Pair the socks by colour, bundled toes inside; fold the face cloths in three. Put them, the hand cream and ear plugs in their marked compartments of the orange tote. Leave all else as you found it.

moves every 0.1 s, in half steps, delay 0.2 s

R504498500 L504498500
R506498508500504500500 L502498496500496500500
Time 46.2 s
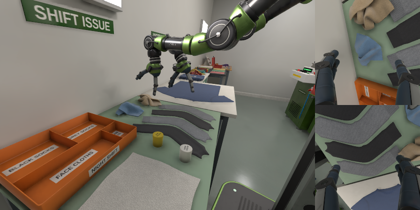C522 R536550454500600500423500564126t500425646i512574647m488574647e606472452 L485550459463588530568548444127t500575645i512426647m488426647e561485396

R509502525502510502500 L499498488502490500500
R514504541504516502500 L495498480504482500500
R517506549504522502500 L495498476506478500500
R521508555504524502500 L496498474506474500500
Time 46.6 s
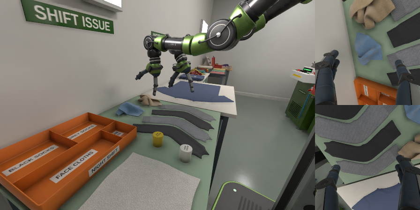C522 R537551456500600501425500566126t500425646i512574647m488574647e606473453 L485550458462588530570548447127t500575645i512426647m488426647e561485396

R523508561504526502500 L494500470506472498500
R526508566504528504500 L492500467506470498500
R528508568504530504500 L494500464506468498500
R532508570504532502500 L496500462506466498500
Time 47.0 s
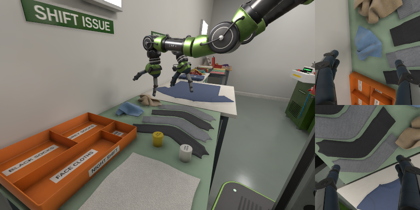C522 R539552466499600503435497576126t500425646i512574647m488574647e610477457 L483550453458587527577549460127t500575645i512426647m488426647e562488393

R536508572506534502500 L496498460506464496500
R540508572506536502500 L499500456506464496500
R546508573504536502500 L499498456506462496500
R548506573504538502500 L501498454506462494500
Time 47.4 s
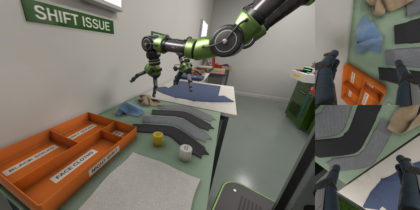C522 R544554478498600506450494587126t500425646i512574647m488574647e617482462 L482551446455587521584549478127t500575645i512426647m488426647e563491389

R552506573504538502500 L503500452508460494500
R556504573504540502500 L507500452508460492500
R560502572504540502500 L509500450508458492500
R564502568504542502500 L511498451506458492500
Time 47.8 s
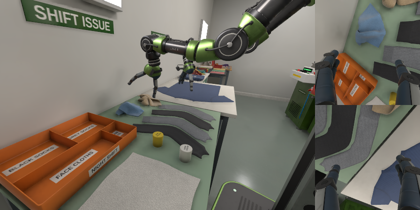C522 R552555490499600508471492595126t500425646i512574647m488574647e625488466 L481551439454587514588547499127t500575645i512426647m488426647e565493385

R568502564502542502500 L513498449506458492500
R571500562502542502500 L515498449507458490500
R573498560502542500500 L517498451509458490500
R575498554502544500500 L519498451509458488500
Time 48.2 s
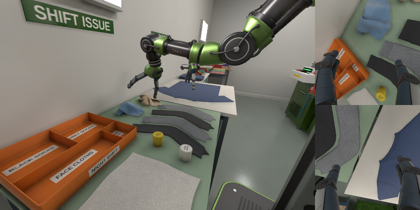C522 R562556502500600510495490599126t500425646i512574647m488574647e634493468 L483551430455589507588542523127t500575645i512426647m488426647e568496380

R577496551500544500500 L523498451509458488500
R580496545500542502500 L525496451507460486500
R580492543500542502500 L527496453507460486500
R580492537500542502500 L529494456507460486500
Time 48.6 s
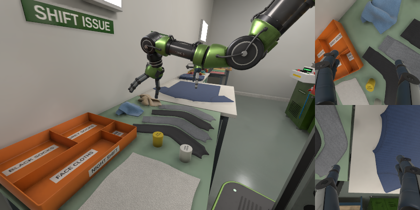C522 R575556512502599510521490597126t500425646i512574647m488574647e644498469 L486551421460592501581535546127t500575645i512426647m488426647e571499375

R578490533498542502500 L530496458507460486500
R579490527498540502500 L532494462507462486500
R577488522498540502500 L532494462507464486500
R575488518498538502500 L534492466509464484500
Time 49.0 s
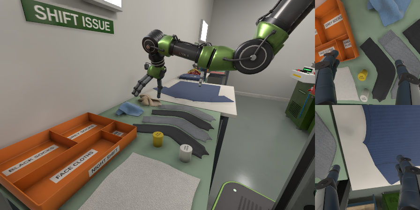C522 R588554518503600509544491589126t500425646i512574647m488574647e654502468 L491550414468595496571526566127t500575645i512426647m488426647e575502371

R573486514498538502500 L534492466509466484500
R572486510496536502500 L536492468507468484500
R568484508496536502500 L534492470507468484500
R564484506496534504500 L536492474507470484500
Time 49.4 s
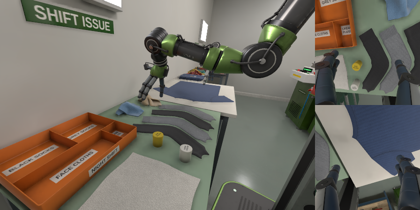C522 R600552521503600506563493577126t500425646i512574647m488574647e662505464 L497549408478597495557517580127t500575645i512426647m488426647e579504368

R562484502498532504500 L533490476507472486500
R558484499498530502500 L533490478507474486500
R554484497496528502500 L533490480505476486500
R550484495496526502500 L531490482505476486500
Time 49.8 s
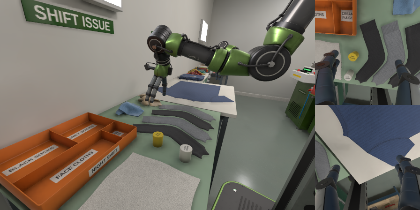C522 R611550522502600504577496564126t500425646i512574647m488574647e668507460 L502548404487599496544509589127t500575645i512426647m488426647e583505365

R546484495496526504500 L529490484505478488500
R542486494498524502500 L527490486505480488500
R536486494498522502500 L525490487505484490500
R528490494498514502500 L521492491504488492500
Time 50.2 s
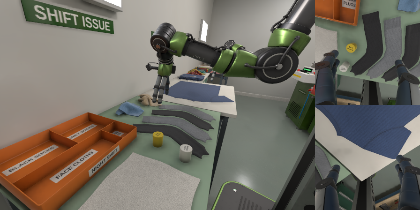C522 R619547522501600501586499551126t500425646i512574647m488574647e673509455 L508547401495600498531504595127t500575645i512426647m488426647e586507363

hold
hold
hold
hold
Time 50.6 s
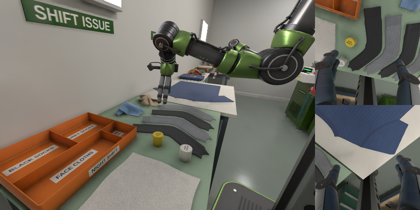C522 R623546521499600500590501544126t500425646i512574647m488574647e675509452 L511545400499600500525500597127t500575645i512426647m488426647e588507362

hold
R502498498
R504498498 L504498496
R504498498500502500500
hold
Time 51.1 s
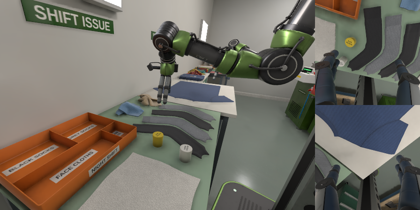C522 R623546521500600500590500544126t500425646i512574647m488574647e675509452 L510546400500600500525500597127t500575645i512426647m488426647e588507362

hold
hold
B499505506
B498517520
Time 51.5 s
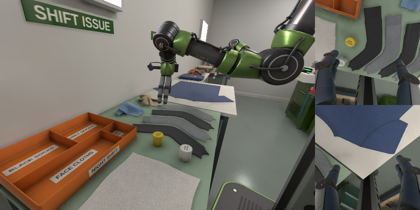C522 R623546521500600500590500543126t500425646i512574647m488574647e675509452 L511545400499600500525500597127t500575645i512426647m488426647e589507361

B496532538
B494544552
B492550559
B492549558
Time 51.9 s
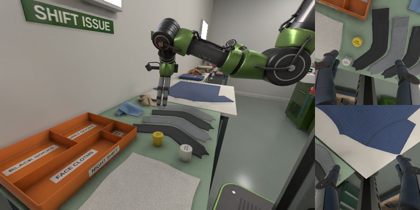C522 R614546515499600499588501548126t500425646i512574647m488574647e668509447 L508545388499600499520501598127t500575645i512426647m488426647e586507352

B494541549
B496527533
B498510515
L509492519
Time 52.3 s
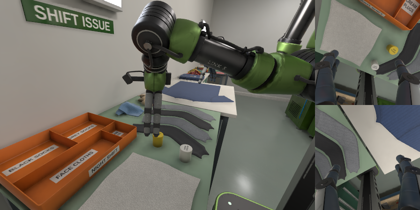C522 R582545484500600501579499561126t500425646i512574647m488574647e649509430 L498546341500600501504499600127t500575645i512426647m488426647e583507323

L504494514498500499500
hold
hold
hold
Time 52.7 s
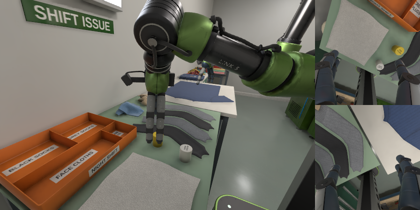C522 R580546483500600499577501563126t500425646i512574647m488574647e646509428 L500545339499600499501501600127t500575645i512426647m488426647e584507319

hold
hold
hold
hold
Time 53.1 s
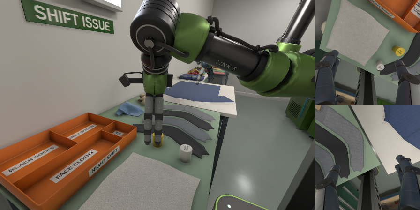C522 R579545481500600500577500563126t500425646i512574647m488574647e646509428 L498546336500600500501500600127t500575645i512426647m488426647e583507319

L503498503
hold
hold
E490499
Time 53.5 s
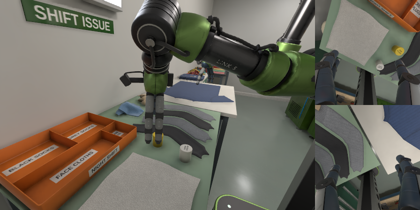C522 R579546482500600500577500563126t500425646i512574647m488574647e646509428 L499545338500600500501500600127t500575645i512426647m488426647e583507319

E465497
E432495
E403493
E390492
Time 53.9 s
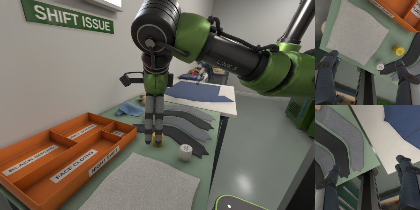C522 R579546482500600500577500563126t500425646i512574647m488574647e646509428 L499545337500600500501500600127t500575645i512426647m488426647e583507319

E397493
E424495
hold
hold
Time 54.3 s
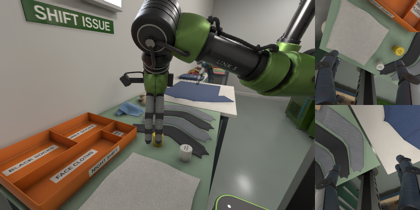C522 R579546482500600500577500563126t500425646i512574647m488574647e646509428 L499545337500600500501500600127t500575645i512426647m488426647e583507319

hold
hold
hold
hold
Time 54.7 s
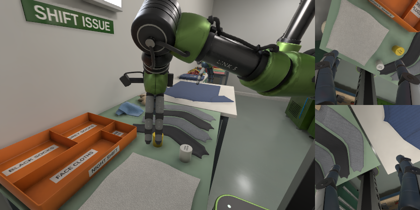C522 R579546482500600500577500563126t500425646i512574647m488574647e646509428 L499545337500600500501500600127t500575645i512426647m488426647e583507319

hold
B503500500
B511500500
B523500501
B535500502
B545500502
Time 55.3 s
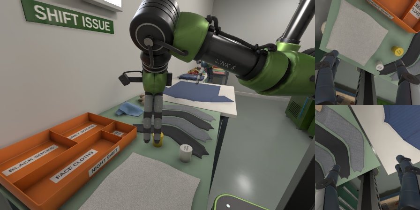C522 R577545483499600500577500563126t500425646i512574647m488574647e644509429 L497545338500600500501500600127t500575645i512426647m488426647e582507320

B550500502
B552500502
B549501502
B543501502
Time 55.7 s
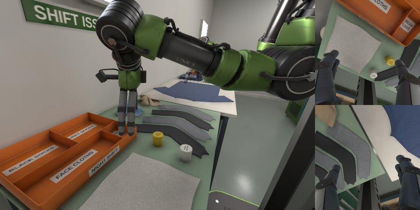C522 R558546491500600500577500564126t500425646i512574647m488574647e628509436 L479546346500600500500500600127t500575645i512426647m488426647e566507327

B534500502
B524500501
B512500500
hold
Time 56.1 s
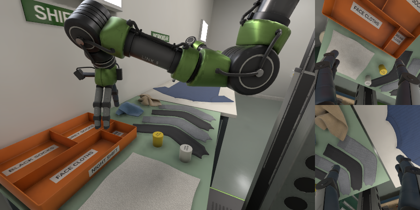C522 R542546498500600500577500564126t500425646i512574647m488574647e612509443 L464546352500600500500500600127t500575645i512426647m488426647e550507334

hold
hold
L498500501
hold
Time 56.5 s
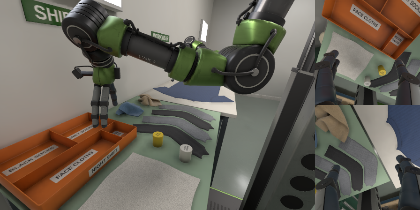C522 R542545498500600500577500564126t500425646i512574647m488574647e609509444 L463545352500600500500500600127t500575645i512426647m488426647e548507335

hold
hold
hold
hold
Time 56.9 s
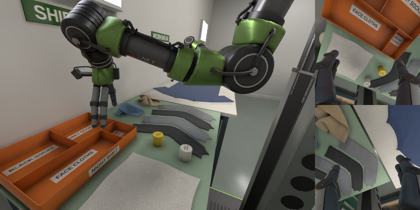C522 R541546498500600500577500564126t500425646i512574647m488574647e609509445 L462546353500600500500500600127t500575645i512426647m488426647e547507335

R498504494500498500500t500507500i500494500m500494500 L517504509500504500500t500493500i500507500m500507500
R493510490500494500500t500512500i500488500m500488500 L529510520500508500500t500488500i500512500m500512500
R487516485500490500500 L543516531500510500500t500488500i500512500m500512500
R486518481500488500500t500511499i500490499m500490499 L550518535500512500500t500489500i500511500m500511500
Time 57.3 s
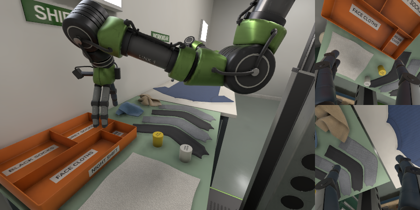C522 R541546498500600500576500565125t500428646i512570647m488570647e609509445 L464546353500600500501500600125t500572646i512430647m488430647e547507335

R485520479500488500500t500511500i500489500m500489500 L558520539500514500500t500489500i500511500m500511500
R485520477500488500500t500511500i500489500m500489500 L563522542500516500500t500489500i500511500m500511500
R482522476500486500500t500512500i500488500m500488500 L566522547500518500500t500489500i500511500m500511500
R480524475501486502500t500511500i500489500m500489500 L569524548500518500500t500489500i500511500m500511500
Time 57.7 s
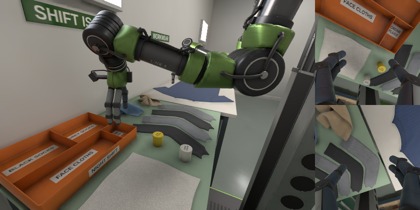C522 R538549495500600500572500570096t500443646i512556647m488556647e608509445 L472549360500600500508500600096t500557646i512444647m488444647e554509336

R477526473501484502500t500511500i500488500m500488500 L574526551502518499500t500489500i500511500m500511500
R479528471500484500500t500512500i500488500m500488500 L577530554502520499500t500489500i500511500m500511500
R479528471500482500500t500511500i500488500m500488500 L582530557502520499500t500489500i500512500m500512500
R476530470500482500500t500509499i500494499m500494499 L585530558500522500500t500496499i500503499m500503499
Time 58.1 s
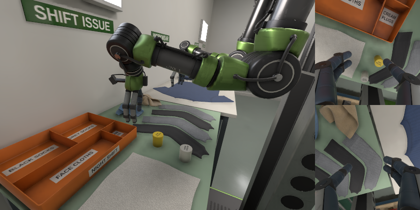C522 R534554491500600500566500576070t500456646i512543647m488543647e608509444 L483553368500600500519500598071t500544646i512457647m488457647e563510336

R476530470501482502500t500502500i500498500m500498500 L585530560500522500500t500485497i500512498m500512498
R476532468500482500500t500507499i500494499m500494499 L587532559502522499500t500497500i500502500m500502500
R476532468500482500500t500517496i500486498m500486498 L588534561502522499500t500486498i500511499m500511499
R474532468500482500500t500504500i500497500m500497500 L590534562502522499500t500504501i500499501m500499501
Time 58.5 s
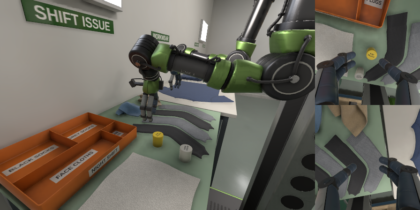C522 R530559486500600500557500582053t500465645i512535646m488535646e606509444 L497559378500600499531501595049t500532645i512467646m488467646e572510335

R473532466499482502500t500496501i500503501m500503501 L590532562502524499500
R473532466499480502500t500490502 L592532562502524499500t500507501
R475532466500480500500 L592532562502524499500
R473532466500480500500 L592534562502522499500
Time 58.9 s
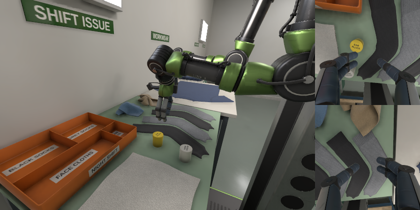C522 R526565480500600500548500588044t500470645i512531646m488531646e604509445 L512564389500600499544501590047t500532645i512469647m488469647e579510330

R474532468500482500500 L590534562502522499500i500499500m500499500
R474530468501482502500 L588532561502522499500
R476530468500482500500 L588532561502522499500
R476530468500482500500 L585532560502522499500
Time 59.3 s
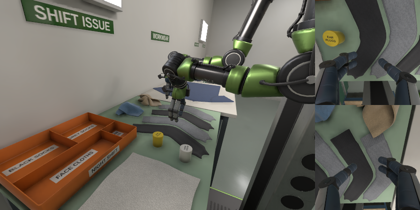C522 R521570475500600500538500593050t500466645i512533647m488533647e601508445 L527570400499600499555501583050t500534645i512468647m488468647e580509326

R476528470500482500500 L585530558502520499500
R479528471501482502500 L580530557502520499500
R479526471499484502500 L577528554501520498500
R479526473498484501500 L575526553501520498500
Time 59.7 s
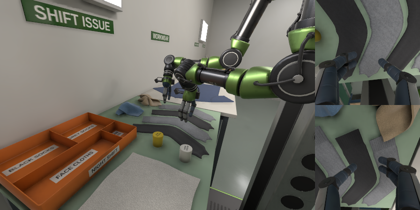C522 R516576470501600500528500596050t500466645i512533647m488533647e597507446 L541576410499600499565501576050t500534645i512467647m488467647e577509324

R480526475500486500500 L570524550501518498500
R480524477500486500500 L566524547502516499500
R483522478501486502500 L561522544502516499500
R485520477500488500500 L558520539502514499500
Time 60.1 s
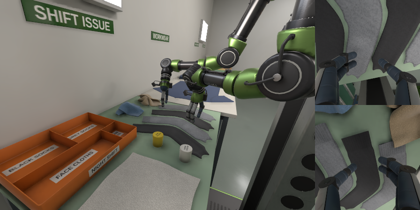C522 R513580465500600500519500598050t500466645i512533647m488533647e593506447 L554580419499600499574501568050t500534645i512467647m488467647e573510327

R485516479500490500500 L553516536502514499500
R487514483500492500500 L547514530499512498500
L532510522
R498504494500496500500
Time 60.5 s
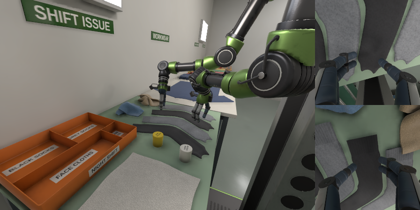C522 R510584462500600500512500599050t500466645i512533647m488533647e589505447 L563584425499600500579501561050t500534645i512467647m488467647e571510332

L505500503502500499500
hold
R501498498
L501500498
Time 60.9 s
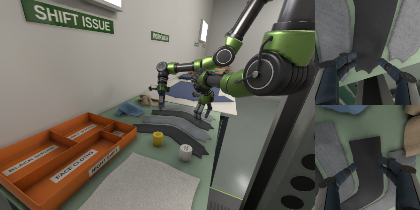C522 R509585461500600500510500600050t500466645i512533647m488533647e587505447 L566585428500600500580500559050t500534645i512467647m488467647e570510335

hold
hold
R499498498
L499500498
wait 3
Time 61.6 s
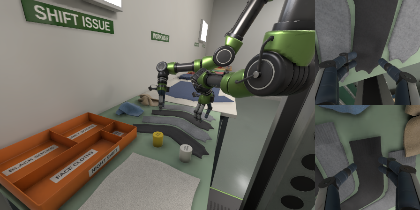C522 R509585461500600500510500600050t500466645i512533647m488533647e587505447 L566585428500600500580500560050t500534645i512467647m488467647e570510335

R502500499 L502502499
R502510499 L502510499
R502520499 L502520499
R501526498 L502526499
R499528498 L502528499
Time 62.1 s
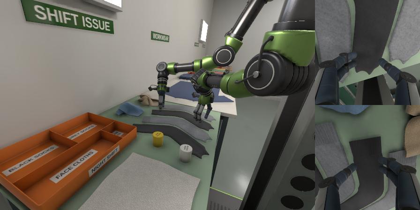C522 R509586461500600500510500600050t500466645i512533647m488533647e587505447 L566586427500600500580500560050t500534645i512467647m488467647e570510335

R501522498 L501522498
R502514499 L501516498
R502506499 L501510498
R502504499 L502506499
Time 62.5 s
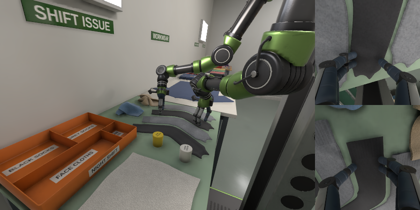C522 R509590461501600500510500600050t500466645i512533647m488533647e585504448 L566591428500600500580500559050t500534645i512467647m488467647e570510336

R501504498 L501506498
R501506498 L502506499
R501506498 L501508498
R502506499
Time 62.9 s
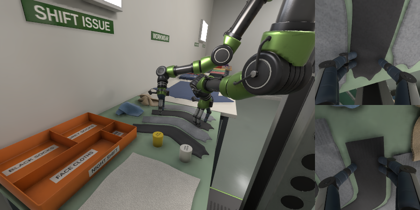C522 R509591461500600500510500600050t500466645i512533647m488533647e585504448 L566592428500600500580500560050t500534645i512467647m488467647e570510337

R502506499
L501506498
hold
hold
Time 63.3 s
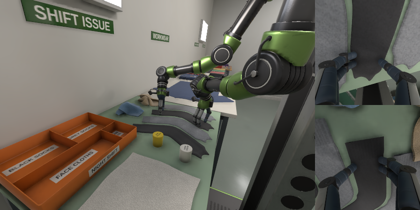C522 R509592461500600501510499600050t500466645i512533646m488533647e584503448 L566592428499600500580500560051t500534645i512467646m488467646e569510337

L501504498
R501504498501500502500 L501504498498500501500
Rt500504500i500497500m500497500 Lt500496500i500503500m500503500
Rt500513497i500490498m500490498 Lt500486497i500510498m500510498
R504502499500500500500t500521494i500483496m500483496 Lt500477493i500517496m500517496
R504502499t500521494i500483496m500483496 Lt500478493i500518496m500518496
Ri500488498m500488498 L502502499t500485496i500513498m500513498
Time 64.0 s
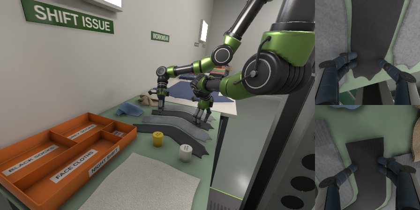C522 R508592461499600501510499600044t500469645i512530646m488531646e585504448 L566592428499600499580501560045t500531645i512469646m488469646e569510337

R502502499t500504500i500495500m500495500 L502502499t500497501i500506500m500506500
Rt500498503i500499502m500499502 L502502499t500502504i500501502m500501502
R501502498t500495504i500501502m500502502 L502504499t500505504m500499502
R501504498t500495503i500502502m500502502 L501506498t500504503i500498502m500498502
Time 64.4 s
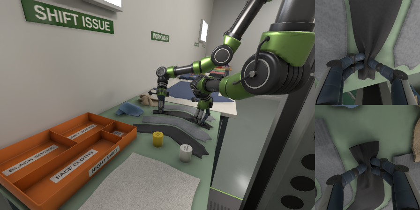C522 R509592461500600501510499600009t500489639i512515643m488514643e585504448 L566593428499600499580501560007t500510639i512486643m488486643e569510337

Rt500496503m500502502 Lt500503502
R502506499m500502502 Lt500503502i500498502m500498502
Rt500496502i500502502m500503502 L501506498t500504502m500497502
R502506499i500503502 Li500497502
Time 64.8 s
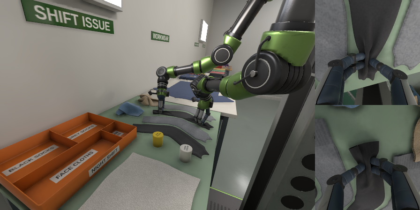C522 R509592461500600501510499600013t500485643i512515645m488515644e585504448 L566592428499600499580501560011t500513643i512486644m488486644e569510337

Rt500493502i500506502m500506502 L501506498t500508502i500493502m500493502
R504504499t500490502i500509501m500509501 Lt500511502i500490502m500490502
Rt500489502i500510501m500510501 L499504498t500512502i500489502m500489502
Rt500490502i500510501m500510501 Lt500511502i500489502m500490502
Rt500491501i500508501m500508501 Lt500509501i500490501m500491501
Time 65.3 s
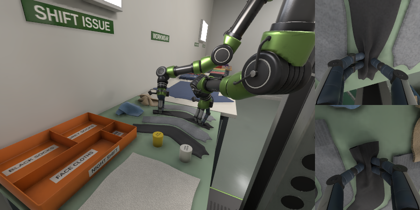C522 R508592461500600501510499600018t500482644i512518646m488517646e584504448 L566592428499600499580501560018t500518644i512483645m488483645e569510337

Rt500491501i500506501m500507501 Lt500508501i500492501m500492501
Rt500492501 Li500493501m500493501
R504504499t500502500i500498500m500499500 L501506496t500497499i500502500m500502500
Rt500516496i500488497m500488497 L501504496t500484495i500512497m500512497
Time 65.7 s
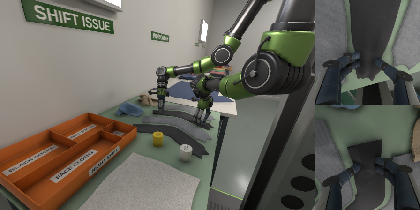C522 R508592461499600501510499600035t500474645i512526646m488526646e585504448 L566592428499600499580501560036t500527645i512474646m488475646e569510337

Rt500528490i500479494m500479494 Lt500472490i500521494m500522494
Rt500530486i500476491m500476491 Lt500470486i500524491m500524491
R501502498t500522489i500481493m500481493 L502502499t500478490i500520493m500519493
R501500498t500508498i500490498m500490498 L502502499t500491497i500511497m500510497
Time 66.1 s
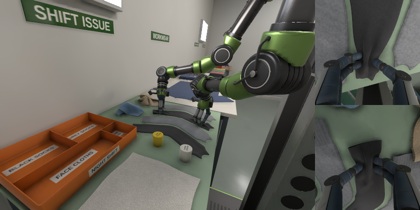C522 R509592461500600501510499600015t500485642i512518644m488518644e585504448 L566592427499600499580501560016t500515641i512482644m488483644e569510337

R501502498t500502502i500496501m500496501 L504504499t500496501i500506500m500506500
Rt500497504i500500502m500500502 L502506499t500500502i500502501m500502501
R502504499t500496504i500501502m500501502 L501508498t500503503i500500501m500500501
R502506499t500495504i500502502m500502502 Lt500504503i500499502m500499502
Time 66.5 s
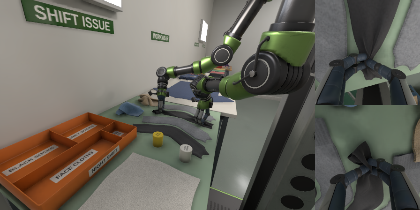C522 R509593461500600501510499600000t500496638i512508643m488509642e585504448 L566593428499600499580501560000t500506639i512490643m488491643e569510337

Rt500495503i500503502m500503502 Lt500504503i500498502m500497502
L501506498t500504503i500496503m500496503
R502506499t500496502i500504502 Lt500504502
R502504499t500493503i500506503m500506503 L501506498t500506502i500494502m500494502
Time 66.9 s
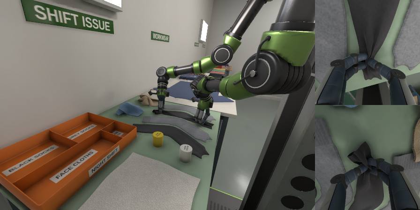C522 R509592461500600501510499600000t500492642i512508644m488509644e585503448 L566593428499600499580501560002t500509642i512491643m488491643e569510337

Rt500490503i500509503m500508503 Lt500508502i500493502m500492502
Rt500490503m500509503 L501506496t500508502i500492502m500492502
Rt500490502i500509502m500509502 Lt500508503i500492503m500491503
R504506499t500491502i500508502m500508502 L501506496t500508503i500492503m500492503
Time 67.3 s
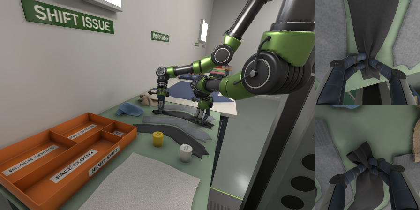C522 R508592461500600501510499600007t500488644i512512645m488512645e584504448 L566592428499600500580501560009t500513643i512488645m488488644e569510337

Rt500499501i500501501m500501501 Lt500500501i500499501m500498501
R504504499t500507499i500495499m500495499 L501506496t500492497i500506498m500505499
Rt500515495i500488497m500488497 Lt500485493i500512496m500511496
Rt500521490i500483493m500483493 L501504498t500486493m500511496
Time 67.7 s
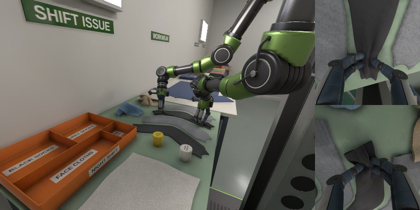C522 R508592461499600501510499600016t500483644i512516646m488516646e584504448 L566592428499600500580501560016t500517645i512484646m488484646e569510337

Rt500523486i500480491m500480491 L501502498t500483491i500514494m500514494
R503502497t500520488i500482492m500482492 L501502498t500480489i500517493m500517493
R503502497 L501504498i500517492
Lt500480488i500517492
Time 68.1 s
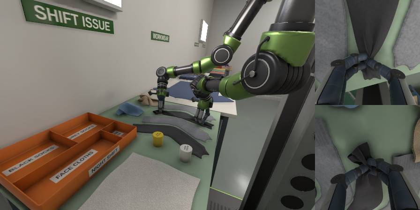C522 R508593461500600501510499600000t500494640i512507643m488507643e585504448 L566593428499600499580501560000t500507641i512491643m488492643e569510337

R502504499t500520488i500483492 Lt500479488i500518492m500516492
L502506499
R502504499
hold
R502506499
L501504498m500517492
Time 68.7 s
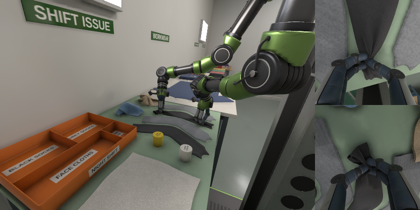C522 R509593461500600501510499600000t500494641i512506643m488506643e585504448 L566593428499600499580501560000t500507641i512492644m488493643e569510337

R502504499
L501506498
hold
hold
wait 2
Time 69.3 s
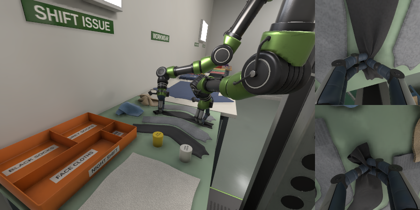C522 R509593461500600501510499600000t500494641i512506643m488506643e585504448 L566593428499600499580501560000t500506641i512492644m488493643e569510337

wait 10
R502492501 L502494501
R503478503 L503480503
R504466505 L504466505t500479488
R504456505m500484492 L504456505i500518491
R505452503 L505452503
R504448499 L504448499t500479487
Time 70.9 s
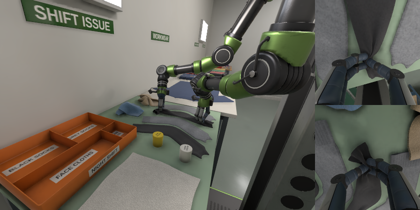C522 R509589462500600501510499600000t500494641i512506643m488506643e586504448 L566589428499600499580501560000t500506641i512492644m488493643e569510337

R501442496 L501444496
R498438492 L498440492
R495438489 L495438489
R493438483 L493438485
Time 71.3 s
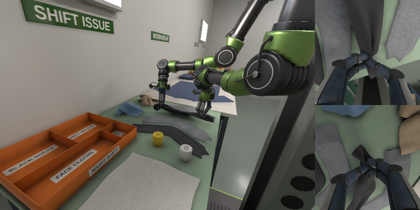C522 R509580462500600501510499600000t500494641i512506644m488506643e589505447 L566580428499600499580501560000t500506641i512492644m488493644e570510335

R491444478 L492444480
R489452472 L490452474
R485460463 L485460465
R480466456 L480466454
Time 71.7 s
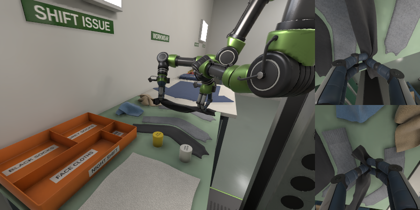C522 R508570459500600501510499600000t500494641i512506644m488506643e590506446 L565570426499600499580501560000t500506641i512492644m488493644e571510332

R475470445 L475472445
R471476440 L473476437
R472482435 L472482435
R472488435 L472488435
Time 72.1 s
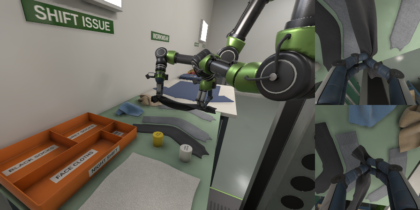C522 R504565452500600501510499600000t500494641i512506644m488506643e589506444 L561565418499600499580501560000t500506641i512492644m488493644e572510327

R473494437 L473494439
R474498441 L474498443
R475500445 L477502444
R477502446 L476504449
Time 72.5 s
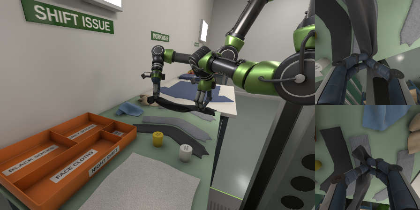C522 R499563441500600501510499600000t500494641i512506644m488505643e586505442 L556563408500600500580501560000t500506641i512492644m488493644e577508319

R479506450 L478506448
R479508452 L479508450
R480508454 L482510453
R482510455 L481512458
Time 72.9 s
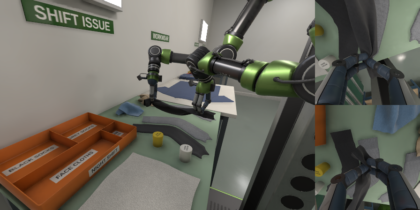C522 R495564432500600501510499600000t500494641i512506644m488506643e583504440 L552563399500600500580501560000t500506641i512492644m488493644e581507315

R483512459 L482512462
R485512465 L485512465
R491508476 L491508476
R497504489
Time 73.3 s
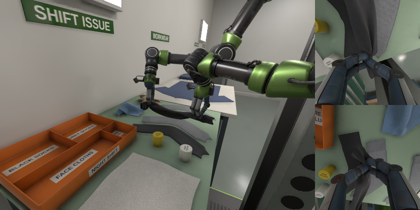C522 R491566425500600501510499600000t500494641i512506644m488505643e580503438 L548565392500600499580501560000t500506641i512492644m488493644e586506313

L501500496499502502500
hold
hold
hold
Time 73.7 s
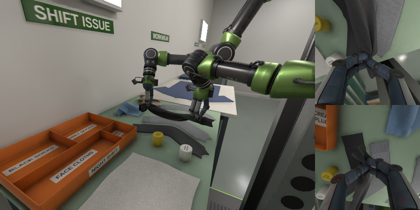C522 R490567422500600501510499600000t500494641i512506644m488506643e578502437 L547566389499600499581501559000t500506641i512492644m488493644e588505313

hold
hold
R504498501
L502498501
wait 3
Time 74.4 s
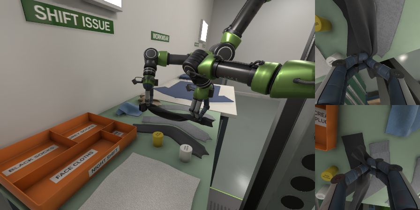C522 R490566423500600501510499600000t500494641i512506644m488506643e578502437 L547566389499600499581502559000t500506641i512492644m488493644e588505313

R502508501 L502508501
R503516503 L502518501
R501526504 L503526503
R501528504 L502530501
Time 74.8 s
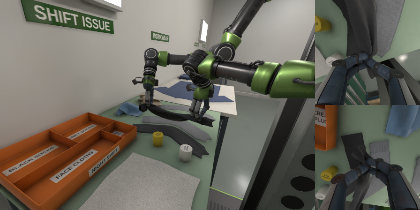C522 R491567423500600501510499600000t500494641i512506644m488505643e578502437 L547567389499600499581502559000t500506641i512492644m488493644e588505313

R502532501 L504532501
R502532499 L504534499
R501534498 L501536498
R498536494 L500538494
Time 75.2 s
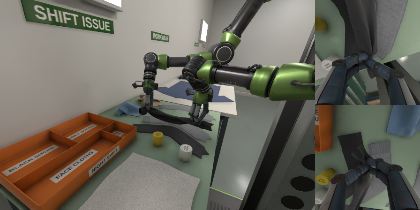C522 R491572423500600501510499600000t500494641i512506644m488506643e578502437 L547572390499600499581502559000t500506641i512492644m488493644e588506313

R497536489 L497538490
R493536483 L495538485
R494534479 L492536480
R491532478 L491534478
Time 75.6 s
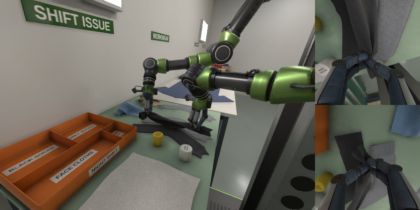C522 R490579422500600501510499600000t500494641i512506644m488505643e576501437 L547578389499600499581502559000t500506641i512492644m488493644e588506314

R491528476 L491530476
R491528476 L490528474
R490524474 L489526472
R490522474 L489524472
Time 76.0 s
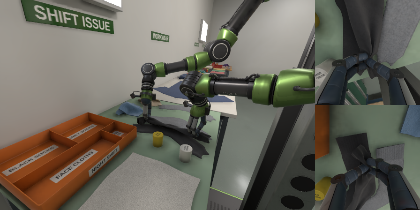C522 R488584418500600501510499600000t500494641i512506644m488505643e572499436 L545584385499600499581502559000t500506641i512492644m488493644e589506315

R488520474 L492520473
R491518476 L491518476
R491516478 L493516477
R494512481 L492514481
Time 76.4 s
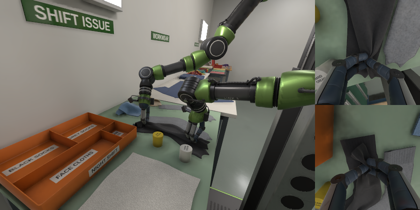C522 R486588414500600501510499600000t500494641i512506644m488505643e567496434 L543588380499600499581502559000t500506641i512492644m488493644e591506316

R496506487 L496508487
hold
hold
hold
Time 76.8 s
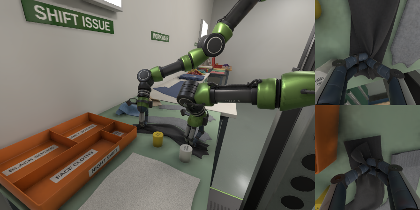C522 R485591411500600501510499600000t500494641i512506644m488505643e562493432 L542590377499600499581502559000t500506641i512492644m488493644e593506317

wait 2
Lt500479488
Rt500509495i500493497m500494497 Lt500490494i500508496m500507496
Rt500487503i500513502m500514502 Lt500512502i500488501m500487502
Rt500471505i500527503m500528503 Lt500528504i500474502m500473503
Rt500468505i500530503m500531503 Lt500532505i500471503m500470503
Rt500477502i500521501m500522501 Lt500523503i500479502m500479502
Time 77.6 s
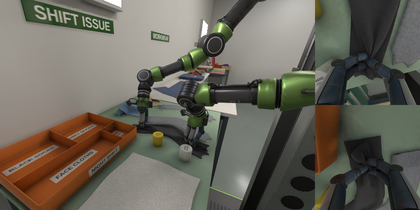C522 R485591410500600501510499600003t500490642i512510644m488510644e562493432 L542591377499600499581502559004t500510642i512489644m488489644e593505318

Rt500491500i500510500m500510500 Lt500510500i500491500m500491500
Ri500503500m500502500 Lt500502500i500498500
hold
hold
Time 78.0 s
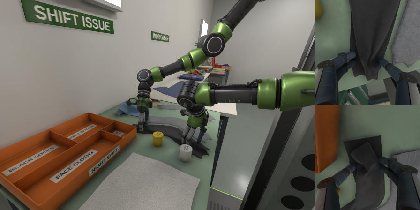C522 R485591410500600501510499600056t500463645i512536647m488536647e562493432 L542591377499600499581502559056t500537646i512464647m488464646e593505318

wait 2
R502480501 L502480501
R503462503 L503462503
R506448506 L504448507
R510446512 L507446510
R515448523 L513448523
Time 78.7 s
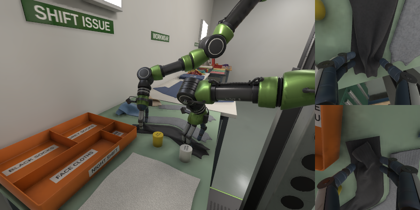C522 R484587411500600501510499600056t500463645i512536647m488535647e564494432 L542587377499600499581502559056t500537646i512464647m488464646e593505317

R522450537 L520452538
R531462553 L527462554
R536472562 L532472565
R539484567 L534484571
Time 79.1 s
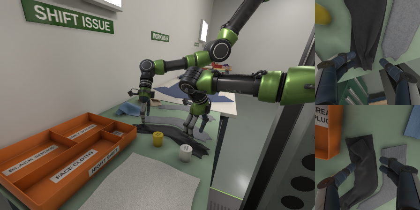C522 R487578415499600501510499600056t500463645i512536647m488535647e571498434 L544578382498600499581502559056t500537646i512464647m488464646e593505315

R538492570t500504500i500496500m500496500 L535492573t500495500i500504500m500504500
R541498573t500505500i500495500m500495500 L537498574i500505500m500505500
R542500577t500505500i500495500m500495500 L538498578t500495500i500505500
R543500581502500499500t500501500i500499500m500499500 L541500580t500499500i500501500m500501500
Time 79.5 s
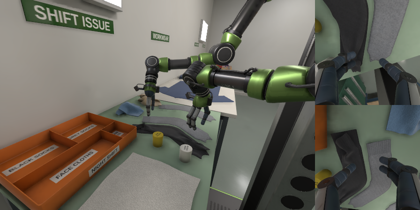C522 R493576426499600501510499600053t500465645i512535647m488534647e579502437 L549576393498600498581502559053t500535646i512466647m488466646e586506314

R544500583t500508499i500494499m500494499 L542498583t500492498i500506499m500505499
R545500585t500502500i500497500m500498500 L543500585t500498500i500502500m500502500
R546502584t500508498i500493499m500493499 L543500585t500492498i500506499m500505499
R545502585t500499500i500500501m500501500 L543500585502498499500t500502500i500500501m500500501
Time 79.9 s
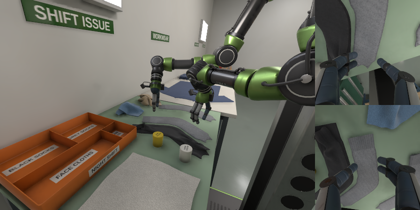C522 R500576440500600501510499600042t500470645i512530646m488529646e585505441 L556576407498600498581503559043t500529645i512470646m488470646e578508318

R545502585i500501500m500501500 L542502583t500502500i500499500
R544500583 L540502582
R543500579t500498501 L539502580i500499500
R540500576 L538500578
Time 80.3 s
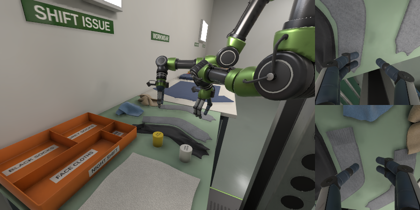C522 R507576455499600501510499600040t500471645i512528647m488528646e590506444 L562576422498600498580502560041t500529645i512472647m488471647e572510328

R539502572 L537502574
R537504568 L534502569
R536506564 L532506563
R533514559 L530514558
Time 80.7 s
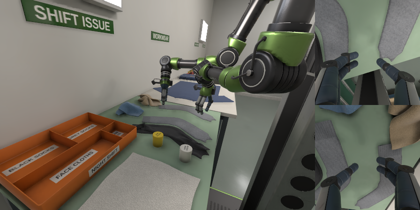C522 R514577468499600501510499600042t500470646i512529646m488529646e592506447 L569577435498600499580502560043t500530645i512471647m488471647e569510339

R529524554 L529524554
R527534548 L525534549
R526540544 L524538545
R523540541 L520540540
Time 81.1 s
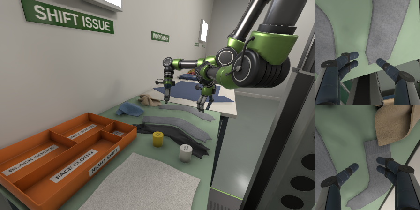C522 R519580478500600501510499600042t500470646i512529646m488529646e593506450 L574580445498600498580502560043t500530645i512471647m488471647e568509350

R519536536502500499500 L519536534
R513524523 L513524523
L507512510
hold
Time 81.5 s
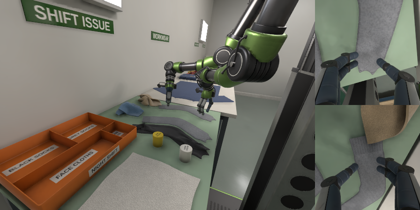C522 R523587485500600501510499600042t500470646i512529646m488529646e592505453 L577586452498600498580502560043t500530645i512471647m488471647e568507359

L501500498500500500500
hold
hold
hold
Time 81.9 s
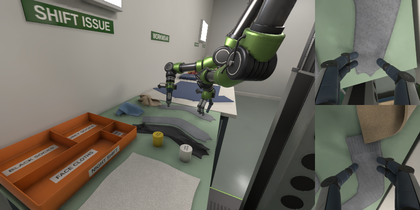C522 R523587486500600502510498600042t500470646i512529646m488529646e591505454 L577588453498600499580502560043t500530645i512471647m488471647e569507361

hold
hold
R501498496
hold
R499498496
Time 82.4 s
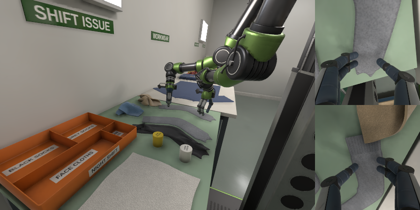C522 R523587486500600502510498600042t500470646i512529646m488529646e591505454 L577588453498600498580502560043t500530645i512471647m488471647e569506361

hold
hold
R501498498
hold
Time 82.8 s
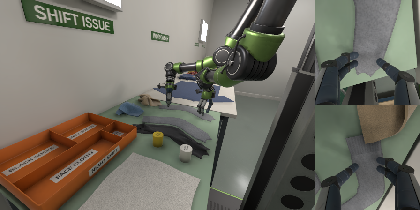C522 R523587486500600502510498600042t500470646i512529646m488529646e591505454 L577588453498600498580502560043t500530645i512471647m488471647e569507361

R501502498 L501502498
R501510498 L501510498
R501518498 L501518498
R501522498 L499522498
R501520498 L499520498
R501514498 L499516498
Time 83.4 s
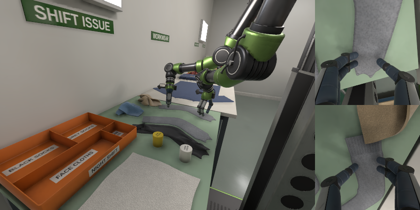C522 R523589486500600502510498600042t500470646i512529646m488529646e591505454 L577589453498600498580502560043t500530645i512471647m488471647e569506361

R501508498 L501512496
L501508496
L501508496
Lt500501501
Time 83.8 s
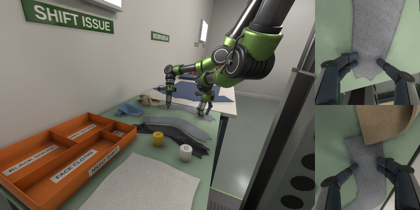C522 R523592486500600502510498600042t500470645i512529646m488529646e590504455 L577592454498600499580502560042t500530645i512471647m488471647e568506363

L501506496m500500499
hold
Rt500503500i500498500m500498500 L501504496t500497500i500503499m500504499
Rt500512497i500491498m500491498 Lt500488497i500511498m500511498
Rt500521493i500484496m500485496 Lt500479493i500517495m500517496
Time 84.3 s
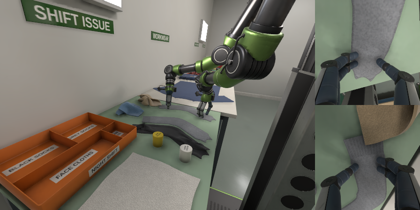C522 R523592486500600501510499600041t500471645i512529646m488529646e590504455 L577592454499600499580502560042t500529645i512471647m488471646e568506363

Rt500521493i500484496m500484496 Lt500479493i500517496m500517496
Rt500516494i500486496m500486496 L501502496t500484494i500514496m500514496
R501500498t500505499i500493499m500493499 L501502498t500495500i500506500m500506500
Rt500498503i500499501m500499501 L501504496t500502503i500501501m500501501
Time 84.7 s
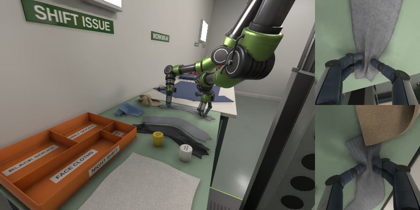C522 R523592486500600502510498600012t500488640i512516643m488517643e590504455 L577593453499600498580502560011t500512640i512485643m488485643e568506363

R501502498t500495504i500501502m500502502 L501506498t500505504i500498502m500498502
R501502498t500495504i500503503m500503503 L501506498t500505504i500497502m500497502
R501504498t500496503 Lt500505504i500497503m500496503
Rt500496502i500503502m500503502 Lt500506503i500496503
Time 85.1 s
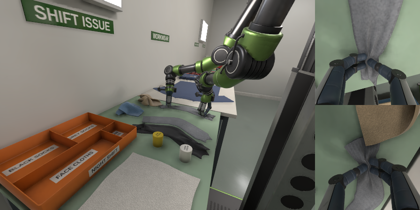C522 R523593486500600502510498600005t500490641i512512643m488512643e590504455 L577593453498600499580502560002t500509641i512490643m488490643e568506363

Rt500497502
Rt500496502 L499506496t500506502m500496502
R502504499t500493502i500506502m500505502 Lt500508502i500494502m500494502
Rt500490502i500508502m500508502 Lt500510503i500491502m500491502
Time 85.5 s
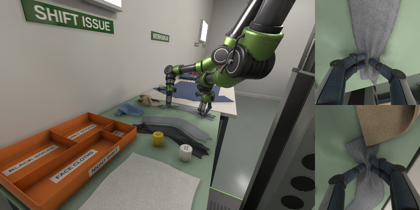C522 R523592486500600502510498600007t500488643i512512645m488513645e589504455 L578592454498600499580502560006t500511643i512489644m488489644e568506363

R501504498t500490503i500509502m500508502 L501506496t500510503i500490502m500490502
R501504498t500490503i500508502m500508502 L500506494t500510503i500490502m500490502
Rt500491502i500507501m500507501 L500506494t500510503i500492502m500492502
R503504497t500491502i500506501m500506501 L500506494t500510502i500493501m500493501
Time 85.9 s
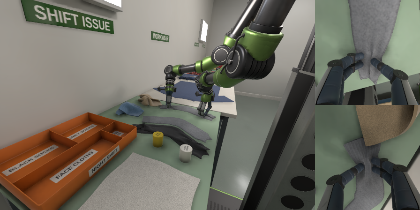C522 R523592486500600502510498600018t500483644i512518646m488518646e589504455 L577592454498600499580502560017t500517644i512483646m488483645e568506363

R503504497t500491502i500505501m500505501 L501506496t500509502i500494501m500494501
Rt500501500i500498500m500498500 L501506496t500499500i500501500m500501500
Rt500513496i500489497m500489497 Lt500489497i500509498m500509498
R503504497t500524490i500480493m500481493 L501504496t500479492i500518495m500518495
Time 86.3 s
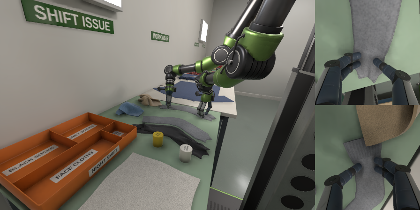C522 R523592486500600502510498600029t500477645i512523647m488523647e589504455 L577592454498600499580502560029t500522645i512477646m488477646e568506363

Rt500528486i500478491m500478491 L501504496t500473486i500523491m500523491
Rt500521489i500482493m500482493 Lt500478488i500520492m500520492
Rt500511495i500489496m500489497 L501502498t500488495i500512496m500512496
R501500498t500507498i500492498m500493498 L501502498t500494499i500507499m500506499
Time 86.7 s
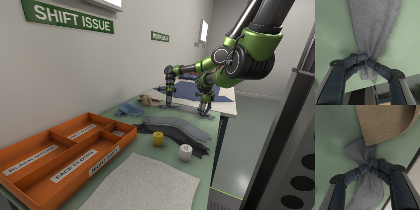C522 R523593486500600502510498600000t500495639i512509642m488509642e590504455 L577593453498600498580502560000t500505639i512491643m488491642e568506363

R501502498t500504499i500495499m500495499 L501504498t500497501i500504500m500503500
Rt500501501i500498500m500498500 L501506496t500500501i500502500m500501500
Rt500499502i500500501m500500501 Lt500502502i500501501m500500501
R502504499t500497503i500501502m500502502 Lt500503502i500499501m500498501
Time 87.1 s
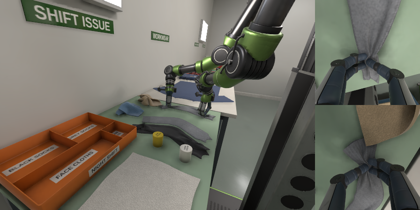C522 R523593486500600502510498600000t500494640i512509643m488509643e590504455 L577593453498600499580502560000t500505641i512491644m488491644e568506363

Rt500496503i500502502 Lt500504503i500498502m500497502
Rt500499501i500500501m500500501 L501506498
R501504498t500499501i500501501m500501501 Lt500505502i500497502m500496502
Rt500506498i500495499m500495499 L501506496t500501503i500501502m500500502
Rt500516492i500487495m500487495 L501506496
Rt500523486i500481491m500481491 L501504496m500501502
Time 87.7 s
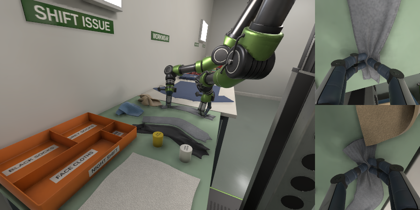C522 R523592486500600502510498600000t500492643i512509645m488509644e589504455 L577592454498600499580502560002t500508643i512490645m488490645e568506363

Rt500523486i500481491m500481491 Lt500498501i500503501m500502501
Ri500481491 Lt500497501i500504501m500504501
R501502498 Lt500496500i500505500m500504500
Rm500482491 L501506496t500501500i500506500m500505500
Li500501499m500506499
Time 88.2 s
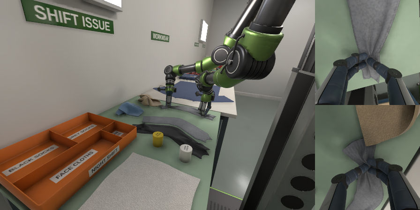C522 R523592486500600502510498600000t500494642i512507644m488507644e589504455 L577592454498600499580502560000t500507645i512492647m488491647e568506363

R501504498 L501506496m500506499
L501504496m500506499
L501504496t500493498i500506498m500505498
Lt500482491i500516494m500514493
Lt500472482i500524488m500522487
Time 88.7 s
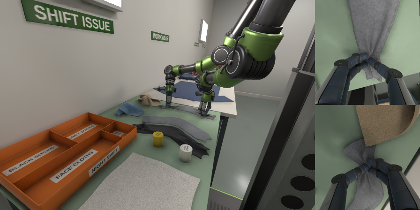C522 R523592486500600502510498600000t500494642i512507644m488507644e589504455 L577592454498600499580502560000t500509646i512492647m488495647e568506363

Lt500470480i500525486m500524486
R501502498 L501504496m500524486
L501504496t500476484m500519488
Lt500477485
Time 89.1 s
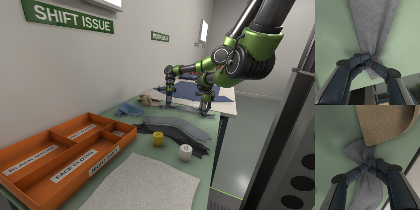C522 R523592486500600502510498600000t500494642i512507644m488507644e589504455 L577592453498600499580502560000t500502642i512497646m488500645e568506363

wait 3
R502496493 L500498492
R500490487 L500492485
R501484481 L497488478
R499480475 L498482473
R498478471t500523486i500482490 L496480472
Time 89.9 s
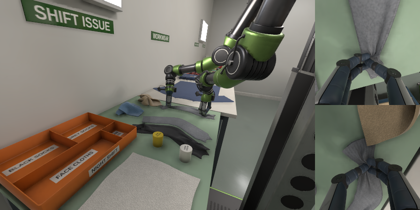C522 R523592485500600502510498600000t500494642i512507644m488507644e590504454 L577591452498600498580502560000t500502642i512497646m488500644e568506362

R496480472 L498482471
R496484472 L496484474
R494488475 L495488476
hold
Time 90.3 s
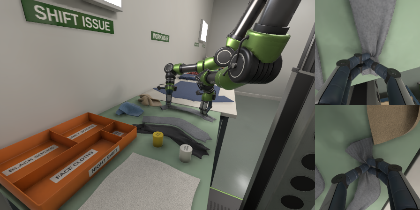C522 R522588481500600502510498600000t500494642i512507644m488507644e592506452 L577589448498600499580502560000t500502642i512497646m488500644e569508356

L499496490
R501498496 L501498496
hold
hold
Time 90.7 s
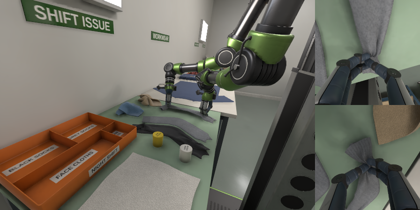C522 R522587478500600502510498600000t500494642i512507644m488507644e593506450 L576587446498600498580502560000t500502642i512497646m488500644e569508353

R498482494 L498484494
R495468489 L497468490
R490454482 L493456483
R489450476 L489450478
R485448471 L485450471
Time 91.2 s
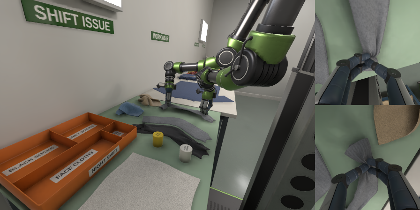C522 R521584478500600502510498600000t500494642i512507644m488507644e594506450 L575584445498600498580502560000t500502642i512497646m488500644e569509352

R481448466 L481450466
R477450459 L476452457
R473454452 L473454452
R470462444 L470464444
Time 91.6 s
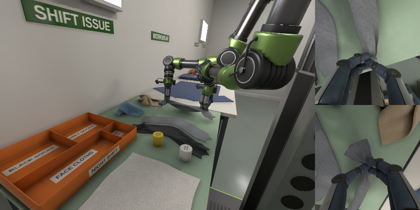C522 R518576473500600502510498600000t500494642i512507644m488507644e595507448 L573576440498600499580502560000t500502642i512497646m488500644e569509346

R469472440 L469474440
R469484438 L469486438
R469494440 L469494440
R470500442 L472502444
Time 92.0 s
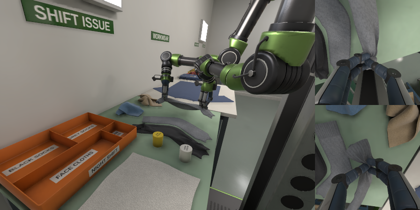C522 R513570464500600502510498600000t500494642i512507644m488507644e594507446 L568570431499600499580502560000t500502642i512497646m488500644e569510338

R473504446 L475506447
R477506451 L477508451
R480508456 L480508456
R486506469 L487506471
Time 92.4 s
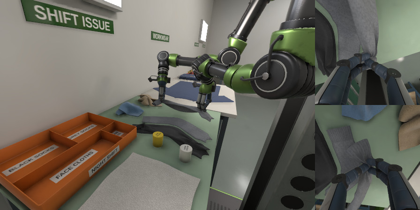C522 R508570454500600502510498600000t500494642i512507644m488507644e592506444 L563570422499600499580502560000t500502642i512497646m488500644e571510330

L495504483
hold
hold
hold
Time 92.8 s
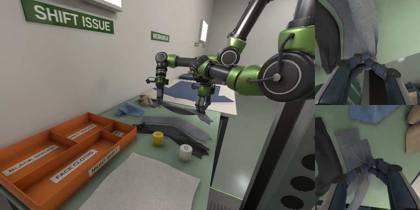C522 R506571449500600502510498600000t500494642i512507644m488507644e590506443 L560571417499600499580502560000t500502642i512497646m488500644e573510326

hold
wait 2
R504500501
hold
hold
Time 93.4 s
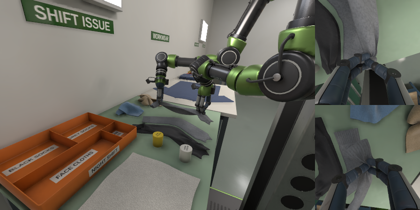C522 R506571450500600502510498600000t500494642i512507644m488507644e590506443 L560571417498600498580502560000t500502642i512497646m488500644e573509325

hold
hold
R499508498 L501508498
R499516498 L501518498
R499524496 L501526498
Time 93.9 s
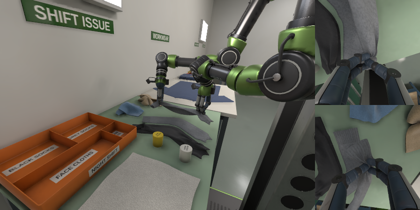C522 R506571450500600502510498600000t500494642i512507644m488507644e590506443 L560571417498600498580502560000t500502642i512497646m488500644e573509325

R499528496 L499530498
R498532494 L498532494
R497534490 L497534490
R493534485 L495534485
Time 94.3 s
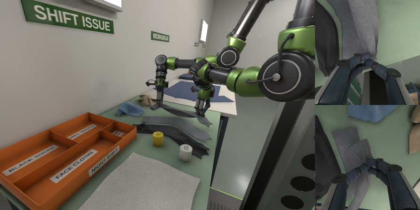C522 R505576449500600502510498600000t500494642i512507644m488507644e590506443 L560576417498600498580502560000t500502642i512497646m488500644e573510326

R492532481 L494534481
R491530478 L491532476
R490528474 L490530474
R489526470 L489526470
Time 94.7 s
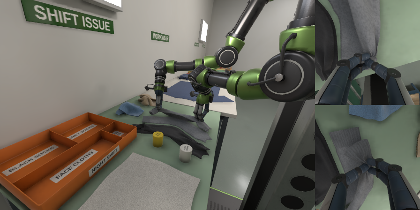C522 R504581447500600502510498600000t500494642i512507644m488507644e588505443 L559582415498600498580502560000t500502642i512497646m488500644e573509325

R486524469 L486524469
R488522468 L486522469
R488520468 L486522469
R489518472 L489520470
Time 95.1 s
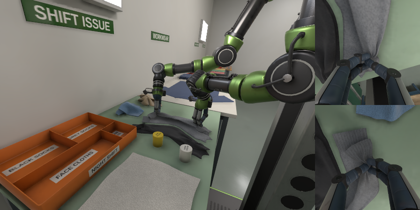C522 R502586442500600502510498600000t500494642i512507644m488507644e585504442 L557586410499600499580502560000t500502642i512497646m488500644e575509323

R487516472 L490518474
R489516476 L491516478
R492514480 L492514480
R494508487 L493510485
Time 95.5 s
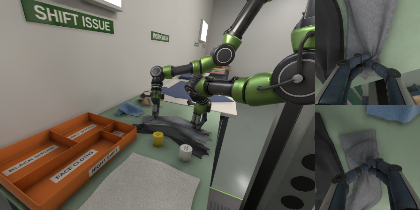C522 R500589438500600502510498600000t500494642i512507644m488507644e582503441 L554590405499600499580502560000t500502642i512497646m488500644e577509321

hold
R499500498
hold
hold
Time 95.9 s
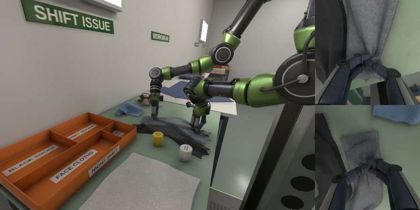C522 R499591435500600502510498600000t500494642i512507644m488507644e580502441 L553591403498600499580502560000t500502642i512497646m488500644e578509320

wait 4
R502500499
Rt500517490i500487493m500486493 Lt500483489i500516490m500513492
Rt500498499i500504500m500503500 Lt500503499i500497498m500493500
Rt500477503i500522502m500521502 Lt500524503i500478500m500474502
Rt500471503i500526502m500526502 Lt500531504i500472501m500469502
R502498499t500469503i500525502m500526502 Lt500534504i500467502m500468502
Rt500480501i500514501m500514501 Lt500523501i500474500m500472500
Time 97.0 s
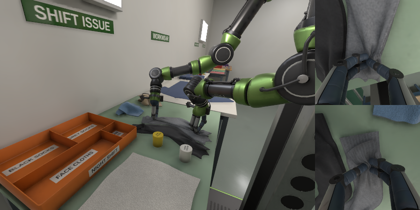C522 R499591435500600502510498600014t500485643i512516645m488516645e579502441 L553591403498600498580502560006t500512643i512489645m488489645e578509320

Rt500487500m500507500 Lt500516500i500488500m500485500
Rt500493500i500501500m500501500 Li500499500m500498500
Rt500497501 Li500505501m500505501
R502500499t500500501 L502500499t500501500
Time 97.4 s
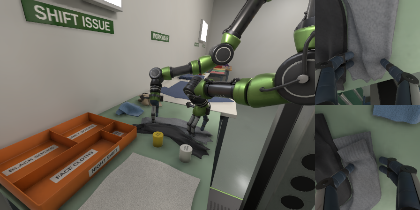C522 R499591435500600502510498600058t500459645i512535647m488535646e580502441 L553591403498600499580502560064t500541645i512461646m488460646e578509320

Rt500502501 Lt500498500i500503500
Rt500503500 Lt500496500
Rt500504500 Lt500495500
Rt500505500 Lt500495500
Rt500505500 Lt500495500
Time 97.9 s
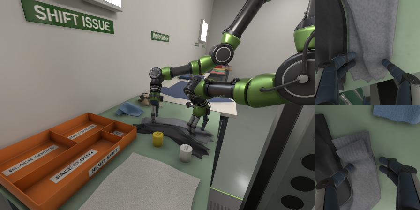C522 R499591435500600502510498600058t500459646i512534647m488535646e580502441 L553591403498600499580502560059t500542645i512466647m488466647e578509320

Rt500504500 Lt500496500
Rt500503500 Lt500496500
Rt500503500
hold
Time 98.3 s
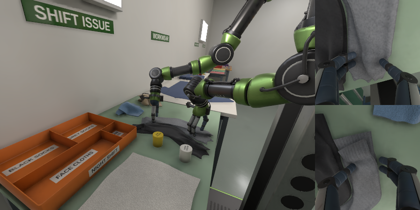C522 R499591435500600502510498600053t500464646i512534647m488534646e580502441 L553591403498600499580502560053t500535645i512466646m488466647e578509320

hold
R502492499500498500500 L502486499500498500500
R502478501502496499500 L499466498500494500500
R504464501502494499500 L499446496500490500500t500501500
R507454502502494499500t500499500 L496434495500486500500
R509452503502492501500 L495430489500486500500
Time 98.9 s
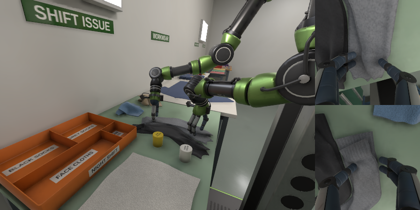C522 R499590435500600502509498600051t500466646i512534647m488534646e580503441 L553589403499600498580502560051t500534645i512466646m488466647e578508320

R510454505502492501500 L489432485500484500500
R516456505502490501500t500499500 L481432472500484500500
R523458508502490499500 L471432461500482500500
R538460507502490499500 L460434445500482500500
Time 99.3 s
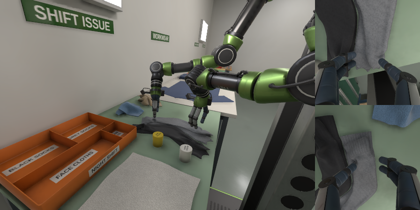C522 R500582436500600503504497600052t500466645i512534647m488534646e584504440 L552578401499600499574502567052t500535645i512466646m488466647e580507316

R548460508504490499500 L451436435500480500500
R559462507504490499500 L446444426500480500500
R567466507504490499500 L443454423500480500500
R571472506502490499500 L441464424498480501500
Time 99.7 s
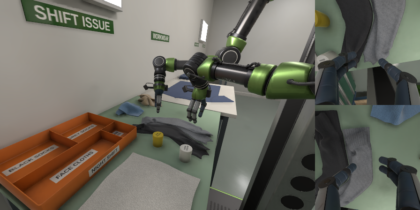C522 R505576437499600504499496600052t500465645i512534647m488534646e590506440 L545567393500600499567501574052t500535645i512466646m488466647e587506313

R571478506502490499500 L441470428498480501500
R569484506502490499500 L437474429499480502500
R567490507504490499500 L435478430499480502500
R566494505504488499500 L433480431498480501500
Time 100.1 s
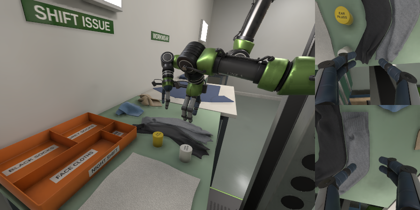C522 R516570439499600506493494600052t500465645i512534647m488534646e600509438 L536560381500600500557500582052t500535645i512466646m488466647e596504317

R566494503504488499500 L431482431498480501500
R563496502502490499500 L430484434500480500500
R561496500502490499500 L428486434500482500500
R561496500502490499500 L430488436498482501500
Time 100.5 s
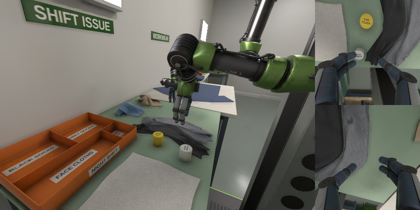C522 R527569440499600508486492599052t500465645i512534647m488534646e610510437 L524556369500600500547500588052t500535645i512466646m488466647e597505326

R560496498502490499500 L429490438498482501500
R558498499502492499500 L433492443498484501500
R554498498502492499500 L436494446498484501500
R550498499504492501500 L441496449498486501500
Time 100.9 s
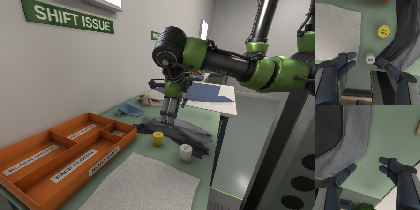C522 R537568440498600509480491598052t500465645i512534647m488534646e619510435 L512554358500600500537500593052t500535645i512466646m488466647e591508333

R546498499 L446496452500486500500
R537500497502496499500 L460498464500490500500
L477498478
R510500499500498500500
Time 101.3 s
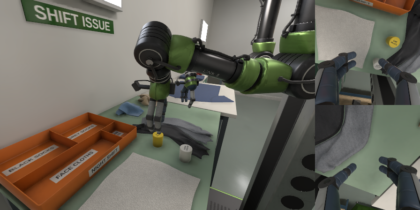C522 R545568440497599510476489597052t500465645i512534647m488534646e627509433 L501554350501600500529500596052t500535645i512466646m488466647e581509336

hold
hold
L502498501
hold
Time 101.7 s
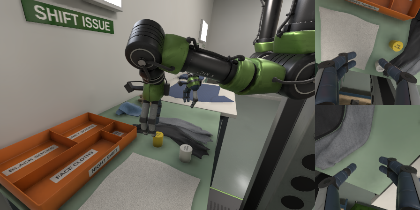C522 R548568440497599510475489596052t500465645i512534647m488534646e629509433 L498553347501600500527500596052t500535645i512466646m488466647e578510336

Rt500499500i500501500
R503500491500504500500t500491500i500509500m500509500
R508502477498512501500
R513506460498518501500
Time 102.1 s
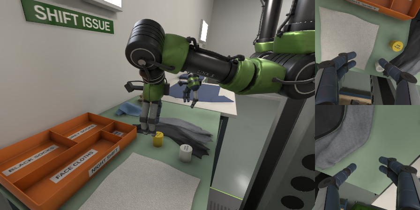C522 R548568440497599510475489596052t500465645i512534647m488534646e629509433 L498553347500600500527500596052t500535645i512466646m488466647e578510336

R518508449498524501500m500503500
R518510442496526501500i500501500
R519512438496530501500t500499500
R520516435494532502500
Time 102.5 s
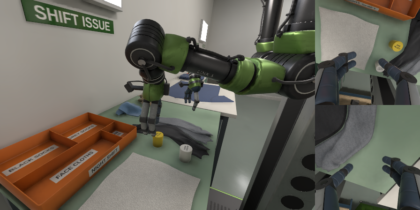C522 R549569434498599510483490598069t500457645i512543647m488543646e633509433 L498553347500600500527500596052t500535645i512466646m488466647e578510336

R521520433494534502500
R521524433494534502500
R523524432496534501500
R523526432496534501500
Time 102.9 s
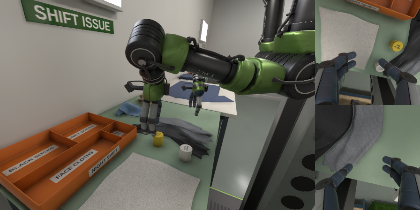C522 R552572423500600508502492600070t500456645i512543647m488543647e639507435 L498553347500600500527500596052t500535645i512466646m488466647e578510336

R522526435494534502500
R523530437494534502500
R521532439494534502500
R520534444494532502500
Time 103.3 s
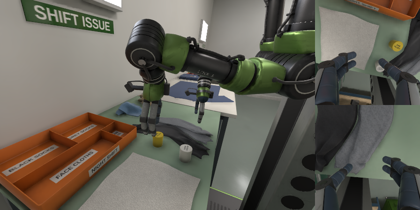C522 R556576412501600506522494597070t500456645i512543647m488543647e643506440 L498553347500600500527500596052t500535645i512466646m488466647e578510336

R520534450494530502500
R518534455494526502500
R515532460497524503500
R512524469499518502500
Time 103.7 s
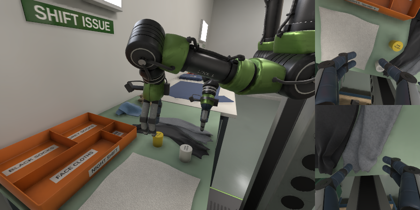C522 R559582402501600503540496592070t500456645i512543647m488543647e644505446 L498553347500600500527500596052t500535645i512466646m488466647e578510336

hold
R504504493498504501500
hold
hold
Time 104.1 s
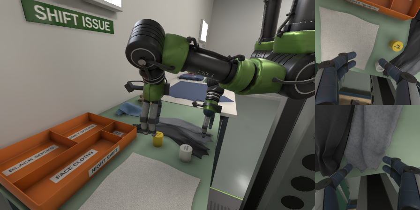C522 R561587397501600502550498586070t500456645i512543647m488543647e642505449 L498553347500600500527500596052t500535645i512466646m488466647e578510336

hold
hold
R502502499
R502508499
R502516499
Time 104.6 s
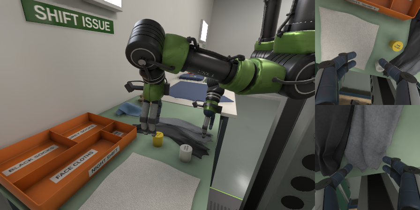C522 R561587396501600501551498586070t500456645i512543647m488543647e643505449 L498553347500600500527500596052t500535645i512466646m488466647e578510336

R500522500
R500520500
hold
hold
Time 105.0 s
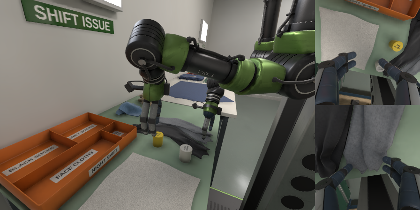C522 R561589396501600501551498586070t500456645i512543647m488543647e642505449 L498553347500600500527500596052t500535645i512466646m488466647e578510336

hold
hold
R502502499
R502504499
R502506499
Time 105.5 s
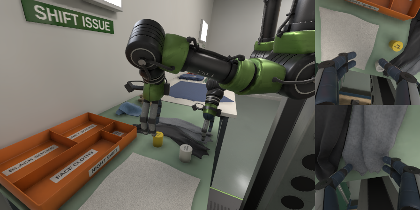C522 R561590396501600501551498586070t500456645i512543647m488543647e642506449 L498553347500600500527500596052t500535645i512466646m488466647e578510336

Rt500501500m500499500
R502504499t500507500i500495500m500495500
R502504499t500501500i500499500m500499500
R502506501t500509499i500493499m500493499
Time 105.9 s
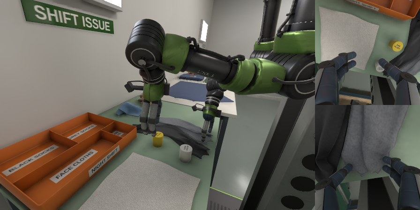C522 R561591396501600501551498586069t500456645i512543647m488543647e641506449 L498553347500600500527500596052t500535645i512466646m488466647e578510336

Rt500501500i500497500m500498500
Rt500506500i500496500m500496500
Rt500501500i500497500
R502504501t500506500i500495500m500495500
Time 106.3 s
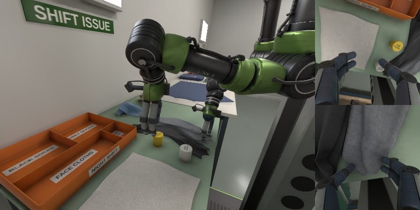C522 R561592396500600501551499586058t500463645i512538646m488537646e641506449 L498553347500600500527500596052t500535645i512466646m488466647e578510336

Rt500503500i500496500m500496500
Rt500507500i500495500m500495500
R502504501t500516497i500488498m500488498
Rt500504500i500496500m500497500
Rt500499501i500500501m500500501
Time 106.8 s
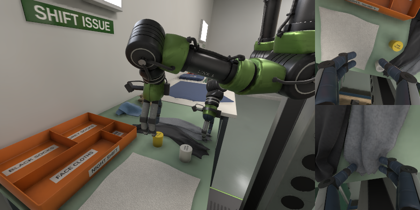C522 R561592396500600501551499586049t500467645i512534646m488533646e641506449 L498553347500600500527500596052t500535645i512466646m488466647e578510336

Rt500492502i500503501m500503501
R502504501t500497501i500501501m500500501
R502506501t500498501i500498501m500498500
Rt500502501i500496501m500496500
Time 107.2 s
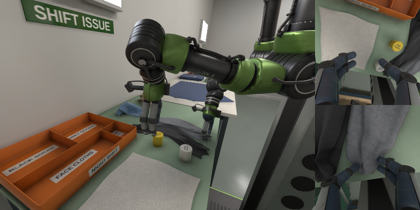C522 R561592396500600501551499586042t500471645i512530646m488530647e641506449 L498553347500600500527500596052t500535645i512466646m488466647e578510336

Rt500504500i500497500m500496499
R502504501t500515496i500488497m500488497
Rt500505499i500496499m500496499
Rt500510497i500490498m500491498
Rt500498502i500501501m500501501
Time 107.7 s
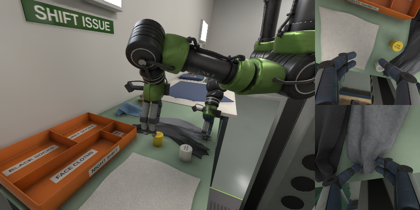C522 R561592396501600501551499586027t500478644i512524645m488522645e641506449 L498553347500600500527500596052t500535645i512466646m488466647e578510336

R502502499t500506499i500495499m500495499
Rt500497503i500500502m500501502
R502504499t500504499i500496499m500496499
Rt500495502i500501501m500502501
Rt500498502i500499501m500499501
Rt500502500i500498500m500498500
Rt500511496i500491498m500490497
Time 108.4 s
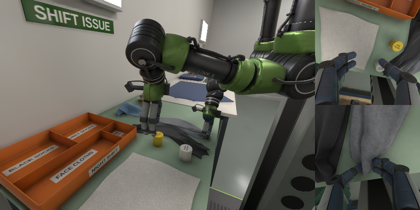C522 R561592396501600501551499586019t500483644i512519645m488519646e641506449 L498553347500600500527500596052t500535645i512466646m488466647e578510336

Rt500519492i500485495m500484494
Rt500519491i500484494m500484494
Rt500516493i500486495m500486495
R502502499t500493504i500504503m500504503
R502504499t500505499i500495499m500495499
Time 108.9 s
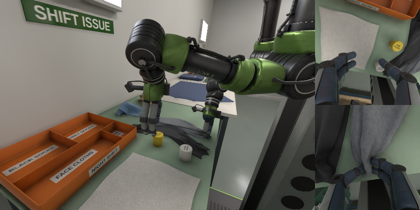C522 R561592396501600501551498586002t500492641i512512644m488510643e641506449 L498553347500600500527500596052t500535645i512466646m488466647e578510336

Rt500516492i500486495m500486494
Rt500524486i500480491m500479490
Rt500496502i500502502m500501501
Rt500507497i500494498m500492497
Rt500518490i500485494m500484493
R502504501t500524486i500480491m500479490
Ri500481491
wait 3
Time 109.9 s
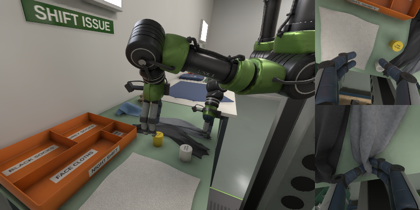C522 R561592396501600502551498586000t500493642i512510644m488509645e641506449 L498553347500600500527500596052t500535645i512466646m488466647e578510336

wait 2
R499488502499500498500
R497476503498498494500
R494462506496498493500
R490456509493498492500
R486452515493498492500
R481450520495498491500
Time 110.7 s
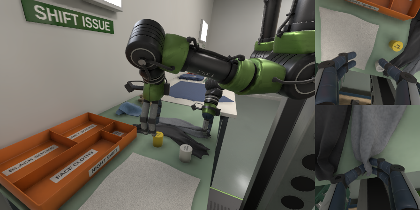C522 R561589397503600501550498587000t500493642i512510644m488509645e641506448 L498553347500600500527500596052t500535645i512466646m488466647e578510336

R476450524495496491500
R471452528495496489500
R468458531493496490500
R466464533493498490500
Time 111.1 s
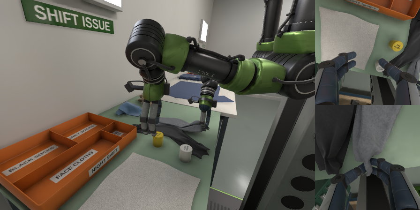C522 R558581400508600497549499587000t500493642i512510644m488509645e642506444 L498553347500600500527500596052t500535645i512466646m488466647e578510336

R465472536495498491500
R465478536495498491500
R466484533495498491500
R471490528496498493500
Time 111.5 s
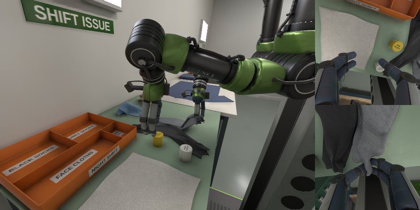C522 R552575405514599493547500588000t500493642i512510644m488509645e637508439 L498553347500600500527500596052t500535645i512466646m488466647e578510336

R481494518
R490496509
hold
hold
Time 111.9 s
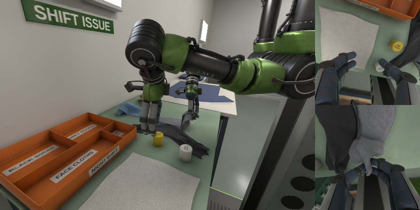C522 R547573410518598490546500589000t500493642i512510644m488509645e631509436 L498553347500600500527500596052t500535645i512466646m488466647e578510336

hold
R492500509499500498500
R482500518498498494500
R471502528498498492500
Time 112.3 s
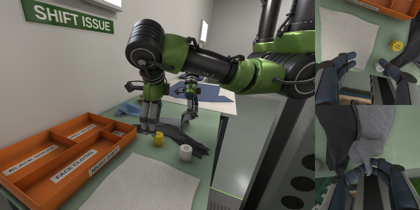C522 R546572411518598491546500589000t500493642i512510644m488509645e630509436 L498553347500600500527500596052t500535645i512466646m488466647e578510336

R466502533496498493500
R463502536495500491500
R461504537495498491500
R460506539497498490500
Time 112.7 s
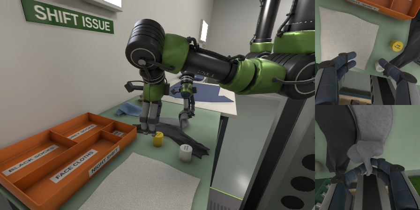C522 R542573414522597489545500589000t500493642i512510644m488509645e624510435 L498553347500600500527500596052t500535645i512466646m488466647e578510336

R458512540497498490500m500480490
R458518540495498491500
R460526539495498491500
R463530536495498491500
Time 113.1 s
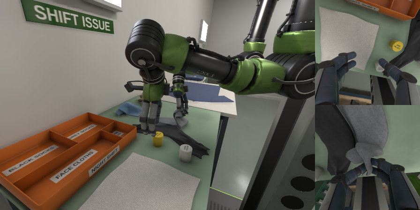C522 R535574421527595487545499589000t500493642i512510644m488509645e613510436 L498553347500600500527500596052t500535645i512466646m488466647e578510336

R466534531497498490500
R471536528497498490500
R474536525498498492500
R479536521496500493500
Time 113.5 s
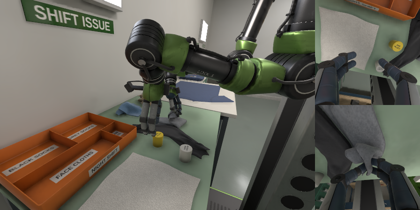C522 R529579427533593484544500590000t500493642i512510644m488509645e601509438 L498553347500600500527500596052t500535645i512466646m488466647e579510336

R484532515496500495500
R490522509
hold
hold
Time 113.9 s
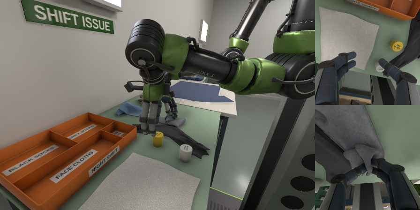C522 R525585431538591482543500590000t500493642i512510644m488509645e591507440 L498553347500600500527500596052t500535645i512466646m488466647e579510336

hold
R502500499
hold
Rt500519489i500484493m500483492
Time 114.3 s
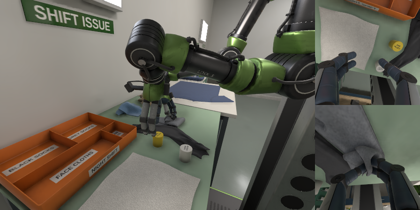C522 R524587431538591482543500590000t500493642i512510644m488509645e590506441 L498553347500600500527500596052t500535645i512466646m488466647e579510336

Rt500503497i500497498m500497497
Rt500485503i500512502m500513501
Rt500478504i500518503m500519502
Rt500477504i500519502m500520502
Rt500486502i500511501m500512501
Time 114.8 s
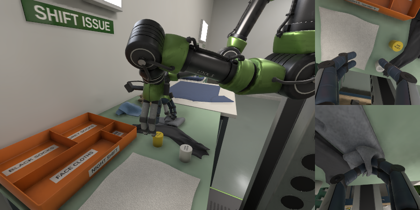C522 R524587431538591482543500590004t500491642i512512644m488511644e590506441 L498553347500600500527500596052t500535645i512466646m488466647e579510336

Rt500496500i500504500m500504500
hold
hold
hold
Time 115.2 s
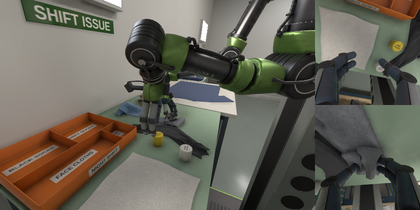C522 R524587431538591482543500590042t500470646i512528646m488529646e590506441 L498553347500600500527500596052t500535645i512466646m488466647e579510336

hold
hold
hold
R497482503501500502500
R492466507501498504500
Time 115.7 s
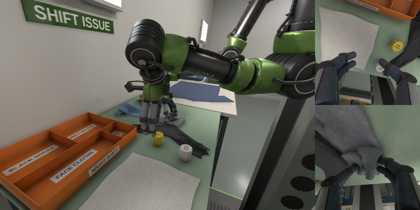C522 R524587431538591482543500590041t500470645i512528646m488529646e590506441 L498553347500600500527500596052t500535645i512466646m488466647e579510336

R490452507502498506500
R492448502504498507500
R496450495504498507500
R500454487504498507500
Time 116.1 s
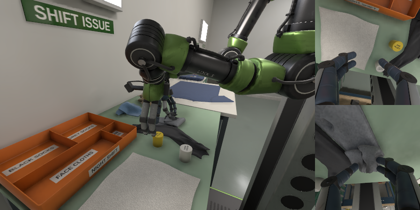C522 R522581432536592483542500591041t500470645i512528646m488529646e591506441 L498553347500600500527500596052t500535645i512466646m488466647e579510336

R510456472502498508500
R518458457502498508500t500495500i500505500m500504500
R526462440503498510500t500488500i500512500m500511500
R533468429505498509500t500489500m500511500
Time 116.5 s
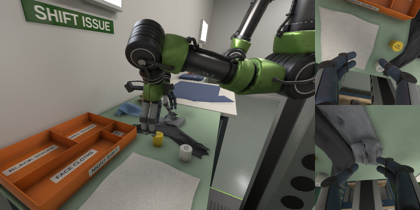C522 R522574429532594486541500591041t500470645i512528646m488529646e595508439 L498553347500600500527500596052t500535645i512466646m488466647e579510336

R537476424505498509500i500508500
R537484424505498509500
R536494426503498511500
R538498426503498511500
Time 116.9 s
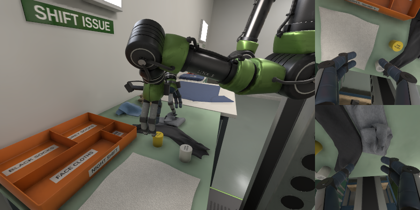C522 R527569418527596489540499592063t500460645i512539647m488539646e604509436 L498553347500600500527500596052t500535645i512466646m488466647e579510336

R539502423503498511500
R543502420503498511500
R543504420503498511500
R543504420503498511500
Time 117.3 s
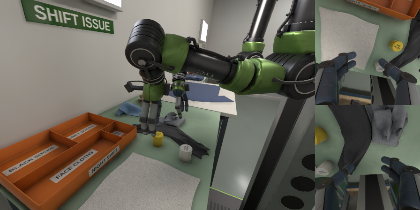C522 R533568405521597492539499592064t500459645i512540646m488540646e613510435 L498553347500600500527500596052t500535645i512466646m488466647e578510336

R541506423503498510500
R540506425503498510500
R537508430503498510500
R535508435503496511500
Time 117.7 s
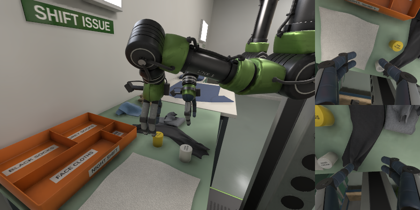C522 R540569392515599495538499593064t500459645i512540646m488540646e620510436 L498553347500600500527500596052t500535645i512466646m488466647e578510336

R531510443503496511500
R527512450503498510500
R521518458503498510500
R519528465502498508500
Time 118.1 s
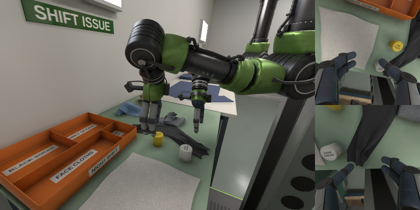C522 R545571381509600498536498593064t500459645i512540646m488540646e622510439 L498553347500600500527500596052t500535645i512466646m488466647e578510336

R516540470502498508500
R513550475502498508500
R510552478502498508500
R509548483502498508500
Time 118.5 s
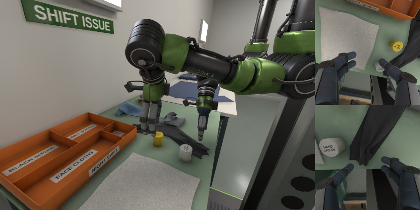C522 R548576375505600500535498593064t500459645i512540646m488540646e622510439 L498553347500600500527500596052t500535645i512466646m488466647e578510336

R507534488
hold
hold
hold
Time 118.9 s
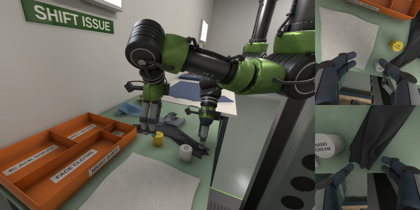C522 R549584372501600502535498594064t500459645i512540646m488540646e621510439 L498553347500600500527500596052t500535645i512466646m488466647e578510336

hold
R499508504
R495516506
R494524508
R494524508
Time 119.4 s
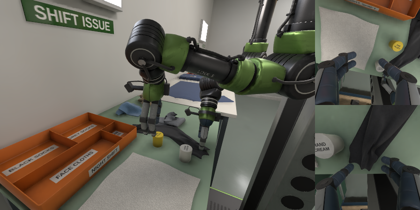C522 R549585372501600502535498594064t500459645i512540646m488540646e621510439 L498553347500600500527500596052t500535645i512466646m488466647e578510336

hold
R499508502
hold
hold
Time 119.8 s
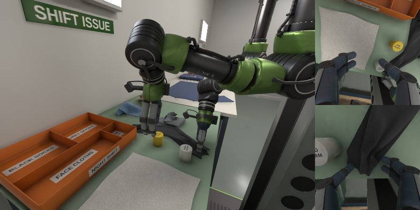C522 R547589373501600502535498594064t500459645i512540646m488540646e620510438 L498553347500600500527500596052t500535645i512466646m488466647e578510336

hold
R502504501
R502512501
R502516501
R502514499
R502508499
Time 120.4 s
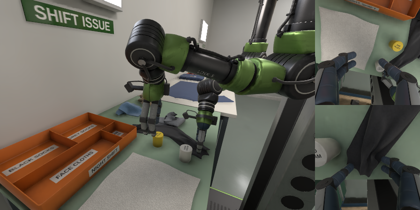C522 R547589373501600502535498594064t500459645i512540646m488540646e620510438 L498553347500600500527500596052t500535645i512466646m488466647e578510336

R502506499
R502506499
R502506499
R502506501
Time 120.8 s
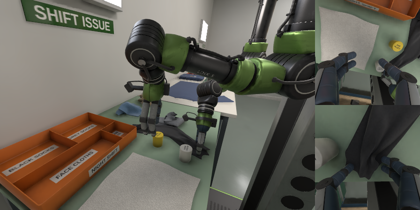C522 R547592373501600502535498594064t500459645i512540646m488540646e619510438 L498553347500600500527500596052t500535645i512466646m488466647e578510336

R502504501
Rt500504500i500497500m500497500
Rt500511498i500491499m500491499
Rt500519497i500486498m500486498
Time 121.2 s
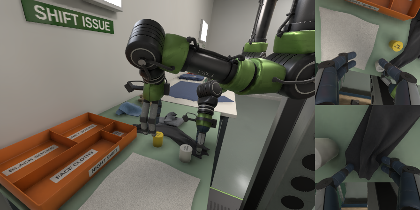C522 R547592373501600501535499594063t500459645i512540646m488540646e619510438 L498553347500600500527500596052t500535645i512466646m488466647e578510336

R502504501t500518497i500485498m500486498
Ri500488499m500489499
R502502501t500505500
R502502501t500501501i500496501m500497501
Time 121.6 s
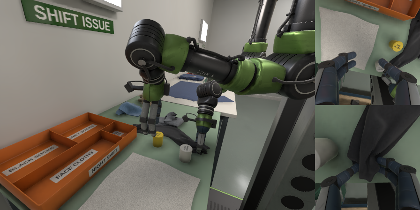C522 R547592373501600501535498594033t500477643i512527645m488526645e619510438 L498553347500600500527500596052t500535645i512466646m488466647e578510336

R502504501t500499502
Rt500498502i500500501m500500501
hold
Rt500497501i500501501m500501500
Rt500493502i500504502m500505501
R502504501t500489502i500508502m500509501
Rt500488502i500509502m500509501
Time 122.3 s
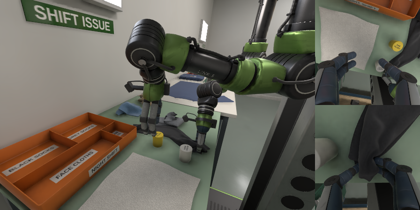C522 R547592373501600501535498594026t500479644i512523645m488522646e619510438 L498553347500600500527500596052t500535645i512466646m488466647e578510336

Rt500488501i500510501
Rt500490501i500509501
R502504501t500491501i500508501
Rt500493501i500507501
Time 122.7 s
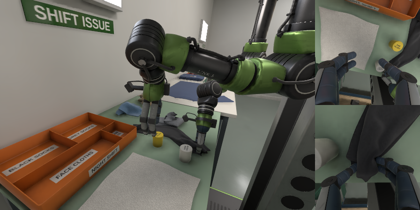C522 R547592373500600501535499594042t500470645i512528646m488531647e619510438 L498553347500600500527500596052t500535645i512466646m488466647e578510336

Rt500502500i500499500m500497499
Rt500514497i500490498m500490498
Rt500525493i500480496m500482496
Rt500531489i500476494m500478494
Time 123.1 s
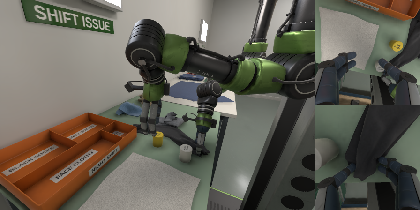C522 R547592373501600501535499594051t500464645i512534646m488532647e619510438 L498553347500600500527500596052t500535645i512466646m488466647e578510336

Rt500523491i500479494m500481494
Rt500511498i500488498m500489498
R502502499t500499504i500496501m500498502
R502504501t500495505i500499502m500502503
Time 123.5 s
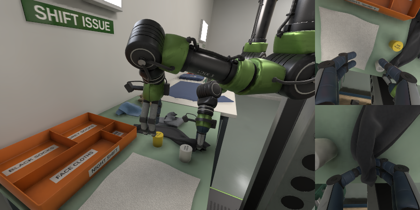C522 R547593373501600502535498594002t500493637i512513642m488511641e619510438 L498553347500600500527500596052t500535645i512466646m488466647e578510336

R502506501t500495504
R504506501t500496503i500501502m500502502
Rt500496502i500502502m500503501
Rt500496502m500503501
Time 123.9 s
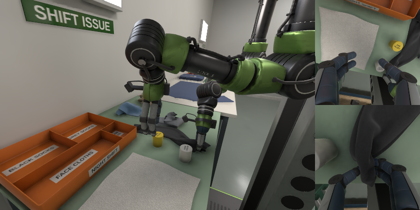C522 R547593373501600501535498594005t500489642i512512643m488511644e619510437 L498553347500600500527500596052t500535645i512466646m488466647e578510336

R504506501t500495502i500503502m500504501
R504504501t500492503i500507503m500507502
Rt500487503i500511503m500510502
Rt500487502i500512502m500511501
Rt500487502i500513502m500510501
Rt500489502i500511502m500508501
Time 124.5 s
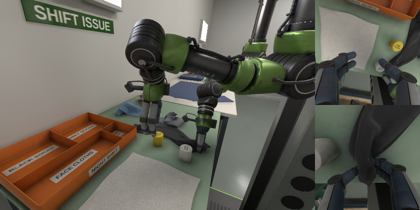C522 R547592373500600501535499594014t500484644i512514645m488517646e619510438 L498553347500600500527500596052t500535645i512466646m488466647e578510336

R503506503t500491502i500510502
R503506503i500509501
R503506503t500502500i500499500m500497499
Rt500514496i500488497m500488497
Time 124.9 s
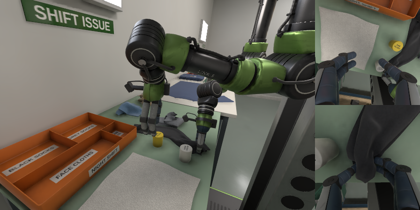C522 R547592373500600501535499594034t500474645i512524646m488527647e619510438 L498553347500600500527500596052t500535645i512466646m488466647e578510336

Rt500526490i500478494m500479493
R502504501t500529486i500475491m500476491
Rt500522489i500481493m500481493
R502500499t500509497i500489497m500490498
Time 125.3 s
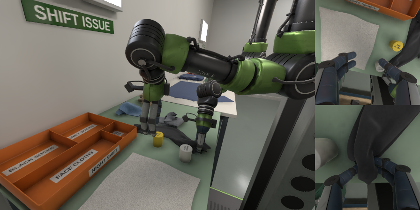C522 R547593373501600501535498594016t500485642i512517644m488518644e619510438 L498553347500600500527500596052t500535645i512466646m488466647e578510336

R502502501t500503501i500494499m500496500
R502504501t500499503i500498501m500500501
R502506501t500497503i500499501m500501501
Rt500495504i500501502m500502502
Rt500495503m500503502
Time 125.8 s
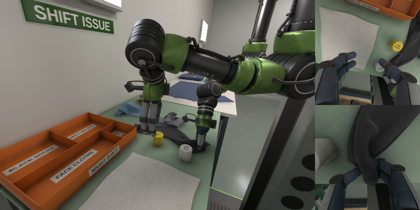C522 R547593373501600501535498594000t500493640i512510643m488510643e619510437 L498553347500600500527500596052t500535645i512466646m488466647e578510336

Rt500495503i500502502m500503502
R504506501t500495503
Rt500493503i500504502m500504501
R504504501t500493503i500505502m500503501
Rt500492504i500506503m500503502
Rt500499503i500499502m500498501
R503506503m500496500
Rt500502502i500496501m500495500
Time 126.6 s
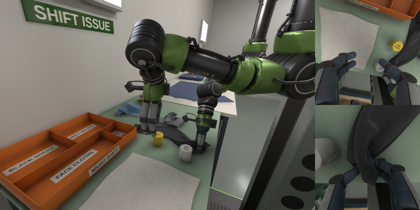C522 R547592373501600501535499594008t500488643i512512645m488515646e619510438 L498553347500600500527500596052t500535645i512466646m488466647e578510336

Rt500503501i500495500m500495500
R505506503t500504501i500495500m500495500
Rt500499500i500494500m500495500
R506506505i500493499m500494500
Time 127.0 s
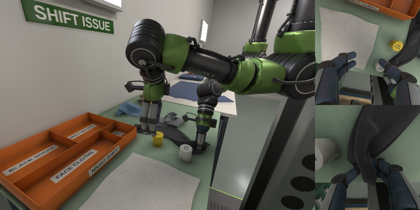C522 R547592373500600501535499594004t500490645i512510647m488511647e619510438 L498553347500600500527500596052t500535645i512466646m488466647e578510336

Ri500497499m500494500
Ri500499499m500494499
R504504501i500497499m500498499
Rt500512495i500489495m500490495
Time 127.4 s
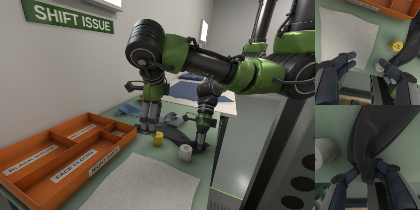C522 R547592373501600501535499594001t500489645i512507647m488506647e619510438 L498553347500600500527500596052t500535645i512466646m488466647e578510336

Rt500523488i500480490m500482490
Rt500530481i500474485m500476485
R502504501i500475486
R502504501
R502504501
R502506501
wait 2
R502504501
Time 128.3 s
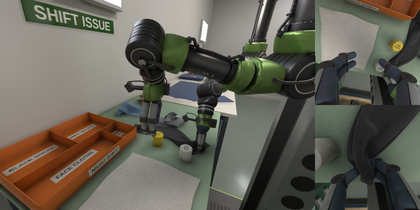C522 R547592373501600501535499594000t500490644i512506646m488504646e619510438 L498553347500600500527500596052t500535645i512466646m488466647e578510336

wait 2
R501492502
R499482504500502500500
R496472507
R495466510
R491462513500502500500
R488462516
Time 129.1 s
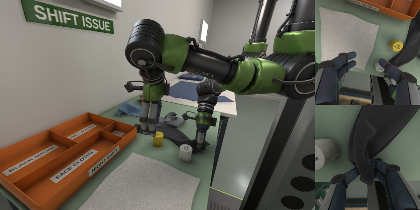C522 R547590374501600501535498594000t500490644i512506646m488504646e620510438 L498553347500600500527500596052t500535645i512466646m488466647e578510336

R481464520500502500500
R478466523498502501500
R475470527
R475476528500502500500
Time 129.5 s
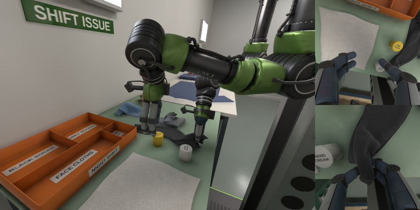C522 R544584376501600501536499593000t500490644i512506646m488504646e621510439 L498553347500600500527500596052t500535645i512466646m488466647e578510336

R473480529501502502500
R475484527
R476488524501502502500
R480492523500502500500
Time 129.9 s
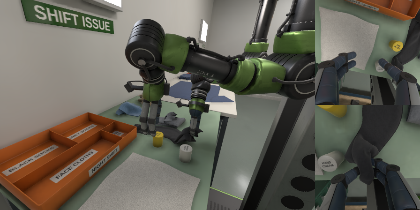C522 R540579381501600500537499593000t500490644i512506646m488504646e621510438 L498553347500600500527500596052t500535645i512466646m488466647e578510336

R486494515
hold
hold
hold
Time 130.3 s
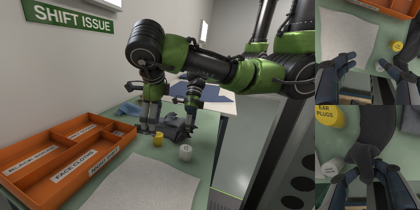C522 R536578385500600500538500592000t500490644i512506646m488504646e620510437 L498553347500600500527500596052t500535645i512466646m488466647e578510336

hold
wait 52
R494498508499500498500
R486494517497500497500
R478494523496502493500
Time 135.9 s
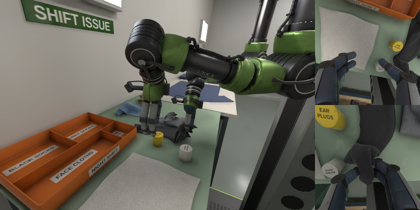C522 R535577385500600500538499592000t500490644i512506646m488504646e620510437 L498553347500600500527500596052t500535645i512466646m488466647e578510336

R475494527495502491500
R471496530497502489500
R468496533497500489500
R467500535497500489500
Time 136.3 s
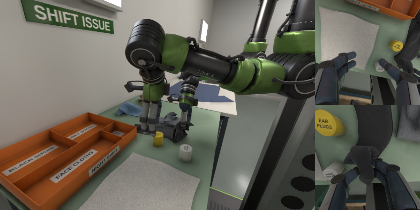C522 R532577389505600498539500592000t500490644i512506646m488504646e617510436 L498553347500600500527500596052t500535645i512466646m488466647e578510336

R467504535495500489500
R467512535495500489500
R467516535495502489500
R468522533495502489500
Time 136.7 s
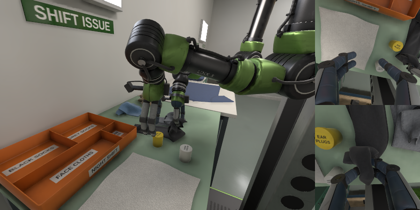C522 R526577394512599495539500592000t500490644i512506646m488504646e611510434 L498553347500600500527500596052t500535645i512466646m488466647e578510336

R473524529497502489500
R476526524497500490500
R481528520497500490500
R484530517496500493500
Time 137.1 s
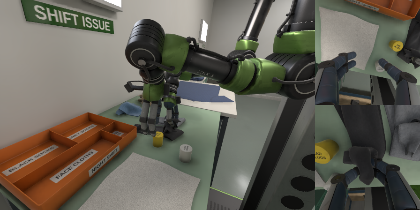C522 R521581399518598492540500592000t500490644i512505646m488504646e602509433 L498553347500600500527500596052t500535645i512466646m488466647e579510336

R487528512496500493500
R492520509
hold
hold
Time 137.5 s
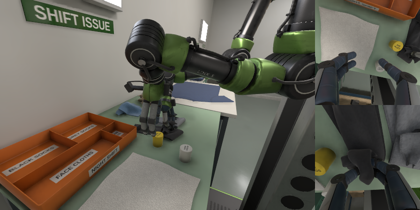C522 R518586402523597490540500592000t500490644i512505646m488504646e595508433 L498553347500600500527500596052t500535645i512466646m488466647e579510336

hold
R502498499
hold
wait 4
Rt500523486i500481489m500482489
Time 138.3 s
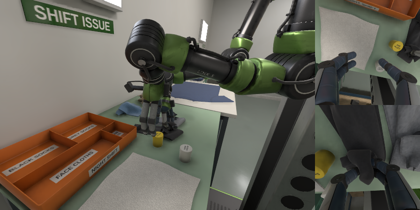C522 R517587402524597490540500592000t500490644i512505646m488504646e593507433 L498553347500600500527500596052t500535645i512466646m488466647e579510336

Rt500506496i500498497m500500497
Rt500487500i500517500m500518500
Rt500481502i500522501m500523501
Rt500477502i500524501m500525501
Rt500487502i500513501m500514501
Rt500496500i500505500m500505500
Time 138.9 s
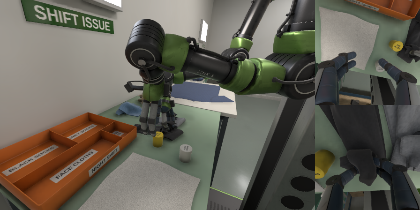C522 R517587402524597490540500592025t500478645i512520646m488520646e593507433 L498553347500600500527500596052t500535645i512466646m488466647e579510336

Ri500499500
Ri500499500
Rt500501500
hold
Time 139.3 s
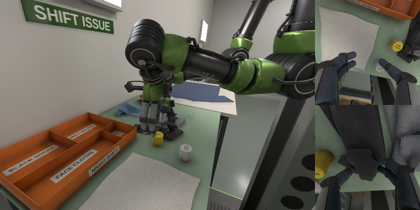C522 R517587402524597490540500592042t500470645i512529646m488529646e593507433 L498553347500600500527500596052t500535645i512466646m488466647e579510336

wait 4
R501482502501504502500
R499466502502508506500
R497450505505512509500
R494442508505514511500
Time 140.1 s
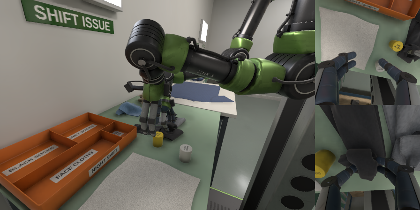C522 R517585402523597490541500591041t500471645i512528646m488529646e594507433 L498553347500600500527500596052t500535645i512466646m488466647e579510336

R493440512507516510500
R491440517507518510500
R489444526507518510500
R488448535506516513500
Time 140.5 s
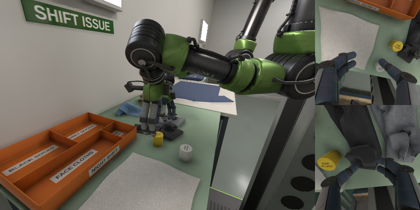C522 R516576404516598491548500588041t500471645i512528646m488529646e600509434 L498553347500600500527500596052t500535645i512466646m488466647e579510336

R491456540505514511500
R493464538505512509500
R496476526504508505500
R498488515
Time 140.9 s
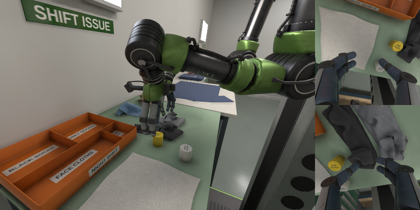C522 R513568410509599494556500583041t500471645i512528646m488529646e604509434 L498553347500600500527500596052t500535645i512466646m488466647e579510336

hold
hold
hold
hold
hold
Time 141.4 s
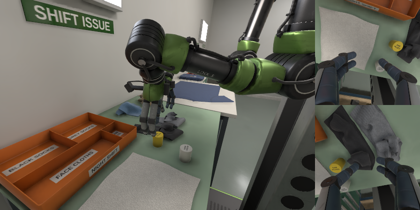C522 R513566412507600495558500581041t500471645i512528646m488529646e605509435 L498553347500600500527500596052t500535645i512466646m488466647e579510336

hold
B501501500
B505508500
B513519499
B521531498
B528540498
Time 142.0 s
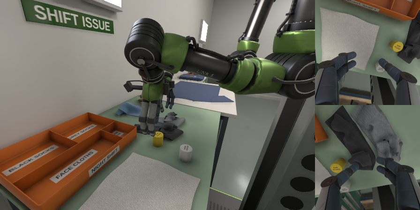C522 R511565412507600494558501581041t500471645i512528646m488529646e604509434 L497553346500600500527500596052t500535645i512466646m488466647e577510335

B533548499
B536552498
B536552498
B534548498
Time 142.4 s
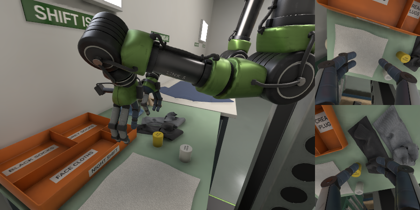C522 R492566401507600495559500581041t500471645i512528646m488529646e588509425 L478553335500600500527500596052t500535645i512466646m488466647e561510326

B529542498
B523533498
B516523499
B508511500
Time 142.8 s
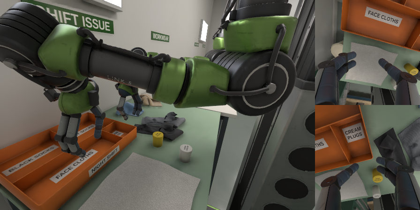C522 R472566389508600495559500581041t500471645i512528646m488529646e567509412 L456554324501600500528499596052t500535645i512466646m488466647e539510314

hold
hold
hold
hold
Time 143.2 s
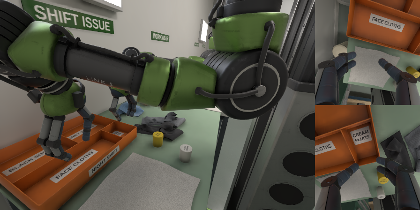C522 R468566387507600495559500580041t500471645i512528646m488529646e561509409 L452553322501600500528500596052t500535645i512466646m488466647e533510310

hold
hold
hold
hold
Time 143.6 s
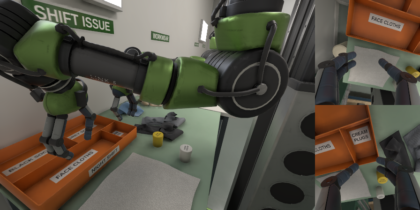C522 R468566387507600495559500580041t500471645i512528646m488529646e561509409 L452553322500600500528500596052t500535645i512466646m488466647e533510310

hold
R504498501
hold
hold
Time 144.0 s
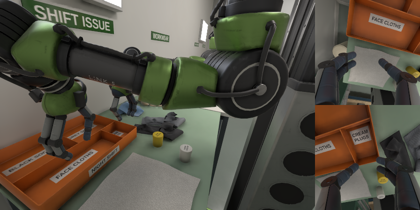C522 R468566387507600495559500580041t500471645i512528646m488529646e561509409 L452553322500600500528500596052t500535645i512466646m488466647e533510310

R516496516500502500500t500493500i500507500m500507500 L507500515500504500500t500494500i500506500m500507500
R532492534t500484500i500515500m500515500 L514500529500510500500t500497500i500502500m500503500
R545490551501504502500t500477500i500523500m500523500 L520498544500514500500t500487497i500510498m500511498
R554488558503506501500t500473500i500527500m500527500 L524498549500516500500t500495500i500505500m500506500
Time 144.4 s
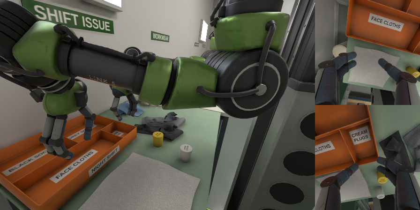C522 R469565388507600495560500580046t500468645i512531646m488531646e561509409 L453554323501600500529500596048t500533645i512468646m488468647e533510310

R557488566503508501500t500478500i500523500m500522500 L526500555501518502500m500505500
R560488569 L524502557501518502500t500499502i500503501m500503501
R563490572503506501500 L525504559500520500500t500495499i500504499m500504499
R565492574503506501500 L524504562500520500500t500483494i500513496m500514496
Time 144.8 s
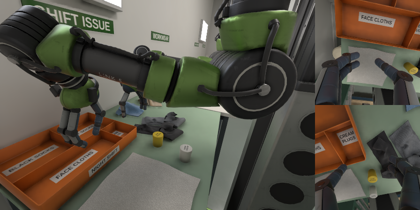C522 R477564398506600495562500578103t500439646i512559647m488559647e570510409 L456554332500600500538500592035t500526645i512474646m488475647e534509309

R570494576503508501500 L526504563502522499500t500496499i500503500m500504499
R574494579502508499500m500501500 L528504567502522499500t500491498i500507499m500508498
R575496583504508501500 L528504569502524499500t500509503i500495502m500493502
R575498585504508501500 L527506571500524500500t500507503
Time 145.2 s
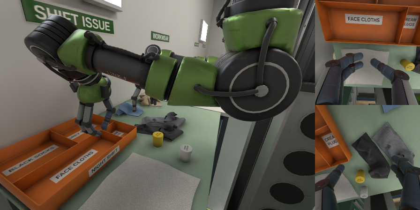C522 R488562411505600495566500576110t500436646i512563647m488562647e580510407 L460554342500600499549500587017t500516642i512481645m488483645e535509307

R577500585504508501500 L527506571500524500500m500493502
R578500586504510499500 L527508573500524500500t500504501
R578500586504510501500 L528508575502524499500
R580502586504508501500 L529508577503526501500
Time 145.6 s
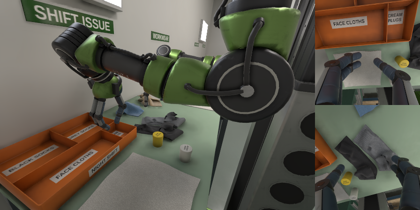C522 R501562426504600497569500572110t500436646i512563647m488563647e587509402 L464555354500600499561501579029t500523646i512478646m488478646e532510306

R580502586504508501500 L527508578503526501500
R579502584504508499500 L527510579502526499500
R577504585504508499500 L527512579502526499500
R577504583502508499500 L528512581502526499500
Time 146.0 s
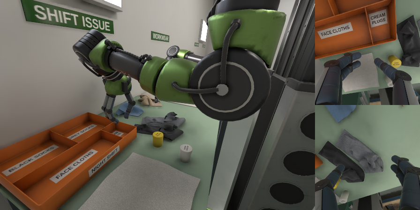C522 R514562440503600498573500569110t500436646i512563647m488563647e588508395 L469557367499600499572501569030t500524645i512477646m488477647e528510307

R576506581502508499500 L526514582500526500500
R573506578504508499500 L526516582500526500500
R570506574504508499500 L526518582502526499500
R568508569504506499500 L525518580502528499500
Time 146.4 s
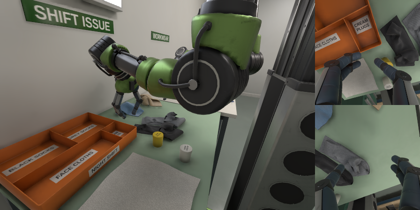C522 R526563454502600498576500565110t500436646i512563647m488563647e582508392 L473560381499600499582501558030t500524645i512477646m488477647e522510311

R565508565503506501500 L525520578502526499500
R561508560503506501500 L525520578502526499500
R556508556502506499500 L524522574502526499500
R549506547502506499500 L523524572501526502500
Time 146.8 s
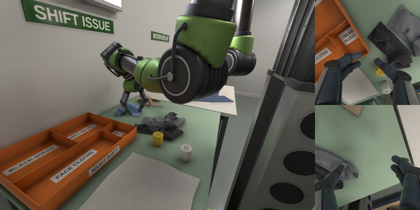C522 R537565466501600500579499562110t500436646i512563647m488563647e577509394 L477563395499600499590501544030t500524645i512477646m488477647e516509319

R534504533 L522526569501524502500
L523526566500524500500
L521526560502524499500
L522528556502524499500
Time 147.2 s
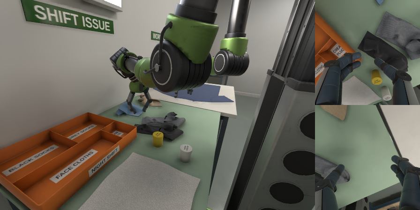C522 R545566474501600500580499559110t500436646i512563647m488563647e573509399 L481568408499600499595502530030t500524645i512477646m488477647e511507329

L521532552502522499500
L518534551500520500500
L518538549500520500500
L516538545501520502500
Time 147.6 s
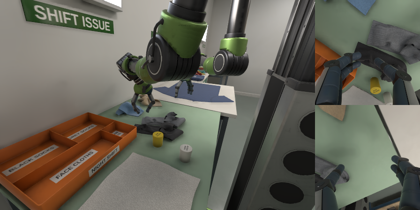C522 R545566474501600501580499559110t500436646i512563647m488563647e573510399 L484573418499600500599501517030t500524645i512477646m488477647e508504339

L517538541503520501500
L516538537502518499500
L515536535502516499500
L512534530500514500500
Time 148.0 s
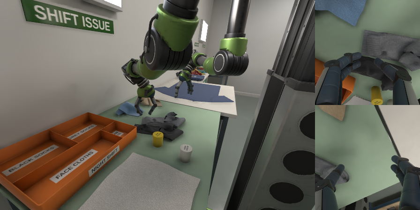C522 R545566475501600501580499559110t500436646i512563647m488563647e573510399 L487580426498600500600502505030t500524645i512477646m488477647e505499349

L509522520
hold
hold
hold
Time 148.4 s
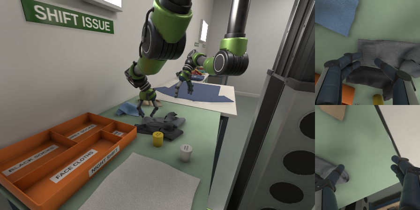C522 R545566475501600501580499559110t500436646i512563647m488563647e573510399 L489585431499600499600501498030t500524645i512477646m488477647e503493359

hold
hold
hold
R499500498 L501498496
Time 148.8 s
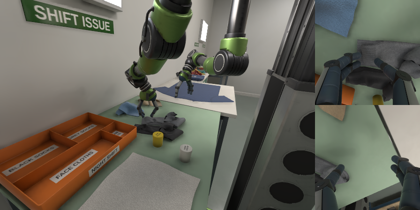C522 R545566474501600501580499559110t500436646i512563647m488563647e573510399 L489585431499600500600501498030t500524645i512477646m488477647e503493359

hold
hold
R501498496
hold
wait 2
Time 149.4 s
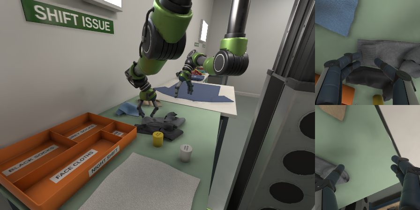C522 R545566474501600501580499559110t500436646i512563647m488563647e573510399 L489585431499600500600501498030t500524645i512477646m488477647e503493359

L499504498
L499514498
L497522499
L497526499
L497526499
L499528498
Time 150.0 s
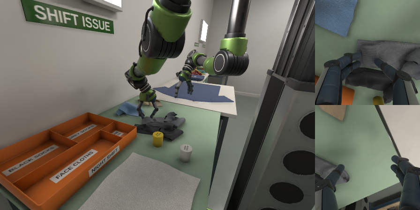C522 R545566474501600501580499559110t500436646i512563647m488563647e573510399 L489587431499600500600501498030t500524645i512477646m488477647e502492361

L500522500
L499516498
hold
L500508494t500501501i500500501
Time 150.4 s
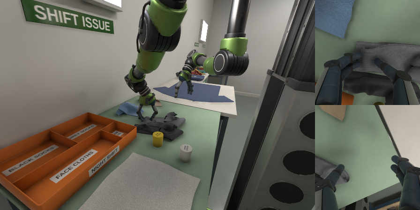C522 R545566474501600501580499559110t500436646i512563647m488563647e573509399 L488592431499600500600501498030t500524645i512477646m488477647e500487366

L500504494
L500502494t500499500i500501500m500502500
Lt500495499i500503499m500505499
Lt500496499m500504499
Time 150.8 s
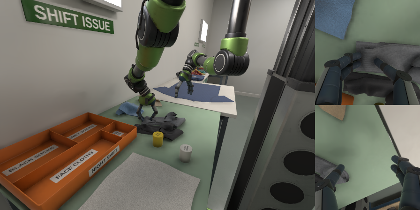C522 R545566474501600501580499559110t500436646i512563647m488563647e573509399 L488592432499600500600501498030t500524645i512478646m488478646e499485368

L503502495t500492498i500506498m500507498
L503502495t500486495i500511496m500511496
Lt500478490i500518493m500518493
Lt500477489i500519493m500519493
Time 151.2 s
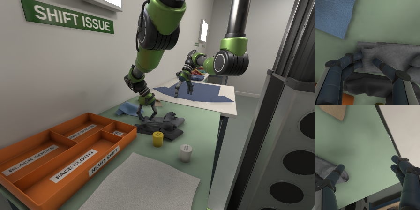C522 R545566474501600501580499559110t500436646i512563647m488563647e573510399 L488592431499600500600501498022t500520644i512481645m488482645e499487367

L501500497t500486494i500513496m500513496
L501502497t500492497i500508498m500508498
L501504497t500496500i500504500m500504500
Lt500499502i500501501m500501501
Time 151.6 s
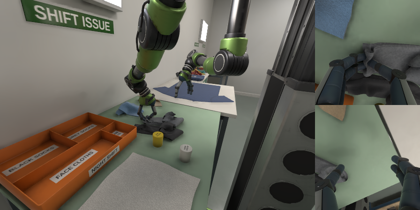C522 R545566474501600501580499559110t500436646i512563647m488563647e573510399 L488592431499600500600501498000t500508639i512490642m488491643e499487367

Lt500502502i500500501m500500501
Lt500503502i500499501m500499501
Lt500503502i500499501m500499501
Lt500505503i500498502m500497502
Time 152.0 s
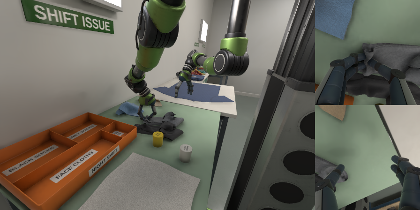C522 R545566474501600501580499559110t500436646i512563647m488563647e573509399 L488592432499600500600501498002t500509642i512489644m488491644e499485368

L503502495t500503504i500500502m500500502
Lm500501502
Lt500501502i500502501m500502501
L502504493t500499502i500503501m500504501
L502504493i500504500m500504500
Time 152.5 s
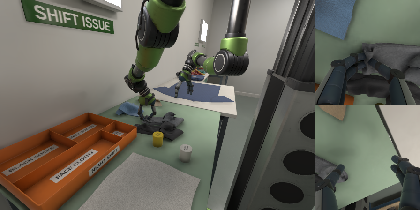C522 R545566474501600501580499559110t500436646i512563647m488563647e573510399 L488592432499600500600501498004t500510644i512489646m488490646e499485368

Lt500498501i500504500m500505500
L504504492t500502501i500506500m500506500
Lm500507499
L504504492t500502500i500507499m500502499
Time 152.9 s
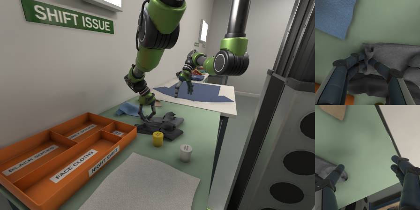C522 R545566474501600501580499559110t500436646i512563647m488563647e573510399 L488592432499600500600501498002t500509645i512490647m488491647e499486367

L504504492i500508499
Lt500499500i500503499m500504499
Lt500487495i500511495m500513495
L502502493500502500500t500476487i500519489m500522489
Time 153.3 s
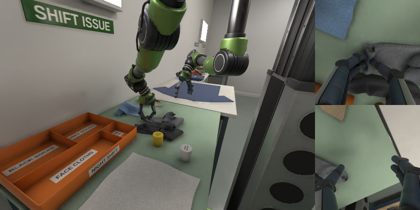C522 R545566474501600501580499559110t500436646i512563647m488563647e573510399 L488591432499600500600501498002t500512645i512493648m488492647e499487366

Lt500469480i500526484m500527484
Lt500470481
L503504495m500525485
Li500524486
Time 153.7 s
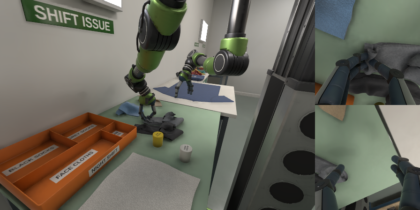C522 R545566474501600501580499559110t500436646i512563647m488563647e573510399 L488591432499600500600501497000t500510645i512495647m488495647e500487366

hold
Lm500525486
hold
hold
L503488497501500504500
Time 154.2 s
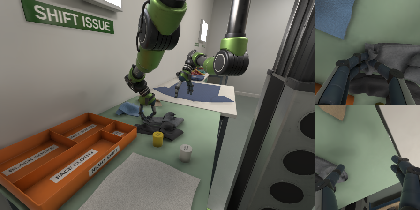C522 R545566474501600501580499559110t500436646i512563647m488563647e573510399 L488592432499600500600501497000t500509644i512495646m488495646e499487366

L507476496500502506500
L513464494501504510500
L517456493502506512500
L521452493502506514500
L527448493502506514500
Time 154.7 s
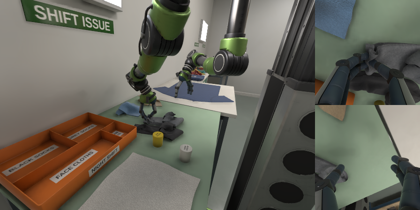C522 R545566474501600501580499559110t500436646i512563647m488563647e573510399 L489589432496600500600504496000t500509644i512495646m488496646e503492361

L534450495500506515500
L540452494500506515500
L544458494500506515500
L548462493500506515500
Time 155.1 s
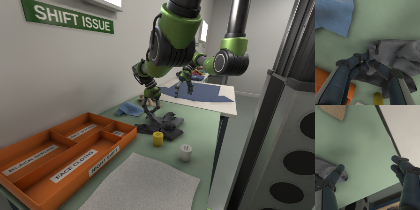C522 R545566474501600501580499559110t500436646i512563647m488563647e573510399 L493580431488599502599512493000t500509644i512495646m488496646e509498353

L548468493500506515500
L548472491502506514500
L546478492502506512500
L541484491501504510500
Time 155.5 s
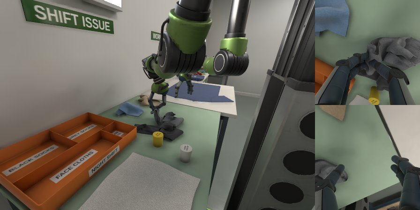C522 R545566474501600501580499559110t500436646i512563647m488563647e573510399 L500574430479598502597521489000t500509644i512495646m488496646e515501348

L527490493
hold
hold
hold
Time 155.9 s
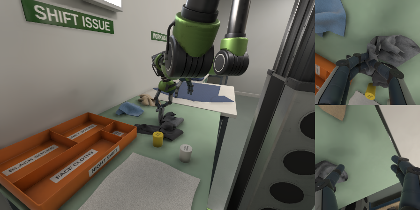C522 R545566474501600501580499559110t500436646i512563647m488563647e573510399 L507571429473596504595527487000t500509644i512495646m488496646e518503345

hold
hold
L513496496501504502500
L525492494501506504500
L536490493501506504500
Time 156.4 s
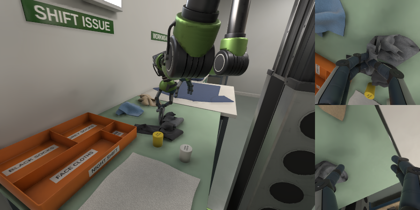C522 R545566474501600501580499559110t500436646i512563647m488563647e573510399 L507571429473596504595527487000t500509644i512495646m488496646e519503344

L542492493501506504500
L546494492501508504500
L548498491502510506500
L551502490502510506500
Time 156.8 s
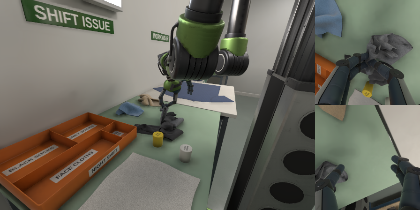C522 R545566474501600501580499559110t500436646i512563647m488563647e573510399 L513569428471596505594529483000t500509644i512495646m488496646e520504343

L553508489502508506500
L553516489501508504500
L553522489501510504500
L551526488501510504500
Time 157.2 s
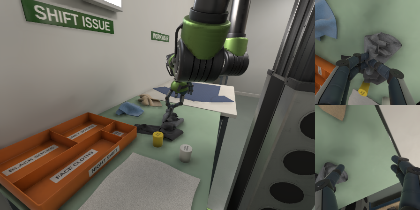C522 R545566474501600501580499559110t500436646i512563647m488563647e573510399 L521570427468595508592533479000t500509644i512495646m488496646e523505341

L547528489502510506500
L543532489502510506500
L538536488502510506500
L534536489501508504500
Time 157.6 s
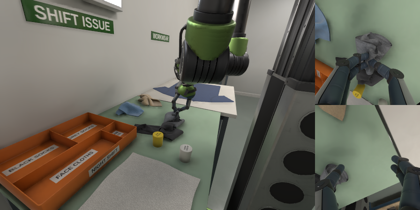C522 R545566474501600501580499559110t500436646i512563647m488563647e573510399 L530575426466594510590535473000t500509644i512495646m488496646e526505340

L530536490501508504500
L525532492503508503500
L518530492
L513520494501504502500
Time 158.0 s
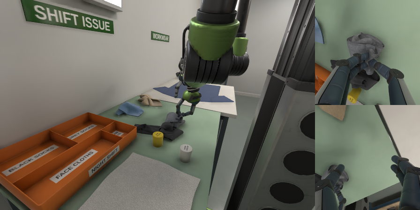C522 R545566474501600501580499559110t500436646i512563647m488563647e573510399 L535581425464592512587538469000t500509644i512495646m488496646e528505339

L507510496
hold
hold
hold
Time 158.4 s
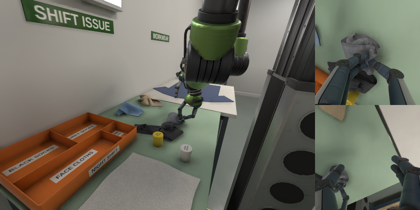C522 R545566474501600501580499559110t500436646i512563647m488563647e573510399 L537584424463592514586539467000t500509644i512495646m488496646e529505340

L503504497
L505510496
L510514497
L510512497t500472483m500524486
L510508497t500481489i500514491m500515491
L509504495t500500498i500496498m500496498
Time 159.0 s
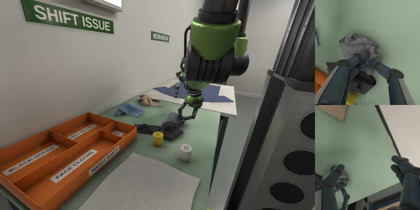C522 R545566474501600501580499559110t500436646i512563647m488563647e573510399 L538586424463592513586539467000t500509644i512495646m488496646e529505340

L508502493t500513501i500484500m500483500
L510500493t500516502i500482500m500481500
L510498493t500517503i500483501m500482501
L509498495t500508502i500492501m500492501
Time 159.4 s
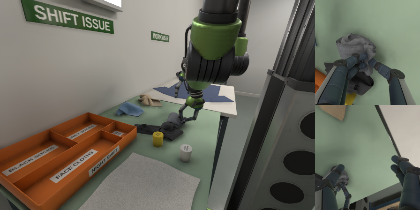C522 R545566474501600501580499559110t500436646i512563647m488563647e573510399 L539587424463592513586539467004t500511643i512491645m488491645e530505340

L508500493t500502500m500498500
L508500493i500501500m500501500
L508500493i500501500
L509498495t500499500
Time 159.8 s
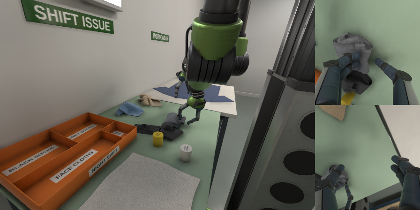C522 R545566474501600501580499559110t500436646i512563647m488563647e573510399 L541587423463592514586539467034t500526646i512476647m488476647e530505340

hold
hold
hold
hold
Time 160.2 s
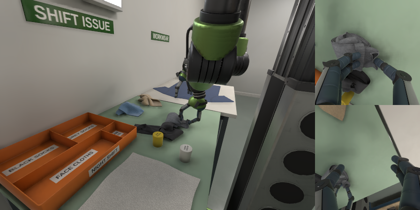C522 R545566474501600501580499559110t500436646i512563647m488563647e573510399 L542587422463592514586539467031t500524645i512477647m488476646e530505339

hold
L504484492
L508466491
L507454489501498497500
L506450492501496497500
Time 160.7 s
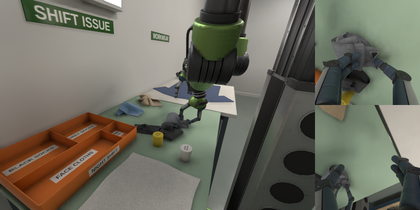C522 R545566474501600501580499559110t500436646i512563647m488563647e573510399 L542586422463592513586539467031t500524645i512477647m488476646e530505339

L499452492499496496500
L494456494499496498500
L478462490499494496500
L462464487499492498500
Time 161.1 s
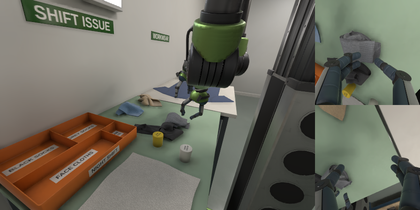C522 R545566474501600501580499559110t500436646i512563647m488563647e573510399 L543578421465593513587538469031t500524645i512477647m488476646e530506336

L442468483499492496500
L431472480499494496500
L422480481499494496500
L422486481499494496500
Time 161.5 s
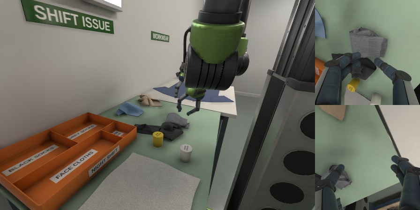C522 R545566474501600501580499559110t500436646i512563647m488563647e573510399 L536572419466593511589536472031t500524645i512477647m488476646e528507333

L422494481496494495500
L423498482498494492500
L423500482497494490500
L423504482497496490500
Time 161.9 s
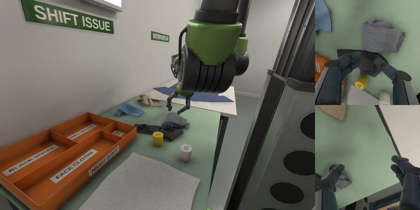C522 R545566474501600501580499559110t500436646i512563647m488563647e573510399 L523570416469595509591532475031t500524645i512477647m488476646e524508329

L421506483497496490500
L421508483497496490500
L421508483497496490500
L426510484497496490500
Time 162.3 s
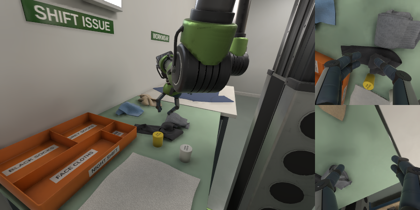C522 R545566474501600501580499559110t500436646i512563647m488563647e573510399 L510571413475597507594526477031t500524645i512477647m488476646e521508328

L429512487499496490500
L434514490499496490500
L438514490497496490500
L443516493497496490500
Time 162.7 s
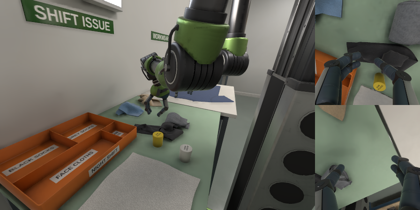C522 R545566474501600501580499559110t500436646i512563647m488563647e573510399 L497573411481598505596520479031t500524645i512477647m488476646e518508330

L448520495496496489500
L453528496498498486500
L458534499498498486500
L461540498498498486500
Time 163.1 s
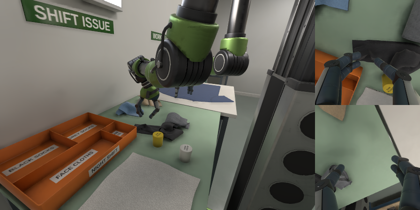C522 R545566474501600501580499559110t500436646i512563647m488563647e573510399 L488576410488599503597513481031t500524645i512477647m488476646e513506334

L466540500498498486500
L473536500498498488500
L483524499
hold
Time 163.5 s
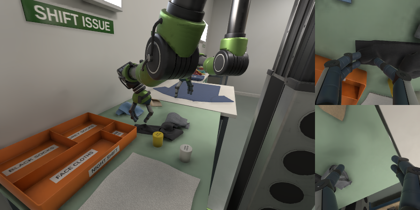C522 R545566474501600501580499559110t500436646i512563647m488563647e573510399 L481583411496600501598504481031t500524645i512477647m488476646e507504340

L497502497
hold
hold
hold
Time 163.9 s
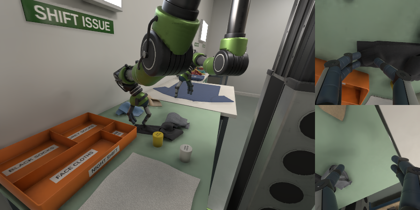C522 R545566474501600501580499559110t500436646i512563647m488563647e573510399 L480585411498600501598502482031t500524645i512477647m488476646e505502343

L501504497
L502514499
L500522500
L500526500
L499526498
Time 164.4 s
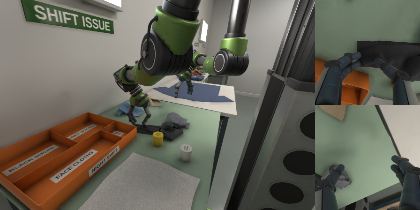C522 R545566474501600501580499559110t500436646i512563647m488563647e573510399 L479586411498600501598502482031t500524645i512477647m488476646e504502343

L499526498
L499524498
L501518497
L501512497500500500500
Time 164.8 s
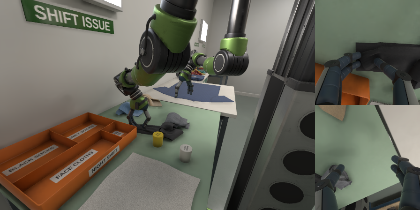C522 R545566474501600501580499559110t500436646i512563647m488563647e573510399 L479591411498600501598502482031t500524645i512477647m488476646e503501345

L501508496
L499504496
hold
Lt500502502
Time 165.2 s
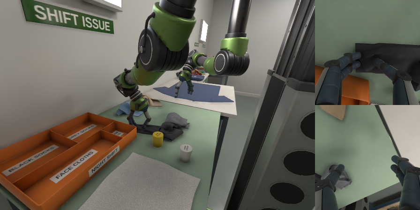C522 R545566474501600501580499559110t500436646i512563647m488563647e573509399 L480591411500600501598501482030t500523644i512477647m488476646e502500347

L501504496
Lt500497499i500504499m500503499
L501504497t500485495i500513497m500512497
L501504497t500475489i500520493m500520493
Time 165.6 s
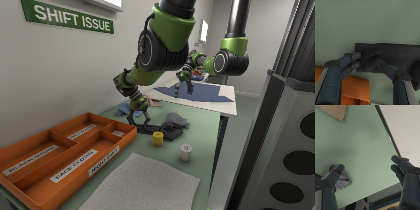C522 R545566474501600501580499559110t500436646i512563647m488563647e573510399 L479591411500600500598500482031t500524645i512477647m488476646e502500346

Lt500477490i500518493m500518494
Lt500483492i500515494m500516494
L501500497t500494499i500508499m500507499
L501502497t500499502i500503501m500503501
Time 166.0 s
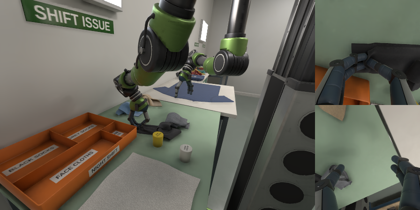C522 R545566474501600501580499559110t500436646i512563647m488563647e573510399 L479592411499600500598501482000t500505638i512492642m488491642e502500346

R501498497 L501504497t500502503i500501501m500500501
L501506497t500503503i500500501m500499501
L501506497t500504503i500499501m500499501
Lt500505503i500498501m500498501
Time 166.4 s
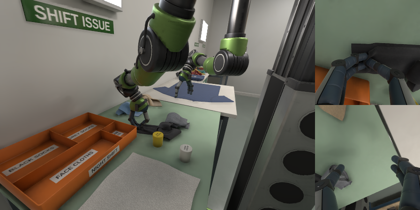C522 R545566474501600501580499559110t500436646i512563647m488563647e573510399 L479592411499600501598501482000t500506640i512492644m488491644e502500346

Lt500506503i500498501m500498501
Lt500506503i500498501m500498501
L501504497t500508504i500496502m500497502
Lt500504504i500501502m500501502
hold
L503504495t500502503i500503501m500502501
Lt500501503i500504501m500504501
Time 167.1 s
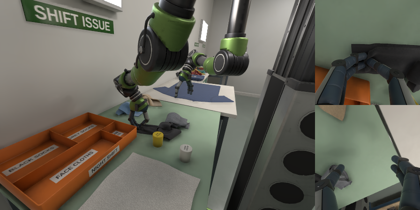C522 R545566474501600501580499559110t500436646i512563647m488563647e573510399 L479592411499600501598501482000t500507642i512491646m488490646e502500346

Lt500500502i500505500m500504500
L503504495t500499502i500506500m500505500
Lt500500501i500507499m500506499
Lt500503501i500507499m500507499
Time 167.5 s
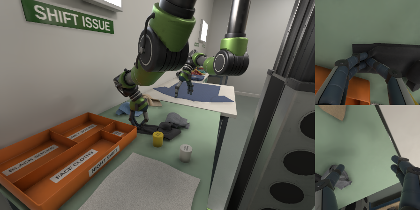C522 R545566474501600501580499559110t500436646i512563647m488563647e573510399 L479592411499600501598501482000t500506644i512492648m488492647e502500346

L503506495t500501501i500504499m500505499
L503504495t500489495i500513494m500511495
Lt500478487i500521488m500519489
Lt500470480i500528483m500526484
hold
hold
Lt500472482
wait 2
L503488497501500504500
L506476494502502508500
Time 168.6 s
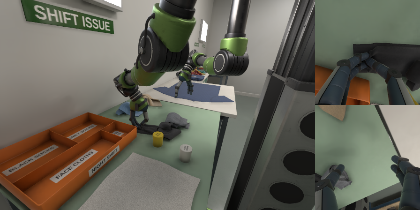C522 R545566474501600501580499559110t500436646i512563647m488563647e573510399 L479592411499600501598501482000t500505644i512495648m488495647e503500346

L512462492502502512500
L516454491502504514500
L522450491502504514500
L528448489503504516500
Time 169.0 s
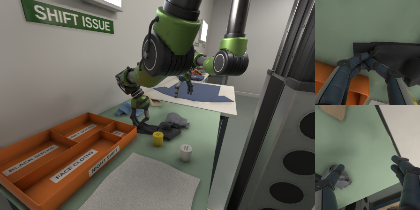C522 R545566474501600501580499559110t500436646i512563647m488563647e573510399 L480588411494600502598506481000t500505644i512495648m488495647e505502342

L534450489503504516500
L540452487504504518500
L546456485503504516500
L547462483503504516500
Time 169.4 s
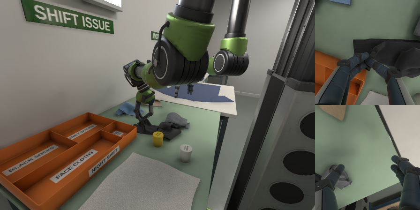C522 R545566474501600501580499559110t500436646i512563647m488563647e573510399 L485579409485599503597515479000t500505644i512495648m488495647e512506335

L549468482505504515500
L547472483505502515500
L545478484504502513500
L541482485502502512500
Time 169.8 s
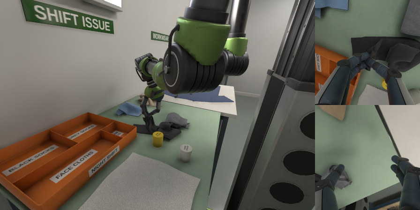C522 R545566474501600501580499559110t500436646i512563647m488563647e573510399 L492573407476597506594525477000t500505644i512495648m488495647e517508327

L528490489
hold
hold
hold
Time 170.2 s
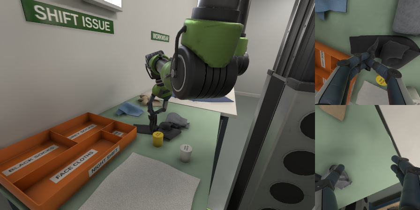C522 R545566474501600501580499559110t500436646i512563647m488563647e573510399 L498570405470595508592531476000t500505644i512495648m488495647e521509322

hold
hold
hold
hold
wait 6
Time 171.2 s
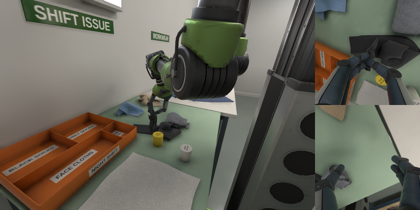C522 R545566474501600501580499559110t500436646i512563647m488563647e573510399 L498570405470595507592531476000t500505644i512495648m488495647e521509322

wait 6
L513496494
L522492491501502502500
L534492487501504504500
L538492486503504503500
L541496483503504503500
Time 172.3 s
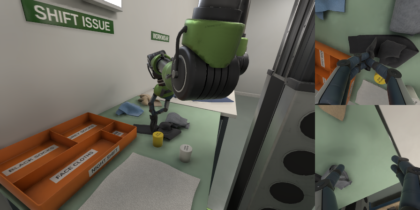C522 R545566474501600501580499559110t500436646i512563647m488563647e573510399 L500569404469595508592531476000t500505644i512495648m488495647e521509321

L541498483503504503500
L543502484501504504500
L545506484501504504500
L547514483501506504500
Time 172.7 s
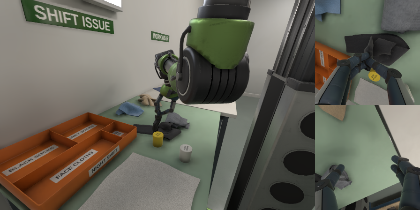C522 R545566474501600501580499559110t500436646i512563647m488563647e573510399 L507569402468594510590534474000t500505644i512495648m488495647e523510317

L547520483501506504500
L545526482501506504500
L543530482501504504500
L539532483503504503500
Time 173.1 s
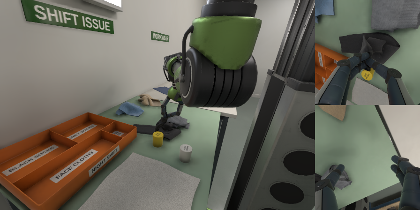C522 R545566474501600501580499559110t500436646i512563647m488563647e573510399 L515571400465593511589536471000t500505644i512495648m488495647e524510313

L537534484503504503500
L532536483503506503500
L529536486501506504500
L524536488501504504500
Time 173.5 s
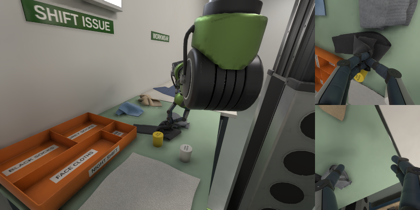C522 R545566474501600501580499559110t500436646i512563647m488563647e573510399 L521577397464592513587539470000t500505644i512495648m488495647e524510310

L520534491501504504500
L517534493503504503500
L513530494
L509520495501502502500
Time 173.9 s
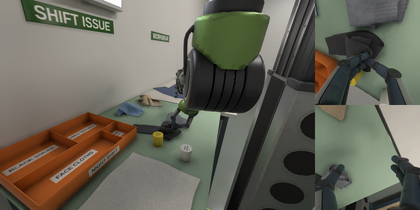C522 R545566474501600501580499559110t500436646i512563647m488563647e573510399 L525583396462591515585541468000t500505644i512495648m488495647e524510309

hold
hold
hold
hold
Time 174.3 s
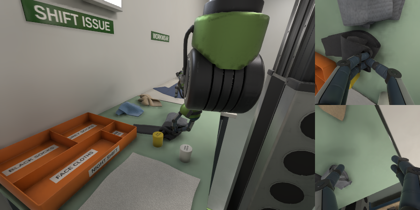C522 R545566474501600501580499559110t500436646i512563647m488563647e573510399 L526586395461591515584542467000t500505644i512495648m488495647e524510309

hold
hold
L502500499
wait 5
L503500497t500476484i500524486m500522487
L505500496t500490493i500509493m500508494
L507500496t500510500i500490498m500490499
L509500495t500519502i500484499m500482500
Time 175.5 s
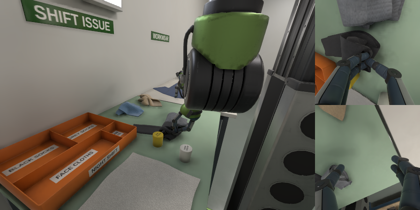C522 R545566474501600501580499559110t500436646i512563647m488563647e573510399 L527586395461591515584542467000t500505644i512495647m488495647e524510309

L509500495t500522503i500481500m500481500
L508500493t500515502i500486501m500486501
L508500493t500505501i500494501m500495501
L508500493
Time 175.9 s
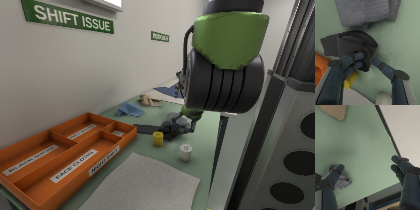C522 R545566474501600501580499559110t500436646i512563647m488563647e573510399 L528586395461591515584542467026t500522645i512480646m488479646e524510309

L509500495m500501500
L509500495t500499500
hold
hold
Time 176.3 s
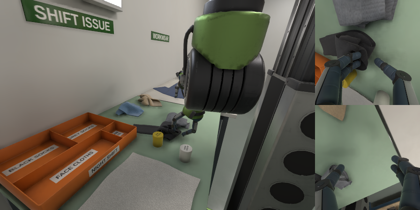C522 R545566474501600501580499559110t500436646i512563647m488563647e573510399 L529587394461591515584542467031t500525646i512477647m488477647e524510308

hold
hold
L503484495t500503500i500497500m500497500
L506468494502498499500
L506456494501496497500m500497500
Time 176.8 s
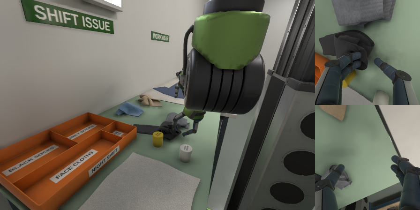C522 R545566474501600501580499559110t500436646i512563647m488563647e573510399 L530587394461591515584542467031t500524646i512477647m488477646e524510308

L505454494499494498500
L501454496499494498500
L494458500499494498500
L480460504500494500500
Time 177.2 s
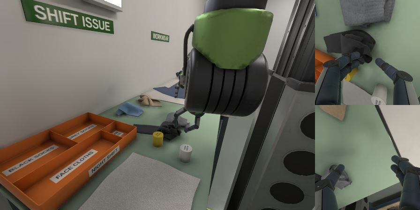C522 R545566474501600501580499559110t500436646i512563647m488563647e573510399 L531580393462591515586541469037t500527646i512474647m488474647e523510306

L466462511500492500500
L449464516500492500500
L437470520500492500500
L433478519499492498500
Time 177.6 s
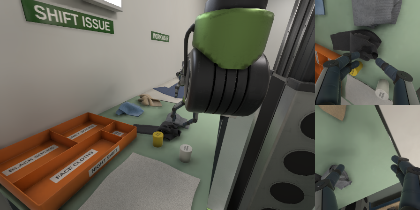C522 R545566474501600501580499559110t500436646i512563647m488563647e573510399 L527573394462591513587541472037t500527646i512474647m488474647e523510306

L433488519499492496500
L433498519497494490500
L434502523496494489500
L432506524496496487500
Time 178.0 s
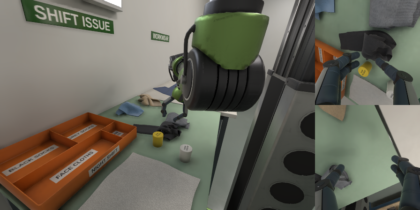C522 R545566474501600501580499559110t500436646i512563647m488563647e573510399 L516570398463592511589539476037t500527646i512474647m488474647e524510309

L432510524497496484500
L431514522497496484500
L431514522497496484500
L436516523496496487500
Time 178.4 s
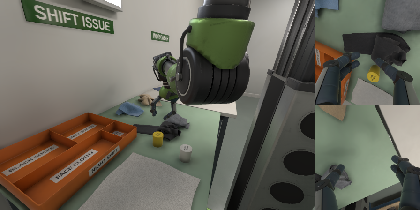C522 R545566474501600501580499559110t500436646i512563647m488563647e573510399 L504571402471595508593530477037t500527646i512474647m488474647e523510316

L440518521496494487500
L445520518495496485500
L450520514497496484500
L454524513497496484500
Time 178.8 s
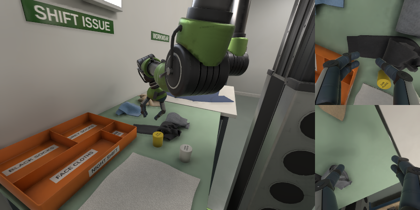C522 R545566474501600501580499559110t500436646i512563647m488563647e573510399 L493574406480598505596521479037t500527646i512474647m488474647e518509325

L458530513497496484500
L462534512497498484500
L467536508497500484500
L471536507498500486500
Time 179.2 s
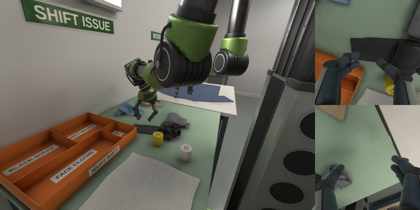C522 R545566474501600501580499559110t500436646i512563647m488563647e573510399 L486579409489599502598511481037t500527646i512474647m488474647e513506333

L475534506498498488500
L484522503499498492500
hold
hold
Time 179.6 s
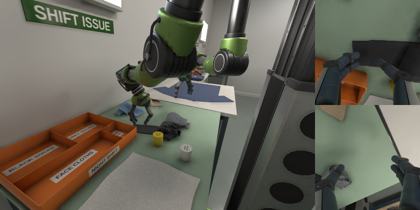C522 R545566474501600501580499559110t500436646i512563647m488563647e573510399 L481585410498600501598503481037t500527646i512474647m488474647e506503341

hold
L501500497
hold
hold
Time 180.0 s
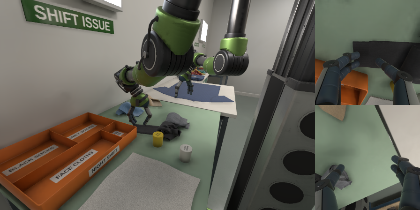C522 R545566474501600501580499559110t500436646i512563647m488563647e573510399 L480586410499600501598501482037t500527646i512474647m488474647e505502342

L499504498
L497512497
L497520497
L495524497
L495524497
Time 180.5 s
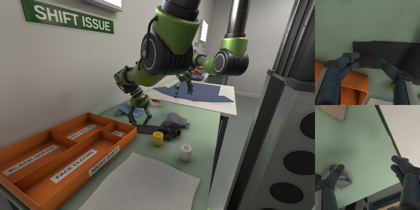C522 R545566474501600501580499559110t500436646i512563647m488563647e573510399 L480587410499600501598501482037t500527646i512474647m488474647e505502343

L495524497
L497522497
L499516496
hold
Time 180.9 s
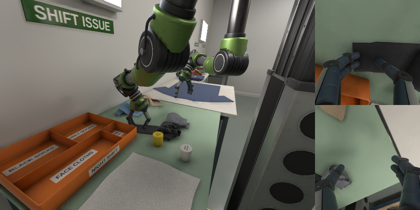C522 R545566474501600501580499559110t500436646i512563647m488563647e573510399 L479592410499600501598501482037t500527646i512474647m488474647e503501345

L501508496
L501506496
L501504496
Li500499500
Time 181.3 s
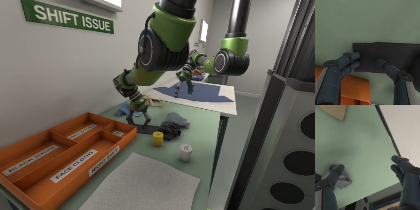C522 R545566474501600501580499559110t500436646i512563647m488563647e573509399 L479592410499600501598501482037t500527645i512474647m488474646e502500346

hold
Lt500496499i500503499m500502499
L503502495t500487496i500511497m500510497
L505502496t500476491i500519494m500518494
L505502496t500471487i500524491m500523492
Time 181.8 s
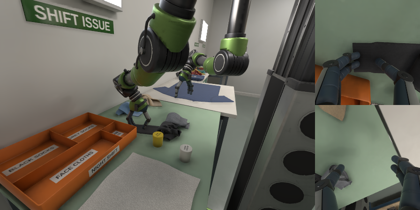C522 R545566474501600501580499559110t500436646i512563647m488563647e573510399 L479592410499600501598501482034t500526645i512475646m488475646e502500345

L506502498t500477489i500520493m500520493
L505502496t500487495i500513496m500513496
L507502496t500494499m500509498
L507504496t500496501i500506499m500506500
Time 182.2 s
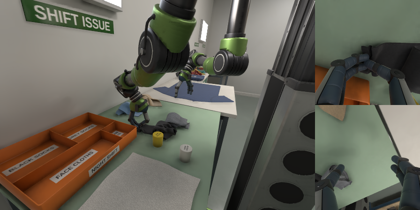C522 R545566474501600501580499559110t500436646i512563647m488563647e573510399 L479592410499600501598501482000t500501635i512495640m488495640e503501345

L505506496t500490496i500511496m500511496
L503506497t500488494i500513495m500513495
L501504497t500486493i500514494m500514494
Li500514494
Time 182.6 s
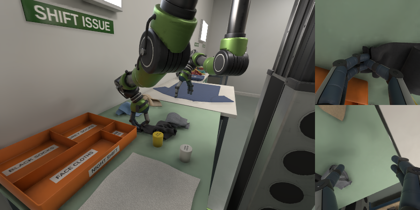C522 R545566474501600501580499559110t500436646i512563647m488563647e573510399 L480593410499600501598502482000t500500638i512496642m488496642e503501345

Lt500487493m500513494
Lt500486492i500515493m500514493
hold
hold
Lm500514493
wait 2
L503488497501502504500t500486491
L507476496500502506500
L511462494501502510500m500514493
L513452494502502514500t500485491i500515492
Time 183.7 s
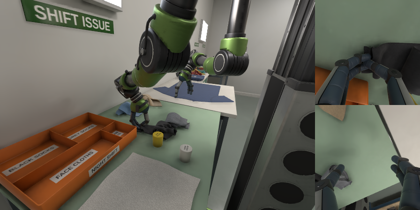C522 R545566474501600501580499559110t500436646i512563647m488563647e573510399 L480593410498600501598502482000t500499638i512499642m488498642e503501345

L518448492503504516500
L525446492503504516500m500514492
L525454494504504513500t500508507i500497504m500497504
L517470495502502508500
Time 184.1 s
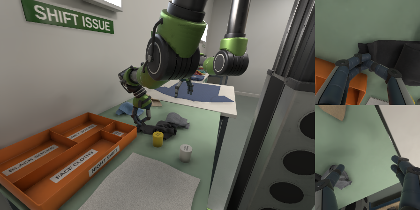C522 R545566474501600501580499559110t500436646i512563647m488563647e573510399 L482586410491600502598509480000t500499638i512499643m488498643e509504338

Lt500507506m500498503
Lt500502501i500502499m500502499
Lt500499499i500504498m500504498
Lt500500501i500503499m500502499
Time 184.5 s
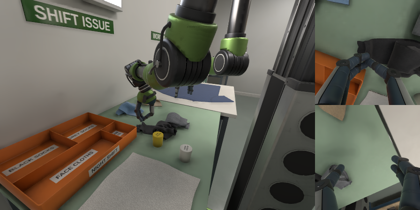C522 R545566474501600501580499559110t500436646i512563647m488563647e573510399 L485580409485599504597515479000t500503643i512496646m488495646e512506334

L496502499499500498500t500505501i500497500m500497500
L490506501498498494500t500517503i500485502m500485502
L482512504499498492500t500523502i500474501m500477501
L480516504499496490500t500526501i500475500m500475500
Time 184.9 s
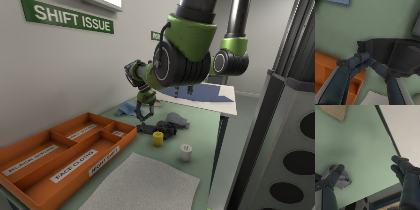C522 R545566474501600501580499559110t500436646i512563647m488563647e573510399 L485580409486599504597515479000t500504644i512496646m488496646e512506334

L482520504498496488500i500481499m500481499
L486524502496496487500
L490524501496498489500m500495500
L496524499496498489500
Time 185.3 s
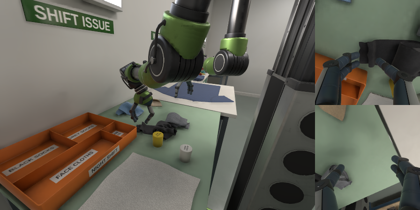C522 R545566474501600501580499559110t500436646i512563647m488563647e573510399 L482583410491600502598509480042t500531646i512472647m488472647e509504338

L499518498
L499510498501498496500
hold
hold
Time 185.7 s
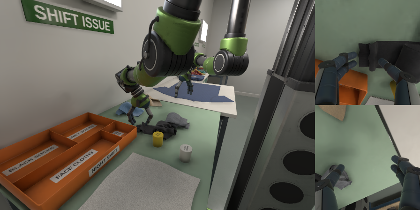C522 R545566474501600501580499559110t500436646i512563647m488563647e573510399 L481587410498600500598502481051t500534646i512467646m488467647e505502343

hold
hold
L501498497
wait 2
L501502497
L501510497
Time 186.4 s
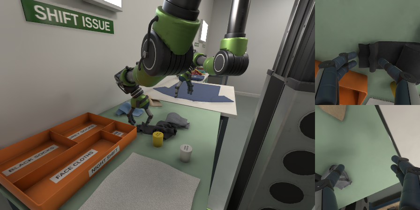C522 R545566474501600501580499559110t500436646i512563647m488563647e573510399 L481587410499600500598501482051t500534646i512467646m488467647e505502343

L501518497
L501522497
L499522498
L499516498
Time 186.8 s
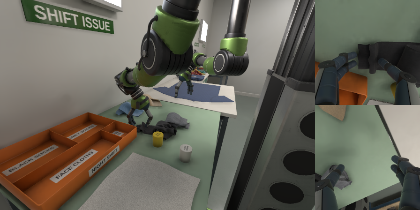C522 R545566474501600501580499559110t500436646i512563647m488563647e573510399 L481589410499600500598501482051t500534646i512467646m488467647e504502343

L499510498
L501508497
hold
L501504497t500499500
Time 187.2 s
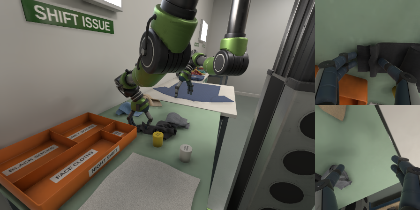C522 R545566474501600501580499559110t500436646i512563647m488563647e573509399 L481592410499600500598501482051t500535645i512467646m488467647e504501345

hold
L501502497
hold
L503504497t500495499i500504499m500504499
L505504496t500496500i500505500m500505500
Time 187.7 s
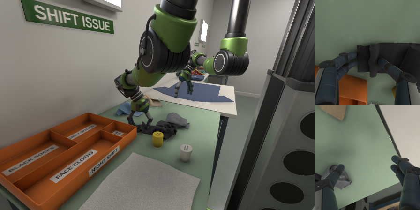C522 R545566474501600501580499559110t500436646i512563647m488563647e573510399 L481592410499600500598501482051t500534645i512467646m488467647e503501345

L505502496t500496500
L505502496t500497500i500502500
L505502496t500490498i500507499m500507499
L507504496t500483496i500512497m500512497
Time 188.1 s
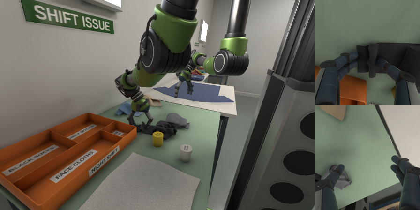C522 R545566474501600501580499559110t500436646i512563647m488563647e573510399 L481592410499600500598501482044t500531645i512471646m488471646e504501345

Lt500483496i500513497m500513497
L507502496t500487496i500511497m500511497
Lt500491498i500509499m500509498
L507500496t500493499i500507499m500508499
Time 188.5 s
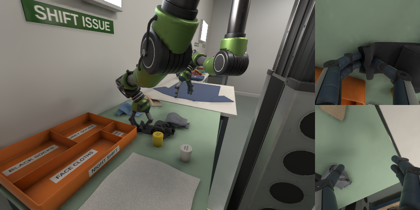C522 R545566474501600501580499559110t500436646i512563647m488563647e573510399 L482593410499600500598501482020t500517642i512480644m488481644e504501344

L507502496i500506499
L507504496t500495499i500506499m500506499
L505504496t500495499i500506499m500506499
L505506496t500495499
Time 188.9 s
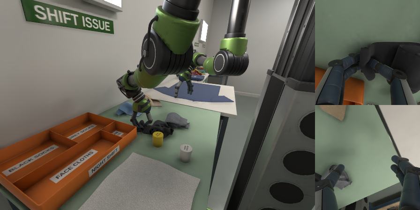C522 R545566474501600501580499559110t500436646i512563647m488563647e573510399 L483593410499600501598501482003t500509640i512489643m488489643e505502344

L505504496t500495499i500506499m500506499
Lt500494499
Lt500494498i500507498m500506498
Lm500507498
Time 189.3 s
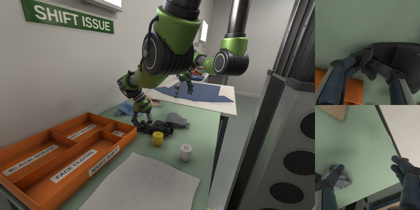C522 R545566474501600501580499559110t500436646i512563647m488563647e573509399 L483593410498600501598502482000t500507641i512490644m488491644e505502344

Lt500493498i500508498
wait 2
Lt500493497i500508497m500508498
Lt500492497i500509497
L501498497
L501494497501500502500m500509497
L503490497502502506500
L505482496502504508500t500491496i500509496m500510496
L507474496503504510500i500509496
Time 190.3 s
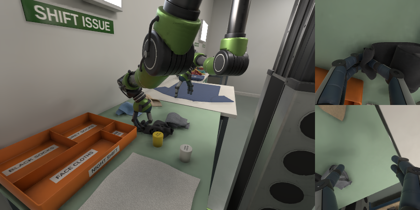C522 R545566474501600501580499559110t500436646i512563647m488563647e573510399 L483592410498600501598502482000t500507642i512491645m488491645e505502343

L509468495504504511500
L509466495502504514500
L513464496503506516500
L519464494505506515500t500490496
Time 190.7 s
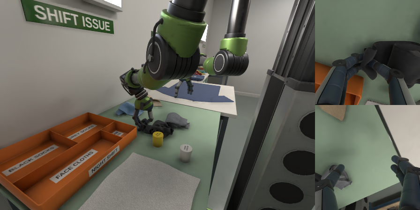C522 R545566474501600501580499559110t500436646i512563647m488563647e573510399 L484589410493600502598507480000t500507642i512492645m488492645e509504339

L525464492505506515500
L530466490505506515500
L536472487505504515500i500509496
L539480485505504515500
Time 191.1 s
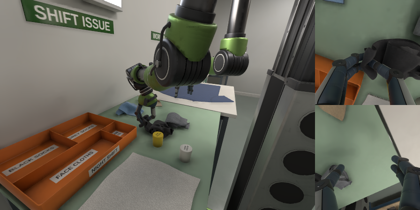C522 R545566474501600501580499559110t500436646i512563647m488563647e573510399 L487583409484599505596516477000t500506642i512492645m488492645e513506333

L541486485505506515500
L543490484504506518500
L545492484504506518500
L546494485505506515500
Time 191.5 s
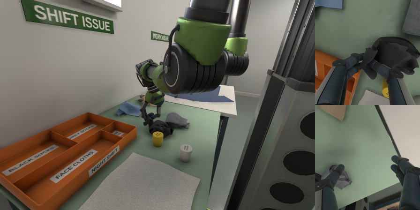C522 R545566474501600501580499559110t500436646i512563647m488563647e573510399 L493579407476597508593526475000t500506642i512492645m488492645e518508326

L545500484505506515500
L543506484505506515500
L539510485505506515500
L539512483504504513500m500510496
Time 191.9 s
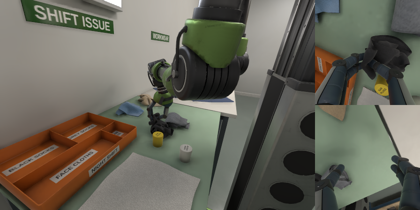C522 R545566474501600501580499559110t500436646i512563647m488563647e573510399 L500578405467594511589535472000t500506642i512492645m488492645e522509320

L536514487504504513500i500510496
L532516488504504511500
L527518492504504511500
L523518493503504510500
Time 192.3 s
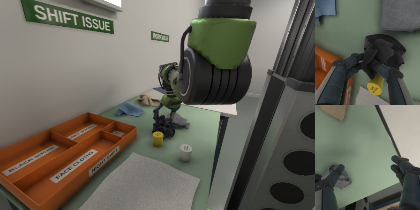C522 R545566474501600501580499559110t500436646i512563647m488563647e573510399 L506580403459590514585543471000t500506642i512492645m488492645e523510315

L517514495502504508500
hold
L505502496
hold
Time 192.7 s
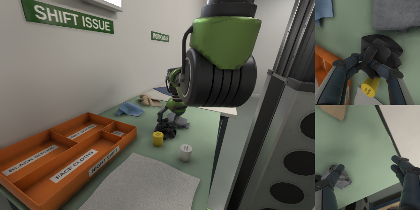C522 R545566474501600501580499559110t500436646i512563647m488563647e573510399 L510583402454587517582549469000t500506642i512492645m488492645e524510313

hold
hold
L503500497t500491496i500509496
L505500496t500500499i500501499m500501499
L507500496t500513502i500489501m500489501
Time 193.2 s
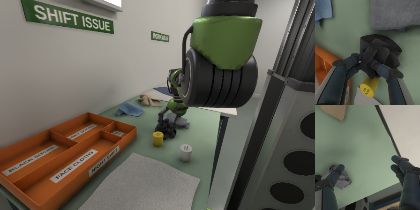C522 R545566474501600501580499559110t500436646i512563647m488563647e573510399 L511583402453587517581550469000t500506642i512492645m488492645e524510313

L509500495t500520503i500483501m500483501
L509498495t500521503i500482501m500482501
L509498495t500513502i500489501m500489501
L509498495t500508500
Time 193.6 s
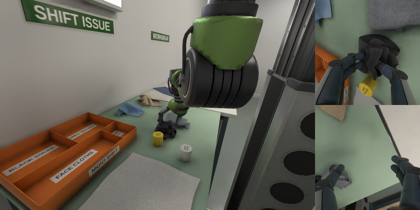C522 R545566474501600501580499559110t500436646i512563647m488563647e573510399 L512583401453587517581550469021t500519645i512481646m488481646e524510312

L509500495t500504500i500499500m500499500
L509500495t500503500
L507500496t500501500i500501500m500501500
Lt500495499i500504499m500504499
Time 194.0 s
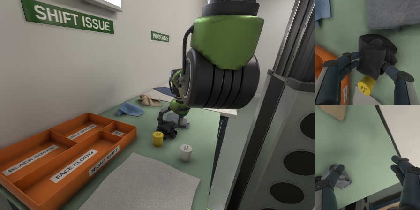C522 R545566474501600501580499559110t500436646i512563647m488563647e573510399 L513583401453587517581550469039t500529645i512474647m488474647e524510312

Lt500498500i500501500m500501500
L501498497t500496499i500503499m500503499
Lt500492498i500507499m500507499
hold
L501500497t500496499i500504499m500504499
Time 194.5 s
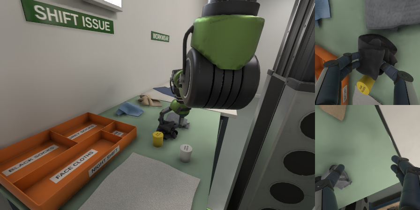C522 R545566474501600501580499559110t500436646i512563647m488563647e573510399 L514583401454587517581550469034t500527645i512476646m488476646e524510312

Lt500499501i500502500m500502500
Lt500501502
L501500496t500502501i500499501m500499501
Lt500501501
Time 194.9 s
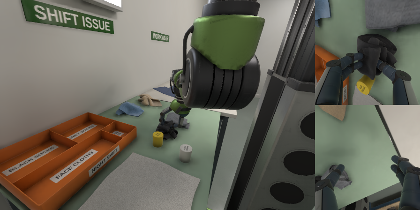C522 R545566474501600501580499559110t500436646i512563647m488563647e573510399 L514583401454587517581550469022t500521644i512482645m488482645e524510311

Li500500501m500500501
hold
Lt500501500
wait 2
L505500496499500496500
L511498494498500492500
L517498493496500489500
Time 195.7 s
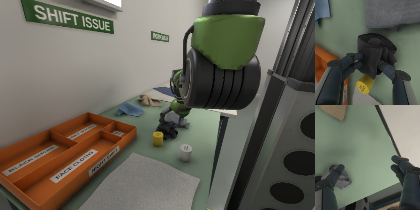C522 R545566474501600501580499559110t500436646i512563647m488563647e573510399 L514583400454587517581550469024t500522645i512482646m488482646e524510311

L520498491496500487500
L522498491495500485500
L524498490495500483500
L524498490495500483500
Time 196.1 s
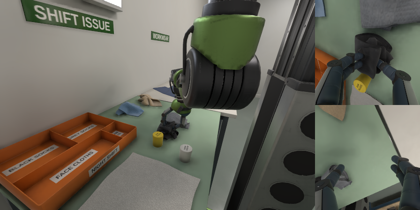C522 R545566474501600501580499559110t500436646i512563647m488563647e573510399 L517583399459590515584544468024t500522645i512482646m488482646e524510311

L524500488493500483500
L524502488493500483500
L522502489495498485500
L520502490496498487500
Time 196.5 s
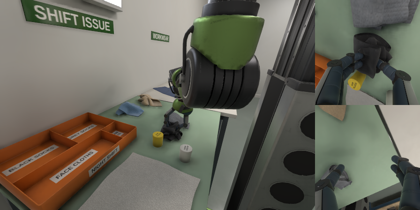C522 R545566474501600501580499559110t500436646i512563647m488563647e573510399 L521583398468594512588534467024t500522645i512482646m488482646e524510312

L516502491496500489500
L513502494497500490500
hold
hold
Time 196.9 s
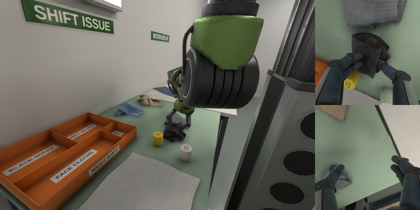C522 R545566474501600501580499559110t500436646i512563647m488563647e573510399 L524584396476597509590526466024t500522645i512482646m488482646e524510312

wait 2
L501500497499500498500t500502500i500498500m500498500
L503498495499500496500t500510501i500488501m500488501
L505498494498500494500t500519501i500478501m500478501
L506498494498500492500t500520501i500477500m500477500
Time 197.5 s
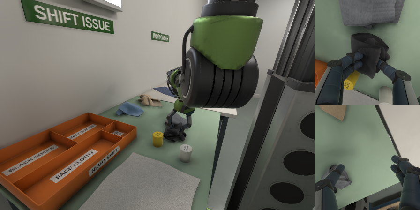C522 R545566474501600501580499559110t500436646i512563647m488563647e573510399 L525584396478597509591524466025t500523645i512481647m488481646e524510312

L507498496496500493500t500515500
L507498496496500493500
L507498496498500492500
L506500494498500492500
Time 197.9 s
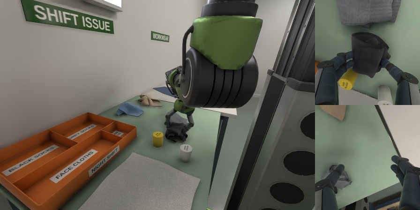C522 R545566474501600501580499559110t500436646i512563647m488563647e573510399 L526584395481598507592520466066t500542646i512459647m488459647e524510313

L506500494498500492500
L506498494498500492500
L507498496498500492500
L507498496498500492500
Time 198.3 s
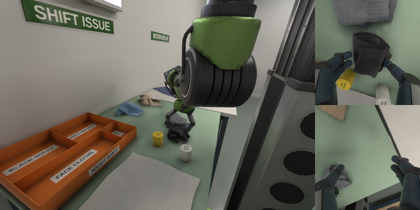C522 R545566474501600501580499559110t500436646i512563647m488563647e573510399 L527583395486599505593515466072t500545646i512456647m488456647e524510313

L507498496498500492500
L507498496498500492500
L507498496498500492500
L505498496496500493500
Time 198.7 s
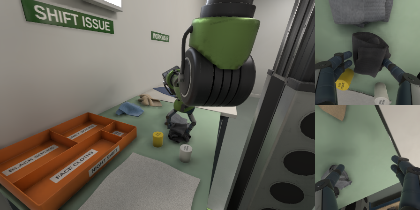C522 R545566474501600501580499559110t500436646i512563647m488563647e573510399 L528583394490599504593511465072t500545646i512456647m488456647e524510314

L505498496496500493500
L507498496498500492500
hold
hold
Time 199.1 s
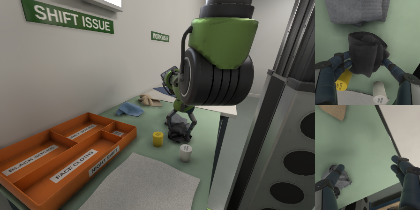C522 R545566474501600501580499559110t500436646i512563647m488563647e573510399 L529583394494600502594506465072t500545646i512456647m488456647e523510315

hold
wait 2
L505494496
L510490493500498500500
L518486490500496500500
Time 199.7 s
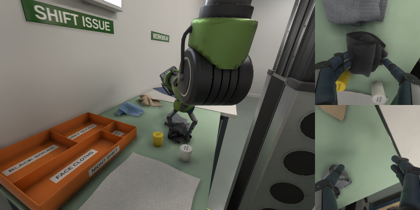C522 R545566474501600501580499559110t500436646i512563647m488563647e573510399 L529583394497600501594503465072t500545646i512456647m488456647e523510315

L520486490500494500500
L524488488500494500500
L525492486500492500500
L527494485500492500500
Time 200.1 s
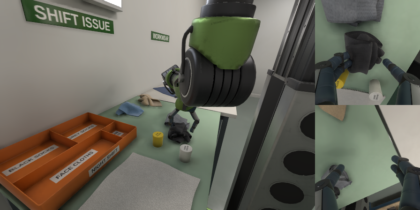C522 R545566474501600501580499559110t500436646i512563647m488563647e573510399 L532581393497600501594503467072t500545646i512456647m488456647e524510313

L529496485500492500500t500496500i500504500m500504500
L531496484500492500500t500489500i500511500m500511500
L532498481500492500500t500492499i500506499m500506499
L532498483500494500500t500498500i500502500m500502500
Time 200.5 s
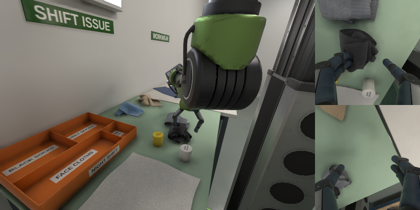C522 R545566474501600501580499559110t500436646i512563647m488563647e573510399 L536580391496600501596504471072t500545646i512457647m488457647e524510310

L531500484500494500500t500497500i500502500m500502500
L529502485500494500500t500485497i500512498m500512498
L528504483500492500500t500497500i500503500m500503500
L527506485502492499500t500492498i500507499m500507499
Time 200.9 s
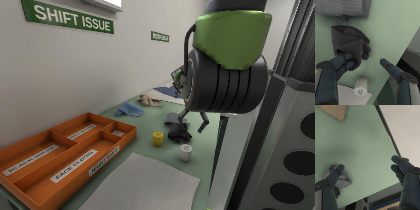C522 R545566474501600501580499559110t500436646i512563647m488563647e573510399 L541580388496600500597504475059t500538645i512463647m488463647e524510307

L525506486t500505501i500497501m500497501
L524508488502494499500
L520508490
L514506491500496500500
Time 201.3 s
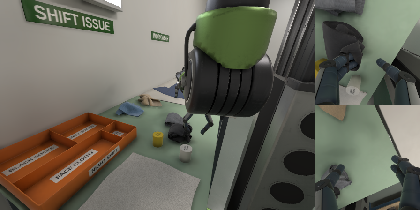C522 R545566474501600501580499559110t500436646i512563647m488563647e573510399 L546581386496600501598504479043t500529644i512470646m488470646e523510305

L507502496
hold
hold
hold
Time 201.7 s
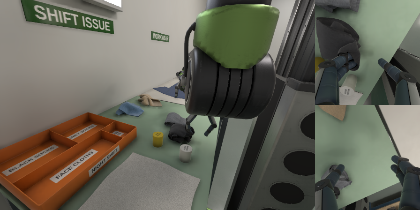C522 R545566474501600501580499559110t500436646i512563647m488563647e573510399 L548582385496600501598504482050t500533645i512467647m488467647e523510303

hold
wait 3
L497494499500498500500
L494486502500496500500
L492480502500492500500
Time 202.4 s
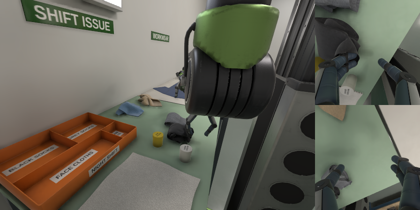C522 R545566474501600501580499559110t500436646i512563647m488563647e573510399 L548582385496600501598504482050t500533645i512467647m488467647e523510303

L492476502500490500500
L492476501500490500500
L492474501500490500500
L492472501500488500500
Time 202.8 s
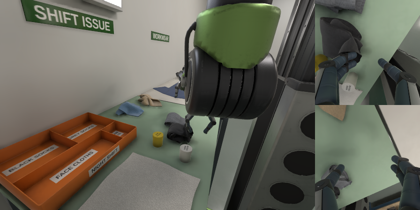C522 R545566474501600501580499559110t500436646i512563647m488563647e573510399 L547579385496600500599504486050t500533645i512467647m488467647e523510303

L492470502500488500500
L494472500500488500500
L494474500500490500500
L496476499500490500500
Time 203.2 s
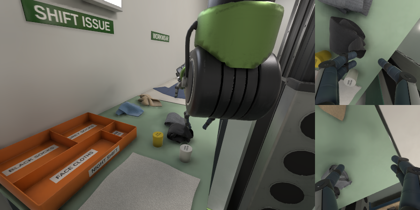C522 R545566474501600501580499559110t500436646i512563647m488563647e573510399 L545574386496600500600504493050t500533645i512467647m488467647e523510302

L498478501500492500500
L499486498
L499492498
hold
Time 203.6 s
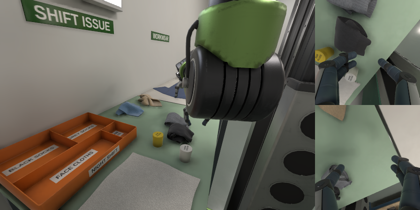C522 R545566474501600501580499559110t500436646i512563647m488563647e573510399 L545570386497600500600503498050t500533645i512467647m488467647e523510301

hold
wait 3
L496500501502492499500t500504500i500497500m500497500
L491500505502486499500t500512500i500488500m500488500
L487500506502480499500t500520500i500480500m500480500
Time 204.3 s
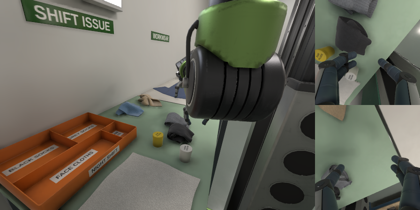C522 R545566474501600501580499559110t500436646i512563647m488563647e573510399 L544569386496600500600504499050t500533645i512467647m488467647e523510300

L483500507500478500500t500526500i500474500m500474500
L483500507500476500500t500524501i500473500m500474500
L482500508500474500500t500519500m500481500
L482500510502472499500
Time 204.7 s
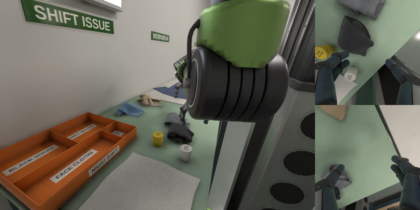C522 R545566474501600501580499559110t500436646i512563647m488563647e573510399 L542569387497600500599503510094t500556646i512445647m488445647e523510300

L480500509502470499500
L482502508502468499500
L482502508500468500500
L482502508500466500500
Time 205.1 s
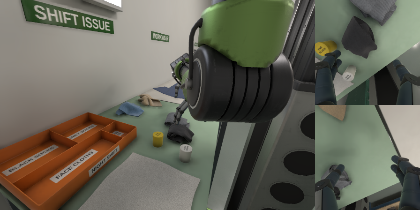C522 R545566474501600501580499559110t500436646i512563647m488563647e573510399 L539570389498600500596502526123t500570646i512431647m488431647e524509299

L482502508500466500500
L483502507502466499500
L484502509502466499500
L486506509502466499500
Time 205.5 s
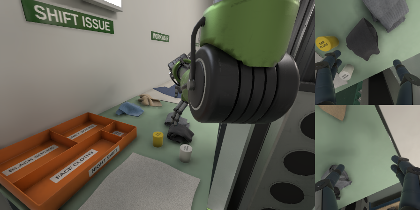C522 R545566474501600501580499559110t500436646i512563647m488563647e573510399 L536570391498600499589502545123t500570645i512431647m488431647e524509298

L485508507502466499500
L487512506502466499500
L487514504502466499500
L487518504500468500500
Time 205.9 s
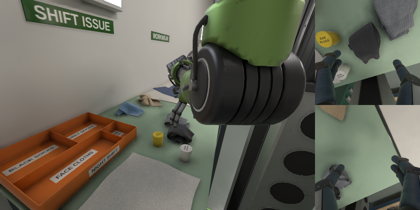C522 R545566474501600501580499559110t500436646i512563647m488563647e573510399 L533571392499600499579501562123t500570645i512431647m488431647e525509296

L489518504500470500500
L489520506500470500500
L491520505502472499500
L492520502502472499500
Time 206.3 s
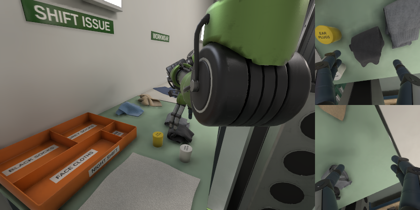C522 R545566474501600501580499559110t500436646i512563647m488563647e573510399 L531574394500600499566501576123t500570645i512431647m488431647e525509295

L494520502502474499500
L494518502501476502500
L494514502501480502500
L496510501
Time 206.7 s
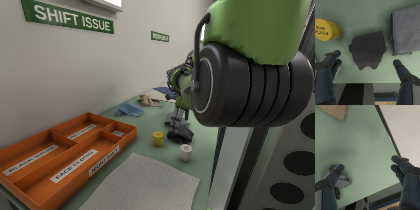C522 R545566474501600501580499559110t500436646i512563647m488563647e573510399 L529578394500600499552500585123t500570645i512431647m488431647e525509295

L500504500502494499500
hold
L501500497
hold
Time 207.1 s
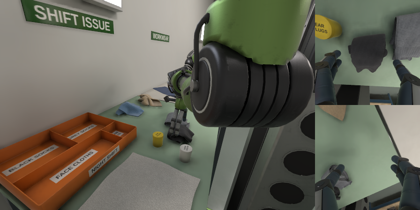C522 R545566474501600501580499559110t500436646i512563647m488563647e573510399 L529579395500600500546500589123t500570645i512431647m488431647e525509294

hold
L499506498
L499514498
L499524498
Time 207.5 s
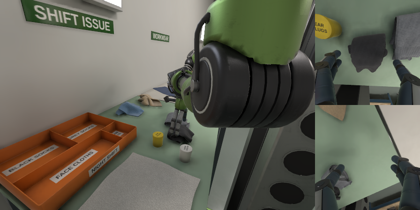C522 R545566474501600501580499559110t500436646i512563647m488563647e573510399 L529580395500600500546500589123t500570645i512431647m488431647e525509294

L499528498
L499532498
L499534498
L499534498
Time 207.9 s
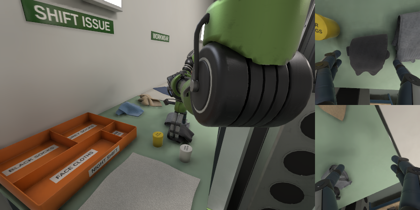C522 R545566474501600501580499559110t500436646i512563647m488563647e573510399 L528583395500600500546500589123t500570645i512431647m488431647e525509295

L499532498
L499528498
L499524498
L501516497
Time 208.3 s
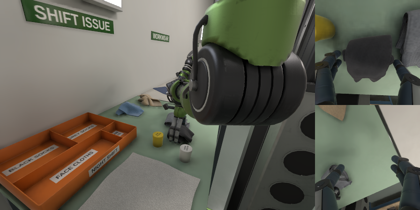C522 R545566474501600501580499559110t500436646i512563647m488563647e573510399 L528589395500600500546500589123t500570645i512431647m488431647e525509296

hold
hold
hold
Lt500496500i500503500m500503500
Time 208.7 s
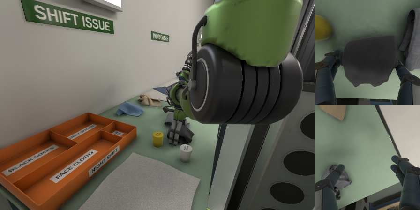C522 R545566474501600501580499559110t500436646i512563647m488563647e573510399 L528592394500600500546500589123t500570645i512431647m488431647e525509297

Lt500488500i500511500m500511500
Lt500488500i500511500
Lt500489500i500511500m500510500
Lt500489499i500510499m500510499
Lt500489500i500511500m500510500
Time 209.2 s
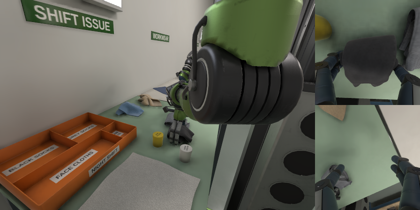C522 R545566474501600501580499559110t500436646i512563647m488563647e573510399 L528592394500600500546500589102t500559646i512441647m488441647e525509297

Lt500488500i500511500m500511500
Lt500487500i500512500m500512500
Lt500488500i500512500m500511500
Lt500488500i500512500m500511500
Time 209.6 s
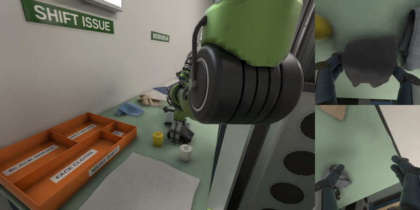C522 R545566474501600501580499559110t500436646i512563647m488563647e573510399 L528592394500600500546500589078t500547646i512453647m488452647e525509297

Lt500488500i500512500m500512500
Lt500490500i500512500m500512500
Lt500495500i500505500m500510500
Lt500496500i500505500m500506500
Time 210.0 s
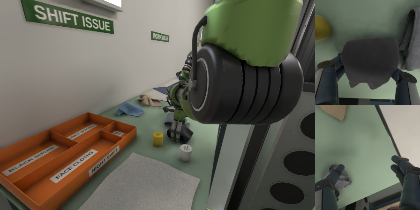C522 R545566474501600501580499559110t500436646i512563647m488563647e573510399 L528592394500600500546500589052t500534646i512466647m488465647e525509297

Lt500497499i500503499m500502499
Lt500491498i500507498m500505498
Lt500486496i500510497m500509497
Lt500487497i500510498m500510498
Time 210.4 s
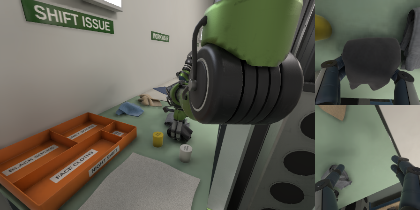C522 R545566474501600501580499559110t500436646i512563647m488563647e573510399 L528592394500600500546500589041t500529645i512471647m488471647e525509297

Lm500507499
Lt500498500i500503500m500503500
Lt500500501i500501501m500501501
Lt500502502i500500501m500500501
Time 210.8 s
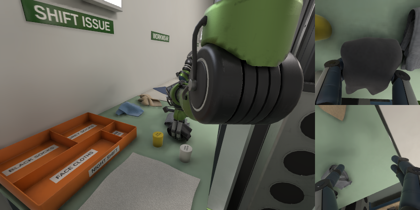C522 R545566474501600501580499559110t500436646i512563647m488563647e573510399 L528592394500600500546500589022t500518643i512480645m488479645e525509297

Li500500501m500500501
Lt500501501i500500501
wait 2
L500492500t500501500
L500484500
L499474498m500500501
L501470497
L501466497
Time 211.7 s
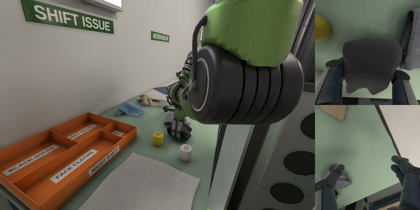C522 R545566474501600501580499559110t500436646i512563647m488563647e573510399 L528591395500600500546500589025t500521645i512479646m488479646e525509297

L501466497
L501468497
L502474499m500500499
L500482500
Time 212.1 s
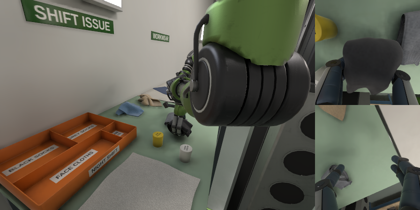C522 R545566474501600501580499559110t500436646i512563647m488563647e573510399 L528586394500600500546500589026t500521645i512479646m488478647e525509295

hold
Lt500500501
hold
hold
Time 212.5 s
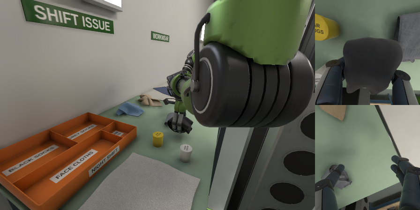C522 R545566474501600501580499559110t500436646i512563647m488563647e573510399 L528582394500600500546500589026t500521645i512479646m488478646e525509294

hold
L497478497
L491458497
L484442497501498502500
L479440494
L474446491
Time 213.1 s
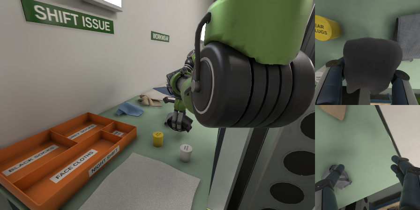C522 R545566474501600501580499559110t500436646i512563647m488563647e573510399 L528579394500600500546500589026t500522646i512479646m488478646e525509294

L469456489
L464466486
L455472483501498502500
L445476478
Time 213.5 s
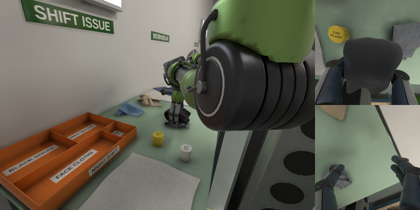C522 R545566474501600501580499559110t500436646i512563647m488563647e573510399 L523570393499600500545500589026t500522646i512479646m488478646e526508292

L437478474
L427478469501498502500
L420480465
L412482461499498504500
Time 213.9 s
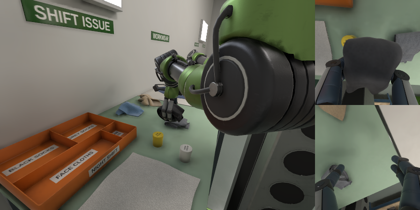C522 R545566474501600501580499559110t500436646i512563647m488563647e573510399 L515566390499600501545500589026t500522646i512479646m488478646e529508291

L409486460
L407490458
L405492459501498504500
L408494460
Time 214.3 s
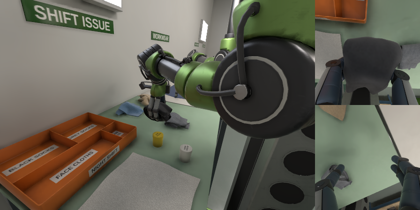C522 R545566474501600501580499559110t500436646i512563647m488563647e573510399 L500563384498600501544500590026t500522646i512479646m488478646e533508291

L410496461
L410498461499498503500
L410498461499498504500
L409500460
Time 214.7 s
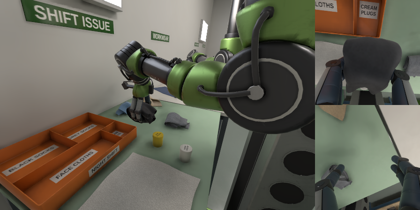C522 R545566474501600501580499559110t500436646i512563647m488563647e573510399 L484562378497600502543500590026t500522646i512479646m488478646e536508296

L410500461
L409500460501498502500
L410498461
L409500460501498504500
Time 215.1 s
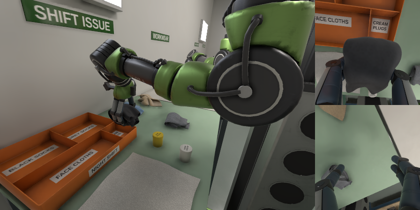C522 R545566474501600501580499559110t500436646i512563647m488563647e573510399 L469562371495600502542500591026t500522646i512479646m488478646e533509303

L410500461
L413500463
L413500465499498503500
L416500466
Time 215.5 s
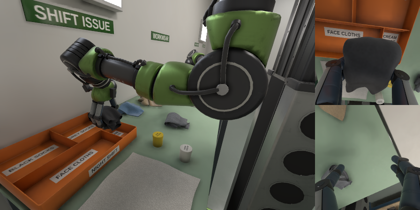C522 R545566474501600501580499559110t500436646i512563647m488563647e573510399 L453562365494600503541500591026t500522646i512479646m488478646e526510308

L416500466499498504500
L416500468
L419502471501498502500
L422502472501498502500
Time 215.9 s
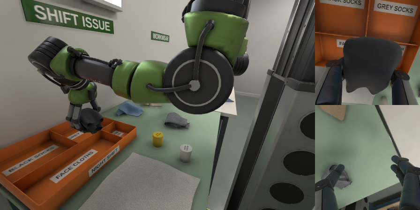C522 R545566474501600501580499559110t500436646i512563647m488563647e573510399 L438562359493600503541500591026t500522646i512479646m488478646e516510312

L423504476
L426506477501498502500
L429512481
L433516481501498504500
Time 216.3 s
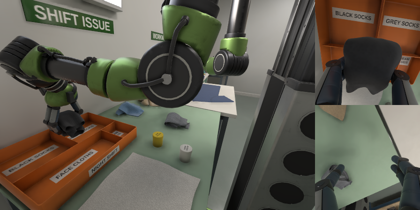C522 R545566474501600501580499559110t500436646i512563647m488563647e573510399 L425563355493600503540500592026t500522646i512479646m488478646e505508314

L436518485
L439520486
L439520488
L444520488
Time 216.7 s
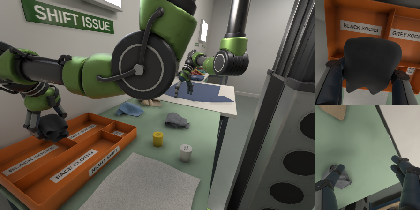C522 R545566474501600501580499559110t500436646i512563647m488563647e573510399 L413566352492600504539500592026t500522646i512479646m488478646e495505316

L451518492501498502500
L468512493
L486504496
hold
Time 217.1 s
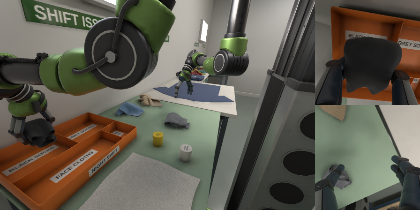C522 R545566474501600501580499559110t500436646i512563647m488563647e573510399 L402570350491600504539500592026t500522646i512479646m488478646e485501316

hold
L502498499
hold
hold
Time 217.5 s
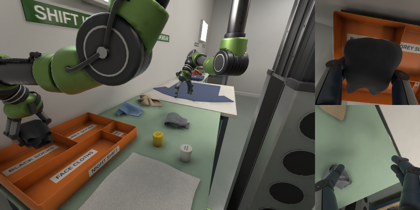C522 R545566474501600501580499559110t500436646i512563647m488563647e573510399 L400570349490599504538500593026t500522646i512479646m488478646e483501316

L502508499
L501516497501502502500
L499524498
L499528498
L497532499
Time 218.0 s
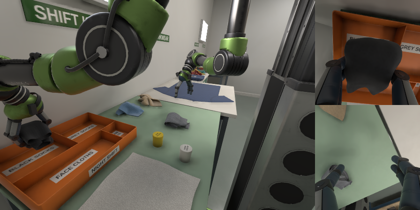C522 R545566474501600501580499559110t500436646i512563647m488563647e573510399 L400572349490599504538500592026t500522646i512479646m488478646e483500317

L499534498500502500500
L497536497501502502500
L499538496501504502500
L499538496
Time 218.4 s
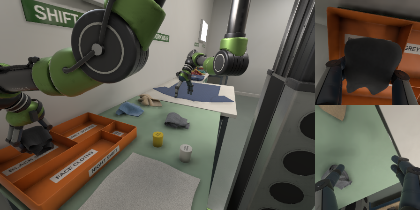C522 R545566474501600501580499559110t500436646i512563647m488563647e573510399 L400577349490599504539500592026t500522646i512479646m488478646e481499317

L499536498
L499534498501502502500
L499532498
L499528498
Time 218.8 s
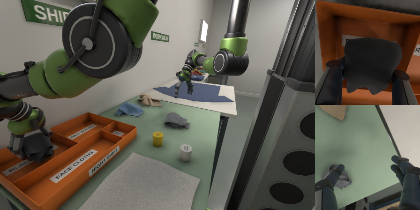C522 R545566474501600501580499559110t500436646i512563647m488563647e573510399 L399584349489599505540500591026t500522646i512479646m488478646e478498317

L499524498
L501516497
hold
hold
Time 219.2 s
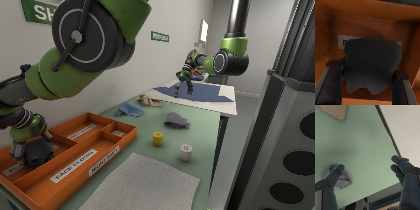C522 R545566474501600501580499559110t500436646i512563647m488563647e573510399 L399589349489599505541500591026t500522646i512479646m488478646e474496317

hold
hold
L502498499500502500500
Lt500501500i500498501m500499501
Lt500510500i500490501m500491501
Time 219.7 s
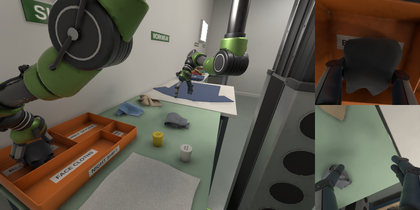C522 R545566474501600501580499559110t500436646i512563647m488563647e573510399 L399590348489599505541500591026t500522646i512479646m488478646e474495317

Lt500519500i500481500m500482500
Lt500521500i500480500m500481500
Li500485499
hold
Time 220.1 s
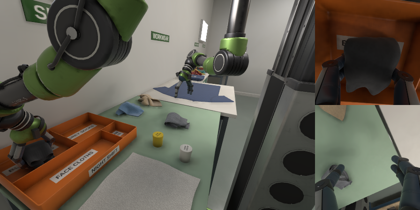C522 R545566474501600501580499559110t500436646i512563647m488563647e573510399 L398590348489599505542500591049t500533646i512468647m488467647e473495318

hold
Li500499500
Lt500508500i500492500m500491500
L503500501t500516500i500484500m500483500
Lt500524500i500478500m500477500
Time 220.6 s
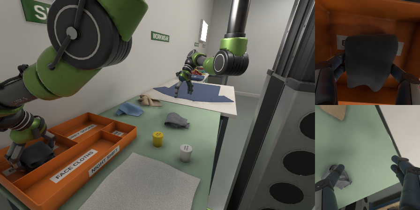C522 R545566474501600501580499559110t500436646i512563647m488563647e573510399 L398590348489599505542500591070t500544646i512457647m488458647e473495318

Lt500524499i500480500m500481500
Lt500517499i500485500m500485499
Lt500507499i500491499
hold
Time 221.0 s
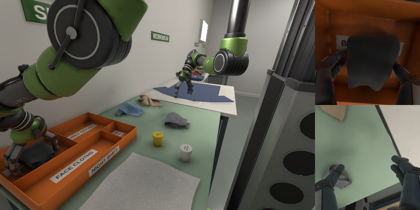C522 R545566474501600501580499559110t500436646i512563647m488563647e573510399 L399590349489599505542500591113t500566646i512437647m488436647e473495318

Li500499500
hold
L503498501
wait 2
L504498501
L505498503
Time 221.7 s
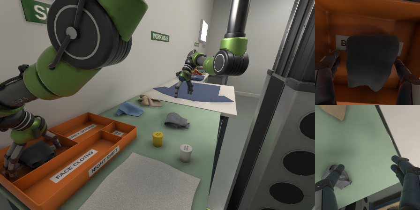C522 R545566474501600501580499559110t500436646i512563647m488563647e573510399 L399590349489599505542500591127t500573645i512428647m488429647e473495318

hold
hold
L503498501
hold
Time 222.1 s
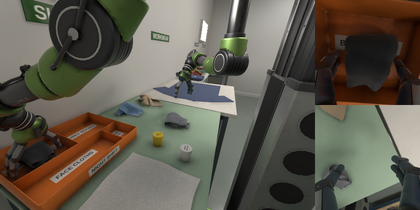C522 R545566474501600501580499559110t500436646i512563647m488563647e573510399 L399590349489599505542500591127t500573645i512428647m488429647e474495318

L503498501
L503498501
L503498503
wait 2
L503498501
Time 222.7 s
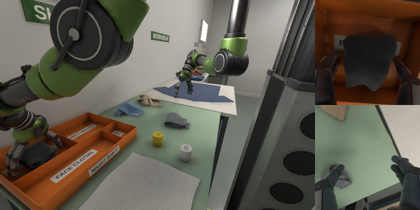C522 R545566474501600501580499559110t500436646i512563647m488563647e573510399 L399590350489599505542500591127t500573645i512428647m488429647e474495318

hold
L503498501
L503498501
hold
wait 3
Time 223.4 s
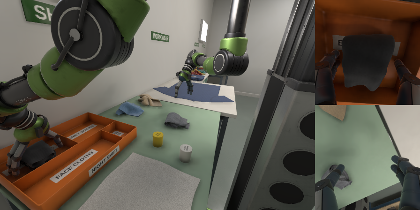C522 R545566474501600501580499559110t500436646i512563647m488563647e573510399 L399590351489599505542500591127t500573645i512428647m488429647e474495318

hold
L504498501
hold
hold
L502496499
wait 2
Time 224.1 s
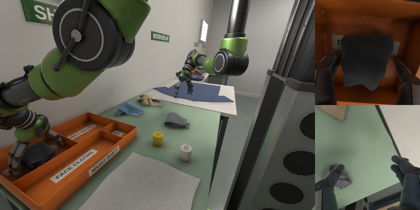C522 R545566474501600501580499559110t500436646i512563647m488563647e573510399 L400590351489599505542500591127t500573645i512428647m488429647e474496318

hold
L502476499
L502452499
L504432499
L507430496500498500500
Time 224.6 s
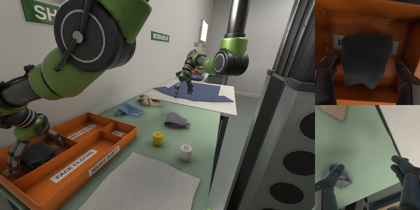C522 R545566474501600501580499559110t500436646i512563647m488563647e573510399 L400588351489599505542500591127t500573645i512428647m488429647e475496318

L509434495
L512440498
L525446505499500498500
L538450515
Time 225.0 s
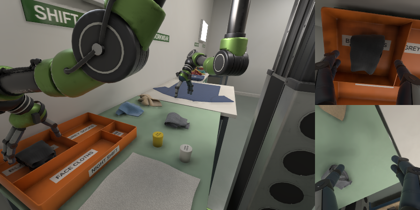C522 R545566474501600501580499559110t500436646i512563647m488563647e573510399 L400577350488599505541500591127t500573645i512428647m488429647e481500317

L559454527499500496500
L575458537499500496500
L588466546499500496500
L595474549499500496500
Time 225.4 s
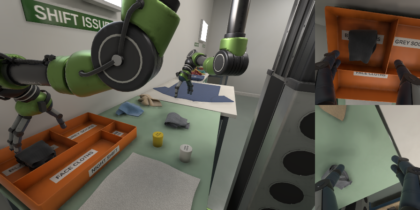C522 R545566474501600501580499559110t500436646i512563647m488563647e573510399 L407569353490599504541500591127t500573645i512428647m488429647e488503317

L594484550499500496500
L591492549
L589498547499500496500
L589500549
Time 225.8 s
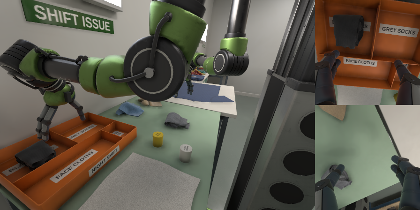C522 R545566474501600501580499559110t500436646i512563647m488563647e573510399 L422565362491600503541501591127t500573645i512428647m488429647e501507317

L590500551
L592500553499502498500t500495500i500504500m500504500
L594500552t500497501i500502501m500502501
L595500554499502496500t500492503i500505502m500506502
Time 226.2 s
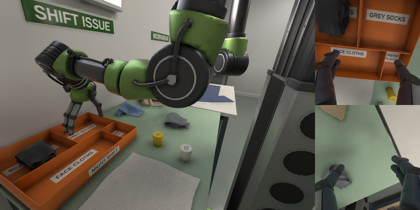C522 R545566474501600501580499559110t500436646i512563647m488563647e573510399 L437565370493600502541501591127t500573645i512428647m488429647e511509316

L595500556t500499500i500501500m500501500
L596500558501500496500t500494501i500505501m500505501
L596502558t500490501i500508501m500507501
L596502558501500497500t500501499i500500499m500499499
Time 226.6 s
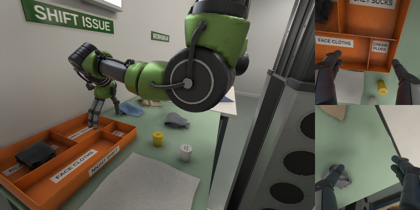C522 R545566474501600501580499559110t500436646i512563647m488563647e573510399 L453565380494600501542501591118t500567647i512433648m488433648e519510313

L595502556499500498500t500500499i500500499m500501500
L596502558499500496500t500507498i500496498m500496498
L595502556
L593504556
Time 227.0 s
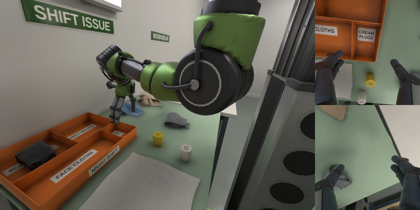C522 R545566474501600501580499559110t500436646i512563647m488563647e573510399 L469565390495600501542501591113t500564646i512435648m488435648e523510310

L591502555501502497500
L589502556
L588502554501502496500
L586504552
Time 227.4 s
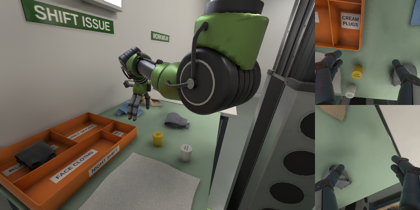C522 R545566474501600501580499559110t500436646i512563647m488563647e573510399 L485566400497600500542502591118t500568646i512433647m488433646e524510310

L583504551
L581504550499500498500
L578504549
L575506545499500498500
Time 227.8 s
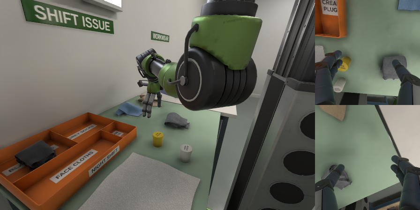C522 R545566474501600501580499559110t500436646i512563647m488563647e573510399 L499567409498600499543501590118t500568646i512433647m488433646e523510312

L570512543501500497500
L568518541
L565526538
L560532538
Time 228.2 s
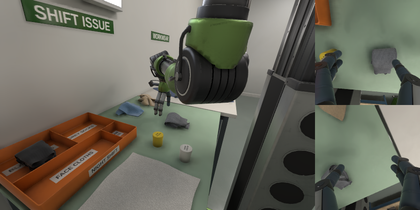C522 R545566474501600501580499559110t500436646i512563647m488563647e573510399 L512568417499600499543502590118t500568646i512433647m488433646e522510317

L557536534
L555536533
L550534530
L544530526
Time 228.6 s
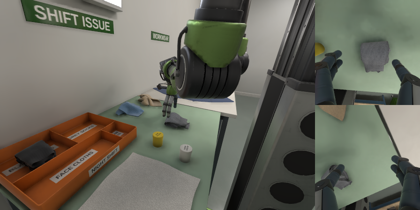C522 R545566474501600501580499559110t500436646i512563647m488563647e573510399 L522574424499600499543501590118t500568646i512433647m488433646e523509322

L531520518
hold
L506502500
hold
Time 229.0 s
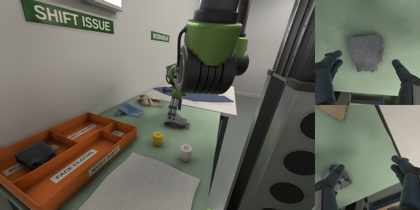C522 R545566474501600501580499559110t500436646i512563647m488563647e573510399 L528579428499600499543501590118t500568646i512433647m488433646e523508327

hold
hold
hold
L499500496
hold
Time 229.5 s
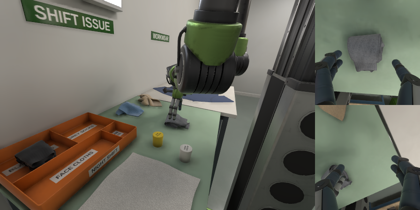C522 R545566474501600501580499559110t500436646i512563647m488563647e573510399 L529579428499600499543501590118t500568646i512433647m488433646e524508328

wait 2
L499506496
L498514494
L498524494
L500528494
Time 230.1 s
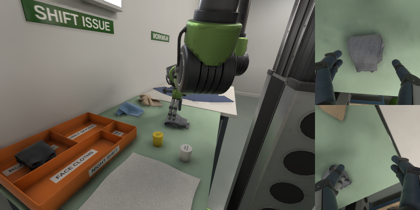C522 R545566474501600501580499559110t500436646i512563647m488563647e573510399 L528580428499600499543501590118t500568646i512433647m488433646e523508328

L500532494
L500534494
L501534496
L499532498
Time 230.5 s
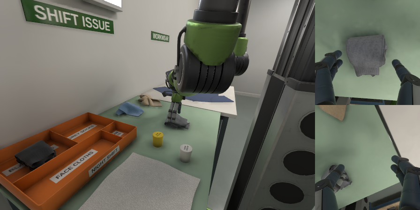C522 R545566474501600501580499559110t500436646i512563647m488563647e573510399 L528585428499600499543501590118t500568646i512433647m488433646e523508328

L499530498
L501524497
L501516497
hold
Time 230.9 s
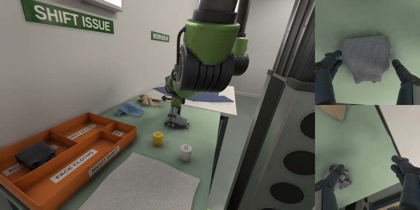C522 R545566474501600501580499559110t500436646i512563647m488563647e573510399 L528590427499600499543501590118t500568646i512433647m488433646e523508330

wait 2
Lt500496500i500504500m500505500
Lt500488500i500512500m500513500
Li500512500
Lt500489500i500512500m500512500
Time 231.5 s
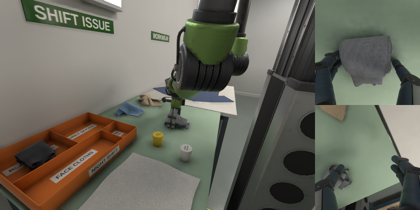C522 R545566474501600501580499559110t500436646i512563647m488563647e573510399 L528592427499600499543501590117t500567646i512434647m488434646e523508330

Lt500489500i500512500m500513500
Lt500489500i500512500m500513500
Lt500489500i500512500m500513500
Lt500489500i500512500m500512500
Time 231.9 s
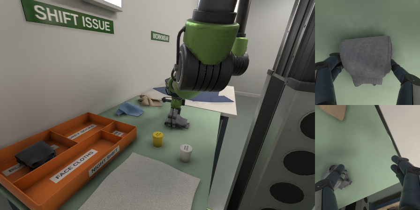C522 R545566474501600501580499559110t500436646i512563647m488563647e573510399 L528592427499600499543501590088t500554646i512448647m488449646e523508330

Lt500489500i500512500m500512500
Lt500488500i500512500m500512500
Lt500488500i500511500m500506500
Lt500495500i500505500m500505500
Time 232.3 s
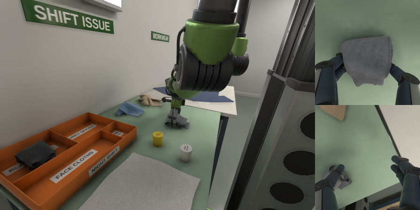C522 R545566474501600501580499559110t500436646i512563647m488563647e573510399 L528592427499600499543501590062t500541646i512462647m488463646e523508330

Lt500494500i500505500m500504500
Lt500496499m500503500
Lt500491498i500506499m500506499
Lt500486496i500510498m500510498
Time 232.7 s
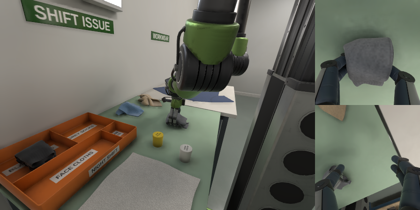C522 R545566474501600501580499559110t500436646i512563647m488563647e573510399 L528592427499600499543501590045t500532646i512471647m488470647e523508330

Lt500487496i500510497m500511497
Lt500492498i500507498m500507498
Lt500498500i500503500m500503500
Lt500501502i500500501m500500501
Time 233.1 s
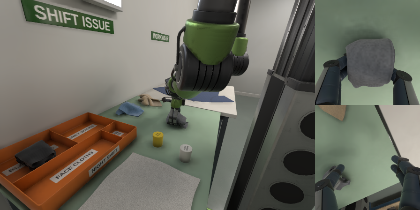C522 R545566474501600501580499559110t500436646i512563647m488563647e573510399 L528592427499600499543501590026t500520643i512479645m488478645e523508330

Lt500502501
Lt500502501m500500501
Lt500501501i500500501m500500501
Lt500501501
Lt500501501i500500501
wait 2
L501492497
L499484498
L499474498
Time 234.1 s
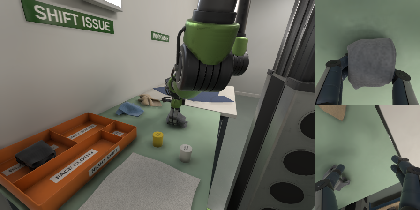C522 R545566474501600501580499559110t500436646i512563647m488563647e573510399 L528592427499600499543501590027t500522645i512479647m488479646e523508330

L499470498
L499466498
L501466497
L499468498
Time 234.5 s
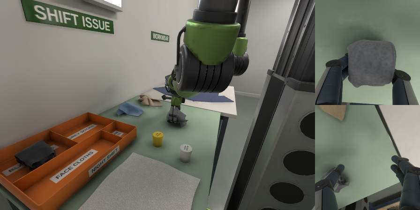C522 R545566474501600501580499559110t500436646i512563647m488563647e573510399 L528588428499600499543501590027t500523645i512479647m488479646e523508329

L501472497
L499480496
hold
hold
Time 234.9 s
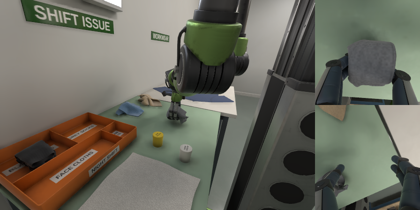C522 R545566474501600501580499559110t500436646i512563647m488563647e573510399 L528583428499600500543501590027t500523645i512479647m488479646e523508328

hold
L502498499
hold
L499490498
L494472495
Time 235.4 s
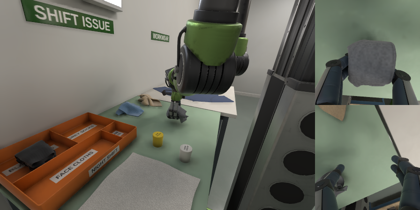C522 R545566474501600501580499559110t500436646i512563647m488563647e573510399 L528582427499600499543501590027t500523645i512479647m488479646e523508327

L487456493
L482446491
L478446490501500502500
L475450489
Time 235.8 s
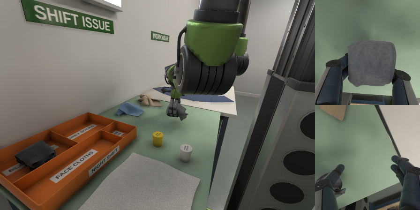C522 R545566474501600501580499559110t500436646i512563647m488563647e573510399 L526577427499600500543501590027t500523645i512479647m488479646e523509326

L471460488501500502500
L464468486501500502500
L455472485
L448474481501500502500
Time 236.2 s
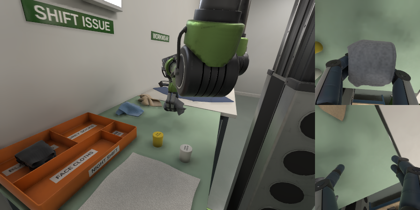C522 R545566474501600501580499559110t500436646i512563647m488563647e573510399 L522570426499600500543501590027t500523645i512479647m488479646e523509324

L438478478501500502500
L431480474
L426482473501500504500
L421482470
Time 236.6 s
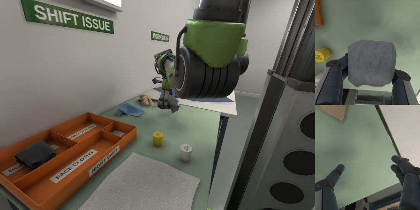C522 R545566474501600501580499559110t500436646i512563647m488563647e573510399 L513566423498600500543501590027t500523645i512479647m488479646e522509322

L417484470501500504500
L413486469
L412490467
L414494468501498504500
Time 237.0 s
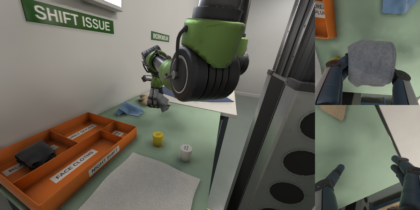C522 R545566474501600501580499559110t500436646i512563647m488563647e573510399 L499563418496600501543500590027t500523645i512479647m488479646e521509320

L417496470
L419498469
L419498469501500504500
L417498470
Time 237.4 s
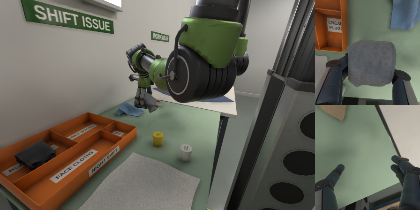C522 R545566474501600501580499559110t500436646i512563647m488563647e573510399 L484562413495600502542500591027t500523645i512479647m488479646e519509319

L416498468
L418500467501500502500
L419500469501500504500
L419498469
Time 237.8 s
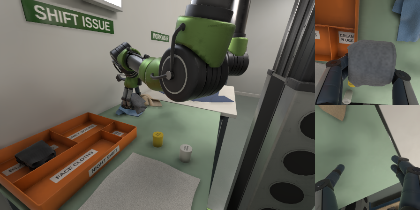C522 R545566474501600501580499559110t500436646i512563647m488563647e573510399 L470562408494600502542500591027t500523645i512479647m488479646e516509321

L421498470
L421498470501500502500
L424498472501500502500
L424498474501500504500
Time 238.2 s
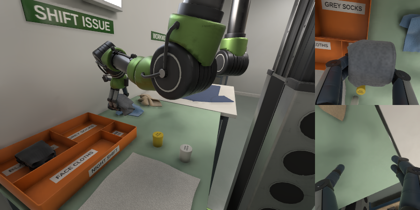C522 R545566474501600501580499559110t500436646i512563647m488563647e573510399 L456562404493600503542500591027t500523645i512479647m488479646e512508322

L428500477
L430500478
L433502479501498502500
L435506479
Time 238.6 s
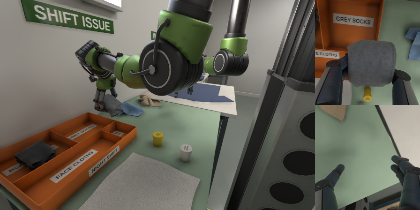C522 R545566474501600501580499559110t500436646i512563647m488563647e573510399 L443562400492600504542500591027t500523645i512479647m488479646e507507325

L438512482501500504500
L440518483
L443520487
L448522487
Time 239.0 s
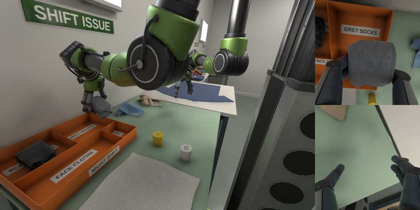C522 R545566474501600501580499559110t500436646i512563647m488563647e573510399 L432564397491599504542500591027t500523645i512479647m488479646e500505327

L450522489501498502500
L454522487
L463516491
L479508494503500501500
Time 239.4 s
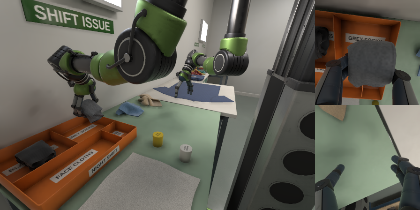C522 R545566474501600501580499559110t500436646i512563647m488563647e573510399 L423568395490599504542500591027t500523645i512479647m488479646e494503329

L492502496
hold
hold
hold
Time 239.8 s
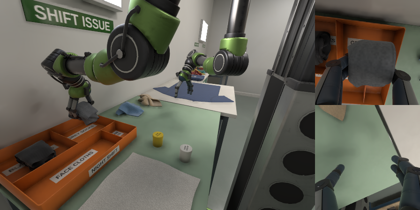C522 R545566474501600501580499559110t500436646i512563647m488563647e573510399 L419570394490599505541500591027t500523645i512479647m488479646e490501330

L502508499
L502516499
L504526499501500502500
L504530499
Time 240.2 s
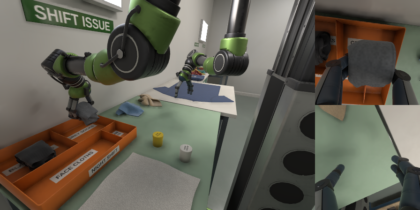C522 R545566474501600501580499559110t500436646i512563647m488563647e573510399 L419570394489599505541500591027t500523645i512479647m488479646e490501330

L504534499501502502500
L504536499
L501538497501502502500
L501540497
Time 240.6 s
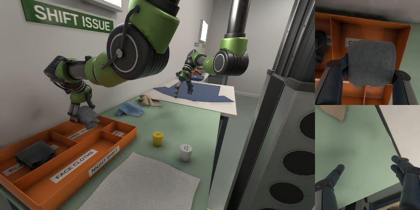C522 R545566474501600501580499559110t500436646i512563647m488563647e573510399 L419576394489599505542500591027t500523645i512479647m488479646e490501330

L501540497
L502538499501500502500
L498536501
L497532503501502502500
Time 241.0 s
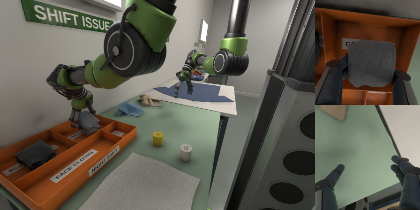C522 R545566474501600501580499559110t500436646i512563647m488563647e573510399 L419583394488599506542500591027t500523645i512479647m488479646e488500331

L495530504
L494526502
hold
hold
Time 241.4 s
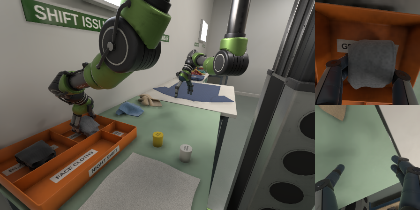C522 R545566474501600501580499559110t500436646i512563647m488563647e573510399 L418589395488599506543500590027t500523645i512479647m488479646e485498333

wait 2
L502500499
hold
Lm500499500
Lt500511503i500489503m500489503
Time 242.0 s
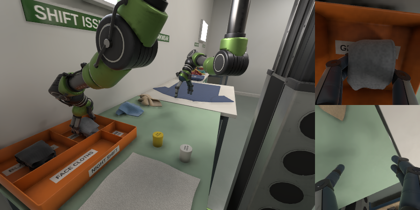C522 R545566474501600501580499559110t500436646i512563647m488563647e573510399 L418590395487599506543500590027t500523645i512479647m488479646e484497334

Lt500532503i500468503m500468503
Lt500542501i500456500m500456500
Lt500540497i500462497m500458497
Lt500529494m500466493
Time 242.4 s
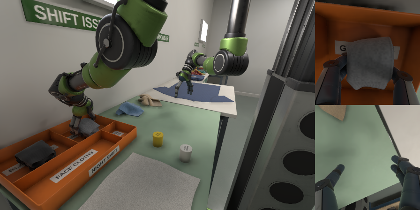C522 R545566474501600501580499559110t500436646i512563647m488563647e573510399 L418590395487599506543500590060t500540649i512462650m488464650e483497335

Lt500511497m500487496
Lt500502499m500499499
Lt500497501
Lm500504502
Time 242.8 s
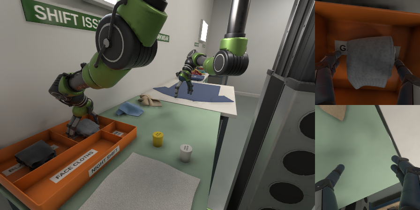C522 R545566474501600501580499559110t500436646i512563647m488563647e573510399 L418590395487599506543500590127t500573644i512432647m488427645e483497335

Lm500502501
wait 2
L501480497
L503460497
L505444496
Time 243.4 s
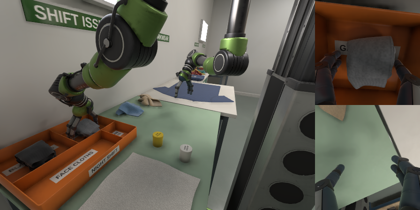C522 R545566474501600501580499559110t500436646i512563647m488563647e573510399 L418590395487599506543500590122t500570645i512432647m488431646e483497335

L507440496
L509440495
L513442494
L517444493
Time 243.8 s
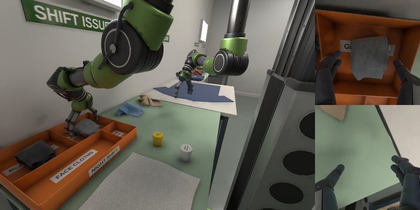C522 R545566474501600501580499559110t500436646i512563647m488563647e573510399 L418583395487599506543500590122t500570645i512432647m488431647e487500332

L526446490499500498500
L543448489
L558450486499500496500t500496500i500504500m500504500
L573458485499500496500t500488500i500512500m500512500
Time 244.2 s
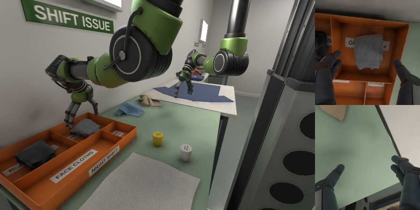C522 R545566474501600501580499559110t500436646i512563647m488563647e573510399 L421573394487599506543500590122t500570645i512432647m488431647e492502329

L579466483496500495500t500488500m500512500
L581480483t500489500i500511500m500512500
L581490483496500495500t500489500i500511500m500512500
L581496485t500488500i500512500m500512500
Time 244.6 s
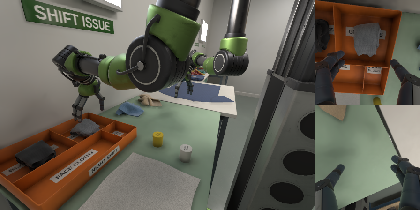C522 R545566474501600501580499559110t500436646i512563647m488563647e573510399 L431566391489599505543500590104t500561646i512441647m488440647e502506324

L583500484498500494500t500488500i500511500m500512500
L586502485498500494500t500499500i500501500m500501500
L588502485496500495500t500495500i500504500m500505500
L589502484496500495500t500500499i500501500m500501500
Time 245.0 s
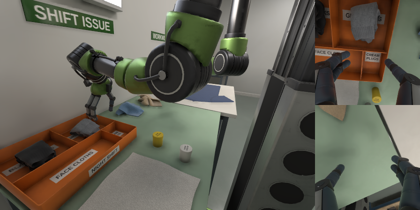C522 R545566474501600501580499559110t500436646i512563647m488563647e573510399 L445565389491600503543501590078t500548646i512453647m488454647e511509319

L589504484496500495500t500493500i500505500m500505500
L588504485t500497500i500503500m500503500
L586504485498500494500t500496500i500503500m500503500
L586504485498500494500t500491499i500507499m500507499
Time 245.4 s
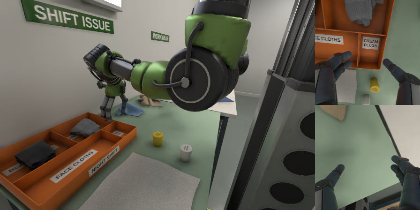C522 R545566474501600501580499559110t500436646i512563647m488563647e573510399 L460565386494600501543501590072t500545645i512456647m488457647e520510313

L584506486498500494500t500500499i500501500m500501500
L582508487496500495500t500502500m500499500
L577508486
L575510485
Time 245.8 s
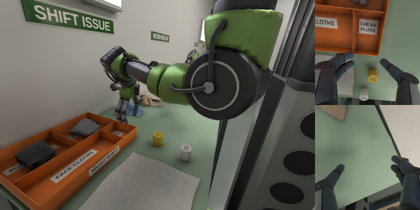C522 R545566474501600501580499559110t500436646i512563647m488563647e573510399 L474566384497600500543502590059t500538645i512461646m488462646e528510306

L571512486499500498500
L567516485
L563520488
L559524488
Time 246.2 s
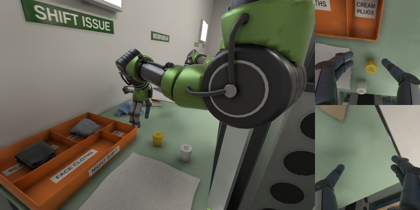C522 R545566474501600501580499559110t500436646i512563647m488563647e573510399 L487568382498600498543502590066t500542645i512459647m488459646e532509298

L557526488
L551524490
L545522490
L531514492
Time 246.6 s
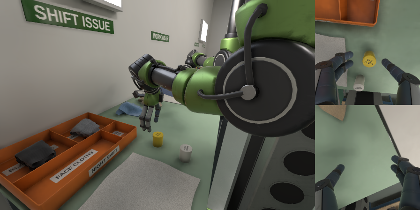C522 R545566474501600501580499559110t500436646i512563647m488563647e573510399 L497571380499600498543502590066t500542645i512459647m488459646e534508292

L517508495
hold
hold
hold
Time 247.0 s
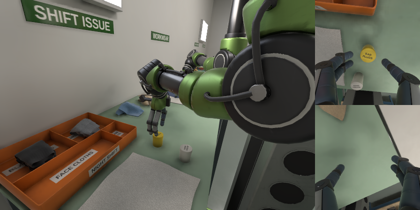C522 R545566474501600501580499559110t500436646i512563647m488563647e573510399 L503574379499600498543502590066t500542645i512459647m488459646e535507288

hold
L500506500t500496500i500504500m500504500
L500512500i500502500m500503500
L500518500t500497500i500503500m500503500
L502520499t500497500i500503500m500503500
L501522497t500493499i500506499m500506499
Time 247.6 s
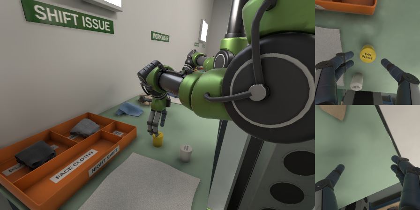C522 R545566474501600501580499559110t500436646i512563647m488563647e573510399 L503576379499600498543502590062t500540645i512461647m488461647e535507288

L499524498t500497500i500502500m500502500
L499524498t500501500i500499500m500499500
L500524500
L502522499i500499500
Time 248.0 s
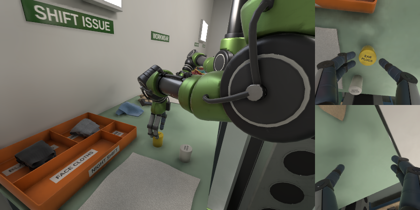C522 R545566474501600501580499559110t500436646i512563647m488563647e573510399 L503579379499600498543502590053t500534645i512465646m488466646e534507289

L502520499
hold
hold
hold
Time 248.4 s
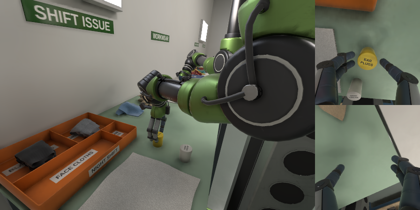C522 R545566474501600501580499559110t500436646i512563647m488563647e573510399 L503583379499600498543502590058t500538645i512463647m488463646e534507290

Lt500496500i500504500m500504500
Lt500495500i500505500m500505500
Li500505500
Lt500495500i500505500m500505500
Lt500495500i500505500m500505500
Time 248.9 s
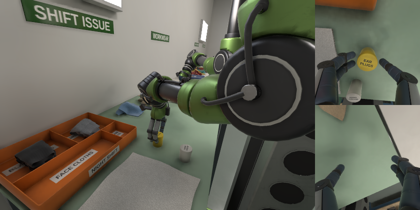C522 R545566474501600501580499559110t500436646i512563647m488563647e573510399 L503584379499600498543502590053t500535645i512465647m488465646e534507290

Li500505500m500505500
Lt500495500i500505500m500505500
Lt500499500i500505500m500505500
Lt500498500i500501500m500501500
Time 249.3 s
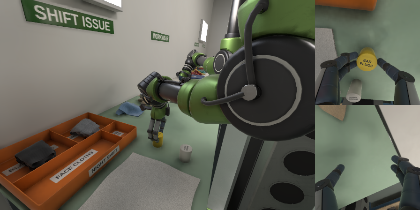C522 R545566474501600501580499559110t500436646i512563647m488563647e573510399 L503584379499600498543502590043t500530645i512471647m488471646e534507290

Lt500494499i500504499m500504499
Lt500489497i500507498m500506498
Lt500489497i500508498m500508498
Lt500488497i500509498m500509498
Lt500489497
hold
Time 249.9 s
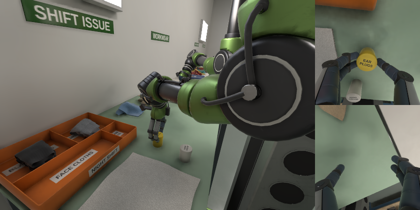C522 R545566474501600501580499559110t500436646i512563647m488563647e573510399 L503584379499600498543502590039t500528645i512473647m488472646e534507290

hold
L499486498
L499472498
L497460499
L497456499
L496454499
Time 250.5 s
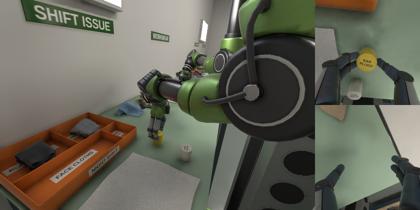C522 R545566474501600501580499559110t500436646i512563647m488563647e573510399 L503581379499600498543502590039t500528645i512473647m488472646e534507289

L494454500
L490456501
L484460503
L472462505
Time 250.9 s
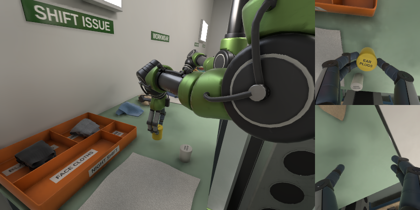C522 R545566474501600501580499559110t500436646i512563647m488563647e573510399 L502574379499600498543502590039t500528645i512473647m488472646e535507289

L460462506
L449466510
L443470512
L438478511
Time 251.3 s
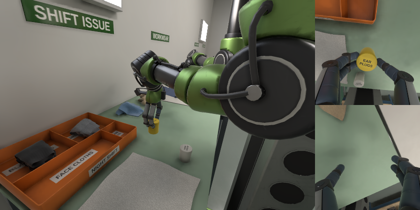C522 R545566474501600501580499559110t500436646i512563647m488563647e573510399 L497567380499600498543502590039t500528645i512473647m488472646e535508291

L438486511
L438494511
L437496512
L437498512
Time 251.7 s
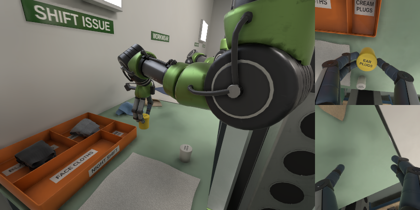C522 R545566474501600501580499559110t500436646i512563647m488563647e573510399 L487564383499600498543502590039t500528645i512473647m488472646e532509298

L436500510
L437500512
L437500512
L438500511
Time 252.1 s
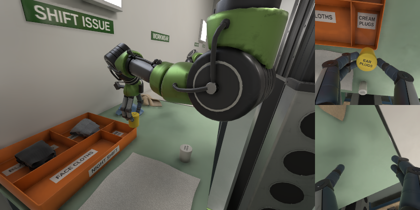C522 R545566474501600501580499559110t500436646i512563647m488563647e573510399 L476564385499600498543502590039t500528645i512473647m488472646e528510305

L442500510
L449500510
L452502509
L457506510
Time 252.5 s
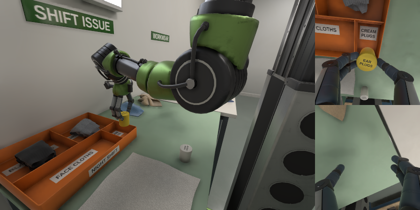C522 R545566474501600501580499559110t500436646i512563647m488563647e573510399 L465564387499600498543502590039t500528645i512473647m488472646e521510312

L461512508
L467520508
L473528507
L475532506
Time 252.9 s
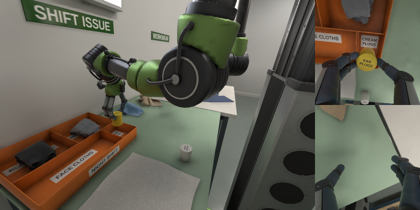C522 R545566474501600501580499559110t500436646i512563647m488563647e573510399 L458566389499600498543502590039t500528645i512473647m488472646e516509316

L478532505
L486522502
hold
hold
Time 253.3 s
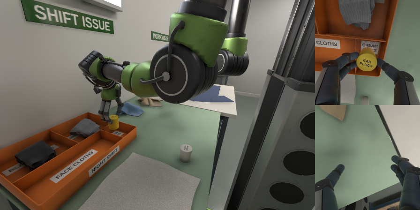C522 R545566474501600501580499559110t500436646i512563647m488563647e573510399 L453571390499600498543502590039t500528645i512473647m488472646e512509319

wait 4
L504500499
hold
hold
L502498499
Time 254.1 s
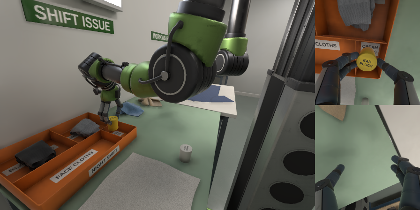C522 R545566474501600501580499559110t500436646i512563647m488563647e573510399 L453572390499600498543502590039t500528645i512473647m488472646e512509320

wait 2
L499504498
L500512500
L500518500
L500522500
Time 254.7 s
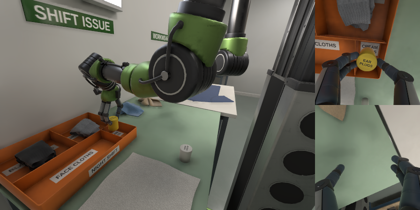C522 R545566474501600501580499559110t500436646i512563647m488563647e573510399 L453573390499600498543502590039t500528645i512473647m488472646e512509320

L500522500
L500524500
L501520502
L501518502
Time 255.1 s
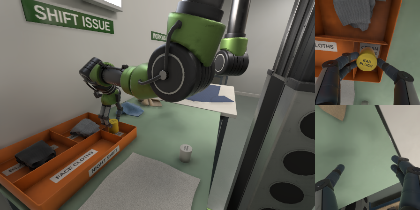C522 R545566474501600501580499559110t500436646i512563647m488563647e573510399 L453576391499600498543502590039t500528645i512473647m488472646e511509320

L500510500
hold
hold
hold
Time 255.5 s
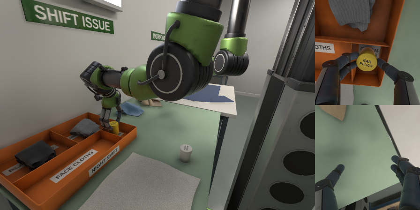C522 R545566474501600501580499559110t500436646i512563647m488563647e573510399 L453579391499600498543502590039t500528645i512473647m488472646e511508321

L501502497
L501504497
L502506499
L502508499
L502508499
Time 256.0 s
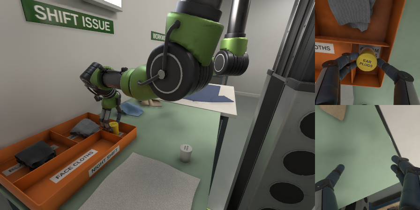C522 R545566474501600501580499559110t500436646i512563647m488563647e573510399 L453580391499600498543502590039t500528645i512473647m488472646e511508321

L501508497
L501508497
L501508497
L501508497t500490498i500510497
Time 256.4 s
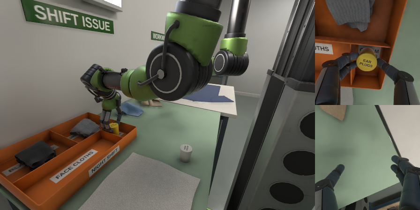C522 R545566474501600501580499559110t500436646i512563647m488563647e573510399 L453582391499600498543502590039t500528645i512473647m488472646e510508321

L501508497
L501506497
hold
L501498497
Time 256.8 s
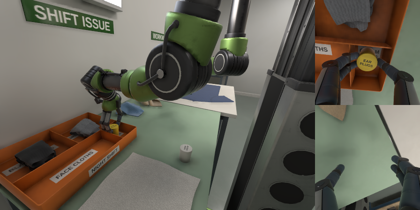C522 R545566474501600501580499559110t500436646i512563647m488563647e573510399 L453583391499600498543502590039t500528645i512473646m488473646e510508321

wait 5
Lt500490497i500508498m500507498
Lt500496499i500503499m500503499
Lt500501500i500499500m500499500
L501498497t500502500i500498500m500498500
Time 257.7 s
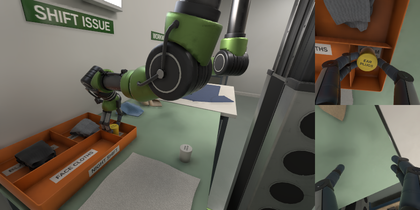C522 R545566474501600501580499559110t500436646i512563647m488563647e573510399 L453583391499600498543502590039t500528645i512474646m488473646e510508321

Lt500503500i500497500m500497500
Li500496500m500496500
Lt500502500
Lt500501500m500496500
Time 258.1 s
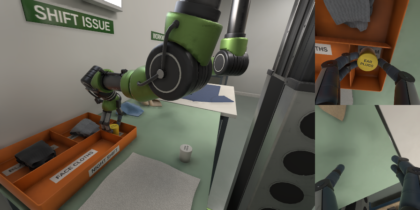C522 R545566474501600501580499559110t500436646i512563647m488563647e573510399 L453583391499600498543502590043t500531645i512472646m488472646e510508321

Li500496500
Lm500496501
Li500496501m500495501
Li500496501
Li500495501m500495501
Lm500495501
hold
Lm500494501
Li500495501
L499496496
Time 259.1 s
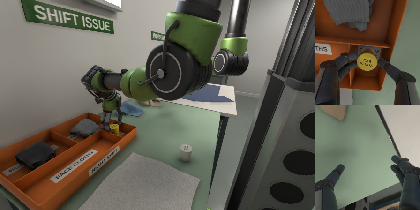C522 R545566474501600501580499559110t500436646i512563647m488563647e573510399 L453583391499600498543502590046t500533645i512470646m488470646e510508321

L500480494
L499464492m500494500
L503454491
L512454490500502500500i500501500m500501500
L529458487m500503500
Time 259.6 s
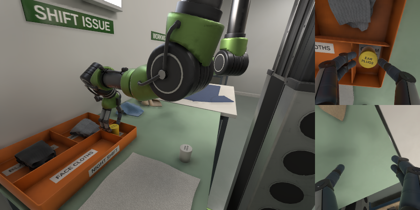C522 R545566474501600501580499559110t500436646i512563647m488563647e573510399 L453579391499600498543502590051t500533645i512466647m488465647e511508321

L546462481500502500500
L561468474500502500500i500502500
L570476469t500507500i500495500m500495500
L574484468500502500500t500508500i500493500m500493500
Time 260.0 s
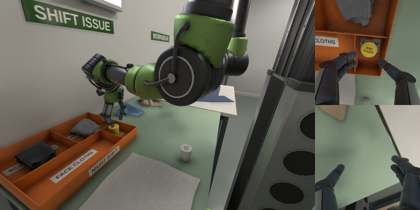C522 R545566474501600501580499559110t500436646i512563647m488563647e573510399 L458572388499600498544502590049t500533645i512467647m488467647e515509318

L574492468500502500500
L574498468t500504500
L576500468501504497500
L577500465
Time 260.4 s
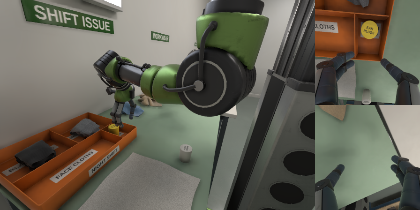C522 R545566474501600501580499559110t500436646i512563647m488563647e573510399 L470569383498600498545502589062t500540645i512461647m488461647e524510310

L579500464
L579502464500502500500
L581502464
L580502462500502500500
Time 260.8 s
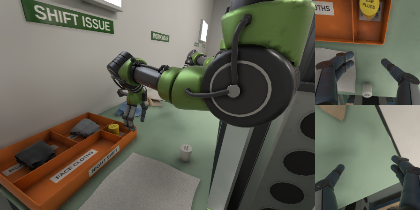C522 R545566474501600501580499559110t500436646i512563647m488563647e573510399 L483570378499600499546501589064t500541645i512460647m488460647e532509301

L580502462
L579502464500502500500
L577502465500504500500
L575504466
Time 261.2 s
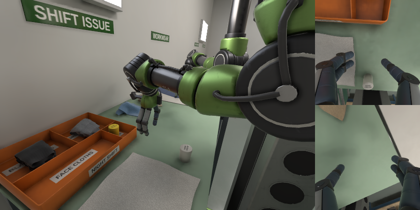C522 R545566474501600501580499559110t500436646i512563647m488563647e573510399 L496570372499600499547502588064t500541645i512460647m488460647e539507290

L573504466
L572504469501502497500
L568506470
L564508471
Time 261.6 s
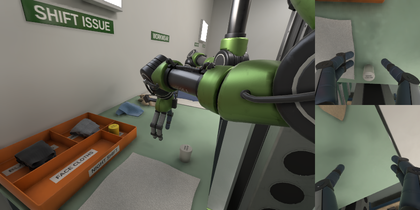C522 R545566474501600501580499559110t500436646i512563647m488563647e573510399 L509571366498600498549502587064t500541645i512460647m488460647e542503278

L562510472500502500500
L559512475
L555514476
L550514478502502499500
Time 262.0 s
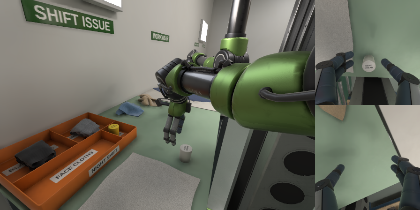C522 R545566474501600501580499559110t500436646i512563647m488563647e573510399 L520572362499600498550502587064t500541645i512460647m488460647e539499268

L543512482
L527508487
hold
hold
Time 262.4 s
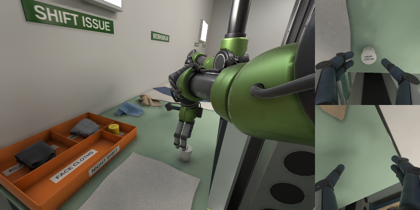C522 R545566474501600501580499559110t500436646i512563647m488563647e573510399 L528574358499600499550502586064t500541645i512460647m488460647e531496261

L502500499
hold
Lt500498500i500502500m500502500
L502504499
L502510499t500499500i500501500m500501500
L503516501t500497500i500502500m500502500
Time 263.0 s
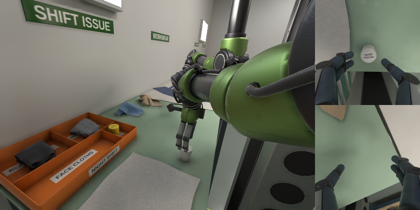C522 R545566474501600501580499559110t500436646i512563647m488563647e573510399 L529575358499600499550501586063t500540645i512461647m488461647e529496260

L501520502t500499500i500501500m500501500
L501522502t500496500i500503500m500503500
L501524502t500499500i500501500m500501500
L503524501
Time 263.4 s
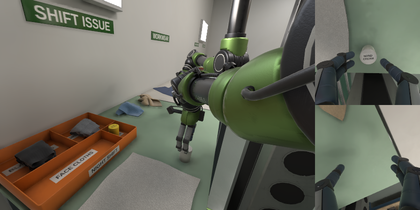C522 R545566474501600501580499559110t500436646i512563647m488563647e573510399 L529577358499600499551501586060t500538645i512462647m488462647e528496261

L503524501t500501500
L503522501
L501520502
L500514500
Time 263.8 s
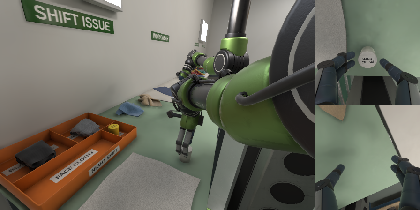C522 R545566474501600501580499559110t500436646i512563647m488563647e573510399 L529582358499600499550501586058t500537645i512463647m488463647e528497262

L500508500
hold
hold
Lt500498500i500502500m500502500
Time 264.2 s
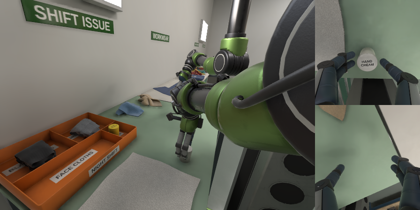C522 R545566474501600501580499559110t500436646i512563647m488563647e573510399 L529584359499600499550501586058t500538645i512463647m488463647e528498263

Lt500495500i500505500m500505500
hold
Lt500495500i500506500m500505500
Lt500495500i500506500m500505500
Lt500495500i500506500m500506500
Lt500495500i500506500m500506500
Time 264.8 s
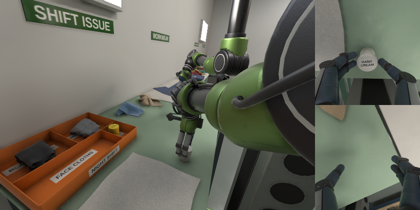C522 R545566474501600501580499559110t500436646i512563647m488563647e573510399 L529584359499600499550501586049t500533645i512468647m488468647e528498263

Lt500495500i500506500m500506500
Lt500497499i500503499m500502499
Lt500493498i500506498m500505498
Lt500489497i500508497m500508498
Li500509497m500508498
Lt500489497i500509498m500509498
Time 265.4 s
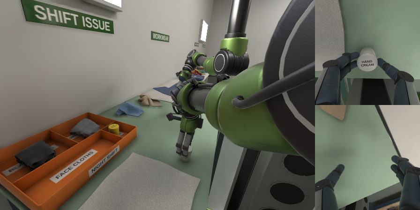C522 R545566474501600501580499559110t500436646i512563647m488563647e573510399 L529584358499600499550501586040t500529645i512473647m488472647e528498263

hold
hold
hold
hold
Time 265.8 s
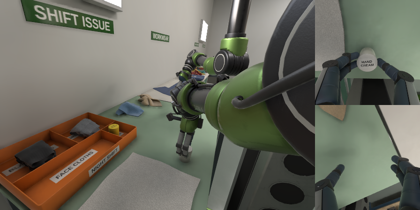C522 R545566474501600501580499559110t500436646i512563647m488563647e573510399 L529584358499600499550501586039t500528645i512473647m488473647e528498263

hold
L501500502
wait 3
L499482498
L497466499
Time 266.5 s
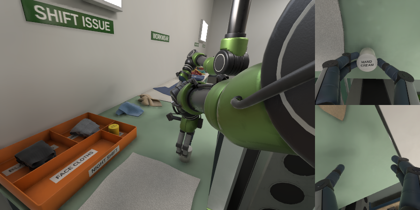C522 R545566474501600501580499559110t500436646i512563647m488563647e573510399 L529584359499600499550501586039t500528645i512473647m488473647e528498264

L497452499
L496448501
L494450502498498501500
L490454503
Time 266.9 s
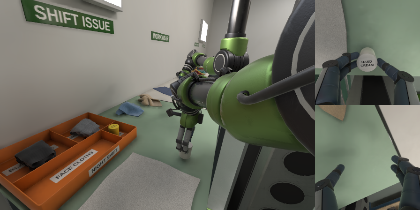C522 R545566474501600501580499559110t500436646i512563647m488563647e573510399 L529579359499600499550501586039t500528645i512473647m488473647e529497262

L483458505
L473462508500498500500
L461464517
L450468522500498500500
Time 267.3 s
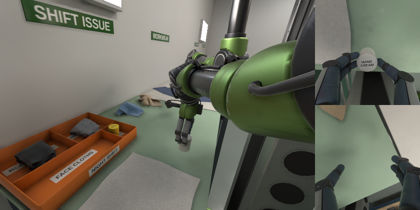C522 R545566474501600501580499559110t500436646i512563647m488563647e573510399 L527571359499600498550502587039t500528645i512473647m488473647e530497262

L440472528500498500500
L433476532
L429480533500498500500
L429486533
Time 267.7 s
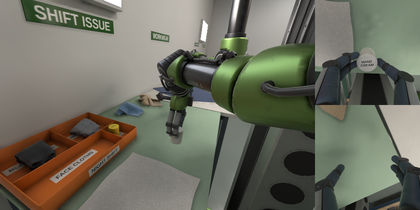C522 R545566474501600501580499559110t500436646i512563647m488563647e573510399 L518566363499600499549501587039t500528645i512473647m488473647e538499267

L430492531498498501500
L430496531
L429498529500498500500
L430498531500498500500
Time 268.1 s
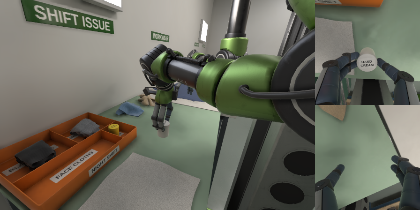C522 R545566474501600501580499559110t500436646i512563647m488563647e573510399 L506564369500600498548502588039t500528645i512473647m488473647e541503278

L427500529501496502500
L428500531
L429500529
L431498528500498500500
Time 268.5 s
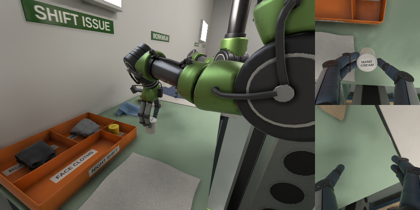C522 R545566474501600501580499559110t500436646i512563647m488563647e573510399 L494564374500600499546501589039t500528645i512473647m488473647e539507290

L435498527
L439498526500498500500
L445500524
L448500521
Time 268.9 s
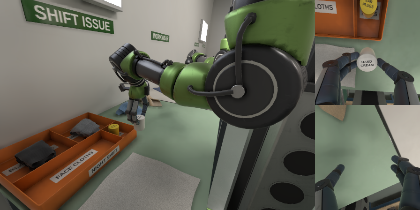C522 R545566474501600501580499559110t500436646i512563647m488563647e573510399 L482564379500600499545501589039t500528645i512473647m488473647e533509299

L454502519499498503500
L459506517
L465518515
L470528512500498500500
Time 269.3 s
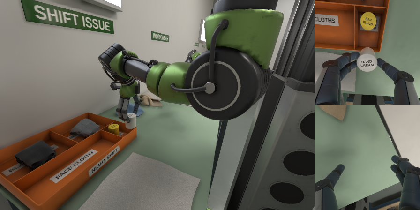C522 R545566474501600501580499559110t500436646i512563647m488563647e573510399 L473564383499600498545502589039t500528645i512473647m488473647e527510306

L476538510
L479538507
L487528504
hold
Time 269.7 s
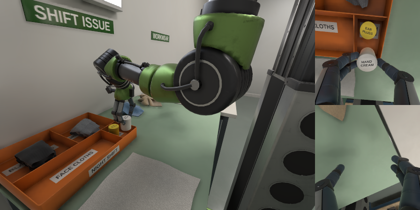C522 R545566474501600501580499559110t500436646i512563647m488563647e573510399 L468569385500600498544502590039t500528645i512473647m488473647e523510311

hold
hold
hold
hold
L499504498
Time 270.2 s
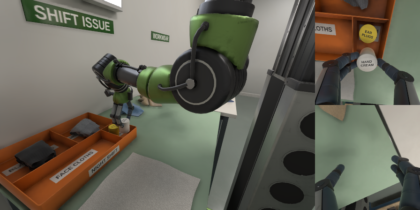C522 R545566474501600501580499559110t500436646i512563647m488563647e573510399 L467572386499600498544502590039t500528645i512473647m488473647e521510312

L499512498
L499520498
L501522497
L501524496
L501524496
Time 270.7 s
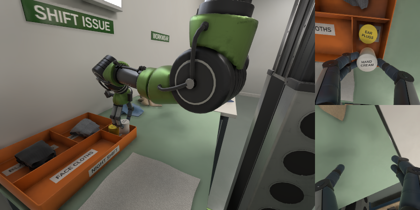C522 R545566474501600501580499559110t500436646i512563647m488563647e573510399 L466574386499600498544502590039t500528645i512473647m488473647e521510312

L501524497
L501520497
L499512498
hold
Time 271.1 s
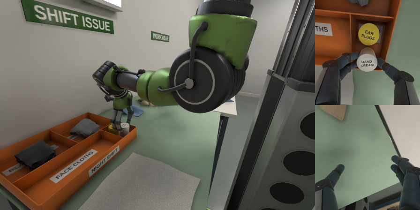C522 R545566474501600501580499559110t500436646i512563647m488563647e573510399 L466578386500600498544502590039t500528645i512473647m488473647e521510312

hold
hold
L502500499
L502502499
L504504499
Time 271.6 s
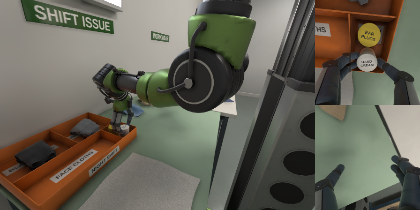C522 R545566474501600501580499559110t500436646i512563647m488563647e573510399 L466580386499600498544502590039t500528645i512473647m488473647e521510313

L502506499
L504508499
L501508497
L501508497
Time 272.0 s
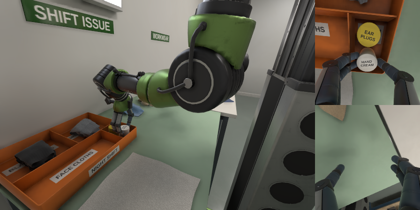C522 R545566474501600501580499559110t500436646i512563647m488563647e573510399 L466581386499600498544502590039t500528645i512473647m488473647e521510313

L501506497
L502506499
hold
hold
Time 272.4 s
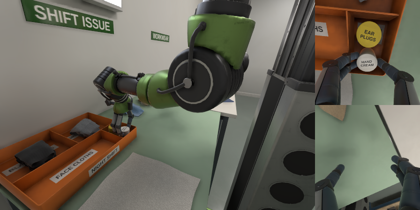C522 R545566474501600501580499559110t500436646i512563647m488563647e573510399 L466583386500600498544502590039t500528645i512473647m488473647e521510313

hold
Lt500492498i500507498m500507498
Lt500497500i500502500m500502500
Lt500501500i500499500m500499500
Lt500502500i500498500m500498500
Lt500503500i500497500m500497500
Lt500502500
Li500499500m500499500
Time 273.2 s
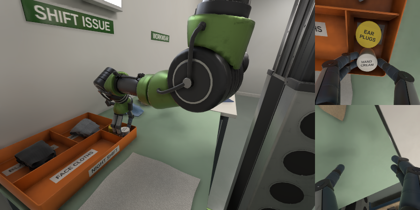C522 R545566474501600501580499559110t500436646i512563647m488563647e573510399 L466583386499600498544502590042t500530645i512472647m488471647e520510313

Lt500502500
hold
hold
Lt500503500
Lm500499500
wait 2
L502486499t500503500
L502474499
L502460499t500503500
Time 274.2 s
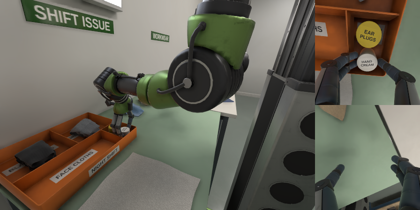C522 R545566474501600501580499559110t500436646i512563647m488563647e573510399 L466583386499600498544502590044t500531645i512470647m488470647e520510313

L503456497t500499501i500499500
L505454494
L505456490
L510458484
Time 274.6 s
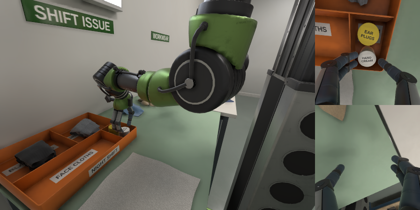C522 R545566474501600501580499559110t500436646i512563647m488563647e573510399 L466578386499600498544502590047t500534645i512470647m488469647e521510312

L514460477
L516466472
L518472471
L512482479
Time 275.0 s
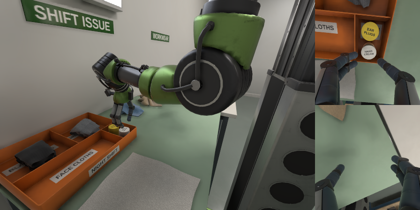C522 R545566474501600501580499559110t500436646i512563647m488563647e573510399 L468570384499600498544502590046t500532646i512469647m488469647e523510310

hold
hold
hold
B499500500
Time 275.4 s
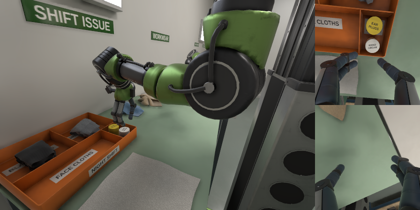C522 R545566474501600501580499559110t500436646i512563647m488563647e573510399 L470567380499600498544502590046t500532646i512469647m488469647e526510307

B492498500
B479494501
B464490501
B452488501
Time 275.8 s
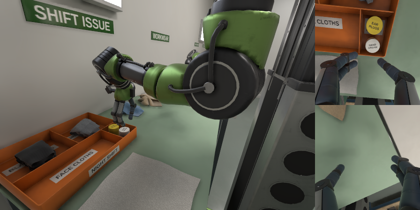C522 R545566474501600501580499559110t500436646i512563647m488563647e574510399 L470567380500600498544502590046t500532646i512469647m488469647e527510307

B444486501
B442485501
B444485502
B452487502
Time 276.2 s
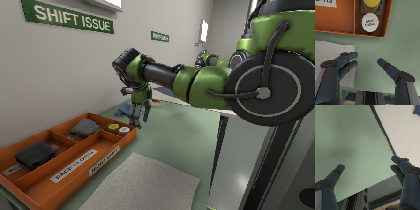C522 R564566470501600501580499560110t500436646i512563647m488563647e593509395 L489567376499600498543502590046t500532646i512469647m488469647e547510303

B463490501
B477494500
hold
hold
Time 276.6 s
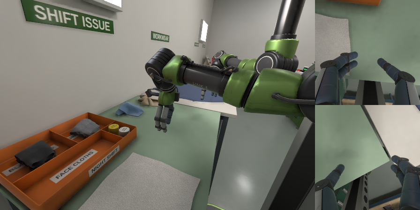C522 R586566466500600501580499560110t500436646i512563647m488563647e614510392 L511566371499600498543502590046t500532646i512469647m488469647e567510299

hold
hold
hold
hold
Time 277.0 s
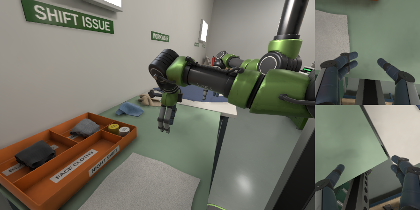C522 R586566466501600501580499560110t500436646i512563647m488563647e616510391 L512567371500600498543502590046t500532646i512469647m488469647e569510299

hold
hold
hold
R482500489500498500500t500501500i500499500m500499500 L500500487t500498500i500502500m500502500
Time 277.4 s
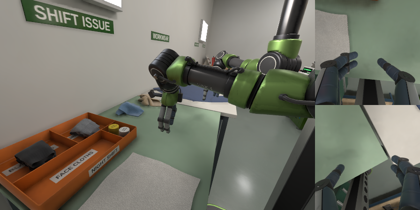C522 R587566466501600501580499560110t500436646i512563647m488563647e616510391 L513567371499600498543502590046t500532646i512469647m488469647e569510299

R467498481500496500500t500510500i500491500m500490500 L505500475t500497499i500503499
R453498471t500512500i500489500m500489500 L511502461t500493498i500506499m500505499
R448498468500494500500t500511500i500489500m500489500 L512502457t500498500i500502500m500502500
R444498463500494500500t500511500i500489500m500489500 L513504454500502500500t500495499i500504499m500504499
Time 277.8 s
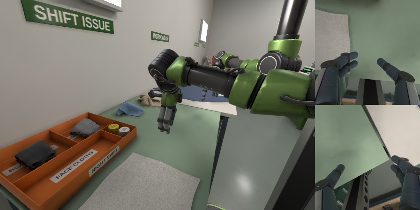C522 R584566465501600501579499561106t500438646i512561647m488561647e616509391 L512567370500600498543502590044t500531646i512471647m488470647e570510298

R440498462501492502500t500511500i500489500m500488500 L511506453t500502501i500498500m500499500
R436500461501494502500t500511500i500489500m500488500 L512510452
R433500460501494502500t500511500i500488500m500488500 L512510450
R433498458500494500500t500512500i500488500m500488500 L514514450
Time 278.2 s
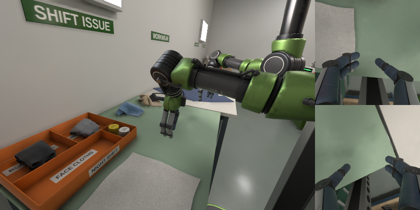C522 R575566459502600501577498563078t500453646i512547647m488547647e618509389 L514568362499600498544502590036t500526645i512474646m488474646e575510295

R431498454500492500500t500512500i500488500m500488500 L514516450500502500500
R431498452499492503500t500504499i500497499m500497499 L516518451
R430498449499492503500t500514497i500489498m500489498 L516518451
R430498444499492503500t500503499i500498499m500498499 L517520453
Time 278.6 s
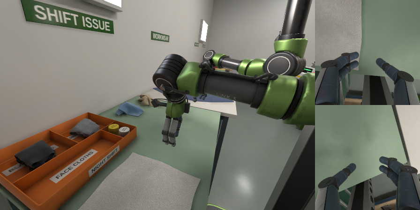C522 R563566452502600501575498566051t500466646i512534647m488533647e621509390 L516570354500600498544502590040t500529645i512472646m488472646e581509292

R430500442501490502500t500514497i500489498m500489498 L515522454
R431500440501490502500t500497501i500500501m500501501 L516522455
R432500437501490502500 L516522457500502500500
R435498432498492501500t500493502 L517524461
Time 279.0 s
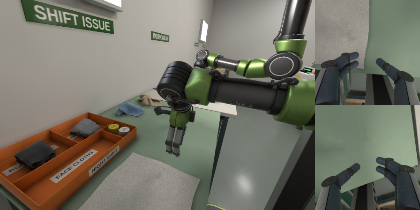C522 R551566443502600501571498570035t500475644i512527646m488527645e622509392 L519573346500600498545502590040t500529645i512472646m488472646e586507291

R436498428498492501500 L518528463
R437500425499492503500 L517530466
R436502423499490503500 L515532468
R438504421499490503500 L515532472
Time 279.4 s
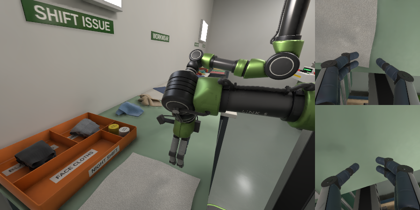C522 R540566432502600501567498574039t500472645i512527647m488527646e622510396 L521578340500600499545501589040t500529645i512472646m488472646e591506291

R437504419498490501500 L515532474500502500500
R437504419500490500500 L512530477
R439506418500490500500 L511528480
R439508418499490503500 L507518487
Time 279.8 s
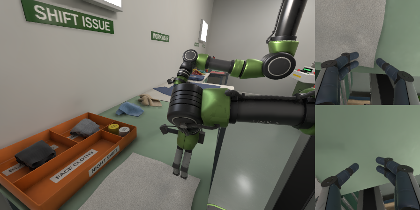C522 R529566419501600502563498578039t500471645i512527647m488528646e619510399 L524583335500600499546501589040t500529645i512472646m488472646e594506291

R441510418499490503500
R441510418499490503500
R441512418498492501500
R442512420498492501500
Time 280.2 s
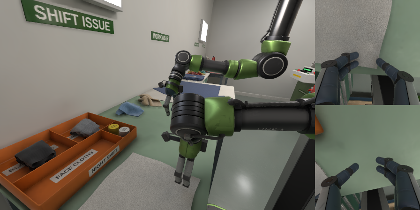C522 R518568405501600502558498581040t500471645i512528647m488528646e612510401 L525587332500600499546501589040t500529645i512472646m488472646e595505292

R444514421498492501500
R445514423499490503500
R449514424500490500500
R450514427500490500500
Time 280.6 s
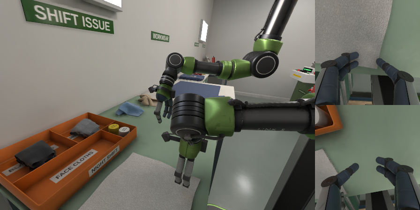C522 R508570392501600502554498584040t500471645i512528647m488528646e603509402 L525587332500600499546501589040t500529645i512472646m488472646e595505292

R453516429500492500500
R456518432499492503500
R458518433499492503500
R462520437499492503500
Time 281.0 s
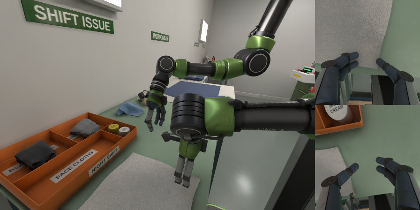C522 R499573379502600502549497587040t500471645i512528647m488528646e592507399 L525587332500600499546501589040t500529645i512472646m488472646e595505292

R465524440498492501500
R469530441500494500500
R474532443500494500500
R477534444501494502500
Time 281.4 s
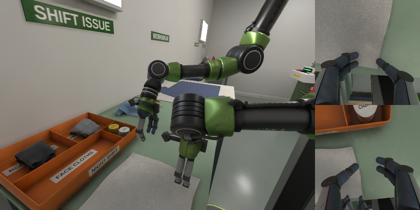C522 R492577368501600502545498589040t500471645i512528647m488528646e583505396 L525587332500600499546501589040t500529645i512472646m488472646e595505292

R480534448499494503500
R481532452499494503500
R484528457498494501500
R489518470
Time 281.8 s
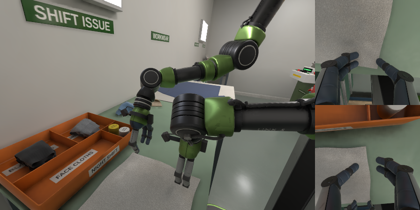C522 R487583359501600502542498591040t500471645i512528647m488528646e574501392 L525587332500600499546501589040t500529645i512472646m488472646e595505292

hold
hold
hold
hold
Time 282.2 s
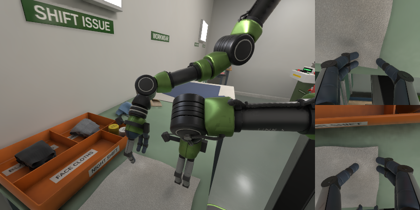C522 R484587353501600502540498592040t500471645i512528647m488528646e568497389 L525587332500600499546501589040t500529645i512472646m488472646e595505292

hold
hold
R503500503
hold
hold
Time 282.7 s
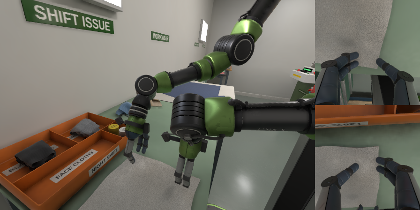C522 R484587353501600501540498592040t500471645i512528647m488528646e568497389 L525587332500600499546501589040t500529645i512472646m488472646e595505292

hold
L504500501
R503506501 L504508499
R503514501 L502516499
R503522501 L502522499
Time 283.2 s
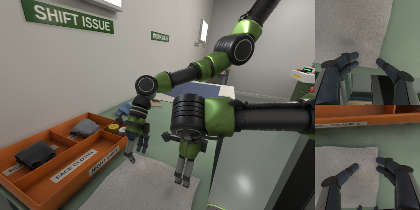C522 R485587353501600501540498592040t500471645i512528647m488528646e568497389 L525587332500600499546501589040t500529645i512472646m488472646e595505292

R503524501 L503522501
R503520501 L503518501
R502512499 L503512501
R502506499 L502508499
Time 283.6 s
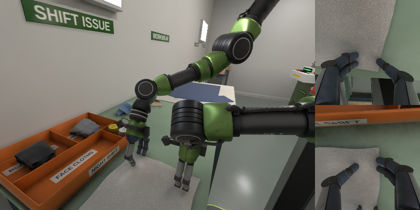C522 R485591353501600501540498592040t500471645i512528647m488528646e566496388 L525591332500600499546501589040t500529645i512472646m488472646e594506292

R503506501 L502506499
R503504501
Li500500501m500500501
Lt500501500
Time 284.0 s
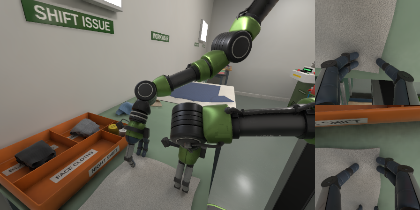C522 R484592353501600501540498592040t500471645i512528647m488528646e565495388 L525592332500600499546501589040t500529645i512472646m488472646e594506293

Rt500502500i500498500m500497500 Lt500498500i500503501m500503501
R502502499t500506499i500495499m500496499 L501504497t500494498i500504499m500504499
R501502497t500512497i500490498m500490498 L501504496t500487497i500509498m500509498
R501504496t500517494i500486496m500487496 L501504496500500500500t500482494i500513496m500513496
R501502496t500515495i500488497m500488497 L500502494i500512497m500512497
R500500494t500511497i500490498m500490498 Lt500489497i500510498m500510498
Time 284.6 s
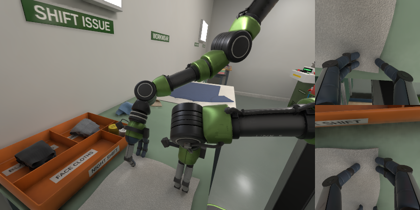C522 R484592353501600501540498592031t500476644i512524646m488524646e564495388 L524592332499600499546502589032t500524644i512475646m488475646e594506293

R500500494t500507499i500493499m500493499 L500500494t500493499i500507499m500507499
R500502494t500505499i500494499m500494499 L500502494i500506499m500506499
R500502494t500505499i500494499m500494499 L500504494t500495499i500506499m500506499
R500502494t500505499 L500504494t500494499m500506499
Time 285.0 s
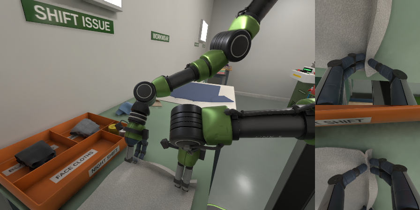C522 R484592352501600502540498592004t500491640i512512643m488512643e563494387 L524592331500600499546501589005t500509640i512487643m488487643e594506293

R500502494i500495499m500494499 L500504494i500505499m500506499
Rt500506498i500494499 Lt500493498i500505499
R501504497t500506498m500493499 Lt500493497i500506498m500507498
Rt500507498 Lt500492497i500507498
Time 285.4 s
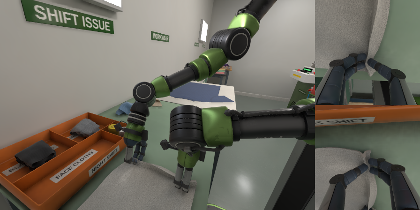C522 R483592351501600501540498592001t500492641i512510643m488511643e562493386 L524592330499600499546501589002t500508641i512489643m488489644e594506294

Ri500493498
R502504499t500508497m500493498
R502502499i500492498m500492498
Lm500507498
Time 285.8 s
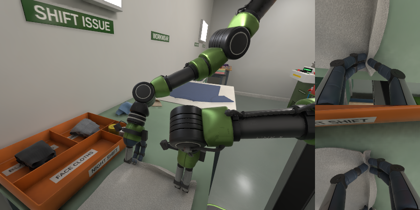C522 R483592351501600501540498592000t500493642i512510644m488510644e561492386 L524592330499600499546501589002t500508641i512490644m488490644e594506294

hold
Rt500509496i500492497m500492497
Li500507498
Lt500491497
Rm500492497
R506498505 L503498503m500507498
R508488512 L507488508m500508497
R513482521i500492497 L512484519t500490496i500508497
R518482530 L515484529m500509497
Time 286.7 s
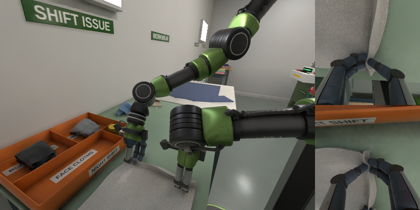C522 R483592351501600501540498592000t500492642i512509644m488509644e562493386 L524592330499600499546502589002t500508642i512490644m488489645e594506294

R520488538m500492497 L520488538
R522494543i500492497 L522492543
R524496549 L522496550i500509497
R523496556 L523496556
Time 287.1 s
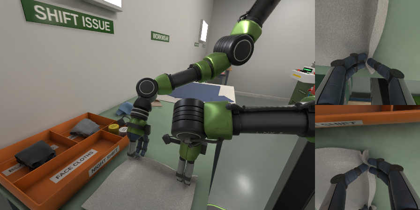C522 R486590356501600501540498592000t500493642i512509644m488509644e568497389 L526590334500600498546502589001t500508642i512490644m488489645e594505291

R525498559 L525498559m500510496
R528498563 L528498564t500490495
R531498566 L529498566
R529498566 L529498566
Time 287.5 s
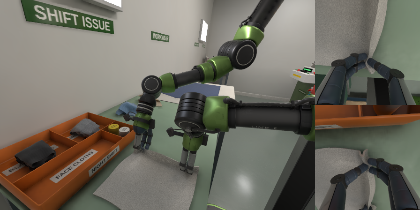C522 R489589365501600501540499592000t500492642i512509645m488509644e574501394 L530589344499600498546502589001t500508643i512491645m488490645e592506286

R529500566 L529498566
R529500566 L529500566
R529500566 L529500566
R529500566 L531500566
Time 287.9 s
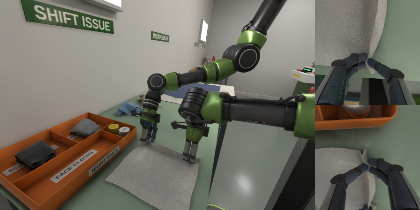C522 R494589376501600501540499592000t500492642i512509645m488508644e581504398 L534589355499600498546502589001t500508643i512491645m488490645e586506283

R531500566 L529498566
R530498564 L531500566
R530498564 L529500566
R528500564 L531500566
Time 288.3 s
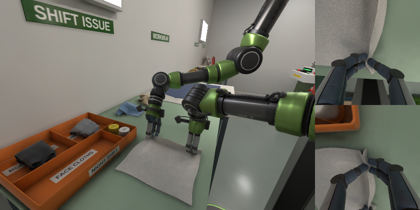C522 R499589387501600501540499592000t500492642i512509645m488508644e587506401 L539589366499600498546502589001t500508643i512491645m488490645e580508284

R528500565 L528500565
R528500563 L528498563
R527498561 L527498561
R527500559 L527498559
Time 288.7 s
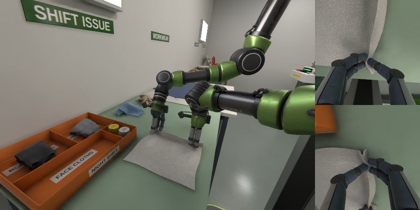C522 R503589398501600501540499592000t500492642i512509645m488508644e591507404 L543590377499600498546502589000t500508643i512491645m488490645e574509288

R526500557 L525500555
R525500553 L525500553
R522498552 L524500549
R521500548 L521500548
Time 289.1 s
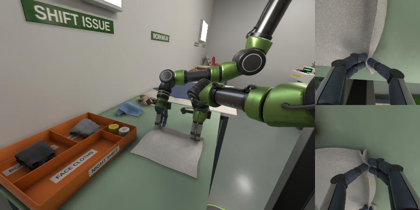C522 R507589409501600501540499592000t500492642i512509645m488508644e595508405 L548589387499600498546502589000t500508643i512491645m488490645e570510294

R520500544 L520500544
R519500540 L519500542
R516498531 L516498533
hold
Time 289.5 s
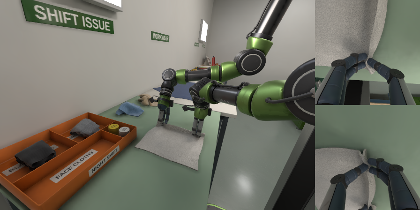C522 R511589417501600501540499592000t500492642i512509645m488508644e596508407 L551590395499600498546502589000t500508643i512491645m488490645e567510300

hold
R502500499
hold
hold
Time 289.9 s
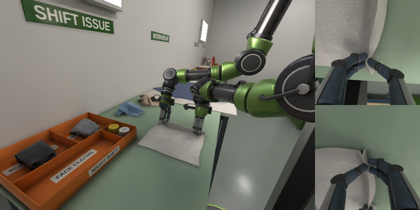C522 R512589420501600501540499592000t500492642i512509645m488508644e597508407 L553590399499600498546502589000t500508643i512491645m488490645e566510304

hold
R502498499
R502494499502500499500 L501496497502500499500
R501490497504500499500 L499490498504500499500
R500484494506500498500 L499484496508500498500
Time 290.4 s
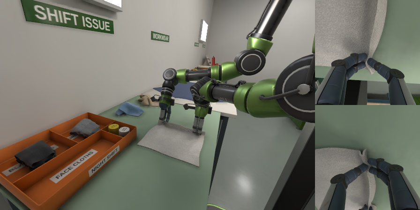C522 R512589420501600501540498592000t500492642i512509645m488508644e597508407 L553590399500600498546502589000t500508643i512491645m488490645e566510304

R498480492508500498500 L498480494510500497500
R497478490510500497500 L499480490511500495500
R497478490510500497500 L496478489513500494500
R496478489511500495500 L496478489513500494500
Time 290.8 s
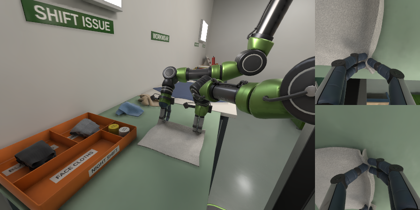C522 R512587419502600505540495592000t500492642i512509645m488509645e597508407 L552587398501600503546497589000t500508643i512491645m488490645e567510302

R496476487513500494500 L496476487515500493500
R493474485515500493500 L495476485514500491500t500489495
R493472483515502493500 L495474483514500491500
R492472480517500493500 L492474481516500491500
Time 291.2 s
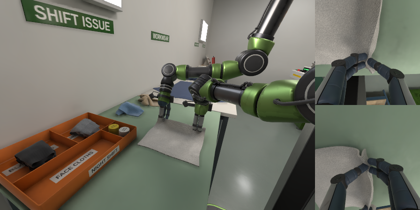C522 R511583418505599511539488591000t500493642i512509645m488509645e597508406 L551583397505599510546489588000t500508643i512491645m488490645e568510297

R491474478517500493500 L492474480517500493500
R490478476517500493500t500509496i500491497 L490478476519500492500
R490482476517500493500 L490482476519500492500
R490488474519500492500 L489490472518500490500
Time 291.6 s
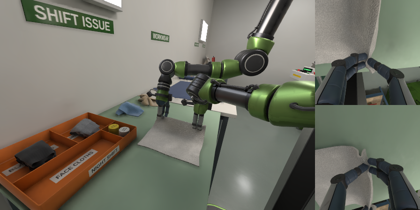C522 R510579415509597521539477589000t500493642i512509645m488509645e596508404 L550579394510598519545478587000t500508643i512491645m488490645e571510292

R489494470520500492500t500510496m500492497 L489494470520502490500
R486500467522500491500i500491496 L486500467520500490500
R485504465524500490500 L485504465522500489500
R486504467522500491500m500491496 L486506467522500489500
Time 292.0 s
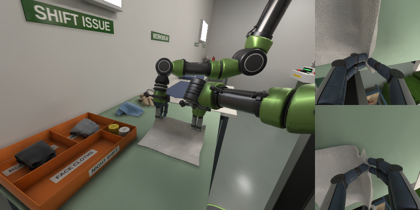C522 R508577411514594531537466586000t500493642i512509645m488509645e593508403 L548577390516594530544466583000t500508643i512491645m488490645e575509287

R490506474522500491500i500490496 L490508474522500489500
R495510483520500492500 L495510483520500490500
R500516492517500493500t500510496 L500516492516500491500
R502520499515500493500 L502522499514500491500
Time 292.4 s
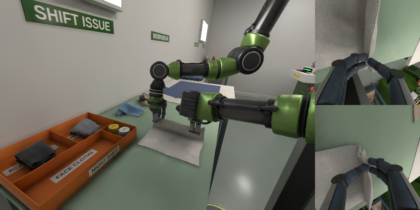C522 R505578406519588544535452581000t500493642i512509645m488509645e587506400 L546578385522588542541453578000t500508643i512491645m488490645e580508286

R504524505513500494500m500490496 L502526506513500494500
R506524506510500497500 L504526507511500495500
R504522507506500498500 L504524507
R506520506i500489495 L506520506
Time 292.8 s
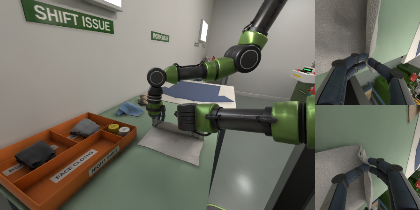C522 R506582406523583551533444576000t500494642i512509646m488509645e583505398 L546582385526583549538444574000t500508643i512491644m488490645e580508288

R506518506t500510495 L506518506
R506514506 L504512507
hold
L503502501
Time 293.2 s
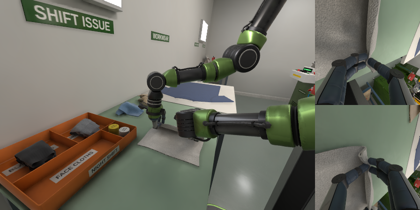C522 R506585407523582553533442575000t500494642i512509646m488509645e581504398 L546585386527582551538443573000t500508643i512491644m488490645e578509290

hold
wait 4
R501500497t500507496i500492496m500492496 L501500497498500501500t500491496i500506498m500507498
R501500496498500501500t500495500i500502499m500503499 L499500496t500503500i500496500m500497500
R498500494496500501500t500482503i500514501m500514501 L498500494497500503500t500516502i500485502m500486502
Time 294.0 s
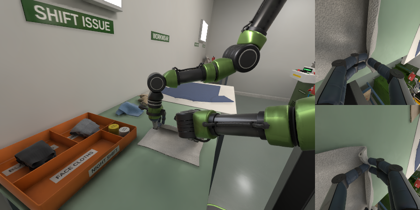C522 R506586407523582553533442575000t500494642i512509646m488509645e582504398 L546586386526582551538443573000t500508643i512491644m488490645e577509290

R498500492495500504500t500478503i500518501m500518501 L498500494497500503500t500520502i500481502m500482501
R498500492495500504500t500480503i500517501m500517502 L500500492495500504500t500519502i500483502m500484502
R500500492495500504500t500490501m500509501 L498500492495500504500t500510501i500491501
R497500490494500502500i500504500 L497500490495500504500
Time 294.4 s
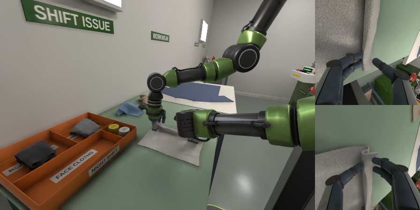C522 R506586406522583551533444576028t500477645i512522646m488522646e581504398 L546586385526583549538444574029t500523645i512478646m488478646e578509290

R497500490494500502500 L497500490495500504500m500499500
R497502490494500502500 L497500490494500502500
R498502492495500504500 L498502492494500502500
R498502494495500504500 L498502492
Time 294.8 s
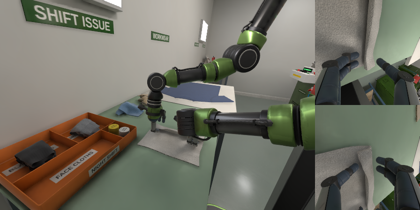C522 R505586405521585549534447578040t500471645i512528646m488527647e582504398 L545586384524585547539447575041t500530646i512472647m488472647e578509289

R500500494 L500500494497500503500
hold
hold
L502500499
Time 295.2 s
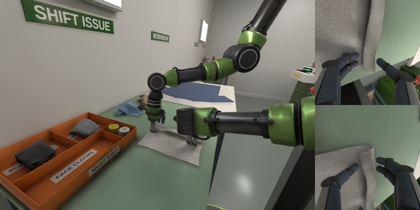C522 R504587404520586546535450579040t500471645i512528646m488527647e582504398 L544587382523586545540450577041t500530646i512472647m488472647e579509289

hold
hold
hold
hold
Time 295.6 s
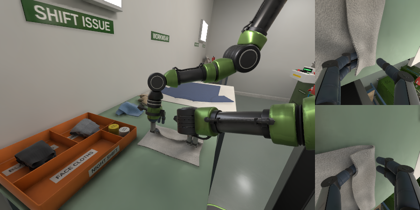C522 R504587403520586546535450579040t500471645i512528646m488527647e582504398 L544587382523587544540450577041t500530646i512472647m488472647e579509289

R498498494498500501500 L500498494498500501500
R496498489496500501500 L496498489
R493498483 L494498481496500501500
R492498480496500501500 L492500480
R491498478496500501500 L491500478496500501500
R490498476494500502500 L491498478496500501500
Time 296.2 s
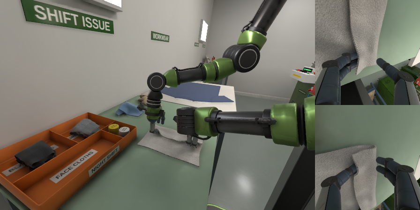C522 R504587402520587545535451580040t500471645i512528646m488527647e581504398 L544587381523587544540451577041t500530646i512472647m488472647e580508289

R490498474494500502500 L490498476494500502500
R490496474492500502500 L490498474495500504500
R490496474489500505500 L490498474489500505500
R490494474485500507500 L490494474484500509500
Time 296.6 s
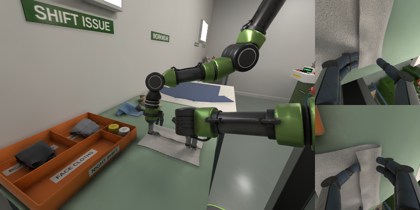C522 R502587398519588543535453581040t500471645i512528646m488527647e580503397 L542587377522588542541453578041t500530646i512472647m488472647e581508289

R489492472480500508500 L488492474480500510500
R488488474478500509500 L489490472478500511500
R490488474478500511500 L488488474478500511500
R488488474478500511500 L490488474477500513500
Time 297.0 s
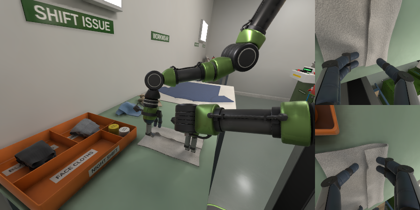C522 R500586393516592536536461584040t500471645i512528646m488527647e580503397 L540586372518592535542461582041t500530646i512472647m488472647e583508288

R490492474478500511500 L490492476477500513500
R490494476478500509500 L490494476477500513500
R491500478478500509500 L490500476476500512500
R491502478478500509500 L491502478476500512500
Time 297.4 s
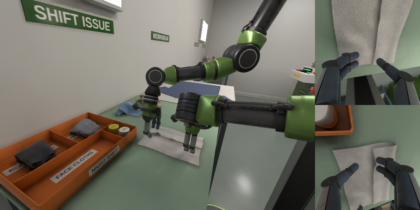C522 R497584388510597524538474589040t500471645i512528646m488527647e582504398 L537585367512597522545475586041t500530646i512472647m488472647e584507286

R492506480480500508500 L493506479478500511500
R494508481480500508500 L494508481478500511500
R493510483482500510500 L495510483480500510500
R495508485485500507500 L496508487484500509500
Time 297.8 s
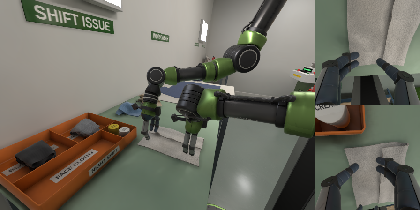C522 R495585384506599511539488591040t500471645i512528646m488527647e582505399 L535585363505599509546490588041t500530646i512472647m488472647e584507285

R497506490491500505500 L497506490490500507500
hold
hold
hold
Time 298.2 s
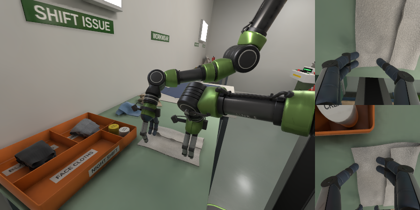C522 R494586381502600502540497592040t500471645i512528646m488527647e583505400 L534587360500600499546501589041t500530646i512472647m488472647e583507284

hold
hold
hold
L504500501
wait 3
L502500499
R502508499 L502508499
R503516501 L502516499
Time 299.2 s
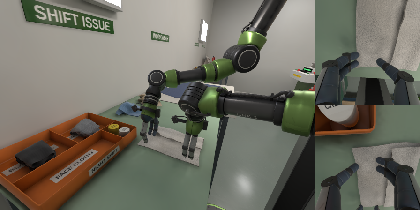C522 R494587381501600502540498592040t500471645i512528646m488527647e583505400 L534587360499600499546502589041t500530646i512472647m488472647e583507284

R503524501 L503522501
R503526503 L503522501
R503520501 L503518501
R503514501 L503512501
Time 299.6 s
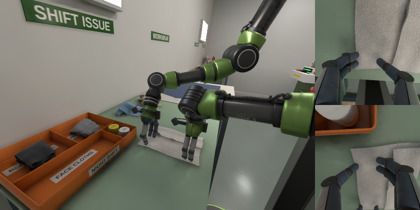C522 R494589381501600502540498592040t500471645i512528646m488527647e582504400 L534590360499600499546502589041t500530646i512472647m488472647e582507284

R502508499 L503508501
L502506499t500499500
L502506499
R503504501498500501500m500501500
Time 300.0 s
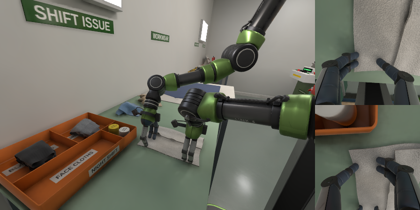C522 R494592381501600502540498592040t500471645i512528646m488528647e581504400 L535591360499600499546502589041t500529645i512472647m488472647e582507285

R503502501 L502504499
Rt500502500i500497500m500498500
R505502503t500506498i500496499m500495499 L503504501t500494499i500506499m500506499
R506504506t500513497i500491498m500490498 L506504505t500487496i500511497m500511497
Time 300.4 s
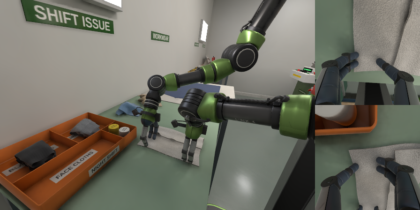C522 R494592381501600501540499592040t500471645i512528646m488528646e581504400 L535591360499600499546501589040t500529645i512472647m488472647e582507285

R507504508t500517495i500487497m500486497 L506502506t500482494i500515496m500514496
R507502508t500515495i500488497m500488497 L507502508t500485495i500513497m500512497
R507500508t500511497i500490498m500490498 L507502508t500490497i500509498m500509498
R509500508t500507498i500492499m500492498 L507502510t500494499i500507499m500507499
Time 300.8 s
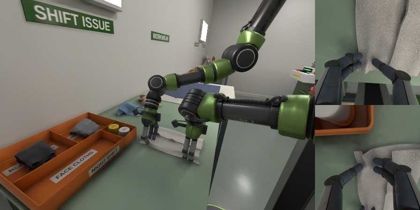C522 R494592383501600501540499592017t500484642i512519644m488518644e581504400 L535592361499600499546502589016t500515641i512483644m488482644e581508285

R507502510t500505499i500494499m500493499 L507502510t500495499i500506499m500506499
R507502510t500505499i500494499m500494499 L507502510t500495500m500505500
R507504510t500506499m500494499 L507504508t500495499i500505499m500505499
R507504510t500507498i500495499 L505506509t500494499i500506499m500506499
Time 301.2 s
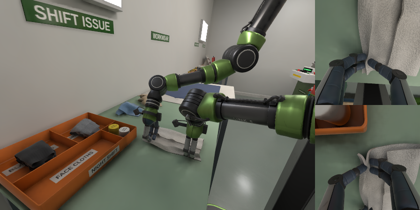C522 R495592384501600501540499592004t500490640i512511643m488511643e582505401 L536592363499600499546502589003t500509640i512490643m488489643e580508285

Ri500494499m500494499 Lt500494498m500507498
Rt500508497m500493498 L503504503i500507498
Lt500493498m500507498
Ri500494498m500493498 Li500507498
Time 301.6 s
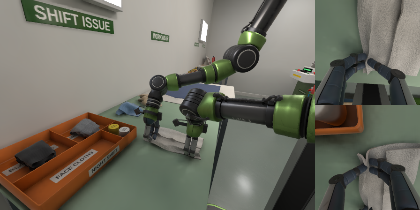C522 R496592385501600501540499592003t500490641i512510644m488510644e583505401 L536592364499600499546502589001t500508641i512490644m488490644e579508285

hold
Rt500509497 Lt500493497i500508498m500508498
Ri500494498 Lt500492497
Li500509497m500509497
Ri500493498m500492498
Rm500492497
Rt500510496
hold
R503502503i500493497 L504504501m500509497
R503496503498500501500 L505498503496502501500
R504492505496500501500 L505492503i500509497
R506486506493500504500 L506486505494500502500t500491496
R506482506493500504500m500492497 L506482506494500502500i500509497
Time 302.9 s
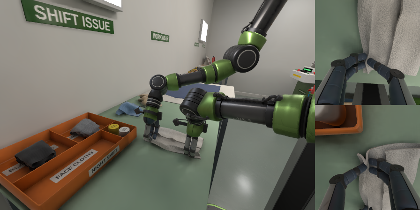C522 R496592385501600501540499592002t500490642i512510644m488509644e583505401 L537592364499600498546502589000t500507642i512490644m488490645e579508285

R507478508491500505500i500492497 L507478508492500502500m500509497
R507478508491500505500 L507478508493500504500
R507478510491500505500 L507478508493500504500
R507478510489500505500 L507480510493500504500t500490496i500509496m500509496
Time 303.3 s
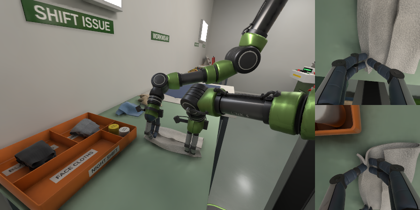C522 R497589387499600497540504592002t500491642i512510644m488510645e586506402 L537590365498600495546506588000t500508642i512491645m488491645e578508285

R508478512487500506500 L506480513491500505500
R509478514485500507500 L509478516487500506500
R510478518485500505500 L510478518485500507500i500510496
R510480520483500505500 L512478519483500507500
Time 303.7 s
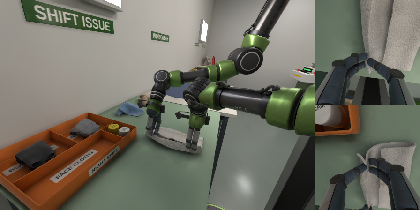C522 R497586388495599490539511591002t500491642i512510644m488509645e589507403 L538586367495599490546511588000t500507642i512491645m488491645e577508286

R511480522483500507500 L513480521484500509500
R513484523483500507500m500492497 L512482524484502509500m500510496
R513486523483500507500 L513486523484500509500
R514492525481500508500 L514492525481500508500
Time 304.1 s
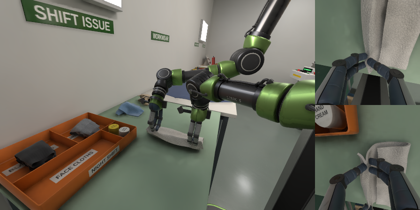C522 R499582391492598481539521590002t500490642i512510644m488509645e592507405 L539582370491598481545521587000t500507642i512491645m488491645e573509288

R514496525480500508500m500492497 L515496527480500510500
R515500529480500508500 L515498529480500510500
R515502529480500508500t500511495 L515500529480500510500
R515502529480500508500 L517502528480500510500t500490496
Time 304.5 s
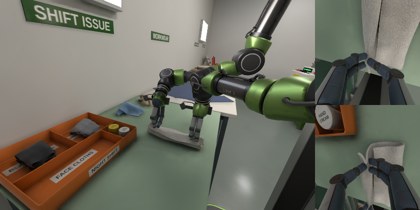C522 R501580395487595471538532587002t500490643i512510644m488509644e594508406 L541581374486595471544532584000t500507642i512491645m488491645e569510295

R513502523480500508500 L514502525482500510500
R512506517481500508500 L512506519482500510500
R508510512481500508500m500492497 L508510512482500510500t500490495
R504514507481500508500 L506514506482500510500
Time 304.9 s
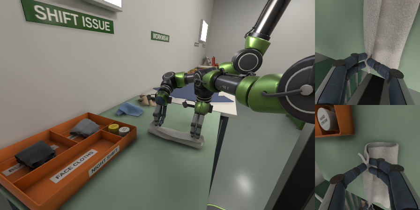C522 R503581400483590459536544582002t500490643i512510644m488509645e594508408 L543581379480589460542545579000t500507642i512491645m488491646e566510304

R503516503483502507500 L503516503484500509500
R502518499489502505500 L502518499489500505500
R501518496495500504500 L501518496
R499512496 L501512496
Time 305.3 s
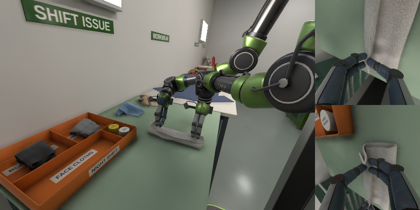C522 R503583401479584450534555577002t500491643i512510644m488509645e592507411 L544583380475584451539555574000t500506642i512491646m488491646e565510311

hold
hold
hold
hold
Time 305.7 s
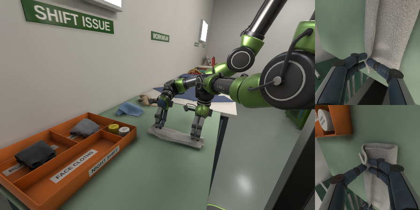C522 R503585401478582448533557575001t500491642i512510645m488509645e590506412 L544585380474582449538557572000t500506642i512491646m488491646e565509313

Ri500491497
R501500497
R501500496 L499500498
Rt500511496m500491497
hold
Ri500492497
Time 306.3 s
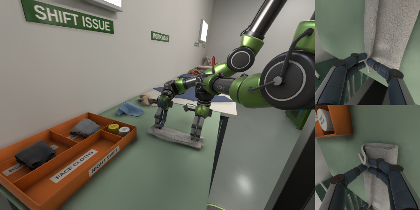C522 R503586401478582448533557576000t500491642i512509645m488508644e590506412 L544586380474582449539557572000t500506642i512491646m488491646e565509313

Rt500510496i500490497m500496499
Ri500490496m500496498
Rm500495498
Rt500510495i500489496
hold
hold
Rm500495498
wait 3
R503498501 L502498499502500499500
R505496503504500499500t500505497i500494497m500500499 L503498503504500499500t500496498i500506497m500506497
R506496505506502498500t500491501i500506500m500513502 L506496505506500498500t500509502i500494500m500494500
R506496505508502498500t500479503i500517501m500521503 L506496506508500498500t500520503i500483501m500483501
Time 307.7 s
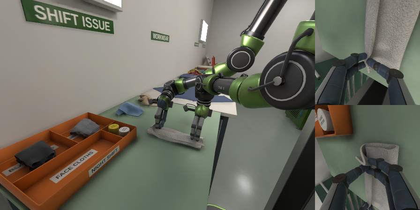C522 R503586401478582448533557576000t500494642i512509645m488502643e590506412 L544586380474582449539557572000t500506642i512491646m488491646e565509313

R504496507508500498500t500476503i500519501m500522503 L506496506508500498500t500523503i500481501m500481501
R505496509508500498500i500516501m500517502 L506496506507500496500t500517502
R505496509507500496500t500492501i500508501 L504496507507500496500t500508500i500493500m500493500
R507496508507500496500i500502500 L505496509509500495500t500502500
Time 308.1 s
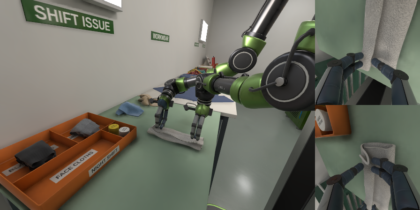C522 R504585402478584451534554577024t500478645i512521646m488518646e592507411 L545585381475584452539554575026t500522645i512479646m488479646e565509312

R506496506507500496500 L507496508510500497500
R506496506508500498500 L506498506508500498500
R506496506508500498500 L506498505508500498500
R504496505508500498500 L504498505
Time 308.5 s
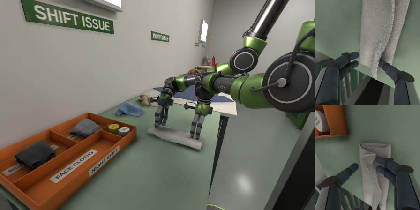C522 R505585404480587454535550579040t500470646i512528647m488527647e593507411 L545585383477587456541549577041t500529645i512472646m488472647e565510310

R503498503
L503498501502500499500
hold
hold
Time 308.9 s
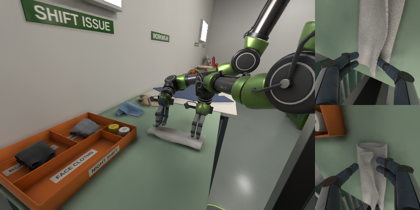C522 R505584405481589458536546581040t500470646i512528646m488527647e594507410 L546585384478589459541546579041t500529645i512472646m488472647e566510310

hold
R504498505502500499500 L504498505502500499500
R508498512 L507498510
R510498518504500499500 L510498518503500497500
R513498521506500498500 L511498522505500496500
R513498523505500496500 L512498524507500496500
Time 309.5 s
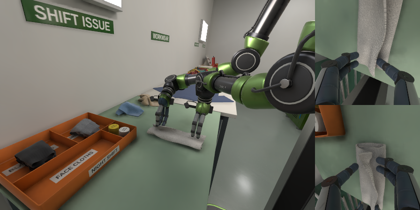C522 R506584406482589459536545582040t500470646i512528646m488527647e594507410 L546584385479589460541545579041t500529645i512472646m488472647e566510310

R513496523505500496500 L514498525507498496500
R513496523509500495500 L513496523511498495500
R513492521515498493500 L513494523515500493500
R512490519519498492500 L510490520519500492500
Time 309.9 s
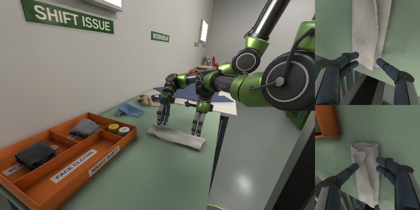C522 R508584410483591461537542583040t500470646i512528646m488527647e595508411 L548584389481591463542542580041t500529645i512472646m488472647e565509312

R510486518520500492500 L510486518520500490500
R509484516520500492500 L509484516518500490500
R507482515519500492500 L508484512516500491500
L505488509511500495500
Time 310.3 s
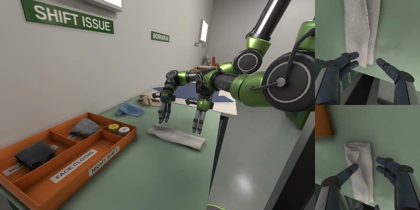C522 R510583414487594470538533587040t500470646i512528646m488527647e597508410 L550583393485595471543532584041t500529645i512472646m488472647e565510311

hold
hold
hold
hold
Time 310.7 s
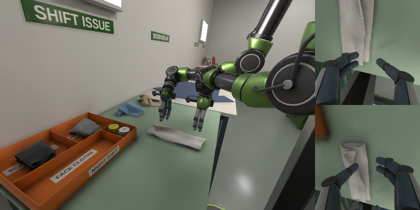C522 R511581416490597477539525589040t500470646i512528646m488527647e598508409 L551581395489597478545524586041t500529645i512472646m488472647e566510309

R499492496502500499500t500492500i500508500m500509500 L501490491504500499500t500509500i500491500m500491500
R498484492506502498500t500484500i500517500m500517500 L500480485506502498500t500517500i500483500m500483500
R495480489508502498500t500477500i500524500m500524500 L498472480507502496500t500524500i500475500m500475500
R491478486508502498500 L495472476507502496500t500527500i500472500m500472500
R490480486508500498500i500512500 L492476473507502496500t500521500i500479500m500479500
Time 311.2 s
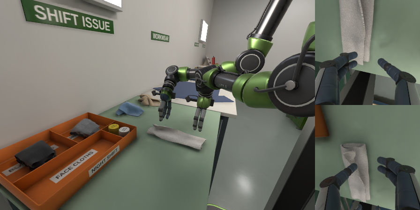C522 R510580416491597478539524589053t500464646i512534647m488534647e598508408 L551580395489597480545523586054t500536645i512466647m488466647e566510307

R489482485508500498500 L491482469509502495500
R486488483509502495500 L489486466509502495500
R485494479509502495500t500499500m500501500 L488490462509502495500
R482498476510502497500 L488490460509504495500
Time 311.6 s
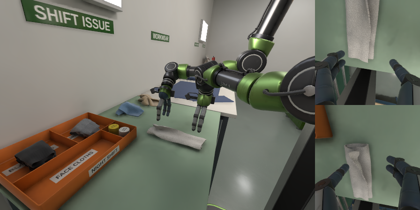C522 R509577414492598483540519590088t500447646i512552647m488552647e598509407 L550576391492598484547518587108t500563646i512439647m488439647e567510301

R481500472510500497500 L485492459511504495500
R482502474510500497500 L484494457511504495500
R485504478509502495500 L484496455509502495500
R491508484509502495500 L483496457509502495500
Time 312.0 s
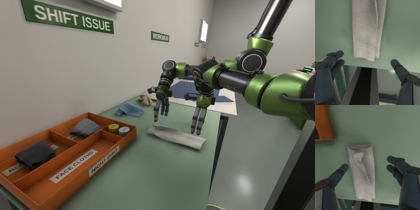C522 R506577411495599488541513590089t500446646i512553647m488552647e597508407 L548574385495599490549511587110t500564646i512438647m488438647e570510293

R495512489510502497500 L484496457507502496500
R498516492510502497500 L483498459508502498500
R498520494510502497500 L487498464506502498500
R499522496510502497500 L492500475
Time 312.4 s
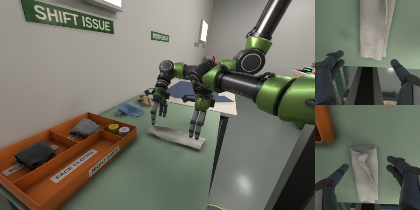C522 R503578408497600494542507590089t500446646i512553647m488553647e595508406 L545573377498600496550504586110t500564646i512438647m488438647e574509287

R501526497508500498500
R501524497508500498500
R501524497 L500498500500500500500
R501516497504500499500
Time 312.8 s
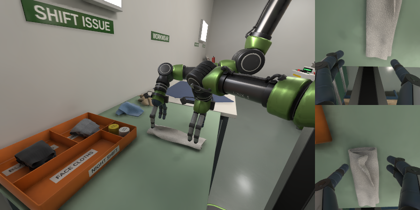C522 R503582407499600499543501590089t500446646i512553647m488553647e594508406 L543573373499600499551502586110t500564646i512438647m488438647e577508284

hold
hold
R502498499
hold
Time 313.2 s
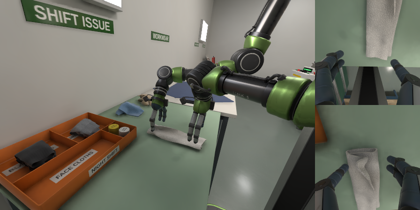C522 R503585407500600502543498590089t500446646i512553647m488553647e593507405 L542573373499600499551502586110t500564646i512438647m488438647e577508284

L502500499
R504500505
R507500510
R510502518
R513504523
R515504529
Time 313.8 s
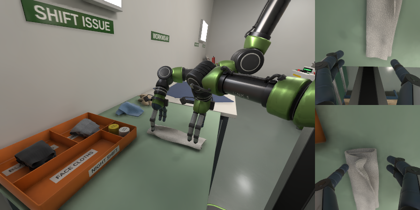C522 R504585408500600502543498590089t500446646i512553647m488553647e593508405 L542573373499600499551502586110t500564646i512438647m488438647e577508284

R518504530
R516502533
R518502532
R519502534
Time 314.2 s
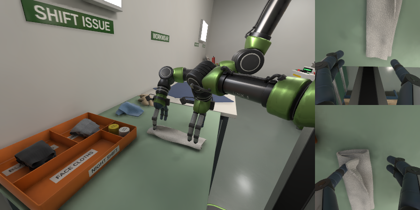C522 R506586413500600502543498590089t500446646i512553647m488553647e594508406 L542573373499600499551502586110t500564646i512438647m488438647e577508284

R519502534
R516500533
R516500531
R515500527
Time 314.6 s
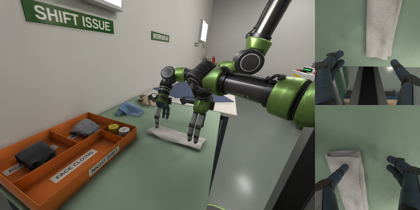C522 R509587419500600502543498590089t500446646i512553647m488553647e595508407 L542573373499600499551502586110t500564646i512438647m488438647e577508284

R514500525
R512498517
R507498510
hold
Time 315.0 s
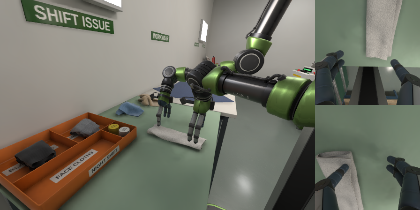C522 R511587423500600502543498590089t500446646i512553647m488553647e596508408 L542573373499600499551502586110t500564646i512438647m488438647e577508284

hold
hold
R504486505500502500500
R507472510500504500500
R512462517
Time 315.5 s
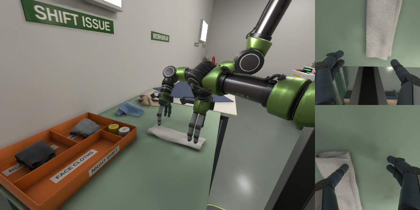C522 R511587424500600502543498590089t500446646i512553647m488553647e596508408 L542573373499600499551502586110t500564646i512438647m488438647e577508284

R515458521500506500500
R517462526
R520466530500506500500 L500500500t500501500i500498500m500499500
R521470535501506497500 L494500508
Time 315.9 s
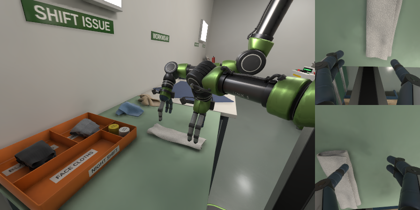C522 R513581427500600502545498589089t500446646i512553647m488553647e598508408 L542573373499600499551502586110t500564646i512438647m488438647e577508284

R526470538501508497500 L487500519i500499500
R528472542500508500500 L479500527
R532472542500508500500 L475500533500498500500
R533474546500506500500 L471500536
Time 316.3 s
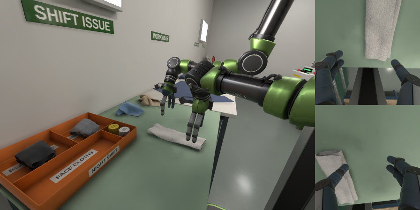C522 R517576433501600502549498587089t500446646i512553647m488553647e600509408 L541573375499600499551502586112t500565646i512436647m488437647e576508285

R536476548502506499500 L470502539
R537478551502506499500 L470504539
R539480553499508498500 L469506537
R541482552499508498500 L471506534
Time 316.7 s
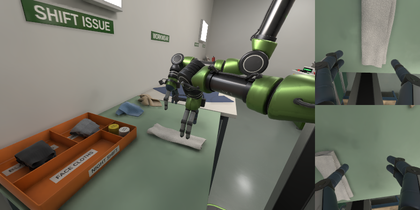C522 R522571441501600502552498585089t500446646i512553647m488553647e603509408 L536574381499600499550502586112t500565646i512436647m488437647e572509292

R541486552 L471508534
R541490550502506499500 L472510532502498499500
R539492551 L473514529
R538494547500506500500 L474520525
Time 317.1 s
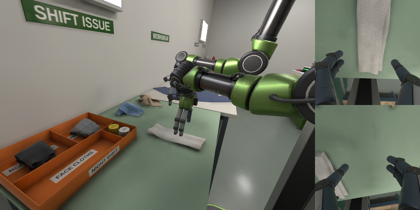C522 R529569451501600501555498583089t500446646i512553647m488553647e604509409 L531575387499600498550502586112t500565646i512436647m488437647e568510299

R533496540 L477524522
R523498526 L481526519
R512498513502502499500 L486526515
L490518509
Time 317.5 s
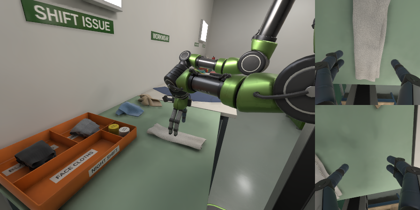C522 R535568459501600501558499582089t500446646i512553647m488553647e605509410 L526579392500600499549501587112t500565646i512436647m488437647e565510305

hold
hold
hold
L501508497
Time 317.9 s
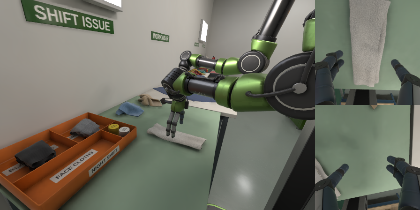C522 R535568460501600502558498581089t500446646i512553647m488553647e605509411 L525582394500600499549501587112t500565646i512436647m488437647e563510308

L501516497
L501526497
L499530498
L499532498
L501532497
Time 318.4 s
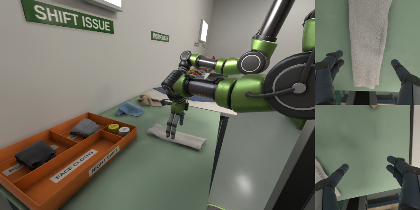C522 R535568460501600502558498581089t500446646i512553647m488553647e605509410 L525584393500600499550501587112t500565646i512436647m488437647e562510308

L501530497
L501526497
L501516497
hold
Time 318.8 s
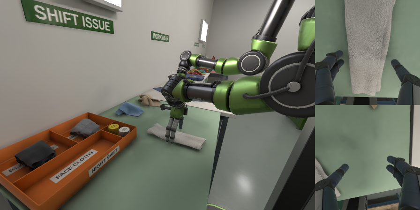C522 R535568460501600502558498581089t500446646i512553647m488553647e605509410 L525590393500600499549501587112t500565646i512436647m488437647e562510309

hold
hold
Lt500492500i500508500m500507500
Lt500488500i500511500m500511500
Lt500488500i500511500
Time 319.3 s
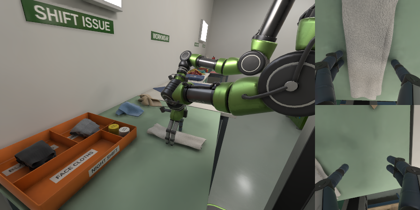C522 R535568460501600502558498581089t500446646i512553647m488553647e605509410 L525592393500600499550501587112t500565646i512436647m488437647e561509310

Lt500489500i500511500m500510500
Lt500489500i500511500m500511500
Lt500489500i500511500m500511500
Lt500489500i500511500m500511500
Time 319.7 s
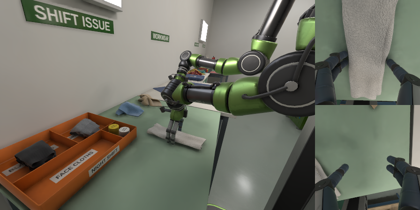C522 R535568460501600502558498581089t500446646i512553647m488553647e605509410 L525592393500600499550501587089t500553646i512448647m488447647e561509310

Lt500488500i500512500m500511500
Lt500488500i500512500m500512500
Lt500489500i500512500m500512500
Lt500496499i500503499m500503499
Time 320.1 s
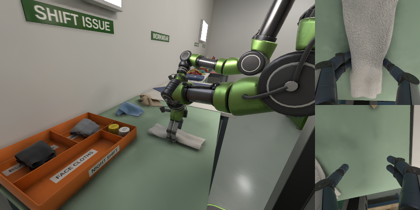C522 R535568460501600502558498581089t500446646i512553647m488553647e605509410 L525592393500600499550501587063t500540646i512460647m488460647e561509310

Lt500491498i500507499m500507499
Lt500486496i500511497m500511497
Lt500486497
Lt500489497i500509498m500509498
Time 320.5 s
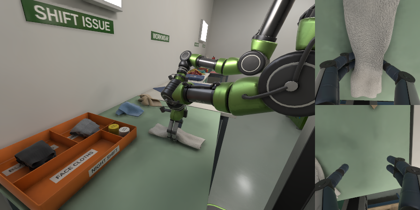C522 R535568460501600502558498581089t500446646i512553647m488553647e605509410 L525592393500600499550501587045t500531645i512469646m488469647e561509310

Lt500496500i500504500m500505500
Lt500500501i500502501m500502501
Lt500502502i500500501m500500501
Li500500501
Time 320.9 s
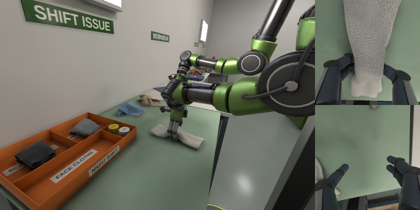C522 R535568460501600502558498581089t500446646i512553647m488553647e605509410 L525592393500600499550501587021t500517642i512480644m488479644e561509310

Lt500502501
Li500500501m500499501
hold
Lt500501501i500499501
L501494497
L501486497
L501480497
L501476497i500501500
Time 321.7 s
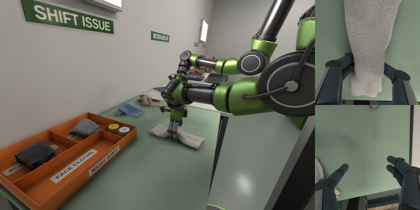C522 R535568460501600502558498581089t500446646i512553647m488553647e605509410 L525592393500600499550501587027t500521645i512478647m488478646e561509310

L501474497
L501472497
L501472497
L501472497
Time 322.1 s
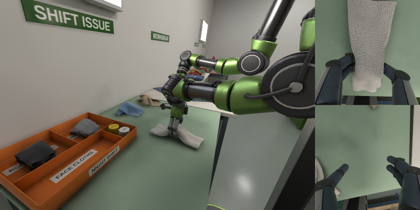C522 R535568460501600502558498581089t500446646i512553647m488553647e605509410 L525588393500600499550501587026t500521645i512479647m488478646e562510309

L501474497
L501478497
hold
L502492499
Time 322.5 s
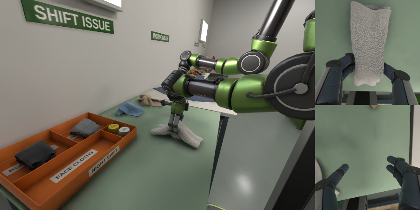C522 R535568460501600502558498581089t500446646i512553647m488553647e605509410 L525583393500600499550501587026t500521645i512479647m488478646e563510308

hold
hold
hold
hold
L501490497500498500500
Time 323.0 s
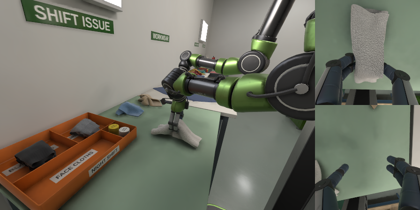C522 R535568460501600502558498581089t500446646i512553647m488553647e605509410 L525582393500600499549501587026t500521645i512479647m488478646e563510307

L501482497
L501474497
L501470497501498502500
L499466498
L501464496498496501500
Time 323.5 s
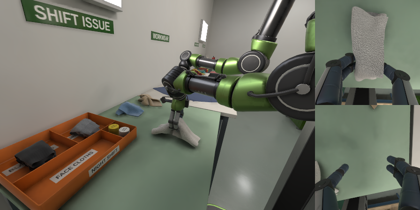C522 R535568460501600502558498581089t500446646i512553647m488553647e605509410 L525580393500600499549501587026t500521645i512479647m488478646e563510307

L499464496
L499464496500496500500
L499464496500494500500
L497462497500492500500
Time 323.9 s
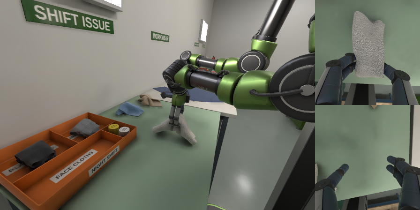C522 R535568460501600502558498581089t500446646i512553647m488553647e605509410 L525574393499600499547501588026t500521645i512479647m488478646e564510306

L494464494500488500500
L491466492500484500500
L488468489500482500500
L485470486500482500500
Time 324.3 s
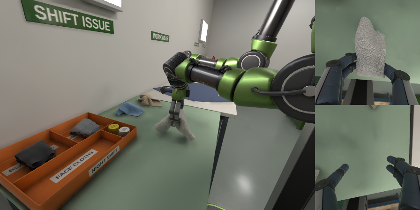C522 R535568460501600502558498581089t500446646i512553647m488553647e605509410 L524568393499600499543501590026t500521645i512479647m488478646e564510305

L483472484500484500500
L483474484500484500500
L483476486500486500500
L484480488501488502500
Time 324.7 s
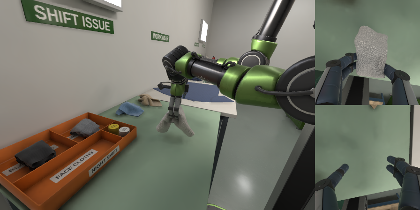C522 R535568460501600502558498581089t500446646i512553647m488553647e605509410 L521563391500600499534501594026t500521645i512479647m488478646e565510304

L489486491
hold
hold
hold
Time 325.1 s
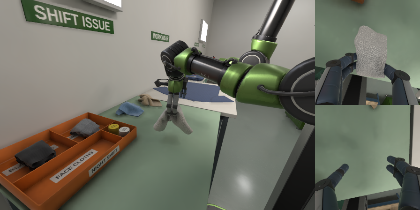C522 R535568460501600502558498581089t500446646i512553647m488553647e605509410 L518560389499600499527501596026t500521645i512479647m488478646e565510303

hold
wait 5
L493492490500494500500
L485484484500488500500
L476478476500482500500
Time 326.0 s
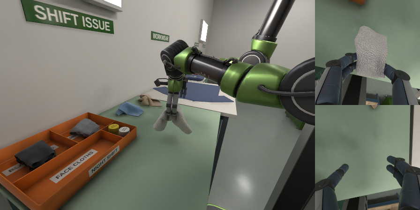C522 R535568460501600502558498581089t500446646i512553647m488553647e605509410 L518559389499600499527501596026t500521645i512479647m488478646e565510303

L473474473500480500500
L470474472500478500500
L468474470500478500500
L465474469500476500500
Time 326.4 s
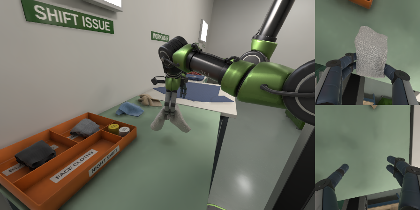C522 R535568460501600502558498581089t500446646i512553647m488553647e605509410 L515556386499600499519501598026t500521645i512479647m488478646e566510302

L463476468500476500500
L460482466500474500500
L460488464498474501500
L457492463498474501500
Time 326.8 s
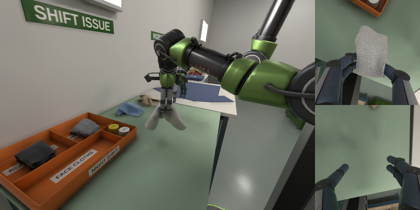C522 R535568460501600502558498581089t500446646i512553647m488553647e605509410 L509552381500600499505501600026t500521645i512479647m488478646e566510302

L455492464500476500500
L451494463500476500500
L448494462500476500500
L446496462498474501500
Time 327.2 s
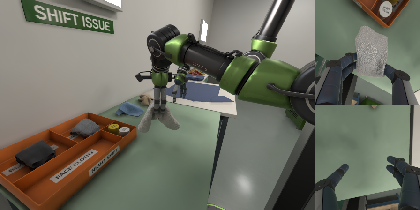C522 R535568460501600502558498581089t500446646i512553647m488553647e605509410 L501551375500600499490501600026t500521645i512479647m488478646e566510302

L444496461498474501500
L442496461501474502500
L442496461501474502500
L442498461501474502500
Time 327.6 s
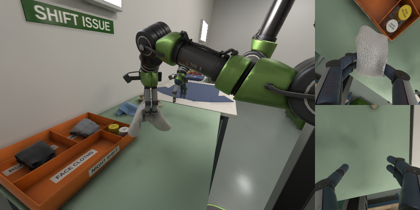C522 R535568460501600502558498581089t500446646i512553647m488553647e605509410 L492550369501600499476502597026t500521645i512479647m488478646e565510303

L441498464498474501500
L441498464498474501500
L439496465500474500500
L441498464501474502500
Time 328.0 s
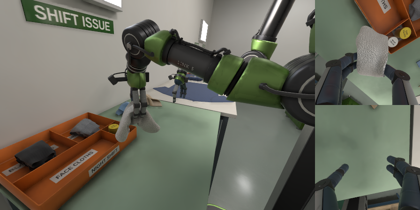C522 R535568460501600502558498581089t500446646i512553647m488553647e605509410 L482550363501600499461501592026t500521645i512479647m488478646e562510304

L439496466501474502500
L442498468498474501500
L442498470498474501500
L443500472500476500500
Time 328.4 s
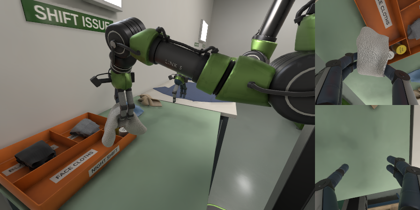C522 R535568460501600502558498581089t500446646i512553647m488553647e605509410 L472550357501600499447501585026t500521645i512479647m488478646e557509306

L444500473501476502500
L444502475501474502500
L447504477499474503500
L447506479498476501500
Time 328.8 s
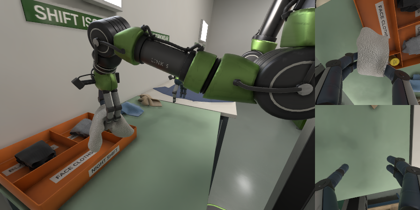C522 R535568460501600502558498581089t500446646i512553647m488553647e605509410 L461550352502600499436502576026t500521645i512479647m488478646e551508307

L449506482500478500500
L450506482500478500500
L453506483501478502500
L455506484501480502500
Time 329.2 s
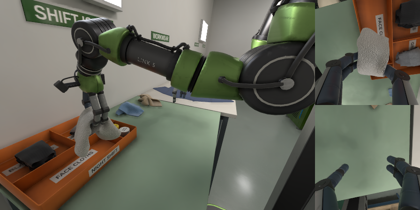C522 R535568460501600502558498581089t500446646i512553647m488553647e605509410 L452551349502600499425502566026t500521645i512479647m488478646e545507309

L458506486501482502500
L460506487500482500500
L465506490498484501500
L477504493
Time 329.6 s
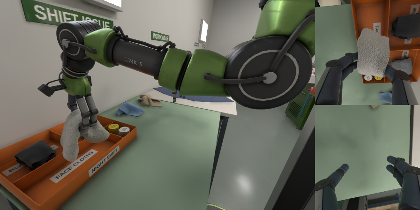C522 R535568460501600502558498581089t500446646i512553647m488553647e605509410 L444552346501600499418502557026t500521645i512479647m488478646e540506310

hold
L497498499501498502500
hold
L502498499
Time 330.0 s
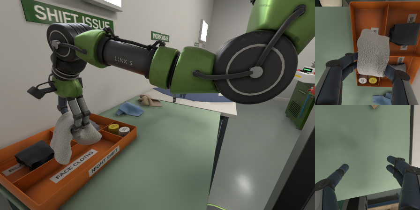C522 R535568460501600502558498581089t500446646i512553647m488553647e605509410 L439553345502600499414502551026t500521645i512479647m488478646e536504311

hold
hold
hold
hold
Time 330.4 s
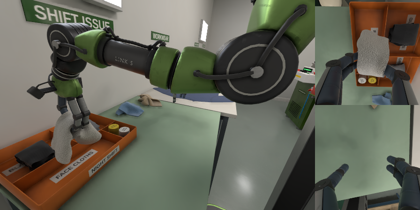C522 R535568460501600502558498581089t500446646i512553647m488553647e605509410 L439553345501600499414501550026t500521645i512479647m488478646e536504311

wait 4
L506504498
L508510498
L510516497
L510520497
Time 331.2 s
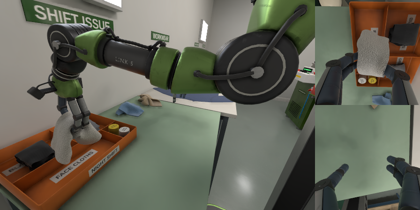C522 R535568460501600502558498581089t500446646i512553647m488553647e605509410 L439554345501600499414501550026t500521645i512479647m488478646e536504311

L511522496500498500500
L511524496
L509526495
L507528496
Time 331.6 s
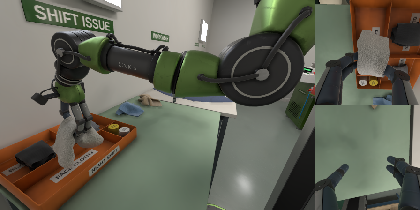C522 R535568460501600502558498581089t500446646i512553647m488553647e605509410 L440557344501600499413501550026t500521645i512479647m488478646e538505310

L505530496
L506530498502498499500
L504530499
L504530499
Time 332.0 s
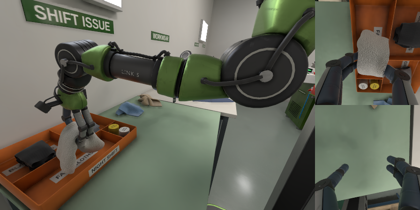C522 R535568460501600502558498581089t500446646i512553647m488553647e605509410 L441562344501600499413502550026t500521645i512479647m488478646e539505310

L502530499
L502530499501498502500
L502528499
L502526499
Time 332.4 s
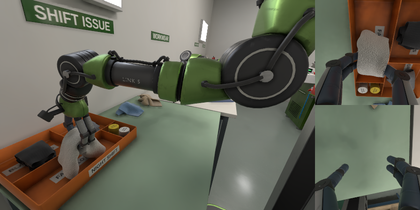C522 R535568460501600502558498581089t500446646i512553647m488553647e605509410 L442568344502600500413502549026t500521645i512479647m488478646e539505310

L502526499
L500524500
L500522500
L498518501
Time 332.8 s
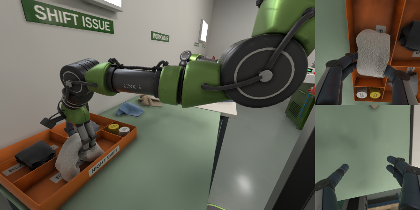C522 R535568460501600502558498581089t500446646i512553647m488553647e605509410 L442573344501600500412501548026t500521645i512479647m488478646e539505310

hold
hold
hold
L501500497500498500500
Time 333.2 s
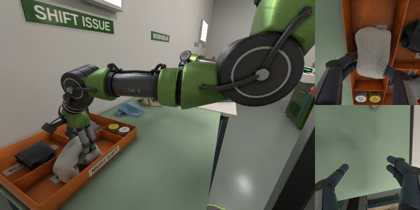C522 R535568460501600502558498581089t500446646i512553647m488553647e605509410 L441576344501600500412501548026t500521645i512479647m488478646e538505310

hold
hold
L502498499
hold
L502490499
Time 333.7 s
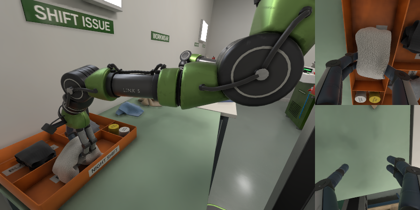C522 R535568460501600502558498581089t500446646i512553647m488553647e605509410 L441576344501600500412501548026t500521645i512479647m488478646e537505310

L502478499
L502466499
L501458497500502500500
L503454497
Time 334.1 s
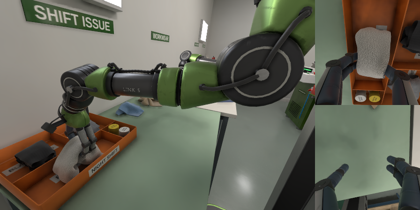C522 R535568460501600502558498581089t500446646i512553647m488553647e605509410 L441575344501600500412501547026t500521645i512479647m488478646e538505310

L503452497
L503448497
L503446497
L506442494
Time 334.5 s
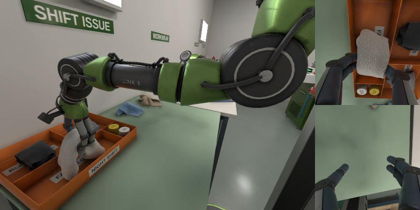C522 R535568460501600502558498581089t500446646i512553647m488553647e605509410 L441567344501600500412501548026t500521645i512479647m488478646e539505310

L512436490
L518438484
L523444480500502500500
L530462476
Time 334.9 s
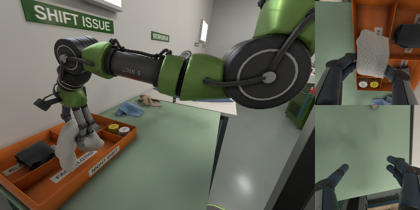C522 R535568460501600502558498581089t500446646i512553647m488553647e605509410 L442558343501600500412501548026t500521645i512479647m488478646e540506309

L537480472
L542492466
L551498461
L554500458
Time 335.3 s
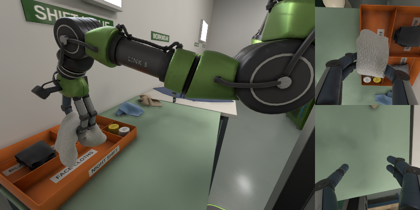C522 R535568460501600502558498581089t500446646i512553647m488553647e605509410 L446551340501600500413501549026t500521645i512479647m488478646e544507308

L559504454
L559504454499502498500
L558504457
L552506459
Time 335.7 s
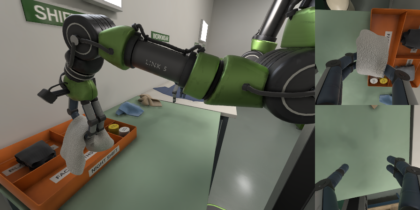C522 R535568460501600502558498581089t500446646i512553647m488553647e605509410 L455551333501600500413501549026t500521645i512479647m488478646e553509304

L547510462
L542516466498502501500
L539522469
L537530470
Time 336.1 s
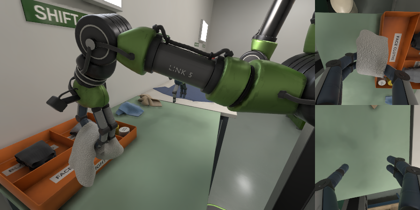C522 R535568460501600502558498581089t500446646i512553647m488553647e605509410 L464552326501600500413501550026t500521645i512479647m488478646e562510302

L533534473
L530536476
L528538477
L525538478
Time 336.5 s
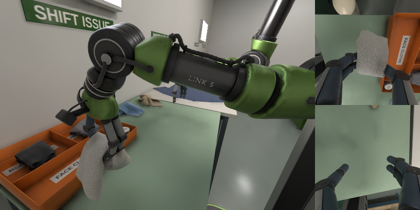C522 R535568460501600502558498581089t500446646i512553647m488553647e605509410 L470557321501600499414501551026t500521645i512479647m488478646e570510301

L523538480
L519530486
hold
hold
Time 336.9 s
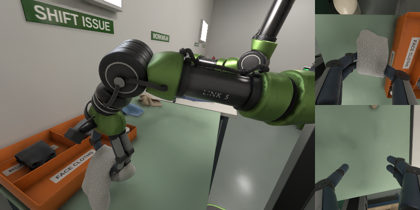C522 R535568460501600502558498581089t500446646i512553647m488553647e605509410 L474563317501600499414502551026t500521645i512479647m488478646e574510300

hold
hold
hold
hold
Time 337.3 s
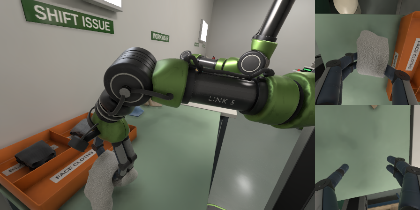C522 R535568460501600502558498581089t500446646i512553647m488553647e605509411 L475565316501600499414502550026t500521645i512479647m488478646e576510300

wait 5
L503506501
L506516505
L507524510
L508526512
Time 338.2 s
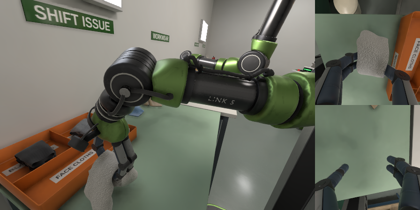C522 R535568460501600502558498581089t500446646i512553647m488553647e605509410 L475566317501600499414502550026t500521645i512479647m488478646e576510300

L509526516
L510528518
L513528521
L513528523
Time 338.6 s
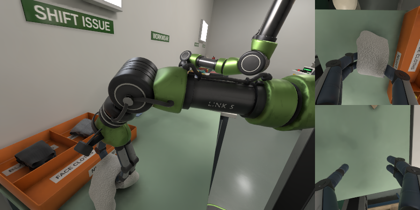C522 R535568460501600502558498581089t500446646i512553647m488553647e605509410 L476570319501600499414502550026t500521645i512479647m488478646e576510300

L517528526
L515528529
L515526529
L515526527
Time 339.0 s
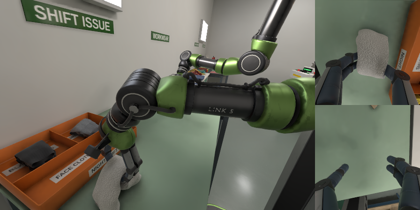C522 R535568460501600502558498581089t500446646i512553647m488553647e605509410 L478575323501600499414502551026t500521645i512479647m488478646e577509299

L517526526
L516528524
L513526523
L513524521
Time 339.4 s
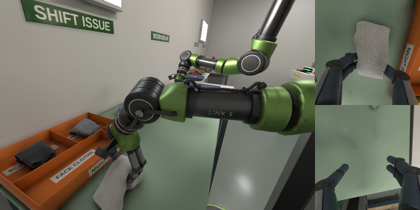C522 R535568460501600502558498581089t500446646i512553647m488553647e605509411 L480580327501600499414502550026t500521645i512479647m488478646e578509298

L510520520
L509518516
L507512510
hold
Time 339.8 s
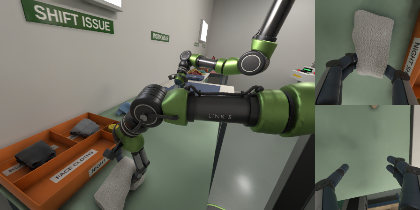C522 R535568460501600502558498581089t500446646i512553647m488553647e605509411 L482584331501600499414502550026t500521645i512479647m488478646e577509298

hold
hold
hold
Li500499500
Lt500511502i500489502m500490502
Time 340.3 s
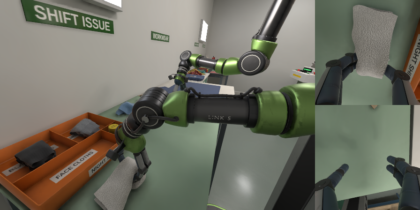C522 R535568460501600502558498581089t500446646i512553647m488553647e605509411 L483586333501600499414502550026t500521645i512479647m488478646e577509298

Lt500531503i500469503m500470503
Lt500541500i500457500m500458500
Lt500537498i500462497m500464498
Li500478496
Li500491498
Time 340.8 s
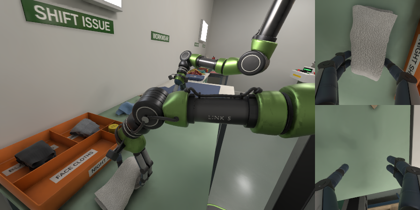C522 R535568460501600502558498581089t500446646i512553647m488553647e605509411 L483586333501600499414502550088t500553648i512448650m488448649e577509298

hold
hold
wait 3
L499488498
L496476495
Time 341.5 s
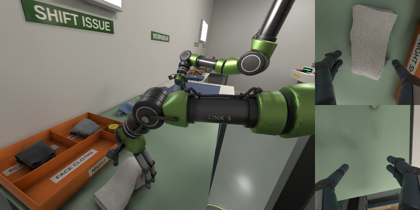C522 R535568460501600502558498581089t500446646i512553647m488553647e605509411 L483586333501600499414502550118t500568645i512433647m488434647e577509298

L493468492
L491468486
L488474481500498500500
L483480474
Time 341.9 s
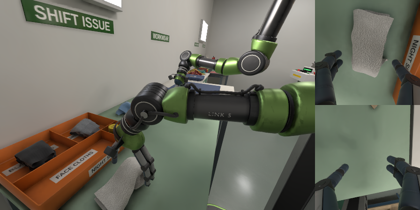C522 R535568460501600502558498581089t500446646i512553647m488553647e605509411 L482582332501600499414502550118t500568645i512433647m488434647e578509298

L479486465
L474490458502498499500
L473492454
L474496456501498502500
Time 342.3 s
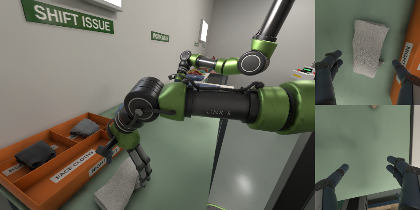C522 R535568460501600502558498581089t500446646i512553647m488553647e605509411 L479579328501600499413502550118t500568645i512433647m488434647e577510298

L477498459
L480502462
L483504465500498500500
L484506469
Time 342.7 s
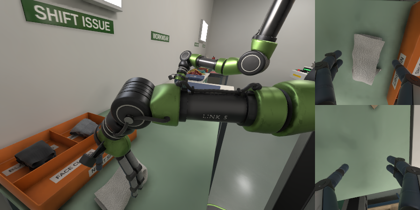C522 R535568460501600502558498581089t500446646i512553647m488553647e605509411 L475578320501600500413501549118t500568645i512433647m488434647e575510300

L490504480
hold
hold
hold
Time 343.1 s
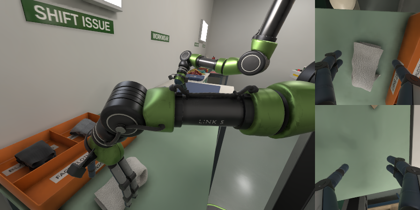C522 R535568460501600502558498581089t500446646i512553647m488553647e605509410 L472579316501600500412501548118t500568645i512433647m488434647e572510301

L505504503500502500500t500497500i500503500m500502500
L508512506500504500500t500496501i500503501m500503501
L511518507500506500500t500498500i500503500m500502500
L511522509500508500500t500495501i500503501m500504501
L511524507500508500500t500500499i500501500m500500499
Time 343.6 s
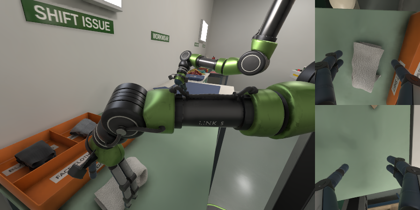C522 R535568460501600502558498581089t500446646i512553647m488553647e605509410 L473581316501600500413501549113t500565646i512435647m488435647e572510301

L511526507498508501500t500501500
L508526504500508500500i500499499
L506528505500508500500m500499500
L503528501500508500500
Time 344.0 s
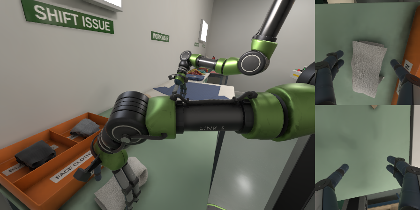C522 R535568460501600502558498581089t500446646i512553647m488553647e605509410 L474585318501600499415501553111t500564646i512437647m488436646e572510301

L503528501500508500500
L503524501500508500500
L504520499500506500500
L502512499
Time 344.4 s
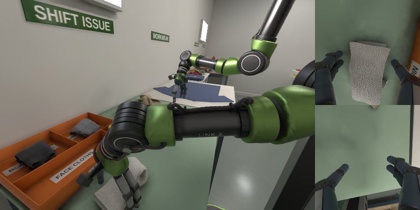C522 R535568460501600502558498581089t500446646i512553647m488553647e605509410 L474590318501600499418502557113t500565646i512436646m488436647e571510301

hold
hold
hold
Lt500496500i500505500m500505500
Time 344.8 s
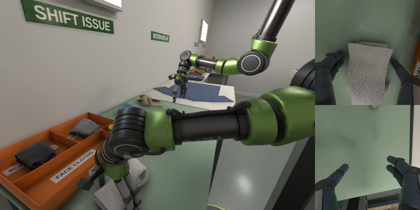C522 R535568460501600502558498581089t500446646i512553647m488553647e605509410 L475592318501600499419502559113t500565646i512436646m488436647e570510301

hold
Lt500496500i500505500m500505500
Lt500496500i500506500m500505500
Lt500496500i500506500m500505500
Lt500496500i500506500m500505500
Lt500496500i500506500m500505500
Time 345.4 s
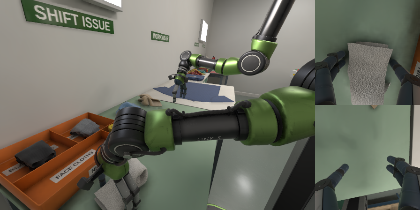C522 R535568460501600502558498581089t500446646i512553647m488553647e605509410 L475592318501600499419502559103t500561646i512442646m488441647e570510301

Lt500496500i500506500m500505500
Lt500496500i500506500m500505500
Lt500496500i500506500m500505500
Lt500496500i500506500m500505500
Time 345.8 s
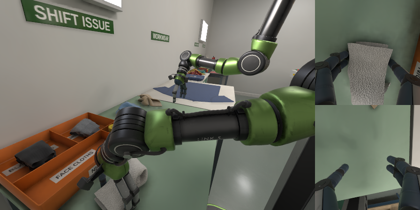C522 R535568460501600502558498581089t500446646i512553647m488553647e605509410 L475592318501600499419502559092t500556646i512449646m488447646e570510301

Lt500496500i500506500m500505500
Lt500496500i500505500m500505500
Lt500496500i500505500m500505500
Lt500496500i500505500m500505500
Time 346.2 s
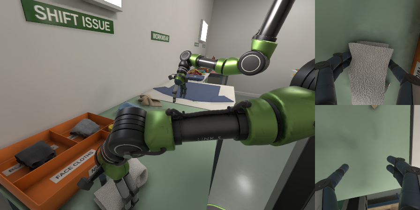C522 R535568460501600502558498581089t500446646i512553647m488553647e605509410 L475592318501600499419502559081t500551646i512455646m488452646e570510301

Lt500496500i500505500m500505500
Lt500496500i500505500m500505500
Lt500496500i500505500m500505500
Lt500495500i500505500m500505500
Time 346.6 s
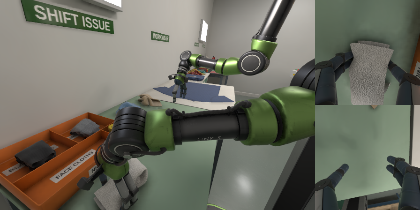C522 R535568460501600502558498581089t500446646i512553647m488553647e605509410 L475592318501600499419502559071t500547646i512461646m488458646e570510301

Li500505500m500505500
Lt500495500i500505500m500505500
L502500499500502500500t500495500i500505500m500505500
Lt500495500i500505500m500505500
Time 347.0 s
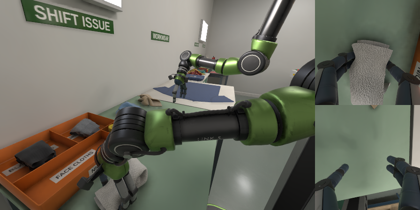C522 R535568460501600502558498581089t500446646i512553647m488553647e605509410 L475592318501600499419502559062t500543646i512466646m488463646e570510301

Lt500495500i500505500m500505500
Lt500495500i500505500m500505500
Lt500495500i500505500m500505500
Lt500495500i500505500m500505500
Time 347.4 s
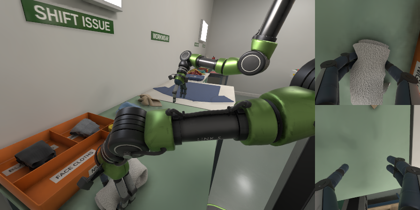C522 R535568460501600502558498581089t500446646i512553647m488553647e605509410 L475592318501600499420501560052t500538646i512471646m488469647e570510301

Lt500495500i500505500m500505500
Lt500495500i500505500m500505500
Lt500494500i500505500m500505500
Lt500494500i500505500m500505500
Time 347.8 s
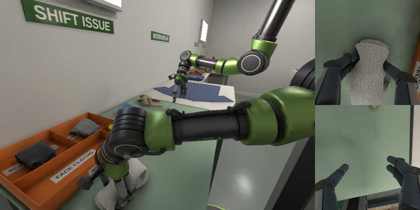C522 R535568460501600502558498581089t500446646i512553647m488553647e605509410 L475592318501600499420501560042t500534646i512477646m488474647e570510301

Lt500494500i500505500m500505500
Lt500494500i500505500m500505500
Lt500494500i500505500m500505500
Lt500494500i500505500m500505500
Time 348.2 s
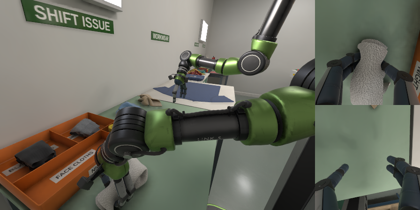C522 R535568460501600502558498581089t500446646i512553647m488553647e605509410 L475592318501600499420501560031t500528646i512482647m488479647e570510301

Lt500494500i500505500m500505500
Lt500494500i500505500m500505500
Lt500494500i500506500m500506500
Lt500493500i500506500m500506500
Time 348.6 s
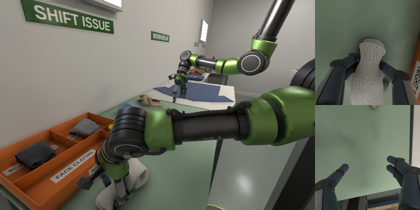C522 R535568460501600502558498581089t500446646i512553647m488553647e605509410 L475592318501600499420501560021t500523646i512486647m488484647e570510301

Lt500493499i500507499m500506499
Lt500492499i500507499m500507499
Lt500497499i500508499m500507499
Li500508499m500507499
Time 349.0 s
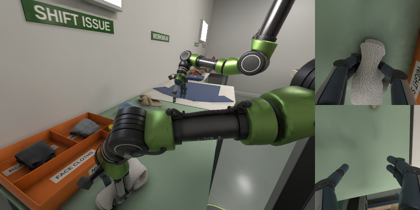C522 R535568460501600502558498581089t500446646i512553647m488553647e605509411 L474592319501600499420501560013t500519647i512491648m488488648e570510301

Li500503499m500508499
Li500502498m500508499
Li500504498m500504498
Lt500491497i500509497m500507497
Lt500486495i500513495m500510495
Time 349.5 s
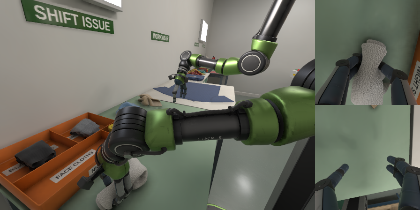C522 R535568459501600502558498581089t500446646i512553647m488553647e605509411 L475592318501600499420501560012t500520647i512492648m488492648e570510301

Lt500483493i500515494m500513494
hold
hold
hold
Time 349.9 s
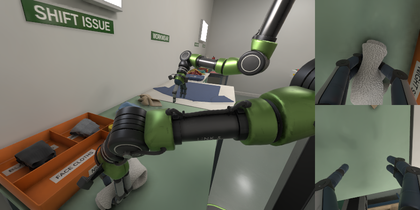C522 R535568460501600502558498581089t500446646i512553647m488553647e605509411 L475592319501600499420502560009t500519646i512494647m488493647e570510301

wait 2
L502490499
L504478501
L503464503
L506456506
L507452508
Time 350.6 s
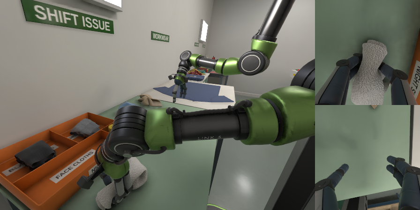C522 R535568460501600502558498581089t500446646i512553647m488553647e605509410 L475591318501600499420502560009t500519646i512494647m488493647e571510301

L509450508
L507448508
L507446510
L508448512
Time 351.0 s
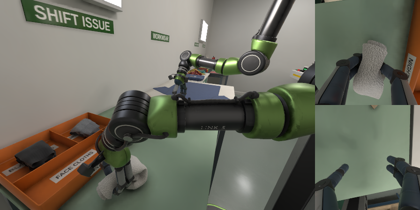C522 R535568460501600502558498581089t500446646i512553647m488553647e605509410 L476583320501600499420502560009t500519646i512494647m488493647e573510300

L510448514
L510452514
L510454512
L508458512
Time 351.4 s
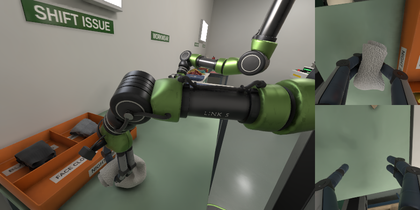C522 R535568460501600502558498581089t500446646i512553647m488553647e605509410 L477574322501600499420502560009t500519646i512494647m488493647e575510300

L507464510
L506476506
hold
hold
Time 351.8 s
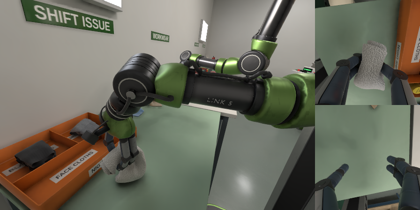C522 R535568460501600502558498581089t500446646i512553647m488553647e605509411 L478567324501600499420502560009t500519646i512494647m488493647e577510299

hold
R512496498500504500500 L502488499
R522494497500506500500 L502478499501498502500
R534492496500510500500 L502466499
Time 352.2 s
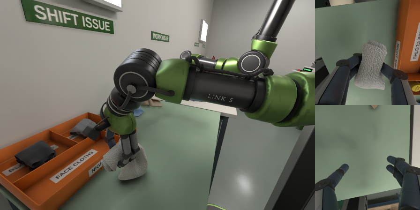C522 R535568460501600502558498581089t500446646i512553647m488553647e605509411 L478566324501600499420502560009t500519646i512494647m488493647e577510299

R540492494500512500500 L504462499500496500500
R544490495500514500500 L502458499
R546490494500516500500 L502454499500496500500
R548488493500516500500 L502452499500496500500
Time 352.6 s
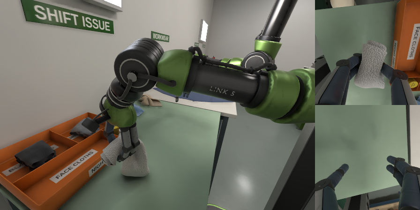C522 R541567459501600502563498578089t500446646i512553647m488553647e608510408 L479561325501600499419501558009t500519646i512495647m488493647e577509299

R550488493500518500500 L502450499500496500500
R553488494500518500500 L502448499500496500500
R553488494500518500500 L502446499500496500500
R551490495500516500500 L501446497500496500500
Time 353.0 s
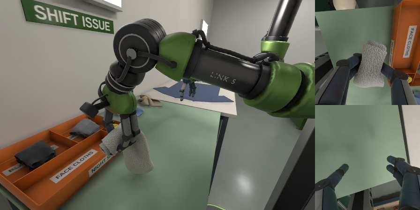C522 R549565458501600502570498571089t500446646i512553647m488553647e613510402 L479553325501600499417501556009t500519646i512495647m488493647e577510299

R548490493500516500500 L499446498502496499500
R546490494500516500500 L499446496502496499500
R544490495500516500500 L496446495500494500500
R541490496500514500500 L496448493
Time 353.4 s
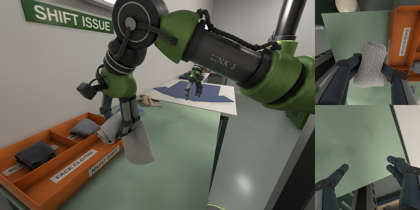C522 R557563457501600501577498564089t500446646i512553647m488553647e617510397 L478544324501600499416501554009t500519646i512495647m488493647e575510300

R536492495499510498500 L493450492500496500500
R524494497499506498500 L493452490500496500500
L493454490500496500500
R504498499500502500500 L490456488500496500500
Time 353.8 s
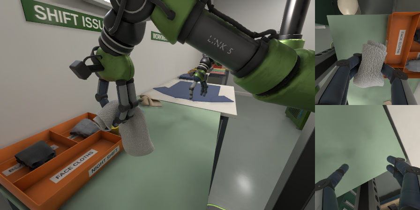C522 R563562457501600501582498558089t500446646i512553647m488553647e619509392 L477535323501600499415501552008t500519646i512495647m488493647e572510300

L491458490500496500500
L493462490500496500500
L493466490500496500500
L498478492
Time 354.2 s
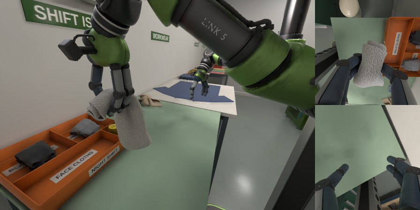C522 R564562457502600501582498557089t500446646i512553647m488553647e620509391 L476528322501600499414501550008t500519646i512495647m488493647e567510301

hold
hold
hold
L502498499
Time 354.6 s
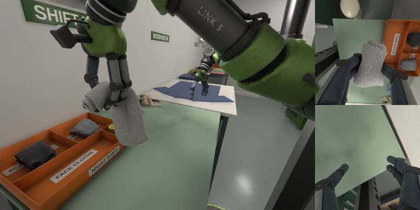C522 R564562457502600501582498557089t500446646i512553647m488553647e620509391 L475525321501600499413501549008t500519646i512495647m488493647e564510301

hold
hold
hold
hold
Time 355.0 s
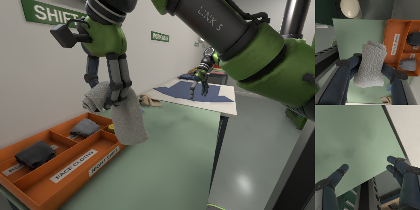C522 R564562457502600501582498557089t500446646i512553647m488553647e620509391 L475524321501600499413501549008t500519646i512495647m488493647e564510301

hold
hold
hold
hold
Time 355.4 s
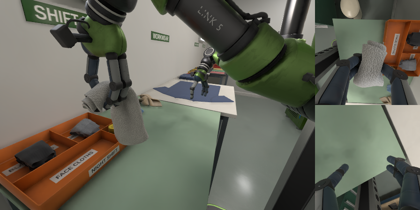C522 R564562457502600501582498557089t500446646i512553647m488553647e620509391 L475524321501600499413501549008t500519646i512495647m488493647e564510302

hold
hold
hold
hold
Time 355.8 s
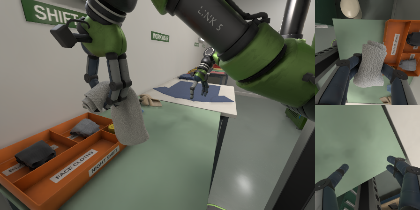C522 R564562457502600501582498557089t500446646i512553647m488553647e620509391 L475524321501600499413501549008t500519646i512495647m488493647e564510301

hold
B505495500
B515487500
B526476500
B535468499
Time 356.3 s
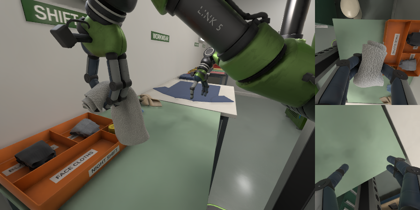C522 R564561457502600501582498557089t500446646i512553647m488553647e619509392 L475524321501600499413501549008t500519646i512495647m488493647e564510302

B542462499
B546459499
B544460500
R503498495 B539464500
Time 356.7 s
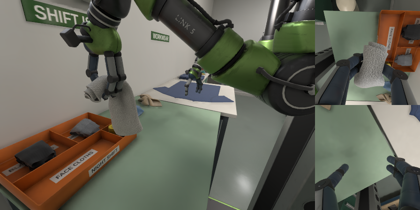C522 R557562474501600501583498556089t500446646i512553647m488553647e612509409 L468524338501600499413501549008t500519646i512495647m488493647e557510319

B532472500
L507496487503500501500 B522480500
B510491500
hold
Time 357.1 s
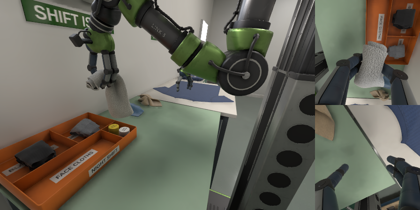C522 R548562496502600500583498556089t500446646i512553647m488553647e604509429 L458524361501600499413502549008t500519646i512495647m488493647e548510340

hold
hold
hold
hold
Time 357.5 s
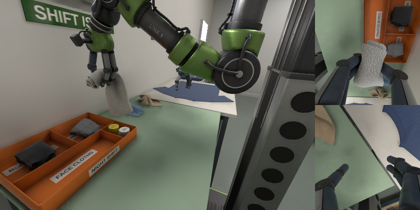C522 R548562498502600501583498556089t500446646i512553647m488553647e603509432 L458524362501600500413501550008t500519646i512495647m488493647e547510343

hold
hold
hold
hold
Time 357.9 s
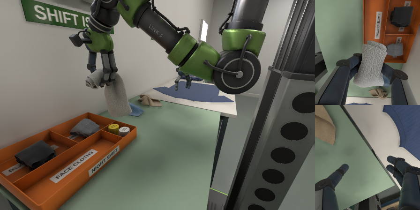C522 R547562499502600501583498556089t500446646i512553647m488553647e602509432 L457524363501600499413501550008t500519646i512495647m488493647e547510343

hold
hold
hold
hold
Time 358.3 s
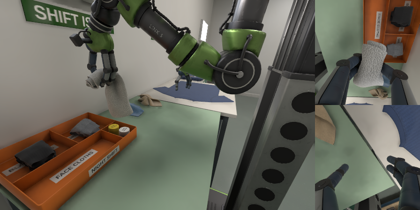C522 R547562498502600501583498556089t500446646i512553647m488553647e602509432 L457524363501600500413501550008t500519646i512495647m488493647e547510343

hold
hold
hold
hold
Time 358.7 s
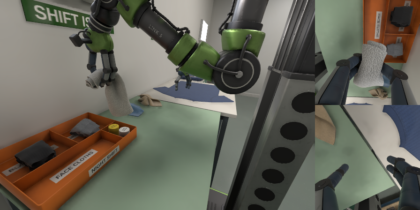C522 R547562498502600501583498556089t500446646i512553647m488553647e602509432 L457524363501600499413501550008t500519646i512495647m488493647e547510343

hold
hold
hold
hold
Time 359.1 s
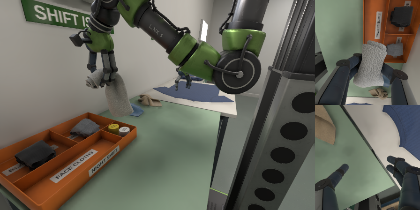C522 R547562498502600501583498556089t500446646i512553647m488553647e602509432 L457524363501600499413501550008t500519646i512495647m488493647e547510343

hold
hold
hold
hold
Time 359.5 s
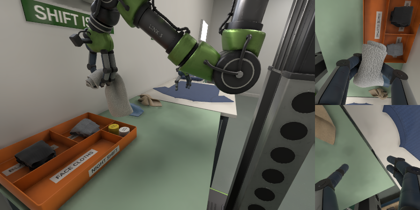C522 R547562498502600501583498556089t500446646i512553647m488553647e602509432 L457524363501600499413501550008t500519646i512495647m488493647e547510343

hold
hold
hold
L494500494
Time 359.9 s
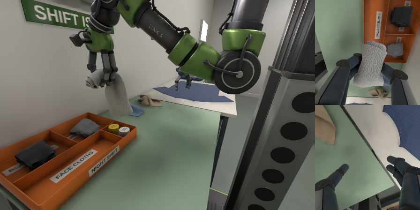C522 R547562498502600501583498556089t500446646i512553647m488553647e602509432 L457524363501600499413501550008t500519646i512495647m488493647e547510343

L486500488500498500500
L478502482500496500500
L475504481500494500500
L475506481
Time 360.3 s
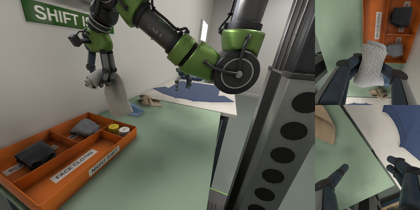C522 R547562498502600501583498556089t500446646i512553647m488553647e602509432 L456524362501600499413501549008t500519646i512495647m488493647e546510343

L476510482500494500500
L481512485
L486514488501494502500
L491518490501494502500
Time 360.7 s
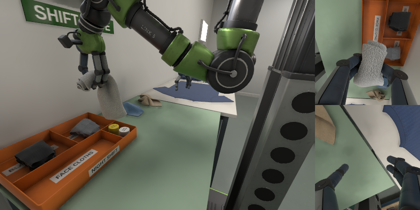C522 R547562498502600501583498556089t500446646i512553647m488553647e602509432 L452526359501600499412501547008t500519646i512495647m488493647e543510343

L494522494501494502500
L496526495500494500500
L498530494500494500500
L499534496500494500500
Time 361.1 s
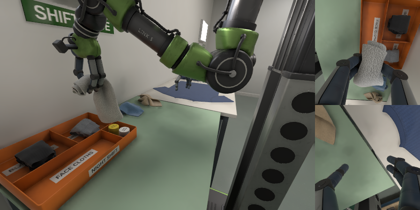C522 R547562498502600501583498556089t500446646i512553647m488553647e602509432 L449529357501600500410501544008t500519646i512495647m488493647e542510343

L499536496500494500500
L499536498
L499536498501494502500
L501534497
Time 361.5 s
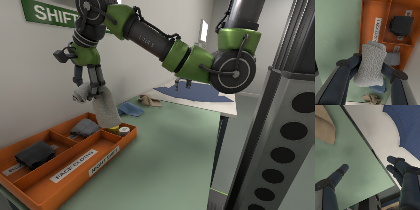C522 R547562498502600501583498556089t500446646i512553647m488553647e602509432 L449534357501600500409501541008t500518646i512495647m488493647e544510343

L502532499
L502522499500498500500
hold
hold
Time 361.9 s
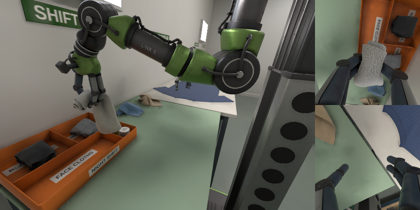C522 R547562498502600501583498556089t500446646i512553647m488553647e602509432 L448541357501600500408501539008t500518646i512495647m488493647e546510343

hold
hold
hold
hold
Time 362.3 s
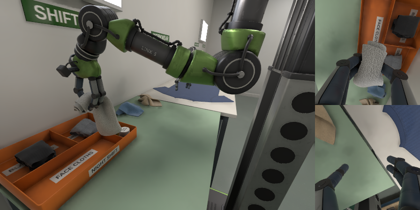C522 R547562498502600501583498556089t500446646i512553647m488553647e602509432 L448542357501600500408501539008t500518646i512495647m488493647e546510343

hold
hold
hold
hold
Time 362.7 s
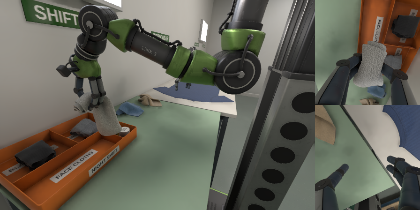C522 R547562498502600501583498556089t500446646i512553647m488553647e602509432 L448542357501600500408501539008t500518646i512495647m488493647e546510343

hold
hold
hold
hold
hold
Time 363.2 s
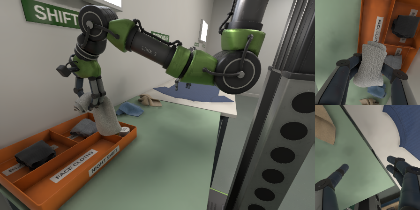C522 R547562498502600501583498556089t500446646i512553647m488553647e602509432 L448542357501600500408501539008t500518646i512495647m488493647e546510343

L505508503
L506516505
L506524506
L503522503
L498520492
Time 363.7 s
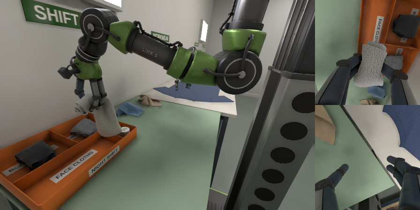C522 R547562498502600501583498556089t500446646i512553647m488553647e602509432 L449544357501600500408501539008t500518646i512495647m488493647e547510343

L492516482
L485514471
L480512464
L479514460
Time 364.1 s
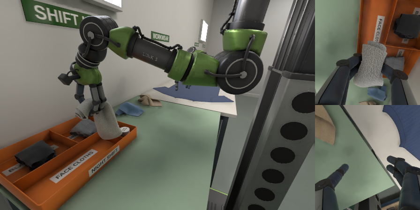C522 R547562498502600501583498556089t500446646i512553647m488553647e602509432 L448547356501600500408501539008t500518646i512495647m488493647e548510343

L482516462
L484520463
L485520465
L484522467498498501500
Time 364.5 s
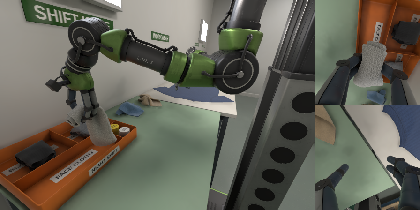C522 R547562498502600501583498556089t500446646i512553647m488553647e602509432 L444550350501600500408501539008t500518646i512495647m488493647e545510343

L484522467
L484524469
L487524471
L487524473
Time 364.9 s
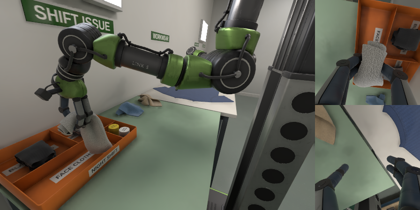C522 R547562498502600501583498556089t500446646i512553647m488553647e602509432 L441554344501600499408502538008t500518646i512495647m488493647e542510342

L488524474
L490522476
L491522478
L492520480
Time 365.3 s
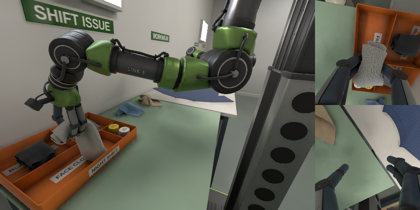C522 R547562498502600501583498556089t500446646i512553647m488553647e602509432 L439559340501600499408502538008t500518646i512495647m488493647e540510342

L493518483
L496512489
hold
hold
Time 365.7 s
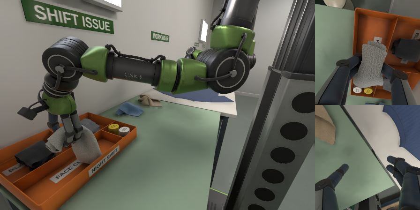C522 R547562498502600501583498556089t500446646i512553647m488553647e602509432 L437562336502600499408502538008t500518646i512495647m488493647e538509341

hold
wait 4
L503488503
L504478507
L508468512
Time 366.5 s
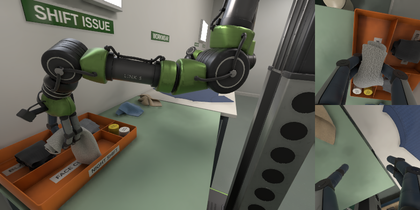C522 R547562498502600501583498556089t500446646i512553647m488553647e602509432 L437563336501600499408502538008t500518646i512495647m488493647e538509341

L509466516
L512464519
L512462519
L513462523
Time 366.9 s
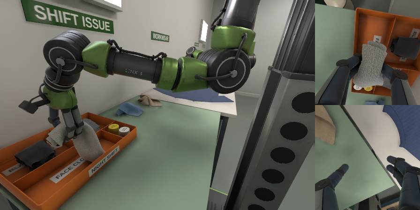C522 R547562498502600501583498556089t500446646i512553647m488553647e602509432 L438558338501600499408501538008t500518646i512495647m488493647e539509341

L516462524
L517464528
L518464530
L518464532
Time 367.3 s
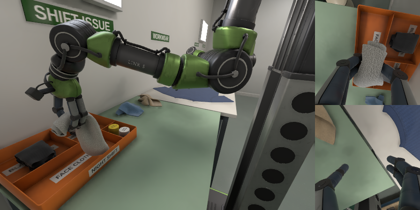C522 R547562498502600501583498556089t500446646i512553647m488553647e602509432 L440552342501600499408501538008t500518646i512495647m488493647e540510342

L521464533
L521468535
L522472537
L523480539
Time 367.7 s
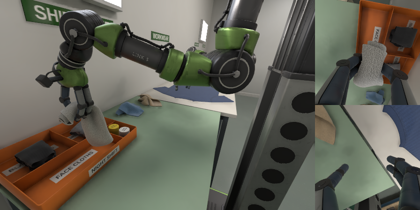C522 R547562498502600501583498556089t500446646i512553647m488553647e602509432 L443546348501600499408501538008t500518646i512495647m488493647e542510343

L522488537
L521496535
L520500531
L518504530
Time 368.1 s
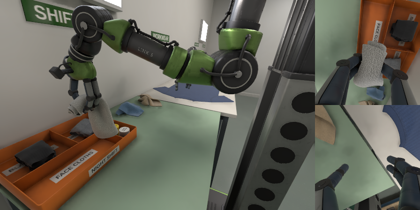C522 R547562498502600501583498556089t500446646i512553647m488553647e602509432 L446543354501600499408501538008t500518646i512495647m488493647e545510343

L517506526
L512506519
hold
hold
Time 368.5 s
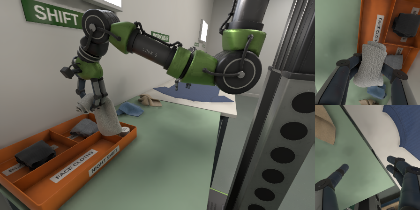C522 R547562498502600501583498556089t500446646i512553647m488553647e602509432 L449544359501600499408502538008t500518646i512495647m488493647e547510343

hold
hold
hold
hold
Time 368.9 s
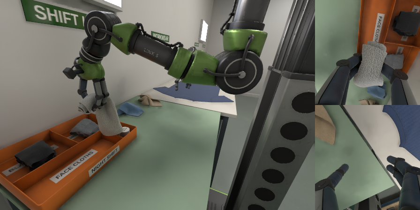C522 R547562498502600501583498556089t500446646i512553647m488553647e602509432 L449544360501600499408502538008t500518646i512495647m488493647e548510343

hold
hold
hold
hold
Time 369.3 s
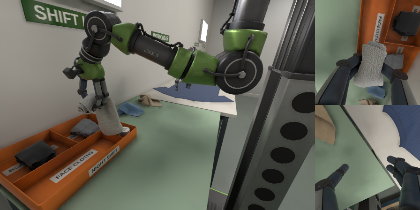C522 R547562498502600501583498556089t500446646i512553647m488553647e602509432 L449544360501600499408502538008t500518646i512495647m488493647e548510343

hold
L499508498
L497518497
L496526493
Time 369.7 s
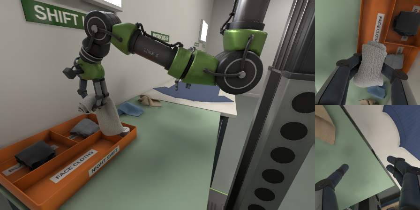C522 R547562498502600501583498556089t500446646i512553647m488553647e602509432 L449544360501600499408502538008t500518646i512495647m488493647e548510343

L494526487
L490526480
L488526474
L487528471
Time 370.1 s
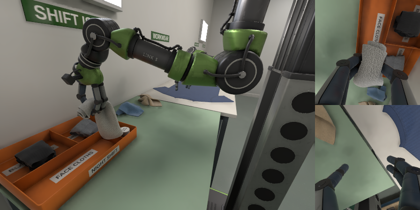C522 R547562498502600501583498556089t500446646i512553647m488553647e602509432 L448548359501600499408502538008t500518646i512495647m488493647e548510343

L486528469
L486530469
L485530471
L487530471
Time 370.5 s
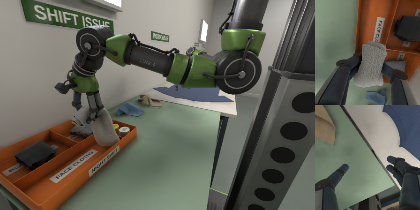C522 R547562498502600501583498556089t500446646i512553647m488553647e602509432 L446553354501600499408502538008t500518646i512495647m488493647e547510343

L487530471
L487530473
L487528473
L488526474
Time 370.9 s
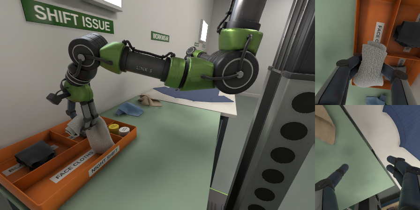C522 R547562498502600501583498556089t500446646i512553647m488553647e602509432 L443559349502600499408502538008t500518646i512495647m488493647e545510343

L490524476
L492524480
L493522483
L496514487
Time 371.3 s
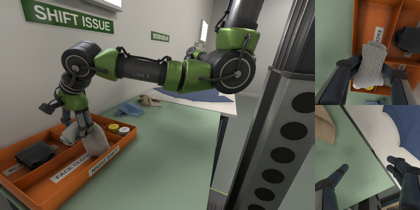C522 R547562498502600501583498556089t500446646i512553647m488553647e602509432 L441563345501600499408502538008t500518646i512495647m488493647e543510342

hold
hold
hold
hold
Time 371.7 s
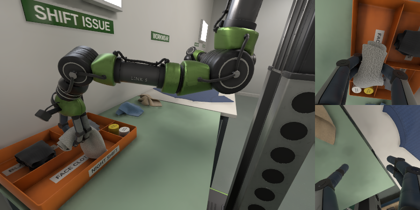C522 R547562498502600501583498556089t500446646i512553647m488553647e602509432 L440566343501600499408502538008t500518646i512495647m488493647e541510342

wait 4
L498504494
L495508489
L493514483
L492516482
L492520480
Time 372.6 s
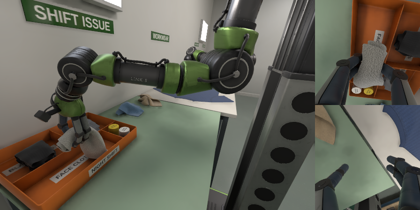C522 R547562498502600501583498556089t500446646i512553647m488553647e602509432 L439567342501600499408502538008t500518646i512495647m488493647e541510342

L491522478
L488522476501498502500
L488522474
L487524473
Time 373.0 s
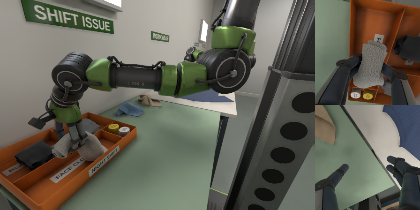C522 R547562498502600501583498556089t500446646i512553647m488553647e602509432 L437570339501600499408502538008t500518646i512495647m488493647e539509342

L487524473
L488526474
L487524473
L485524471
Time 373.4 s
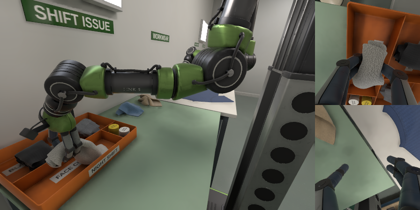C522 R547562498502600501583498556089t500446646i512553647m488553647e602509432 L435574335501600499407501537008t500518646i512495647m488493647e536509341

L484524469
L484522469
L487522473500498500500
L492520480
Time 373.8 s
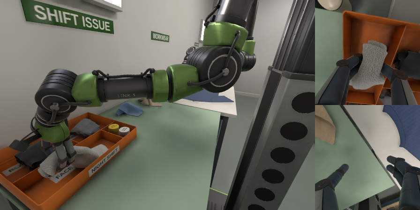C522 R547562498502600501583498556089t500446646i512553647m488553647e602509432 L432579330501600499407501537008t500518646i512495647m488493647e532508339

L493520485
L498520494
L502520499
L503514503
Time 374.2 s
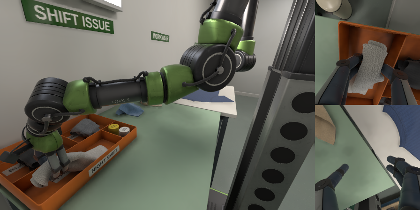C522 R547562498502600501583498556089t500446646i512553647m488553647e602509432 L430583326501600500407501537008t500518646i512495647m488493647e528507338

hold
hold
hold
L503496501i500512494
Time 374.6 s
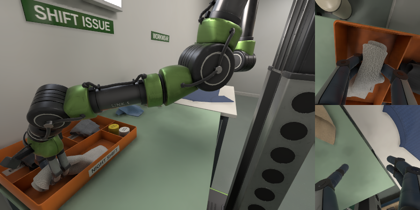C522 R547562498502600501583498556089t500446646i512553647m488553647e602509432 L430586326501600499407501537008t500518646i512495647m488493647e527507338

L503494503t500488496i500507496m500507496
Lt500499499i500492499m500493499
L503494501t500513500i500477500m500477500
L503494501t500525499i500468499m500469499
L503494501t500533498i500460497m500464498
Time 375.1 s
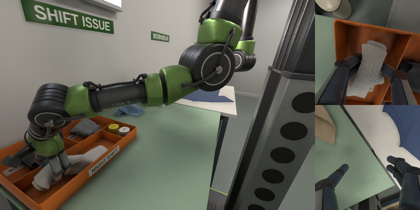C522 R547562498502600501583498556089t500446646i512553647m488553647e602509432 L430585327501600499407501537012t500518645i512490647m488489647e528507338

L503494501t500521500i500475499m500477499
L503494501t500508500i500488499m500489499
L503494501
L503494501i500499500m500501500
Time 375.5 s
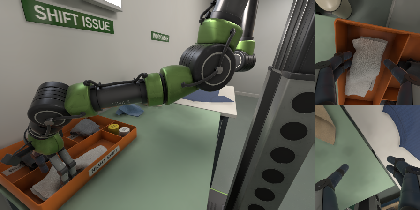C522 R547562498502600501583498556089t500446646i512553647m488553647e602509432 L430584327501600499407501537077t500549645i512456646m488454646e528507338

L502494499
L502494499t500499500
L502494499
L501494502
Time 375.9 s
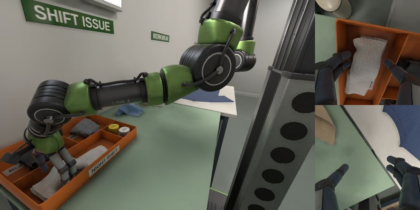C522 R547562498502600501583498556089t500446646i512553647m488553647e602509432 L430583327501600499407501537076t500547645i512454646m488454646e528508338

L501494502
L501494502
L500492500
hold
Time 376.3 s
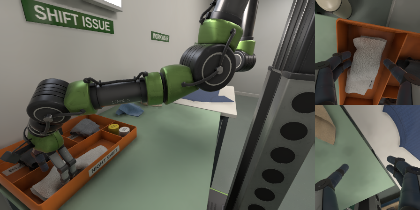C522 R547562498502600501583498556089t500446646i512553647m488553647e602509432 L430583327501600499407501537076t500547645i512454646m488455646e528508338

L503494501
L503494501
hold
hold
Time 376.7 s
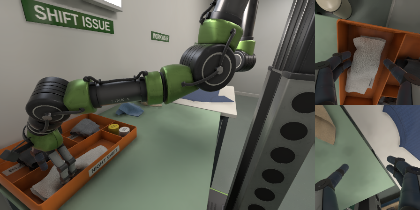C522 R547562498502600501583498556089t500446646i512553647m488553647e602509432 L430582327501600499407501537076t500547645i512454646m488455646e528508338

hold
L502490499t500504500i500497500m500496500
L502482499t500505500i500495500m500495500
L502474499
L502470499
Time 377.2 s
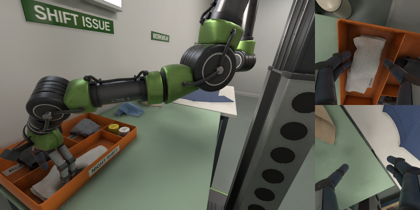C522 R547562498502600501583498556089t500446646i512553647m488553647e602509432 L430581328501600499407501537077t500547645i512454646m488454646e529508338

L502466499
L502466499
L502468499
L502474499
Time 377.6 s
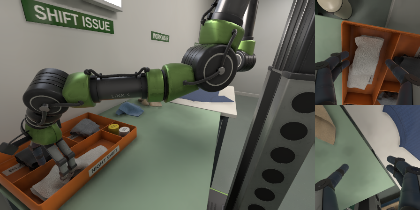C522 R547562498502600501583498556089t500446646i512553647m488553647e602509432 L430577327501600499407501537085t500551645i512450646m488450646e530508339

L502482499
hold
hold
hold
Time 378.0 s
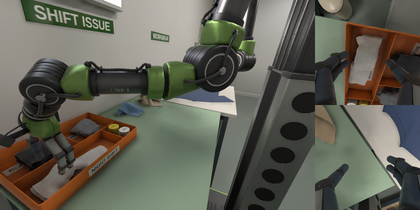C522 R547562498502600501583498556089t500446646i512553647m488553647e602509432 L430572327501600499407501537085t500551645i512449646m488450646e530508339

L501498504500510500500t500495500i500505500m500505500
L504498505500520500500t500488500i500513500m500513500
L504498507500528500500t500488500
L507498508502532499500t500488500i500513500m500513500
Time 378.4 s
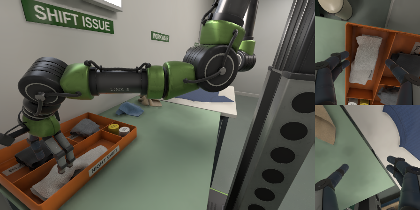C522 R547562498502600501583498556089t500446646i512553647m488553647e602509432 L430572328501600499408501539081t500550645i512451646m488452646e530508339

L507500508502534499500t500488500i500512500m500512500
L507500508500534500500t500488500i500512500m500512500
L506500506501534502500t500488500i500512500m500512500
L504500507501536502500t500496499i500503500m500503500
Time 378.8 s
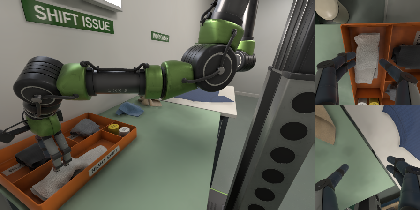C522 R547562498502600501583498556089t500446646i512553647m488553647e602509432 L431572329501600500417501555051t500534645i512467646m488467646e529508338

L504500507500536500500t500486496i500510498m500510498
L504502507500538500500t500499500i500501500m500501500
L504502505500538500500t500488497i500509498m500509498
L505502503500538500500t500503502i500500501m500499501
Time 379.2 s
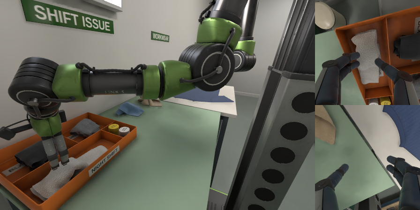C522 R547562498502600501583498556089t500446646i512553647m488553647e602509432 L431572330500600499430501571030t500523644i512476646m488477646e527507338

L506502505502538499500t500494499i500505499m500505499
L506504505502538499500t500505502i500497501m500497501
L504504505500538500500i500498501m500498501
L503506503500538500500
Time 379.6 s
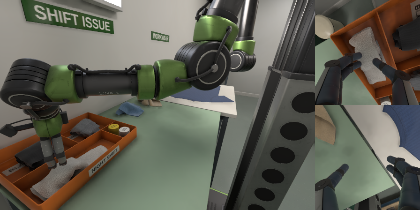C522 R547562498502600501583498556089t500446646i512553647m488553647e602509432 L432573331500600499448501585023t500519644i512480645m488480645e525506337

L503506503500540500500
L503506503500540500500
L503506503500538500500
L506508505500538500500
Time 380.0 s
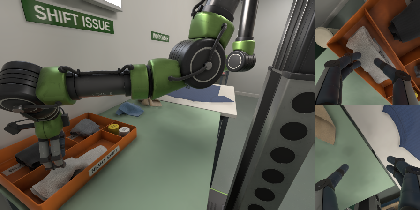C522 R547562498502600501583498556089t500446646i512553647m488553647e602509432 L432574332500600499469501595029t500523645i512477646m488478646e521505336

L503508503500536500500
L503508503500536500500
L503508503500536500500
L503508501500536500500
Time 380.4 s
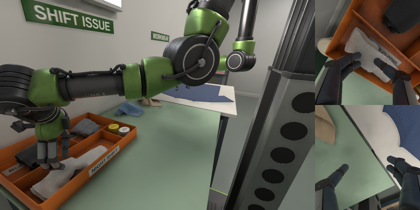C522 R547562498502600501583498556089t500446646i512553647m488553647e602509432 L432576332500600499490501600029t500523645i512477646m488478646e517504335

L503508501500534500500
L504510501499532498500
L503508501500532500500
L503508501500530500500
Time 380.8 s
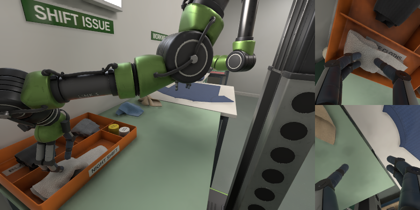C522 R547562498502600501583498556089t500446646i512553647m488553647e602509432 L432578333499600499511501599029t500523645i512477646m488478646e513502334

L503506501500520500500
L502502499500510500500
hold
hold
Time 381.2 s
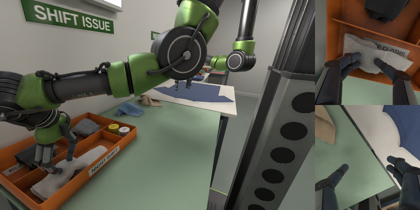C522 R547562498502600501583498556089t500446646i512553647m488553647e602509432 L432579333499600499526501597029t500523645i512477646m488478646e510501334

hold
Lt500505500i500496500m500495500
L503504501t500513500i500487500m500487500
L503508501t500515500i500485500m500485500
L502512499
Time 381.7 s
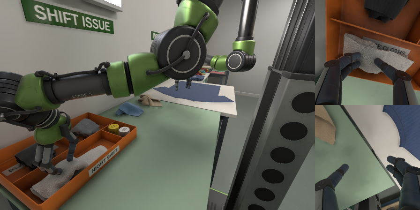C522 R547562498502600501583498556089t500446646i512553647m488553647e602509432 L433579333499600499527501596033t500526645i512476647m488476647e510501334

L502514499
L502514499
L502514499
L502514499
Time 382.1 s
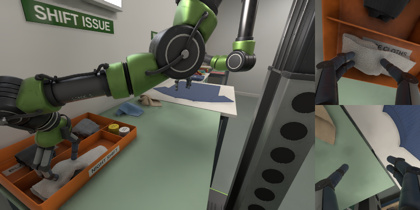C522 R547562498502600501583498556089t500446646i512553647m488553647e602509432 L433582333500600499527501596059t500539645i512463646m488463647e509500334

L502512499
L502514499
L503514501
L503514501
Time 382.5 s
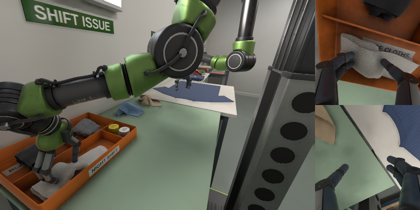C522 R547562498502600501583498556089t500446646i512553647m488553647e602509432 L433584333500600499527501596060t500539645i512462646m488462646e508500334

L503514501
L502514499
L502514499
hold
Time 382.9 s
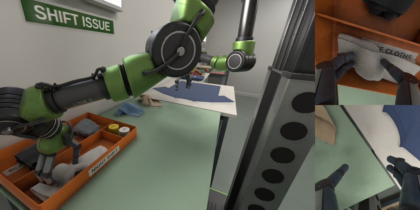C522 R547562498502600501583498556089t500446646i512553647m488553647e602509432 L433587333500600499527501596060t500539645i512462646m488462646e507499333

L502504499
L502502499
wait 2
Lt500505500i500495500m500495500
Lt500515500i500485500m500485500
Lt500517500i500482500m500482500
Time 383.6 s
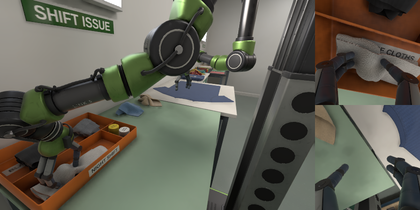C522 R547562498502600501583498556089t500446646i512553647m488553647e602509432 L433589333499600499527501596060t500539645i512462646m488462646e506499333

Lt500516499i500483499m500483499
Lt500511499i500487499m500488499
hold
Lt500495501i500504501m500503501
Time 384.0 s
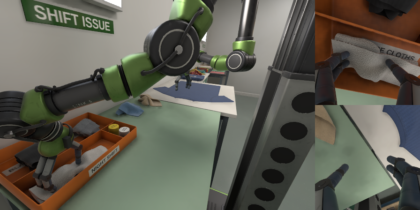C522 R547562498502600501583498556089t500446646i512553647m488553647e602509432 L433589333499600499527501596088t500553645i512449647m488448647e506499333

Lt500481501i500516501m500514501
Lt500468498i500526500m500525500
Lt500463495i500530498m500530498
Lt500472494i500525497m500525497
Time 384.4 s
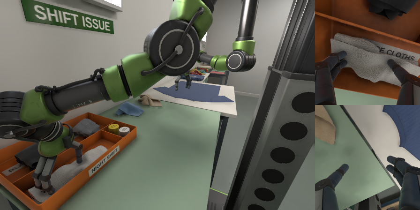C522 R547562498502600501583498556089t500446646i512553647m488553647e602509432 L433589333499600499527501596090t500553646i512447647m488447647e506499333

L503500501t500483496i500520497m500519497
Lt500494500
Lt500500502i500506500m500506500
Lt500502503m500503501
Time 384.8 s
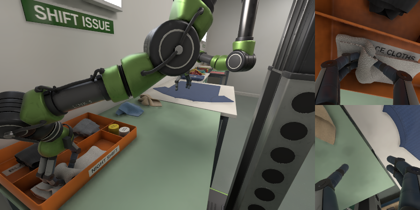C522 R547562498502600501583498556089t500446646i512553647m488553647e602509432 L433589332499600499527501596026t500518641i512476645m488475645e506499333

Lt500503502i500501501m500501501
hold
Lt500502501
Lt500505502i500497501m500498501
L503500501t500518503i500483502m500484502
L503500503t500533502i500468502m500469502
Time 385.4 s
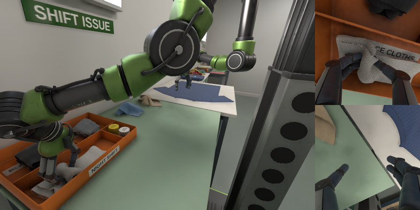C522 R547562498502600501583498556089t500446646i512553647m488553647e602509432 L433589333499600499527501596024t500520644i512480646m488478646e506499333

L503500503t500535500i500465500m500466500
L503500503t500532498i500468498m500469498
L505500503t500523496i500475496m500476496
Lt500516496i500482496m500483496
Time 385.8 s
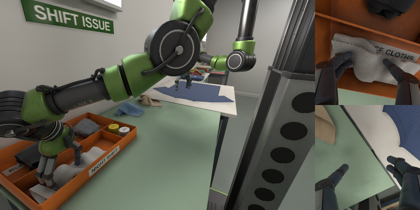C522 R547562498502600501583498556089t500446646i512553647m488553647e602509432 L433589333499600499527501596081t500550647i512453648m488452648e506499333

hold
L503500501t500495502i500504502m500503501
L503498503t500483504i500516503m500514503
L504498505t500473504i500523504m500521504
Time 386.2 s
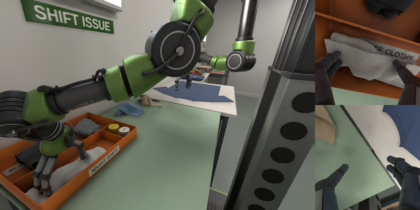C522 R547562498502600501583498556089t500446646i512553647m488553647e602509432 L433589333499600499527501596120t500569643i512432644m488433644e507499333

Lt500471501i500525502m500524502
L505500503t500481499i500517500m500517500
L505500503i500511499m500511499
Lt500492498i500511498m500511498
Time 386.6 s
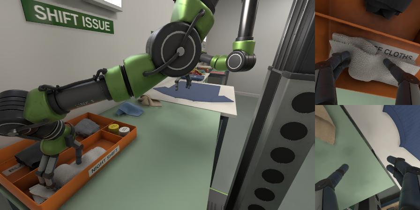C522 R547562498502600501583498556089t500446646i512553647m488553647e602509432 L433588334499600499527501596072t500542647i512454648m488453648e507499334

L503500503t500495499
L503500503
L504498505i500505500m500505500
hold
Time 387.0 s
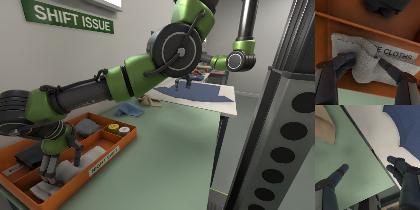C522 R547562498502600501583498556089t500446646i512553647m488553647e602509432 L433589334499600499527501596053t500534645i512465646m488464646e507500334

L503498503
L503498503
hold
L504498505
hold
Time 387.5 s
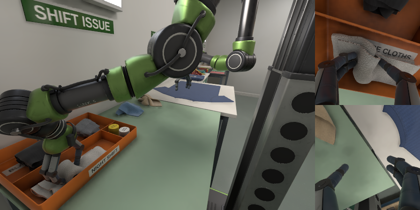C522 R547562498502600501583498556089t500446646i512553647m488553647e602509432 L434588335499600499527501596049t500533645i512467646m488466646e508500334

hold
Lt500501500
L503500501
hold
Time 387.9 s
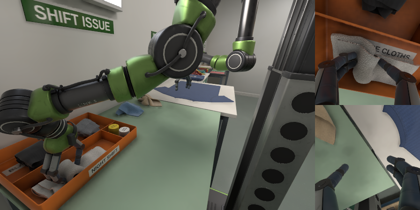C522 R547562498502600501583498556089t500446646i512553647m488553647e602509432 L434588336499600499527501596049t500533645i512467646m488466646e508500334

hold
Lt500501501
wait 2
L503492501t500501500i500500501m500500501
L503486501t500504500i500497501m500497501
L504480501t500508500i500493500m500494500
L504478501t500509500i500491500m500492500
L504476501
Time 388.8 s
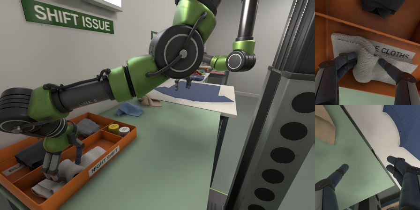C522 R547562498502600501583498556089t500446646i512553647m488553647e602509432 L434587336499600499527501596053t500535645i512466647m488465647e509500335

L503474501i500496500
L503474503
L505474503
L505476503
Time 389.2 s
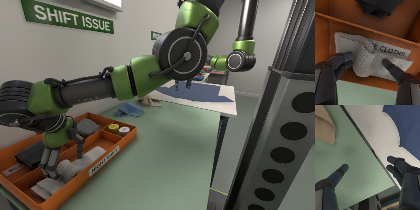C522 R547562498502600501583498556089t500446646i512553647m488553647e602509432 L434583336499600499527501596068t500542645i512458647m488458647e511501335

L505480503
hold
L503492501
hold
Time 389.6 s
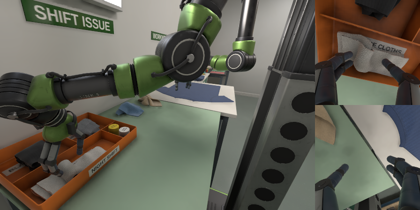C522 R547562498502600501583498556089t500446646i512553647m488553647e602509432 L435580336499600499527501596068t500543645i512458647m488458647e512502336

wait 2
L505494503t500496500i500504500m500504500
L509490508500502500500t500495500i500505500m500505500
L512486511t500495500
L512484513500504500500t500495500i500505500m500505500
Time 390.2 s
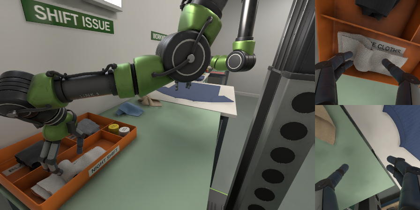C522 R547562498502600501583498556089t500446646i512553647m488553647e602509432 L435579336499600499527501596067t500542645i512459647m488458647e513502336

L513488515t500495500i500505500m500505500
L514490517500504500500t500495500i500505500m500505500
L516494518500504500500t500495500i500505500m500505500
L517496520500504500500t500495500i500505500m500505500
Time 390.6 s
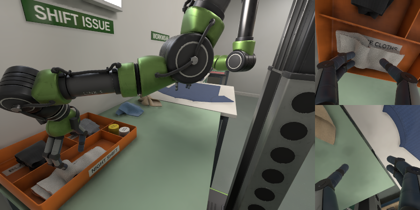C522 R547562498502600501583498556089t500446646i512553647m488553647e602509432 L436577339499600499528501596055t500536645i512464647m488464647e515503337

L519500521500504500500t500495500i500505500m500505500
L520500523500504500500t500495500i500505500m500506500
L522502524502504499500t500495500i500505500m500506500
L522500524502504499500t500495500i500505500m500506500
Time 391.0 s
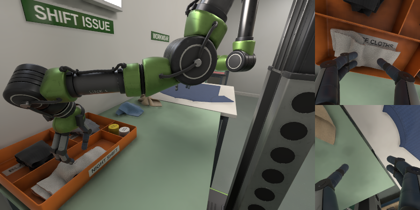C522 R547562498502600501583498556089t500446646i512553647m488553647e602509432 L439577342500600499531501595044t500530646i512470647m488470647e518504338

L522502524502504499500t500495500i500505500m500506500
L520504523500504500500t500495500i500505500m500506500
L517506522500504500500t500495500i500505500m500506500
L517510520500504500500t500495500i500505500m500506500
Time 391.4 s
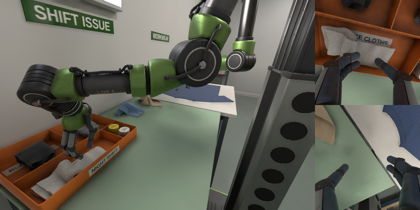C522 R547562498502600501583498556089t500446646i512553647m488553647e602509432 L442577346500600500533500594032t500525645i512475647m488476647e521506339

L516516518500506500500t500495500i500505500m500506500
L516520516t500495500i500505500m500506500
L514522512500504500500t500495500i500505500m500506500
L512522511500504500500t500495500i500505500m500506500
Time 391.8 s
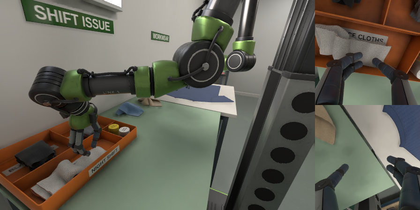C522 R547562498502600501583498556089t500446646i512553647m488553647e602509432 L445579350500600500535500594020t500519645i512481647m488483647e523506340

L509522508t500495500i500505500m500506500
L506522506500504500500t500495500i500505500m500506500
L505522503502504499500t500495500i500506500m500506500
L503520503t500495500i500506500
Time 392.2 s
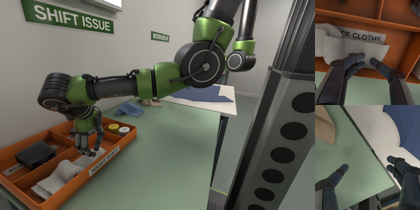C522 R547562498502600501583498556089t500446646i512553647m488553647e602509432 L447583352500600499537500593008t500513645i512487647m488490647e524506341

L503520501500504500500t500495500i500506500
L503518501t500498499i500502499m500503499
Lt500495498i500504498m500506498
Lt500492496i500506497m500509496
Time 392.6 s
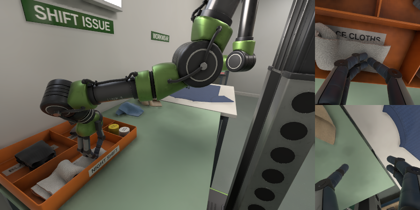C522 R547562498502600501583498556089t500446646i512553647m488553647e602509432 L447587352501600500539500592000t500507646i512493647m488495647e523506341

hold
Lt500493497
Li500505498
hold
L502504499
L502510499
L502514499
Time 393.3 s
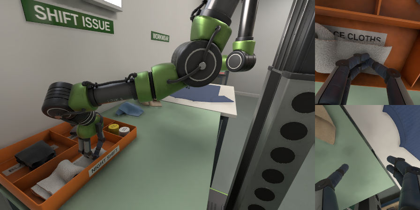C522 R547562498502600501583498556089t500446646i512553647m488553647e602509432 L447588352500600500540500592000t500504644i512496645m488497646e522506341

hold
hold
L502502499
hold
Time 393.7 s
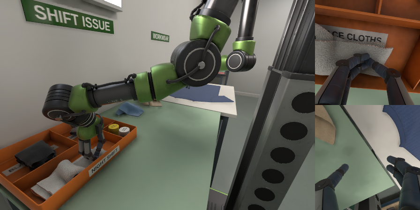C522 R547562498502600501583498556089t500446646i512553647m488553647e602509432 L447589352500600500540500592000t500504644i512496645m488498646e521506341

L502500499
L503502501
L504502505
L503502510
L504502513
L503502518
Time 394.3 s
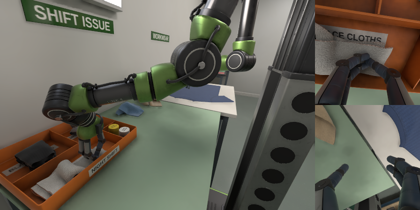C522 R547562498502600501583498556089t500446646i512553647m488553647e602509432 L447589352500600499540500592000t500504644i512496645m488498646e522506341

L505502522
L505500524
L505502524
L505502524
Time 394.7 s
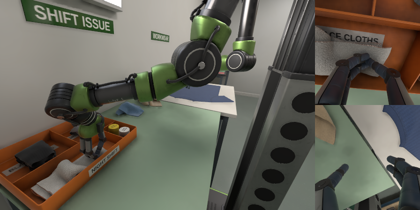C522 R547562498502600501583498556089t500446646i512553647m488553647e602509432 L447589354500600499540500592000t500504644i512496645m488497646e522506342

L503502524
L503500524
L503502524
L505502524
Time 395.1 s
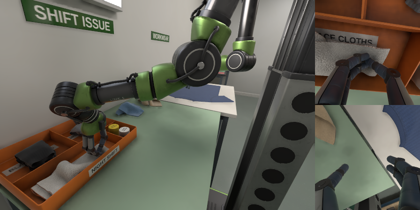C522 R547562498502600501583498556089t500446646i512553647m488553647e602509432 L448589358500600499540501592000t500504644i512496646m488497646e522506343

L505502522
L506500519
L505500517
L504500513
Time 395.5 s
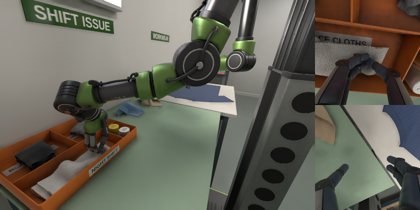C522 R547562498502600501583498556089t500446646i512553647m488553647e602509432 L448589362500600499540501592000t500504644i512496646m488497646e523506344

hold
hold
hold
hold
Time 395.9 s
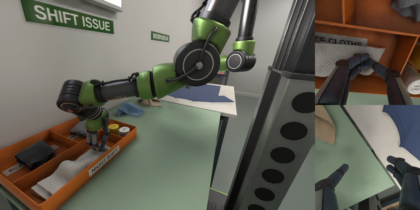C522 R547562498502600501583498556089t500446646i512553647m488553647e602509432 L448589364500600499540500592000t500504644i512496646m488497646e523506344

L502502499
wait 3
L503502501500498500500
L503502503503494501500
L502502506503490501500
L502502508501488502500
L503502510500486500500
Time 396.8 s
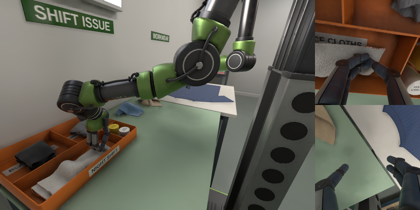C522 R547562498502600501583498556089t500446646i512553647m488553647e602509432 L448589364500600500539500592000t500504644i512496646m488497646e523506344

L504502511500484500500
L504502513502482499500
L506502513502482499500
L505500511501484502500
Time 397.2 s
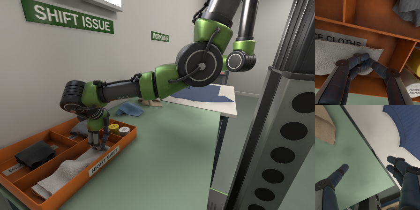C522 R547562498502600501583498556089t500446646i512553647m488553647e602509432 L448590365500600500532500595000t500504644i512496646m488497646e525507344

L505500509501486502500
L504502507501490502500
hold
hold
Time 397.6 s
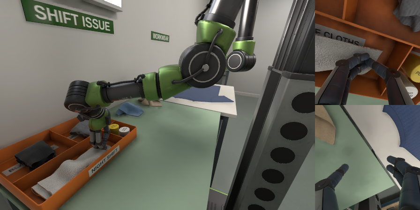C522 R547562498502600501583498556089t500446646i512553647m488553647e602509432 L449590367500600500523500597000t500504644i512496646m488497646e527507344

hold
R489496497t500503500i500497500m500496500 L501486497t500491496i500507497m500510496
R477494495500498500500t500511500i500489500m500489500 L501470497499500498500t500483490i500514493m500517492
R467492494i500489500m500489500 L501456496t500474482i500521488m500524486
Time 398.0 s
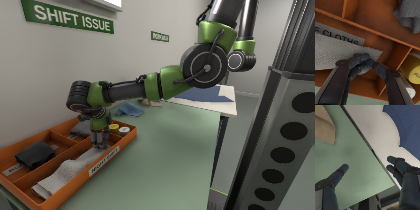C522 R547562498502600501583498556089t500446646i512553647m488552647e602509432 L449590368499600500520500598000t500504644i512496645m488497646e528507344

R462492493t500511500i500489500m500489500 L501450497499502498500t500474482i500521488
R458492492501498502500t500511500i500488500m500488500 L502444499500504500500t500476483
R453492492501496502500t500511500i500488500m500488500 L503440501500506500500t500479485i500518489m500519488
R453492490t500512500i500488500m500488500 L504434505500508500500t500490492i500508494m500509493
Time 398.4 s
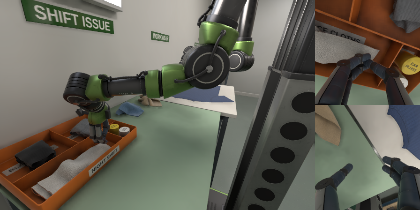C522 R541561497502600501582498557066t500458646i512541647m488541647e602510434 L449583367500600500521500598000t500499641i512500644m488502644e529508344

R450492488501496502500t500504499i500497499m500497499 L507434508500508500500t500511501i500489500m500488500
R448492487t500515496i500489498m500489498 L509438514500510500500t500524504i500477503m500476502
R446492488501496502500t500503499i500498499m500498499 L510444520500512500500t500525505i500476503
R443494486t500514496i500489498m500489498 L515454529499518503500t500522504m500479503
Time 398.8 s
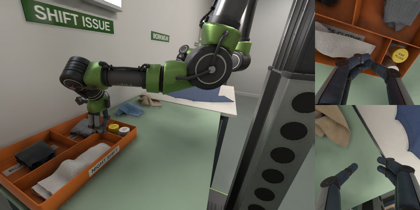C522 R533559496501600501581498559045t500469646i512531647m488530647e601510438 L449572368500600500525500597000t500502640i512496643m488499643e531508344

R441494487501496502500t500498502i500500501m500500501 L521462540497522505500
R441496485t500507499i500494499m500494499 L527468552498526507500
R441496485499496503500t500494502i500503501m500503501 L533472565499528509500
R440498483499496503500i500502501 L535476573499528509500
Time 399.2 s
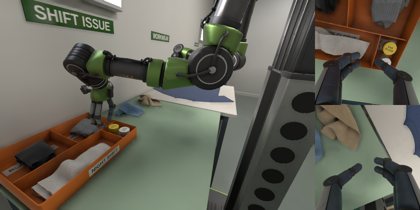C522 R523559493501600502580498561029t500478644i512524646m488523646e598510442 L452565374498600499535502594034t500526645i512475647m488476647e532508345

R440498481499496503500m500504501 L539482578497528509500
R440498481501496502500 L537488579496530508500
R440498481501496502500 L536492577498534507500
R439500479501496502500 L533498573498538507500
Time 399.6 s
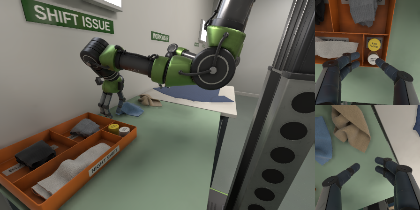C522 R512558491500600501578499562035t500474645i512526647m488525646e593510446 L457561386492600498550506587036t500527645i512474647m488475647e535509347

R442502481501496502500 L530502568498538507500
R460502485 L521502548499528504500
hold
hold
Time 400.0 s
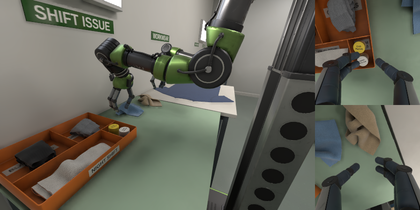C522 R502559488500600502577499564036t500473645i512526647m488526646e588509449 L462561398488599498567510574036t500527645i512474647m488475647e536509349

R501498497
hold
L502500499
L498500492500498500500t500496500i500505500m500505500
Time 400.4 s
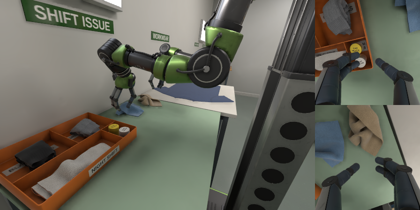C522 R500559487500600502577499564036t500473645i512526647m488526646e586509450 L463561400487599499569510571036t500527645i512474647m488475647e535509350

L491500478500496500500
L484500463502494499500t500496500i500505500m500505500
L481500452501494497500t500496500i500505500m500505500
L479500446501492497500t500496500i500505500m500505500
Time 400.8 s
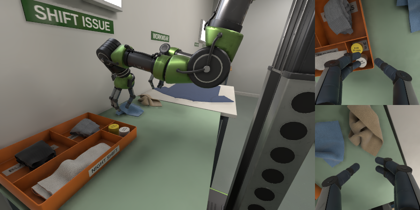C522 R500559487500600502577499564036t500473645i512526647m488526646e586509450 L462561398487599499569510572029t500524645i512478647m488478647e535509350

L477502440501492497500t500496500i500505500m500505500
L474502437499490498500t500496500i500505500m500505500
L472504436499490496500t500496500i500505500m500505500
L471504434499490496500t500496500i500505500m500505500
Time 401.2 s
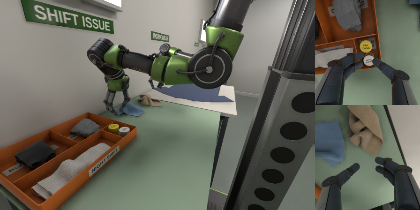C522 R500559487500600502577499564036t500473645i512526647m488526646e586509450 L458561389489599500565508575020t500520645i512483647m488483647e535509348

L472506431501490496500t500496500i500505500m500505500
L471506427501490497500t500496500i500505500m500505500
L471508427501488497500t500496500i500505500m500505500
L470510425501488496500t500496500i500505500m500505500
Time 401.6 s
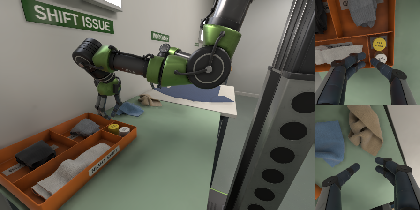C522 R500559487500600502577499564036t500473645i512526647m488526646e586509450 L453562378491600499561506579010t500515645i512488647m488489647e532508347

L468512424501488496500t500496500i500505500m500505500
L467516422499488496500t500496501i500504500
L469520422499488498500t500496501
L472524423499490498500t500495500
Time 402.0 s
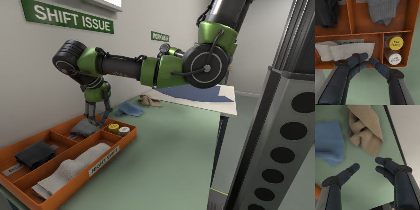C522 R500559487500600502577499564036t500473645i512526647m488526646e586509450 L448564365494600500556503583000t500510645i512494647m488494647e528508345

L472528425501490497500t500497499i500503499m500503499
L474530431501490496500t500495497i500505498m500504498
L476532436499488496500t500495497m500505498
L479534446499490496500t500496498m500504498
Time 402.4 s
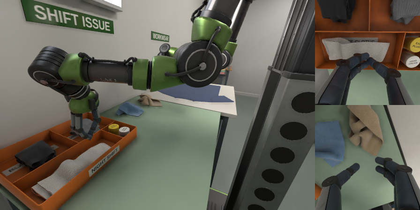C522 R500559487500600502577499564036t500473645i512526647m488526646e586509450 L443569353496600500550502586000t500507646i512496647m488496647e523506342

L484536455499490498500t500499499i500502499m500502499
L486540462501490497500
L490546469499490498500
L490548476499492498500
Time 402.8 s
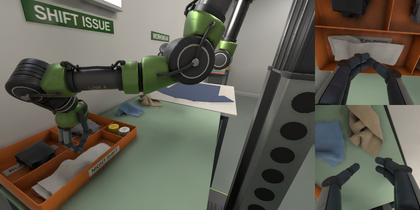C522 R500559487500600502577499564036t500473645i512526647m488526646e586509450 L439575344498600500545501589000t500506645i512497646m488497646e517504339

L493548479499494498500
L495538485500494500500
L500522492500496500500t500496499i500504499m500504499
L501508497t500493497i500506498m500506498
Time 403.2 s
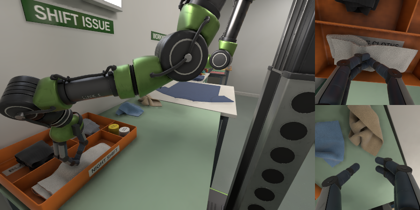C522 R500559487500600502577499564036t500473645i512526647m488526646e586509450 L437583339500600500541500591000t500507645i512497646m488497646e512502337

Lt500492497i500507498m500507498
hold
hold
Lm500506497
hold
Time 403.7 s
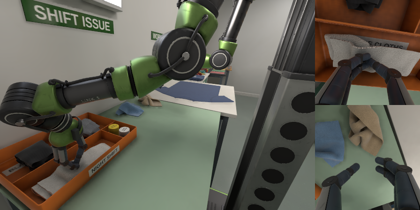C522 R500559487500600502577499564036t500473645i512526647m488526646e586509450 L437585339500600500539500592000t500506645i512499646m488499646e511501336

hold
L503498501
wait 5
L502502499
L499508498
L499514496
L498518494
L498518494
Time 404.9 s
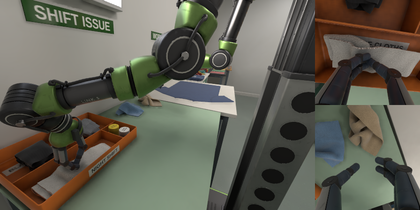C522 R500559487500600502577499564036t500473645i512526647m488526646e586509450 L437586339500600500540500592000t500506645i512499646m488499646e510501336

L501512496
L501504497
L501500497
L501498497
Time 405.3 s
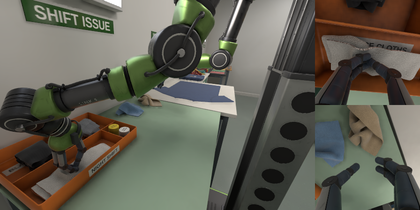C522 R500559487500600502577499564036t500473645i512526647m488526646e586509450 L436588338500600500540500592000t500506645i512500646m488500645e508500335

L498500494
L497502490
L496500487
L495500485
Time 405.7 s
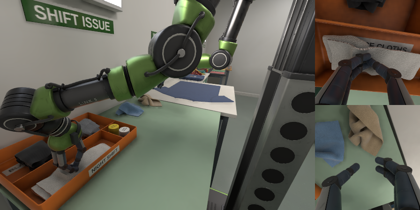C522 R500559487500600502577499564036t500473645i512526647m488526646e586509450 L436588338500600500540500592000t500506645i512500646m488500645e508500335

L493500483
L492500482
L492500482
L492500480
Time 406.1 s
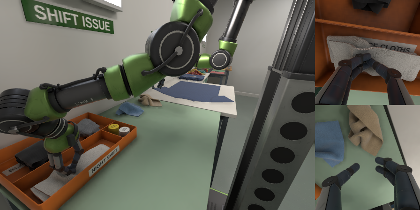C522 R500559487500600502577499564036t500473645i512526647m488526646e586509450 L435588335500600500539500592000t500506645i512500646m488500645e506499334

L489500478
L491500478
L491500478
L491500478
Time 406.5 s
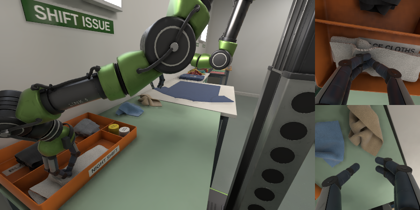C522 R500559487500600502577499564036t500473645i512526647m488526646e586509450 L433588332500600500540500592000t500506645i512500646m488500645e504498333

L490500480
L492500480
L492500482
L493500483
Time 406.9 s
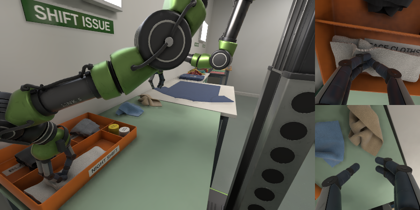C522 R500559487500600502577499564036t500473645i512526647m488526646e586509450 L432588329500600500540500592000t500506645i512500646m488500645e501496331

L493500485
L496500487
L497500490
hold
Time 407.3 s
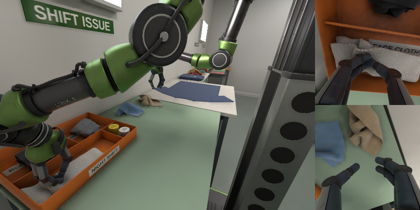C522 R500559487500600502577499564036t500473645i512526647m488526646e586509450 L430588327500600500540500592000t500506645i512500646m488500645e498494330

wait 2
L503500501
L503500503
L505500509
L506500513
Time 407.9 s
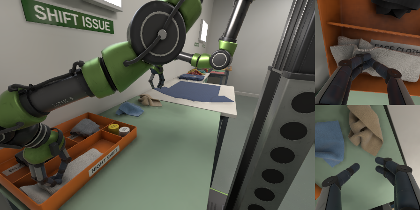C522 R500559487500600502577499564036t500473645i512526647m488526646e586509450 L430588326500600500539500592000t500506645i512500646m488500645e498493329

L509500516
L510500518
L510500520i500505497
L511500522
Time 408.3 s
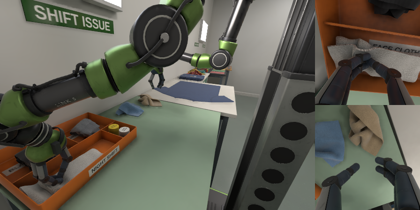C522 R500559487500600502576499564036t500473645i512526647m488526646e586509450 L430588327500600500539500592000t500506645i512499646m488499646e499494330

L512500524
L512500524
L512500524
L511500522
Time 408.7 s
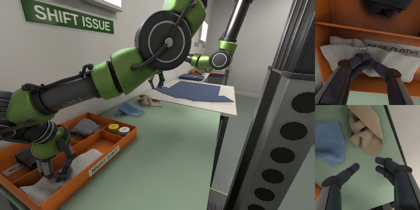C522 R500559487500600502576499564036t500473645i512526647m488526646e586509450 L431588331500600500539500592000t500506645i512499646m488499646e501496332

L511500522
L510500520
L510502520
L508502520
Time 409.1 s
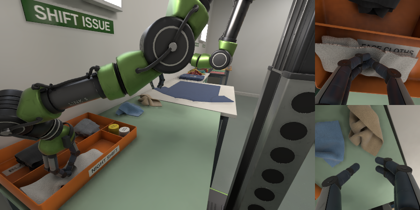C522 R500559487500600502577499564036t500473645i512526647m488526646e586509450 L433588334500600500539500592000t500505645i512499646m488499646e504498334

L508502520
L508500518
L509500514
L508500512
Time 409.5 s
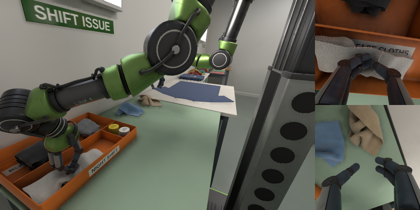C522 R500559487500600502577499564036t500473645i512526647m488526646e586509450 L434589337500600500539500592000t500505645i512499646m488499646e506499335

hold
L506500506
hold
hold
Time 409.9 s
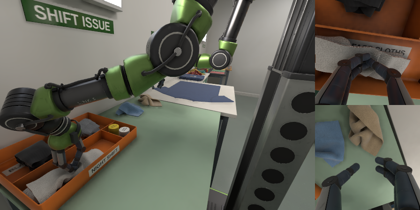C522 R500559487500600502577499564036t500473645i512526647m488526646e586509450 L435589339500600500539500592000t500505645i512499646m488499646e507500336

L503500501
hold
L502494499
L502486499500502500500
L502476499500504500500
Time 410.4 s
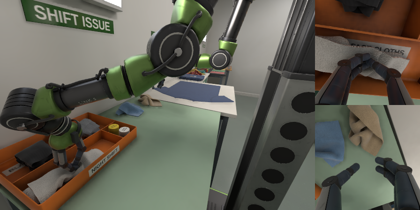C522 R500559487500600502577499564036t500473645i512526647m488526646e586509450 L435589340500600500539500592000t500505644i512498646m488499646e507500336

L501470497500504500500
L504466501500504500500
L511462507500506500500
L517464516500506500500
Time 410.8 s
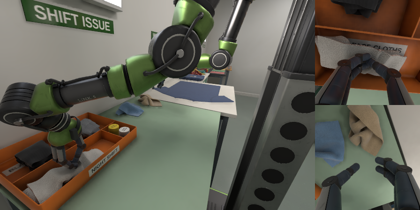C522 R500559487500600502577499564036t500473645i512526647m488526646e586509450 L435585340500600500541500591000t500505645i512499646m488499646e508500336

L526470523500506500500
L530478528500506500500
L535490533500506500500t500496499i500502499m500502499
L534498535500506500500
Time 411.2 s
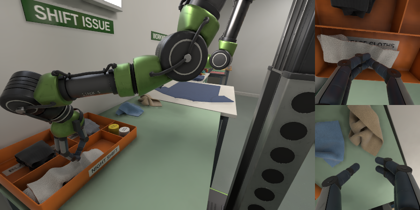C522 R500559487500600502577499564036t500473645i512526647m488526646e586509450 L438580342500600500544500590000t500505645i512499646m488499646e512502337

L536506535500506500500t500497499i500501499m500501499
L534508534500506500500t500500499i500499500m500499500
L530512528500506500500
L524516524500506500500t500499500i500501500m500501500
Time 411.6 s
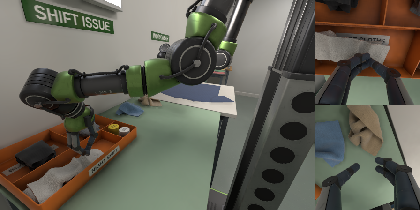C522 R500559487500600502577499564036t500473645i512526647m488526646e586509450 L443580348500600500547500588000t500505645i512497646m488498646e518505340

L519522519502506499500t500498499i500502499m500502499
L515528514502506499500
L511532509500506500500t500499499i500501499m500501499
L508528506t500498499i500501499m500501499
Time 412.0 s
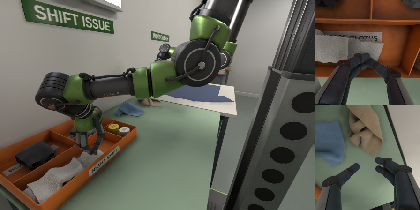C522 R500559487500600502577499564036t500473645i512526647m488526646e586509450 L447583352500600500551500586000t500506645i512497646m488497646e522506341

hold
L503506501
Lt500496499i500505499m500505499
Lt500493497i500507498m500508498
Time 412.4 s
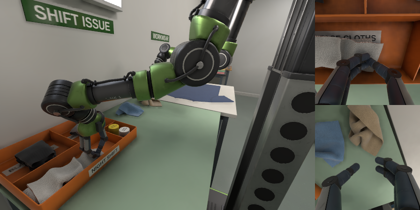C522 R500559487500600502577499564036t500473645i512526647m488526646e586509450 L448587353500600500552500585000t500506644i512497646m488497646e521506342

hold
hold
L502506499
L499514498i500506497
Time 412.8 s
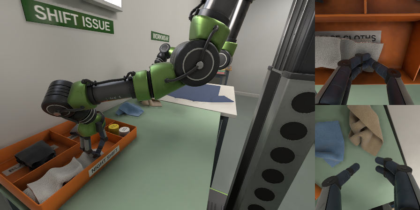C522 R500559487500600502577499564036t500473645i512526647m488526646e586509450 L448587353500600500552500585000t500505645i512499646m488499646e521506342

L499516496
L499512498
hold
L502504499
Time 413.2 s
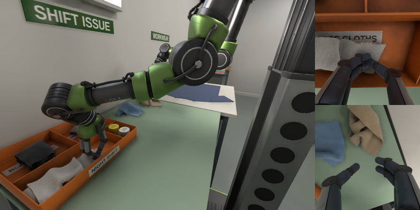C522 R500559487500600502577499564036t500473645i512526647m488526646e586509450 L448589353500600500553500585000t500505645i512499646m488500646e520505341

L502502499
hold
L502502499
hold
L503500501
L501500504500498500500
L502502508500496500500
L503502510
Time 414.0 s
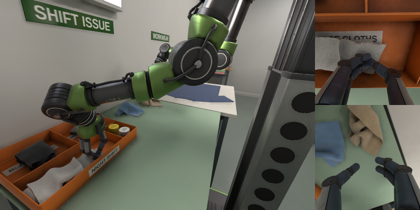C522 R500559487500600502577499564036t500473645i512526647m488526646e586509450 L448589353500600500553500585000t500506645i512499646m488500646e520505341

L504502513500494500500
L505500515
L505500517500494500500
L505502517503494501500
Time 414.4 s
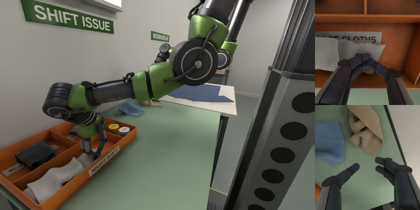C522 R500559487500600502576499564036t500473645i512526647m488526646e586509450 L448589354500600500551500586000t500505644i512499646m488499646e521505342

L505502517503494501500
L505502517500492500500
L505500517500492500500
L505500517500492500500
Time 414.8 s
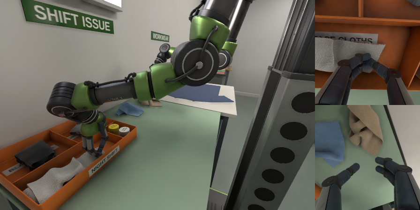C522 R500559487500600502577499564036t500473645i512526647m488526646e586509450 L448589357500600500548500588000t500505644i512499646m488499646e522506342

L503500518500492500500
L503502518500494500500m500506497
L503500518500494500500
L505502517501492502500
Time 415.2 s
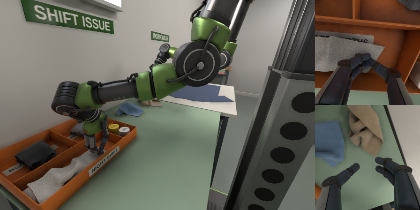C522 R500559487500600502577499564036t500473645i512526647m488526646e586509450 L448589360500600500544500590000t500505644i512499646m488499646e523506343

L503500518501492502500
L503502518502492499500
L503502518502494499500
L503502518500494500500
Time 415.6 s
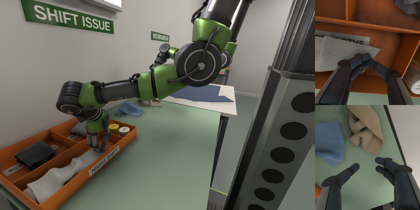C522 R500559487500600502577499564036t500473645i512526647m488526646e586509450 L449590363500600500540500592000t500505644i512499646m488499646e524507344

L503502516500494500500
L503502516500492500500
L505502515
L505502515501494502500
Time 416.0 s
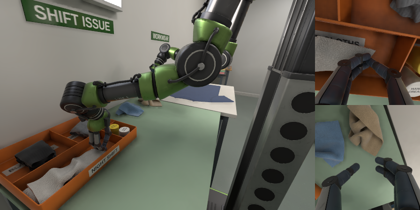C522 R500559487500600502577499564036t500473645i512526647m488526646e586509450 L449590366500600500536500593000t500505644i512499646m488499646e524507344

L504502513501494502500
L504504511
L503504510500496500500
L503504510500496500500
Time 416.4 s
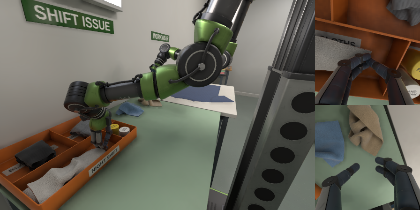C522 R500559487500600502577499564036t500473645i512526647m488526646e586509450 L449591368500600500533500595000t500505644i512499646m488499646e525507345

hold
hold
L504504505
hold
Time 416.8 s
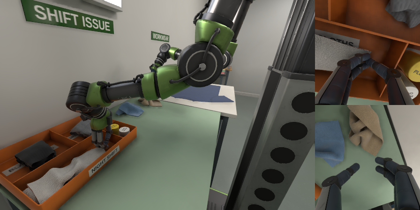C522 R500559487500600502576499564036t500473645i512526647m488526646e586509450 L449591369500600500530500595000t500505644i512498646m488499646e526507345

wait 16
L502496499500502500500t500487493i500512494m500512494
L502494499500504500500t500478486i500520489m500520489
L503488495497508499500t500474481i500524486m500523485
L501484491497508499500t500475483i500522487m500522486
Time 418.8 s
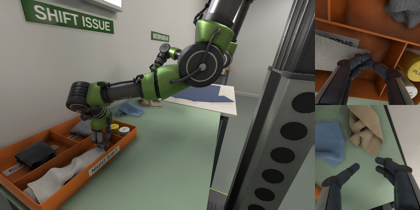C522 R500559487500600502577499564036t500473645i512526647m488526646e586509450 L449591370500600501531499595000t500504644i512499646m488499646e526507345

L500478487498510501500t500490492i500507494m500507494
L502476487500510500500t500517503i500480502m500479502
L502476487500510500500t500534504i500464503m500464503
L502476485500510500500t500533505i500468503m500467503
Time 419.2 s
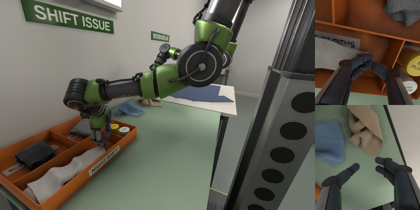C522 R500559487500600502577499564036t500473645i512526647m488526646e586509450 L449588368500600500535500594000t500501641i512502644m488502644e526507345

L501482483500510500500t500528503i500472502m500472502
L501486483500510500500m500485500
L500490481500510500500t500507500i500492500
L502492480500510500500
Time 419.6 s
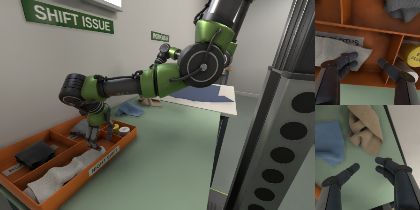C522 R500559487500600502577499564036t500473645i512526647m488526646e586509450 L449585366500600500541500591051t500535646i512467647m488467647e526507344

L504494478499510498500
L504496478499510498500
L504496478500508500500
L502498480500506500500
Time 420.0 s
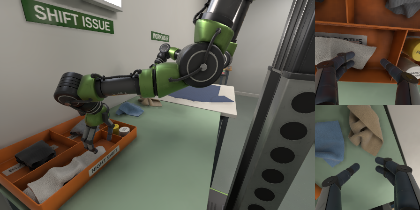C522 R500559487500600502577499564036t500473645i512526647m488526646e586509450 L449584362500600500546500589060t500539646i512462647m488462647e525507344

L502498487
hold
hold
hold
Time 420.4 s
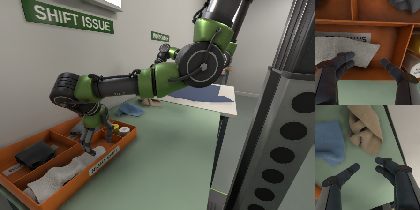C522 R500559487500600502577499564036t500473645i512526647m488526646e586509450 L450583360500600500549499587060t500539646i512462647m488462647e525507343

hold
L502498499
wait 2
L501504497497500503500t500504500i500496500m500496500
L502508493495500504500
L501512491491500505500
L501514491491500505500
L501518489490500507500
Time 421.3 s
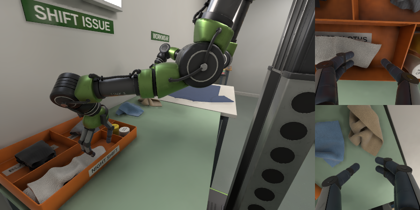C522 R500559487500600502577499564036t500473645i512526647m488526646e586509450 L449584359500600499549501587065t500541646i512460647m488460647e525507343

L501518489490498507500
L501516491490498507500
L501512491491498505500
L503508495
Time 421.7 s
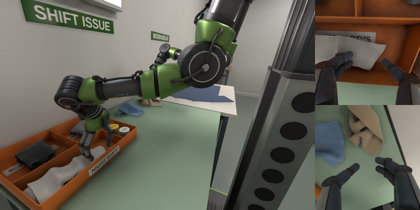C522 R500559487500600502577499564036t500473645i512526647m488526646e586509450 L449587357496600493549508587068t500543646i512459647m488458647e526507343

hold
hold
hold
hold
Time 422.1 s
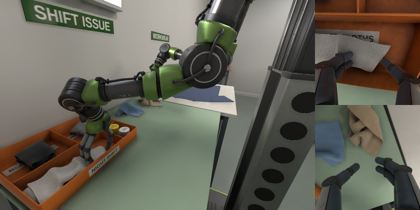C522 R500559487500600502577499564036t500473645i512526647m488526646e586509450 L449589356494599489548512587068t500543646i512459647m488458647e527507344

L502504499
L500508500
L500508500
L499506498
L501504497
hold
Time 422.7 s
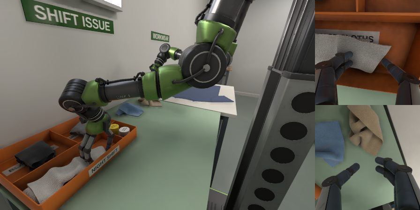C522 R500559487500600502577499564036t500473645i512526647m488526646e586509450 L449590356494599489548512587068t500543646i512459647m488458647e527507344

L502502499
hold
L501502497499500503500t500494499i500505499m500505499
L501502496497500503500t500487499i500509499m500510499
L498502494t500483497i500513498m500513498
L498500494496500501500t500484497i500514498m500514498
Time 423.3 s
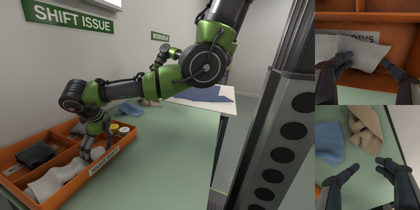C522 R500559487500600502577499564036t500473645i512526647m488526646e586509450 L449590356494599489548512587067t500543645i512459647m488459647e527507344

L498500494496500501500t500487497i500513498m500513498
L500500494496500501500t500493499i500510499m500510499
L500500494497500503500t500498501i500506500m500506500
L500502494497500503500t500501502i500503501m500503501
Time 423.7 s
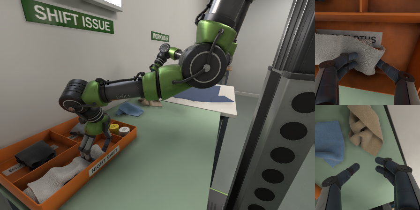C522 R500559487500600502576499564036t500473645i512526647m488526646e586509450 L448590355493599487547515587037t500524642i512472645m488471645e527507344

L500502494497500503500t500503502i500500501m500501501
L498502494496500501500t500504502i500499501m500499501
L498500494496500501500t500505501i500497501m500497501
L498500492496500501500t500503501i500498501m500497501
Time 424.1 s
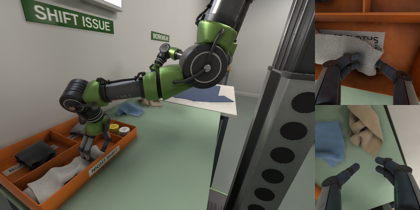C522 R500559487500600502577499564036t500473645i512526647m488526646e586509450 L448590354491598485547518586030t500523644i512476645m488476645e527507344

L497502490497500503500t500497500i500502501m500501501
L497502490497500503500t500490498i500506499m500506499
L497502490495500504500t500484496i500510498m500510498
L498500492t500486496i500510498m500509498
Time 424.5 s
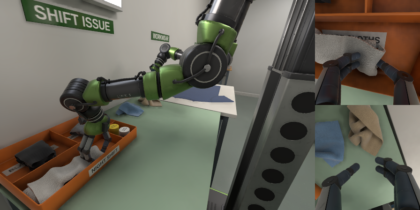C522 R500559487500600502577499564036t500473645i512526647m488526646e586509450 L448590353491598483547520586034t500527645i512476646m488476646e527507344

L498498494496500501500t500490497i500509498m500509498
L500500494496500501500t500493498i500508498m500508498
L500500494496500501500t500494499i500508498m500507499
L500500494497500503500m500507499
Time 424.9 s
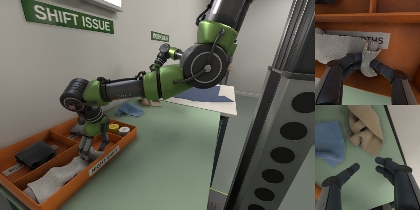C522 R500559487500600502576499564036t500473645i512526647m488526646e586509450 L447590352489597481547522586012t500512641i512484645m488483644e528507344

L498500494497500503500t500494499i500508498m500507499
L498500492497500503500t500494498m500507498
Lt500493498i500508498m500507498
Li500508498m500507498
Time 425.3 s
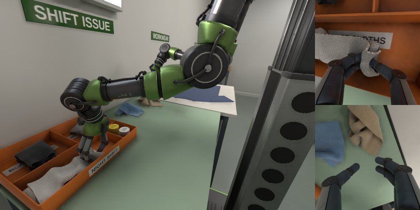C522 R500559487500600502577499564036t500473645i512526647m488526646e586509450 L446590351488597478547525585008t500511642i512486645m488486645e528508344

hold
Lt500492497i500509497m500507498
Lm500508498
L501502497
hold
Li500509497
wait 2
L500488500
L497478499498498501500
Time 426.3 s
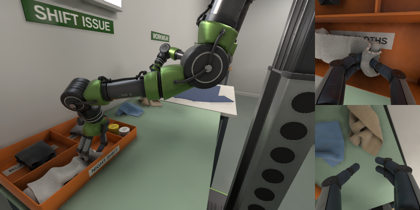C522 R500559487500600502577499564036t500473645i512526647m488526646e586509450 L446590350487597477546526585007t500510642i512487645m488488645e528508344

L497466499496496501500t500491497
L497460497
L497454497496496501500
L494452494i500510497m500508497
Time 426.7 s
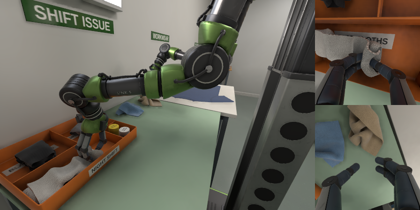C522 R500559487500600502577499564036t500473645i512526647m488526646e586509450 L445586350487596476545527585007t500510643i512487646m488488645e529508344

L493450490497498503500m500509497
L489450485497498505500
L486448481496498508500t500491496
L482448476496498508500t500490496i500511496
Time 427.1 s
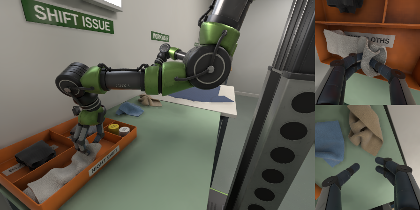C522 R500559487500600502577499564036t500473645i512526647m488526646e586509450 L444578349486596474544529585007t500510643i512487646m488488646e530508344

L482448474496498508500
L481448472495498506500
L481448472495498506500
L481450472495498506500m500509496
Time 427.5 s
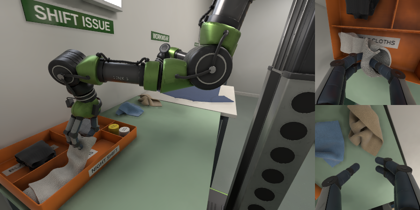C522 R500559487500600502577499564036t500473645i512526647m488526646e586509450 L441570345483594472541533585006t500510643i512487646m488488646e530508343

L481454472495498506500
L483456472495498506500
L485458471495498506500
L485460471
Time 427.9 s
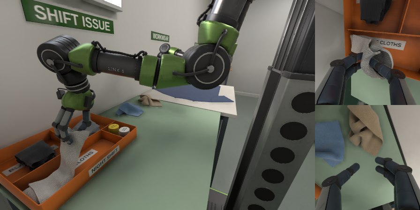C522 R500559487500600502577499564036t500473645i512526647m488526646e586509450 L437562340480593470539536585006t500510643i512487646m488488646e528508343

L485462471495498504500
L485464471495498504500
L485468473
L488474476497498503500
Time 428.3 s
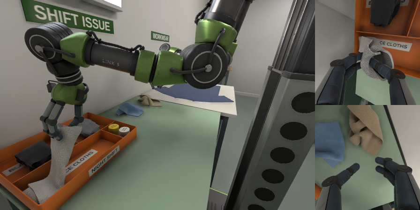C522 R500559487500600502577499564036t500473645i512526647m488526646e586509450 L434555335478592468538539584006t500510643i512487646m488488646e526507342

L493482483
L498490492499500503500
hold
hold
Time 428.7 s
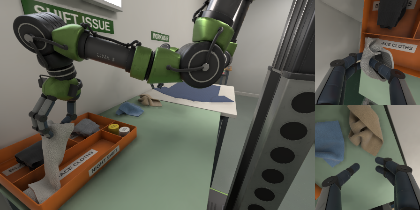C522 R500559487500600502577499564036t500473645i512526647m488526646e586509450 L432551332477591466536541584006t500510643i512486646m488488646e524507341

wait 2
L506506505
L507512510
L511518515502500499500
L510520520
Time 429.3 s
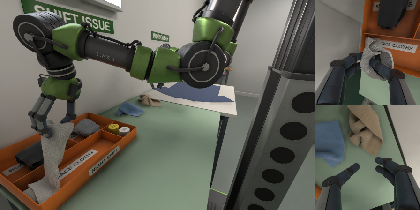C522 R500559487500600502577499564036t500473645i512526647m488526646e586509450 L432551332476591466536541584006t500510643i512486647m488488646e524507341

L513524521501498497500
L513526523501498497500
L514528525
L513528527501500497500
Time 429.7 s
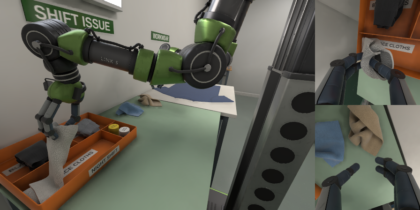C522 R500559487500600502577499564036t500473645i512526647m488526646e586509450 L433555335477591466537540584006t500510643i512486647m488488646e526507342

L515530527501500497500
L515530527503500497500
L515530529
L515530529503500497500
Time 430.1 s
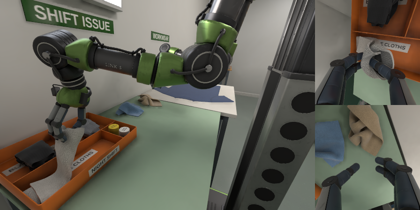C522 R500559487500600502577499564036t500473645i512526647m488526646e586509450 L435560339479592467537539584006t500510643i512486646m488488646e527507343

L516532531503500497500
L518532530503500495500
L518534530505500494500
L516534531
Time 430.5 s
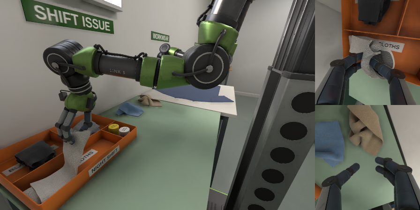C522 R500559487500600502577499564036t500473645i512526647m488526646e586509450 L438565344480593468537537585006t500510643i512486646m488488646e528508344

L516532531505500494500
L516532531
L515530529503500495500
L515530529505500494500
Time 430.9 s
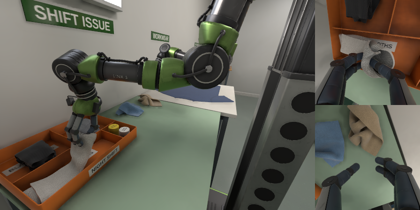C522 R500559487500600502577499564036t500473645i512526647m488526646e586509450 L440572349483594470538534586006t500510643i512487646m488488646e529508344

L515526529
L517524528505500496500
L517524528505500496500
L517522528508502498500
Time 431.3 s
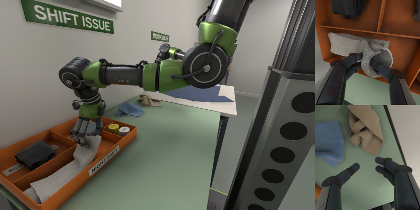C522 R500559487500600502577499564036t500473645i512526647m488526646e586509450 L443577354486595472539531586006t500510643i512487646m488488646e529508345

L515520527508502498500
L514518525508502498500
L512516524
L511512522506502498500
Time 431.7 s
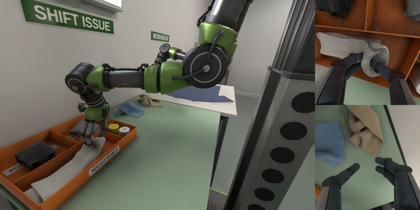C522 R500559487500600502577499564036t500473645i512526647m488526646e586509450 L445581359488596475541528587006t500510643i512487646m488488646e529508346

L509508514
hold
hold
hold
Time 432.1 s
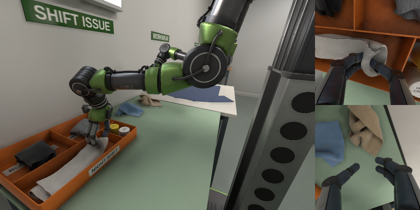C522 R500559487500600502577499564036t500473645i512526647m488526646e586509450 L447584363489597478542525587006t500510643i512487646m488488646e529508346

L502498499501500497500
L503498501503500497500t500497498i500505497m500503498
L503496501505500496500t500509501i500494499m500492500
L503496501508500498500t500517502i500486500m500485501
L503496501508500498500t500518502i500485501m500485501
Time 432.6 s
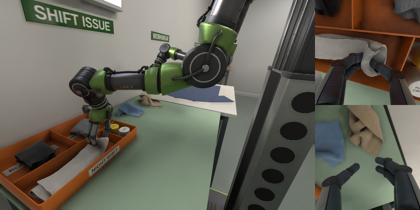C522 R500559487500600502577499564036t500473645i512526647m488526646e586509450 L447584363490597479542523588007t500511643i512487646m488488646e529508346

L503496501507498496500t500514502i500488501m500489501
L503496501507498496500t500506500i500495500m500495500
L502496499507500496500t500501500
L502496499505500496500
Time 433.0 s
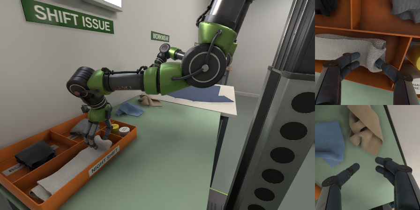C522 R500559487500600502577499564036t500473645i512526647m488526646e586509450 L447583364492598483542519589038t500528645i512473646m488473646e528508346

L503496501505500496500
L503490503
L503484503504500499500
L506478505504502499500
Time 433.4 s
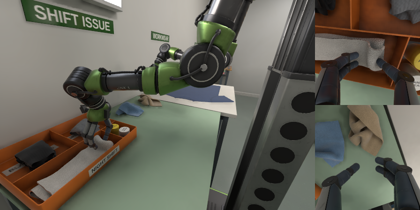C522 R500559487500600502577499564036t500473645i512526647m488526646e586509450 L447583364494599486542515589041t500529645i512472646m488472646e527507346

L506474506504502499500
L507470508504502499500
L505470509
L506474506502502499500
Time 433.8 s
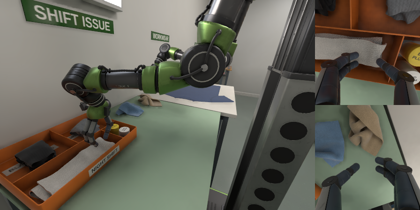C522 R500559487500600502577499564036t500473645i512526647m488526646e586509450 L448580365495599489543513589041t500529645i512472646m488472646e528507345

L506478505502502499500
L503484503
hold
L503496501
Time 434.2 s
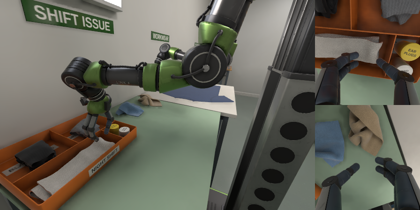C522 R500559487500600502577499564036t500473645i512526647m488526646e586509450 L448575366495599490544511589041t500529645i512472646m488472646e529508345

hold
hold
hold
R497500497 L507486508t500498500i500501500m500501500
R489502493 L510474520503504501500t500493498i500504499m500505499
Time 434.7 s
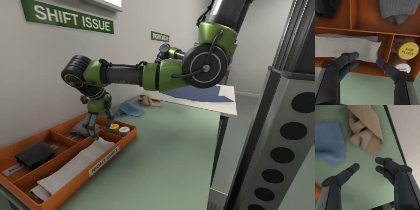C522 R500559487500600502577499564036t500473645i512526647m488526646e586509450 L449574367495599490544511589041t500529645i512472646m488472646e529508345

R482504491 L516464533503506503500t500498500i500501500m500502500
R480504489501498502500 L520462538503506503500t500493498i500506499m500506499
R478504490 L522464543501506504500t500503501i500499501m500499501
R476504491 L523468547501508504500
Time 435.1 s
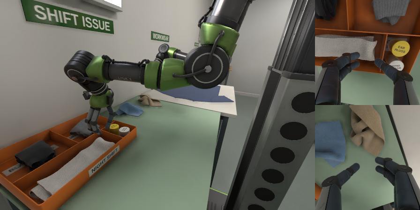C522 R498559486500600502576499564036t500473645i512526647m488526646e585509450 L450570370494599492546510588035t500525644i512474646m488474646e530508346

R474506489500498500500 L527474552501512504500m500497501
R473506487 L529480558503516503500
R471506486 L530484564501518504500
R471506486501498502500 L532488570501518504500
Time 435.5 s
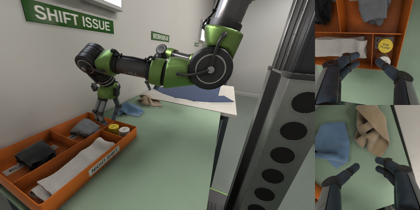C522 R494560484499600502576499565036t500473645i512526647m488526646e583509451 L454565379491599492550511586037t500527645i512474647m488474647e533509347

R471506486 L533490573501520504500
R469506487501496502500 L536494575501522504500
R469506487 L536496575502528506500
R469506487 L534500575502536506500
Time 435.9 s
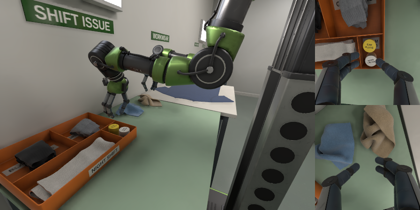C522 R488562482499600502575499566036t500473645i512526647m488526646e579508452 L459563390488599494559512580038t500528645i512473647m488473647e535509348

R468506485501498502500 L534502575502540506500
R467506487 L533504578501542504500
R468506485 L535506577501542504500
R468506485500498500500 L532506576501542504500
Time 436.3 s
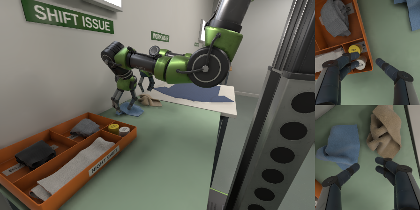C522 R483563480498600503574499567036t500473645i512526647m488526646e575507453 L464564403484599497574514566038t500528645i512473647m488473647e536509350

R469506487500496500500 L531508572500542506500
R471506486 L528508571499542504500
R471506486 L528510569499542503500
R472506486499498503500 L527512567500544500500
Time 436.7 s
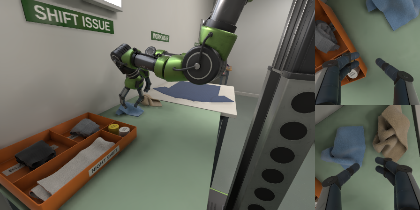C522 R477564478499600503573499568036t500473645i512526647m488526646e571506454 L469565416481598501587516546038t500528645i512473647m488473647e534508355

R473504487 L524516564498544501500
R473504487501498502500 L523520560498542501500
R476504489 L520522557497538499500
R477504488 L518522551497536499500
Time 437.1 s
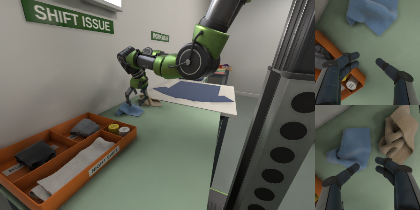C522 R472566476498600502572500569036t500473645i512526647m488526646e567504455 L473568428481598505596518522038t500528645i512473647m488473647e530506361

R478504490501498502500 L517522547499534498500
R481502491 L515520541500530500500
R489502493 L510514526500520500500
hold
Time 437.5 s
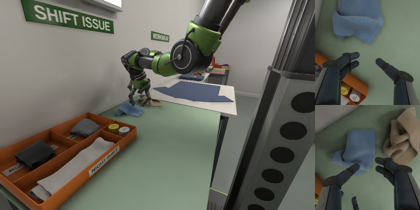C522 R468567474497600503572500570036t500473645i512526647m488526646e563503455 L476572437483598507599517501038t500528645i512473647m488473647e527504368

L503500503500504500500
R501498497
hold
L501498497
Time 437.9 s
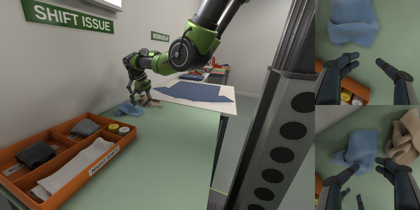C522 R467567474497600503571500570036t500473645i512526647m488526646e562503455 L477573440483598508598517494038t500528645i512473647m488473647e525502371

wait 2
B501499500
B502498500
B504497500
B505495500
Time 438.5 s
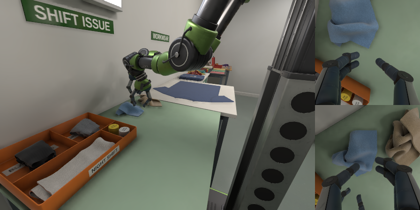C522 R466567474497600503571500570036t500473645i512526647m488526646e562502455 L477573440483598508598517494038t500528645i512473647m488473647e525502371

B507494500
B507494499
B508494499
B508493500
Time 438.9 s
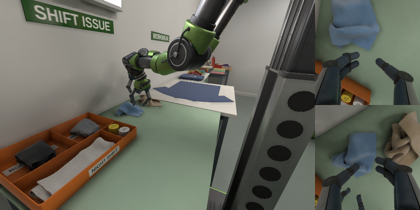C522 R465567476497600503571500570036t500473645i512526647m488526646e561502458 L476573442483598508598517494038t500528645i512473647m488473647e524502374

B507494500
B506495500
B505496500
B504496500
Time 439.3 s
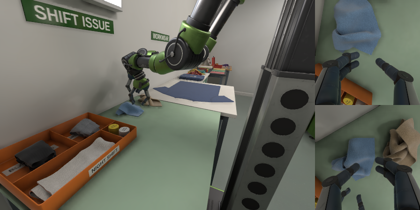C522 R464567480497600503571500570036t500473645i512526647m488526646e559502462 L474573446484598508598517494038t500528645i512473647m488473647e522502378

hold
hold
hold
hold
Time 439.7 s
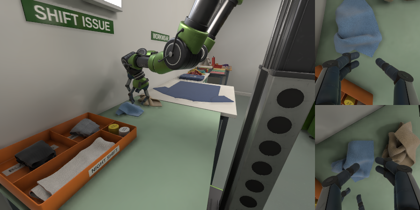C522 R463567482497600503571500570036t500473645i512526647m488526646e559503464 L474573448483598508598517494038t500528645i512473647m488473647e521502380

hold
hold
hold
hold
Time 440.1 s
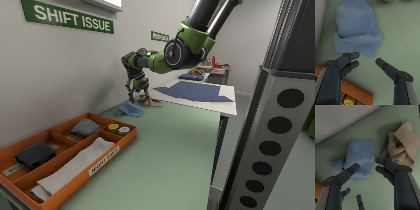C522 R463567482497600503571500570036t500473645i512526647m488526646e559502464 L474573448483598508598517494038t500528645i512473647m488473647e522502380

hold
hold
hold
hold
hold
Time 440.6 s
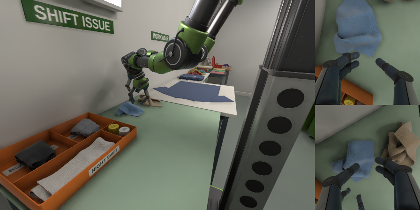C522 R463567482497600503571500570036t500473645i512526647m488526646e559502464 L474573448483598508598517494038t500528645i512473647m488473647e521502380

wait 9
R502502499 L501502497
R502514499e496514501 L501514497e497514503
R501530497e496530501 L501530497e497530503
R501542497e496544501 L502542499e497544503
R501538497e496542501 L502538499e499542503
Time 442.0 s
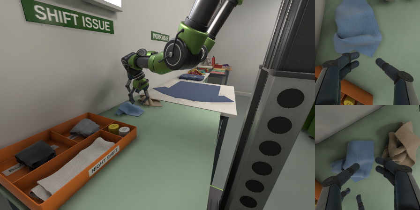C522 R463568482497600503571500570036t500473645i512526647m488526646e558503464 L474574448483598508598517494038t500528645i512473647m488473647e521503380

R502524499e496526501 L502524499e499526503
hold
hold
hold
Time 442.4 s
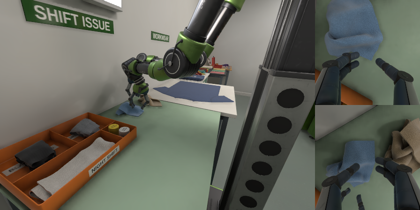C522 R463574482497600503571500570036t500473645i512526647m488526646e558510464 L474580448484598508598517494038t500528645i512473647m488473647e522510380

R498504501 L500502500499502498500
R495510504 L497506503499502496500
R492518507 L495510506498504494500
R492522509 L495512506498504494500
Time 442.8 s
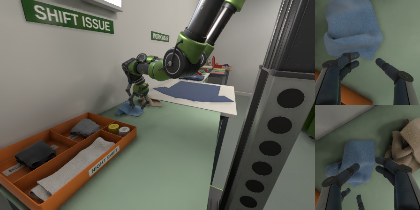C522 R463575482497600503571500570036t500473645i512526647m488526646e558510464 L474581448484598508598517493038t500528645i512473647m488473647e521510380

R492526507 L496514508498504494500
R492526507499500503500 L496514508496506493500
R493526504 L496514508496506493500
R495528504 L494512508496506493500
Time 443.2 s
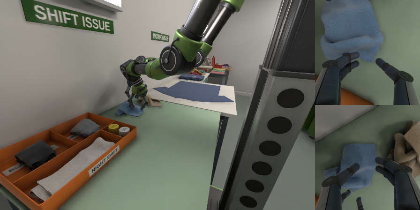C522 R461579484497600503571500570036t500473645i512526647m488526646e556509465 L473583450488599507599513491038t500528645i512473647m488473647e518508383

R497528503 L496514508498504492500
R497526503 L495512506498504492500
R498524501 L495512506498504494500
R500520500 L497508503499504496500
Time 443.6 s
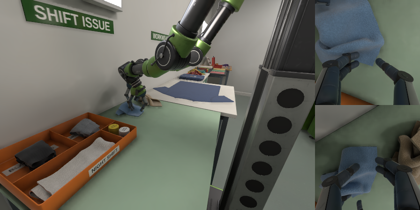C522 R460584485496600502571501570036t500473645i512526647m488526646e554507466 L472586451492600505599508488038t500528645i512473647m488473647e514504388

R501514497498500501500
L502500499499502498500
hold
hold
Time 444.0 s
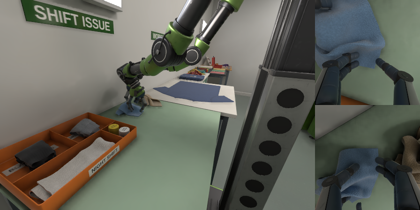C522 R460587485496600501571502570036t500473645i512526647m488526646e552506467 L471587452495600505599506486038t500528645i512473647m488473647e511501391

R502498499
hold
hold
hold
L501500497
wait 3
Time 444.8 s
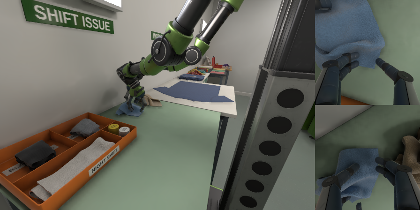C522 R460587485496600501571502570036t500473645i512526647m488526646e552506467 L471587452495600504599505485038t500528645i512473647m488473647e510501391

L501500497
R501506497 L499506498
R502514499 L499512498
R502520499 L497518499
R500520500 L497518499
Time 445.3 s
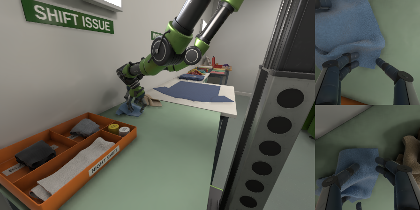C522 R460588485496600501571502570036t500473645i512526647m488526646e552506467 L471588452495600504599505485038t500528645i512473647m488473647e510501391

R501516497 L498514501
R501512497 L500510500
Rt500499501 L501506497
R504504499 L501506497
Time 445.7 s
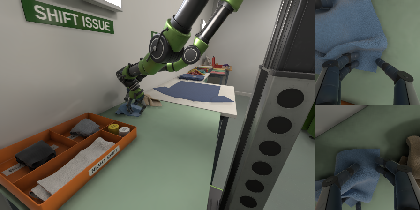C522 R459591485496600501571502570035t500474645i512526647m488526646e550505468 L470591452495600504599505485038t500528645i512473647m488473647e508499393

hold
L501504497t500501501
hold
L501502497t500498501i500502500m500502500
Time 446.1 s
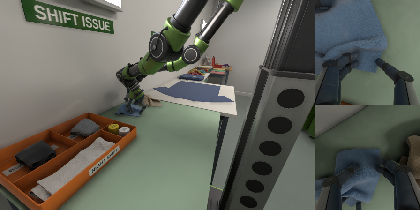C522 R459591485496600501571503570035t500474645i512526647m488526646e550505468 L470591452496600504599505485038t500527645i512473647m488473647e508498394

R501504497t500505499i500496499m500496499 L499504498t500495499i500505499m500505499
R498504494t500510497i500492498m500492498 L496504499t500488496i500510497m500511497
R498504492t500516495i500487496m500488497 L494504500t500483494i500514496m500515496
R498504492t500515495i500488497m500488497 L492502500t500485495i500512497
R498502492t500512497i500490498m500490498 L494500500t500490497i500509498m500509498
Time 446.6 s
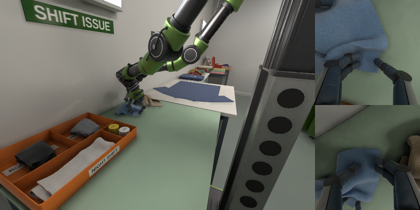C522 R459591484496600501571503570026t500479644i512521646m488522645e550505468 L470592452496600504599505485025t500520643i512479645m488479645e507498394

R498502492t500508498i500493498m500493498 L495500497t500494499i500507499m500507499
R496500493t500506499i500494499m500494499 L495500497t500495500i500506499m500506499
R496502493t500505499i500494499m500494499 L493500498t500495500i500505500m500506499
R495502491 L492500500t500495499i500505499m500507498
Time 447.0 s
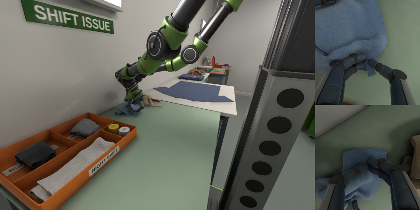C522 R458592484496600501571502570002t500492640i512510643m488512643e549505467 L468592452495600504599505485002t500508640i512490643m488489643e506496395

R495502491t500505499i500494499m500493499 L492502500t500494498i500504499m500507498
R498504492t500505499 Lt500494498i500504499m500508498
Rt500505499i500494499m500493498
Rt500505498i500494498m500493497 Lt500494498m500508498
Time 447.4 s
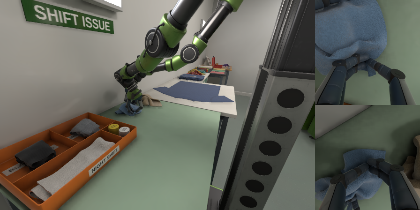C522 R457592483496600501571502570000t500494640i512508643m488510644e548504467 L467592453495600504599505485000t500507641i512495642m488490644e504494397

Rt500505499i500494498m500493498 L501502497t500493498i500502500
Ri500494498m500493498 Li500502500m500508498
Lt500492497i500503499m500509497
R501504497t500506498i500494498m500493498 Li500503499
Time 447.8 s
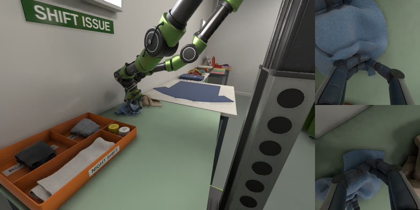C522 R457592482496600501571502570000t500497640i512506643m488508644e547504467 L467592453495600504599505485000t500507641i512496642m488491644e503493398

Ri500493498m500492498 Li500503499
hold
Rt500506497m500492497
Rt500507497i500492497m500492497 Li500503499
hold
Lt500492497
Lm500510497
Rm500492497
R504498499 L503498495501498502500t500491496
R503490497501500502500 L505490494503494501500i500503499
R503480497501498502500t500507497 L508482493503490503500
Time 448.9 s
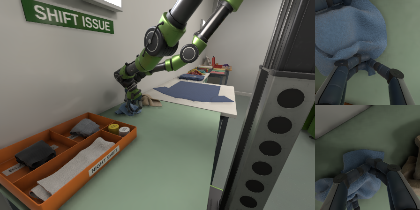C522 R457592482496600501571502570000t500498641i512505644m488506644e547504467 L467592453495600504599505485000t500507642i512497643m488491645e503493398

R503472497501498504500 L511472494503488503500i500504499m500511496
R503466497499498504500i500492497m500493497 L515466493504488505500t500491496
R505464496499498504500t500507497 L517464493504486505500
R505464494499498504500 L520466490504486505500i500504498
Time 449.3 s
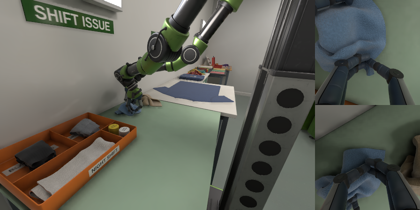C522 R457590482495600501571502571000t500498641i512504644m488504644e549505466 L467590453494600505599507490000t500506642i512497643m488491645e508499393

R505464494499498504500t500493505i500502502m500504503 L520466490504486505500t500490496
R505474494t500496504i500499502m500500502 L514476491504488505500
Rt500498503i500500501m500499502 L508486493i500504498
Rt500503499i500496499m500497499 Li500505498m500512495
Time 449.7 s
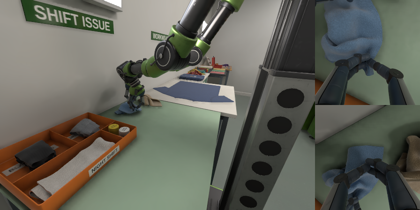C522 R457584482492600501570505571000t500497642i512504645m488505645e553507465 L470584451490599506599510498000t500506642i512498643m488491646e514505386

Rt500511495i500491496m500491496 L502498499500500500500
Rt500511494i500490495m500491495 L502500499t500490495
Rt500504498i500495498m500496498
Rt500499500i500499499m500500501 Lm500513495
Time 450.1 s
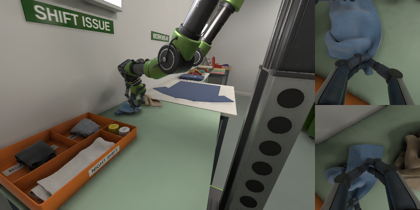C522 R458582481492600501570505572000t500496644i512504646m488504646e554508465 L471582451488599507599512501000t500505642i512498643m488491646e517507384

R505498503t500493502i500506501m500506502
R506498506t500482502i500518501m500517501 L501498497
R507500510498502501500t500477501i500521500m500518500
R508500512t500478500i500522500m500521500
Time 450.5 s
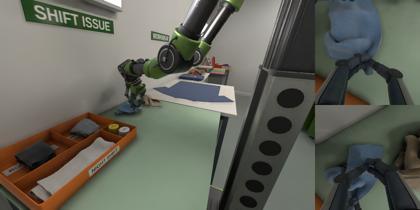C522 R458582482492600500570505572000t500493645i512505646m488506647e554508465 L471583451489599507599511501000t500505642i512498643m488491646e517507384

R508500512497502499500
R508500512497502499500
R507502510t500498500m500504500
R507504508498502501500
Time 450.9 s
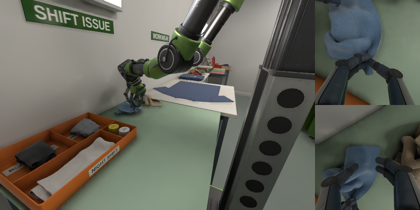C522 R459582484492600499570506571041t500470645i512528647m488527647e555508466 L471582451489599507599511501000t500505642i512498643m488491646e517507384

R506506506498502501500
R506508506
R506510505496502499500
R504510505
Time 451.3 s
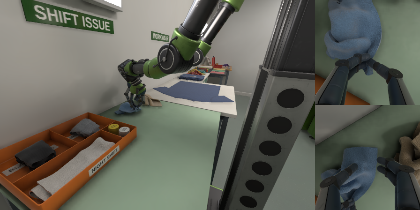C522 R460583485492600498571507570044t500469645i512530647m488530647e555508467 L471582451489599507599511501000t500505642i512498643m488491646e516507384

R503512503
R503514503498502501500
R504514501
R504512499
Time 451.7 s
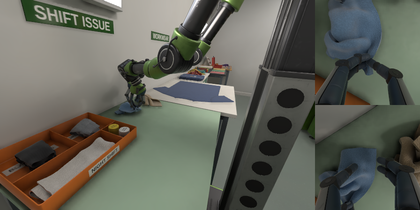C522 R460585486493600496572508569044t500469645i512530647m488530647e554507468 L471583451489599507599511501000t500505642i512498643m488491646e516507384

R502508499
hold
hold
hold
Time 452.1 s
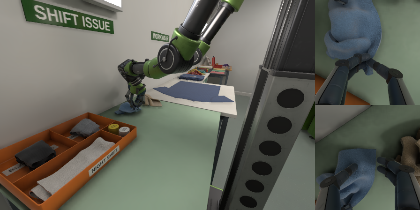C522 R460587487492600496572509569044t500469645i512530647m488530647e553507468 L471582451489599507599511501000t500505642i512498643m488491646e517507384

hold
R501502497
R503508497
R501514497
R501518497
R501518497497500499500
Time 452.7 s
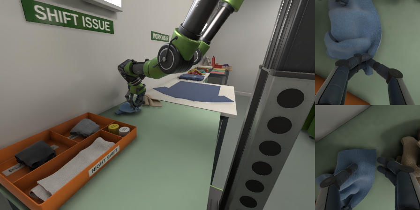C522 R460588487492600496572509569044t500469645i512530647m488530647e553507468 L471582451489599507599511501000t500505642i512498643m488491646e517507384

R501512497
R501508497
hold
hold
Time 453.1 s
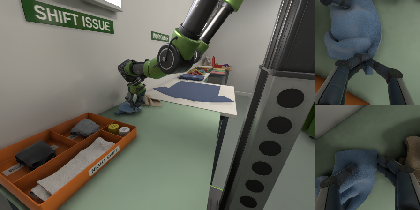C522 R460591487493600495572509569044t500469645i512530647m488530647e551506469 L471582451489599507599511501000t500505642i512498643m488491646e516507384

R503504497502500499500
hold
hold
R501504497500500500500t500503500i500498500m500498500
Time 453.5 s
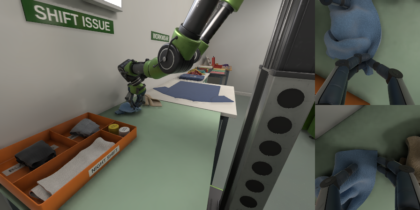C522 R460591487493600494572509569044t500469645i512530647m488530647e551505469 L471582451489599507599511501000t500505642i512498643m488491646e516507384

R501504496t500509498i500492498m500492498
R498504494499500503500t500516496i500487497m500487497
R498502492t500517495i500486497m500486497
R498502492499500503500t500514496i500489498m500489498
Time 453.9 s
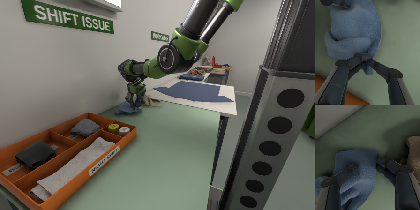C522 R460591486492600495572509569036t500473644i512526646m488526646e551505469 L471582451489599507599511501000t500505642i512498643m488491646e516507384

R498502492t500510497i500491498m500491498
R498500492499500503500t500508499i500493499m500492499
R496500493i500494499m500493499
R496502493497500503500t500506499i500494499m500493499
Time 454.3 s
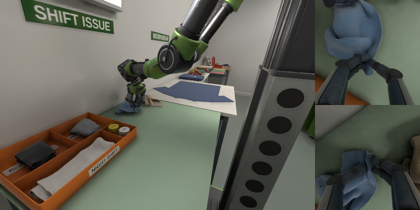C522 R459592485491599494572511569008t500488640i512513643m488514644e551505469 L471582451489599507599511501000t500505642i512498643m488491646e516507384

R495502491t500506499i500493499m500492498
R495502491t500507498m500491497
R495502491498500501500i500493498
R496502493t500508497i500493497m500491497
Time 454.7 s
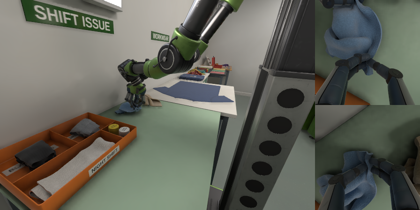C522 R458592484489599492572513568005t500490641i512511644m488513645e550505469 L471582451489599507599511501000t500505642i512498643m488491646e516507384

Ri500492497
Rm500491497
Rm500491497
hold
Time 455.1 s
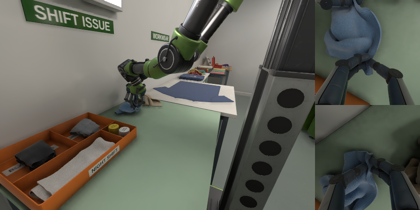C522 R457592484489599491572514568003t500491641i512511644m488512645e549504470 L471583451489599507599511501000t500505642i512498643m488491646e516507384

hold
hold
Rm500491497
hold
hold
Rt500508497
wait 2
Ri500492497
R503496497e498492501 L502492499e499492503
R503482497e498478501 L502478499e499478503
R503466497t500508497m500491496e498462501 L502462499e499462503
R501456497t500508497e496452501 L501456497e497452503
R501460497i500491497m500491497e494458502 L501462497e497458503
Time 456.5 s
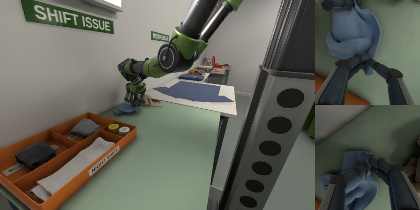C522 R457590483489599491572514568002t500492641i512510644m488510645e549504469 L471581451489599507599511501000t500505642i512498643m488491646e517506384

Re494472502 Le497474503
Rt500508497
R502496499t500509497i500491497
Rm500492497
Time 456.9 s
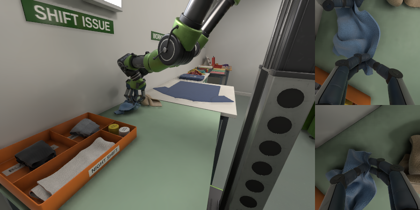C522 R457585483489599491572514568000t500492642i512510645m488509645e549497469 L471575451488599507599511501000t500505642i512498643m488491646e517499384

Ri500490496
Rt500510496m500491496
hold
Ri500489496m500490496
hold
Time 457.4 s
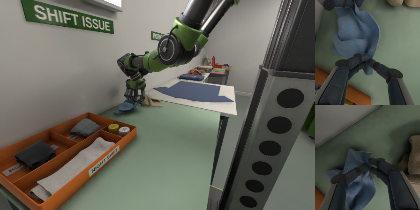C522 R457585483489599491572514568000t500493642i512510645m488509645e549497469 L471575451489599507599511501000t500505642i512498643m488491646e516499384

hold
Rt500510495
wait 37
R503484497501500502500 L508488493503496503500
R505472494501498504500 L513478489504490507500
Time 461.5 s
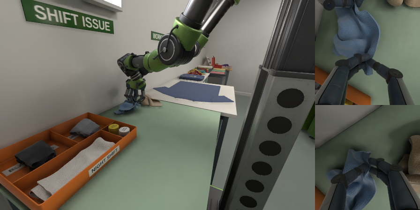C522 R457585483489599491572514568000t500493642i512509646m488509645e549497469 L471575451489599507599511501000t500505642i512498643m488491646e516499384

R508458491502496506500 L520470485506486511500
R509452489502496508500 L522466485508484512500
R510450486502494508500 L524464482508484512500
R510448484502494508500 L525462480508484512500
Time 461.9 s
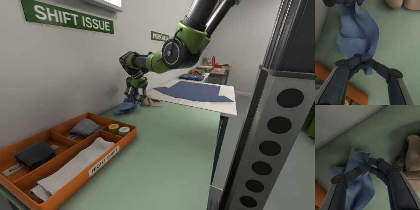C522 R458580483487599492571515569000t500493642i512509646m488508645e552499468 L472572450484598508599515507000t500505642i512498643m488491646e520502380

R509446482502494508500 L525460480508482512500
R509444481502494508500 L526458477508480512500
R510444478504494507500 L528456476507478508500
R509442476504494505500 L530456474504478505500
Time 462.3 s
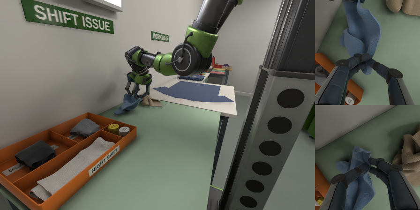C522 R459572480483598493568517572000t500493642i512509646m488508645e558502465 L476565447476596511596522517000t500505642i512498643m488491646e528506372

R511442474502494506500 L530454474503478503500
R509440470500494506500 L529454472503478501500
R510442465499492504500 L531454471503478501500
R509440462499492504500 L530454470503478501500
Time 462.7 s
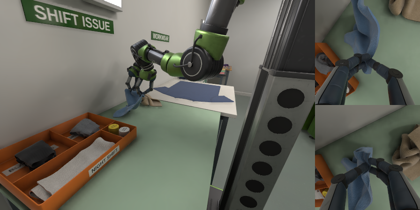C522 R460562476480598494564518574000t500493642i512509646m488508645e563504462 L481558442471595510592524530000t500505642i512498643m488491646e534508365

R508442458501492504500 L532454467503476501500
R509444455499492504500 L530456468502476499500
R508448453499492504500 L530456468502476499500
R508450451499492504500 L531460465502476499500
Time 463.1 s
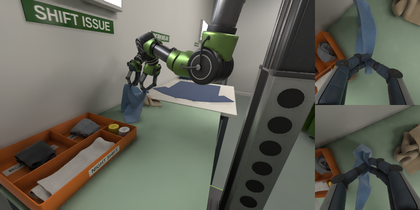C522 R461552470477597493561520577000t500493642i512509646m488508645e567506460 L486550437470595508587524543000t500505642i512498643m488491646e539510359

R508454451501492504500t500511495 L531462465502476499500
R508458451503492501500 L530464463501476497500
R507460450503492501500 L528466464503476497500
R507464450503492501500i500489495 L527468464503476497500
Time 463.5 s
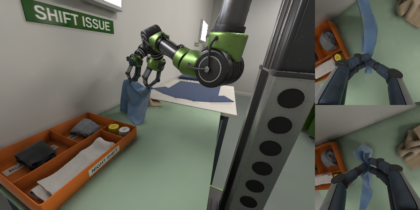C522 R463544462475597492556521580000t500493643i512509646m488508645e569507458 L491543432469595505580523555000t500505642i512498643m488491646e544510354

R505466450502492499500m500490496 L527470464503476497500
R505470450502492499500 L525472465503478497500
R504472453502494499500 L525474465503480497500
R506476454502494499500 L521476466503480497500
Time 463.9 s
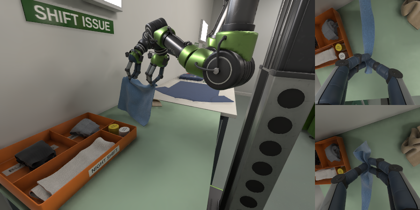C522 R463538454475597493553519583000t500493643i512509646m488508645e569507456 L495538426471596502572521566000t500505642i512498643m488491646e548510349

R505478456502494499500 L520478469503482497500
R504482461502494499500 L518482471501484497500
R502486474 L515488481501490497500
R502492487
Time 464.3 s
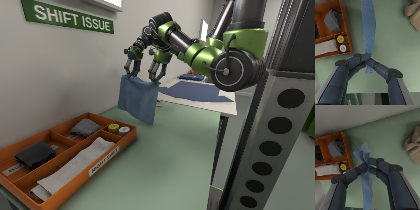C522 R464534446476597493550518585000t500493643i512509646m488508645e569507454 L498534420472596501565518574000t500505642i512498643m488491646e552510344

hold
hold
hold
hold
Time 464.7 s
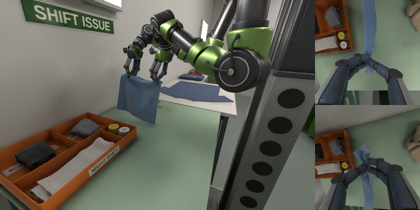C522 R464533444476597493549518586000t500493643i512509646m488508645e568507454 L500533418473596501563517576000t500505642i512498643m488491646e553509342

hold
hold
hold
hold
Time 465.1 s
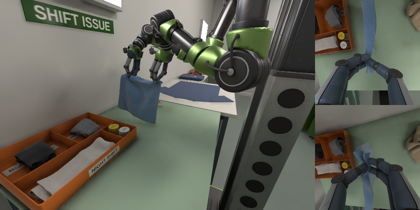C522 R464533444476597493549518586000t500493643i512509646m488508645e568507454 L500533418473596500563517576000t500505642i512498643m488491646e553509342

hold
hold
hold
hold
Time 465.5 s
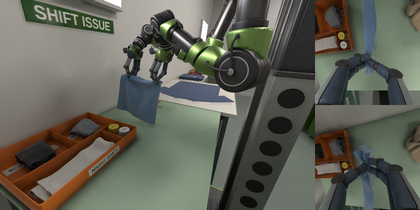C522 R464533444476597493549518586000t500493643i512509646m488508645e568507454 L500533418473596500563517576000t500505642i512498643m488491646e553509342

hold
hold
hold
hold
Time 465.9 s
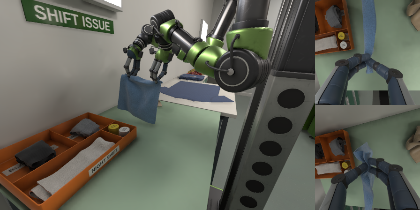C522 R464533444476597493549518586000t500493643i512509646m488508645e568507454 L500533418473596501563517576000t500505642i512498643m488491646e553509342

hold
hold
hold
hold
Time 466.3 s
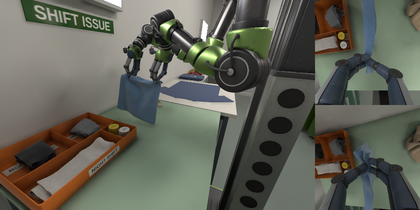C522 R464533444476597493549518586000t500493643i512509646m488508645e568507454 L500533418473596501563517576000t500505642i512498643m488491646e553509342

hold
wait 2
R503496489500498500500 L503496491500496500500
R501494477500496500500 L507494481497494499500
R499494465 L510494472497492499500
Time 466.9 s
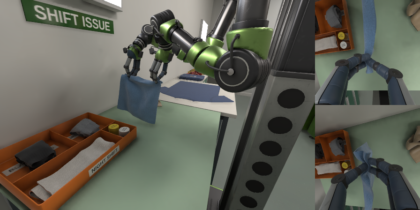C522 R464533444476597493549518586000t500493643i512509646m488508645e568507454 L500533418473596500563517576000t500505642i512498643m488491646e553509342

R499494458499494498500 L513494467497490497500
R501494456499494498500 L513496462497488497500
R500494452499492498500 L513496460497488497500
R501496451499494498500 L512498458497488497500
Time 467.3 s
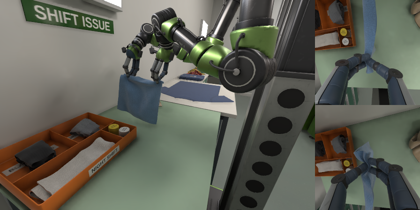C522 R464532438477597493546518587000t500493643i512509646m488508645e568506453 L501532414474597498559517579000t500505642i512498643m488491646e555509340

R500498448499494496500 L512498457497488497500
R502500447497494497500 L513498456497488497500
R500500448495494497500 L513500456495488497500
R501502449496494499500 L514502458495488497500
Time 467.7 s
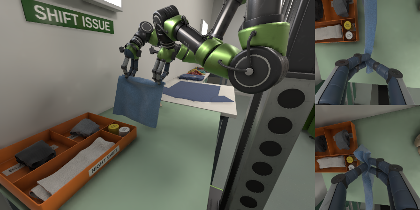C522 R464532430479597492544517588000t500493643i512509646m488508645e566506451 L503532407477597495554518583000t500505642i512498643m488491646e559508336

R501504451496494499500 L512506458492490496500
R502506453496496499500 L511506463492492496500
R503508455496496499500 L509508463493492498500
R503508461496496499500 L511508467495492497500
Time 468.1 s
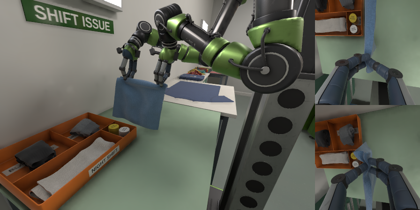C522 R463533421481597488541519589000t500493643i512509646m488508645e564506449 L504533399479597490549519585000t500505642i512498643m488491646e564507333

R504508465 L510508472496494499500
L509506481497496499500
R503502489
hold
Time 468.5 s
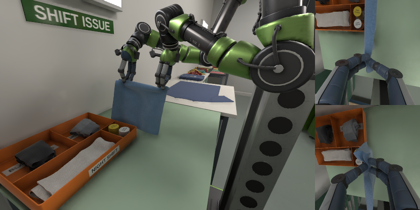C522 R464534414482597486539520590000t500493643i512509645m488508645e564505448 L506534394481597487546521587000t500505642i512498643m488491646e568505331

hold
hold
hold
hold
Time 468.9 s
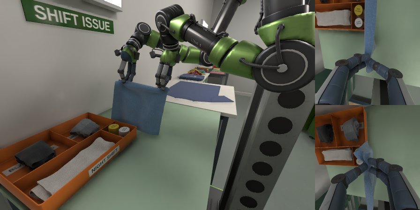C522 R464535413482597486539520590000t500493643i512509645m488508645e564505447 L506534393481597486545521587000t500505642i512498643m488491646e569505330

R503498501
L504500501
hold
hold
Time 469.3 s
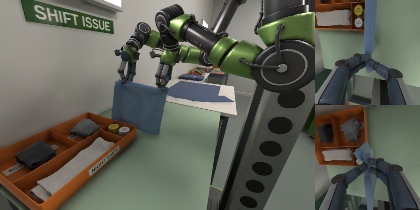C522 R464534413482597486539520590000t500493643i512509645m488508645e564505447 L506534393481597486545521587000t500505642i512498643m488491646e568505330

L503498501
hold
hold
hold
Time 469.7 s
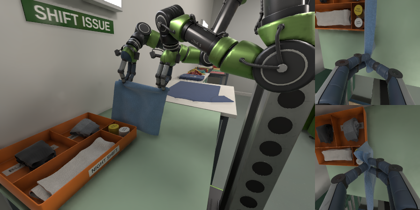C522 R464534413482597486539520590000t500493643i512509645m488508645e564505447 L506535393481597486545521587000t500505642i512498643m488491646e568505330

R503498501
hold
hold
hold
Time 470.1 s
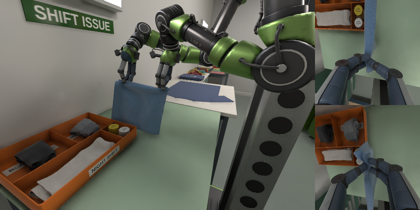C522 R464534414482597486539520590000t500493643i512509645m488508645e564505447 L506534393481597486545521587000t500505642i512498643m488491646e568505330

hold
hold
hold
hold
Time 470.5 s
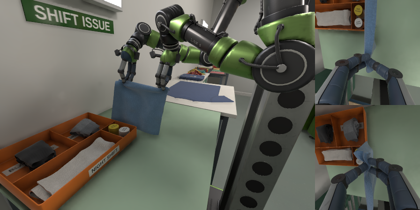C522 R464534414482597486539520590000t500493643i512509645m488508645e564505447 L506534393481597486545521587000t500505642i512498643m488491646e568505330

hold
hold
hold
hold
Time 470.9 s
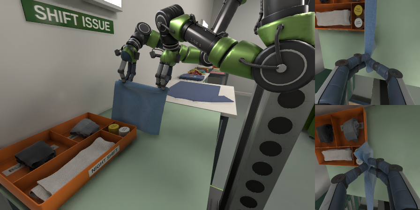C522 R464534414482597486539520590000t500493643i512509645m488508645e564505447 L506534393481597486545521587000t500505642i512498643m488491646e568505330

hold
hold
hold
hold
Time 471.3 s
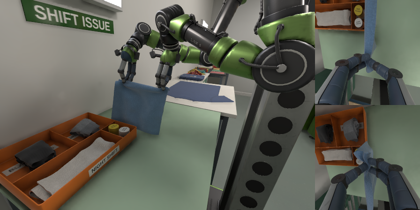C522 R464534414482597486539520590000t500493643i512509645m488508645e564505447 L506534393481597486545521587000t500505642i512498643m488491646e568505330

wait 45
R504506507497500499500 L507504508498500501500
R509512514 L510510518
R513518521496500499500 L512516526496500499500
R516520524 L513518529
R515522527496500499500 L514520531496498499500
R517526528496500499500 L517522533
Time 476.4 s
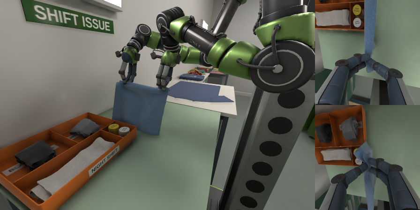C522 R465536415482597485539521590000t500493643i512509645m488508645e565506448 L507536396481597485545522586000t500505642i512498643m488491646e566505330

R517528528496498499500 L517524533497500499500
R517530528496500499500 L517526533497500499500
R515530529 L517528533497500499500
R516532531497500499500 L517530533
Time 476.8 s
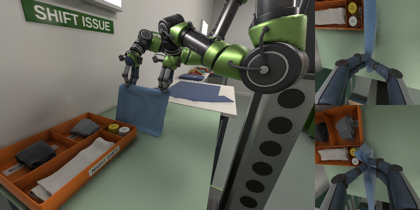C522 R467541420483597482539523589000t500493643i512509645m488507645e568507450 L509540401481597483545524586000t500505642i512498643m488491646e562506330

R518534530 L517532533497500499500
R518536530497498499500 L519534534
R518538530 L519536534497498499500
R516538531497500499500 L519538534497498499500
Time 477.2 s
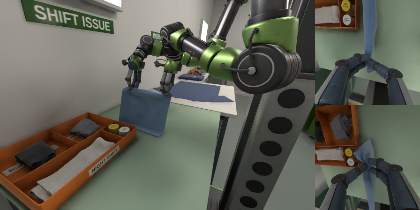C522 R469546425483597480539525589000t500492643i512509645m488507645e571507451 L511545406482597481545525586000t500505642i512498643m488491646e559507331

R516540531497500499500 L519540534
R516540531497500499500 L519540534497500499500
R517540533497500499500 L519542534
R518540532497498499500 L520542536497500499500
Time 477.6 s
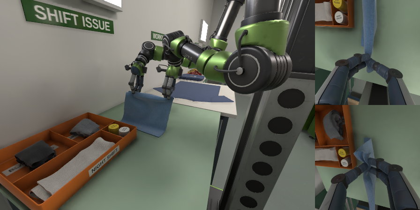C522 R472553430484596479539526589000t500492643i512509645m488507645e574508452 L514551412483596479544527586000t500505642i512498643m488491646e555508333

R519542534497498499500 L520542536
R519542534497498499500 L520542536499498496500
R517542534499500498500 L520542536
R517540534499500498500 L520540536
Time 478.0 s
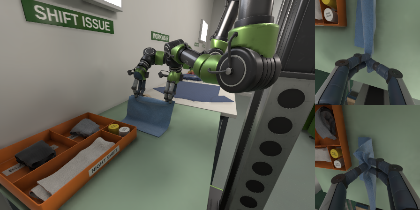C522 R475560435485596477538527588000t500492643i512508645m488507645e575508453 L517559418483596477544528585000t500505642i512498643m488491646e552509337

R519540534501500497500 L520540536501500497500
R519540534501500497500 L520540536501500497500
R519540534501500497500 L520542536
R517540533501500497500 L520542536503500497500
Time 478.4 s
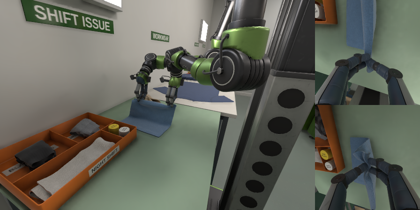C522 R477567441487596476538527588000t500492643i512508645m488507645e576508454 L520566424485596477544528585000t500505642i512498643m488491646e549509341

R517538534501500497500 L519540534503500497500
R517538533 L519538534
R519536534501500497500 L517536534501498497500
R518532532501498497500 L519534534501498497500
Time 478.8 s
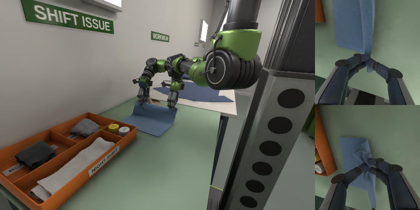C522 R480574447488597477539526588000t500492643i512508645m488507645e576508455 L523573431487596477545526586000t500505642i512498643m488491646e548510346

R519528534503498497500 L517530534
R517526533503500497500 L519526534503500497500
R517524533505500496500 L518524536505500496500
R517522533 L519522534505500496500
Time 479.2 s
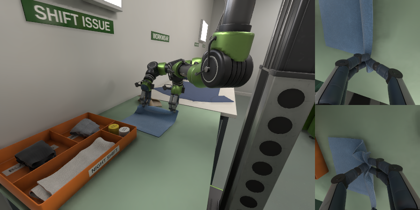C522 R483580453490597477539525589000t500492643i512508645m488507645e575508457 L526579437488597478544525586000t500505642i512498643m488491646e546510351

R517518533506500498500 L519520534505500496500
R517516533506500498500 L518518532505500496500
R518514532506500498500 L518516532507500496500
R518512530506500498500 L516514531
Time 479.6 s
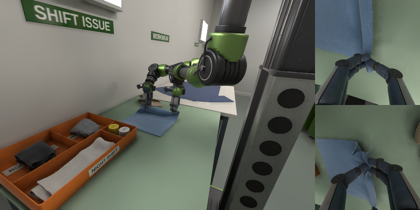C522 R486584459492597479539522589000t500492643i512508645m488507645e575508458 L529583443490597480545523587000t500505642i512498643m488491646e545510356

R515510529506500498500 L515514529506500498500
R514508525506500498500 L514512525506500498500
R509506516 L512506517
hold
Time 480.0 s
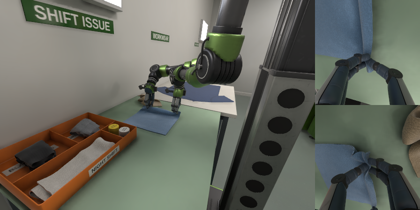C522 R489587464493598482539519590000t500493643i512508645m488508645e575508458 L531586448492598483545519587000t500505642i512498643m488491646e544510360

R503500501
hold
hold
hold
hold
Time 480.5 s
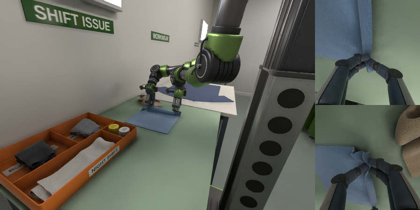C522 R490588467493598484539518590000t500493643i512508645m488508645e576508459 L533587451492598484545517587000t500505642i512498643m488491646e544510361

R499498496 L499500498
L499500496
hold
hold
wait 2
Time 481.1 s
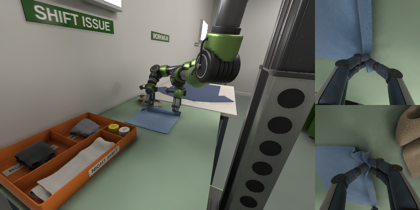C522 R489587467493598484539518590000t500493643i512508645m488508645e575508459 L532587451492598484545517587000t500505642i512498643m488491646e544510361

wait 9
R501494497504500499500 L501492496506500498500
R499488496508500498500 L498486494509500495500
R498482494513500494500 L497482490513500494500
R498480492515500493500 L496480489516500491500
R497480490517500493500 L496480487518500490500
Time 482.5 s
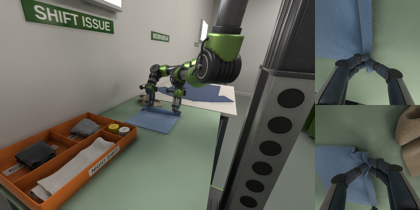C522 R489587467494599485539516591000t500493643i512508645m488508645e576508458 L532586450493599487545515588000t500505642i512498643m488491646e544510359

R497480490517500493500 L495480485518500490500
R495480491518500492500 L495480483518500492500
R494480489518500492500 L491480480518500492500
R493480485520500491500 L491480478518500490500
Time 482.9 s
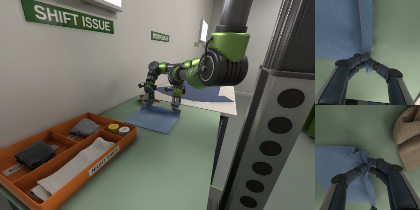C522 R489584466498600494540506592000t500493643i512509645m488508645e576508457 L531583449499600496546504589000t500505642i512498643m488491646e545510353

R492478482520500491500 L490480476518500490500
R491478480522500491500 L490480474518500490500
R491480478522500491500 L488482470520500490500
R490482476522500491500 L487484471520500490500
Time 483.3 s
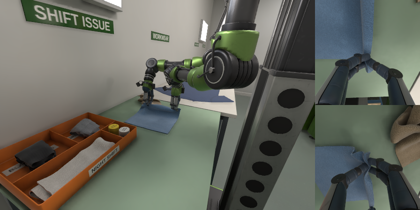C522 R488581464503600506540494592000t500493643i512509645m488508645e575508456 L530580446504600507546492588000t500505642i512498643m488491646e548510346

R490486474522500491500 L488488468520500490500
R489490472522500491500 L488492468520500490500
R489496472524500490500 L487496466520500490500
R489500470524500490500 L485500465520500490500i500505498
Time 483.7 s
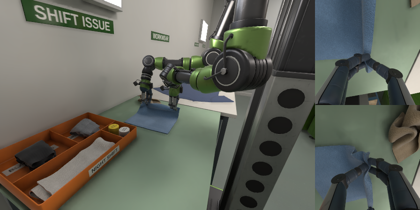C522 R486578460509598519539479590000t500493642i512509646m488508645e573508454 L528577441510598518545479587000t500505642i512498643m488491646e552509340

R486502469524500490500 L484502463520500491500
R486504469522500491500 L484506463520500490500
R487506473522500491500 L485506465520500490500
R491508480520500491500 L488508470520500490500
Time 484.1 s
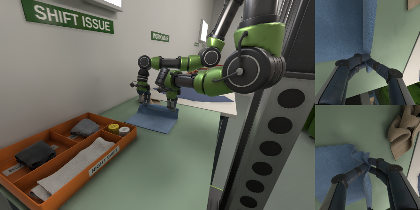C522 R484577456514594532537465586000t500493642i512509646m488508646e568507451 L525577435516594530543466584000t500505642i512498643m488491646e557508336

R496510489518500492500 L491510480518500492500
R501514496517500493500 L496514489517500493500
R503518501515500493500 L499518496515500493500
R505522503511498496500 L503524501514500491500
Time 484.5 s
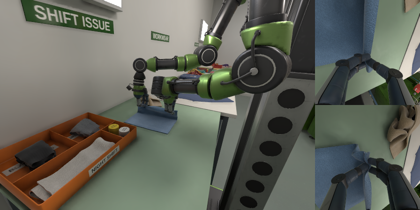C522 R482579452519588544535452581000t500493642i512509646m488508646e562505449 L523578430521589541541454579000t500505642i512498643m488492646e561508336

R506522505510500497500 L504526505513500494500
R504520507508500498500 L506526506509500495500
R504518507 L506522506506500498500
R504516507 L506520506504500499500
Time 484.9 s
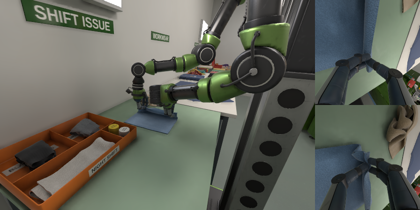C522 R483582453522584550533445577000t500494642i512509646m488508646e559504447 L523581431525584548539446574000t500505642i512498643m488492646e560508338

R506514506502500499500 L506516506
L506510505502500499500
L503504503
hold
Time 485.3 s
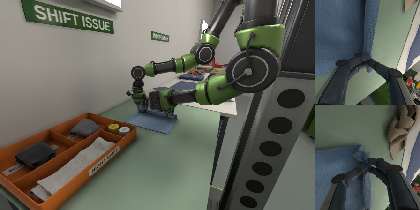C522 R483585454523582552533443575000t500494642i512509646m488508646e558503447 L523585432526582551538443573000t500505642i512498643m488492646e559509340

hold
hold
hold
hold
R503500501 L503500501
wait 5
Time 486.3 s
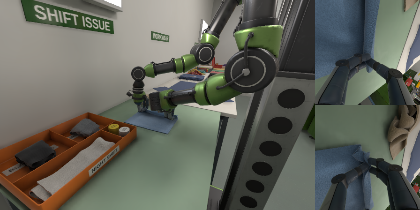C522 R483586454523582552533443575000t500494642i512509646m488508646e558503447 L523586432526582551538443573000t500505643i512498643m488492646e558509340

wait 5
R501498497t500509496 Lm500512495
R501498496498500501500t500501499i500497498m500498498 L501500496498500501500t500499498i500496500m500504497
R498500494497500503500t500487502i500510500m500511500 L500500494496500501500t500514502i500483503m500490500
R498500494t500478503i500518501m500519501 L500500492494500502500t500523503i500479503m500481501
R498502492495500504500t500477503i500520501m500520501 L500502492494500502500t500524503i500474503m500480501
R500500492494500502500t500486502i500513501m500513501 L498502492494500502500t500515502i500484502m500486501
R499500490494500502500 L497502490495500504500t500505501m500494500
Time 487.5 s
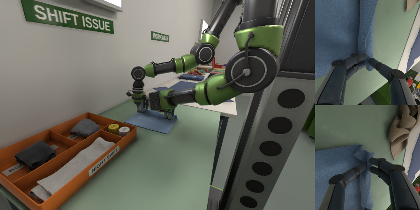C522 R483586453522583551533444576015t500484644i512515646m488515646e558503447 L523586432526583550538444573013t500515644i512487645m488485646e558509340

R500500492494500502500t500499500i500501500 L497500490495500504500t500501500i500498500m500499500
R498502492 L497500490495500504500
R498502492495500504500t500501500 L498500492
R498500492 L498500492496500501500
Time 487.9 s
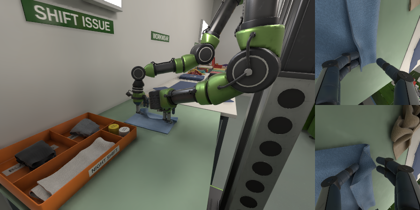C522 R482586452521585549534447578041t500470646i512528647m488528646e558503447 L523586430525585547539447575041t500529646i512472647m488472647e559508340

R500500494497500503500 L500502494496500501500
R501500496
R501500497498498501500 L502500499
hold
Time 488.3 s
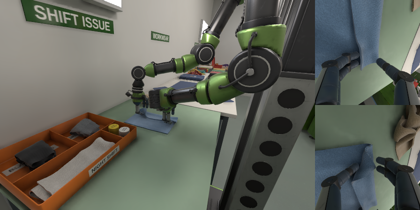C522 R481587451520586547535449579040t500471646i512528647m488528646e558503447 L522587429524586545540449576041t500529645i512472647m488472647e559508339

hold
hold
R503500501492502502500 L499498496497500503500
R504502501485502507500 L497498490495500504500
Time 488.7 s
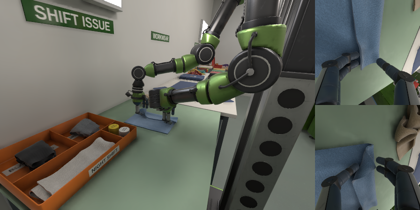C522 R481587450520586546534450579040t500471646i512528647m488528646e558503447 L522587428524586544540450577041t500529645i512472647m488472647e559508339

R505502503480502509500 L496498487491500505500
R504502501478500511500 L496498487491500505500
R501502497480500509500 L495498485491500505500
R495502491482500508500 L495500483491500505500
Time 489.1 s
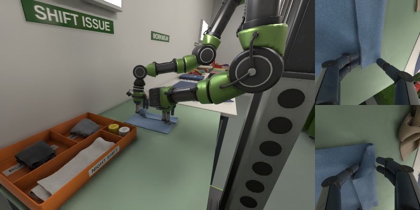C522 R482587450517591539536458583040t500471646i512528647m488528646e561504448 L521587427522588542541453578041t500529645i512472647m488472647e560508339

R487500485485500507500 L492498482491500505500
R484500482487500506500 L491498480491500505500
R481500479489500506500 L491498480489500506500
R478498476489500506500 L491498480489500506500
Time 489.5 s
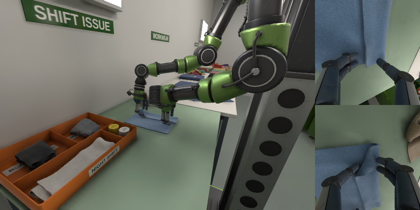C522 R480588449513595529538468587040t500471646i512528647m488528646e563505450 L520587424519591537542458581041t500529645i512472647m488472647e561508338

R477498474489500506500 L491498480490500507500
R479498473489500506500 L491498480490500507500
R481498474489500504500 L491498480488500508500
R481496474490500503500 L491498480485500507500
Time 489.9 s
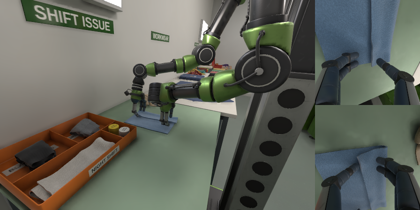C522 R476588444510597523539475589040t500471646i512528647m488528646e560504450 L518586420516593532543464583041t500529645i512472647m488472647e562508338

R480496475491500505500 L489498478485500507500
R481496474491500505500 L489498478485500507500
R483496474491500505500 L491498480486500509500
R483494474491500505500 L491498480486500509500
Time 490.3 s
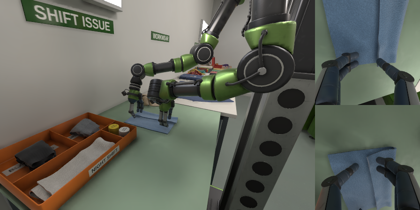C522 R473588440508598518539480590040t500471646i512528647m488528646e558503449 L516586417513596524545473585041t500529645i512472647m488472647e563507337

R485494473491500505500 L494498481486500509500
R488496474491500505500 L492500482485500507500
R490496474490500503500 L492498482485500507500
R492496475490500503500 L492500482487500506500
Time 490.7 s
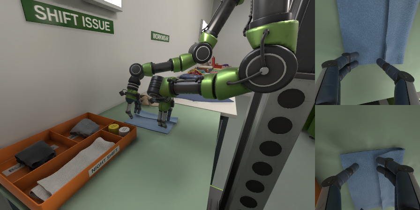C522 R469587435505599513540486591040t500471646i512528647m488528646e556502449 L514586413508598516546482587041t500529645i512472647m488472647e564507336

R494496475492500502500 L495498483489500506500
R499496475493500504500 L495498485489500506500
R499496477493500504500 L496498487491500505500
R502496480 L496500489491500505500
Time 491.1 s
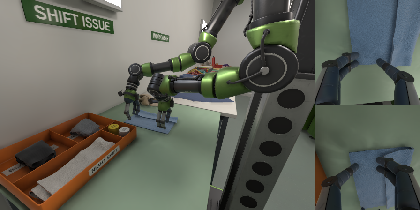C522 R468587431504600508540491591040t500471646i512528647m488528646e554502448 L512586410505599509546490588041t500529645i512472647m488472647e564507336

R502498487496500501500 L500500492495500504500
hold
hold
hold
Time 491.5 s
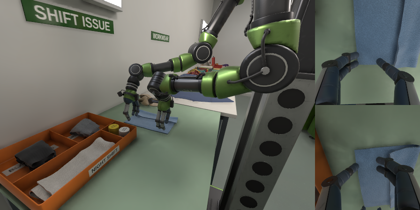C522 R468586428503600505540494591040t500471646i512528647m488528646e555502448 L511586408502600505546495589041t500529645i512472647m488472647e564507335

hold
R503504501 L501504502
R503512501 L501514504
R503522503 L500522506
R503526503 L500526506
R503524503 L499524504
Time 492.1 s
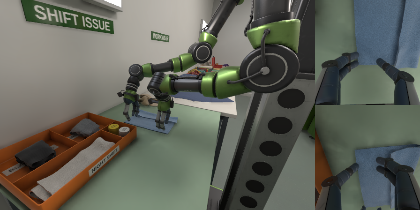C522 R468587428503600505540495591040t500471646i512528647m488528646e555502448 L511587408502600504546495589041t500529645i512472647m488472647e564507335

R503516501 L501518502
R504510501 L503512501
R504508501 L503508501
R504506501t500499500
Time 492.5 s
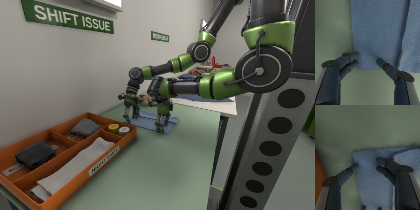C522 R468591428503600505540495591040t500471646i512528647m488528646e553501448 L511591409502600504546495589041t500529645i512472646m488472647e562507336

L502504499
R505504503
Rt500498501
Rt500502500i500498500m500498500 L503502501t500497500i500501500m500502500
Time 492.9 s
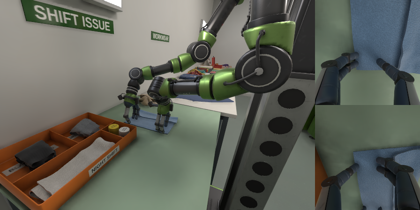C522 R468591428502600504540495592039t500472645i512528647m488528646e553501448 L511591409502600504546496589041t500529645i512472646m488472646e562507337

R506504505t500509498i500493498m500493498 L504502505t500490498i500506499m500507499
R507504508t500516495i500488497m500488497 L504504507t500484495i500512497m500512497
R509504510t500517495i500487497m500487497 L507502508t500483495i500514497m500514497
R509502510t500513496i500489497m500489497 L507502508t500487496i500512498m500512498
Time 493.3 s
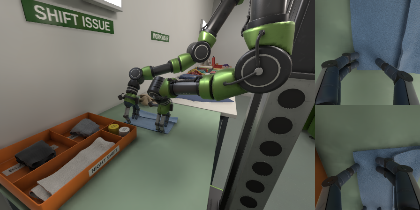C522 R468591428502600504540495592032t500476644i512525646m488525646e553501448 L511591409502600504546496589033t500524645i512475646m488475646e562508337

R507500510t500508498i500491498m500491498 L507500510t500491498i500509499m500509499
R507500508t500506499i500493499m500493499 L507502508t500494499i500507499m500508499
R505502509t500505500i500494500m500494500 L507504508t500495499i500506499m500507498
R507504508t500505500i500495500m500495500 L507504508t500495499i500506499m500506498
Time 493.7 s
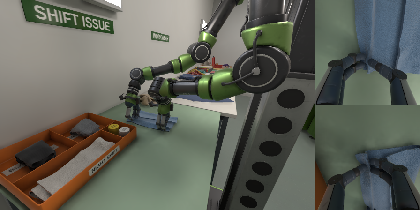C522 R469592430503600505540495591004t500491640i512512643m488512643e554501448 L512592411502600504546495589004t500509640i512488643m488488644e561508336

R507506508t500505499i500494499m500495499 L505506509m500506499
R507506508t500507498i500493499m500494499 L505506509t500495499i500506499
Rm500494498 L504504505t500495499
R504504505i500494498 Li500506498m500507498
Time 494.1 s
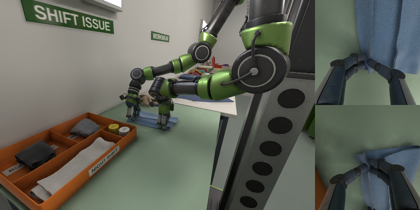C522 R469592431502600505540495591000t500492641i512509644m488509643e554502449 L512592412502600505546495589000t500506640i512491643m488491644e561508337

R503504503500500500500t500508497i500493498m500493498 Lt500494498i500507498
Lm500508498
Lt500493498
Rt500509497 Lm500508497
Ri500493497 Li500508497m500508497
Rm500493497 Lm500509497
Ri500492497m500492497 Lt500493497
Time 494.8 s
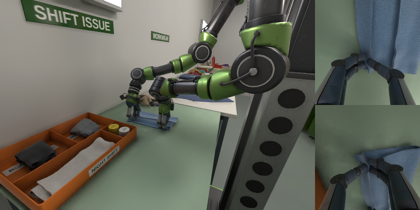C522 R469592431502600504540495591000t500493642i512508644m488508644e555502449 L513592413502600505546495589000t500506641i512491644m488491645e560508337

Rt500509496
Lt500492497
hold
R505500503498500501500 L504500501496500501500
R506494505496500501500 L505494503494500502500i500509497
R506488505493500504500t500510496 L505488503493500504500
R506484506493500504500 L506482505493500504500m500510496
R506480506491500505500 L506478506491500505500t500491496i500509496
R506476506491500505500i500491497 L507478508491500505500m500510496
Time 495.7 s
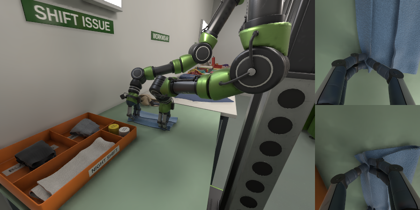C522 R470591432501600503540497592000t500493642i512508645m488508644e556503450 L513591413501600502546498589000t500506642i512491645m488491645e560508336

R508478506491500505500m500491497 L506478511489500506500
R507478508489500506500 L506478511489500506500
R507478510487498506500t500511495i500491496 L506478513487500506500i500509496
R509478514483500505500 L509478516483500507500
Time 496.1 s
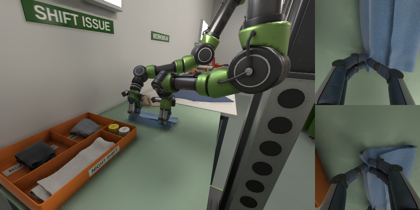C522 R470588433499600497540503592000t500493643i512508645m488508645e560504451 L513588414498600497546504589000t500506642i512491645m488491645e559508335

R509478516482500508500i500491496 L510478518482500510500
R510478520482500508500m500491496 L513478521482500510500
R513480521482500508500 L514480523482500510500
R513480521480500509500 L514482525482500510500
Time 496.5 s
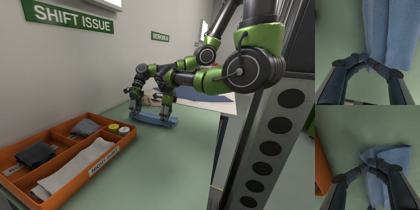C522 R471584435495599489540512591000t500493643i512508645m488508645e564505453 L514584416494599488546514588000t500506642i512491645m488491645e555508336

R514484523480500509500 L514486525480500510500
R512490526480500509500 L514490525480500510500i500510496
R514496525482500508500 L515494527482500510500
R513498527482500508500 L515498529483500507500
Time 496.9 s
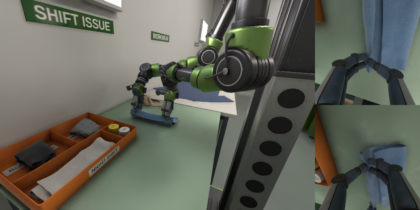C522 R473581438490597477539525589000t500493643i512508645m488508645e568506455 L516581420488597477545526586000t500506642i512491645m488491645e551509340

R515500527483500507500 L516500531483500507500
R515500529483500507500 L516500531483500507500
R517500526483500507500 L515500529486500509500
R515502527483500507500 L515500527486500509500
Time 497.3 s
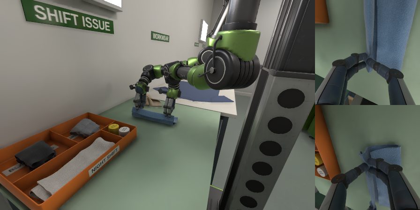C522 R475580442486593467537536585000t500492643i512508645m488508645e569507457 L518580424483593467543537582000t500506642i512492645m488491646e547510347

R514502523485500507500 L514502525488500508500t500491496
R510502520485500507500 L513504521485500507500
R509506516485500507500 L512508517485500507500m500511495
R508512512485500507500 L509510514485500507500
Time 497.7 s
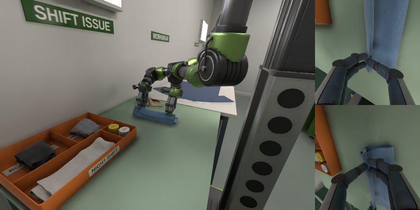C522 R477581447482589458536546581000t500492643i512508645m488507645e570507459 L520581429479589459541546579000t500506642i512492645m488491646e545510355

R505518509485500507500 L507516508488500508500
R504518505487500506500 L506518505490500507500
R502518499 L502518499493500504500
R501514496 L501516497
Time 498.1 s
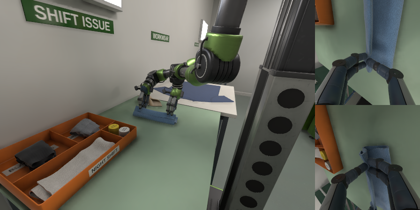C522 R478582449478584451534554577000t500492643i512508645m488507645e568506461 L522582432475584452539554574000t500506642i512491645m488491646e544509362

R501510496 L501510496498500501500
hold
hold
hold
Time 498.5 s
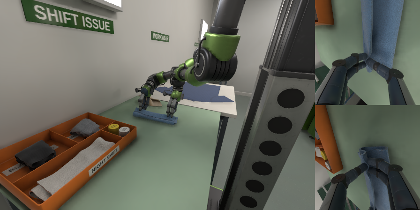C522 R478585449477582447533557575000t500492643i512508645m488507645e565505463 L522585432474582449538558573000t500506642i512491645m488491646e544509364

R502496499504500499500 L502498499504500499500
R502496499508500498500t500504498i500498499m500499499 L502496499508500498500t500499499i500503498m500504498
R502494499507500496500t500490501i500511501m500511501 L502496499509500495500t500513502i500490500m500491500
R502496499507500496500t500480502i500519502m500519502 L502498499509500495500t500522504i500482502m500482501
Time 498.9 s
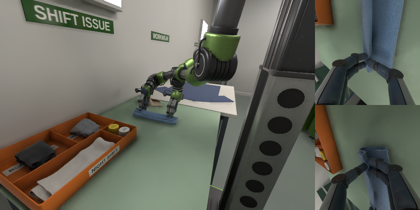C522 R478585449477583448533556576000t500492643i512508645m488507645e565505463 L522585432474582450538557573000t500506642i512491645m488491646e544509364

R504496501507500496500t500478503i500520502m500520502 L503498503507500496500t500523504i500480502m500480501
R505498503508498498500t500485502m500514501 L503498503508500498500t500515502i500487501m500486501
R503498503508500498500i500506500m500506500 L504498505508500498500t500506500m500494500
R503498503508500498500t500499500 L503498503507500496500
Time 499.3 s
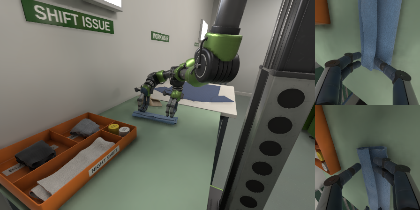C522 R479585450479585452534552578034t500474645i512525647m488524647e567506462 L522585432476585454539552576034t500526646i512475647m488475646e544509362

R503498503508500498500 L503498503507500496500
R504498505508500498500 L503498503507500496500
R504498505508500498500 L503498503508500498500
R505498503505500496500 L503498503506500498500
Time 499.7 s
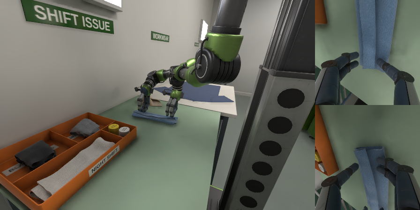C522 R479585451481588456535548580040t500471646i512528646m488528646e568506461 L523585433478588457541548578041t500529645i512472646m488472646e544510361

R503498501 L503498503504500499500
L503500501
L502500499
hold
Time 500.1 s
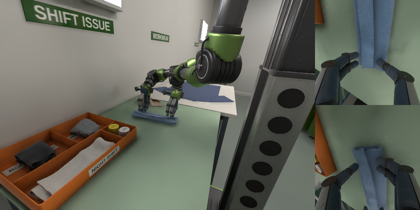C522 R479585451482589458536545582040t500471646i512528646m488528646e569506461 L523585434479589460541545579041t500529645i512472646m488472646e544510359

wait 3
R501498497 L501498497
hold
hold
L501500497
hold
hold
R496496489510500497500 L501496496507500496500
R494492481517500495500 L498492492514500491500
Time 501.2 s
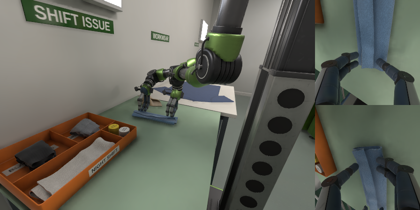C522 R479585451482589458536545582040t500471646i512528646m488528646e568506461 L523585434479589460541545579041t500529645i512472646m488472646e544510359

R490490474523500493500 L496492489522500489500
R490490474524500490500 L498492486524500488500
R490492474524500490500 L498494488524500488500
R491494478526500490500 L497496490524500488500
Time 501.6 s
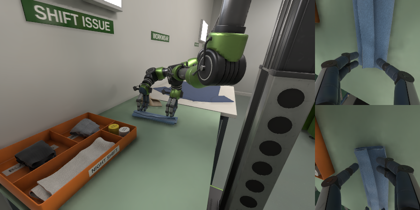C522 R478584449485593466537537585040t500471646i512528646m488528646e570507459 L523584433483593467543537582041t500529645i512472646m488472646e545510355

R492496482526500490500 L497498490524500488500
R493496483524500490500 L498498492524500488500
R493498485524500490500 L498500492524500488500
R496502487524500490500 L500502492522500489500
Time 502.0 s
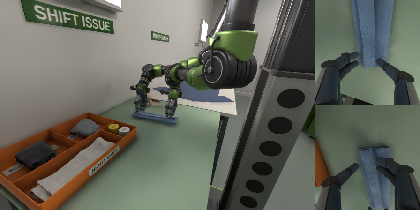C522 R477583446492598481539521590040t500471646i512528646m488528646e569507456 L522584432490598481545522587041t500529645i512472646m488472646e547510348

R496506489526500490500 L500506492522500489500
R497510490526500490500 L500510492522500489500
R497514490524500490500 L498514494524500488500
R500514492524500490500 L498516494524500488500
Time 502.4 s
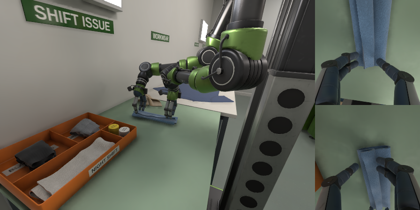C522 R476584444498600495540505592040t500471646i512528646m488528646e567506454 L522584431497600494546507588041t500529645i512472646m488472646e550510342

R500512494522500491500 L499514496524500488500
R501506497520500491500 L499510498522500489500
R506504505 L503506501516500491500
R509500514508500498500 L506502506
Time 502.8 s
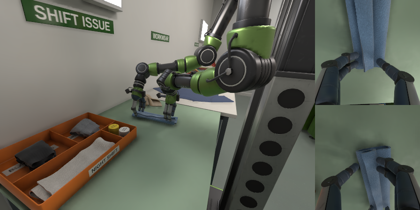C522 R475586443503600509539490591040t500471646i512528646m488528646e564505452 L522587431504600507546492588041t500529645i512472646m488472646e553509339

R511500522504500499500 L512500517506500498500
R515498527 L514500525
R515498529 L515500527502500499500
R515498527502500499500 L514498525
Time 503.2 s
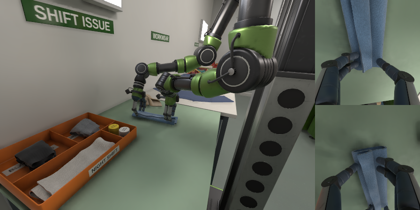C522 R476587446505599514539485591040t500471646i512528646m488528646e563505452 L523587432507599513546485588041t500529645i512472646m488472646e553509339

R514498525 L514498523
R514496523 L514496523
R514494525 L514494523
R514494523 L514494523
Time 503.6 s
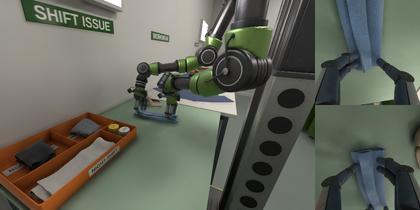C522 R479587450506599515539484591040t500471646i512528646m488528646e565506453 L525587437507599513546485588041t500529645i512472646m488472646e552509341

R514494523 L514494523
R514496523 L512496524
R514496525498500501500 L512496524
R512498524 L514496523
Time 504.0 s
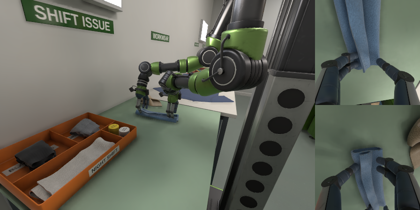C522 R481586454506599515539484591040t500471646i512528646m488528646e567506453 L527586440507599513546485588041t500529645i512472646m488472646e550510342

R512498526 L513498521498500501500
R514498523498500501500 L513498521
R514496523 L514496523497500503500
R514496523498500501500 L514494523
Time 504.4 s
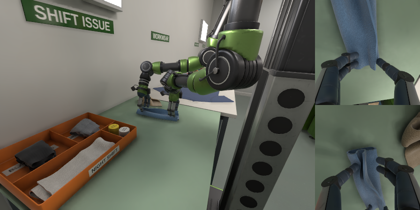C522 R482586458505599514539485591040t500471646i512528646m488528646e569507454 L528586444507599513546485588041t500529645i512472646m488472646e549510345

R511492522496500501500 L513490521497500503500
R513490521 L510488520
R513486521496500501500 L510484520496500501500
R512484519497500503500 L510484518496500501500
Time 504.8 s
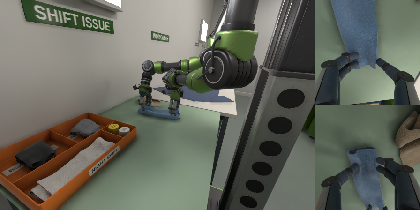C522 R484585462505599512539487591040t500471646i512528646m488528646e571507455 L530585448506599511546487588041t500529645i512472646m488472646e547510348

R509486514 L508488512
hold
hold
hold
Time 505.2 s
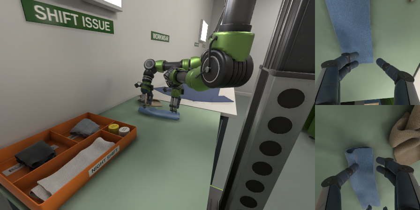C522 R486583465503599510539489591040t500471646i512528646m488528646e573508456 L532583451505599509546489588041t500529645i512472646m488472646e546510350

R500488500500502500500 L499498496500498500500t500505500i500495500m500495500
R501476502 L498496494t500513500i500487500m500487500
R502466506499504503500 L496496495498496501500t500521500i500479500m500479500
R504462507499506503500 L498494494499496503500t500526500i500474500m500474500
R503460510499506503500 L498496492497496503500t500525500i500474500m500474500
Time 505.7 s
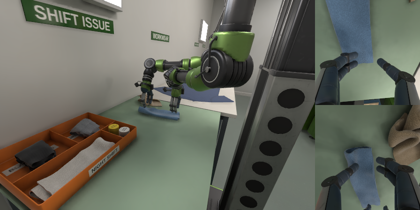C522 R486581466503599510540490591040t500471646i512528646m488528646e574508456 L531583451505599509545489588049t500533645i512468646m488468646e546510350

R503458510499506503500 L498496492496494501500
R504460511499506503500 L496496493496494501500
R505462515499506503500 L496496493498494501500
R506462519497506503500 L496498493498494501500
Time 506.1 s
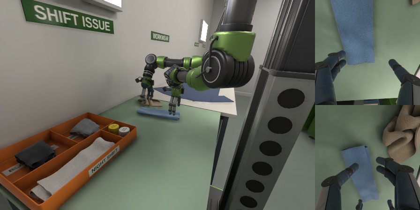C522 R486575467502600509543491590040t500471646i512528646m488528646e575508456 L531582450504600508543491590106t500562646i512439647m488439647e546510349

R505462523497506503500 L495498491496494501500
R506464525499508503500 L496498493497494503500
R507466529499508503500 L496498493497494503500
R508466533499508504500 L496498495497494503500
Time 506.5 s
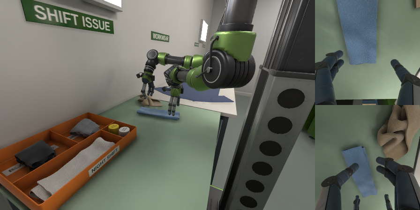C522 R487568470501600507546493588040t500471646i512528646m488528646e577509456 L530582449503600506540493591112t500565646i512436647m488436647e547510349

R509466537499506504500 L496498495496494501500
R511468541499506504500 L496500495498494501500
R509470543499506503500 L496502495498494501500
R512474544497508503500 L496504495496494501500
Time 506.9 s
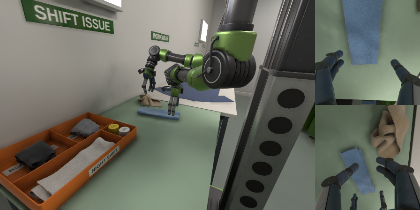C522 R488563476499600507550495586040t500471646i512528646m488528646e578509457 L529582448502600504537495593112t500565646i512436647m488436647e547510348

R510476545 L496504495497494503500
R512478544499506503500 L497504497497494503500
R511480547499506503500 L496506495499494503500
R512484546499506503500 L499506496498494501500
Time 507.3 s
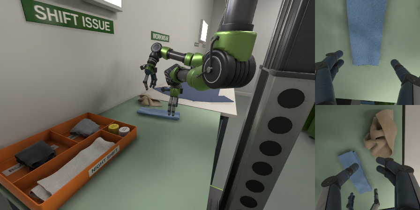C522 R489558484497600505554497584040t500471646i512528646m488528646e578509458 L528582447501600502534497594112t500565646i512436647m488436647e547510349

R512486544499506503500 L499506496498494501500
R511490541 L499506496
R509492537501504502500 L499506498498496501500
R506494525 L499504498
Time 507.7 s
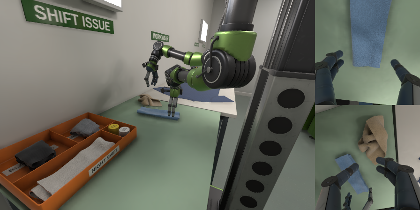C522 R491555492496600504557499582040t500471646i512528646m488528646e578508460 L527583447500600501530499595112t500565646i512436647m488436647e547510349

R504496511
hold
hold
L501504497
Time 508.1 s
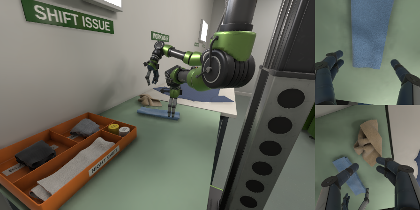C522 R492554497495600504558500581040t500471646i512528646m488528646e577508462 L527584447500600500529500596112t500565646i512436647m488436647e547510349

L501508497
L501514497
L501516497
L501520497
L501520497
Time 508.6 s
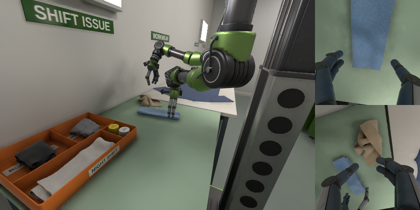C522 R492554497495600504558499581040t500471646i512528646m488528646e577508462 L527585447500600500529500596112t500565646i512436647m488436647e547510349

L501520497
L501520497
L501518497
L500514500
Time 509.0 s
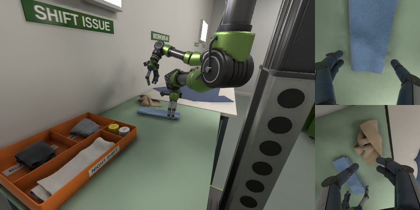C522 R492554497495600504558499581040t500471646i512528646m488528646e577508462 L527589446500600500528500596112t500565646i512436647m488436647e546510350

L500510500
hold
hold
L501498497t500496500i500504500m500504500
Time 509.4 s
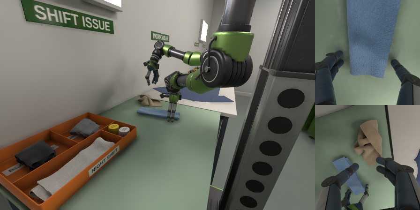C522 R492554497495600504558499581040t500471646i512528646m488528646e577508462 L527592446500600500529500596112t500565646i512436647m488436647e546510351

Lt500495500i500505500m500505500
hold
Lt500495500i500505500m500505500
Lt500495500i500505500m500505500
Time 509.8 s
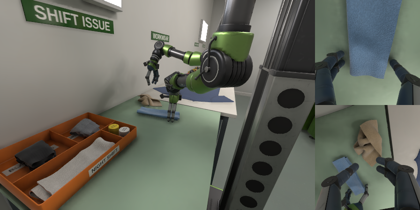C522 R492554497495600504558499581040t500471646i512528646m488528646e577508462 L527592446500600500529500596105t500561646i512440647m488440647e546510351

Lt500495500i500505500m500505500
Lt500495500i500505500m500505500
Lt500495500i500505500m500505500
Lt500495500i500505500m500505500
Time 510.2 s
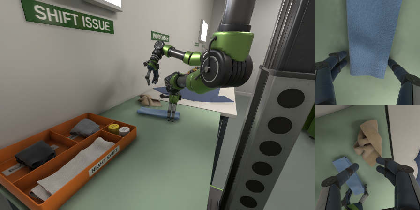C522 R492554497495600504558499581040t500471646i512528646m488528646e577508462 L527592446500600500529500596094t500556646i512445647m488445647e546510351

Lt500495500i500505500m500505500
Lt500495500i500505500m500505500
Lt500495500i500505500m500505500
Lt500495500i500505500m500505500
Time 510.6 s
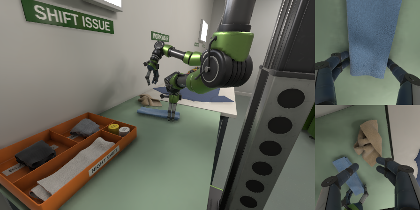C522 R492554497495600504558499581040t500471646i512528646m488528646e577508462 L527592446500600500529500596083t500550646i512450647m488450647e546510351

Lt500495500i500505500m500505500
Lt500495500i500505500m500505500
Lt500495500i500505500m500505500
Lt500495500i500505500m500505500
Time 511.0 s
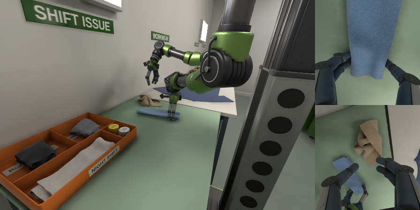C522 R492554497495600504558499581040t500471646i512528646m488528646e577508462 L527592446500600500529500596072t500544646i512456647m488456647e546510351

Lt500495500i500505500m500505500
Lt500495500i500505500m500505500
Lt500495500i500505500m500505500
Lt500495500i500505500m500505500
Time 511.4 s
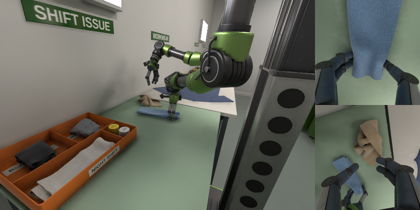C522 R492554497495600504558499581040t500471646i512528646m488528646e577508462 L527592446500600500529500596062t500539646i512461647m488461647e546510351

Lt500495500i500505500m500505500
Lt500495500i500505500m500505500
Lt500495500i500505500m500505500
Lt500495500i500505500m500505500
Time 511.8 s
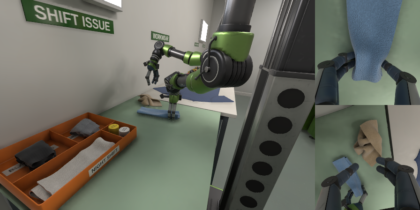C522 R492554497495600504558499581040t500471646i512528646m488528646e577508462 L527592446500600500529500596051t500534646i512466647m488466647e546510351

Lt500495500i500505500m500505500
Lt500494500i500505500m500505500
Lt500494500i500505500m500505500
Lt500494500i500505500m500505500
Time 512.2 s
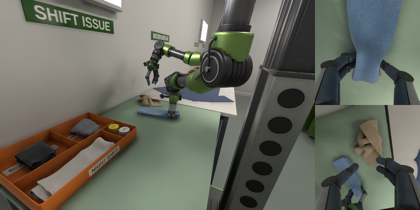C522 R492554497495600504558499581040t500471646i512528646m488528646e577508462 L527592446500600500529500596041t500529646i512471647m488471647e546510351

Lt500494500i500505500m500505500
Lt500494500i500506500m500505500
Lt500494500i500506500m500505500
Lt500493500i500506500m500506500
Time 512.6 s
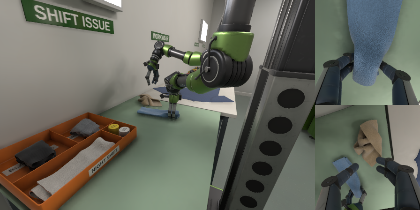C522 R492554497495600504558499581040t500471646i512528646m488528646e577508462 L527592446500600500529500596031t500523646i512475647m488476647e546510351

Lt500493500i500506500m500506500
Lt500493499i500506500m500506500
Lt500497499i500506500m500507500
Li500507499m500507499
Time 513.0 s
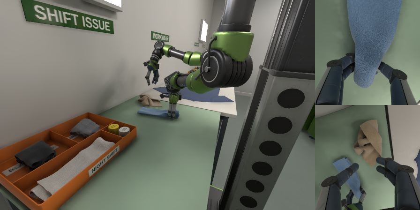C522 R492554497495600504558499581040t500471646i512528646m488528646e577508462 L527592446500600500529500596021t500518647i512480647m488480647e546510351

Li500508499m500508499
Li500508499m500508499
Li500503499m500508499
Lm500505499
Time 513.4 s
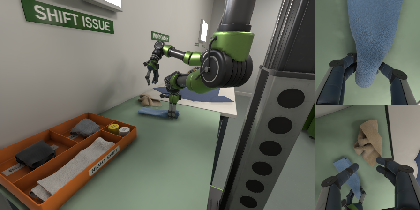C522 R492554497495600504558499581040t500471646i512528646m488528646e577508462 L527592446500600500529500596019t500519647i512483648m488484648e546510351

L502502499t500492497i500508497m500507497
Lt500487495i500512496m500510496
Lt500483493i500515494m500513494
Li500514495m500512495
Lt500486495
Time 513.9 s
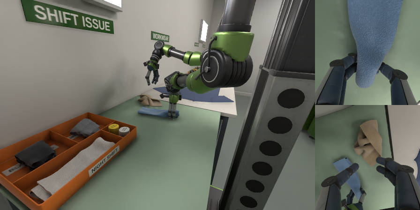C522 R492554497495600504558499581040t500471646i512528646m488528646e577508462 L527592446500600500529500596014t500517645i512485647m488486647e546510351

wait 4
L500490500
L498478501
L494468502
L492462500
L492456500
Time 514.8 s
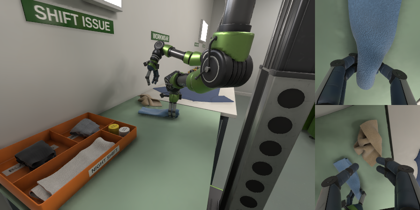C522 R492554497495600504558499581040t500471646i512528646m488528646e577508462 L527590446500600500529500596012t500515645i512486647m488487647e546510350

L492452500
L490448501498500501500
L486446502498498501500
L482442503
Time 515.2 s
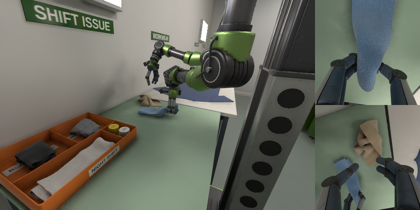C522 R492554497495600504558499581040t500471646i512528646m488528646e577508462 L525583447500600500529500596012t500515645i512486647m488487647e546510349

L480440502
L478436503
L476434503
L473432502500498500500
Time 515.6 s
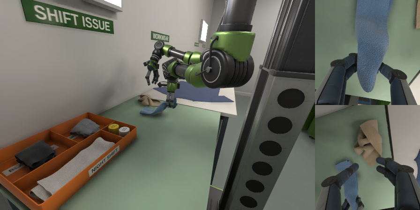C522 R492554497495600504558499581040t500471646i512528646m488528646e577508462 L522574448500600500528500596012t500515645i512486647m488487647e546510350

L471430501
L470428497500496500500
L471426494
L470426491500494500500
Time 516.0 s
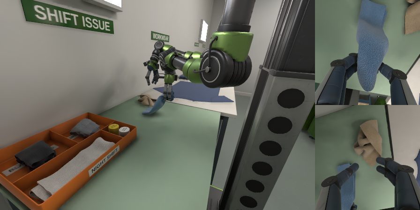C522 R492554497495600504558499581040t500471646i512528646m488528646e577508462 L518563448500600500527500596012t500515645i512486647m488487647e546510351

L467424487500492500500
L462422480498490501500
L462424478498490501500
L473446481
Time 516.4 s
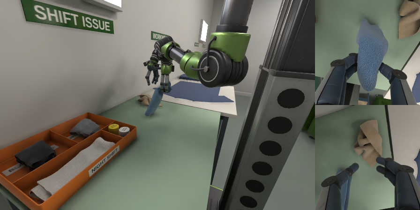C522 R492554497495600504558499581040t500471646i512528646m488528646e577508462 L512550447500600500524500597012t500515645i512487647m488487647e545510353

L486470490
hold
hold
hold
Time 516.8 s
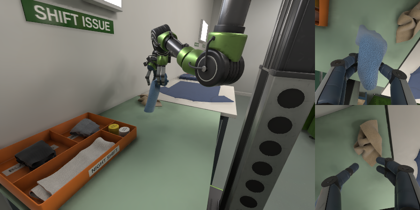C522 R492554497495600504558499581040t500471646i512528646m488528646e577508462 L507541444500600500520500598012t500515645i512487647m488487647e544510355

hold
hold
hold
hold
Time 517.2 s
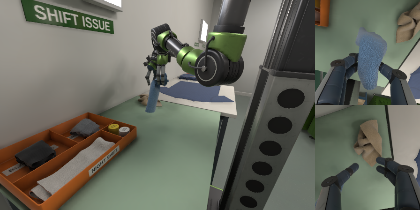C522 R492554497495600504558499581040t500471646i512528646m488528646e577508462 L507540444500600499520501598012t500515645i512487647m488487647e544510355

hold
hold
hold
L485476486501494502500
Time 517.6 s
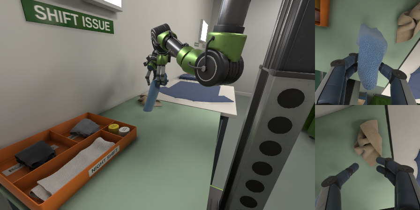C522 R492554497495600504558499581040t500471646i512528646m488528646e577508462 L507540444500600499520501598012t500515645i512487647m488487647e544510355

L471452474503492501500
L458436461503488501500
L458436452500486500500
L459440444500482500500
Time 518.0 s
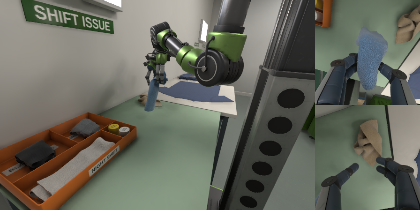C522 R492554497495600504558499581040t500471646i512528646m488528646e577508462 L505537443500600500518500598012t500515645i512487647m488487647e543510355

L459444437500478500500
L459448429500478500500
L457450423498476501500
L456456420498476501500
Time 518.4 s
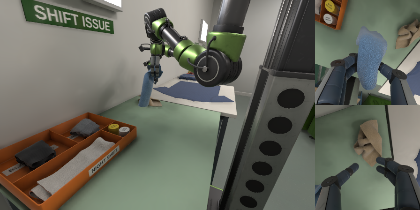C522 R492555497495600504558499581040t500471646i512528646m488528646e577508462 L497527434500600501509499600012t500515645i512487647m488487647e543510355

L455462416498476501500
L455472416498476501500
L455478416498474501500
L453484418498472501500
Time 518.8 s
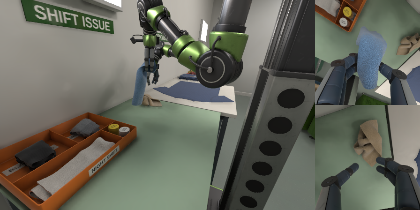C522 R492554497495600504558499581040t500471646i512528646m488528646e577508462 L490519421500600501495499600012t500515645i512487647m488487647e544510353

L453488418498470501500
L451490417498468501500
L453492416498468501500
L453492416500468500500
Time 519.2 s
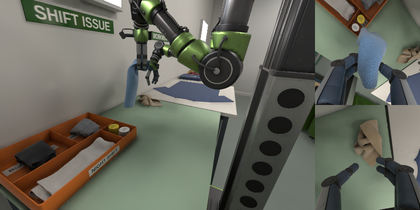C522 R492554497495600504558499581040t500471646i512528646m488528646e577508462 L481516407500600501480499598011t500515645i512487647m488487647e545510352

L453494416500468500500
L451494419498470501500
L452496421498470501500
L453496423499470503500
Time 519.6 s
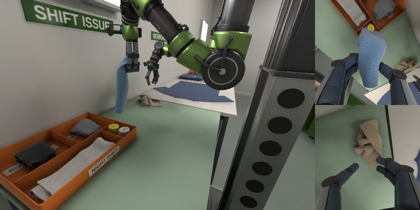C522 R492554497495600504558499581040t500471646i512528646m488528646e577508462 L473515393500600501462499592011t500515645i512488647m488487647e545510352

L453498423499470503500
L453500425498468501500
L454502426498468501500
L455504430500468500500
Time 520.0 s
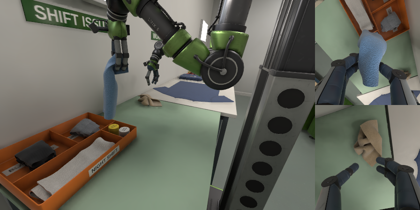C522 R492554497495600504558499581040t500471646i512528646m488528646e577508462 L465515380500600501447499584011t500515645i512488647m488487647e542510352

L455506430499470503500
L458508433498470501500
L461510435498472501500
L462510439500472500500
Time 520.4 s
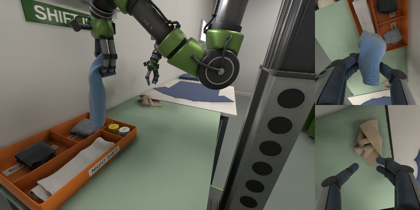C522 R492554496495600504558499581040t500471646i512528646m488528646e577508462 L456515368500600501432499573011t500515645i512488647m488487647e539510352

L462510441500474500500
L466510444498474501500
L466510446499476503500
L469512449499480504500
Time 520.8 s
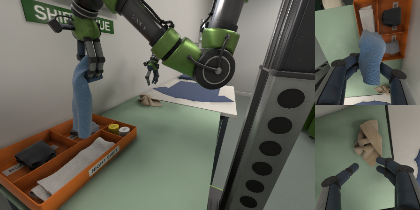C522 R492554496495600504558499581040t500471646i512528646m488528646e577508462 L449517358500600501421500561010t500514645i512488647m488487647e535509351

L472516452501482504500
L475518455501484504500
L477520459501484504500
L480520462501486502500
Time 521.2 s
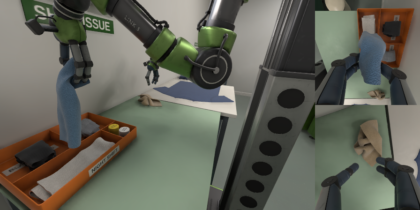C522 R492554496495600504558499581040t500471646i512528646m488528646e577508462 L443520349499600501414499551010t500514645i512488647m488487647e532509349

L481520466501486502500
L484520469501488502500
L485518473499490504500
L492512482
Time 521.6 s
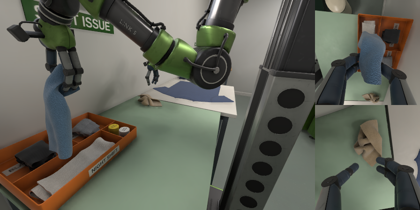C522 R492554496495600504558499581040t500471646i512528646m488528646e577508462 L439523342498600502410497544010t500514645i512488647m488487647e531509348

L497504490501496502500
L501500497500498500500
hold
hold
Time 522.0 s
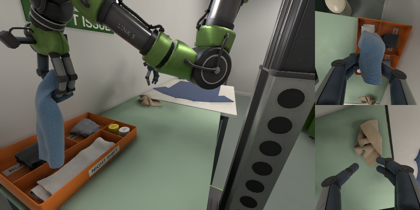C522 R492554496495600504558499581040t500471646i512528646m488528646e577508462 L437526339496600502408496540010t500514645i512488647m488487647e531509348

hold
hold
hold
L503496501
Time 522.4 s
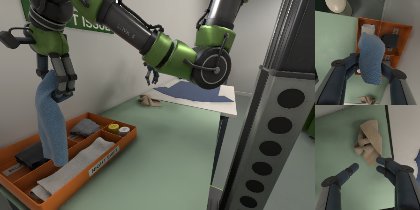C522 R492554496495600504558499581040t500471646i512528646m488528646e577508462 L437526338497600502408496540010t500514645i512488647m488487647e531509348

hold
hold
L503498501
hold
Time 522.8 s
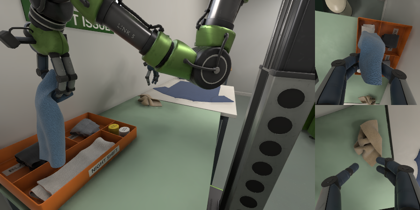C522 R492554496495600504558499581040t500471646i512528646m488528646e577508462 L437526339497600502408496540010t500514645i512488647m488487647e531509348

hold
hold
hold
L499502490
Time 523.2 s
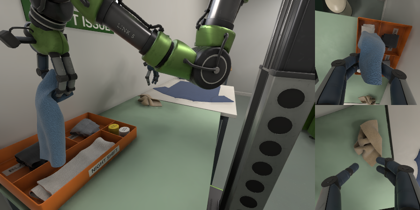C522 R492554496495600504558499581040t500471646i512528646m488528646e577508462 L437526339497600502408496540010t500514645i512488647m488487647e531509348

L494506481
L489510472
L488512470500502500500
L488514470
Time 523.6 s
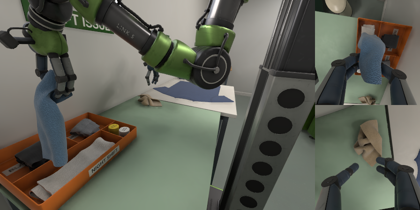C522 R492554496495600504558499581040t500471646i512528646m488528646e577508462 L437526338497600502408496540010t500514645i512488647m488487647e530509348

L489518472
L492522475
L495526478500502500500
L497530482
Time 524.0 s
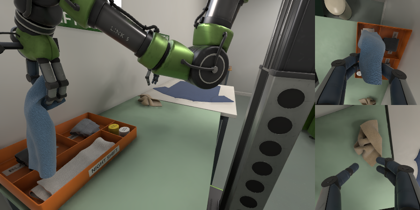C522 R492554496495600504558499581040t500471646i512528646m488528646e577508462 L434529333497600502409496541010t500514645i512488647m488487647e528508346

L497536484
L498540488499502503500
L500544494
L503544503
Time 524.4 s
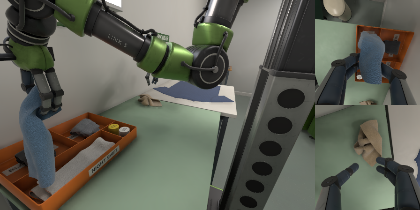C522 R492554496495600504558499581040t500471646i512528646m488528646e577508462 L433534329497600502409497542010t500514645i512488647m488487647e528508345

L508544512500500500500
L511542522
L514540525
L515540529
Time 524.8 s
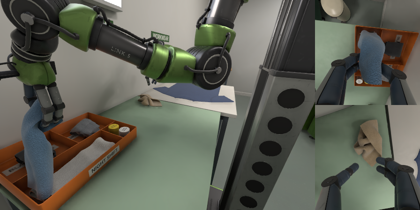C522 R492554496495600504558499581040t500471646i512528646m488528646e577508462 L433542329497600502410496543010t500514645i512488647m488487647e530509346

L513538527
L510528520
hold
hold
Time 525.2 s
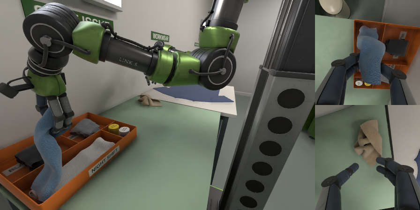C522 R492554496495600504558499581040t500471646i512528646m488528646e577508462 L435549334497600501410496543010t500514645i512488647m488487647e534509348

hold
hold
hold
L505510509502500499500
L510524520502502499500
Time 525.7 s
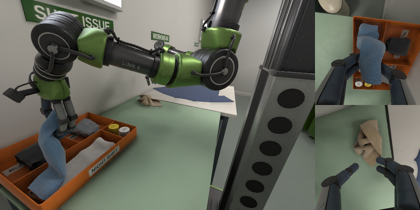C522 R492554496495600504558499581040t500471646i512528646m488528646e577508462 L435551335497600502410496543010t500514645i512488647m488487647e536509348

L513536527504502499500
L516538531
L516538531
L516536531502500499500
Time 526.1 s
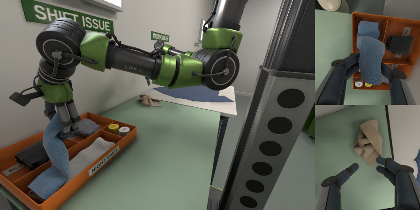C522 R492554496495600504558499581040t500471646i512528646m488528646e577508462 L436554337497600503410496543010t500514645i512488647m488487647e537510349

L517536533
L517536533
L516536531502498499500
L514534531
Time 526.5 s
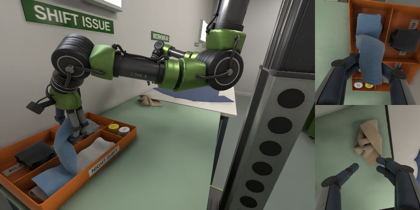C522 R492554496495600504558499581040t500471646i512528646m488528646e577508462 L439561343498600504410496544010t500514645i512488647m488487647e540510350

L516534531504500499500
L516532531
L516530531
L513528529502500499500
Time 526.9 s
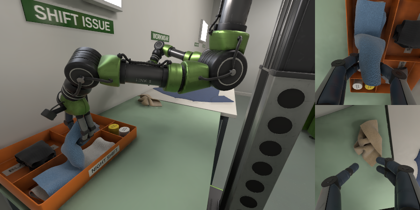C522 R492554496495600504558499581040t500471646i512528646m488528646e577508462 L441567348498600505410497543010t500514645i512488647m488487647e543510351

L515528529
L515526527502498499500
L515526527504498499500
L513524527
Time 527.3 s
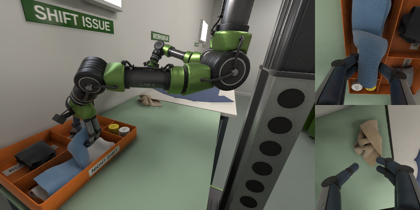C522 R492554496495600504558499581040t500471646i512528646m488528646e577508462 L443572353499600506410497544010t500514645i512488647m488487647e545510351

L512522526
L512520524
L513520521502500499500
L512518519
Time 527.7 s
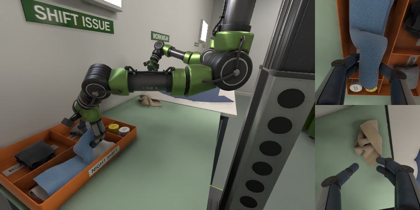C522 R492554496495600504558499581040t500471646i512528646m488528646e577508462 L445577358500600507410497543010t500514645i512488647m488487647e547510351

L509512514
hold
hold
hold
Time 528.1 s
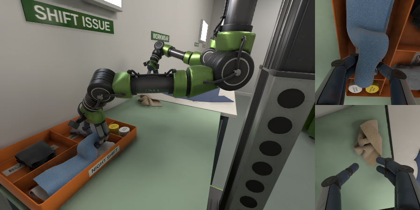C522 R492554496495600504558499581040t500471646i512528646m488528646e577508462 L447580361500600508410497543010t500514645i512488647m488487647e548510351

L503502501
L504504505
L507508510501500502500
L508510512
L509510514
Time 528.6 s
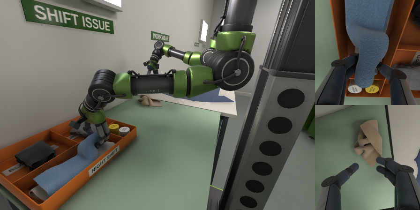C522 R492554496495600504558499581040t500471646i512528646m488528646e577508462 L447580362500600508410497543010t500514645i512488647m488487647e548510351

L506510513501500502500
L506508513
L505508509
L504504507
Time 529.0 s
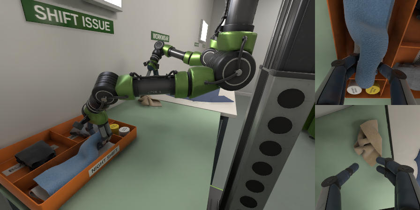C522 R492554496495600504558499581040t500471646i512528646m488528646e577508462 L448582364499600508410496543010t500514645i512488647m488487647e549510351

L503502503
hold
hold
hold
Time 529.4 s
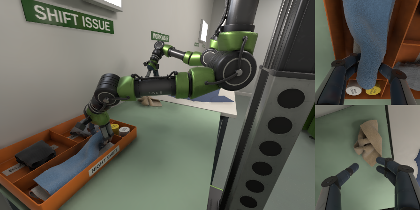C522 R492554496495600504558499581040t500471646i512528646m488528646e577508462 L448583366499600508410495543010t500515645i512488647m488487647e549510351

Lt500489495i500509496m500510496
Lt500499499i500499499m500499499
L500496500t500520501i500478501m500479501
Lt500533501i500466500m500469501
Lt500535500i500466499m500466499
Lt500522499i500478499m500477499
Lt500509499m500489499
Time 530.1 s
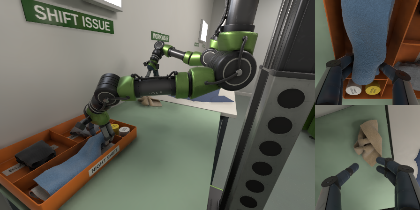C522 R492554496495600504558499581040t500471646i512528646m488528646e577508462 L448583366499600508410495543040t500529646i512473648m488473648e549510351

Lt500501500i500497500
hold
Li500499500
L502498499
L502496499i500498500
L502494499
L502494499i500499500
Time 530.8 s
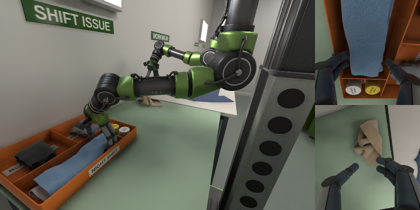C522 R492554497495600504558499581040t500471646i512528646m488528646e577508462 L448583366499600508410495543082t500550646i512452647m488451647e549510351

L502494499
L502494499
L502494499
L502494499
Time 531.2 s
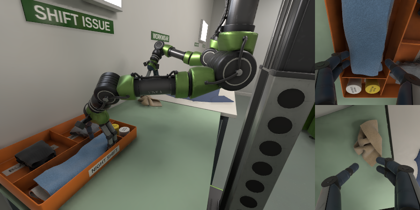C522 R492554496495600504558499581040t500471646i512528646m488528646e577508462 L448582366499600508410495543083t500550646i512450647m488451647e549510351

L502494499
L503494501
L503494501
L503494501
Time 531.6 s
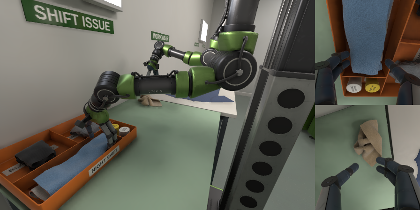C522 R492554496495600504558499581040t500471646i512528646m488528646e577508462 L448582366499600508410495543083t500550646i512450647m488451647e550510351

L502494499
L502494499
L502494499
hold
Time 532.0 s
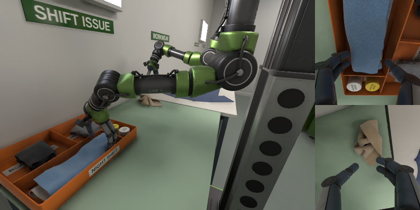C522 R492554496495600504558499581040t500471646i512528646m488528646e577508462 L448581366499600508410495543083t500550646i512450647m488451647e550510351

L503496501
L503496501
L503494501
L503486503501504502500
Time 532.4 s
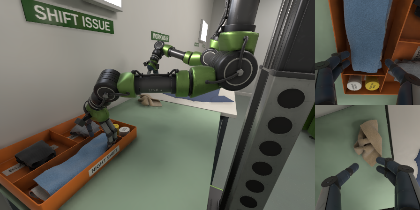C522 R492554496495600504558499581040t500471646i512528646m488528646e577508462 L448580366499600508410495543083t500550646i512450647m488451647e550510351

L506476505500506500500
L509466508500510500500
L509460510498512501500i500501500
L511458509498514501500
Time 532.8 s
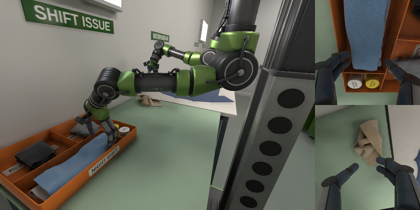C522 R492554496495600504558499581040t500471646i512528646m488528646e577508462 L449578367499600508411495545083t500550646i512450647m488451647e551510351

L509456510498514501500
L509458510497512499500
L507464508499510498500
L506476505
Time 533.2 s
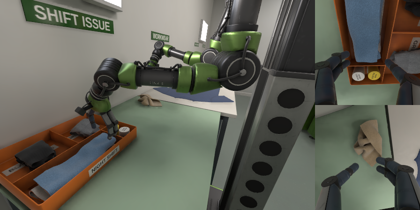C522 R492554496495600504558499581040t500471646i512528646m488528646e577508462 L450572368499600507414495551082t500550646i512451647m488451647e552510351

hold
hold
hold
R492500500504498499500t500503500i500497500m500497500
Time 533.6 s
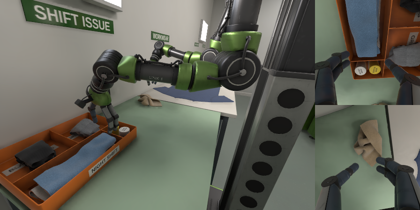C522 R492554497495600504558499581040t500471646i512528646m488528646e577508462 L451567369500600507417496555082t500550646i512451647m488451647e552510351

R482502502508496498500t500507498i500496499m500496499
R473504500511494496500t500503500i500497500m500497500
R469508501515492495500t500508498i500495499m500495499
R466510500517490495500t500498501i500500501m500500501
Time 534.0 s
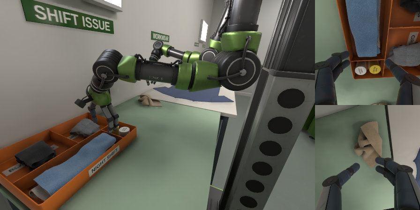C522 R490555497496600507557497582034t500475645i512525646m488525646e576508462 L451567369500600507417496555082t500550646i512451647m488451647e552510351

R465510501520490496500
R465512501520490496500t500496501
R465514503520490496500m500501500
R466516504521488493500
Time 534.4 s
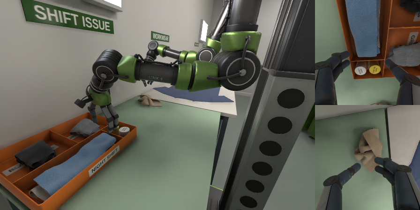C522 R484557497498599517552487584033t500475645i512525647m488524647e571507463 L451567369500600507417496555082t500550646i512451647m488451647e552510351

R468518506521488493500
R471520509523486493500
R476524510523488495500
R480524510523488495500
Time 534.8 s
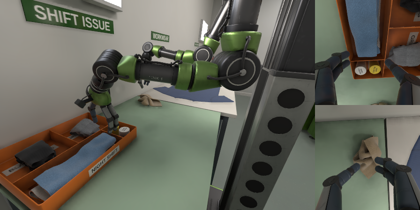C522 R478560498500596528546475585034t500474646i512525647m488525647e566505463 L451567369500600507417496555082t500550646i512451647m488451647e552510351

R482526510523488495500
R485528511523488493500
R485532511523486493500
R488534510521488493500
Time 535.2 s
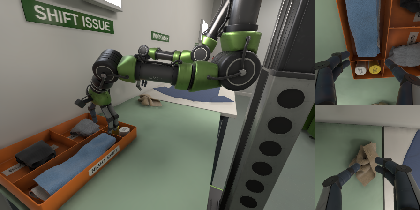C522 R474564501502591541538461584034t500474646i512525647m488525647e562504463 L451567369500600507417496555082t500550646i512451647m488451647e552510351

R490536509521488493500
R490536509520488496500
R492536509520488496500
R494536508517490495500
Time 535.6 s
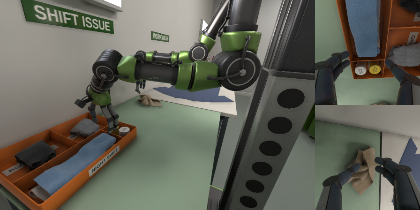C522 R472570503502585552530449581034t500474646i512525647m488525647e558503462 L451567369500600507417496555082t500550646i512451647m488451647e552510351

R495534506517490495500
R497532505515492495500
R497528505514492498500
R501518502
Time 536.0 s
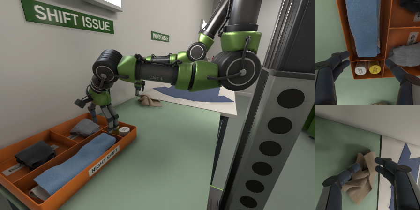C522 R470576504501579561524440576034t500474646i512525647m488525647e555501462 L451567369500600507417496555082t500550646i512451647m488451647e552510351

hold
R503502501502498499500
hold
hold
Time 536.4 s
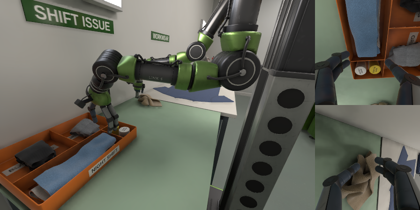C522 R470579505500576565521436574034t500474646i512525647m488525647e554501461 L451567369500600507417496555082t500550646i512451647m488451647e552510351

R502498499
R503500501
R502504506
R501506510
R500508515
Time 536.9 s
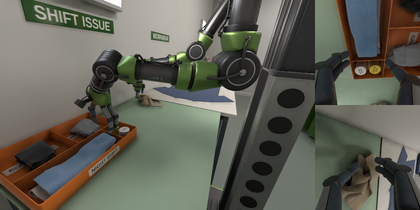C522 R470580505500576565521436574034t500474646i512525647m488525647e554501461 L451567369500600507417496555082t500550646i512451647m488451647e552510351

R500508515
R501506516
R501504516
R503502518
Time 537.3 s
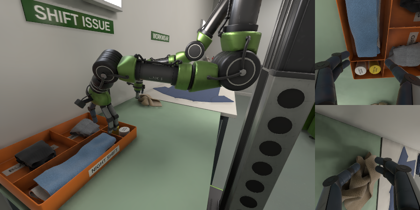C522 R470581507500576565521436574034t500474646i512525647m488525647e553500462 L451567369500600507417496555082t500550646i512451647m488451647e552510351

R503500518
R504498520
R503498518
R503498518
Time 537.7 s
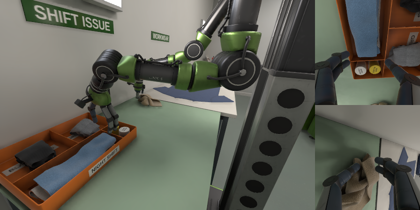C522 R470582510500576565521436574034t500474646i512525647m488525647e552499463 L451567369500600507417496555082t500550646i512451647m488451647e552510351

R505496517
R507492515
R506486513
R507484510
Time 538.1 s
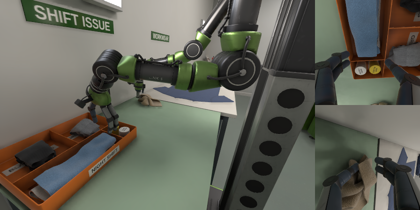C522 R470581514500576565521436574034t500474646i512525647m488525647e551499465 L451567369500600507417496555082t500550646i512451647m488451647e552510351

R507482510
R507482510
R507484510
R507484510
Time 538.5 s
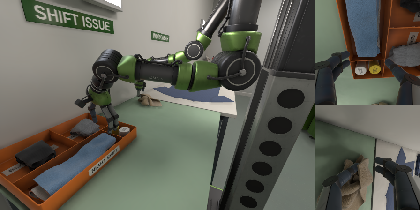C522 R471579515500576565521436574034t500474646i512525647m488525647e553500465 L451567369500600507417496555082t500550646i512451647m488451647e552510351

R507484508
R504484507
R504488505
R503492503
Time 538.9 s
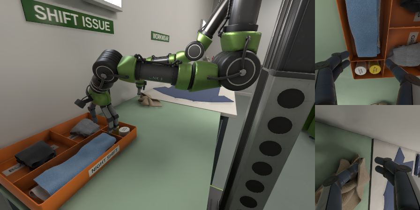C522 R472576517500576565521436574034t500474646i512525647m488525647e554500465 L451567369500600507417496555082t500550646i512451647m488451647e552510351

hold
hold
hold
hold
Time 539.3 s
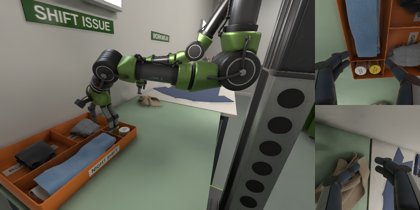C522 R472575518500576565521436574034t500474646i512525647m488525647e554500465 L451567369500600507417496555082t500550646i512451647m488451647e552510351

hold
R505498503492502502500t500492500i500508500m500508500
R510498505485502505500t500488500i500512500m500512500
R513496508477502507500
R514496510473502506500
R514496512471504507500
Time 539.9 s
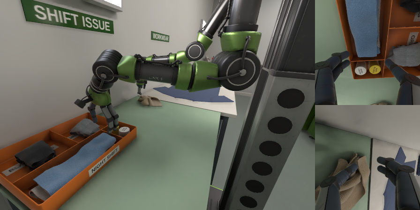C522 R473575518500579562522440577049t500466646i512532647m488533647e555501466 L451567369500600507417496555082t500550646i512451647m488451647e552510351

R514498512469504508500
R512498513467504508500
R511500513465504509500
R511502513465504509500
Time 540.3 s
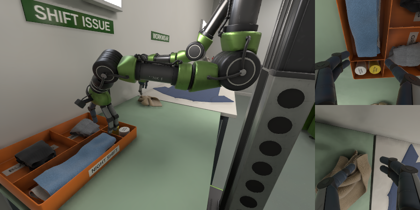C522 R475575520497588547526455586057t500462646i512536647m488537647e556501469 L451567369500600507417496555082t500550646i512451647m488451647e552510351

R511506513465504509500
R510508512467504508500
R507510510469502508500
R507510508473502506500
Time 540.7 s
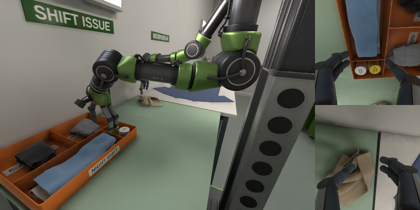C522 R476576522493596528530475592058t500462646i512537647m488537647e556499475 L451567369500600507417496555082t500550646i512451647m488451647e552510351

R506510506477502507500
R504506505485502505500
hold
hold
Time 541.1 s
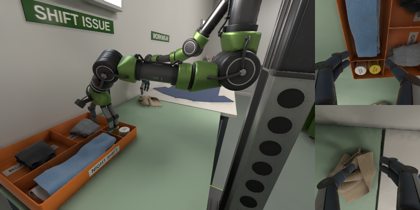C522 R477578523490599513532491594058t500462646i512537647m488537647e554496481 L451567370500600507417496555082t500550646i512451647m488451647e552510351

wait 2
R505502496
R507506496
R509510495
R510512497
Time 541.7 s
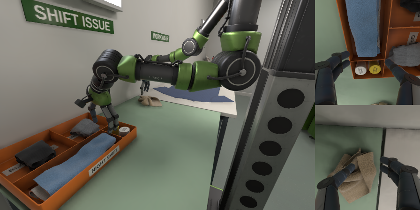C522 R477579523489599511532493594058t500462646i512537647m488537647e553495483 L451567369500600507417496555082t500550646i512451647m488451647e552510351

R510514497
R508514498
R506516498
R504516499
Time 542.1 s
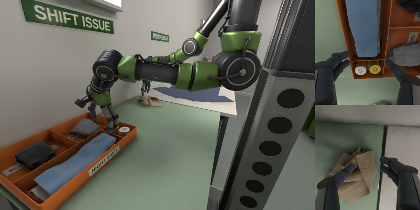C522 R478581523489599511532493594058t500462646i512537647m488537647e554496482 L451567369500600507417496555082t500550646i512451647m488451647e552510351

R504516499
R502514499
R502514499
R502512499
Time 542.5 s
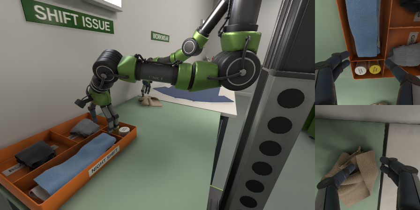C522 R479584522489599511532493594058t500462646i512537647m488537647e553495483 L451567369500600507417496555082t500550646i512451647m488451647e552510351

hold
hold
hold
hold
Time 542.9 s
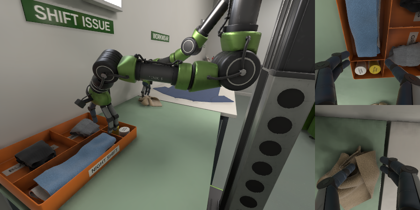C522 R479586522489599511532493594058t500462646i512537647m488537647e552494484 L451567369500600507417496555082t500550646i512451647m488451647e552510351

hold
R502500499t500502500i500498500m500499500
R503502501t500507499i500495499m500495499
R503502503t500505500i500495500m500495500
R503502503t500503500i500498500m500498500
R503502503t500507499i500493500m500494500
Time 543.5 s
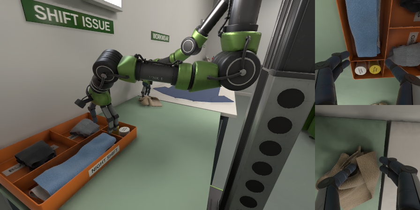C522 R479587523489599511532493594052t500466645i512534646m488535646e552494484 L451567369500600507417496555082t500550646i512451647m488451647e552510351

R503502501t500505500i500495500m500495500
R503502501i500495500
R503500501t500504501i500495500m500496500
R503498503m500496500
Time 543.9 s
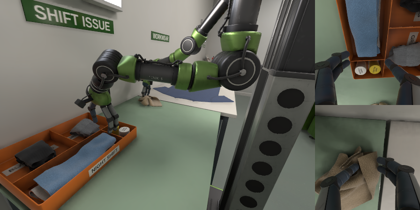C522 R479587523489599511532493594041t500471645i512528647m488529646e551493485 L451567369500600507417496555082t500550646i512451647m488451647e552510351

R503498503t500503500m500498500
R503498503t500510497i500492498m500492498
Rt500516494i500487496m500487497
R503496503t500517494i500487496m500486497
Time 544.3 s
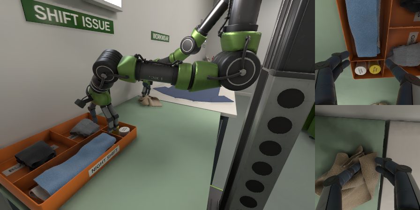C522 R479588524489599511532493594034t500475646i512525646m488526646e551493485 L451567369500600507417496555082t500550646i512451647m488451647e552510351

Rt500512496i500490498m500489498
R503496503t500508498i500493499m500492498
R503496501t500505499i500494499m500494499
R503496503t500505499i500493499m500495499
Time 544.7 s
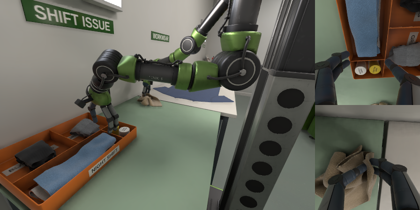C522 R479587525489599511532493594004t500491640i512512643m488512643e551493486 L451567369500600507417496555082t500550646i512451647m488451647e552510351

Rt500506499m500495499
R503496501i500493498m500494498
Rt500507498i500492498
Rt500508497i500491497m500493498
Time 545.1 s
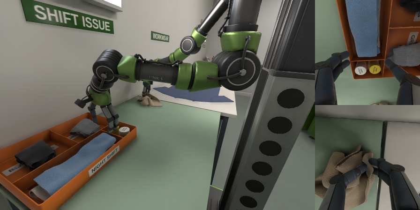C522 R479587525489599511532493594001t500492641i512511644m488510644e551492486 L451567369500600507417496555082t500550646i512451647m488451647e552510351

hold
Rm500492498
hold
Ri500490496
Rt500509496
hold
Rm500492497
L503498501t500496500i500504500m500504500
L507494510498506501500t500488500i500512500m500511500
L515488520498512501500t500488500m500511500
L520484529496518501500t500488500i500512500m500512500
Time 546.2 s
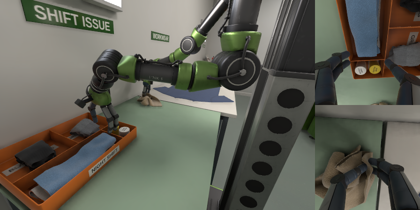C522 R479587525489599511532493594000t500492642i512510645m488509645e551493486 L451567370500600507417496555079t500548646i512453647m488453647e552510351

L523480533496520501500t500488500i500512500m500512500
L524480536496522501500t500496500i500503500m500503500
L527478540496522501500t500491498i500507499m500507499
L528480544496524501500t500497500i500503500m500504500
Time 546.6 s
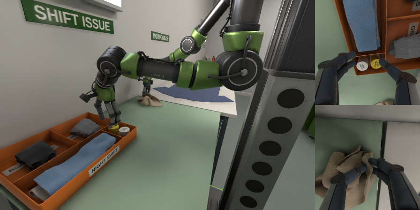C522 R479587525489599511532493594000t500492642i512510645m488509645e551493486 L454564375500600505423497563050t500533646i512467647m488467647e553510350

L531480545496526501500t500493499i500506499m500506499
L532484549496528501500t500482495i500515497m500515497
L535486550496530501500t500496499i500503499m500504499
L536490554496532501500t500504501i500499501m500499501
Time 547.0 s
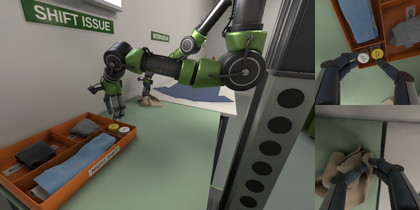C522 R479587525489599511532493594000t500492642i512510645m488509645e551493486 L458561382500600502432498574039t500527645i512472646m488472646e555510349

L538494555496534501500
L541498556496536501500t500506502
L543500558497538503500
L546500559497540503500
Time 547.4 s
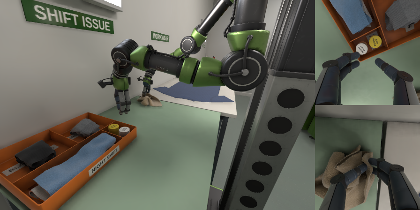C522 R479587525489599511532493594000t500492642i512510645m488509645e551492486 L464560391499600499447500585037t500527645i512474647m488474647e556510348

L546500561497540503500
L549500562497542503500
L549500564497542503500
L550500566497542503500
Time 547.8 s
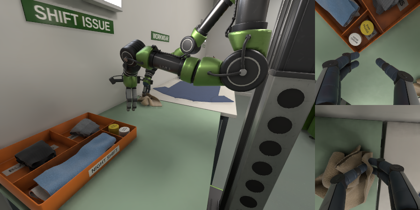C522 R479587525489599511532493594000t500492642i512510645m488509645e551492486 L472560401496600497468502595038t500528645i512473647m488473647e556509346

L550498566497542503500
L550498566497544503500
L550498566497544503500
L549500569497544503500
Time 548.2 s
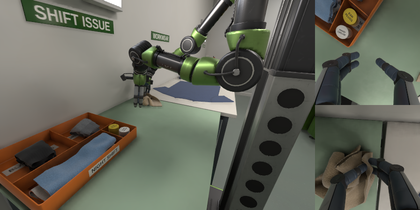C522 R479587525489599511532493594000t500492642i512510645m488509645e551492486 L480560413493600495493504600038t500528645i512473647m488473647e554510345

L549500569497544503500
L547500569497544503500
L545500570499544503500
L541504571499544504500
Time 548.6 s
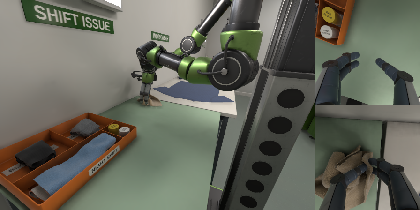C522 R479587525489599511532493594000t500492642i512510645m488509645e551492486 L488560424489599495519507598038t500528645i512473647m488473647e550510347

L539506572501544504500
L537508572502544506500
L534510573502544506500
L532512574502542506500
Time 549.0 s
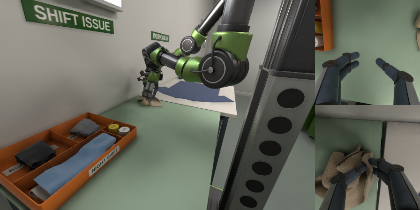C522 R479587525489599511532493594000t500492642i512510645m488509645e551493486 L494561437486599497543509590038t500528645i512473647m488473647e546510351

L528514575501542504500
L525512574501540504500
L525512572501540504500
L524512570501540504500
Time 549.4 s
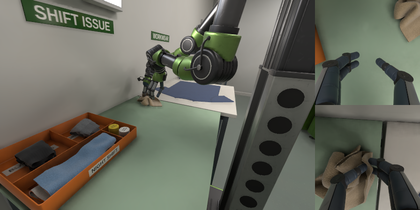C522 R479587525489599511532493594000t500492642i512510645m488509645e551493486 L499563450482598502564510576038t500528645i512473647m488473647e541510359

L522514569501538504500
L520512565501536504500
L518512564501534504500
L515510560503532503500
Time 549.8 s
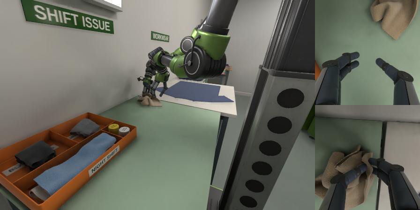C522 R479587525489599511532493594000t500492642i512510645m488509645e551493486 L503566462480598506579512560038t500528645i512473647m488473647e537508369

L512512559503528501500
L512510557504526501500
L509510556504524499500
L506510553502524499500
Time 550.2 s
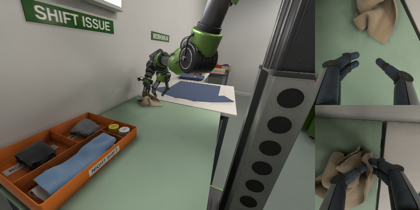C522 R479587525489599511532493594000t500492642i512510645m488509645e551493486 L505568473480597510589513545038t500528645i512473647m488473647e534505379

L505510551503522501500
L504510547503520501500
L503510543503518501500
L502508539502518499500
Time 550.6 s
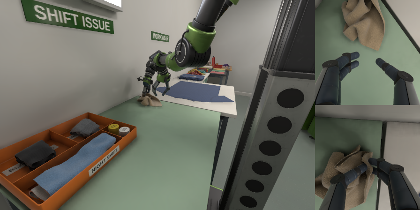C522 R479587525489599511532493594000t500492642i512510645m488509645e551493486 L506570483482597514594513532038t500528645i512473647m488473647e531501388

L500506534502516499500
L501504523
hold
hold
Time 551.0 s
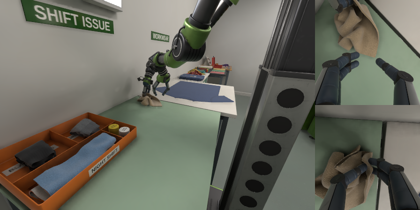C522 R479587525489599511532493594000t500492642i512510645m488509645e551493486 L506572490483597517597513523038t500528645i512473647m488473647e529497396

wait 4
L501498496
hold
L500498494
hold
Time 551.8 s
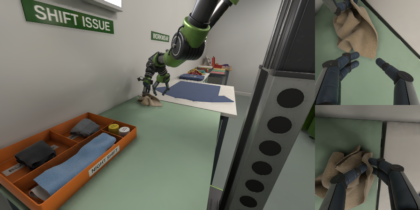C522 R479587525489599511532493594000t500492642i512510645m488509645e551493486 L507572491484597517597512522038t500528645i512473647m488473647e528496398

hold
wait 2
R501496497 L501504497
Re504516499 L501512497e497510505
Re508534493 L501524497e499524503
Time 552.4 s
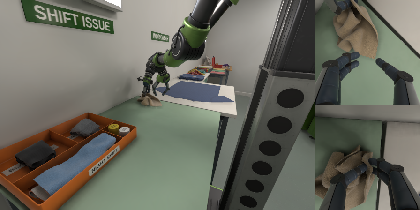C522 R479587525489599511532493594000t500492642i512510645m488509645e551493486 L506572490484597517597512522038t500528645i512473647m488473647e528496398

Re513550489 L501532497e499536503
Re513556489 L499538498e499542503
Re512554490 L499540498e499542503
Re510550493 L499540498e499540503
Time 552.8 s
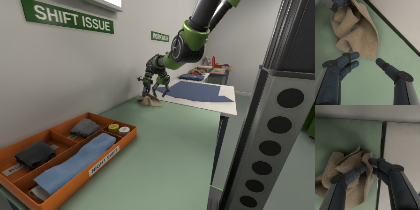C522 R479587525489599511532493594000t500492642i512510645m488509645e553497484 L506576490484597517597512522038t500528645i512473647m488473647e528499398

Re507542496 L501534497e499534503
R501498497 L501524497e499526503
L501514497
hold
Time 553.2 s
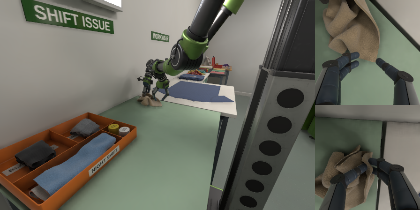C522 R479587525489599511532493594000t500492642i512510645m488509645e556507482 L506583491484597517597512522038t500528645i512473647m488473647e528506398

L501500497
hold
hold
R499498498496500501500 L500500500500502500500
R499496498492502502500 L501502502
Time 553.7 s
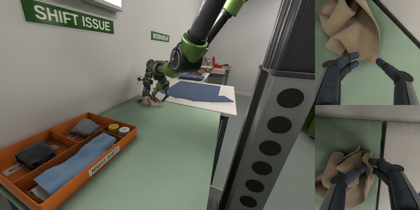C522 R479587525489599511532493594000t500492642i512510645m488509645e556509482 L506584491484597517597512522038t500528645i512473647m488473647e528508398

R500494500488504502500 L499506504499504498500
R501492502486504502500 L500506506497504497500
R501490502486504502500 L499508509497504497500
R501492502486504502500 L499506509497504497500
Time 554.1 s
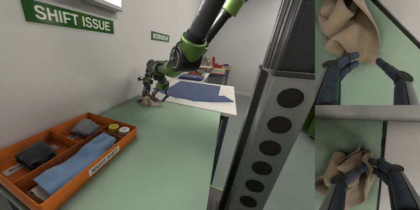C522 R479587525488599507533497594000t500492642i512510645m488509645e555508483 L506585491484597517597512520038t500528645i512473647m488473647e528507399

R500492500484504503500 L499508509497504497500
R500492500486504502500 L499508509497504497500
R499492498486502502500 L500506506499504496500
R502494499489502504500 L499504504499502496500
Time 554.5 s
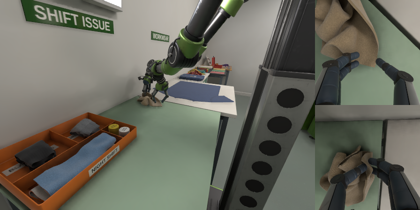C522 R479586526487599498535506593000t500492642i512510645m488509645e554506487 L506587493487598515598510518038t500528645i512473647m488473647e526504404

R500494500492502502500 L500502500499502498500
hold
R501496496 L501498497
hold
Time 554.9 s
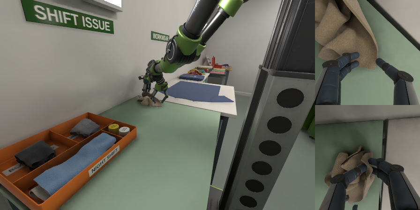C522 R479585526486599492536512592000t500492642i512510645m488509645e553504490 L506588495489598515598509516038t500528645i512473647m488473647e524500408

hold
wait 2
L501500497
L501506497
L501512497
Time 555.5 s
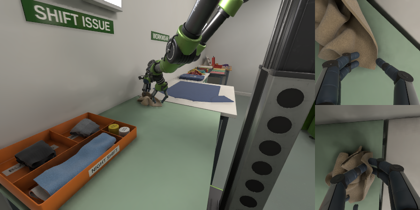C522 R479585526486599492537513592000t500492642i512510645m488509645e553504490 L506588495489598514598509516038t500528645i512473647m488473647e524500408

L499516498499500498500
L499516498
L499512498
L501510497
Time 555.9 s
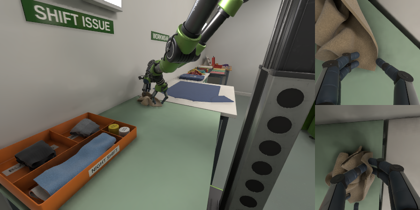C522 R479585526486599492537513592000t500492642i512510645m488509645e553504490 L506590495489598514598509516038t500528645i512473647m488473647e523499410

L501506497
hold
L501504496
Lt500501501
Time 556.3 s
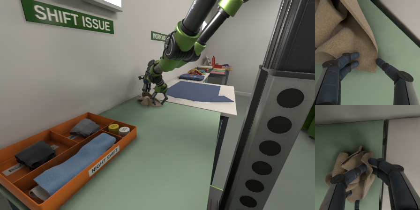C522 R479585526486599492537513592000t500492642i512510645m488509645e553504490 L506591495490598514598508516038t500527645i512473647m488473647e522496412

L501502496
Li500501500m500501500
L498502494t500494499i500506499m500506499
L496502495499500503500t500487496i500511497m500511497
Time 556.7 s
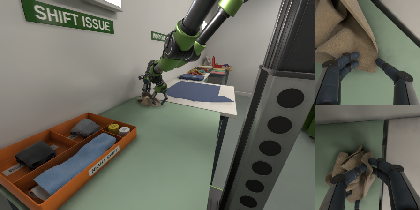C522 R479585526486599492537513592000t500492642i512510645m488509645e553504490 L506591495490598514598508516038t500527645i512473647m488473647e522496413

L492502494499498504500t500482494i500514496m500515496
L492500494t500485495i500512497m500513497
L494500494t500492498
L494500494501500502500t500501502i500501501m500502501
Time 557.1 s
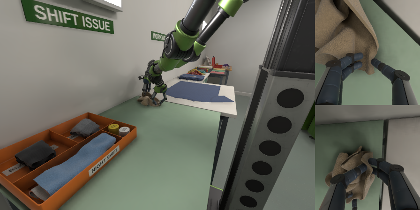C522 R479585526486599492537513592000t500492642i512510645m488509645e553504490 L504592495489598513598509516013t500514641i512484644m488484644e522495413

L494502495m500499502
L492502496499500504500t500502502i500500501m500499501
L492502494t500498500i500502500m500501501
L492502494t500496499i500504499m500502500
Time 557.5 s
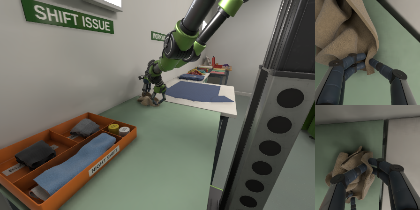C522 R479585526486599492537513592000t500492642i512510645m488509645e553504490 L503592495488598514598510517007t500512642i512487644m488489644e522496413

Lt500494498i500505499m500503500
Lt500493497i500506498m500504499
Lt500491497i500507498m500506499
Lt500491497i500507498
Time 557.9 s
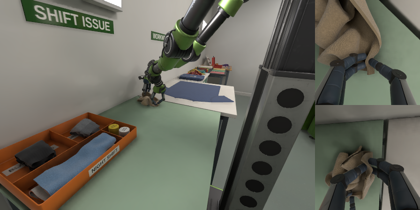C522 R479585526486599492537513592000t500492642i512510645m488509645e553504490 L502592495486598513598512517004t500511642i512490644m488490643e521495413

Lt500491497m500506499
Lt500491496i500507497m500507498
Lt500490496
hold
Li500507498
Lm500507498
R501494497 L501498496e497490505
R501480497e495478504 L501484496i500508497e497476505
R501462497e497460503 L501466496t500490496m500508498e499462503
R501446497e497448503 L501448496t500490496e499454498
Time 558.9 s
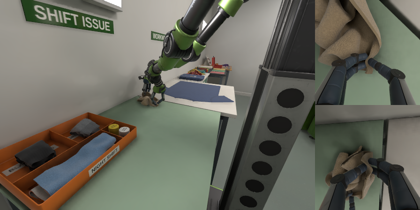C522 R479585526486599492537513592000t500492642i512510645m488509645e553504490 L502592495486598513598512517001t500509642i512492644m488491644e521495413

R503440497e499444503 L503440495t500495499i500504499m500504499e501452496
R503444495e497444503 L503442495t500499500i500501500m500501500e498446501
R503458497e494446506 L503456495e495442512
R501476497 Lt500498500m500502500
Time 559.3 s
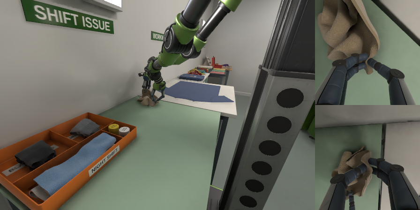C522 R479577526486599492537513592000t500492642i512510645m488509645e553498489 L501585495486598513598512517000t500508643i512492644m488492645e521489413

hold
hold
Lt500497499i500503500m500503499
hold
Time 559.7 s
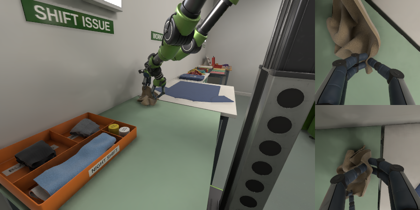C522 R479572526486599492537513592000t500492642i512510645m488509645e553491490 L502580494486598513598512517000t500508643i512492645m488491645e521482414

Li500503499
Lt500496499i500503499m500504499
hold
R500488492 L506488494501496502500
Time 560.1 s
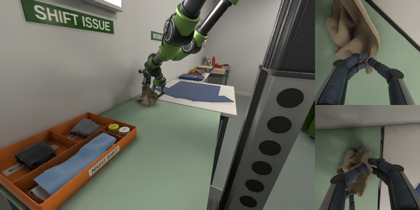C522 R479572526486599492537513592000t500492642i512510645m488509645e553492490 L502580495486598513598512517000t500508644i512492645m488491646e521482413

R499474484501502502500 L511474488501492502500i500504499
R498462473501504502500 L515462483503486501500t500495498
R499454469501506504500 L518454478503484503500m500505498
R497452465 L518450476503482503500t500493497i500506498m500507498
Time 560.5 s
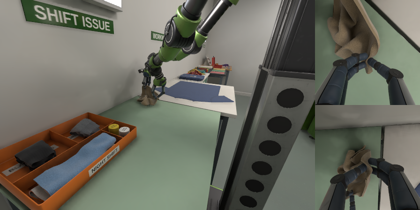C522 R479571525486599492537513592000t500492642i512510645m488509645e554493488 L502579494485598513598512518000t500508644i512492646m488492646e522485410

R497452465499506504500 L519450473503480503500t500491496i500507497m500508497
R496452461499506504500 L517448474503478501500t500489495i500509496m500509496
R498452459499506503500 L518448471503476501500t500488494i500510496m500510495
R496450453499506503500 L520444469503476501500t500486493i500511495m500511495
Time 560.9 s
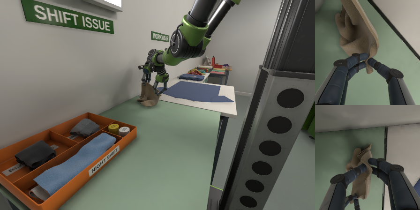C522 R478563520483598493539513591000t500492642i512510645m488509645e558497483 L505571491483598513595513528000t500508644i512493646m488492646e528495399

R497450451 L522444464503476503500
R497450444501504502500 L522444462501478502500m500511495
R498448442 L518444459501478502500
R500450439501502502500 L517442455500478500500
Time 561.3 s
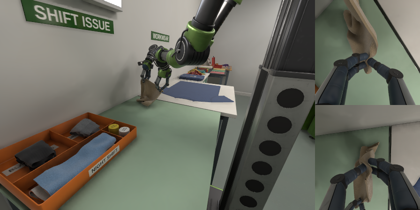C522 R477556513482598493542514589000t500492642i512510645m488509645e562501477 L508562486480597512590513541000t500508644i512493646m488493646e532500390

R499452435 L514442452500478500500t500488494i500509496m500510496
R500454433501502502500 L512444446500478500500t500487493i500511495m500511495
R499456431500502500500 L512444444500478500500
R499458429500504500500 L511448440500478500500
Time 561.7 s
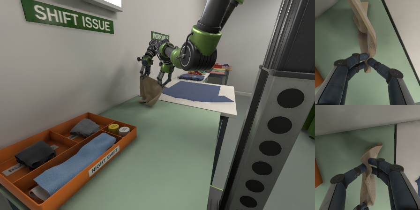C522 R477547504481598494544514589000t500492642i512510645m488509645e565503472 L511553479478597509584514553000t500508644i512493645m488493646e536504382

R498462427 L510450438500478500500
R496466428 L507456437498478501500
R497470430 L505460436498480501500t500488494i500509496m500510495
R495472430 L506464437498480501500i500510496
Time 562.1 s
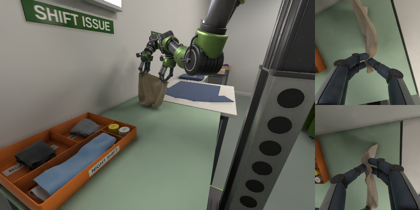C522 R476540492480598495545514588000t500492642i512510645m488509645e568505466 L513544469477597507576513563000t500508644i512493645m488492646e538507374

R494474428501498502500 L505468436499482498500t500491496i500507497m500508497
R494476428 L503470436499484498500t500496499i500503499m500504499
R495476430 L501472435499486498500
R495478432498498501500 L499476435498486501500
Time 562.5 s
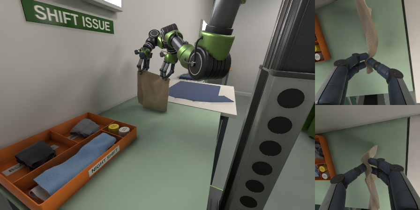C522 R475535480480598495545514588000t500492642i512510645m488509645e570506462 L513537459477597504569514572000t500508644i512493645m488492646e541509367

R494480433 L499478435498486501500t500495498i500504498m500505498
R492484433498498501500 L497480438498488501500
R493486437500498500500 L498482440498488501500
R493488439500498500500 L497484442500488500500
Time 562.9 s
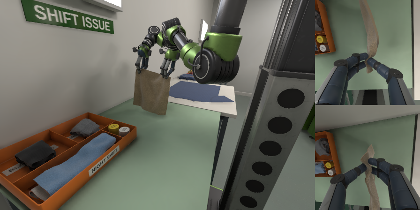C522 R474532469480598495544514589000t500492642i512510645m488509645e571507459 L513533448477597502562513577000t500508644i512493646m488492646e543510359

R495490443 L497486444499488498500
R495492445498498501500 L496490447499490498500
R495494451 L495492451498492501500
R497496465 L497494465498494501500
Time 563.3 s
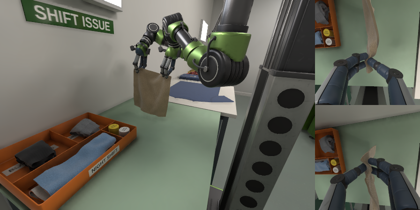C522 R473530459480598495543514589000t500492642i512510645m488509645e570507457 L512530438477597500557513581000t500508644i512493646m488492646e546510352

hold
L500498494
hold
R502498499 L502500499
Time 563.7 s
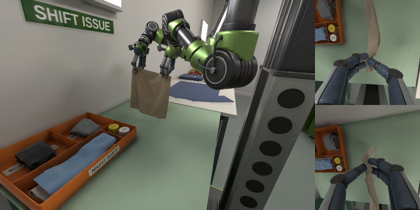C522 R472529452480598494543514589000t500492642i512510645m488509645e570507456 L511529432478597498554514583000t500508644i512493646m488492646e548510348

hold
hold
hold
hold
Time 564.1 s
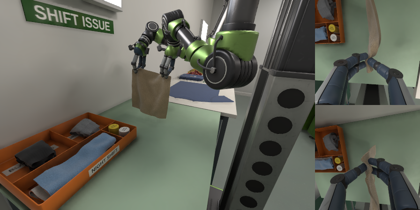C522 R472529452480598494543514589000t500492642i512510645m488509645e570507456 L511529432478597498554514583000t500508644i512493646m488492646e548510348

L504500499
hold
hold
hold
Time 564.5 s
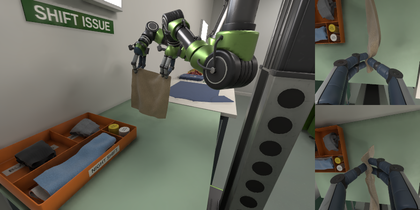C522 R472529452480598494543514589000t500492642i512510645m488509645e570507456 L511529431478597498554514583000t500508644i512493646m488492646e548510348

hold
hold
hold
hold
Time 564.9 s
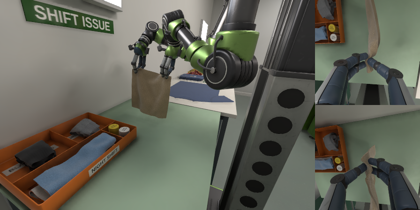C522 R472529452480598494543514589000t500492642i512510645m488509645e570507456 L512530431478597498554514583000t500508644i512493646m488492646e548510347

hold
hold
hold
hold
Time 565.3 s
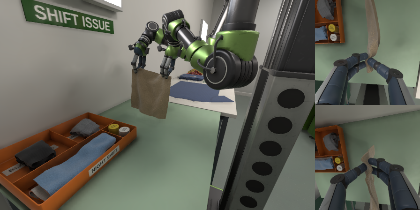C522 R472529452480598494543514589000t500492642i512510645m488509645e570507456 L512530431478597498554514583000t500508644i512493646m488492646e548510347

hold
hold
hold
hold
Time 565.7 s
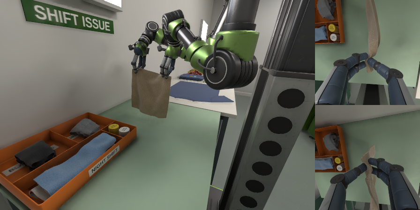C522 R472529452480598494543514589000t500492642i512510645m488509645e570507456 L512530431478597498554514583000t500508644i512493646m488492646e548510347

hold
hold
hold
hold
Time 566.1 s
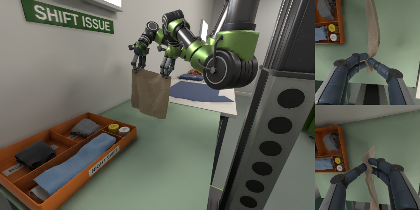C522 R472529452480598494543514589000t500492642i512510645m488509645e570507456 L512530431478597498554514583000t500508644i512493646m488492646e548510347

hold
hold
hold
hold
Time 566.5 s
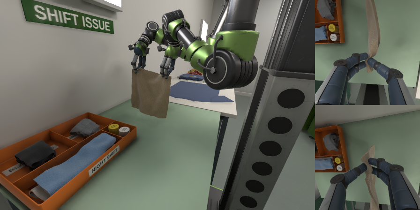C522 R472529452480598494543514589000t500492642i512510645m488509645e570507456 L512530431478597498554514583000t500508644i512493646m488492646e548510347

hold
hold
hold
hold
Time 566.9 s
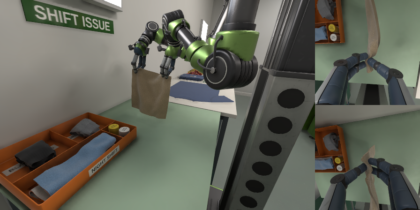C522 R472529452480598494543514589000t500492642i512510645m488509645e570507456 L512530431478597498554514583000t500508644i512493646m488492646e548510347

hold
hold
hold
hold
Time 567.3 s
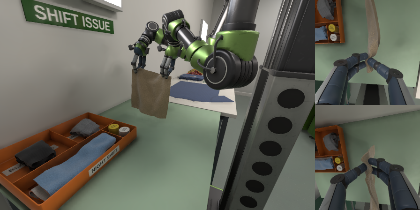C522 R472529452480598494543514589000t500492642i512510645m488509645e570507456 L512530431478597498554514583000t500508644i512493646m488492646e548510347

hold
hold
hold
hold
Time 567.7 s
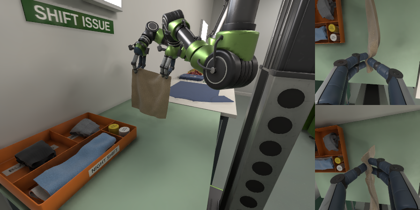C522 R472529452480598494543514589000t500492642i512510645m488509645e570507456 L512530431478597498554514583000t500508644i512493646m488492646e548510347

R498498486 L500498487500498500500
R496498474 L496498474
R492498461500498500500 L494498462498496501500
R492500454 L494500454
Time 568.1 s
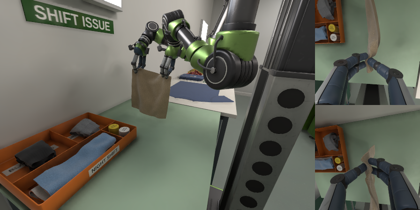C522 R472529452480598494543514589000t500492642i512510645m488509645e570507455 L512530431478597498554514583000t500508644i512493646m488492646e548510347

R490500449498498501500 L493498450498496501500
R491500446 L491500446498496501500
R490500442 L491498446496496501500
R490498440496498501500 L493500444496496501500
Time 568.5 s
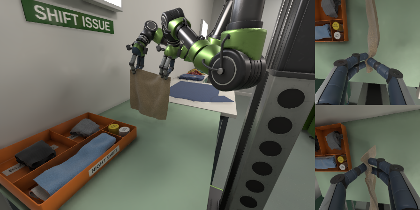C522 R470529445480598493542514590000t500492642i512510645m488509645e569507454 L510530424478597497552515584000t500508644i512493646m488492646e551510343

R489498438 L492498442496496501500
R489498438496498501500 L493500439496496499500
R492500440 L494500441496496499500
R492502442496498499500 L492502442496494499500
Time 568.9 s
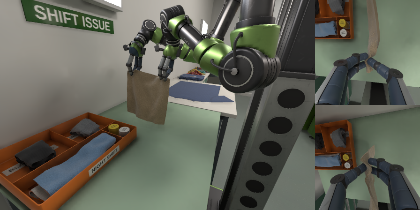C522 R468529435480598492541516590000t500492642i512510645m488509645e568507452 L508529415478597495550516585000t500508644i512493646m488492646e555509337

R493506444 L493506444496494499500
R493510444493498498500 L494510447493494498500
R494514447 L497514451493496498500
R495516451496498499500 L496514455493496498500
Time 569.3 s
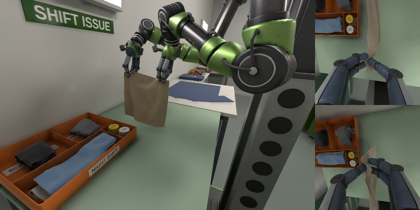C522 R466530425481598490540517590000t500492642i512510645m488509645e566506450 L507530405479597492548517586000t500508644i512493646m488492646e561507333

R495514458496498499500 L497516457495496497500
R497512463 L497514463
R499508475496498499500 L500510475496498499500
R502504487498498501500
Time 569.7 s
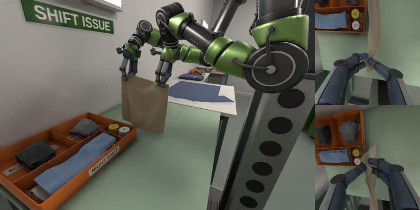C522 R465533416482598487540519590000t500492642i512510645m488509645e565506448 L506532397480597488546520587000t500508644i512493646m488492646e566506331

hold
hold
hold
hold
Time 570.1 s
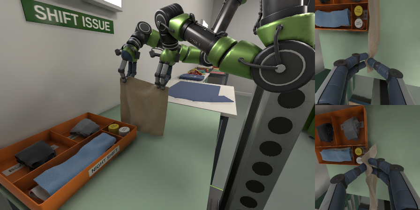C522 R464534413482597486539520590000t500492642i512510645m488509645e564505447 L506534393481597486545521587000t500508644i512493646m488492646e568505331

R503498501
R503498503 L503498501
hold
hold
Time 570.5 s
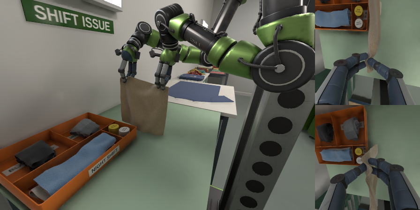C522 R464534413482597486539520590000t500492642i512510645m488509645e564505447 L506534393481597486545521587000t500508644i512493646m488492646e568505331

hold
hold
hold
hold
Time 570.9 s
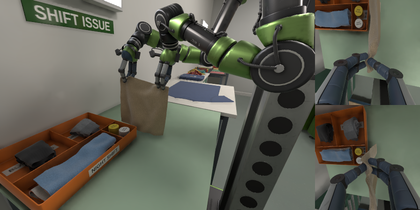C522 R465534413482597486539520590000t500492642i512510645m488509645e564505447 L506534394481597486545521587000t500508644i512493646m488492646e568505331

R503500501 L503500501
R507506508498500501500 L505504509
R509512516496500499500 L510510518
R514516523494500500500 L514516525498500501500
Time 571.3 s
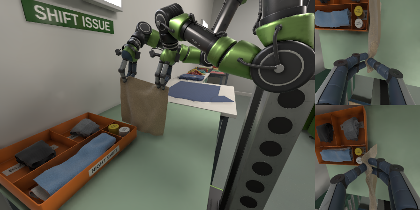C522 R465534413482597486539520590000t500492642i512510645m488509645e564505447 L506534394481597486545521587000t500508644i512493646m488492646e568505331

R515518527492500500500 L515520529496500499500
R516522531492500502500 L516522531
R516524531492500500500 L516522531496498499500t500495498
R516526531492500500500t500510496 L518524532
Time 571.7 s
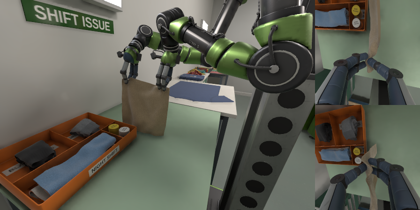C522 R466536416482597483539523589000t500492642i512510645m488509645e567506449 L507536397481597485545522586000t500508644i512493646m488492646e565506330

R518528530 L518526532
R518532532494500500500 L518530532497500499500
R518532532 L518532532
R517534533496498499500m500492497 L519534534497500499500
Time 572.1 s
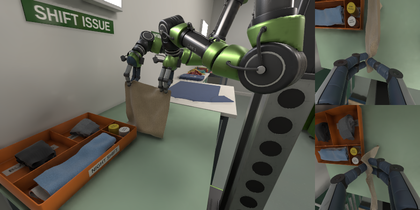C522 R468541421482596478539527588000t500492642i512510645m488509645e571507451 L509540402481597483544524586000t500508644i512493646m488492646e561506330

R518536532 L519536534
R517538533496498499500 L517536534497500499500
R518540532496500499500 L517538534
R517540534496500499500 L517540534497498499500
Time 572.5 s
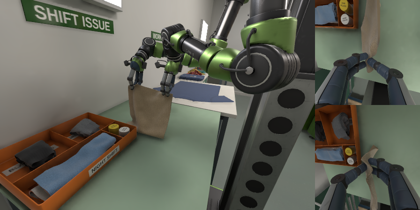C522 R471547427482595476538529588000t500492642i512510645m488509645e574508452 L512546408482597481545525586000t500508644i512493646m488492646e558507331

R519540534496500499500 L520540536
R520540536496500499500 L520540536497498499500
R520542536496500499500 L520542536
R520542536496498499500 L520542536499500496500
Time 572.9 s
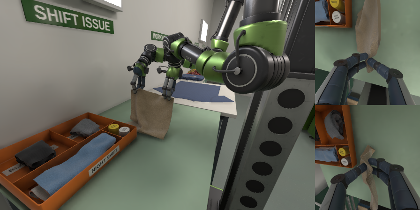C522 R474554433483595473538532587000t500492642i512510645m488509645e576508453 L515553414483596479544526586000t500508644i512493646m488492646e554508334

R520542536 L520542536499500496500
R520540536497498499500 L520542536
R520540536 L520542538
R520540536499500498500 L520542536501500497500
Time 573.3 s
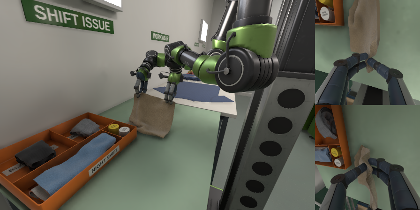C522 R477561439483594470538534586000t500492642i512510645m488509645e577509454 L518560420484596478544527586000t500508644i512493646m488492646e551509338

R520540536 L520540536
R520540536499500498500 L519540534503498497500
R520540536 L518540536503498497500
R518538536499498498500 L518540536
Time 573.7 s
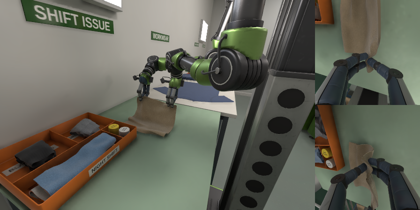C522 R480568445484594470538534586000t500492642i512510645m488509645e578509455 L521568426485596478545527585000t500508644i512493646m488492646e549510342

R518538536 L520540536501500497500
R518536536 L520536536501500497500
R519532534501500497500 L520534536
R519528534 L518530536503500497500
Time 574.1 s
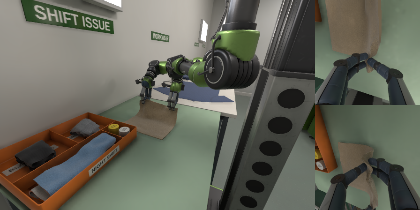C522 R483575451485594469537534586000t500492642i512510645m488509645e577508457 L524574433487597478544525586000t500508644i512493646m488492646e547510347

R519526534501500497500 L519528534503500497500
R520526536503500497500 L517524534505500496500
R519522534505500496500 L519522534505500496500
R519520534 L519520534505500496500
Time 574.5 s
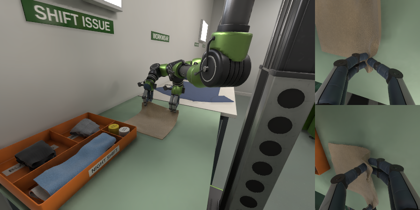C522 R486580457486594469538534586000t500492642i512510645m488509645e576508458 L527580439489597479545524586000t500508644i512493646m488492646e546510352

R517516533506500498500 L518518532505500496500
R517516533506500498500i500490497 L516516531506500498500
R516514531506500498500 L516514531506500498500
R515512529506500498500i500490496 L515514529506500498500
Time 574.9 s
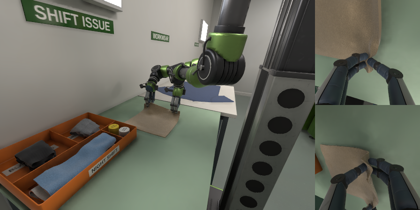C522 R489584463488595471538531587000t500492642i512510645m488509645e576508459 L530584445491598481545521587000t500508644i512493646m488492646e545510357

R514510525 L515512527
R511506515504500499500i500490496 L510506518504500499500
hold
L503500501
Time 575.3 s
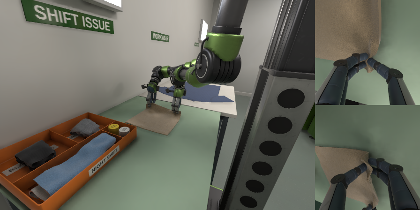C522 R491587469489596474539528588000t500492642i512509645m488509645e576508460 L532587450492598484545518587000t500508644i512493646m488492646e544510361

hold
hold
hold
hold
hold
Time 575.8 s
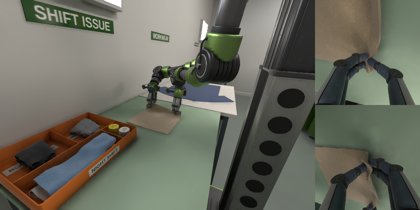C522 R492587470489596475539527588000t500492642i512509645m488509645e576508460 L533587452492599485545517587000t500508644i512493646m488492646e544509362

R499500498 L501500496
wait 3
R499492496505500496500 L499492496505500496500
R494486494511498494500 L496486493509500495500
R491480492517498493500 L494480489514500491500
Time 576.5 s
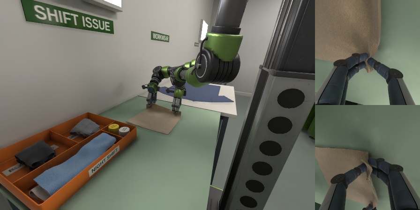C522 R491587470489596475539527588000t500492642i512509645m488509645e576508461 L533587451492599485545517587000t500508644i512493646m488492646e544509361

R491478490520500491500 L495478485516500491500
R490478488522500491500 L493476483518500490500
R489478487524500490500t500511496 L492478482518500492500
R489478485522500491500m500491496 L491478480518500492500
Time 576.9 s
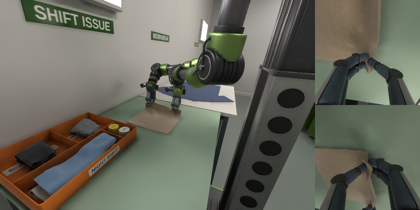C522 R490584469494599484539517590000t500492642i512510645m488509645e576508459 L532584450497600493546508588000t500508644i512493646m488492646e545510357

R490478482522500491500 L491478478518500490500
R489480478520500491500t500511495i500488495 L490480474518500490500
R488480474520500491500m500490496 L487478473518500490500
R487478473522500491500 L487480471518500492500
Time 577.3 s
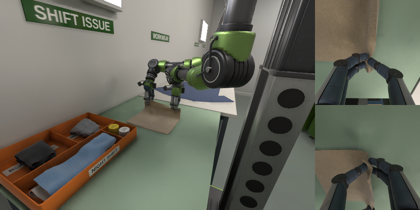C522 R488581467499600497540503592000t500493643i512510646m488509645e576508457 L530580447502600504546496589000t500508644i512493645m488492646e546510349

R488478470522500491500 L485480467518500490500i500504499
R488480468522500491500 L487484464520498490500
R487486466522500491500 L487486464520498490500
R487490466522500491500 L487492464520500490500
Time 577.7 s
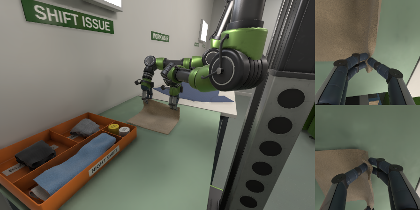C522 R486578463505599510539489591000t500493643i512510646m488510645e575508455 L528577442508599514546484587000t500508644i512493646m488492646e550510342

R487494466522500491500 L485496465520500491500
R487498464522500491500 L484502461520500490500
R484502461522500491500 L482504457518500490500
R484504461522500491500 L480506458518500490500
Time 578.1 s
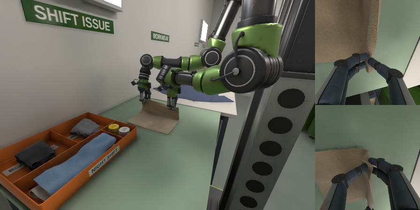C522 R484576457510597523538475589000t500494643i512510646m488510645e571507453 L525576437514596526544471585000t500508645i512494646m488492646e555508337

R484506463522500491500 L483506459518500492500
R488506470522500491500 L485508465518500492500
R491508478520500491500 L489510472517500493500
R496512487518500492500 L495514483516500491500
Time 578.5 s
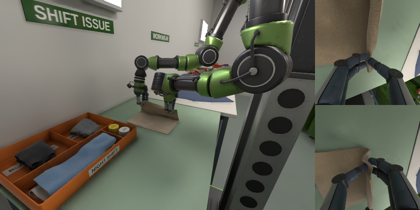C522 R481577451516592536537461584000t500494642i512510646m488510646e565506450 L522576430519591536542459581000t500509645i512494646m488492646e560508335

R498518494517500493500 L498518492514500491500
R502524499517500493500 L502524499514500491500
R503526503515500493500 L503528503513500494500
R506526505511500494500 L504528505511500494500
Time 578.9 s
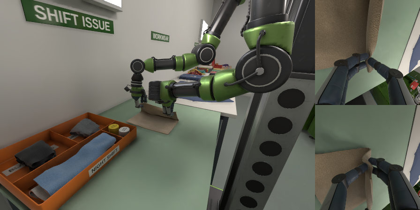C522 R480579449520587546534450579000t500494642i512510646m488510646e559504447 L521579427524586545540449577000t500509645i512494646m488493646e563507337

R506522505508498498500 L504526505508500498500
R506520506506500498500 L506522506506500498500
R506516506 L506520506
R504510505502500499500
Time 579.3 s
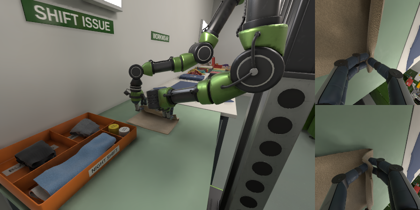C522 R480584450523583551533444576000t500494642i512510646m488510646e556502446 L521584428526583550538444573000t500509645i512494646m488493646e561508340

hold
hold
hold
hold
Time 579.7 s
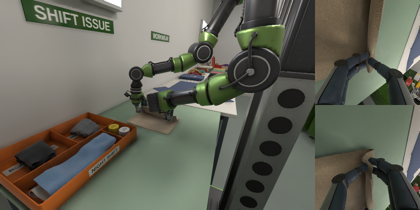C522 R481586451523582552532443575000t500494642i512510646m488510646e555502446 L522586429526582551538443573000t500509645i512494646m488493646e559508340

hold
L503500501
R504500501
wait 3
R502498499
R499500496498500501500t500502498i500495497m500497498 L501500496498500501500t500500499i500497500m500498500
R498500494497500503500t500488502i500508500m500509500 L500500494t500512501i500487501m500488501
R498500492495500504500t500478503i500516500m500517501 L500500492496500501500t500519501i500479501m500480501
R498500492t500477503i500518501m500519501 L498500492495500504500t500519501i500481501m500481501
R498500492494500502500t500485502i500513501m500513501 L498502492495500504500m500488500
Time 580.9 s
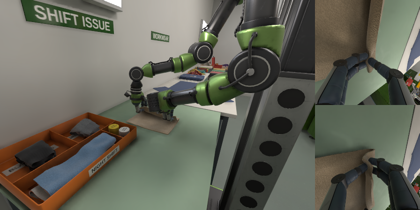C522 R481586451523582552532443576001t500492642i512511646m488510645e555502446 L521586428526582550538443573003t500511645i512491646m488490646e560508340

R498502492494500502500 L498502492495500504500t500505500
R498502492495500504500t500499500i500502500 L498502492494500502500
R498502492495500504500 L498500492494500502500
R499500490 L498500492
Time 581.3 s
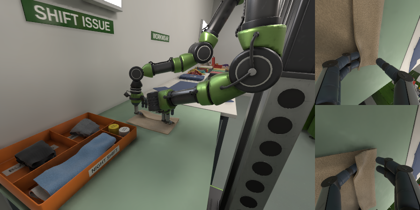C522 R480586449522584549533446577040t500471645i512527647m488528646e555502446 L521586427525584548539446575040t500529646i512473647m488473647e560508340

R500500492496500501500 L500500492497500503500
R500500494496500501500 L500500492497500503500
hold
hold
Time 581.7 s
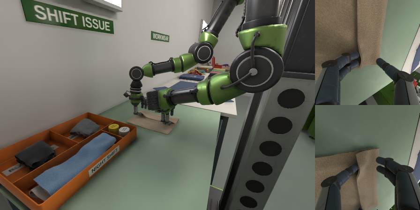C522 R479587448520586547534449579040t500471645i512528647m488528646e555502446 L520587426524586546539448576040t500529646i512472647m488472647e561508340

hold
R502498499
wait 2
R498498494497502503500 L501500496496500501500
R497498490495502504500 L497498490494500502500
R493498485493502504500 L496498487493500504500
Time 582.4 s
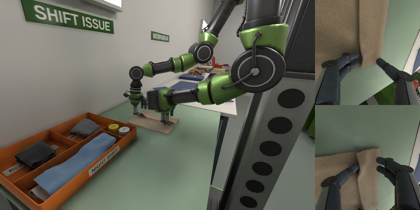C522 R479587447520586546534450579040t500471645i512528647m488528646e555502446 L520587425523586545540450577040t500529646i512472647m488472647e561508340

R493498483491500505500 L495498483491500505500
R491496480489500506500 L494498481489500506500
R491496480487500506500 L494496481487500506500
R491496478487500506500 L491496480488500508500
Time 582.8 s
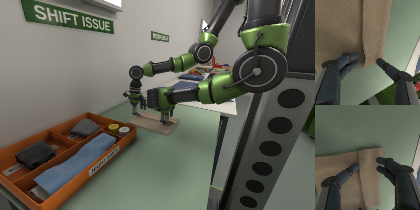C522 R478587445519588543536453581040t500471645i512528646m488528646e555502446 L519587423522588542541453578040t500529646i512472647m488472647e562508339

R491496478485500507500 L491496480486500509500
R490496476485500507500 L491496478486500509500
R490496476485500507500 L491496478485500507500
R490498476483500507500 L493498477483500507500
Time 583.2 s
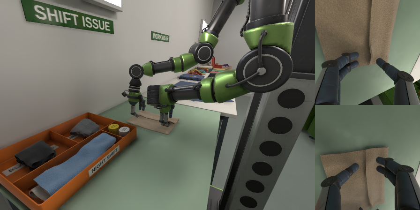C522 R476586441515592536537461584040t500471645i512528646m488528646e556502446 L517586419518592535542460582040t500529646i512472647m488472647e563507338

R490498476482500508500 L493498477482500510500
R490498476482500508500 L493498477482500510500
R490498476482500508500 L493498477482500510500
R491498478482500508500 L491498480482500510500
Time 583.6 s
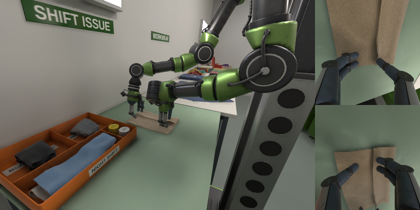C522 R474586437512595527539470587040t500471645i512528646m488528646e557502447 L515586415514595526544470585040t500529646i512472647m488472647e565507337

R491498480482500508500 L494500481482500510500
R492498482482500508500 L495500483482500510500
R492500482482500510500 L495502483482500510500
R495502483482500508500 L495502485484500509500
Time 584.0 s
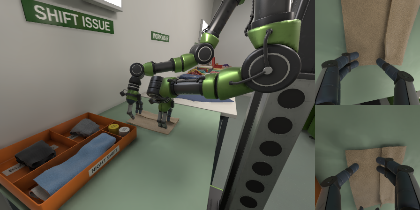C522 R472586433507598517540481590040t500471645i512528646m488528646e557503447 L514586411509598516545482587040t500529646i512472647m488472647e565507336

R495504485485500507500 L496502487485500507500
R499502490489500506500 L497502490491500505500
hold
R502500499
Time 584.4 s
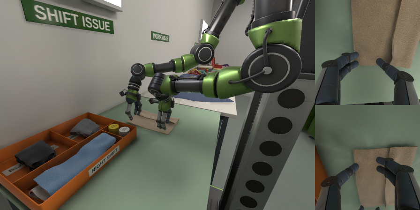C522 R470586429503600507540492591040t500471645i512528646m488528646e558503448 L512587408503600507546492589040t500529646i512472647m488472647e565507335

hold
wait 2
R502500499t500501500i500499500 L502500499t500498500i500502500m500501500
R501506497t500505499i500496499m500496499 L502506499t500492498i500506499m500505499
R501510497t500503500i500497500m500497500 L499510498t500498500i500502500m500502500
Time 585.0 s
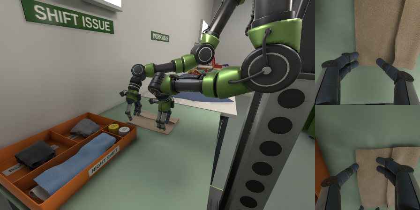C522 R470587429501600505541495591040t500471645i512528646m488528646e558503448 L512587408502600505546495589040t500529646i512472647m488472647e565507335

R501512496t500504500i500497500 L499512498t500492498i500507499m500507499
R499512496t500509498i500492499m500493499 L499512496t500500501i500501500m500502500
R501514496t500501500i500499500m500499500 L499516498t500495499i500504499m500503499
R499512498t500507498i500494499m500494499 L499516498t500502501i500499501m500499501
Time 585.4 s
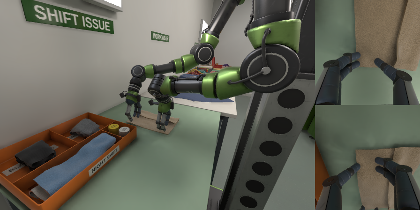C522 R470588428502600505541495591033t500475645i512525646m488525646e558503448 L512588407503600505546495589030t500523645i512477646m488477646e564507335

R502510499t500496502i500502501m500501501 L500512500
R502508499t500497501 L502508499i500498501
R502506499 L502506499
R502506499 L502506499t500501500i500499500
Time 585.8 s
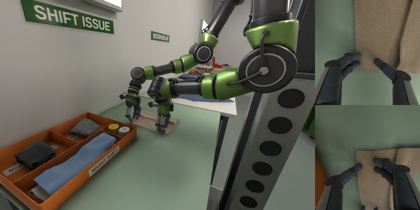C522 R470591428501600505541495591026t500479645i512521646m488522646e556502448 L511591407502600505546495589030t500523645i512477647m488477647e564507336

R502506499 L502506499
R503506501t500498501
Rt500497501
Rt500501500i500497499m500497499 L503504501t500497499i500502499m500502499
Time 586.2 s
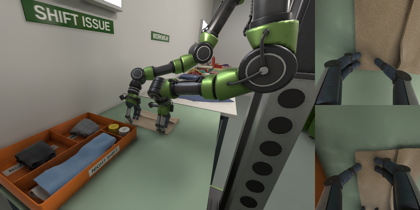C522 R470591428501600505541495591029t500477645i512523647m488523647e556502448 L511591407502600505546495589031t500524645i512477646m488477647e564507336

R506504505t500508498i500492498m500492498 L505504503t500490497i500507498m500507498
R506504506t500514495i500488496m500488496 L506504506t500484495i500511497m500512497
R507502510t500515494i500488496m500488496 L507502508t500485495i500511497m500512497
R507502510t500512496i500490497m500490497 L507502508t500489496i500509498m500510498
R507500508i500493499m500493499 L507502508t500492498i500508499m500508498
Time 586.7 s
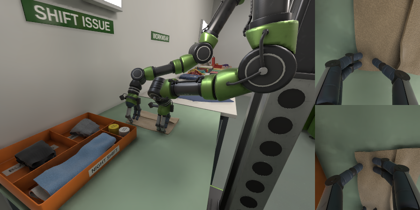C522 R470592428501600504541495591017t500483643i512517645m488517645e556502448 L512592407502600505546495589018t500517643i512483644m488482645e563507336

R507500508t500505500i500495500 L507502508i500506499m500506499
R505500509t500505499i500495499m500495499 L507502508t500495499i500506499m500506499
R504504507t500506499i500494499m500494499 L506504506t500494498i500507498m500507498
R504506505
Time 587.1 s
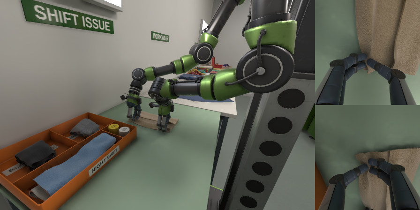C522 R471592430501600505541495591000t500492640i512509643m488509643e557503449 L512592409502600505546495589000t500507640i512490643m488490644e563507336

Rt500507497i500493498m500494498 Lt500493498m500508498
Rt500508497i500493498m500493498
R503504501 Li500507498
Lt500493497i500508498m500509497
Ri500493498 Lt500492497
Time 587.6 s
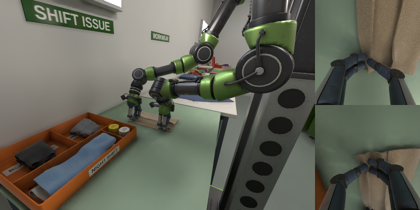C522 R471592430501600505541495591000t500493642i512508644m488508644e557503449 L513592410502600505546495589000t500507641i512491644m488490645e562507336

Rm500493497
Rt500509496 Li500508497
Ri500492497
L502506499m500510497
hold
R503502501
R505498503498498501500 L503500501496500501500t500491496i500509497
R505492503496498501500 L503494503494500502500
R506486505492498502500 L504488505492500502500m500510496
R504480505490500503500 L506482506493500504500
R506476506490500503500m500492497 L506478506491500505500t500490496
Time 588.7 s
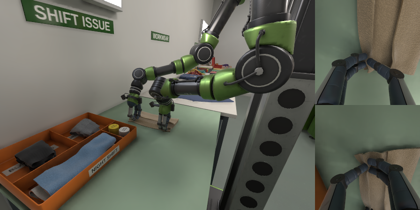C522 R471592431501600504540496592000t500492642i512508644m488508644e558503449 L513592410502600503546496589000t500507642i512491645m488491645e562507336

R506476506490500503500 L509476508489500506500
R507476508490500503500 L507478508489500506500
R507478510489500504500 L507478510489500506500i500509496m500510496
R507478515485500507500 L506478513487500506500
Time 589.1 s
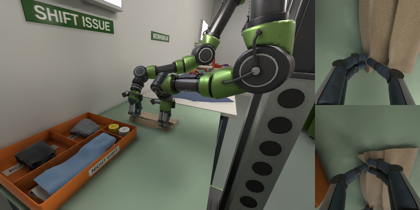C522 R471588432499600498540502592000t500492642i512508644m488508644e561504450 L513588411499600498546502589000t500507642i512492645m488491645e561507335

R507478517483500507500 L509478516483500507500i500510496
R510478518482500508500 L510478518482502510500t500490495
R513478521482500508500 L511476522482500510500m500511495
R514478523482500508500 L514478523480500510500
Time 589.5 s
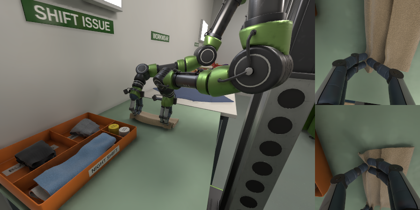C522 R472585433496599491540510591000t500492642i512508644m488507644e564505452 L514585412496599491546510588000t500507642i512492645m488491646e558508334

R514480525480500509500 L514480525480500510500
R515486527480500509500 L514486525480500510500
R513490527480500509500 L514490525482500510500
R513494527482500508500t500510496 L515496527484500509500
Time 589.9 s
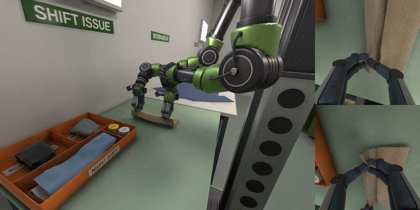C522 R474581437492598480539522589000t500492642i512508644m488507644e568507454 L516581416490597479545523586000t500507642i512492645m488491646e553509337

R515498529483500507500 L515498529483500507500
R518500530485500507500 L516500531483500507500
R518502530485500507500i500492497 L516500531483500507500
R516502531485500507500m500492497 L517500528486500509500
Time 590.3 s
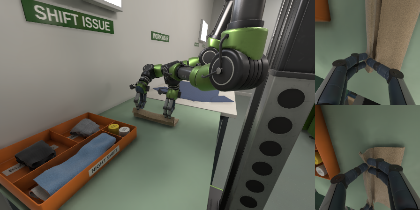C522 R476580441487594469538534586000t500492642i512508644m488507644e570507456 L518580420484594470544534583000t500507642i512492645m488491646e549510343

R515502529485500507500 L517500528488500508500
R512500526485500507500 L514502525488500508500
R511502522485500507500t500511495 L511504522487500506500
R509504516485500507500 L509506516485500507500
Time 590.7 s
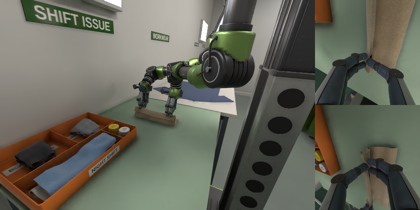C522 R478580447483590461536543583000t500492643i512507644m488507644e571507458 L520580425480590461542544580000t500506642i512492645m488491646e546510350

R509510514485500507500 L509510514485500507500
R507516510485500507500i500491497 L507514510485500507500
R506520506487500506500m500492497 L506518506487500506500
R503518503490500503500 L504518501491500505500
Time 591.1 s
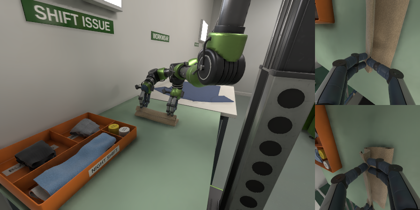C522 R480581450480586453534551579000t500492643i512507644m488507644e570507460 L522581428476586454540552576000t500506642i512492645m488491646e545510357

R501516497 L501518497
R501510496m500491497
hold
R501500497
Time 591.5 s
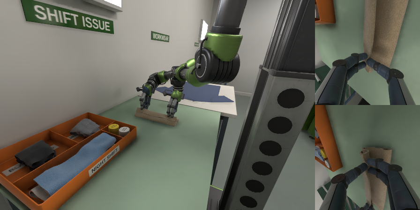C522 R480584451478582447533557575000t500492643i512507645m488507645e567506463 L522584429474582449538558572000t500506642i512492645m488491646e544509362

Rt500512494
hold
hold
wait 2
L501500497
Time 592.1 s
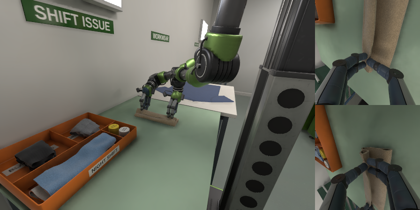C522 R480585450478582447533557575000t500492643i512507645m488506645e567505463 L522585429474582449538558572000t500506642i512492645m488491646e544509362

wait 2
R502498499504500499500t500510495i500493497m500494497 L503500501504500499500t500493497i500507497m500508496
R503498503508500498500t500498499i500504500m500504500 L503500503508500498500t500504501i500497500m500499499
R504498505510500497500t500486502i500515502m500515502 L504498505511500494500t500516503i500486501m500487501
R504500507511500496500t500481503i500519502m500519502 L504498507511500494500t500520503i500483501m500484501
R504500507511500496500t500483503i500517502m500517502 L504498507513500494500t500518502i500485501m500484501
R506500506513500496500i500509500m500509500 L505500509513500494500t500510501m500491500
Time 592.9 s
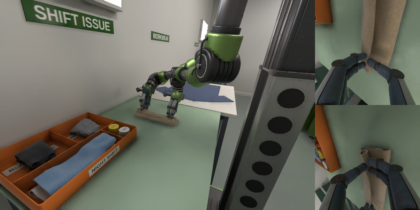C522 R481585451479584450534554577004t500489643i512510645m488510645e568506462 L522585430475584451539555574005t500510643i512489645m488489645e544510361

R506498506513500496500t500497500i500503500 L507500508513500494500i500497500
R507498508513500496500 L507498508513500494500t500501500m500499500
R505498509513500496500 L506498506513500494500
R504500507513500496500 L504498507513500494500
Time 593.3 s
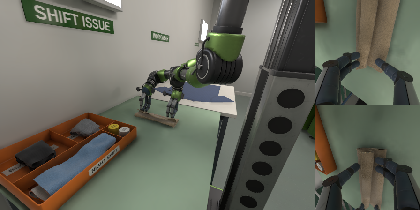C522 R481585453481588456535548581036t500473646i512526646m488526647e570506461 L523585431478588458541548578037t500527645i512474647m488474646e544510359

R504500507513500494500 L504500507511500494500
R504500505511500494500 L504500507511500496500
hold
R504498501 L503498501504500499500
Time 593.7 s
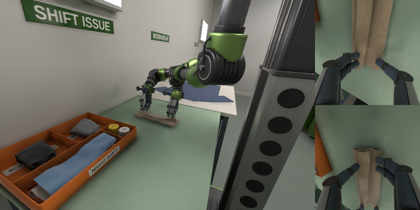C522 R482585454483591463536541584036t500473646i512526647m488526646e571507460 L524585433481591464542541581037t500527645i512474646m488474646e545510356

L502498499
R502498499
hold
hold
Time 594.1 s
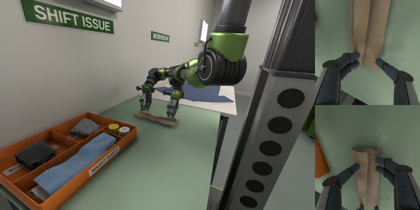C522 R482585455485593466537538585036t500473646i512526647m488526646e572507460 L524585434482593467543538582037t500527645i512474646m488474646e545510355

hold
hold
hold
hold
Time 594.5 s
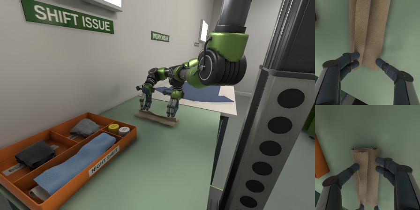C522 R482585455485593466537538585036t500473646i512526647m488526646e572507460 L524585434482593467543538582037t500527645i512474646m488474646e545510355

R501498497504500499500t500496500i500504500m500504500 L501498497504500499500t500505500i500495500m500495500
R501498497506500498500t500487500i500513500m500513500 L501498497507500496500t500513500i500486500m500487500
R501496496510500497500t500480500i500521500m500520500 L501498496509500495500t500521500i500479500m500479500
R501496496510500497500t500480500i500521500m500521500 L501498496509500495500t500522500i500478500m500478500
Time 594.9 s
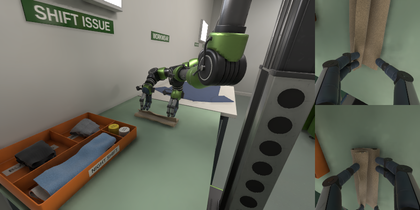C522 R482585455485593466537537585037t500473646i512526647m488526646e572507460 L524585434483593467543537582038t500528645i512474646m488473646e545510355

R501496496511500496500 L499498496511500494500t500515500
R501496497511500494500 L499496496511500494500
R501498497513500494500 L501496496511500494500
R499496498511500494500m500501500 L501498496511500494500
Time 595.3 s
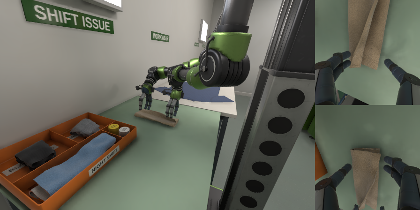C522 R482585455487595471537532587079t500452646i512548647m488547647e572507459 L524585434485595472544532584083t500551645i512451647m488451647e546510352

R499496496511500494500t500499500 L499498496513500494500
R501496496511500494500 L498498494513500494500
R501496496513500496500 L500496494511500494500
R501498497513500496500 L501496496511500494500
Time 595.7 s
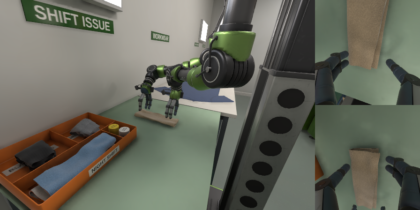C522 R482585455490597477538525589083t500450646i512550647m488550647e573507458 L524585433489597478545524586088t500553645i512449647m488448646e547510349

R501498497513500496500 L501496496511500494500
R501496497511502494500 L501498496511500494500
R501496497511502494500 L501498496511500494500
R501498496511500494500 L499498496511500494500
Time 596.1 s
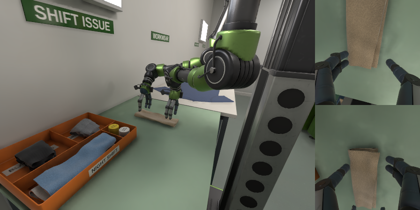C522 R482584454493599485539517591084t500449646i512550647m488550647e573508457 L524584433492599485546517587088t500553645i512449647m488448646e548510346

R501498496510500497500 L501498496511500494500
R499498498510500497500 L501498496509500495500
hold
R501498497 L502498499504500499500
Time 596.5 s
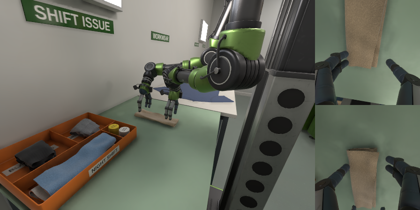C522 R482584454496600491540510591084t500449646i512550647m488550647e573508456 L524584432496600491546510588088t500553645i512449647m488448646e549510343

hold
hold
hold
R503480503500502500500t500492500i500508500m500508500 L499500496t500508500i500492500m500492500
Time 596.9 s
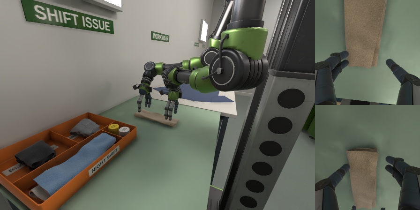C522 R482584454497600494540507591084t500449646i512550647m488550647e573508456 L524584432497600494546507588088t500553645i512449647m488448646e550509342

R504460507502504499500 L498500492t500515500i500484500m500485500
R506444511502506499500 L497500490502500499500i500486500
R509440514502508499500 L496500489
R514442519502508499500 L496500489504498499500
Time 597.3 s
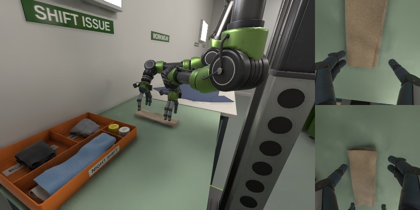C522 R482580455497600494541507591097t500443646i512556647m488556647e574508455 L523584432497600494546507588107t500562646i512438647m488439647e550509342

R520446523502510499500 L496500489
R529448531502510499500 L497500490504500499500
R536448541504510499500 L498500492504500499500
R547450550504510499500 L498502492504500499500
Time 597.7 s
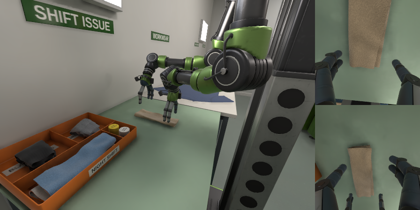C522 R484571458497600495546506589099t500441646i512558647m488558647e577509455 L522584430498600496546505589118t500568645i512434647m488434647e551509340

R553452557504512499500 L498502492504500499500
R559456561502512499500 L498504494504500499500
R562460564502512499500 L500506494
R564466564504512499500 L501510496502500499500
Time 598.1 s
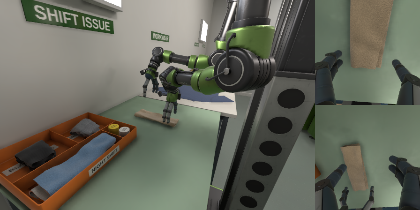C522 R492562467496600497552504586099t500441646i512558647m488558647e584509454 L522585429499600498546502589118t500568645i512434647m488434646e552509339

R563472562504512499500 L501510496502500499500
R562478558504512499500 L501510497
R563482554504510499500 L501510497
R566484549503510497500 L502512499
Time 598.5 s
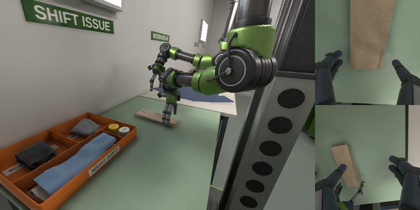C522 R502557478496600499557503582099t500441646i512558647m488558647e590510453 L522586428499600500546501589118t500568645i512434647m488434646e552509339

R569486545503510497500 L500512500
R570488541504512499500 L500514500
R568490537504510499500 L501514497
R567492533502510499500 L501516497
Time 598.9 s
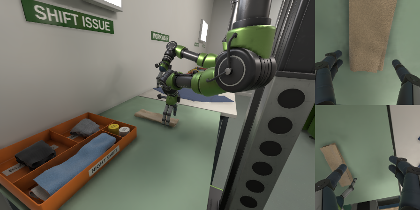C522 R513554487497600500562502578099t500441646i512558647m488558647e595510450 L522588428499600500546500589118t500568645i512434647m488434646e552509339

R564494530502508499500 L502514499
R559496528502508499500 L500514500
R553498523504506499500 L502510499
R536498516 L502506499
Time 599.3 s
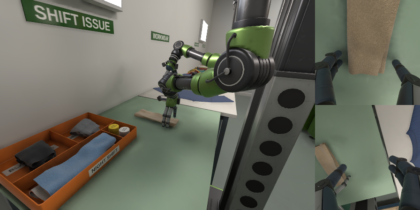C522 R524553493497600501567501575099t500441646i512558647m488558647e599510446 L522591428499600500546500589118t500568645i512434647m488434646e552509340

R519498507501502497500
hold
hold
hold
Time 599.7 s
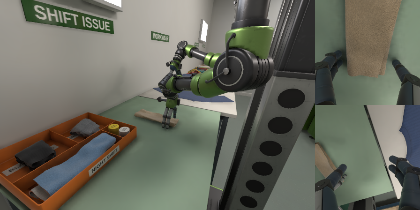C522 R530553495497600503568500573099t500441646i512558647m488558647e600509443 L522592428499600500546500589118t500568645i512434647m488434646e552509340

Lt500494500i500505500m500505500
hold
Lm500505500
Lt500495500i500504500m500505500
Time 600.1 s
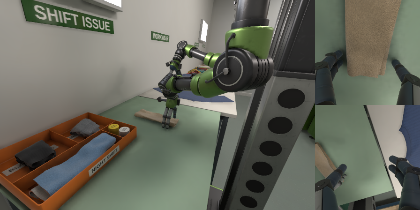C522 R530553495498600502568500573099t500441646i512558647m488558647e600509443 L522592428499600500546500589113t500565645i512436647m488436647e552509340

Lt500495500i500504500m500505500
Lt500495500i500504500m500505500
Lt500495500i500504500m500505500
Lt500495500i500504500m500505500
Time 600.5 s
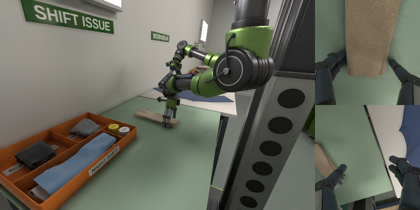C522 R530553495498600503568500573099t500441646i512558647m488558647e600509443 L522592428499600500546500589101t500559645i512441647m488442647e552509340

Lt500495500i500504500m500505500
Lt500495500i500504500m500505500
Lt500495500i500505500m500505500
Lt500495500i500505500m500505500
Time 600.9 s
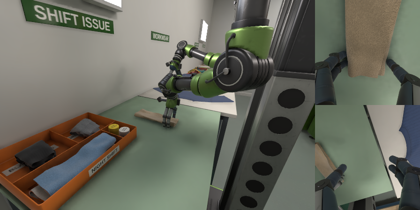C522 R530553495498600503568500573099t500441646i512558647m488558647e600509443 L522592428499600500546500589090t500553645i512445647m488447646e552509340

Lt500495500i500505500m500505500
Lt500495500i500505500m500505500
Lt500495500i500505500m500505500
Lt500495500i500505500m500505500
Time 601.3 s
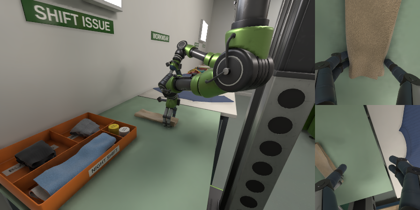C522 R530553495498600503568500573099t500441646i512558647m488558647e600509443 L522592428499600500546500589079t500548645i512451647m488453646e552509340

Lt500495500i500505500m500505500
Lt500495500i500505500m500505500
Lt500495500i500505500m500505500
Lt500495500i500505500m500505500
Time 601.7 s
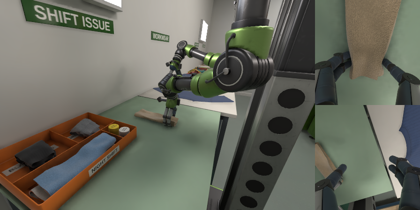C522 R530553495498600503568500573099t500441646i512558647m488558647e600509443 L522592428499600500546500589068t500542645i512456647m488458646e552509340

Lt500495500i500505500m500505500
Lt500495500i500505500m500505500
Lt500495500i500505500m500505500
Lt500495500i500505500m500505500
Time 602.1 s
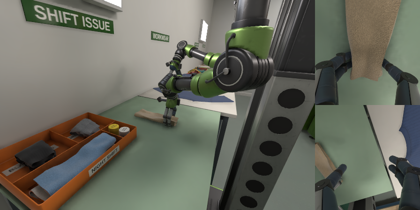C522 R530553495498600503568500573099t500441646i512558647m488558647e600509443 L522592428499600500546500589058t500537645i512461647m488463646e552509340

Lt500495500i500505500m500505500
Lt500495500i500505500m500505500
Lt500495500i500505500m500505500
Lt500495500i500505500m500505500
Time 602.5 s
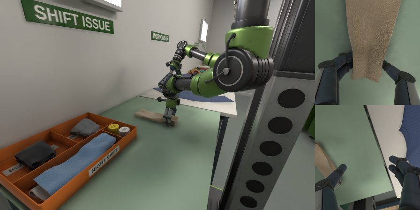C522 R530553495498600503568500573099t500441646i512558647m488558647e600509443 L522592428499600500546500589047t500531645i512467647m488469647e552509340

Lt500495500i500505500m500505500
Lt500495500i500505500m500505500
Lt500495500i500505500m500505500
Lt500495500i500505500m500505500
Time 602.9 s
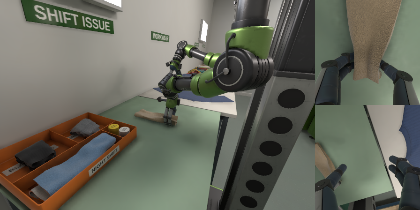C522 R530553495498600503568500573099t500441646i512558647m488558647e600509443 L522592428499600500546500589037t500526645i512472647m488474647e552509340

Lt500495500i500506500m500505500
Lt500495500i500506500m500505500
Lt500495500i500506500m500505500
Lt500494500i500506500m500506500
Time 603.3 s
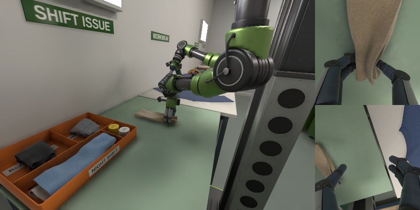C522 R530553495498600503568500573099t500441646i512558647m488558647e600509443 L522592428499600500546500589027t500522646i512477647m488479647e552509340

Lt500494500i500506500m500506500
Lt500493499i500507499m500507499
Lt500498499i500508499m500508499
Li500508499m500508499
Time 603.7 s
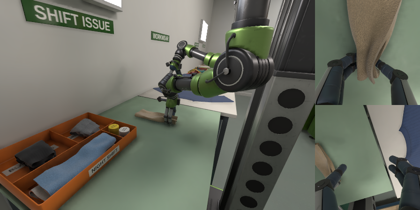C522 R530553495498600503568500573099t500441646i512558647m488558647e600509443 L522592428499600500546500589022t500520647i512481648m488481648e552509340

Li500508499m500503499
Li500509499
Lt500497499i500509499
hold
Lt500494498i500507497m500506498
Lt500488496i500510496m500510497
Lt500484494i500513494m500513495
Lt500484494i500513494
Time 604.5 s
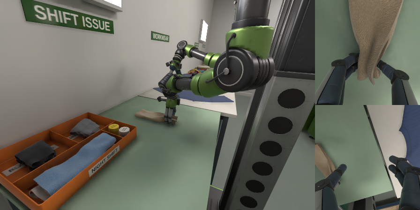C522 R530553495498600503568500573099t500441646i512558647m488558647e600509443 L522592428499600500546501589021t500522646i512485649m488483648e552509340

hold
hold
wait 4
L497490499i500512496
L496476499
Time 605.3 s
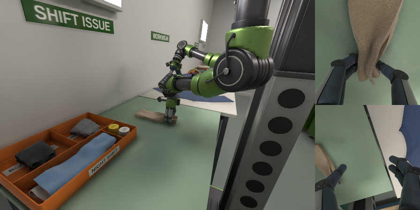C522 R530553495498600503568500573099t500441646i512558647m488558647e600509443 L522592428499600500546500589015t500518645i512487647m488486646e552509340

L494464502
L492458502
L492454502501500497500
L490450503
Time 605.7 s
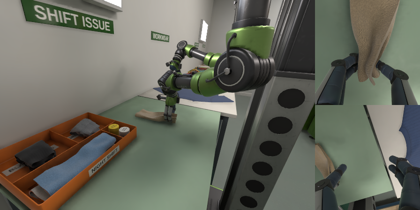C522 R530553495498600502568500573099t500441646i512558647m488558647e600509443 L521588428499600500546500589014t500518645i512488647m488486646e552509340

L489446504
L487442504500498500500
L483440505500496500500
L482436508
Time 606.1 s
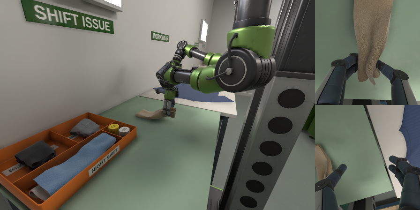C522 R530553495498600503568500573099t500441646i512558647m488558647e600509443 L519580429501600500546499589014t500518645i512488647m488486646e553509339

L480434509500496500500
L478430509498496501500
L475428508498494501500
L475426508
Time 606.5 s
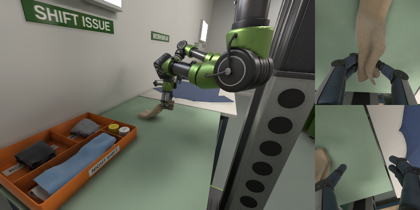C522 R530553495498600503568500573099t500441646i512558647m488558647e600509443 L516569431501600501544499590014t500518645i512488647m488486646e552509341

L474424504500492500500
L473420502500490500500
L470416497500486500500
L469418495500486500500
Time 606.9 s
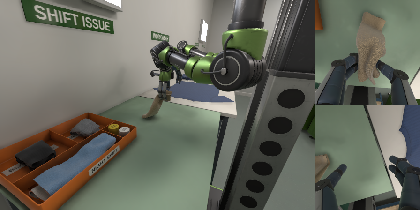C522 R530553495498600502568500573099t500441646i512558647m488558647e600509443 L511557432500600500541500591014t500518645i512488647m488486646e551510344

L477442495500490500500
L489468497
hold
hold
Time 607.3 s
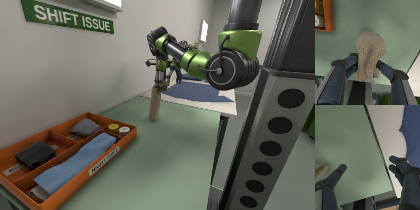C522 R530553495498600502568500573099t500441646i512558647m488558647e600509443 L506545432501600500534499594014t500518645i512488647m488486646e549510347

hold
hold
hold
hold
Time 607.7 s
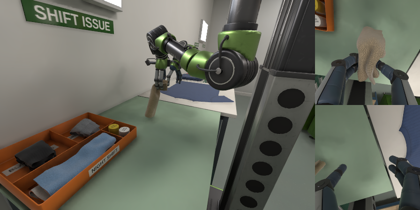C522 R530553495498600503568500573099t500441646i512558647m488558647e600509443 L506544432501600500534500594014t500518645i512488647m488486646e549510347

hold
L489470491501494502500
L478440484501488502500
L468420477501482502500
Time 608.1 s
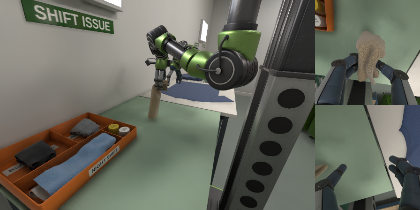C522 R530553495498600502568500573099t500441646i512558647m488558647e600509443 L506544432501600500534500594014t500518645i512488647m488486646e549510347

L463420470500480500500
L461428462498478501500
L460434452498474501500
L457438442498470501500
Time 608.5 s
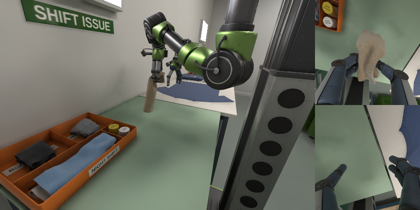C522 R530553495498600502568500573099t500441646i512558647m488558647e600509443 L500532428500600501525499597014t500518645i512488647m488487646e547510349

L454442433500468500500
L449448426500466500500
L446454423500466500500
L444464421498466501500
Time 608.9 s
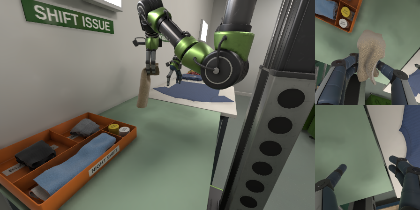C522 R530553495498600502568500573099t500441646i512558647m488558647e600509443 L493521418500600500508500600013t500517645i512488647m488489645e546510351

L444474421498466501500
L445482419498466501500
L447486418499464503500
L448488416499464503500
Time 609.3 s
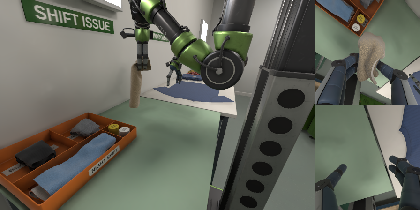C522 R530553495498600502568500573099t500441646i512558647m488558647e600509443 L483516405500600501488500599010t500516644i512489647m488488645e545510352

L448490416498464501500
L448492416498464501500
L448494416498464501500
L449496418498464501500
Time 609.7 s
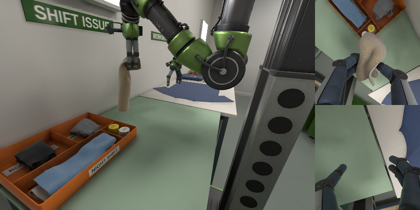C522 R530553495498600503568500573099t500441646i512558647m488558647e600509443 L474514391500600501467499595009t500515644i512490647m488488645e545510352

L450498419498464501500
L450498421498466501500
L451500423498466501500
L452502427501468502500
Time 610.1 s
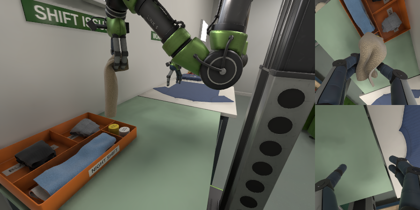C522 R530553495498600503568500573099t500441646i512558647m488558647e600509443 L465513377500600500448500586009t500515644i512490646m488488645e542510352

L453504429501468502500
L453504431498468501500
L454504433498470501500
L456506434498470501500
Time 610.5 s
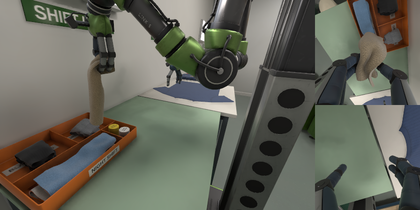C522 R530553495498600503568500573099t500441646i512558647m488558647e600509443 L456514365500600501433499575009t500515644i512490646m488488645e538510351

L459506437499472503500
L462508439499474503500
L465508442501476502500
L466510446501478502500
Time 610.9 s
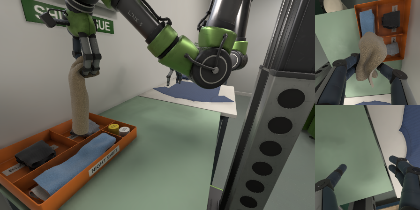C522 R530553495498600503568500573099t500441646i512558647m488558647e600509443 L448515354500600500422500562009t500515644i512490646m488488645e533509350

L469512449501480502500
L472514452501482502500
L475516455501484504500
L477516459501486504500
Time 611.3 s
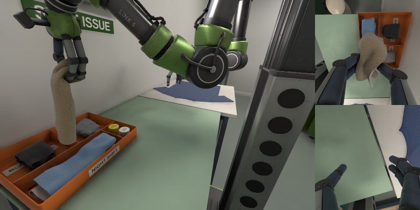C522 R530553495498600503568500573099t500441646i512558647m488558647e600509443 L442517345499600501414499552009t500515644i512490646m488488645e529508348

L480518462499488504500
L481516466499488503500
L485514471501490502500
L490508480501492502500
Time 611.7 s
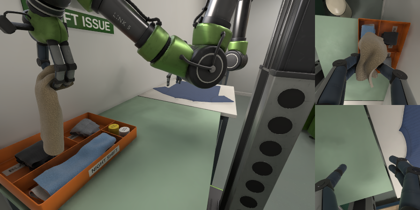C522 R530553495498600503568500573099t500441646i512558647m488558647e600509443 L438520338498600501411497545009t500515644i512490646m488488645e528508347

hold
hold
hold
hold
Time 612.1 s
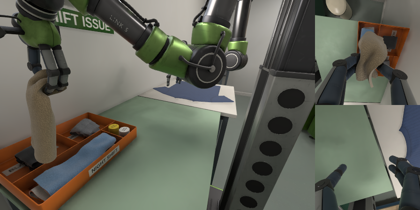C522 R530553495498600503568499573099t500441646i512558647m488558647e600509443 L436522335497600502409497541009t500515644i512490646m488488645e527508346

hold
hold
L503498501
hold
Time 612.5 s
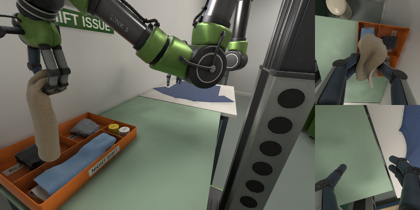C522 R530553495498600503568500573099t500441646i512558647m488558647e600509443 L436522335497600501409496541009t500515644i512490646m488488645e527508346

hold
hold
L503502497499498498500
L501506491499498496500
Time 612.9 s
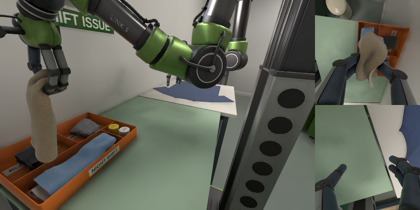C522 R530553495498600503568500573099t500441646i512558647m488558647e600509443 L436522335497600501409496541009t500515644i512490646m488488645e527508346

L498510486498498492500
L497512482495498491500
L496516480495496491500
L498518480495496491500
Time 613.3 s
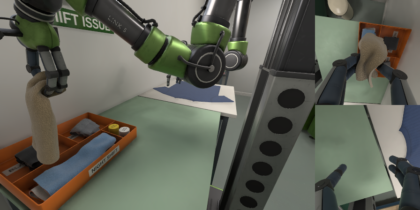C522 R530553495498600503568500573099t500441646i512558647m488558647e600509443 L436523334500600501409499541009t500515644i512490646m488488645e526508346

L498518480495496491500
L498516480494496489500
L498516482494496489500
L497514482495496491500m500508497
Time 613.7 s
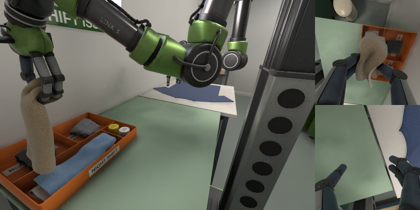C522 R530553495498600503568500573099t500441646i512558647m488558647e600509443 L435526330505600498408506539008t500514644i512490646m488488646e524507345

L497514484495498491500
L498512486498498492500
hold
L503502495
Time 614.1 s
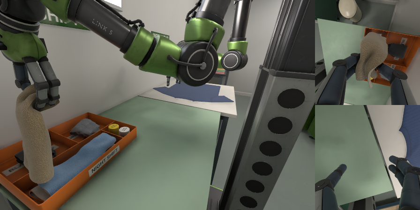C522 R530553495498600503568500573099t500441646i512558647m488558647e600509443 L434529327511599495408512537008t500514643i512490646m488488646e521506344

hold
hold
hold
hold
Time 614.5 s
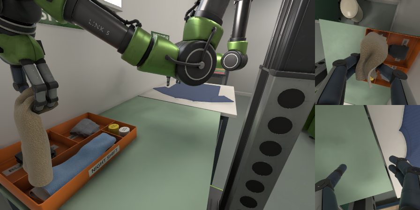C522 R530553495498600503568499573099t500441646i512558647m488558647e600509443 L434530326513599495408514537008t500514643i512490647m488488646e520506344

hold
hold
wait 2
L502508499
L502518499
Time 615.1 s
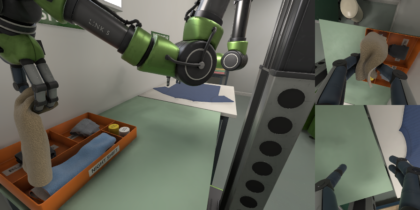C522 R530553495498600503568499573099t500441646i512558647m488558647e600509443 L434530326513599495408514537008t500514643i512490647m488488646e520506344

L502526499
L500526500498498501500
L501526502
L502524506
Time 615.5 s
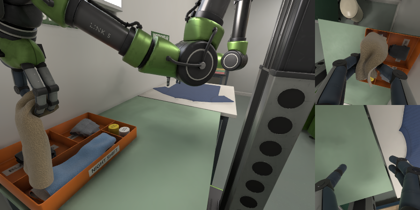C522 R530553495498600503568500573099t500441646i512558647m488558647e600509443 L434532326513599495408514537008t500514643i512490647m488488646e520506344

L506522513
L510522520501500502500
L514522525
L515522529
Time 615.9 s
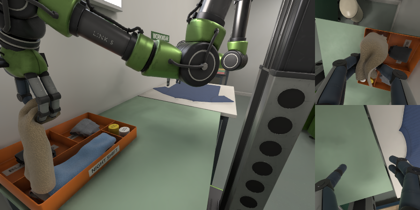C522 R530553495498600503568499573099t500441646i512558647m488558647e600509443 L434537327513599494408514536008t500514643i512490647m488488646e522507345

L513522529501500502500
L513522529
L513524527503500501500
L512526526503502503500
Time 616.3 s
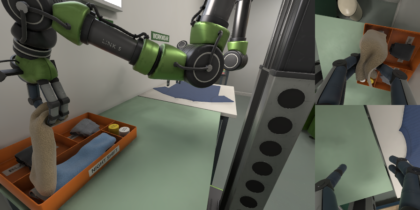C522 R530553495498600503568499573099t500441646i512558647m488558647e600509443 L436541331512599495408513536008t500514643i512490647m488488646e526508347

L514528523
L512528524
L512528524503500501500
L512530524503500503500
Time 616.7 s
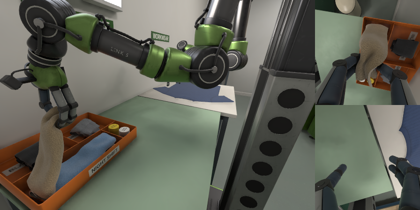C522 R530553495498600503568499573099t500441646i512558647m488558647e600509443 L437546336511599496408511537008t500514643i512490646m488488646e530509348

L512532524505502503500
L509530522
L507520517
hold
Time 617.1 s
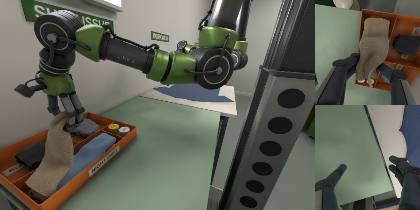C522 R530553495498600503568500573099t500441646i512558647m488558647e600509443 L439551340510600497408510538008t500514643i512490646m488488646e534509349

hold
L502500499
hold
hold
hold
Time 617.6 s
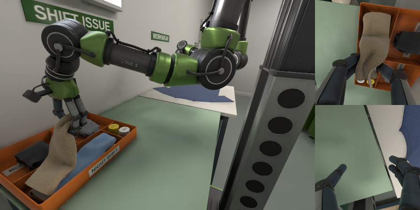C522 R530553495498600503568500573099t500441646i512558647m488558647e600509443 L440554342509600498408509538008t500514643i512490646m488488646e535509349

L507508508501500502500
L509518516
L512528524503502503500
L512530524
L512530524503502503500
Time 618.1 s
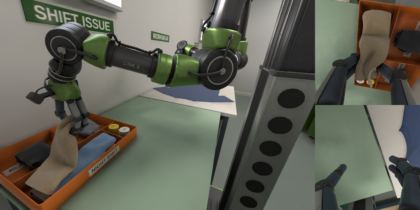C522 R530553495498600503568500573099t500441646i512558647m488558647e600509443 L440556344509600499408508539008t500514643i512490646m488488646e536509350

L510528524503502503500
L510528526
L512528526505502503500
L512526526
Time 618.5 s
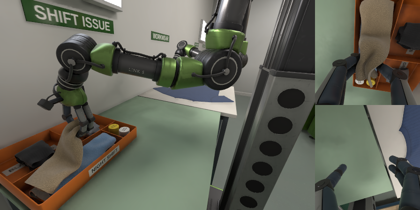C522 R530553495498600503568500573099t500441646i512558647m488558647e600509443 L442561348507600500409506540008t500514643i512490646m488488646e539510350

L512526524503502503500
L512524524503502503500
L512526524
L511524522503500503500
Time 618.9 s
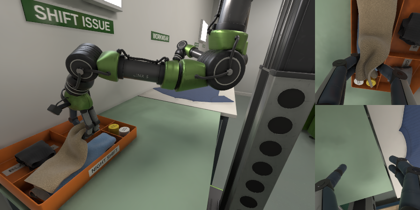C522 R530553495498600503568500573099t500441646i512558647m488558647e600509443 L443566352506600502409505541009t500514644i512490646m488488646e542510351

L511524522503500503500
L511522522503502503500
L511522522503502503500
L509520520503502503500
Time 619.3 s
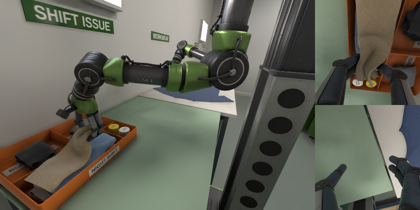C522 R530553495498600503568500573099t500441646i512558647m488558647e600509443 L445570356505600504409503542009t500514644i512490646m488488646e544510351

L510520520
L508518518503502503500
L510516518
L506512511
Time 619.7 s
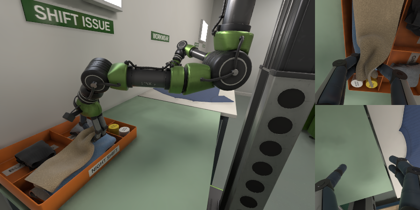C522 R530553495498600503568500573099t500441646i512558647m488558647e600509443 L446574360503600505410501543009t500514644i512490646m488488646e546510351

hold
hold
hold
hold
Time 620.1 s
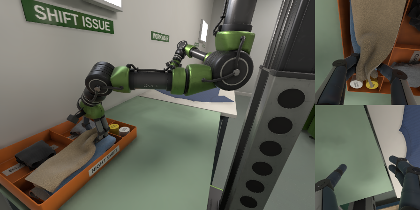C522 R530553495498600503568500573099t500441646i512558647m488558647e600509443 L447576362503600506410500543008t500515644i512490646m488488646e547510351

L505500503503500501500
L508504504503502501500
L511506507503502503500
L513508508503504503500
L516510510504504505500
L515510508
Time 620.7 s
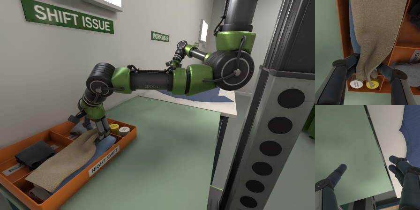C522 R530553495498600503568500573099t500441646i512558647m488558647e600509443 L447576362502600507410499544008t500515644i512491646m488489646e548510351

L513510508504502505500
L511508507501502504500
hold
L505502503501502502500
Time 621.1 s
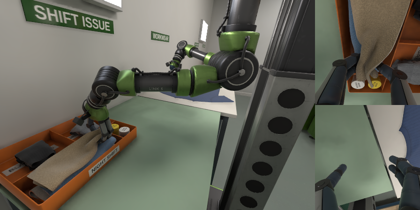C522 R530553495498600503568500573099t500441646i512558647m488558647e600509443 L449578364500600508411496545008t500515644i512491646m488489645e551510351

hold
hold
hold
Lt500491497i500508497
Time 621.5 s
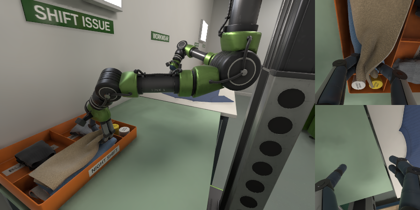C522 R530553495498600503568500573099t500441646i512558647m488558647e600509443 L450579364499600509411495546008t500515644i512491646m488489645e552510351

L501498497t500502500i500496500m500496501
Lt500523503i500474502m500475503
Lt500537502i500466502m500466503
Lt500537500i500461499m500464500
Lt500523499i500474498m500475498
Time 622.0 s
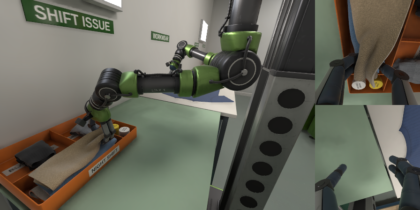C522 R530553495498600503568500573099t500441646i512558647m488558647e600509443 L450579364499600509411495546030t500525646i512479648m488478648e552510351

Lt500509499m500487498
hold
Li500495500m500495499
L504498499
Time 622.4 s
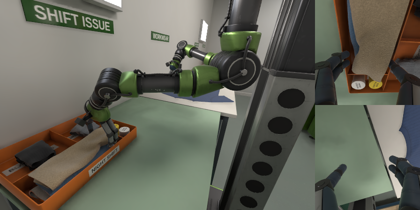C522 R530553495498600503568500573099t500441646i512558647m488558647e600509443 L450579364498600509411494546087t500554646i512450647m488450647e552510351

Li500495500m500495499
Li500494499m500495499
L504498499
L504498499i500494499m500496500
Li500494499m500496500
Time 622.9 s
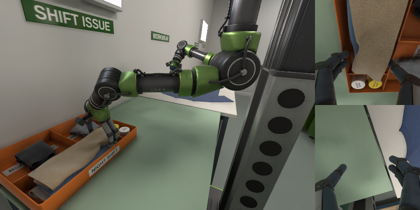C522 R530553495498600503568500573099t500441646i512558647m488558647e600509443 L450578364498600509411494546089t500554646i512449647m488448646e552510351

L506498498
L506498498
L506496498
hold
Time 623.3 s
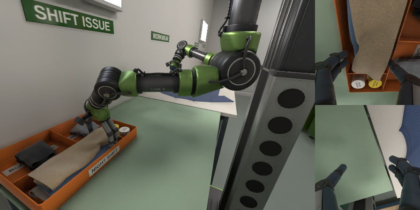C522 R530553495498600503568500573099t500441646i512558647m488558647e600509443 L450578364498600509412494546091t500554646i512447646m488446646e552510351

L504496499m500499500
Li500496500m500502500
L502496499m500503500
Li500499500
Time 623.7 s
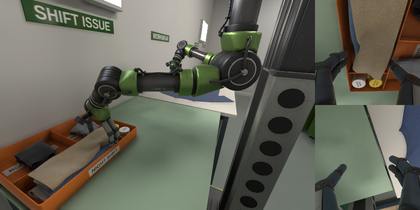C522 R530553495498600503568500573099t500441646i512558647m488558647e600509443 L450578364498600509412494546092t500554646i512447646m488444646e552510351

L500494500i500502500
Li500503500
hold
L503496501i500502500
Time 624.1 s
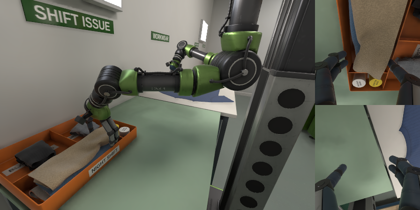C522 R530553495498600503568500573099t500441646i512558647m488558647e600509443 L450577364499600509411495546092t500554646i512444646m488447646e552510351

L503496501
L503496501
L503496501
L503494501
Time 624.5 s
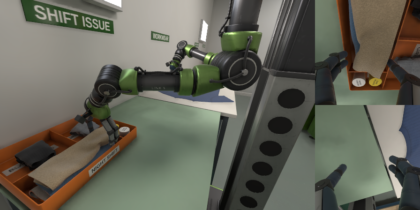C522 R530553495498600503568500573099t500441646i512558647m488558647e600509443 L450577365498600509411494546091t500554646i512446646m488447646e552510351

L505486503500504500500
L508476504499506498500
L509466508497510499500
L509460510497512499500
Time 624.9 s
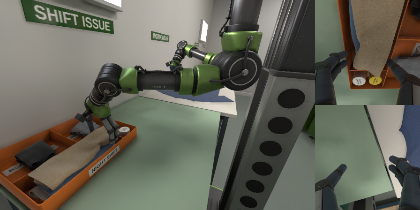C522 R530553495498600503568500573099t500441646i512558647m488558647e600509443 L450575365499600509412495547091t500554646i512447646m488447646e552510351

L512456511497514499500
L512454511497514499500
L512458511498512501500
L511464509498510501500
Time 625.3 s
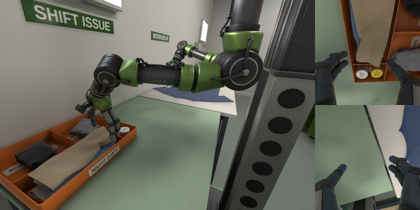C522 R530553495498600503568500573099t500441646i512558647m488558647e600509443 L452569367500600507415496553091t500554646i512447646m488447646e553510351

L508478506
L505488503
hold
hold
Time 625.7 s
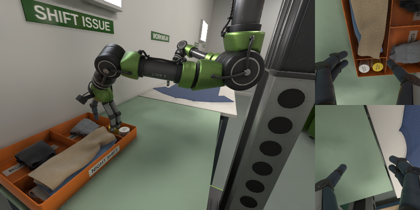C522 R530553495498600503568500573099t500441646i512558647m488558647e600509443 L453563368500600506418496558091t500554646i512447646m488447646e554510351

hold
hold
hold
L501500497
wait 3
L516490503500506500500t500504499i500496500m500496500
L532480509500512500500t500505499m500495500
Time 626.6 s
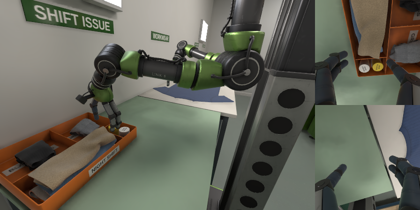C522 R530553495498600503568500573099t500441646i512558647m488558647e600509443 L453563368500600506418496558091t500554646i512447646m488447646e554510351

L547470515498518501500t500504500i500496500
L553468517498520501500
L559468521498522501500
L562470523500524500500
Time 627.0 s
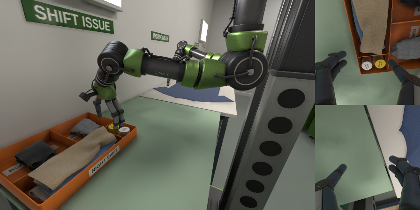C522 R530553495498600503568500573099t500441646i512558647m488558647e600509443 L457561369500600506422497562099t500558645i512443646m488443646e557509351

L567474525500526500500
L569480526498528501500
L572488530498528501500
L575494531498528501500
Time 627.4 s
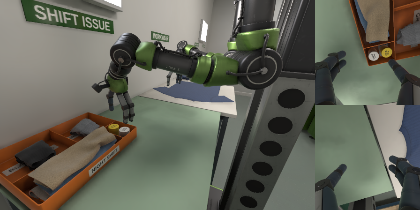C522 R530553495498600503568500573099t500441646i512558647m488558647e600509443 L467556373501600505431497572100t500559646i512443646m488442646e565508350

L577498532498528501500
L577498532498528501500
L578500534498528501500
L578500534500528500500
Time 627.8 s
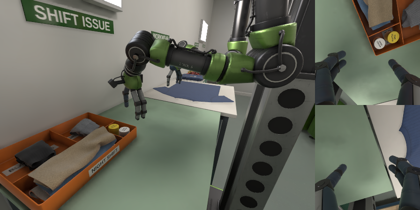C522 R530553495498600503568500573099t500441646i512558647m488558647e600509443 L479554378500600503444498583100t500559646i512443646m488442646e573506346

L576500535500528500500
L576500535500528500500
L573502534498528501500
L569502533498526501500
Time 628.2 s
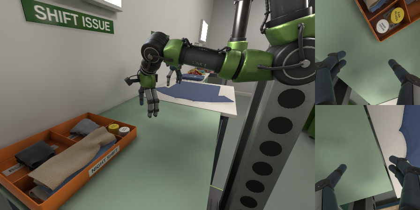C522 R530553495498600503568500573099t500441646i512558647m488558647e600509443 L492554384500600502458498591100t500559646i512443646m488442646e581502339

L565504532500524500500
L562504531499522498500
L558502530500520500500
L550502526500518500500
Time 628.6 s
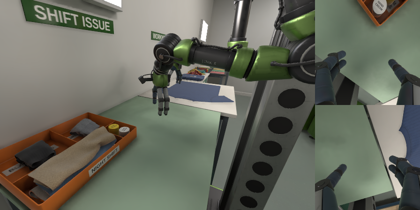C522 R530553495498600503568500573099t500441646i512558647m488558647e600509443 L504555390500600500473500596100t500559646i512443646m488442646e583499329

L533502517500512500500
hold
L505500503
hold
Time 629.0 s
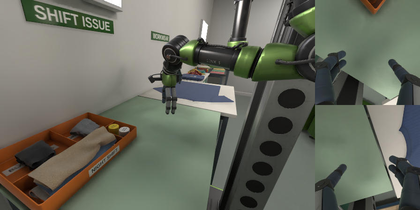C522 R530553495498600503568500573099t500441646i512558647m488558647e600509443 L513555395500600500483500599100t500559646i512443646m488442646e581498321

hold
hold
hold
hold
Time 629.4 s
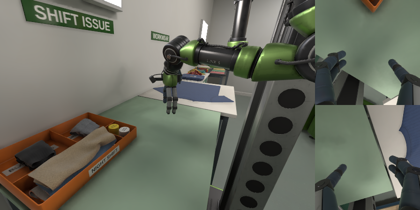C522 R530553495498600503568500573099t500441646i512558647m488558647e600509443 L513555395500600500484500599100t500559646i512443646m488442646e581498321

hold
L502500499
hold
hold
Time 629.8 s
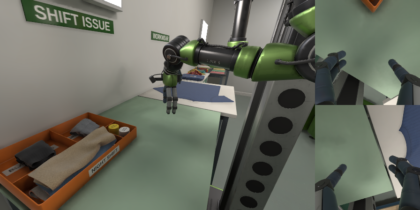C522 R530553495498600503568500573099t500441646i512558647m488558647e600509443 L513555395500600500484500599100t500559646i512443646m488442646e581498321

done
